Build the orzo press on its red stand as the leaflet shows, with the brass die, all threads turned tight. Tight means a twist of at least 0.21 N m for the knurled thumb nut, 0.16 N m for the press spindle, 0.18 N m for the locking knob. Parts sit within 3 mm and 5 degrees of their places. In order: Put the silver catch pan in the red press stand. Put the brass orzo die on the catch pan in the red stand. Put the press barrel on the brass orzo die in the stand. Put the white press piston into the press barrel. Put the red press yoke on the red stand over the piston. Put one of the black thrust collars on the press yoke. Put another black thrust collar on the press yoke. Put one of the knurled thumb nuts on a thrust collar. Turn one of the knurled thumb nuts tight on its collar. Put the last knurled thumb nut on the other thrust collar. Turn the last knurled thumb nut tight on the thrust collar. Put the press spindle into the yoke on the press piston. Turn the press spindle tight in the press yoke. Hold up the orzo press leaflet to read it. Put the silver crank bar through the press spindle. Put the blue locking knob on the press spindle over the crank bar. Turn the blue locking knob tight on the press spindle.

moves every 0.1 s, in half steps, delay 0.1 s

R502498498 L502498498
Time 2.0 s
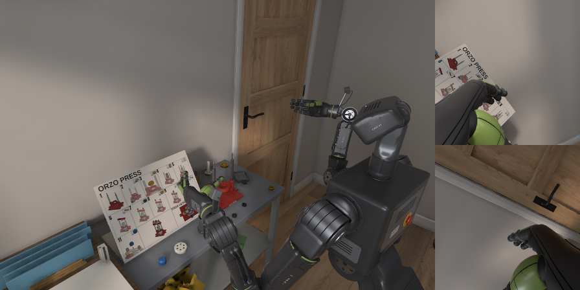C526 R595591558403484484481516597096t515488623i521606624m504606625r487607622l472604602e637668518 L490615437523490597597498477096t515512623i521394624m504394625r487393622l472396602e532691387

R502494500 L502494498
R502482500e500484500 L502482500e500484500
R504466498e500468498 L502466500e502468502
R504454498e500456500 L504454500e500456500
R502446500e501450506 L504446498e492452497
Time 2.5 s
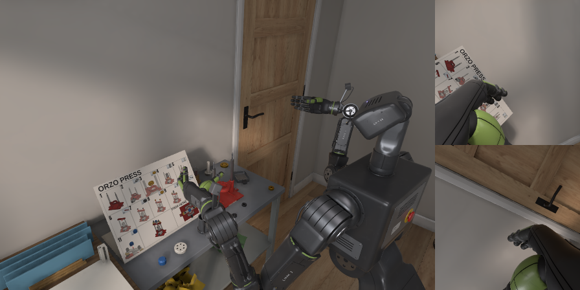C526 R596586558403484484481516597096t515488623i521606624m504606625r487607622l472604602e637664518 L490610437523490597597498477096t515512623i521394624m504394625r487393622l472396602e531687387

R502448500e501452506 L502446498e492452497
R502456498e500458500 L502456498e500458500
R502458498e500460498 L502458500e502460502
R504458498e500460498 L502458500e502460502
R504458498e500460500 L502456498e502460500
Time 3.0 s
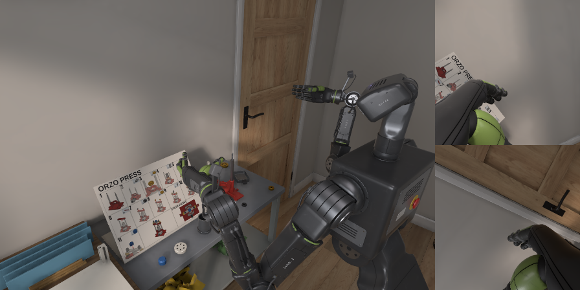C526 R595573558403484484481517597096t515488623i521606624m504606625r487607622l472604602e637651519 L490597437523491597597498477096t515512623i521394624m504394625r487393622l472396602e530674387

R502458498e500460500 L504458498e500460500
R502462498e500464498 L504462498e504464502
R502476500e499476492 L502474498e514472503
R502490500
hold
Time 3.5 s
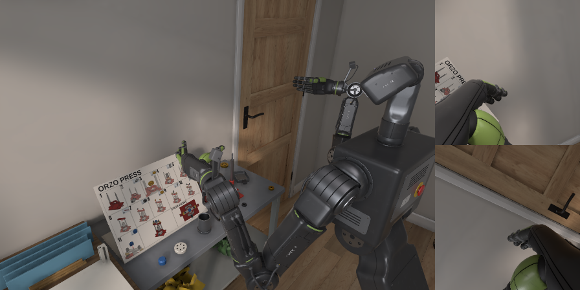C526 R595564558403484484481517597096t515488623i521606624m504606625r487607622l472604602e637641518 L490588437523491597597498477096t515512623i521394624m504394625r487393622l472396602e531664387

R504498498
hold
hold
R501514494506490481500 L500506502481510508500
R499530488512480463500 L498514504463518516500
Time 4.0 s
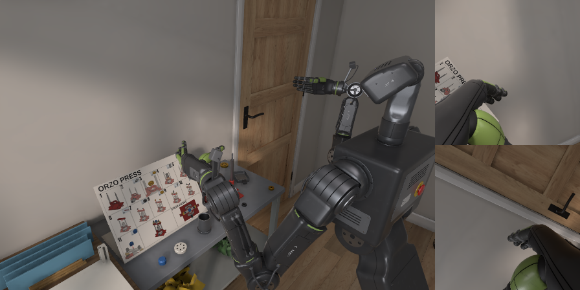C526 R595565557403485483480516597096t515488623i521606624m504606625r487607622l472604602e637641518 L490589437524492597597498476096t515512623i521394624m504394625r487393622l472396602e532664387

R499536486518478456500 L498516502458520520500
R497536486520478458500e567476527 L498518502458520524500
R495538486522478460500e583474526 L498518504458520526500
R497538486522478460500e572470521 L501516506461520528500
R496538484524478461500e562466518 L501516506463520530500
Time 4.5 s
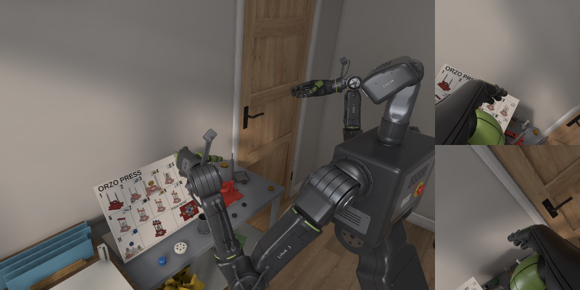C526 R594578553411529465466509593096t515488623i521606624m504606625r487607622l472604602e654635525 L489596438538537585590505457096t515512623i521394624m504394625r487393622l472396602e519652373

R494538484528478463500e548468515 L501518506463520532500
R494538482531478465500e535470512 L501520508465520534500
R494536482533478467500e537468510 L501520508467520535500
R494538482535478468500e531476507 L503520506470520537500
R494540481537478472500 L505520506472520539500
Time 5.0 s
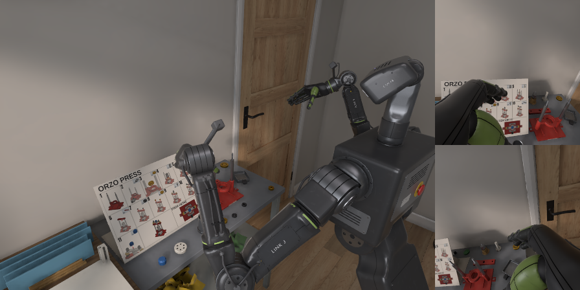C526 R592590549436567463448498586096t515488623i521606624m504606625r487607622l472604602e668627529 L489604440534574558577514437096t515512623i521394624m504394625r487393622l472396602e510640365

R494540479538478474500 L505520508476518541500
R494540479540478474500 L505522508478518542500
R494540479540478478500 L507524505478520544500
R494542479542478482500 L507524505482520544500
R494544479543478484500e511516491 L507524505485520546500
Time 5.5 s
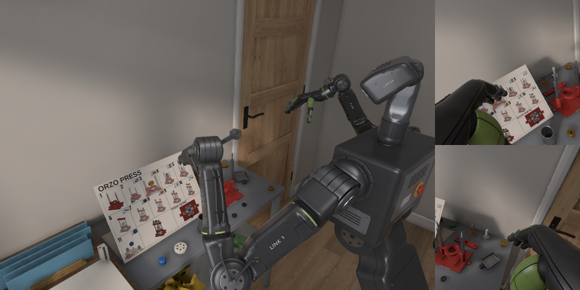C526 R591603544461590482430483569096t515488623i521606624m504606625r487607622l472604602e672625529 L488611441508593535555525420096t515512623i521394624m504394625r487393622l472396602e508634361

R496542476543478486500e513520489 L507524505486518544500
R496542476543478488500e521520486 L504514504493510527500
R496540478541480492500e524520483 L504502500499504508500
R499524486526488495500 L502496498
hold
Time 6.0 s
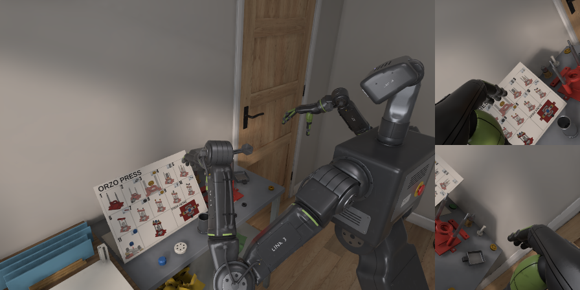C526 R590615540473595514416469544096t515488623i521606624m504606625r487607622l472604602e677630526 L488616442487595528539531413096t515512623i521394624m504394625r487393622l472396602e510635359

hold
hold
hold
hold
R504496500 L506496497
R504496500
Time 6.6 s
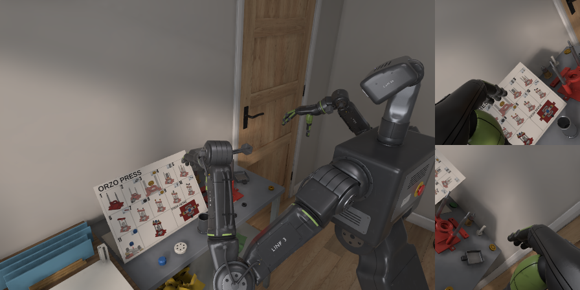C526 R590615540473595515415469544096t515488623i521606624m504606625r487607622l472604602e678630526 L488616442487595528539531413096t515512623i521394624m504394625r487393622l472396602e510635359

hold
hold
B501498501
B504493502
R504498500 B509485505
B513476508
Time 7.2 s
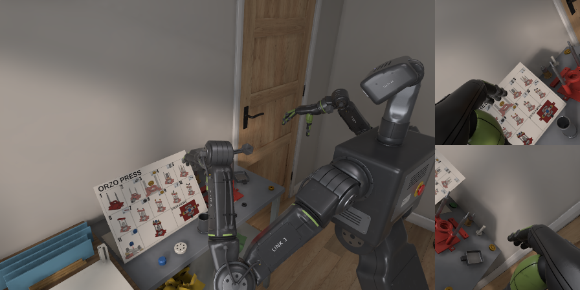C526 R590615540473595515415469543096t515488623i521606624m504606625r487607622l472604602e678630527 L489616442487595528539531413096t515512623i521394624m504394625r487393622l472396602e511635360

B517468510
B521461512
B525456514
B528451516
B530447517
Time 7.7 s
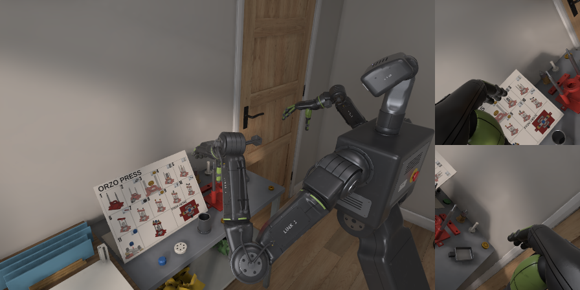C526 R594615559472595514414469540096t515488623i521606624m504606625r487607622l472604602e682630548 L497615456486595527543531415096t515512623i521394624m504394625r487393622l472396602e521635375

B532444518
B533443518
B533442519
B533441519
B532442519
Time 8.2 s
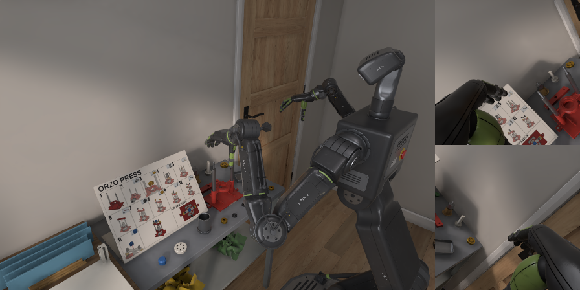C526 R597615587471595512411469535096t515488623i521606624m504606625r487607622l472604602e686630586 L506615478484595527548531418096t515512623i521394624m504394625r487393622l472396602e538635401

B531445518
B529449516
B526454515
B523460513
B519466511
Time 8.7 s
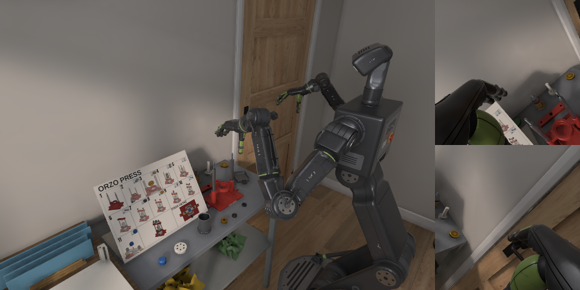C526 R599615620471595509409469528096t515488623i521606624m504606625r487607622l472604602e687630621 L517615505482595525554531422096t515512623i521394624m504394625r487393622l472396602e552635427

B515472509
B511480507
B507488504
hold
hold
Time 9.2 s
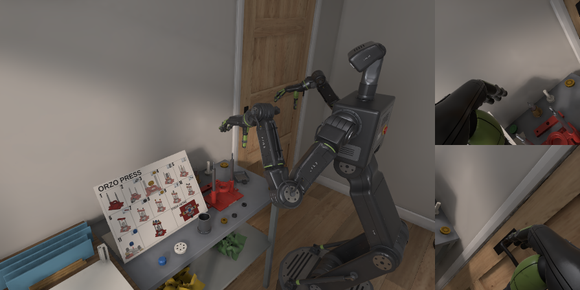C526 R599615633470595508408469525096t515488623i521606624m504606625r487607622l472604602e687630637 L520615516482595524556531423096t515512623i521394624m504394625r487393622l472396602e558635439

hold
hold
hold
hold
hold
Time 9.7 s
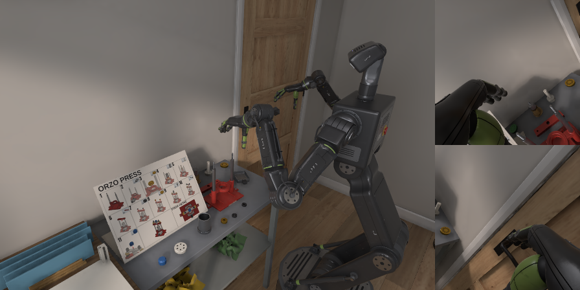C526 R598615632470595509408469525096t515488623i521606624m504606625r487607622l472604602e687630637 L520616515482595525557531423096t515512623i521394624m504394625r487393622l472396602e558635439

Li501500500r500511501l500502501
Li502500500m501500500r500542494l502524507
Li502500500m502500500r502563467l506554496
Lr503549448l507560468
Lr502521458l505536455
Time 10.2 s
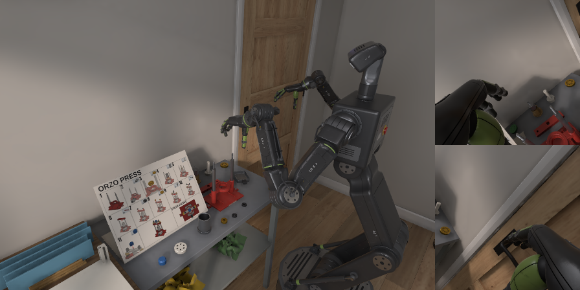C526 R598615633470595509408469525096t515488623i521606624m504606625r487607622l472604602e687630637 L520615515482595525557531423096t515512623i523395624m505394625r488440612l474425609e558635439

Ll501510466
hold
Lt500499500i500501500m500501500r500499495l500499494
L510502515500494498500t500488501i500515501m500512500
L520510542501484492500t500488501
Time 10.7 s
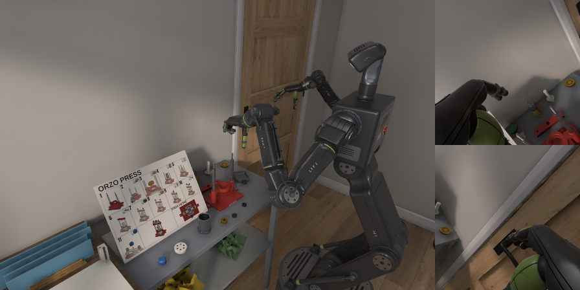C526 R598615633470595509408469525096t515488623i521606624m504606625r487607622l472604602e687630637 L520616515482595525557531423096t515512623i523395624m506394625r490460569l478462562e558635439

L529526567501474488500t500486501i501512500m500512500
L535548583502466484500t500487500i501511500m500512500e464488538
L535570583504460481500t500487500i500512500m500512500e470522565
L534584579506458481500t500487500i500512500m500512500e486550582
L531594571508458483500t500489500i500505500m500512500e506568580
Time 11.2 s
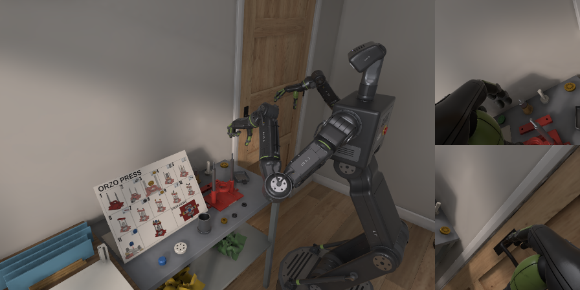C526 R598615633470595509408469525096t515488623i521606624m504606625r487607622l472604602e687630637 L527626533488597522578523442059t515490624i524418625m506415625r490460566l478461560e551633448

L528602561508458483500t500497500i500505500m500505500
L525608552510458483500t500498500i500504500m500505500
L523610546513458485500t500501500i500501500m500501500
L518614538513458487500t501490498i499504499m500506498r500500499l500500499
L516616535513458489500t500499500i500501500m501501500r500501500l501500500
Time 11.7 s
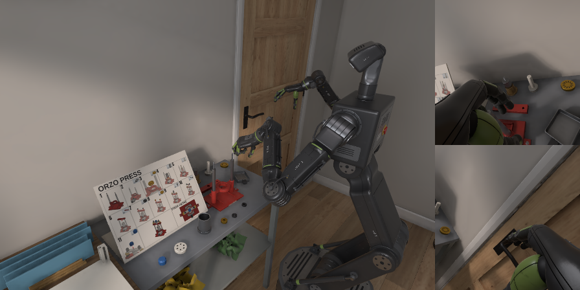C526 R598615633470595509408469525096t515488623i521606624m504606625r487607622l472604602e687630637 L534655551495596529597511479041t515482625i524426625m506426625r490460566l478461560e559652466

L515612529515460490500t500491498i500505499m500505499r500500499l501500499
L512604521515464492500t499502501i500499501m500498501r500500501l500500501e560540514
L510586515512470495500e547528511
L505562510510478495500e537520510
L502536504506486497500t500502500i500499500e523510508
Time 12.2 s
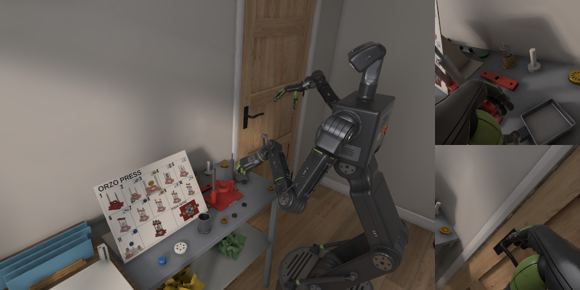C526 R599615633470595509408469525096t515488623i521606624m504606625r487607622l472604602e687630637 L538684559492592539599502515035t515478624i523428626m506428625r490460566l478461560e576666471

hold
L500500498
hold
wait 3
L498498496
hold
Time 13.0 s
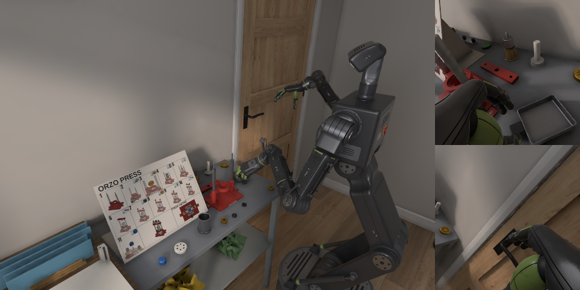C526 R598615633470595509408469525096t515488623i521606624m504606625r487607622l472604602e687630637 L538689560491591541598500521038t515480624i523427626m506427625r490460567l478461560e579667472

hold
L502500498
L502518498
L504536500
L506536499502500500500
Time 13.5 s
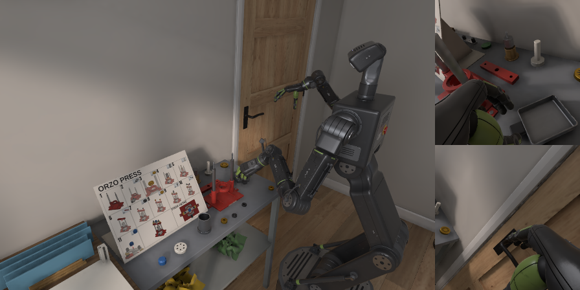C526 R598615633470595509408469525096t515488623i521606624m504606625r487607622l472604602e687630637 L537691560491591540598500521038t515480624i523427626m506427625r490460567l478461560e579667471

L504528498
L502524498
L502520500
L502512498
hold
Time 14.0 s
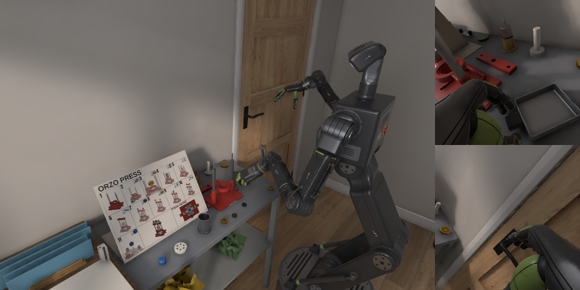C526 R598615633470595509408469525096t515488623i521606624m504606625r487607622l472604602e687630637 L538699560491591541598500521038t515480624i523427626m506427625r490460567l478461560e582668470

hold
hold
Lt500495500i500506500m500505500
hold
Lt500495500i500506500
Lt500496500i500506499m500505500
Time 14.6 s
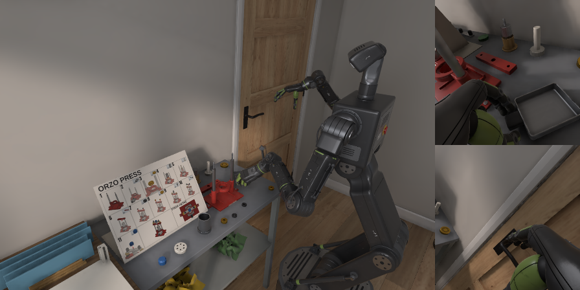C526 R598615633470595509408469525096t515488623i521606624m504606625r487607622l472604602e687630637 L538699560491591541598500521029t515475624i523432626m507430625r490460567l478461560e583668470

Lt500496500i500506499
Lt500496500i500505500m500504500
Lt500496500i500504500m500504500
Lt500501500i500499500m500504500
Lm500504501
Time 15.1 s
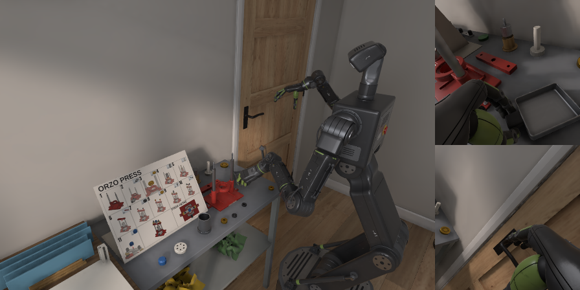C526 R598615633470595509408469525096t515488623i521606624m504606625r487607622l472604602e687630637 L538699560491591541598500521021t515472625i524437626m507435625r490460567l478461560e583668470

Lm500504501
L502500500m499505500
Lt500498500m499501500
Lt501485496i499506498m499505497r500500498l501500498
Lt503473491i498512496m499510495r500500497l501500497
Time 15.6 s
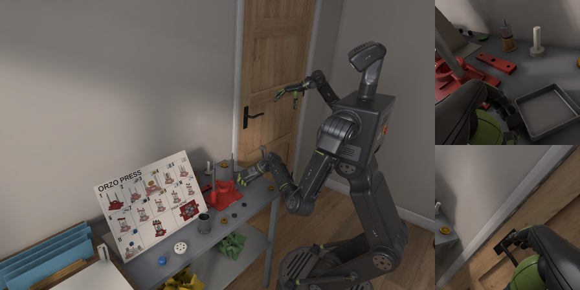C526 R598615633470595509408469525096t515488623i521606624m504606625r487607622l472604602e687630637 L538699560491591541598500521021t515473625i524436625m506439625r490460567l478461560e582668470

Lt504468487i498515495m499516493r500500497
Lm499516493r500500497l501500497
Lt503470488r500500497
Lr500500497l501499498
Lr500500497l500500498
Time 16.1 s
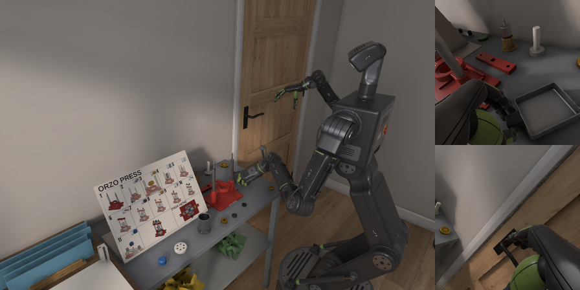C526 R599615633470595509408469525096t515488623i521606624m504606625r487607622l472604602e687630637 L538699560491591541598500521016t515470624i523439625m505439625r490460561l479461555e582668470

hold
Lr500499497l500500498
L506492495500498500500
L514478495498494500500
L529468489496490498500t503473489i498513495m500514493r500499498l500499499e505506512
L550468479494482497500t502479493i499510497m501511496e518510514
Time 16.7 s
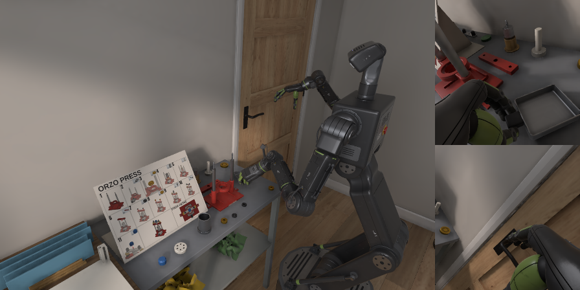C526 R598615633470595509408469525096t515488623i521606624m504606625r487607622l472604602e687630637 L540697559490591540597500524016t515470624i523438625m505439625r490459558l479460553e583668471

L562468460490476497500t502476491i498512496m500512495l500499499
L564464437487470495500t502473489i498513495m500514494r499499499l500499499
L550462417487466493500t503470487i498515494m499516492e566516501
L524464401485464493500t503470488r499498499e586518497
L499470392485464491500e572510495
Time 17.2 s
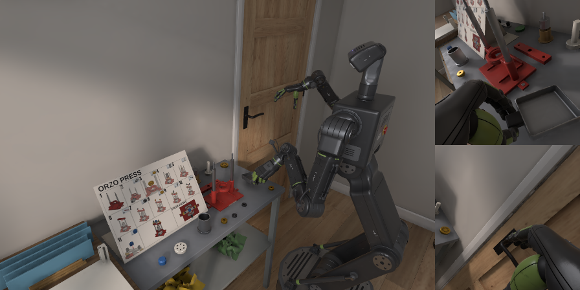C526 R599615633470595508408469525096t515488623i521606624m504606625r487607622l472604602e687630637 L554688543486595527588499548016t515470624i524439625m506439625r490458556l478459551e594672472

L477476392487464491500r500499500e565508503
L461484393489470493500e550504501
L451492396491480495500
L444496407496488498500
L444500421
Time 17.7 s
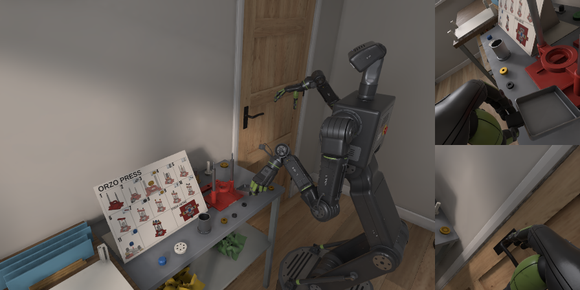C526 R599615633470595508408469525096t515488623i521606624m504606625r487607622l472604602e687630637 L545684515487598514572500569016t515470624i524439625m506439625r490457556l478458551e608673470

L450504441
L458506462e495496486
L472506479e498500498
hold
hold
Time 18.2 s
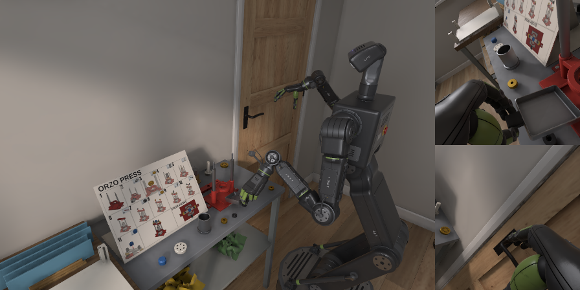C526 R598615633470595509408469525096t515488623i521606624m504606625r487607622l472604602e687630637 L534686503487598514571500570016t515470624i524439625m506439625r490457556l478458551e606672463

hold
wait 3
L502500498
hold
hold
hold
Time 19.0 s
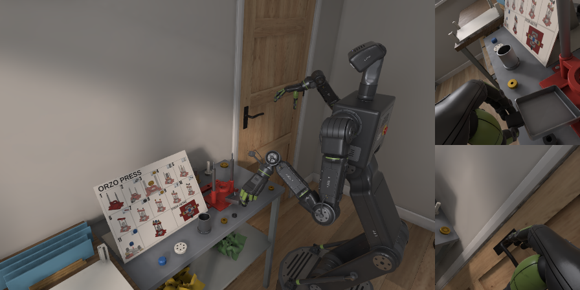C526 R598615633470595509408469525096t515488623i521606624m504606625r487607622l472604602e687630637 L534686503486598514571500570016t515470624i524439625m506439625r490457556l478458551e606672463

L499504506504500504500
L495510511509498507500
L497508506
L498500502502500502500
Li497515494m499515493
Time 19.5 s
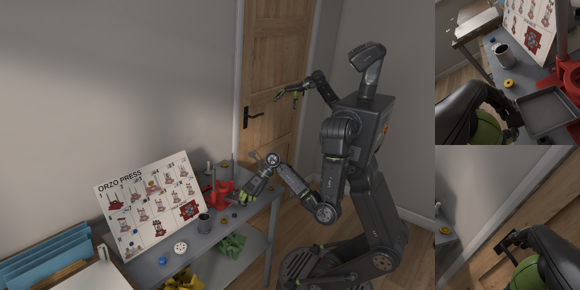C526 R598615633470595509408469525096t515488623i521606624m504606625r487607622l472604602e687630637 L533687505483597517571500571016t515470624i524439625m506439625r490457556l478458551e608672464

hold
L502498498
hold
L496500502500500502500
L487502513498500502500
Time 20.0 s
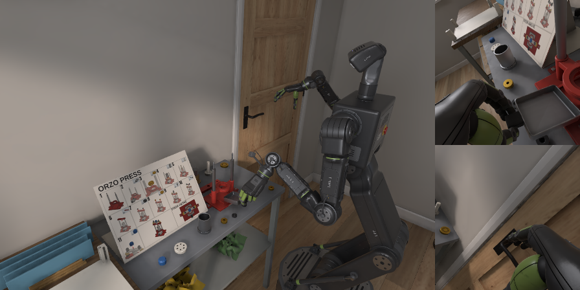C526 R598615633470595509408469525096t515488623i521606624m504606625r487607622l472604602e687630637 L533687505483597517571500571016t515470624i523439625m506439625r490457556l478458551e608672464

L480504522496502504500
L478504522498502504500
L478504522504500504500
L478506520507500505500
L480508520507500507500
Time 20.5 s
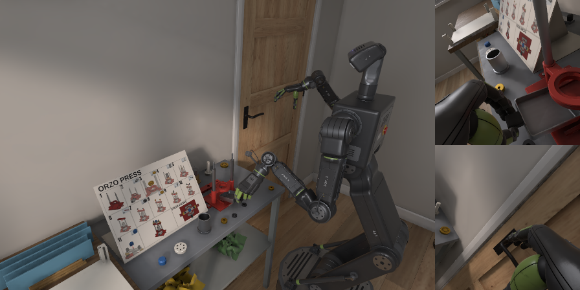C526 R598615633470595509408469525096t515488623i521606624m504606625r487607622l472604602e687630637 L528689511480597517571502570016t515470624i523439625m506439625r490457556l478458551e604673468

L480510520507500507500e488498499
L482512518509500509500e487496489
L483518514513500513500e498496480
L489524509516500515500e508496475
L495524507516500515500e516496478
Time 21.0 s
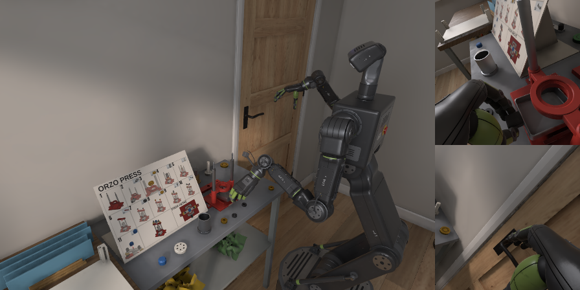C526 R598615633470595509408469525096t515488623i521606624m504606625r487607622l472604602e687630637 L522692516474594523571503570016t515470624i523439625m506439625r490457556l478458551e602672467

L496518502511500511500
L496516504t503474488i500504499m499515493
L493516507
L491518509
L493520507
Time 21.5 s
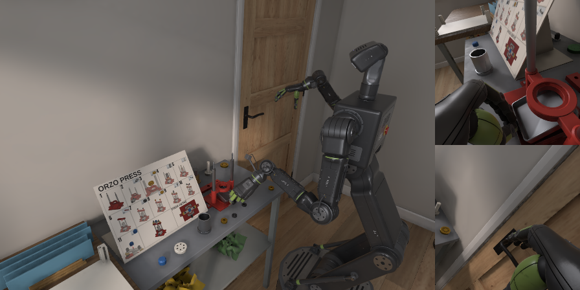C526 R599615633470595509408469525096t515488623i521606624m504606625r487607622l472604602e687630637 L520694518465588532571503571002t515463623i521452620m505440624r490457556l478458551e604672465

hold
hold
L498516500t503478490i500499500m500513495r500500501l500500501
L500512500t501493497i501489503m501503499r500501502l501502502
L500508500t500510501i502482504m501491501r500501505l501502504
L500504500t500516502i502479504m501487502r500502505l501502507
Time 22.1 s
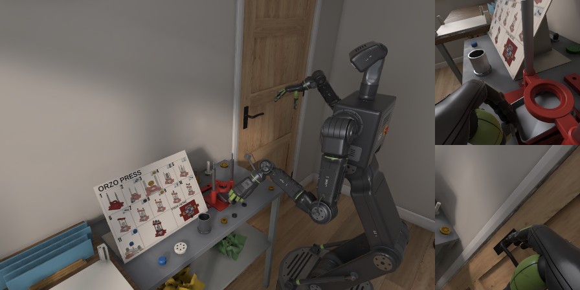C526 R599615633470595509408469525096t515488623i521606624m504606625r487607622l472604602e687630637 L519694519465588532571503570004t515463622i522449621m505440624r490457557l478459552e604672465

L500500498t499519503i501482503m501486503
L500496498t499515502i501487502m501494501r500500502
L502494498t500504500i500492501r500500502l500500502
Lt500499500i500498500r500500502
Li500502500r500500502
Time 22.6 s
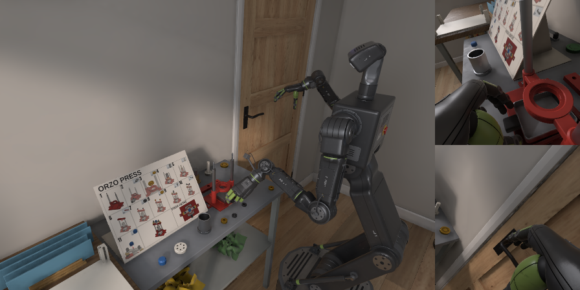C526 R598615633470595509408469525096t515488623i521606624m504606625r487607622l472604602e687630637 L519694519466588532571502570042t515482625i524424626m507426626r490459563l479461559e604672466

Lt500498500i500503500r500500502
hold
Lr500501501
Lr500501501
L500504496500502498500
L498508496497506494500
L498512496497508494500
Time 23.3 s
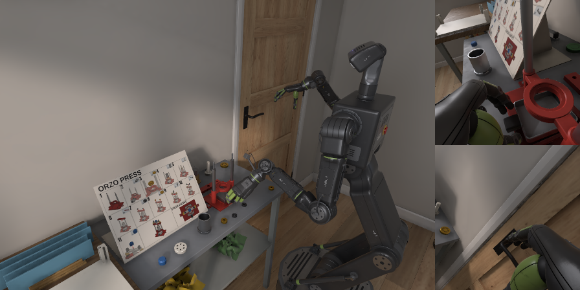C526 R598615633470595509408469525096t515488623i521606624m504606625r487607622l472604602e687630637 L519694519467589532571502570038t515480625i524426626m507426626r490460566l478461560e604672465

L498510496497506494500
L500506496
hold
hold
hold
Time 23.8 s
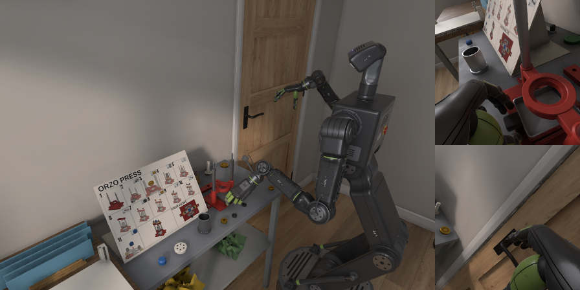C526 R598615633470595509408469525096t515488623i521606624m504606625r487607622l472604602e687630637 L519697518472591531574501567038t515479625i524426626m507426626r490460566l478461560e602672464

Lt500495500i500507500m500506500
hold
Lt500495500i500507500m500506500
Lt500495500i500507500m500506500
Lt500495500i500507500m500506500
Lt500495500i500507500m500506500
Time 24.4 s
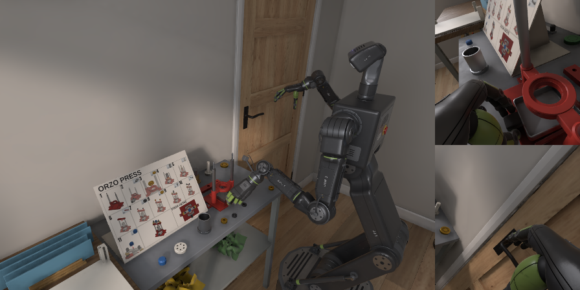C526 R598615633470595509408469525096t515488623i521606624m504606625r487607622l472604602e687630637 L519697518471591531574500567025t515474625i524434626m507433626r490460566l478461560e602672464

Lt500500499i500502499m500506499
Lt500497499i500504499m500502499
Lt501490497i499506498m500502498r500500499l501500499
Lt501484496i499508498m499504498r500500497l501500497
Lt501482495i498509497m499506497
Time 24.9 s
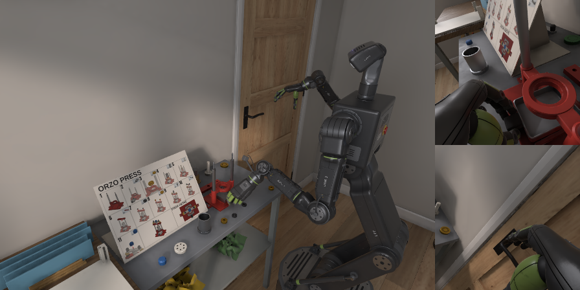C526 R598615633470595509408469525096t515488623i521606624m504606625r487607622l472604602e687630637 L519697518471591531574500567019t515473624i524439626m507439625r490460566l479461560e602672464

Lr500500497l501500497
Li498510497r500500497l501499497
Lt502484496m500506498r500500497
hold
Lr500499497l500500498
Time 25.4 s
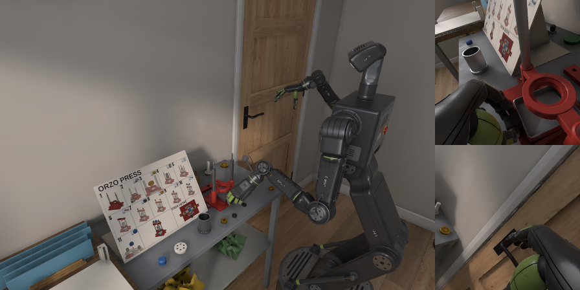C526 R598615633470595509408469525096t515488623i521606624m504606625r487607622l472604602e687630637 L519697518471591531574500567017t515471624i524439626m506439625r490460561l479460555e602672464

hold
L500498500
L500498502500498500500r500499498l500499498
L500498504500496500500
L500498504
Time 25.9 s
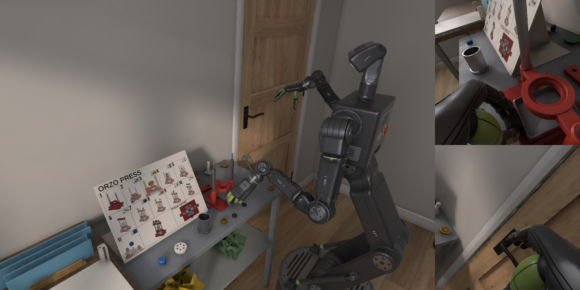C526 R598615633470595509408469525096t515488623i521606624m504606625r487607622l472604602e687630637 L519697519471591531574501568017t515471624i524439626m506439625r490459557l479460552e602672465

L498498504500496500500r499499499l500499499
L498498502500496500500
L500498502500496500500
hold
hold
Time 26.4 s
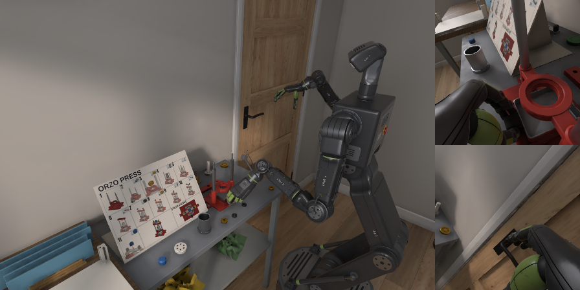C526 R598615633470595509408469525096t515488623i521606624m504606625r487607622l472604602e687630637 L519697520470591530571500570017t515471625i524439626m506439625r490458556l478458551e602673468

hold
L500498498t501492498i499505499m500503499
Lt501500500i500501500m500501500
L502498498t500502500i500498500m500498500
L502496498t500504500i500496500m500496500
L502484498t500508499i500488499m500490499r500501502l500501501
L502472498t500506500i500490499m500492500r501503503l501502505
L500470498t500501500i500495499r500501506l500501504e486498499
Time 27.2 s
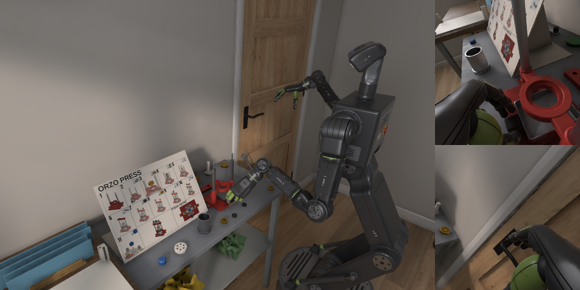C526 R598615633470595509408469525096t515488623i521606624m504606625r487607622l472604602e687630637 L519695520470591529571500570028t515476624i524434626m506434625r490458557l478459551e602673468

L500476498r500500504l500501503
L502484498r500500503l500501504
L502494498r500500502l501501504
Lr500500502
Lr500500502
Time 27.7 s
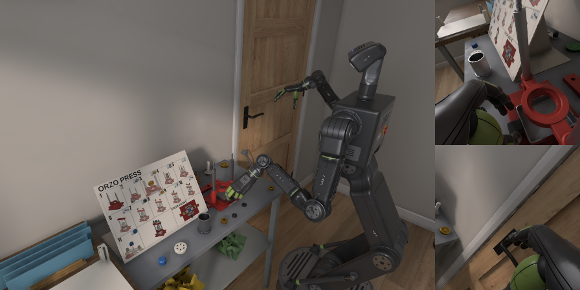C526 R598615633470595509408469525096t515488623i521606624m504606625r487607622l472604602e687630637 L519690520470591529571500570034t515478624i524428625m506429625r490460563l479461558e600672468

Lr500500502l500500501
Lt500504501i499495502m499504498
Lt500514502i497484503m499517487
Lt500525500i494474500m499526469
Lt501527498i494475497m500522460
Lt501521497i495483496m501509470r500500501
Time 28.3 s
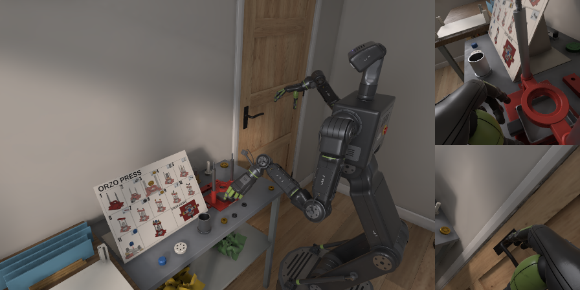C526 R598615633470595509408469525096t515488623i521606624m504606625r487607622l472604602e687630637 L519690520470591530571500570047t514492626i521411628m505448609r490460565l478461560e600672468

Li497492497m501501482
Lt500504499m501500492
Lm500500495
hold
L504496500t500495501i500506500
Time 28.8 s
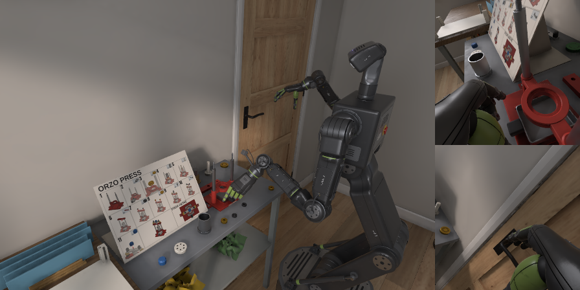C526 R598615633470595509408469525096t515488623i521606624m504606625r487607622l472604602e687630637 L519690520470591530571500570070t515512623i515398625m506457575r490460566l478461560e600672468

L524486502500502500500t500489501i500512500
L549474507500506500500t500485501
L570464519502510500500t500487500
L582460534502510498500t500499500i500502500e527504507
L582464556500512498500t500492500i500513500m500500499r500500499l500500499
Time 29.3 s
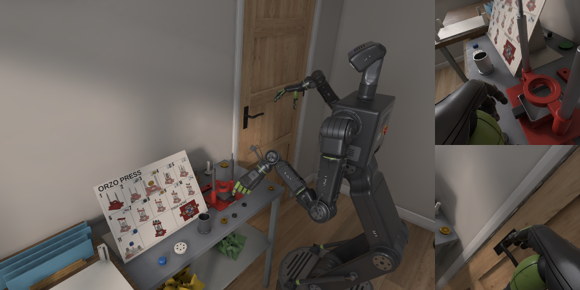C526 R598615633470595509408469525096t515488623i521606624m504606625r487607622l472604602e687630637 L531684523472591532575500567047t515496624i516410625m506457574r490460566l478461560e605673468

L570472579500512498500t500496500i500504500m500499500r500500499l501500500
L548484598502512498500t500486500i500511500m500500499r500500499l501499499
L525498608502514498500t499500500i500496500m500500501r500500501l500500501e486504578
L503510612502514500500t500502500e476498577
L487516612502514500500e472494577
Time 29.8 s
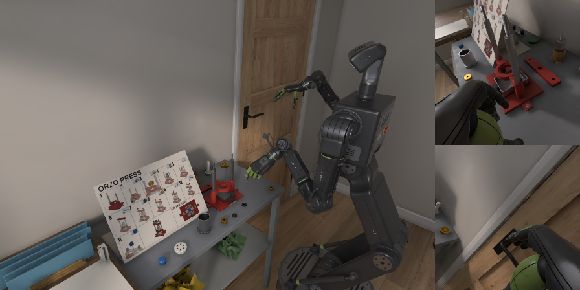C526 R599615633470595509408469525096t515488623i521606624m504606625r487607622l472604602e687630637 L545680545477591535581499559034t515487625i515420625m506457573r490460566l479461559e606674483

L475520609502514498500e467488574
L465524606502514498500t500501500e444482564
L456528603504512498500e436476559
L450528600504512500500e423468554
L446526598502510500500e415456555
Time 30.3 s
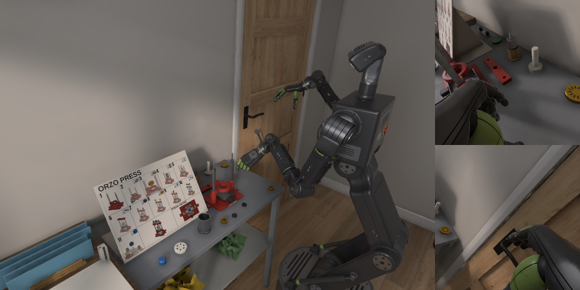C526 R599615633470595509408469525096t515488623i521606624m504606625r487607622l472604602e687630637 L537686576482591538588498548042t515492625i515414625m506457574r490460566l478461560e594670502

L439528593e428448568
L435526593e439438577
L435520591e438424579
L435506575e439414573
L439490552e452414561
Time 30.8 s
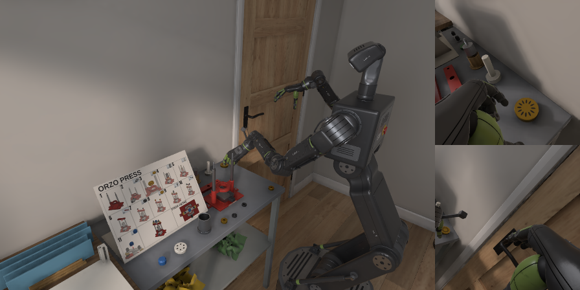C526 R599615633470595509408469525096t515488623i521606624m504606625r487607622l472604602e687630637 L520694606484591538590498543042t515492625i515414625m506457574r490460566l478461560e575655522

L456472519e462444524
L481464490e467480489
L496476484e480496484
hold
hold
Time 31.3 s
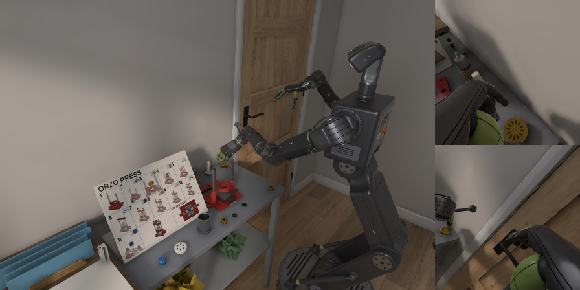C526 R598615633470595509408469525096t515488623i521606624m504606625r487607622l472604602e687630637 L512688610484591539590498543042t515492625i515414625m506457574r490460566l478461560e565643527

hold
L500498498
hold
L498496496
hold
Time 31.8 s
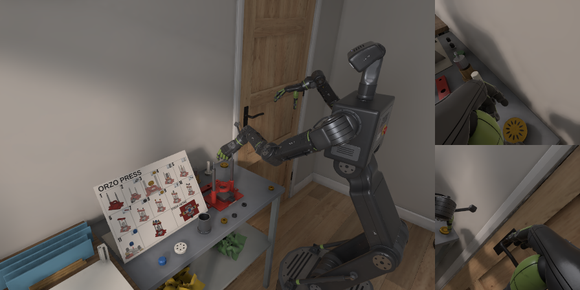C526 R599615633470595509408469525096t515488623i521606624m504606625r487607622l472604602e687630637 L512688610484591539590498543042t515492625i515414625m506457574r490460566l478461560e565643527

L500498496
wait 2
L500518498
L500538498
L502540498
L502532498
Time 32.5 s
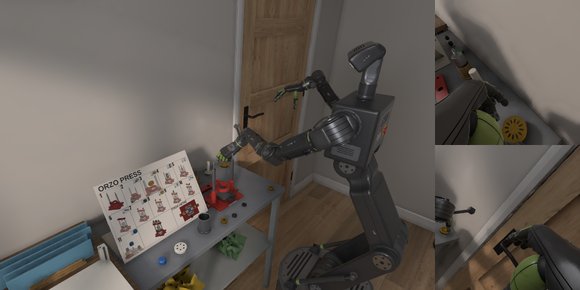C526 R599615633470595509408469525096t515488623i521606624m504606625r487607622l472604602e687630637 L512691610484591539590498543042t515492625i515414625m506457574r490460566l478461560e566643528

L502526498502502500500e499494508
L502520498e495492507
L498510496500500500500
hold
hold
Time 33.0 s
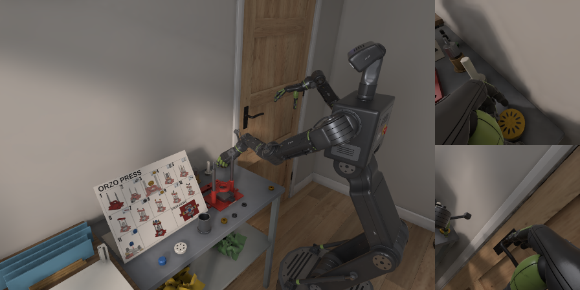C526 R599615633470595509408469525096t515488623i521606624m504606625r487607622l472604602e687630637 L512700610484591539590497543042t515492625i515415625m506457574r490460566l478461560e567642529

Li499500500
Lt500496500i499506500
hold
hold
Lt500497500i500505500
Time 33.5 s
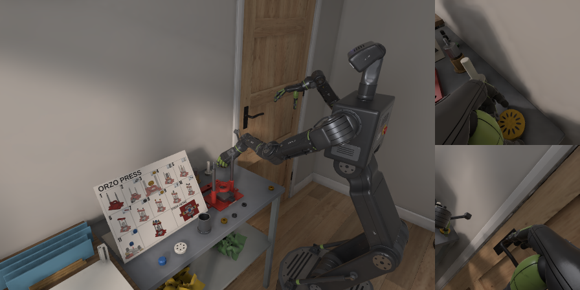C526 R598615633470595509408469525096t515488623i521606624m504606625r487607622l472604602e687630637 L512700610484591539590498543037t515489625i515418625m506457574r490460566l478461560e567642530

Lt500497500i500505500
Lt500497500i500505500
Lt500497500i500505500
Lt500496500i500505500
Lt500501500i500505500
Lt500500499i500501500
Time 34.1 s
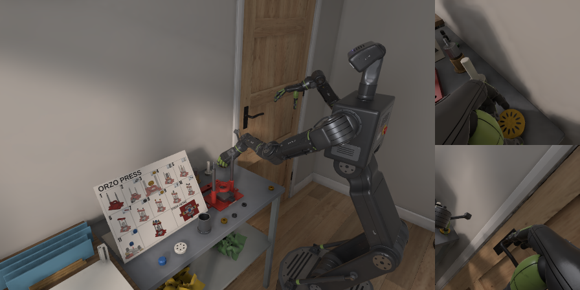C526 R599615633470595509408469525096t515488623i521606624m504606625r487607622l472604602e687630637 L512700610484591539590498543031t515485625i515422625m506457574r490460566l478461560e567642530

Lt500495499i500505499m500500499r500500499l501500499
Lt501488499i501511499m500500497r500500497l501500497
Lt501485498i501515498
Lm500500497r500500497l501500497
Lt501486498i502516497m500500497r500500497l501500497
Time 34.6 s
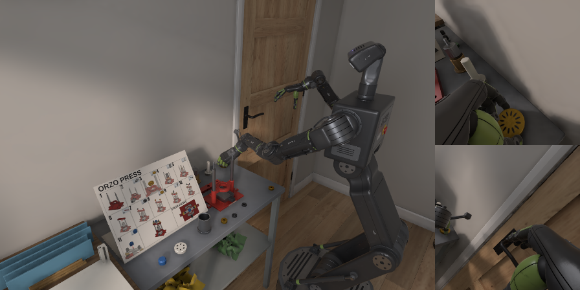C526 R599615633470595509408469525096t515488623i521606624m504606625r487607622l472604602e687630637 L512700610484591539590498543027t515483624i515424625m506456572r490460564l479461557e567642530

Lm500500497r500500497
Lm500500497r500500497l500500498
L503498494500502498500t501485498i501515497m500500497r500500497l500500498
L508498483500518500500
L513496469500534502500m500500497r500499498l500499498
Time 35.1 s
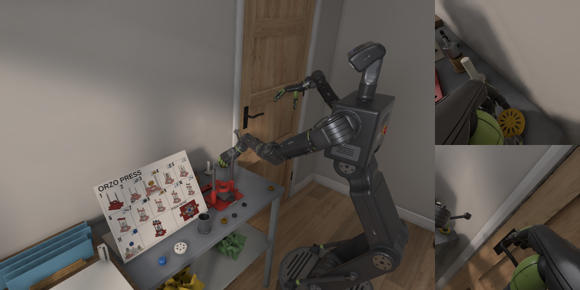C526 R599615633470595508408469525096t515488623i521606624m504606625r487607622l472604602e687630637 L513700610485591539591497540027t515483624i516425625m506456567r490460559l479461554e567642529

L512496465502544500500
L513496471502548500500
L512496475500548500500m500499498r499499499l500499499
L510496479500548500500e468496439
L508496483502548500500e466488445
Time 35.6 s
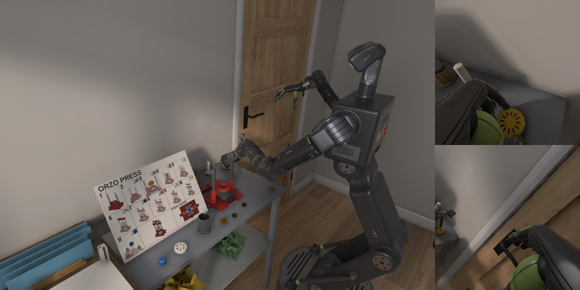C526 R598615633470595509408469525096t515488623i521606624m504606625r487607622l472604602e687630637 L517700602502591541600498499028t515483624i515425625m506456563r490459557l479460552e559650508

L506496483502546500500r500499499l500499499
L506496481502546500500
L506496483500548500500
L507496485500548500500
L507496485500544500500
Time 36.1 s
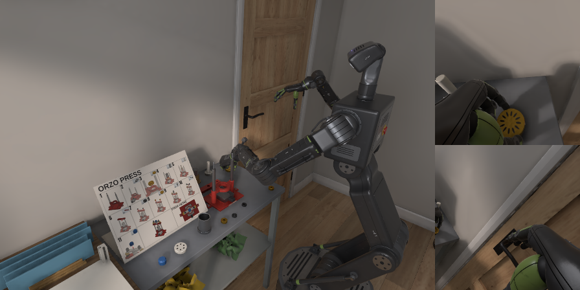C526 R598615633470595509408469525096t515488623i521606624m504606625r487607622l472604602e687630637 L520700598520591536589499455028t515483624i515425625m506455563r490458556l478458551e551646495

L503496490502526500500
hold
L502496500500502500500
hold
hold
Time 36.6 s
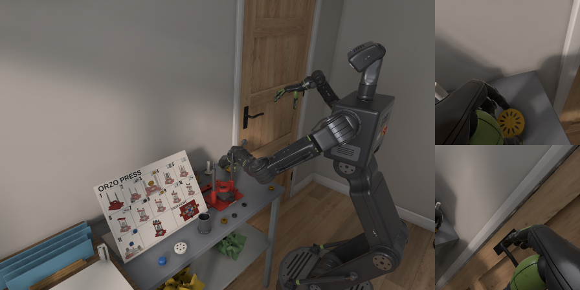C526 R598615633470595509408469525096t515488623i521606624m504606625r487607622l472604602e687630637 L520700596525591533581499441028t515483624i515425625m506455563r490458556l478458551e548643492

L500496498
hold
Lt500492499i500508499
Lt501500500i500501500
Lt500502500i500498500
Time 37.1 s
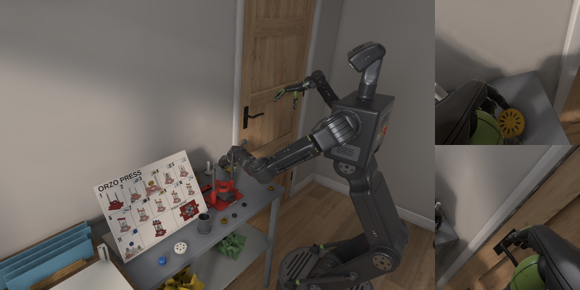C526 R598615633470595509408469525096t515488623i521606624m504606625r487607622l472604602e687630637 L520700596525591533581499441028t515483624i515424625m506455563r490458556l478458551e548643492

Lt500504500i500496500
L502496498495504507500t500509500i500490500m500501503r500501502l500501501
L502496500482514518500i500492500m500501506r500503503l501502505e490480521
L506494503474520525500t500504500m500500506r500501506l500501504
L505494506473522527500m500500506r500500504l500501503
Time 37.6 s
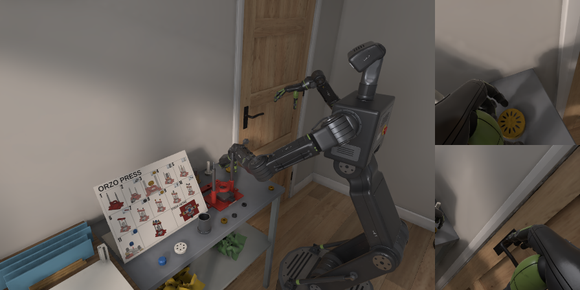C526 R598615633470595509408469525096t515488623i521606624m504606625r487607622l472604602e687630637 L520699596519595523577501436042t515492625i515415625m506456567r490460559l478460554e547641494

R502498498 L506498503471522527500m500500505r500501503l500501504
L506498503471522527500m500500504r500500502l501501504
L506500501473522527500r500500502
L506502501473522527500r500500502
L504502502478518520500m500500501r500500502l500500501
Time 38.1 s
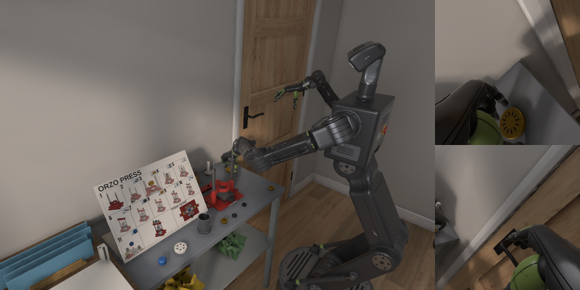C526 R599615633470595509408469525096t515488623i521606624m504606625r487607622l472604602e687630637 L521700597495600495561499421042t515492625i515414625m506456574r490460564l479461559e546636503

hold
L502498498498502502500
hold
hold
hold
hold
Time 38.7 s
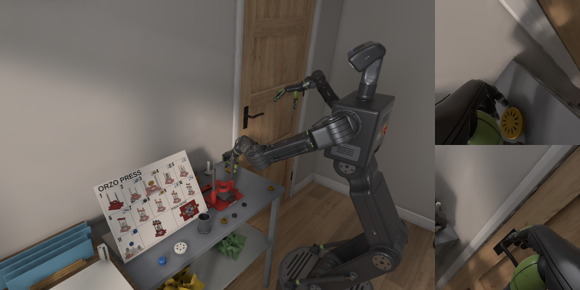C526 R599615633470595509408469525096t515488623i521606624m504606625r487607622l472604602e687630637 L521700597487599489557498418042t515492625i515414625m506456574r490460565l478461560e546635506

L502500498
hold
Li501500500
hold
L502500498
Lt500496500i500506500
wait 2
Lt500497500i500505500
Lt500497500i501505500
Lt500497500i501505500
Lt500497500i500505500
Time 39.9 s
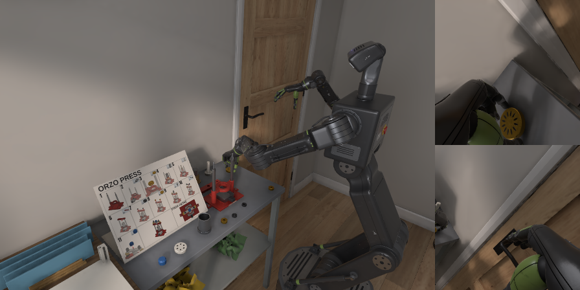C526 R599615633470595509408469525096t515488623i521606624m504606625r487607622l472604602e687630637 L521700597487599489557498418033t515486625i515420625m506456574r490460565l478461560e547635506

Lt500496500i500505500
Lt500496500i500505500
Lt501501500i501505500
Lt501500500i501501500
Lt500494499i501506499m500500499l500500499
Lt501487498i502511498m500500497r500500497l501500497
Lt501485498i502515498
Lm500500497r500500497l501499497
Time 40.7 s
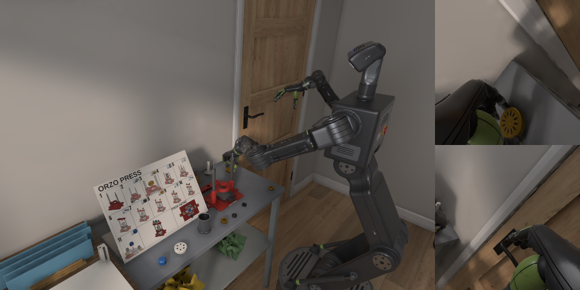C526 R599615633470595509408469525096t515488623i521606624m504606625r487607622l472604602e687630637 L521700597487599489557498418028t515483624i515424625m506456573r490460565l479461558e547635506

Lt501486498m500500497r500500497l501499497
Lm500500497
Lm500500497r500500497l500500498
Lm500500497r500499497l500500498
L500496496
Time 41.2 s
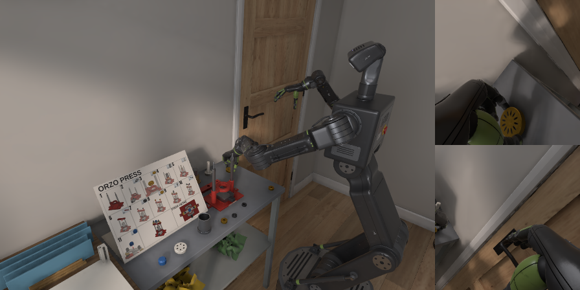C526 R599615633470595509408469525096t515488623i521606624m504606625r487607622l472604602e687630637 L521700597487599489557498418027t515482624i515424625m506456568r490460560l479460554e547635506

L497482490m500500497r500499498l500499498
L490466483
L477450470
L465440453i501515497m500499498r499499499l500499499e469466457
L458428440
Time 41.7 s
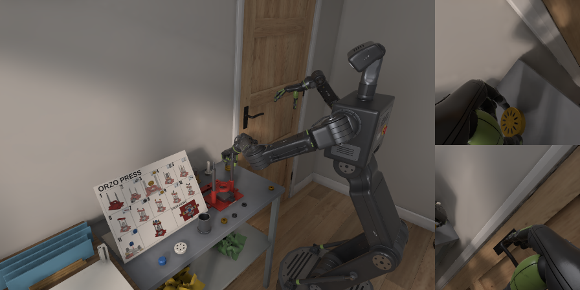C526 R598615633470595508408469525096t515488623i521606624m504606625r487607622l472604602e687630637 L520696594487599489557498418027t515482624i515424625m506456564r491459557l479459552e544633502

L455418436
L457414434r500498499
L459410432
L463410429
L466412427
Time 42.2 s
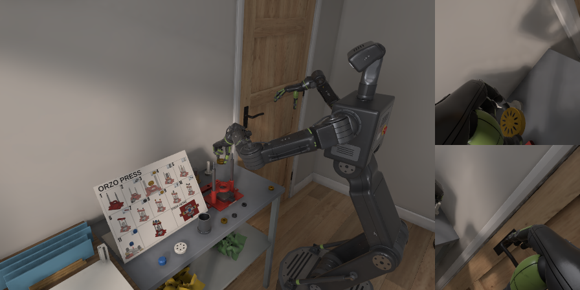C526 R598615633470595509408469525096t515488623i521606624m504606625r487607622l472604602e687630637 L507673576487598489557498418027t516482624i515424625m506455563r490457556l478458551e536622484

L472418418e493454430
L479432410e500456424
L492464400
L506498397
L521542407
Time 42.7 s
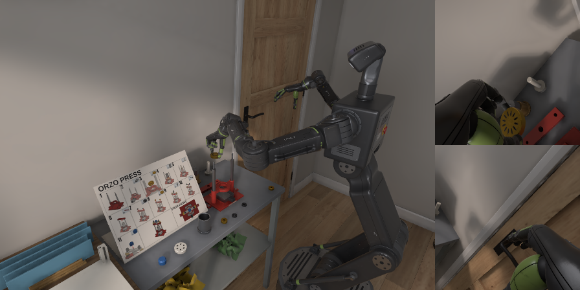C526 R598615633470595509408469525096t515488623i521606624m504606625r487607622l472604602e687630637 L500655552487598489557498418027t516482624i515424625m506455563r490457556l478458551e536610462

L533568424
L535578444
L530572461
L523556473
L518540482
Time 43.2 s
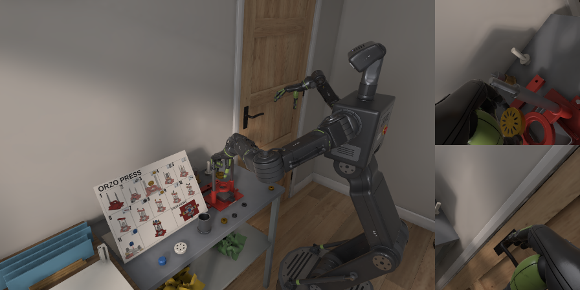C526 R598615633470595509408469525096t515488623i521606624m504606625r487607622l472604602e687630637 L507672533488599489557498418027t516482624i515424625m506455563r490457556l478458551e543611445

L511520491
hold
hold
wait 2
L502494502
hold
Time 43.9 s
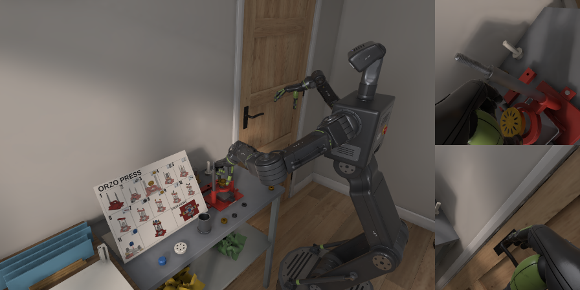C526 R598615633470595509408469525096t515488623i521606624m504606625r487607622l472604602e687630637 L509678531488599488557497418027t516482624i515424625m506455563r490457556l478458551e545612443

hold
hold
L502502502
L502510502500500502500
L504514500
L504512500500500502500
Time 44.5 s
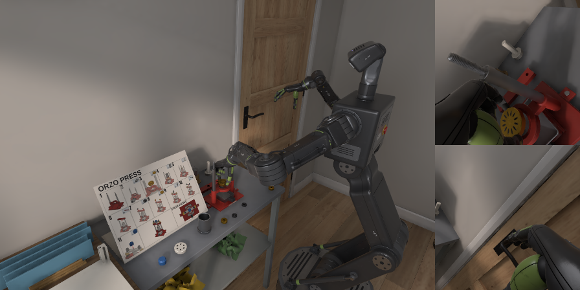C526 R598615633470595509408469525096t515488623i521606624m504606625r487607622l472604602e687630637 L509680532487598488557498418027t516482624i515424625m506455563r490457556l478458551e544613444

hold
hold
hold
L500498500
L500498498502500498500
L500500498502500496500
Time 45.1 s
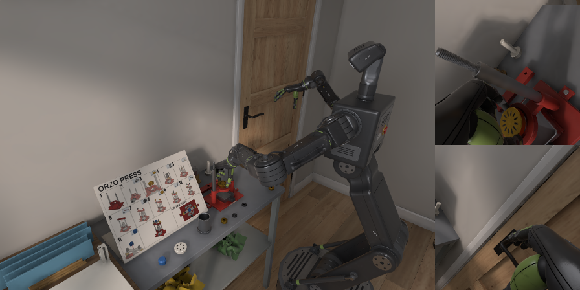C526 R598615633470595509408469525096t515488623i521606624m504606625r487607622l472604602e687630637 L509682532487599489557498418027t516482624i515424625m506455563r490457556l478458551e544613444

L500500498
L502500500
hold
hold
L502500500
hold
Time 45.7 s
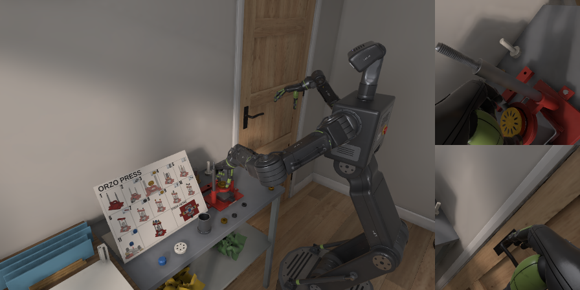C526 R598615633470595509408469525096t515488623i521606624m504606625r487607622l472604602e687630637 L509682531488599489557498418027t516482625i515425625m506455563r490457556l478458551e545613444

hold
L502498500t500489498i501510498
L502496500t500496500i500504500
Lt500501500i500499500
L500492500t500503500i500497500
L500476500t500504500i500495500
L502460500t500505500i500495500m500501505r500502504l500501504
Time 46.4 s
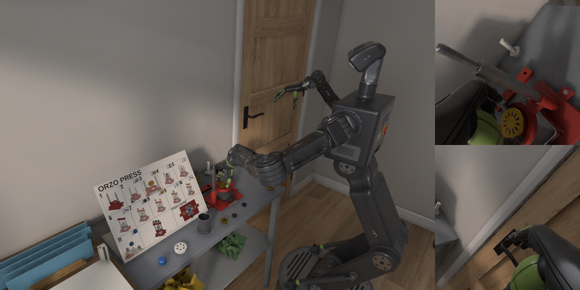C526 R598615633470595509408469525096t515488623i521606624m504606625r487607622l472604602e687630637 L509682531489599489557498418030t515484625i514423625m506455563r490457556l478458551e544613444

L502458500502498500500t500503500m500501506l500501503
L500464502502494500500m500500506r500502507l501502505
L500478504m500500506r500500504l500500503
Lm500500505r500500504l500500503
Ll500500502
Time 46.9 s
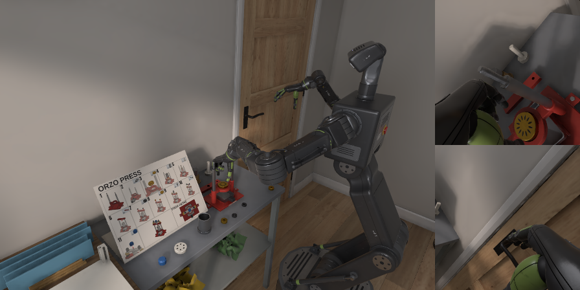C526 R598615633470595509408469525096t515488623i521606624m504606625r487607622l472604602e687630637 L508673532489599490559498419036t515489625i514418625m506456569r490459562l478460555e544611443

Lm500500502r500500502
Ll500500501
Lr500501501l501500501
Lr500501501
L504498498
Ll500501501
hold
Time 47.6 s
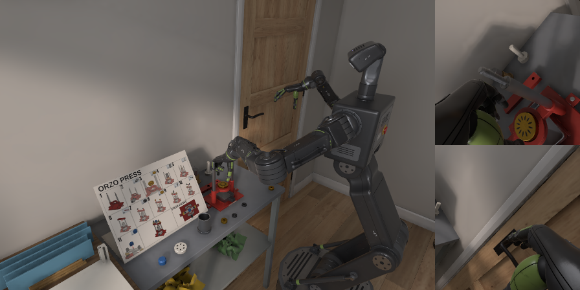C526 R598615633470595509408469525096t515488623i521606624m504606625r487607622l472604602e687630637 L509673532489599490559498419036t515489625i514418625m506456574r490460566l479460559e544611443

hold
L502470498t500506500i501493501
L500440498
L502416496i500495500
L501400494
L499390488e501462488
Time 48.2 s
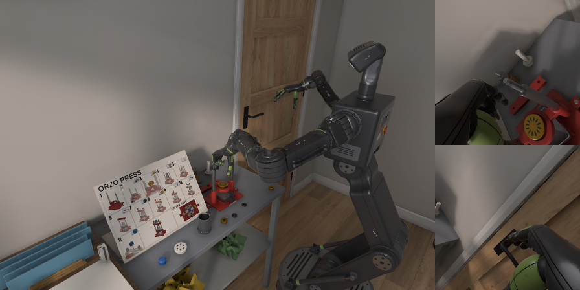C526 R598615633470595509408469525096t515488623i521606624m504606625r487607622l472604602e687630637 L508665532489599490559498419044t515494625i515412626m506456574r490460566l479461560e545607441

L496388476500498500500e505464485
L491402455506484497500
L487432431510470495500
L481488415514460497500
L479542410516456498500
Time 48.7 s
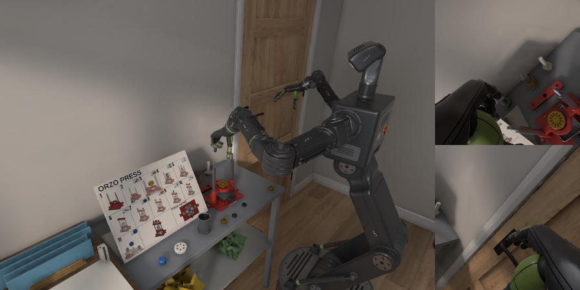C526 R598615633470595509408469525096t515488623i521606624m504606625r487607622l472604602e687630637 L506638524490599492566500424046t516495625i515411625m506456574r490460566l479461560e549598434

L479574414516456498500
L480584422516456498500
L483590429516456500500
L483592431515454505500
L481590432515454505500
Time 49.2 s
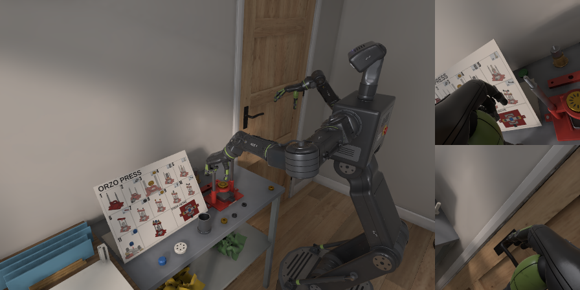C526 R598615633470595509408469525096t515488623i521606624m504606625r487607622l472604602e687630637 L500656499494600505592508462046t515495625i515411625m506456574r490460566l479461560e561591421

L479586432517456506500
L475576432515458507500
L471562437511462507500
L471532449509468507500
L476504462507478505500
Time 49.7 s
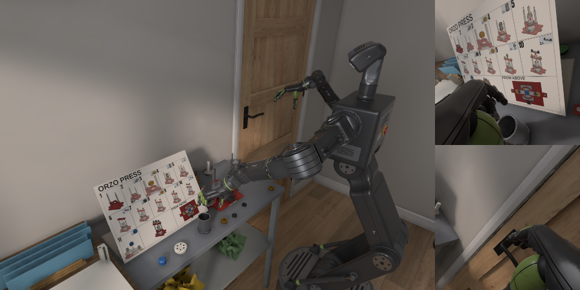C526 R598615633470595509408469525096t515488623i521606624m504606625r487607622l472604602e687630637 L493679481486598515599514502046t515495625i515411625m506456574r490460566l479461560e561593422

L488494479502488504500
L497494494
hold
hold
hold
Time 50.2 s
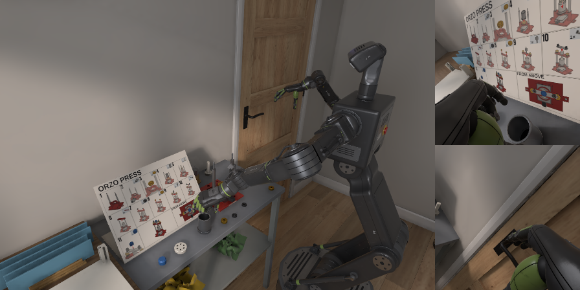C526 R598615633470595509408469525096t515488623i521606624m504606625r487607622l472604602e687630637 L489679476482597516598516513046t515495625i515411625m506456574r490460566l479461560e561593422

hold
hold
L502496502
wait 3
L504518500
L504536500
L502538500
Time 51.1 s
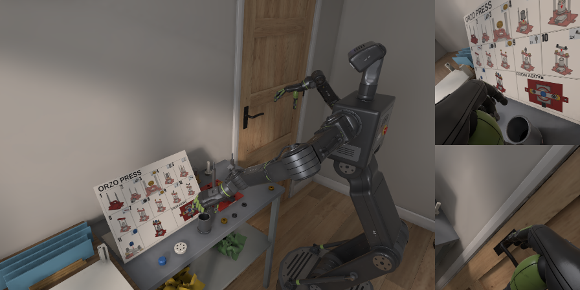C526 R598615633470595509408469525096t515488623i521606624m504606625r487607622l472604602e687630637 L488681477481597516598517513046t515495625i515411625m506456574r490460566l479461560e560594422

L502530500500498500500
L504524500
L504520500
L502510500
hold
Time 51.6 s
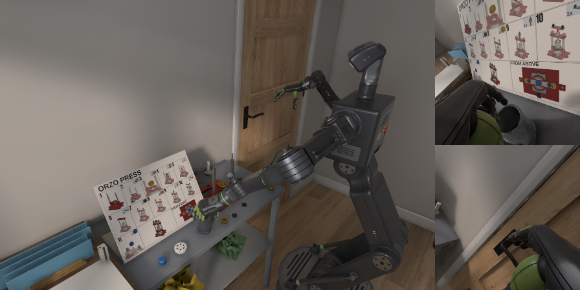C526 R598615633470595509408469525096t515488623i521606624m504606625r487607622l472604602e687630637 L489690477482597516598516514046t515495625i515411625m506456574r490460566l479461560e557598425

hold
Lt499496500i500504500
hold
Li500504500
Lt500497500i500505500
Lt500497500
Li500505500
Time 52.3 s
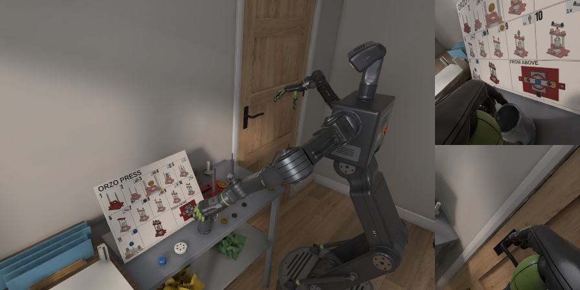C526 R598615633470595509408469525096t515488623i521606624m504606625r487607622l472604602e687630637 L488691477482597516598516514039t515491625i515417625m506456574r490460566l479461560e557598425

Lt500497500i500505500
Lt500497500i500505500
Lt500497500i501500500
Lt500496500i500499500
Lt501497500i501505500
Lt501490499i501513499m500500498r500500498l500499498
Lt502484497i502519496m500500497r500500497l501500497
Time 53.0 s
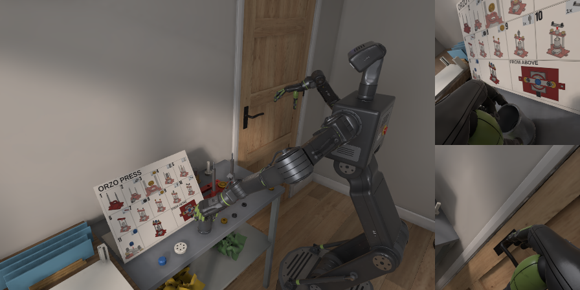C526 R598615633470595509408469525096t515488623i521606624m504606625r487607622l472604602e687630637 L488690477482597516598516514032t515486625i515422626m506456574r490460566l479461559e557598425

Lt501482497i501519496m500500497r500500497l501499497
Lt501480497i502520496m500500497r500500497l501499497
Lm500500497r500500497
Lm500500497r500500497l500500498
Lt501480496m500500497r500500497l500500498
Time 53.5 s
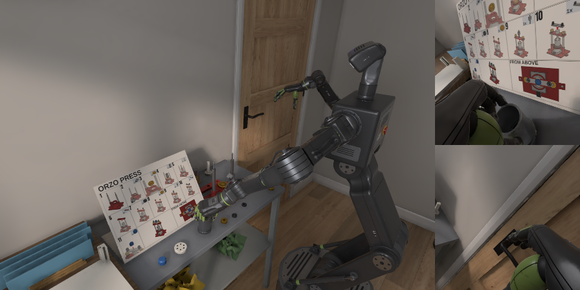C526 R598615633470595509408469525096t515488623i521606624m504606625r487607622l472604602e687630637 L488691477482597516598516514030t515485625i515424625m506456569r490460561l479460555e557598425

hold
L504494500m500500497r500499498l500499498
L505478506
L503458512m500500497r500499498l500499498
L505438526
L510424537500498500500
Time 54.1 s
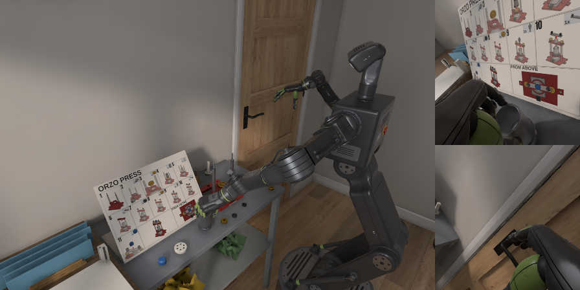C526 R598615632470595509408469525096t515488623i521606624m504606625r487607622l472604602e687630637 L489685478482597516598516514030t514485624i515424625m506456564r490459557l478459551e558597424

L515408549500496500500m500499499r499498499
L518398555500496502500
L520394556
L520394554500496500500
L522394556
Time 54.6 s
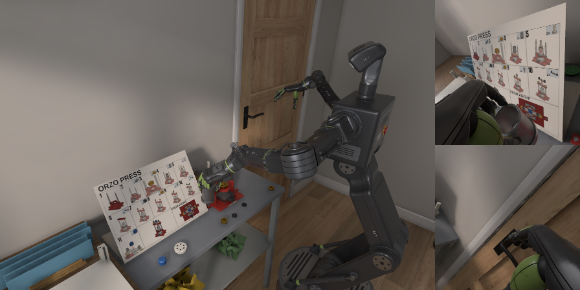C526 R598615633470595509408469525096t515488623i521606624m504606625r487607622l472604602e687630637 L492660492480597515597517517030t514485624i515424625m506455563r490457556l478459551e559593423

L524394558500498500500
L526396560500496500500
L527400564t503480497
Re500502500 L529406569500496500500e448512560
L534418575
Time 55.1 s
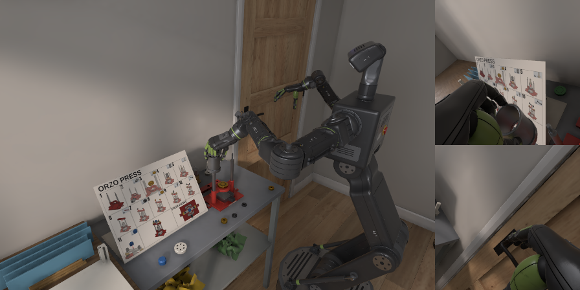C526 R598615633470595509408469525096t515488623i521606624m504606625r487607622l472604602e687630637 L499632508480597514596517520030t514485624i515424625m506455563r490457556l478459551e552597430

L539454583500496500500
L541504584500496500500
L531556563500496502500
L522594538500496500500
L514610519500496500500e496536519
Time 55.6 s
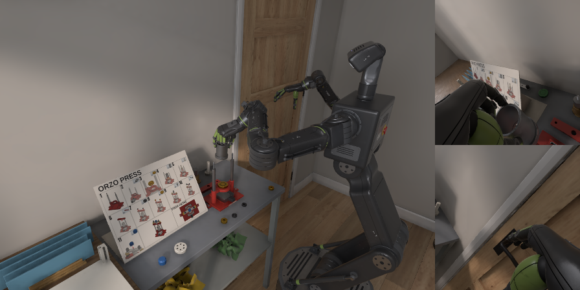C526 R598615633470595509408469525096t515488623i521606624m504606625r487607622l472604602e687630637 L507630527479597513596518523030t515485625i516424625m506455563r490457556l478459551e539602450

L509610509e501536512
L507600505502498500500e503534510
L504586504502498500500e503530508
L504564502500498500500e501524510
L504542500500498500500
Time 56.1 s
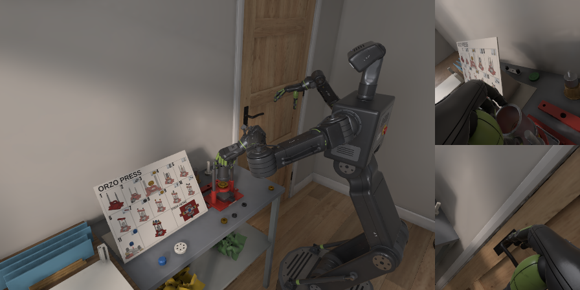C526 R598615633470595509408469525096t515488623i521606624m504606625r487607622l472604602e687630637 L509661531479597513595517526031t515485625i516424625m506455563r490457556l478459551e539612454

L502518498
hold
L502496500
hold
hold
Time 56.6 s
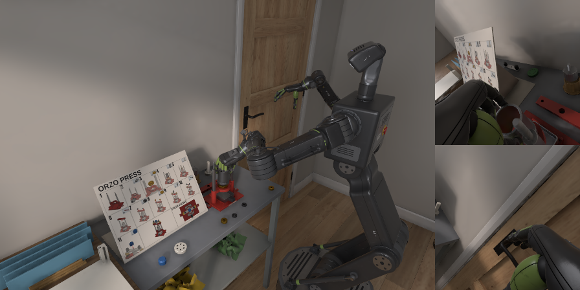C526 R598615633470595509408469525096t515488623i521606624m504606625r487607622l472604602e687630637 L509666531479597513595517527031t515485625i516424625m506455563r490457556l478459551e539614455

L502498498
L502500498502500498500
L502504498502500496500
L502504500
L502500500
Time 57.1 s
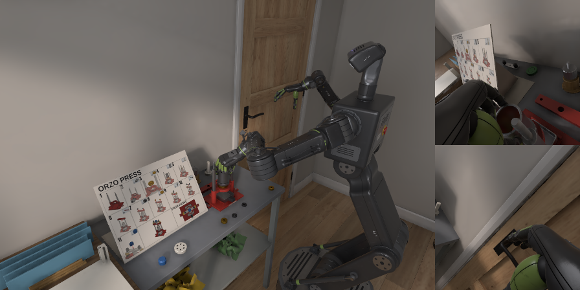C526 R598615633470595509408469525096t515488623i521606624m504606625r487607622l472604602e687630637 L509667531481597514595515527031t515485625i516424625m506455563r490457556l478459551e539614454

L502496500502500500500
hold
hold
hold
hold
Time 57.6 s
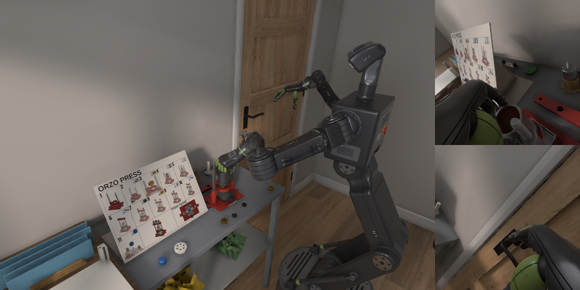C526 R598615633470595509408469525096t515488623i521606624m504606625r487607622l472604602e687630637 L509668531481597515595514527031t515485625i516424625m506455563r490457556l478459551e540614454

hold
L502496498
hold
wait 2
L504496500500500498500
L504496500500500496500
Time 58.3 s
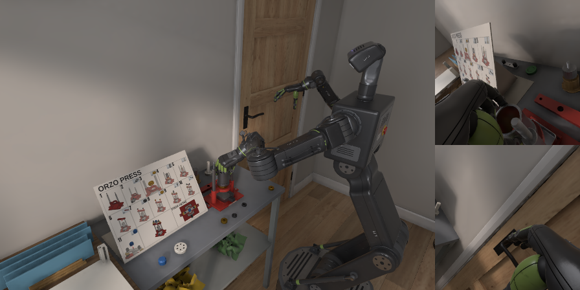C526 R598615633470595509408469525096t515488623i521606624m504606625r487607622l472604602e687630637 L509668531481597515595514527031t515485625i516424625m506455563r490457556l478459551e540614454

L502496500502500496500
L502500500
L502502498
L502502498
L502500500
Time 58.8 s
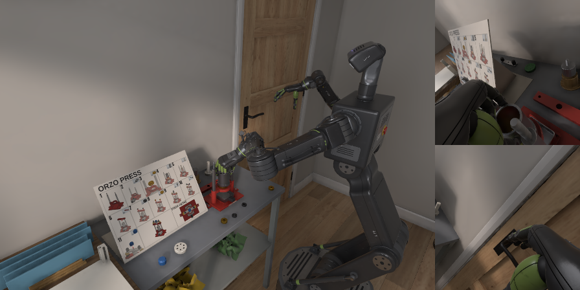C526 R598615633470595509408469525096t515488623i521606624m504606625r487607622l472604602e687630637 L509669531484598515596511527030t515485625i516424625m506455563r490457556l478459551e540614454

L504502500
L504502500
L504502500
L502502500
hold
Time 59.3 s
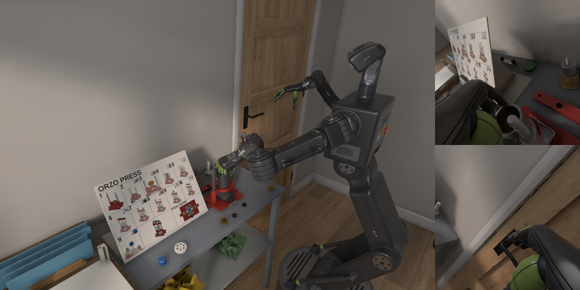C526 R598615633470595509408469525096t515488623i521606624m504606625r487607622l472604602e687630637 L509670531484598515595512527030t515485625i516424625m506455563r490457556l478459551e540615454

L504498500
L504498500
hold
hold
L502498498t501490499i501510499
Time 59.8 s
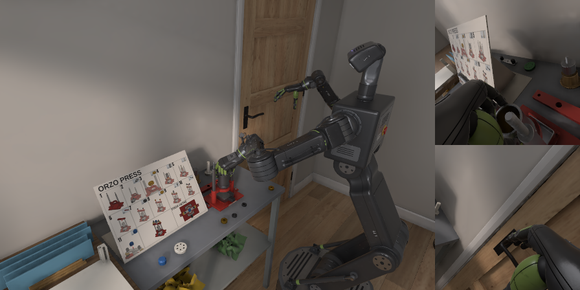C526 R598615633470595509408469525096t515488623i521606624m504606625r487607622l472604602e687630637 L509671531484598515595512527030t515485625i516424625m506455563r490457556l478459551e540615454

L502496498t500501500i500501500
Lt500502500i500498500
L502492498t500503500i500496500
L502474498t500507500i500491500m500501503r500501502l500501501
L500456500t500506500m500501507r500503503l501503503
L502450500t500502500i500496500m500502507r500502506l501502505
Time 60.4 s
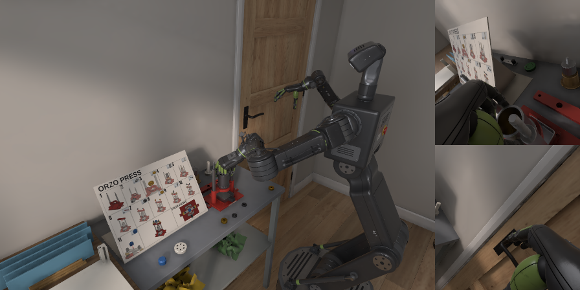C526 R598615633470595509408469525096t515488623i521606624m504606625r487607622l472604602e687630637 L509669530484598515596512527038t515490625i516419626m506455563r490458556l478459551e540614453

L502454498500500502500m500500506r500501504
L502472500m500500505l500500502
Lr500500502l500500502
L502498500r500500502
Lr500500502
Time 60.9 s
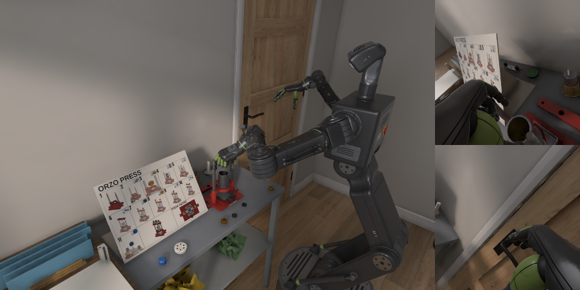C526 R598615633470595509408469525096t515488623i521606624m504606625r487607622l472604602e687630637 L509660530483597515595512527041t515492625i516415626m506457573r490460562l478461556e539612453

L502492500t500496500i500505500m500500501r500500503l501500503
L502468500502500502500t500490500i500511500
L500440502t500490500i500511500e494474503
L497418512502498504500t500490500i500505500
L493408531504498504500t500502500i500502500
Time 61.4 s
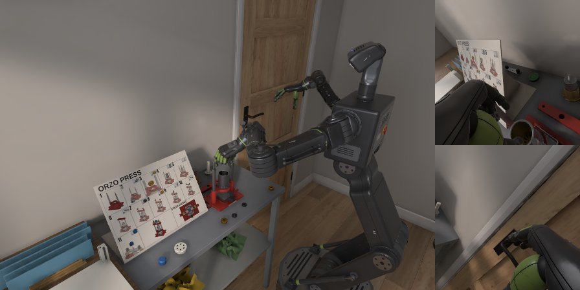C526 R598615633470595509408469525096t515488623i521606624m504606625r487607622l472604602e687630637 L509655531482597516595513527031t515486625i516422626m506457574r490460566l479461560e539609453

L482428562504498504500t500494499i500511498m500500499r500500499l500500499
L471460589505498506500t500497500i499503500m500499500r500500501
L468502602505498506500t501488498i501510498m500500499r500500499
L468538602505498506500t500499500i500497500m500500501r500500501e490520596
L471562593505498506500l500500501
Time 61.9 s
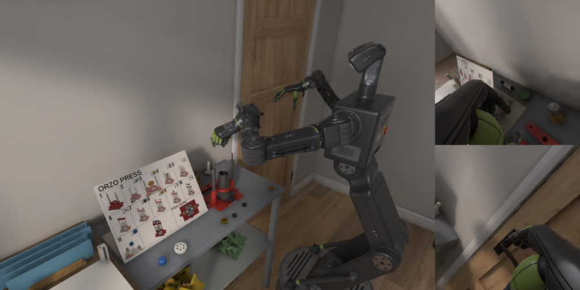C526 R598615633470595509408469525096t515488623i521606624m504606625r487607622l472604602e687630637 L503639547478596519594516530019t515478624i515431625m506456574r490460566l479461559e534608471

L473570587505498508500i499495501
L474580583507498505500
L474582581507498505500
L477578571505498506500
L482570558505498506500r500500499
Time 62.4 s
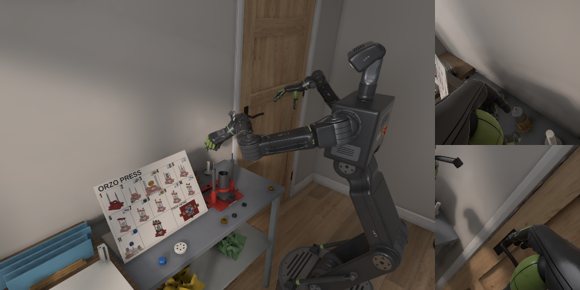C526 R598615633470595509408469525096t515488623i521606624m504606625r487607622l472604602e687630637 L494659575474594523593518533019t515477624i515429625m506457575r490460567l478461560e536618495

L486556544505500506500e519518552
L491540529e516512539
L495520513
hold
hold
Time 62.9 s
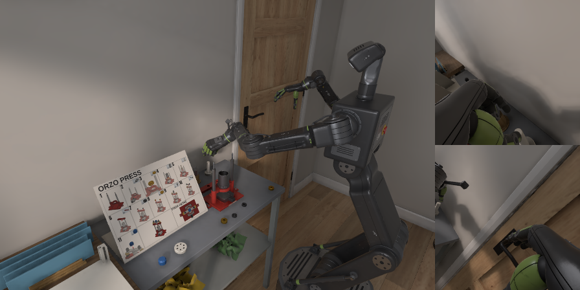C526 R599615633470595509408469525096t515488623i521606624m504606625r487607622l472604602e687630637 L490672587471592525592520533020t515477624i515429625m506457575r490460566l478461560e540623507

hold
hold
hold
L500500498
hold
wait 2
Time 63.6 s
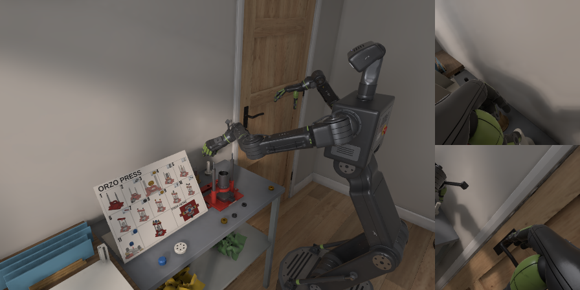C526 R598615633470595509408469525096t515488623i521606624m504606625r487607622l472604602e687630637 L490672587471592525592520533020t515477624i515429625m506457575r490460566l478461560e541623507

L500518496
L500538496
L502540496
L502530498
L502526498
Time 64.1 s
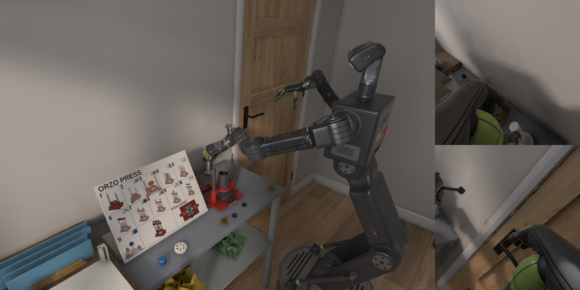C526 R598615633470595509408469525096t515488623i521606624m504606625r487607622l472604602e687630637 L490680586471592525592520533020t515477624i515429625m506457575r490460566l478461560e542626507

L502520498
L500510496
hold
hold
Lt500495500i500505500
hold
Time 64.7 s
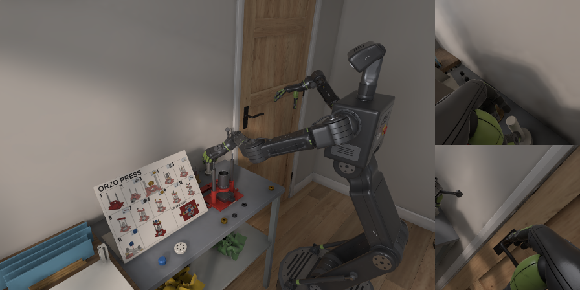C526 R598615633470595509408469525096t515488623i521606624m504606625r487607622l472604602e687630637 L490684586471592525592520533020t515477624i515429625m506457575r490460566l478461560e543628508

Lt500495500i500505500
Lt500496500i500505500
Lt500496500i500505500
Lt499496500i500505500
Lt500496500i501506500
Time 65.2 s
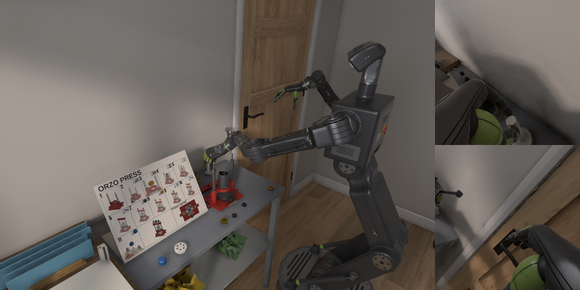C526 R598615633470595509408469525096t515488623i521606624m504606625r487607622l472604602e687630637 L490684586471592525592520533008t515470624i515437626m506457575r490460566l478461560e543628508

Lt500498500i501506500
Lt501496498i501505498m500500499l500500499
Lt501490497i501510496m500500497r500500497l501500497
Lt501484495i502513495
Lm500500497r500500497l501499497
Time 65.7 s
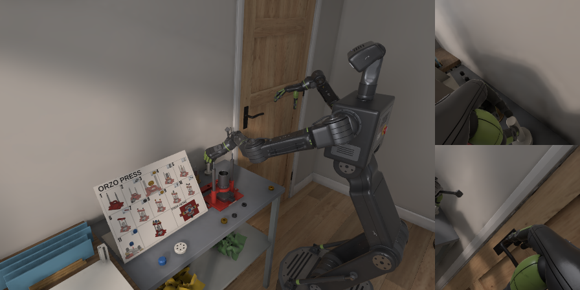C526 R598615633470595509408469525096t515488623i521606624m504606625r487607622l472604602e687630637 L490684586471592525592520533005t515469624i516441625m506456573r490460564l479461558e543628508

Lm500500497r500500497l501499497
Lm500500497
Lt502486496m500500497r500500497l500500498
L502496498
L502480498m500500497r500499497l500500498
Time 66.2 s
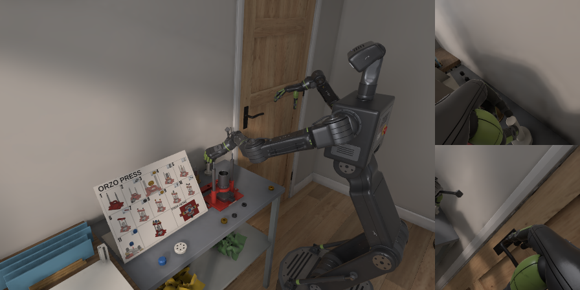C526 R598615633470595509408469525096t515488623i521606624m504606625r487607622l472604602e687630637 L490684586471592525592520533004t515468624i516440625m506456568r490460560l479460554e543628508

L501460494e489480487
L506444477500504500500i502513495m500500497r500499498l500499498e477474468
L514436460500506500500e473472448
L520430440500506500500m500499497r500499499l500499499
L525426425502508500500
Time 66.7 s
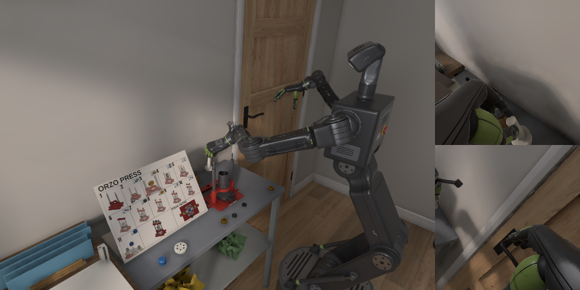C526 R598615633470595508408469525096t515488623i521606624m504606625r487607622l472604602e687630637 L492671580471592526593520530004t515468624i516441625m507456565r490459557l478459552e539623501

L528428415500510500500
L529430413500510500500r499499499l500499499
L531434410500510498500e496464398
L531438406500510498500e502456401
L532442404500510500500
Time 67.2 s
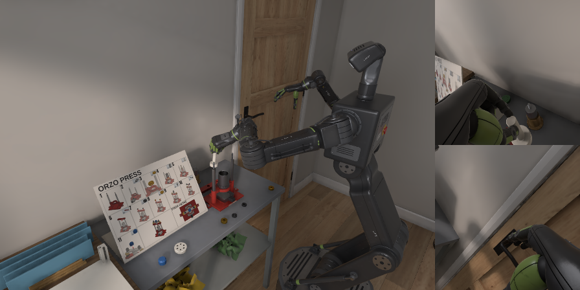C526 R598615633470595509408469525096t515488623i521606624m504606625r487607622l472604602e687630637 L500653557474592529595520522005t515468624i516441625m507455563r490458556l478458551e535615474

L532450404500508500500
L531460410500508500500
L528476423500508498500
L520496444500506498500
L512512465t503485495i501512496r500499500
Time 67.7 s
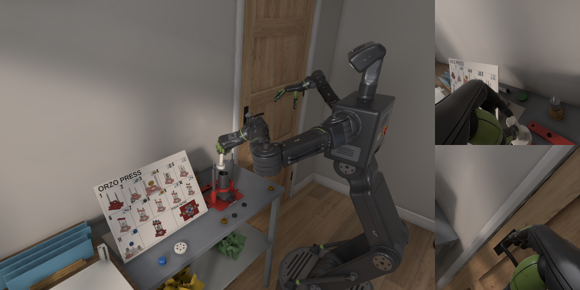C526 R598615632470595509408469525096t515488623i521606624m504606625r487607622l472604602e687630637 L508643533476592531597520515005t515468624i516441625m507455563r490458556l478458551e541605446

L506510483498502500500
hold
L502498500500500500500
hold
hold
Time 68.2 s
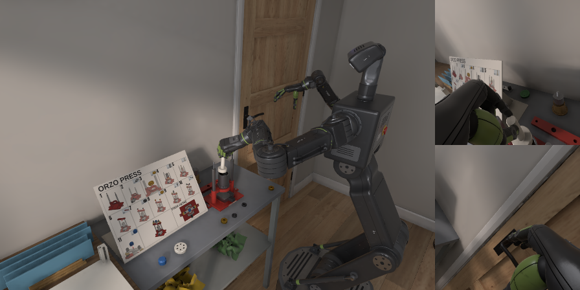C526 R598615633470595509408469525096t515488623i521606624m504606625r487607622l472604602e687630637 L509645530477592531597520514005t516467624i516440625m507455563r490457556l478458551e544604441

L502502498500500498500
L502506498499500494500
L502508500499500492500
L502506500499500494500
L502502500
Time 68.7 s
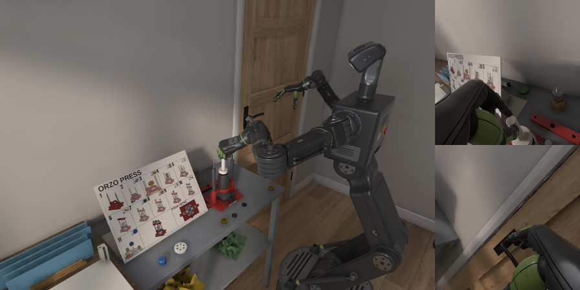C526 R598615633470595509408469525096t515488623i521606624m504606625r487607622l472604602e687630637 L509647530481593530598516513005t516467624i516440625m507455563r490457556l478458551e544604441

hold
hold
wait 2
L504496502
hold
hold
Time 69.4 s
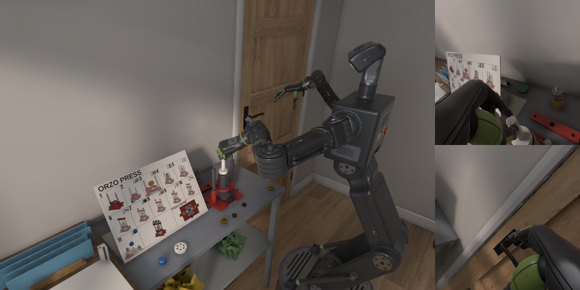C526 R598615633470595509408469525096t515488623i521606624m504606625r487607622l472604602e687630637 L509647530481593530598515513005t516467624i516440625m507455563r490457556l478458551e544604441

hold
L502498498500500498500
L502502498
L502502500498500500500t501486496i502513496
L504504500
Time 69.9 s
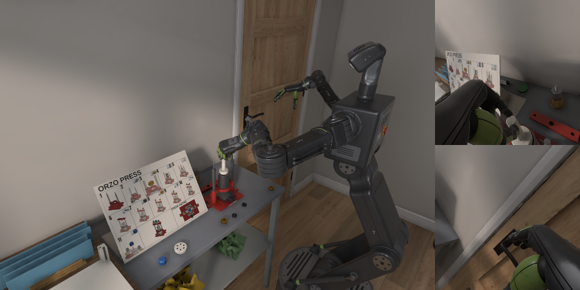C526 R598615633470595509408469525096t515488623i521606624m504606625r487607622l472604602e687630637 L509648530482594530598514513005t516467624i516440625m507455563r490457556l478458551e544604441

L504504500
L502504500
L502504500
L502506500
L502508500
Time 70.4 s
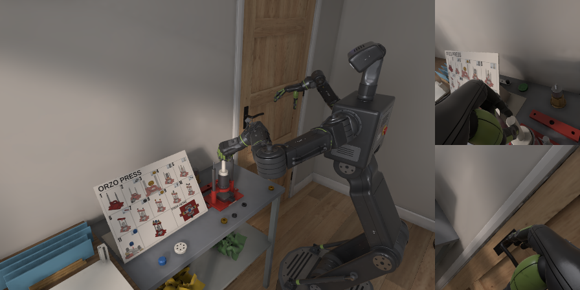C526 R598615633470595509408469525096t515488623i521606624m504606625r487607622l472604602e687630637 L509649530482594529598515513005t515467624i516440625m507455563r490457556l478458551e544605442

L502508498
L504508498
L502508500
L502508500
L502510500
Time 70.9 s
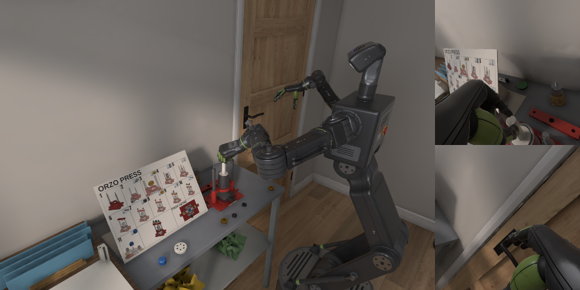C526 R598615633470595509408469525096t515488623i521606624m504606625r487607622l472604602e687630637 L510652530482594529598515513005t515467624i516440625m507455563r490457556l478458551e544606442

L502510500
L502508500
L502508498
L502508498
L502508500
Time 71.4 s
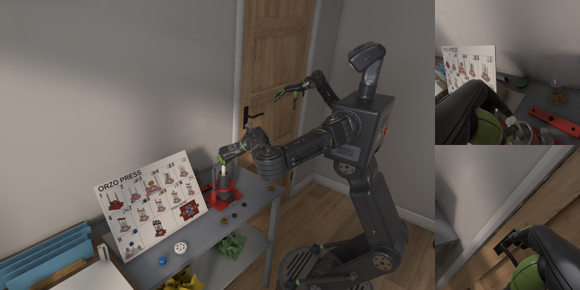C526 R598615633470595509408469525096t515488623i521606624m504606625r487607622l472604602e687630637 L509656530482594529598515513005t515467624i516440625m507455563r490457556l478458551e544607442

L502510500
L502510498
L502508498
L502506500
L502508500
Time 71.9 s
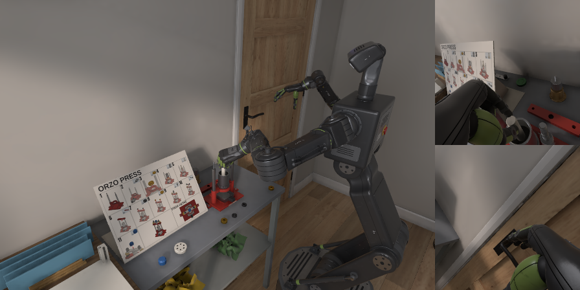C526 R598615633470595509408469525096t515488623i521606624m504606625r487607622l472604602e687630637 L509659530482594529598515513005t515467624i516440625m507455563r490457556l478458551e544608442

L502510498
L502508498
L500508500
L500508500
L502506498
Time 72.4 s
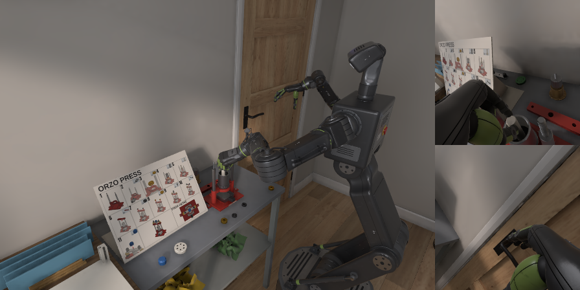C526 R598615633470595509408469525096t515488623i521606624m504606625r487607622l472604602e687630637 L509662530482594529598515513005t515467624i516440625m507455563r490457556l478458551e544609443

L502504498
L502502498e498494500
L502502500
hold
L502500500
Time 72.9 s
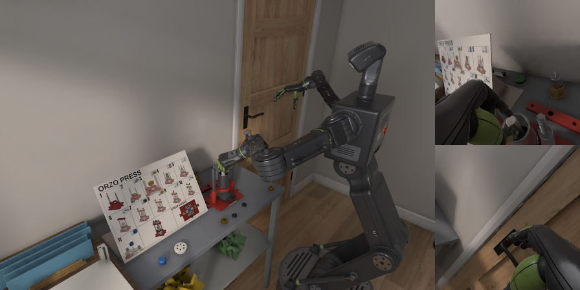C526 R598615633470595509408469525096t515488623i521606624m504606625r487607622l472604602e687630637 L509663530482594529598515513005t515467624i516440625m507455563r490457556l478458551e544608443

hold
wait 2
Lt500493498i501507498
L502496498t499500500i500501500
Lt500502500i500498500
L502494500t500504500i499496500
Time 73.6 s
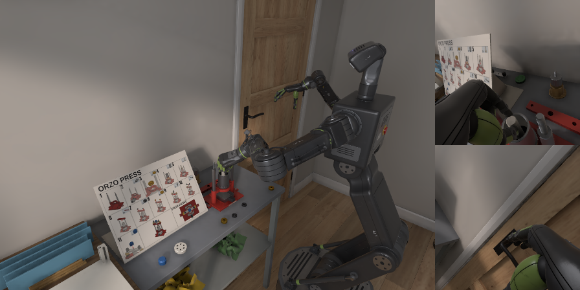C526 R598615633470595509408469525096t515488623i521606624m504606625r487607622l472604602e687630637 L509663530482594529598515513006t515468624i515440626m507455563r490457556l478458551e544608443

L502484500t500505500i499493500m500500502r500501502l500501501
L502472500m500503504r500500504l501503503
L502468500t500502500i500497500m500501507r500501505l500501504
L502472500m500500504r500501503l501501503
L504484500m500500503r500503504l501501506
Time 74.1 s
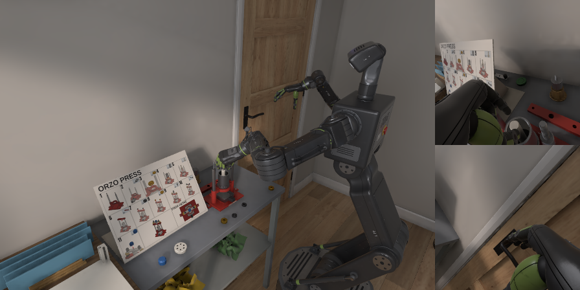C526 R598615633470595509408469525096t515488623i521606624m504606625r487607622l472604602e687630637 L509659530482594529598515513014t515474624i515432626m507457567r490458560l478460553e544607442

Lm500500502r500502504
Lm500500502
Lm500500502r500500502
L502494500t500505500i500495500m500500502
L502468500t500511500i500490500m500500502r500500501
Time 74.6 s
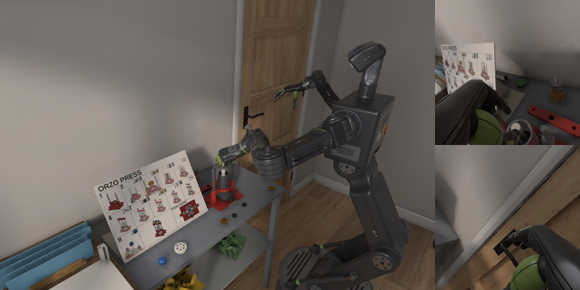C526 R598615633470595509408469525096t515488623i521606624m504606625r487607622l472604602e687630637 L509657530482594529598515513014t515474624i515432626m507457571r490460565l479461559e544607442

L501440506m500500502
L495424529m499499502
L489428553498502500500
L485472572490514497500
L482524580479526494500e468508582
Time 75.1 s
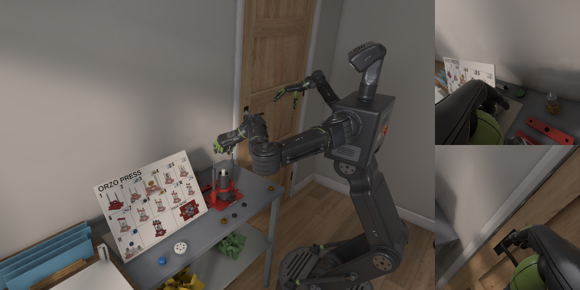C526 R598615633470595509408469525096t515488623i521606624m504606625r487607622l472604602e687630637 L507642538482594528598515511030t515485624i515422626m506456574r490460566l479461559e541605448

L483554574471536493500e475512575
L488564562467542495500e483516570
L493574551466544497500
L493578545464544502500
L494582539464544506500
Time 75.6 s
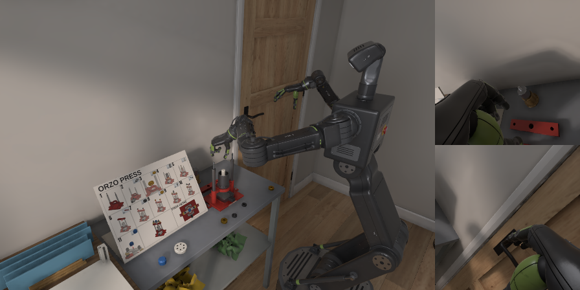C526 R598615633470595509408469525096t515488623i521606624m504606625r487607622l472604602e687630637 L503659555493600502596507472031t515485624i515422626m506456574r490460566l479461559e534609467

L497586534467544507500
L499590528467542509500
L500588520467542513500e503522552
L503578512471538515500
L503562506479530512500
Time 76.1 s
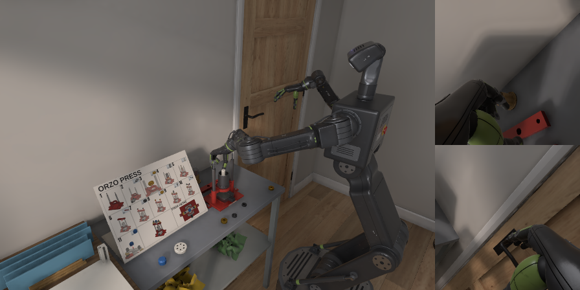C526 R598615633470595509408469525096t515488623i521606624m504606625r487607622l472604602e687630637 L502683563479594475576499435031t515485624i515422626m506456574r490460566l479461559e534616483

L504536502489518507500
L502510500
hold
hold
L504518498
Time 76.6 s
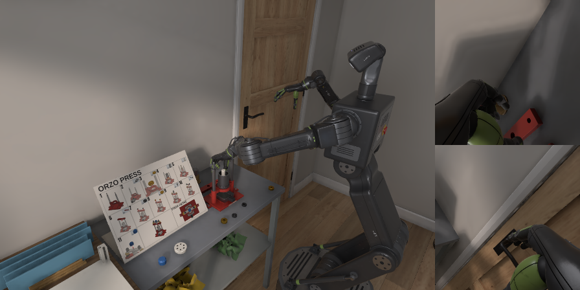C526 R598615633470595509408469525096t515488623i521606624m504606625r487607622l472604602e687630637 L502689564472591471568498427031t515485624i515422626m506456574r490460566l479461559e535619486

L504538498
L504540498
L502532498
L502524498
L502520500
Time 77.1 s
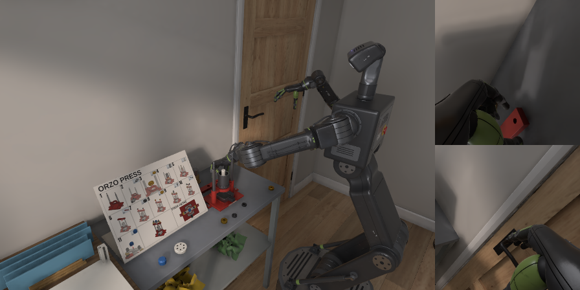C526 R598615633470595509408469525096t515488623i521606624m504606625r487607622l472604602e687630637 L502698564472591471569498427031t515485624i515422626m506456574r490460566l479461559e537623488

L502510500
hold
hold
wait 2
L500498496
hold
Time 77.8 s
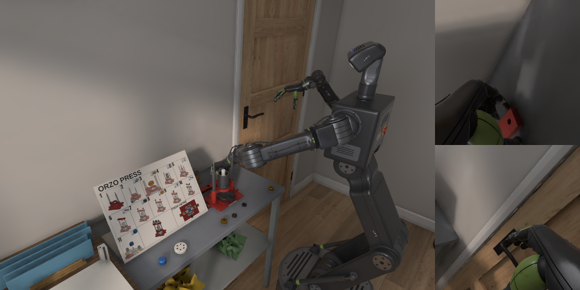C526 R598615633470595509408469525096t515488623i521606624m504606625r487607622l472604602e687630637 L502701564472591471568498427031t515485624i515422626m506456574r490460566l479461559e537625489

Li500500499
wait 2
Lt500495500i500505500
Li500504501
Lt500495500i500504501
Lt500496500i500504500
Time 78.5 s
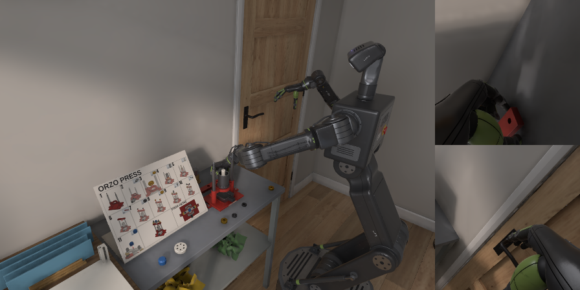C526 R598615633470595509408469525096t515488623i521606624m504606625r487607622l472604602e687630637 L502701563472591471568498427025t515481624i515425625m506456574r490460566l479461559e537625488

Lt500496500i500506500
Lt500496500i500506500
Lt500495500i500505500
Lt500495500i500501500
Lt500495500
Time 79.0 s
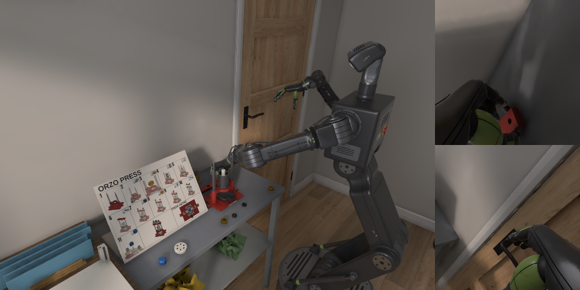C526 R598615633470595509408469525096t515488623i521606624m504606625r487607622l472604602e687630637 L502701564472591471568498427017t515476625i515430626m506456574r490460566l479461559e537625488

Lt500496499i500507499
Lt501491498i501514497m501500497r500499498l500499498
Lt501487496i502518495r500500497l501500497
Lt501486496m500500497r500500497l501500497
Lt501484496i502516496m500500497r500500497l501500497
Lm500500497r500500497
Lm500500497r500500497l500500498
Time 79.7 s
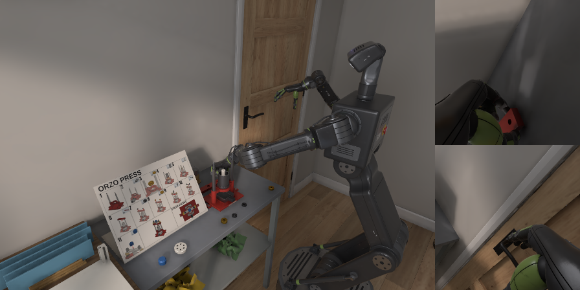C526 R598615633470595509408469525096t515488623i521606624m504606625r487607622l472604602e687630637 L502701564472591471568498427015t515474624i515433625m506456571r490460562l479461556e537625488

L500498498m500500497r500499497l500500498
L504498502
L520498514m500500497r500499498l500499498
L539496530e505504528
L553496543e506504540
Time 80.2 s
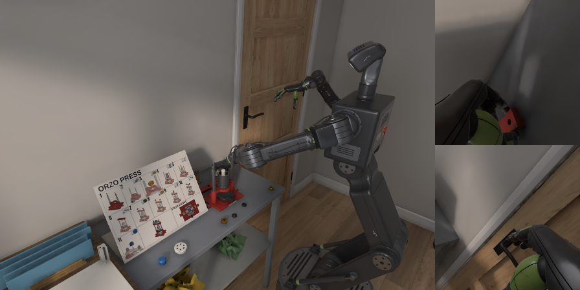C526 R598615633470595509408469525096t515488623i521606624m504606625r487607622l472604602e687630637 L503701564472591471569498427015t514474624i515433626m507456566r490459558l479461553e538625489

L557496548m500499498r499499499l500499499
L557496548
L557496548500498500500
L557496546t502484496r500499499l500499499
L557496546
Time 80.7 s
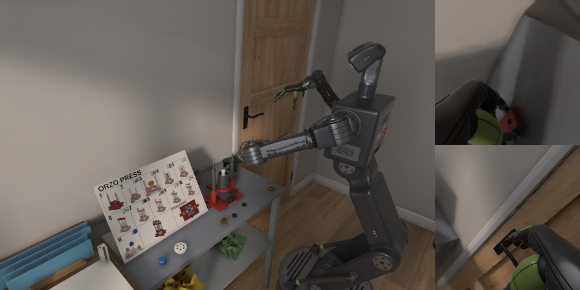C526 R598615633470595509408469525096t515488623i521606624m504606625r487607622l472604602e687630637 L518700577472591470569498428015t514474624i515432626m507455563r490458557l478459551e541628501

L555496545e521506552
L553496543500498500500e523504552
L544496538e523506544
L533496529e519506532
L520496514e510502517
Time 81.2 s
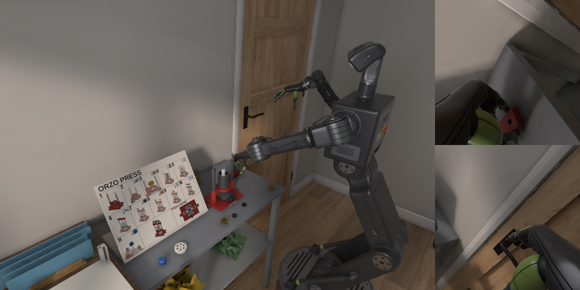C526 R599615633470595509408469525096t515488623i521606624m504606625r487607622l472604602e687630637 L532700589472591470570498429015t515474625i515432626m507455563r490457556l478458551e547630514

hold
hold
hold
Lt501488497i502512497
Lt500496499i501504499
Lt500501500i500499500
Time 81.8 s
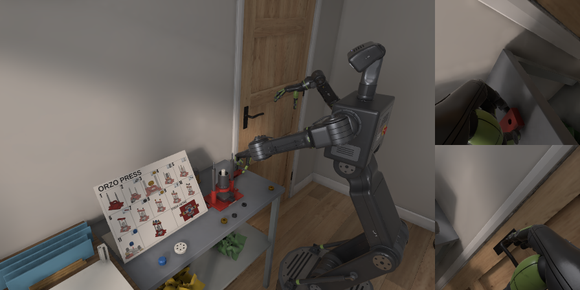C526 R599615633470595509408469525096t515488623i521606624m504606625r487607622l472604602e687630637 L534700591472591470570498428016t515475625i515432626m507455563r490457556l478458551e548631516

L502494498t500503500i500497500
L502484498t500505500i500495500
L502472498t500509500i500491500m500501505r500500503l501502504
L500470496t500506500i500494500m500501506r500501504l500501503
L500474498t500503500m500500506r500502507l501502506
L500484498i500501500m500500506r500501504l500501503
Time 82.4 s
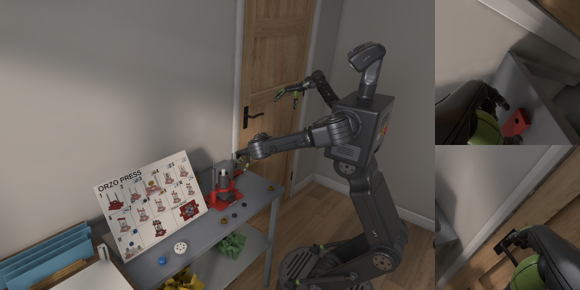C526 R599615633470595509408469525096t515488623i521606624m504606625r487607622l472604602e687630637 L535696591472591470570498429028t515483625i515423626m507456567r490458559l478460553e547629515

Lm500500505r500499503l500500503
Lt500499500r500500502l500500502
Lm500500502r500500502
Ll501500501
Lt500503501i501495501m499500505r500501501l501500501
Lt500512501i503486501m499498521r500501501
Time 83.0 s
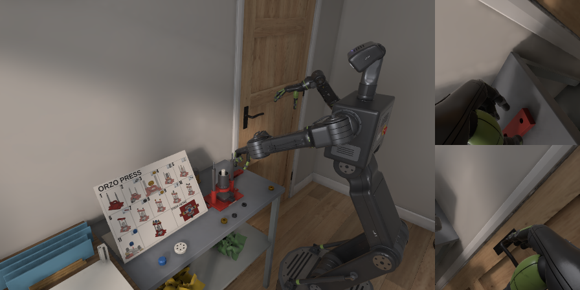C526 R599615633470595509408469525096t515488623i521606624m504606625r487607622l472604602e687630637 L534694591472591470570498429028t515483625i515424626m507456574r490459565l478461558e546628515

Lt500522500i506478500m498478542r500501501
Lt500524498i506480498m500445543
Lt500517497i506485497m501448526
Lm502465508
Lm501484500
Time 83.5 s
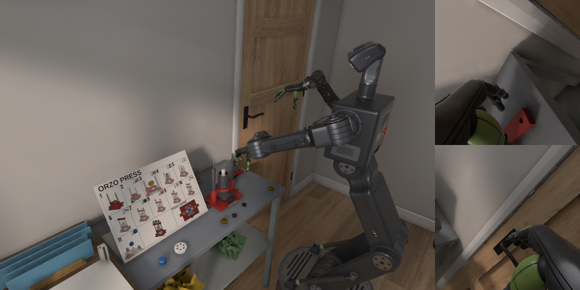C526 R599615633470595509408469525096t515488623i521606624m504606625r487607622l472604602e687630637 L534694591472591470570498429090t515509624i522398625m505410625r490460566l479461559e546628515

hold
Lm500496499
hold
hold
L486492481508500495500t500490501i500505501m500506500
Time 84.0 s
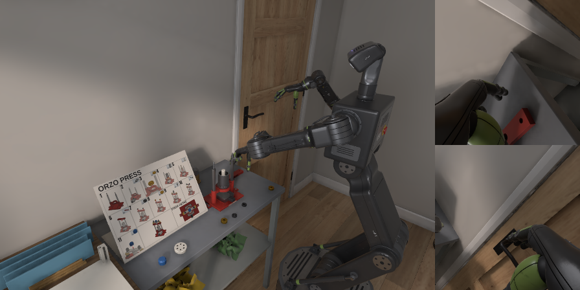C526 R599615633470595509408469525096t515488623i521606624m504606625r487607622l472604602e687630637 L535694591472591470570498429096t515512623i524394624m506394625r490460566l479461559e546628515

L470484467515500488500t500483501i500512501m500512500
L461478456520500484500t500485501i500514501m500512500
L459478454520500484500t500487500i500512500m500512500e470482419
L464482459519500486500t500488500i500511500m500512500e477482432
L473484473513500491500t500493500i500511500m500512500
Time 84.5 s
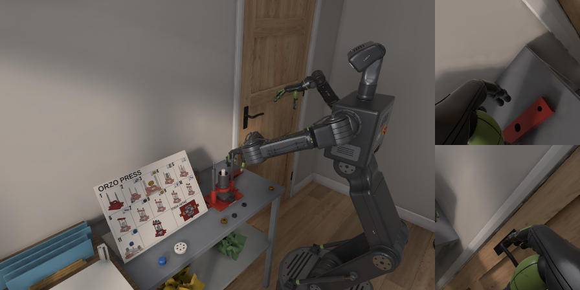C526 R598615633470595509408469525096t515488623i521606624m504606625r487607622l472604602e687630637 L526690582483597484570500428066t515492624i524411626m506410625r490460566l479461559e540626499

L486492485508500495500i500499500m500501500
Lt500490499i500502500m500502499r500500499
Lt500498500i500505500m500504500r500500501
Lt500492499m500507499r500500499
Lt500503501i500503500m500503501r500500501
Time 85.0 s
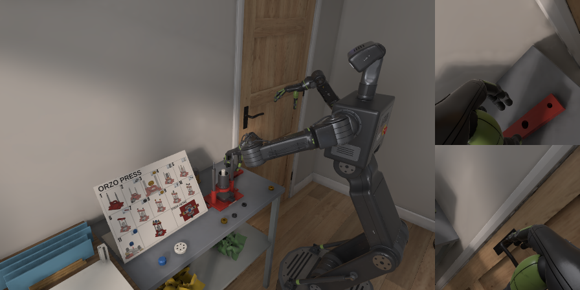C526 R598615633470595509408469525096t515488623i521606624m504606625r487607622l472604602e687630637 L524689580487599489570501428047t515482624i524420626m506419625r490460566l479461559e538624492

hold
hold
L502518498t500502500
L502538496
L502542496
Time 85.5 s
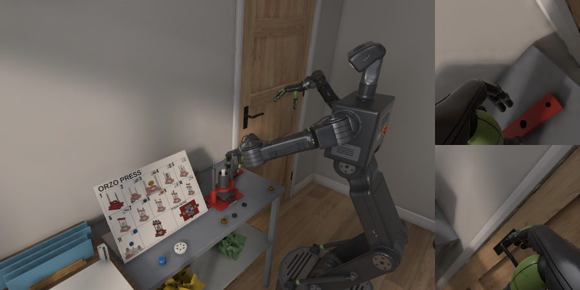C526 R598615633470595509408469525096t515488623i521606624m504606625r487607622l472604602e687630637 L524691580487598489570501428048t515484625i524422626m506421626r490460566l479461559e538625492

L500532498500498500500
L500526498
L502520498500500500500
L502510498
hold
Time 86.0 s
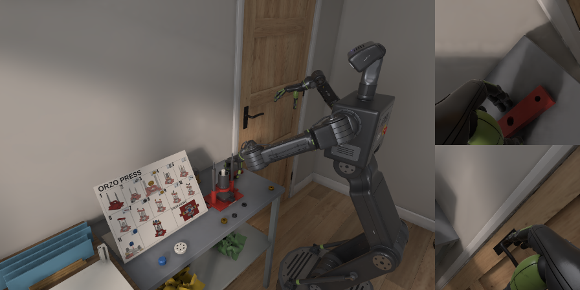C526 R598615633470595509408469525096t515488623i521606624m504606625r487607622l472604602e687630637 L524700580487598488570501429049t515485625i524422626m506421626r490460566l479461559e540630493

hold
Lt500494500i500506500m500506500
hold
Lm500506500
Lt500495500i500506500m500506500
Lt500495500i500506500m500506500
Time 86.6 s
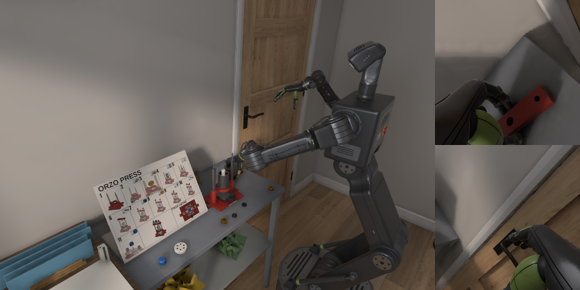C526 R598615633470595509408469525096t515488623i521606624m504606625r487607622l472604602e687630637 L524700580487598489570501429038t515480625i524426626m506427626r490460566l479461559e540630493

Lt500495500i500506500m500506500
Lt500495499i500507499m500501499
Li500503499m500503498
Lt501489497i499505498m500506497r500499498l500500499
Lt501482495i499509498m500510497r500500497l500500497
Lt502480494i499511497m500511496r500500497
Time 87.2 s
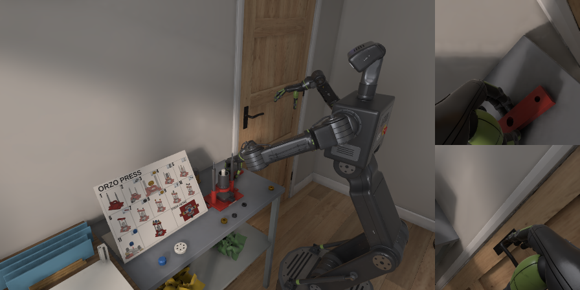C526 R598615633470595509408469525096t515488623i521606624m504606625r487607622l472604602e687630637 L524700580487598489570501429028t515475624i524432625m506432625r490460566l479461559e540630493

Lr500500497l501499498
Lm499510497r500500497l501499498
Lr500500497l501499498
Lr500500497l500500498
L500496498
L498480496r500499497l500500498
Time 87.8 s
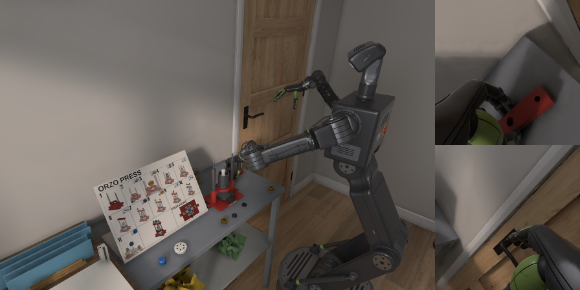C526 R598615633470595509408469525096t515488623i521606624m504606625r487607622l472604602e687630637 L524700580487598489570501429027t516474624i524432625m506433625r490460560l479459554e540630493

L493458495
L487436489e482464484
L480422478t501480494r499499499l500499499
L475408470
L470400463
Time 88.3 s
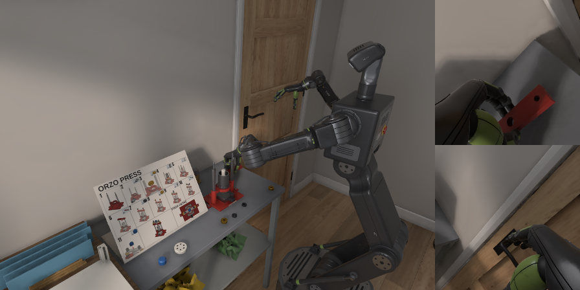C526 R598615633470595509408469525096t515488623i521606624m504606625r487607622l472604602e687630637 L521689577487598489570501429027t516474624i524432625m506433626r490459557l479459552e537624489

L469396457r500499499l500500499
L471396453e487444449
L474398446e491442449
L478400440
L481404434
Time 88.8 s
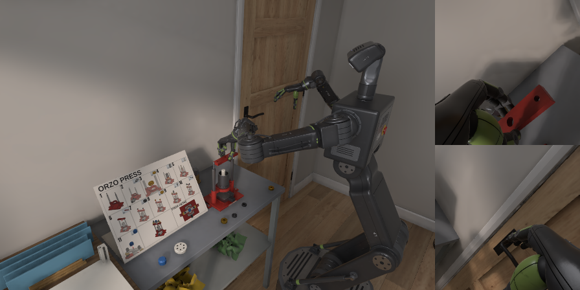C526 R598615633470595509408469525096t515488623i521606624m504606625r487607622l472604602e687630637 L513662565487598489570501429027t516474624i524432625m506433626r490458556l478459551e533609475

L485410427500502500500
L488418419
L491428414
L497450416
L502474421
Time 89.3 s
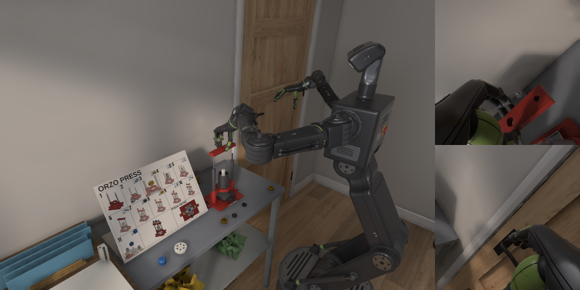C526 R598615633470595509408469525096t515488623i521606624m504606625r487607622l472604602e687630637 L508642546486598489569501428027t516474624i524432625m506433626r490458556l478459551e537600454

L504498443
L505516467
L505514487
L504502498
hold
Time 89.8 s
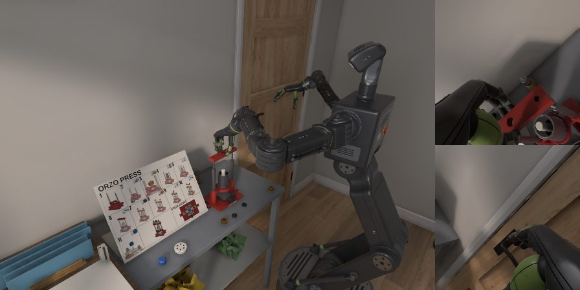C526 R598615633470595509408469525096t515488623i521606624m504606625r487607622l472604602e687630637 L508640530487598488569501428027t516474624i524432625m506433626r490458556l478459551e543598442

hold
hold
hold
hold
L504494502
hold
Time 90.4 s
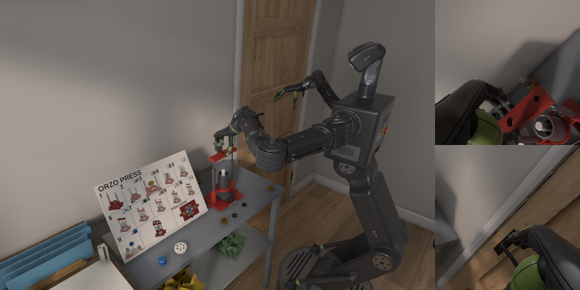C526 R598615633470595509408469525096t515488623i521606624m504606625r487607622l472604602e687630637 L509640530487598488570501428027t516474624i524432625m506433626r490458556l478459551e543598442

hold
hold
L504498500
L504502498500502502500
L502506498498502504500
L502504500
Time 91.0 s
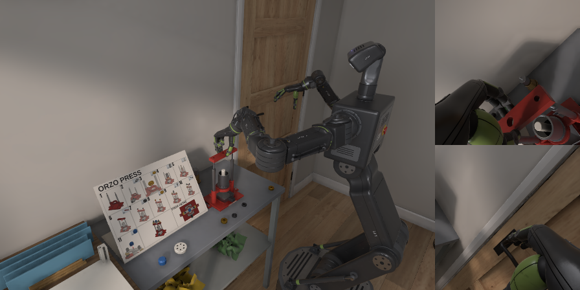C526 R598615633470595509408469525096t515488623i521606624m504606625r487607622l472604602e687630637 L509641531486598489569501428027t516474624i524432625m506433626r490458556l478459551e543598442

L504500502t500480494r500499500
hold
hold
hold
hold
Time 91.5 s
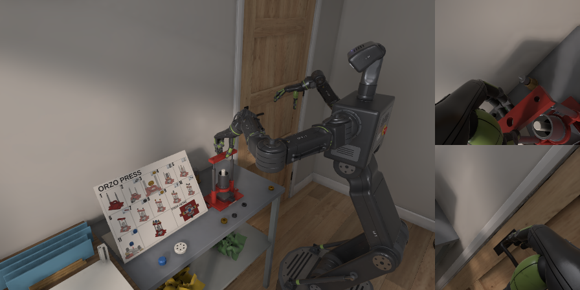C526 R598615633470595509408469525096t515488623i521606624m504606625r487607622l472604602e687630637 L509643531485598488569502427027t515474624i524433625m506432626r490457556l478459551e543599442

L504496502
L504498502
L504500502
L502500500
L502500500
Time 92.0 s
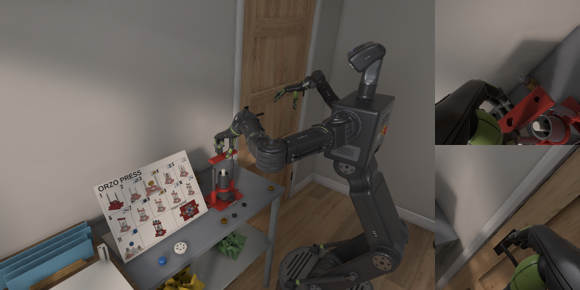C526 R598615633470595509408469525096t515488623i521606624m504606625r487607622l472604602e687630637 L509643531485598488569502427027t515474624i524433625m506432626r490457556l478459551e543599442

L504502500
L504504500
L504506500
L502506500
L502506500
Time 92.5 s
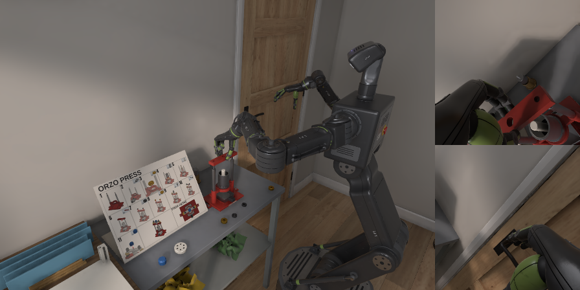C526 R598615633470595509408469525096t515488623i521606624m504606625r487607622l472604602e687630637 L509646531485598488569502427027t515474624i524433625m506432626r490457556l478459551e543600442

L502506500
L504506500
L504506500
L504506500
L502506500
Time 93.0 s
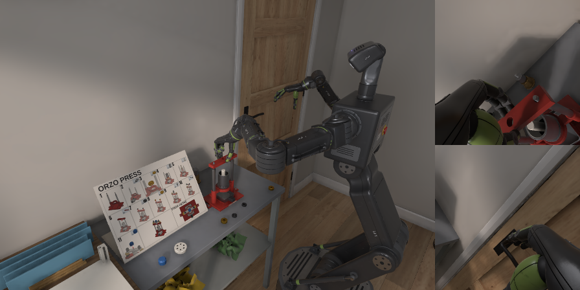C526 R598615633470595509408469525096t515488623i521606624m504606625r487607622l472604602e687630637 L509649531485598488569502427027t515474624i524432625m506432626r490457556l478459551e543600442

L502504500
L504504500
L504502500
L502500500
L502498500
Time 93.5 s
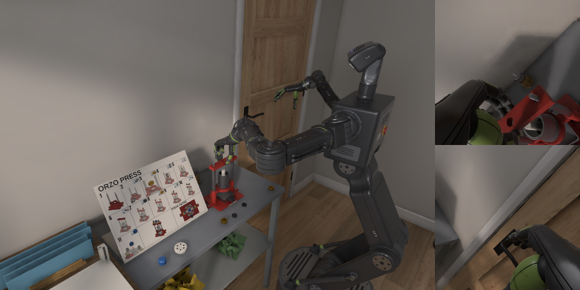C526 R598615633470595509408469525096t515488623i521606624m504606625r487607622l472604602e687630637 L509651531485598488569502427027t515474624i524432625m506432626r490457556l478459551e543601442

L504498500
hold
L502496500t502480494i498510497m500510496
L502498500
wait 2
Lt501490498i499505499m500505498
L502496498t500501500i501500500m500501500
Lt500502500i500498500m500498500
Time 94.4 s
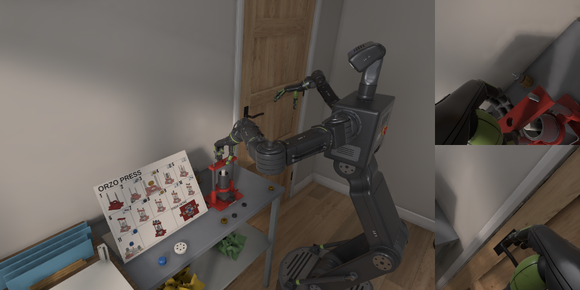C526 R598615633470595509408469525096t515488623i521606624m504606625r487607622l472604602e687630637 L509652531485598488569502427027t515474624i523432625m506432625r490457556l478459551e543601442

L502494498t500504500i500496500m500496500
L502482500t500507500i500492500m500491500r500501502l500501501
L502472500i500494500m500493500r500500504l501503503
L504470500t500504500r500501504l501502505
L504474500t500501500r500501503
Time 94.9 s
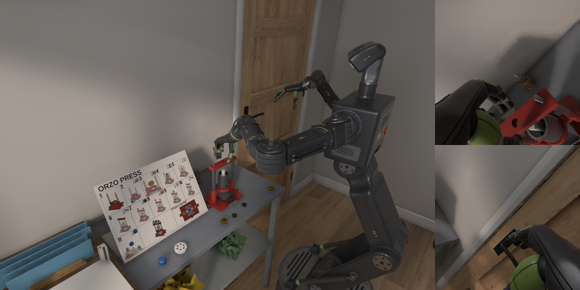C526 R598615633470595509408469525096t515488623i521606624m504606625r487607622l472604602e687630637 L509649531485598488569502427042t515482624i524425625m506424626r490458558l478460552e543601442

L502484500r500503504l500500502
Lr500502504l500500502
hold
Lr500500502l501500502
hold
Lt500503501i499495501m499505498r500500501
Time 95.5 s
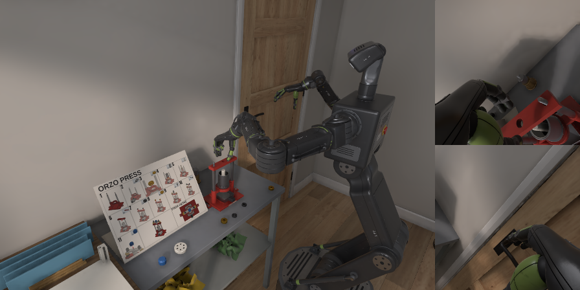C526 R598615633470595509408469525096t515488623i521606624m504606625r487607622l472604602e687630637 L509646531485598488569502427044t515483624i524424625m506423626r490460565l479461558e543600442

Lt500512502i497486502m499520487
Lt500521500i495477500m499528471l500500501
Lt500524498i493479498m500525458
Lt500517497i494486497m501512465l500500501
Lm501504484
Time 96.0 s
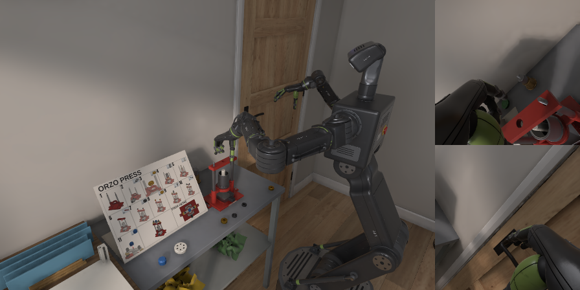C526 R598615633470595509408469525096t515488623i521606624m504606625r487607622l472604602e687630637 L509646531485598488569502427061t515503625i518401626m505453594r490460566l479461559e543600442

Li499498499m500501494
Lm500500497
hold
hold
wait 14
L502480522502508500500t500488501i500507500e490490517
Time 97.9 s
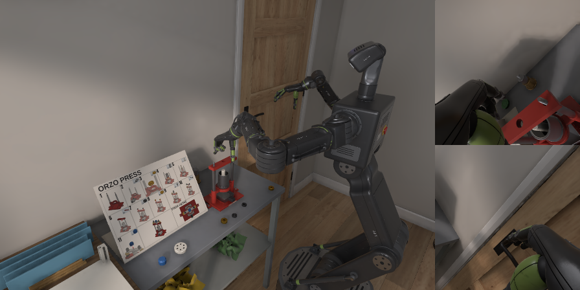C526 R598615633470595509408469525096t515488623i521606624m504606625r487607622l472604602e687630637 L509646531485598488569502427070t515512623i515398625m506456575r490460566l479461559e543600442

L509468545502518498500t500484500i500512500
L540476558502526498500t500486498i500512499
L577496561502530496500t500489492i500512488
L600514552504534496500t501488484i501512483
L610528537504536496500t501491486i501510486
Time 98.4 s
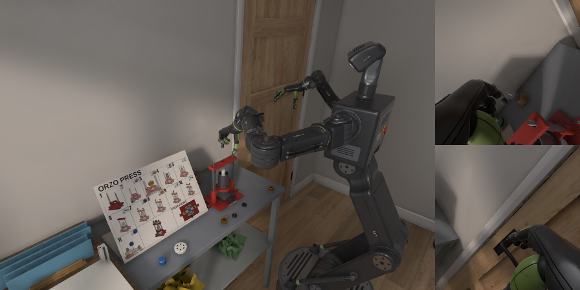C526 R598615633470595509408469525096t515488623i521606624m504606625r487607622l472604602e687630637 L517642542485599492555501416043t515493621i515414622m506456575r490460566l479461559e539599449

L613542525504536496500t501489491i501508494
L610550517501536494500t499496499i500503499m500500499
L607558509501536494500t500499499i501504499
L602564500501536494500t500498498i501505498
L595572488501538494500t501490496i502511496m500500497r500499498l500499498e506524497
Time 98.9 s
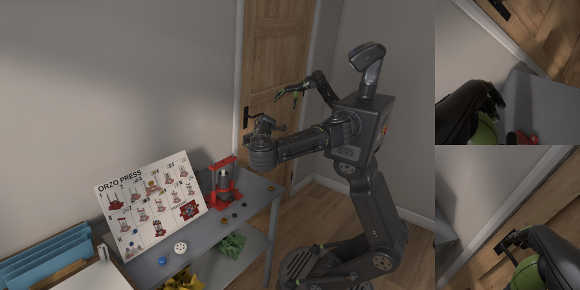C526 R598615633470595509408469525096t515488623i521606624m504606625r487607622l472604602e687630637 L547654550488599498523501403025t516481608i516426608m506456574r490460566l479461559e539605452

L584580477501538494500t500498499i500502499m500500501r500499500l500499500e509522489
L556588458499536494500t500501501i499496502r500500501l500500501
L526592441499536494500m500500502
L487578435499532494500
L457558436500528496500i500499500e518470460
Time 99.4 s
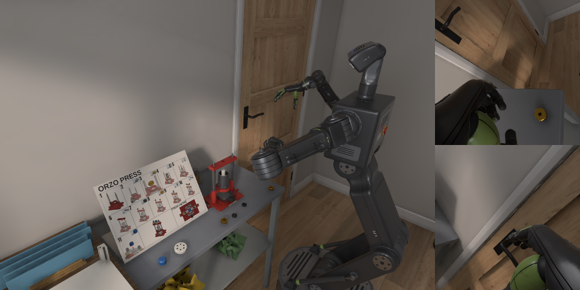C526 R598615633470595509408469525096t515488623i521606624m504606625r487607622l472604602e687630637 L566677541493600502487501401020t516478606i517429608m506456574r490460566l478461560e542610446

L444542443500528496500
L439530452500526496500
L437524456498524498500
L435520456498524498500
L431516455500528496500
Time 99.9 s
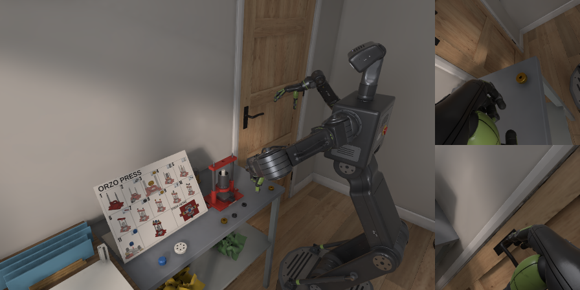C526 R598615633470595509408469525096t515488623i521606624m504606625r487607622l472604602e687630637 L551690526497600501464500407021t516478607i517428608m506456574r490460566l478461560e546605439

L431512459500528496500
L445508469500522498500
L464504480500514500500
L485500489
L498498498498502500500
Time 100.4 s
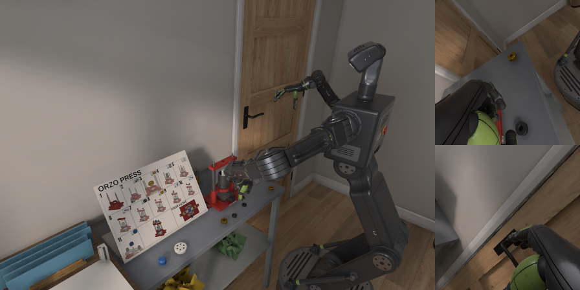C526 R598615633470595509408469525096t515488623i521606624m504606625r487607622l472604602e687630637 L534694517500600501445501416021t516478607i517428608m506456574r490460566l478461560e545606440

hold
hold
L504516500
L504534498
L502536498
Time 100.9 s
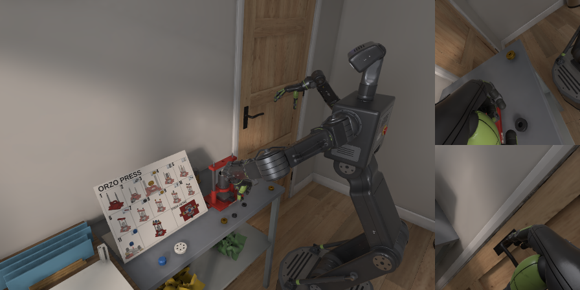C526 R598615633470595509408469525096t515488623i521606624m504606625r487607622l472604602e687630637 L534694517500600500445500417021t516478607i517428608m506456574r490460566l478461560e545607441

L502530500
L502524500
L502518500
L502510500
hold
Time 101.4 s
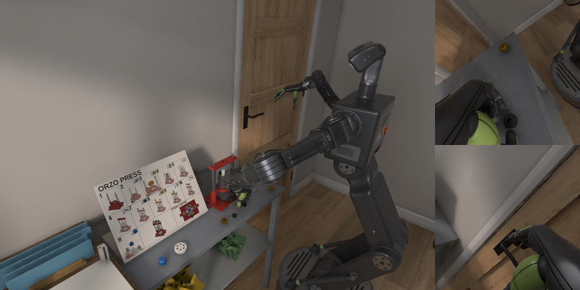C526 R598615633470595509408469525096t515488623i521606624m504606625r487607622l472604602e687630637 L534704516500600500445500417021t516478607i517428608m506456574r490460566l478461560e544611444

hold
hold
hold
L502500500
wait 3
Lt501495500i501505500
hold
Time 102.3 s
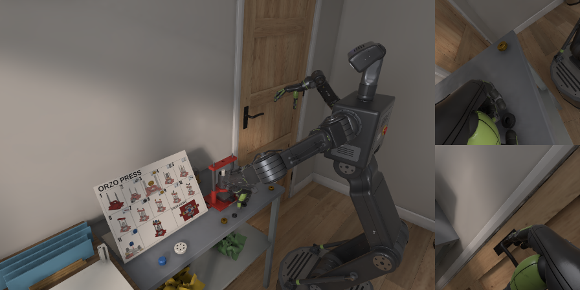C526 R598615633470595509408469525096t515488623i521606624m504606625r487607622l472604602e687630637 L534705516500600500445500417021t516478607i517428608m506456574r490460566l478461560e544611444

Li500505500
Lt500498500i500505500
Li500505500
Lt500498500i501505500
Lt500497500i500505500
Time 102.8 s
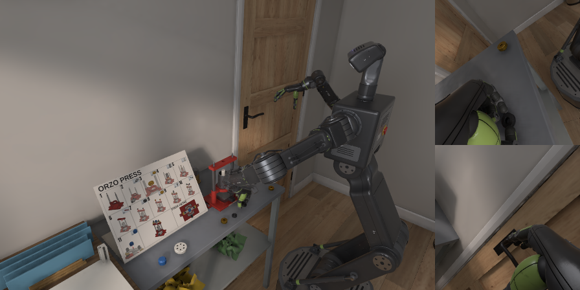C526 R598615633470595509408469525096t515488623i521606624m504606625r487607622l472604602e687630637 L534705516500600500445500417012t517473607i518436608m506457574r490460566l478461560e544611444

Lt500496500i500505500
Lt500499499i500502499
Lt501497497i501504497m500500497r500500497l501500498
L502500500
L502500500t500495498i501506497m500500497r500500497l501500497
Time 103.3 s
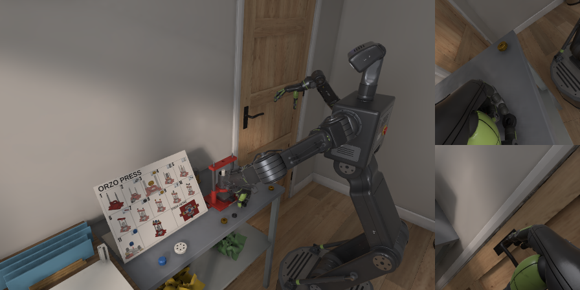C526 R598615633470595509408469525096t515488623i521606624m504606625r487607622l472604602e687630637 L534704516500600500445500417010t517472607i518438608m506457573r490460565l479461559e544611444

L502500500i501506498m500500497r500500497
L502502500m500500497r500500497l500500498
Lm500500497r500500497l500500498
L502500498
Lm500500497r500499498l500499498
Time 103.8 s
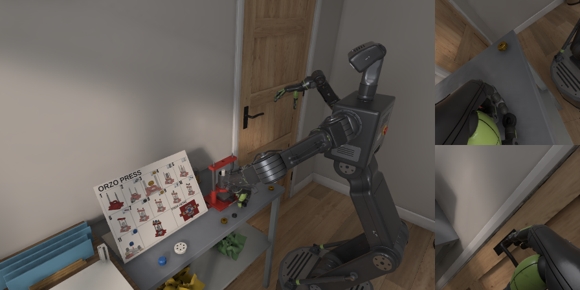C526 R598615633470595509408469525096t515488623i521606624m504606625r487607622l472604602e687630637 L534705517500600500445500417009t518471607i518437608m506456568r490460561l479461555e544611444

hold
hold
Lm500499499r499499499l500499499
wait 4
L502494500
L502486500
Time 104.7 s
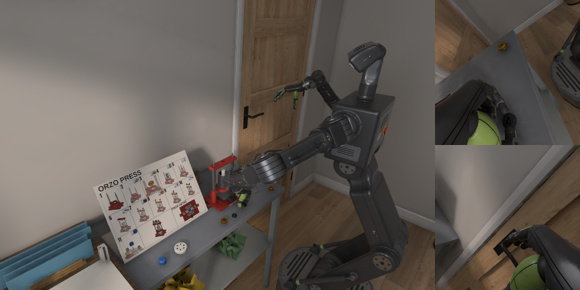C526 R598615633470595509408469525096t515488623i521606624m504606625r487607622l472604602e687630637 L534705516500600500445500417010t518471607i518437608m506456565r490459558l478459553e544611444

L502480500
L504480502
L511480511
L519478524500498500500
L528472539500496500500
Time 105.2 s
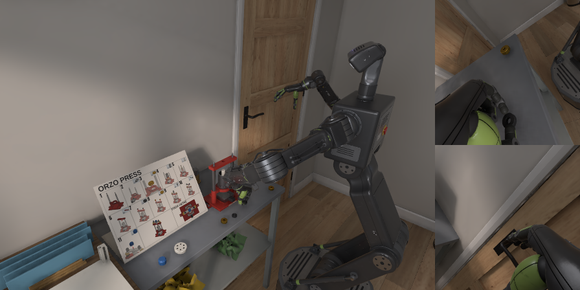C526 R598615633470595509408469525096t515488623i521606624m504606625r487607622l472604602e687630637 L535700517500600500445500417010t518471607i518437609m506456565r490459558l478459553e544610443

L540462554500496500500
L547446570502494500500
L550434579502492500500e483486528
L546424578500492500500e479480534
L540414574500492500500e480480536
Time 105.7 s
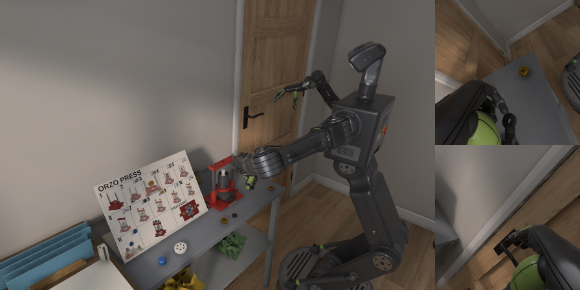C526 R598615633470595509408469525096t515488623i521606624m504606625r487607622l472604602e687630637 L545688533500600501449501414010t518471607i518437609m506456565r490459558l478459553e541607447

L529406565500492500500e481476534
L516396555500492500500
L496390539500494500500
L478388522500496500500
L458392502
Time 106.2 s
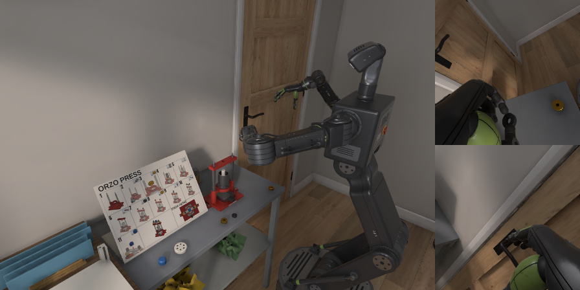C526 R598615633470595509408469525096t515488623i521606624m504606625r487607622l472604602e687630637 L550662550499600501455500411010t518471607i518437609m506455565r490459558l478459553e537600455

L442398484
L430410467e508472483
L421422458e508478481
L416434448e508484483
L412448441e505490489
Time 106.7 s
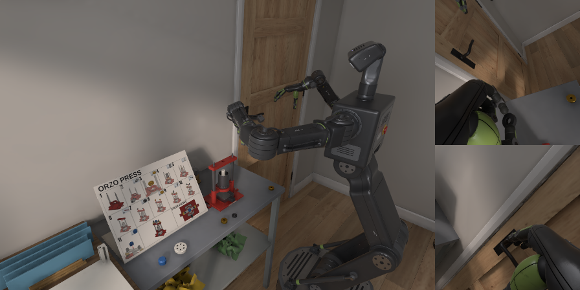C526 R598615633470595509408469525096t515488623i521606624m504606625r487607622l472604602e687630637 L533636545499600501456500410010t518471607i518437609m506455565r490459558l478459553e538593451

L409462437e503492494
L407480433
L411508433
L419532436500500500500
L439554450
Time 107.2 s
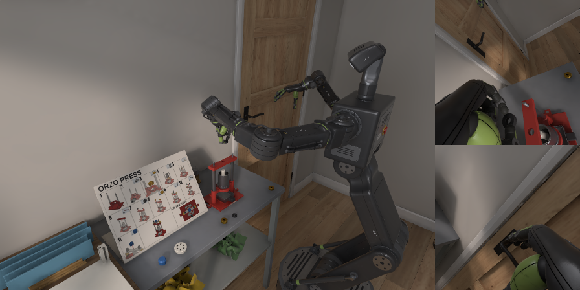C526 R598615633470595509408469525096t515488623i521606624m504606625r487607622l472604602e687630637 L510628529499600501456500410010t518471607i518437609m506455565r490459558l478459553e540592449

L463568468
L482562486
L495546494
L502522500
L504506500
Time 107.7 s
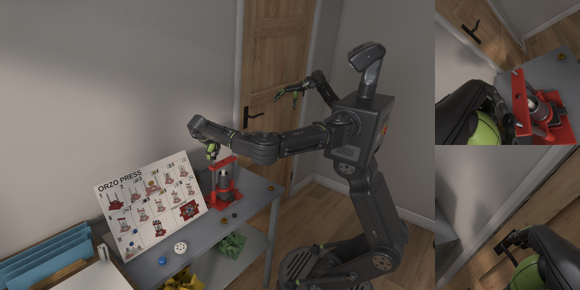C526 R598615633470595509408469525096t515488623i521606624m504606625r487607622l472604602e687630637 L497644520500600501456500410010t518471607i518437609m506455565r490459558l478459553e539597449

hold
hold
L502500502502500502500
L502504504504500502500
L504504504504500500500t499497498i501507497r500499499
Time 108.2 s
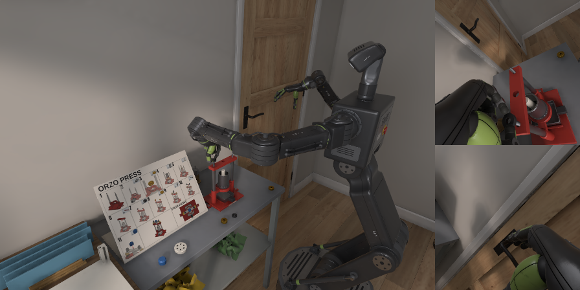C526 R598615633470595509408469525096t515488623i521606624m504606625r487607622l472604602e687630637 L497646520499600501456500410010t518471607i518437609m506455565r490459558l478459553e539597449

hold
hold
hold
L502498498
L502500498502500502500
L502502500
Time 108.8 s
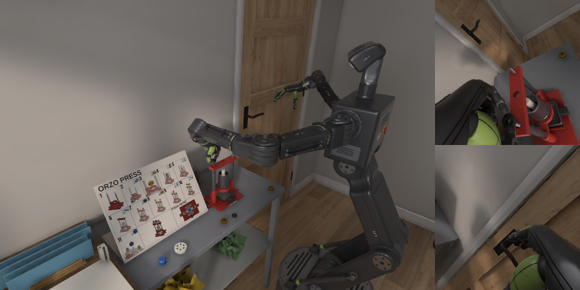C526 R598615633470595509408469525096t515488623i521606624m504606625r487607622l472604602e687630637 L497647520499600503456502410010t517471607i518437609m506455565r490458557l478459553e539598449

L504504500
L504504500
L502502500
L502504500
L502506500
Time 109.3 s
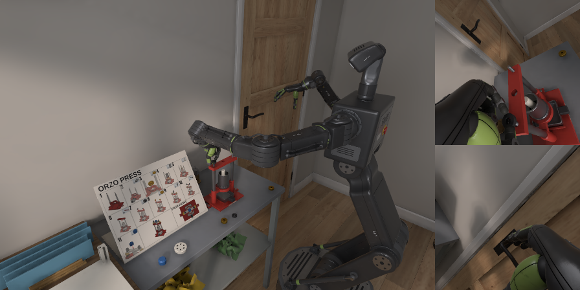C526 R598615633470595509408469525096t515488623i521606624m504606625r487607622l472604602e687630637 L497648520499600504456503410010t517471607i518437609m506455565r490458557l478459553e540598448

L502508500e496496504
L504510500
L504508502
L502508500
L502504500
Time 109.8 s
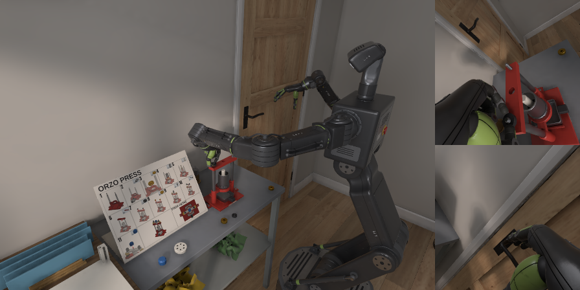C526 R598615633470595509408469525096t515488623i521606624m504606625r487607622l472604602e687630637 L497651520499600504456503410009t517471607i518437609m506455565r490458557l478459553e540598448

L502502500
hold
L504500500
hold
L502502500
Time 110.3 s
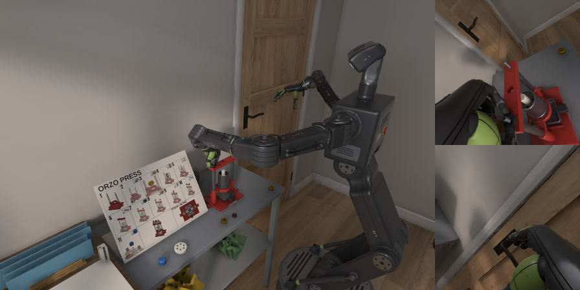C526 R598615633470595509408469525096t515488623i521606624m504606625r487607622l472604602e687630637 L497652520499600504456503410009t517471607i518437609m506455565r490458557l478459553e540598449

hold
L502498500
hold
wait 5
Lt500499499i501503498
Lt500501500i500499500
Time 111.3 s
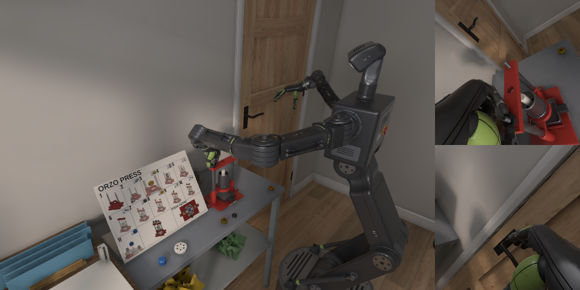C526 R598615633470595509408469525096t515488623i521606624m504606625r487607622l472604602e687630637 L497652520499600504456503410009t517471607i518437609m506455565r490458557l478459553e540598449

L504498498t500503500i500498500
Lt499505501i499495500
Lt499508501i498490500m500501503r500500502l500500502
Lt500505500i499492499m500501505r500502503l500501504
Lt500502499m500500506r500503504
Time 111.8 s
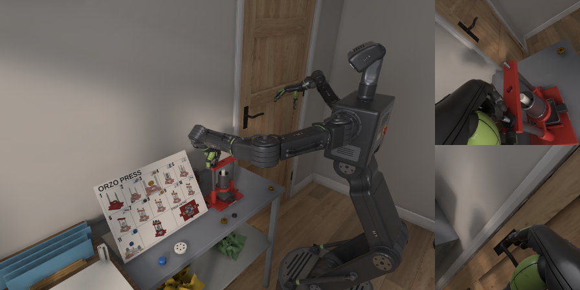C526 R598615633470595509408469525096t515488623i521606624m504606625r487607622l472604602e687630637 L497652520499600504456503410020t516478608i517430609m506456567r490458559l478459554e540598448

Li500500499m500500506r500502504
Lr500501503l500500502
hold
L502482500m500500501r500500502
L502462500l501500501
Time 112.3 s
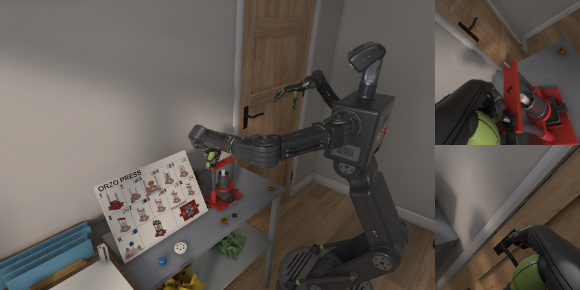C526 R598615633470595509408469525096t515488623i521606624m504606625r487607622l472604602e687630637 L497652520499600504456503410021t516479607i517428607m506457573r490461563l478460558e540598448

L515468488
L535494470r500499501
L553524450r500499501l500501501
L564550439500498500500
L564568439
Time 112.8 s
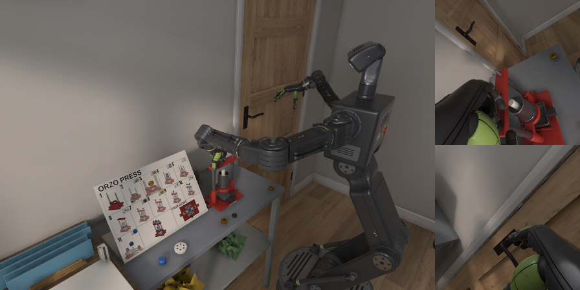C526 R598615633470595509408469525096t515488623i521606624m504606625r487607622l472604602e687630637 L504650514498600504456503410021t516479607i517428607m506457574r490460565l479460559e544597440

L561582444498498498500
L551594453496496498500
L541604464496496498500
L530602475498496498500
L518594484498498500500
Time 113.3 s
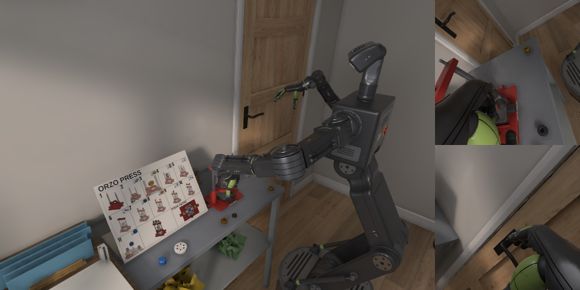C526 R598615633470595509408469525096t515488623i521606624m504606625r487607622l472604602e687630637 L518675500499600502458501409021t516479607i517428607m506457574r490460566l478461559e553598429

L511576491498498500500
L508556495498498500500
L504532498
L502510500
hold
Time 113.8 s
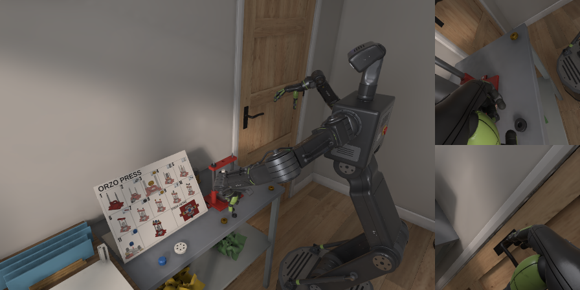C526 R598615633470595509408469525096t515488623i521606624m504606625r487607622l472604602e687630637 L521694497500600500460500408021t516479607i517428607m506457574r490460566l478461559e551603432

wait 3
L502496502
L502496504
hold
hold
L502502500
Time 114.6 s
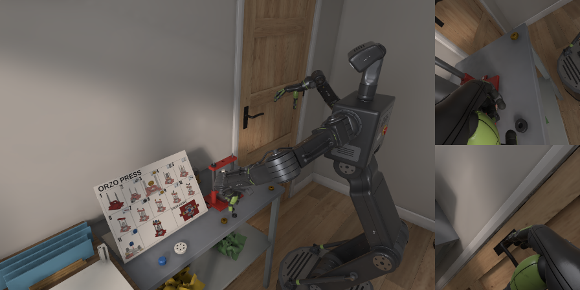C526 R598615633470595509408469525096t515488623i521606624m504606625r487607622l472604602e687630637 L521694498500600500460500408021t516479607i517428607m506457574r490460566l478461559e551603432

L502518500
L502534500e489508515
L502536500e488510517
L500528500e489510515
L502522498
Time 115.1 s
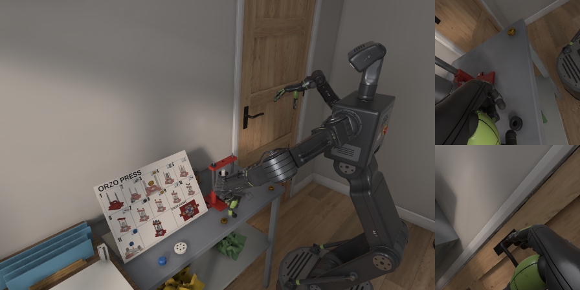C526 R598615633470595509408469525096t515488623i521606624m504606625r487607622l472604602e687630637 L521700498500600500460500408021t516479607i517428607m506457574r490460566l478461559e548605435

L504518500
L504510500
hold
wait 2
L502498500
L502500500
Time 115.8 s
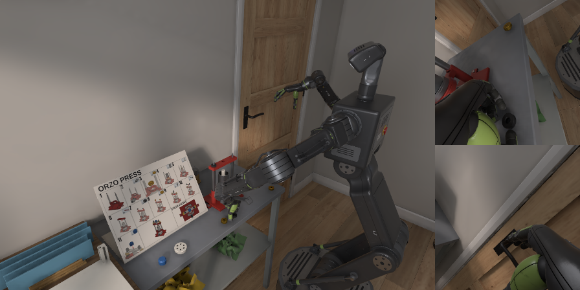C526 R598615633470595509408469525096t515488623i521606624m504606625r487607622l472604602e687630637 L521705497500600500460500408021t516479607i517428607m506457574r490460566l478461559e547607437

hold
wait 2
Lt501495499i501505500
hold
Lt501496500i501505501
Lt500498500i500505500
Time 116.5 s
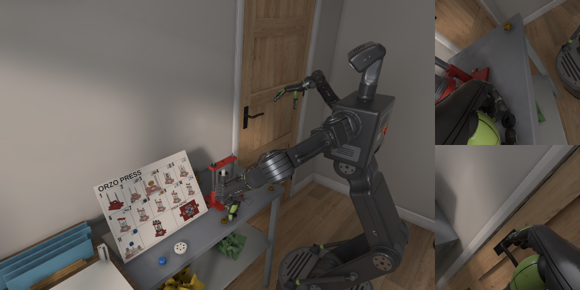C526 R598615633470595509408469525096t515488623i521606624m504606625r487607622l472604602e687630637 L521705497500600500460500408016t517475606i517432607m506457574r490460566l478461559e547607437

Li500505500
Lt500498500i500505500
Lt501497500i501505500
Lt500496500i500503500
Lt500498499i500502499
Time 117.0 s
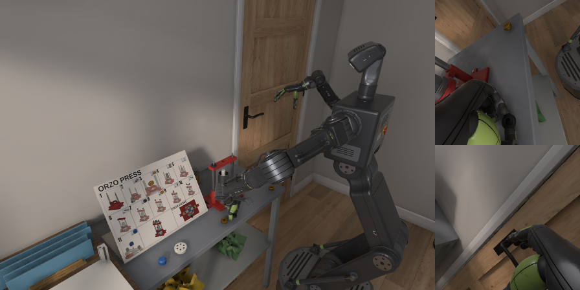C526 R598615633470595509408469525096t515488623i521606624m504606625r487607622l472604602e687630637 L521705497500600500460500408010t517473607i518438608m506457574r490460566l478461559e547607437

L502500500t500496498i500504498m500500497r500500497l501500498
Li501504497
Lt500497498m500500497r500500497l501499497
Lm500500497r500500497
Lt500498498m500500497l500500498
L502500500m500500497r500500497l500500498
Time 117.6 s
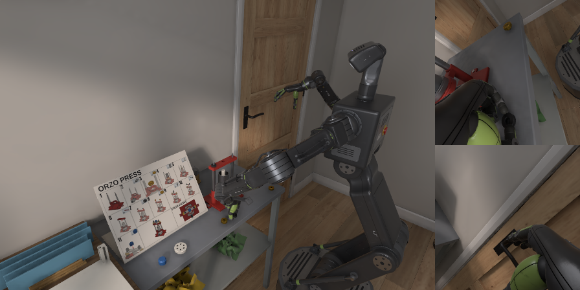C526 R598615633470595509408469525096t515488623i521606624m504606625r487607622l472604602e687630637 L521705497500600500460500408009t517471607i518437608m506456570r490460562l479460556e547607437

hold
Lm500500497r500499498l500499498
hold
hold
Lm500499499r500499499l500499499
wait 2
L502492500
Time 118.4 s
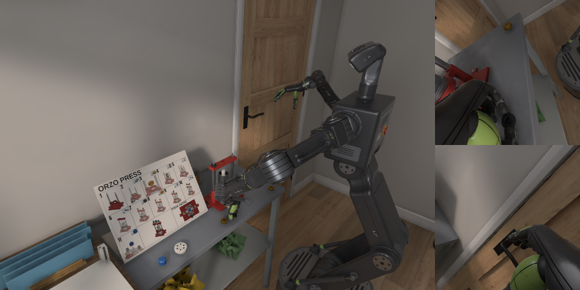C526 R598615633470595509408469525096t515488623i521606624m504606625r487607622l472604602e687630637 L521705497500600500460500408010t517471606i518437608m506456564r490459558l478459553e547607437

L502484500
L502480500
L502478500
L502472502
L502460502500504500500
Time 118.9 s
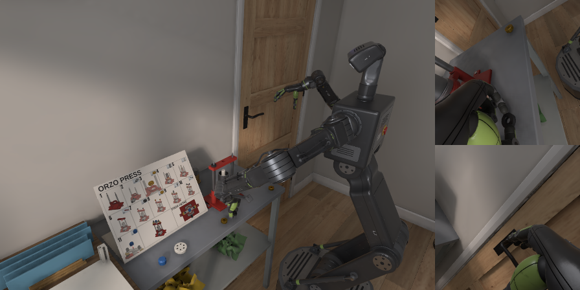C526 R598615633470595509408469525096t515488623i521606624m504606625r487607622l472604602e687630637 L521702497500600500460500408010t517471606i518437608m506455564r490458558l478458552e548605436

L501440506500506500500
L501422514500508500500
L502404524500510500500
L502392536500512500500
L501392548500514500500
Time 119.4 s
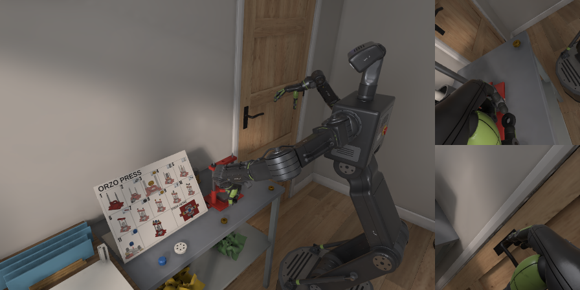C526 R598615633470595509408469525096t515488623i521606624m504606625r487607622l472604602e687630637 L521684501500600500454500411010t517471606i518437608m506455564r490458558l478458552e551600431

L500396558500514500500
L501400568500514500500
L502406576500512500500e462488546
L501414584500508500500
L499422591500506500500
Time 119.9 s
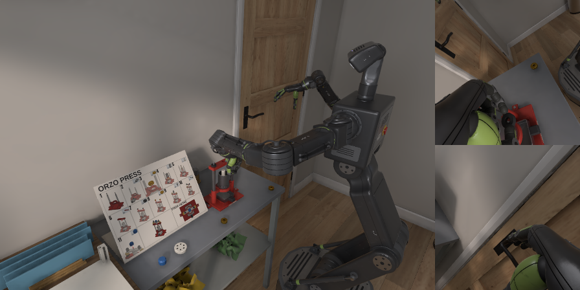C526 R598615633470595509408469525096t515488623i521606624m504606625r487607622l472604602e687630637 L520656517499600500444500417010t517471606i518437608m506455564r490458558l478458552e546598438

L501440588
L500462580
L500490560
L502512538
L504512516
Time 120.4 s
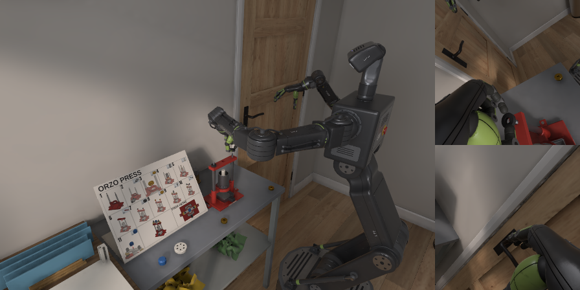C526 R598615633470595509408469525096t515488623i521606624m504606625r487607622l472604602e687630637 L520643539499600500441499419010t517471606i518437608m506455564r490458558l478458552e537596455

L502504502
hold
hold
L502498500
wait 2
L504500498
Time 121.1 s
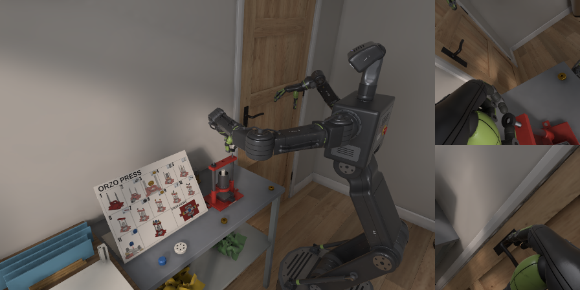C526 R598615633470595509408469525096t515488623i521606624m504606625r487607622l472604602e687630637 L520645541499600500441499419010t517471606i518437608m506455564r490458558l478458552e536596457

hold
hold
hold
L500504500
L500508502502500500500
hold
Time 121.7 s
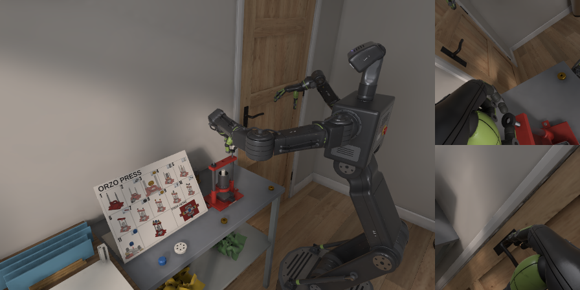C526 R598615633470595509408469525096t515488623i521606624m504606625r487607622l472604602e687630637 L520646541499600500441500419010t517471606i518437608m506455564r490458558l478458552e536597456

L502500500
hold
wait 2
L504498498
L504500498502500500500
L504502498
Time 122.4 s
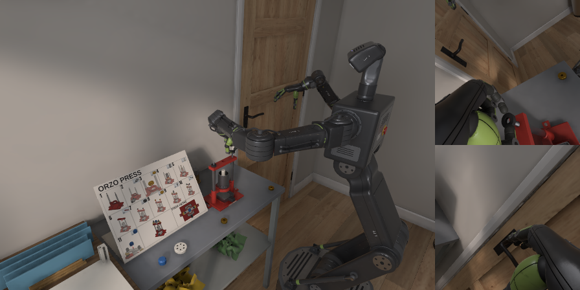C526 R598615633470595509408469525096t515488623i521606624m504606625r487607622l472604602e687630637 L520647541499600501441500419010t517471606i518437608m506455564r490458558l478458552e536597456

L502502500
L502502500
L502504500
L502506500
L502508500
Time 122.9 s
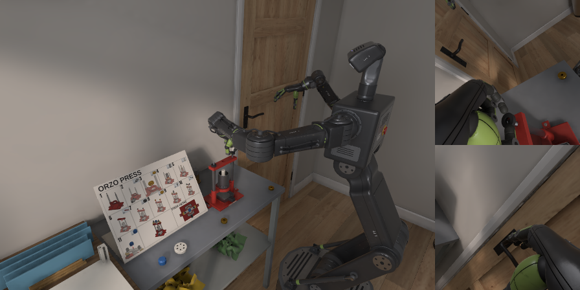C526 R598615633470595509408469525096t515488623i521606624m504606625r487607622l472604602e687630637 L520648541499600502441501419010t517471606i518437608m506455564r490458558l478458552e536598456

L502508500
L502508500
L504510498
L504508498e500496500
L502504500
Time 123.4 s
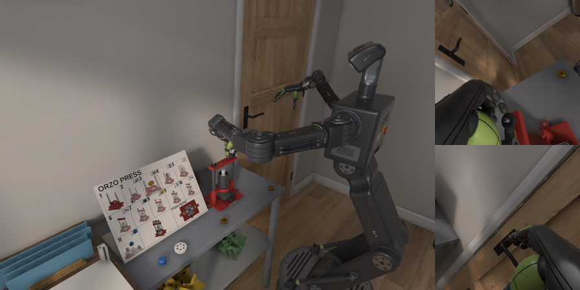C526 R598615633470595509408469525096t515488623i521606624m504606625r487607622l472604602e687630637 L520652541499600502441501419010t517471606i518437608m506455564r490458558l478458552e536599456

L502502500
hold
L502502498
hold
L502500500
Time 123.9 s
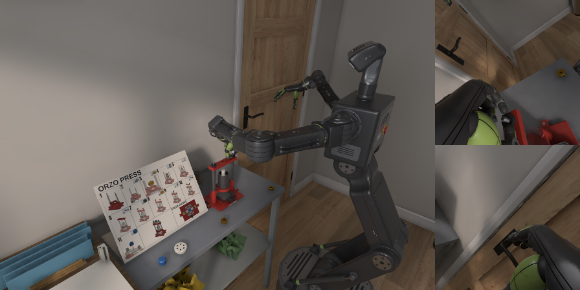C526 R598615633470595509408469525096t515488623i521606624m504606625r487607622l472604602e687630637 L520653541499600502441501419010t518471606i518437608m506455564r490458558l478458552e536598456

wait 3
L502498500t499499499i500503499
Lt499500500i500501500
Lt500502500i500498500
L502494500t500505500i500495500
L502482500t500506501i499492500m500501502r500500502l500500501
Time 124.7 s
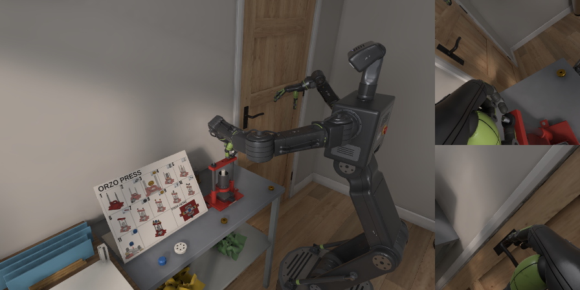C526 R598615633470595509408469525096t515488623i521606624m504606625r487607622l472604602e687630637 L520653542499600502441501419012t517472606i518436608m506455564r490458558l478458552e536598456

L502470500t500504500i499495500m500501505r500501504l501502503
L502468498t500501500m500500506r500500504l500501502
L502472498m500500506r500500504l501502503
L502484500500498500500m500500505l501502503
L502494500r500500502
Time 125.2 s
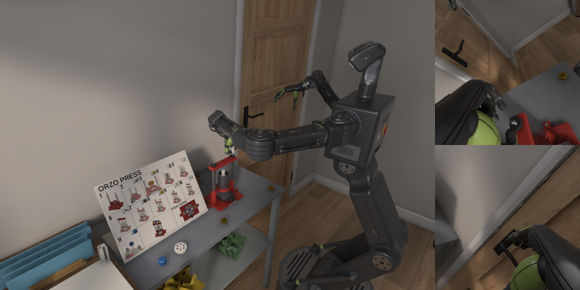C526 R598615633470595509408469525096t515488623i521606624m504606625r487607622l472604602e687630637 L520646541499600502442501419019t517477607i517430608m506456572r490459563l479461556e536597456

Lr500500502l500500502
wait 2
Lt500502504i500496506m500500505
Lt501511513i501485515m499498521r500501500
Lt502523517i504473516m498478542
Lt498530511i506472508m500445543r500501501l500500501
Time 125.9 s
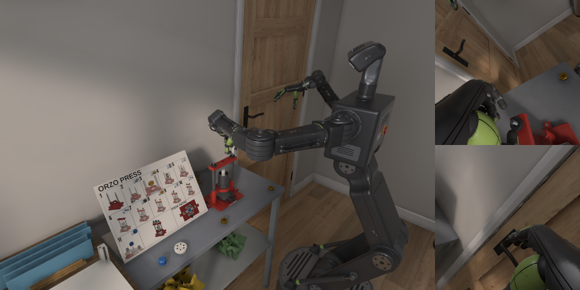C526 R598615633470595509408469525096t515488623i521606624m504606625r487607622l472604602e687630637 L520646541499600502442501418025t517480613i517423617m506457582r490459565l479461559e536597456

Lt498523503i506485501m501448526
Lt497512499i504494499m502465508
Lm501483500
hold
L506496501500498500500t500494501i500507501m500505499
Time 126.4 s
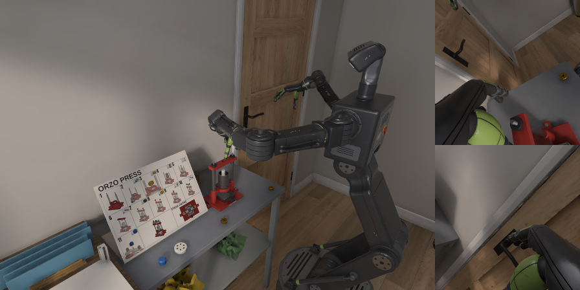C526 R598615633470595509408469525096t515488623i521606624m504606625r487607622l472604602e687630637 L520646541499600502442501418096t515512623i524395624m506398626r490460566l479461560e536597456

L526498503500484500500t500489501i500512501m500511499
L549504505500468500500t500485501i500513500m500511500
L567526505498456500500t500488500i500511500m500512500
L577548508498450500500t500489500i500511500m500512500
L579560510500450500500t500488500i500512500m500512500
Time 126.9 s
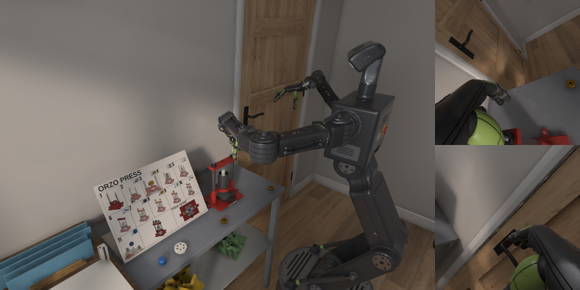C526 R598615633470595509408469525096t515488623i521606624m504606625r487607622l472604602e687630637 L527648542499600501457501410075t515498625i524409625m506406625r490460566l479461560e539597449

L575560510500452500500t500494500i500506500m500508500
L571560509500452500500t500493500m500503500r500500499l500500499
L569560507500454500500t499500500i500503500m500502500l501500500
L569562507500452500500t500497500i500504500m500504500e494552523
L569566509500448500500t500494499m500504499e493574535
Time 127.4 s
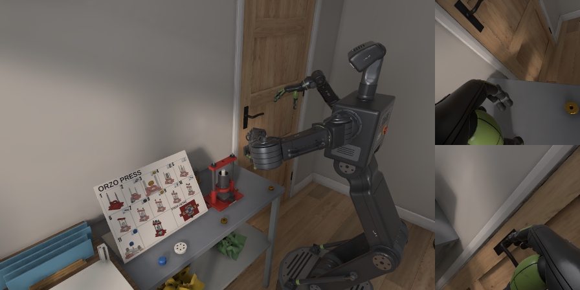C526 R598615633470595509408469525096t515488623i521606624m504606625r487607622l472604602e687630637 L549666545499600500505500400049t515485625i524421626m506420625r490460566l479461559e541601447

L571568511502446500500t501480497i499509499m500510498r500499498l500499498
L569568511502448500500t500495500i500503500m500503500r499500500l499500500
L561560510502454502500t500505501i500498500m500498501r500500501l500500501
L549546507500462502500
L531530505500476500500
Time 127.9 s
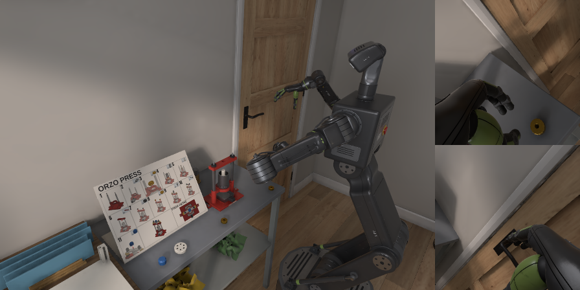C526 R598615633470595509408469525096t515488623i521606624m504606625r487607622l472604602e687630637 L568684548500600501550501413035t515477624i524427625m506426625r490460565l479461559e540624461

L512512501500490500500
hold
hold
hold
hold
hold
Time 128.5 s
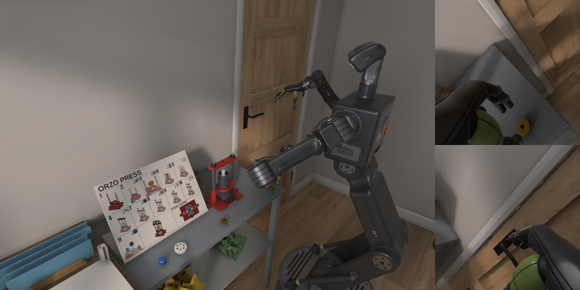C526 R598615633470595509408469525096t515488623i521606624m504606625r487607622l472604602e687630637 L572688549501600501559500419043t515482625i524424625m506424625r490460566l479461560e542630465

L500500498
hold
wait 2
L502518498
L502538498
L504540498
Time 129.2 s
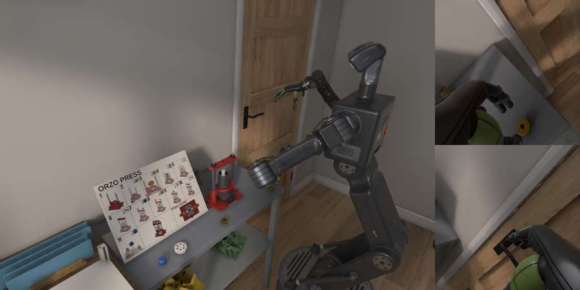C526 R598615633470595509408469525096t515488623i521606624m504606625r487607622l472604602e687630637 L572690549500600501559500419043t515482625i524424625m506424625r490460566l479461560e542631465

L504532498e504510504
L502526498
L500520498
L502510498
hold
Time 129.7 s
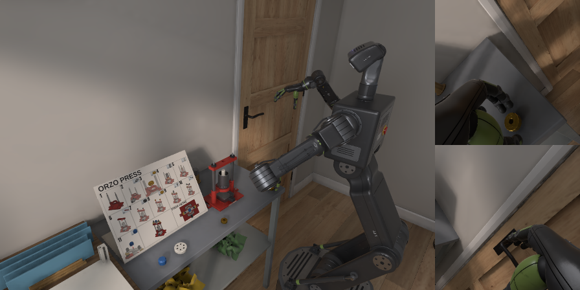C526 R598615633470595509408469525096t515488623i521606624m504606625r487607622l472604602e687630637 L572699548501600501559500419043t515482625i524424625m506424625r490460566l479461560e544634465

hold
Lt500494500i500505500m500505500
hold
Lt500494500i500505500m500505500
Lt500495500i500505500m500505500
Lt500495500i500505500m500505500
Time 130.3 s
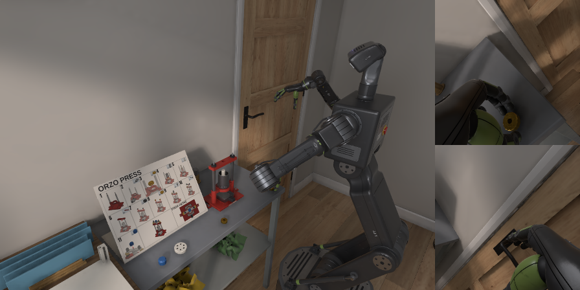C526 R598615633470595509408469525096t515488623i521606624m504606625r487607622l472604602e687630637 L572700548501600501559500419032t515476625i524429625m506429625r490460566l479461560e544634465

Lt500495500i500505500m500505500
Lt500500499i500505500m500502500
Lt500495498i500502499m500502499
Lt501489497i499503498m500503498r500500497l500500498
Li499502499
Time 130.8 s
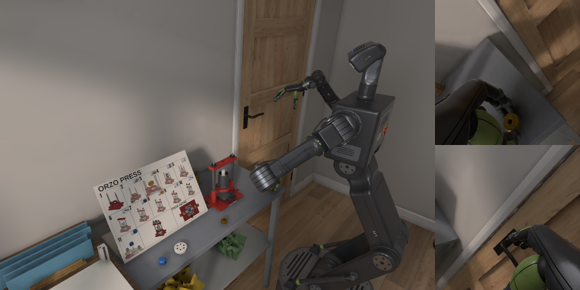C526 R598615633470595509408469525096t515488623i521606624m504606625r487607622l472604602e687630637 L572700548501600501559500419025t515474624i524434626m506433625r490460566l479461560e544634465

Lt501491498i499504499m500504499r500500497l501500497
Lr500500497
Ll501499497
Lr500500497
hold
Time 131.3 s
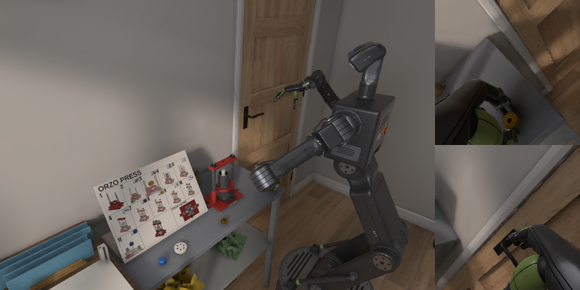C526 R598615633470595509408469525096t515488623i521606624m504606625r487607622l472604602e687630637 L572700548501600501559500419024t515472624i524433625m506433625r491460561l480461556e544634465

L500496500t500491498i499505499m500505498r499500497l500500498
L498478498502498500500l500500498
L491458495502494500500r500499498l500500498
L479440490500488500500t501490498l500499498
L466426485500482500500i500505499r500499499
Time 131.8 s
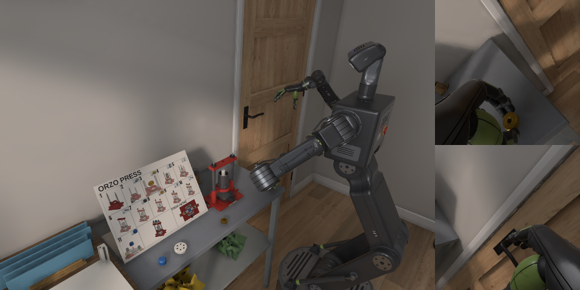C526 R598615633470595509408469525096t515488623i521606624m504606625r487607622l472604602e687630637 L571695548501600502561501421023t515472624i523433625m506433625r490460558l479460553e544633464

L454414481500478500500t501488497i500506499m500506498r499499499e482448482
L443404478498476500500r499499499l500499499
L437402474498474500500r500499499
L433406473500472500500r500498499
L427410469500472500500
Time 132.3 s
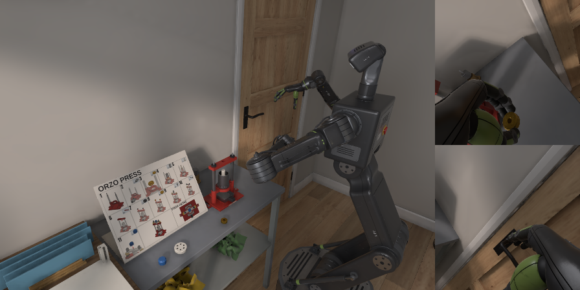C526 R598615633470595509408469525096t515488623i521606624m504606625r487607622l472604602e687630637 L557672543500600501576500435023t515472624i524434626m506433625r490458556l478458551e540619458

L422414468500474500500
L418418468500474502500
L416424466500474502500
L410430465498472500500
L406436463498472500500e508470475
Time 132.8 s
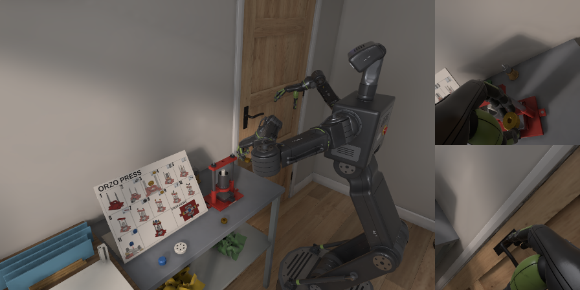C526 R598615633470595509408469525096t515488623i521606624m504606625r487607622l472604602e687630637 L538651535500600501589501455023t515472624i524434626m506433625r490457556l478458550e541605447

L402448462500474500500e508476481
L399462460500474500500e506482483
L408480461500476502500
L418494466500480502500
L437508474500484502500
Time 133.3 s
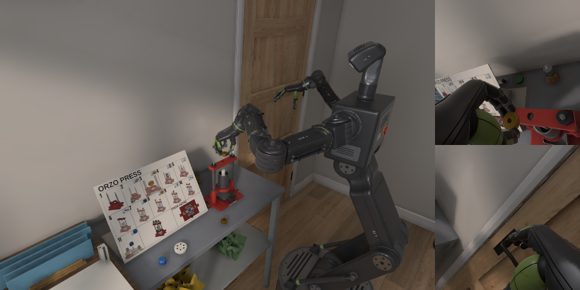C526 R598615633470595509408469525096t515488623i521606624m504606625r487607622l472604602e687630637 L508638524500600501598500481023t515472624i524434626m506433625r490457556l478458550e543599442

L458514482500488502500
L481508492
L498500498
L504498500
Lt502488497i498506498
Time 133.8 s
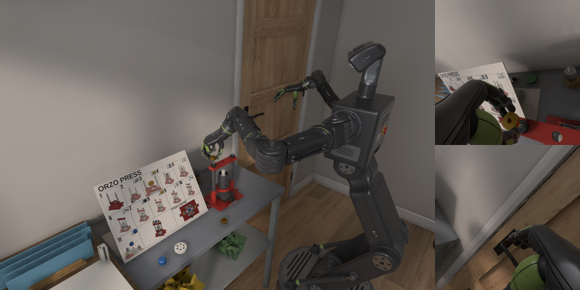C526 R598615633470595509408469525096t515488623i521606624m504606625r487607622l472604602e687630637 L497640520500600501599500489023t515472624i524434626m506433625r490457556l478458550e543600442

hold
hold
hold
L504496502
hold
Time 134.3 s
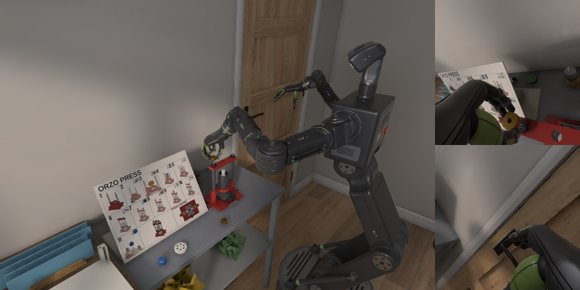C526 R598615633470595509408469525096t515488623i521606624m504606625r487607622l472604602e687630637 L497640520499600501599501489023t516472624i523434625m506434625r490457556l478458550e543600442

hold
hold
L504500500
L504506500
L504508500
L504506500
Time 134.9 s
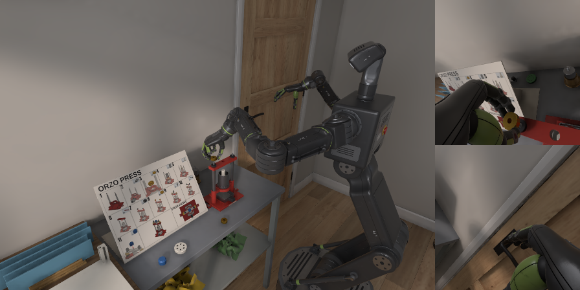C526 R598615633470595509408469525096t515488623i521606624m504606625r487607622l472604602e687630637 L498641520499600501599501489023t516472624i523434625m506434625r490457556l478458550e543600442

L504502500
hold
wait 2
L504498498
L504500498498500502500
hold
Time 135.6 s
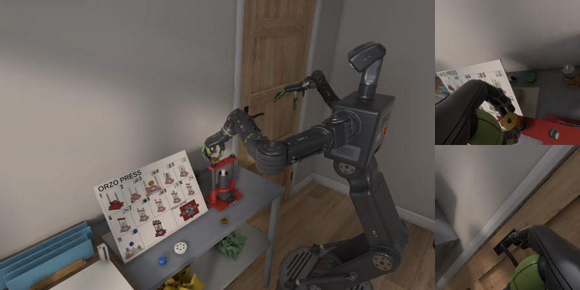C526 R598615633470595509408469525096t515488623i521606624m504606625r487607622l472604602e687630637 L498642520499600501599501489023t516472624i523434625m506434625r490457556l478458550e543601442

L502502500
L502504500
L502504500
L504502500
L504502500t500488497
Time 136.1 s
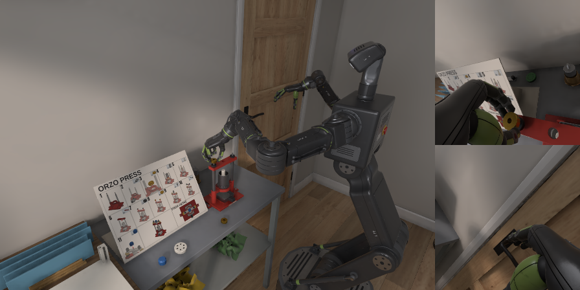C526 R598615633470595509408469525096t515488623i521606624m504606625r487607622l472604602e687630637 L498644520499600500599501489023t516472624i523434625m506434625r490457556l478458550e543601442

L502502500
L502502500
hold
L504500500
hold
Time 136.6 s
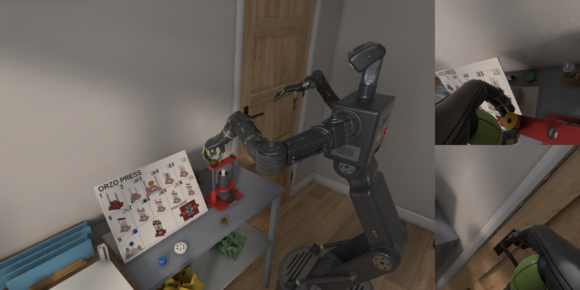C526 R598615633470595509408469525096t515488623i521606624m504606625r487607622l472604602e687630637 L498645520498600500599502489023t515472624i523434625m506433625r490457556l478458550e543601442

hold
L502496500500528500500t501483495i499509498m500509497
L502496500500558500500t501482494i499510497
L502496498500576500500
L502496498502584500500
L502496498502586500500
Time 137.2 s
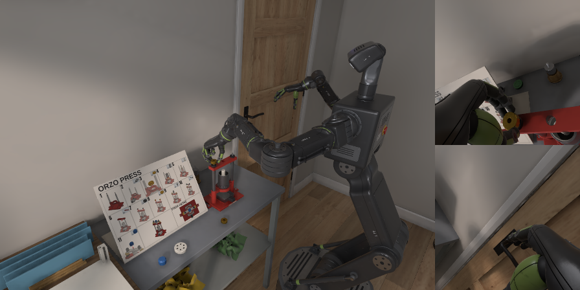C526 R598615633470595509408469525096t515488623i521606624m504606625r487607622l472604602e687630637 L498645520499600500589501454022t515471624i524434625m506433625r490457556l478458550e547599436

L500496500502584500500
L500496500500582500500
L500496500500582502500
L500496500502584502500
L500496500500590500500e467514550
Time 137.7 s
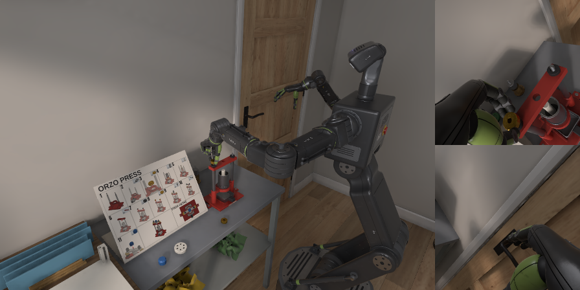C526 R598615633470595509408469525096t515488623i521606624m504606625r487607622l472604602e687630637 L498645520499600500530501405022t516472624i524434625m506434625r490457556l478458550e548599435

L500496500500598500500
L500496500500604500500
L502496502500606500500
L502496502498608500500e457500615
L502496502498608500500
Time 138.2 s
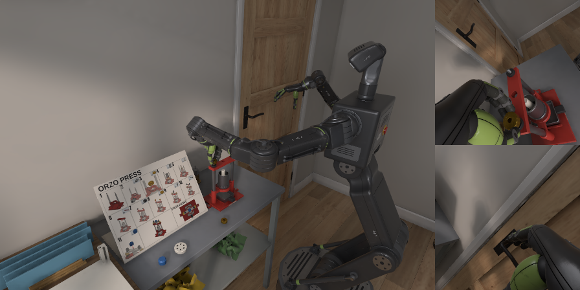C526 R598615633470595509408469525096t515488623i521606624m504606625r487607622l472604602e687630637 L497645519499600501442501419022t517471624i524434625m506434625r490457556l478458550e538604454

L502496502498594500500
L504496502498570500500e483472574
L504496502498554500500e489452553
L504494500498536500500
Le498482522
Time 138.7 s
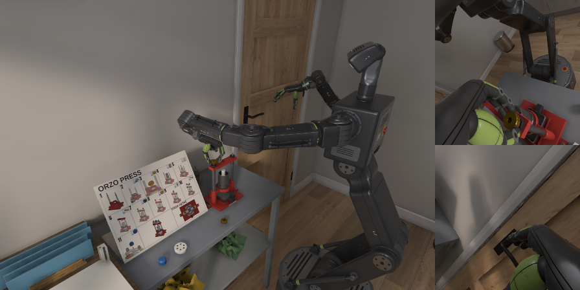C526 R598615633471595509408469525096t515488623i521606624m504606625r487607622l472604602e687630637 L497645519500600501402500482022t517471624i524434625m506434625r490457556l478458550e532598476

hold
hold
L502496500500498500500t498484496i499509498
L502496500500490500500t499493498i499504499m500504498
L502498500500468500500t500501500i500499500m500499500
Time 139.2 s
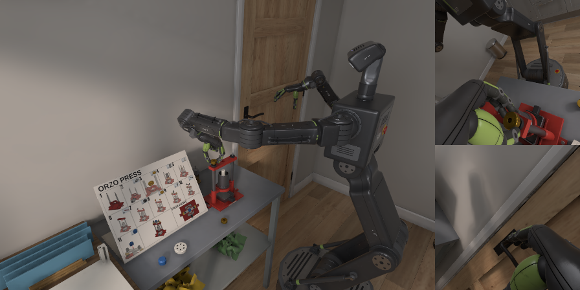C526 R598615633470595509408469525096t515488623i521606624m504606625r487607622l472604602e687630637 L497645519500600501401500488022t517471624i524434625m506434625r490457556l478458550e532596478

L504498500500444500500t501503500i500497500m500498500e505500449
L504498500500420500500t501504500i500496500m500496500
L504498498498400500500
L504498496500392500500i500499500
L504498496500392500500t499502500m500498500r500502504l500501503e543494391
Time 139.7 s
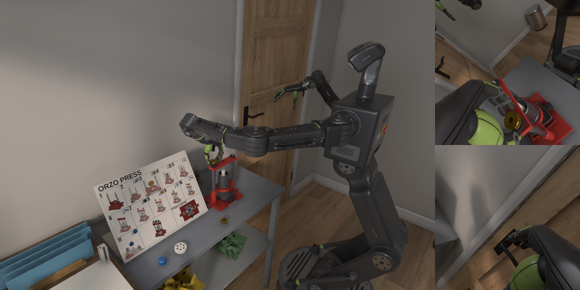C526 R598615633470595509408469525096t515488623i521606624m504606625r487607622l472604602e687630637 L497645520500600500425500434031t517476624i524429625m507430625r490457556l478458550e535597461

L504498498500394500500i499499500m500499500r500501503
L506496499502396502500r500502507l501502506
L504496500502406502500t499501500r500500504l500501503
L504496502500416500500r500500504
L504498502500422500500r500500502l500500502
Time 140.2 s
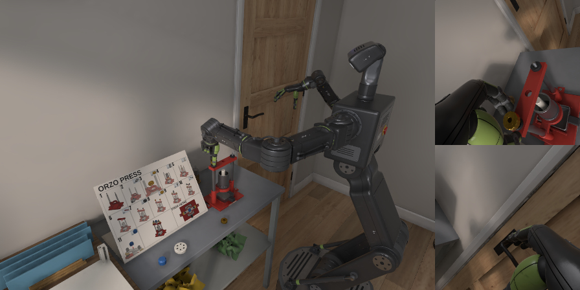C526 R598615632470595509408469525096t515488623i521606624m504606625r487607622l472604602e687630637 L498645519499600500505500400034t516477624i523428625m507428625r490459561l479460555e547596437

L504500502500422500500r500500502
L504498500500422500500
L504496500500420500500r500501501l501500502
L502496500500414500500r500501501
Re500500500 L502498502500410500500r500501501e472494537
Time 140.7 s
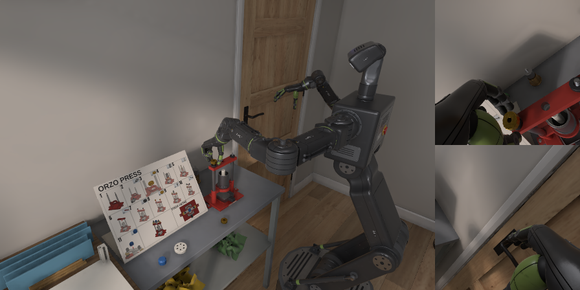C526 R598615633470595509408469525096t515488623i521606624m504606625r487607622l472604602e687630637 L498645519499600500571501430035t515478624i523428625m507428625r490459565l478460558e549596434

L500498502500402500500
L500496502500394500500
L502498502498392500500
L502498502498390500500e454500597
L502498500498390500500
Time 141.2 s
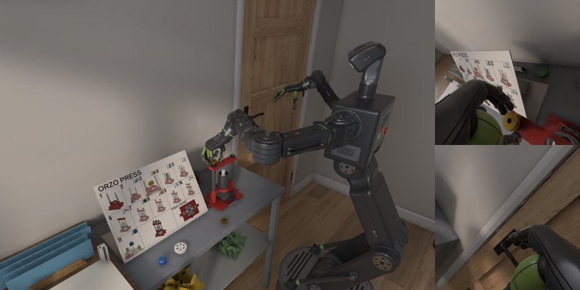C526 R598615633470595509408469525096t515488623i521606624m504606625r487607622l472604602e687630637 L498645520499600501599501514035t515478624i523428625m507428625r490460566l479460559e539595450

Re498500500 L502498500498392498500e471488595
L504500500500392498500e481466590
L502496498500392500500e488450584
L502494498500404500500e493458573
L502494500500424500500e498470557
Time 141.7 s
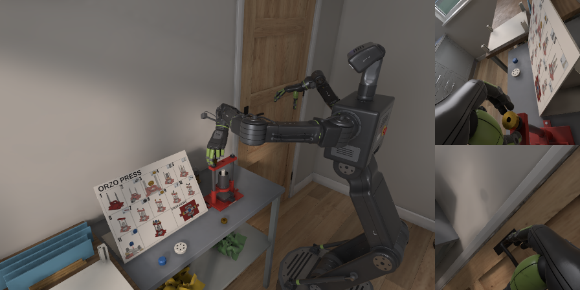C526 R598615633470595509408469525096t515488623i521606624m504606625r487607622l472604602e687630638 L497645520499600500529500596035t515478624i523428625m507428625r490460566l479460559e532589473

L502498500500456500500
hold
L502498498500498500500
hold
Lt500496500i500504500m500505500
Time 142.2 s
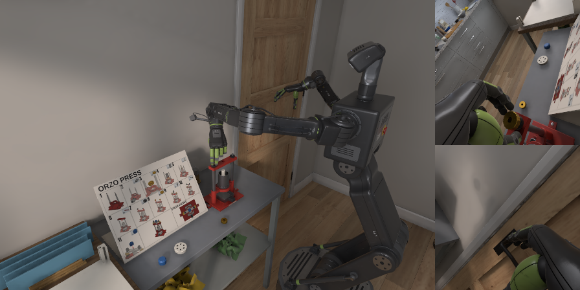C526 R598615633470595509408469525096t515488623i521606624m504606625r487607622l472604602e687630638 L497645520499600500492500600035t515478624i523428625m507428625r490460566l479460559e532585480

L502498500500502500500
L502498500500504500500t500496500i500505500m500505500e501490506
L502498498500504500500t499497500i500505500m499500500e502484504
L502498500502504500500t499497500i501500500m500499500e501488506
L502498500500504500500t500501500i500501500m500501500e501492506
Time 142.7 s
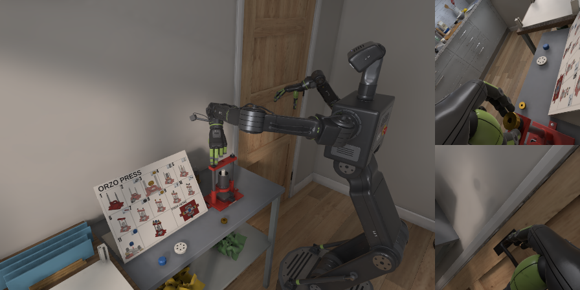C526 R598615633470595509408469525096t515488623i521606624m504606625r487607622l472604602e687630637 L497645520499600500494500600026t515474624i524433626m506432626r490460566l479460559e532583481

L502498500500508500500t501494499i499504499m500505499r500500499l500500499e502486504
L502498500500528500500t501487496i499508498m500509497r500500497l500500497e504480496
L502498500500556500500t501484496i499509498m500509497
L502498500500580500500t500488497i499508498m500507497r500500497l501500497
L502498498502596500500t500490497i499507498r500500497
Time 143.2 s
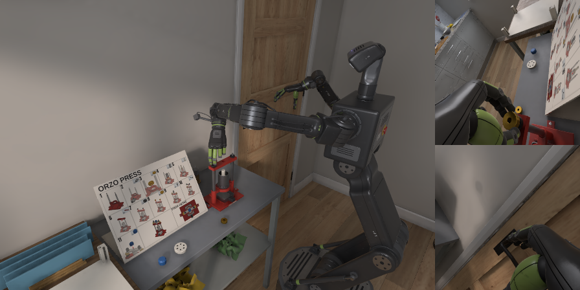C526 R598615633470595509408469525096t515488623i521606624m504606625r487607622l472604602e687630637 L497645520499600500518501598023t516471624i524434625m506433625r490460563l479460557e533579478

L502496498502604500500r500500497l501499498
L502496498500606500500t501488497r500500497l500500498
L502498498500606502500t501485496i499507498m500507498l500500498e525512411
L502496498500604502500t500488497i499506499m500505499r500499497l500500498
L502498498500604500500t501487496m500505498l500499498
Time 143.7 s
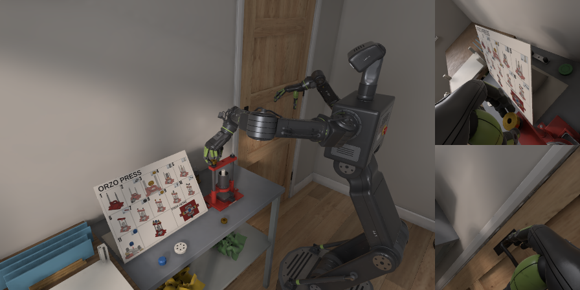C526 R598615633470595509408469525096t515488623i521606624m504606625r487607622l472604602e687630637 L497645520499600500592500540023t515472624i524435625m506434625r490460559l479460554e538580456

L502498498500604500500
L502498498500598500500t501485496i499507498m500507498r499499499l500499499
L502498498500590500500t500483495i499509497m499508497l500499499
L502498498500584500500r500499499
L502498498500580498500t500483495r500498499
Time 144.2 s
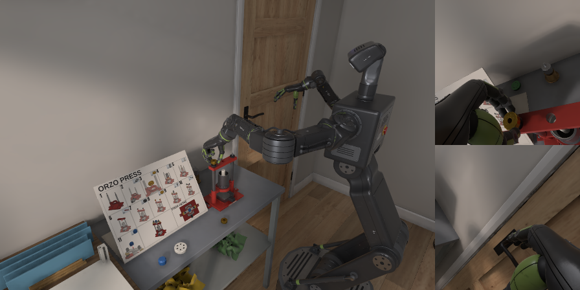C526 R598615633470595509408469525096t515488623i521606624m504606625r487607622l472604602e687630637 L498645519499600499586500449022t516472624i524434625m506434625r490459557l478459551e548589436

L500498498502576498500m500508497
L500498498502574498500
L500498498500574498500
L500496498500576500500
L500496498500584500500e468504543
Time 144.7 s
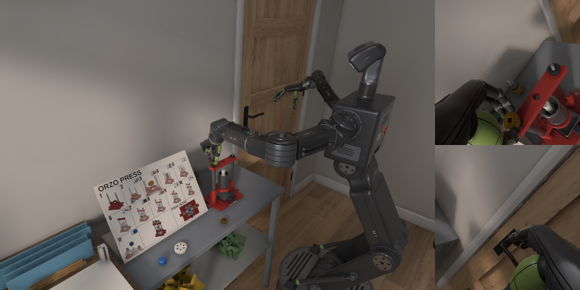C526 R598615633470595509408469525096t515488623i521606624m504606625r487607622l472604602e687630637 L498645519499600499531500405022t517471624i524434625m506435625r490457556l478458551e548591435

L500498500500594498500t498484495
L500498500500602496500
L500498500500606496500
L502498500500608498500
L502498502500606498500e464498618
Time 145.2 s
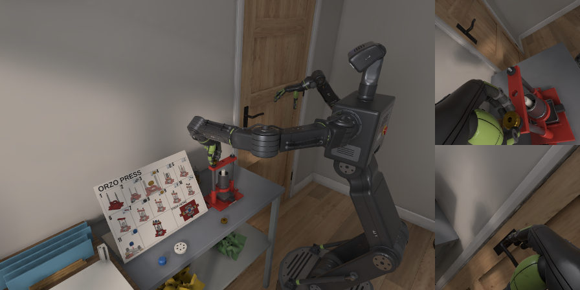C526 R598615633470595509408469525096t515488623i521606624m504606625r487607622l472604602e687630637 L497645519499600499445499417022t517470624i524433625m506434625r490457556l478458551e538591453

L502498502500596498500
L502496502498580498500
L502496500498550498500
L504496500498520498500
hold
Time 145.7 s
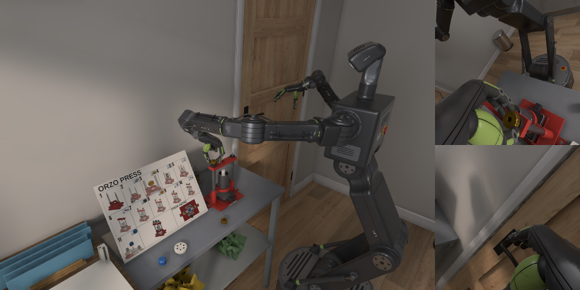C526 R598615633470595509408469525096t515488623i521606624m504606625r487607622l472604602e687630637 L497645519499600500402499480022t516470623i524433625m506433625r490457556l478458551e532591476

hold
L502496500500498500500t498489497i499508498m500507498
L502496500500490500500t499495499i499504499m500503499
L502496500500468500500t500501500i500499500m500499500e504492478
L502498500500444500500t501502500i500497500m500498500
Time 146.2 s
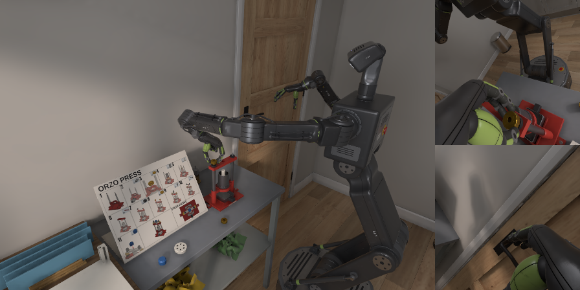C526 R598615633470595509408469525096t515488623i521606624m504606625r487607622l472604602e687630637 L497645519499600500402499480022t515471624i524433625m506433625r490457556l478458551e532591476

L502498500500420500500t501504500i500496500m500496500
L504498500500402500500
L506496497500394500500t500502500m500498500e535496394
L506496497502394500500t500502500r500501502l500501501
L506496499502398500500t500502500r500503503l501503503
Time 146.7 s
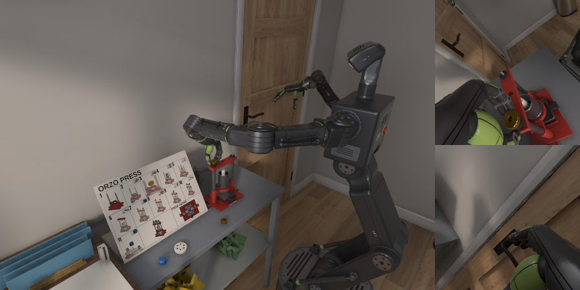C526 R598615633470595509408469525096t515488623i521606624m504606625r487607622l472604602e687630638 L497646519499600498445498417032t515475624i524429625m506428626r490457556l478458551e537590454

L504496502502404500500r500501505l501502505
L504498502502412500500t500502501r500501503l500501503
L504498502500420500500r500500502l500500502
L504498500500422500500r500500502l500500502
L506498499500422500500r500500502
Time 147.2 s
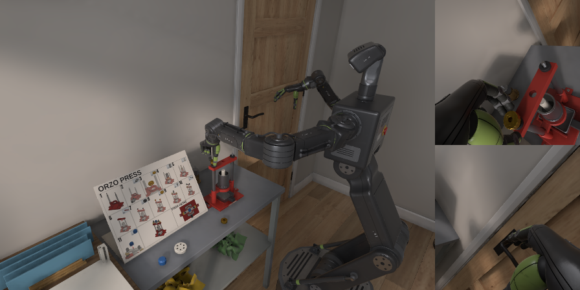C526 R598615633470595509408469525096t515488623i521606624m504606625r487607622l472604602e687630638 L497646519500600499522499402034t515478624i524428625m506428626r490459561l478461555e547592436

L504496502500424500500r500500502
L502496502500422502500r500500502l501500502e495490509
L502498502500418502500r500500502
L502496502500416500500r500500502l500500502
L502498500500408500500l500500501
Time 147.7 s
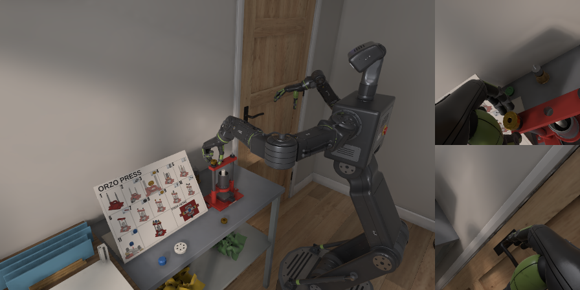C526 R598615633470595509408469525096t515488623i521606624m504606625r487607622l472604602e687630637 L498645519500600500586500449035t515478625i524428625m506428626r490459564l479461558e548591435

L500496502500400500500r500501501e459472571
L500498502500394500500
L502496500498392500500
L502498500498392500500
L502498502500392500500e472490597
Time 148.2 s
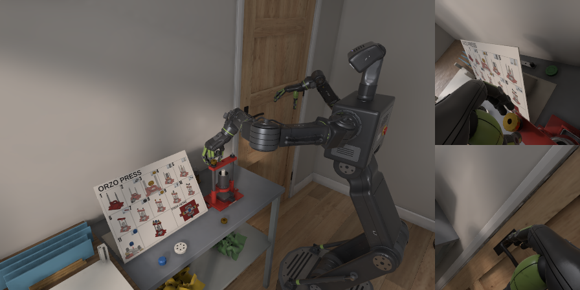C526 R598615633470595509408469525096t515488623i521606624m504606625r487607622l472604602e687630638 L497645520499600501592500539035t515478625i524428625m506428626r490460566l479461559e538586454

L504500500500392498500e479486595
L504498500498392498500e489474590
L502498500498404500500e494480577
L500496500500420500500e498484561
L502498498500446500500
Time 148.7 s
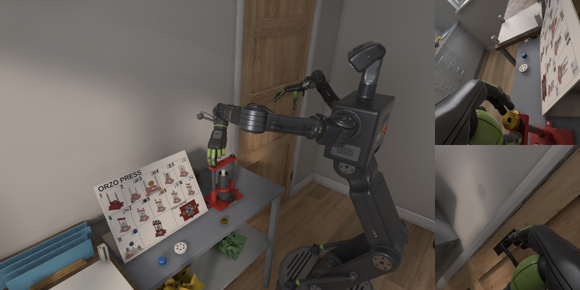C526 R598615633470595509408469525096t515488623i521606624m504606625r487607622l472604602e687630637 L497645520499600500517501599035t515478625i524428625m506428626r490460566l479461559e533582478

L502496498500478500500
hold
hold
L502498500
hold
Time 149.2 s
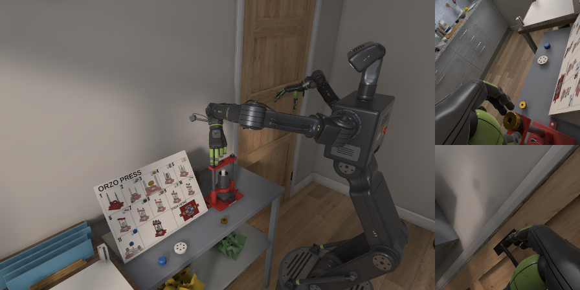C526 R598615633470595509408469525096t515488623i521606624m504606625r487607622l472604602e687630637 L497645520499600499493500600035t515478625i524428625m506428626r490460566l479461559e533581482

Lt500494500i500505500m501505500
hold
L502498498500502502500t500494500i500505500m500506500
L502498498500504502500t500495500i499501500m500501500
L502498500500504500500t500496499i499502500m500503499
L502498500500504500500t500488496i499506498m500506497r500499498l500500498
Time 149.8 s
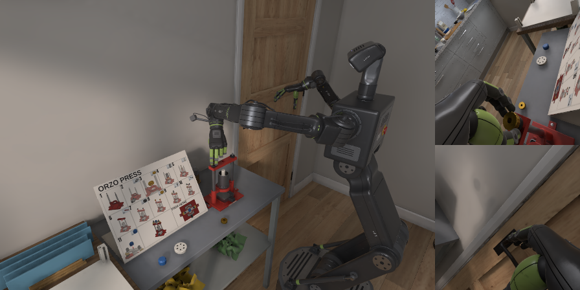C526 R598615633470595509408469525096t515488623i521606624m504606625r487607622l472604602e687630637 L497645520499600499494500600025t515473625i524433626m506433626r490460566l479461559e533581482

L502498498500510500500t501482494i499510497m499510496r500500497l501500497
L502498498500534500500t501481494i499511497m499510496r500500497
L502496498500560500500t501484495i499508498m500508497r500500497l501499497
L502496498502584500500t500487497i499506499m500506498r500500497e507486451
L502496498502600500500t500487496r500500497l500500498
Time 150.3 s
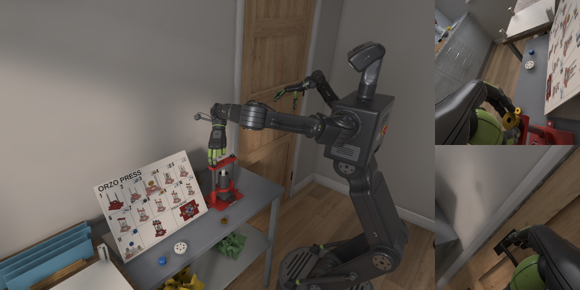C526 R598615633470595509408469525096t515488623i521606624m504606625r487607622l472604602e687630637 L497645520499600499521501598022t516471624i524434625m506434625r490460562l479461556e533580477

L502496498500604500500r500500497l500500498
L502498498500604500500t500484496i499507498m500507498l500500498e520504416
L502498498500606500500t501482494i499508497m500508497r500499498l500499498e525524407
L502498496500606500500t501480494i499509497m500509497
L502498496500606500500r499499498l500499499
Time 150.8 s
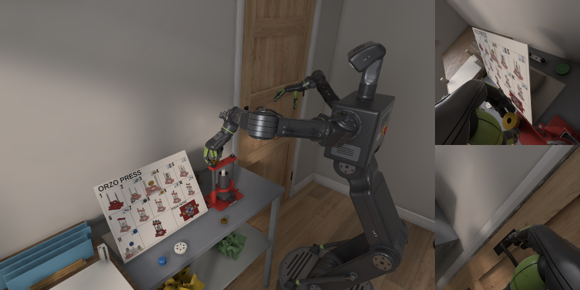C526 R598615633470595509408469525096t515488623i521606624m504606625r487607622l472604602e687630637 L498645520500600500589500546022t515471624i524434625m506434625r490460558l479460553e538581455

L500496496500604500500l500499499
L500498496502594500500t500481494r500499499
L500498496502586500500
L500498498500582500500
L500498498500576500500r499498499
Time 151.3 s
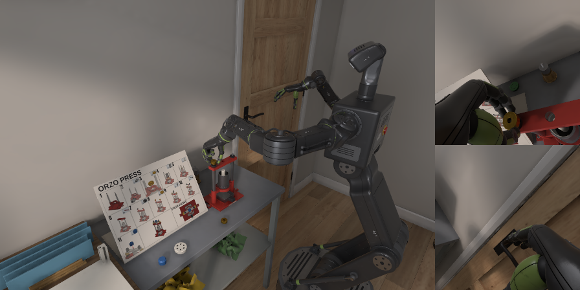C526 R598615633470595509408469525096t515488623i521606624m504606625r487607622l472604602e687630637 L498645520500600500585500447022t516471624i524434625m506434625r490458556l478458551e548590435

L500498496502572500500
L498498496502574498500
L498498498500574498500
L498496498500576498500
L498496498500586498500e467502548
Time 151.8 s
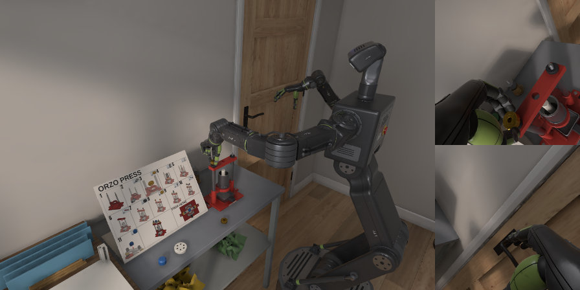C526 R598615633470595509408469525096t515488623i521606624m504606625r487607622l472604602e687630637 L498646519499600499529499404022t516471624i525434625m506434625r490457556l478458551e548591435

L500498500500596498500
L500498500502602498500
L500498500502604498500t498482494i498511497
L502498502500606498500
L502498502498606498500e464496620
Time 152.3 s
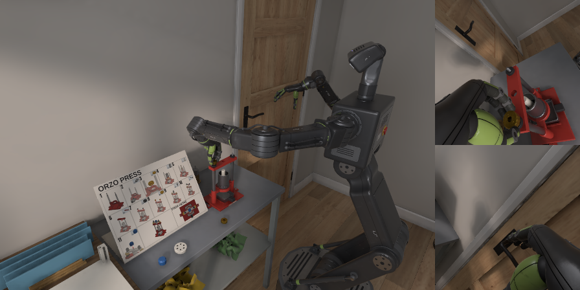C526 R598615633470595509408469525096t515488623i521606624m504606625r487607622l472604602e687630638 L497646519498600500443499418022t516470624i525433625m506434625r490457556l478458551e538592453

L502498502498594498500
L502496502498578498500
L504496502498548498500
hold
hold
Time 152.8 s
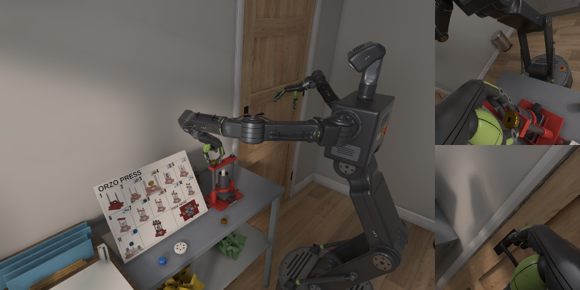C526 R598615633470595509408469525096t515488623i521606624m504606625r487607622l472604602e687630637 L497646519499600500402499481022t515470624i525433625m505433625r490457556l478458551e532591476

hold
hold
Lt500487496i498508498m501508497
Lt500489497i498507498m501507497
hold
Lt500486496i498508498m500508497
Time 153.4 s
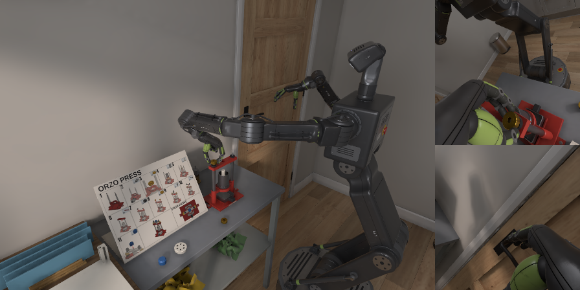C526 R598615633470595509408469525096t515488623i521606624m504606625r487607622l472604602e687630637 L497646519499600499402499482023t514471624i524433625m507433625r490457556l478458551e532591476

L502496502t500483495i498509498m500509497
Lt501481494i498510497
hold
Lt500489497i499506498m500506498
L504496502500496500500t500498500i500501500m500501500
L504496502500484500500t500502500i500498500m500498500e501492492
L502496502500462500500t500503500i500496500m500496500
L502498500500438500500t500504500i500495500m500495500
L504498498500414500500m500497500
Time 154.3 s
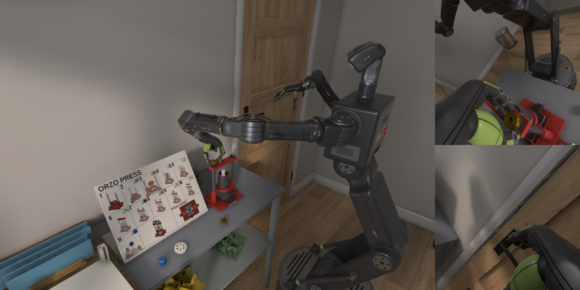C526 R598615633470595509408469525096t515488623i521606624m504606625r487607622l472604602e687630637 L497645520499600499405499467028t515474624i524431625m507431625r490457556l478458551e532590473

L504498496500398502500t500503500i500499500r500502504l501502502e527498395
L504496496500394502500t500502500r500501503l501503503
L504496498502396500500r500502507l500501505
L504498500502400500500r500500504l500500504
L504498500502406502500r500500504l500500502
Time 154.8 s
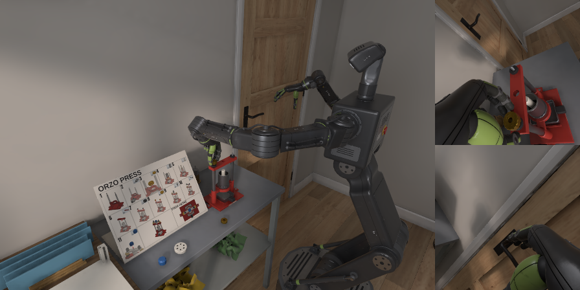C526 R598615632470595509408469525096t515488623i521606624m504606625r487607622l472604602e687630637 L497646519500600498468499405035t515478624i524428625m507428625r490459560l478461554e540591447

L504496500502414502500r500500502l501500502
L504496500500420500500r500500502
L504498502500424500500l500500502
L504498502500424500500r500501501l500500502
L504498500500422500500r500501501e504492500
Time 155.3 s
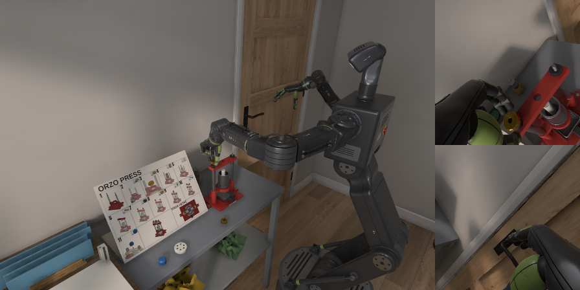C526 R598615633470595509408469525096t515488623i521606624m504606625r487607622l472604602e687630637 L498645520500600500546500411035t515478624i524428625m507428625r490459565l479461558e549593434

L502496500500422500500
L502494502500418502500
L502498502500414502500
L502498502500406500500
L502498502500396500500
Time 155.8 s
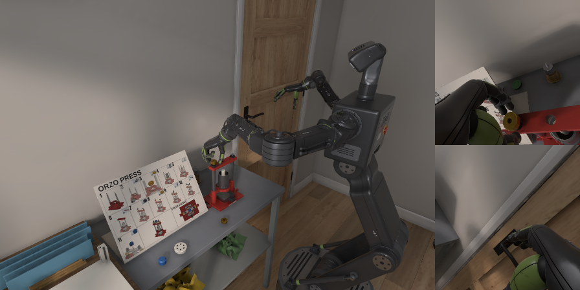C526 R598615633470595509408469525096t515488623i521606624m504606625r487607622l472604602e687630637 L498645520500600500592500460035t515478624i524428625m507428625r490460566l478461560e546591438

L500498502500392500500
L500498502498392500500e460478599
L502498500498392498500
L502496500498392498500e475490593
L504500500500392498500e483482590
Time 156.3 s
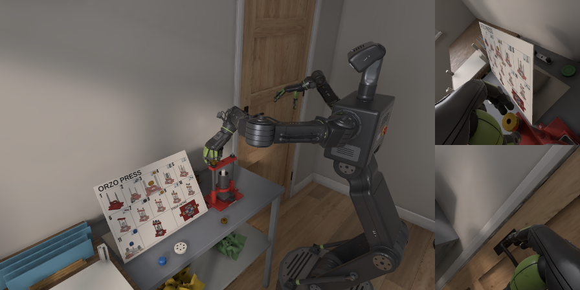C526 R598615633470595509408469525096t515488623i521606624m504606625r487607622l472604602e687630637 L497645520499600501584501554035t515478624i524428625m507428625r490460566l478461560e535586461

L504498500500396500500e491468587
L502496500498408500500e497472573
L502496500498426500500e500486556
L502496500500456500500
hold
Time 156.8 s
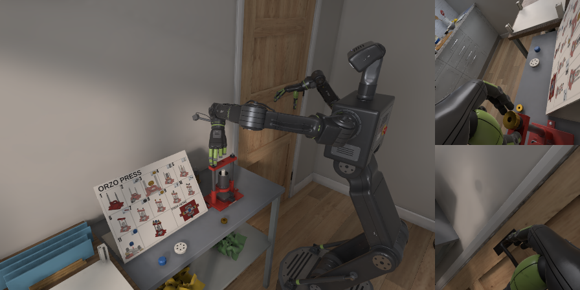C526 R598615633470595509408469525096t515488623i521606624m504606625r487607622l472604602e687630637 L497645520499600499499501600035t515478624i524428625m507428625r490460566l478461560e533580481

hold
L502500498
hold
hold
L500498498
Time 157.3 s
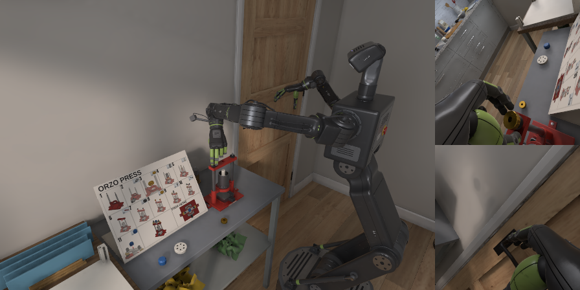C526 R598615633470595509408469525096t515488623i521606624m504606625r487607622l472604602e687630638 L497645520499600500493500600035t515478624i524428625m507428625r490460566l478461560e533581482

L500500496
hold
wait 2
Lt500495500i500505500m500505500
L502496498500502500500
L502496498500504500500t500495500i500505500m500505500
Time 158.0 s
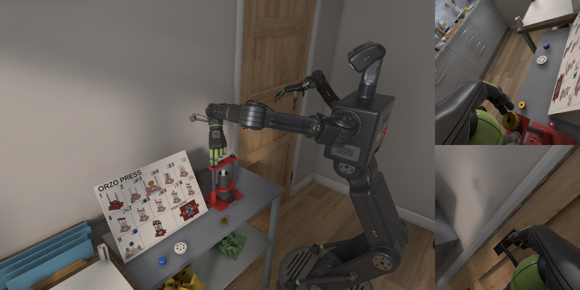C526 R598615633470595509408469525096t515488623i521606624m504606625r487607622l472604602e687630637 L497646520499600500493500600032t515477625i524429625m507429625r490460566l478461560e533581482

L502498500500504500500t500495500i500505500m500501500
L502498500500504500500t501500500i500505500
L502498500500508500500t501496499i500502500m499503499
L502498498500530500500t501488496i499505498m499507497r500500498l501500498
L502498498500558500500t501485496i499506498m499508497r500500497
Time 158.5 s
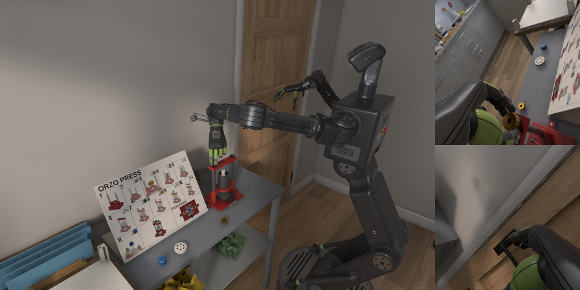C526 R598615633470595509408469525096t515488623i521606624m504606625r487607622l472604602e687630638 L497645519499600499497500600025t515474625i524434626m507432626r490460566l478461560e533581481

L502498498500582502500i499506498m500507498l501500497e507484451
L504496498502598502500t500486496i499507498m500507498r500500497
L504496498500604500500t500484496m500507498r500500497l501500498
L502498498500606500500t500482495i499508498m500508497l501500498
L502498496500606500500t500480494i498509497m500509497r500500497l500500498
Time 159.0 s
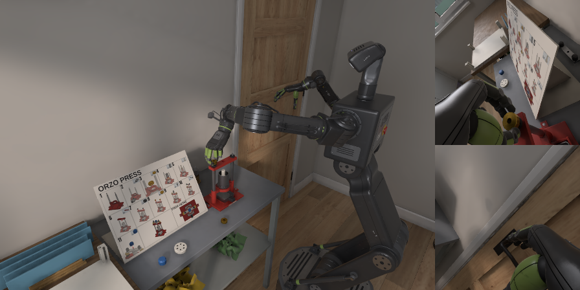C526 R598615633470595509408469525096t515488623i521606624m504606625r487607622l472604602e687630637 L497646520499600500569501572022t516472624i524435625m506434625r490460561l479461556e535579466

L502498496500604500500l500500498
L500498496500604500500r500499497l500500498
L500498496500604500500l500499498
L499498494500596500500
L499498494502588500500
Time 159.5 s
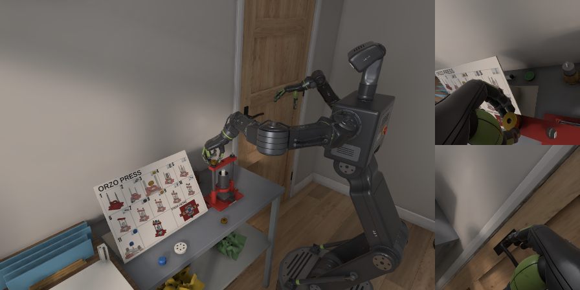C526 R598615633470595509408469525096t515488623i521606624m504606625r487607622l472604602e687630637 L498646520499600499598500480022t516472624i523435625m506434625r490459558l479460553e544587441

L498498496502582500500t498481494r500499499l500499499
L498498496500576498500
L498498496500572498500
L497498494502572500500r499499499l500499499
L497498494502574500500
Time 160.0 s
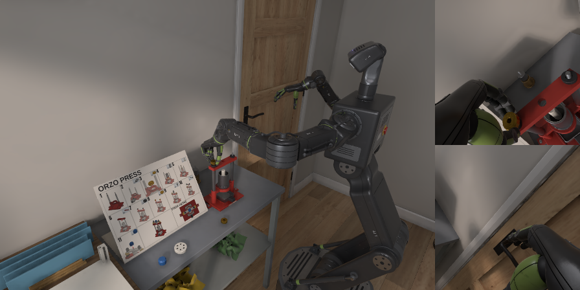C526 R598615633470595509408469525096t515488623i521606624m504606625r487607622l472604602e687630637 L498646519499600499555499417022t516471624i523434625m506434625r490458556l478459551e549591434

L496498496502576498500
L496498496500584498500e465504548
L496498498500594498500
L496498498500600498500
L498498498502604498500t497482494i499511497m500510496r500499500
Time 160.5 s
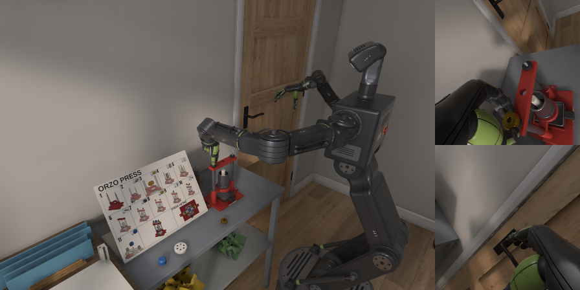C526 R599615633470595509408469525096t515488623i521606624m504606625r487607622l472604602e687630637 L498646519498600499490499401022t516470624i523433625m506433625r489457556l478458551e542591443

L498498500500606498500
L498498502500604498500e464500618
L500498502500594498500e473490611
L500498502500578498500
L500496502498550498500
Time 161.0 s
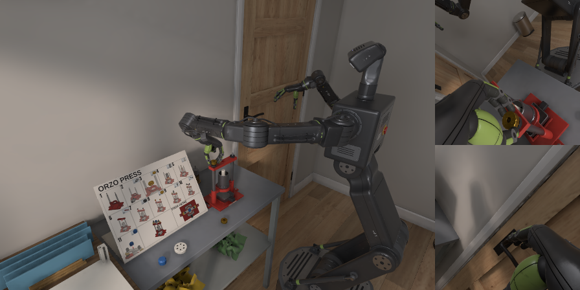C526 R598615633470595509408469525096t515488623i521606624m504606625r487607622l472604602e687630637 L497646519499600500412499453022t515470624i524433625m506433625r490457556l478458551e533591470

L502496502498520498500
hold
L502498502500500500500
Lt499485495i498510497
L502496502500496500500t500493498i499504499m500505499
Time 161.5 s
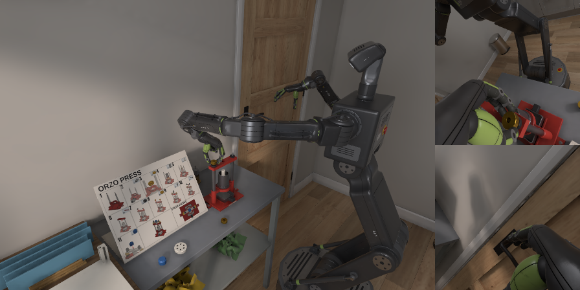C526 R598615633470595509408469525096t515488623i521606624m504606625r487607622l472604602e687630637 L497646519499600499402499483022t514470624i524434625m506432625r490457556l478458551e532591477

L500498500500494500500t500501500i500499500m500499500
L500498500500476498500t500502500i500497500m500497500
L502498502500450498500t500504500i500496500m500496500
L502498502500424500500t500506500i500496500m500496499r500501502l500501501e511496431
L504496500500406500500t501505500i500496500m500499499r500502506l501502505
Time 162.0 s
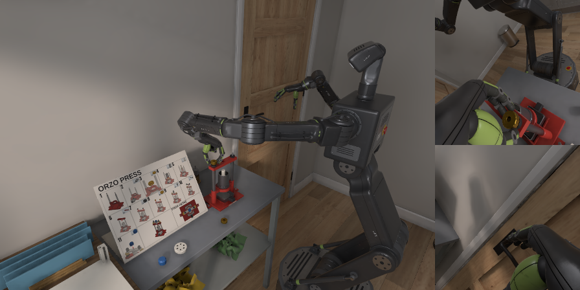C526 R598615633470595509408469525096t515488623i521606624m504606625r487607622l472604602e687630637 L497646519499600499407499464028t514473624i524430625m506429626r490457556l478458551e532591472

L506496497500396500500i500499500r500501504l501502504
L504494498502392500500m500501500r501503504l501501505
L504494500502396500500r500502504l501501504e545498407
L504496502502402500500l501501504
L504498502502408500500i500501500r500500502l500500502
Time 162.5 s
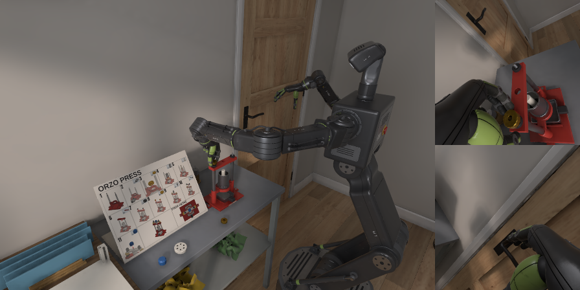C526 R598615632470595509408469525096t515488623i521606624m504606625r487607622l472604602e687630637 L497646519499600499475499403035t515477624i524428625m506428625r490460562l479461557e541591445

L504498500500416500500r500500502l500500501
L504496502500422500500
L504496502500424500500r500499501
L504498500500426500500
L502498500500426502500
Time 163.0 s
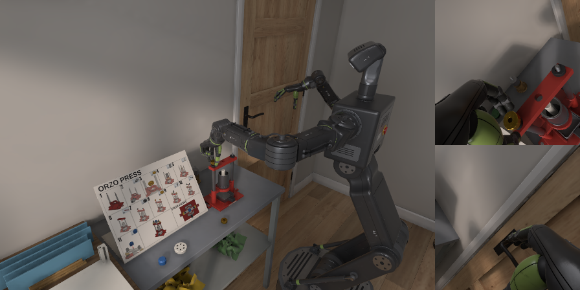C526 R598615633470595509408469525096t515488623i521606624m504606625r487607622l472604602e687630637 L498646519500600499551500414034t515478624i524428625m506428625r490460566l479461559e549592434

L502496502500422502500
L502496502500416502500
L500498500500410500500
L500498502500402500500
L502496502500396500500e456478579
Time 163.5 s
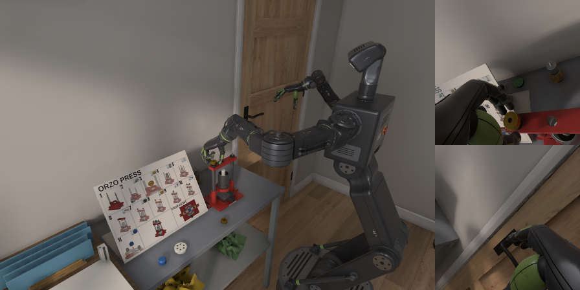C526 R598615633470595509408469525096t515488623i521606624m504606625r487607622l472604602e687630637 L498646519500600500596500473034t515478624i524428625m506428625r490460566l479461559e545591439

L502498502500394500500
L502498502498392500500e462474598
L502498500498392498500
L502496500498392500500e476492597
L504500500500392498500e485480590
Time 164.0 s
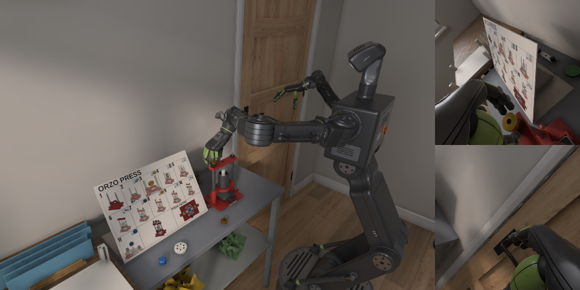C526 R598615633470595509408469525096t515488623i521606624m504606625r487607622l472604602e687630637 L497646520499600501575500567034t515478624i524428625m506428625r490460566l479461559e535586462

L502498500500398498500e493468585
L500494500500412500500e497478569
L502496500500434500500e499490548
L502496498500466500500
L502496498
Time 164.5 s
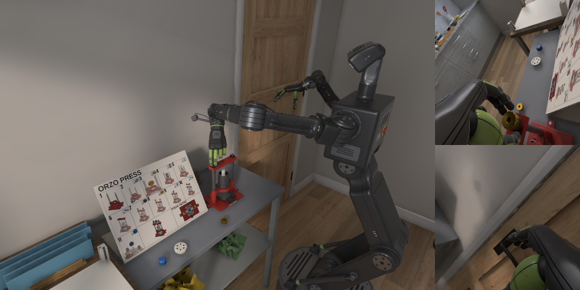C526 R598615633470595509408469525096t515488623i521606624m504606625r487607622l472604602e687630638 L497646520499600500497500600034t515478624i524428625m506428625r490460566l479461559e533581481

L502498498500500500500
hold
Lt500496500i500505500m500504500
L502500500500502500500
L502498498i500505500m500504500
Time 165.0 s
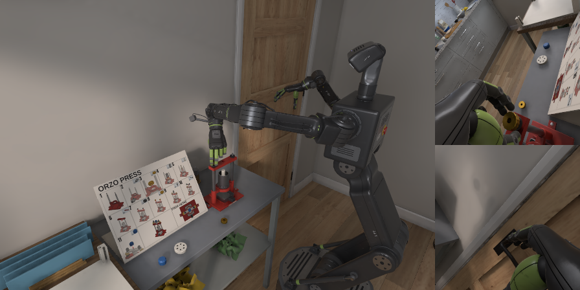C526 R598615633470595509408469525096t515488623i521606624m504606625r487607622l472604602e687630637 L497646520499600500493500600030t515476624i524431625m506430625r490460566l479461559e533581482

L502498498500504500500t500497500i499500500m500501500
Lt500497500m500499500
L502498500500504500500i500499500
L502498498500512500500t500497499i500503499m500503499
L504498498500536502500t501490497i499508498m500507498r500500498l500499498
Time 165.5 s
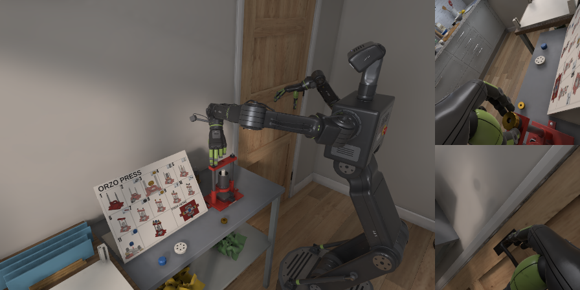C526 R598615633470595509408469525096t515488623i521606624m504606625r487607622l472604602e687630637 L497646520499600500497500600026t515472624i524432625m506431625r490460566l479461559e533581482

L504498498500564502500t502483495i499511497m500510497r500500497l501500497e505484467
L504498498500586500500t501482495r500500497l501499497
L504498498500600500500r500500497l501499498
L502498498500604500500r500500497l500500498e516494420
L502498496500606500500r500500497l500500498e519514414
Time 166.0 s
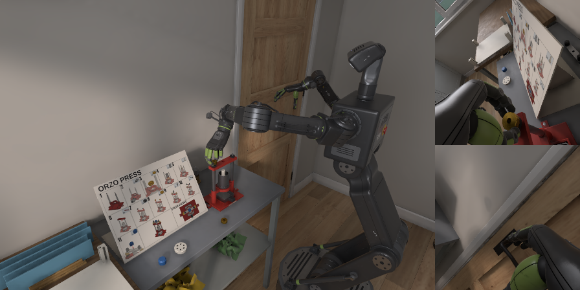C526 R598615633470595509408469525096t515488623i521606624m504606625r487607622l472604602e687630637 L497646520499600500565500576022t516471624i524435625m506433625r490460562l479460556e535578470

L502498496500606500500r500500497l500500498
L502498496500604500500
L499498494500604500500t500482494r500499498l500499498
L499498494500604500500
L499498494502596500500
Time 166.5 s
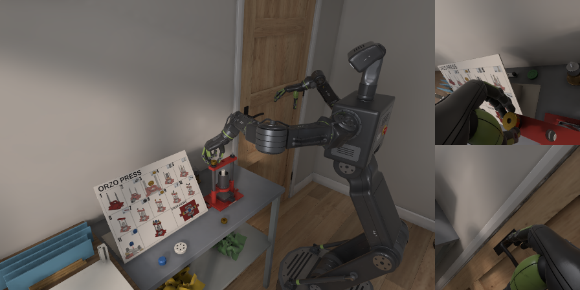C526 R598615633470595509408469525096t515488623i521606624m504606625r487607622l472604602e687630637 L498646520500600500600500495022t516471624i524435625m506434625r490460558l479460553e543585444

L498498496502586500500t499483494r499499499l500499499
L498498496502580500500
L498498496502576500500
L498498496500572500500r500499499
L498498496500572500500
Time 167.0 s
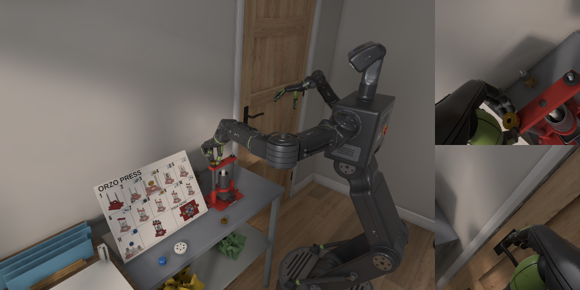C526 R598615633470595509408469525096t515488623i521606624m504606625r487607622l472604602e687630637 L498646519499600499559500419022t517471623i524434625m506433625r490458557l478458551e549591433

L496498496500574498500
L496496496502576498500
L496498496502586498500t498483495e467504548
L496498498500596498500
L498498498500602498500
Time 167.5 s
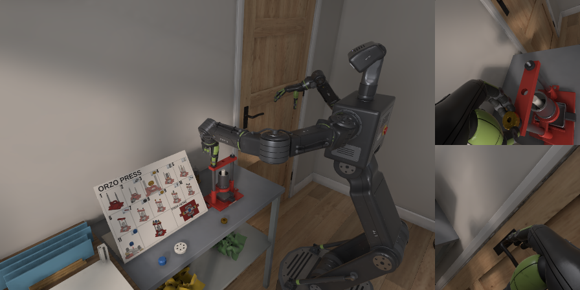C526 R598615633470595509408469525096t515488623i521606624m504606625r487607622l472604602e687630637 L498646519499600499486499401022t517470623i524434625m506433625r490458556l478458551e544591440

L498498500502604498500
L498498500500604498500
L498498502500604498500e470496618
L500498502500592498500
L500496502500574500500
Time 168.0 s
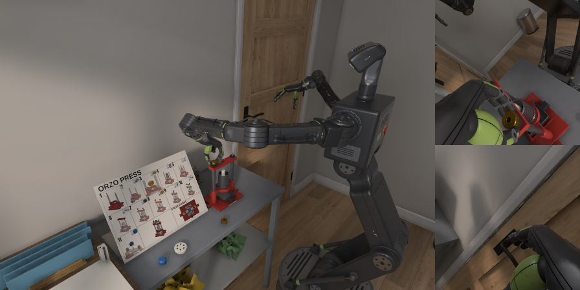C526 R598615633470595509408469525096t515488623i521606624m504606625r487607622l472604602e687630638 L497646519499600500410499456022t516470623i524434625m506432625r490458556l478458551e534591466

L502496502498544500500
hold
L502498500500502498500
hold
L502496502
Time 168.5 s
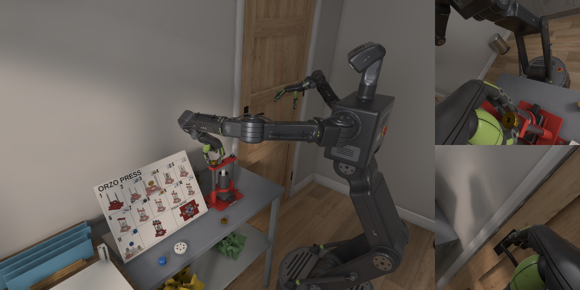C526 R598615633470595509408469525096t515488623i521606624m504606625r487607622l472604602e687630638 L497646519499600500402499483022t515470623i524434625m506432625r490458556l478458551e532591477

Lt499488496i498508498m500508497
L502498500500498500500t500495499i499503499m500503499
L502498500500492500500t500501500i500499500m500499500
L502496500500472500500t500503500i500497500m500497500e502496480
L502498498500448500500t500504500i500496500m500496500
L502498498500422500500m500497500e514494424
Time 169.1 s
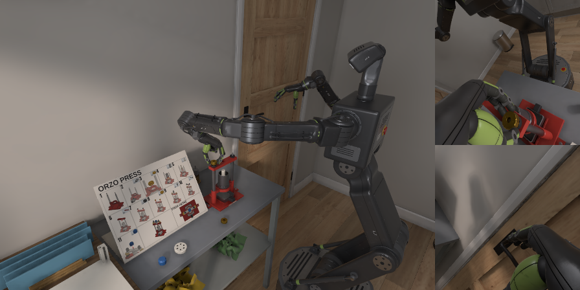C526 R598615633470595508408469525096t515488623i521606624m504606625r487607622l472604602e687630637 L497646519500600499404500473026t515472624i524431625m506430625r490458556l478458551e532591475

L504498496500402500500m500499500
L504496498500394502500m500501500
L504496500502394502500t500502500r500502502l500501501
L504494500502398500500i500501500e543502411
L504496500502402500500r500500502l500500501
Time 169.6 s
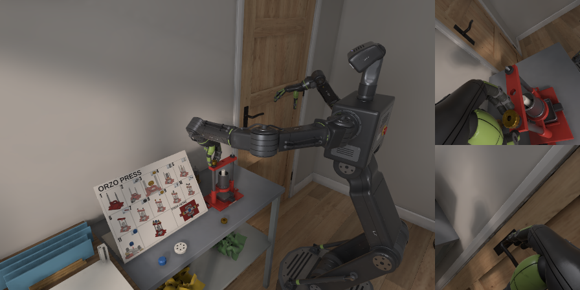C526 R598615632470595509408469525096t515488623i521606624m504606625r487607622l472604602e687630638 L497647519499600499460499408032t515475624i524428625m506428625r490458557l478458551e540591449

L504498502500410502500r500500501l500500501
L504498502500420500500r500500501l501500501
L504496502502426500500r500500501
L504496502500426500500t500501500r500500503l501502503
L504496502500426500500i499499500r500500504
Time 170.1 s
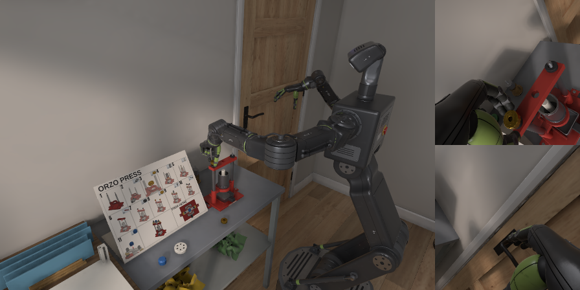C526 R598615633470595509408469525096t515488623i521606624m504606625r487607622l472604602e687630637 L497646519500600500540500408032t515476624i524429625m506429625r490459559l478459553e549593434

L502498502500426500500t500501501r500501504l500500502
L502498502500422502500r500500504l500500502e490486517
L502496502500416502500r500500502
L500494500500410500500t501501500r500500502l500500502
L502498500500402500500l500500502
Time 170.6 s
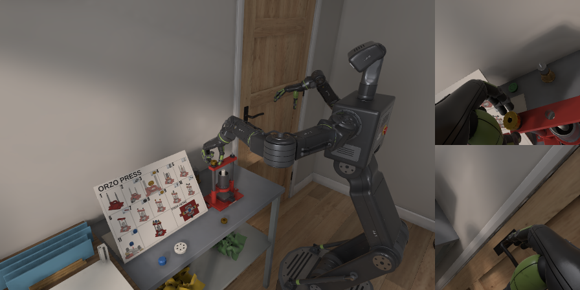C526 R598615633470595509408469525096t515488623i521606624m504606625r487607622l472604602e687630637 L498646519499600500591501458034t514478625i523428625m506429625r490460565l478460557e547591436

L502498502500394500500
L502498502500392500500
L502498502498392500500e462484598
L502498502498392498500
L502498500500392498500e477492593
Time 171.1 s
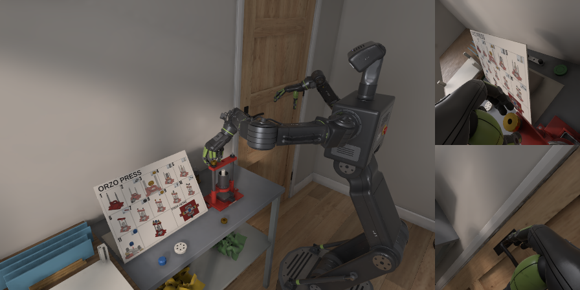C526 R598615633470595509408469525096t515488623i521606624m504606625r487607622l472604602e687630637 L497646520499600501585501552035t515479624i523428625m506429625r490460566l478460559e536586458

L504500500500392498500e485480592
L502498500498398500500e493474585
L502496500500414500500e497480567
L502496500500438500500e501484546
L502496498500470500500
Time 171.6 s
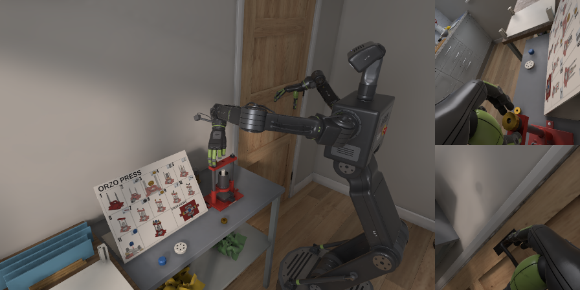C526 R598615633470595509408469525096t515488623i521606624m504606625r487607622l472604602e687630637 L497646520499600500506500600035t515479624i523428625m506429625r490460566l478460559e533582479

L502498498500492500500
hold
hold
L502498500500502500500t500495500i500504500m500505500
L502498500500504500500
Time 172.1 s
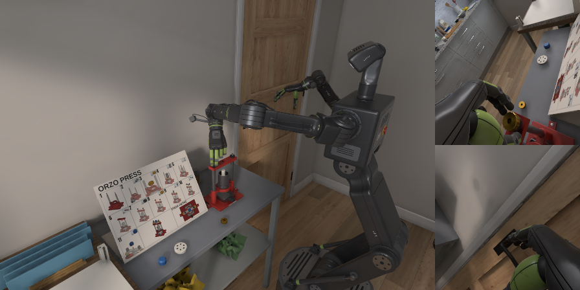C526 R598615633470595509408469525096t515488623i521606624m504606625r487607622l472604602e687630637 L497646519499600500493500600035t515478624i523428625m506429625r490460566l478460559e533581482

Lt500495500i500504500m500505500
L502496498500504500500t500496500i500504500m500499500
L502498500500504500500t500496500i500504500m500499500
L502498500500508500500t500499500i500499500m500501500
L502498500500532500500t500493498i500503499m500505499r500500499
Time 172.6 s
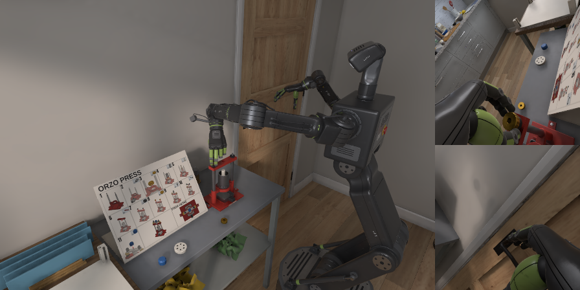C526 R598615633470595509408469525096t515488623i521606624m504606625r487607622l472604602e687630637 L497646520499600499497501600026t515473625i524433626m506431626r490460566l478460559e533580482

L502498498502558500500t501485496i499507498m500509497r500500497l501500498
L504498498502582500500t501484495i499509498m500509497e507484451
L502498496500598502500t500488496i499506498m500507497r500500497l501499497
L502496498500604502500t500487496i499506498r500500497
L502498498500604500500t500484495i499507498r500500497l500500498
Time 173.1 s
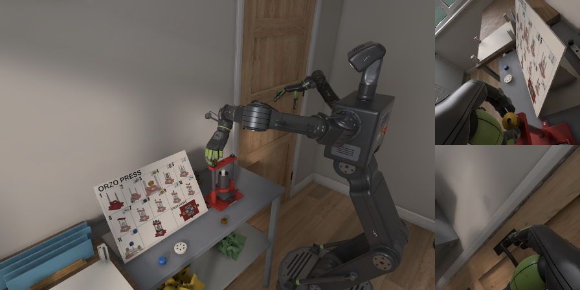C526 R598615633470595509408469525096t515488623i521606624m504606625r487607622l472604602e687630637 L497646520499600500562501578023t516472624i524434625m506434625r490460562l479460556e534578471

L502498496500606500500t500482494m500508497r500500497l500500498
L502496496500606500500t500484495m500507498l500500498
L500496496500604500500t500482495i499508498r500499497l500499498
L500498496500604500500m500508498l500499498
L500498496502596500500t500481494m500508497l500499498
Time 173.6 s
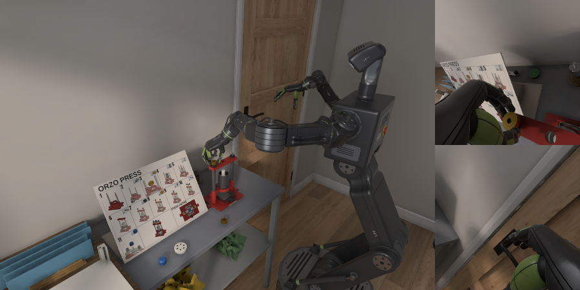C526 R598615633470595509408469525096t515488623i521606624m504606625r487607622l472604602e687630637 L498646520500600500600500499022t516472624i524434625m506434625r490460559l479459553e542584445

L500498496502588500500r500499499l500499498
L500498496500582500500
L498498496500576500500
L498498496502572498500t499482495r499499499
L498498496502572498500
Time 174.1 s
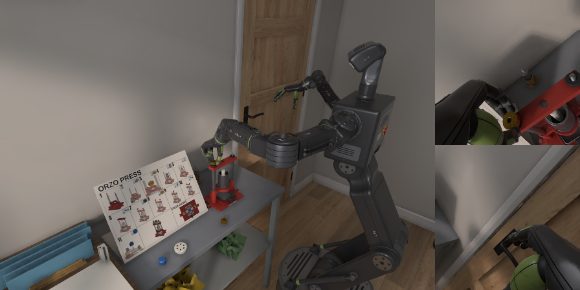C526 R598615633470595509408469525096t515488623i521606624m504606625r487607622l472604602e687630637 L498646519499600499561500421022t517471624i524434625m507434625r490458557l478458551e549591434

L498498496500574498500
L498498496500576498500
L498498498502584498500e468506543
L498498498502594498500
L498498500500602498500
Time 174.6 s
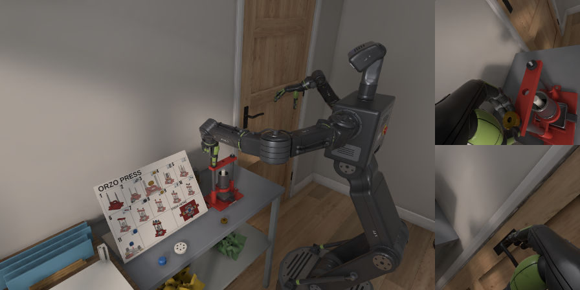C526 R598615633470595509408469525096t515488623i521606624m504606625r487607622l472604602e687630637 L498646519499600499490499400022t517470624i524433625m507433625r490458556l478458551e545591440

L498498500500604498500t498484494i498511497r500499500
L500498500500606498500
L500498502500606498500e466498618
L500498502500594498500
L502496502500578498500e485494590
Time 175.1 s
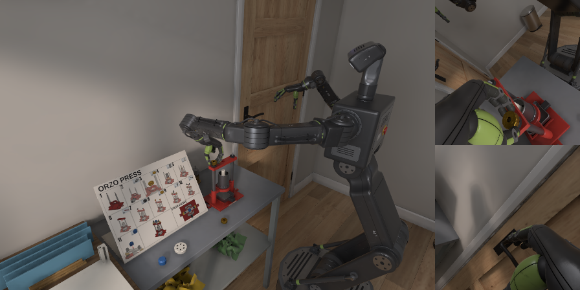C526 R598615633470595509408469525096t515488623i521606624m504606625r487607622l472604602e687630637 L497646519499600500412499453022t516470624i524433625m507432625r490457556l478458551e534592465

L502496502498550498500
L502496502498520498500
L502496500500504500500
L502496500500500500500
Lt499486496i499509498
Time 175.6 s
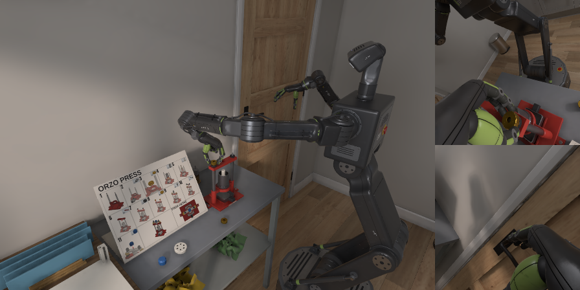C526 R598615633470595509408469525096t515488623i521606624m504606625r487607622l472604602e687630637 L497646519499600500402499482022t516470624i524433625m507432625r490457556l478458551e532591477

Lt499494499i499504499m500504499
L500498500500494500500t500501500i500499500m500499500
L502498500500474500500t500502500i500497500m500497500
L502498502500450500500t500504500i500496500m500496500
L502498502500424500500
L504496498500402500500m500499500e522494403
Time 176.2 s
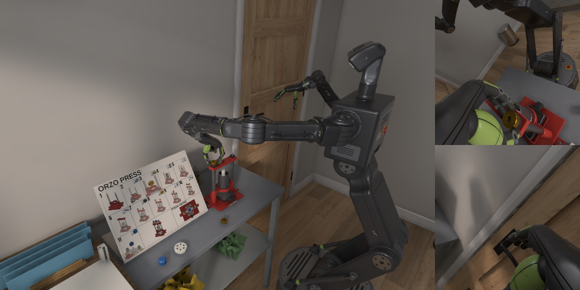C526 R598615633470595509408469525096t515488623i521606624m504606625r487607622l472604602e687630637 L496647519498600499407498464028t516473624i524430625m507429625r490457556l478458551e533591472

L506494497502392500500t500502500i500501500r500501502l500501501
L506496497502390500500t500502500i500501500
L506496499502396500500t500503500l501502505
L504496502502404500500r500502503
L502496502502410500500r500502503
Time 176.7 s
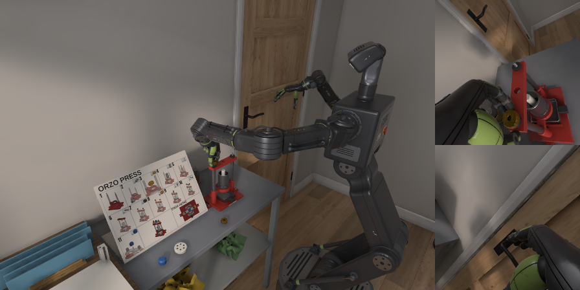C526 R598615632470595509408469525096t515488623i521606624m504606625r487607622l472604602e687630637 L497647519499600498477498403033t516476624i524429625m507428626r490458558l478459553e542591444

L502496502502418500500r500502503l500500502
L506498501502422500500i500499500r500501503l500501502e523498473
L506498501500424500500l501501502
L504496502500424500500r500500502l500500502
L502498500500424500500r500500502l500500502
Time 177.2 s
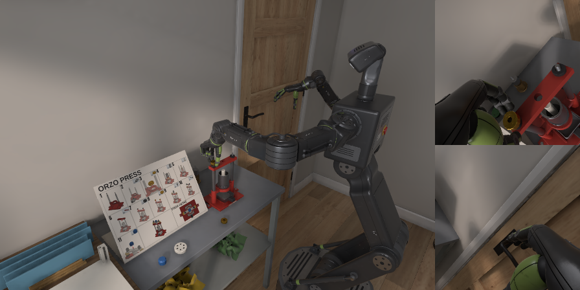C526 R598615633470595509408469525096t515488623i521606624m504606625r487607622l472604602e687630637 L498647519500600499546500411034t515478624i524428625m507428626r490461563l478461557e549592434

L500496500500422500500
L500496500500416502500r500499502
L502496502500412502500
L502496502500418500500
L502498502500428500500
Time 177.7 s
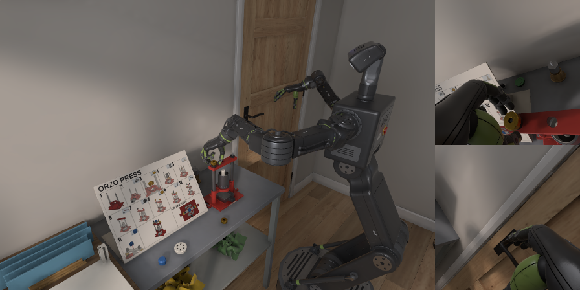C526 R598615633470595509408469525096t515488623i521606624m504606625r487607622l472604602e687630637 L498646519499600500597501475035t515478624i524428625m507428626r490460566l478461559e545590439

L502498500500454500500
hold
hold
L504498498500500500500
hold
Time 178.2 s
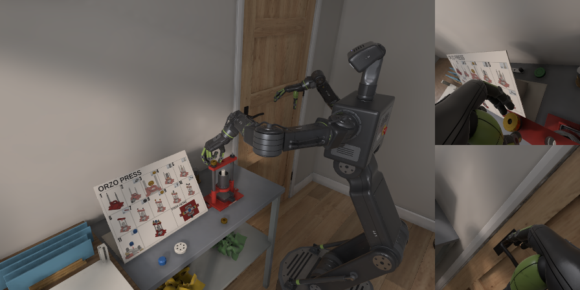C526 R598615633470595509408469525096t515488623i521606624m504606625r487607622l472604602e687630637 L497646520499600501600501509035t515478624i524428625m507428626r490460566l478461559e541588446

Lt500496501i500505500m500506500
hold
Lt499496500i500505500m500506500
Lt499495500i499506500m500506500
Lt500499500m500501500
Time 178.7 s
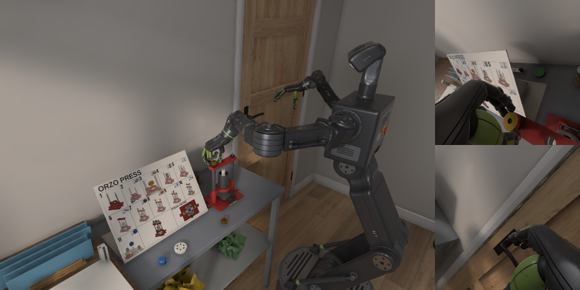C526 R598615633470595509408469525096t515488623i521606624m504606625r487607622l472604602e687630637 L498646520499600501600501509026t515475625i524433625m507433626r490460566l478461559e541588447

Lt500495499i499502500m499503499
Lt501482495i499507497m499509496r500500498l501500498
L504498500t503472490i498513495m499514494r500500497
Lt502477492i499511496m500511495r500500497l501499497
Lr500500497
Lr500500497l501500498
Lr500500497l500500498
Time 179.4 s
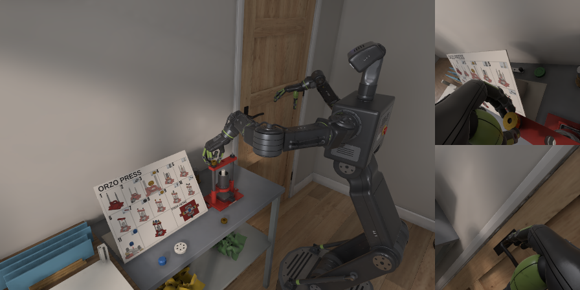C526 R598615633470595509408469525096t515488623i521606624m504606625r487607622l472604602e687630637 L498646520499600500600500509022t515472624i524435625m506435625r490460562l479460556e541589447

L502496500500514500500
L502498500500542500500r500499497l500500498
L502498500500568500500t501477492i498512496m499512495l500499498
L502498498500582500500r500499497l500499498
L502498498500588500500l500499498
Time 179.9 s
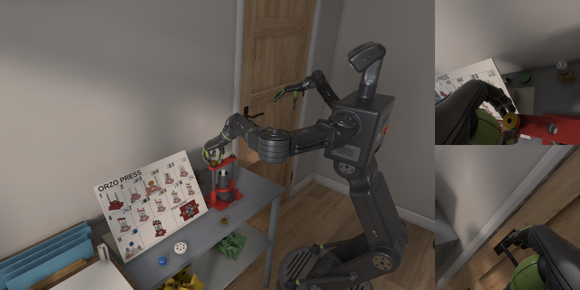C526 R598615633470595509408469525096t515488623i521606624m504606625r487607622l472604602e687630637 L498646520500600500598500480022t516472624i524435625m506435625r490459558l479460553e544590440

L502498498500584500500t501474491i497513496m500513495r500499499
L502498498502574500500t500471489i497515495m500514494r499499499l500499499
L502496500502546500500t499470488i497516495m500514494
Lt498470488r500499499
L502496500500504502500t497470488
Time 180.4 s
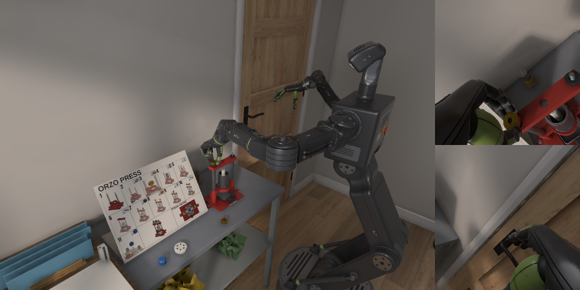C526 R598615633470595509408469525096t515488623i521606624m504606625r487607622l472604602e687630637 L498646519500600500564500423021t519472624i523434625m505437625r490458556l478458551e549593433

hold
L502498500500500500500
L502498500500502500500t495470488
L502496500500522500500
L502498500500546500500
L502498500500556500500
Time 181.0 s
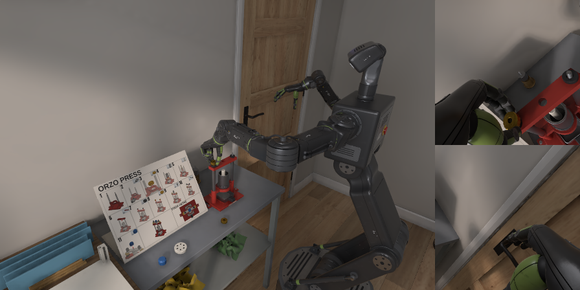C526 R598615633470595509408469525096t515488623i521606624m504606625r487607622l472604602e687630637 L498646519499600500561500421021t519471624i523434625m505436625r490457556l478458551e549593433

L502496500500554500500t494470488i499517494
L504496502500536500500e491492515
L504496502500516502500
hold
L506496501500502500500
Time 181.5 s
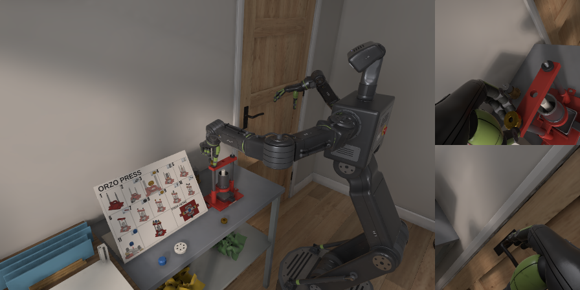C526 R598615633470595509408469525096t515488623i521606624m504606625r487607622l472604602e687630637 L497646519499600500525500403020t517471624i525434625m505438625r490457556l478458551e547592436

hold
L504496502500504500500
L506496501500518500500
L508496501500532500500t495470488m501511495
L508496501500528500500
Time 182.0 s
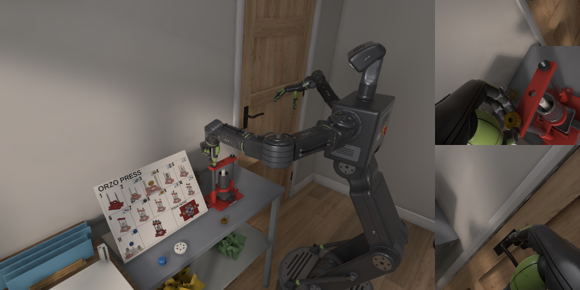C526 R598615633470595509408469525096t515488623i521606624m504606625r487607622l472604602e687630637 L497647519499600500517500401020t516471624i525434625m505438625r490457556l478458551e547592436

hold
hold
L504496500500500500500
hold
hold
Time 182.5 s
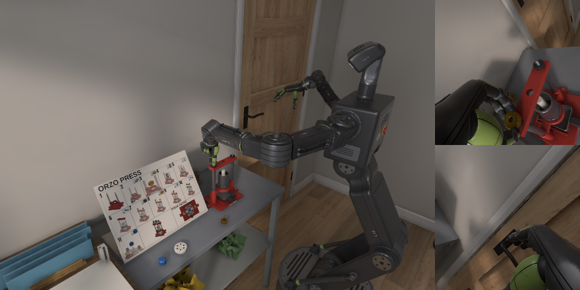C526 R598615633470595509408469525096t515488623i521606624m504606625r487607622l472604602e687630637 L497646519499600500510500401020t516471624i525434625m506437625r490457556l478458551e546592438

hold
L502498500500500500500
Lt494470488
L504496500
hold
hold
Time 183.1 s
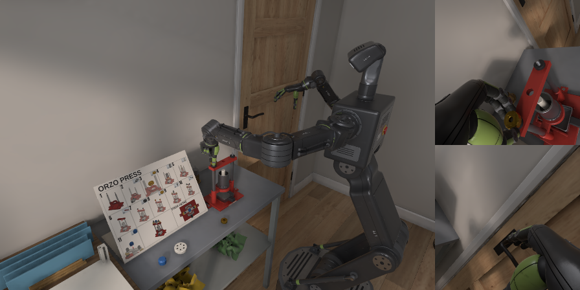C526 R598615633470595509408469525096t515488623i521606624m504606625r487607622l472604602e687630637 L497647519499600500511500401020t516471624i525434625m506437625r490457556l478458551e546592438

Lt505488496i498509497m500505498
L508496497t510509504i500499501m499497501
Lt510513504i500496500m499495501
Lt509512503i500495500m500494501
Lt509512501i499493499m500490500r500501502l500501501
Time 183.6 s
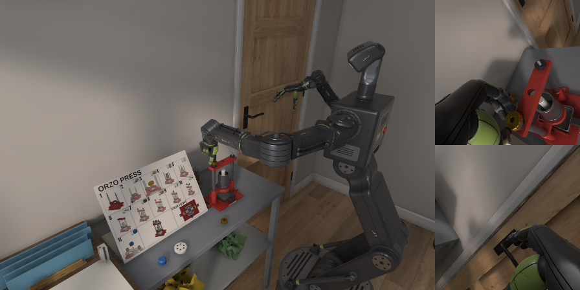C526 R598615633470595509408469525096t515488623i521606624m504606625r487607622l472604602e687630637 L496646519499600500510501401019t506469623i526433626m506437625r490457556l478458551e546592438

Lt506508501i499494500m501490500r500502506l500500503
Lt503504501i499498500m500494500r500501505l500501503
Lm500499500r500501503l501502506
Lr500500502
Lr500500502l500500503
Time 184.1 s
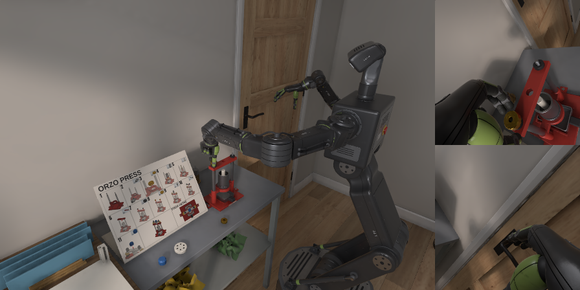C526 R598615633470595509408469525096t515488623i521606624m504606625r487607622l472604602e687630637 L497647519500600500510500401038t515480624i524427625m506426625r490459561l478460555e546592438

Lr500500502l500500502
Lr500500502
Lr500500502
Lr500500502
hold
L504496502498504500500
hold
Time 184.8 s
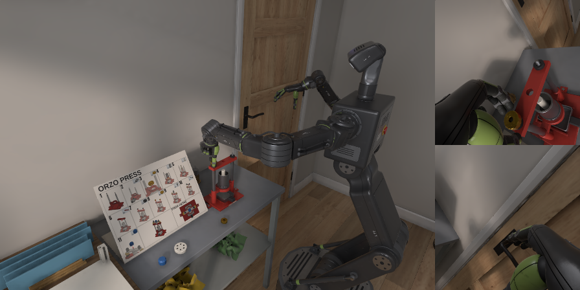C526 R598615633470595509408469525096t515488623i521606624m504606625r487607622l472604602e687630637 L497647519499600500510500400037t515480625i524427625m506427625r490459565l478461559e546592438

hold
hold
L504474500t500503500i499497500m500497500
L506452499500502500500
L511448487500506500500i500498500
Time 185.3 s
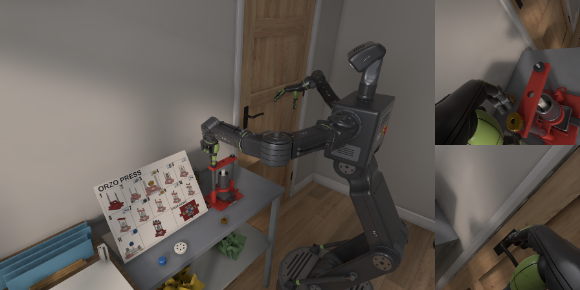C526 R598615633470595509408469525096t515488623i521606624m504606625r487607622l472604602e687630637 L497643519499600499508500400040t515481625i524425625m506425625r490459566l478461559e546592438

L515456470500512500500
L522488443500520500500
L529526425500528500500
L530562423500532498500
L527584431500534498500
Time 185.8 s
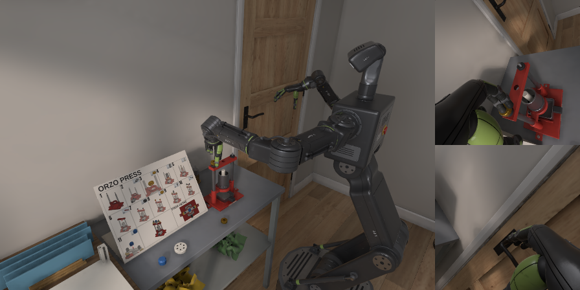C526 R598615633470595509408469525096t515488623i521606624m504606625r487607622l472604602e687630637 L502641506499600500490500400043t515482625i524424625m506424625r490459566l478461559e551593432

L522598443500534500500
L517604452500534500500
L516606458500528500500
L516604464500518502500
L513596471500510502500
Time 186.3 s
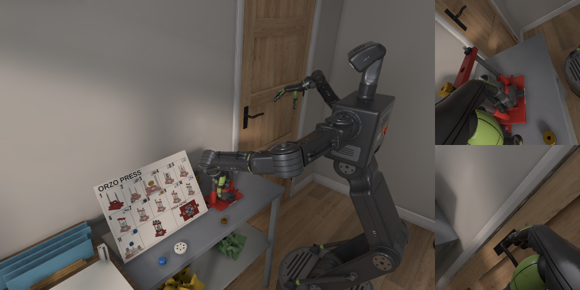C526 R598615633470595509408469525096t515488623i521606624m504606625r487607622l472604602e687630637 L507670492500600500462500407043t515482625i524424625m506424625r490459566l478461559e552597430

L512584475
L508564483e484506516
L505544491
L502520496
hold
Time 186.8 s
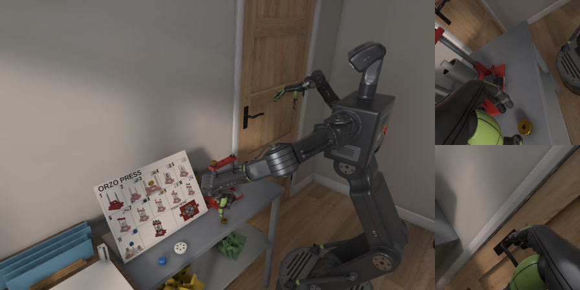C526 R598615632470595509408469525096t515488623i521606624m504606625r487607622l472604602e687630637 L509688487500600500459500409043t515482625i524424625m506424625r490459566l478461559e549599434

hold
hold
L506518501
L506538501
L506540499
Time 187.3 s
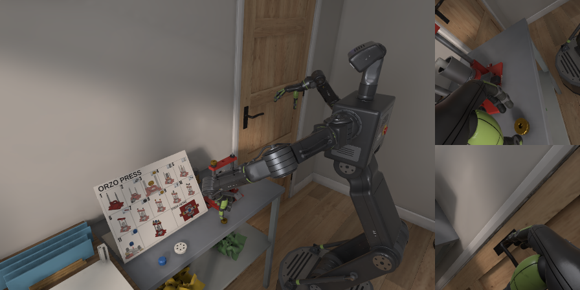C526 R598615633470595509408469525096t515488623i521606624m504606625r487607622l472604602e687630637 L510692487500600500460500409043t515482625i524424625m506424625r490459566l478461559e548600435

L504532500
L504524500
L502518500
L502510500
hold
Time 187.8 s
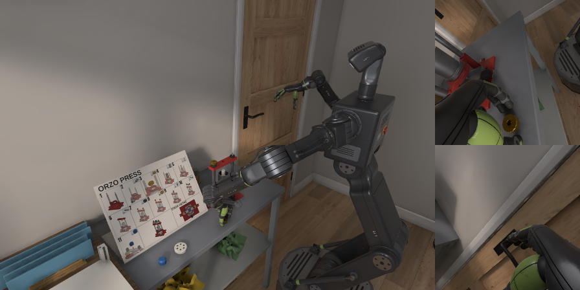C526 R598615633470595509408469525096t515488623i521606624m504606625r487607622l472604602e687630637 L510701486500600500460500409043t515482625i524424625m506424625r490459566l478461559e546603439

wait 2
Lt500494500i500504500m500504500
hold
Lt500494500i500504500m500504500
Lt500495500i500504500m500504500
Lt500496500i500504500m500504500
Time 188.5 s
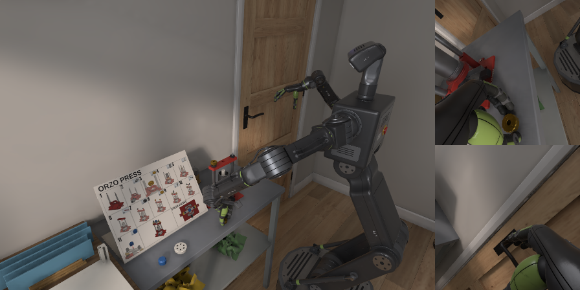C526 R598615633470595509408469525096t515488623i521606624m504606625r487607622l472604602e687630637 L510701486500600500459500409033t515477625i524428625m506428625r490459566l478461559e546603439

Lt500495500i500504500m500504500
Lt500495499i500504500m500504500
Lt500500499i500504500m500499500
Li500504500m500499500
Li499500500m500501500
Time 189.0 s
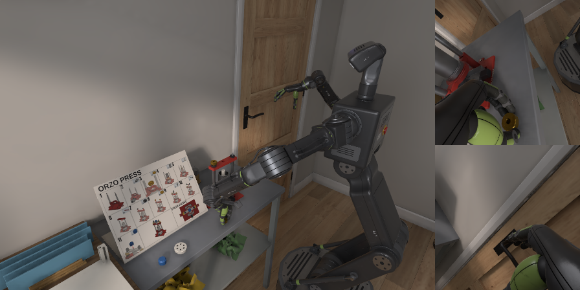C526 R598615633470595509408469525096t515488623i521606624m504606625r487607622l472604602e687630637 L510701486500600500459500409025t515473624i524434625m506431625r490459566l478461559e546603439

Lt500494499i499501499m500503499
Lt500491499m500504499r500500497l501500497
Lt500493499m500503499
Lt500494499i500503500r500500497
Lt500493499m500504499r500500497l500500498
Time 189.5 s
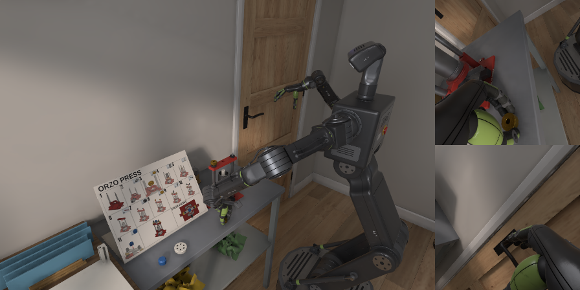C526 R598615633470595509408469525096t515488623i521606624m504606625r487607622l472604602e687630637 L510701486500600500460500409023t515472624i523434625m506432625r490459563l479461557e546603439

Lt500492498i500504499l500500498
Lt500491498m500505499r500500497l500499498
L500488500t500490497i499504499m500506498r499500497l501499498
L494470501l500499498
L486450503r500499498l500499498
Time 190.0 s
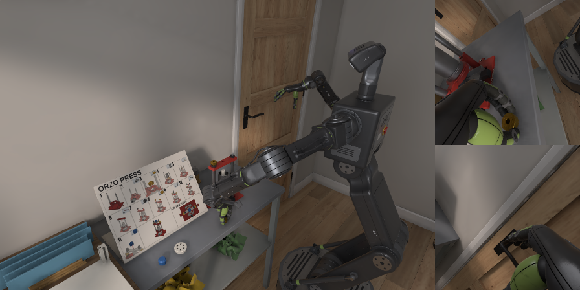C526 R598615633470595509408469525096t515488623i521606624m504606625r487607622l472604602e687630637 L510700486500600500459500409023t515471624i524435625m506432625r490460559l479460554e546603439

L479434506t501490498i500505499r500499498
L471418509t501489498m500507498l500499498
L465404512t501488497i499506499r500499499
L463396514500498500500
L463392516500496500500r500498499
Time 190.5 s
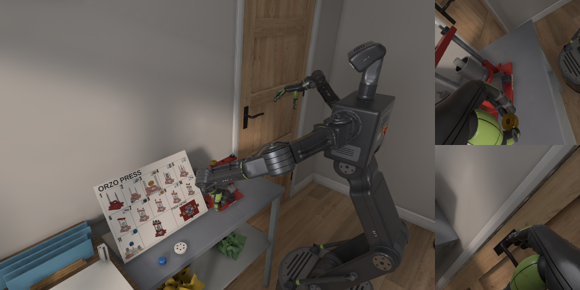C526 R598615633470595509408469525096t515488623i521606624m504606625r487607622l472604602e687630637 L502681488500600500459500409022t516471624i524436625m506432625r490458556l478458551e547599436

L464390522498486500500
L469390527498472500500
L477392534500462500500
L486394544500458500500
L502406558500458500500
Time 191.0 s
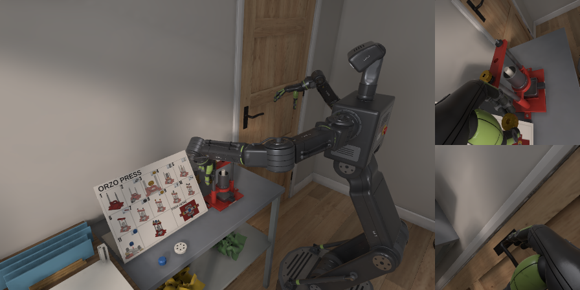C526 R598615633470595509408469525096t515488623i521606624m504606625r487607622l472604602e687630637 L492652495500600499478499402022t516471624i523436626m506432625r490457556l478458551e548595435

L524426576500458500500
L545452588500456500500
L560478594500456500500e504492498
L568498594502458500500e499490506
L572510591502458500500e488490517
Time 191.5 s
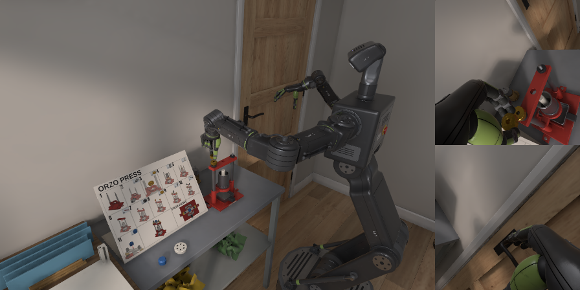C526 R598615633470595509408469525096t515488623i521606624m504606625r487607622l472604602e687630637 L500635516499600499518499402022t516471624i523436626m506432625r490457556l478458551e549592433

L569516585500460500500e481488526
L562514576502464500500
L550512561502470500500
L537508547502476500500
L523504528500484500500
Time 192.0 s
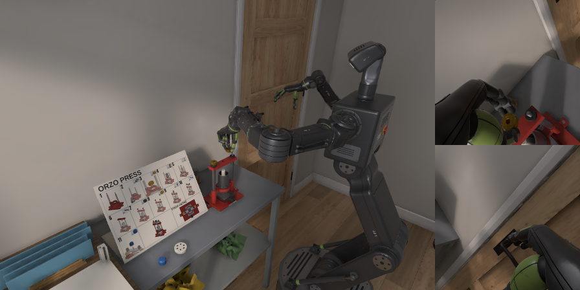C526 R598615633470595509408469525096t515488623i521606624m504606625r487607622l472604602e687630637 L517639538499600500550500414022t516471624i523436626m506432625r490457556l478458551e544589441

L511500511
hold
L502498498502500500500
hold
hold
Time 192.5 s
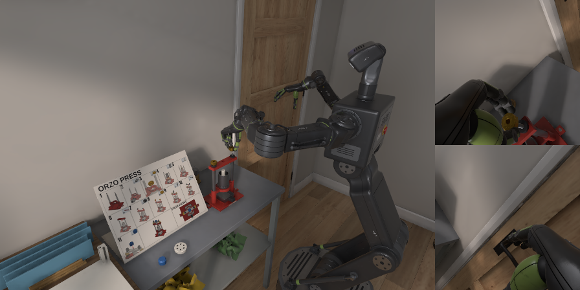C526 R598615633470595509408469525096t515488623i521606624m504606625r487607622l472604602e687630637 L520640542499600500556500417022t516471624i523436626m506432625r490457556l478458551e542588445

hold
L504498500502500496500
L508500499505500493500
L508502499507500493500
L508504497505500493500
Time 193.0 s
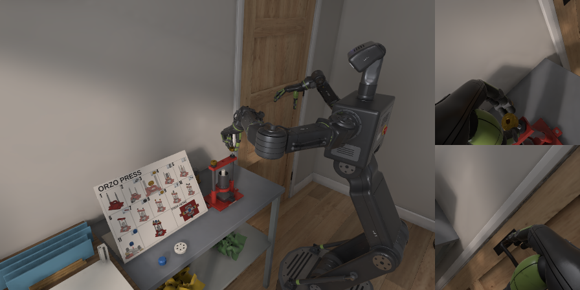C526 R598615633470595509408469525096t515488623i521606624m504606625r487607622l472604602e687630637 L521640542502600503556501417022t516471624i523436626m506432625r490457556l478458551e542588444

hold
L504498500
hold
hold
hold
L500500498497500506500
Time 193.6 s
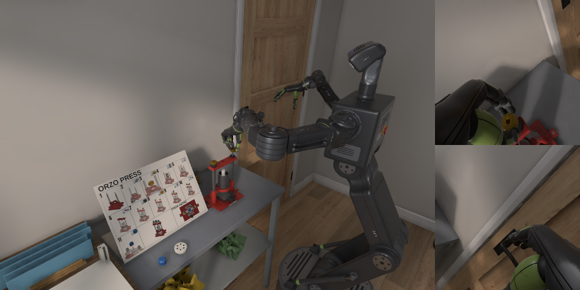C526 R598615633470595509408469525096t515488623i521606624m504606625r487607622l472604602e687630637 L521641542505600504556501417022t516471624i523436626m506432625r490457556l478458551e543589443

L500500500493500511500
L502498500495500509500
L502498500
hold
L502502498
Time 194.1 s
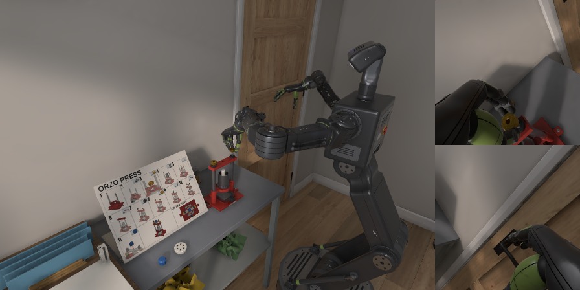C526 R598615633470595509408469525096t515488623i521606624m504606625r487607622l472604602e687630637 L521641542499600501556501417022t516471624i523436626m506432625r490457556l478458551e542589444

L502504500
L502504500
L502502500
L502502500
L502504500
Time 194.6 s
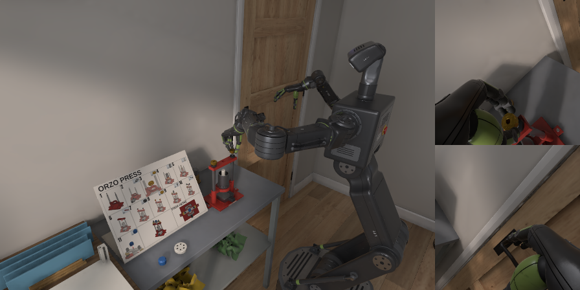C526 R598615633470595509408469525096t515488623i521606624m504606625r487607622l472604602e687630637 L521643542499600501556501417022t516471624i523436626m506432625r490457556l478458551e542589444

L502504498
L502502498
L502502500
L502502500
L502502500
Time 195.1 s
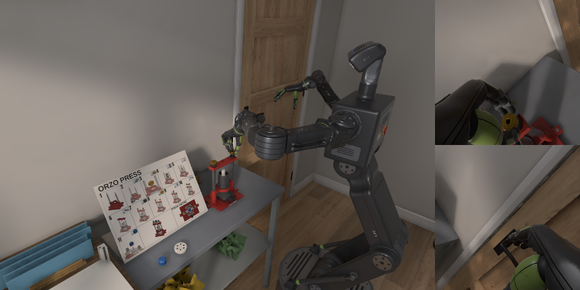C526 R598615633470595509408469525096t515488623i521606624m504606625r487607622l472604602e687630637 L521644542499600501556501417022t516471624i523436626m506432625r490457556l478458551e542590444

L502502498
hold
L502500500t499488497i500505498m499507498
hold
hold
L502498498498532500500t500485496
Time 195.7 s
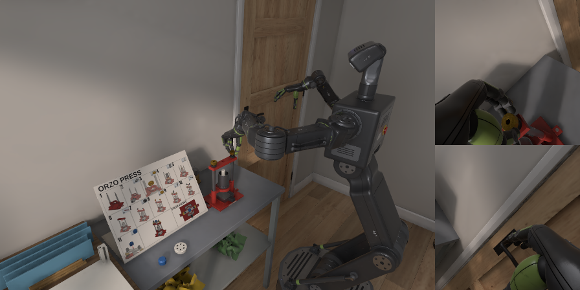C526 R598615633470595509408469525096t515488623i521606624m504606625r487607622l472604602e687630637 L521645542499600501556502417022t515472624i524437625m506433625r490457556l478458551e542590444

L504496498498562500500t500481494i499507498m500509497
L502496498502572500500m500510496
L502496498502574500500t500480494i499508498m500511496
L502496500500576500500
L500496500500582500500
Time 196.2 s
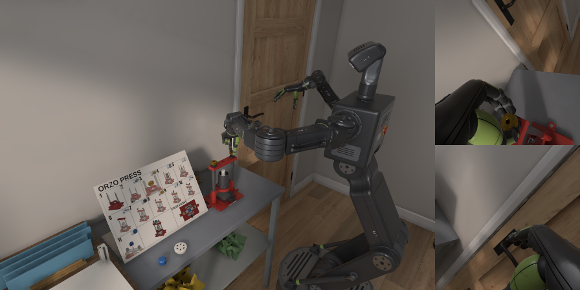C526 R598615633470595509408469525096t515488623i521606624m504606625r487607622l472604602e687630637 L521645541500600500502500400021t516471624i525437625m505433625r490457556l478458551e542591444

L500498500502588500500
L500498500500596500500e471504569
L500498500500606502500
L500498500500612500500e472498601
L500498500500614500500
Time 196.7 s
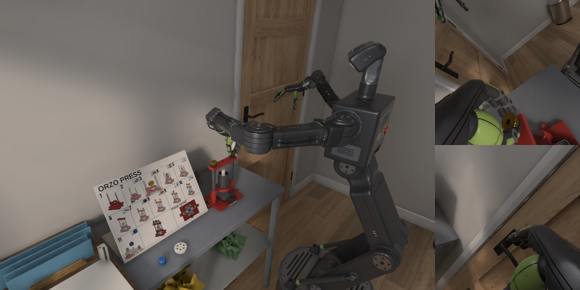C526 R598615633470595509408469525096t515488623i521606624m504606625r487607622l472604602e687630637 L520645540500600500423500436021t516471624i525437625m505433625r490457556l478458551e535592460

L502496502500608500500
L502496502498592500500e493498589
L502496502498566502500
L504496502498534502500
hold
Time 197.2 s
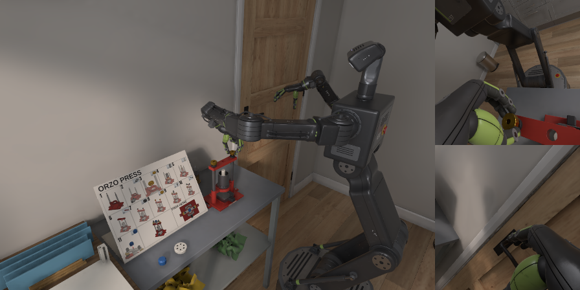C526 R598615633470595509408469525096t515488623i521606624m504606625r487607622l472604602e687630637 L519645540500600500401500512021t517471625i525437625m505434625r490457556l478458551e532592483

hold
Lt497480493m500509496
Lt498489497i499504499m500505498
L502496502500496500500t500499500i500501500m500501500
L502496500500482500500t500502500i500498500m500498500
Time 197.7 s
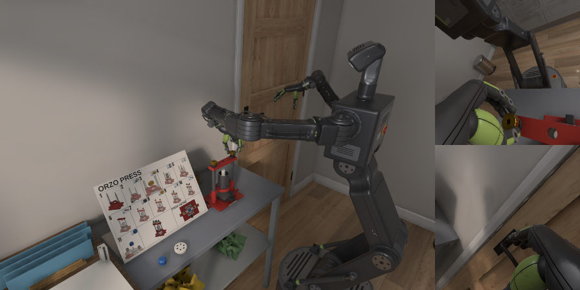C526 R598615633470595509408469525096t515488623i521606624m504606625r487607622l472604602e687630637 L519645540500600500401500513022t517472625i525437625m505433625r490457556l478458551e532592484

L502496500500458502500t500504500i500496500m500496500
L502498500500432502500t499506500i500492500m500494500r500501502l500501501e503496445
L502498498500408502500i499493500m500496500r500502504l500502504
L502498496498392502500t499503500i499496500m501499500r500503505l501502506
L502498496500388500500t499501500r500501506l500500504e524496399
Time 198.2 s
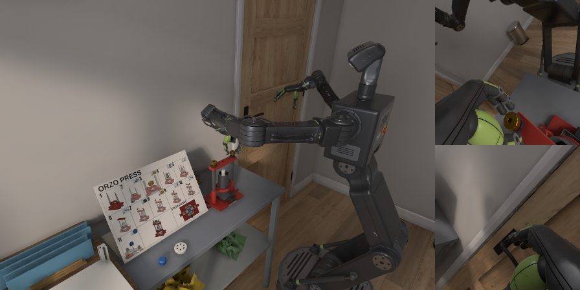C526 R598615633470595509408469525096t515488623i521606624m504606625r487607622l472604602e687630637 L519645541499600500411499455035t516478625i524428625m505427625r490458559l478460553e533592471

L504498498502392500500l500500502
L504498500500398500500i500501500r500499503l500500502
L504498502500406500500r500500502
L504498502500416502500l500500502
L504496502500422502500r500501501
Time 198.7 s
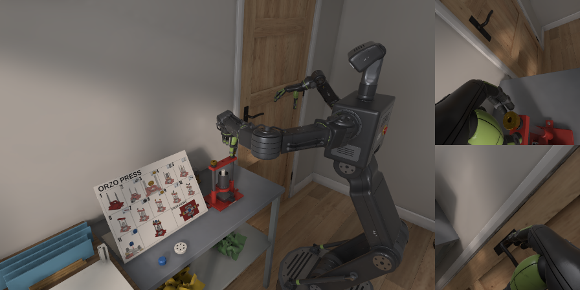C526 R598615633470595509408469525096t515488623i521606624m504606625r487607622l472604602e687630637 L520645541499600500486500401036t516479625i524428625m506428625r490459565l478460558e540591448

L504498500502424500500r500501501l501500501
L504498500502424500500l501501501e505490493
L504498502500426500500
L502496502500424500500
L502498502500416500500
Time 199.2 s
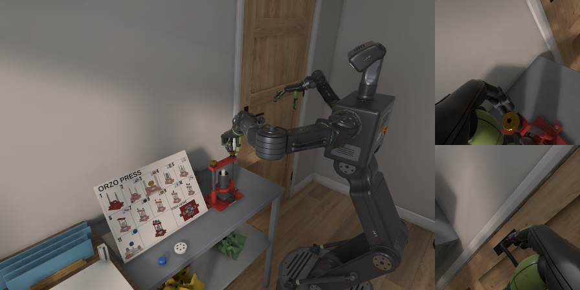C526 R598615633470595509408469525096t515488623i521606624m504606625r487607622l472604602e687630637 L520645541499600500554500416036t516479625i524429625m506428625r490460566l479461559e542589444

L502498500500410500500
L502498500500402500500
L502496502500394500500
L502498502498388500500e469484614
L502498502498388500500
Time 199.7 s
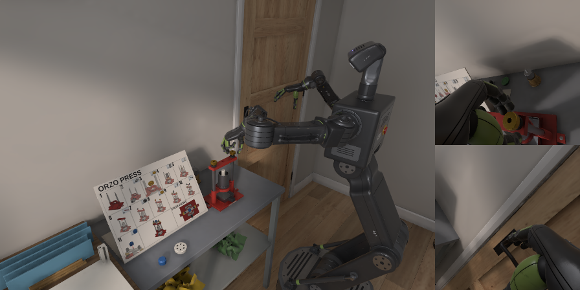C526 R598615633470595509408469525096t515488623i521606624m504606625r487607622l472604602e687630637 L520645541500600501600501492036t516479625i524429625m506428625r490460566l479461559e535588460

L502498502498388498500e489474608
L504500500500388498500e503444604
L502496498498398500500e511438591
L502494498498414500500e513458569
L502496500500442500500e508480543
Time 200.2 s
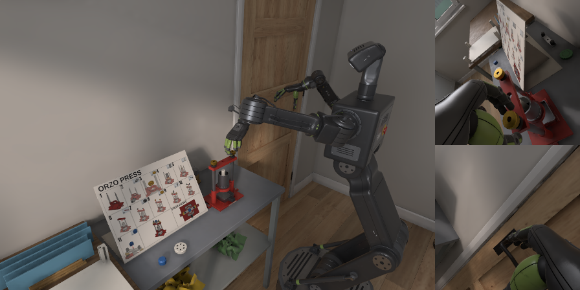C526 R598615633470595509408469525096t515488623i521606624m504606625r487607622l472604602e687630637 L520645542499600500560500580036t516479625i524429625m506428625r490460566l479461559e534577487

L500498498500476500500
hold
hold
hold
hold
hold
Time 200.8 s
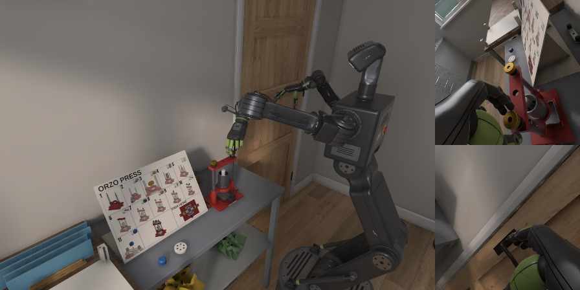C526 R598615633470595509408469525096t515488623i521606624m504606625r487607622l472604602e687630637 L520645542499600500545500589036t516479625i524428625m506428625r490460566l479461559e535575492

hold
L500500498
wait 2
Lt499497500i500502500m500501500
Lt499493500i500506500m500505500
L500498498500502500500m500505500
L500498496500504500500t500494500i500503500m500505500
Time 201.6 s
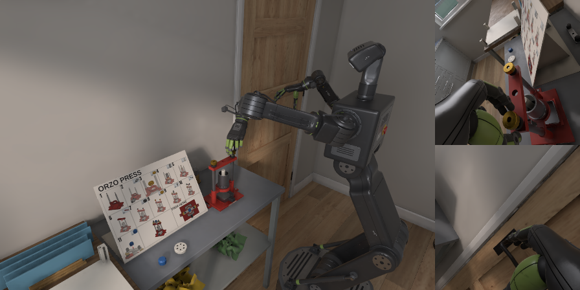C526 R598615633470595509408469525096t515488623i521606624m504606625r487607622l472604602e687630637 L519645542499600500545500589031t515476625i524431626m506430625r490460566l479461559e535575492

L502498498502504500500t500494500i499500500m500500499
L502498500500504500500t501494498i499504499m500502499
L502498500500508500500t501487496i499508498m500506498r500499498l500499498
L502498498500532500500t502481494i499512497m500511497r500500497l501500497
L500496496500562500500t501481494l501500497
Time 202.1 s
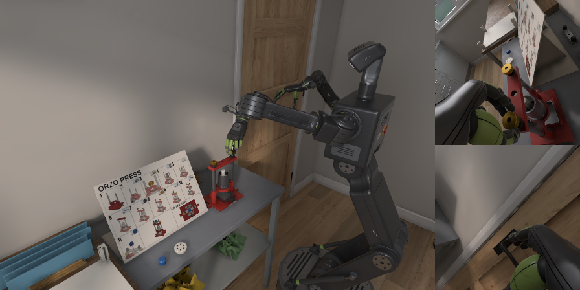C526 R598615633470595509408469525096t515488623i521606624m504606625r487607622l472604602e687630637 L519645542499600500550500587024t515471624i524433626m506432625r490460565l479461559e535575492

L500498496500588500500t501481494i498512497m500511496r500500497l501500498e502484443
L500498496502604500500t501480493i498510497r500500497l500500498
L502498496502612500500l500500498
L502498498500614500500m499509497r499500497l500500498
L500498498500612500500
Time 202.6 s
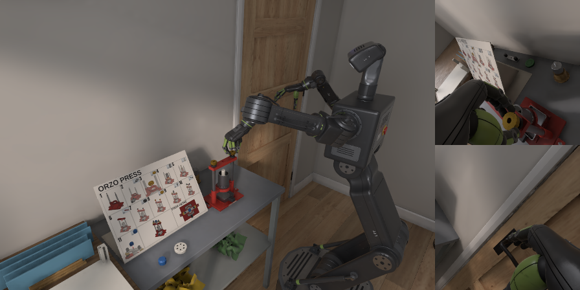C526 R599615633470595509408469525096t515488623i521606624m504606625r487607622l472604602e687630637 L520645541500600500598500521022t515471624i524434625m507434625r491460561l479461555e535574473

L500498496500610500500r500499497l500499498
L500498496500600502500
L500498498500590500500
L500498498500582500500r499499499l500499499
L498496498502574500500
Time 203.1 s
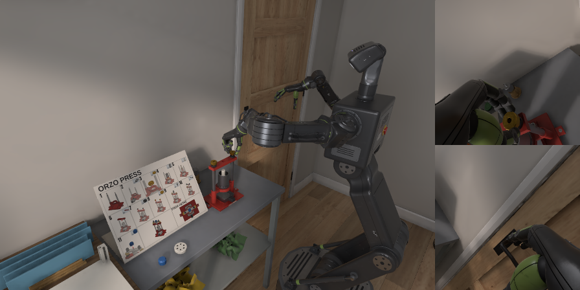C526 R598615633470595509408469525096t515488623i521606624m504606625r487607622l472604602e687630637 L520645541499600499571500430022t516471624i524434625m506434625r491459557l479460552e541582448

L498496498502570498500
L498498498500568498500t499480493r500498499l500499499
L498498500500568500500e493514509
L498496500500570500500e486528520
L498496500500572498500e481538528
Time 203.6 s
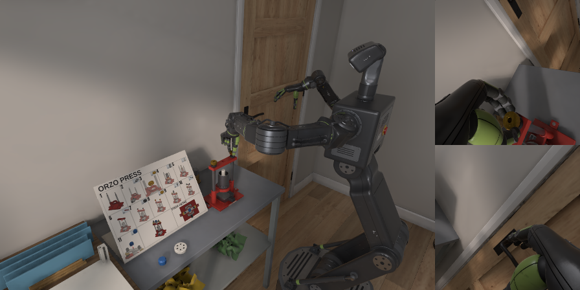C526 R598615633470595509408469525096t515488623i521606624m504606625r487607622l472604602e687630638 L520645541498600499511500401022t516471624i524434625m506434625r490457556l478458551e542586445

L498498500500582498500
L500498500500598498500e469526568
L500498500498608498500t497481494i498512497
L500498502498612496500
L502498502500602496500e478500603
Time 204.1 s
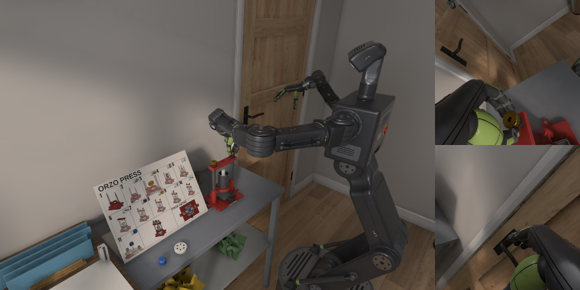C526 R598615633470595509408469525096t515488623i521606624m504606625r487607622l472604602e687630637 L519646541497600500433498425022t516470624i524433626m506433625r490457556l478458551e535594459

L502498502500586498500
L502496500498554498500e492490561
L502496500498522498500
hold
hold
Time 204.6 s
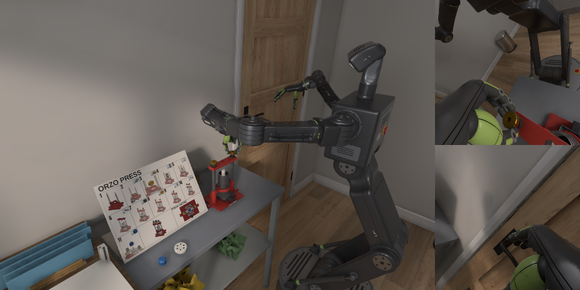C526 R598615633470595509408469525096t515488623i521606624m504606625r487607622l472604602e687630637 L519645541499600500402499480022t514470624i524433626m506433625r490457556l478458551e532593476

L502498500500498500500t500488497i499508498m500507498
L500498500500490500500t500497500i500502500m500502500
L502496502500466500500t500501500i500498500m500499500
L502498502500440500500t500504500i499497500m500497500
L504498502500414498500t500507499i499495499m500495499r500500501l500500501e515496426
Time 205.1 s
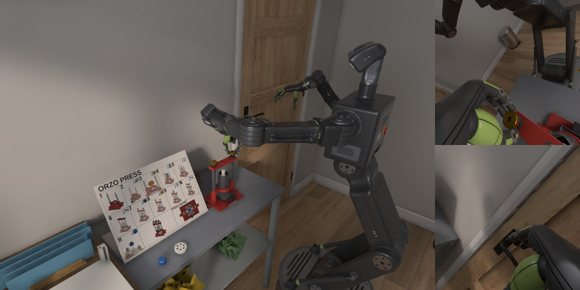C526 R599615633470595509408469525096t515488623i521606624m504606625r487607622l472604602e687630637 L519645541498600501405498469024t514471624i525432626m506431626r490457556l478458551e532593473

L504498498500396498500t501506500r500502504l500502504
L506496497500394500500m501499499r500501503l500501503
L506496497500398498500i500501500m501501500r500502506l501502505
L506496501502406498500i500501500r500500504l500500503
L504496502502416500500t501500500r500500504l500500503e522490458
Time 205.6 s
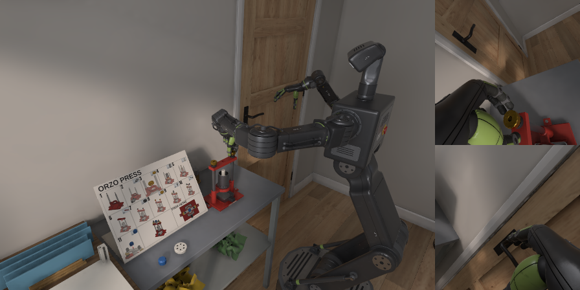C526 R598615633470595509408469525096t515488623i521606624m504606625r487607622l472604602e687630637 L519646541498600499457498410036t514478624i524427625m506427625r490459559l478459554e539592451

L504498502502422500500r500500502l500500502
L504498502500424500500r500500502
L504498500500424500500
L502496500500424500500r500501501l501500501
L502496500500418500500r500501501
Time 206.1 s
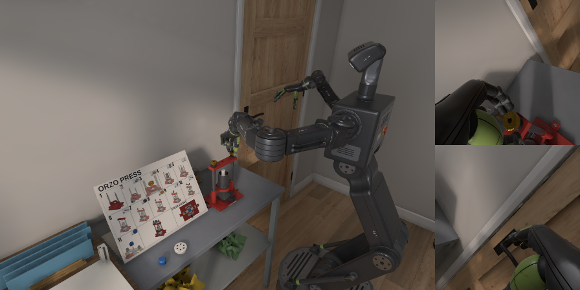C526 R598615633470595509408469525096t515488623i521606624m504606625r487607622l472604602e687630637 L520645541499600499533499406035t515478624i524428625m507428625r490459565l478460558e542591444

L502498502500412500500l501501501
L500498502500406500500
L500498502500396500500
L502498502500388502500e467486606
L502498500498386500500
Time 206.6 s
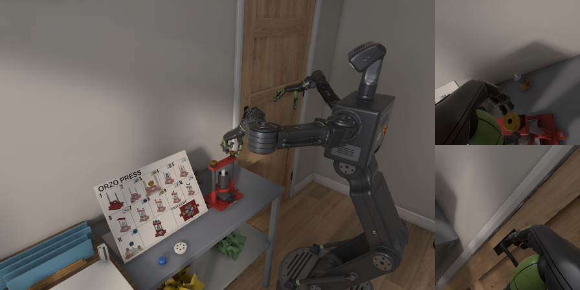C526 R598615633470595509408469525096t515488623i521606624m504606625r487607622l472604602e687630637 L520645541500600500595500470035t515478624i524428625m507428625r490460566l479461559e536589457

L502498500498384500500e481484610
L504500502498384498500e493458611
L504498502498390498500e507436604
L502496500498406500500e515436585
L502496498498428500500e514458559
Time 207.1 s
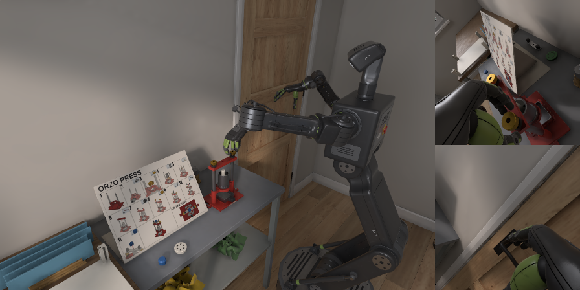C526 R598615633470595509408469525096t515488623i521606624m504606625r487607622l472604602e687630637 L519645542500600501572499569035t515478624i524428625m507428625r490460566l479461559e533580485

L500496498500462500500
L500498496
hold
L502498498500500500500
hold
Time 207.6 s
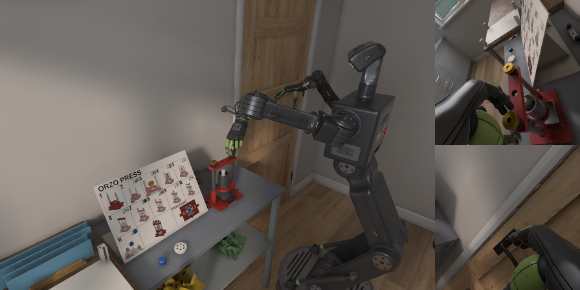C526 R598615633470595509408469525096t515488623i521606624m504606625r487607622l472604602e687630637 L519645542499600500545500589035t515478624i524428625m507428625r490460566l479461559e535575492

hold
L502498498500502500500t500496500i500504500m500505500
L500498496500504500500
L500498496500504500500t500496500i500504500m500505500
L502498498500504500500t500496500i500504500m500499500
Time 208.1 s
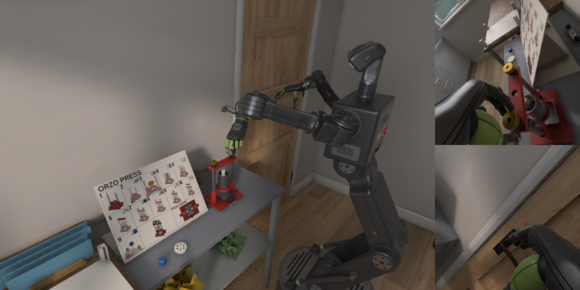C526 R598615633470595509408469525096t515488623i521606624m504606625r487607622l472604602e687630637 L519645541499600500546500589029t515475624i524431625m507431625r490460566l479461559e535575492

Li500504500
L502498500500508500500t500501500i500499500m500501500
L502500500500534500500t500494498i499503499m500506498r500500499l500500499
L502500498500562500500t501486496i499507498m499509497r500500497l500500497e501488466
L502498496502588500500t501487497
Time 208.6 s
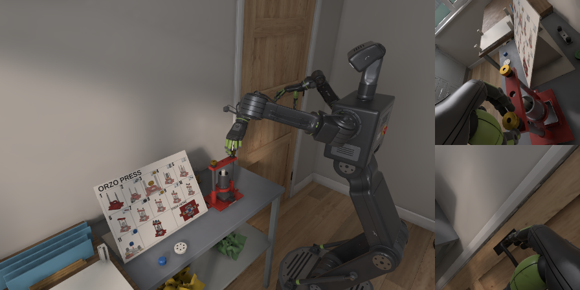C526 R598615633470595509408469525096t515488623i521606624m504606625r487607622l472604602e687630637 L519645542499600500557501582025t515473624i524432625m507432625r490460566l479461559e535574490

L502496496502604500500r500500497l501499497e502494419
L502498496500610500500r500500497
L502498498500612500500t500485496i499507498m500507498r500500497l501499498
L500498498500614500500t499483495i499508498m500508498r500500497l500500498
L500498496500612500500t499485495i499507498m500507498r500500497l500500498
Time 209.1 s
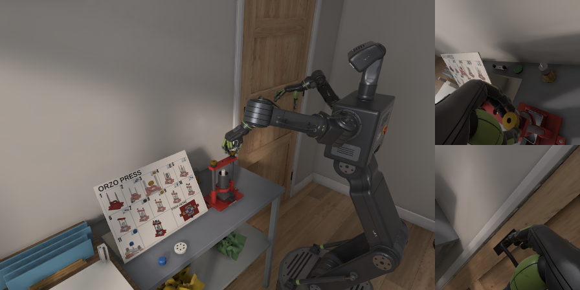C526 R598615633470595509408469525096t515488623i521606624m504606625r487607622l472604602e687630637 L520645541500600500600500500023t516471624i524434625m506434625r490460561l479460555e536575468

L500498496500600500500t499487496i499505499m501506498l500500498
L500498496502588500500t499485495i499507498r500499498l500499498
L498498498502582500500t499482495i499508498m500508497
L498498498502574500500l500499499
L498498498500568500500r499499499l500499499
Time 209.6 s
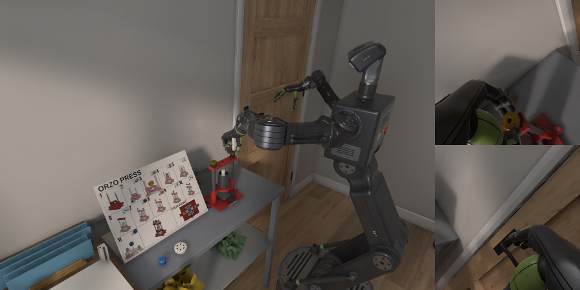C526 R598615633470595509408469525096t515488623i521606624m504606625r487607622l472604602e687630637 L520645541499600499560500420022t516471624i524434625m506434625r490460557l479459552e542583446

L498498498500568500500t499482494
L498498498500570498500e493526507
L498498498500572498500t498483494r500498499e486534520
L498498500500574498500e481534530
L498498500500586498500e473540549
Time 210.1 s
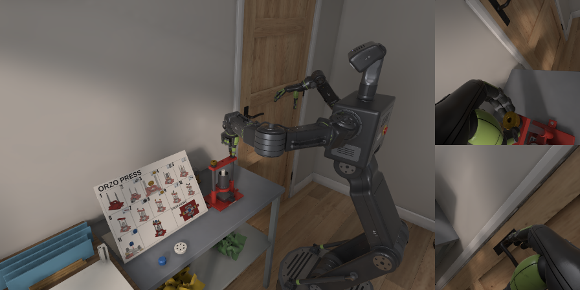C526 R598615633470595509408469525096t515488623i521606624m504606625r487607622l472604602e687630637 L520646541498600499497499400022t517471624i524433625m506434625r490458556l478458551e541589446

L498498500500600498500
L498498500500608498500
L500498502500612498500i498510497
L502498502500600496500
Re500498500 L502498502498582498500e485492586
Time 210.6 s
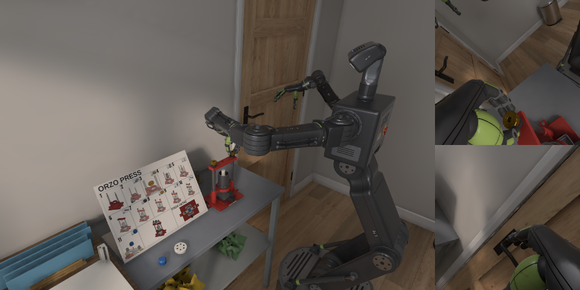C526 R598615633470595509408469525096t515488623i521606624m504606625r487607622l472604602e687630637 L519646541498600500418498443022t517470623i524433625m506433625r490457556l478458551e534595465

L502498502498552498500
Lt497485495
hold
hold
L502498500500498500500t498487496i499508498m500508497
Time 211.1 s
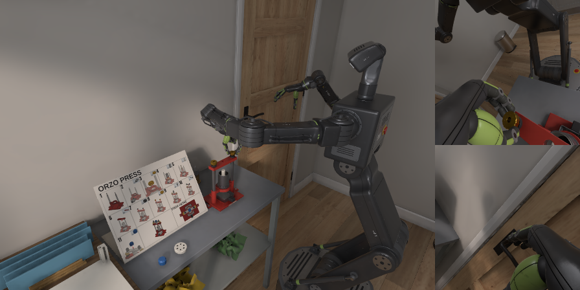C526 R598615633470595509408469525096t515488623i521606624m504606625r487607622l472604602e687630637 L519646541499600500402499480022t515470623i524433625m506433625r490457556l478458551e532595476

L502498500500490500500t500495499i500503499m500504499
L502498500500466500500t500501500i500499500m500499500
L502498500500440500500t500503500i500497500m500498500
L502498500500414498500t500504500i499496500m500497500e515498426
L502498500500396498500
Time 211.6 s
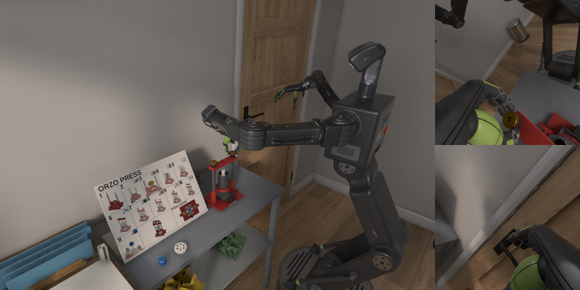C526 R598615633470595509408469525096t515488623i521606624m504606625r487607622l472604602e687630637 L519646541497600501410498457026t515472624i524431625m506430626r490457556l478458551e533595469

L504496498500392498500
L506496497500396498500
L506496501502406498500
L506496503502418500500e522486462
L504498502500424500500t500502500i500501500r500501502l500501501
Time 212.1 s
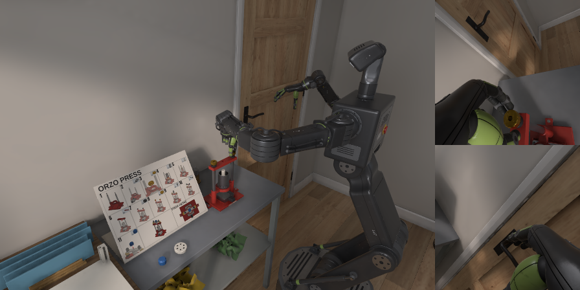C526 R598615632470595509408469525096t515488623i521606624m504606625r487607622l472604602e688630637 L519646541499600499483499401031t515475624i523428625m506429625r490457556l478458551e540594448

L504496502500424500500r500502506l501502505
L504496500502424500500t500503501r500501504l500502504
L502498500500422500500r500501503l501502504
L502498500500418500500r500502503l501502503
L502498502500412500500i500499500r500502503
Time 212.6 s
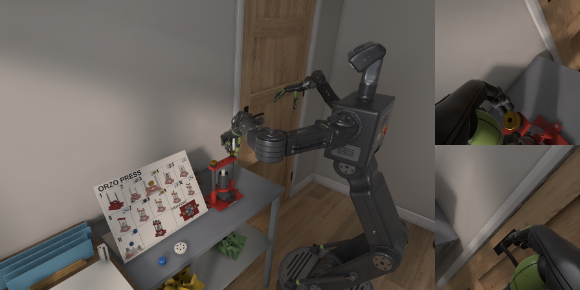C526 R598615633470595509408469525096t515488623i521606624m504606625r487607622l472604602e687630638 L520645541500600499553500415034t515478624i523429625m506429625r490459561l478461555e542592444

L502498502500406500500r500501503l500500502
L502498502500396500500r500500502
L502498502500388500500
L500498502498386500500r500499501l500499501e471494613
L502498502498386500500r500499501e481484614
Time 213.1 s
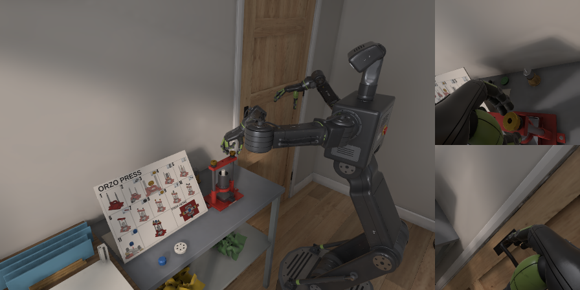C526 R598615633470595509408469525096t515488623i521606624m504606625r487607622l472604602e687630638 L520645541500600501600500491035t515478625i523428625m506429625r490461565l479462558e535591462

L504500500498386500500e493458609
L504498498498390498500e504438598
L500494500498404500500e510436581
L500496500498428500500e512454563
L502496500500462500500
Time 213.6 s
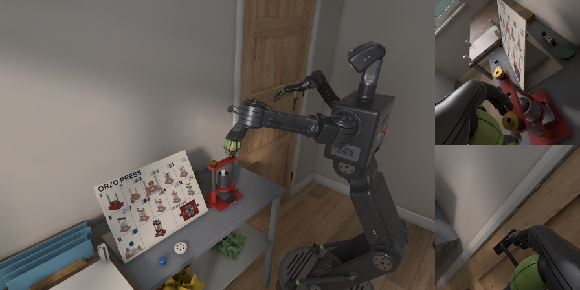C526 R598615633470595509408469525096t515488623i521606624m504606625r487607622l472604602e687630638 L519646542499600500559500580035t515478625i523428625m506429625r490460566l479461559e533580488

L502498498
hold
hold
hold
Lt500497500i500501500m500503500
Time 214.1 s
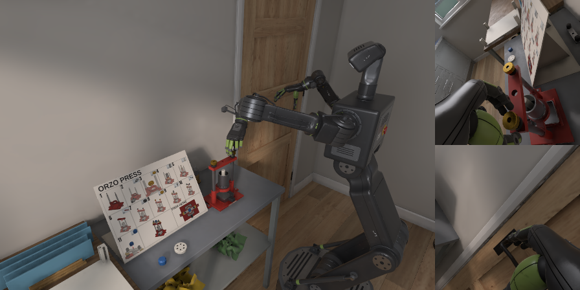C526 R598615633470595509408469525096t515488623i521606624m504606625r487607622l472604602e687630637 L519645542499600500545500589035t515478625i523428625m506429625r490460566l479461559e534577492

L500498498500502500500t500494500i500504500m500505500
L500498498500504500500m500505500
L502498498500504500500t500495500i500504501m500500499
L502498498500504500500t500495499i500504500m500499499
L502498498500510500500t500500499i500505500
L502498498500534500500t500496499i500503499m500503500e503486486
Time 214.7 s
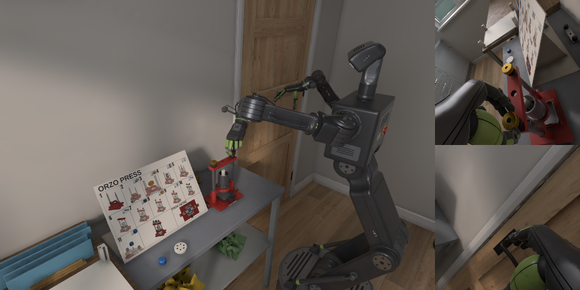C526 R598615633470595509408469525096t515488623i521606624m504606625r487607622l472604602e687630637 L519645542499600500548500588025t515472625i523432626m506431625r490460566l479461559e534577491

L502498498500562500500t501488497i500506498m500507498r500500498l500500498
L502498498500586500500t501485496i499507498m500507498r500500497l501500497
L502498496500604500500t500486496r500500497
L502496496502612500500r500500497l501499497e506500405
L499498494502612500500t500484495i499507498m500507497r500500497
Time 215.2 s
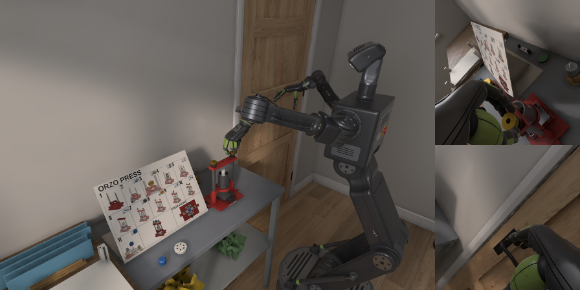C526 R599615633470595508408469525096t515488623i521606624m504606625r487607622l472604602e687630638 L519646542500600500586500551022t516471624i524435625m506432625r490460563l479461557e534575479

L499498494500612500500t500482495m500508498r500500497l500500498
L500498496500610500500t500480494i499508498m500508498r500500497l500500498e525524393
L498498496502600500500t499481494l500500498
L498498496502590500500m500508497r500499498l500499498
L496498496502582500500
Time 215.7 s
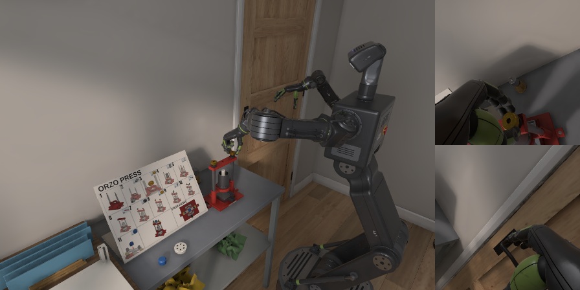C526 R599615633470595509408469525096t515488623i521606624m504606625r487607622l472604602e687630637 L520646541500600499582499443022t517471624i524435625m506433625r490460559l479460553e540580452

L496498498502574500500
L496498498502568500500t498481494r499499499l500499499
L494496499500568500500e498518498
L494496499500570500500e492532505
L494498499502570500500r500499499e487538515
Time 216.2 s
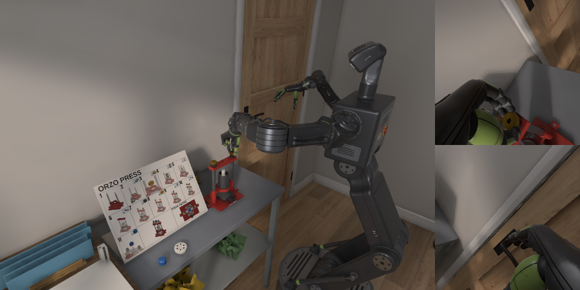C526 R598615633470595509408469525096t515488623i521606624m504606625r487607622l472604602e687630637 L520646541499600499524499403022t517471624i524434625m506433625r490458557l478458551e542585445

L494498499502572498500e483534528
L494498501500586498500e473534551
L496498500500600498500
L496498502500608498500t496482494i498510497m500509497r500499499
L496498502500610498500
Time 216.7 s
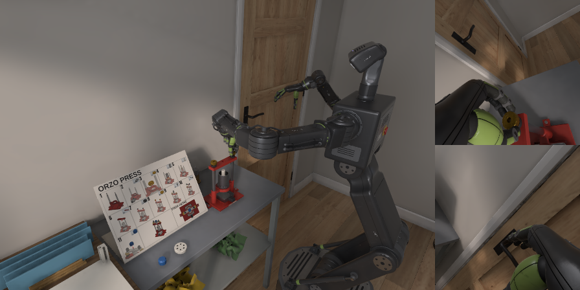C526 R599615633470595509408469525096t515488623i521606624m504606625r487607622l472604602e687630638 L520646541498600499457498410022t517470624i524434626m506433625r490458556l478458551e537594455

L498498502500600498500e478504599
L500498504500582498500e488490584
L500498504500550498500
hold
L502496502500504500500
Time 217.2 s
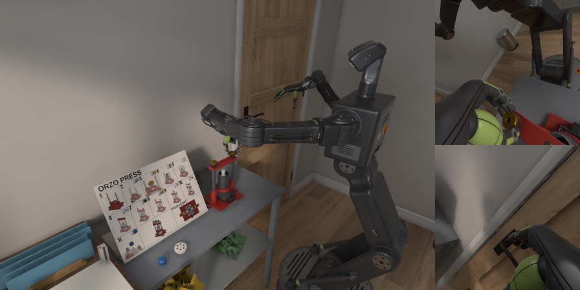C526 R598615633470595509408469525096t515488623i521606624m504606625r487607622l472604602e687630637 L519646541499600500402499479022t516470624i524434625m506432625r490457556l478458551e532594476

hold
Lt498486496i499508498m500509497
L500498502500496500500t499494498i499503499m500504498
L502498500500492500500t500501500i500499500m500499500
L502498500500472500500t500503500i500497500m500498500
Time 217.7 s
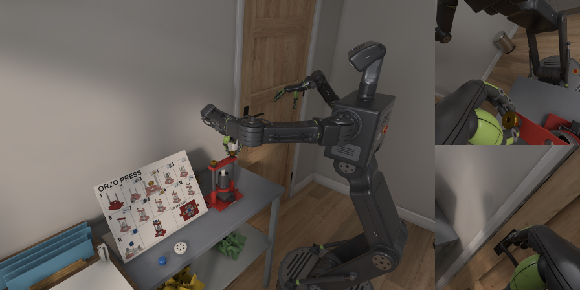C526 R598615633470595509408469525096t515488623i521606624m504606625r487607622l472604602e688630637 L519646540499600500402499480022t515470624i524433625m506431625r490457556l478458551e532594476

L502498500500446500500t500504500i500496500m500496500
L502498498500420500500t500507500i499496500m500495500r500502504l500502502e515496430
L502496498500398500500m500499500l501503503
L504496498502392498500t500503500i500499500r500502507l501502505
L506496499502398498500
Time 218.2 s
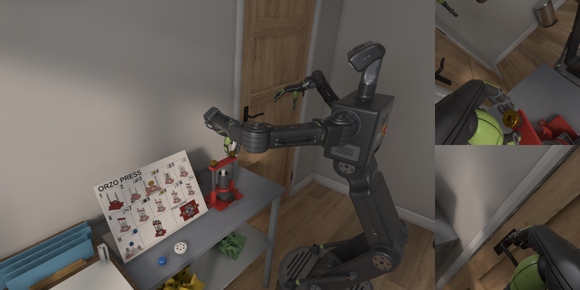C526 R598615633470595509408469525096t515488623i521606624m504606625r487607622l472604602e687630637 L519646541498600499422498437034t515476624i524428626m506426625r490458558l478460552e535593460

L504496500500406500500i500501500r500500504e528486439
L504496502500416500500r500500502l500500502
L504496504502422500500r500500502
L504498502502424500500r500500502l500500502
L504498500500424500500
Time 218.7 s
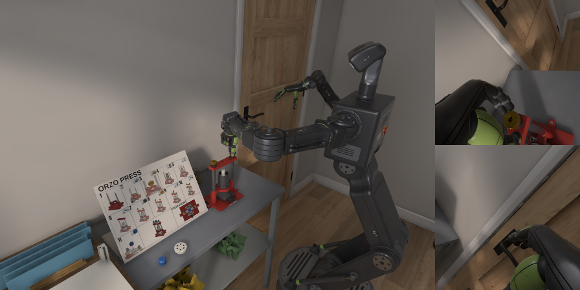C526 R598615633470595509408469525096t515488623i521606624m504606625r487607622l472604602e687630637 L519646541499600499508499400035t515478624i524428626m506428625r490460565l479461558e542592445

L502498500500424500500l500500501
L502498502500420500500
L502498502500414500500
L500496502500408502500
L500498502500400500500
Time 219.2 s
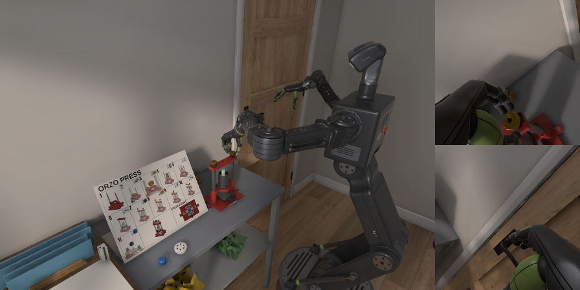C526 R598615633470595509408469525096t515488623i521606624m504606625r487607622l472604602e687630637 L520646541500600500574500432035t515478624i524428626m506428625r490460566l478461559e540591447

L502498500500390500500
L502498500498386500500e469490612
L502498502498386500500
L502500502498386500500e489472610
L504500500498388498500e500446600
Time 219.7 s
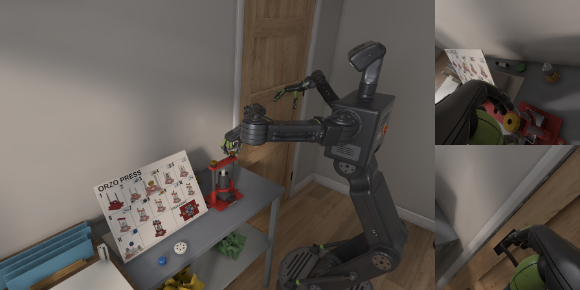C526 R598615633470595509408469525096t515488623i521606624m504606625r487607622l472604602e688630637 L519645542500600501596500527035t515478624i524428626m506428625r490460566l478461559e533589472

L502494498498402500500e511434585
L502494498498422500500e515440567
L502496498500456500500
L500496498500486500500
hold
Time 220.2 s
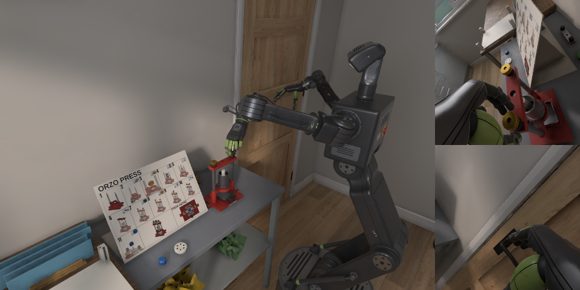C526 R599615633470595509408469525096t515488623i521606624m504606625r487607622l472604602e687630638 L519645542499600500549500587035t515478624i524428626m506428625r490460566l478461559e534576491

hold
L502498498500502500500t500496500i500506500m500505500
L502498498500504500500
Lt499496500i500506500m500505500
L502498498500504500500t499497500i500501500m500505500
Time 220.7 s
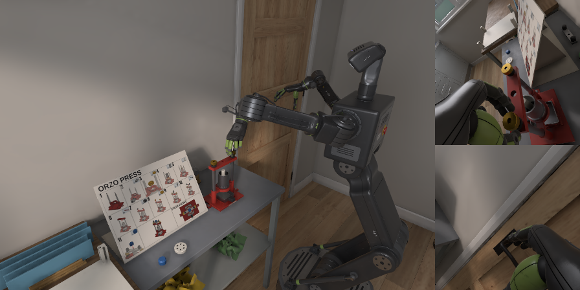C526 R598615633470595509408469525096t515488623i521606624m504606625r487607622l472604602e687630638 L519646541499600500549501587028t516475624i524433626m506431625r490460566l478461559e534576491

Lt500497500m500500499
L502498500500508500500i500504499m500502499
L502498500500534500500t501490498i499508498m500505498r500500498l501499499
L502498498502562500500t501483495i498512497m500510497r500500497l501499497e501488466
L502498498502586500500t501482494
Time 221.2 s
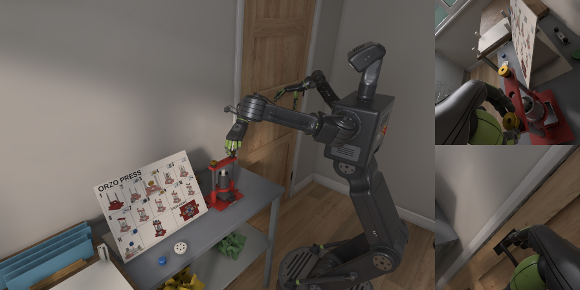C526 R598615633470595509408469525096t515488623i521606624m504606625r487607622l472604602e687630638 L519646541499600500560501580024t515473624i524434626m506433625r490459566l479461559e534576489

L502498498500604500500t501481494i498512497m500510497r500500497l500500498e502494423
L502498496500610500500r500500497l500500498
L502498496500612500500r500500497l500500498e513512394
L502498496500612500500r500500497l501499498
L502498496500610500500
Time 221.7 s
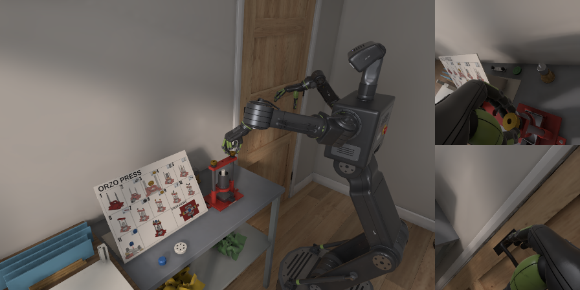C526 R598615633470595509408469525096t515488623i521606624m504606625r487607622l472604602e687630637 L520646541500600500600500497022t516472624i524436626m506435625r490460561l479460555e536576467

L500498496500598500500r500499497l500499498e526526415
L500498496500588500500
L500498496502580500500
L498498496502574498500t499481494r499499499l500499499
L498498496500568498500
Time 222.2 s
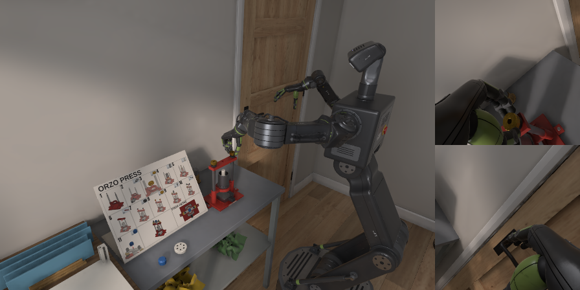C526 R598615633470595509408469525096t515488623i521606624m504606625r487607622l472604602e687630637 L520646541499600499558500419022t516472624i524436626m506435625r490459557l479459552e542582446

L498498496500566500500e498522498
L496498496500568500500r500499499l500500499e491534509
L496498496500572498500e486532520
L496498496500574498500e481534530
L496500496500584498500e475538547
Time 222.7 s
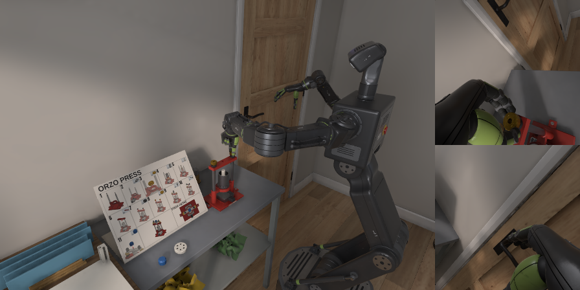C526 R599615633470595509408469525096t515488623i521606624m504606625r487607622l472604602e687630638 L520646541498600499496499400022t517472624i524435626m506435625r490457556l478458551e541589446

L496500498500598498500
L496500498500608498500
L496500498498610498500
L498498500498598498500e478502599
Re502498500 L498498500498580498500t498483495i498513496e486490584
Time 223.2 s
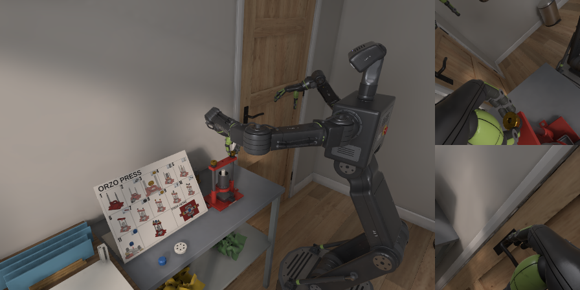C526 R599615633470595509408469525096t515488623i521606624m504606625r487607622l472604602e687630638 L519646541498600500417498444022t517471624i524434626m506434625r490457556l478458551e534595465

L498498500500550498500
hold
L500498500498504500500
hold
Lt498485496i498510497m499509497
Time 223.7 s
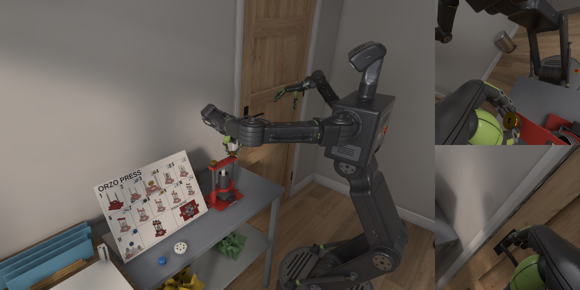C526 R599615633470595509408469525096t515488623i521606624m504606625r487607622l472604602e687630637 L519646541499600500402499480022t516471624i524435626m507434626r490457556l478458551e532594476

L500498500500496500500t499494499i499504499m500504499
L500498500502492500500t500501500i500499500m500499500
L500498500500472500500t500503500i500497500m501497500
L500498500500446500500t500505500i500496500m500496500e506496457
L500498500500418500500t500506500i499494499m500495499r500500503l500501503
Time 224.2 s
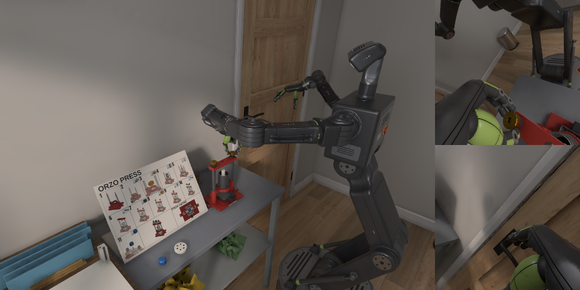C526 R598615633470595509408469525096t515488623i521606624m504606625r487607622l472604602e687630637 L519646541498600501403498476025t516473624i525433626m506432626r490457556l478458551e532594473

L504496498500396498500t500504500r500501504
L506496497502392498500i499498499m500499500r500502507l501502506
L504496498502396500500i500501500l501501503e530488423
L504496500502404500500m500501500r500499503l500500503
L504496502502416498500r500500502l500500502
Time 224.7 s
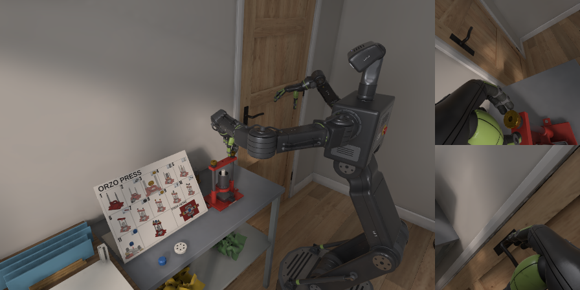C526 R598615632470595509408469525096t515488623i521606624m504606625r487607622l472604602e687630638 L519646541498600499463498407036t515478624i524427625m507427625r490459563l478460556e538592451

L504498502502422498500r500500502
L504498500500424500500
L504498500500424500500r500501501l501500501
L502498500500422500500r500501501
L502498500500420500500
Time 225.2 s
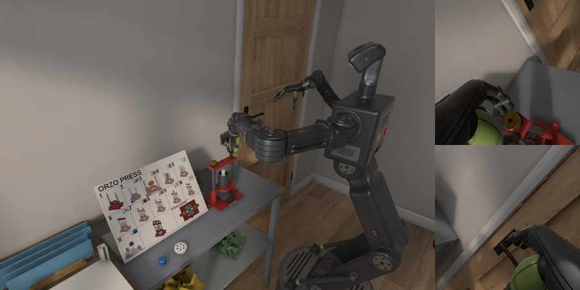C526 R598615633470595509408469525096t515488623i521606624m504606625r487607622l472604602e687630638 L520646541499600499537500407035t515478624i524428625m506428625r490459565l478460558e542591444

L502498502500414500500l500501501
L502498502500408500500
L500496502500398500500
L500496502500388500500e466486600
L502498502498384502500
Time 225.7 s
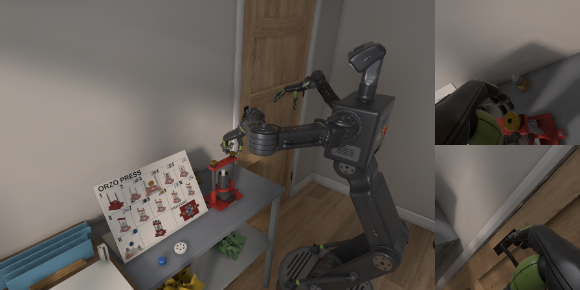C526 R598615633470595509408469525096t515488623i521606624m504606625r487607622l472604602e687630638 L520646541500600500594500466035t515478624i524428625m506428625r490460566l479461560e537590455

L502498500498384500500e479488615
L504500500498386498500e491464609
L502498500498388498500e502440602
L502496500498402500500e511438587
L502496500498422500500e512458563
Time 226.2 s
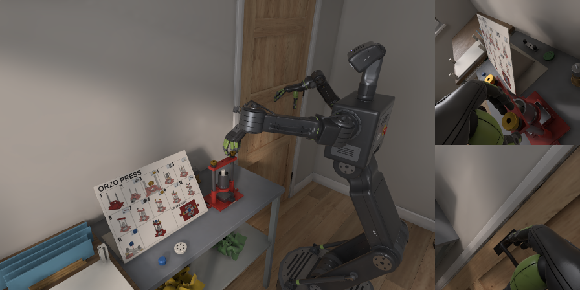C526 R598615633470595509408469525096t515488623i521606624m504606625r487607622l472604602e687630638 L519646542500600501574499567035t515478624i524428625m507428625r490460566l479461560e533582484

L500494498500456500500
L500496498500486500500
L502498496500498500500
hold
Lt500495500i500505500m500505500
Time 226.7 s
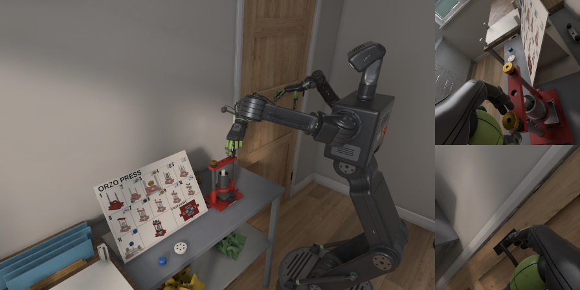C526 R598615633470595509408469525096t515488623i521606624m504606625r487607622l472604602e688630638 L519646542499600500545500589035t515478624i524428625m507428625r490460566l479461560e534577492

L502500498500502500500
L502500498500504500500i500505500m500505500
L502498498500504500500t499496500i500505500m499500500
L502498498500504500500i500501500m500499500
L502498500500504500500t499500500i499502500m500501500
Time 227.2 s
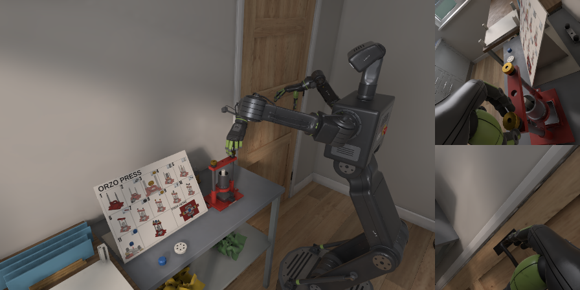C526 R598615633470595509408469525096t515488623i521606624m504606625r487607622l472604602e687630638 L519646541499600500547500588026t515473624i524433626m506432625r490460566l479461560e534577491

L502498500500508500500t501493498i499505498m500505498r500500499l500500499
L502498498500532500500t501486496i499509497m500508497r500500497l501500497e501492486
L502498498500562500500t502481494i499512496m500510496
L502498498502588500500m500509497r500500497l501499497e503484445
L500498496502604500500t501485496i498509498m500507498r500500497
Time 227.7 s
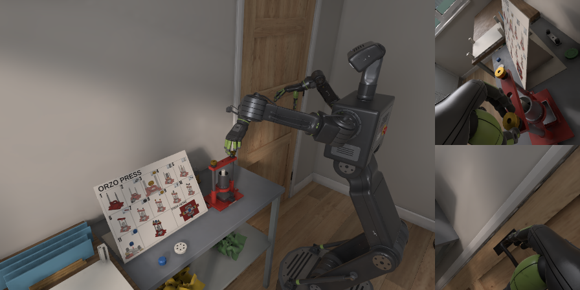C526 R598615633470595509408469525096t515488623i521606624m504606625r487607622l472604602e687630638 L519646541500600500562500578023t516472624i524434625m506433625r490460564l479461558e534575488

L500496496500612500500t501484495m500508498r500500497l500500498
L500498496500612500500t501482494i498510497r500500497l500500498e512512396
L500498496500612500500r500500497l500500498
L500498496500610500500t501481494i499510497l500499498e525526391
L500498496502600500500r500499498l500499498
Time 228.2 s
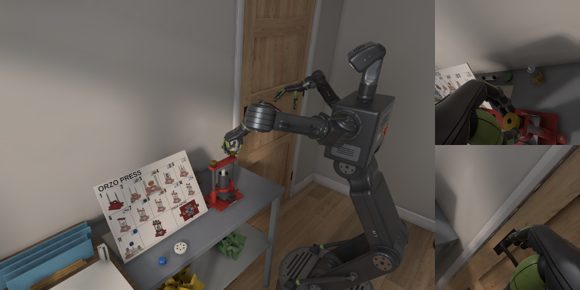C526 R598615633470595509408469525096t515488623i521606624m504606625r487607622l472604602e687630638 L520646541500600499598500478022t516472624i524435625m506434625r490460559l479460554e537577462

L500498496502590500500
L500498498502582500500
L498498498500572500500t500482494r499499499l500499499e511506473
L498498498500566500500
L498498498500566500500e499520494
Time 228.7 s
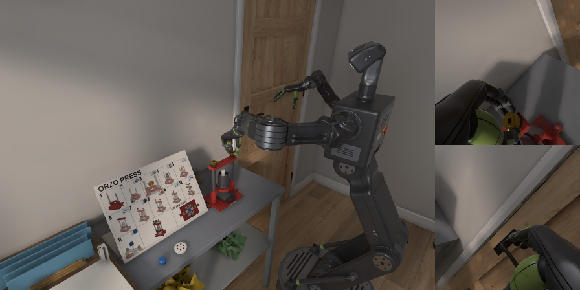C526 R598615633470595509408469525096t515488623i521606624m504606625r487607622l472604602e687630638 L520646541499600499549500413022t517472624i524435625m506434625r490459557l478459552e542582445

L498498498502568498500t499482494r500498499e492536505
L496498496500570498500e487542513
L498498498500574498500e483536526
L498498498500584498500e475534547
L498498498500598498500
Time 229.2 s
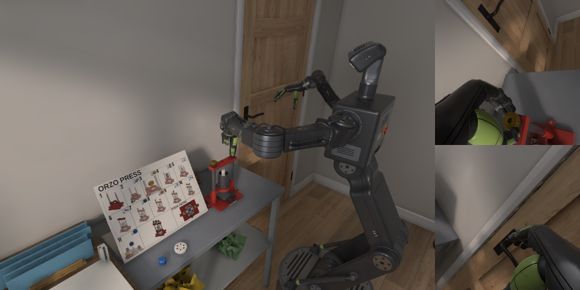C526 R598615633470595509408469525096t515488623i521606624m504606625r487607622l472604602e687630638 L520646541498600499484499401022t517471624i525434625m507434625r490457556l478458551e540590448

L498498498500608498500
L498498500500612498500
L498498500498602498500
L500498500498584498500e485494590
L500498500498554498500t498484495m499509496
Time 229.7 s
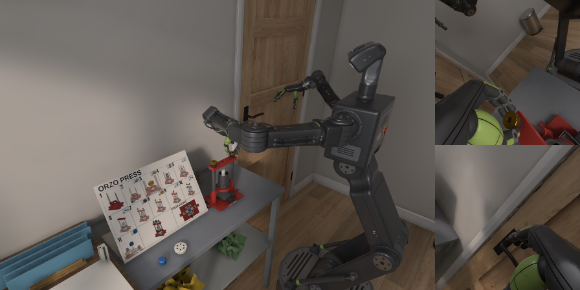C526 R598615633470595509408469525096t515488623i521606624m504606625r487607622l472604602e687630638 L519646541498600500410498457022t517470623i525434625m507433625r490457556l478458551e533595469

hold
L500498500500504500500
hold
L502498498
hold
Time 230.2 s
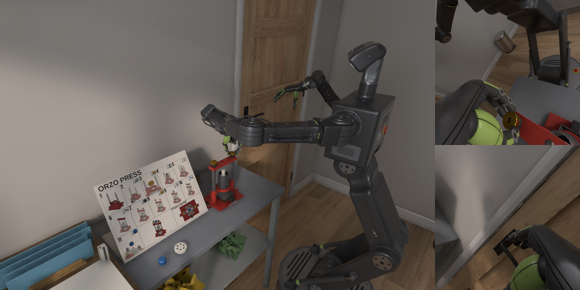C526 R598615633470595509408469525096t515488623i521606624m504606625r487607622l472604602e688630637 L519646541498600500402498481022t516470623i525434625m506433625r490457556l478458551e532594476

L500498500
hold
hold
L500498500500498500500t500492498i499506499m500505499
L500498502500490500500t500499500i500500501m500501500
L500496502500466500500t500502500i500498500m500498500
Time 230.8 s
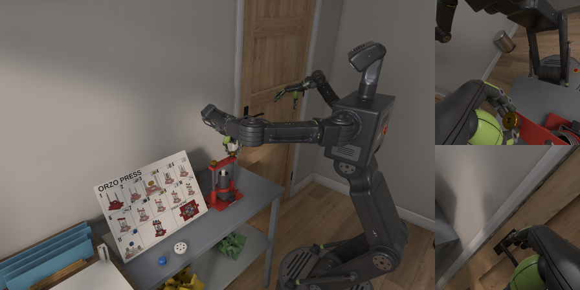C526 R598615633470595509408469525096t515488623i521606624m504606625r487607622l472604602e688630637 L519646541498600500402498480022t515471624i525434625m506433625r490457556l478458551e532594476

L500498502500440500500t500504500i500496500m500496500
L502498500500414500500i500497499e515498426
L504498498500396498500m500499500
L504496496500392498500t500502500i500499500r500501501l500501501
L504496498500396500500t500502500i499499500m500499500r500501502e530490423
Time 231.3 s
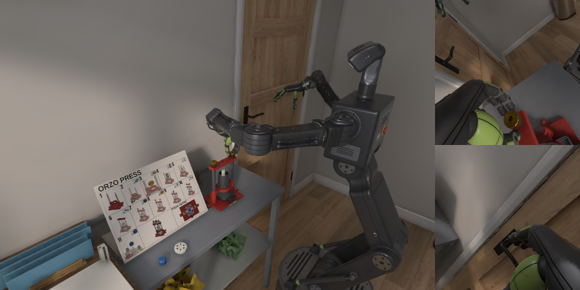C526 R598615633470595509408469525096t515488623i521606624m504606625r487607622l472604602e687630638 L519646541498600499440498420031t515475624i525429625m506429625r490457556l478458551e535594460

L506496499502406500500t500502500r500502506l501502505
L504496502502416500500t500502501r500500505l500500504
L504498502502422500500m501500500r500501503l500501503
L502498502502424500500r500500502l500500502
L502498500500424500500r500500502
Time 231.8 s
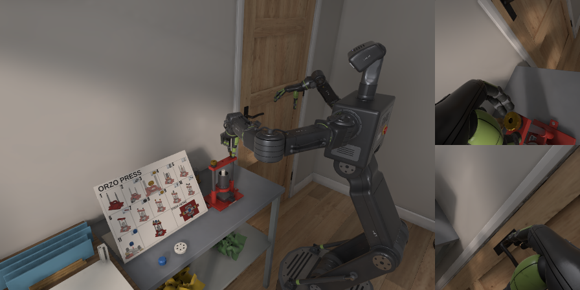C526 R598615633470595509408469525096t515488623i521606624m504606625r487607622l472604602e688630637 L520646541499600499519499402035t515478625i524428625m506428625r490459562l478460556e542592445

L502496500500424500500r500500502l501500502
L504498500500420500500r500500502
L502498500500412500500r500500502l500500502
L500496502500406500500
L502498502500396500500r500501501l500500501e467490586
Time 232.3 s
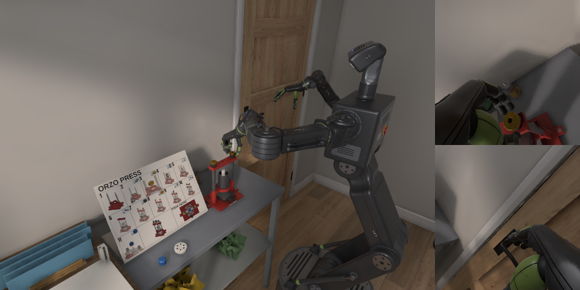C526 R598615633470595509408469525096t515488623i521606624m504606625r487607622l472604602e688630637 L520646541500600500582500443035t515478625i524428625m507428625r490459565l478461559e540592448

L502500502500388500500
L502498502498386502500e471492611
L502498500498386500500e481486614
L502498500498386498500e493464607
L504498498498392498500e504442598
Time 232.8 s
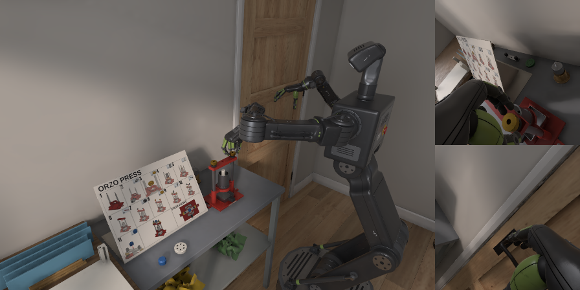C526 R598615633470595509408469525096t515488623i521606624m504606625r487607622l472604602e687630638 L519646542500600501590500543035t515478625i524428625m507428625r490460566l478461559e532589474

L502496500498406500500e510438581
L500496500498432500500e512452559
L502496498500466500500
L502498496500490500500
hold
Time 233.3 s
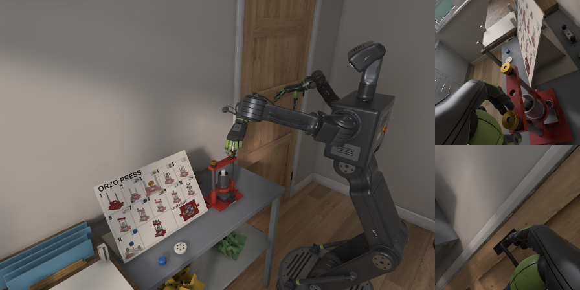C526 R598615633470595509408469525096t515488623i521606624m504606625r487607622l472604602e688630637 L519646542499600500548500587034t515478625i524428625m507428625r490460566l478461559e534577491

hold
hold
L502498500500502500500t500496500i500504500m500503500
L502498500500504500500t500494500i500505500m500505500
L502498498500504500500t500494500i500505500m500505500
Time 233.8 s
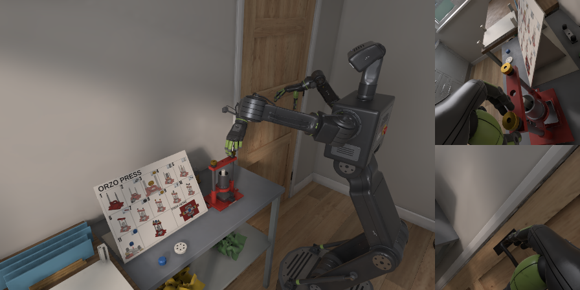C526 R598615633470595509408469525096t515488623i521606624m504606625r487607622l472604602e688630638 L519646542499600500549500587031t515476625i524430625m507430625r490460566l478461559e534577491

L500498498500504500500t500495500i500505500m499500500
L502498498500504500500t500498500i499500500m500499500
L502498500500508500500t500493498i499503499m500504499
L502498498500532500500t501487496i499507498m500508498r500500497l501500497
L502498498500562500500t501489497
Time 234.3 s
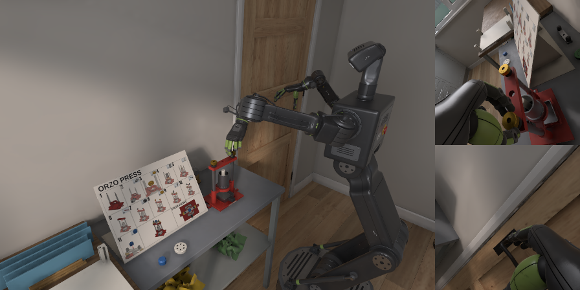C526 R598615633470595509408469525096t515488623i521606624m504606625r487607622l472604602e688630638 L519646542500600500555501583024t515471624i524433625m506432625r490460566l478461559e534577491

L502498496502588500500t500487496i499507498r500500497e502486443
L500498496502604500500r500500497l501499498
L500498496500610500500t500486496m500507498l501499498
L500498496500610500500t500483495i499507498m500507497r500500497l500500498e512512396
L500498496500612500500t500481494i499508498m500508497r500500497l500500498
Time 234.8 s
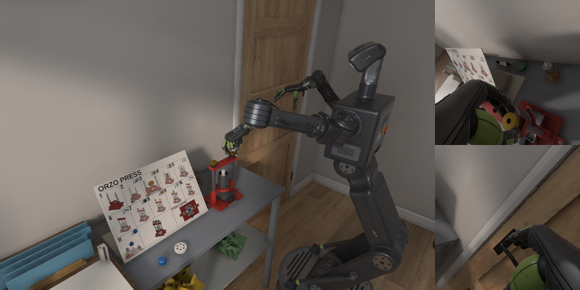C526 R599615633470595509408469525096t515488623i521606624m504606625r487607622l472604602e688630638 L520646541500600500600500507022t516471624i524434625m506433625r490460561l479460555e535576473

L500498496502610500500t500480494l500500498e527526393
L498498496502598500500r500499498l500499498
L498496496502588500500l500499498
L496498498502582500500
L496498498502574500500r499499499l500499499e512506475
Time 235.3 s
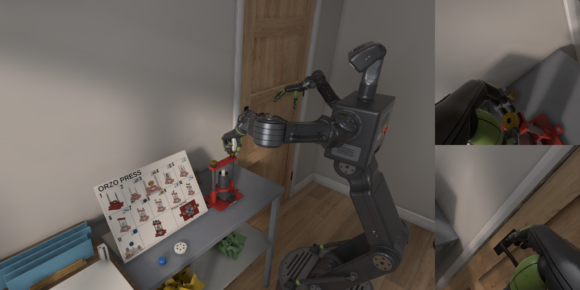C526 R598615633470595509408469525096t515488623i521606624m504606625r487607622l472604602e687630638 L520646541500600499564499423022t516471624i524434625m506433625r490459558l478459552e541582448

L496496498502568500500
L496496498500566500500e498526496
L496498498500568500500r500499499e491540507
L496498498502570498500e487536515
L496498500500574498500e481536530
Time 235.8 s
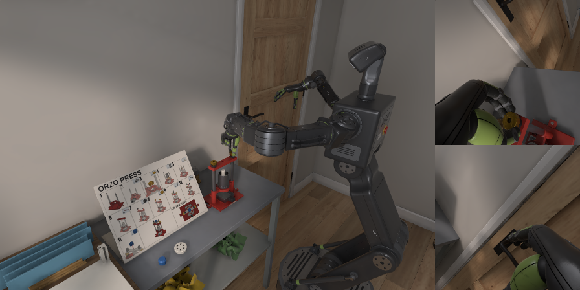C526 R598615633470595509408469525096t515488623i521606624m504606625r487607622l472604602e687630637 L520646541499600499503499400022t517471624i524434625m506434625r490458556l478458551e542587445

L496498500500586498500e473538551
L496498500500598498500t497481493i498509497r500499500
L498498502500606498500
L498498502500610498500
L500498504502600498500t497483494i498511497e476502597
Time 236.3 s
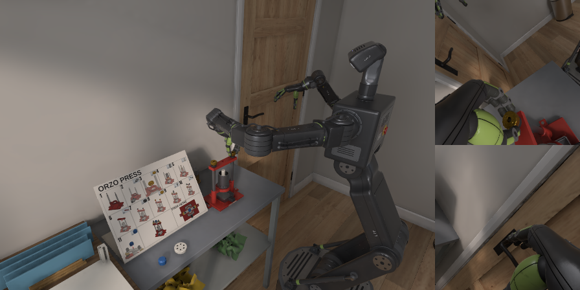C526 R598615633470595509408469525096t515488623i521606624m504606625r487607622l472604602e687630638 L519646541498600499424498435022t517470624i524433625m506433625r490457556l478458551e535595460

L500496504500582498500e488490584
L502496502498550498500
hold
L502496502
L502496502500500500500
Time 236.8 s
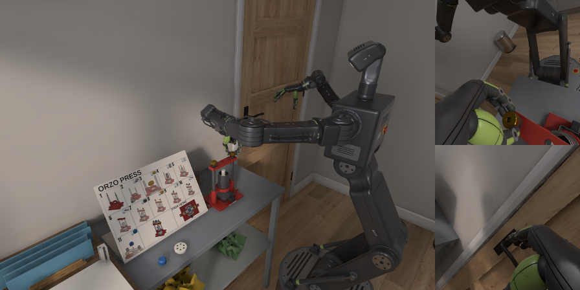C526 R598615633470595509408469525096t515488623i521606624m504606625r487607622l472604602e688630637 L519646541499600500402499480022t517470624i524433625m506432625r490457556l478458551e532594476

Lt497486496i499509498m500508497
L502496502500498500500t499494498i499504499m500504499
L500498502500494500500t500501500i500499500m500499500
L500498502500474500500t500503500i500497500m500497500
L502496502500452500500t500504500i500496500m500496500
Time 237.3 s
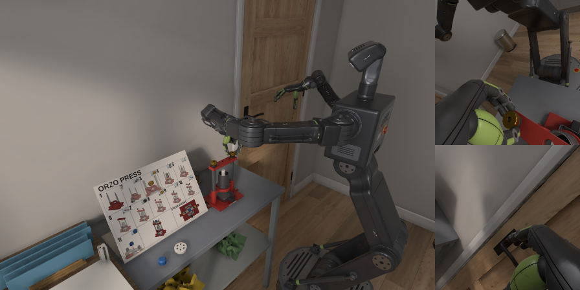C526 R598615633470595509408469525096t515488623i521606624m504606625r487607622l472604602e688630637 L519646541498600500403498477025t517471624i525431625m506431625r490457556l478458551e532594476

Re496500500 L504496500500430498500m500496500e510496439
L504498498500410498500t500502500m500499500
L504498496500402500500t499503500i499500500r500502504l500500502
L504496498502400500500t499503500r500501503l501502505e528490421
L504496500502406500500t499503500r500503504l500501503
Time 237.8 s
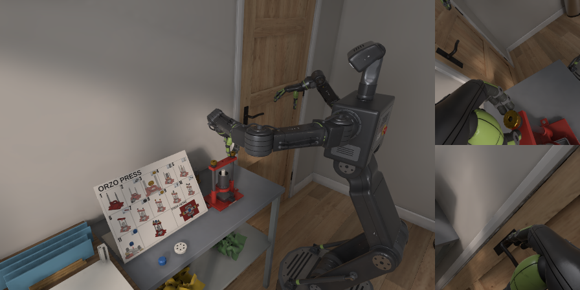C526 R598615633470595509408469525096t515488623i521606624m504606625r487607622l472604602e688630638 L519647541498600499446498416032t516476624i524428625m506428625r490458558l478458552e536594458

L504496500502412500500t499502500r500501505l500502505
L504498502502418500500
L504498502502422500500r500499503l501501503
L502496500500426500500r500500502
L502498500500426500500r500500502l501500501
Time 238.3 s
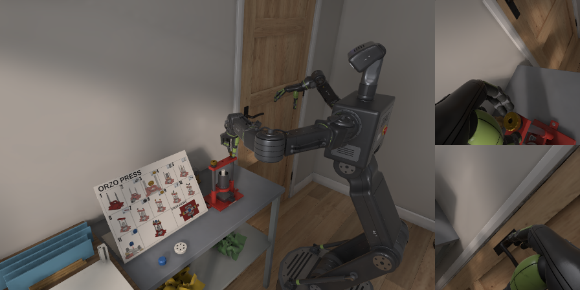C526 R598615633470595509408469525096t515488623i521606624m504606625r487607622l472604602e687630638 L520646541499600500516500401035t516478624i524428625m506428625r490460564l478461558e542592444

L502498500500424500500
L502498500500424500500l500500501e486514522
L502496500500428500500
L502498500502438500500
L502496502502464502500
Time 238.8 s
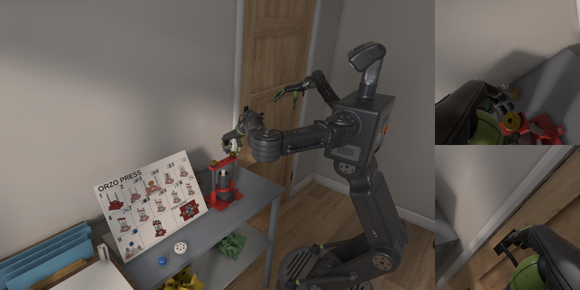C526 R598615633470595509408469525096t515488623i521606624m504606625r487607622l472604602e687630638 L520646541500600500579500439035t515478624i524428625m506428625r490460566l479461560e540593448

L502498500
hold
hold
hold
Li500501500m500501500
Lt500496500i500505500m500505500
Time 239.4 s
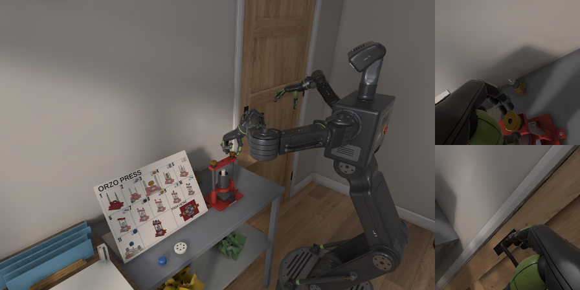C526 R598615633470595509408469525096t515488623i521606624m504606625r487607622l472604602e687630638 L520646541499600500585501447035t515478624i524428625m506428625r490460566l479461560e539593450

L504498500m500505500
Li500505500m500505500
L504498500t499497500i500505500m500505500
Li500503500m500505500
L502498500500504500500t500496499i500503499m500503499
L504498500498532498500t502483495i499508497m500508496r500500498l500500498
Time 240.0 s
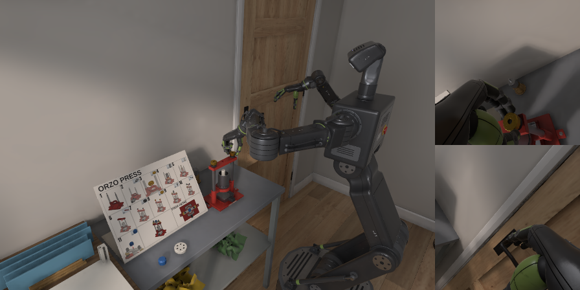C526 R598615633470595509408469525096t515488623i521606624m504606625r487607622l472604602e687630638 L520646541499600501585501447025t515474624i524434626m506434626r490460566l479461560e539593450

L504498498498562498500t503472490i498514495m500513493r500500497l501500497
L502498498502576500500t503470489i498515495m499515493r500500497
L502496498502572502500t502470489i497516495r500500497l501499497
L502496498502546502500r500500497
Lt500471489r500500497l500500498
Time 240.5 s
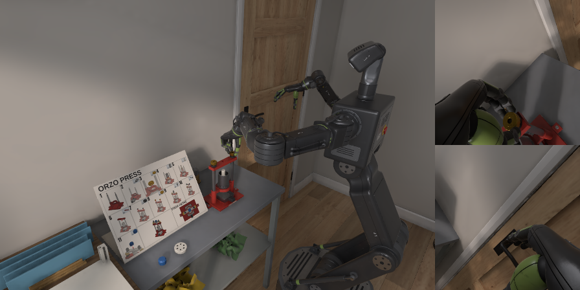C526 R598615632470595509408469525096t515488623i521606624m504606625r487607622l472604602e687630638 L520646541500600500548500412021t518471624i524435625m505436625r490460562l479461556e542594444

Lt498471489i498517494r500500497l500500498
L502496500
Lm501514494r500499497l500499498
hold
hold
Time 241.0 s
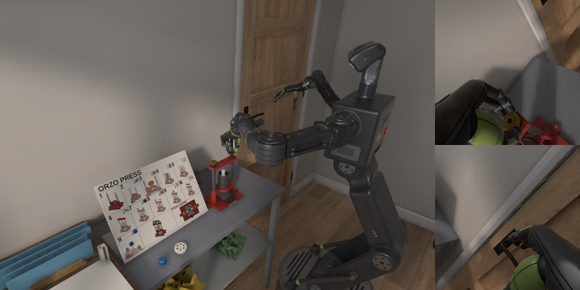C526 R598615633470595509408469525096t515488623i521606624m504606625r487607622l472604602e687630638 L520646541499600500541501409021t519472624i524435625m505436625r490459558l479460553e542594443

L504496500t497471488r499499499l500499499
hold
hold
L502496500500512500500t497471489r500498499
L502496500500524500500
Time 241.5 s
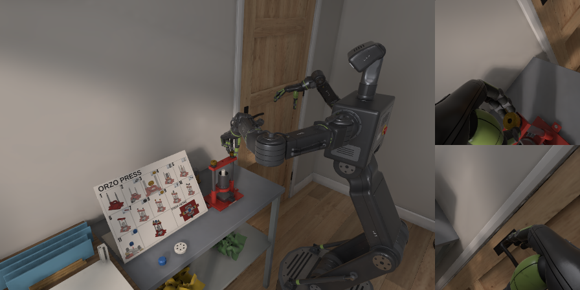C526 R598615633470595509408469525096t515488623i521606624m504606625r487607622l472604602e687630638 L520646541499600500541501409021t518471624i524435625m506436625r490458556l478458551e542594443

L502496500500534500500
L502496500500540500500
L502496500500542500500
Re500500500 L502496500500540500500e493494513
L504496500500536500500
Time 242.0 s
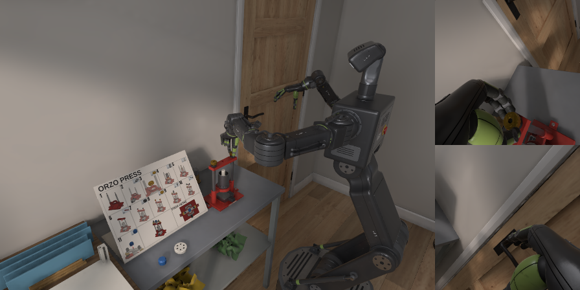C526 R598615633470595509408469525096t515488623i521606624m504606625r487607622l472604602e687630638 L520646541499600500516500401021t517472624i524435625m505436625r490457556l478458551e542595444

L504496500500530502500t497471488m500513494
hold
L504496500500506500500
hold
hold
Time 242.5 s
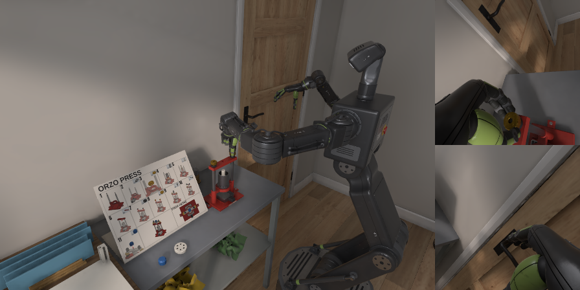C526 R598615633470595509408469525096t515488623i521606624m504606625r487607622l472604602e688630638 L520646541499600500491500400021t517472624i523435625m505437625r490457556l478458551e541594446

L504496500500516500500
L504496500500530500500t496471488
L504496500500536500500
L504496500500534500500
L504496500500522500500
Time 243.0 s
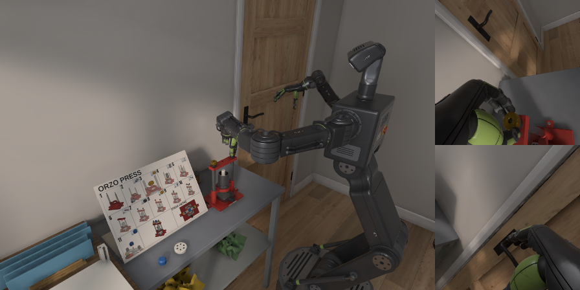C526 R598615633470595509408469525096t515488623i521606624m504606625r487607622l472604602e688630638 L520646541499600500474500403021t517472624i523435625m505437625r490457556l478458551e539595449

hold
Lt494471488
hold
Lt497478492i499513496m500510496
Lt498492498i500504499m500503499
Lt500501500i500499500m500499500
Lt499503500i499497500m500497500
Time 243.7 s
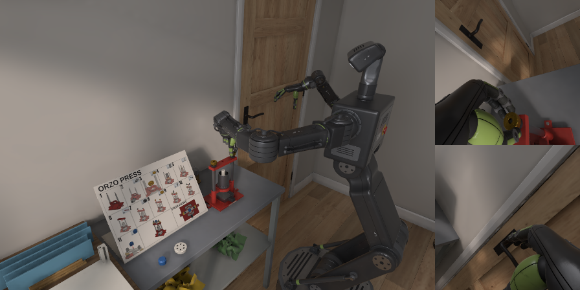C526 R598615633470595509408469525096t515488623i521606624m504606625r487607622l472604602e688630638 L520646541500600500466500406021t518472624i524435625m505437625r490457556l478458551e539595451

Lt499505500i499495500m500495500
Lt498507500i500493500m501492500r500502503l500501502
Lt498505500i501496500r500501503l501502505
Lt498502500r500502506l500501504
Lr500501503
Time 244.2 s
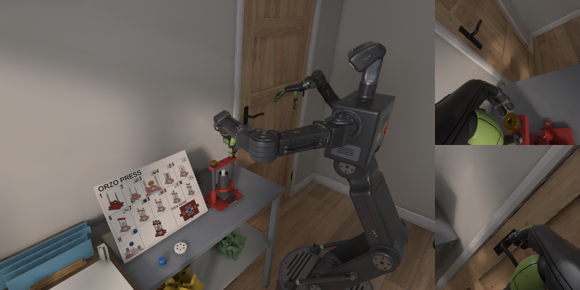C526 R598615633470595509408469525096t515488623i521606624m504606625r487607622l472604602e688630638 L520646541499600500465500406037t517480624i523427625m506428625r490458558l478460554e539595451

Lt499499500r500500502l500500502
Lr500500502
hold
Lr500500502l500500502
L502494498r500500502
L502480500r500500502l501500501
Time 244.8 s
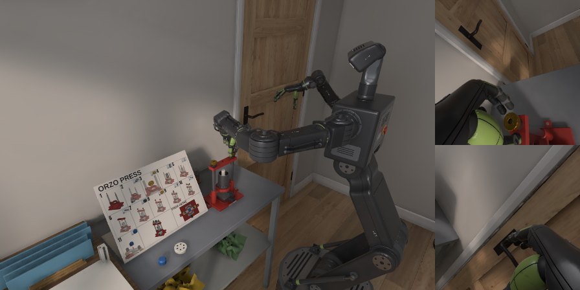C526 R598615633470595509408469525096t515488623i521606624m504606625r487607622l472604602e688630638 L520646541500600500465500406037t515479624i524427625m506427625r490459564l478460558e539595451

L502466500
L502464500r500501501l501501501
L502468500
L502480500
L504492500
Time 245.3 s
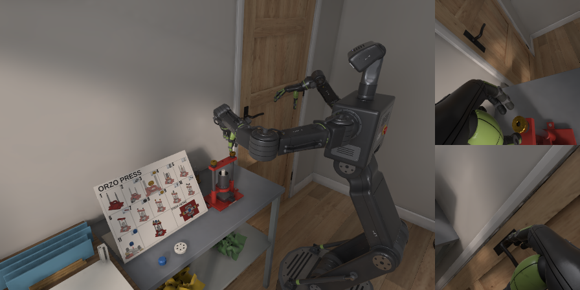C526 R598615633470595509408469525096t515488623i521606624m504606625r487607622l472604602e688630638 L520639541499600500465500406037t515479624i524427625m506427625r490460566l479461560e539594451

hold
hold
L479506512500486500500t500506500i500494500m501494500
L454516525500470500500
L441534532500460500500m500496500e489500531
L435548535500454502500
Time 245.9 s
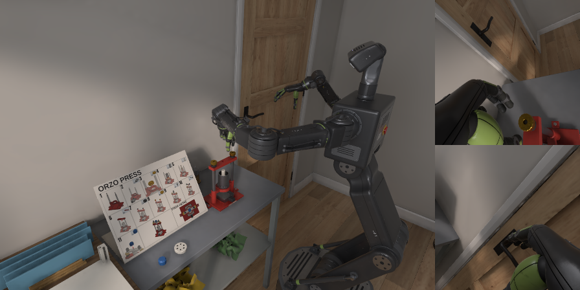C526 R598615633470595509408469525096t515488623i521606624m504606625r487607622l472604602e688630638 L515640544500600500476500403046t515483624i524423625m507422625r490460566l479461560e537594453

L435554535500450502500
L437560533500450502500
L437560533500450502500
L439562532500450502500
L439560534500450502500e488512560
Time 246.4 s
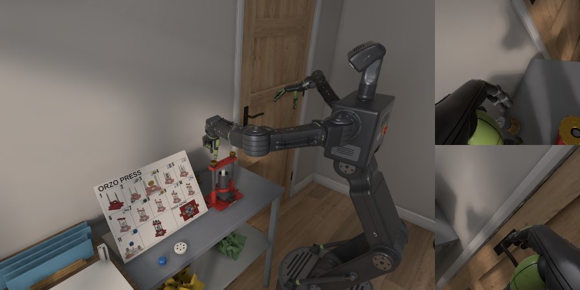C526 R598615633470595509408469525096t515488623i521606624m504606625r487607622l472604602e688630638 L496656554500600499521499402049t515485624i524421625m506421625r490460566l479461560e534597463

L437560535500450502500e489510569
L435554535500450502500
L437546535500454502500
L445532530500462504500
L458518522500472504500
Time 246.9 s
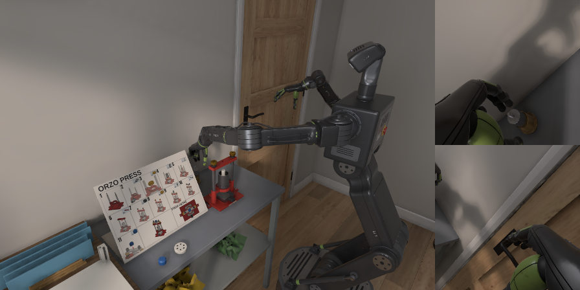C526 R598615633470595509408469525096t515488623i521606624m504606625r487607622l472604602e687630638 L479671564501600500562499422049t515485624i524421625m506421625r490460566l479461560e532601482

L479506510500484502500
hold
L502496498
hold
L502500500
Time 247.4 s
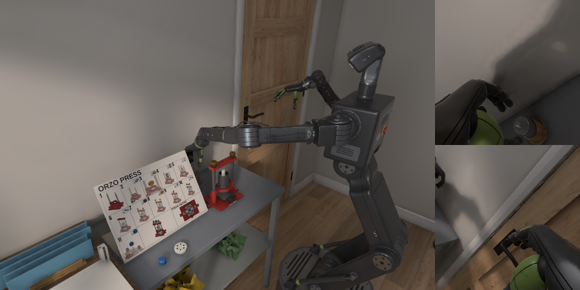C526 R598615633470595509408469525096t515488623i521606624m504606625r487607622l472604602e687630638 L473674567500600500572500431049t515485624i524421625m506421625r490460566l479461560e532603490

L502518500
L504536500
L504540498
L504532498
L504526500
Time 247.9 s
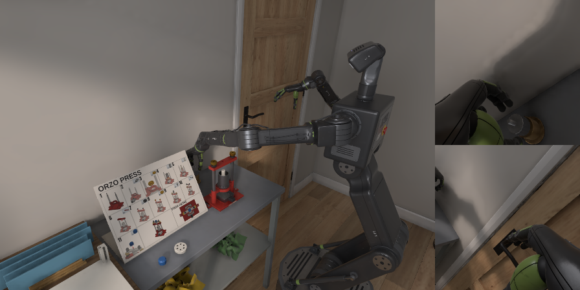C526 R598615633470595509408469525096t515488623i521606624m504606625r487607622l472604602e687630638 L473681567499600500572500431049t515485624i524421625m506421625r490460566l479461560e533607492

L502520498
L502510498
hold
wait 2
Lt500494500i500505500m500505500
hold
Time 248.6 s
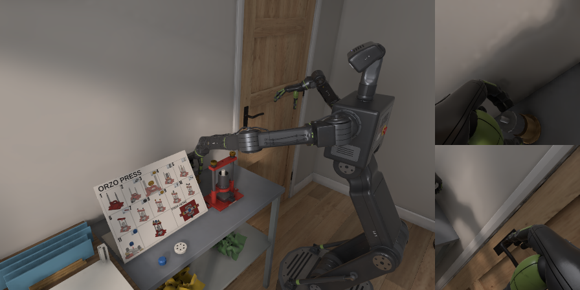C526 R598615633470595509408469525096t515488623i521606624m504606625r487607622l472604602e687630638 L473686567499600500572500431049t515485624i524421625m506421625r490460566l479461560e534610493

Lt500495500i500505500m500505500
Lt500496500i500505500m500505500
Lt500497500i500505500m500505500
Lt500497500i500505500m500505500
Lt500497500i500505500m500505500
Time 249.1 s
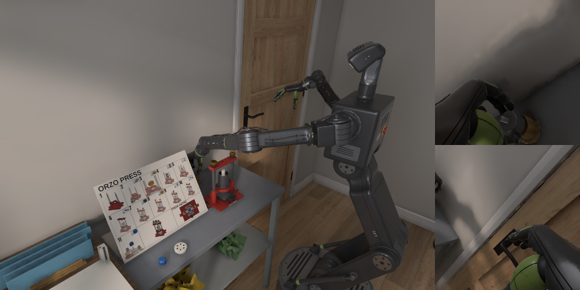C526 R598615633470595509408469525096t515488623i521606624m504606625r487607622l472604602e687630638 L473685567499600500572500431033t515478624i524430626m506430625r490460566l479461560e534610493

Lt500496500i500505500m500505500
Lt499500500i500501500m500501500
Lt500492499i499503499m500503499r500500499l500500499
L504498498t501484496i499507498m500506497r500500497l500500497
Lt502479494i499509497m500509496l501500497
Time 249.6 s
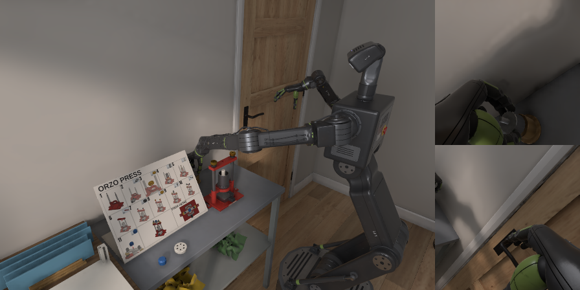C526 R598615633470595509408469525096t515488623i521606624m504606625r487607622l472604602e687630638 L473685567499600500572500431029t515477625i524433626m506433626r490460566l479461559e534610493

Li499509497r500500497
Lt502480494i498511497m500511496r500500497l501499497
hold
Lr500500497l500500498
Lr500499497l500500498
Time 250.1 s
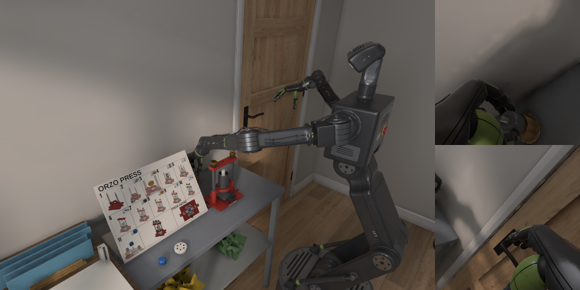C526 R598615633470595509408469525096t515488623i521606624m504606625r487607622l472604602e687630638 L473686567499600500572500431026t515475624i524434625m506433625r490460561l479460555e534610493

L502486500
L502470500
L502454500r499499498l500499498e495472494
L502448498
L504448498500498500500
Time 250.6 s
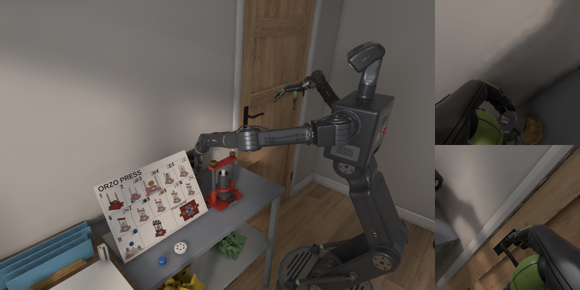C526 R598615633470595509408469525096t515488623i521606624m504606625r487607622l472604602e688630638 L473681567499600500572500431026t515475624i524434625m506433625r490459558l479460552e533607491

L506448497r500498499l500499499
L513440489500494500500
L526426475500490500500
L540418460500488500500
L553416446500486500500e504448425
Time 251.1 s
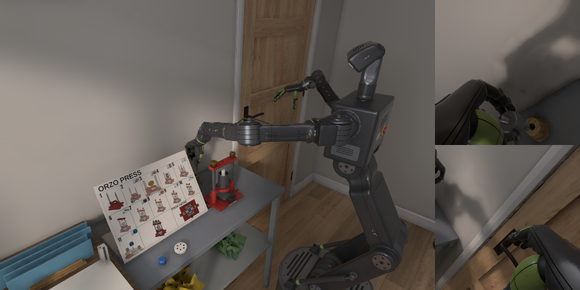C526 R598615633470595509408469525096t515488623i521606624m504606625r487607622l472604602e688630638 L475665564499600500575500434026t515475624i524434625m506433625r490457556l478458551e532597484

L564418437500484498500e512456416
L570422433500484498500e518464416
L569426431500486498500
L571432430500486498500
L570438433498486498500
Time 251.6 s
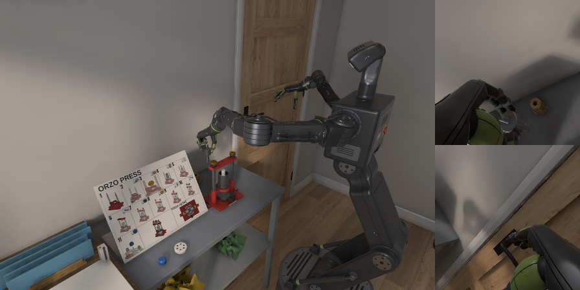C526 R598615633470595509408469525096t515488623i521606624m504606625r487607622l472604602e688630637 L492644547499600500584501445026t515475624i524434625m506433625r490457556l478458551e536587460

L564448437498486498500
L555460448500488498500
L542472460498492498500
L528484475498496498500
L513492491
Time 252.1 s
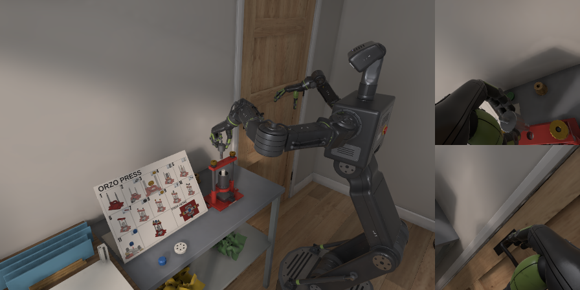C526 R598615633470595509408469525096t515488623i521606624m504606625r487607622l472604602e688630638 L507632532499600500590501456026t515475624i524434625m506433625r490457556l478458551e543587444

L504496500500500500500
hold
hold
L504500498
L502504498502500500500
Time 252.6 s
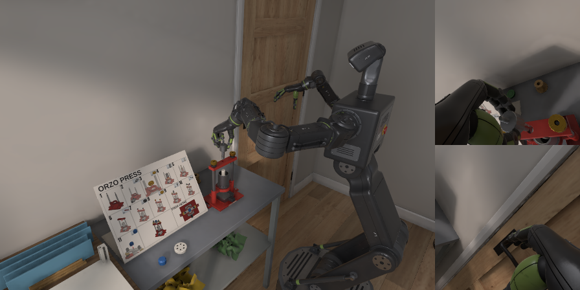C526 R598615633470595509408469525096t515488623i521606624m504606625r487607622l472604602e688630638 L508632531499600500590501456026t515475624i524434625m506433625r490457556l478458551e543587443

L502506498504500500500
L502506498
L502504500
L502498500
hold
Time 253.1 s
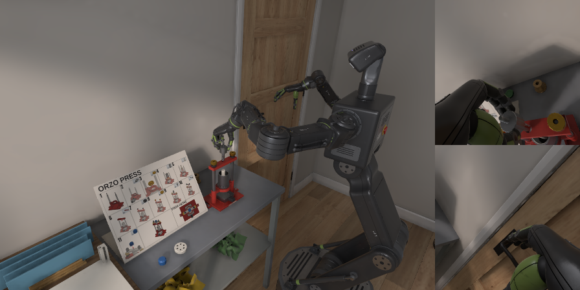C526 R598615633470595509408469525096t515488623i521606624m504606625r487607622l472604602e688630638 L508634530500600502590501456026t515475624i524434625m506433625r490457556l478458551e544588442

hold
hold
L502498500498500500500
hold
L504500500498500500500
L504502500
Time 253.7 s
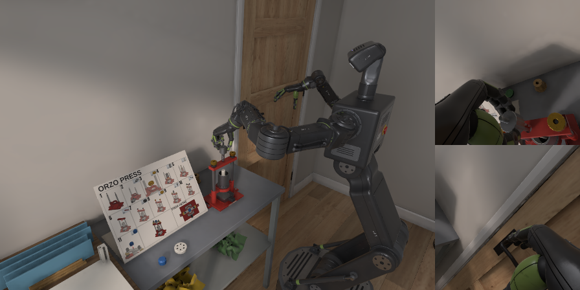C526 R598615633470595509408469525096t515488623i521606624m504606625r487607622l472604602e688630638 L508635530500600501590501456026t515475624i524434625m506433625r490457556l478458551e543588442

L504502500
L502502500
L502506500
L502508498
L504508498
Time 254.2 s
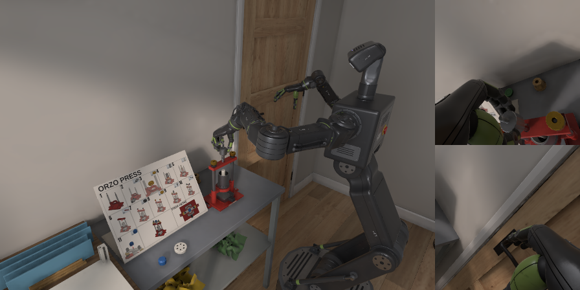C526 R598615633470595509408469525096t515488623i521606624m504606625r487607622l472604602e688630638 L508637530500600500590500456026t515475624i524434625m506433625r490457556l478458551e543588442

L504506500
L502506500
L502506500e500494500
L502508500
L504506500
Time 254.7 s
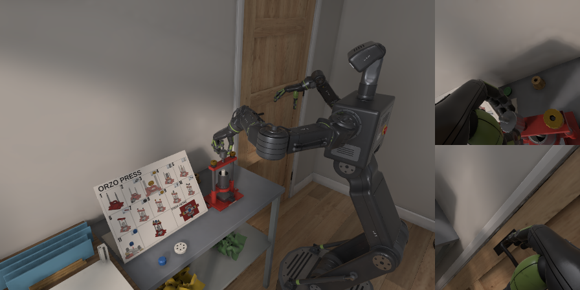C526 R598615633470595509408469525096t515488623i521606624m504606625r487607622l472604602e688630638 L508640530500600500590500456026t515475624i524434625m506433625r490457556l478458551e543588442

L504508500
L502506500
L502502500
L502500500
L502500500
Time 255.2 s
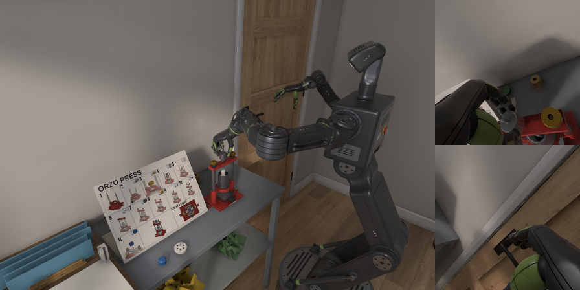C526 R598615633470595509408469525096t515488623i521606624m504606625r487607622l472604602e688630638 L508642530500600500590500456026t515475624i524434625m506433625r490457556l478458551e543589443

L504500500
L502500498
L502498498
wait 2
L502496500500530500500
L502496500500562500500
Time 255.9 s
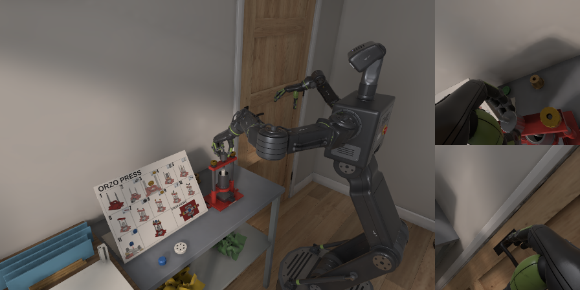C526 R598615633470595509408469525096t515488623i521606624m504606625r487607622l472604602e688630638 L508643530500600500590500456026t516475624i524434625m506434625r490457556l478458551e543589443

L502496500500576500500i499510497m499509497
L502496500500578500500
L502496500500578500500
L502496500502578500500
L502496500502578500500t499480494
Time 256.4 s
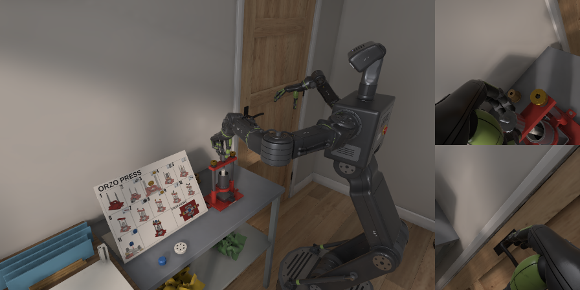C526 R598615633470595509408469525096t515488623i521606624m504606625r487607622l472604602e688630638 L509643530500600499543499410026t517475624i524434625m506434625r490457556l478458551e546591438

L502496500500580500500
L502496500500588500500
L502496500500594500500e466492564
L502496500500602500500
L502496500500610500500
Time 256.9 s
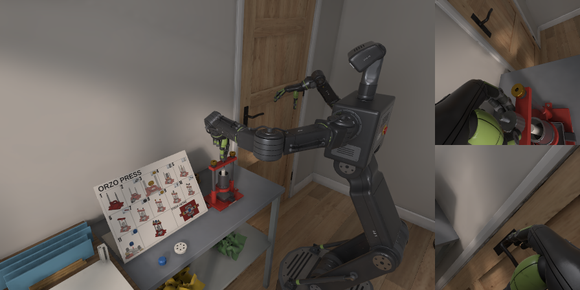C526 R598615633470595509408469525096t515488623i521606624m504606625r487607622l472604602e687630638 L508643530499600499465499406026t517475624i524434625m506434625r490457556l478458551e540591448

L504496500498614498500t498481495i498511497
L504496500498614500500e473496611
L504496502498602500500
L504496502498582500500
L504496500498550500500
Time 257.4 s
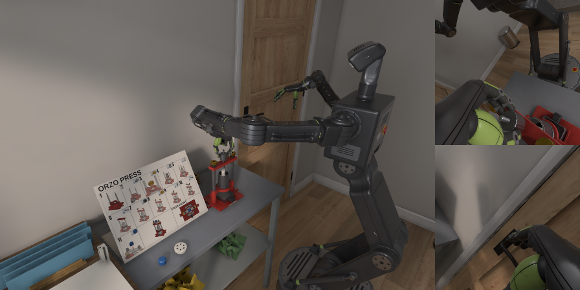C526 R598615633470595509408469525096t515488623i521606624m504606625r487607622l472604602e688630638 L508643530498600500402499480026t516474624i524433625m505434625r490457556l478458551e532591473

L504496500498520500500
hold
Lt498480494i499511497
Lt498483496i499509498m500508498
L502496502500498500500t499493498i499504499m500503499
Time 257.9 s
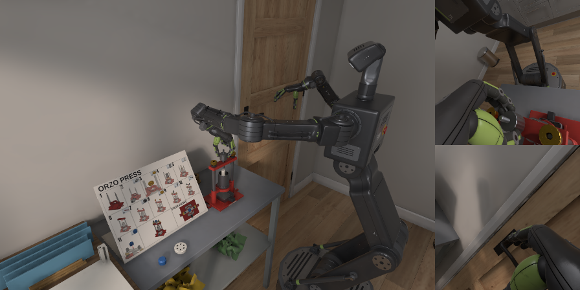C526 R598615633470595509408469525096t515488623i521606624m504606625r487607622l472604602e688630637 L508643530499600500400499503026t516475624i524434625m505434625r490457556l478458551e532591479

L502496500500494500500t501501500i499499500m500499500
L502496500500474502500t501503500i500497500m500497500
L502498500500450502500t500504500i500495500m500496500e504496461
L502498498500426500500t500504500
L502498496500406500500t500502500i500497500m500497500r500501501l500500501
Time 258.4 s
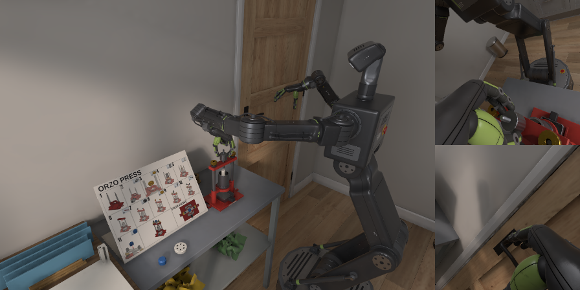C526 R598615633470595509408469525096t515488623i521606624m504606625r487607622l472604602e688630638 L508643530498600499402498483033t516478624i524430626m506430626r490457556l478458551e532591474

L502498496502396500500r500502504l500501503e524500403
L504498496502392500500t499499500r500501503l501503504
L504498498502394500500m501499500r500501506l500501504
L504498500502398500500l500500502
L502498502500406500500l501500502
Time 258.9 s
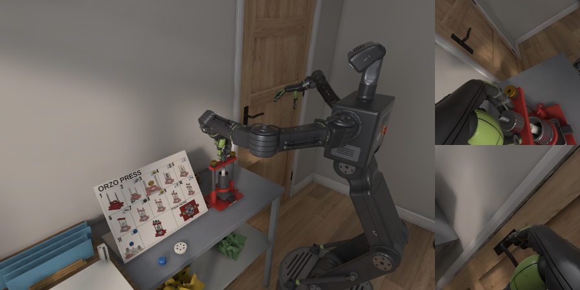C526 R598615632470595509408469525096t515488623i521606624m504606625r487607622l472604602e687630638 L508643530499600499458499409037t515479624i524427626m506427626r490459560l478461555e539591449

L504498502500414500500r500500502l501500502
L504498500500420502500r500500502e521492470
L504498500502422500500r500500502l500500502
L504498502502424500500
L504500500500422500500r500501501l500500502
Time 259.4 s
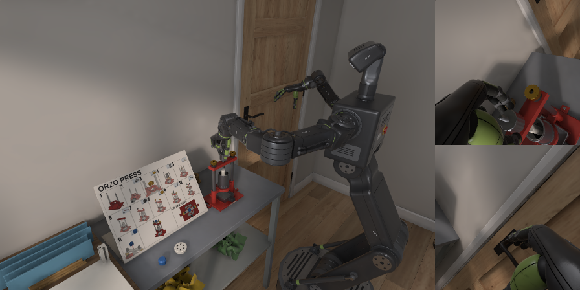C526 R598615633470595509408469525096t515488623i521606624m504606625r487607622l472604602e688630638 L509643530499600500537500407037t515479624i524427626m507427626r490459565l479460558e546591437

L502496500500418500500
L500496502500414500500l500500501
L500498502500408500500
L502498502498400500500
L502498500498394500500
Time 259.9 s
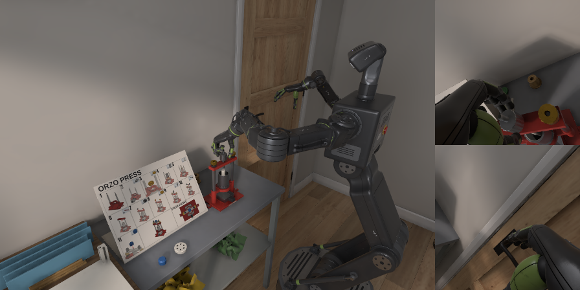C526 R598615633470595509408469525096t515488623i521606624m504606625r487607622l472604602e688630637 L509644530500600500592500461037t515479624i524427626m507427626r490460566l478460560e542589444

L502498502498392500500
L502498500498392500500e468488604
L502498500498392500500e478482597
L502498500498392500500e488468596
L502498500498394498500e497452593
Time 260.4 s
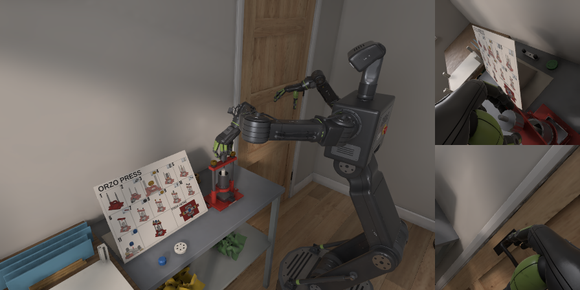C526 R598615633470595509408469525096t515488623i521606624m504606625r487607622l472604602e688630637 L509643531499600501588500548037t515479624i524427626m507427626r490460566l478461560e533586469

L502496500500404500500e504452578
L502494500500420500500e506470556
L502496498500450500500
L502498498500480500500
hold
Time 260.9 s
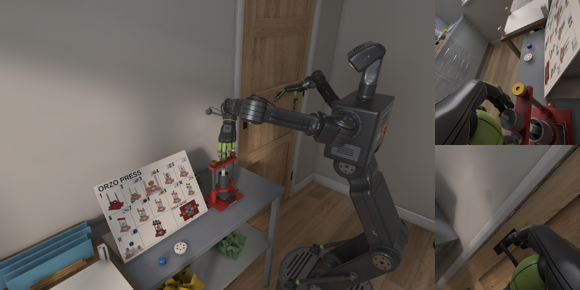C526 R598615633470595509408469525096t515488623i521606624m504606625r487607622l472604602e688630638 L508643531499600500517500599037t515479624i524427626m507427626r490460566l478461560e534577486

hold
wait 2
L500498498
L500500498
hold
hold
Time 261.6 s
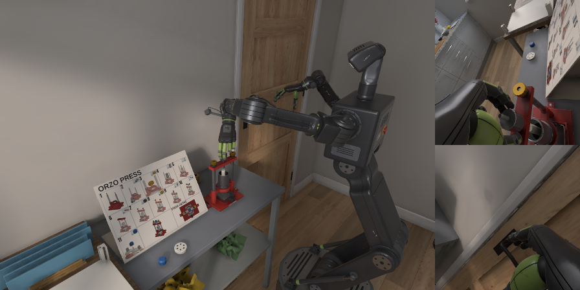C526 R598615633470595509408469525096t515488623i521606624m504606625r487607622l472604602e688630638 L508643531499600500515500599037t515479624i524427626m507427626r490460566l478461560e534577486

L502498498500502500500t500498500i500504500m500503500
L502498498500504500500t500495500i500506500m500506500
Li500506500
L500498498500504500500t500496500i499501499m500501499
Lt500499500i499503499m500502499
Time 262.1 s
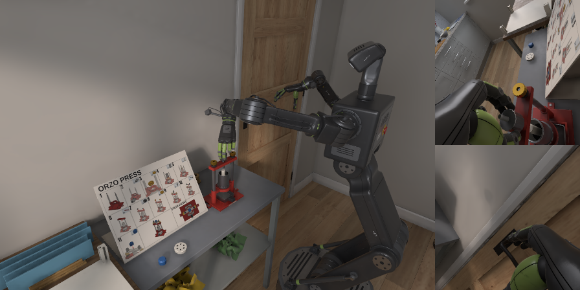C526 R598615633470595509408469525096t515488623i521606624m504606625r487607622l472604602e688630638 L508644530499600500517500599030t515476624i524431626m507430626r490460566l478461560e534577485

L502498500500508500500t501492498i499506498m500505498r500500499l501500499
L502498500500534500500t501485496i499510498m499509497r500500497l501500497
L502498500500562502500t501481494i499512497m499511496
L502498498502586502500r500500497l501500497e505486451
L502498498500604500500m500510497r500500497
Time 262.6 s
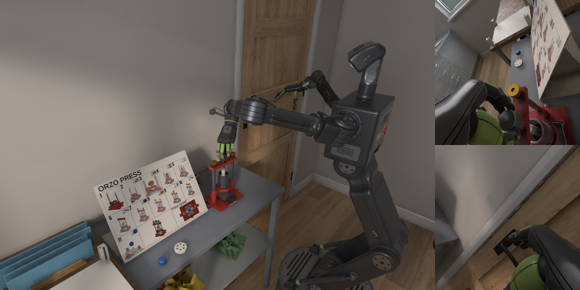C526 R598615633470595509408469525096t515488623i521606624m504606625r487607622l472604602e688630638 L508644530499600500542500591027t515474624i524432625m506432625r490460564l479460557e534577482

L502496498500610500500r500500497l500500498
L502498498500610500500r500500497l500500498e516510404
L502498498500612500500e522530397
L502498498500610500500t501481495r500499497l500499498
L502498496500604500500
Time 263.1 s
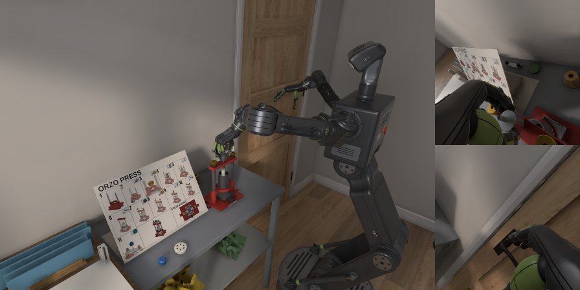C526 R598615633470595509408469525096t515488623i521606624m504606625r487607622l472604602e688630638 L509644530500600500599500510026t515474624i524433625m506432625r490460559l479460554e538578457

L502498496500600500500
L500498498500590500500r500499499l500499498
L500498498500580500500
L500498496502576500500
L500498496502574498500r499499499
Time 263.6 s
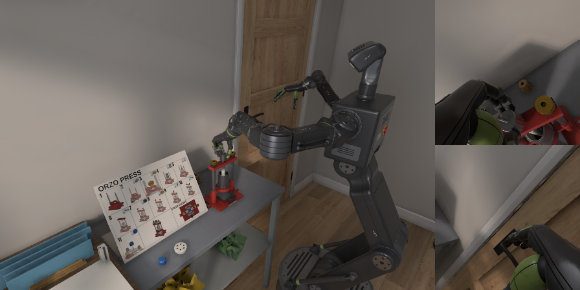C526 R598615633470595509408469525096t515488623i521606624m504606625r487607622l472604602e688630637 L509644530499600499570500428026t516474624i524433625m506433625r490459557l478459551e546587439

L500498498500572498500
L498498498500572498500
L498498498500574498500e482512524
L498498498500580500500e476518537
L500498498500588498500t498481494r500499500
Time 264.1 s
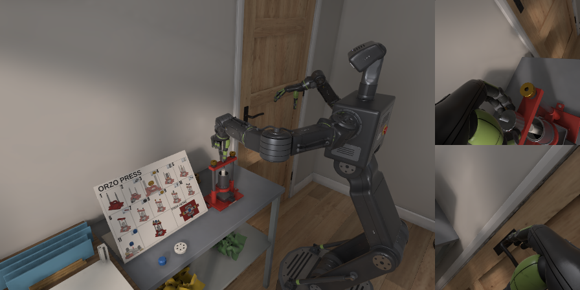C526 R598615633470595509408469525096t515488623i521606624m504606625r487607622l472604602e688630638 L509644530499600499507499400026t517474624i525433625m506433625r490458556l478458551e544590440

L500498498500598498500
L498498500500606498500
L500498500498612498500
L500498500498610498500
L500498502500596498500t498483495i498512497e478498599
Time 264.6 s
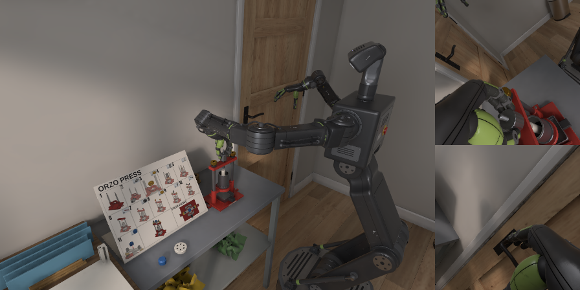C526 R598615633470595509408469525096t515488623i521606624m504606625r487607622l472604602e687630638 L508644530498600500423498436026t516473624i525432625m506431625r490457556l478458551e535592460

L502498502498576498500
L502498500498544498500
hold
hold
L502498500500498500500t499487496i498509498m501508497
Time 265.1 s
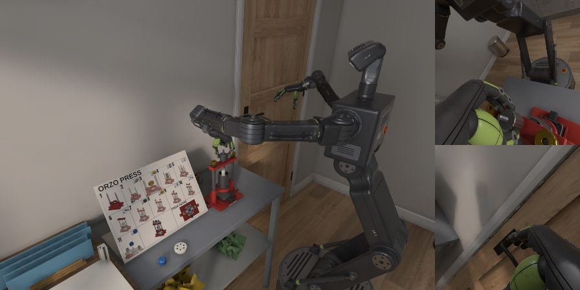C526 R598615633470595509408469525096t515488623i521606624m504606625r487607622l472604602e688629637 L508644530499600500401499487026t515473624i525432625m506431625r490457556l478458551e532592475

L502498500500490500500t500496499i499503499m500503499
L500498500500468500500t500501500i500499500m500499500e504496478
L500496502500442500500t501503500i500497500m499497500
L502496502500414500500t500504500i500497500m500497500
L504496500500394498500m500498500e525500405
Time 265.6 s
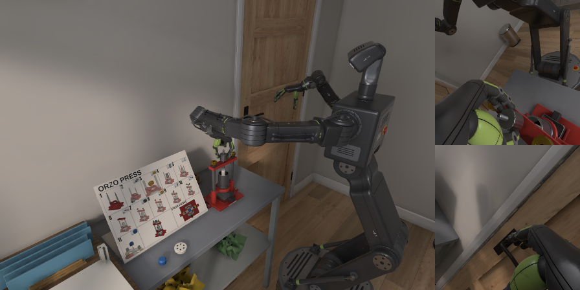C526 R598615633470595509408469525096t515488623i521606624m504606625r487607622l472604602e687630638 L508645530497600500407498465030t514474624i525429626m506429626r490457556l478458551e533591469

L506498497500386498500t500502500m500499500
L506496499502388498500
L506496501502398498500
L506496501502408498500
L504498502502416498500r500500501l500500501
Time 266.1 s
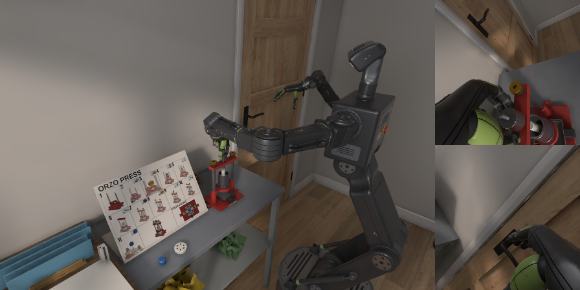C526 R598615632470595509408469525096t515488623i521606624m504606625r487607622l472604602e688630637 L508644530498600499480498402035t514478624i525427625m506427625r490457556l478458551e542592444

L504498502502422500500t500501500i499500500r500501502l500501504
L504498502500424500500r500502506l501503504e513494485
L504496500500424500500m501500500r500501504l500501504
L502496500500422500500t501501501l500500503
L502498500500422500500r500500502l500500503
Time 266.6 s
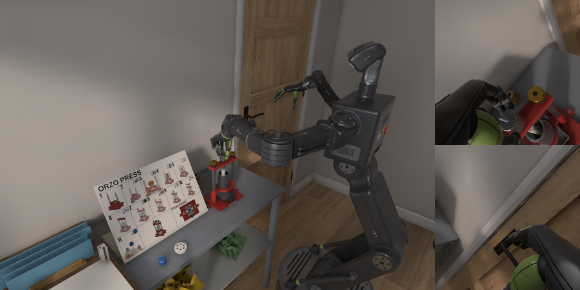C526 R598615633470595509408469525096t515488623i521606624m504606625r487607622l472604602e688630638 L509644530499600499552500415036t514478624i524427625m506427625r490459561l478461555e546591437

L502498502500418500500
L502498502500406500500r500500502l501500502
L502498502500398500500r500500502
L500498502500392500500r500500502l501500501e459478593
L500498500498388500500
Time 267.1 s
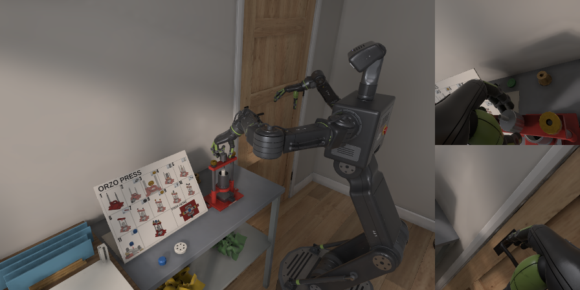C526 R598615633470595509408469525096t515488623i521606624m504606625r487607622l472604602e687630638 L509644530500600500598500481037t515479625i524427625m507427625r490459564l479460559e540589448

L502496500498386500500r500501501
L504500502498386500500r500501501e478480605
L504500502498386498500e490452603
L502496500498390498500e501444590
L502494498500406500500e505460570
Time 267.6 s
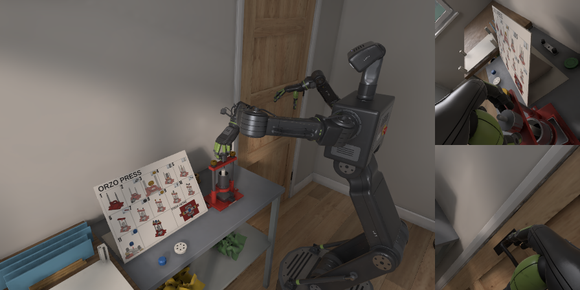C526 R598615633470595509408469525096t515488623i521606624m504606625r487607622l472604602e688630638 L508645531500600501564500577037t515479625i524427625m507427625r490460566l479461559e533582475

L502496498500430500500
L502496498500464500500
hold
L502500498500500500500
hold
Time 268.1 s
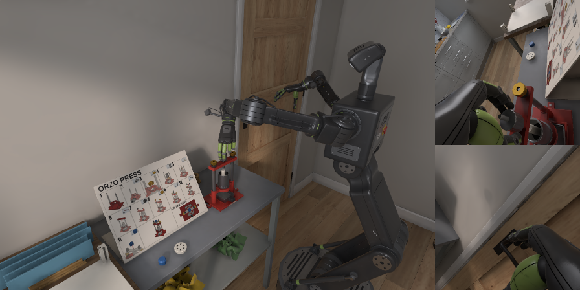C526 R598615633470595509408469525096t515488623i521606624m504606625r487607622l472604602e688630638 L508644530499600500515500599037t515479625i524427625m507427625r490460566l479461559e534578485

Lt500494500i500505500m500505500
L500498500500502500500
L500498498500504500500t500494500i500505500m500506500
L502498498t500497500i499500500m500500499
L502498500500504500500t500493498i499504499m500503498
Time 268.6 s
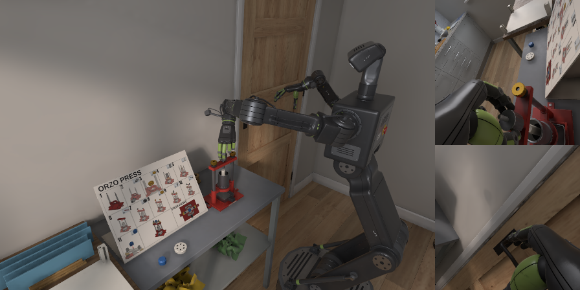C526 R598615633470595509408469525096t515488623i521606624m504606625r487607622l472604602e688630638 L508644530499600500517500599029t515475625i524431626m507430626r490460566l479461559e533578485

L502498500500504500500t501485496i499507498m500507497r500500497l500500498
L502498498500512500500t501479493i499511497m499511496
L502496498500538500500t500484496i499509498m499509498r500500497l501500497
L502496498500568500500t500487496i499507498m500507498r500500497e503488468
L502498498502592500500r500500497l501499498
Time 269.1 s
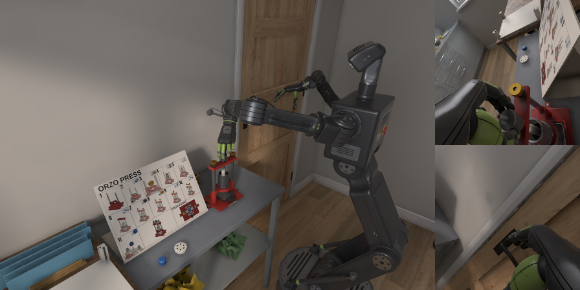C526 R598615633470595509408469525096t515488623i521606624m504606625r487607622l472604602e688630638 L508644530500600500531500595027t516473624i524431625m506431625r490460563l479461557e534577483

L502498498502604502500r500500497l500500498e509490427
L502496496500610502500t501486496r500500497l500500498
L502498498500612500500t501483496i499508499m500507498l500500498
L502498498500612500500t501481494i499509498m500508497r500499498l500499498
L502498496500608500500l500499498
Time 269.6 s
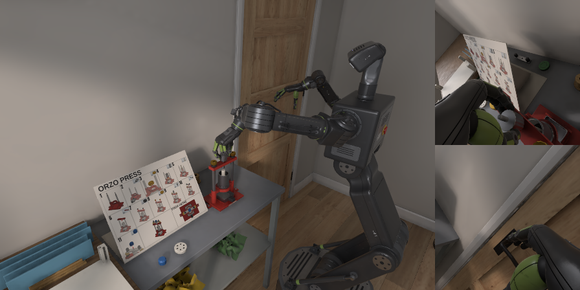C526 R598615633470595509408469525096t515488623i521606624m504606625r487607622l472604602e688630638 L509644530500600500593500537027t515474624i524432625m506431625r490460559l479460554e537577462

L500498496500604500500t501481495r500499499
L500498496500598500500t501480494m500509497r499499499l500499499
L500496498500588500500
L500498498502578500500t500480494r500499499
L500498498502574500500r500498499
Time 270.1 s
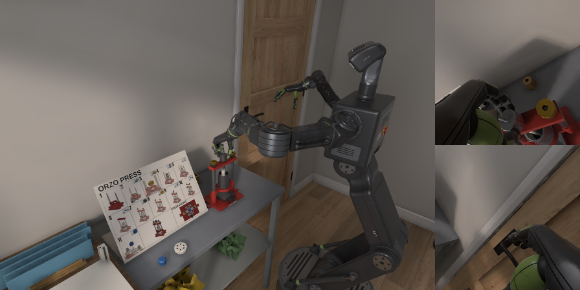C526 R598615633470595509408469525096t515488623i521606624m504606625r487607622l472604602e688630638 L509645530499600499577500437027t516473624i524432625m507432625r490459557l478459551e545587440

L498496498500574500500
L498496498500572498500
L498496498500572498500
L498496498500576498500e481514526
L498498498500582498500e472524541
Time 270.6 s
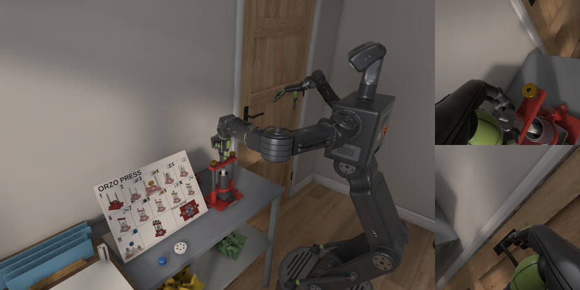C526 R598615633470595509408469525096t515488623i521606624m504606625r487607622l472604602e687630638 L509645530499600499518499402026t516473624i524432625m507431625r490457556l478458551e545589439

L498498498500588498500
L500498500500600498500
L500498500500608498500
L500498500500612498500
L502498502500608498500t499482494i498511497m499510497e469494612
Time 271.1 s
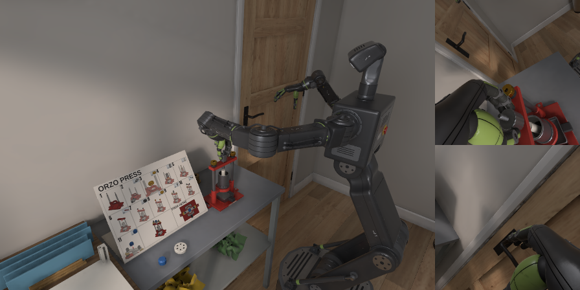C526 R598615633470595509408469525096t515488623i521606624m504606625r487607622l472604602e688630638 L508645530498600500435498424026t516472624i524431625m507431625r490457556l478458551e537592455

L502498502498592498500
L502496502498570498500
L502496500498538498500
hold
hold
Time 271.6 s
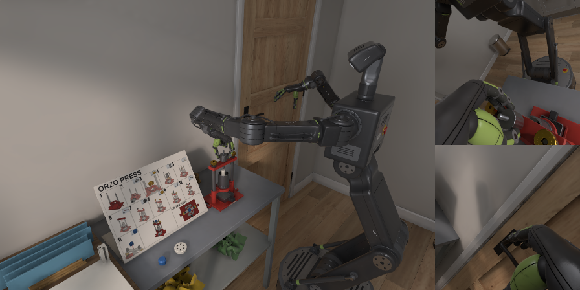C526 R598615633470595509408469525096t515488623i521606624m504606625r487607622l472604602e687630638 L508645530499600500401499487026t516472624i524430625m506430625r490457556l478458551e532592475

L502498500500498500500t499484495m500509497
L502498500500490500500t500493498i500505499m500504499
L502496500500468500500t500501500i500499500m500499500e504496476
L502496502500440500500t501502500i500497500m500498500
L502498502500412498500t501504500i499496500m500497500
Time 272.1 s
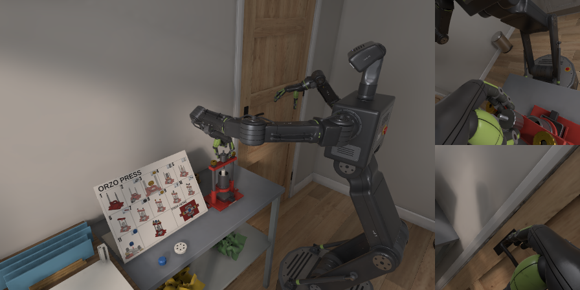C526 R598615633470595509408469525096t515488623i521606624m504606625r487607622l472604602e688630637 L508645530498600500403498477028t515473624i524430625m506429625r490457556l478458551e532592472

L504498498500394498500e525496407
L506496497500388498500t500502500m500499500
L508496497500388498500
L506494499502398500500t500502500i500502500r500502504l500501503
L504496502502408500500r500501504
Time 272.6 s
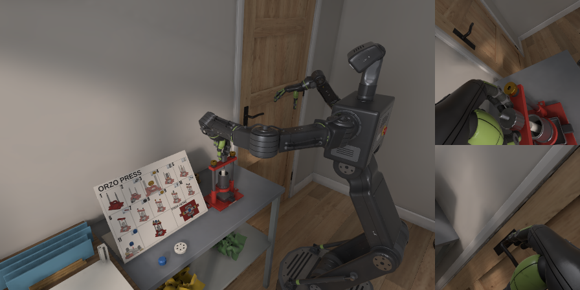C526 R598615632470595509408469525096t515488623i521606624m504606625r487607622l472604602e687630638 L508645530498600498463498407035t516476624i523426625m506427625r490457556l478458551e540591448

L502496504502416500500t499502500r500503504l501503504
L504498502502420500500r500501505l501501504
L504498500500422500500l501501504e512494483
L504498500500424500500r500499503
L502496502500424500500r500500502l500500502
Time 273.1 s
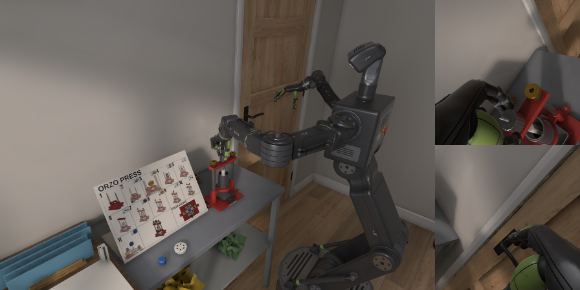C526 R598615633470595509408469525096t515488623i521606624m504606625r487607622l472604602e687630638 L508645530499600499541499409036t515479624i523428625m506427625r490460563l479461557e546592437

L502498500500422500500i500499500r500500502
L502498500500416500500
L502498502500404500500
L502498502500396500500
L500498502500390500500
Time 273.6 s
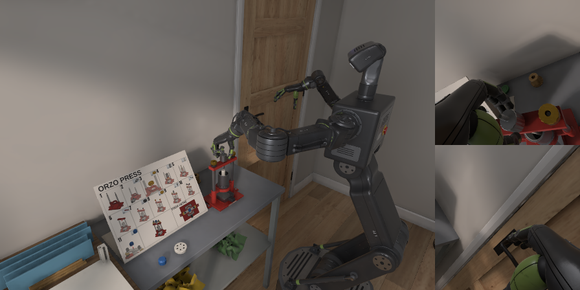C526 R598615633470595509408469525096t515488623i521606624m504606625r487607622l472604602e687630638 L509645530500600500593500464037t515479624i523427625m506427625r490460566l479461559e542590445

L500498502498388500500e462480604
L502498502498386500500
L504496500498384500500e479482607
L504500500498386498500e490458603
L502498500498392498500e502440596
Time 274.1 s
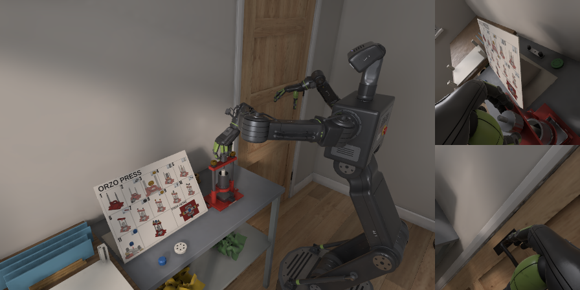C526 R598615633470595509408469525096t515488623i521606624m504606625r487607622l472604602e687630638 L508645531499600501577500564037t515479624i523427625m506427625r490460566l479461559e533586471

L502494500500404500500e505460572
L502494500500428502500e503486548
L502498498500464500500
L502498496500490500500
hold
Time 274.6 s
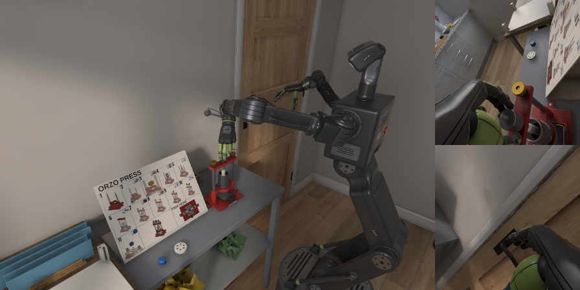C526 R598615633470595509408469525096t515488623i521606624m504606625r487607622l472604602e688630637 L508645531499600500512500599037t515479624i523427625m506427625r490460566l479461559e534577486

hold
L500498500500502500500t500496500i500505500m500505500
L500498500500504500500
L502498498500504500500t500496500i500505500m500505500
L502498498500504500500t500497501i501500500m500500499
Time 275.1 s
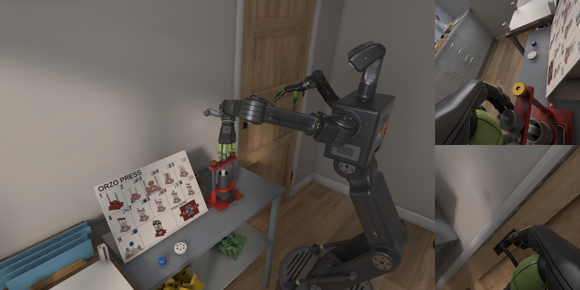C526 R598615633470595509408469525096t515488623i521606624m504606625r487607622l472604602e688630637 L508645530499600500513500599031t515476624i523430626m506430626r490460566l479461559e534577486

L502498500500504500500t500499500i500502499m500502499
L502498500500508500500t501491498i499505499m500505499r500500498l500500499
L502498500500534500500t501484495i499509498m500509497r500500497l501500497
L502498498500562500500t501482495i499510498m500510497r500500497e503486472
L502498498502588500500t501482494i499511497m500511496r500500497l501499497
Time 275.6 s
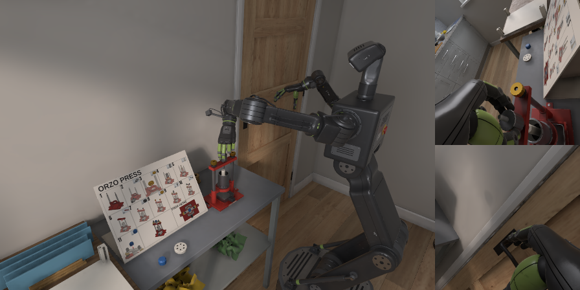C526 R598615633470595509408469525096t515488623i521606624m504606625r487607622l472604602e688630637 L508645530499600500520500598028t515474624i523431625m506431625r490460565l478461559e534577485

L502498498502604500500t501482495m500511497r500500497e507488433
L502498498500610500500r500500497l500500498
L502500498500612500500m500510497r500500497l500500498e514520400
L502500496500612500500
L502498496500610500500t501481494r500499497l500499498
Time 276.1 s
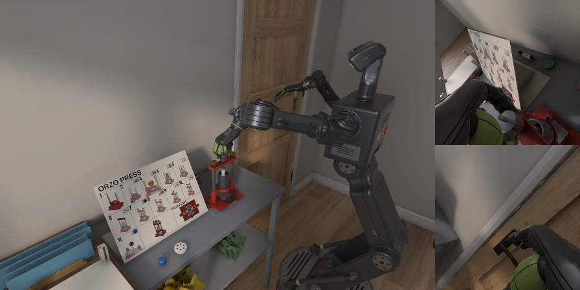C526 R598615633470595509408469525096t515488623i521606624m504606625r487607622l472604602e688630638 L508645530500600500594500534026t515474624i524433625m506432625r490460560l479460554e536576464

L502498496500606500500
L502498496500600500500
L500498496500590500500r499499499l500499499
L500498496502582500500e522516462
L500498496502576500500
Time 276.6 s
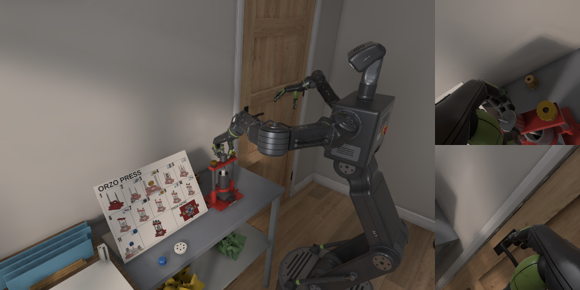C526 R598615633470595509408469525096t515488623i521606624m504606625r487607622l472604602e687630638 L509645530499600499581500441026t516474624i524433625m506432625r490459557l478459552e544586441

L500498496500572500500r500498499
L498498496500572498500
L498498496500572498500e489512513
L498498496500574498500
L498498498500580498500e475520535
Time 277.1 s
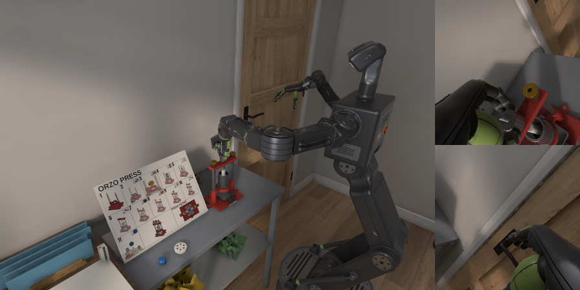C526 R598615633470595509408469525096t515488623i521606624m504606625r487607622l472604602e688630637 L509645530498600499522500403026t517474624i524432625m506432625r490457556l478458551e546589439

L498498498500584498500
L498500498500594498500t498482495
L498500498500606498500
L500498498498612498500
L500498500498612498500e467500612
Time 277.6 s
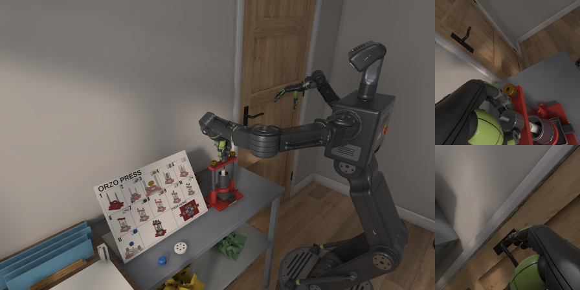C526 R599615633470595509408469525096t515488623i521606624m504606625r487607622l472604602e688630637 L508645530498600500441499419026t517473624i524432625m506432625r490457556l478458551e537592454

L500500500498598496500e477490607
L500498500498580498500
L500498500498548498500
hold
hold
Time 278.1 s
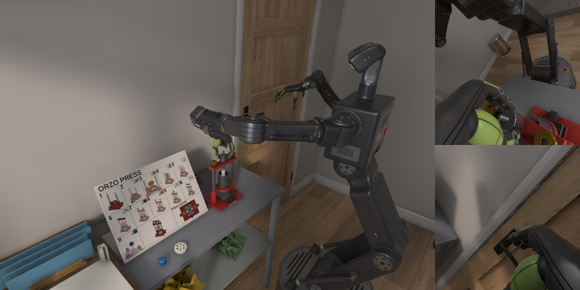C526 R598615633470595509408469525096t515488623i521606624m504606625r487607622l472604602e687630638 L508645530498600500401498485026t516473624i524432625m506432625r490457556l478458551e532591475

L502498498500500500500
hold
hold
hold
L500498500500496500500t499484496i499510498m500510497
L500498500500490500500t500493498i499504499m500504498
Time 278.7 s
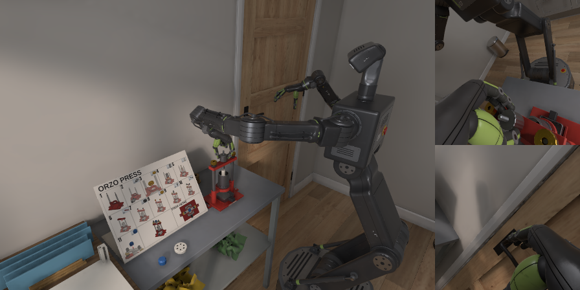C526 R598615633470595509408469525096t515488623i521606624m504606625r487607622l472604602e687630638 L508645530499600500401499488026t515473624i524432625m506431625r490457556l478458551e532591476

L502498500498468500500t500501500i500499500m500499500
L502498500498440498500t500503500i500497500m500498500
L502498500500414498500t500504500i500496500m500497500e515498426
L502498498500394500500
L504496498502386500500
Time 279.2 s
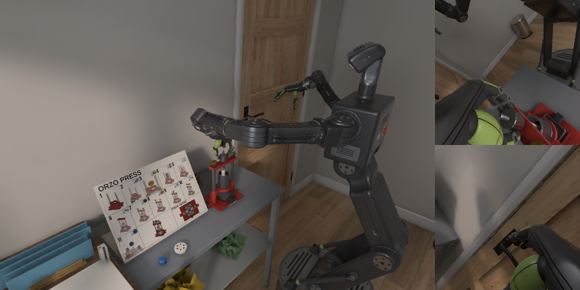C526 R598615633470595508408469525096t515488623i521606624m504606625r487607622l472604602e687630638 L508646530498600499414498448032t515476624i525428625m507428626r490457556l478458551e534591465

L506494497502388500500
L506494499502398498500i500501500
L504496502502410498500t500501500r500501502l500500501
L502498504502418500500l500501502e526494459
L504498502500422500500i499500500r500500503l501502504
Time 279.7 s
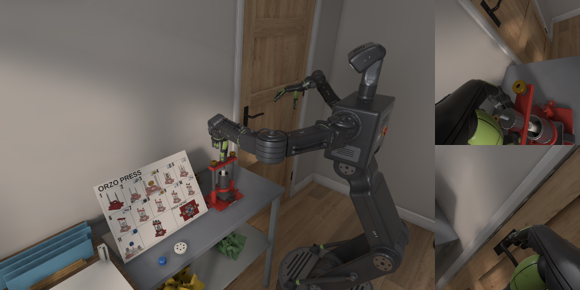C526 R598615632470595509408469525096t515488623i521606624m504606625r487607622l472604602e687630638 L508645530499600499496499400035t515478624i524427625m507427625r490457556l478458551e543592442

L504496500500424500500t500501500r500500504l500500503
L504498500500424500500r500502506l501501504
L504498500500422500500r500502505l501501504
L502498502500420502500
L500498502500416502500r500500502l500500502
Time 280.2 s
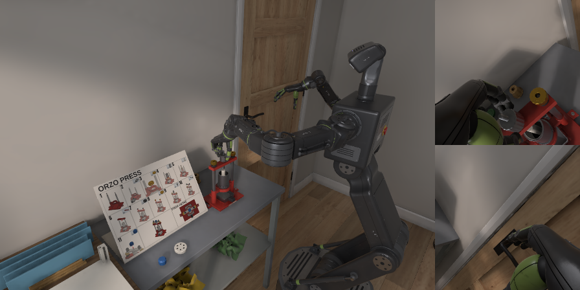C526 R598615633470595509408469525096t515488623i521606624m504606625r487607622l472604602e687630638 L509645530500600499563499423036t515479624i524427625m507427625r490459564l479461557e546591438

L500498502500408500500l500500501
L502496502500398500500
L502496502500390500500r500501501e459478591
L502498500500388500500
L502498500498386500500e469486610
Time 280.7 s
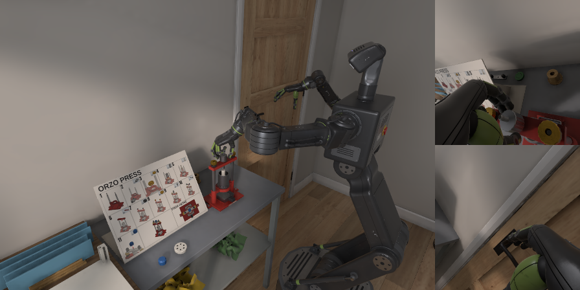C526 R598615633470595509408469525096t515488623i521606624m504606625r487607622l472604602e687630638 L509645530500600501600500502036t515479624i524427625m507427625r490459566l479461559e538588454

L502500500498386498500e478480605
L502498502498386498500e490460602
L502496502498392500500e500452595
L502494500500406500500e503468570
L502496498500430500500e503484550
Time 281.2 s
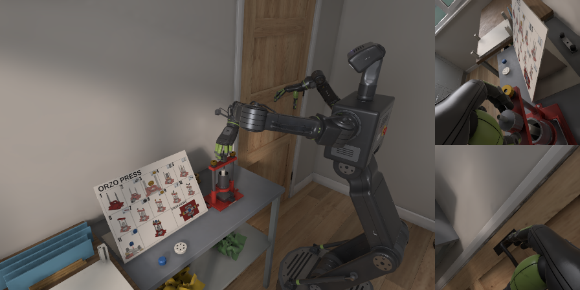C526 R598615633470595509408469525096t515488623i521606624m504606625r487607622l472604602e687630638 L508645531499600500547500588036t515479624i524427625m507427625r490460566l479461559e533580480

L502498498500464500500
hold
hold
L502498498500500500500
hold
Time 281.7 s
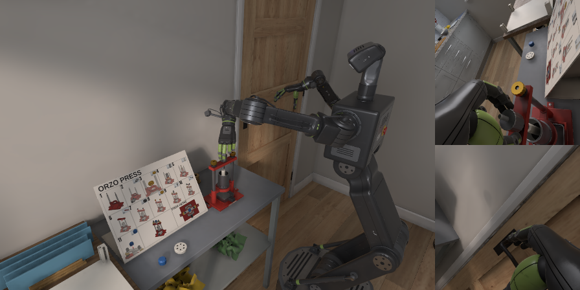C526 R598615633470595509408469525096t515488623i521606624m504606625r487607622l472604602e687630638 L508645530499600500515500599036t515479624i524427625m507427625r490460566l479461559e534578486

Lt500496501i500505500m500505500
L500498500500502500500
L500498498500504500500t500496500i500505500m500505500
L502498498500504500500t500495500i500499500m500500499
L502498500500504500500t500498499i500501499m500502499
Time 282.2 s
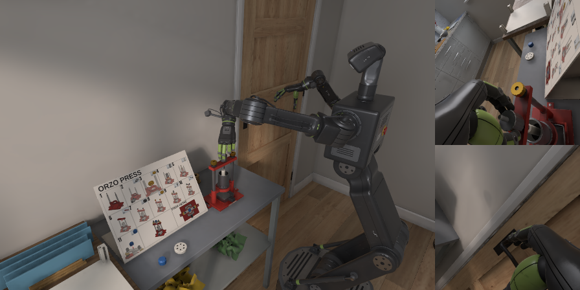C526 R598615633470595509408469525096t515488623i521606624m504606625r487607622l472604602e687630638 L508645530499600500517500599029t515475625i524431626m507431626r490460566l479461559e534578486

L502498500500504500500t501491498i500505499m500505499r500499499l500500499
L502498500500512500500t501484495i499510498m499509497r500500497l501500497
L502498500500538500500t501480494i499511497m499511496e503488486
L502498498502568500500r500500497l501499497
L502498498502592500500t501482495r500500497
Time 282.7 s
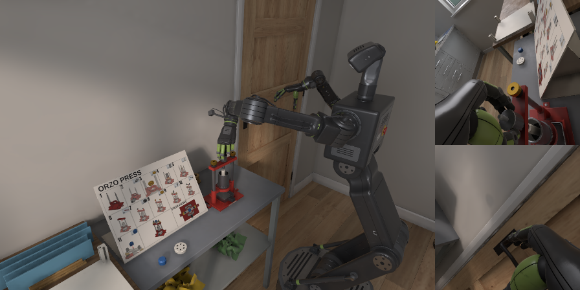C526 R598615633470595509408469525096t515488623i521606624m504606625r487607622l472604602e687630638 L508645530500600500538500593026t515473624i524432625m506431625r490460563l479461557e534577484

L502498498500606500500t501485496i499508498m500508497r500500497l500500498e509490427
L502498498500610500500t501486496m500508498r500500497l500500498
L502498498500610500500t501483495r500500497l500500498e514528398
L500498496500610500500i499509498m500509497r500499497l500499498
L500498496500610500500t501487497i499507499m500507498l500499498
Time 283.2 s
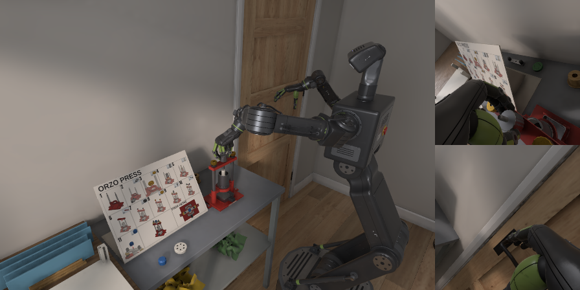C526 R598615633470595509408469525096t515488623i521606624m504606625r487607622l472604602e687630638 L509645530500600500599500517026t515473624i524432625m506432625r490460559l479460553e536577463

L500498496500604502500t501485496r500499498
L500498498502598502500t501482495i498508498m500508497r500499499l500499499
L500498498502588500500t500480494i498509498m500509497e529520447
L500498498500578500500r499499499
L500498498500574500500r499499499
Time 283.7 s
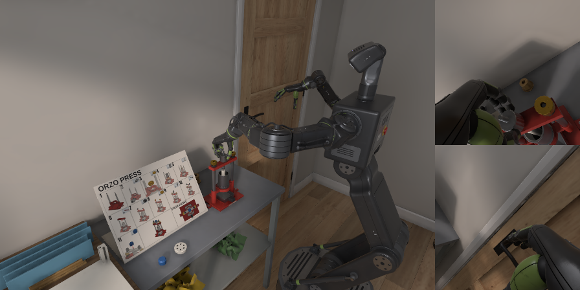C526 R598615633470595509408469525096t515488623i521606624m504606625r487607622l472604602e687630638 L509645530499600500577500437026t516474624i523432625m506432625r490459557l478458551e545587440

L498498498500574498500r499499499
L498498498500572498500
L498498498500572498500e487514515
L498498498500576498500
L498498498500582498500e474518539
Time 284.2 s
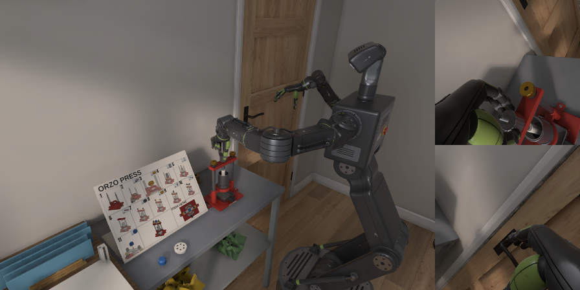C526 R598615633470595509408469525096t515488623i521606624m504606625r487607622l472604602e687630638 L509646530499600499511499401026t516473624i523432625m506432625r489458556l478458551e545589439

L498500498500588498500t498481494i499510497r500499500
L498500498500600498500
L498500500500610498500e460498597
L500500502500612498500
L500498502498608498500
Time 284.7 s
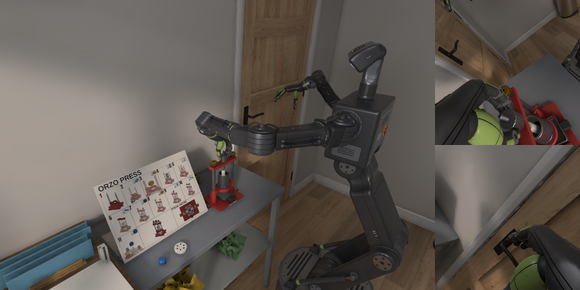C526 R598615633470595509408469525096t515488623i521606624m504606625r487607622l472604602e687630638 L508646530498600500427499431026t516472624i524431625m506431625r490457556l478458551e537592456

L500498502498592498500e480494601
L502498502498570498500t498483495i499511497
L502498500498538500500
hold
hold
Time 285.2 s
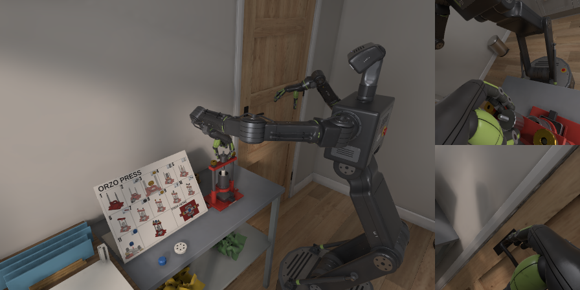C526 R598615633470595509408469525096t515488623i521606624m504606625r487607622l472604602e687630638 L508646530498600500401498487026t515473624i524432625m506431625r490457556l478458551e532591475

L502498498500500500500
hold
hold
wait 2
L500498500500496500500t500491498i499505499m500505498
L500498502500490500500t501500500i500501500m500501500
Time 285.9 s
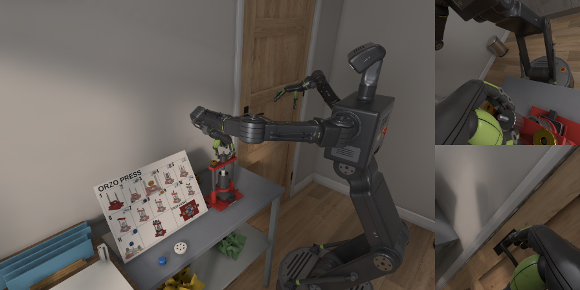C526 R598615633470595509408469525096t515488623i521606624m504606625r487607622l472604602e687630638 L508646530498600501401498488026t514473624i524432625m506431625r490457556l478458551e532591475

L502498502498468500500t500502500i500498500m500498500
L502498502498440500500t500504500i500496500m500497500
L502498500500412498500
L504496498502394498500e525496405
L506496497500388500500
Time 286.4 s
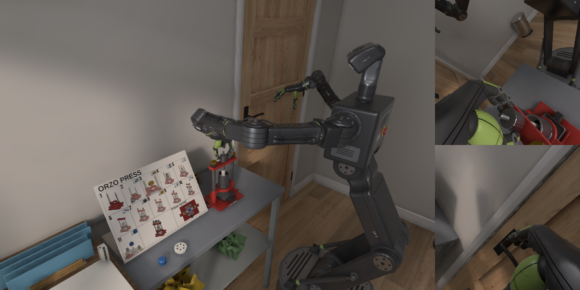C526 R598615633470595508408469525096t515488623i521606624m504606625r487607622l472604602e687630638 L507646530497600499415497447034t514476624i525427625m506427626r490457556l478458551e534592464

L506496499500388500500
L506496501502398500500t500501500i500501500r500500501l500500501
L504496502502410500500t501502500r500502504l500501503
L502498502502416500500i499501500r500501504l500501503
L504498502502420500500i499500500r500500504l501502505
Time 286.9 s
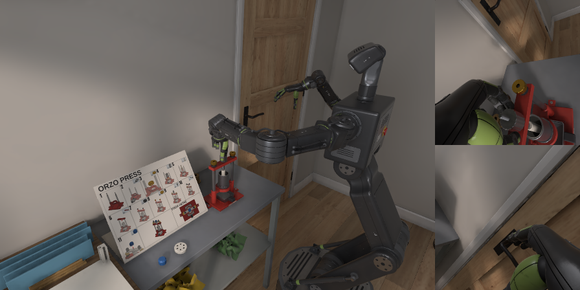C526 R598615632470595509408469525096t515488623i521606624m504606625r487607622l472604602e687630638 L508646530498600498489498401035t514477624i525427625m506427626r490457557l478458552e543592442

L504496500502424500500r500500504l500501503e514494480
L504496500502424500500r500500503l500500503
L502498500500422500500r500500502l500500502
L502498502500420500500r500500502
L502498502500416500500l501500501
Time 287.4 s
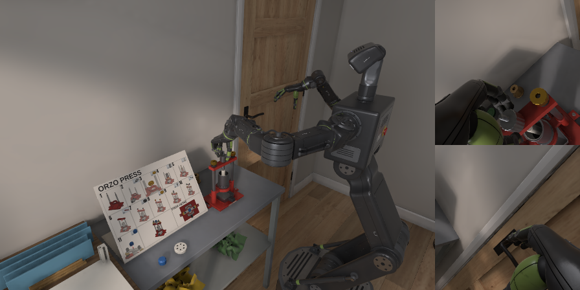C526 R598615633470595509408469525096t515488623i521606624m504606625r487607622l472604602e687630638 L509646530500600499565500424036t515479624i524428625m506427626r490458563l478460558e546591438

L502498502500406500500r500501501l501500501
L502498502500396500500r500501501
L500496502500390500500l500501501
L500498500498386500500r500501501e463480606
L502498500498386500500
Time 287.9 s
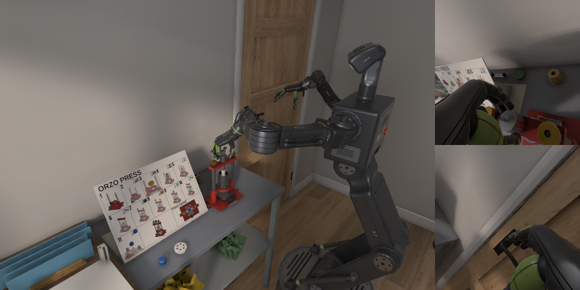C526 R598615633470595509408469525096t515488623i521606624m504606625r487607622l472604602e687630638 L508646530500600501600500505036t515479624i524428625m506427626r490459566l479461559e537588454

L504498502498386500500e480482603
L504500502498386498500l501500500e492460601
L502498500500390498500e501452590
L502494500500404500500e503470570
L502496500498428500500e505482550
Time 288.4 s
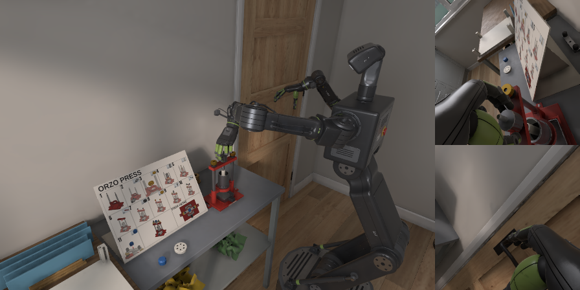C526 R598615633470595509408469525096t515488623i521606624m504606625r487607622l472604602e687630638 L508646531500600501544500590036t515479624i524428625m506427626r490460566l479461560e533580481

L502498498500464500500
hold
hold
L500498498500500500500
hold
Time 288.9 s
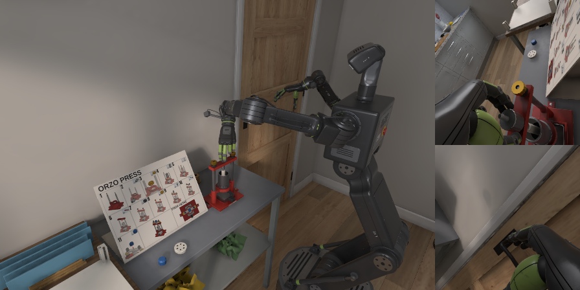C526 R598615633470595509408469525096t515488623i521606624m504606625r487607622l472604602e687630638 L508646530499600500512500599036t515479624i524428625m506427626r490460566l479461560e534578487

L502500500
Lt500496500i500505500m500505500
L502498498500502500500
L502498498500504500500i500505500m500506500
L502498498500504500500t500497501i500499500m500500499
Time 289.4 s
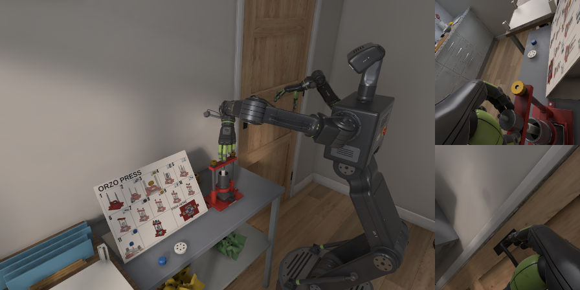C526 R598615633470595509408469525096t515488623i521606624m504606625r487607622l472604602e687630638 L508646530499600500512500599031t515476624i524430626m506429626r490460566l479461560e534578487

L500498500500504500500t500499500i500501500m500502499
L500498500500504500500t501492498i499505499m500505498r500500498l500500498
L502498500500512500500t501485496i499509498m500510497r500500497
L502498500500538500500t501488497i499507498m500508498r500500497l501500497
L502498498502568500500i499507498r500500497e503486468
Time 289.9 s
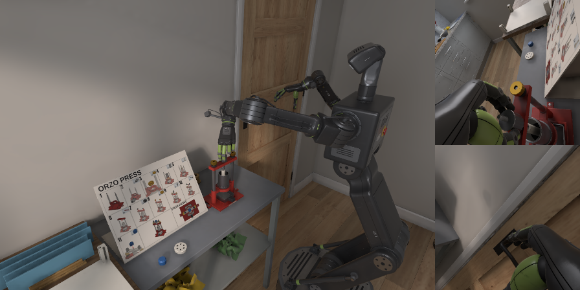C526 R598615633470595509408469525096t515488623i521606624m504606625r487607622l472604602e687630638 L508646530500600500518500598027t515473624i524431625m506431625r490460564l479461558e534578486

L502498498502592500500t501486496i499508498m500509497r500500497l501499497
L502498498500606502500t501485496r500500497e509486427
L502498498500612502500t501483495i499509498m500509497r500500497l500500498
L502498498500612500500t501482495r500499497l500500498e513526394
L502498498500612500500l500500498
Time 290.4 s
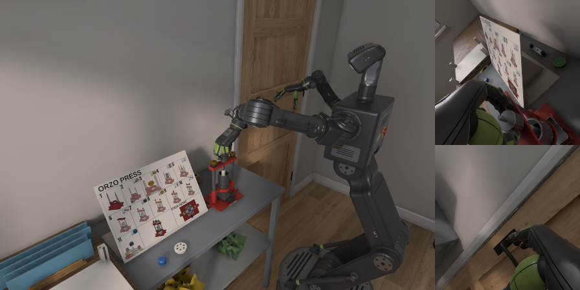C526 R599615633470595509408469525096t515488623i521606624m504606625r487607622l472604602e687630638 L508646530500600500587500549026t515474624i524433625m506432625r490460560l479460554e536575469

L500498496500610500500r500499498l500499498e529552389
L500498496500604500500r500499498
L500498496500598500500
L500498498500590500500
L500498496502580500500t499482495r499499499l500499499
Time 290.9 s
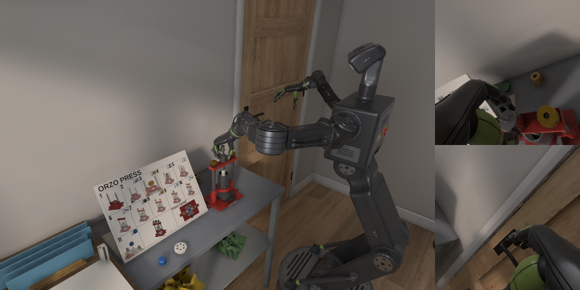C526 R598615633470595509408469525096t515488623i521606624m504606625r487607622l472604602e687630638 L509646530500600499588500452026t516474624i524433625m506432625r490459557l478460552e543587443

L498498496502574500500
L498498498500574500500
L498498498500572500500
L498498498500572498500
L498498498500576498500e479508530
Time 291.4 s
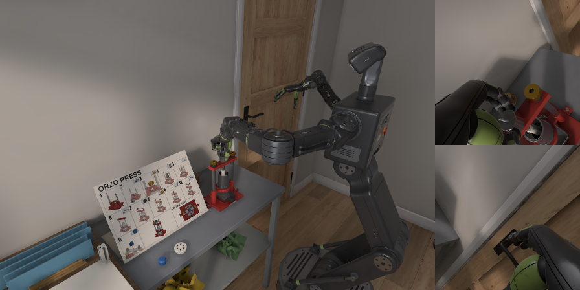C526 R598615633470595509408469525096t515488623i521606624m504606625r487607622l472604602e687630638 L509646530499600499539500408026t516474624i524432625m507432625r490458556l478459551e546590438

L498498498500584498500
L498498498500590498500
L498498498500600498500
L498498500500610498500
L498498500500612498500t497484495r500499500
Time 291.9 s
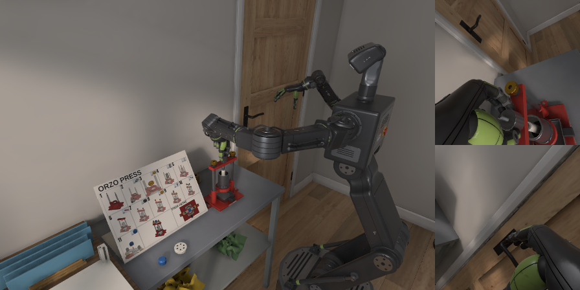C526 R598615633470595509408469525096t515488623i521606624m504606625r487607622l472604602e687630638 L508646530498600499453498412026t517473624i524431625m507431625r490458556l478459551e539592450

L500498502500608498500e471498609
L500498502498594498500
L500498502498572498500
L502498502498538498500
hold
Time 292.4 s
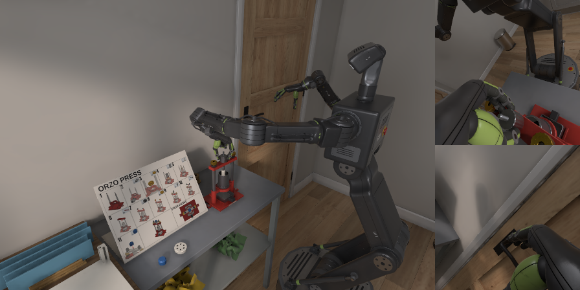C526 R598615633470595509408469525096t515488623i521606624m504606625r487607622l472604602e687630638 L508646530499600500402499483026t516472624i524431626m507431625r490457556l478459551e532592474

hold
L502498498500500500500
hold
hold
hold
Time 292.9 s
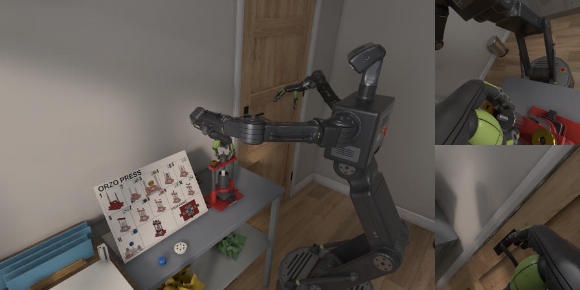C526 R598615633470595509408469525096t515488623i521606624m504606625r487607622l472604602e687630638 L508647530498600500401498488026t515472624i524431625m507430625r490457556l478459551e532592476

L502498500500496500500t499488497i499508498m500508498
L502498502500490500500t500496499i500503499m500503499
L502498502498470498500t500501500i500499500m500499500
L500498502498444498500t500503500i500497500m500497500
L502498502500418500500t500504500i499496500m500497500
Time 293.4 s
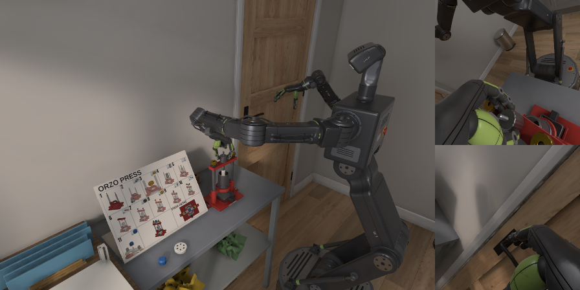C526 R598615633470595509408469525096t515488623i521606624m504606625r487607622l472604602e687630638 L508647530498600500404498472029t514474624i525430626m507428626r490457556l478459551e532592473

L504496500500400500500e525496405
L504496498502392500500
L506496499502392500500
L506496499502400498500
L504496502502408498500t500501500r500501501l500501501
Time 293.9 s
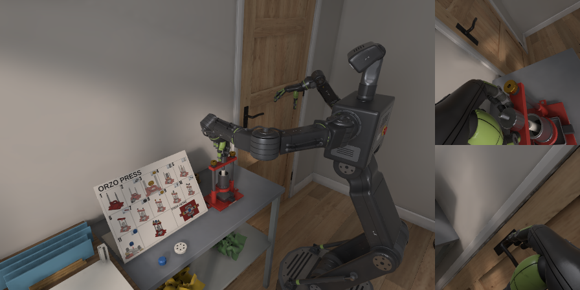C526 R598615632470595509408469525096t515488623i521606624m504606625r487607622l472604602e687630638 L508647530498600499467498406036t514477624i524426625m507426626r490457556l478459551e539593449

L504498502502414500500i500501500m500501500r500500503l501502503
L504496502502420500500t501502501r500501504l501502505
L504498500500424500500r500502507
L504498500500426500500e506494495
L504498502500424500500r500501505l500500502
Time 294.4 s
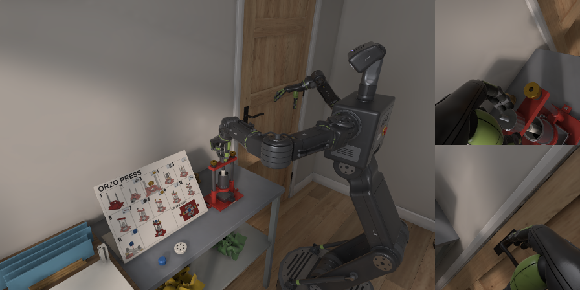C526 R598615633470595509408469525096t515488623i521606624m504606625r487607622l472604602e687630638 L508647530499600499542500409037t515479625i524427625m507427626r490459562l479461556e546593438

L502496502500422500500r500500502
L500496502500424500500l500500502
L500496500502430502500r500500501e481484534
L502498500500456502500l501500502
L502496500500484500500
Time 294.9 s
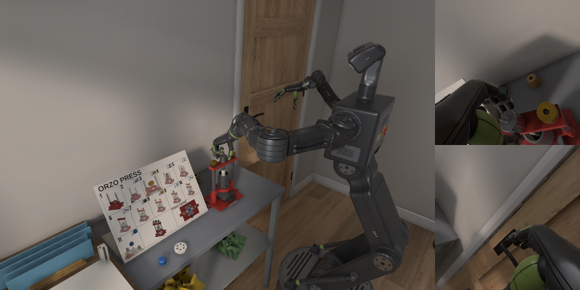C526 R598615633470595509408469525096t515488623i521606624m504606625r487607622l472604602e687630638 L508646530499600500589501455037t515479625i524427625m507427626r490460566l478461558e543591442

hold
hold
Lt500494500i500505500m499506500
L504498500
Lt500494500i500505500m500506500
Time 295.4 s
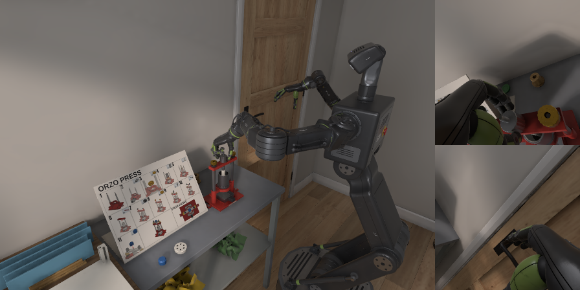C526 R598615633470595509408469525096t515488623i521606624m504606625r487607622l472604602e687630638 L508646530499600500591501458034t515478625i524428625m507429626r490460566l479461559e543590443

L504498500t500499499i500505500m500501499
Lt501487496i499506498m500506497r500500499l500500499
L504498500500506500500t502474492i498511497m500512495r500500497l500500497
L504498500500536500500t503470490i498513496m500514495
L502498500500568500500r500500497l501499497
L502498500500568500500t503471490i498514496m499514495r500500497
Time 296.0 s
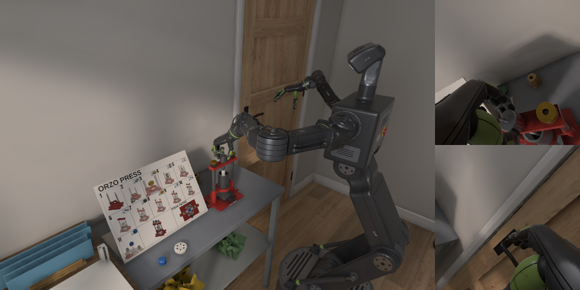C526 R598615633470595509408469525096t515488623i521606624m504606625r487607622l472604602e687630638 L509646530500600500585500448026t515474624i523432625m506432625r490460564l479461557e544591441

L502496500502538502500r500500497l501499498
Lt501470488i498515495m500515494r500500497l500500498
L502496502500502500500t500468488i499516495r500500497l500500498
Lt499468488l500500498
Lr500499497l500499498
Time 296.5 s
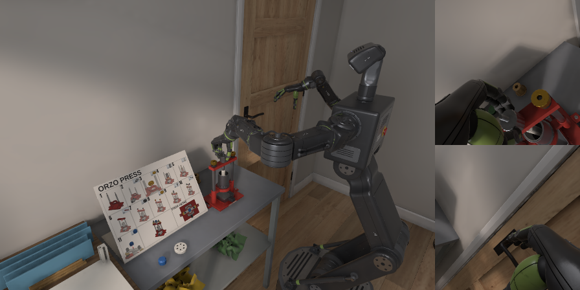C526 R598615633470595509408469525096t515488623i521606624m504606625r487607622l472604602e687630638 L509646530499600500565501424026t518473624i523432625m506434625r490460560l479460554e546592438

L504496502500508500500
L504498500500522500500
L504498500500536502500
L504496500500540502500t498468487r500499499l500499499
L504496502500534500500
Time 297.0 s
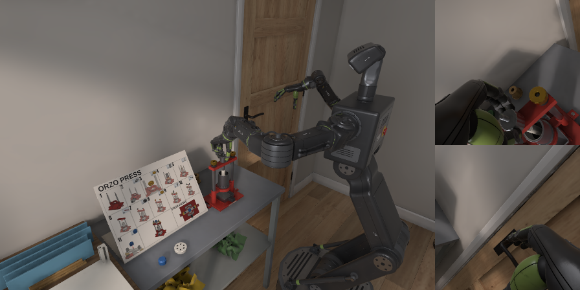C526 R598615633470595509408469525096t515488623i521606624m504606625r487607622l472604602e687630638 L508646530499600500553500415025t519473624i524432625m506434625r490459557l478459552e546592437

L504496502500520500500t496469488r499498499
hold
hold
L504496502500510500500t494469488
L504498500500518500500
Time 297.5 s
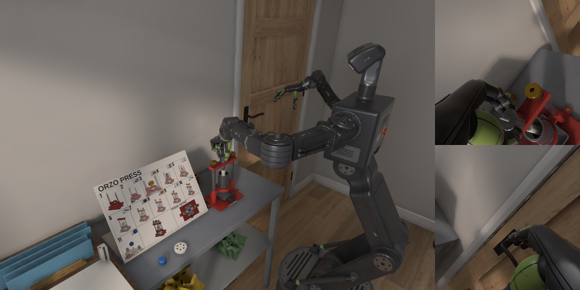C526 R598615633470595509408469525096t515488623i521606624m504606625r487607622l472604602e687630638 L508646530499600500539500408025t519473624i524432625m506434625r490457556l478458551e546593437

hold
hold
hold
L504498500500510500500t493469488
L504498500500518500500
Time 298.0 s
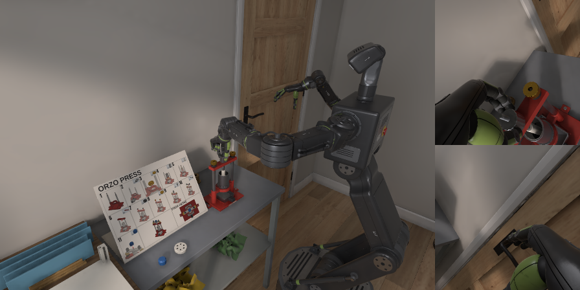C526 R598615633470595509408469525096t515488623i521606624m504606625r487607622l472604602e687630638 L508646530499600500532500405025t519473624i524432625m506434625r490457556l478458551e546593438

hold
Lt492469488
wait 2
Lt495484496i499508498m500507498
Lt501500500i500501500m500501500
Lt500502500i500498500m500498500
L504498500t500504500i500496500m500496500
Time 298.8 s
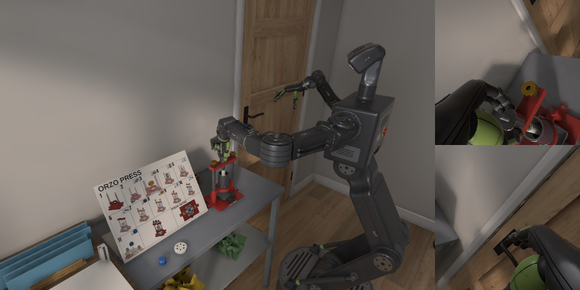C526 R598615633470595509408469525096t515488623i521606624m504606625r487607622l472604602e687630638 L508646530499600500526500403027t519474625i524431625m506433625r490457556l478458551e546593438

Lt498507500i500494500m500493500r500501502l500501501
L502496500500502500500t497506500m500493500r501503503l501503503
Lt497503500i500499500m500497500r500502506l500501504
Lt497500500r500501504l500501503
L502498500r500500503l501501505
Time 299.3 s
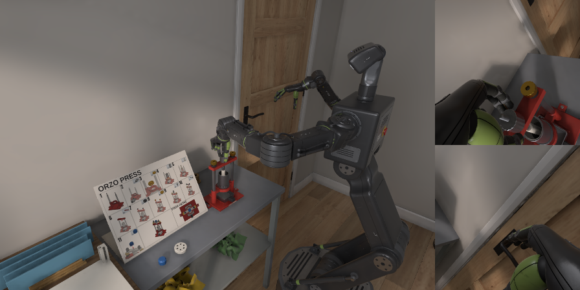C526 R598615633470595509408469525096t515488623i521606624m504606625r487607622l472604602e687630638 L508646530500600500524500403041t517481625i524425626m506425625r490460559l478460553e546593438

Lr500500502
Lr500500502l501500504
Lr500500502l500500502
Lr500500502
Lr500500502
L502494500
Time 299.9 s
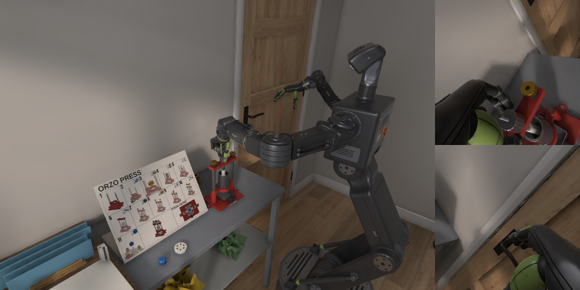C526 R598615633470595509408469525096t515488623i521606624m504606625r487607622l472604602e687630638 L508646530500600500524500403040t515481625i524426626m506426625r490460565l479461559e546593438

L502476500
L502454500500498500500
L498450502502484502500
L494454503506468503500
L494458503509456505500
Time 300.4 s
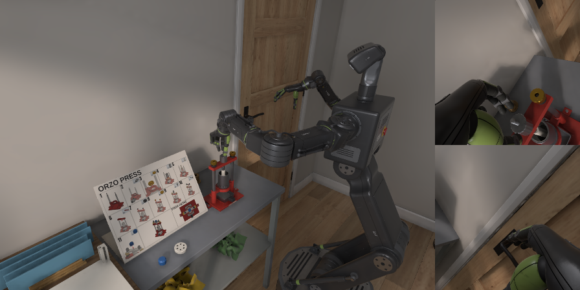C526 R598615633470595509408469525096t515488623i521606624m504606625r487607622l472604602e687630638 L508638530499600501533502405040t515481625i524426626m506426625r490460566l479461560e546592438

L492460505511448505500
L492460505511446507500e504486498
L492460505509446509500e497484506
L493460507509446509500
L493464507509446509500
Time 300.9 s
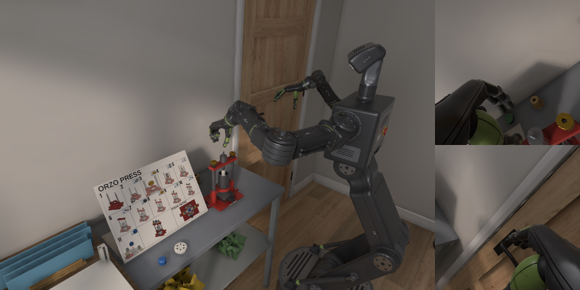C526 R598615633470595509408469525096t515488623i521606624m504606625r487607622l472604602e687630638 L505627532490599508573513433040t515481625i524426626m506426625r490460566l479461560e547590436

L493462507507446511500
L493460507505446512500
L493460507503446512500
L493462509503446512500e474460563
L493462509501446512500
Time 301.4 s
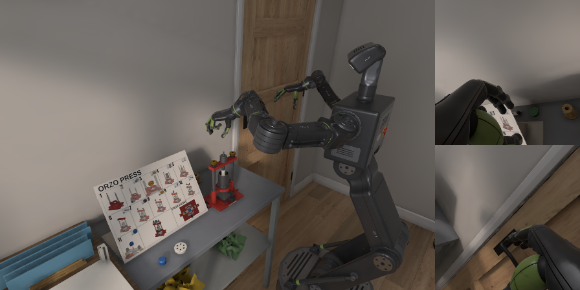C526 R598615633470595509408469525096t515488623i521606624m504606625r487607622l472604602e687630638 L501617533475597505594525478040t515481625i524426626m506426625r490460566l479461560e542584446

L495464509501450510500
L496478504501470506500
L500492500498490502500
hold
hold
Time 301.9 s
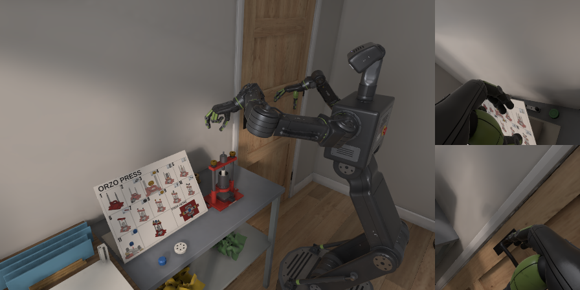C526 R598615633470595509408469525096t515488623i521606624m504606625r487607622l472604602e687630638 L499611535468595498595532506040t515481625i524426626m506426625r490460566l479461560e538577459

hold
B500505501
B501515502
B503526503
L493502489502500500500 B504535503
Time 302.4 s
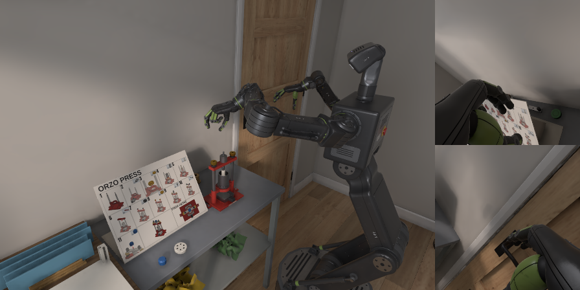C526 R596615631470595508408469525096t515488623i521606624m504606625r487607622l472604602e685630636 L498611532468595497595532506040t515481625i524426626m506426625r490460566l479461560e536577457

B504543504
B504550505
B504555506
B505557506
B505558506
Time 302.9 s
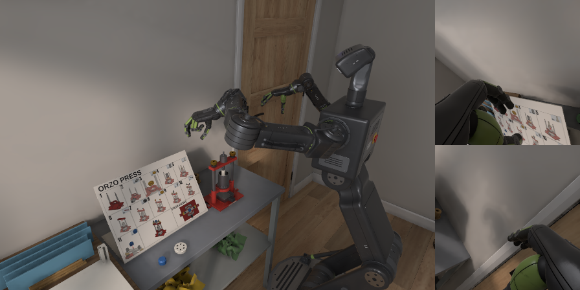C526 R574615610470595508408469523096t515488623i521606624m504606625r487607622l472604602e665630619 L477611509468595497594532508040t515481625i524426626m506426625r490460566l479461560e519577438

B505557506
B504554506
B504549505
B504543504
B503535503
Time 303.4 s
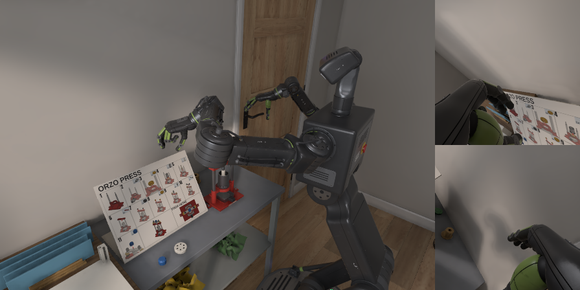C526 R550615586470595508407469521096t515488623i521606624m504606625r487607622l472604602e641630598 L456612484469595497594531510040t515481625i524426626m506426625r490460566l479461560e499577413

B502526503
B502516502
B501506501
B501506500
B502514501
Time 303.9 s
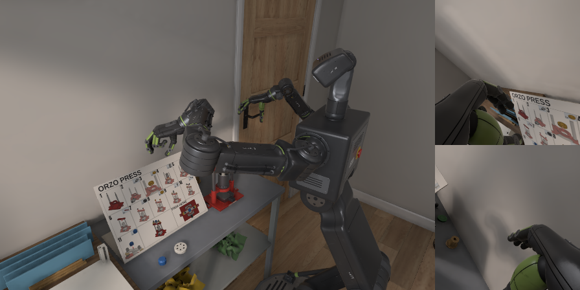C526 R543615579470595507407469520096t515488623i521606624m504606625r487607622l472604602e632630589 L449611476469595497594532511040t515481625i524426626m506426625r490460566l479461560e491577404

B504526502
B505536504
B506545505
B507551505
B507555505
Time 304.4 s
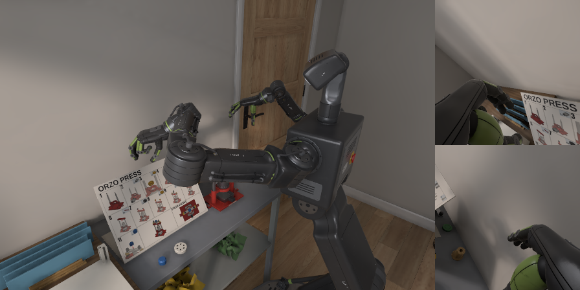C526 R528615565470595507407469519096t515488623i521606624m504606625r487607622l472604602e618630578 L435612461469595496594532512040t515481625i524426626m506426625r490460566l479461560e481577390

B508557505
B508557505
B508556506
B507553506
B506548505
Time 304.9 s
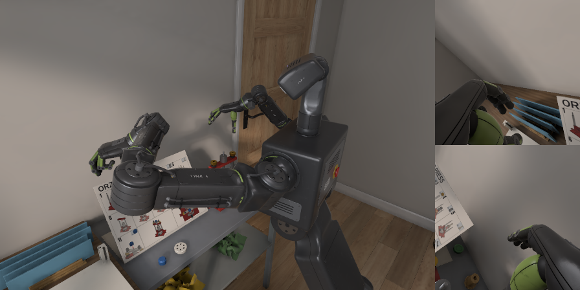C526 R504615542470595506406469517096t515488623i521606624m504606625r487607622l472604602e594630556 L413611436469595495594532514040t515481625i524426626m506426625r490460566l479461560e460577366

B505542504
B505534503
B504524502
B502514501
hold
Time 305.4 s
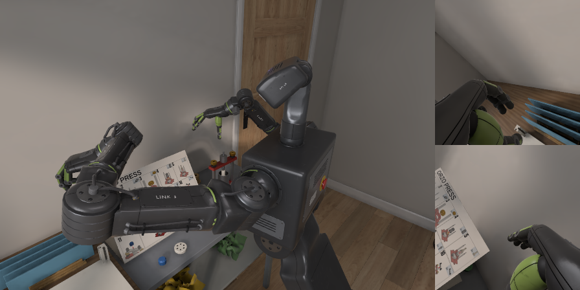C526 R489615527470595506406469516096t515488623i521606624m504606625r487607622l472604602e578630541 L400611419469595495594532515040t515481625i524426626m506426625r490460566l479461560e446577349

hold
hold
hold
hold
hold
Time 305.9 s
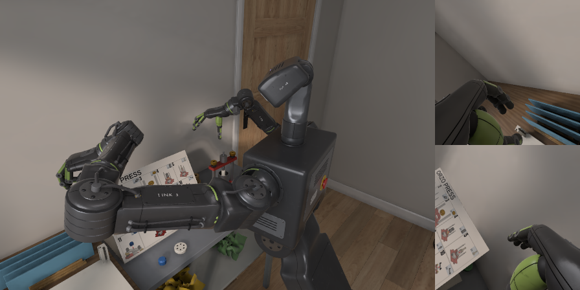C526 R490615527470595506406469516096t515488623i521606624m504606625r487607622l472604602e577630540 L400611420468595495594532515040t515481625i524426626m506426625r490460566l479461560e445577348

hold
hold
hold
hold
Rr500497501
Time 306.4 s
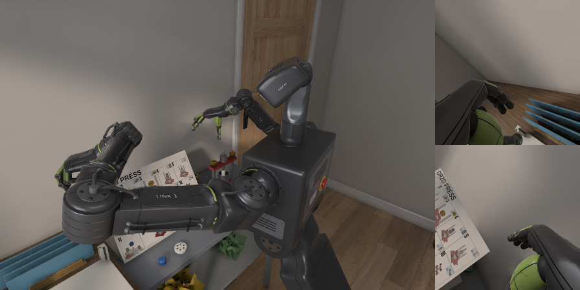C526 R489615527470595506406469516096t515488623i521606624m504606625r487607622l472604602e577630540 L400611419469595495594532515040t515481625i524426626m506426625r490460566l479461560e445577348

Ri501500500m501500500r500476499l501488505
Ri502500500m502500500r501442481l505457504
Ri502500500r502441455l507438480
Rr503465451l505452456
Rl502481460
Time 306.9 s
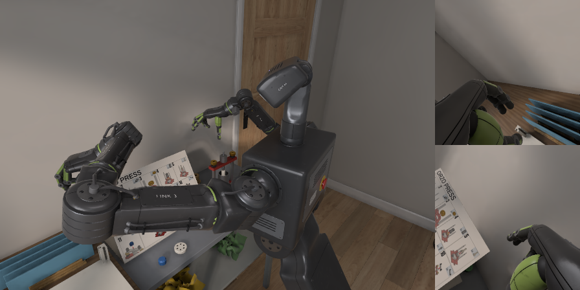C526 R489615527470595506406469516096t515488623i523605624m506606625r489542589l478546594e577630540 L400611419469595495594532515040t515481625i524426626m506426625r490460566l479461560e445577348

Rl501499477
Rl501500495
R494500497500502498500t500508501i500489501m500492500r500501496l500501496
R471506487495508490500t500512501i500485501m500488500
R445512475488516481500t500514501i501487500m500488500
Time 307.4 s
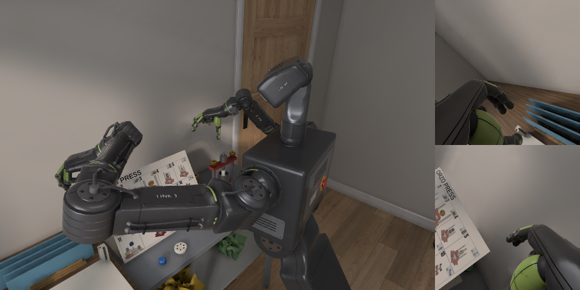C526 R487615526471596505406471518092t515493624i523598626m506601625r490540568l479539561e576630540 L400611419469595495594532515040t515481625i524426626m506426625r490460566l479461560e445577348

R420518466483522474500t500512500i501489500m500488500r500500499e393464495
R405524459481526472500t500513500i500488500m500488500e391446491
R401524456479528470500t500513500i500488500m500488500e390444481
R403526458477528470500t500512500i500488500m501488500e392448469
R403526460475528472500t500510500i500495500m501488500
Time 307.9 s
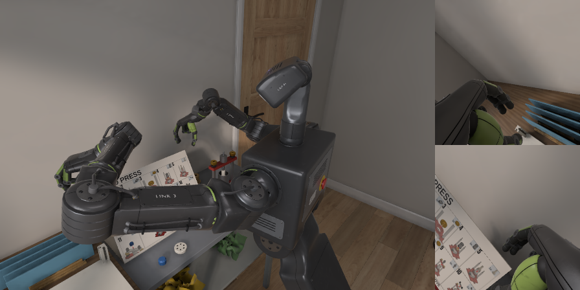C526 R464622515498600491409502541051t515513624i524578625m506582625r490540566l478539560e548619538 L399611419469595495594532515040t515481625i524426626m506426625r490460566l479461560e445577348

R402526462473528477500t500503500i500495500m500495500
R401528460470528477500t500502500m500496500
R405530459470528479500t500499500i500499500m500499500e417454432
R414526465472526483500t501509498i499496499m500494498r500500498l501500499e433442436
R427520473475524487500t500502500i500499500m500499500r500500499l501500500
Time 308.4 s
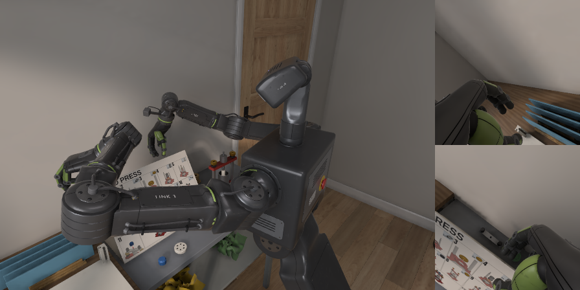C526 R437630503516592463427536558037t515520624i524572625m507572625r490540566l478539560e521608521 L399611419469595495594532515040t515481625i524426626m506426625r490460566l479461560e445577348

R443516478479518492500t500509498i500495499m500496499r500500499l500500499
R458514482483514496500t499498501i500502501m500502501r500500501l500500501e462464440
R479508490490508499500
Rt500496501
R504498502i500501500
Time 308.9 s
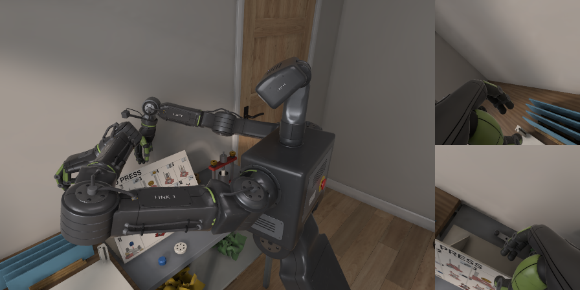C526 R425634498517584448437550560033t515523624i523571626m506571625r490540566l479539560e509597506 L400611419469595495594532515040t515481625i524426626m506426625r490460566l479461560e445577348

hold
hold
hold
hold
hold
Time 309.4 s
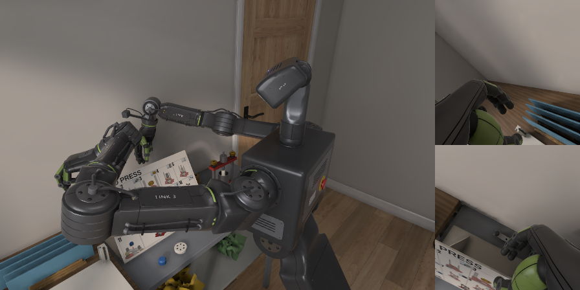C526 R425633498516584448437549560034t515522624i523571626m506571625r490540566l479539560e509597506 L400611419469595495594532515040t515481625i524426626m506426625r490460566l479461560e445577348

R506498499
R508498499
hold
hold
hold
R507510487
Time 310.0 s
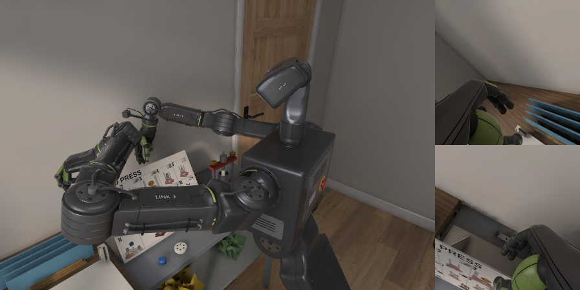C526 R425633498516584448437549560034t515522624i523571626m506571625r490540566l479539560e509598507 L400611419469595495594532515040t515481625i524426626m506426625r490460566l479461560e445577348

R512522475e503514510
R512526477e507514511
R511520485500500500500
R509518487
R507518487
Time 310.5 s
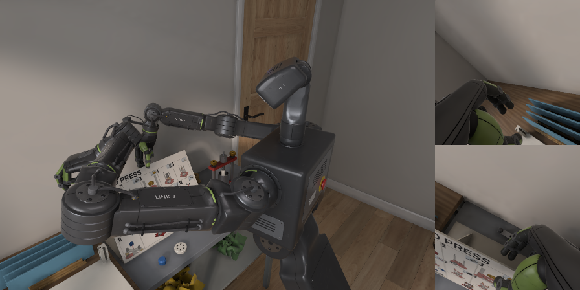C526 R427639493516584448437549560034t515522624i523571626m506571625r490540566l479539560e511601509 L400611419469595495594532515040t515481625i524426626m506426625r490460566l479461560e445577348

R507510491
hold
R504498502
hold
Rt500505500i500494500m500495500
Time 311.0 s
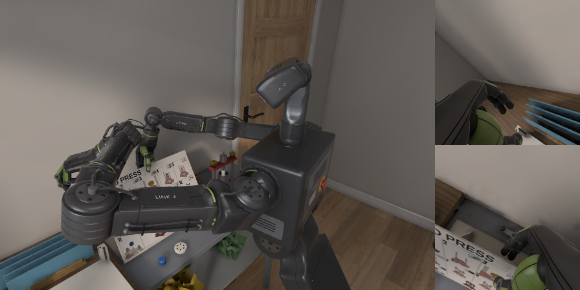C526 R427642492516584448437549560034t515522624i523571626m506571625r490540566l479539560e512603510 L400611419469595495594532515040t515481625i524426626m506426625r490460566l479461560e445577348

hold
Rt500505500i500494500m500495500
Rt500504500i500494500m500495500
Rt500504500i500494500m500495500
Rt500504500i500493500m500495500
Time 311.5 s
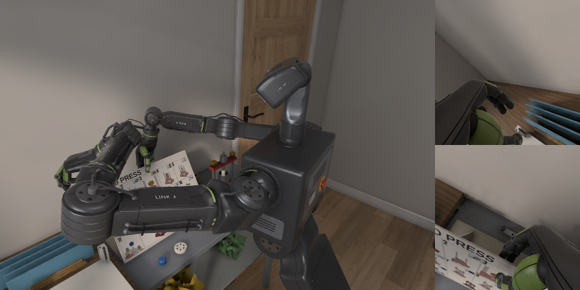C526 R427642492516584448437549560021t515528624i523564626m506565625r490540566l479539560e511603510 L400611419469595495594532515040t515481625i524426626m506426625r490460566l479461560e445577348

Rt500504500i500493500m500495500
Rt500504500i500493500m500495500
Rt500504500i500493499m500494500
Rt500505500i500497499m500494500
Rt500505500m500494500
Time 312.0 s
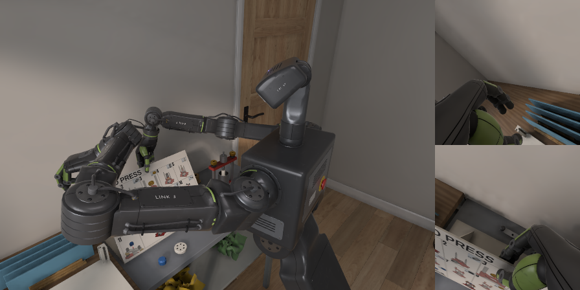C526 R427642492516584448437549560005t515535624i524553626m506556626r490540566l479539560e511603510 L400611419469595495594532515040t515481625i524426626m506426625r490460566l479461560e445577348

Rt500505500
Rt500501499i500498499m500498499
Rt501512495i498492497m499493496r500500498l500500498
Rt502524490i497487495m498488493r500500497
Rt504531485i496484493m498485491r500500497l501500497
Rt504530485r500500497
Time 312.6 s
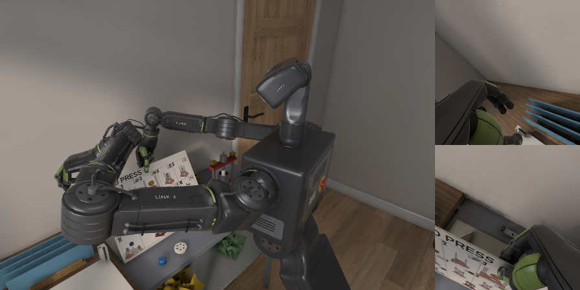C526 R427642491516584448437549560000t515539624i524552625m505552625r490540564l479540558e511603510 L400611419469595495594532515040t515481625i524426626m506426625r490460566l479461560e445577348

Rr500500497l501500498
Rt502531485r500500497l500500498
Rr500500497l500500498
hold
Rr500501497l500501498
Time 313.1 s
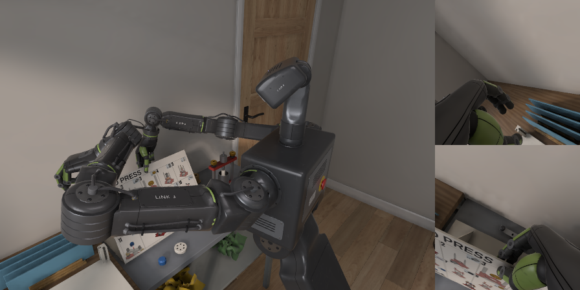C526 R427642492516584448437549560000t517539624i528551625m508551625r490540560l479540555e511603510 L400611419469595495594532515040t515481625i524426626m506426625r490460566l479461560e445577348

hold
hold
R504496502t503531485i492485493r499501499l500501498
hold
hold
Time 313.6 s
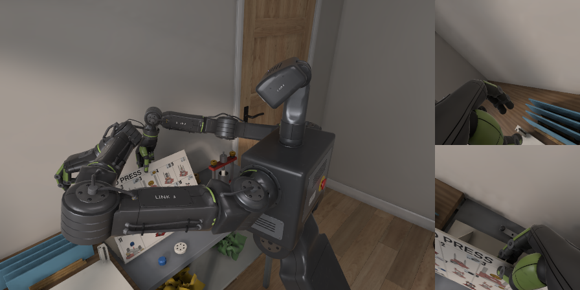C526 R427642492516584448437549560000t516539624i525551625m508551625r490541557l479541552e511603510 L400611419469595495594532515040t515481625i524426626m506426625r490460566l479461560e445577348

R511474493t504530485r500501499
R516454484
R518448484
R519456486
R513472493
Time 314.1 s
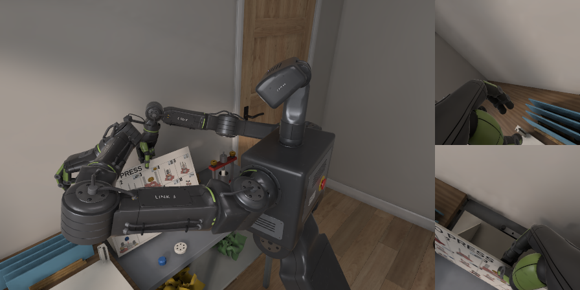C526 R429635489516584449437549560000t516539624i519551625m508551625r490542556l478542551e512601511 L400611419469595495594532515040t515481625i524426626m506426625r490460566l479461560e445577348

hold
hold
hold
R516476484
R531456467
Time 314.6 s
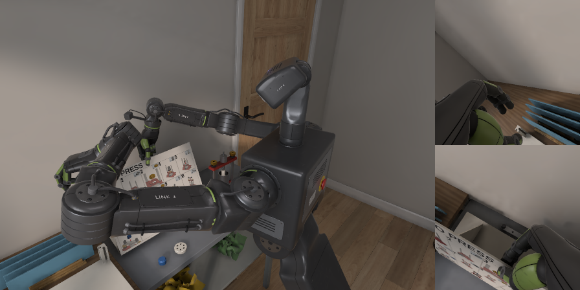C526 R431632488516584448437549560000t516539624i519551625m508551625r490542556l478542551e513600512 L400611419469595495594532515040t515481625i524426626m506426625r490460566l479461560e445577348

R544456453t503531485
R555466444e514480523
R562480441e521472528 Le498500502
R562488441e519470524
R564494439e514482515
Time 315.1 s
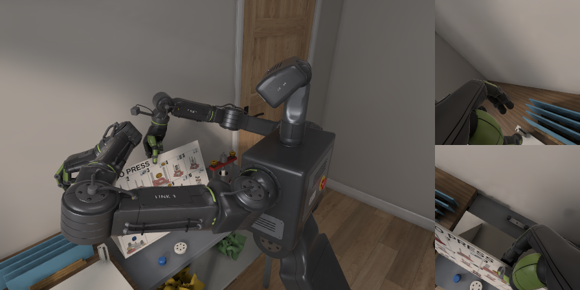C526 R442623475516584449437549561000t515539624i519551625m508551625r490542556l478542551e517595518 L400611419469595495594532515040t515481625i524426626m506426625r490460566l479461560e445577348

R564494439
R566500439e509492509
R564490437t502531485m497486492e504474504
R562496439e500480498
R564498441
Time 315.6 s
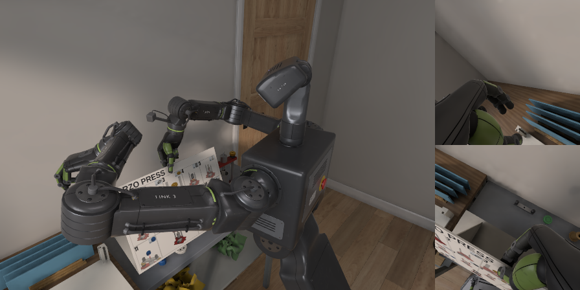C526 R460622458516584449437549560000t515539624i519551625m507551625r490542556l478542551e520590521 L400611419469595495594532515040t515481625i524426626m506426625r490460566l479461560e445577348

R569498447
R574496458e504486504
R579498486e522474520
R580498516e538484536
R576500540e551502549
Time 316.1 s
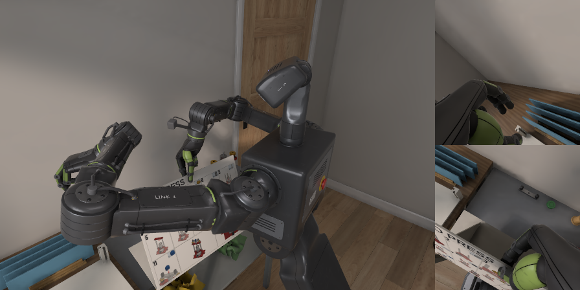C526 R479623446516584449437549560000t515539624i519551625m507551625r490542556l478542551e522586523 L399611419469595495594532515040t515481625i524426626m506426625r490460566l479461560e445577348

R570500557e562508554
R565500562
R564500560
R564500560t501531484m497485491
R564500560
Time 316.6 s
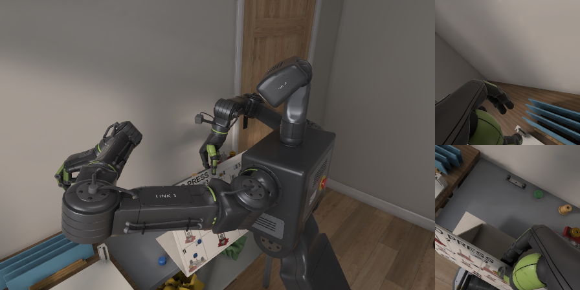C526 R498624460516584448437549560000t515539624i519551625m507551625r490542556l478542551e540588537 L400611419469595495594532515040t515481625i524426626m506426625r490460566l479461560e445577348

R564500560
R566500560
R564500560
R560500556
R551500547
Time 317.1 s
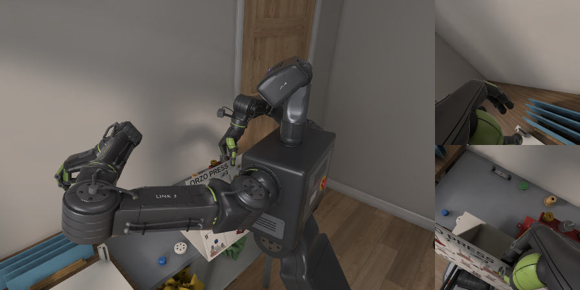C526 R515625477516584448437549560000t514539624i519551625m507551625r490542556l478542551e567592547 L400611419469595495594532515040t515481625i524426626m506426625r490460566l479461560e445577348

R538500534
R520498518
R506498503
hold
hold
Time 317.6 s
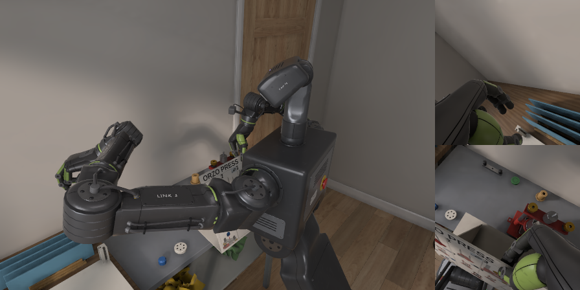C526 R523625485516584448437549560000t514539624i519551625m507551625r490542556l478542551e583594548 L400611419469595495594532515040t515481625i524426626m506426625r490460566l479461560e445577348

R502496500
hold
L503508510502500500500t500496500i500502500m500502500
L505526530506502497500t500488498i499506499m500505499r500500498l500499498
L505544552508504495500t500495499i500503499m500502499r500499500l501500500
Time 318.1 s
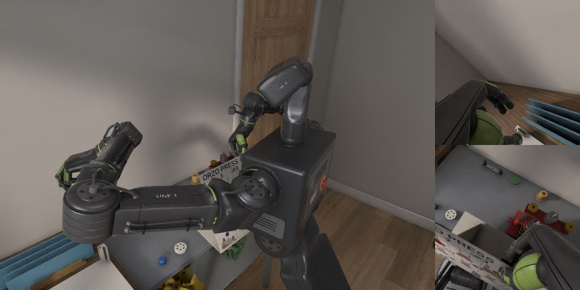C526 R523625485516584448437549560000t514539624i519551625m507551625r490542556l478542551e583594548 L400611420469595495594532515039t515480625i524426626m506426625r490460566l479461560e445577349

L507560568510504495500t500502500i500501500m500501500r500500501l500500501
L508570578514504495500i500498501
L508574584513506493500e480520562
Rt500531484 L509574586513506493500e483522566
L509574586515506492500e485532568
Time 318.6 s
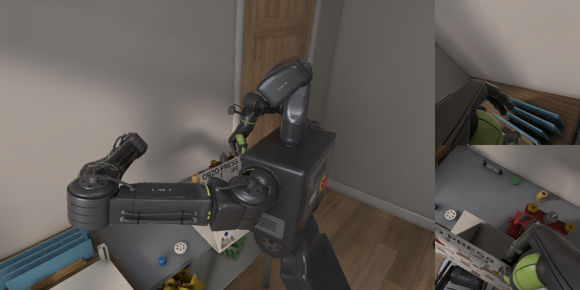C526 R523625485516584448437549560000t514539624i519551625m507551625r490542556l478542551e582594548 L401627437474596505596525514033t515477624i523429626m506429625r490460566l478461560e439582363

L509576586515506492500e489538565
Re500496500 L509576586515506492500e493540567
L508576584513506493500
L506574584514506495500
L507578586516506494500
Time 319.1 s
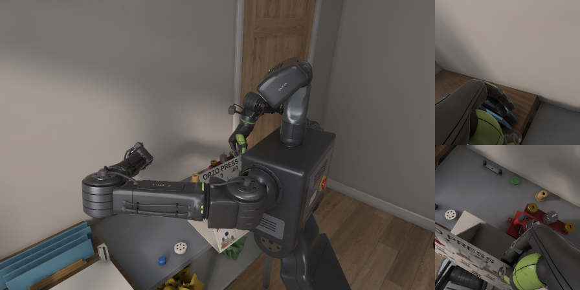C526 R523625485516584448437549560000t514539624i519551625m507551625r490542556l478542551e583593548 L404651465483597520598515511034t515478624i523428626m506429625r490460566l478461560e437592382

L507576586515506492500
L506574584515504492500e517550573
L506574584513504493500e525550572
L506570580513506493500e529552571
L505564572514506495500
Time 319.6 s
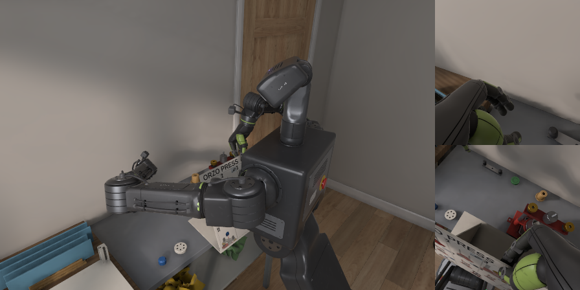C526 R523625485516584448437549560000t514539624i519551625m507551625r490542556l478542551e583593548 L406673490492594533600506507034t515478624i523428626m506429625r490460566l478461560e441607402

L504552556510504497500
L502536540508502497500
L502520524
L501508508
L500498500502500500500
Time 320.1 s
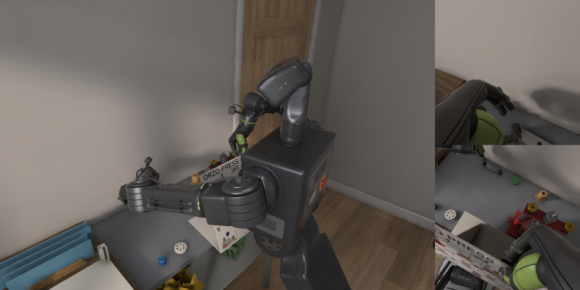C526 R523625485516584448437549560000t514539624i519551625m507551625r490542556l478542551e583593548 L407686505498591540600501504034t515478624i523428626m506429625r490460566l478461560e448617415

L500496496
hold
hold
hold
L500496496
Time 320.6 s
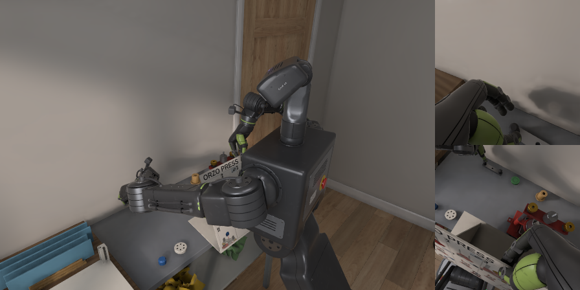C526 R523625485516584448437549560000t514539624i519551625m507551625r490542556l478542551e583593548 L407686505498591541600501504034t515478624i523428626m506429625r490460566l478461560e448618415

hold
hold
hold
L500518498
L500538498
L502540498
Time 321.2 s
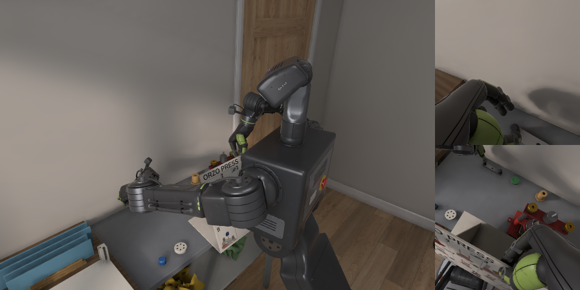C526 R523625485516584448437549560000t514539624i519551625m507551625r490542556l478542551e583593548 L407688505498591541600501504034t515478624i523428626m506429625r490460566l478461560e449618415

L500530498
L502526496
L502520496
hold
L500500498
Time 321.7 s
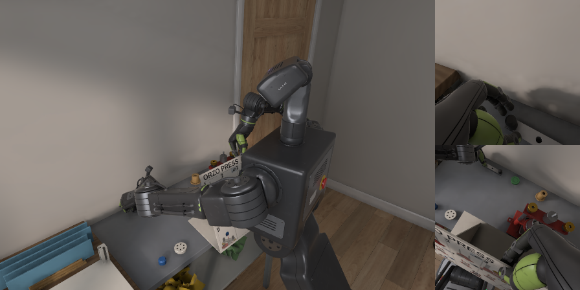C526 R523625485516584448437549560000t514539624i519551625m507551625r490542556l478542551e583593548 L407697505498591541600501504034t515478624i523428626m506429625r490460566l478461560e453624418

hold
hold
Lt500495500i500506500m500504500
hold
Lt500495500i500506499m500505500
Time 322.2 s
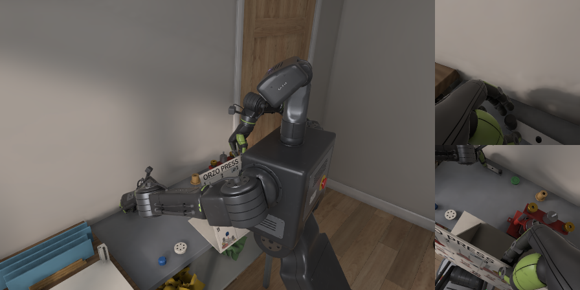C526 R523625485516584448437549560000t514539624i519551625m507551625r490542556l478542551e583593548 L407698506498591541600501504032t515477624i523430626m506430625r490460566l478461560e453625418

Lt500496500i500506499m500504500
Lt500496500i500505500m500504500
Rt499531484 Lt500496500m500505500
Lt499496500i500504500m500505500
Lt499496500i500505500m500505500
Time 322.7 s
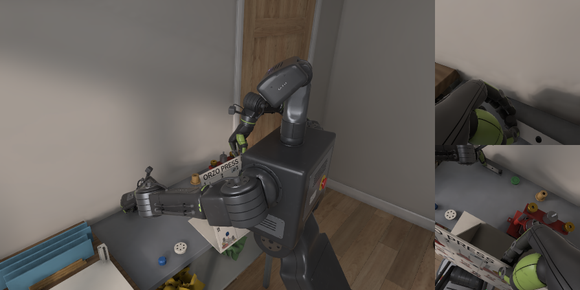C526 R523625485516584448437549560000t514539624i519551625m507551625r490542556l478542551e583593548 L407697506498591541600501504017t516470624i523438626m506437625r490460566l478461560e453624418

Lt500499500i500501500m501500500
Lt501494498i500502499m500502499r500500499l501500499
Lt501490497i499504498m500504498r500500497l501500497
Lt501489497i499505498m500505498
Lt501489497i499506498m500506498r500500497l501500497
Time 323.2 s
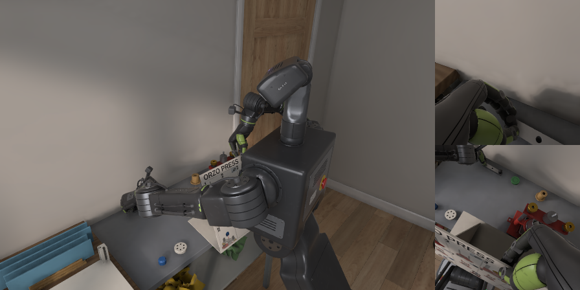C526 R523625485516584448437549560000t513539624i519551625m507551625r490542556l478542551e583593548 L407697505498591541600501504013t515468624i524440625m506439625r490460565l479461559e453624418

Lr500500497l501500497
Lt501489497r500500497
Lr500500497l500500498
hold
L504496496r500499497l500500498
L516496482e486490485
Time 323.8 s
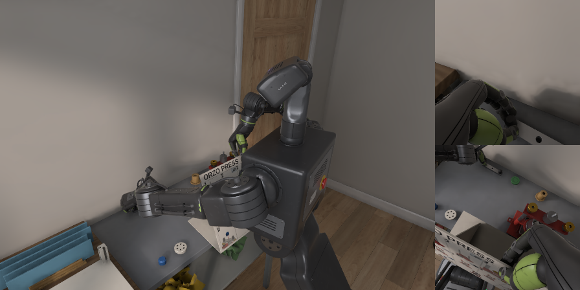C526 R523625485516584448437549560000t513539624i519551625m507551625r490542556l478542551e583593548 L407698505498591541600501504013t515468624i524440625m506440625r490460560l479461554e453624418

L529496469
L536496460r499499499l500499499
L540496458
L535496464
L525498473r500499499l500499499
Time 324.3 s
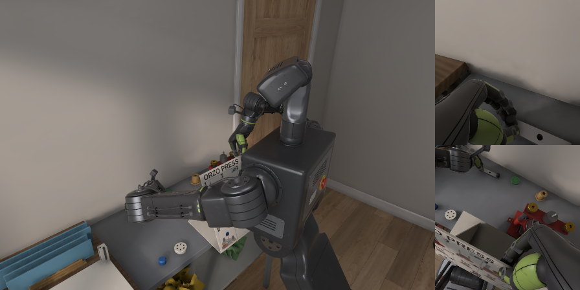C526 R523625485516584448437549560000t513539624i519551625m507551625r490542556l478542551e583593548 L414697498498591541600501504013t516468624i524440625m506440625r490459557l479460552e447623409

L515498484
hold
hold
Lt500491498i499504499m500504499r500499499
L502496498t500497499i500501499m500501499r500499500
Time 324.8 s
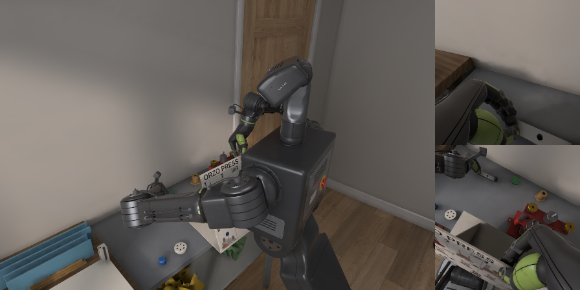C526 R523625485516584448437549560000t513539624i519551625m507551625r490542556l478542551e583593548 L418697494498591541600501504013t516468624i524440625m506440625r490458556l478459551e446623405

Lt500501500i500499500m500499500r500501500
L502492498t500503500i500497500m500497500r500501500
L502472498500502500500t500505500i500495500m500495500e492480501
L502454500496506500500t499511500i500489500m500488500r500501504l500500503
L502452504488524501500t499508500m500490500l500501503
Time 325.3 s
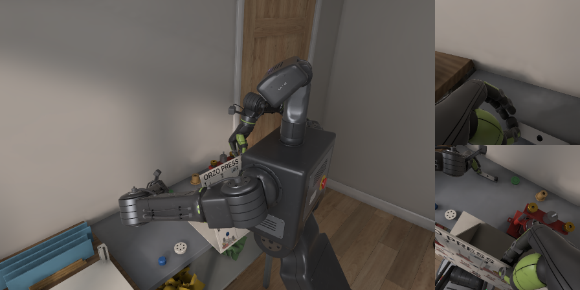C526 R523625485516584448437549560000t513539624i519551625m507551625r490542556l478542551e583593548 L418695495498591541600500503019t516471625i524437625m506437625r490458556l478459551e445621405

L507460509478542502500m500494500r500501507l501502506
L512468517474548503500m500499500
L519478524474550505500r500500504l501501504e503464528
L521494528475550509500r500500502e510474537
L523506528475550513500r500500502e514488543
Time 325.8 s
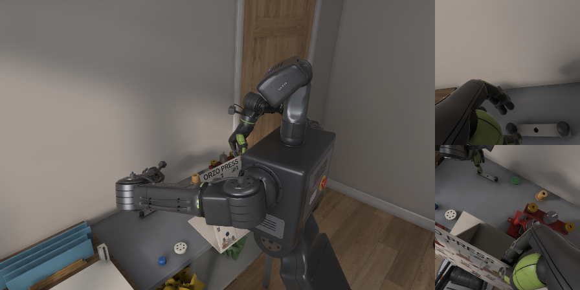C526 R523625485516584448437549560000t513539624i519551625m507551625r490542556l478542551e583593548 L421686499507598519593501463037t515479625i524428625m506427625r490460564l479461558e443610407

L525514526477550514500t500499500l500500501e518496538
L523512524479548514500
L513506513489530509500
hold
L500498496500500500500
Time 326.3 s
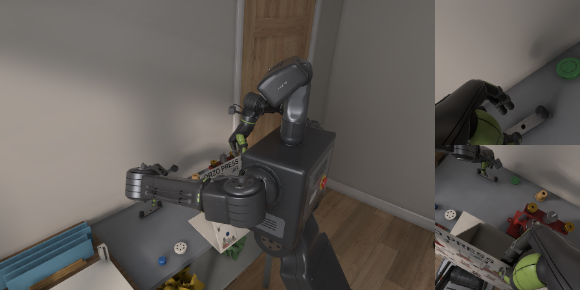C526 R523625485516584448437549560000t513539624i519551625m507551625r490542556l478542551e583593548 L426689504499600500573501432036t515479625i524428625m506427625r490460566l479461559e447609416

hold
hold
L502518498
L504538498
L504542498500502500500
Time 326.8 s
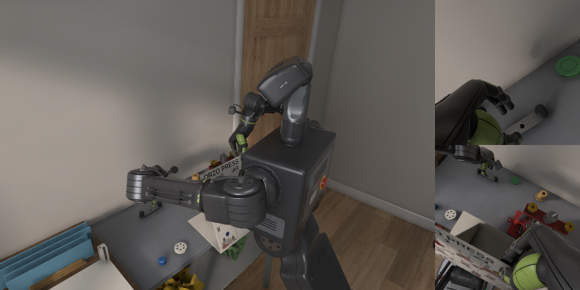C526 R523625485516584448437549560000t513539624i519551625m507551625r490542556l478542551e583593548 L426692504500600500574500432036t515479625i524428625m506427625r490460566l479461559e448610417

L502532498
L502524498
L502520498
L502510498
hold
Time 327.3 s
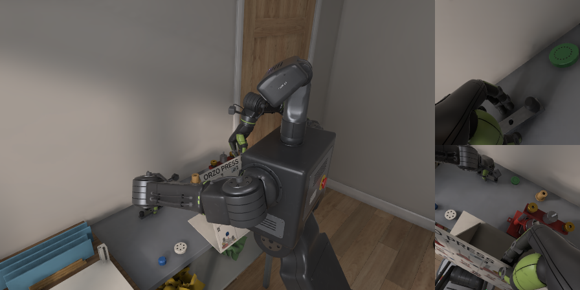C526 R523625485516584448437549560000t513539624i519551625m507551625r490542556l478542551e583593548 L426701504500600500573500432036t515479625i524428625m506427625r490460566l479461559e450616418

hold
Lt500494500i500505500m500505500
L500498496
Lt500495500i500505500m500505500
Lt499495500i500505500m500505500
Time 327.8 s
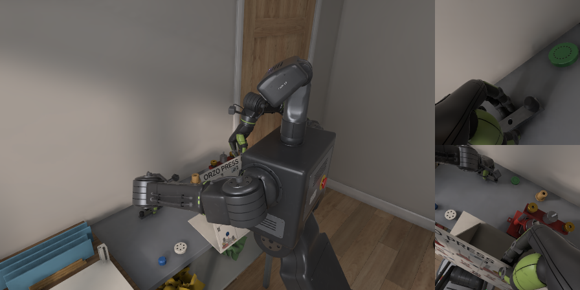C526 R523625485516584448437549560000t513539624i519551625m507551625r490542556l478542551e583593548 L426701504500600500573501432026t516473625i524432625m506432625r490460566l479461559e450617419

Lt499495500i500505500m500505500
Lt500495500i500505500m500505500
Lt500498499i499501499m500501499
Lt501491497i499504498m500504498r500500499l500499499
Lt502482494i498508497m499508496r500500497l501500497
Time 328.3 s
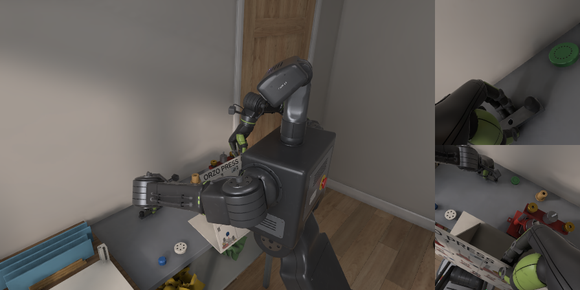C526 R523625485516584448437549560000t513539624i519551625m507551625r490542556l478542551e583593548 L426701504500600500573500432019t515470625i524436625m507436625r490460566l479461559e450617419

Lt502478493i499511497m499510496l501500497
Lt502480493r500500497l501500497
Lr500500497l501500497
Li498510497r500500497
Lr500500497l500500498
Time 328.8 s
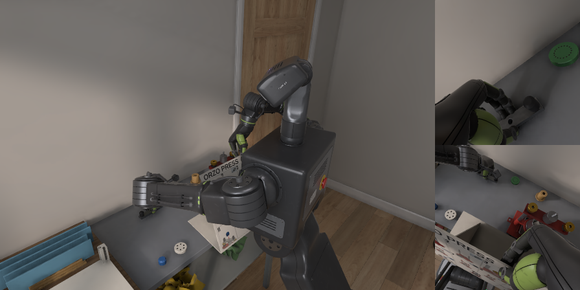C526 R523625485516584448437549560000t513539624i519551625m507551625r490542556l478542551e583593548 L426701504500600500573500432017t515468624i524437625m506437625r490460561l480461555e450617418

hold
L502492498r500499497l500499498
R502496498 L502476496e494482497
R502496500 L499458490500502500500e485468487
L491444473500504500500r499499499l500499499e473458469
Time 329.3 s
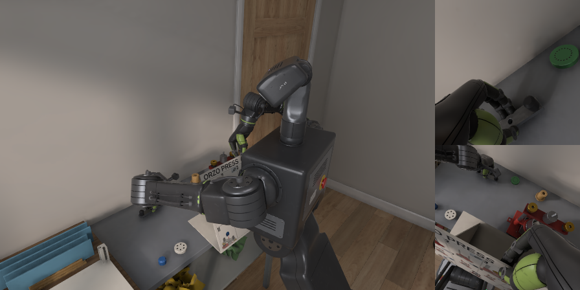C526 R523625485516584448437549560000t513539624i519551625m507551625r490542556l478542551e583593548 L426698504500600500573500431017t515468624i524436625m506437625r491459557l479460552e450615418

L483436451500506500500e463454450
L475430430500508500500e458448428
R497496492 L469426417500510500500t501481493r500499499l500499499e463440409
R482494478 L467424411500512500500
R462496460 L467426409500512500500
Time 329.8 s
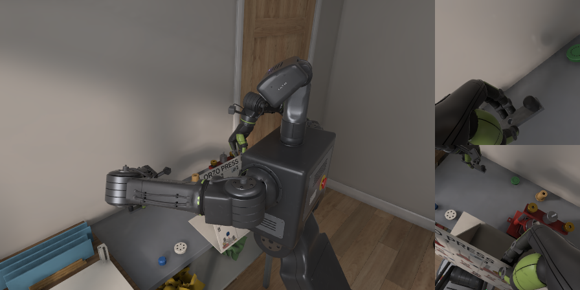C526 R523625485516584448437549560000t513539624i519551625m507551625r490542556l478542551e583593548 L420680487499600500568501426017t515468624i524436625m506437625r490458556l478458551e440602401

R446496447 L466432405500510498500e488450401
R440492440e388488483 L464430405500510498500e496450404
R439492436e393482475 L466430403500510498500e502458405
R439492438e400482468 L466424407500510500500
R442496440e406492461 L468434405498512500500
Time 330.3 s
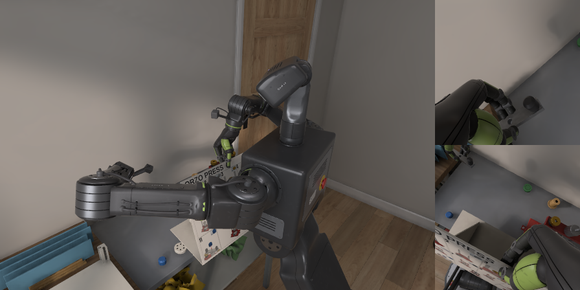C526 R507624469517584448437549560000t513539624i519551625m507551625r490542556l478542551e556590544 L410662462500600501560501420017t515468624i524436625m506436625r490458556l478458551e437588373

R440492440e411488455 L466432405500512500500
R440494440e419488452 L466434405500510500500
R442494440e426488449 L466432407500510500500
R442494442 L466434407498510500500
R440492446 L466434407498512500500
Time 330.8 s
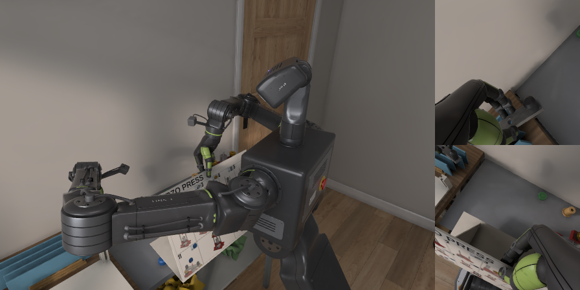C526 R490624452517584449437550560000t513539624i519551625m507551625r490542556l478542551e532587531 L400644435499600501552501415017t515468624i524436625m506436625r490458556l478458551e444584348

R434494462 L468434407498512500500
R428496483 L468436407500510500500
R429496517 L471442416500510500500
R436498547 L475450428498508500500e512496483
R440498562 L483460447498506500500e507492491
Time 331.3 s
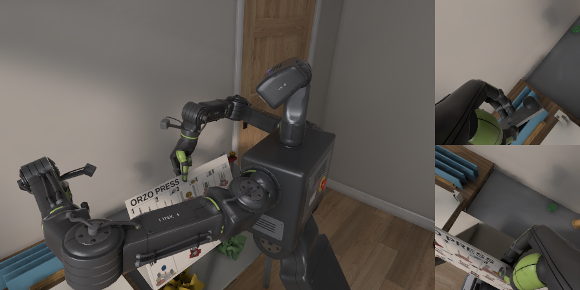C526 R470623448517584449437550560000t513539624i519551625m507551625r490542556l478542551e520586521 L391628410500600501544501410017t515468624i524436625m506436625r490458556l478458551e451586334

R442498564 L490470463500506500500
R444500562 L496482478
R444500560
R444500560
R444500560 L504496502498500502500
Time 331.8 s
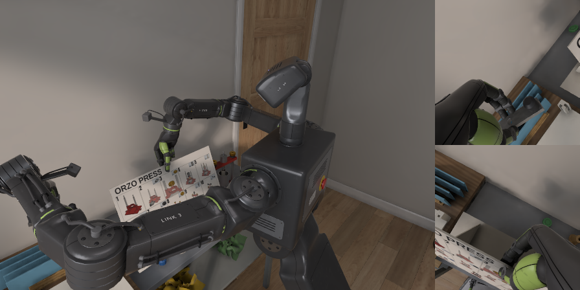C526 R454624463517584448437550560000t513539624i519551625m507551625r490542556l478542551e521588522 L388624403500600500541500409017t514468624i524436625m506436625r490458556l478458551e453585332

R449500555
R459504548
R469514535
R479526526
R482530524
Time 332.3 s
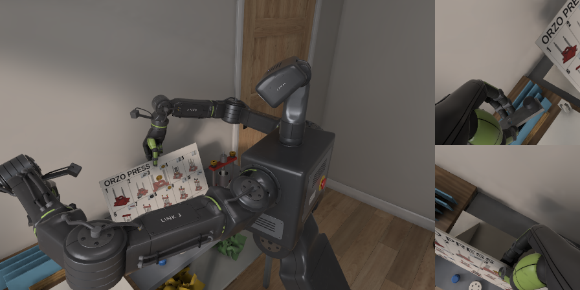C526 R440627478517584448437550560000t513539624i519551625m507551625r490542556l478542551e518589519 L388624403499600500541500409017t514468624i524436625m506436625r490458556l478458551e453585332

R482530524
R482528522
R484524520
R484518520500500500500
R484514520
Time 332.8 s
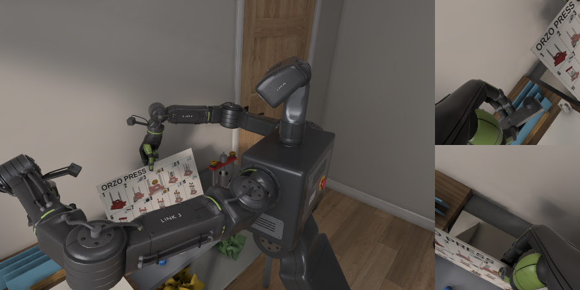C526 R434636484517584448437549560000t513539624i519551625m507551625r490542556l478542551e516593517 L388624403499600500541500409017t514468624i524436625m506436625r490458556l478458551e453585332

R484512520
R486512520
R495506511
hold
hold
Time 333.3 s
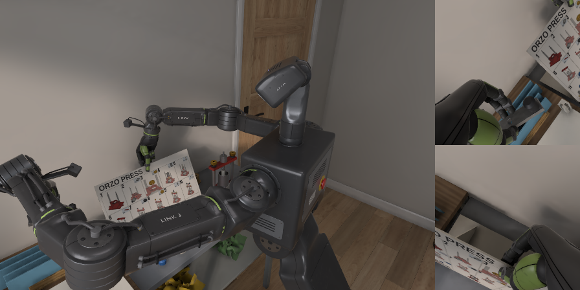C526 R429639488517584448437549560000t513539624i519551625m507551625r490542556l478542551e513595513 L388624403499600500541500409017t514468624i524436625m506436625r490458556l478458551e453585332

hold
R504498502
L506496503
R504498500
hold
hold
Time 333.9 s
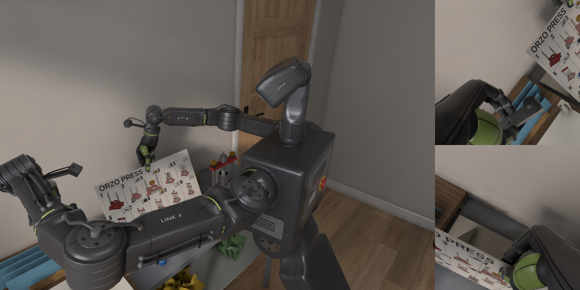C526 R429639488517584448437549560000t513539624i519551625m507551625r490542556l478542551e514595513 L388624403499600500541500409017t514468624i524436625m506436625r490458556l478458551e453585332

R504498500
R500500504
R499502506
R499502506
R499502506
R499502506
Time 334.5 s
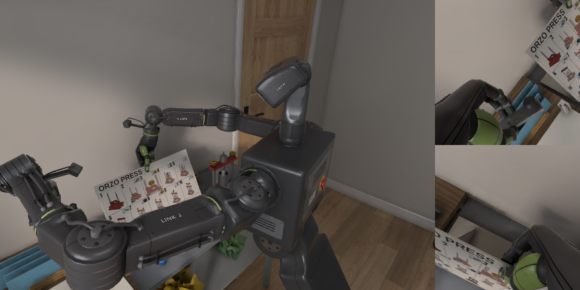C526 R428640489517584448437549560000t513539624i519551625m507551625r490542556l478542551e513595512 L388624403499600500541500409017t514468624i524436625m506436625r490458556l478458551e453585332

R499504506
R499504506
R499502506
hold
R504498500
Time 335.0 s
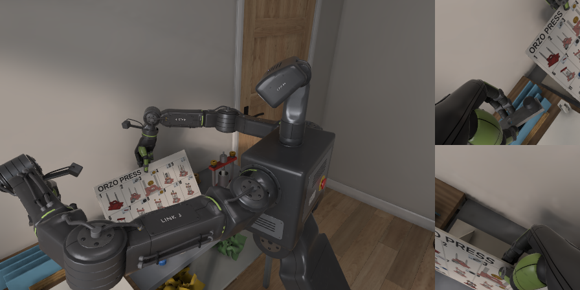C526 R427641491517584448437550560000t513539624i519551625m507551625r490542556l478542551e512595510 L388624403499600500541500409017t514468624i524436625m506436625r490458556l478458551e453585332

hold
hold
R504498500t499520491i501489495m498491495
Rt500503499i500498499m500498499
Rt500498500i499502500m501502500
R504496500t500497500i498503500m501503500
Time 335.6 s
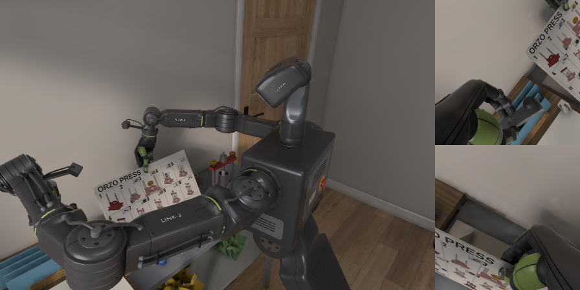C526 R426641491517584448437549560000t514538624i520552625m506552625r490542556l478542551e512595510 L388624403499600500541500409017t514468624i524436625m506436625r490458556l478458551e453585332

Rt500493500i499508500m500509500r500499501l500499501
R504494502t501482500i500515500m501519500r500497503l501498503
R501480512t501486500i502517501m500515500r500499506l501498505
R498462522t501492500i502511500m500510500r500499505l500500504
R503456526502498502500i502505500l500500502
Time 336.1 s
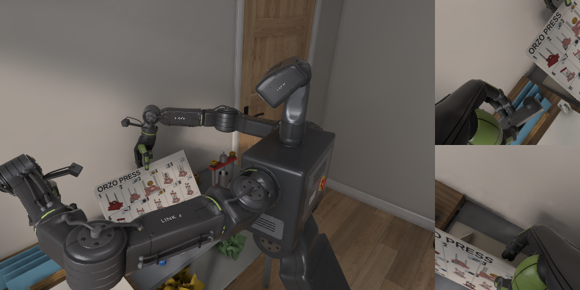C526 R426639493517584448437549560033t514522624i520569626m507571625r490540561l479539555e511594510 L388624403499600500541500409017t514468624i524436625m506436625r490458556l478458551e453585332

R511460529506496503500i503502500r500500502l500500502
R531466533513494507500i503501500r500500502
R552470535519490510500r500500502l500500502
R568470539524484514500r500500502
R581466544528480519500r500500502l501500501
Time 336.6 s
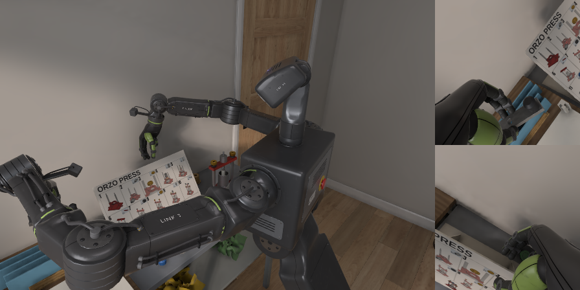C526 R431630500515589458432540561036t515521624i524572625m507572625r490540564l478539558e517589518 L388624403499600500541500409017t514468624i524436625m506436625r490458556l478458551e453585332

R589462549532480523500l501500501e594476579
R596462553534478523500
R600462552533476525500
R602462554531476527500 Lt501482494i499511496m500511495r500499500
R600464554529476529500
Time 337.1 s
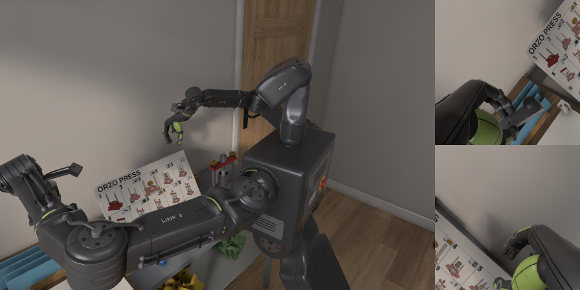C526 R457620517496600492414501551036t515521624i524572625m507573625r490540566l479539559e546584540 L388624403499600500541500409017t514468624i524436625m506436625r490458556l478458551e453586332

R594464553527478529500
R583468546523480526500
R566476536516486520500
R545486524511490513500 L502496500
R521494512
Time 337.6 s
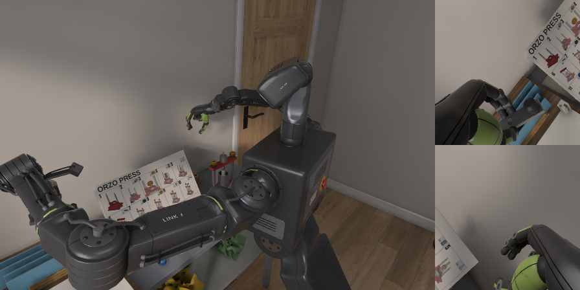C526 R478612531472595511410470533036t515521624i524572625m507573625r490540566l479539559e581588548 L388624403499600500541500409017t514469624i524438625m507437625r490457556l478458551e453586332

Lt503481494i498509498m499510496
hold
hold
R504496500500500502500
hold
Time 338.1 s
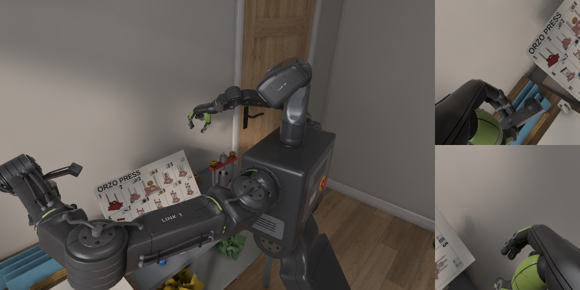C526 R479612532471595511410469531036t515521624i524572625m507573625r490540566l479539559e585589547 L388624404499600500541500409017t514469624i524437625m506437625r490457556l478458551e453585332

B500497500
B499489499
B497479497
B495469495
R513500509 B494460494
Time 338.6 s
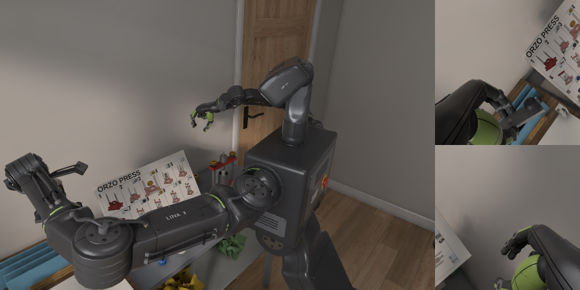C526 R483611536471595512410469531036t515521624i524572625m507573625r490540566l479539559e589589551 L391624408499600500540500408017t514469624i524437625m506437625r490457556l478458551e456585336

B494452493
B493447493
B492443492
B491439492
B491438491
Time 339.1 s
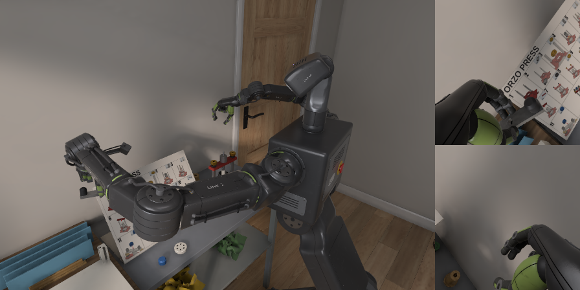C526 R507612560471595513411469534036t515521624i524572625m507573625r490540566l479539559e612589569 L412624435499600500537500407017t514469624i524437625m506437625r490457556l478458551e472585358

B491438491
B492440491
B492443492
B493448493
B494455494
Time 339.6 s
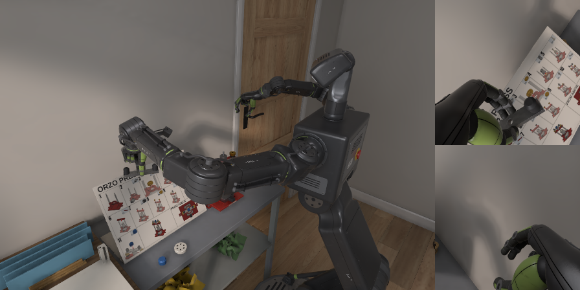C526 R535612586471595513413468537036t515521624i524572625m507573625r490540566l479539559e640589592 L436623464499600499535500406017t514469624i524437625m506437625r490457556l478458551e494585386

B495463495
B496471496
B497480497
B499490498
Li499510496
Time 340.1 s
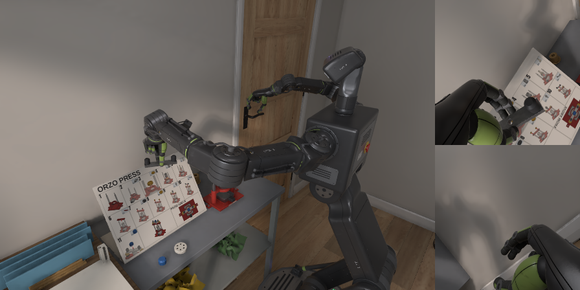C526 R550612599471595514413468538036t515521624i524572625m507573625r490540566l479539559e656589605 L449623479499600499533500406017t515469624i524437625m506437625r490457556l478458551e506586401

hold
hold
hold
hold
hold
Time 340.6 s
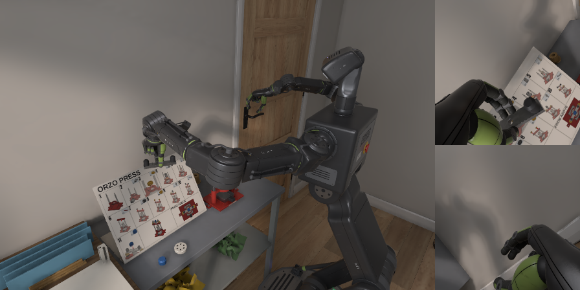C526 R549612598472595514413469538036t515521624i524572625m507573625r490540566l479539559e657589605 L448624478499600500533500406017t514469624i524438625m506437625r490457556l478458551e507585401

hold
hold
L504498502
L522498516500496500500
L542500534500492500500
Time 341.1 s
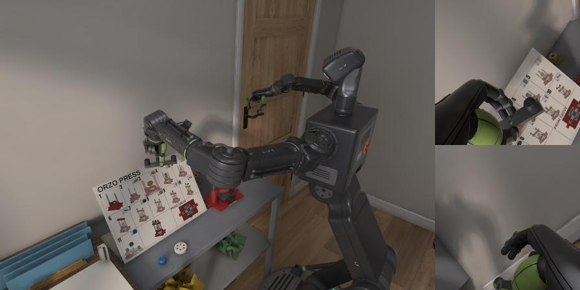C526 R549612598472595514413468538036t515521624i524572625m507573625r490540566l479539559e657589605 L449624479499600500533500406017t514469624i524438625m506437625r490457556l478458551e507585401

L561504550500488500500
L575506561500486500500
L581508566500484500500
L583510570500482500500e490482521
L586510572500482500500e487474529
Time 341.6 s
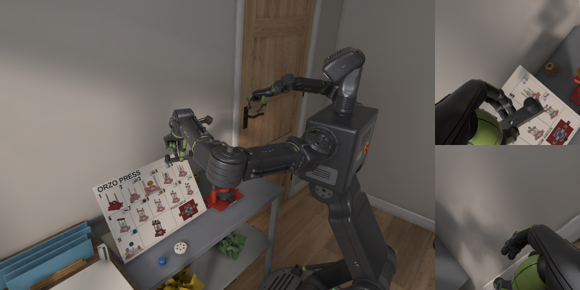C526 R549612598472595514413468538036t515521624i524572625m507573625r490540566l479539559e657589605 L467627494499600499545500411017t514469624i524438625m506437625r490457556l478458551e507585402

L586508572502482500500t503480493e482474544
L588510572502482500500e480470556
L588510572500482498500e477466569
L586508572500482498500
L583510570500482500500
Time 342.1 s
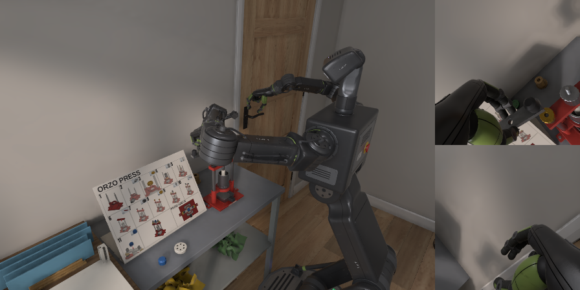C526 R549611598472595514413468538036t515521624i524572625m507573625r490540566l479539559e657589605 L490630514499600499559500419017t515469624i524437625m506437625r490457556l478458551e502577415

L575508561502484500500
L564506552502486498500
L550504539500490498500e499480568
L537502526500494500500
L519498512502496500500
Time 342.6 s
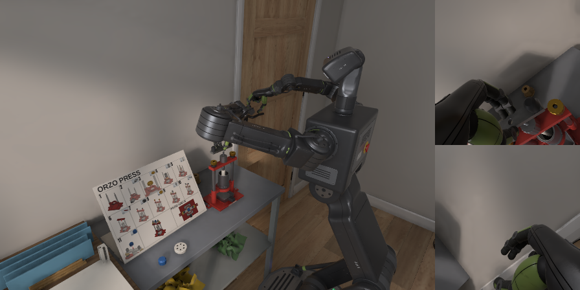C526 R549612598472595514413468538036t515521624i524572625m507573625r490540566l479539559e657589605 L507633528499600499568500427017t515469624i524437625m506437625r490457556l478458551e498571438

hold
hold
L498498496500500500500
R502498498 L500498498
L502500500500498500500
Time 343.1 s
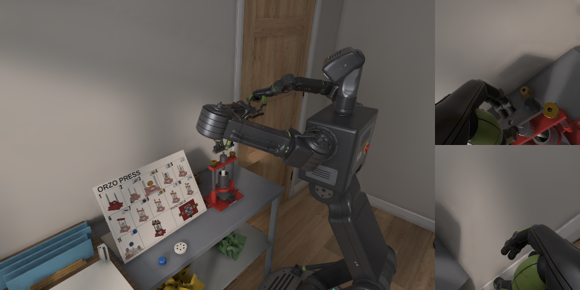C526 R549612598472595514413468538036t515521624i524572625m507573625r490540566l479539559e657589605 L509633530500600500569500428017t515469624i524437625m506437625r490457556l478458551e498570441

L504504500500496500500
L502506498500496500500
L502506498500496500500
L502504498
hold
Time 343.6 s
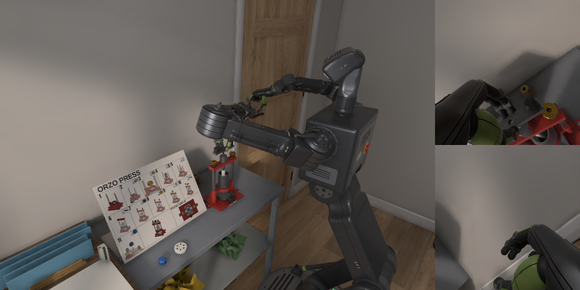C526 R550612598472595514413468538036t515521624i524572625m507573625r490540566l479539559e657589605 L509635530500600500572500430017t515469624i524437625m506437625r490457556l478458551e498571442

hold
hold
hold
L500496496
L498498496
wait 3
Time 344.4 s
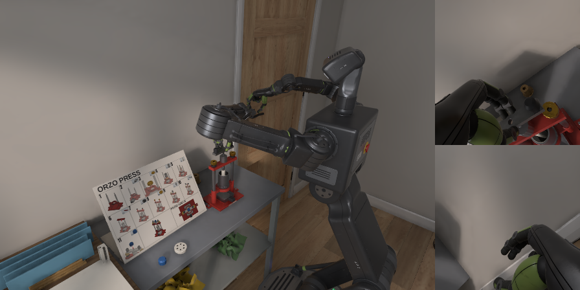C526 R549612598472595514413468538036t515521624i524572625m507573625r490540566l479539559e657589605 L509636530500600500572500430017t515469624i524437625m506437625r490457556l478458551e498571442

hold
L502500498
L502502498
L502502498
L502504498
L502506498
L502508498498498500500
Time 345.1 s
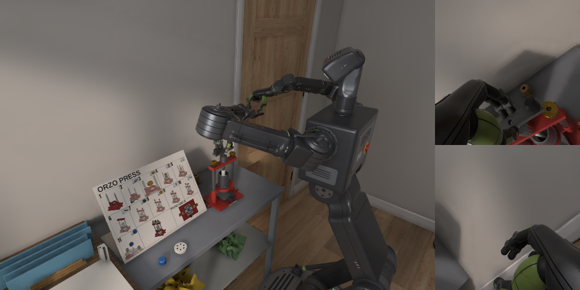C526 R549612598472595514413468538036t515521624i524572625m507573625r490540566l479539559e657589605 L509637530500600500572500430017t515469624i524437625m506437625r490457556l478458551e498572442

L502508498
L502508498
L502508498
L500506496
L500504496
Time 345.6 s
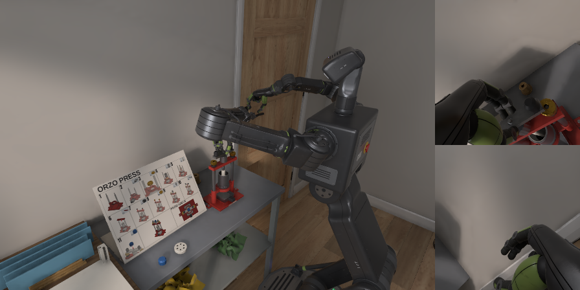C526 R550612598472595514413468538036t515521624i524572625m507573625r490540566l479539559e657589605 L509640530500600499572499431017t515469624i524437625m506437625r490457556l478458551e497573443

L502502498
hold
L500500498
hold
L502498498
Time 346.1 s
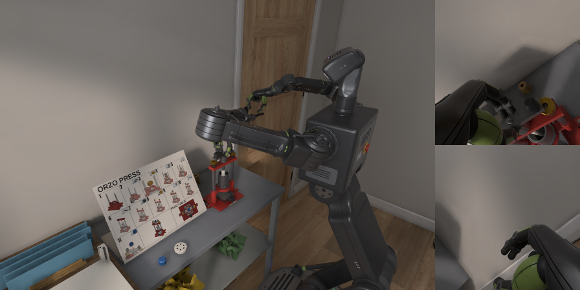C526 R550612598472595514413468538036t515521624i524572625m507573625r490540566l479539559e657589605 L509641530500600499572499431017t515469624i524437625m506437625r490457556l478458551e497574444

hold
hold
L500498496t502490497i499505498m500505498
Lt500499500i500501500m500501500
Lt500502500i500498500m500498500
L500496496t499504500i500496500m500496500
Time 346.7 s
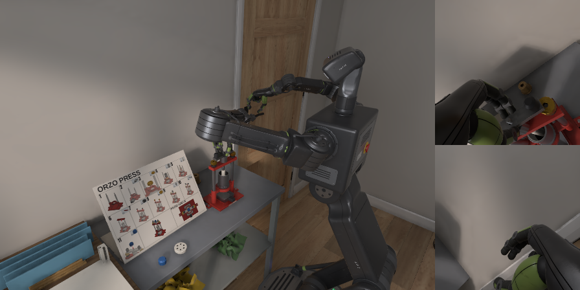C526 R550612598472595514413468538036t515521624i524572625m507573625r490540566l479539559e657589605 L509642530500600499572500431019t515470624i524436625m507436625r490457556l478458551e497574443

L500486496t500507500i500492500m500492500r500501502l500501501
L502472498t500507500m500494500r500502504l500502505
L502468498t500504500i500497500r500501503l500501504e506480497
L502474498r500501506l501502504
L502486498i499500500l501501504
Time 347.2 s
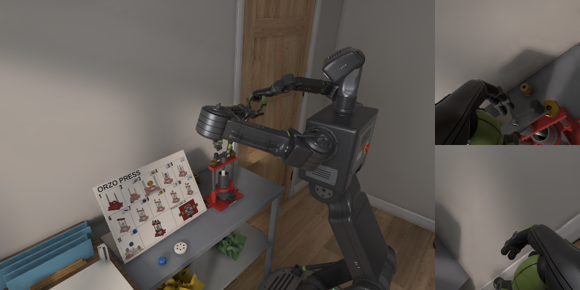C526 R549612598472595514413468538036t515521624i524572625m507573625r490540566l479539559e657589605 L509636529500600499572500431034t515478624i524429625m507429625r490459560l478460555e498572442

Lr500501505l501501504
L500498498r500500502
Lr500500502
L499496494t500504500i500496500m500495500
L488484477500492500500
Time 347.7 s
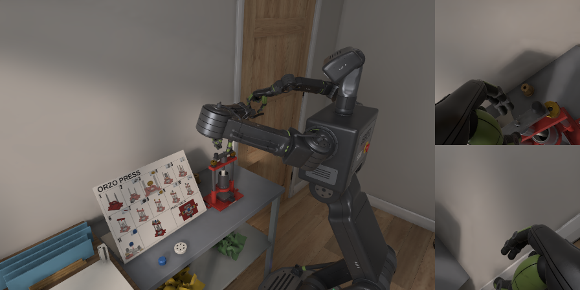C526 R549612598472595514413468538036t515521624i524572625m507573625r490540566l479539559e657589605 L508635529500600499572500431035t515478624i523429625m507429625r490460566l479461559e498571442

L475472452500484500500
L460478428500478500500
L449492409500472500500e510510417
L442516401500468500500
L442536401500468502500
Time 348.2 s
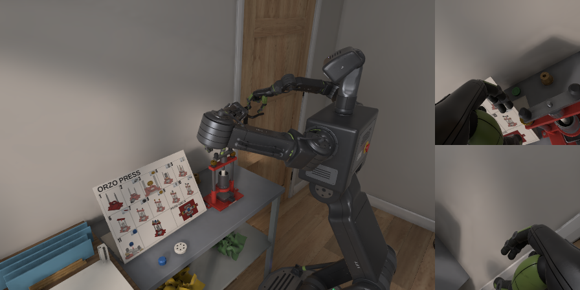C526 R550612598472595514413468538036t515521624i524572625m507573625r490540566l479539559e657589605 L498632512500600499584500446042t515482624i523425625m507424625r490460566l479461559e500571427

L444552403500468502500
L446558407500466500500
L449566411498466500500e520540438
L451568413498468500500
L453570414500468502500
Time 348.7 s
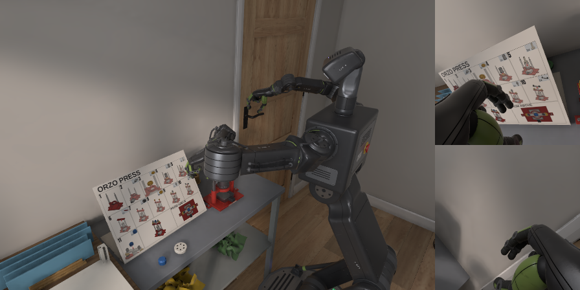C526 R549612598472595514413468538036t515521624i524572625m507573625r490540566l479539559e657589605 L484646489500600500596500472042t515482624i523425625m507424625r490460566l479461559e504584406

L453572416500466502500
L451574416500466500500
L451574416500468500500
L453574416500468502500
L453570416500466502500
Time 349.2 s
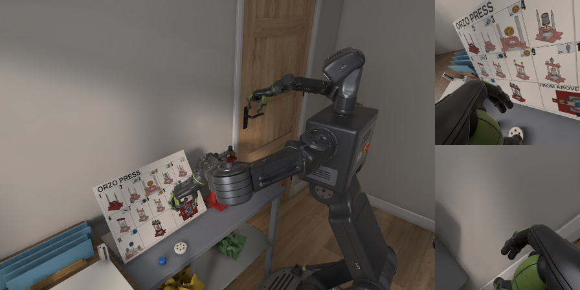C526 R549612598472595514413468538036t515521624i524572625m507573625r490540566l479539559e657590605 L469669464500600500600500506042t515482624i523425625m507424625r490460566l479461559e510594395

L451568415498466500500
Re500500502 L451564415498468500500e504518498
L454552418500470502500
L458540424500474502500
L466522441500480502500
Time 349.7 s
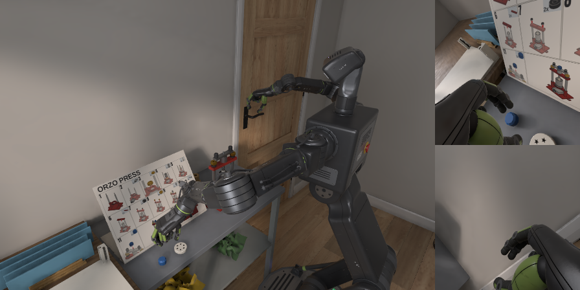C526 R549612598472595514413468538036t515521624i524572625m507573625r490540566l479539559e657590605 L455687441500600500593499536042t515482624i523425625m507424625r490460566l479461559e512599393

L478508458500486502500
L488500479
L497498494498498500500
L502496500
hold
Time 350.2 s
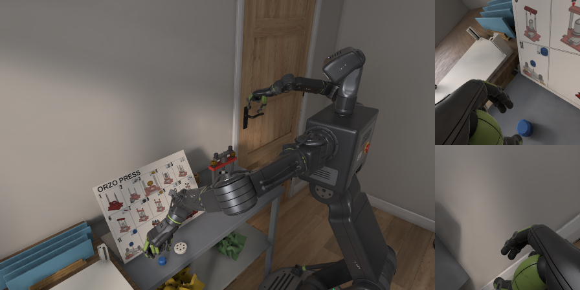C526 R549612598472595514413468538036t515521624i524572625m507573625r490540566l479539559e657590605 L450690433500600500590500544042t515482624i523425625m507424625r490460566l479461559e512600392

L504500502
L506518503
L508536503
L506536503
L504528502
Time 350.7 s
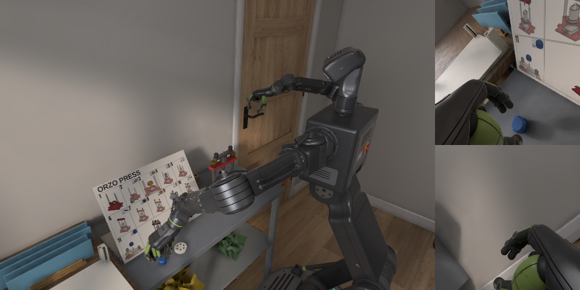C526 R549612598472595514413468538036t515521624i524572625m507573625r490540566l479539559e657590605 L451695434500600500590500544042t515482624i523425625m507424625r490460566l479461559e511601394

L504524500
L502518500502500502500
L502510500
hold
hold
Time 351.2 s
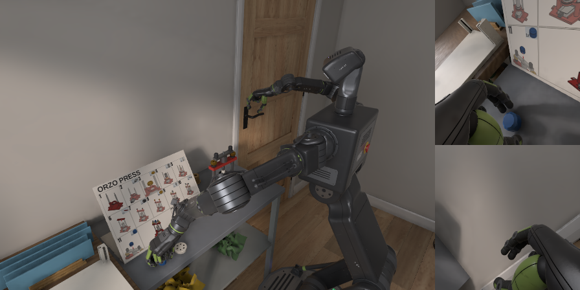C526 R549612598472595514413468538036t515521624i524572625m507573625r490540566l479539559e657590605 L451701434500600501590500544042t515482624i523425625m507424625r490460566l479461559e509602397

hold
hold
hold
L502496502
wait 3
Lt500494500i500504500m500505500
hold
Lt500494500i500504500m500505500
Lt500495500i500504500m500505500
Lt500496500i500504500m500505500
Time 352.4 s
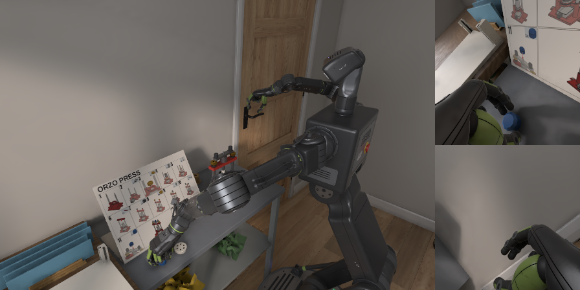C526 R549612598472595514413468538036t515521624i524572625m507573625r490540566l479539559e657590605 L451701434500600501590500544032t515476624i523429625m507429625r490460566l479461559e509602397

Lt500496500i500504500m500505500
Lt500501500i500504500m499500500
Lt500501500m500499500
hold
Lt500493499i500500499m500503499r500500499
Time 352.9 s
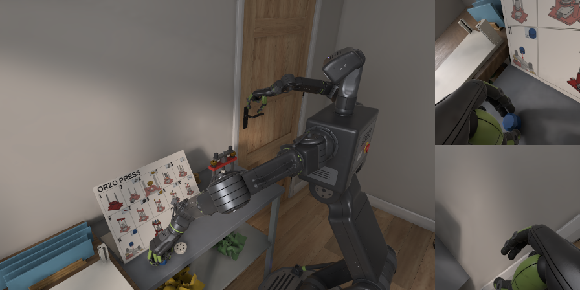C526 R549612598472595514413468538036t515521624i524572625m507573625r490540566l479539559e657590605 L451701434500600501590500544027t515475625i524434625m506432625r490460566l479461559e509602397

Lt501490498i500501500m500505499r500500497l500499498
Lt501492498m500504499l500500497
Li499503500r500500497l501500497
Lt500493499i499504499m500505499r500500497l501499498
Lt500492498m500505498r500500497l501499498
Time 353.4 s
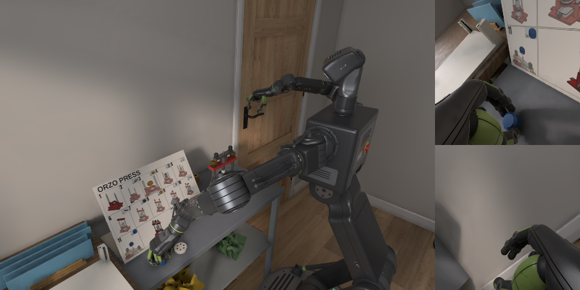C526 R549612598472595514413468538036t515521624i524572625m507573625r490540566l479539559e657590605 L451701434500600501590500544024t515472624i524433625m506433625r490460563l479461556e509602397

Lt500491498i500505499m500506498r500500497l500500498
Lt501490498r500500497l500500498
L504486504l500500498
L509468509r499499498l500499498
L517452524t501489497
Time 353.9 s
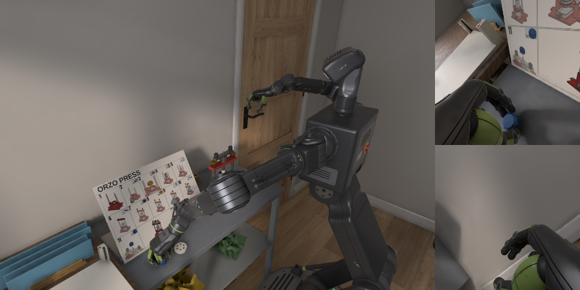C526 R549612598472595514413468538036t515521624i524572625m507573625r490540566l479539559e657590605 L451700434500600501590500544023t515472624i524434625m507433625r491460559l479460553e509602397

L526442542r500499498l500499499
L536432557t501488497i499505498r500499499l500499499
L541422568t501487497i499506498m499507498
L546414574r500499499
L548412578r500499499
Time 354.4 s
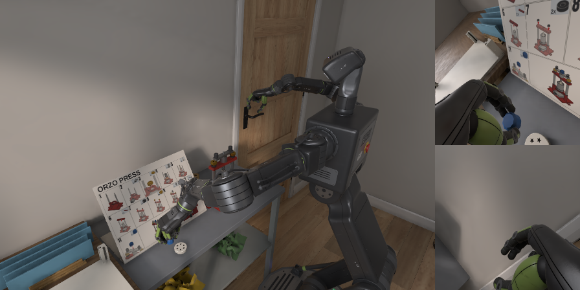C526 R549612598472595514413468538036t515521624i524572625m507573625r490540566l479539559e657590605 L458683447499600501590501544023t515472624i524434625m506433625r490458557l478459551e510599395

L548414578500510498500r500499499
L548416578500528498500
L548416578500542500500
L548418580500550500500e490478519
L550420581500552500500e487474525
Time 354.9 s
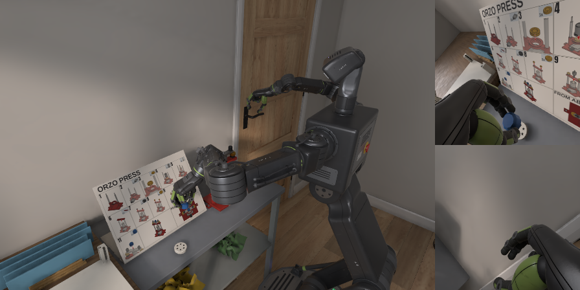C526 R549612598472595514413468538036t515521624i524572625m507573625r490540566l479539559e657590605 L471660468499600501596501527023t515472624i524434625m506433625r490457556l478458551e507596399

L551422583500552500500e485472526
L551426583500552498500
L553428585500552498500
L555432589502552500500
L557438591502552500500
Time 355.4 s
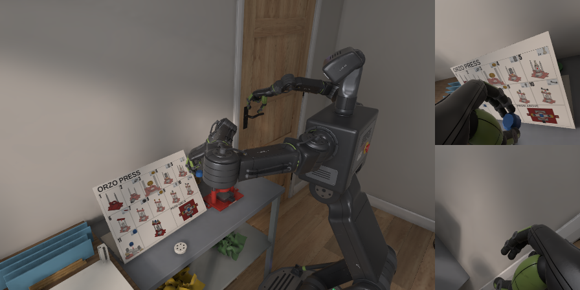C526 R549612598472595514413468538036t515521624i524572625m507573625r490540566l479539559e657590605 L485639491499600500597501477023t515472624i524434625m506433625r490457556l478458551e503589408

L558448595500552500500e480464564
L560460598500552500500e481466574
L560480598502550500500e484478576
L558502593502548500500
L548518576502540500500
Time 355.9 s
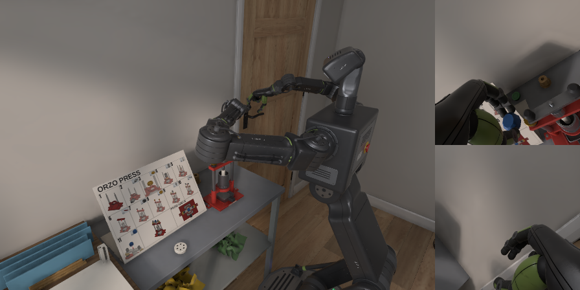C526 R549611598472595514413468538036t515521624i524572625m507573625r490540566l479539559e657589605 L500627515499600500578501437023t515472624i524434625m506433625r490457556l478458551e497580427

L533526551502530498500
L519522528502518498500
hold
hold
hold
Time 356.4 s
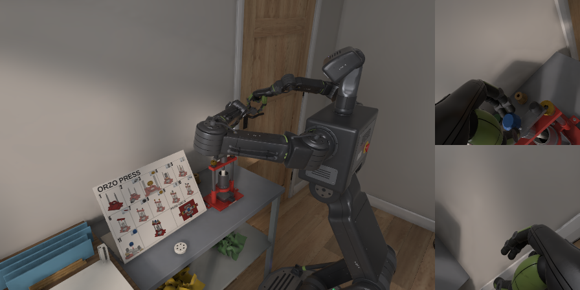C526 R549612598472595514413468538036t515521624i524572625m507573625r490540566l479539559e657589605 L509632531499600500556500417023t515472624i524434625m506433625r490457556l478458551e495582437

hold
hold
hold
L500500498t500488497
hold
hold
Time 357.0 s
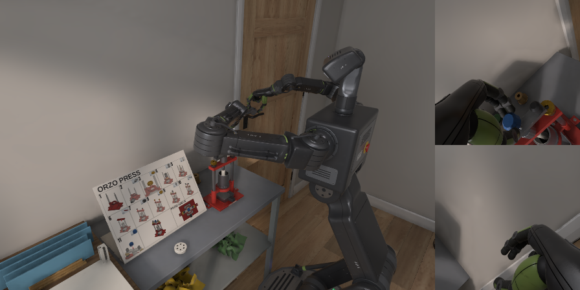C526 R550612598472595514413468538036t515521624i524572625m507573625r490540566l479539559e657589605 L509632530500600501556501417023t515472624i524434625m506433625r490457556l478458551e495582437

hold
L500502496
L500508496
L501510494
L501508494502500500500
hold
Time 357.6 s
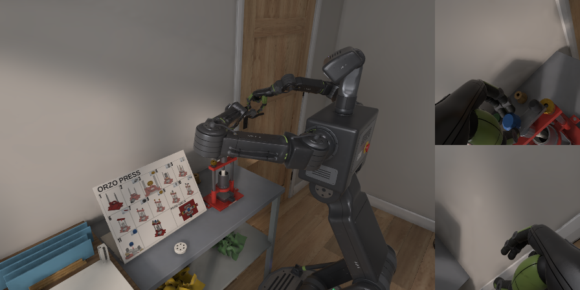C526 R550612598472595514413468538036t515521624i524572625m507573625r490540566l479539559e657589605 L509634530500600501556501417023t515472624i524434625m506433625r490457556l478458551e495583436

hold
hold
hold
L504500500
L504502500
L502504498
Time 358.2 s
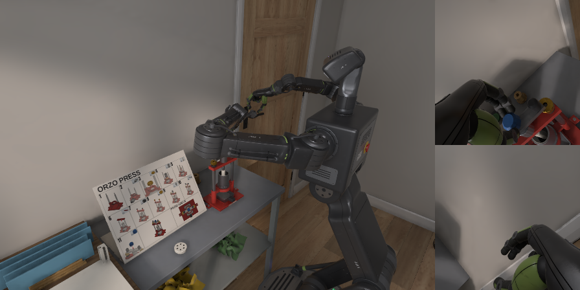C526 R549612598472595514413468538036t515521624i524572625m507573625r490540566l479539559e657589605 L509635530500600501556501417023t515472624i524434625m506433625r490457556l478458551e495584436

L502504498
L502504498
L502502498
L500502498
L500504498
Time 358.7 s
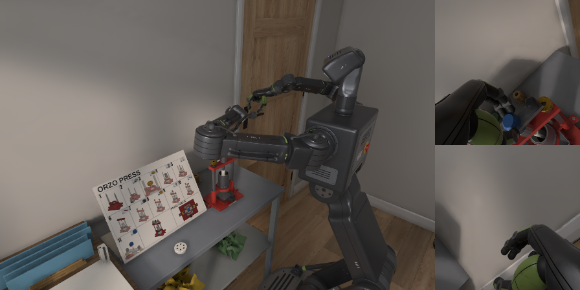C526 R549612598472595514413468538036t515521624i524572625m507573625r490540566l479539559e657589605 L509636530500600501556501417023t515472624i524434625m506433625r490457556l478458551e495585436

hold
L502502498
hold
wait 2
L500500498500532500500t501482495i498508498m501510496
L500498496500564502500t501481494i498509498e504502461
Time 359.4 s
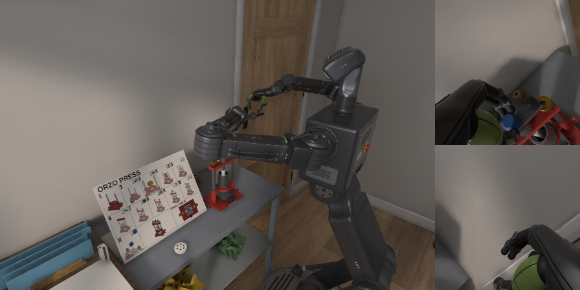C526 R550612598472595514413468538036t515521624i524572625m507573625r490540566l479539559e657589605 L509637530500600501556501417023t515472624i524435625m506434625r490457556l478458551e495585436

L500498496500574502500m500510496e505496465
L500498496500574500500i498509497
L500498496500576500500
L500498498500578500500e497512508
L500498498502578500500
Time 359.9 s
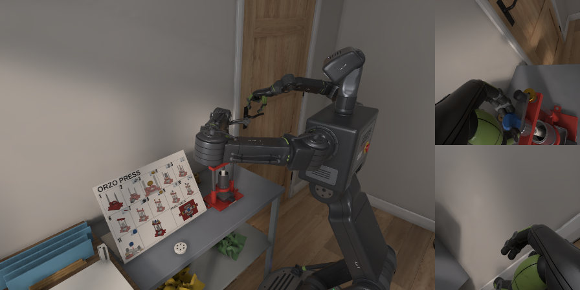C526 R550612598472595514413468538036t515521624i524572625m507573625r490540566l479539559e657589605 L509637529499600500493500400022t516471624i523435625m506434625r490457556l478458551e496587430

L500498498500580500500
L500500498500590500500e492524561
L500500498500600498500
L500498498500608498500e500516597
L500498500500612500500
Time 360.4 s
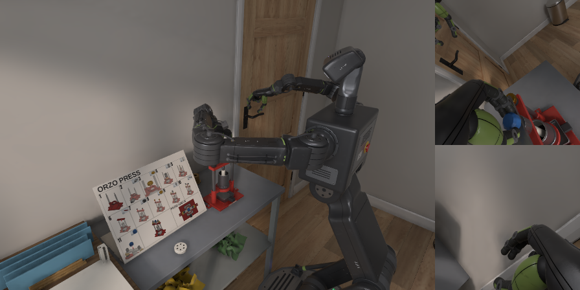C526 R549611598472595514413468538036t515521624i524572625m507573625r490540566l479539559e657589605 L509637529500600500423500437022t516471624i523434625m506434625r490457556l478458551e494592442

L500498500500614502500e516502617
L502498500498614500500
L502498500498600500500t498482494e528486598
L502498500498580500500e527468570
L502498498498548502500
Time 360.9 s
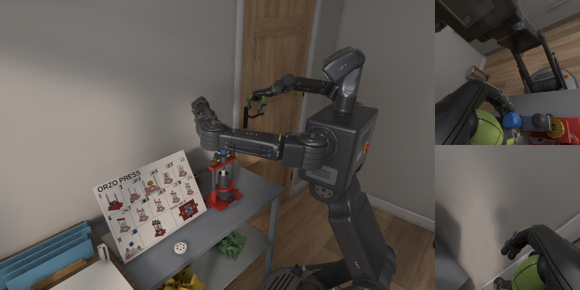C526 R549612598472595514413468538036t515521624i524572625m507573625r490540566l479539559e657589605 L508638530500600500406500533022t516471624i523434625m506434625r490457556l478458551e498592469

L502498498498518502500
hold
hold
L502498498500498500500t499490497i500505499m500506498
L500498496502492498500t500499500i500501500m500501500
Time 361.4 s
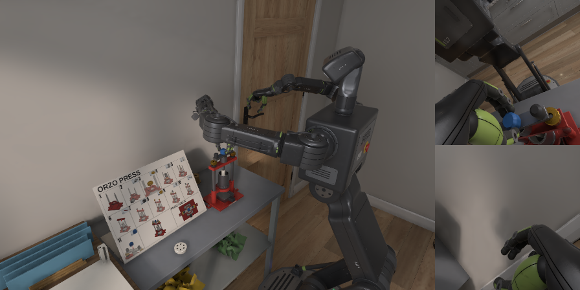C526 R549612598472595514413468538036t515521624i524572625m507573625r490540566l479539559e657589605 L508638530500600499415500552022t515471624i523434625m506434625r490457556l478458551e500589474

L500492496502468500500t500502500i500498500m500498500e492492477
L500488498500440500500t500504500i499496500m500496500
L500488496500414500500
L501492494500394500500e476496404
L501494494500386500500t500502500r500501502l500501501e481490395
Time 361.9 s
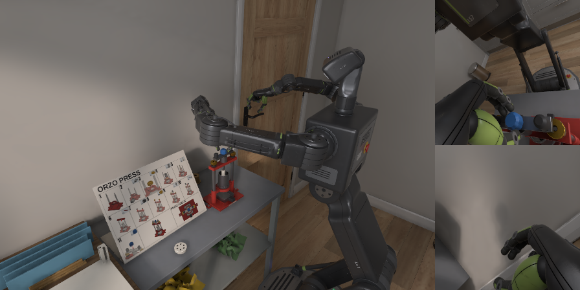C526 R550612599472595514413468539036t515521624i524572625m507573625r490540566l479539559e657590605 L508636530500600500401500512030t515475624i523430625m506430625r490457556l478458551e497589464

L502494496500386500500i501500500r500503503l501503503
L504496496502390500500r500502506l500502505e498484404
L504496498502394502500r500501504
L504496498502406502500i500499500l500500502e512458438
L504496498502422500500r500500502l501500502
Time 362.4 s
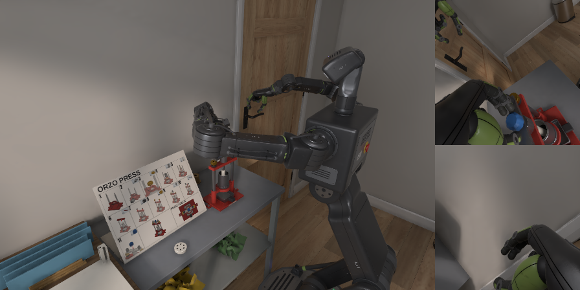C526 R549612598472595514413468538036t515521624i524572625m507573625r490540566l479539559e657589605 L508635529499600500441499420032t515477624i523430625m506429625r490460561l478461555e495584436

L504496500500428498500e514452478
L502498500500428500500r500500502
L502496500500430500500r500500502l500500502
L504498498500432500500r500500502e503488508
L504500498500430500500r500500502l500500502e489524515
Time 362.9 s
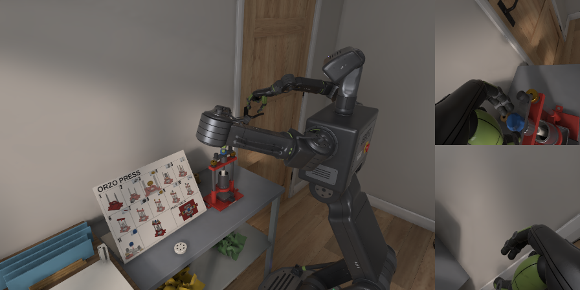C526 R549612598472595514413468538036t515521624i524572625m507573625r490540566l479539559e657589605 L509635529499600500507500400033t515477624i523429625m506429625r490460564l479461558e499571431

L502500498500418500500e488524537
L500496500500406500500
L500496502500396500500
L502498502500390500500e513472607
L504504500498400500500
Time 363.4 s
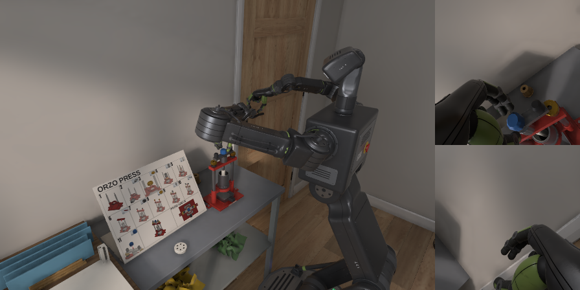C526 R549612598472595514413468538036t515521624i524572625m507573625r490540566l479539559e657589605 L509635529499600500577501437033t515477624i523429625m506429625r490460566l479461560e498572444

L502508500498416500500
L502506498498448500500
hold
L499498494500496500500
hold
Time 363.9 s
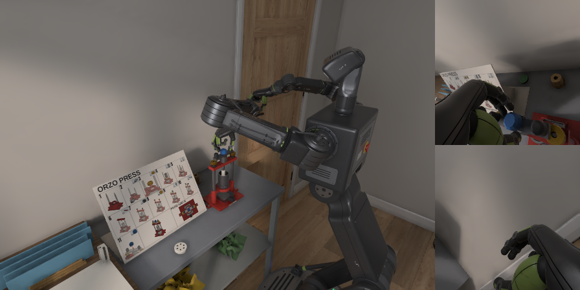C526 R550612599472595514413468539036t515521624i524572625m507573625r490540566l479539559e657589605 L509636530499600499600501493033t515477624i523429625m506429625r490460566l479461560e501570461

hold
L500498500500502500500t500497500i500503500m500504500
L500498500500504500500t500495500i500504500m500505500
L500498498500504500500i500504500m500505500
L502498496500504500500t500496500i500504500m500505500
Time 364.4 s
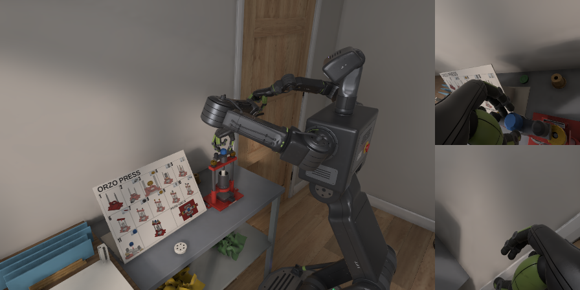C526 R550612599472595514413468538036t515521624i524572625m507573625r490540566l479539559e657589605 L509636530499600499600501492028t515475624i523432625m506432625r490460566l479461560e501570461

L502498496502504500500t500501500i500504500m500500499
L502500498502508500500t500496499i500501500m500503499
L502500498500532500500t501488497i499504499m500506498r500500498l500500498e495498474
L502498496500558500500t501482495i499507498m500509497r500500497l501500497
L502498496500582500500
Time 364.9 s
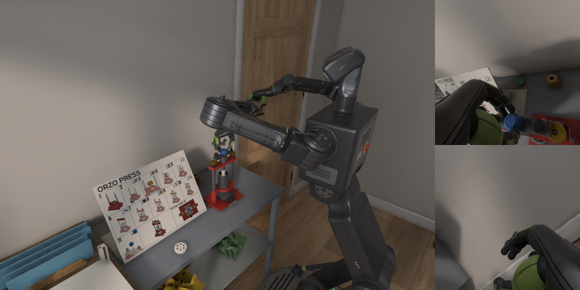C526 R550612599472595514413468538036t515521624i524572625m507573625r490540566l479539559e657589605 L509636530499600499598501480024t516472624i523433626m506434625r490460565l479461559e500570458

L500500496500596500500i499509497m500510496r500500497l501499497e487520409
L500500496500598500500r500500497
L500500496500594500500t500486496i499508498m499508497r500500497l500500498e498518426
L500500498502586500500t499492498i500505499m499505498r500500497l500500498
L500500496502576500500t499495499i500503499m500504499r499499499l500499499e500516462
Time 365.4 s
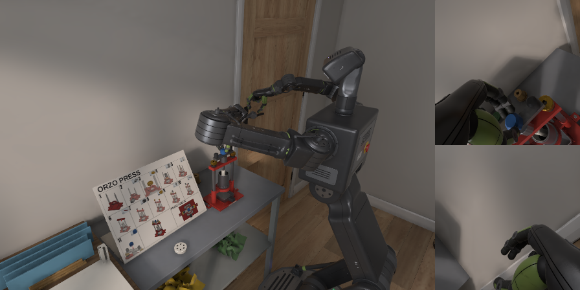C526 R549612598472595514413468538036t515521624i524572625m507573625r490540566l479539559e657590605 L509636529499600499549500413021t516471624i523434625m506435625r491460561l479460555e498574436

L500500496500572500500
L500500498500572500500
L500500498500570498500r500499501l500500501e495520507
L500500498500570500500r500500502
L500500498500578502500l500501501
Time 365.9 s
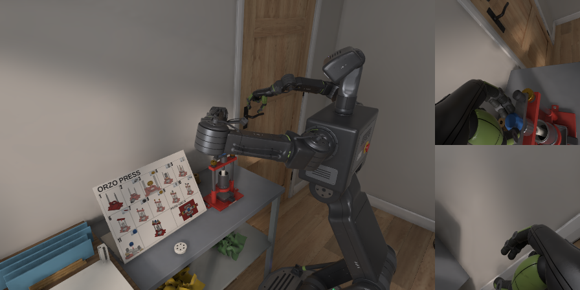C526 R549612598472595514413468538036t515521624i524572625m507573625r490540566l479539559e657589605 L509636529499600500482500402023t516472624i524434625m506434625r490459560l479459554e497579431

L500500498500588500500
L500502498500594500500e491532567
L500500498500600500500
L500500498500604500500e502516598
L500502498500606500500
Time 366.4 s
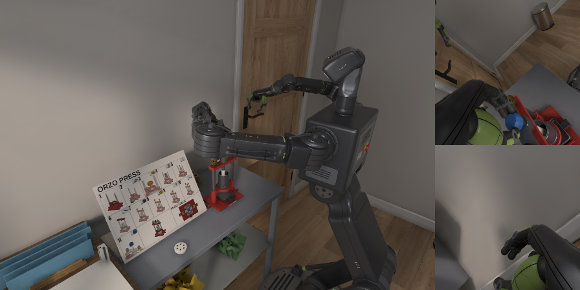C526 R549612598472595514413468538036t515521624i524572625m507573625r490540566l479539559e657589605 L508636530499600501415499447023t516471624i524433625m506434626r490459561l478460555e495587445

L502500498500598502500e516504595
L502500498498582502500
L502500498498556502500
L500500498498526502500
hold
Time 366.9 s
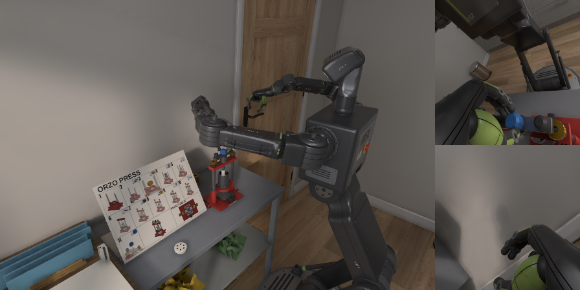C526 R550612599472595514413468538036t515521624i524572625m507573625r490540566l479539559e657589605 L508636530500600501402500521023t516472624i524434625m506435625r490459561l478460555e498589466

hold
L500500498500500500500
hold
hold
L500500496500498500500t499497499i500502500m500502499
L500498496500492500500t500501500i500501500m500501500
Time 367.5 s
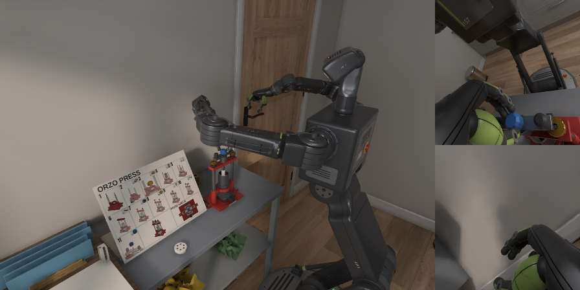C526 R550612598472595514413468538036t515521624i524572625m507573625r490540566l479539559e657589605 L508636530500600500404499527023t516472624i524434625m506435625r490459561l478460555e498589467

L500494496500470500500t500502500i500498500m500498500e493494475
L500490496502446500500t500504500i500496500m500496500
L502490496502422500500i500496500
L501494494500404500500t500503500i500499500m500497500r500500501l500500501e487492409
L501496494500394500500r500500502l500500502
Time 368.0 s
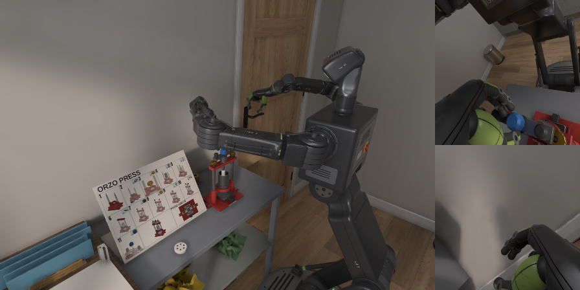C526 R550612599472595514413468538036t515521624i524572625m507573625r490540566l479539559e657589605 L508635530499600501401499488030t516476624i524430625m506431626r490459561l478460555e496588457

L502496496502394500500i499500500l501501503e499484408
L502496498502402500500t499501500r500500502
L502498500502408500500i500499500r500500502l501500502e512456438
L504498500502416500500r500500502
L504496498500426500500l500500501
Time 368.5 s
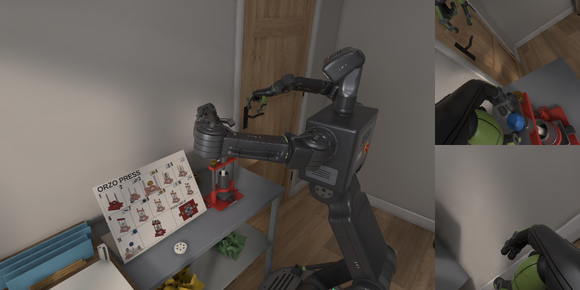C526 R550611598472595514413468538036t515521624i524572625m507573625r490540566l479539559e657589605 L508635529499600500445500416033t515477624i523430625m506429626r490460564l479461558e496581434

L504496498500430500500
L502498500500432500500
L502500500500432500500e505478512
L502498498500432500500e496508517
L502498498500424500500e487530529
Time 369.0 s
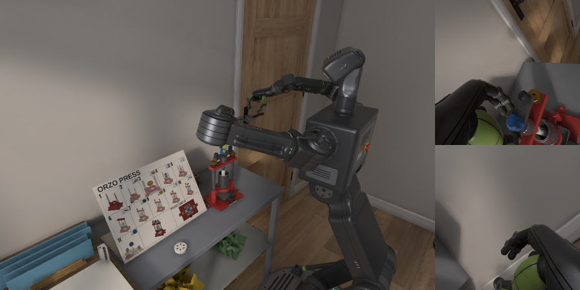C526 R550612598472595514413468538036t515521624i524572625m507573625r490540566l479539559e657590605 L509635529498600500517500402033t515477624i524429625m506429626r490460566l479461559e499571431

L502498500500408500500
L502498500500396500500
L502498502500394500500
L502500502500400500500
L502506500500414502500e519482591
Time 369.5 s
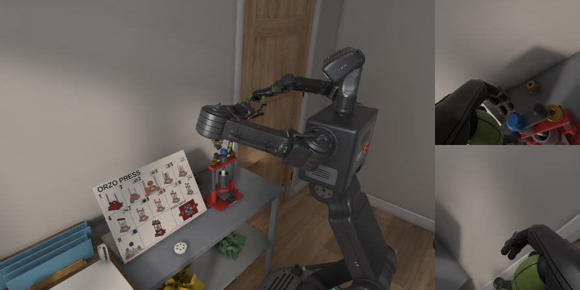C526 R549612598472595514413468538036t515521624i524572625m507573625r490540566l479539559e657589605 L509635529499600500586500450033t515477624i524429625m506429626r490460566l479461559e498572448

L502508498498440502500
L500502496498472500500
hold
hold
L502498496500500500500
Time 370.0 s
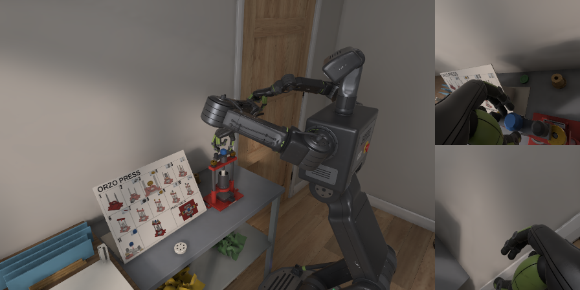C526 R550612599472595514413468539036t515521624i524572625m507573625r490540566l479539559e657589605 L509637530499600499600501493033t515477624i524429625m506429626r490460566l479461559e501570461

hold
hold
Lt500495500i500504500m500506500
L502498500502502500500
L502498498502504500500i500504500m500506499
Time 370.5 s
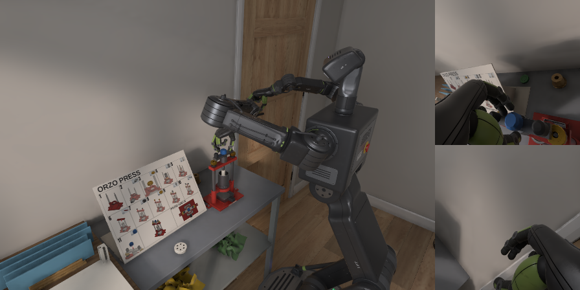C526 R550612599472595514413468538036t515521624i524572625m507573625r490540566l479539559e657589605 L509637529499600499600501493031t515476624i524430625m506431626r490460566l479461559e501570461

L502498498500504500500t500496500i500505500m500501499
L502498498500504500500t500499500i499500500
L502500498500510500500t500494498i499502499m500505498l500500499
L502500498500532500500t501487496i499506498m500509497r500500497l501500497
L500498496500556500500i499507498e489504447
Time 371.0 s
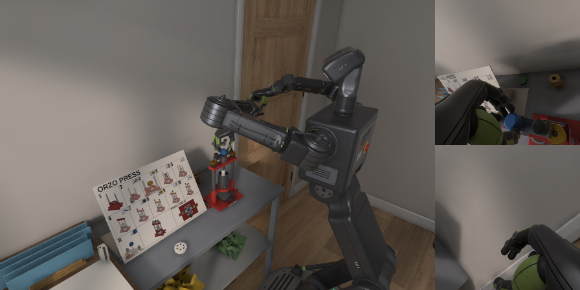C526 R550612598472595514413468538036t515521624i524572625m507573625r490540566l479539559e657589605 L509637530499600500599501488024t515472624i523433625m506433625r490460566l478461559e500570460

L500498496500580498500t501488497r500500497l501499497
L500500496500596498500t501487496i499507498m499509497r500500497l501499497e487522407
L502500496502600500500
L502500496502598500500t500483495i499508498m500509497r500500497l500500498e498518422
L502500498500588500500i499509498m500509497l500500498
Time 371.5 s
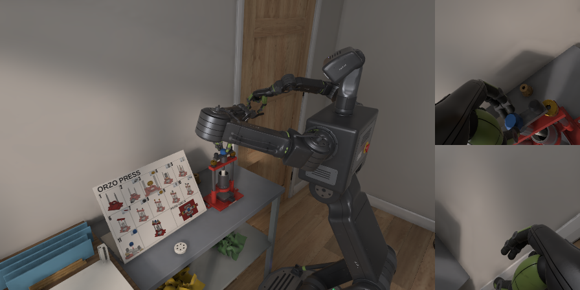C526 R550612598472595514413468538036t515521624i524572625m507573625r490540566l479539559e657590605 L509637529499600499571500429021t516471624i523434625m506435625r490460561l479460555e497574439

L500500498500578500500t499485496r500499497
L500500498502572500500t499491498i500505499m500506498l500499499e498520480
L500500498502572500500t499496499i500502499m500503499r500498499
L500500498500572500500r500499501l500500501e490542505
L500502498500574500500r500500503l500500502
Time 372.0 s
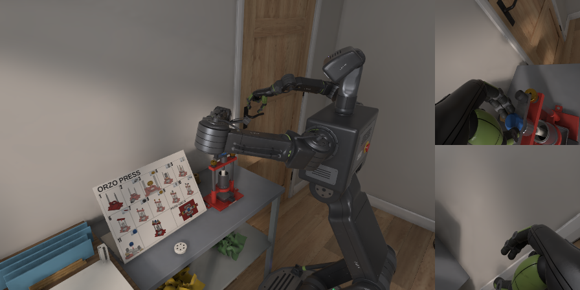C526 R550612598472595514413468538036t515521624i524572625m507573625r490540566l479539559e657589605 L509636529499600500494500400022t516471624i524434625m506435625r490458558l479459552e497578430

L500500498500580500500t498495499i500502500l500500502
L500500498500588500500l500500502
L500500498500596500500
L502500498500602500500r500500501e499516585
L502500498500604502500
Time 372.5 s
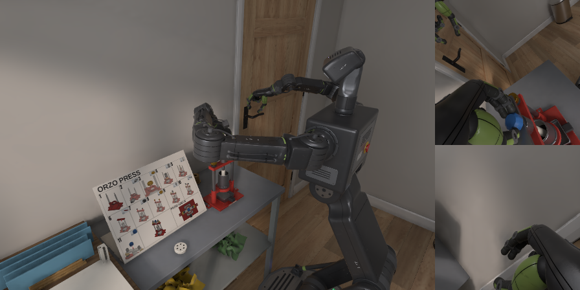C526 R550612598472595514413468538036t515521624i524572625m507573625r490540566l479539559e657589605 L508637530499600500431500427023t515472624i524433625m506434625r490458560l478460555e494589441

L500500500500604502500
L502500500498592502500e517502591
L502500498498576502500
L502500498498548502500
hold
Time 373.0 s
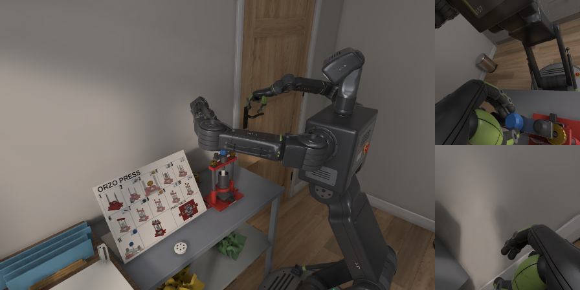C526 R549612598472595514413468538036t515521624i524572625m507573625r490540566l479539559e657590605 L508637530500600501401500516023t515472624i524434625m506435625r490458561l478460555e497591464

hold
L500500498500498500500m500502500
L500498498500492500500t500498500i500501500m500501500
L500494498500470500500t500501500i500499500m500499500
L500490498500446502500t500503500i500497500m500498500e487494455
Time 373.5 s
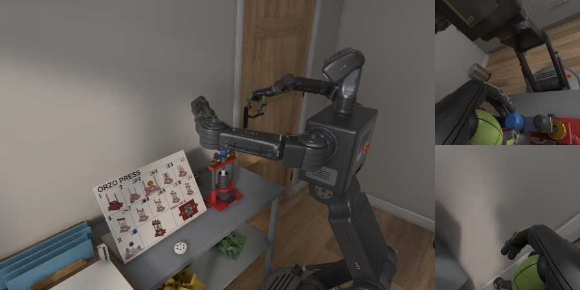C526 R550612598472595514413468538036t515521624i524572625m507573625r490540566l479539559e657590605 L508636530501600501402500521023t515472624i524434625m506434626r490458561l478460555e498591466

L500492496500422502500t500504500i500496500m500496500e485490429
L501496494500404502500m500496500r500500501l500500501e487490407
L501498494500396500500r500500502l500501502
L502496496502396500500t500501500r500501503l501501503
L502498496502402500500r500501503e504478425
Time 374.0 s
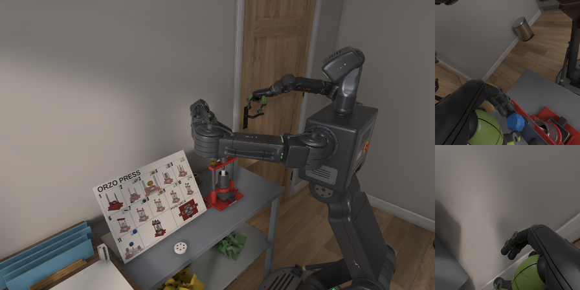C526 R550612598472595514413468538036t515521624i524572625m507573625r490540566l479539559e657589605 L508635530499600500415499448031t515476624i524430625m506430626r490459562l478460556e494589445

L502496498500408500500e510458441
L502496500500416500500r500500502l500500501
L504498500502426500500e512458475
L504498498502430500500
L502498498500430500500
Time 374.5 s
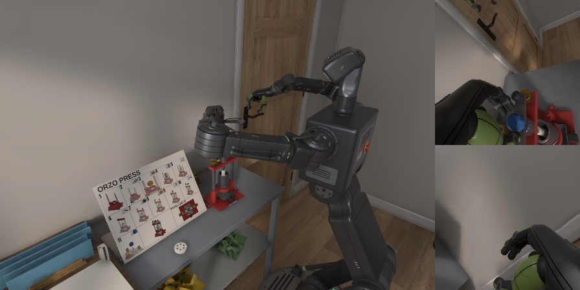C526 R550612598472595514413468538036t515521624i524572625m507573625r490540566l479539559e657589605 L509635530498600501481500402032t515477624i524430625m506430626r491459566l479461559e497580431

L502498498500428500500e501488514
L502498498500426500500
L502498500500420500500
L502498502500410500500
L502496502500402500500
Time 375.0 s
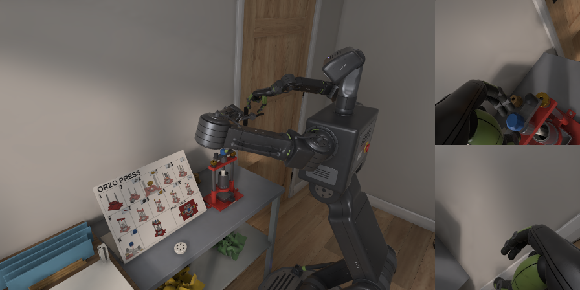C526 R549612598472595514413468538036t515521624i524572625m507573625r490540566l479539559e657589605 L509636529498600500549501413032t515477624i524430625m506430626r491459566l479461559e498574435

L502498500500398500500
L502502500500404500500e516480597
L502506500500418500500
L502506498500444500500
L502504496500474500500
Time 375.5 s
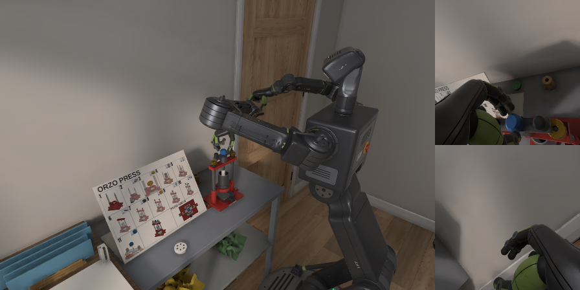C526 R550612599472595514413468539036t515521624i524572625m507573625r490540566l479539559e657589605 L509636530498600500597502475032t515477624i524430625m506430626r491459566l479461559e500569458

hold
hold
hold
hold
L502498498500502500500t500495500i500505500m500506500
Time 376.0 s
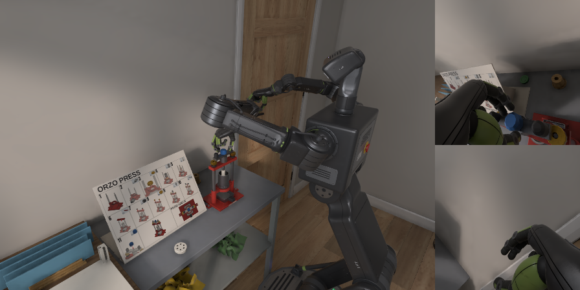C526 R550612598472595514413468538036t515521624i524572625m507573625r490540566l479539559e657589605 L509637530498600500600502493032t515477624i524430625m506430626r491459566l479461559e501570461

hold
L500498498500504500500t500495500i500505500m500506500
Lt500499500i499500500m500500499
L502500496500504498500t501493498i499503499m500504498r500500499
L502500496500508498500t501485496i499507498m500508497r500500497l500500497
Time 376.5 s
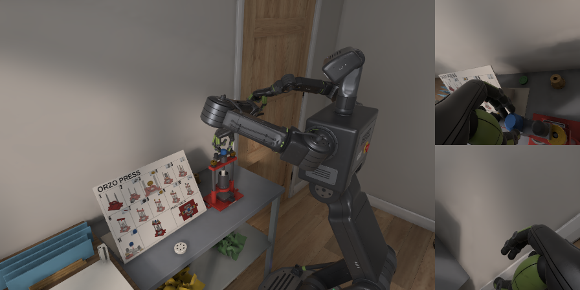C526 R550612598472595514413468538036t515521624i524572625m507573625r490540566l479539559e657589605 L509637530498600500600501491025t515473625i524433626m506433626r491459566l479461559e501570461

L502498498500532500500t502481494i499511497m500511496
L502498498500558500500r499500497l501500497e489502447
L500500496502582500500m500511496r499500497l501499498
L500500496500596500500t501483495r500500497l501499498
L502500496500600500500t500489498i499506499m500507498r500500497l500500498e491526406
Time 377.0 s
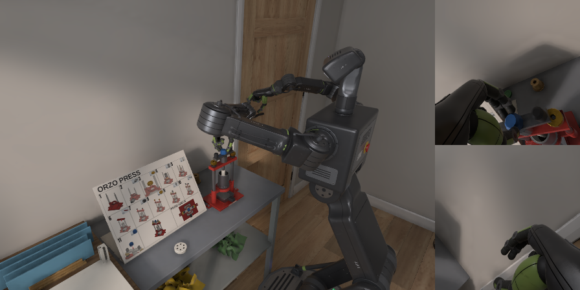C526 R550612598471595514413468538036t515521624i524572625m507573625r490540566l479539559e657589605 L509637529499600500583501443021t516470624i524435625m506435625r490459562l479460555e498571449

L502502496500600500500t499495499i499503499m500504499l500500498e500514422
L502502496500588500500t499495499m500504499r500499499
L500500496502576500500r500499500l500500501e501514466
L500500498502572498500t499494498i499505499r500499501
L500500498500570498500t499493498m500505498
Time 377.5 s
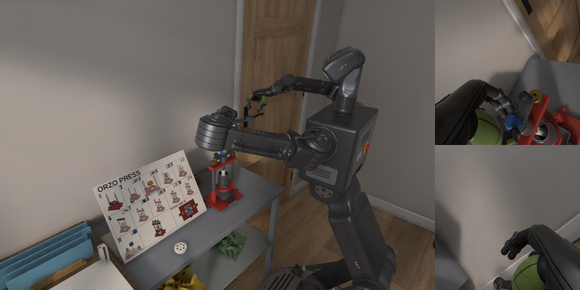C526 R550611598472595514413468538036t515521624i524572625m507573625r490540566l479539559e657589605 L509637529498600500513500401022t516471624i524434625m506434626r490459560l479460554e498575431

L500500498500570500500e494520505
L500500496500570500500
L500500498500578500500
L500502498500588500500
L500502498500594500500e491532569
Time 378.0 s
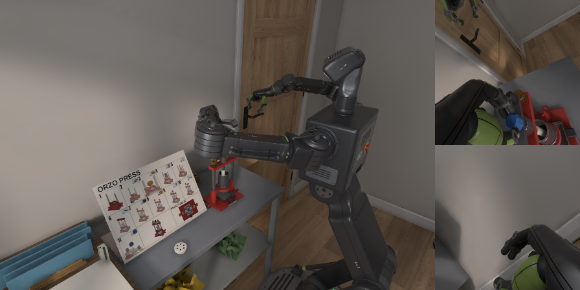C526 R550612598472595514413468538036t515521624i524572625m507573625r490540566l479539559e657589605 L509637530499600500446500416022t516472624i523434625m506435625r490458560l478460554e496583434

L500500498500600500500
L500500498500606502500e504512596
L502502498500606502500
L502500498498596500500
L500500498498580500500e518502583
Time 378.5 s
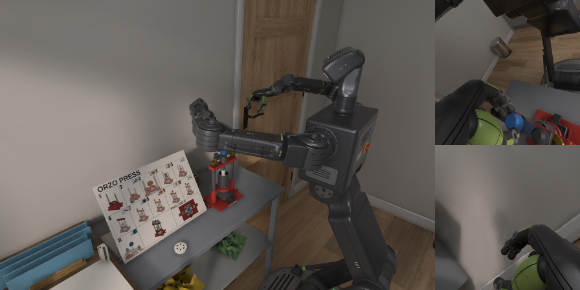C526 R550612598472595514413468538036t515521624i524572625m507573625r490540566l479539559e657589605 L508637530500600501400500495022t516472624i523434625m506435625r490458560l478460554e495588456

L500500498500554502500
L502500498500524502500t498494499i500503499m500503499
hold
hold
Lr500500501l500500501
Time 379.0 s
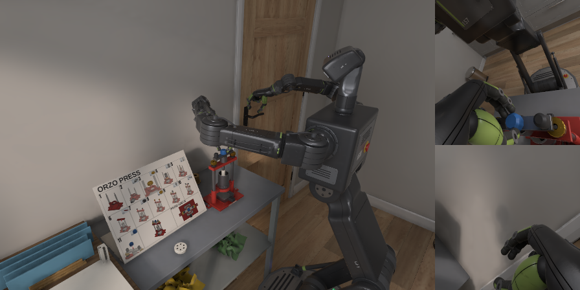C526 R550612598472595514413468538036t515521624i524572625m507573625r490540566l479539559e657589605 L508637530500600501404500527023t515472624i524434625m506435625r490458560l478460554e498589467

L500500498500498500500t499497500i500501500m500501500
L500498496502492498500t500501500i500499500m500500499r500500499l500500499
L500494496502470498500t500503500i500498500m500498500r500500499l500500499
L500490496500446500500t500505500i500496500m500496500e489492453
L500492496500422502500e487488427
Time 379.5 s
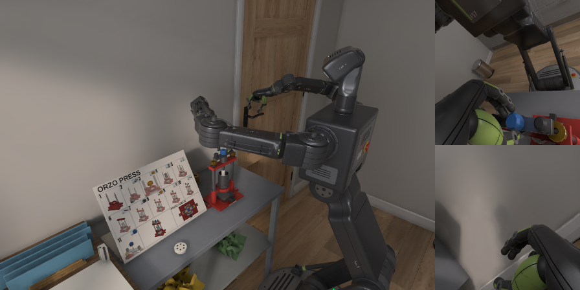C526 R550612599472595514413468539036t515521624i524572625m507573625r490540566l479539559e657589605 L508636530501600501401500511026t515474624i524432625m506433625r490459560l478460554e497589464

L502494496500402500500t500502500m500497500r500500502l500500502e487492407
L501496494500394500500l501501503
L500498496500396500500r500500503
L502496498502402500500l501501503e506474421
L504496498502408500500r500500502l500500502e512456440
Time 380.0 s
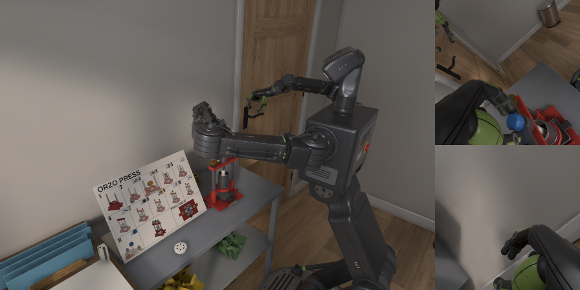C526 R549612598472595514413468538036t515521624i524572625m507573625r490540566l479539559e657589605 L508636529499600501431500428032t515477624i524429625m506429625r490459563l479461557e495586441

L504496498500418500500r500500502
L502496500500426500500l500500501
L502498500502432500500r500501501e513454491
L504498500502434500500
L504498498500434498500r500501501
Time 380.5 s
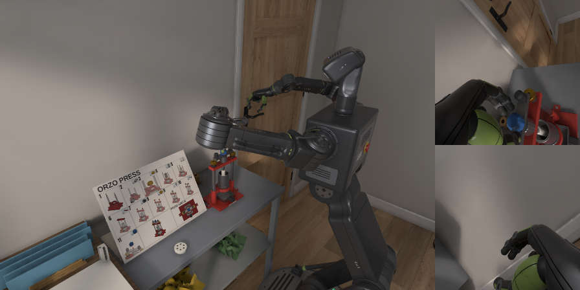C526 R549611598472595514413468538036t515521624i524572625m507573625r490540566l479539559e657589605 L509636529498600501497501400033t515477624i524429625m506429625r490459565l479461559e498574431

L502500498498432498500e498498516
L502498500500430500500e491518527
L500498500500420500500
L500496500500410500500
L502496500500402500500
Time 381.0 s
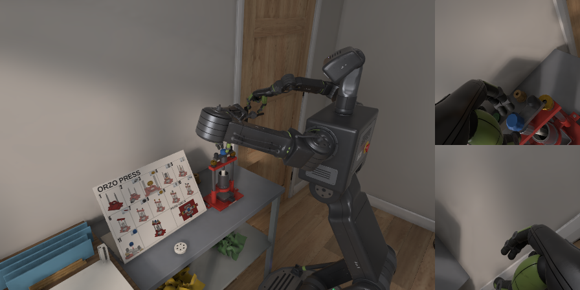C526 R549612598472595514413468538036t515521624i524572625m507573625r490540566l479539559e657589605 L509636529499600499562500421033t515477624i524429625m506429625r490460566l479461559e498571437

L504500500500398500500e516474601
L502504500500408500500
L502506500500424502500
L502506498500454500500
hold
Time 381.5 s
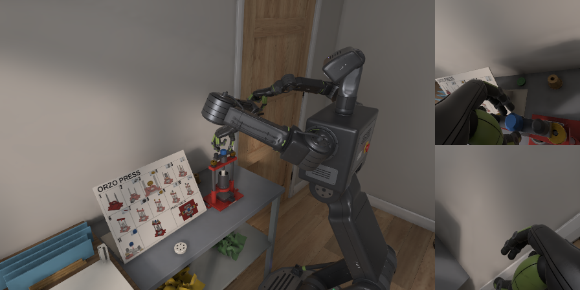C526 R550612599472595514413468539036t515521624i524572625m507573625r490540566l479539559e657589605 L509636530498600500599501487033t515477624i524429625m506429625r490460566l479461559e502567460

hold
hold
hold
hold
L502498498500502500500t500494500i500505500m500505500
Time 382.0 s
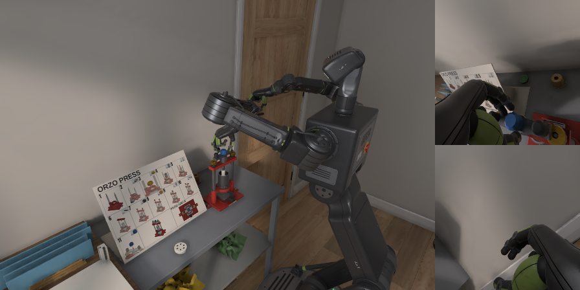C526 R550612598472595514413468538036t515521624i524572625m507573625r490540566l479539559e657589605 L509637529499600500600501493033t515477624i524429625m506429625r490460566l479461559e502567462

L502498498
L500498498500504500500t500495500i500505500m500505500
Lt500499500i499501500m500501500
L502498496500504500500t501492498i499504499m500504498r500500499
L502498498500508500500t501484495i499507498m500507497r500500497l501500498
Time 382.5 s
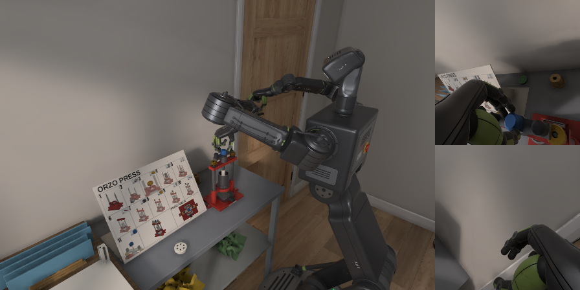C526 R550612598472595514413468538036t515521624i524572625m507573625r490540566l479539559e657589605 L509637530499600500600501491025t515473625i524433626m506433626r490460566l479461559e502567461

L502500498500530500500t502480493i499511497m500510496e496498476
L500500496500558500500t501481494r500500497l501499497
L500500496500582500500i498511497m499510496r500500497
L500500496500596500500r500500497l500500497e483524407
L500500496502600500500t501486496i498508498m500508498r500500497l500500498
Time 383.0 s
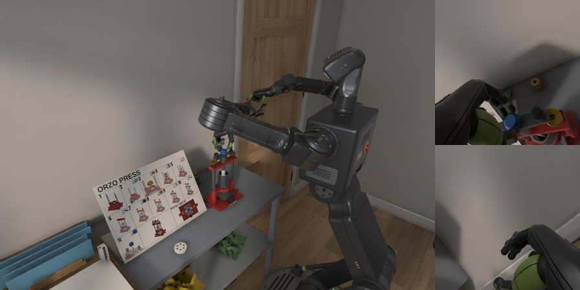C526 R550612598471595514413468538036t515521624i524572625m507573625r490540566l479539559e657589605 L509637530499600499583501444021t515470624i524434625m506434625r490460562l479460556e499568450

L500500496502598500500t500490497i499506498m501505498r500500497l500500498e498516420
L500500496500588500500t500495499i500504499m501503499r499499499l500499499
L500500496500576500500
L500500498502570498500
L500500498502568498500t499493499r500499502l500500502
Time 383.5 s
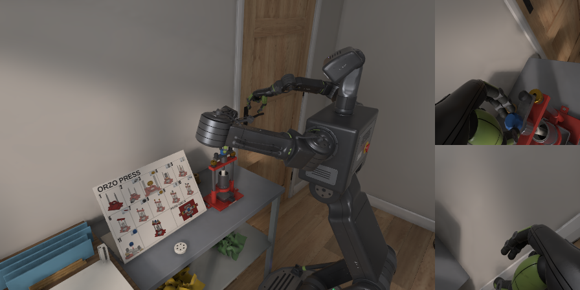C526 R550612598472595514413468539036t515521624i524572625m507573625r490540566l479539559e657590605 L509637529498600500514500401023t516472624i524434625m507434625r490459559l479460554e498573432

L500500498500566500500t499492498e488544501
L500500498500568500500t499491498i499505499r500500501l500500501
L500500498500576500500m500504499
L500500498500584500500
L500502498500592500500
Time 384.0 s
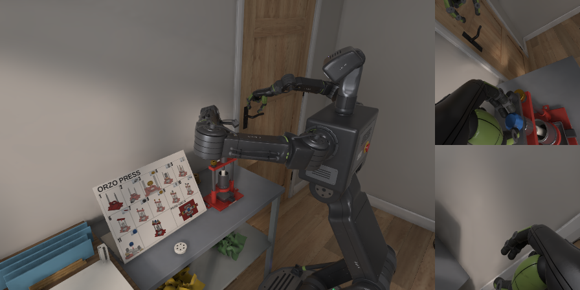C526 R549612598472595514413468538036t515521624i524572625m507573625r490540566l479539559e657589605 L509637529499600500450499414022t515471624i524434626m507434625r490459561l478460555e496583434

L500502498500600500500e496522581
L500500498500604500500
L502500500500606502500e510508599
L502502500500596502500i499506498m500505498r500499499l501500499
L502500498498582502500
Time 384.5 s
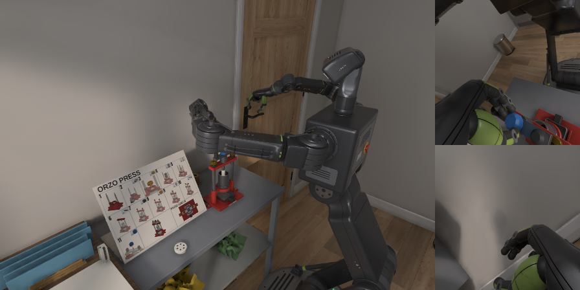C526 R549612598472595514413468538036t515521624i524572625m507573625r490540566l479539559e657590605 L508637530499600501400500490022t515471624i524434626m507434625r490459561l478460555e495589455

L502500498498556502500t500491498
L502500498498526500500t500492498i499504499m500503499
hold
hold
Lt499493498r500501501l500500501
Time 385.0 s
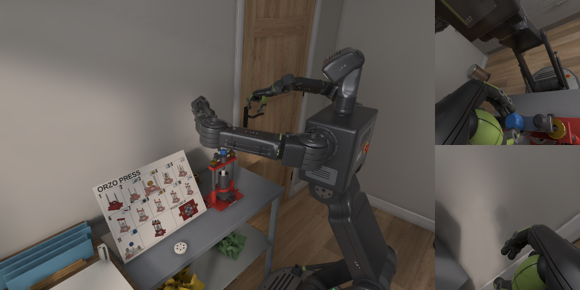C526 R549612598472595514413468538036t515521624i524572625m507573625r490540566l479539559e657590605 L508637530500600501403500524023t515472624i524434625m507434625r490458560l479460554e498590466

Lt500496499i500502500m500501500r500500501
L500500496502498500500t500499500i501500500m500501500r500499500l500500499
L500496496502482498500t500502500i500498500m500498500r500499499l500500499e496492482
L500492496500458498500t500504500i500496500m500496500r500500499
L500490496500434500500m500496500
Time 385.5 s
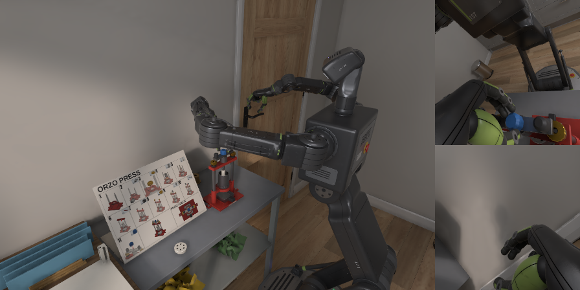C526 R550612599472595514413468538036t515521624i524572625m507573625r490540566l479539559e657590605 L508636530501600501401500514026t515474624i525433625m507433625r490458560l478460554e497589464

L500494496500412502500t500503500r500501502l500500502
L502496496500398500500i499499500r500502503e490488403
L502496496502394500500r500502503
L502496496502398500500r500501503l500500502
L502498498502406500500e507472435
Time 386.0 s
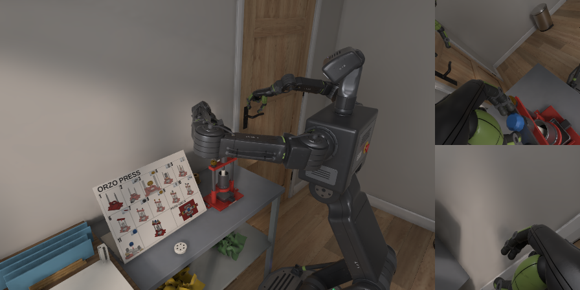C526 R549612598472595514413468538036t515521624i524572625m507573625r490540566l479539559e657590605 L508636529499600501427500432033t515477624i524430626m507430625r490460563l478460556e495587442

L502496498500414500500r500500502l500500502e513452450
L504496500500422500500
L504498500500428500500r500499501l501501502
L502498500500432500500
L502498498500432500500
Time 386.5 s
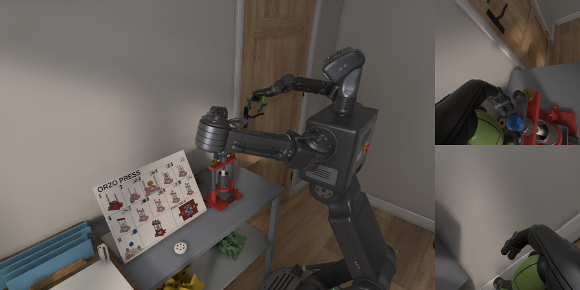C526 R550612598472595514413468538036t515521624i524572625m507573625r490540566l479539559e657590605 L509636529498600500494500400033t515477624i524429626m507430625r490460566l478461559e498576430

L504498498500432500500e499490514
L502498498500430500500e490518521
L500498500500420500500e490516543
L500498500500406500500
L502498502502398500500
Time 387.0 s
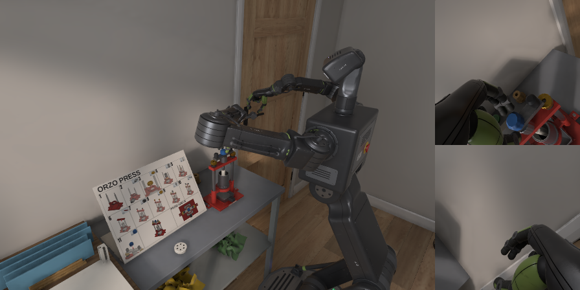C526 R549612598472595514413468538036t515521624i524572625m507573625r490540566l479539559e657590605 L509636529498600499560500420033t515477624i524429626m507430625r490460566l479461560e497575436

L504498502500398500500e512476603
L504502500500408500500e520472596
L502506498500422500500
L500506498498452500500
L500502496498482500500
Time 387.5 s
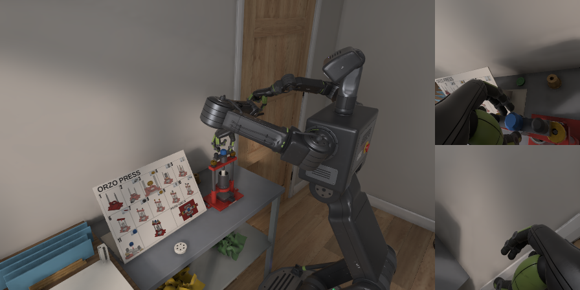C526 R550612599472595514413468539036t515521624i524572625m507573625r490540566l479539559e657589605 L509637530499600500599501490033t515477624i524429626m507430625r490460566l479461560e500570459

hold
hold
hold
hold
L502498502502502500500t500495500i500506500m500505500
L502498502502504500500
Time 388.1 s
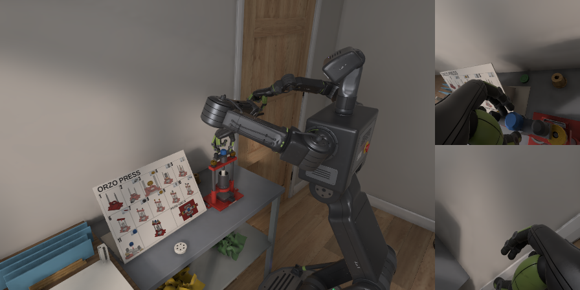C526 R550612598472595514413468538036t515521624i524572625m507573625r490540566l479539559e657589605 L509637529499600499600501494033t515477624i524429626m507430625r490460566l479461560e501570462

L502498500502504500500t500495500i500506500m500505500e502494498
L502498498502504498500t500496500i500500499m500500499
L502498498500504500500t500497499i500503499m500503499
L502498498500508500500t501489497i499507498m500507498r500500498l500500498
L502498498500532500500t501483494i499511497m499510496r500500497
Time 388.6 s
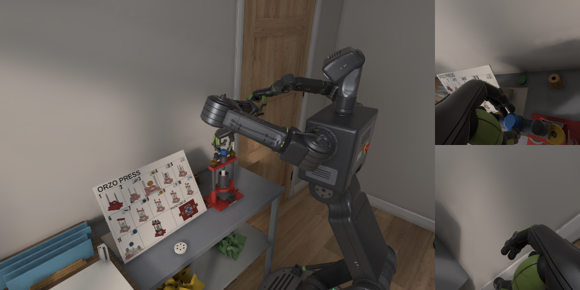C526 R549612598472595514413468538036t515521624i524572625m507573625r490540566l479539559e657590605 L509637530499600500600501491025t515473625i524433626m507432625r490460566l479461560e501569461

L502498498500558500500t501482494i498511497m499511496l501500497
L500498496500582500500i498511497r500500497e484512421
L500500496500596500500r500500497l501499498
L500500496500596500500t500490497i499506498m501506498r500500497l500500498
L500500496500594498500t499496499i500503499m501503499l500500498e498516426
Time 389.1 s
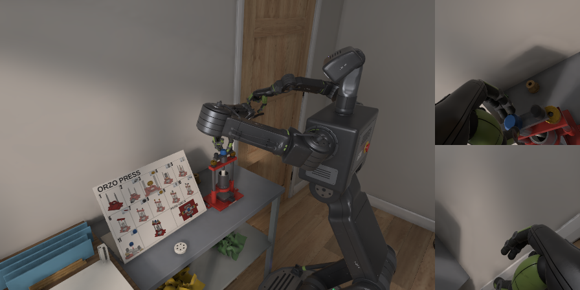C526 R550611598471595514413468538036t515521624i524572625m507573625r490540566l479539559e657589605 L509637530499600500577500436020t516470624i523436625m505435625r490460561l479460556e498572445

L500500496502586498500r499499499l500499499
L500500498502576500500e500512464
L500500498502570500500t499494499m500503499r500499501l500500501
L500500498500568500500
L498500498500570500500i499503500r500500501e494522505
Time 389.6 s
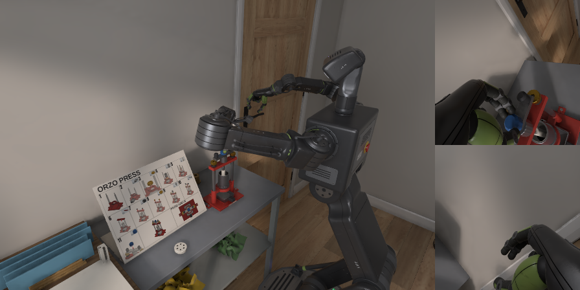C526 R550612598472595514413468538036t515521624i524572625m507573625r490540566l479539559e657589605 L509637530500600500509500400022t516472624i524436625m506434625r490459560l479459554e497576431

L498500498500572500500
L498500498500576500500
L498500498500584500500
L498500500500594500500e492528563
L500502500500602502500
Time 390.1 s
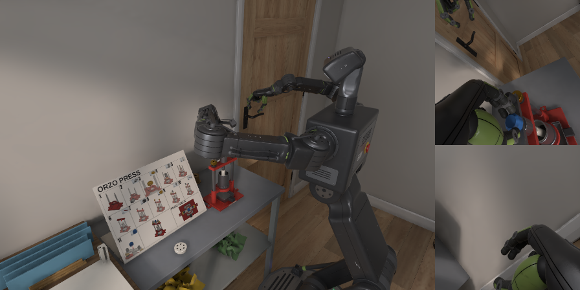C526 R550612598472595514413468538036t515521624i524572625m507573625r490540566l479539559e657590605 L509637530500600499442499418022t517472624i524435626m506434625r490459561l479460555e495585437

L500502500500604502500
L500500502500606500500e510514601
L500500502500600500500t496495498i499505498
L500500502498584502500e520498582
L502502500498560502500
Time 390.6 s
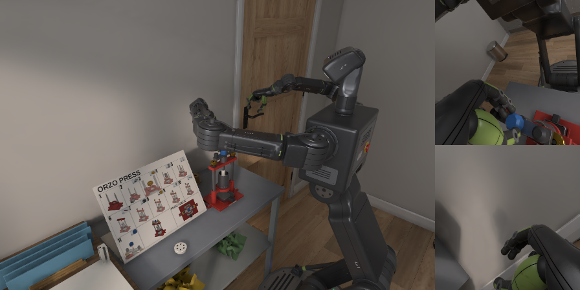C526 R549611598472595514413468538036t515521624i524572625m507573625r490540566l479539559e657589605 L508637530500600501400500500021t517471624i524434626m506435625r490459561l479460555e496589461

L502500500498530502500
hold
hold
L500500498500498500500t498497500i499504499m500501500
L502498500500492500500t500499500i500502500
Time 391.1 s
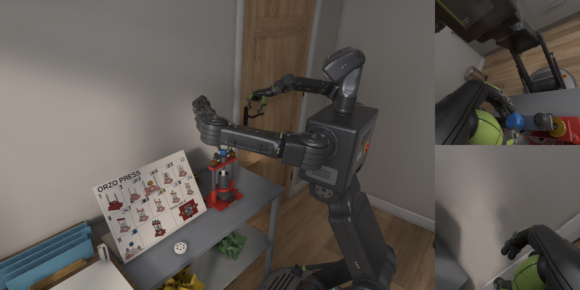C526 R550612598472595514413468538036t515521624i524572625m507573625r490540566l479539559e657589605 L508637530499600500404499527021t515471623i524434625m506435625r490459561l479460555e498589468

L502490500498468502500t500501500i500499500m500499500
L502486498498442502500t500503500i500497500m500497500e487492455
L499490494500416500500i500495500m500495500e484488421
L499496492500396500500t500503500m500495500r500500502l500500502
L501498492500388500500t500503501l500501503
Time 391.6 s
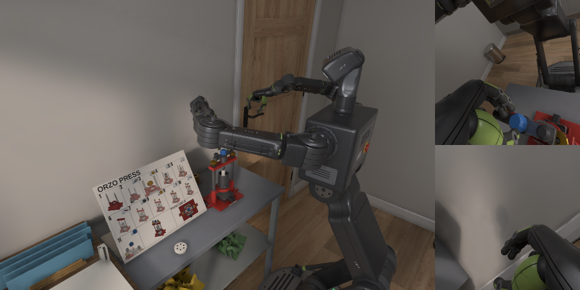C526 R550612599472595514413468539036t515521624i524572625m507573625r490540566l479539559e657590605 L509635531499600500400499495025t515473624i524432625m506433625r490459561l479460555e496587457

L501498494500390502500r500500502e499482408
L502500496500400500500t500502501r500500502l500500502
L502500500502412500500t500501500r500500502e510462445
L502500500502420500500r500500502l501500501e515450466
L502498500500426500500
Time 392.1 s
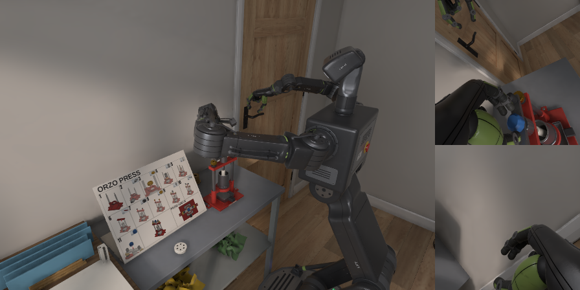C526 R549612598472595514413468538036t515521624i524572625m507573625r490540566l479539559e657589605 L509636530499600500456499410032t515477625i524429626m506429625r490459564l478461559e496581434

L504498498500430500500r500501501
L504498498500432500500
L502498498500432500500e501492510
L502498498500428500500e494512519
L500500498500426500500
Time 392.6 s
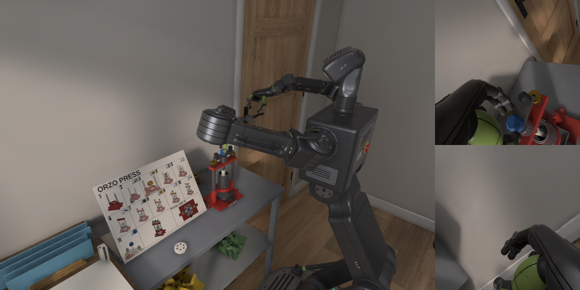C526 R550612598472595514413468538036t515521624i524572625m507573625r490540566l479539559e657589605 L509636529499600500521500402032t515477624i524429626m506429625r490460566l479461559e499571432

L502498500500416500500
L502496502500404500500
L502496502500396500500e514470599
L502498502500390500500
L502504500500398502500
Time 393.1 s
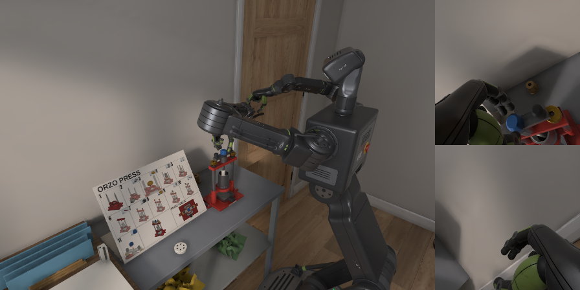C526 R549612598472595514413468538036t515521624i524572625m507573625r490540566l479539559e657590605 L509636530500600500587500451032t515477624i524429626m506429625r490460566l479461559e500568449

L504512498498414500500e521500586
L502512498498442500500e516502559
hold
L502500496500494500500
hold
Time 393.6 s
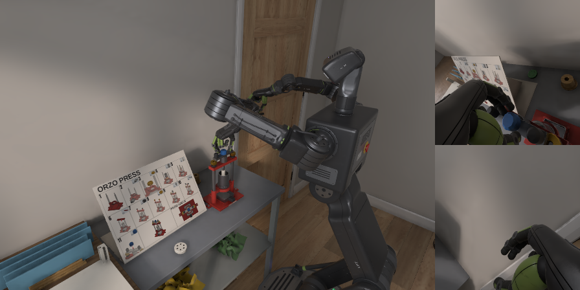C526 R550612599472595514413468539036t515521624i524572625m507573625r490540566l479539559e657590605 L509638530499600500599501514032t515477624i524429626m506429625r490460566l479461559e504567467

Lt500499500i500502500
L500498498t500495500i500506500m500504500
hold
Lt500496500i500506500m500504500
Lt500496500i499500500m500499500
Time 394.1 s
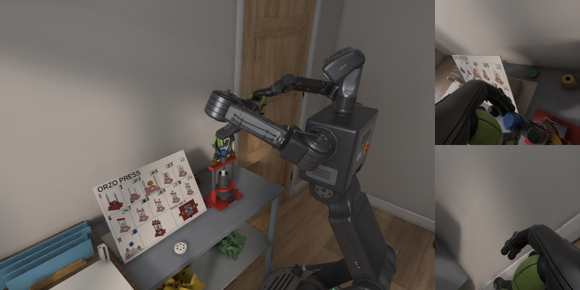C526 R550612599472595514413468538036t515521624i524572625m507573625r490540566l479539559e657590605 L509638530499600500599501515026t515473624i524433626m506431625r490460566l479461559e504567467

Lt501493498i499505498m500503499
Lt502481494i498511497m500509497r500500498l500500498
L502498496500520500500t503471488i498517494m499515494r500500497
L500498496500548500500t503471488i498517494m499515494r500500497l501500497
L500498496502564500500t502471488i497518494m499516494r500500497
L500498496502568500500r500500497l501499498e484502437
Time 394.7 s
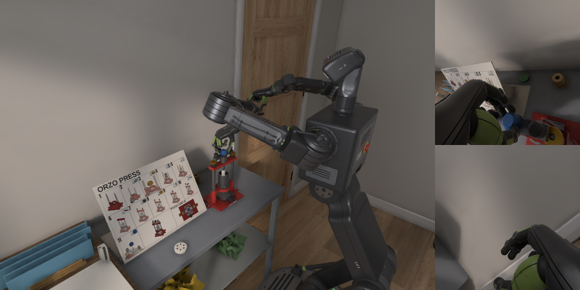C526 R550612599472595514413468539036t515521624i524572625m507573625r490540566l479539559e657590605 L509638530499600500600501491021t516470624i524435625m506433625r490460563l479461556e502567463

L500498496500550500500m500515494r500500497l500500498
L500498496500522500500r500500497l500500498
hold
Lt501470488r500499498l500499498
hold
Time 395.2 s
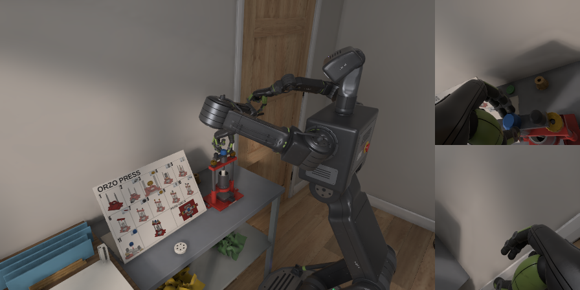C526 R550612598472595514413468538036t515521624i524572625m507573625r490540566l479539559e657589605 L509638530499600500593501462021t517471624i523435625m506434625r490460559l479460553e500568454

L500498498500512500500
L500498498500534500500t500470487r499499499l500499499
L500498496500546500500
L500498496500550500500
L500498498500538500500t499470488m500513495r500499499l500499499
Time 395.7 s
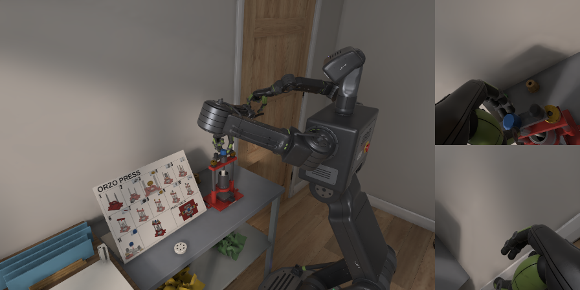C526 R550612598472595514413468538036t515521624i524572625m507573625r490540566l479539559e657589605 L509638530499600500580501440021t517471624i523435625m506434625r490459557l478459552e499569448

hold
hold
L500498498502504500500r500499499e501498494
L500498498502516500500e503496486
L500498498500528500500
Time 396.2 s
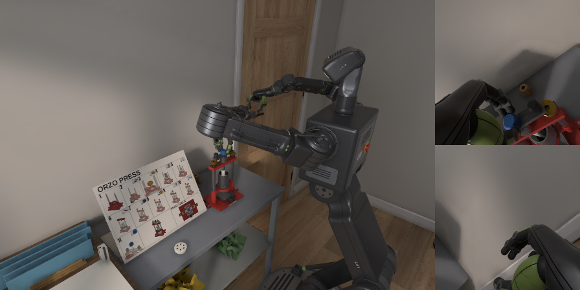C526 R550612598472595514413468538036t515521624i524572625m507573625r490540566l479539559e657589605 L509638530499600500571501429021t517471624i523435625m506435625r490458556l478458551e498571443

L500498498500532500500t497470488i499517494
L500498498500532500500
L500498500500520500500
Lt495470488i497516495
hold
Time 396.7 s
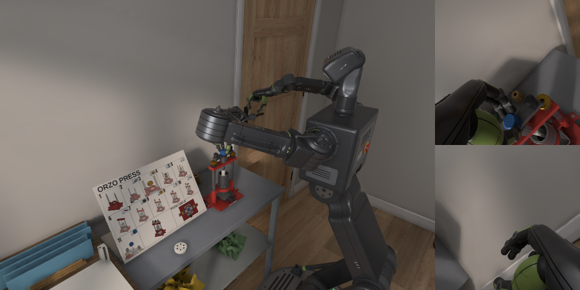C526 R549612598472595514413468538036t515521624i524572625m507573625r490540566l479539559e657589605 L509638530499600500553500415020t519471624i525436625m506435625r490457556l478458551e498572437

hold
L500498498500512500500t494470488i497515495
L502498498500522500500
L502498498500516500500t493469487
hold
hold
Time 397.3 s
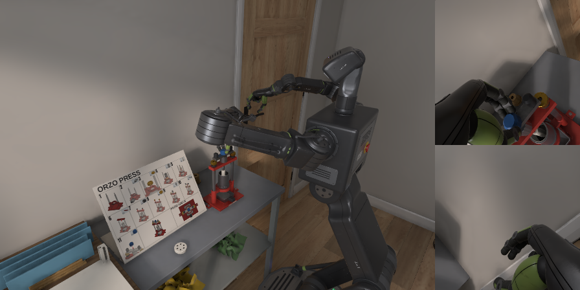C526 R549612598472595514413468538036t515521624i524572625m507573625r490540566l479539559e657589605 L509638530499600500544500410020t519471624i524436626m506435625r490457556l478458551e498573435

Lt495477492i498512496m500509496
Lt497492498i499504499m500503499
Lt500501500i500499500m500499500
Lt500503500i500497500m500497500
Lt499505500i500495500m500495500
Lt497506500i500494500m501493500r500500503l501502503
Lt497504500m501496501r500501503l500501503
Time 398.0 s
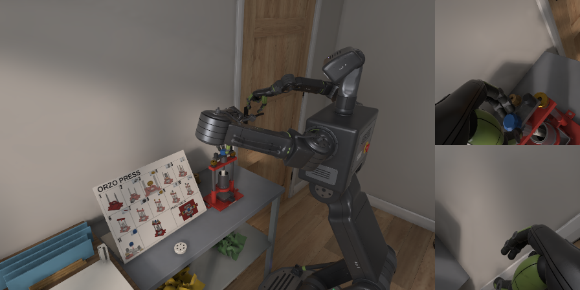C526 R549612598472595514413468538036t515521624i524572625m507573625r490540566l479539559e657589605 L509638530499600500544500410028t519475624i524432626m505432625r490457556l478458551e498573435

Lt497502500i500498500r500502507l500501504
L500498498t498500500r500501504l500501502
Ll501502504
Lr500500502
Ll501501503
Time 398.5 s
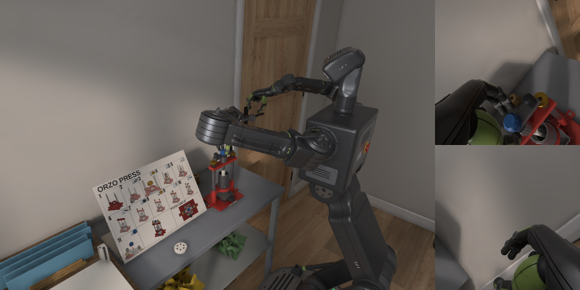C526 R550612598472595514413468538036t515521624i524572625m507573625r490540566l479539559e657589605 L509638530499600500544500410036t515478624i524428626m506428626r490459562l478460556e498573435

Lr500500502
Lr500500502
Ll500500501
L502498498
L504498498
hold
L502498498
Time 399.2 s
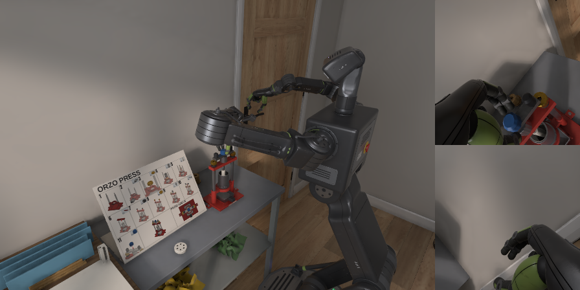C526 R549612598472595514413468538036t515521624i524572625m507573625r490540566l479539559e657589605 L509638529500600500544500410035t515478624i524428626m506428626r490459566l479461559e498573435

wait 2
L502476498t500504500i499497500m500496500
L500454496
L490452481504502500500
L476462458506502503500
L457464432511500505500e517516408
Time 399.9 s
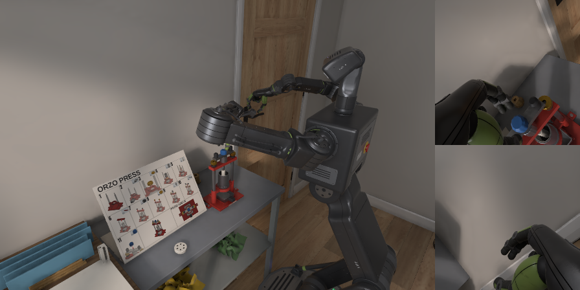C526 R550612599472595514413468538036t515521624i524572625m507573625r490540566l479539559e657589605 L508631528499600501543501410042t515482624i523425626m506424626r490459566l479461559e499571431

L443464413513500507500e526530385
L436464404515500507500e536550378
L436464400517500508500e547562385
L434462400517500508500e554562398
L436462404515500509500
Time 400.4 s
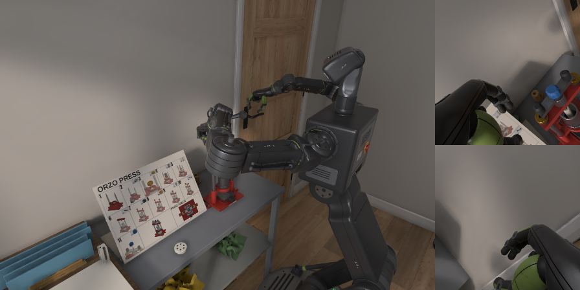C526 R549612598472595514413468538036t515521624i524572625m507573625r490540566l479539559e657590605 L493621506493599514543516411043t515482624i523425626m506424626r490459566l479461559e508582401

L441466412513500507500
L448470421511500507500
L460476440509500507500
L473482456507500505500
L488490477
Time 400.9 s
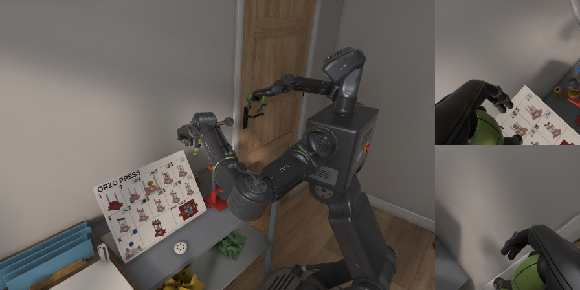C526 R549612598472595514413468538036t515521624i524572625m507573625r490540566l479539559e657589605 L477613484486595526541530414043t515482624i523425626m506424626r490459566l479461559e521597384

L497494494
hold
hold
hold
hold
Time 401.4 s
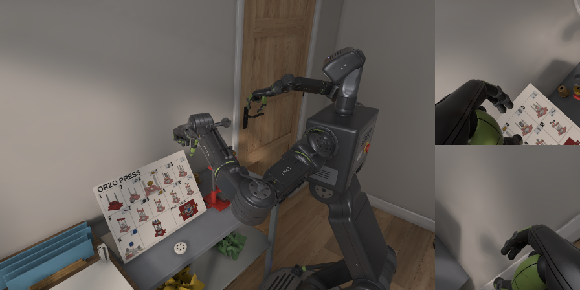C526 R549612598472595514413468538036t515521624i524572625m507573625r490540566l479539559e657589605 L474612481486595528541531414043t515482624i523425626m506424626r490459566l479461559e522598383

hold
L504496502
hold
hold
hold
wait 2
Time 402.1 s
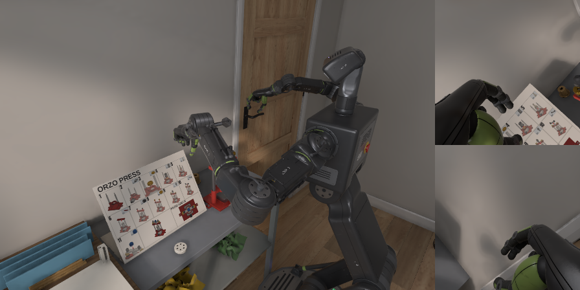C526 R549612598472595514413468538036t515521624i524572625m507573625r490540566l479539559e657589605 L475611482486595527541531414043t515482624i523425626m506424626r490459566l479461559e522598383

hold
hold
hold
hold
hold
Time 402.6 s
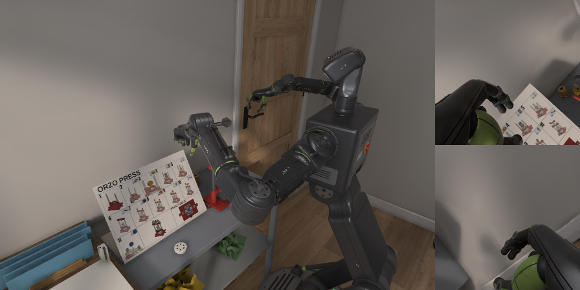C526 R549612598472595514413468538036t515521624i524572625m507573625r490540566l479539559e657589605 L475611482486595527541531414043t515482624i523425626m506424626r490459566l479461559e522598383

done
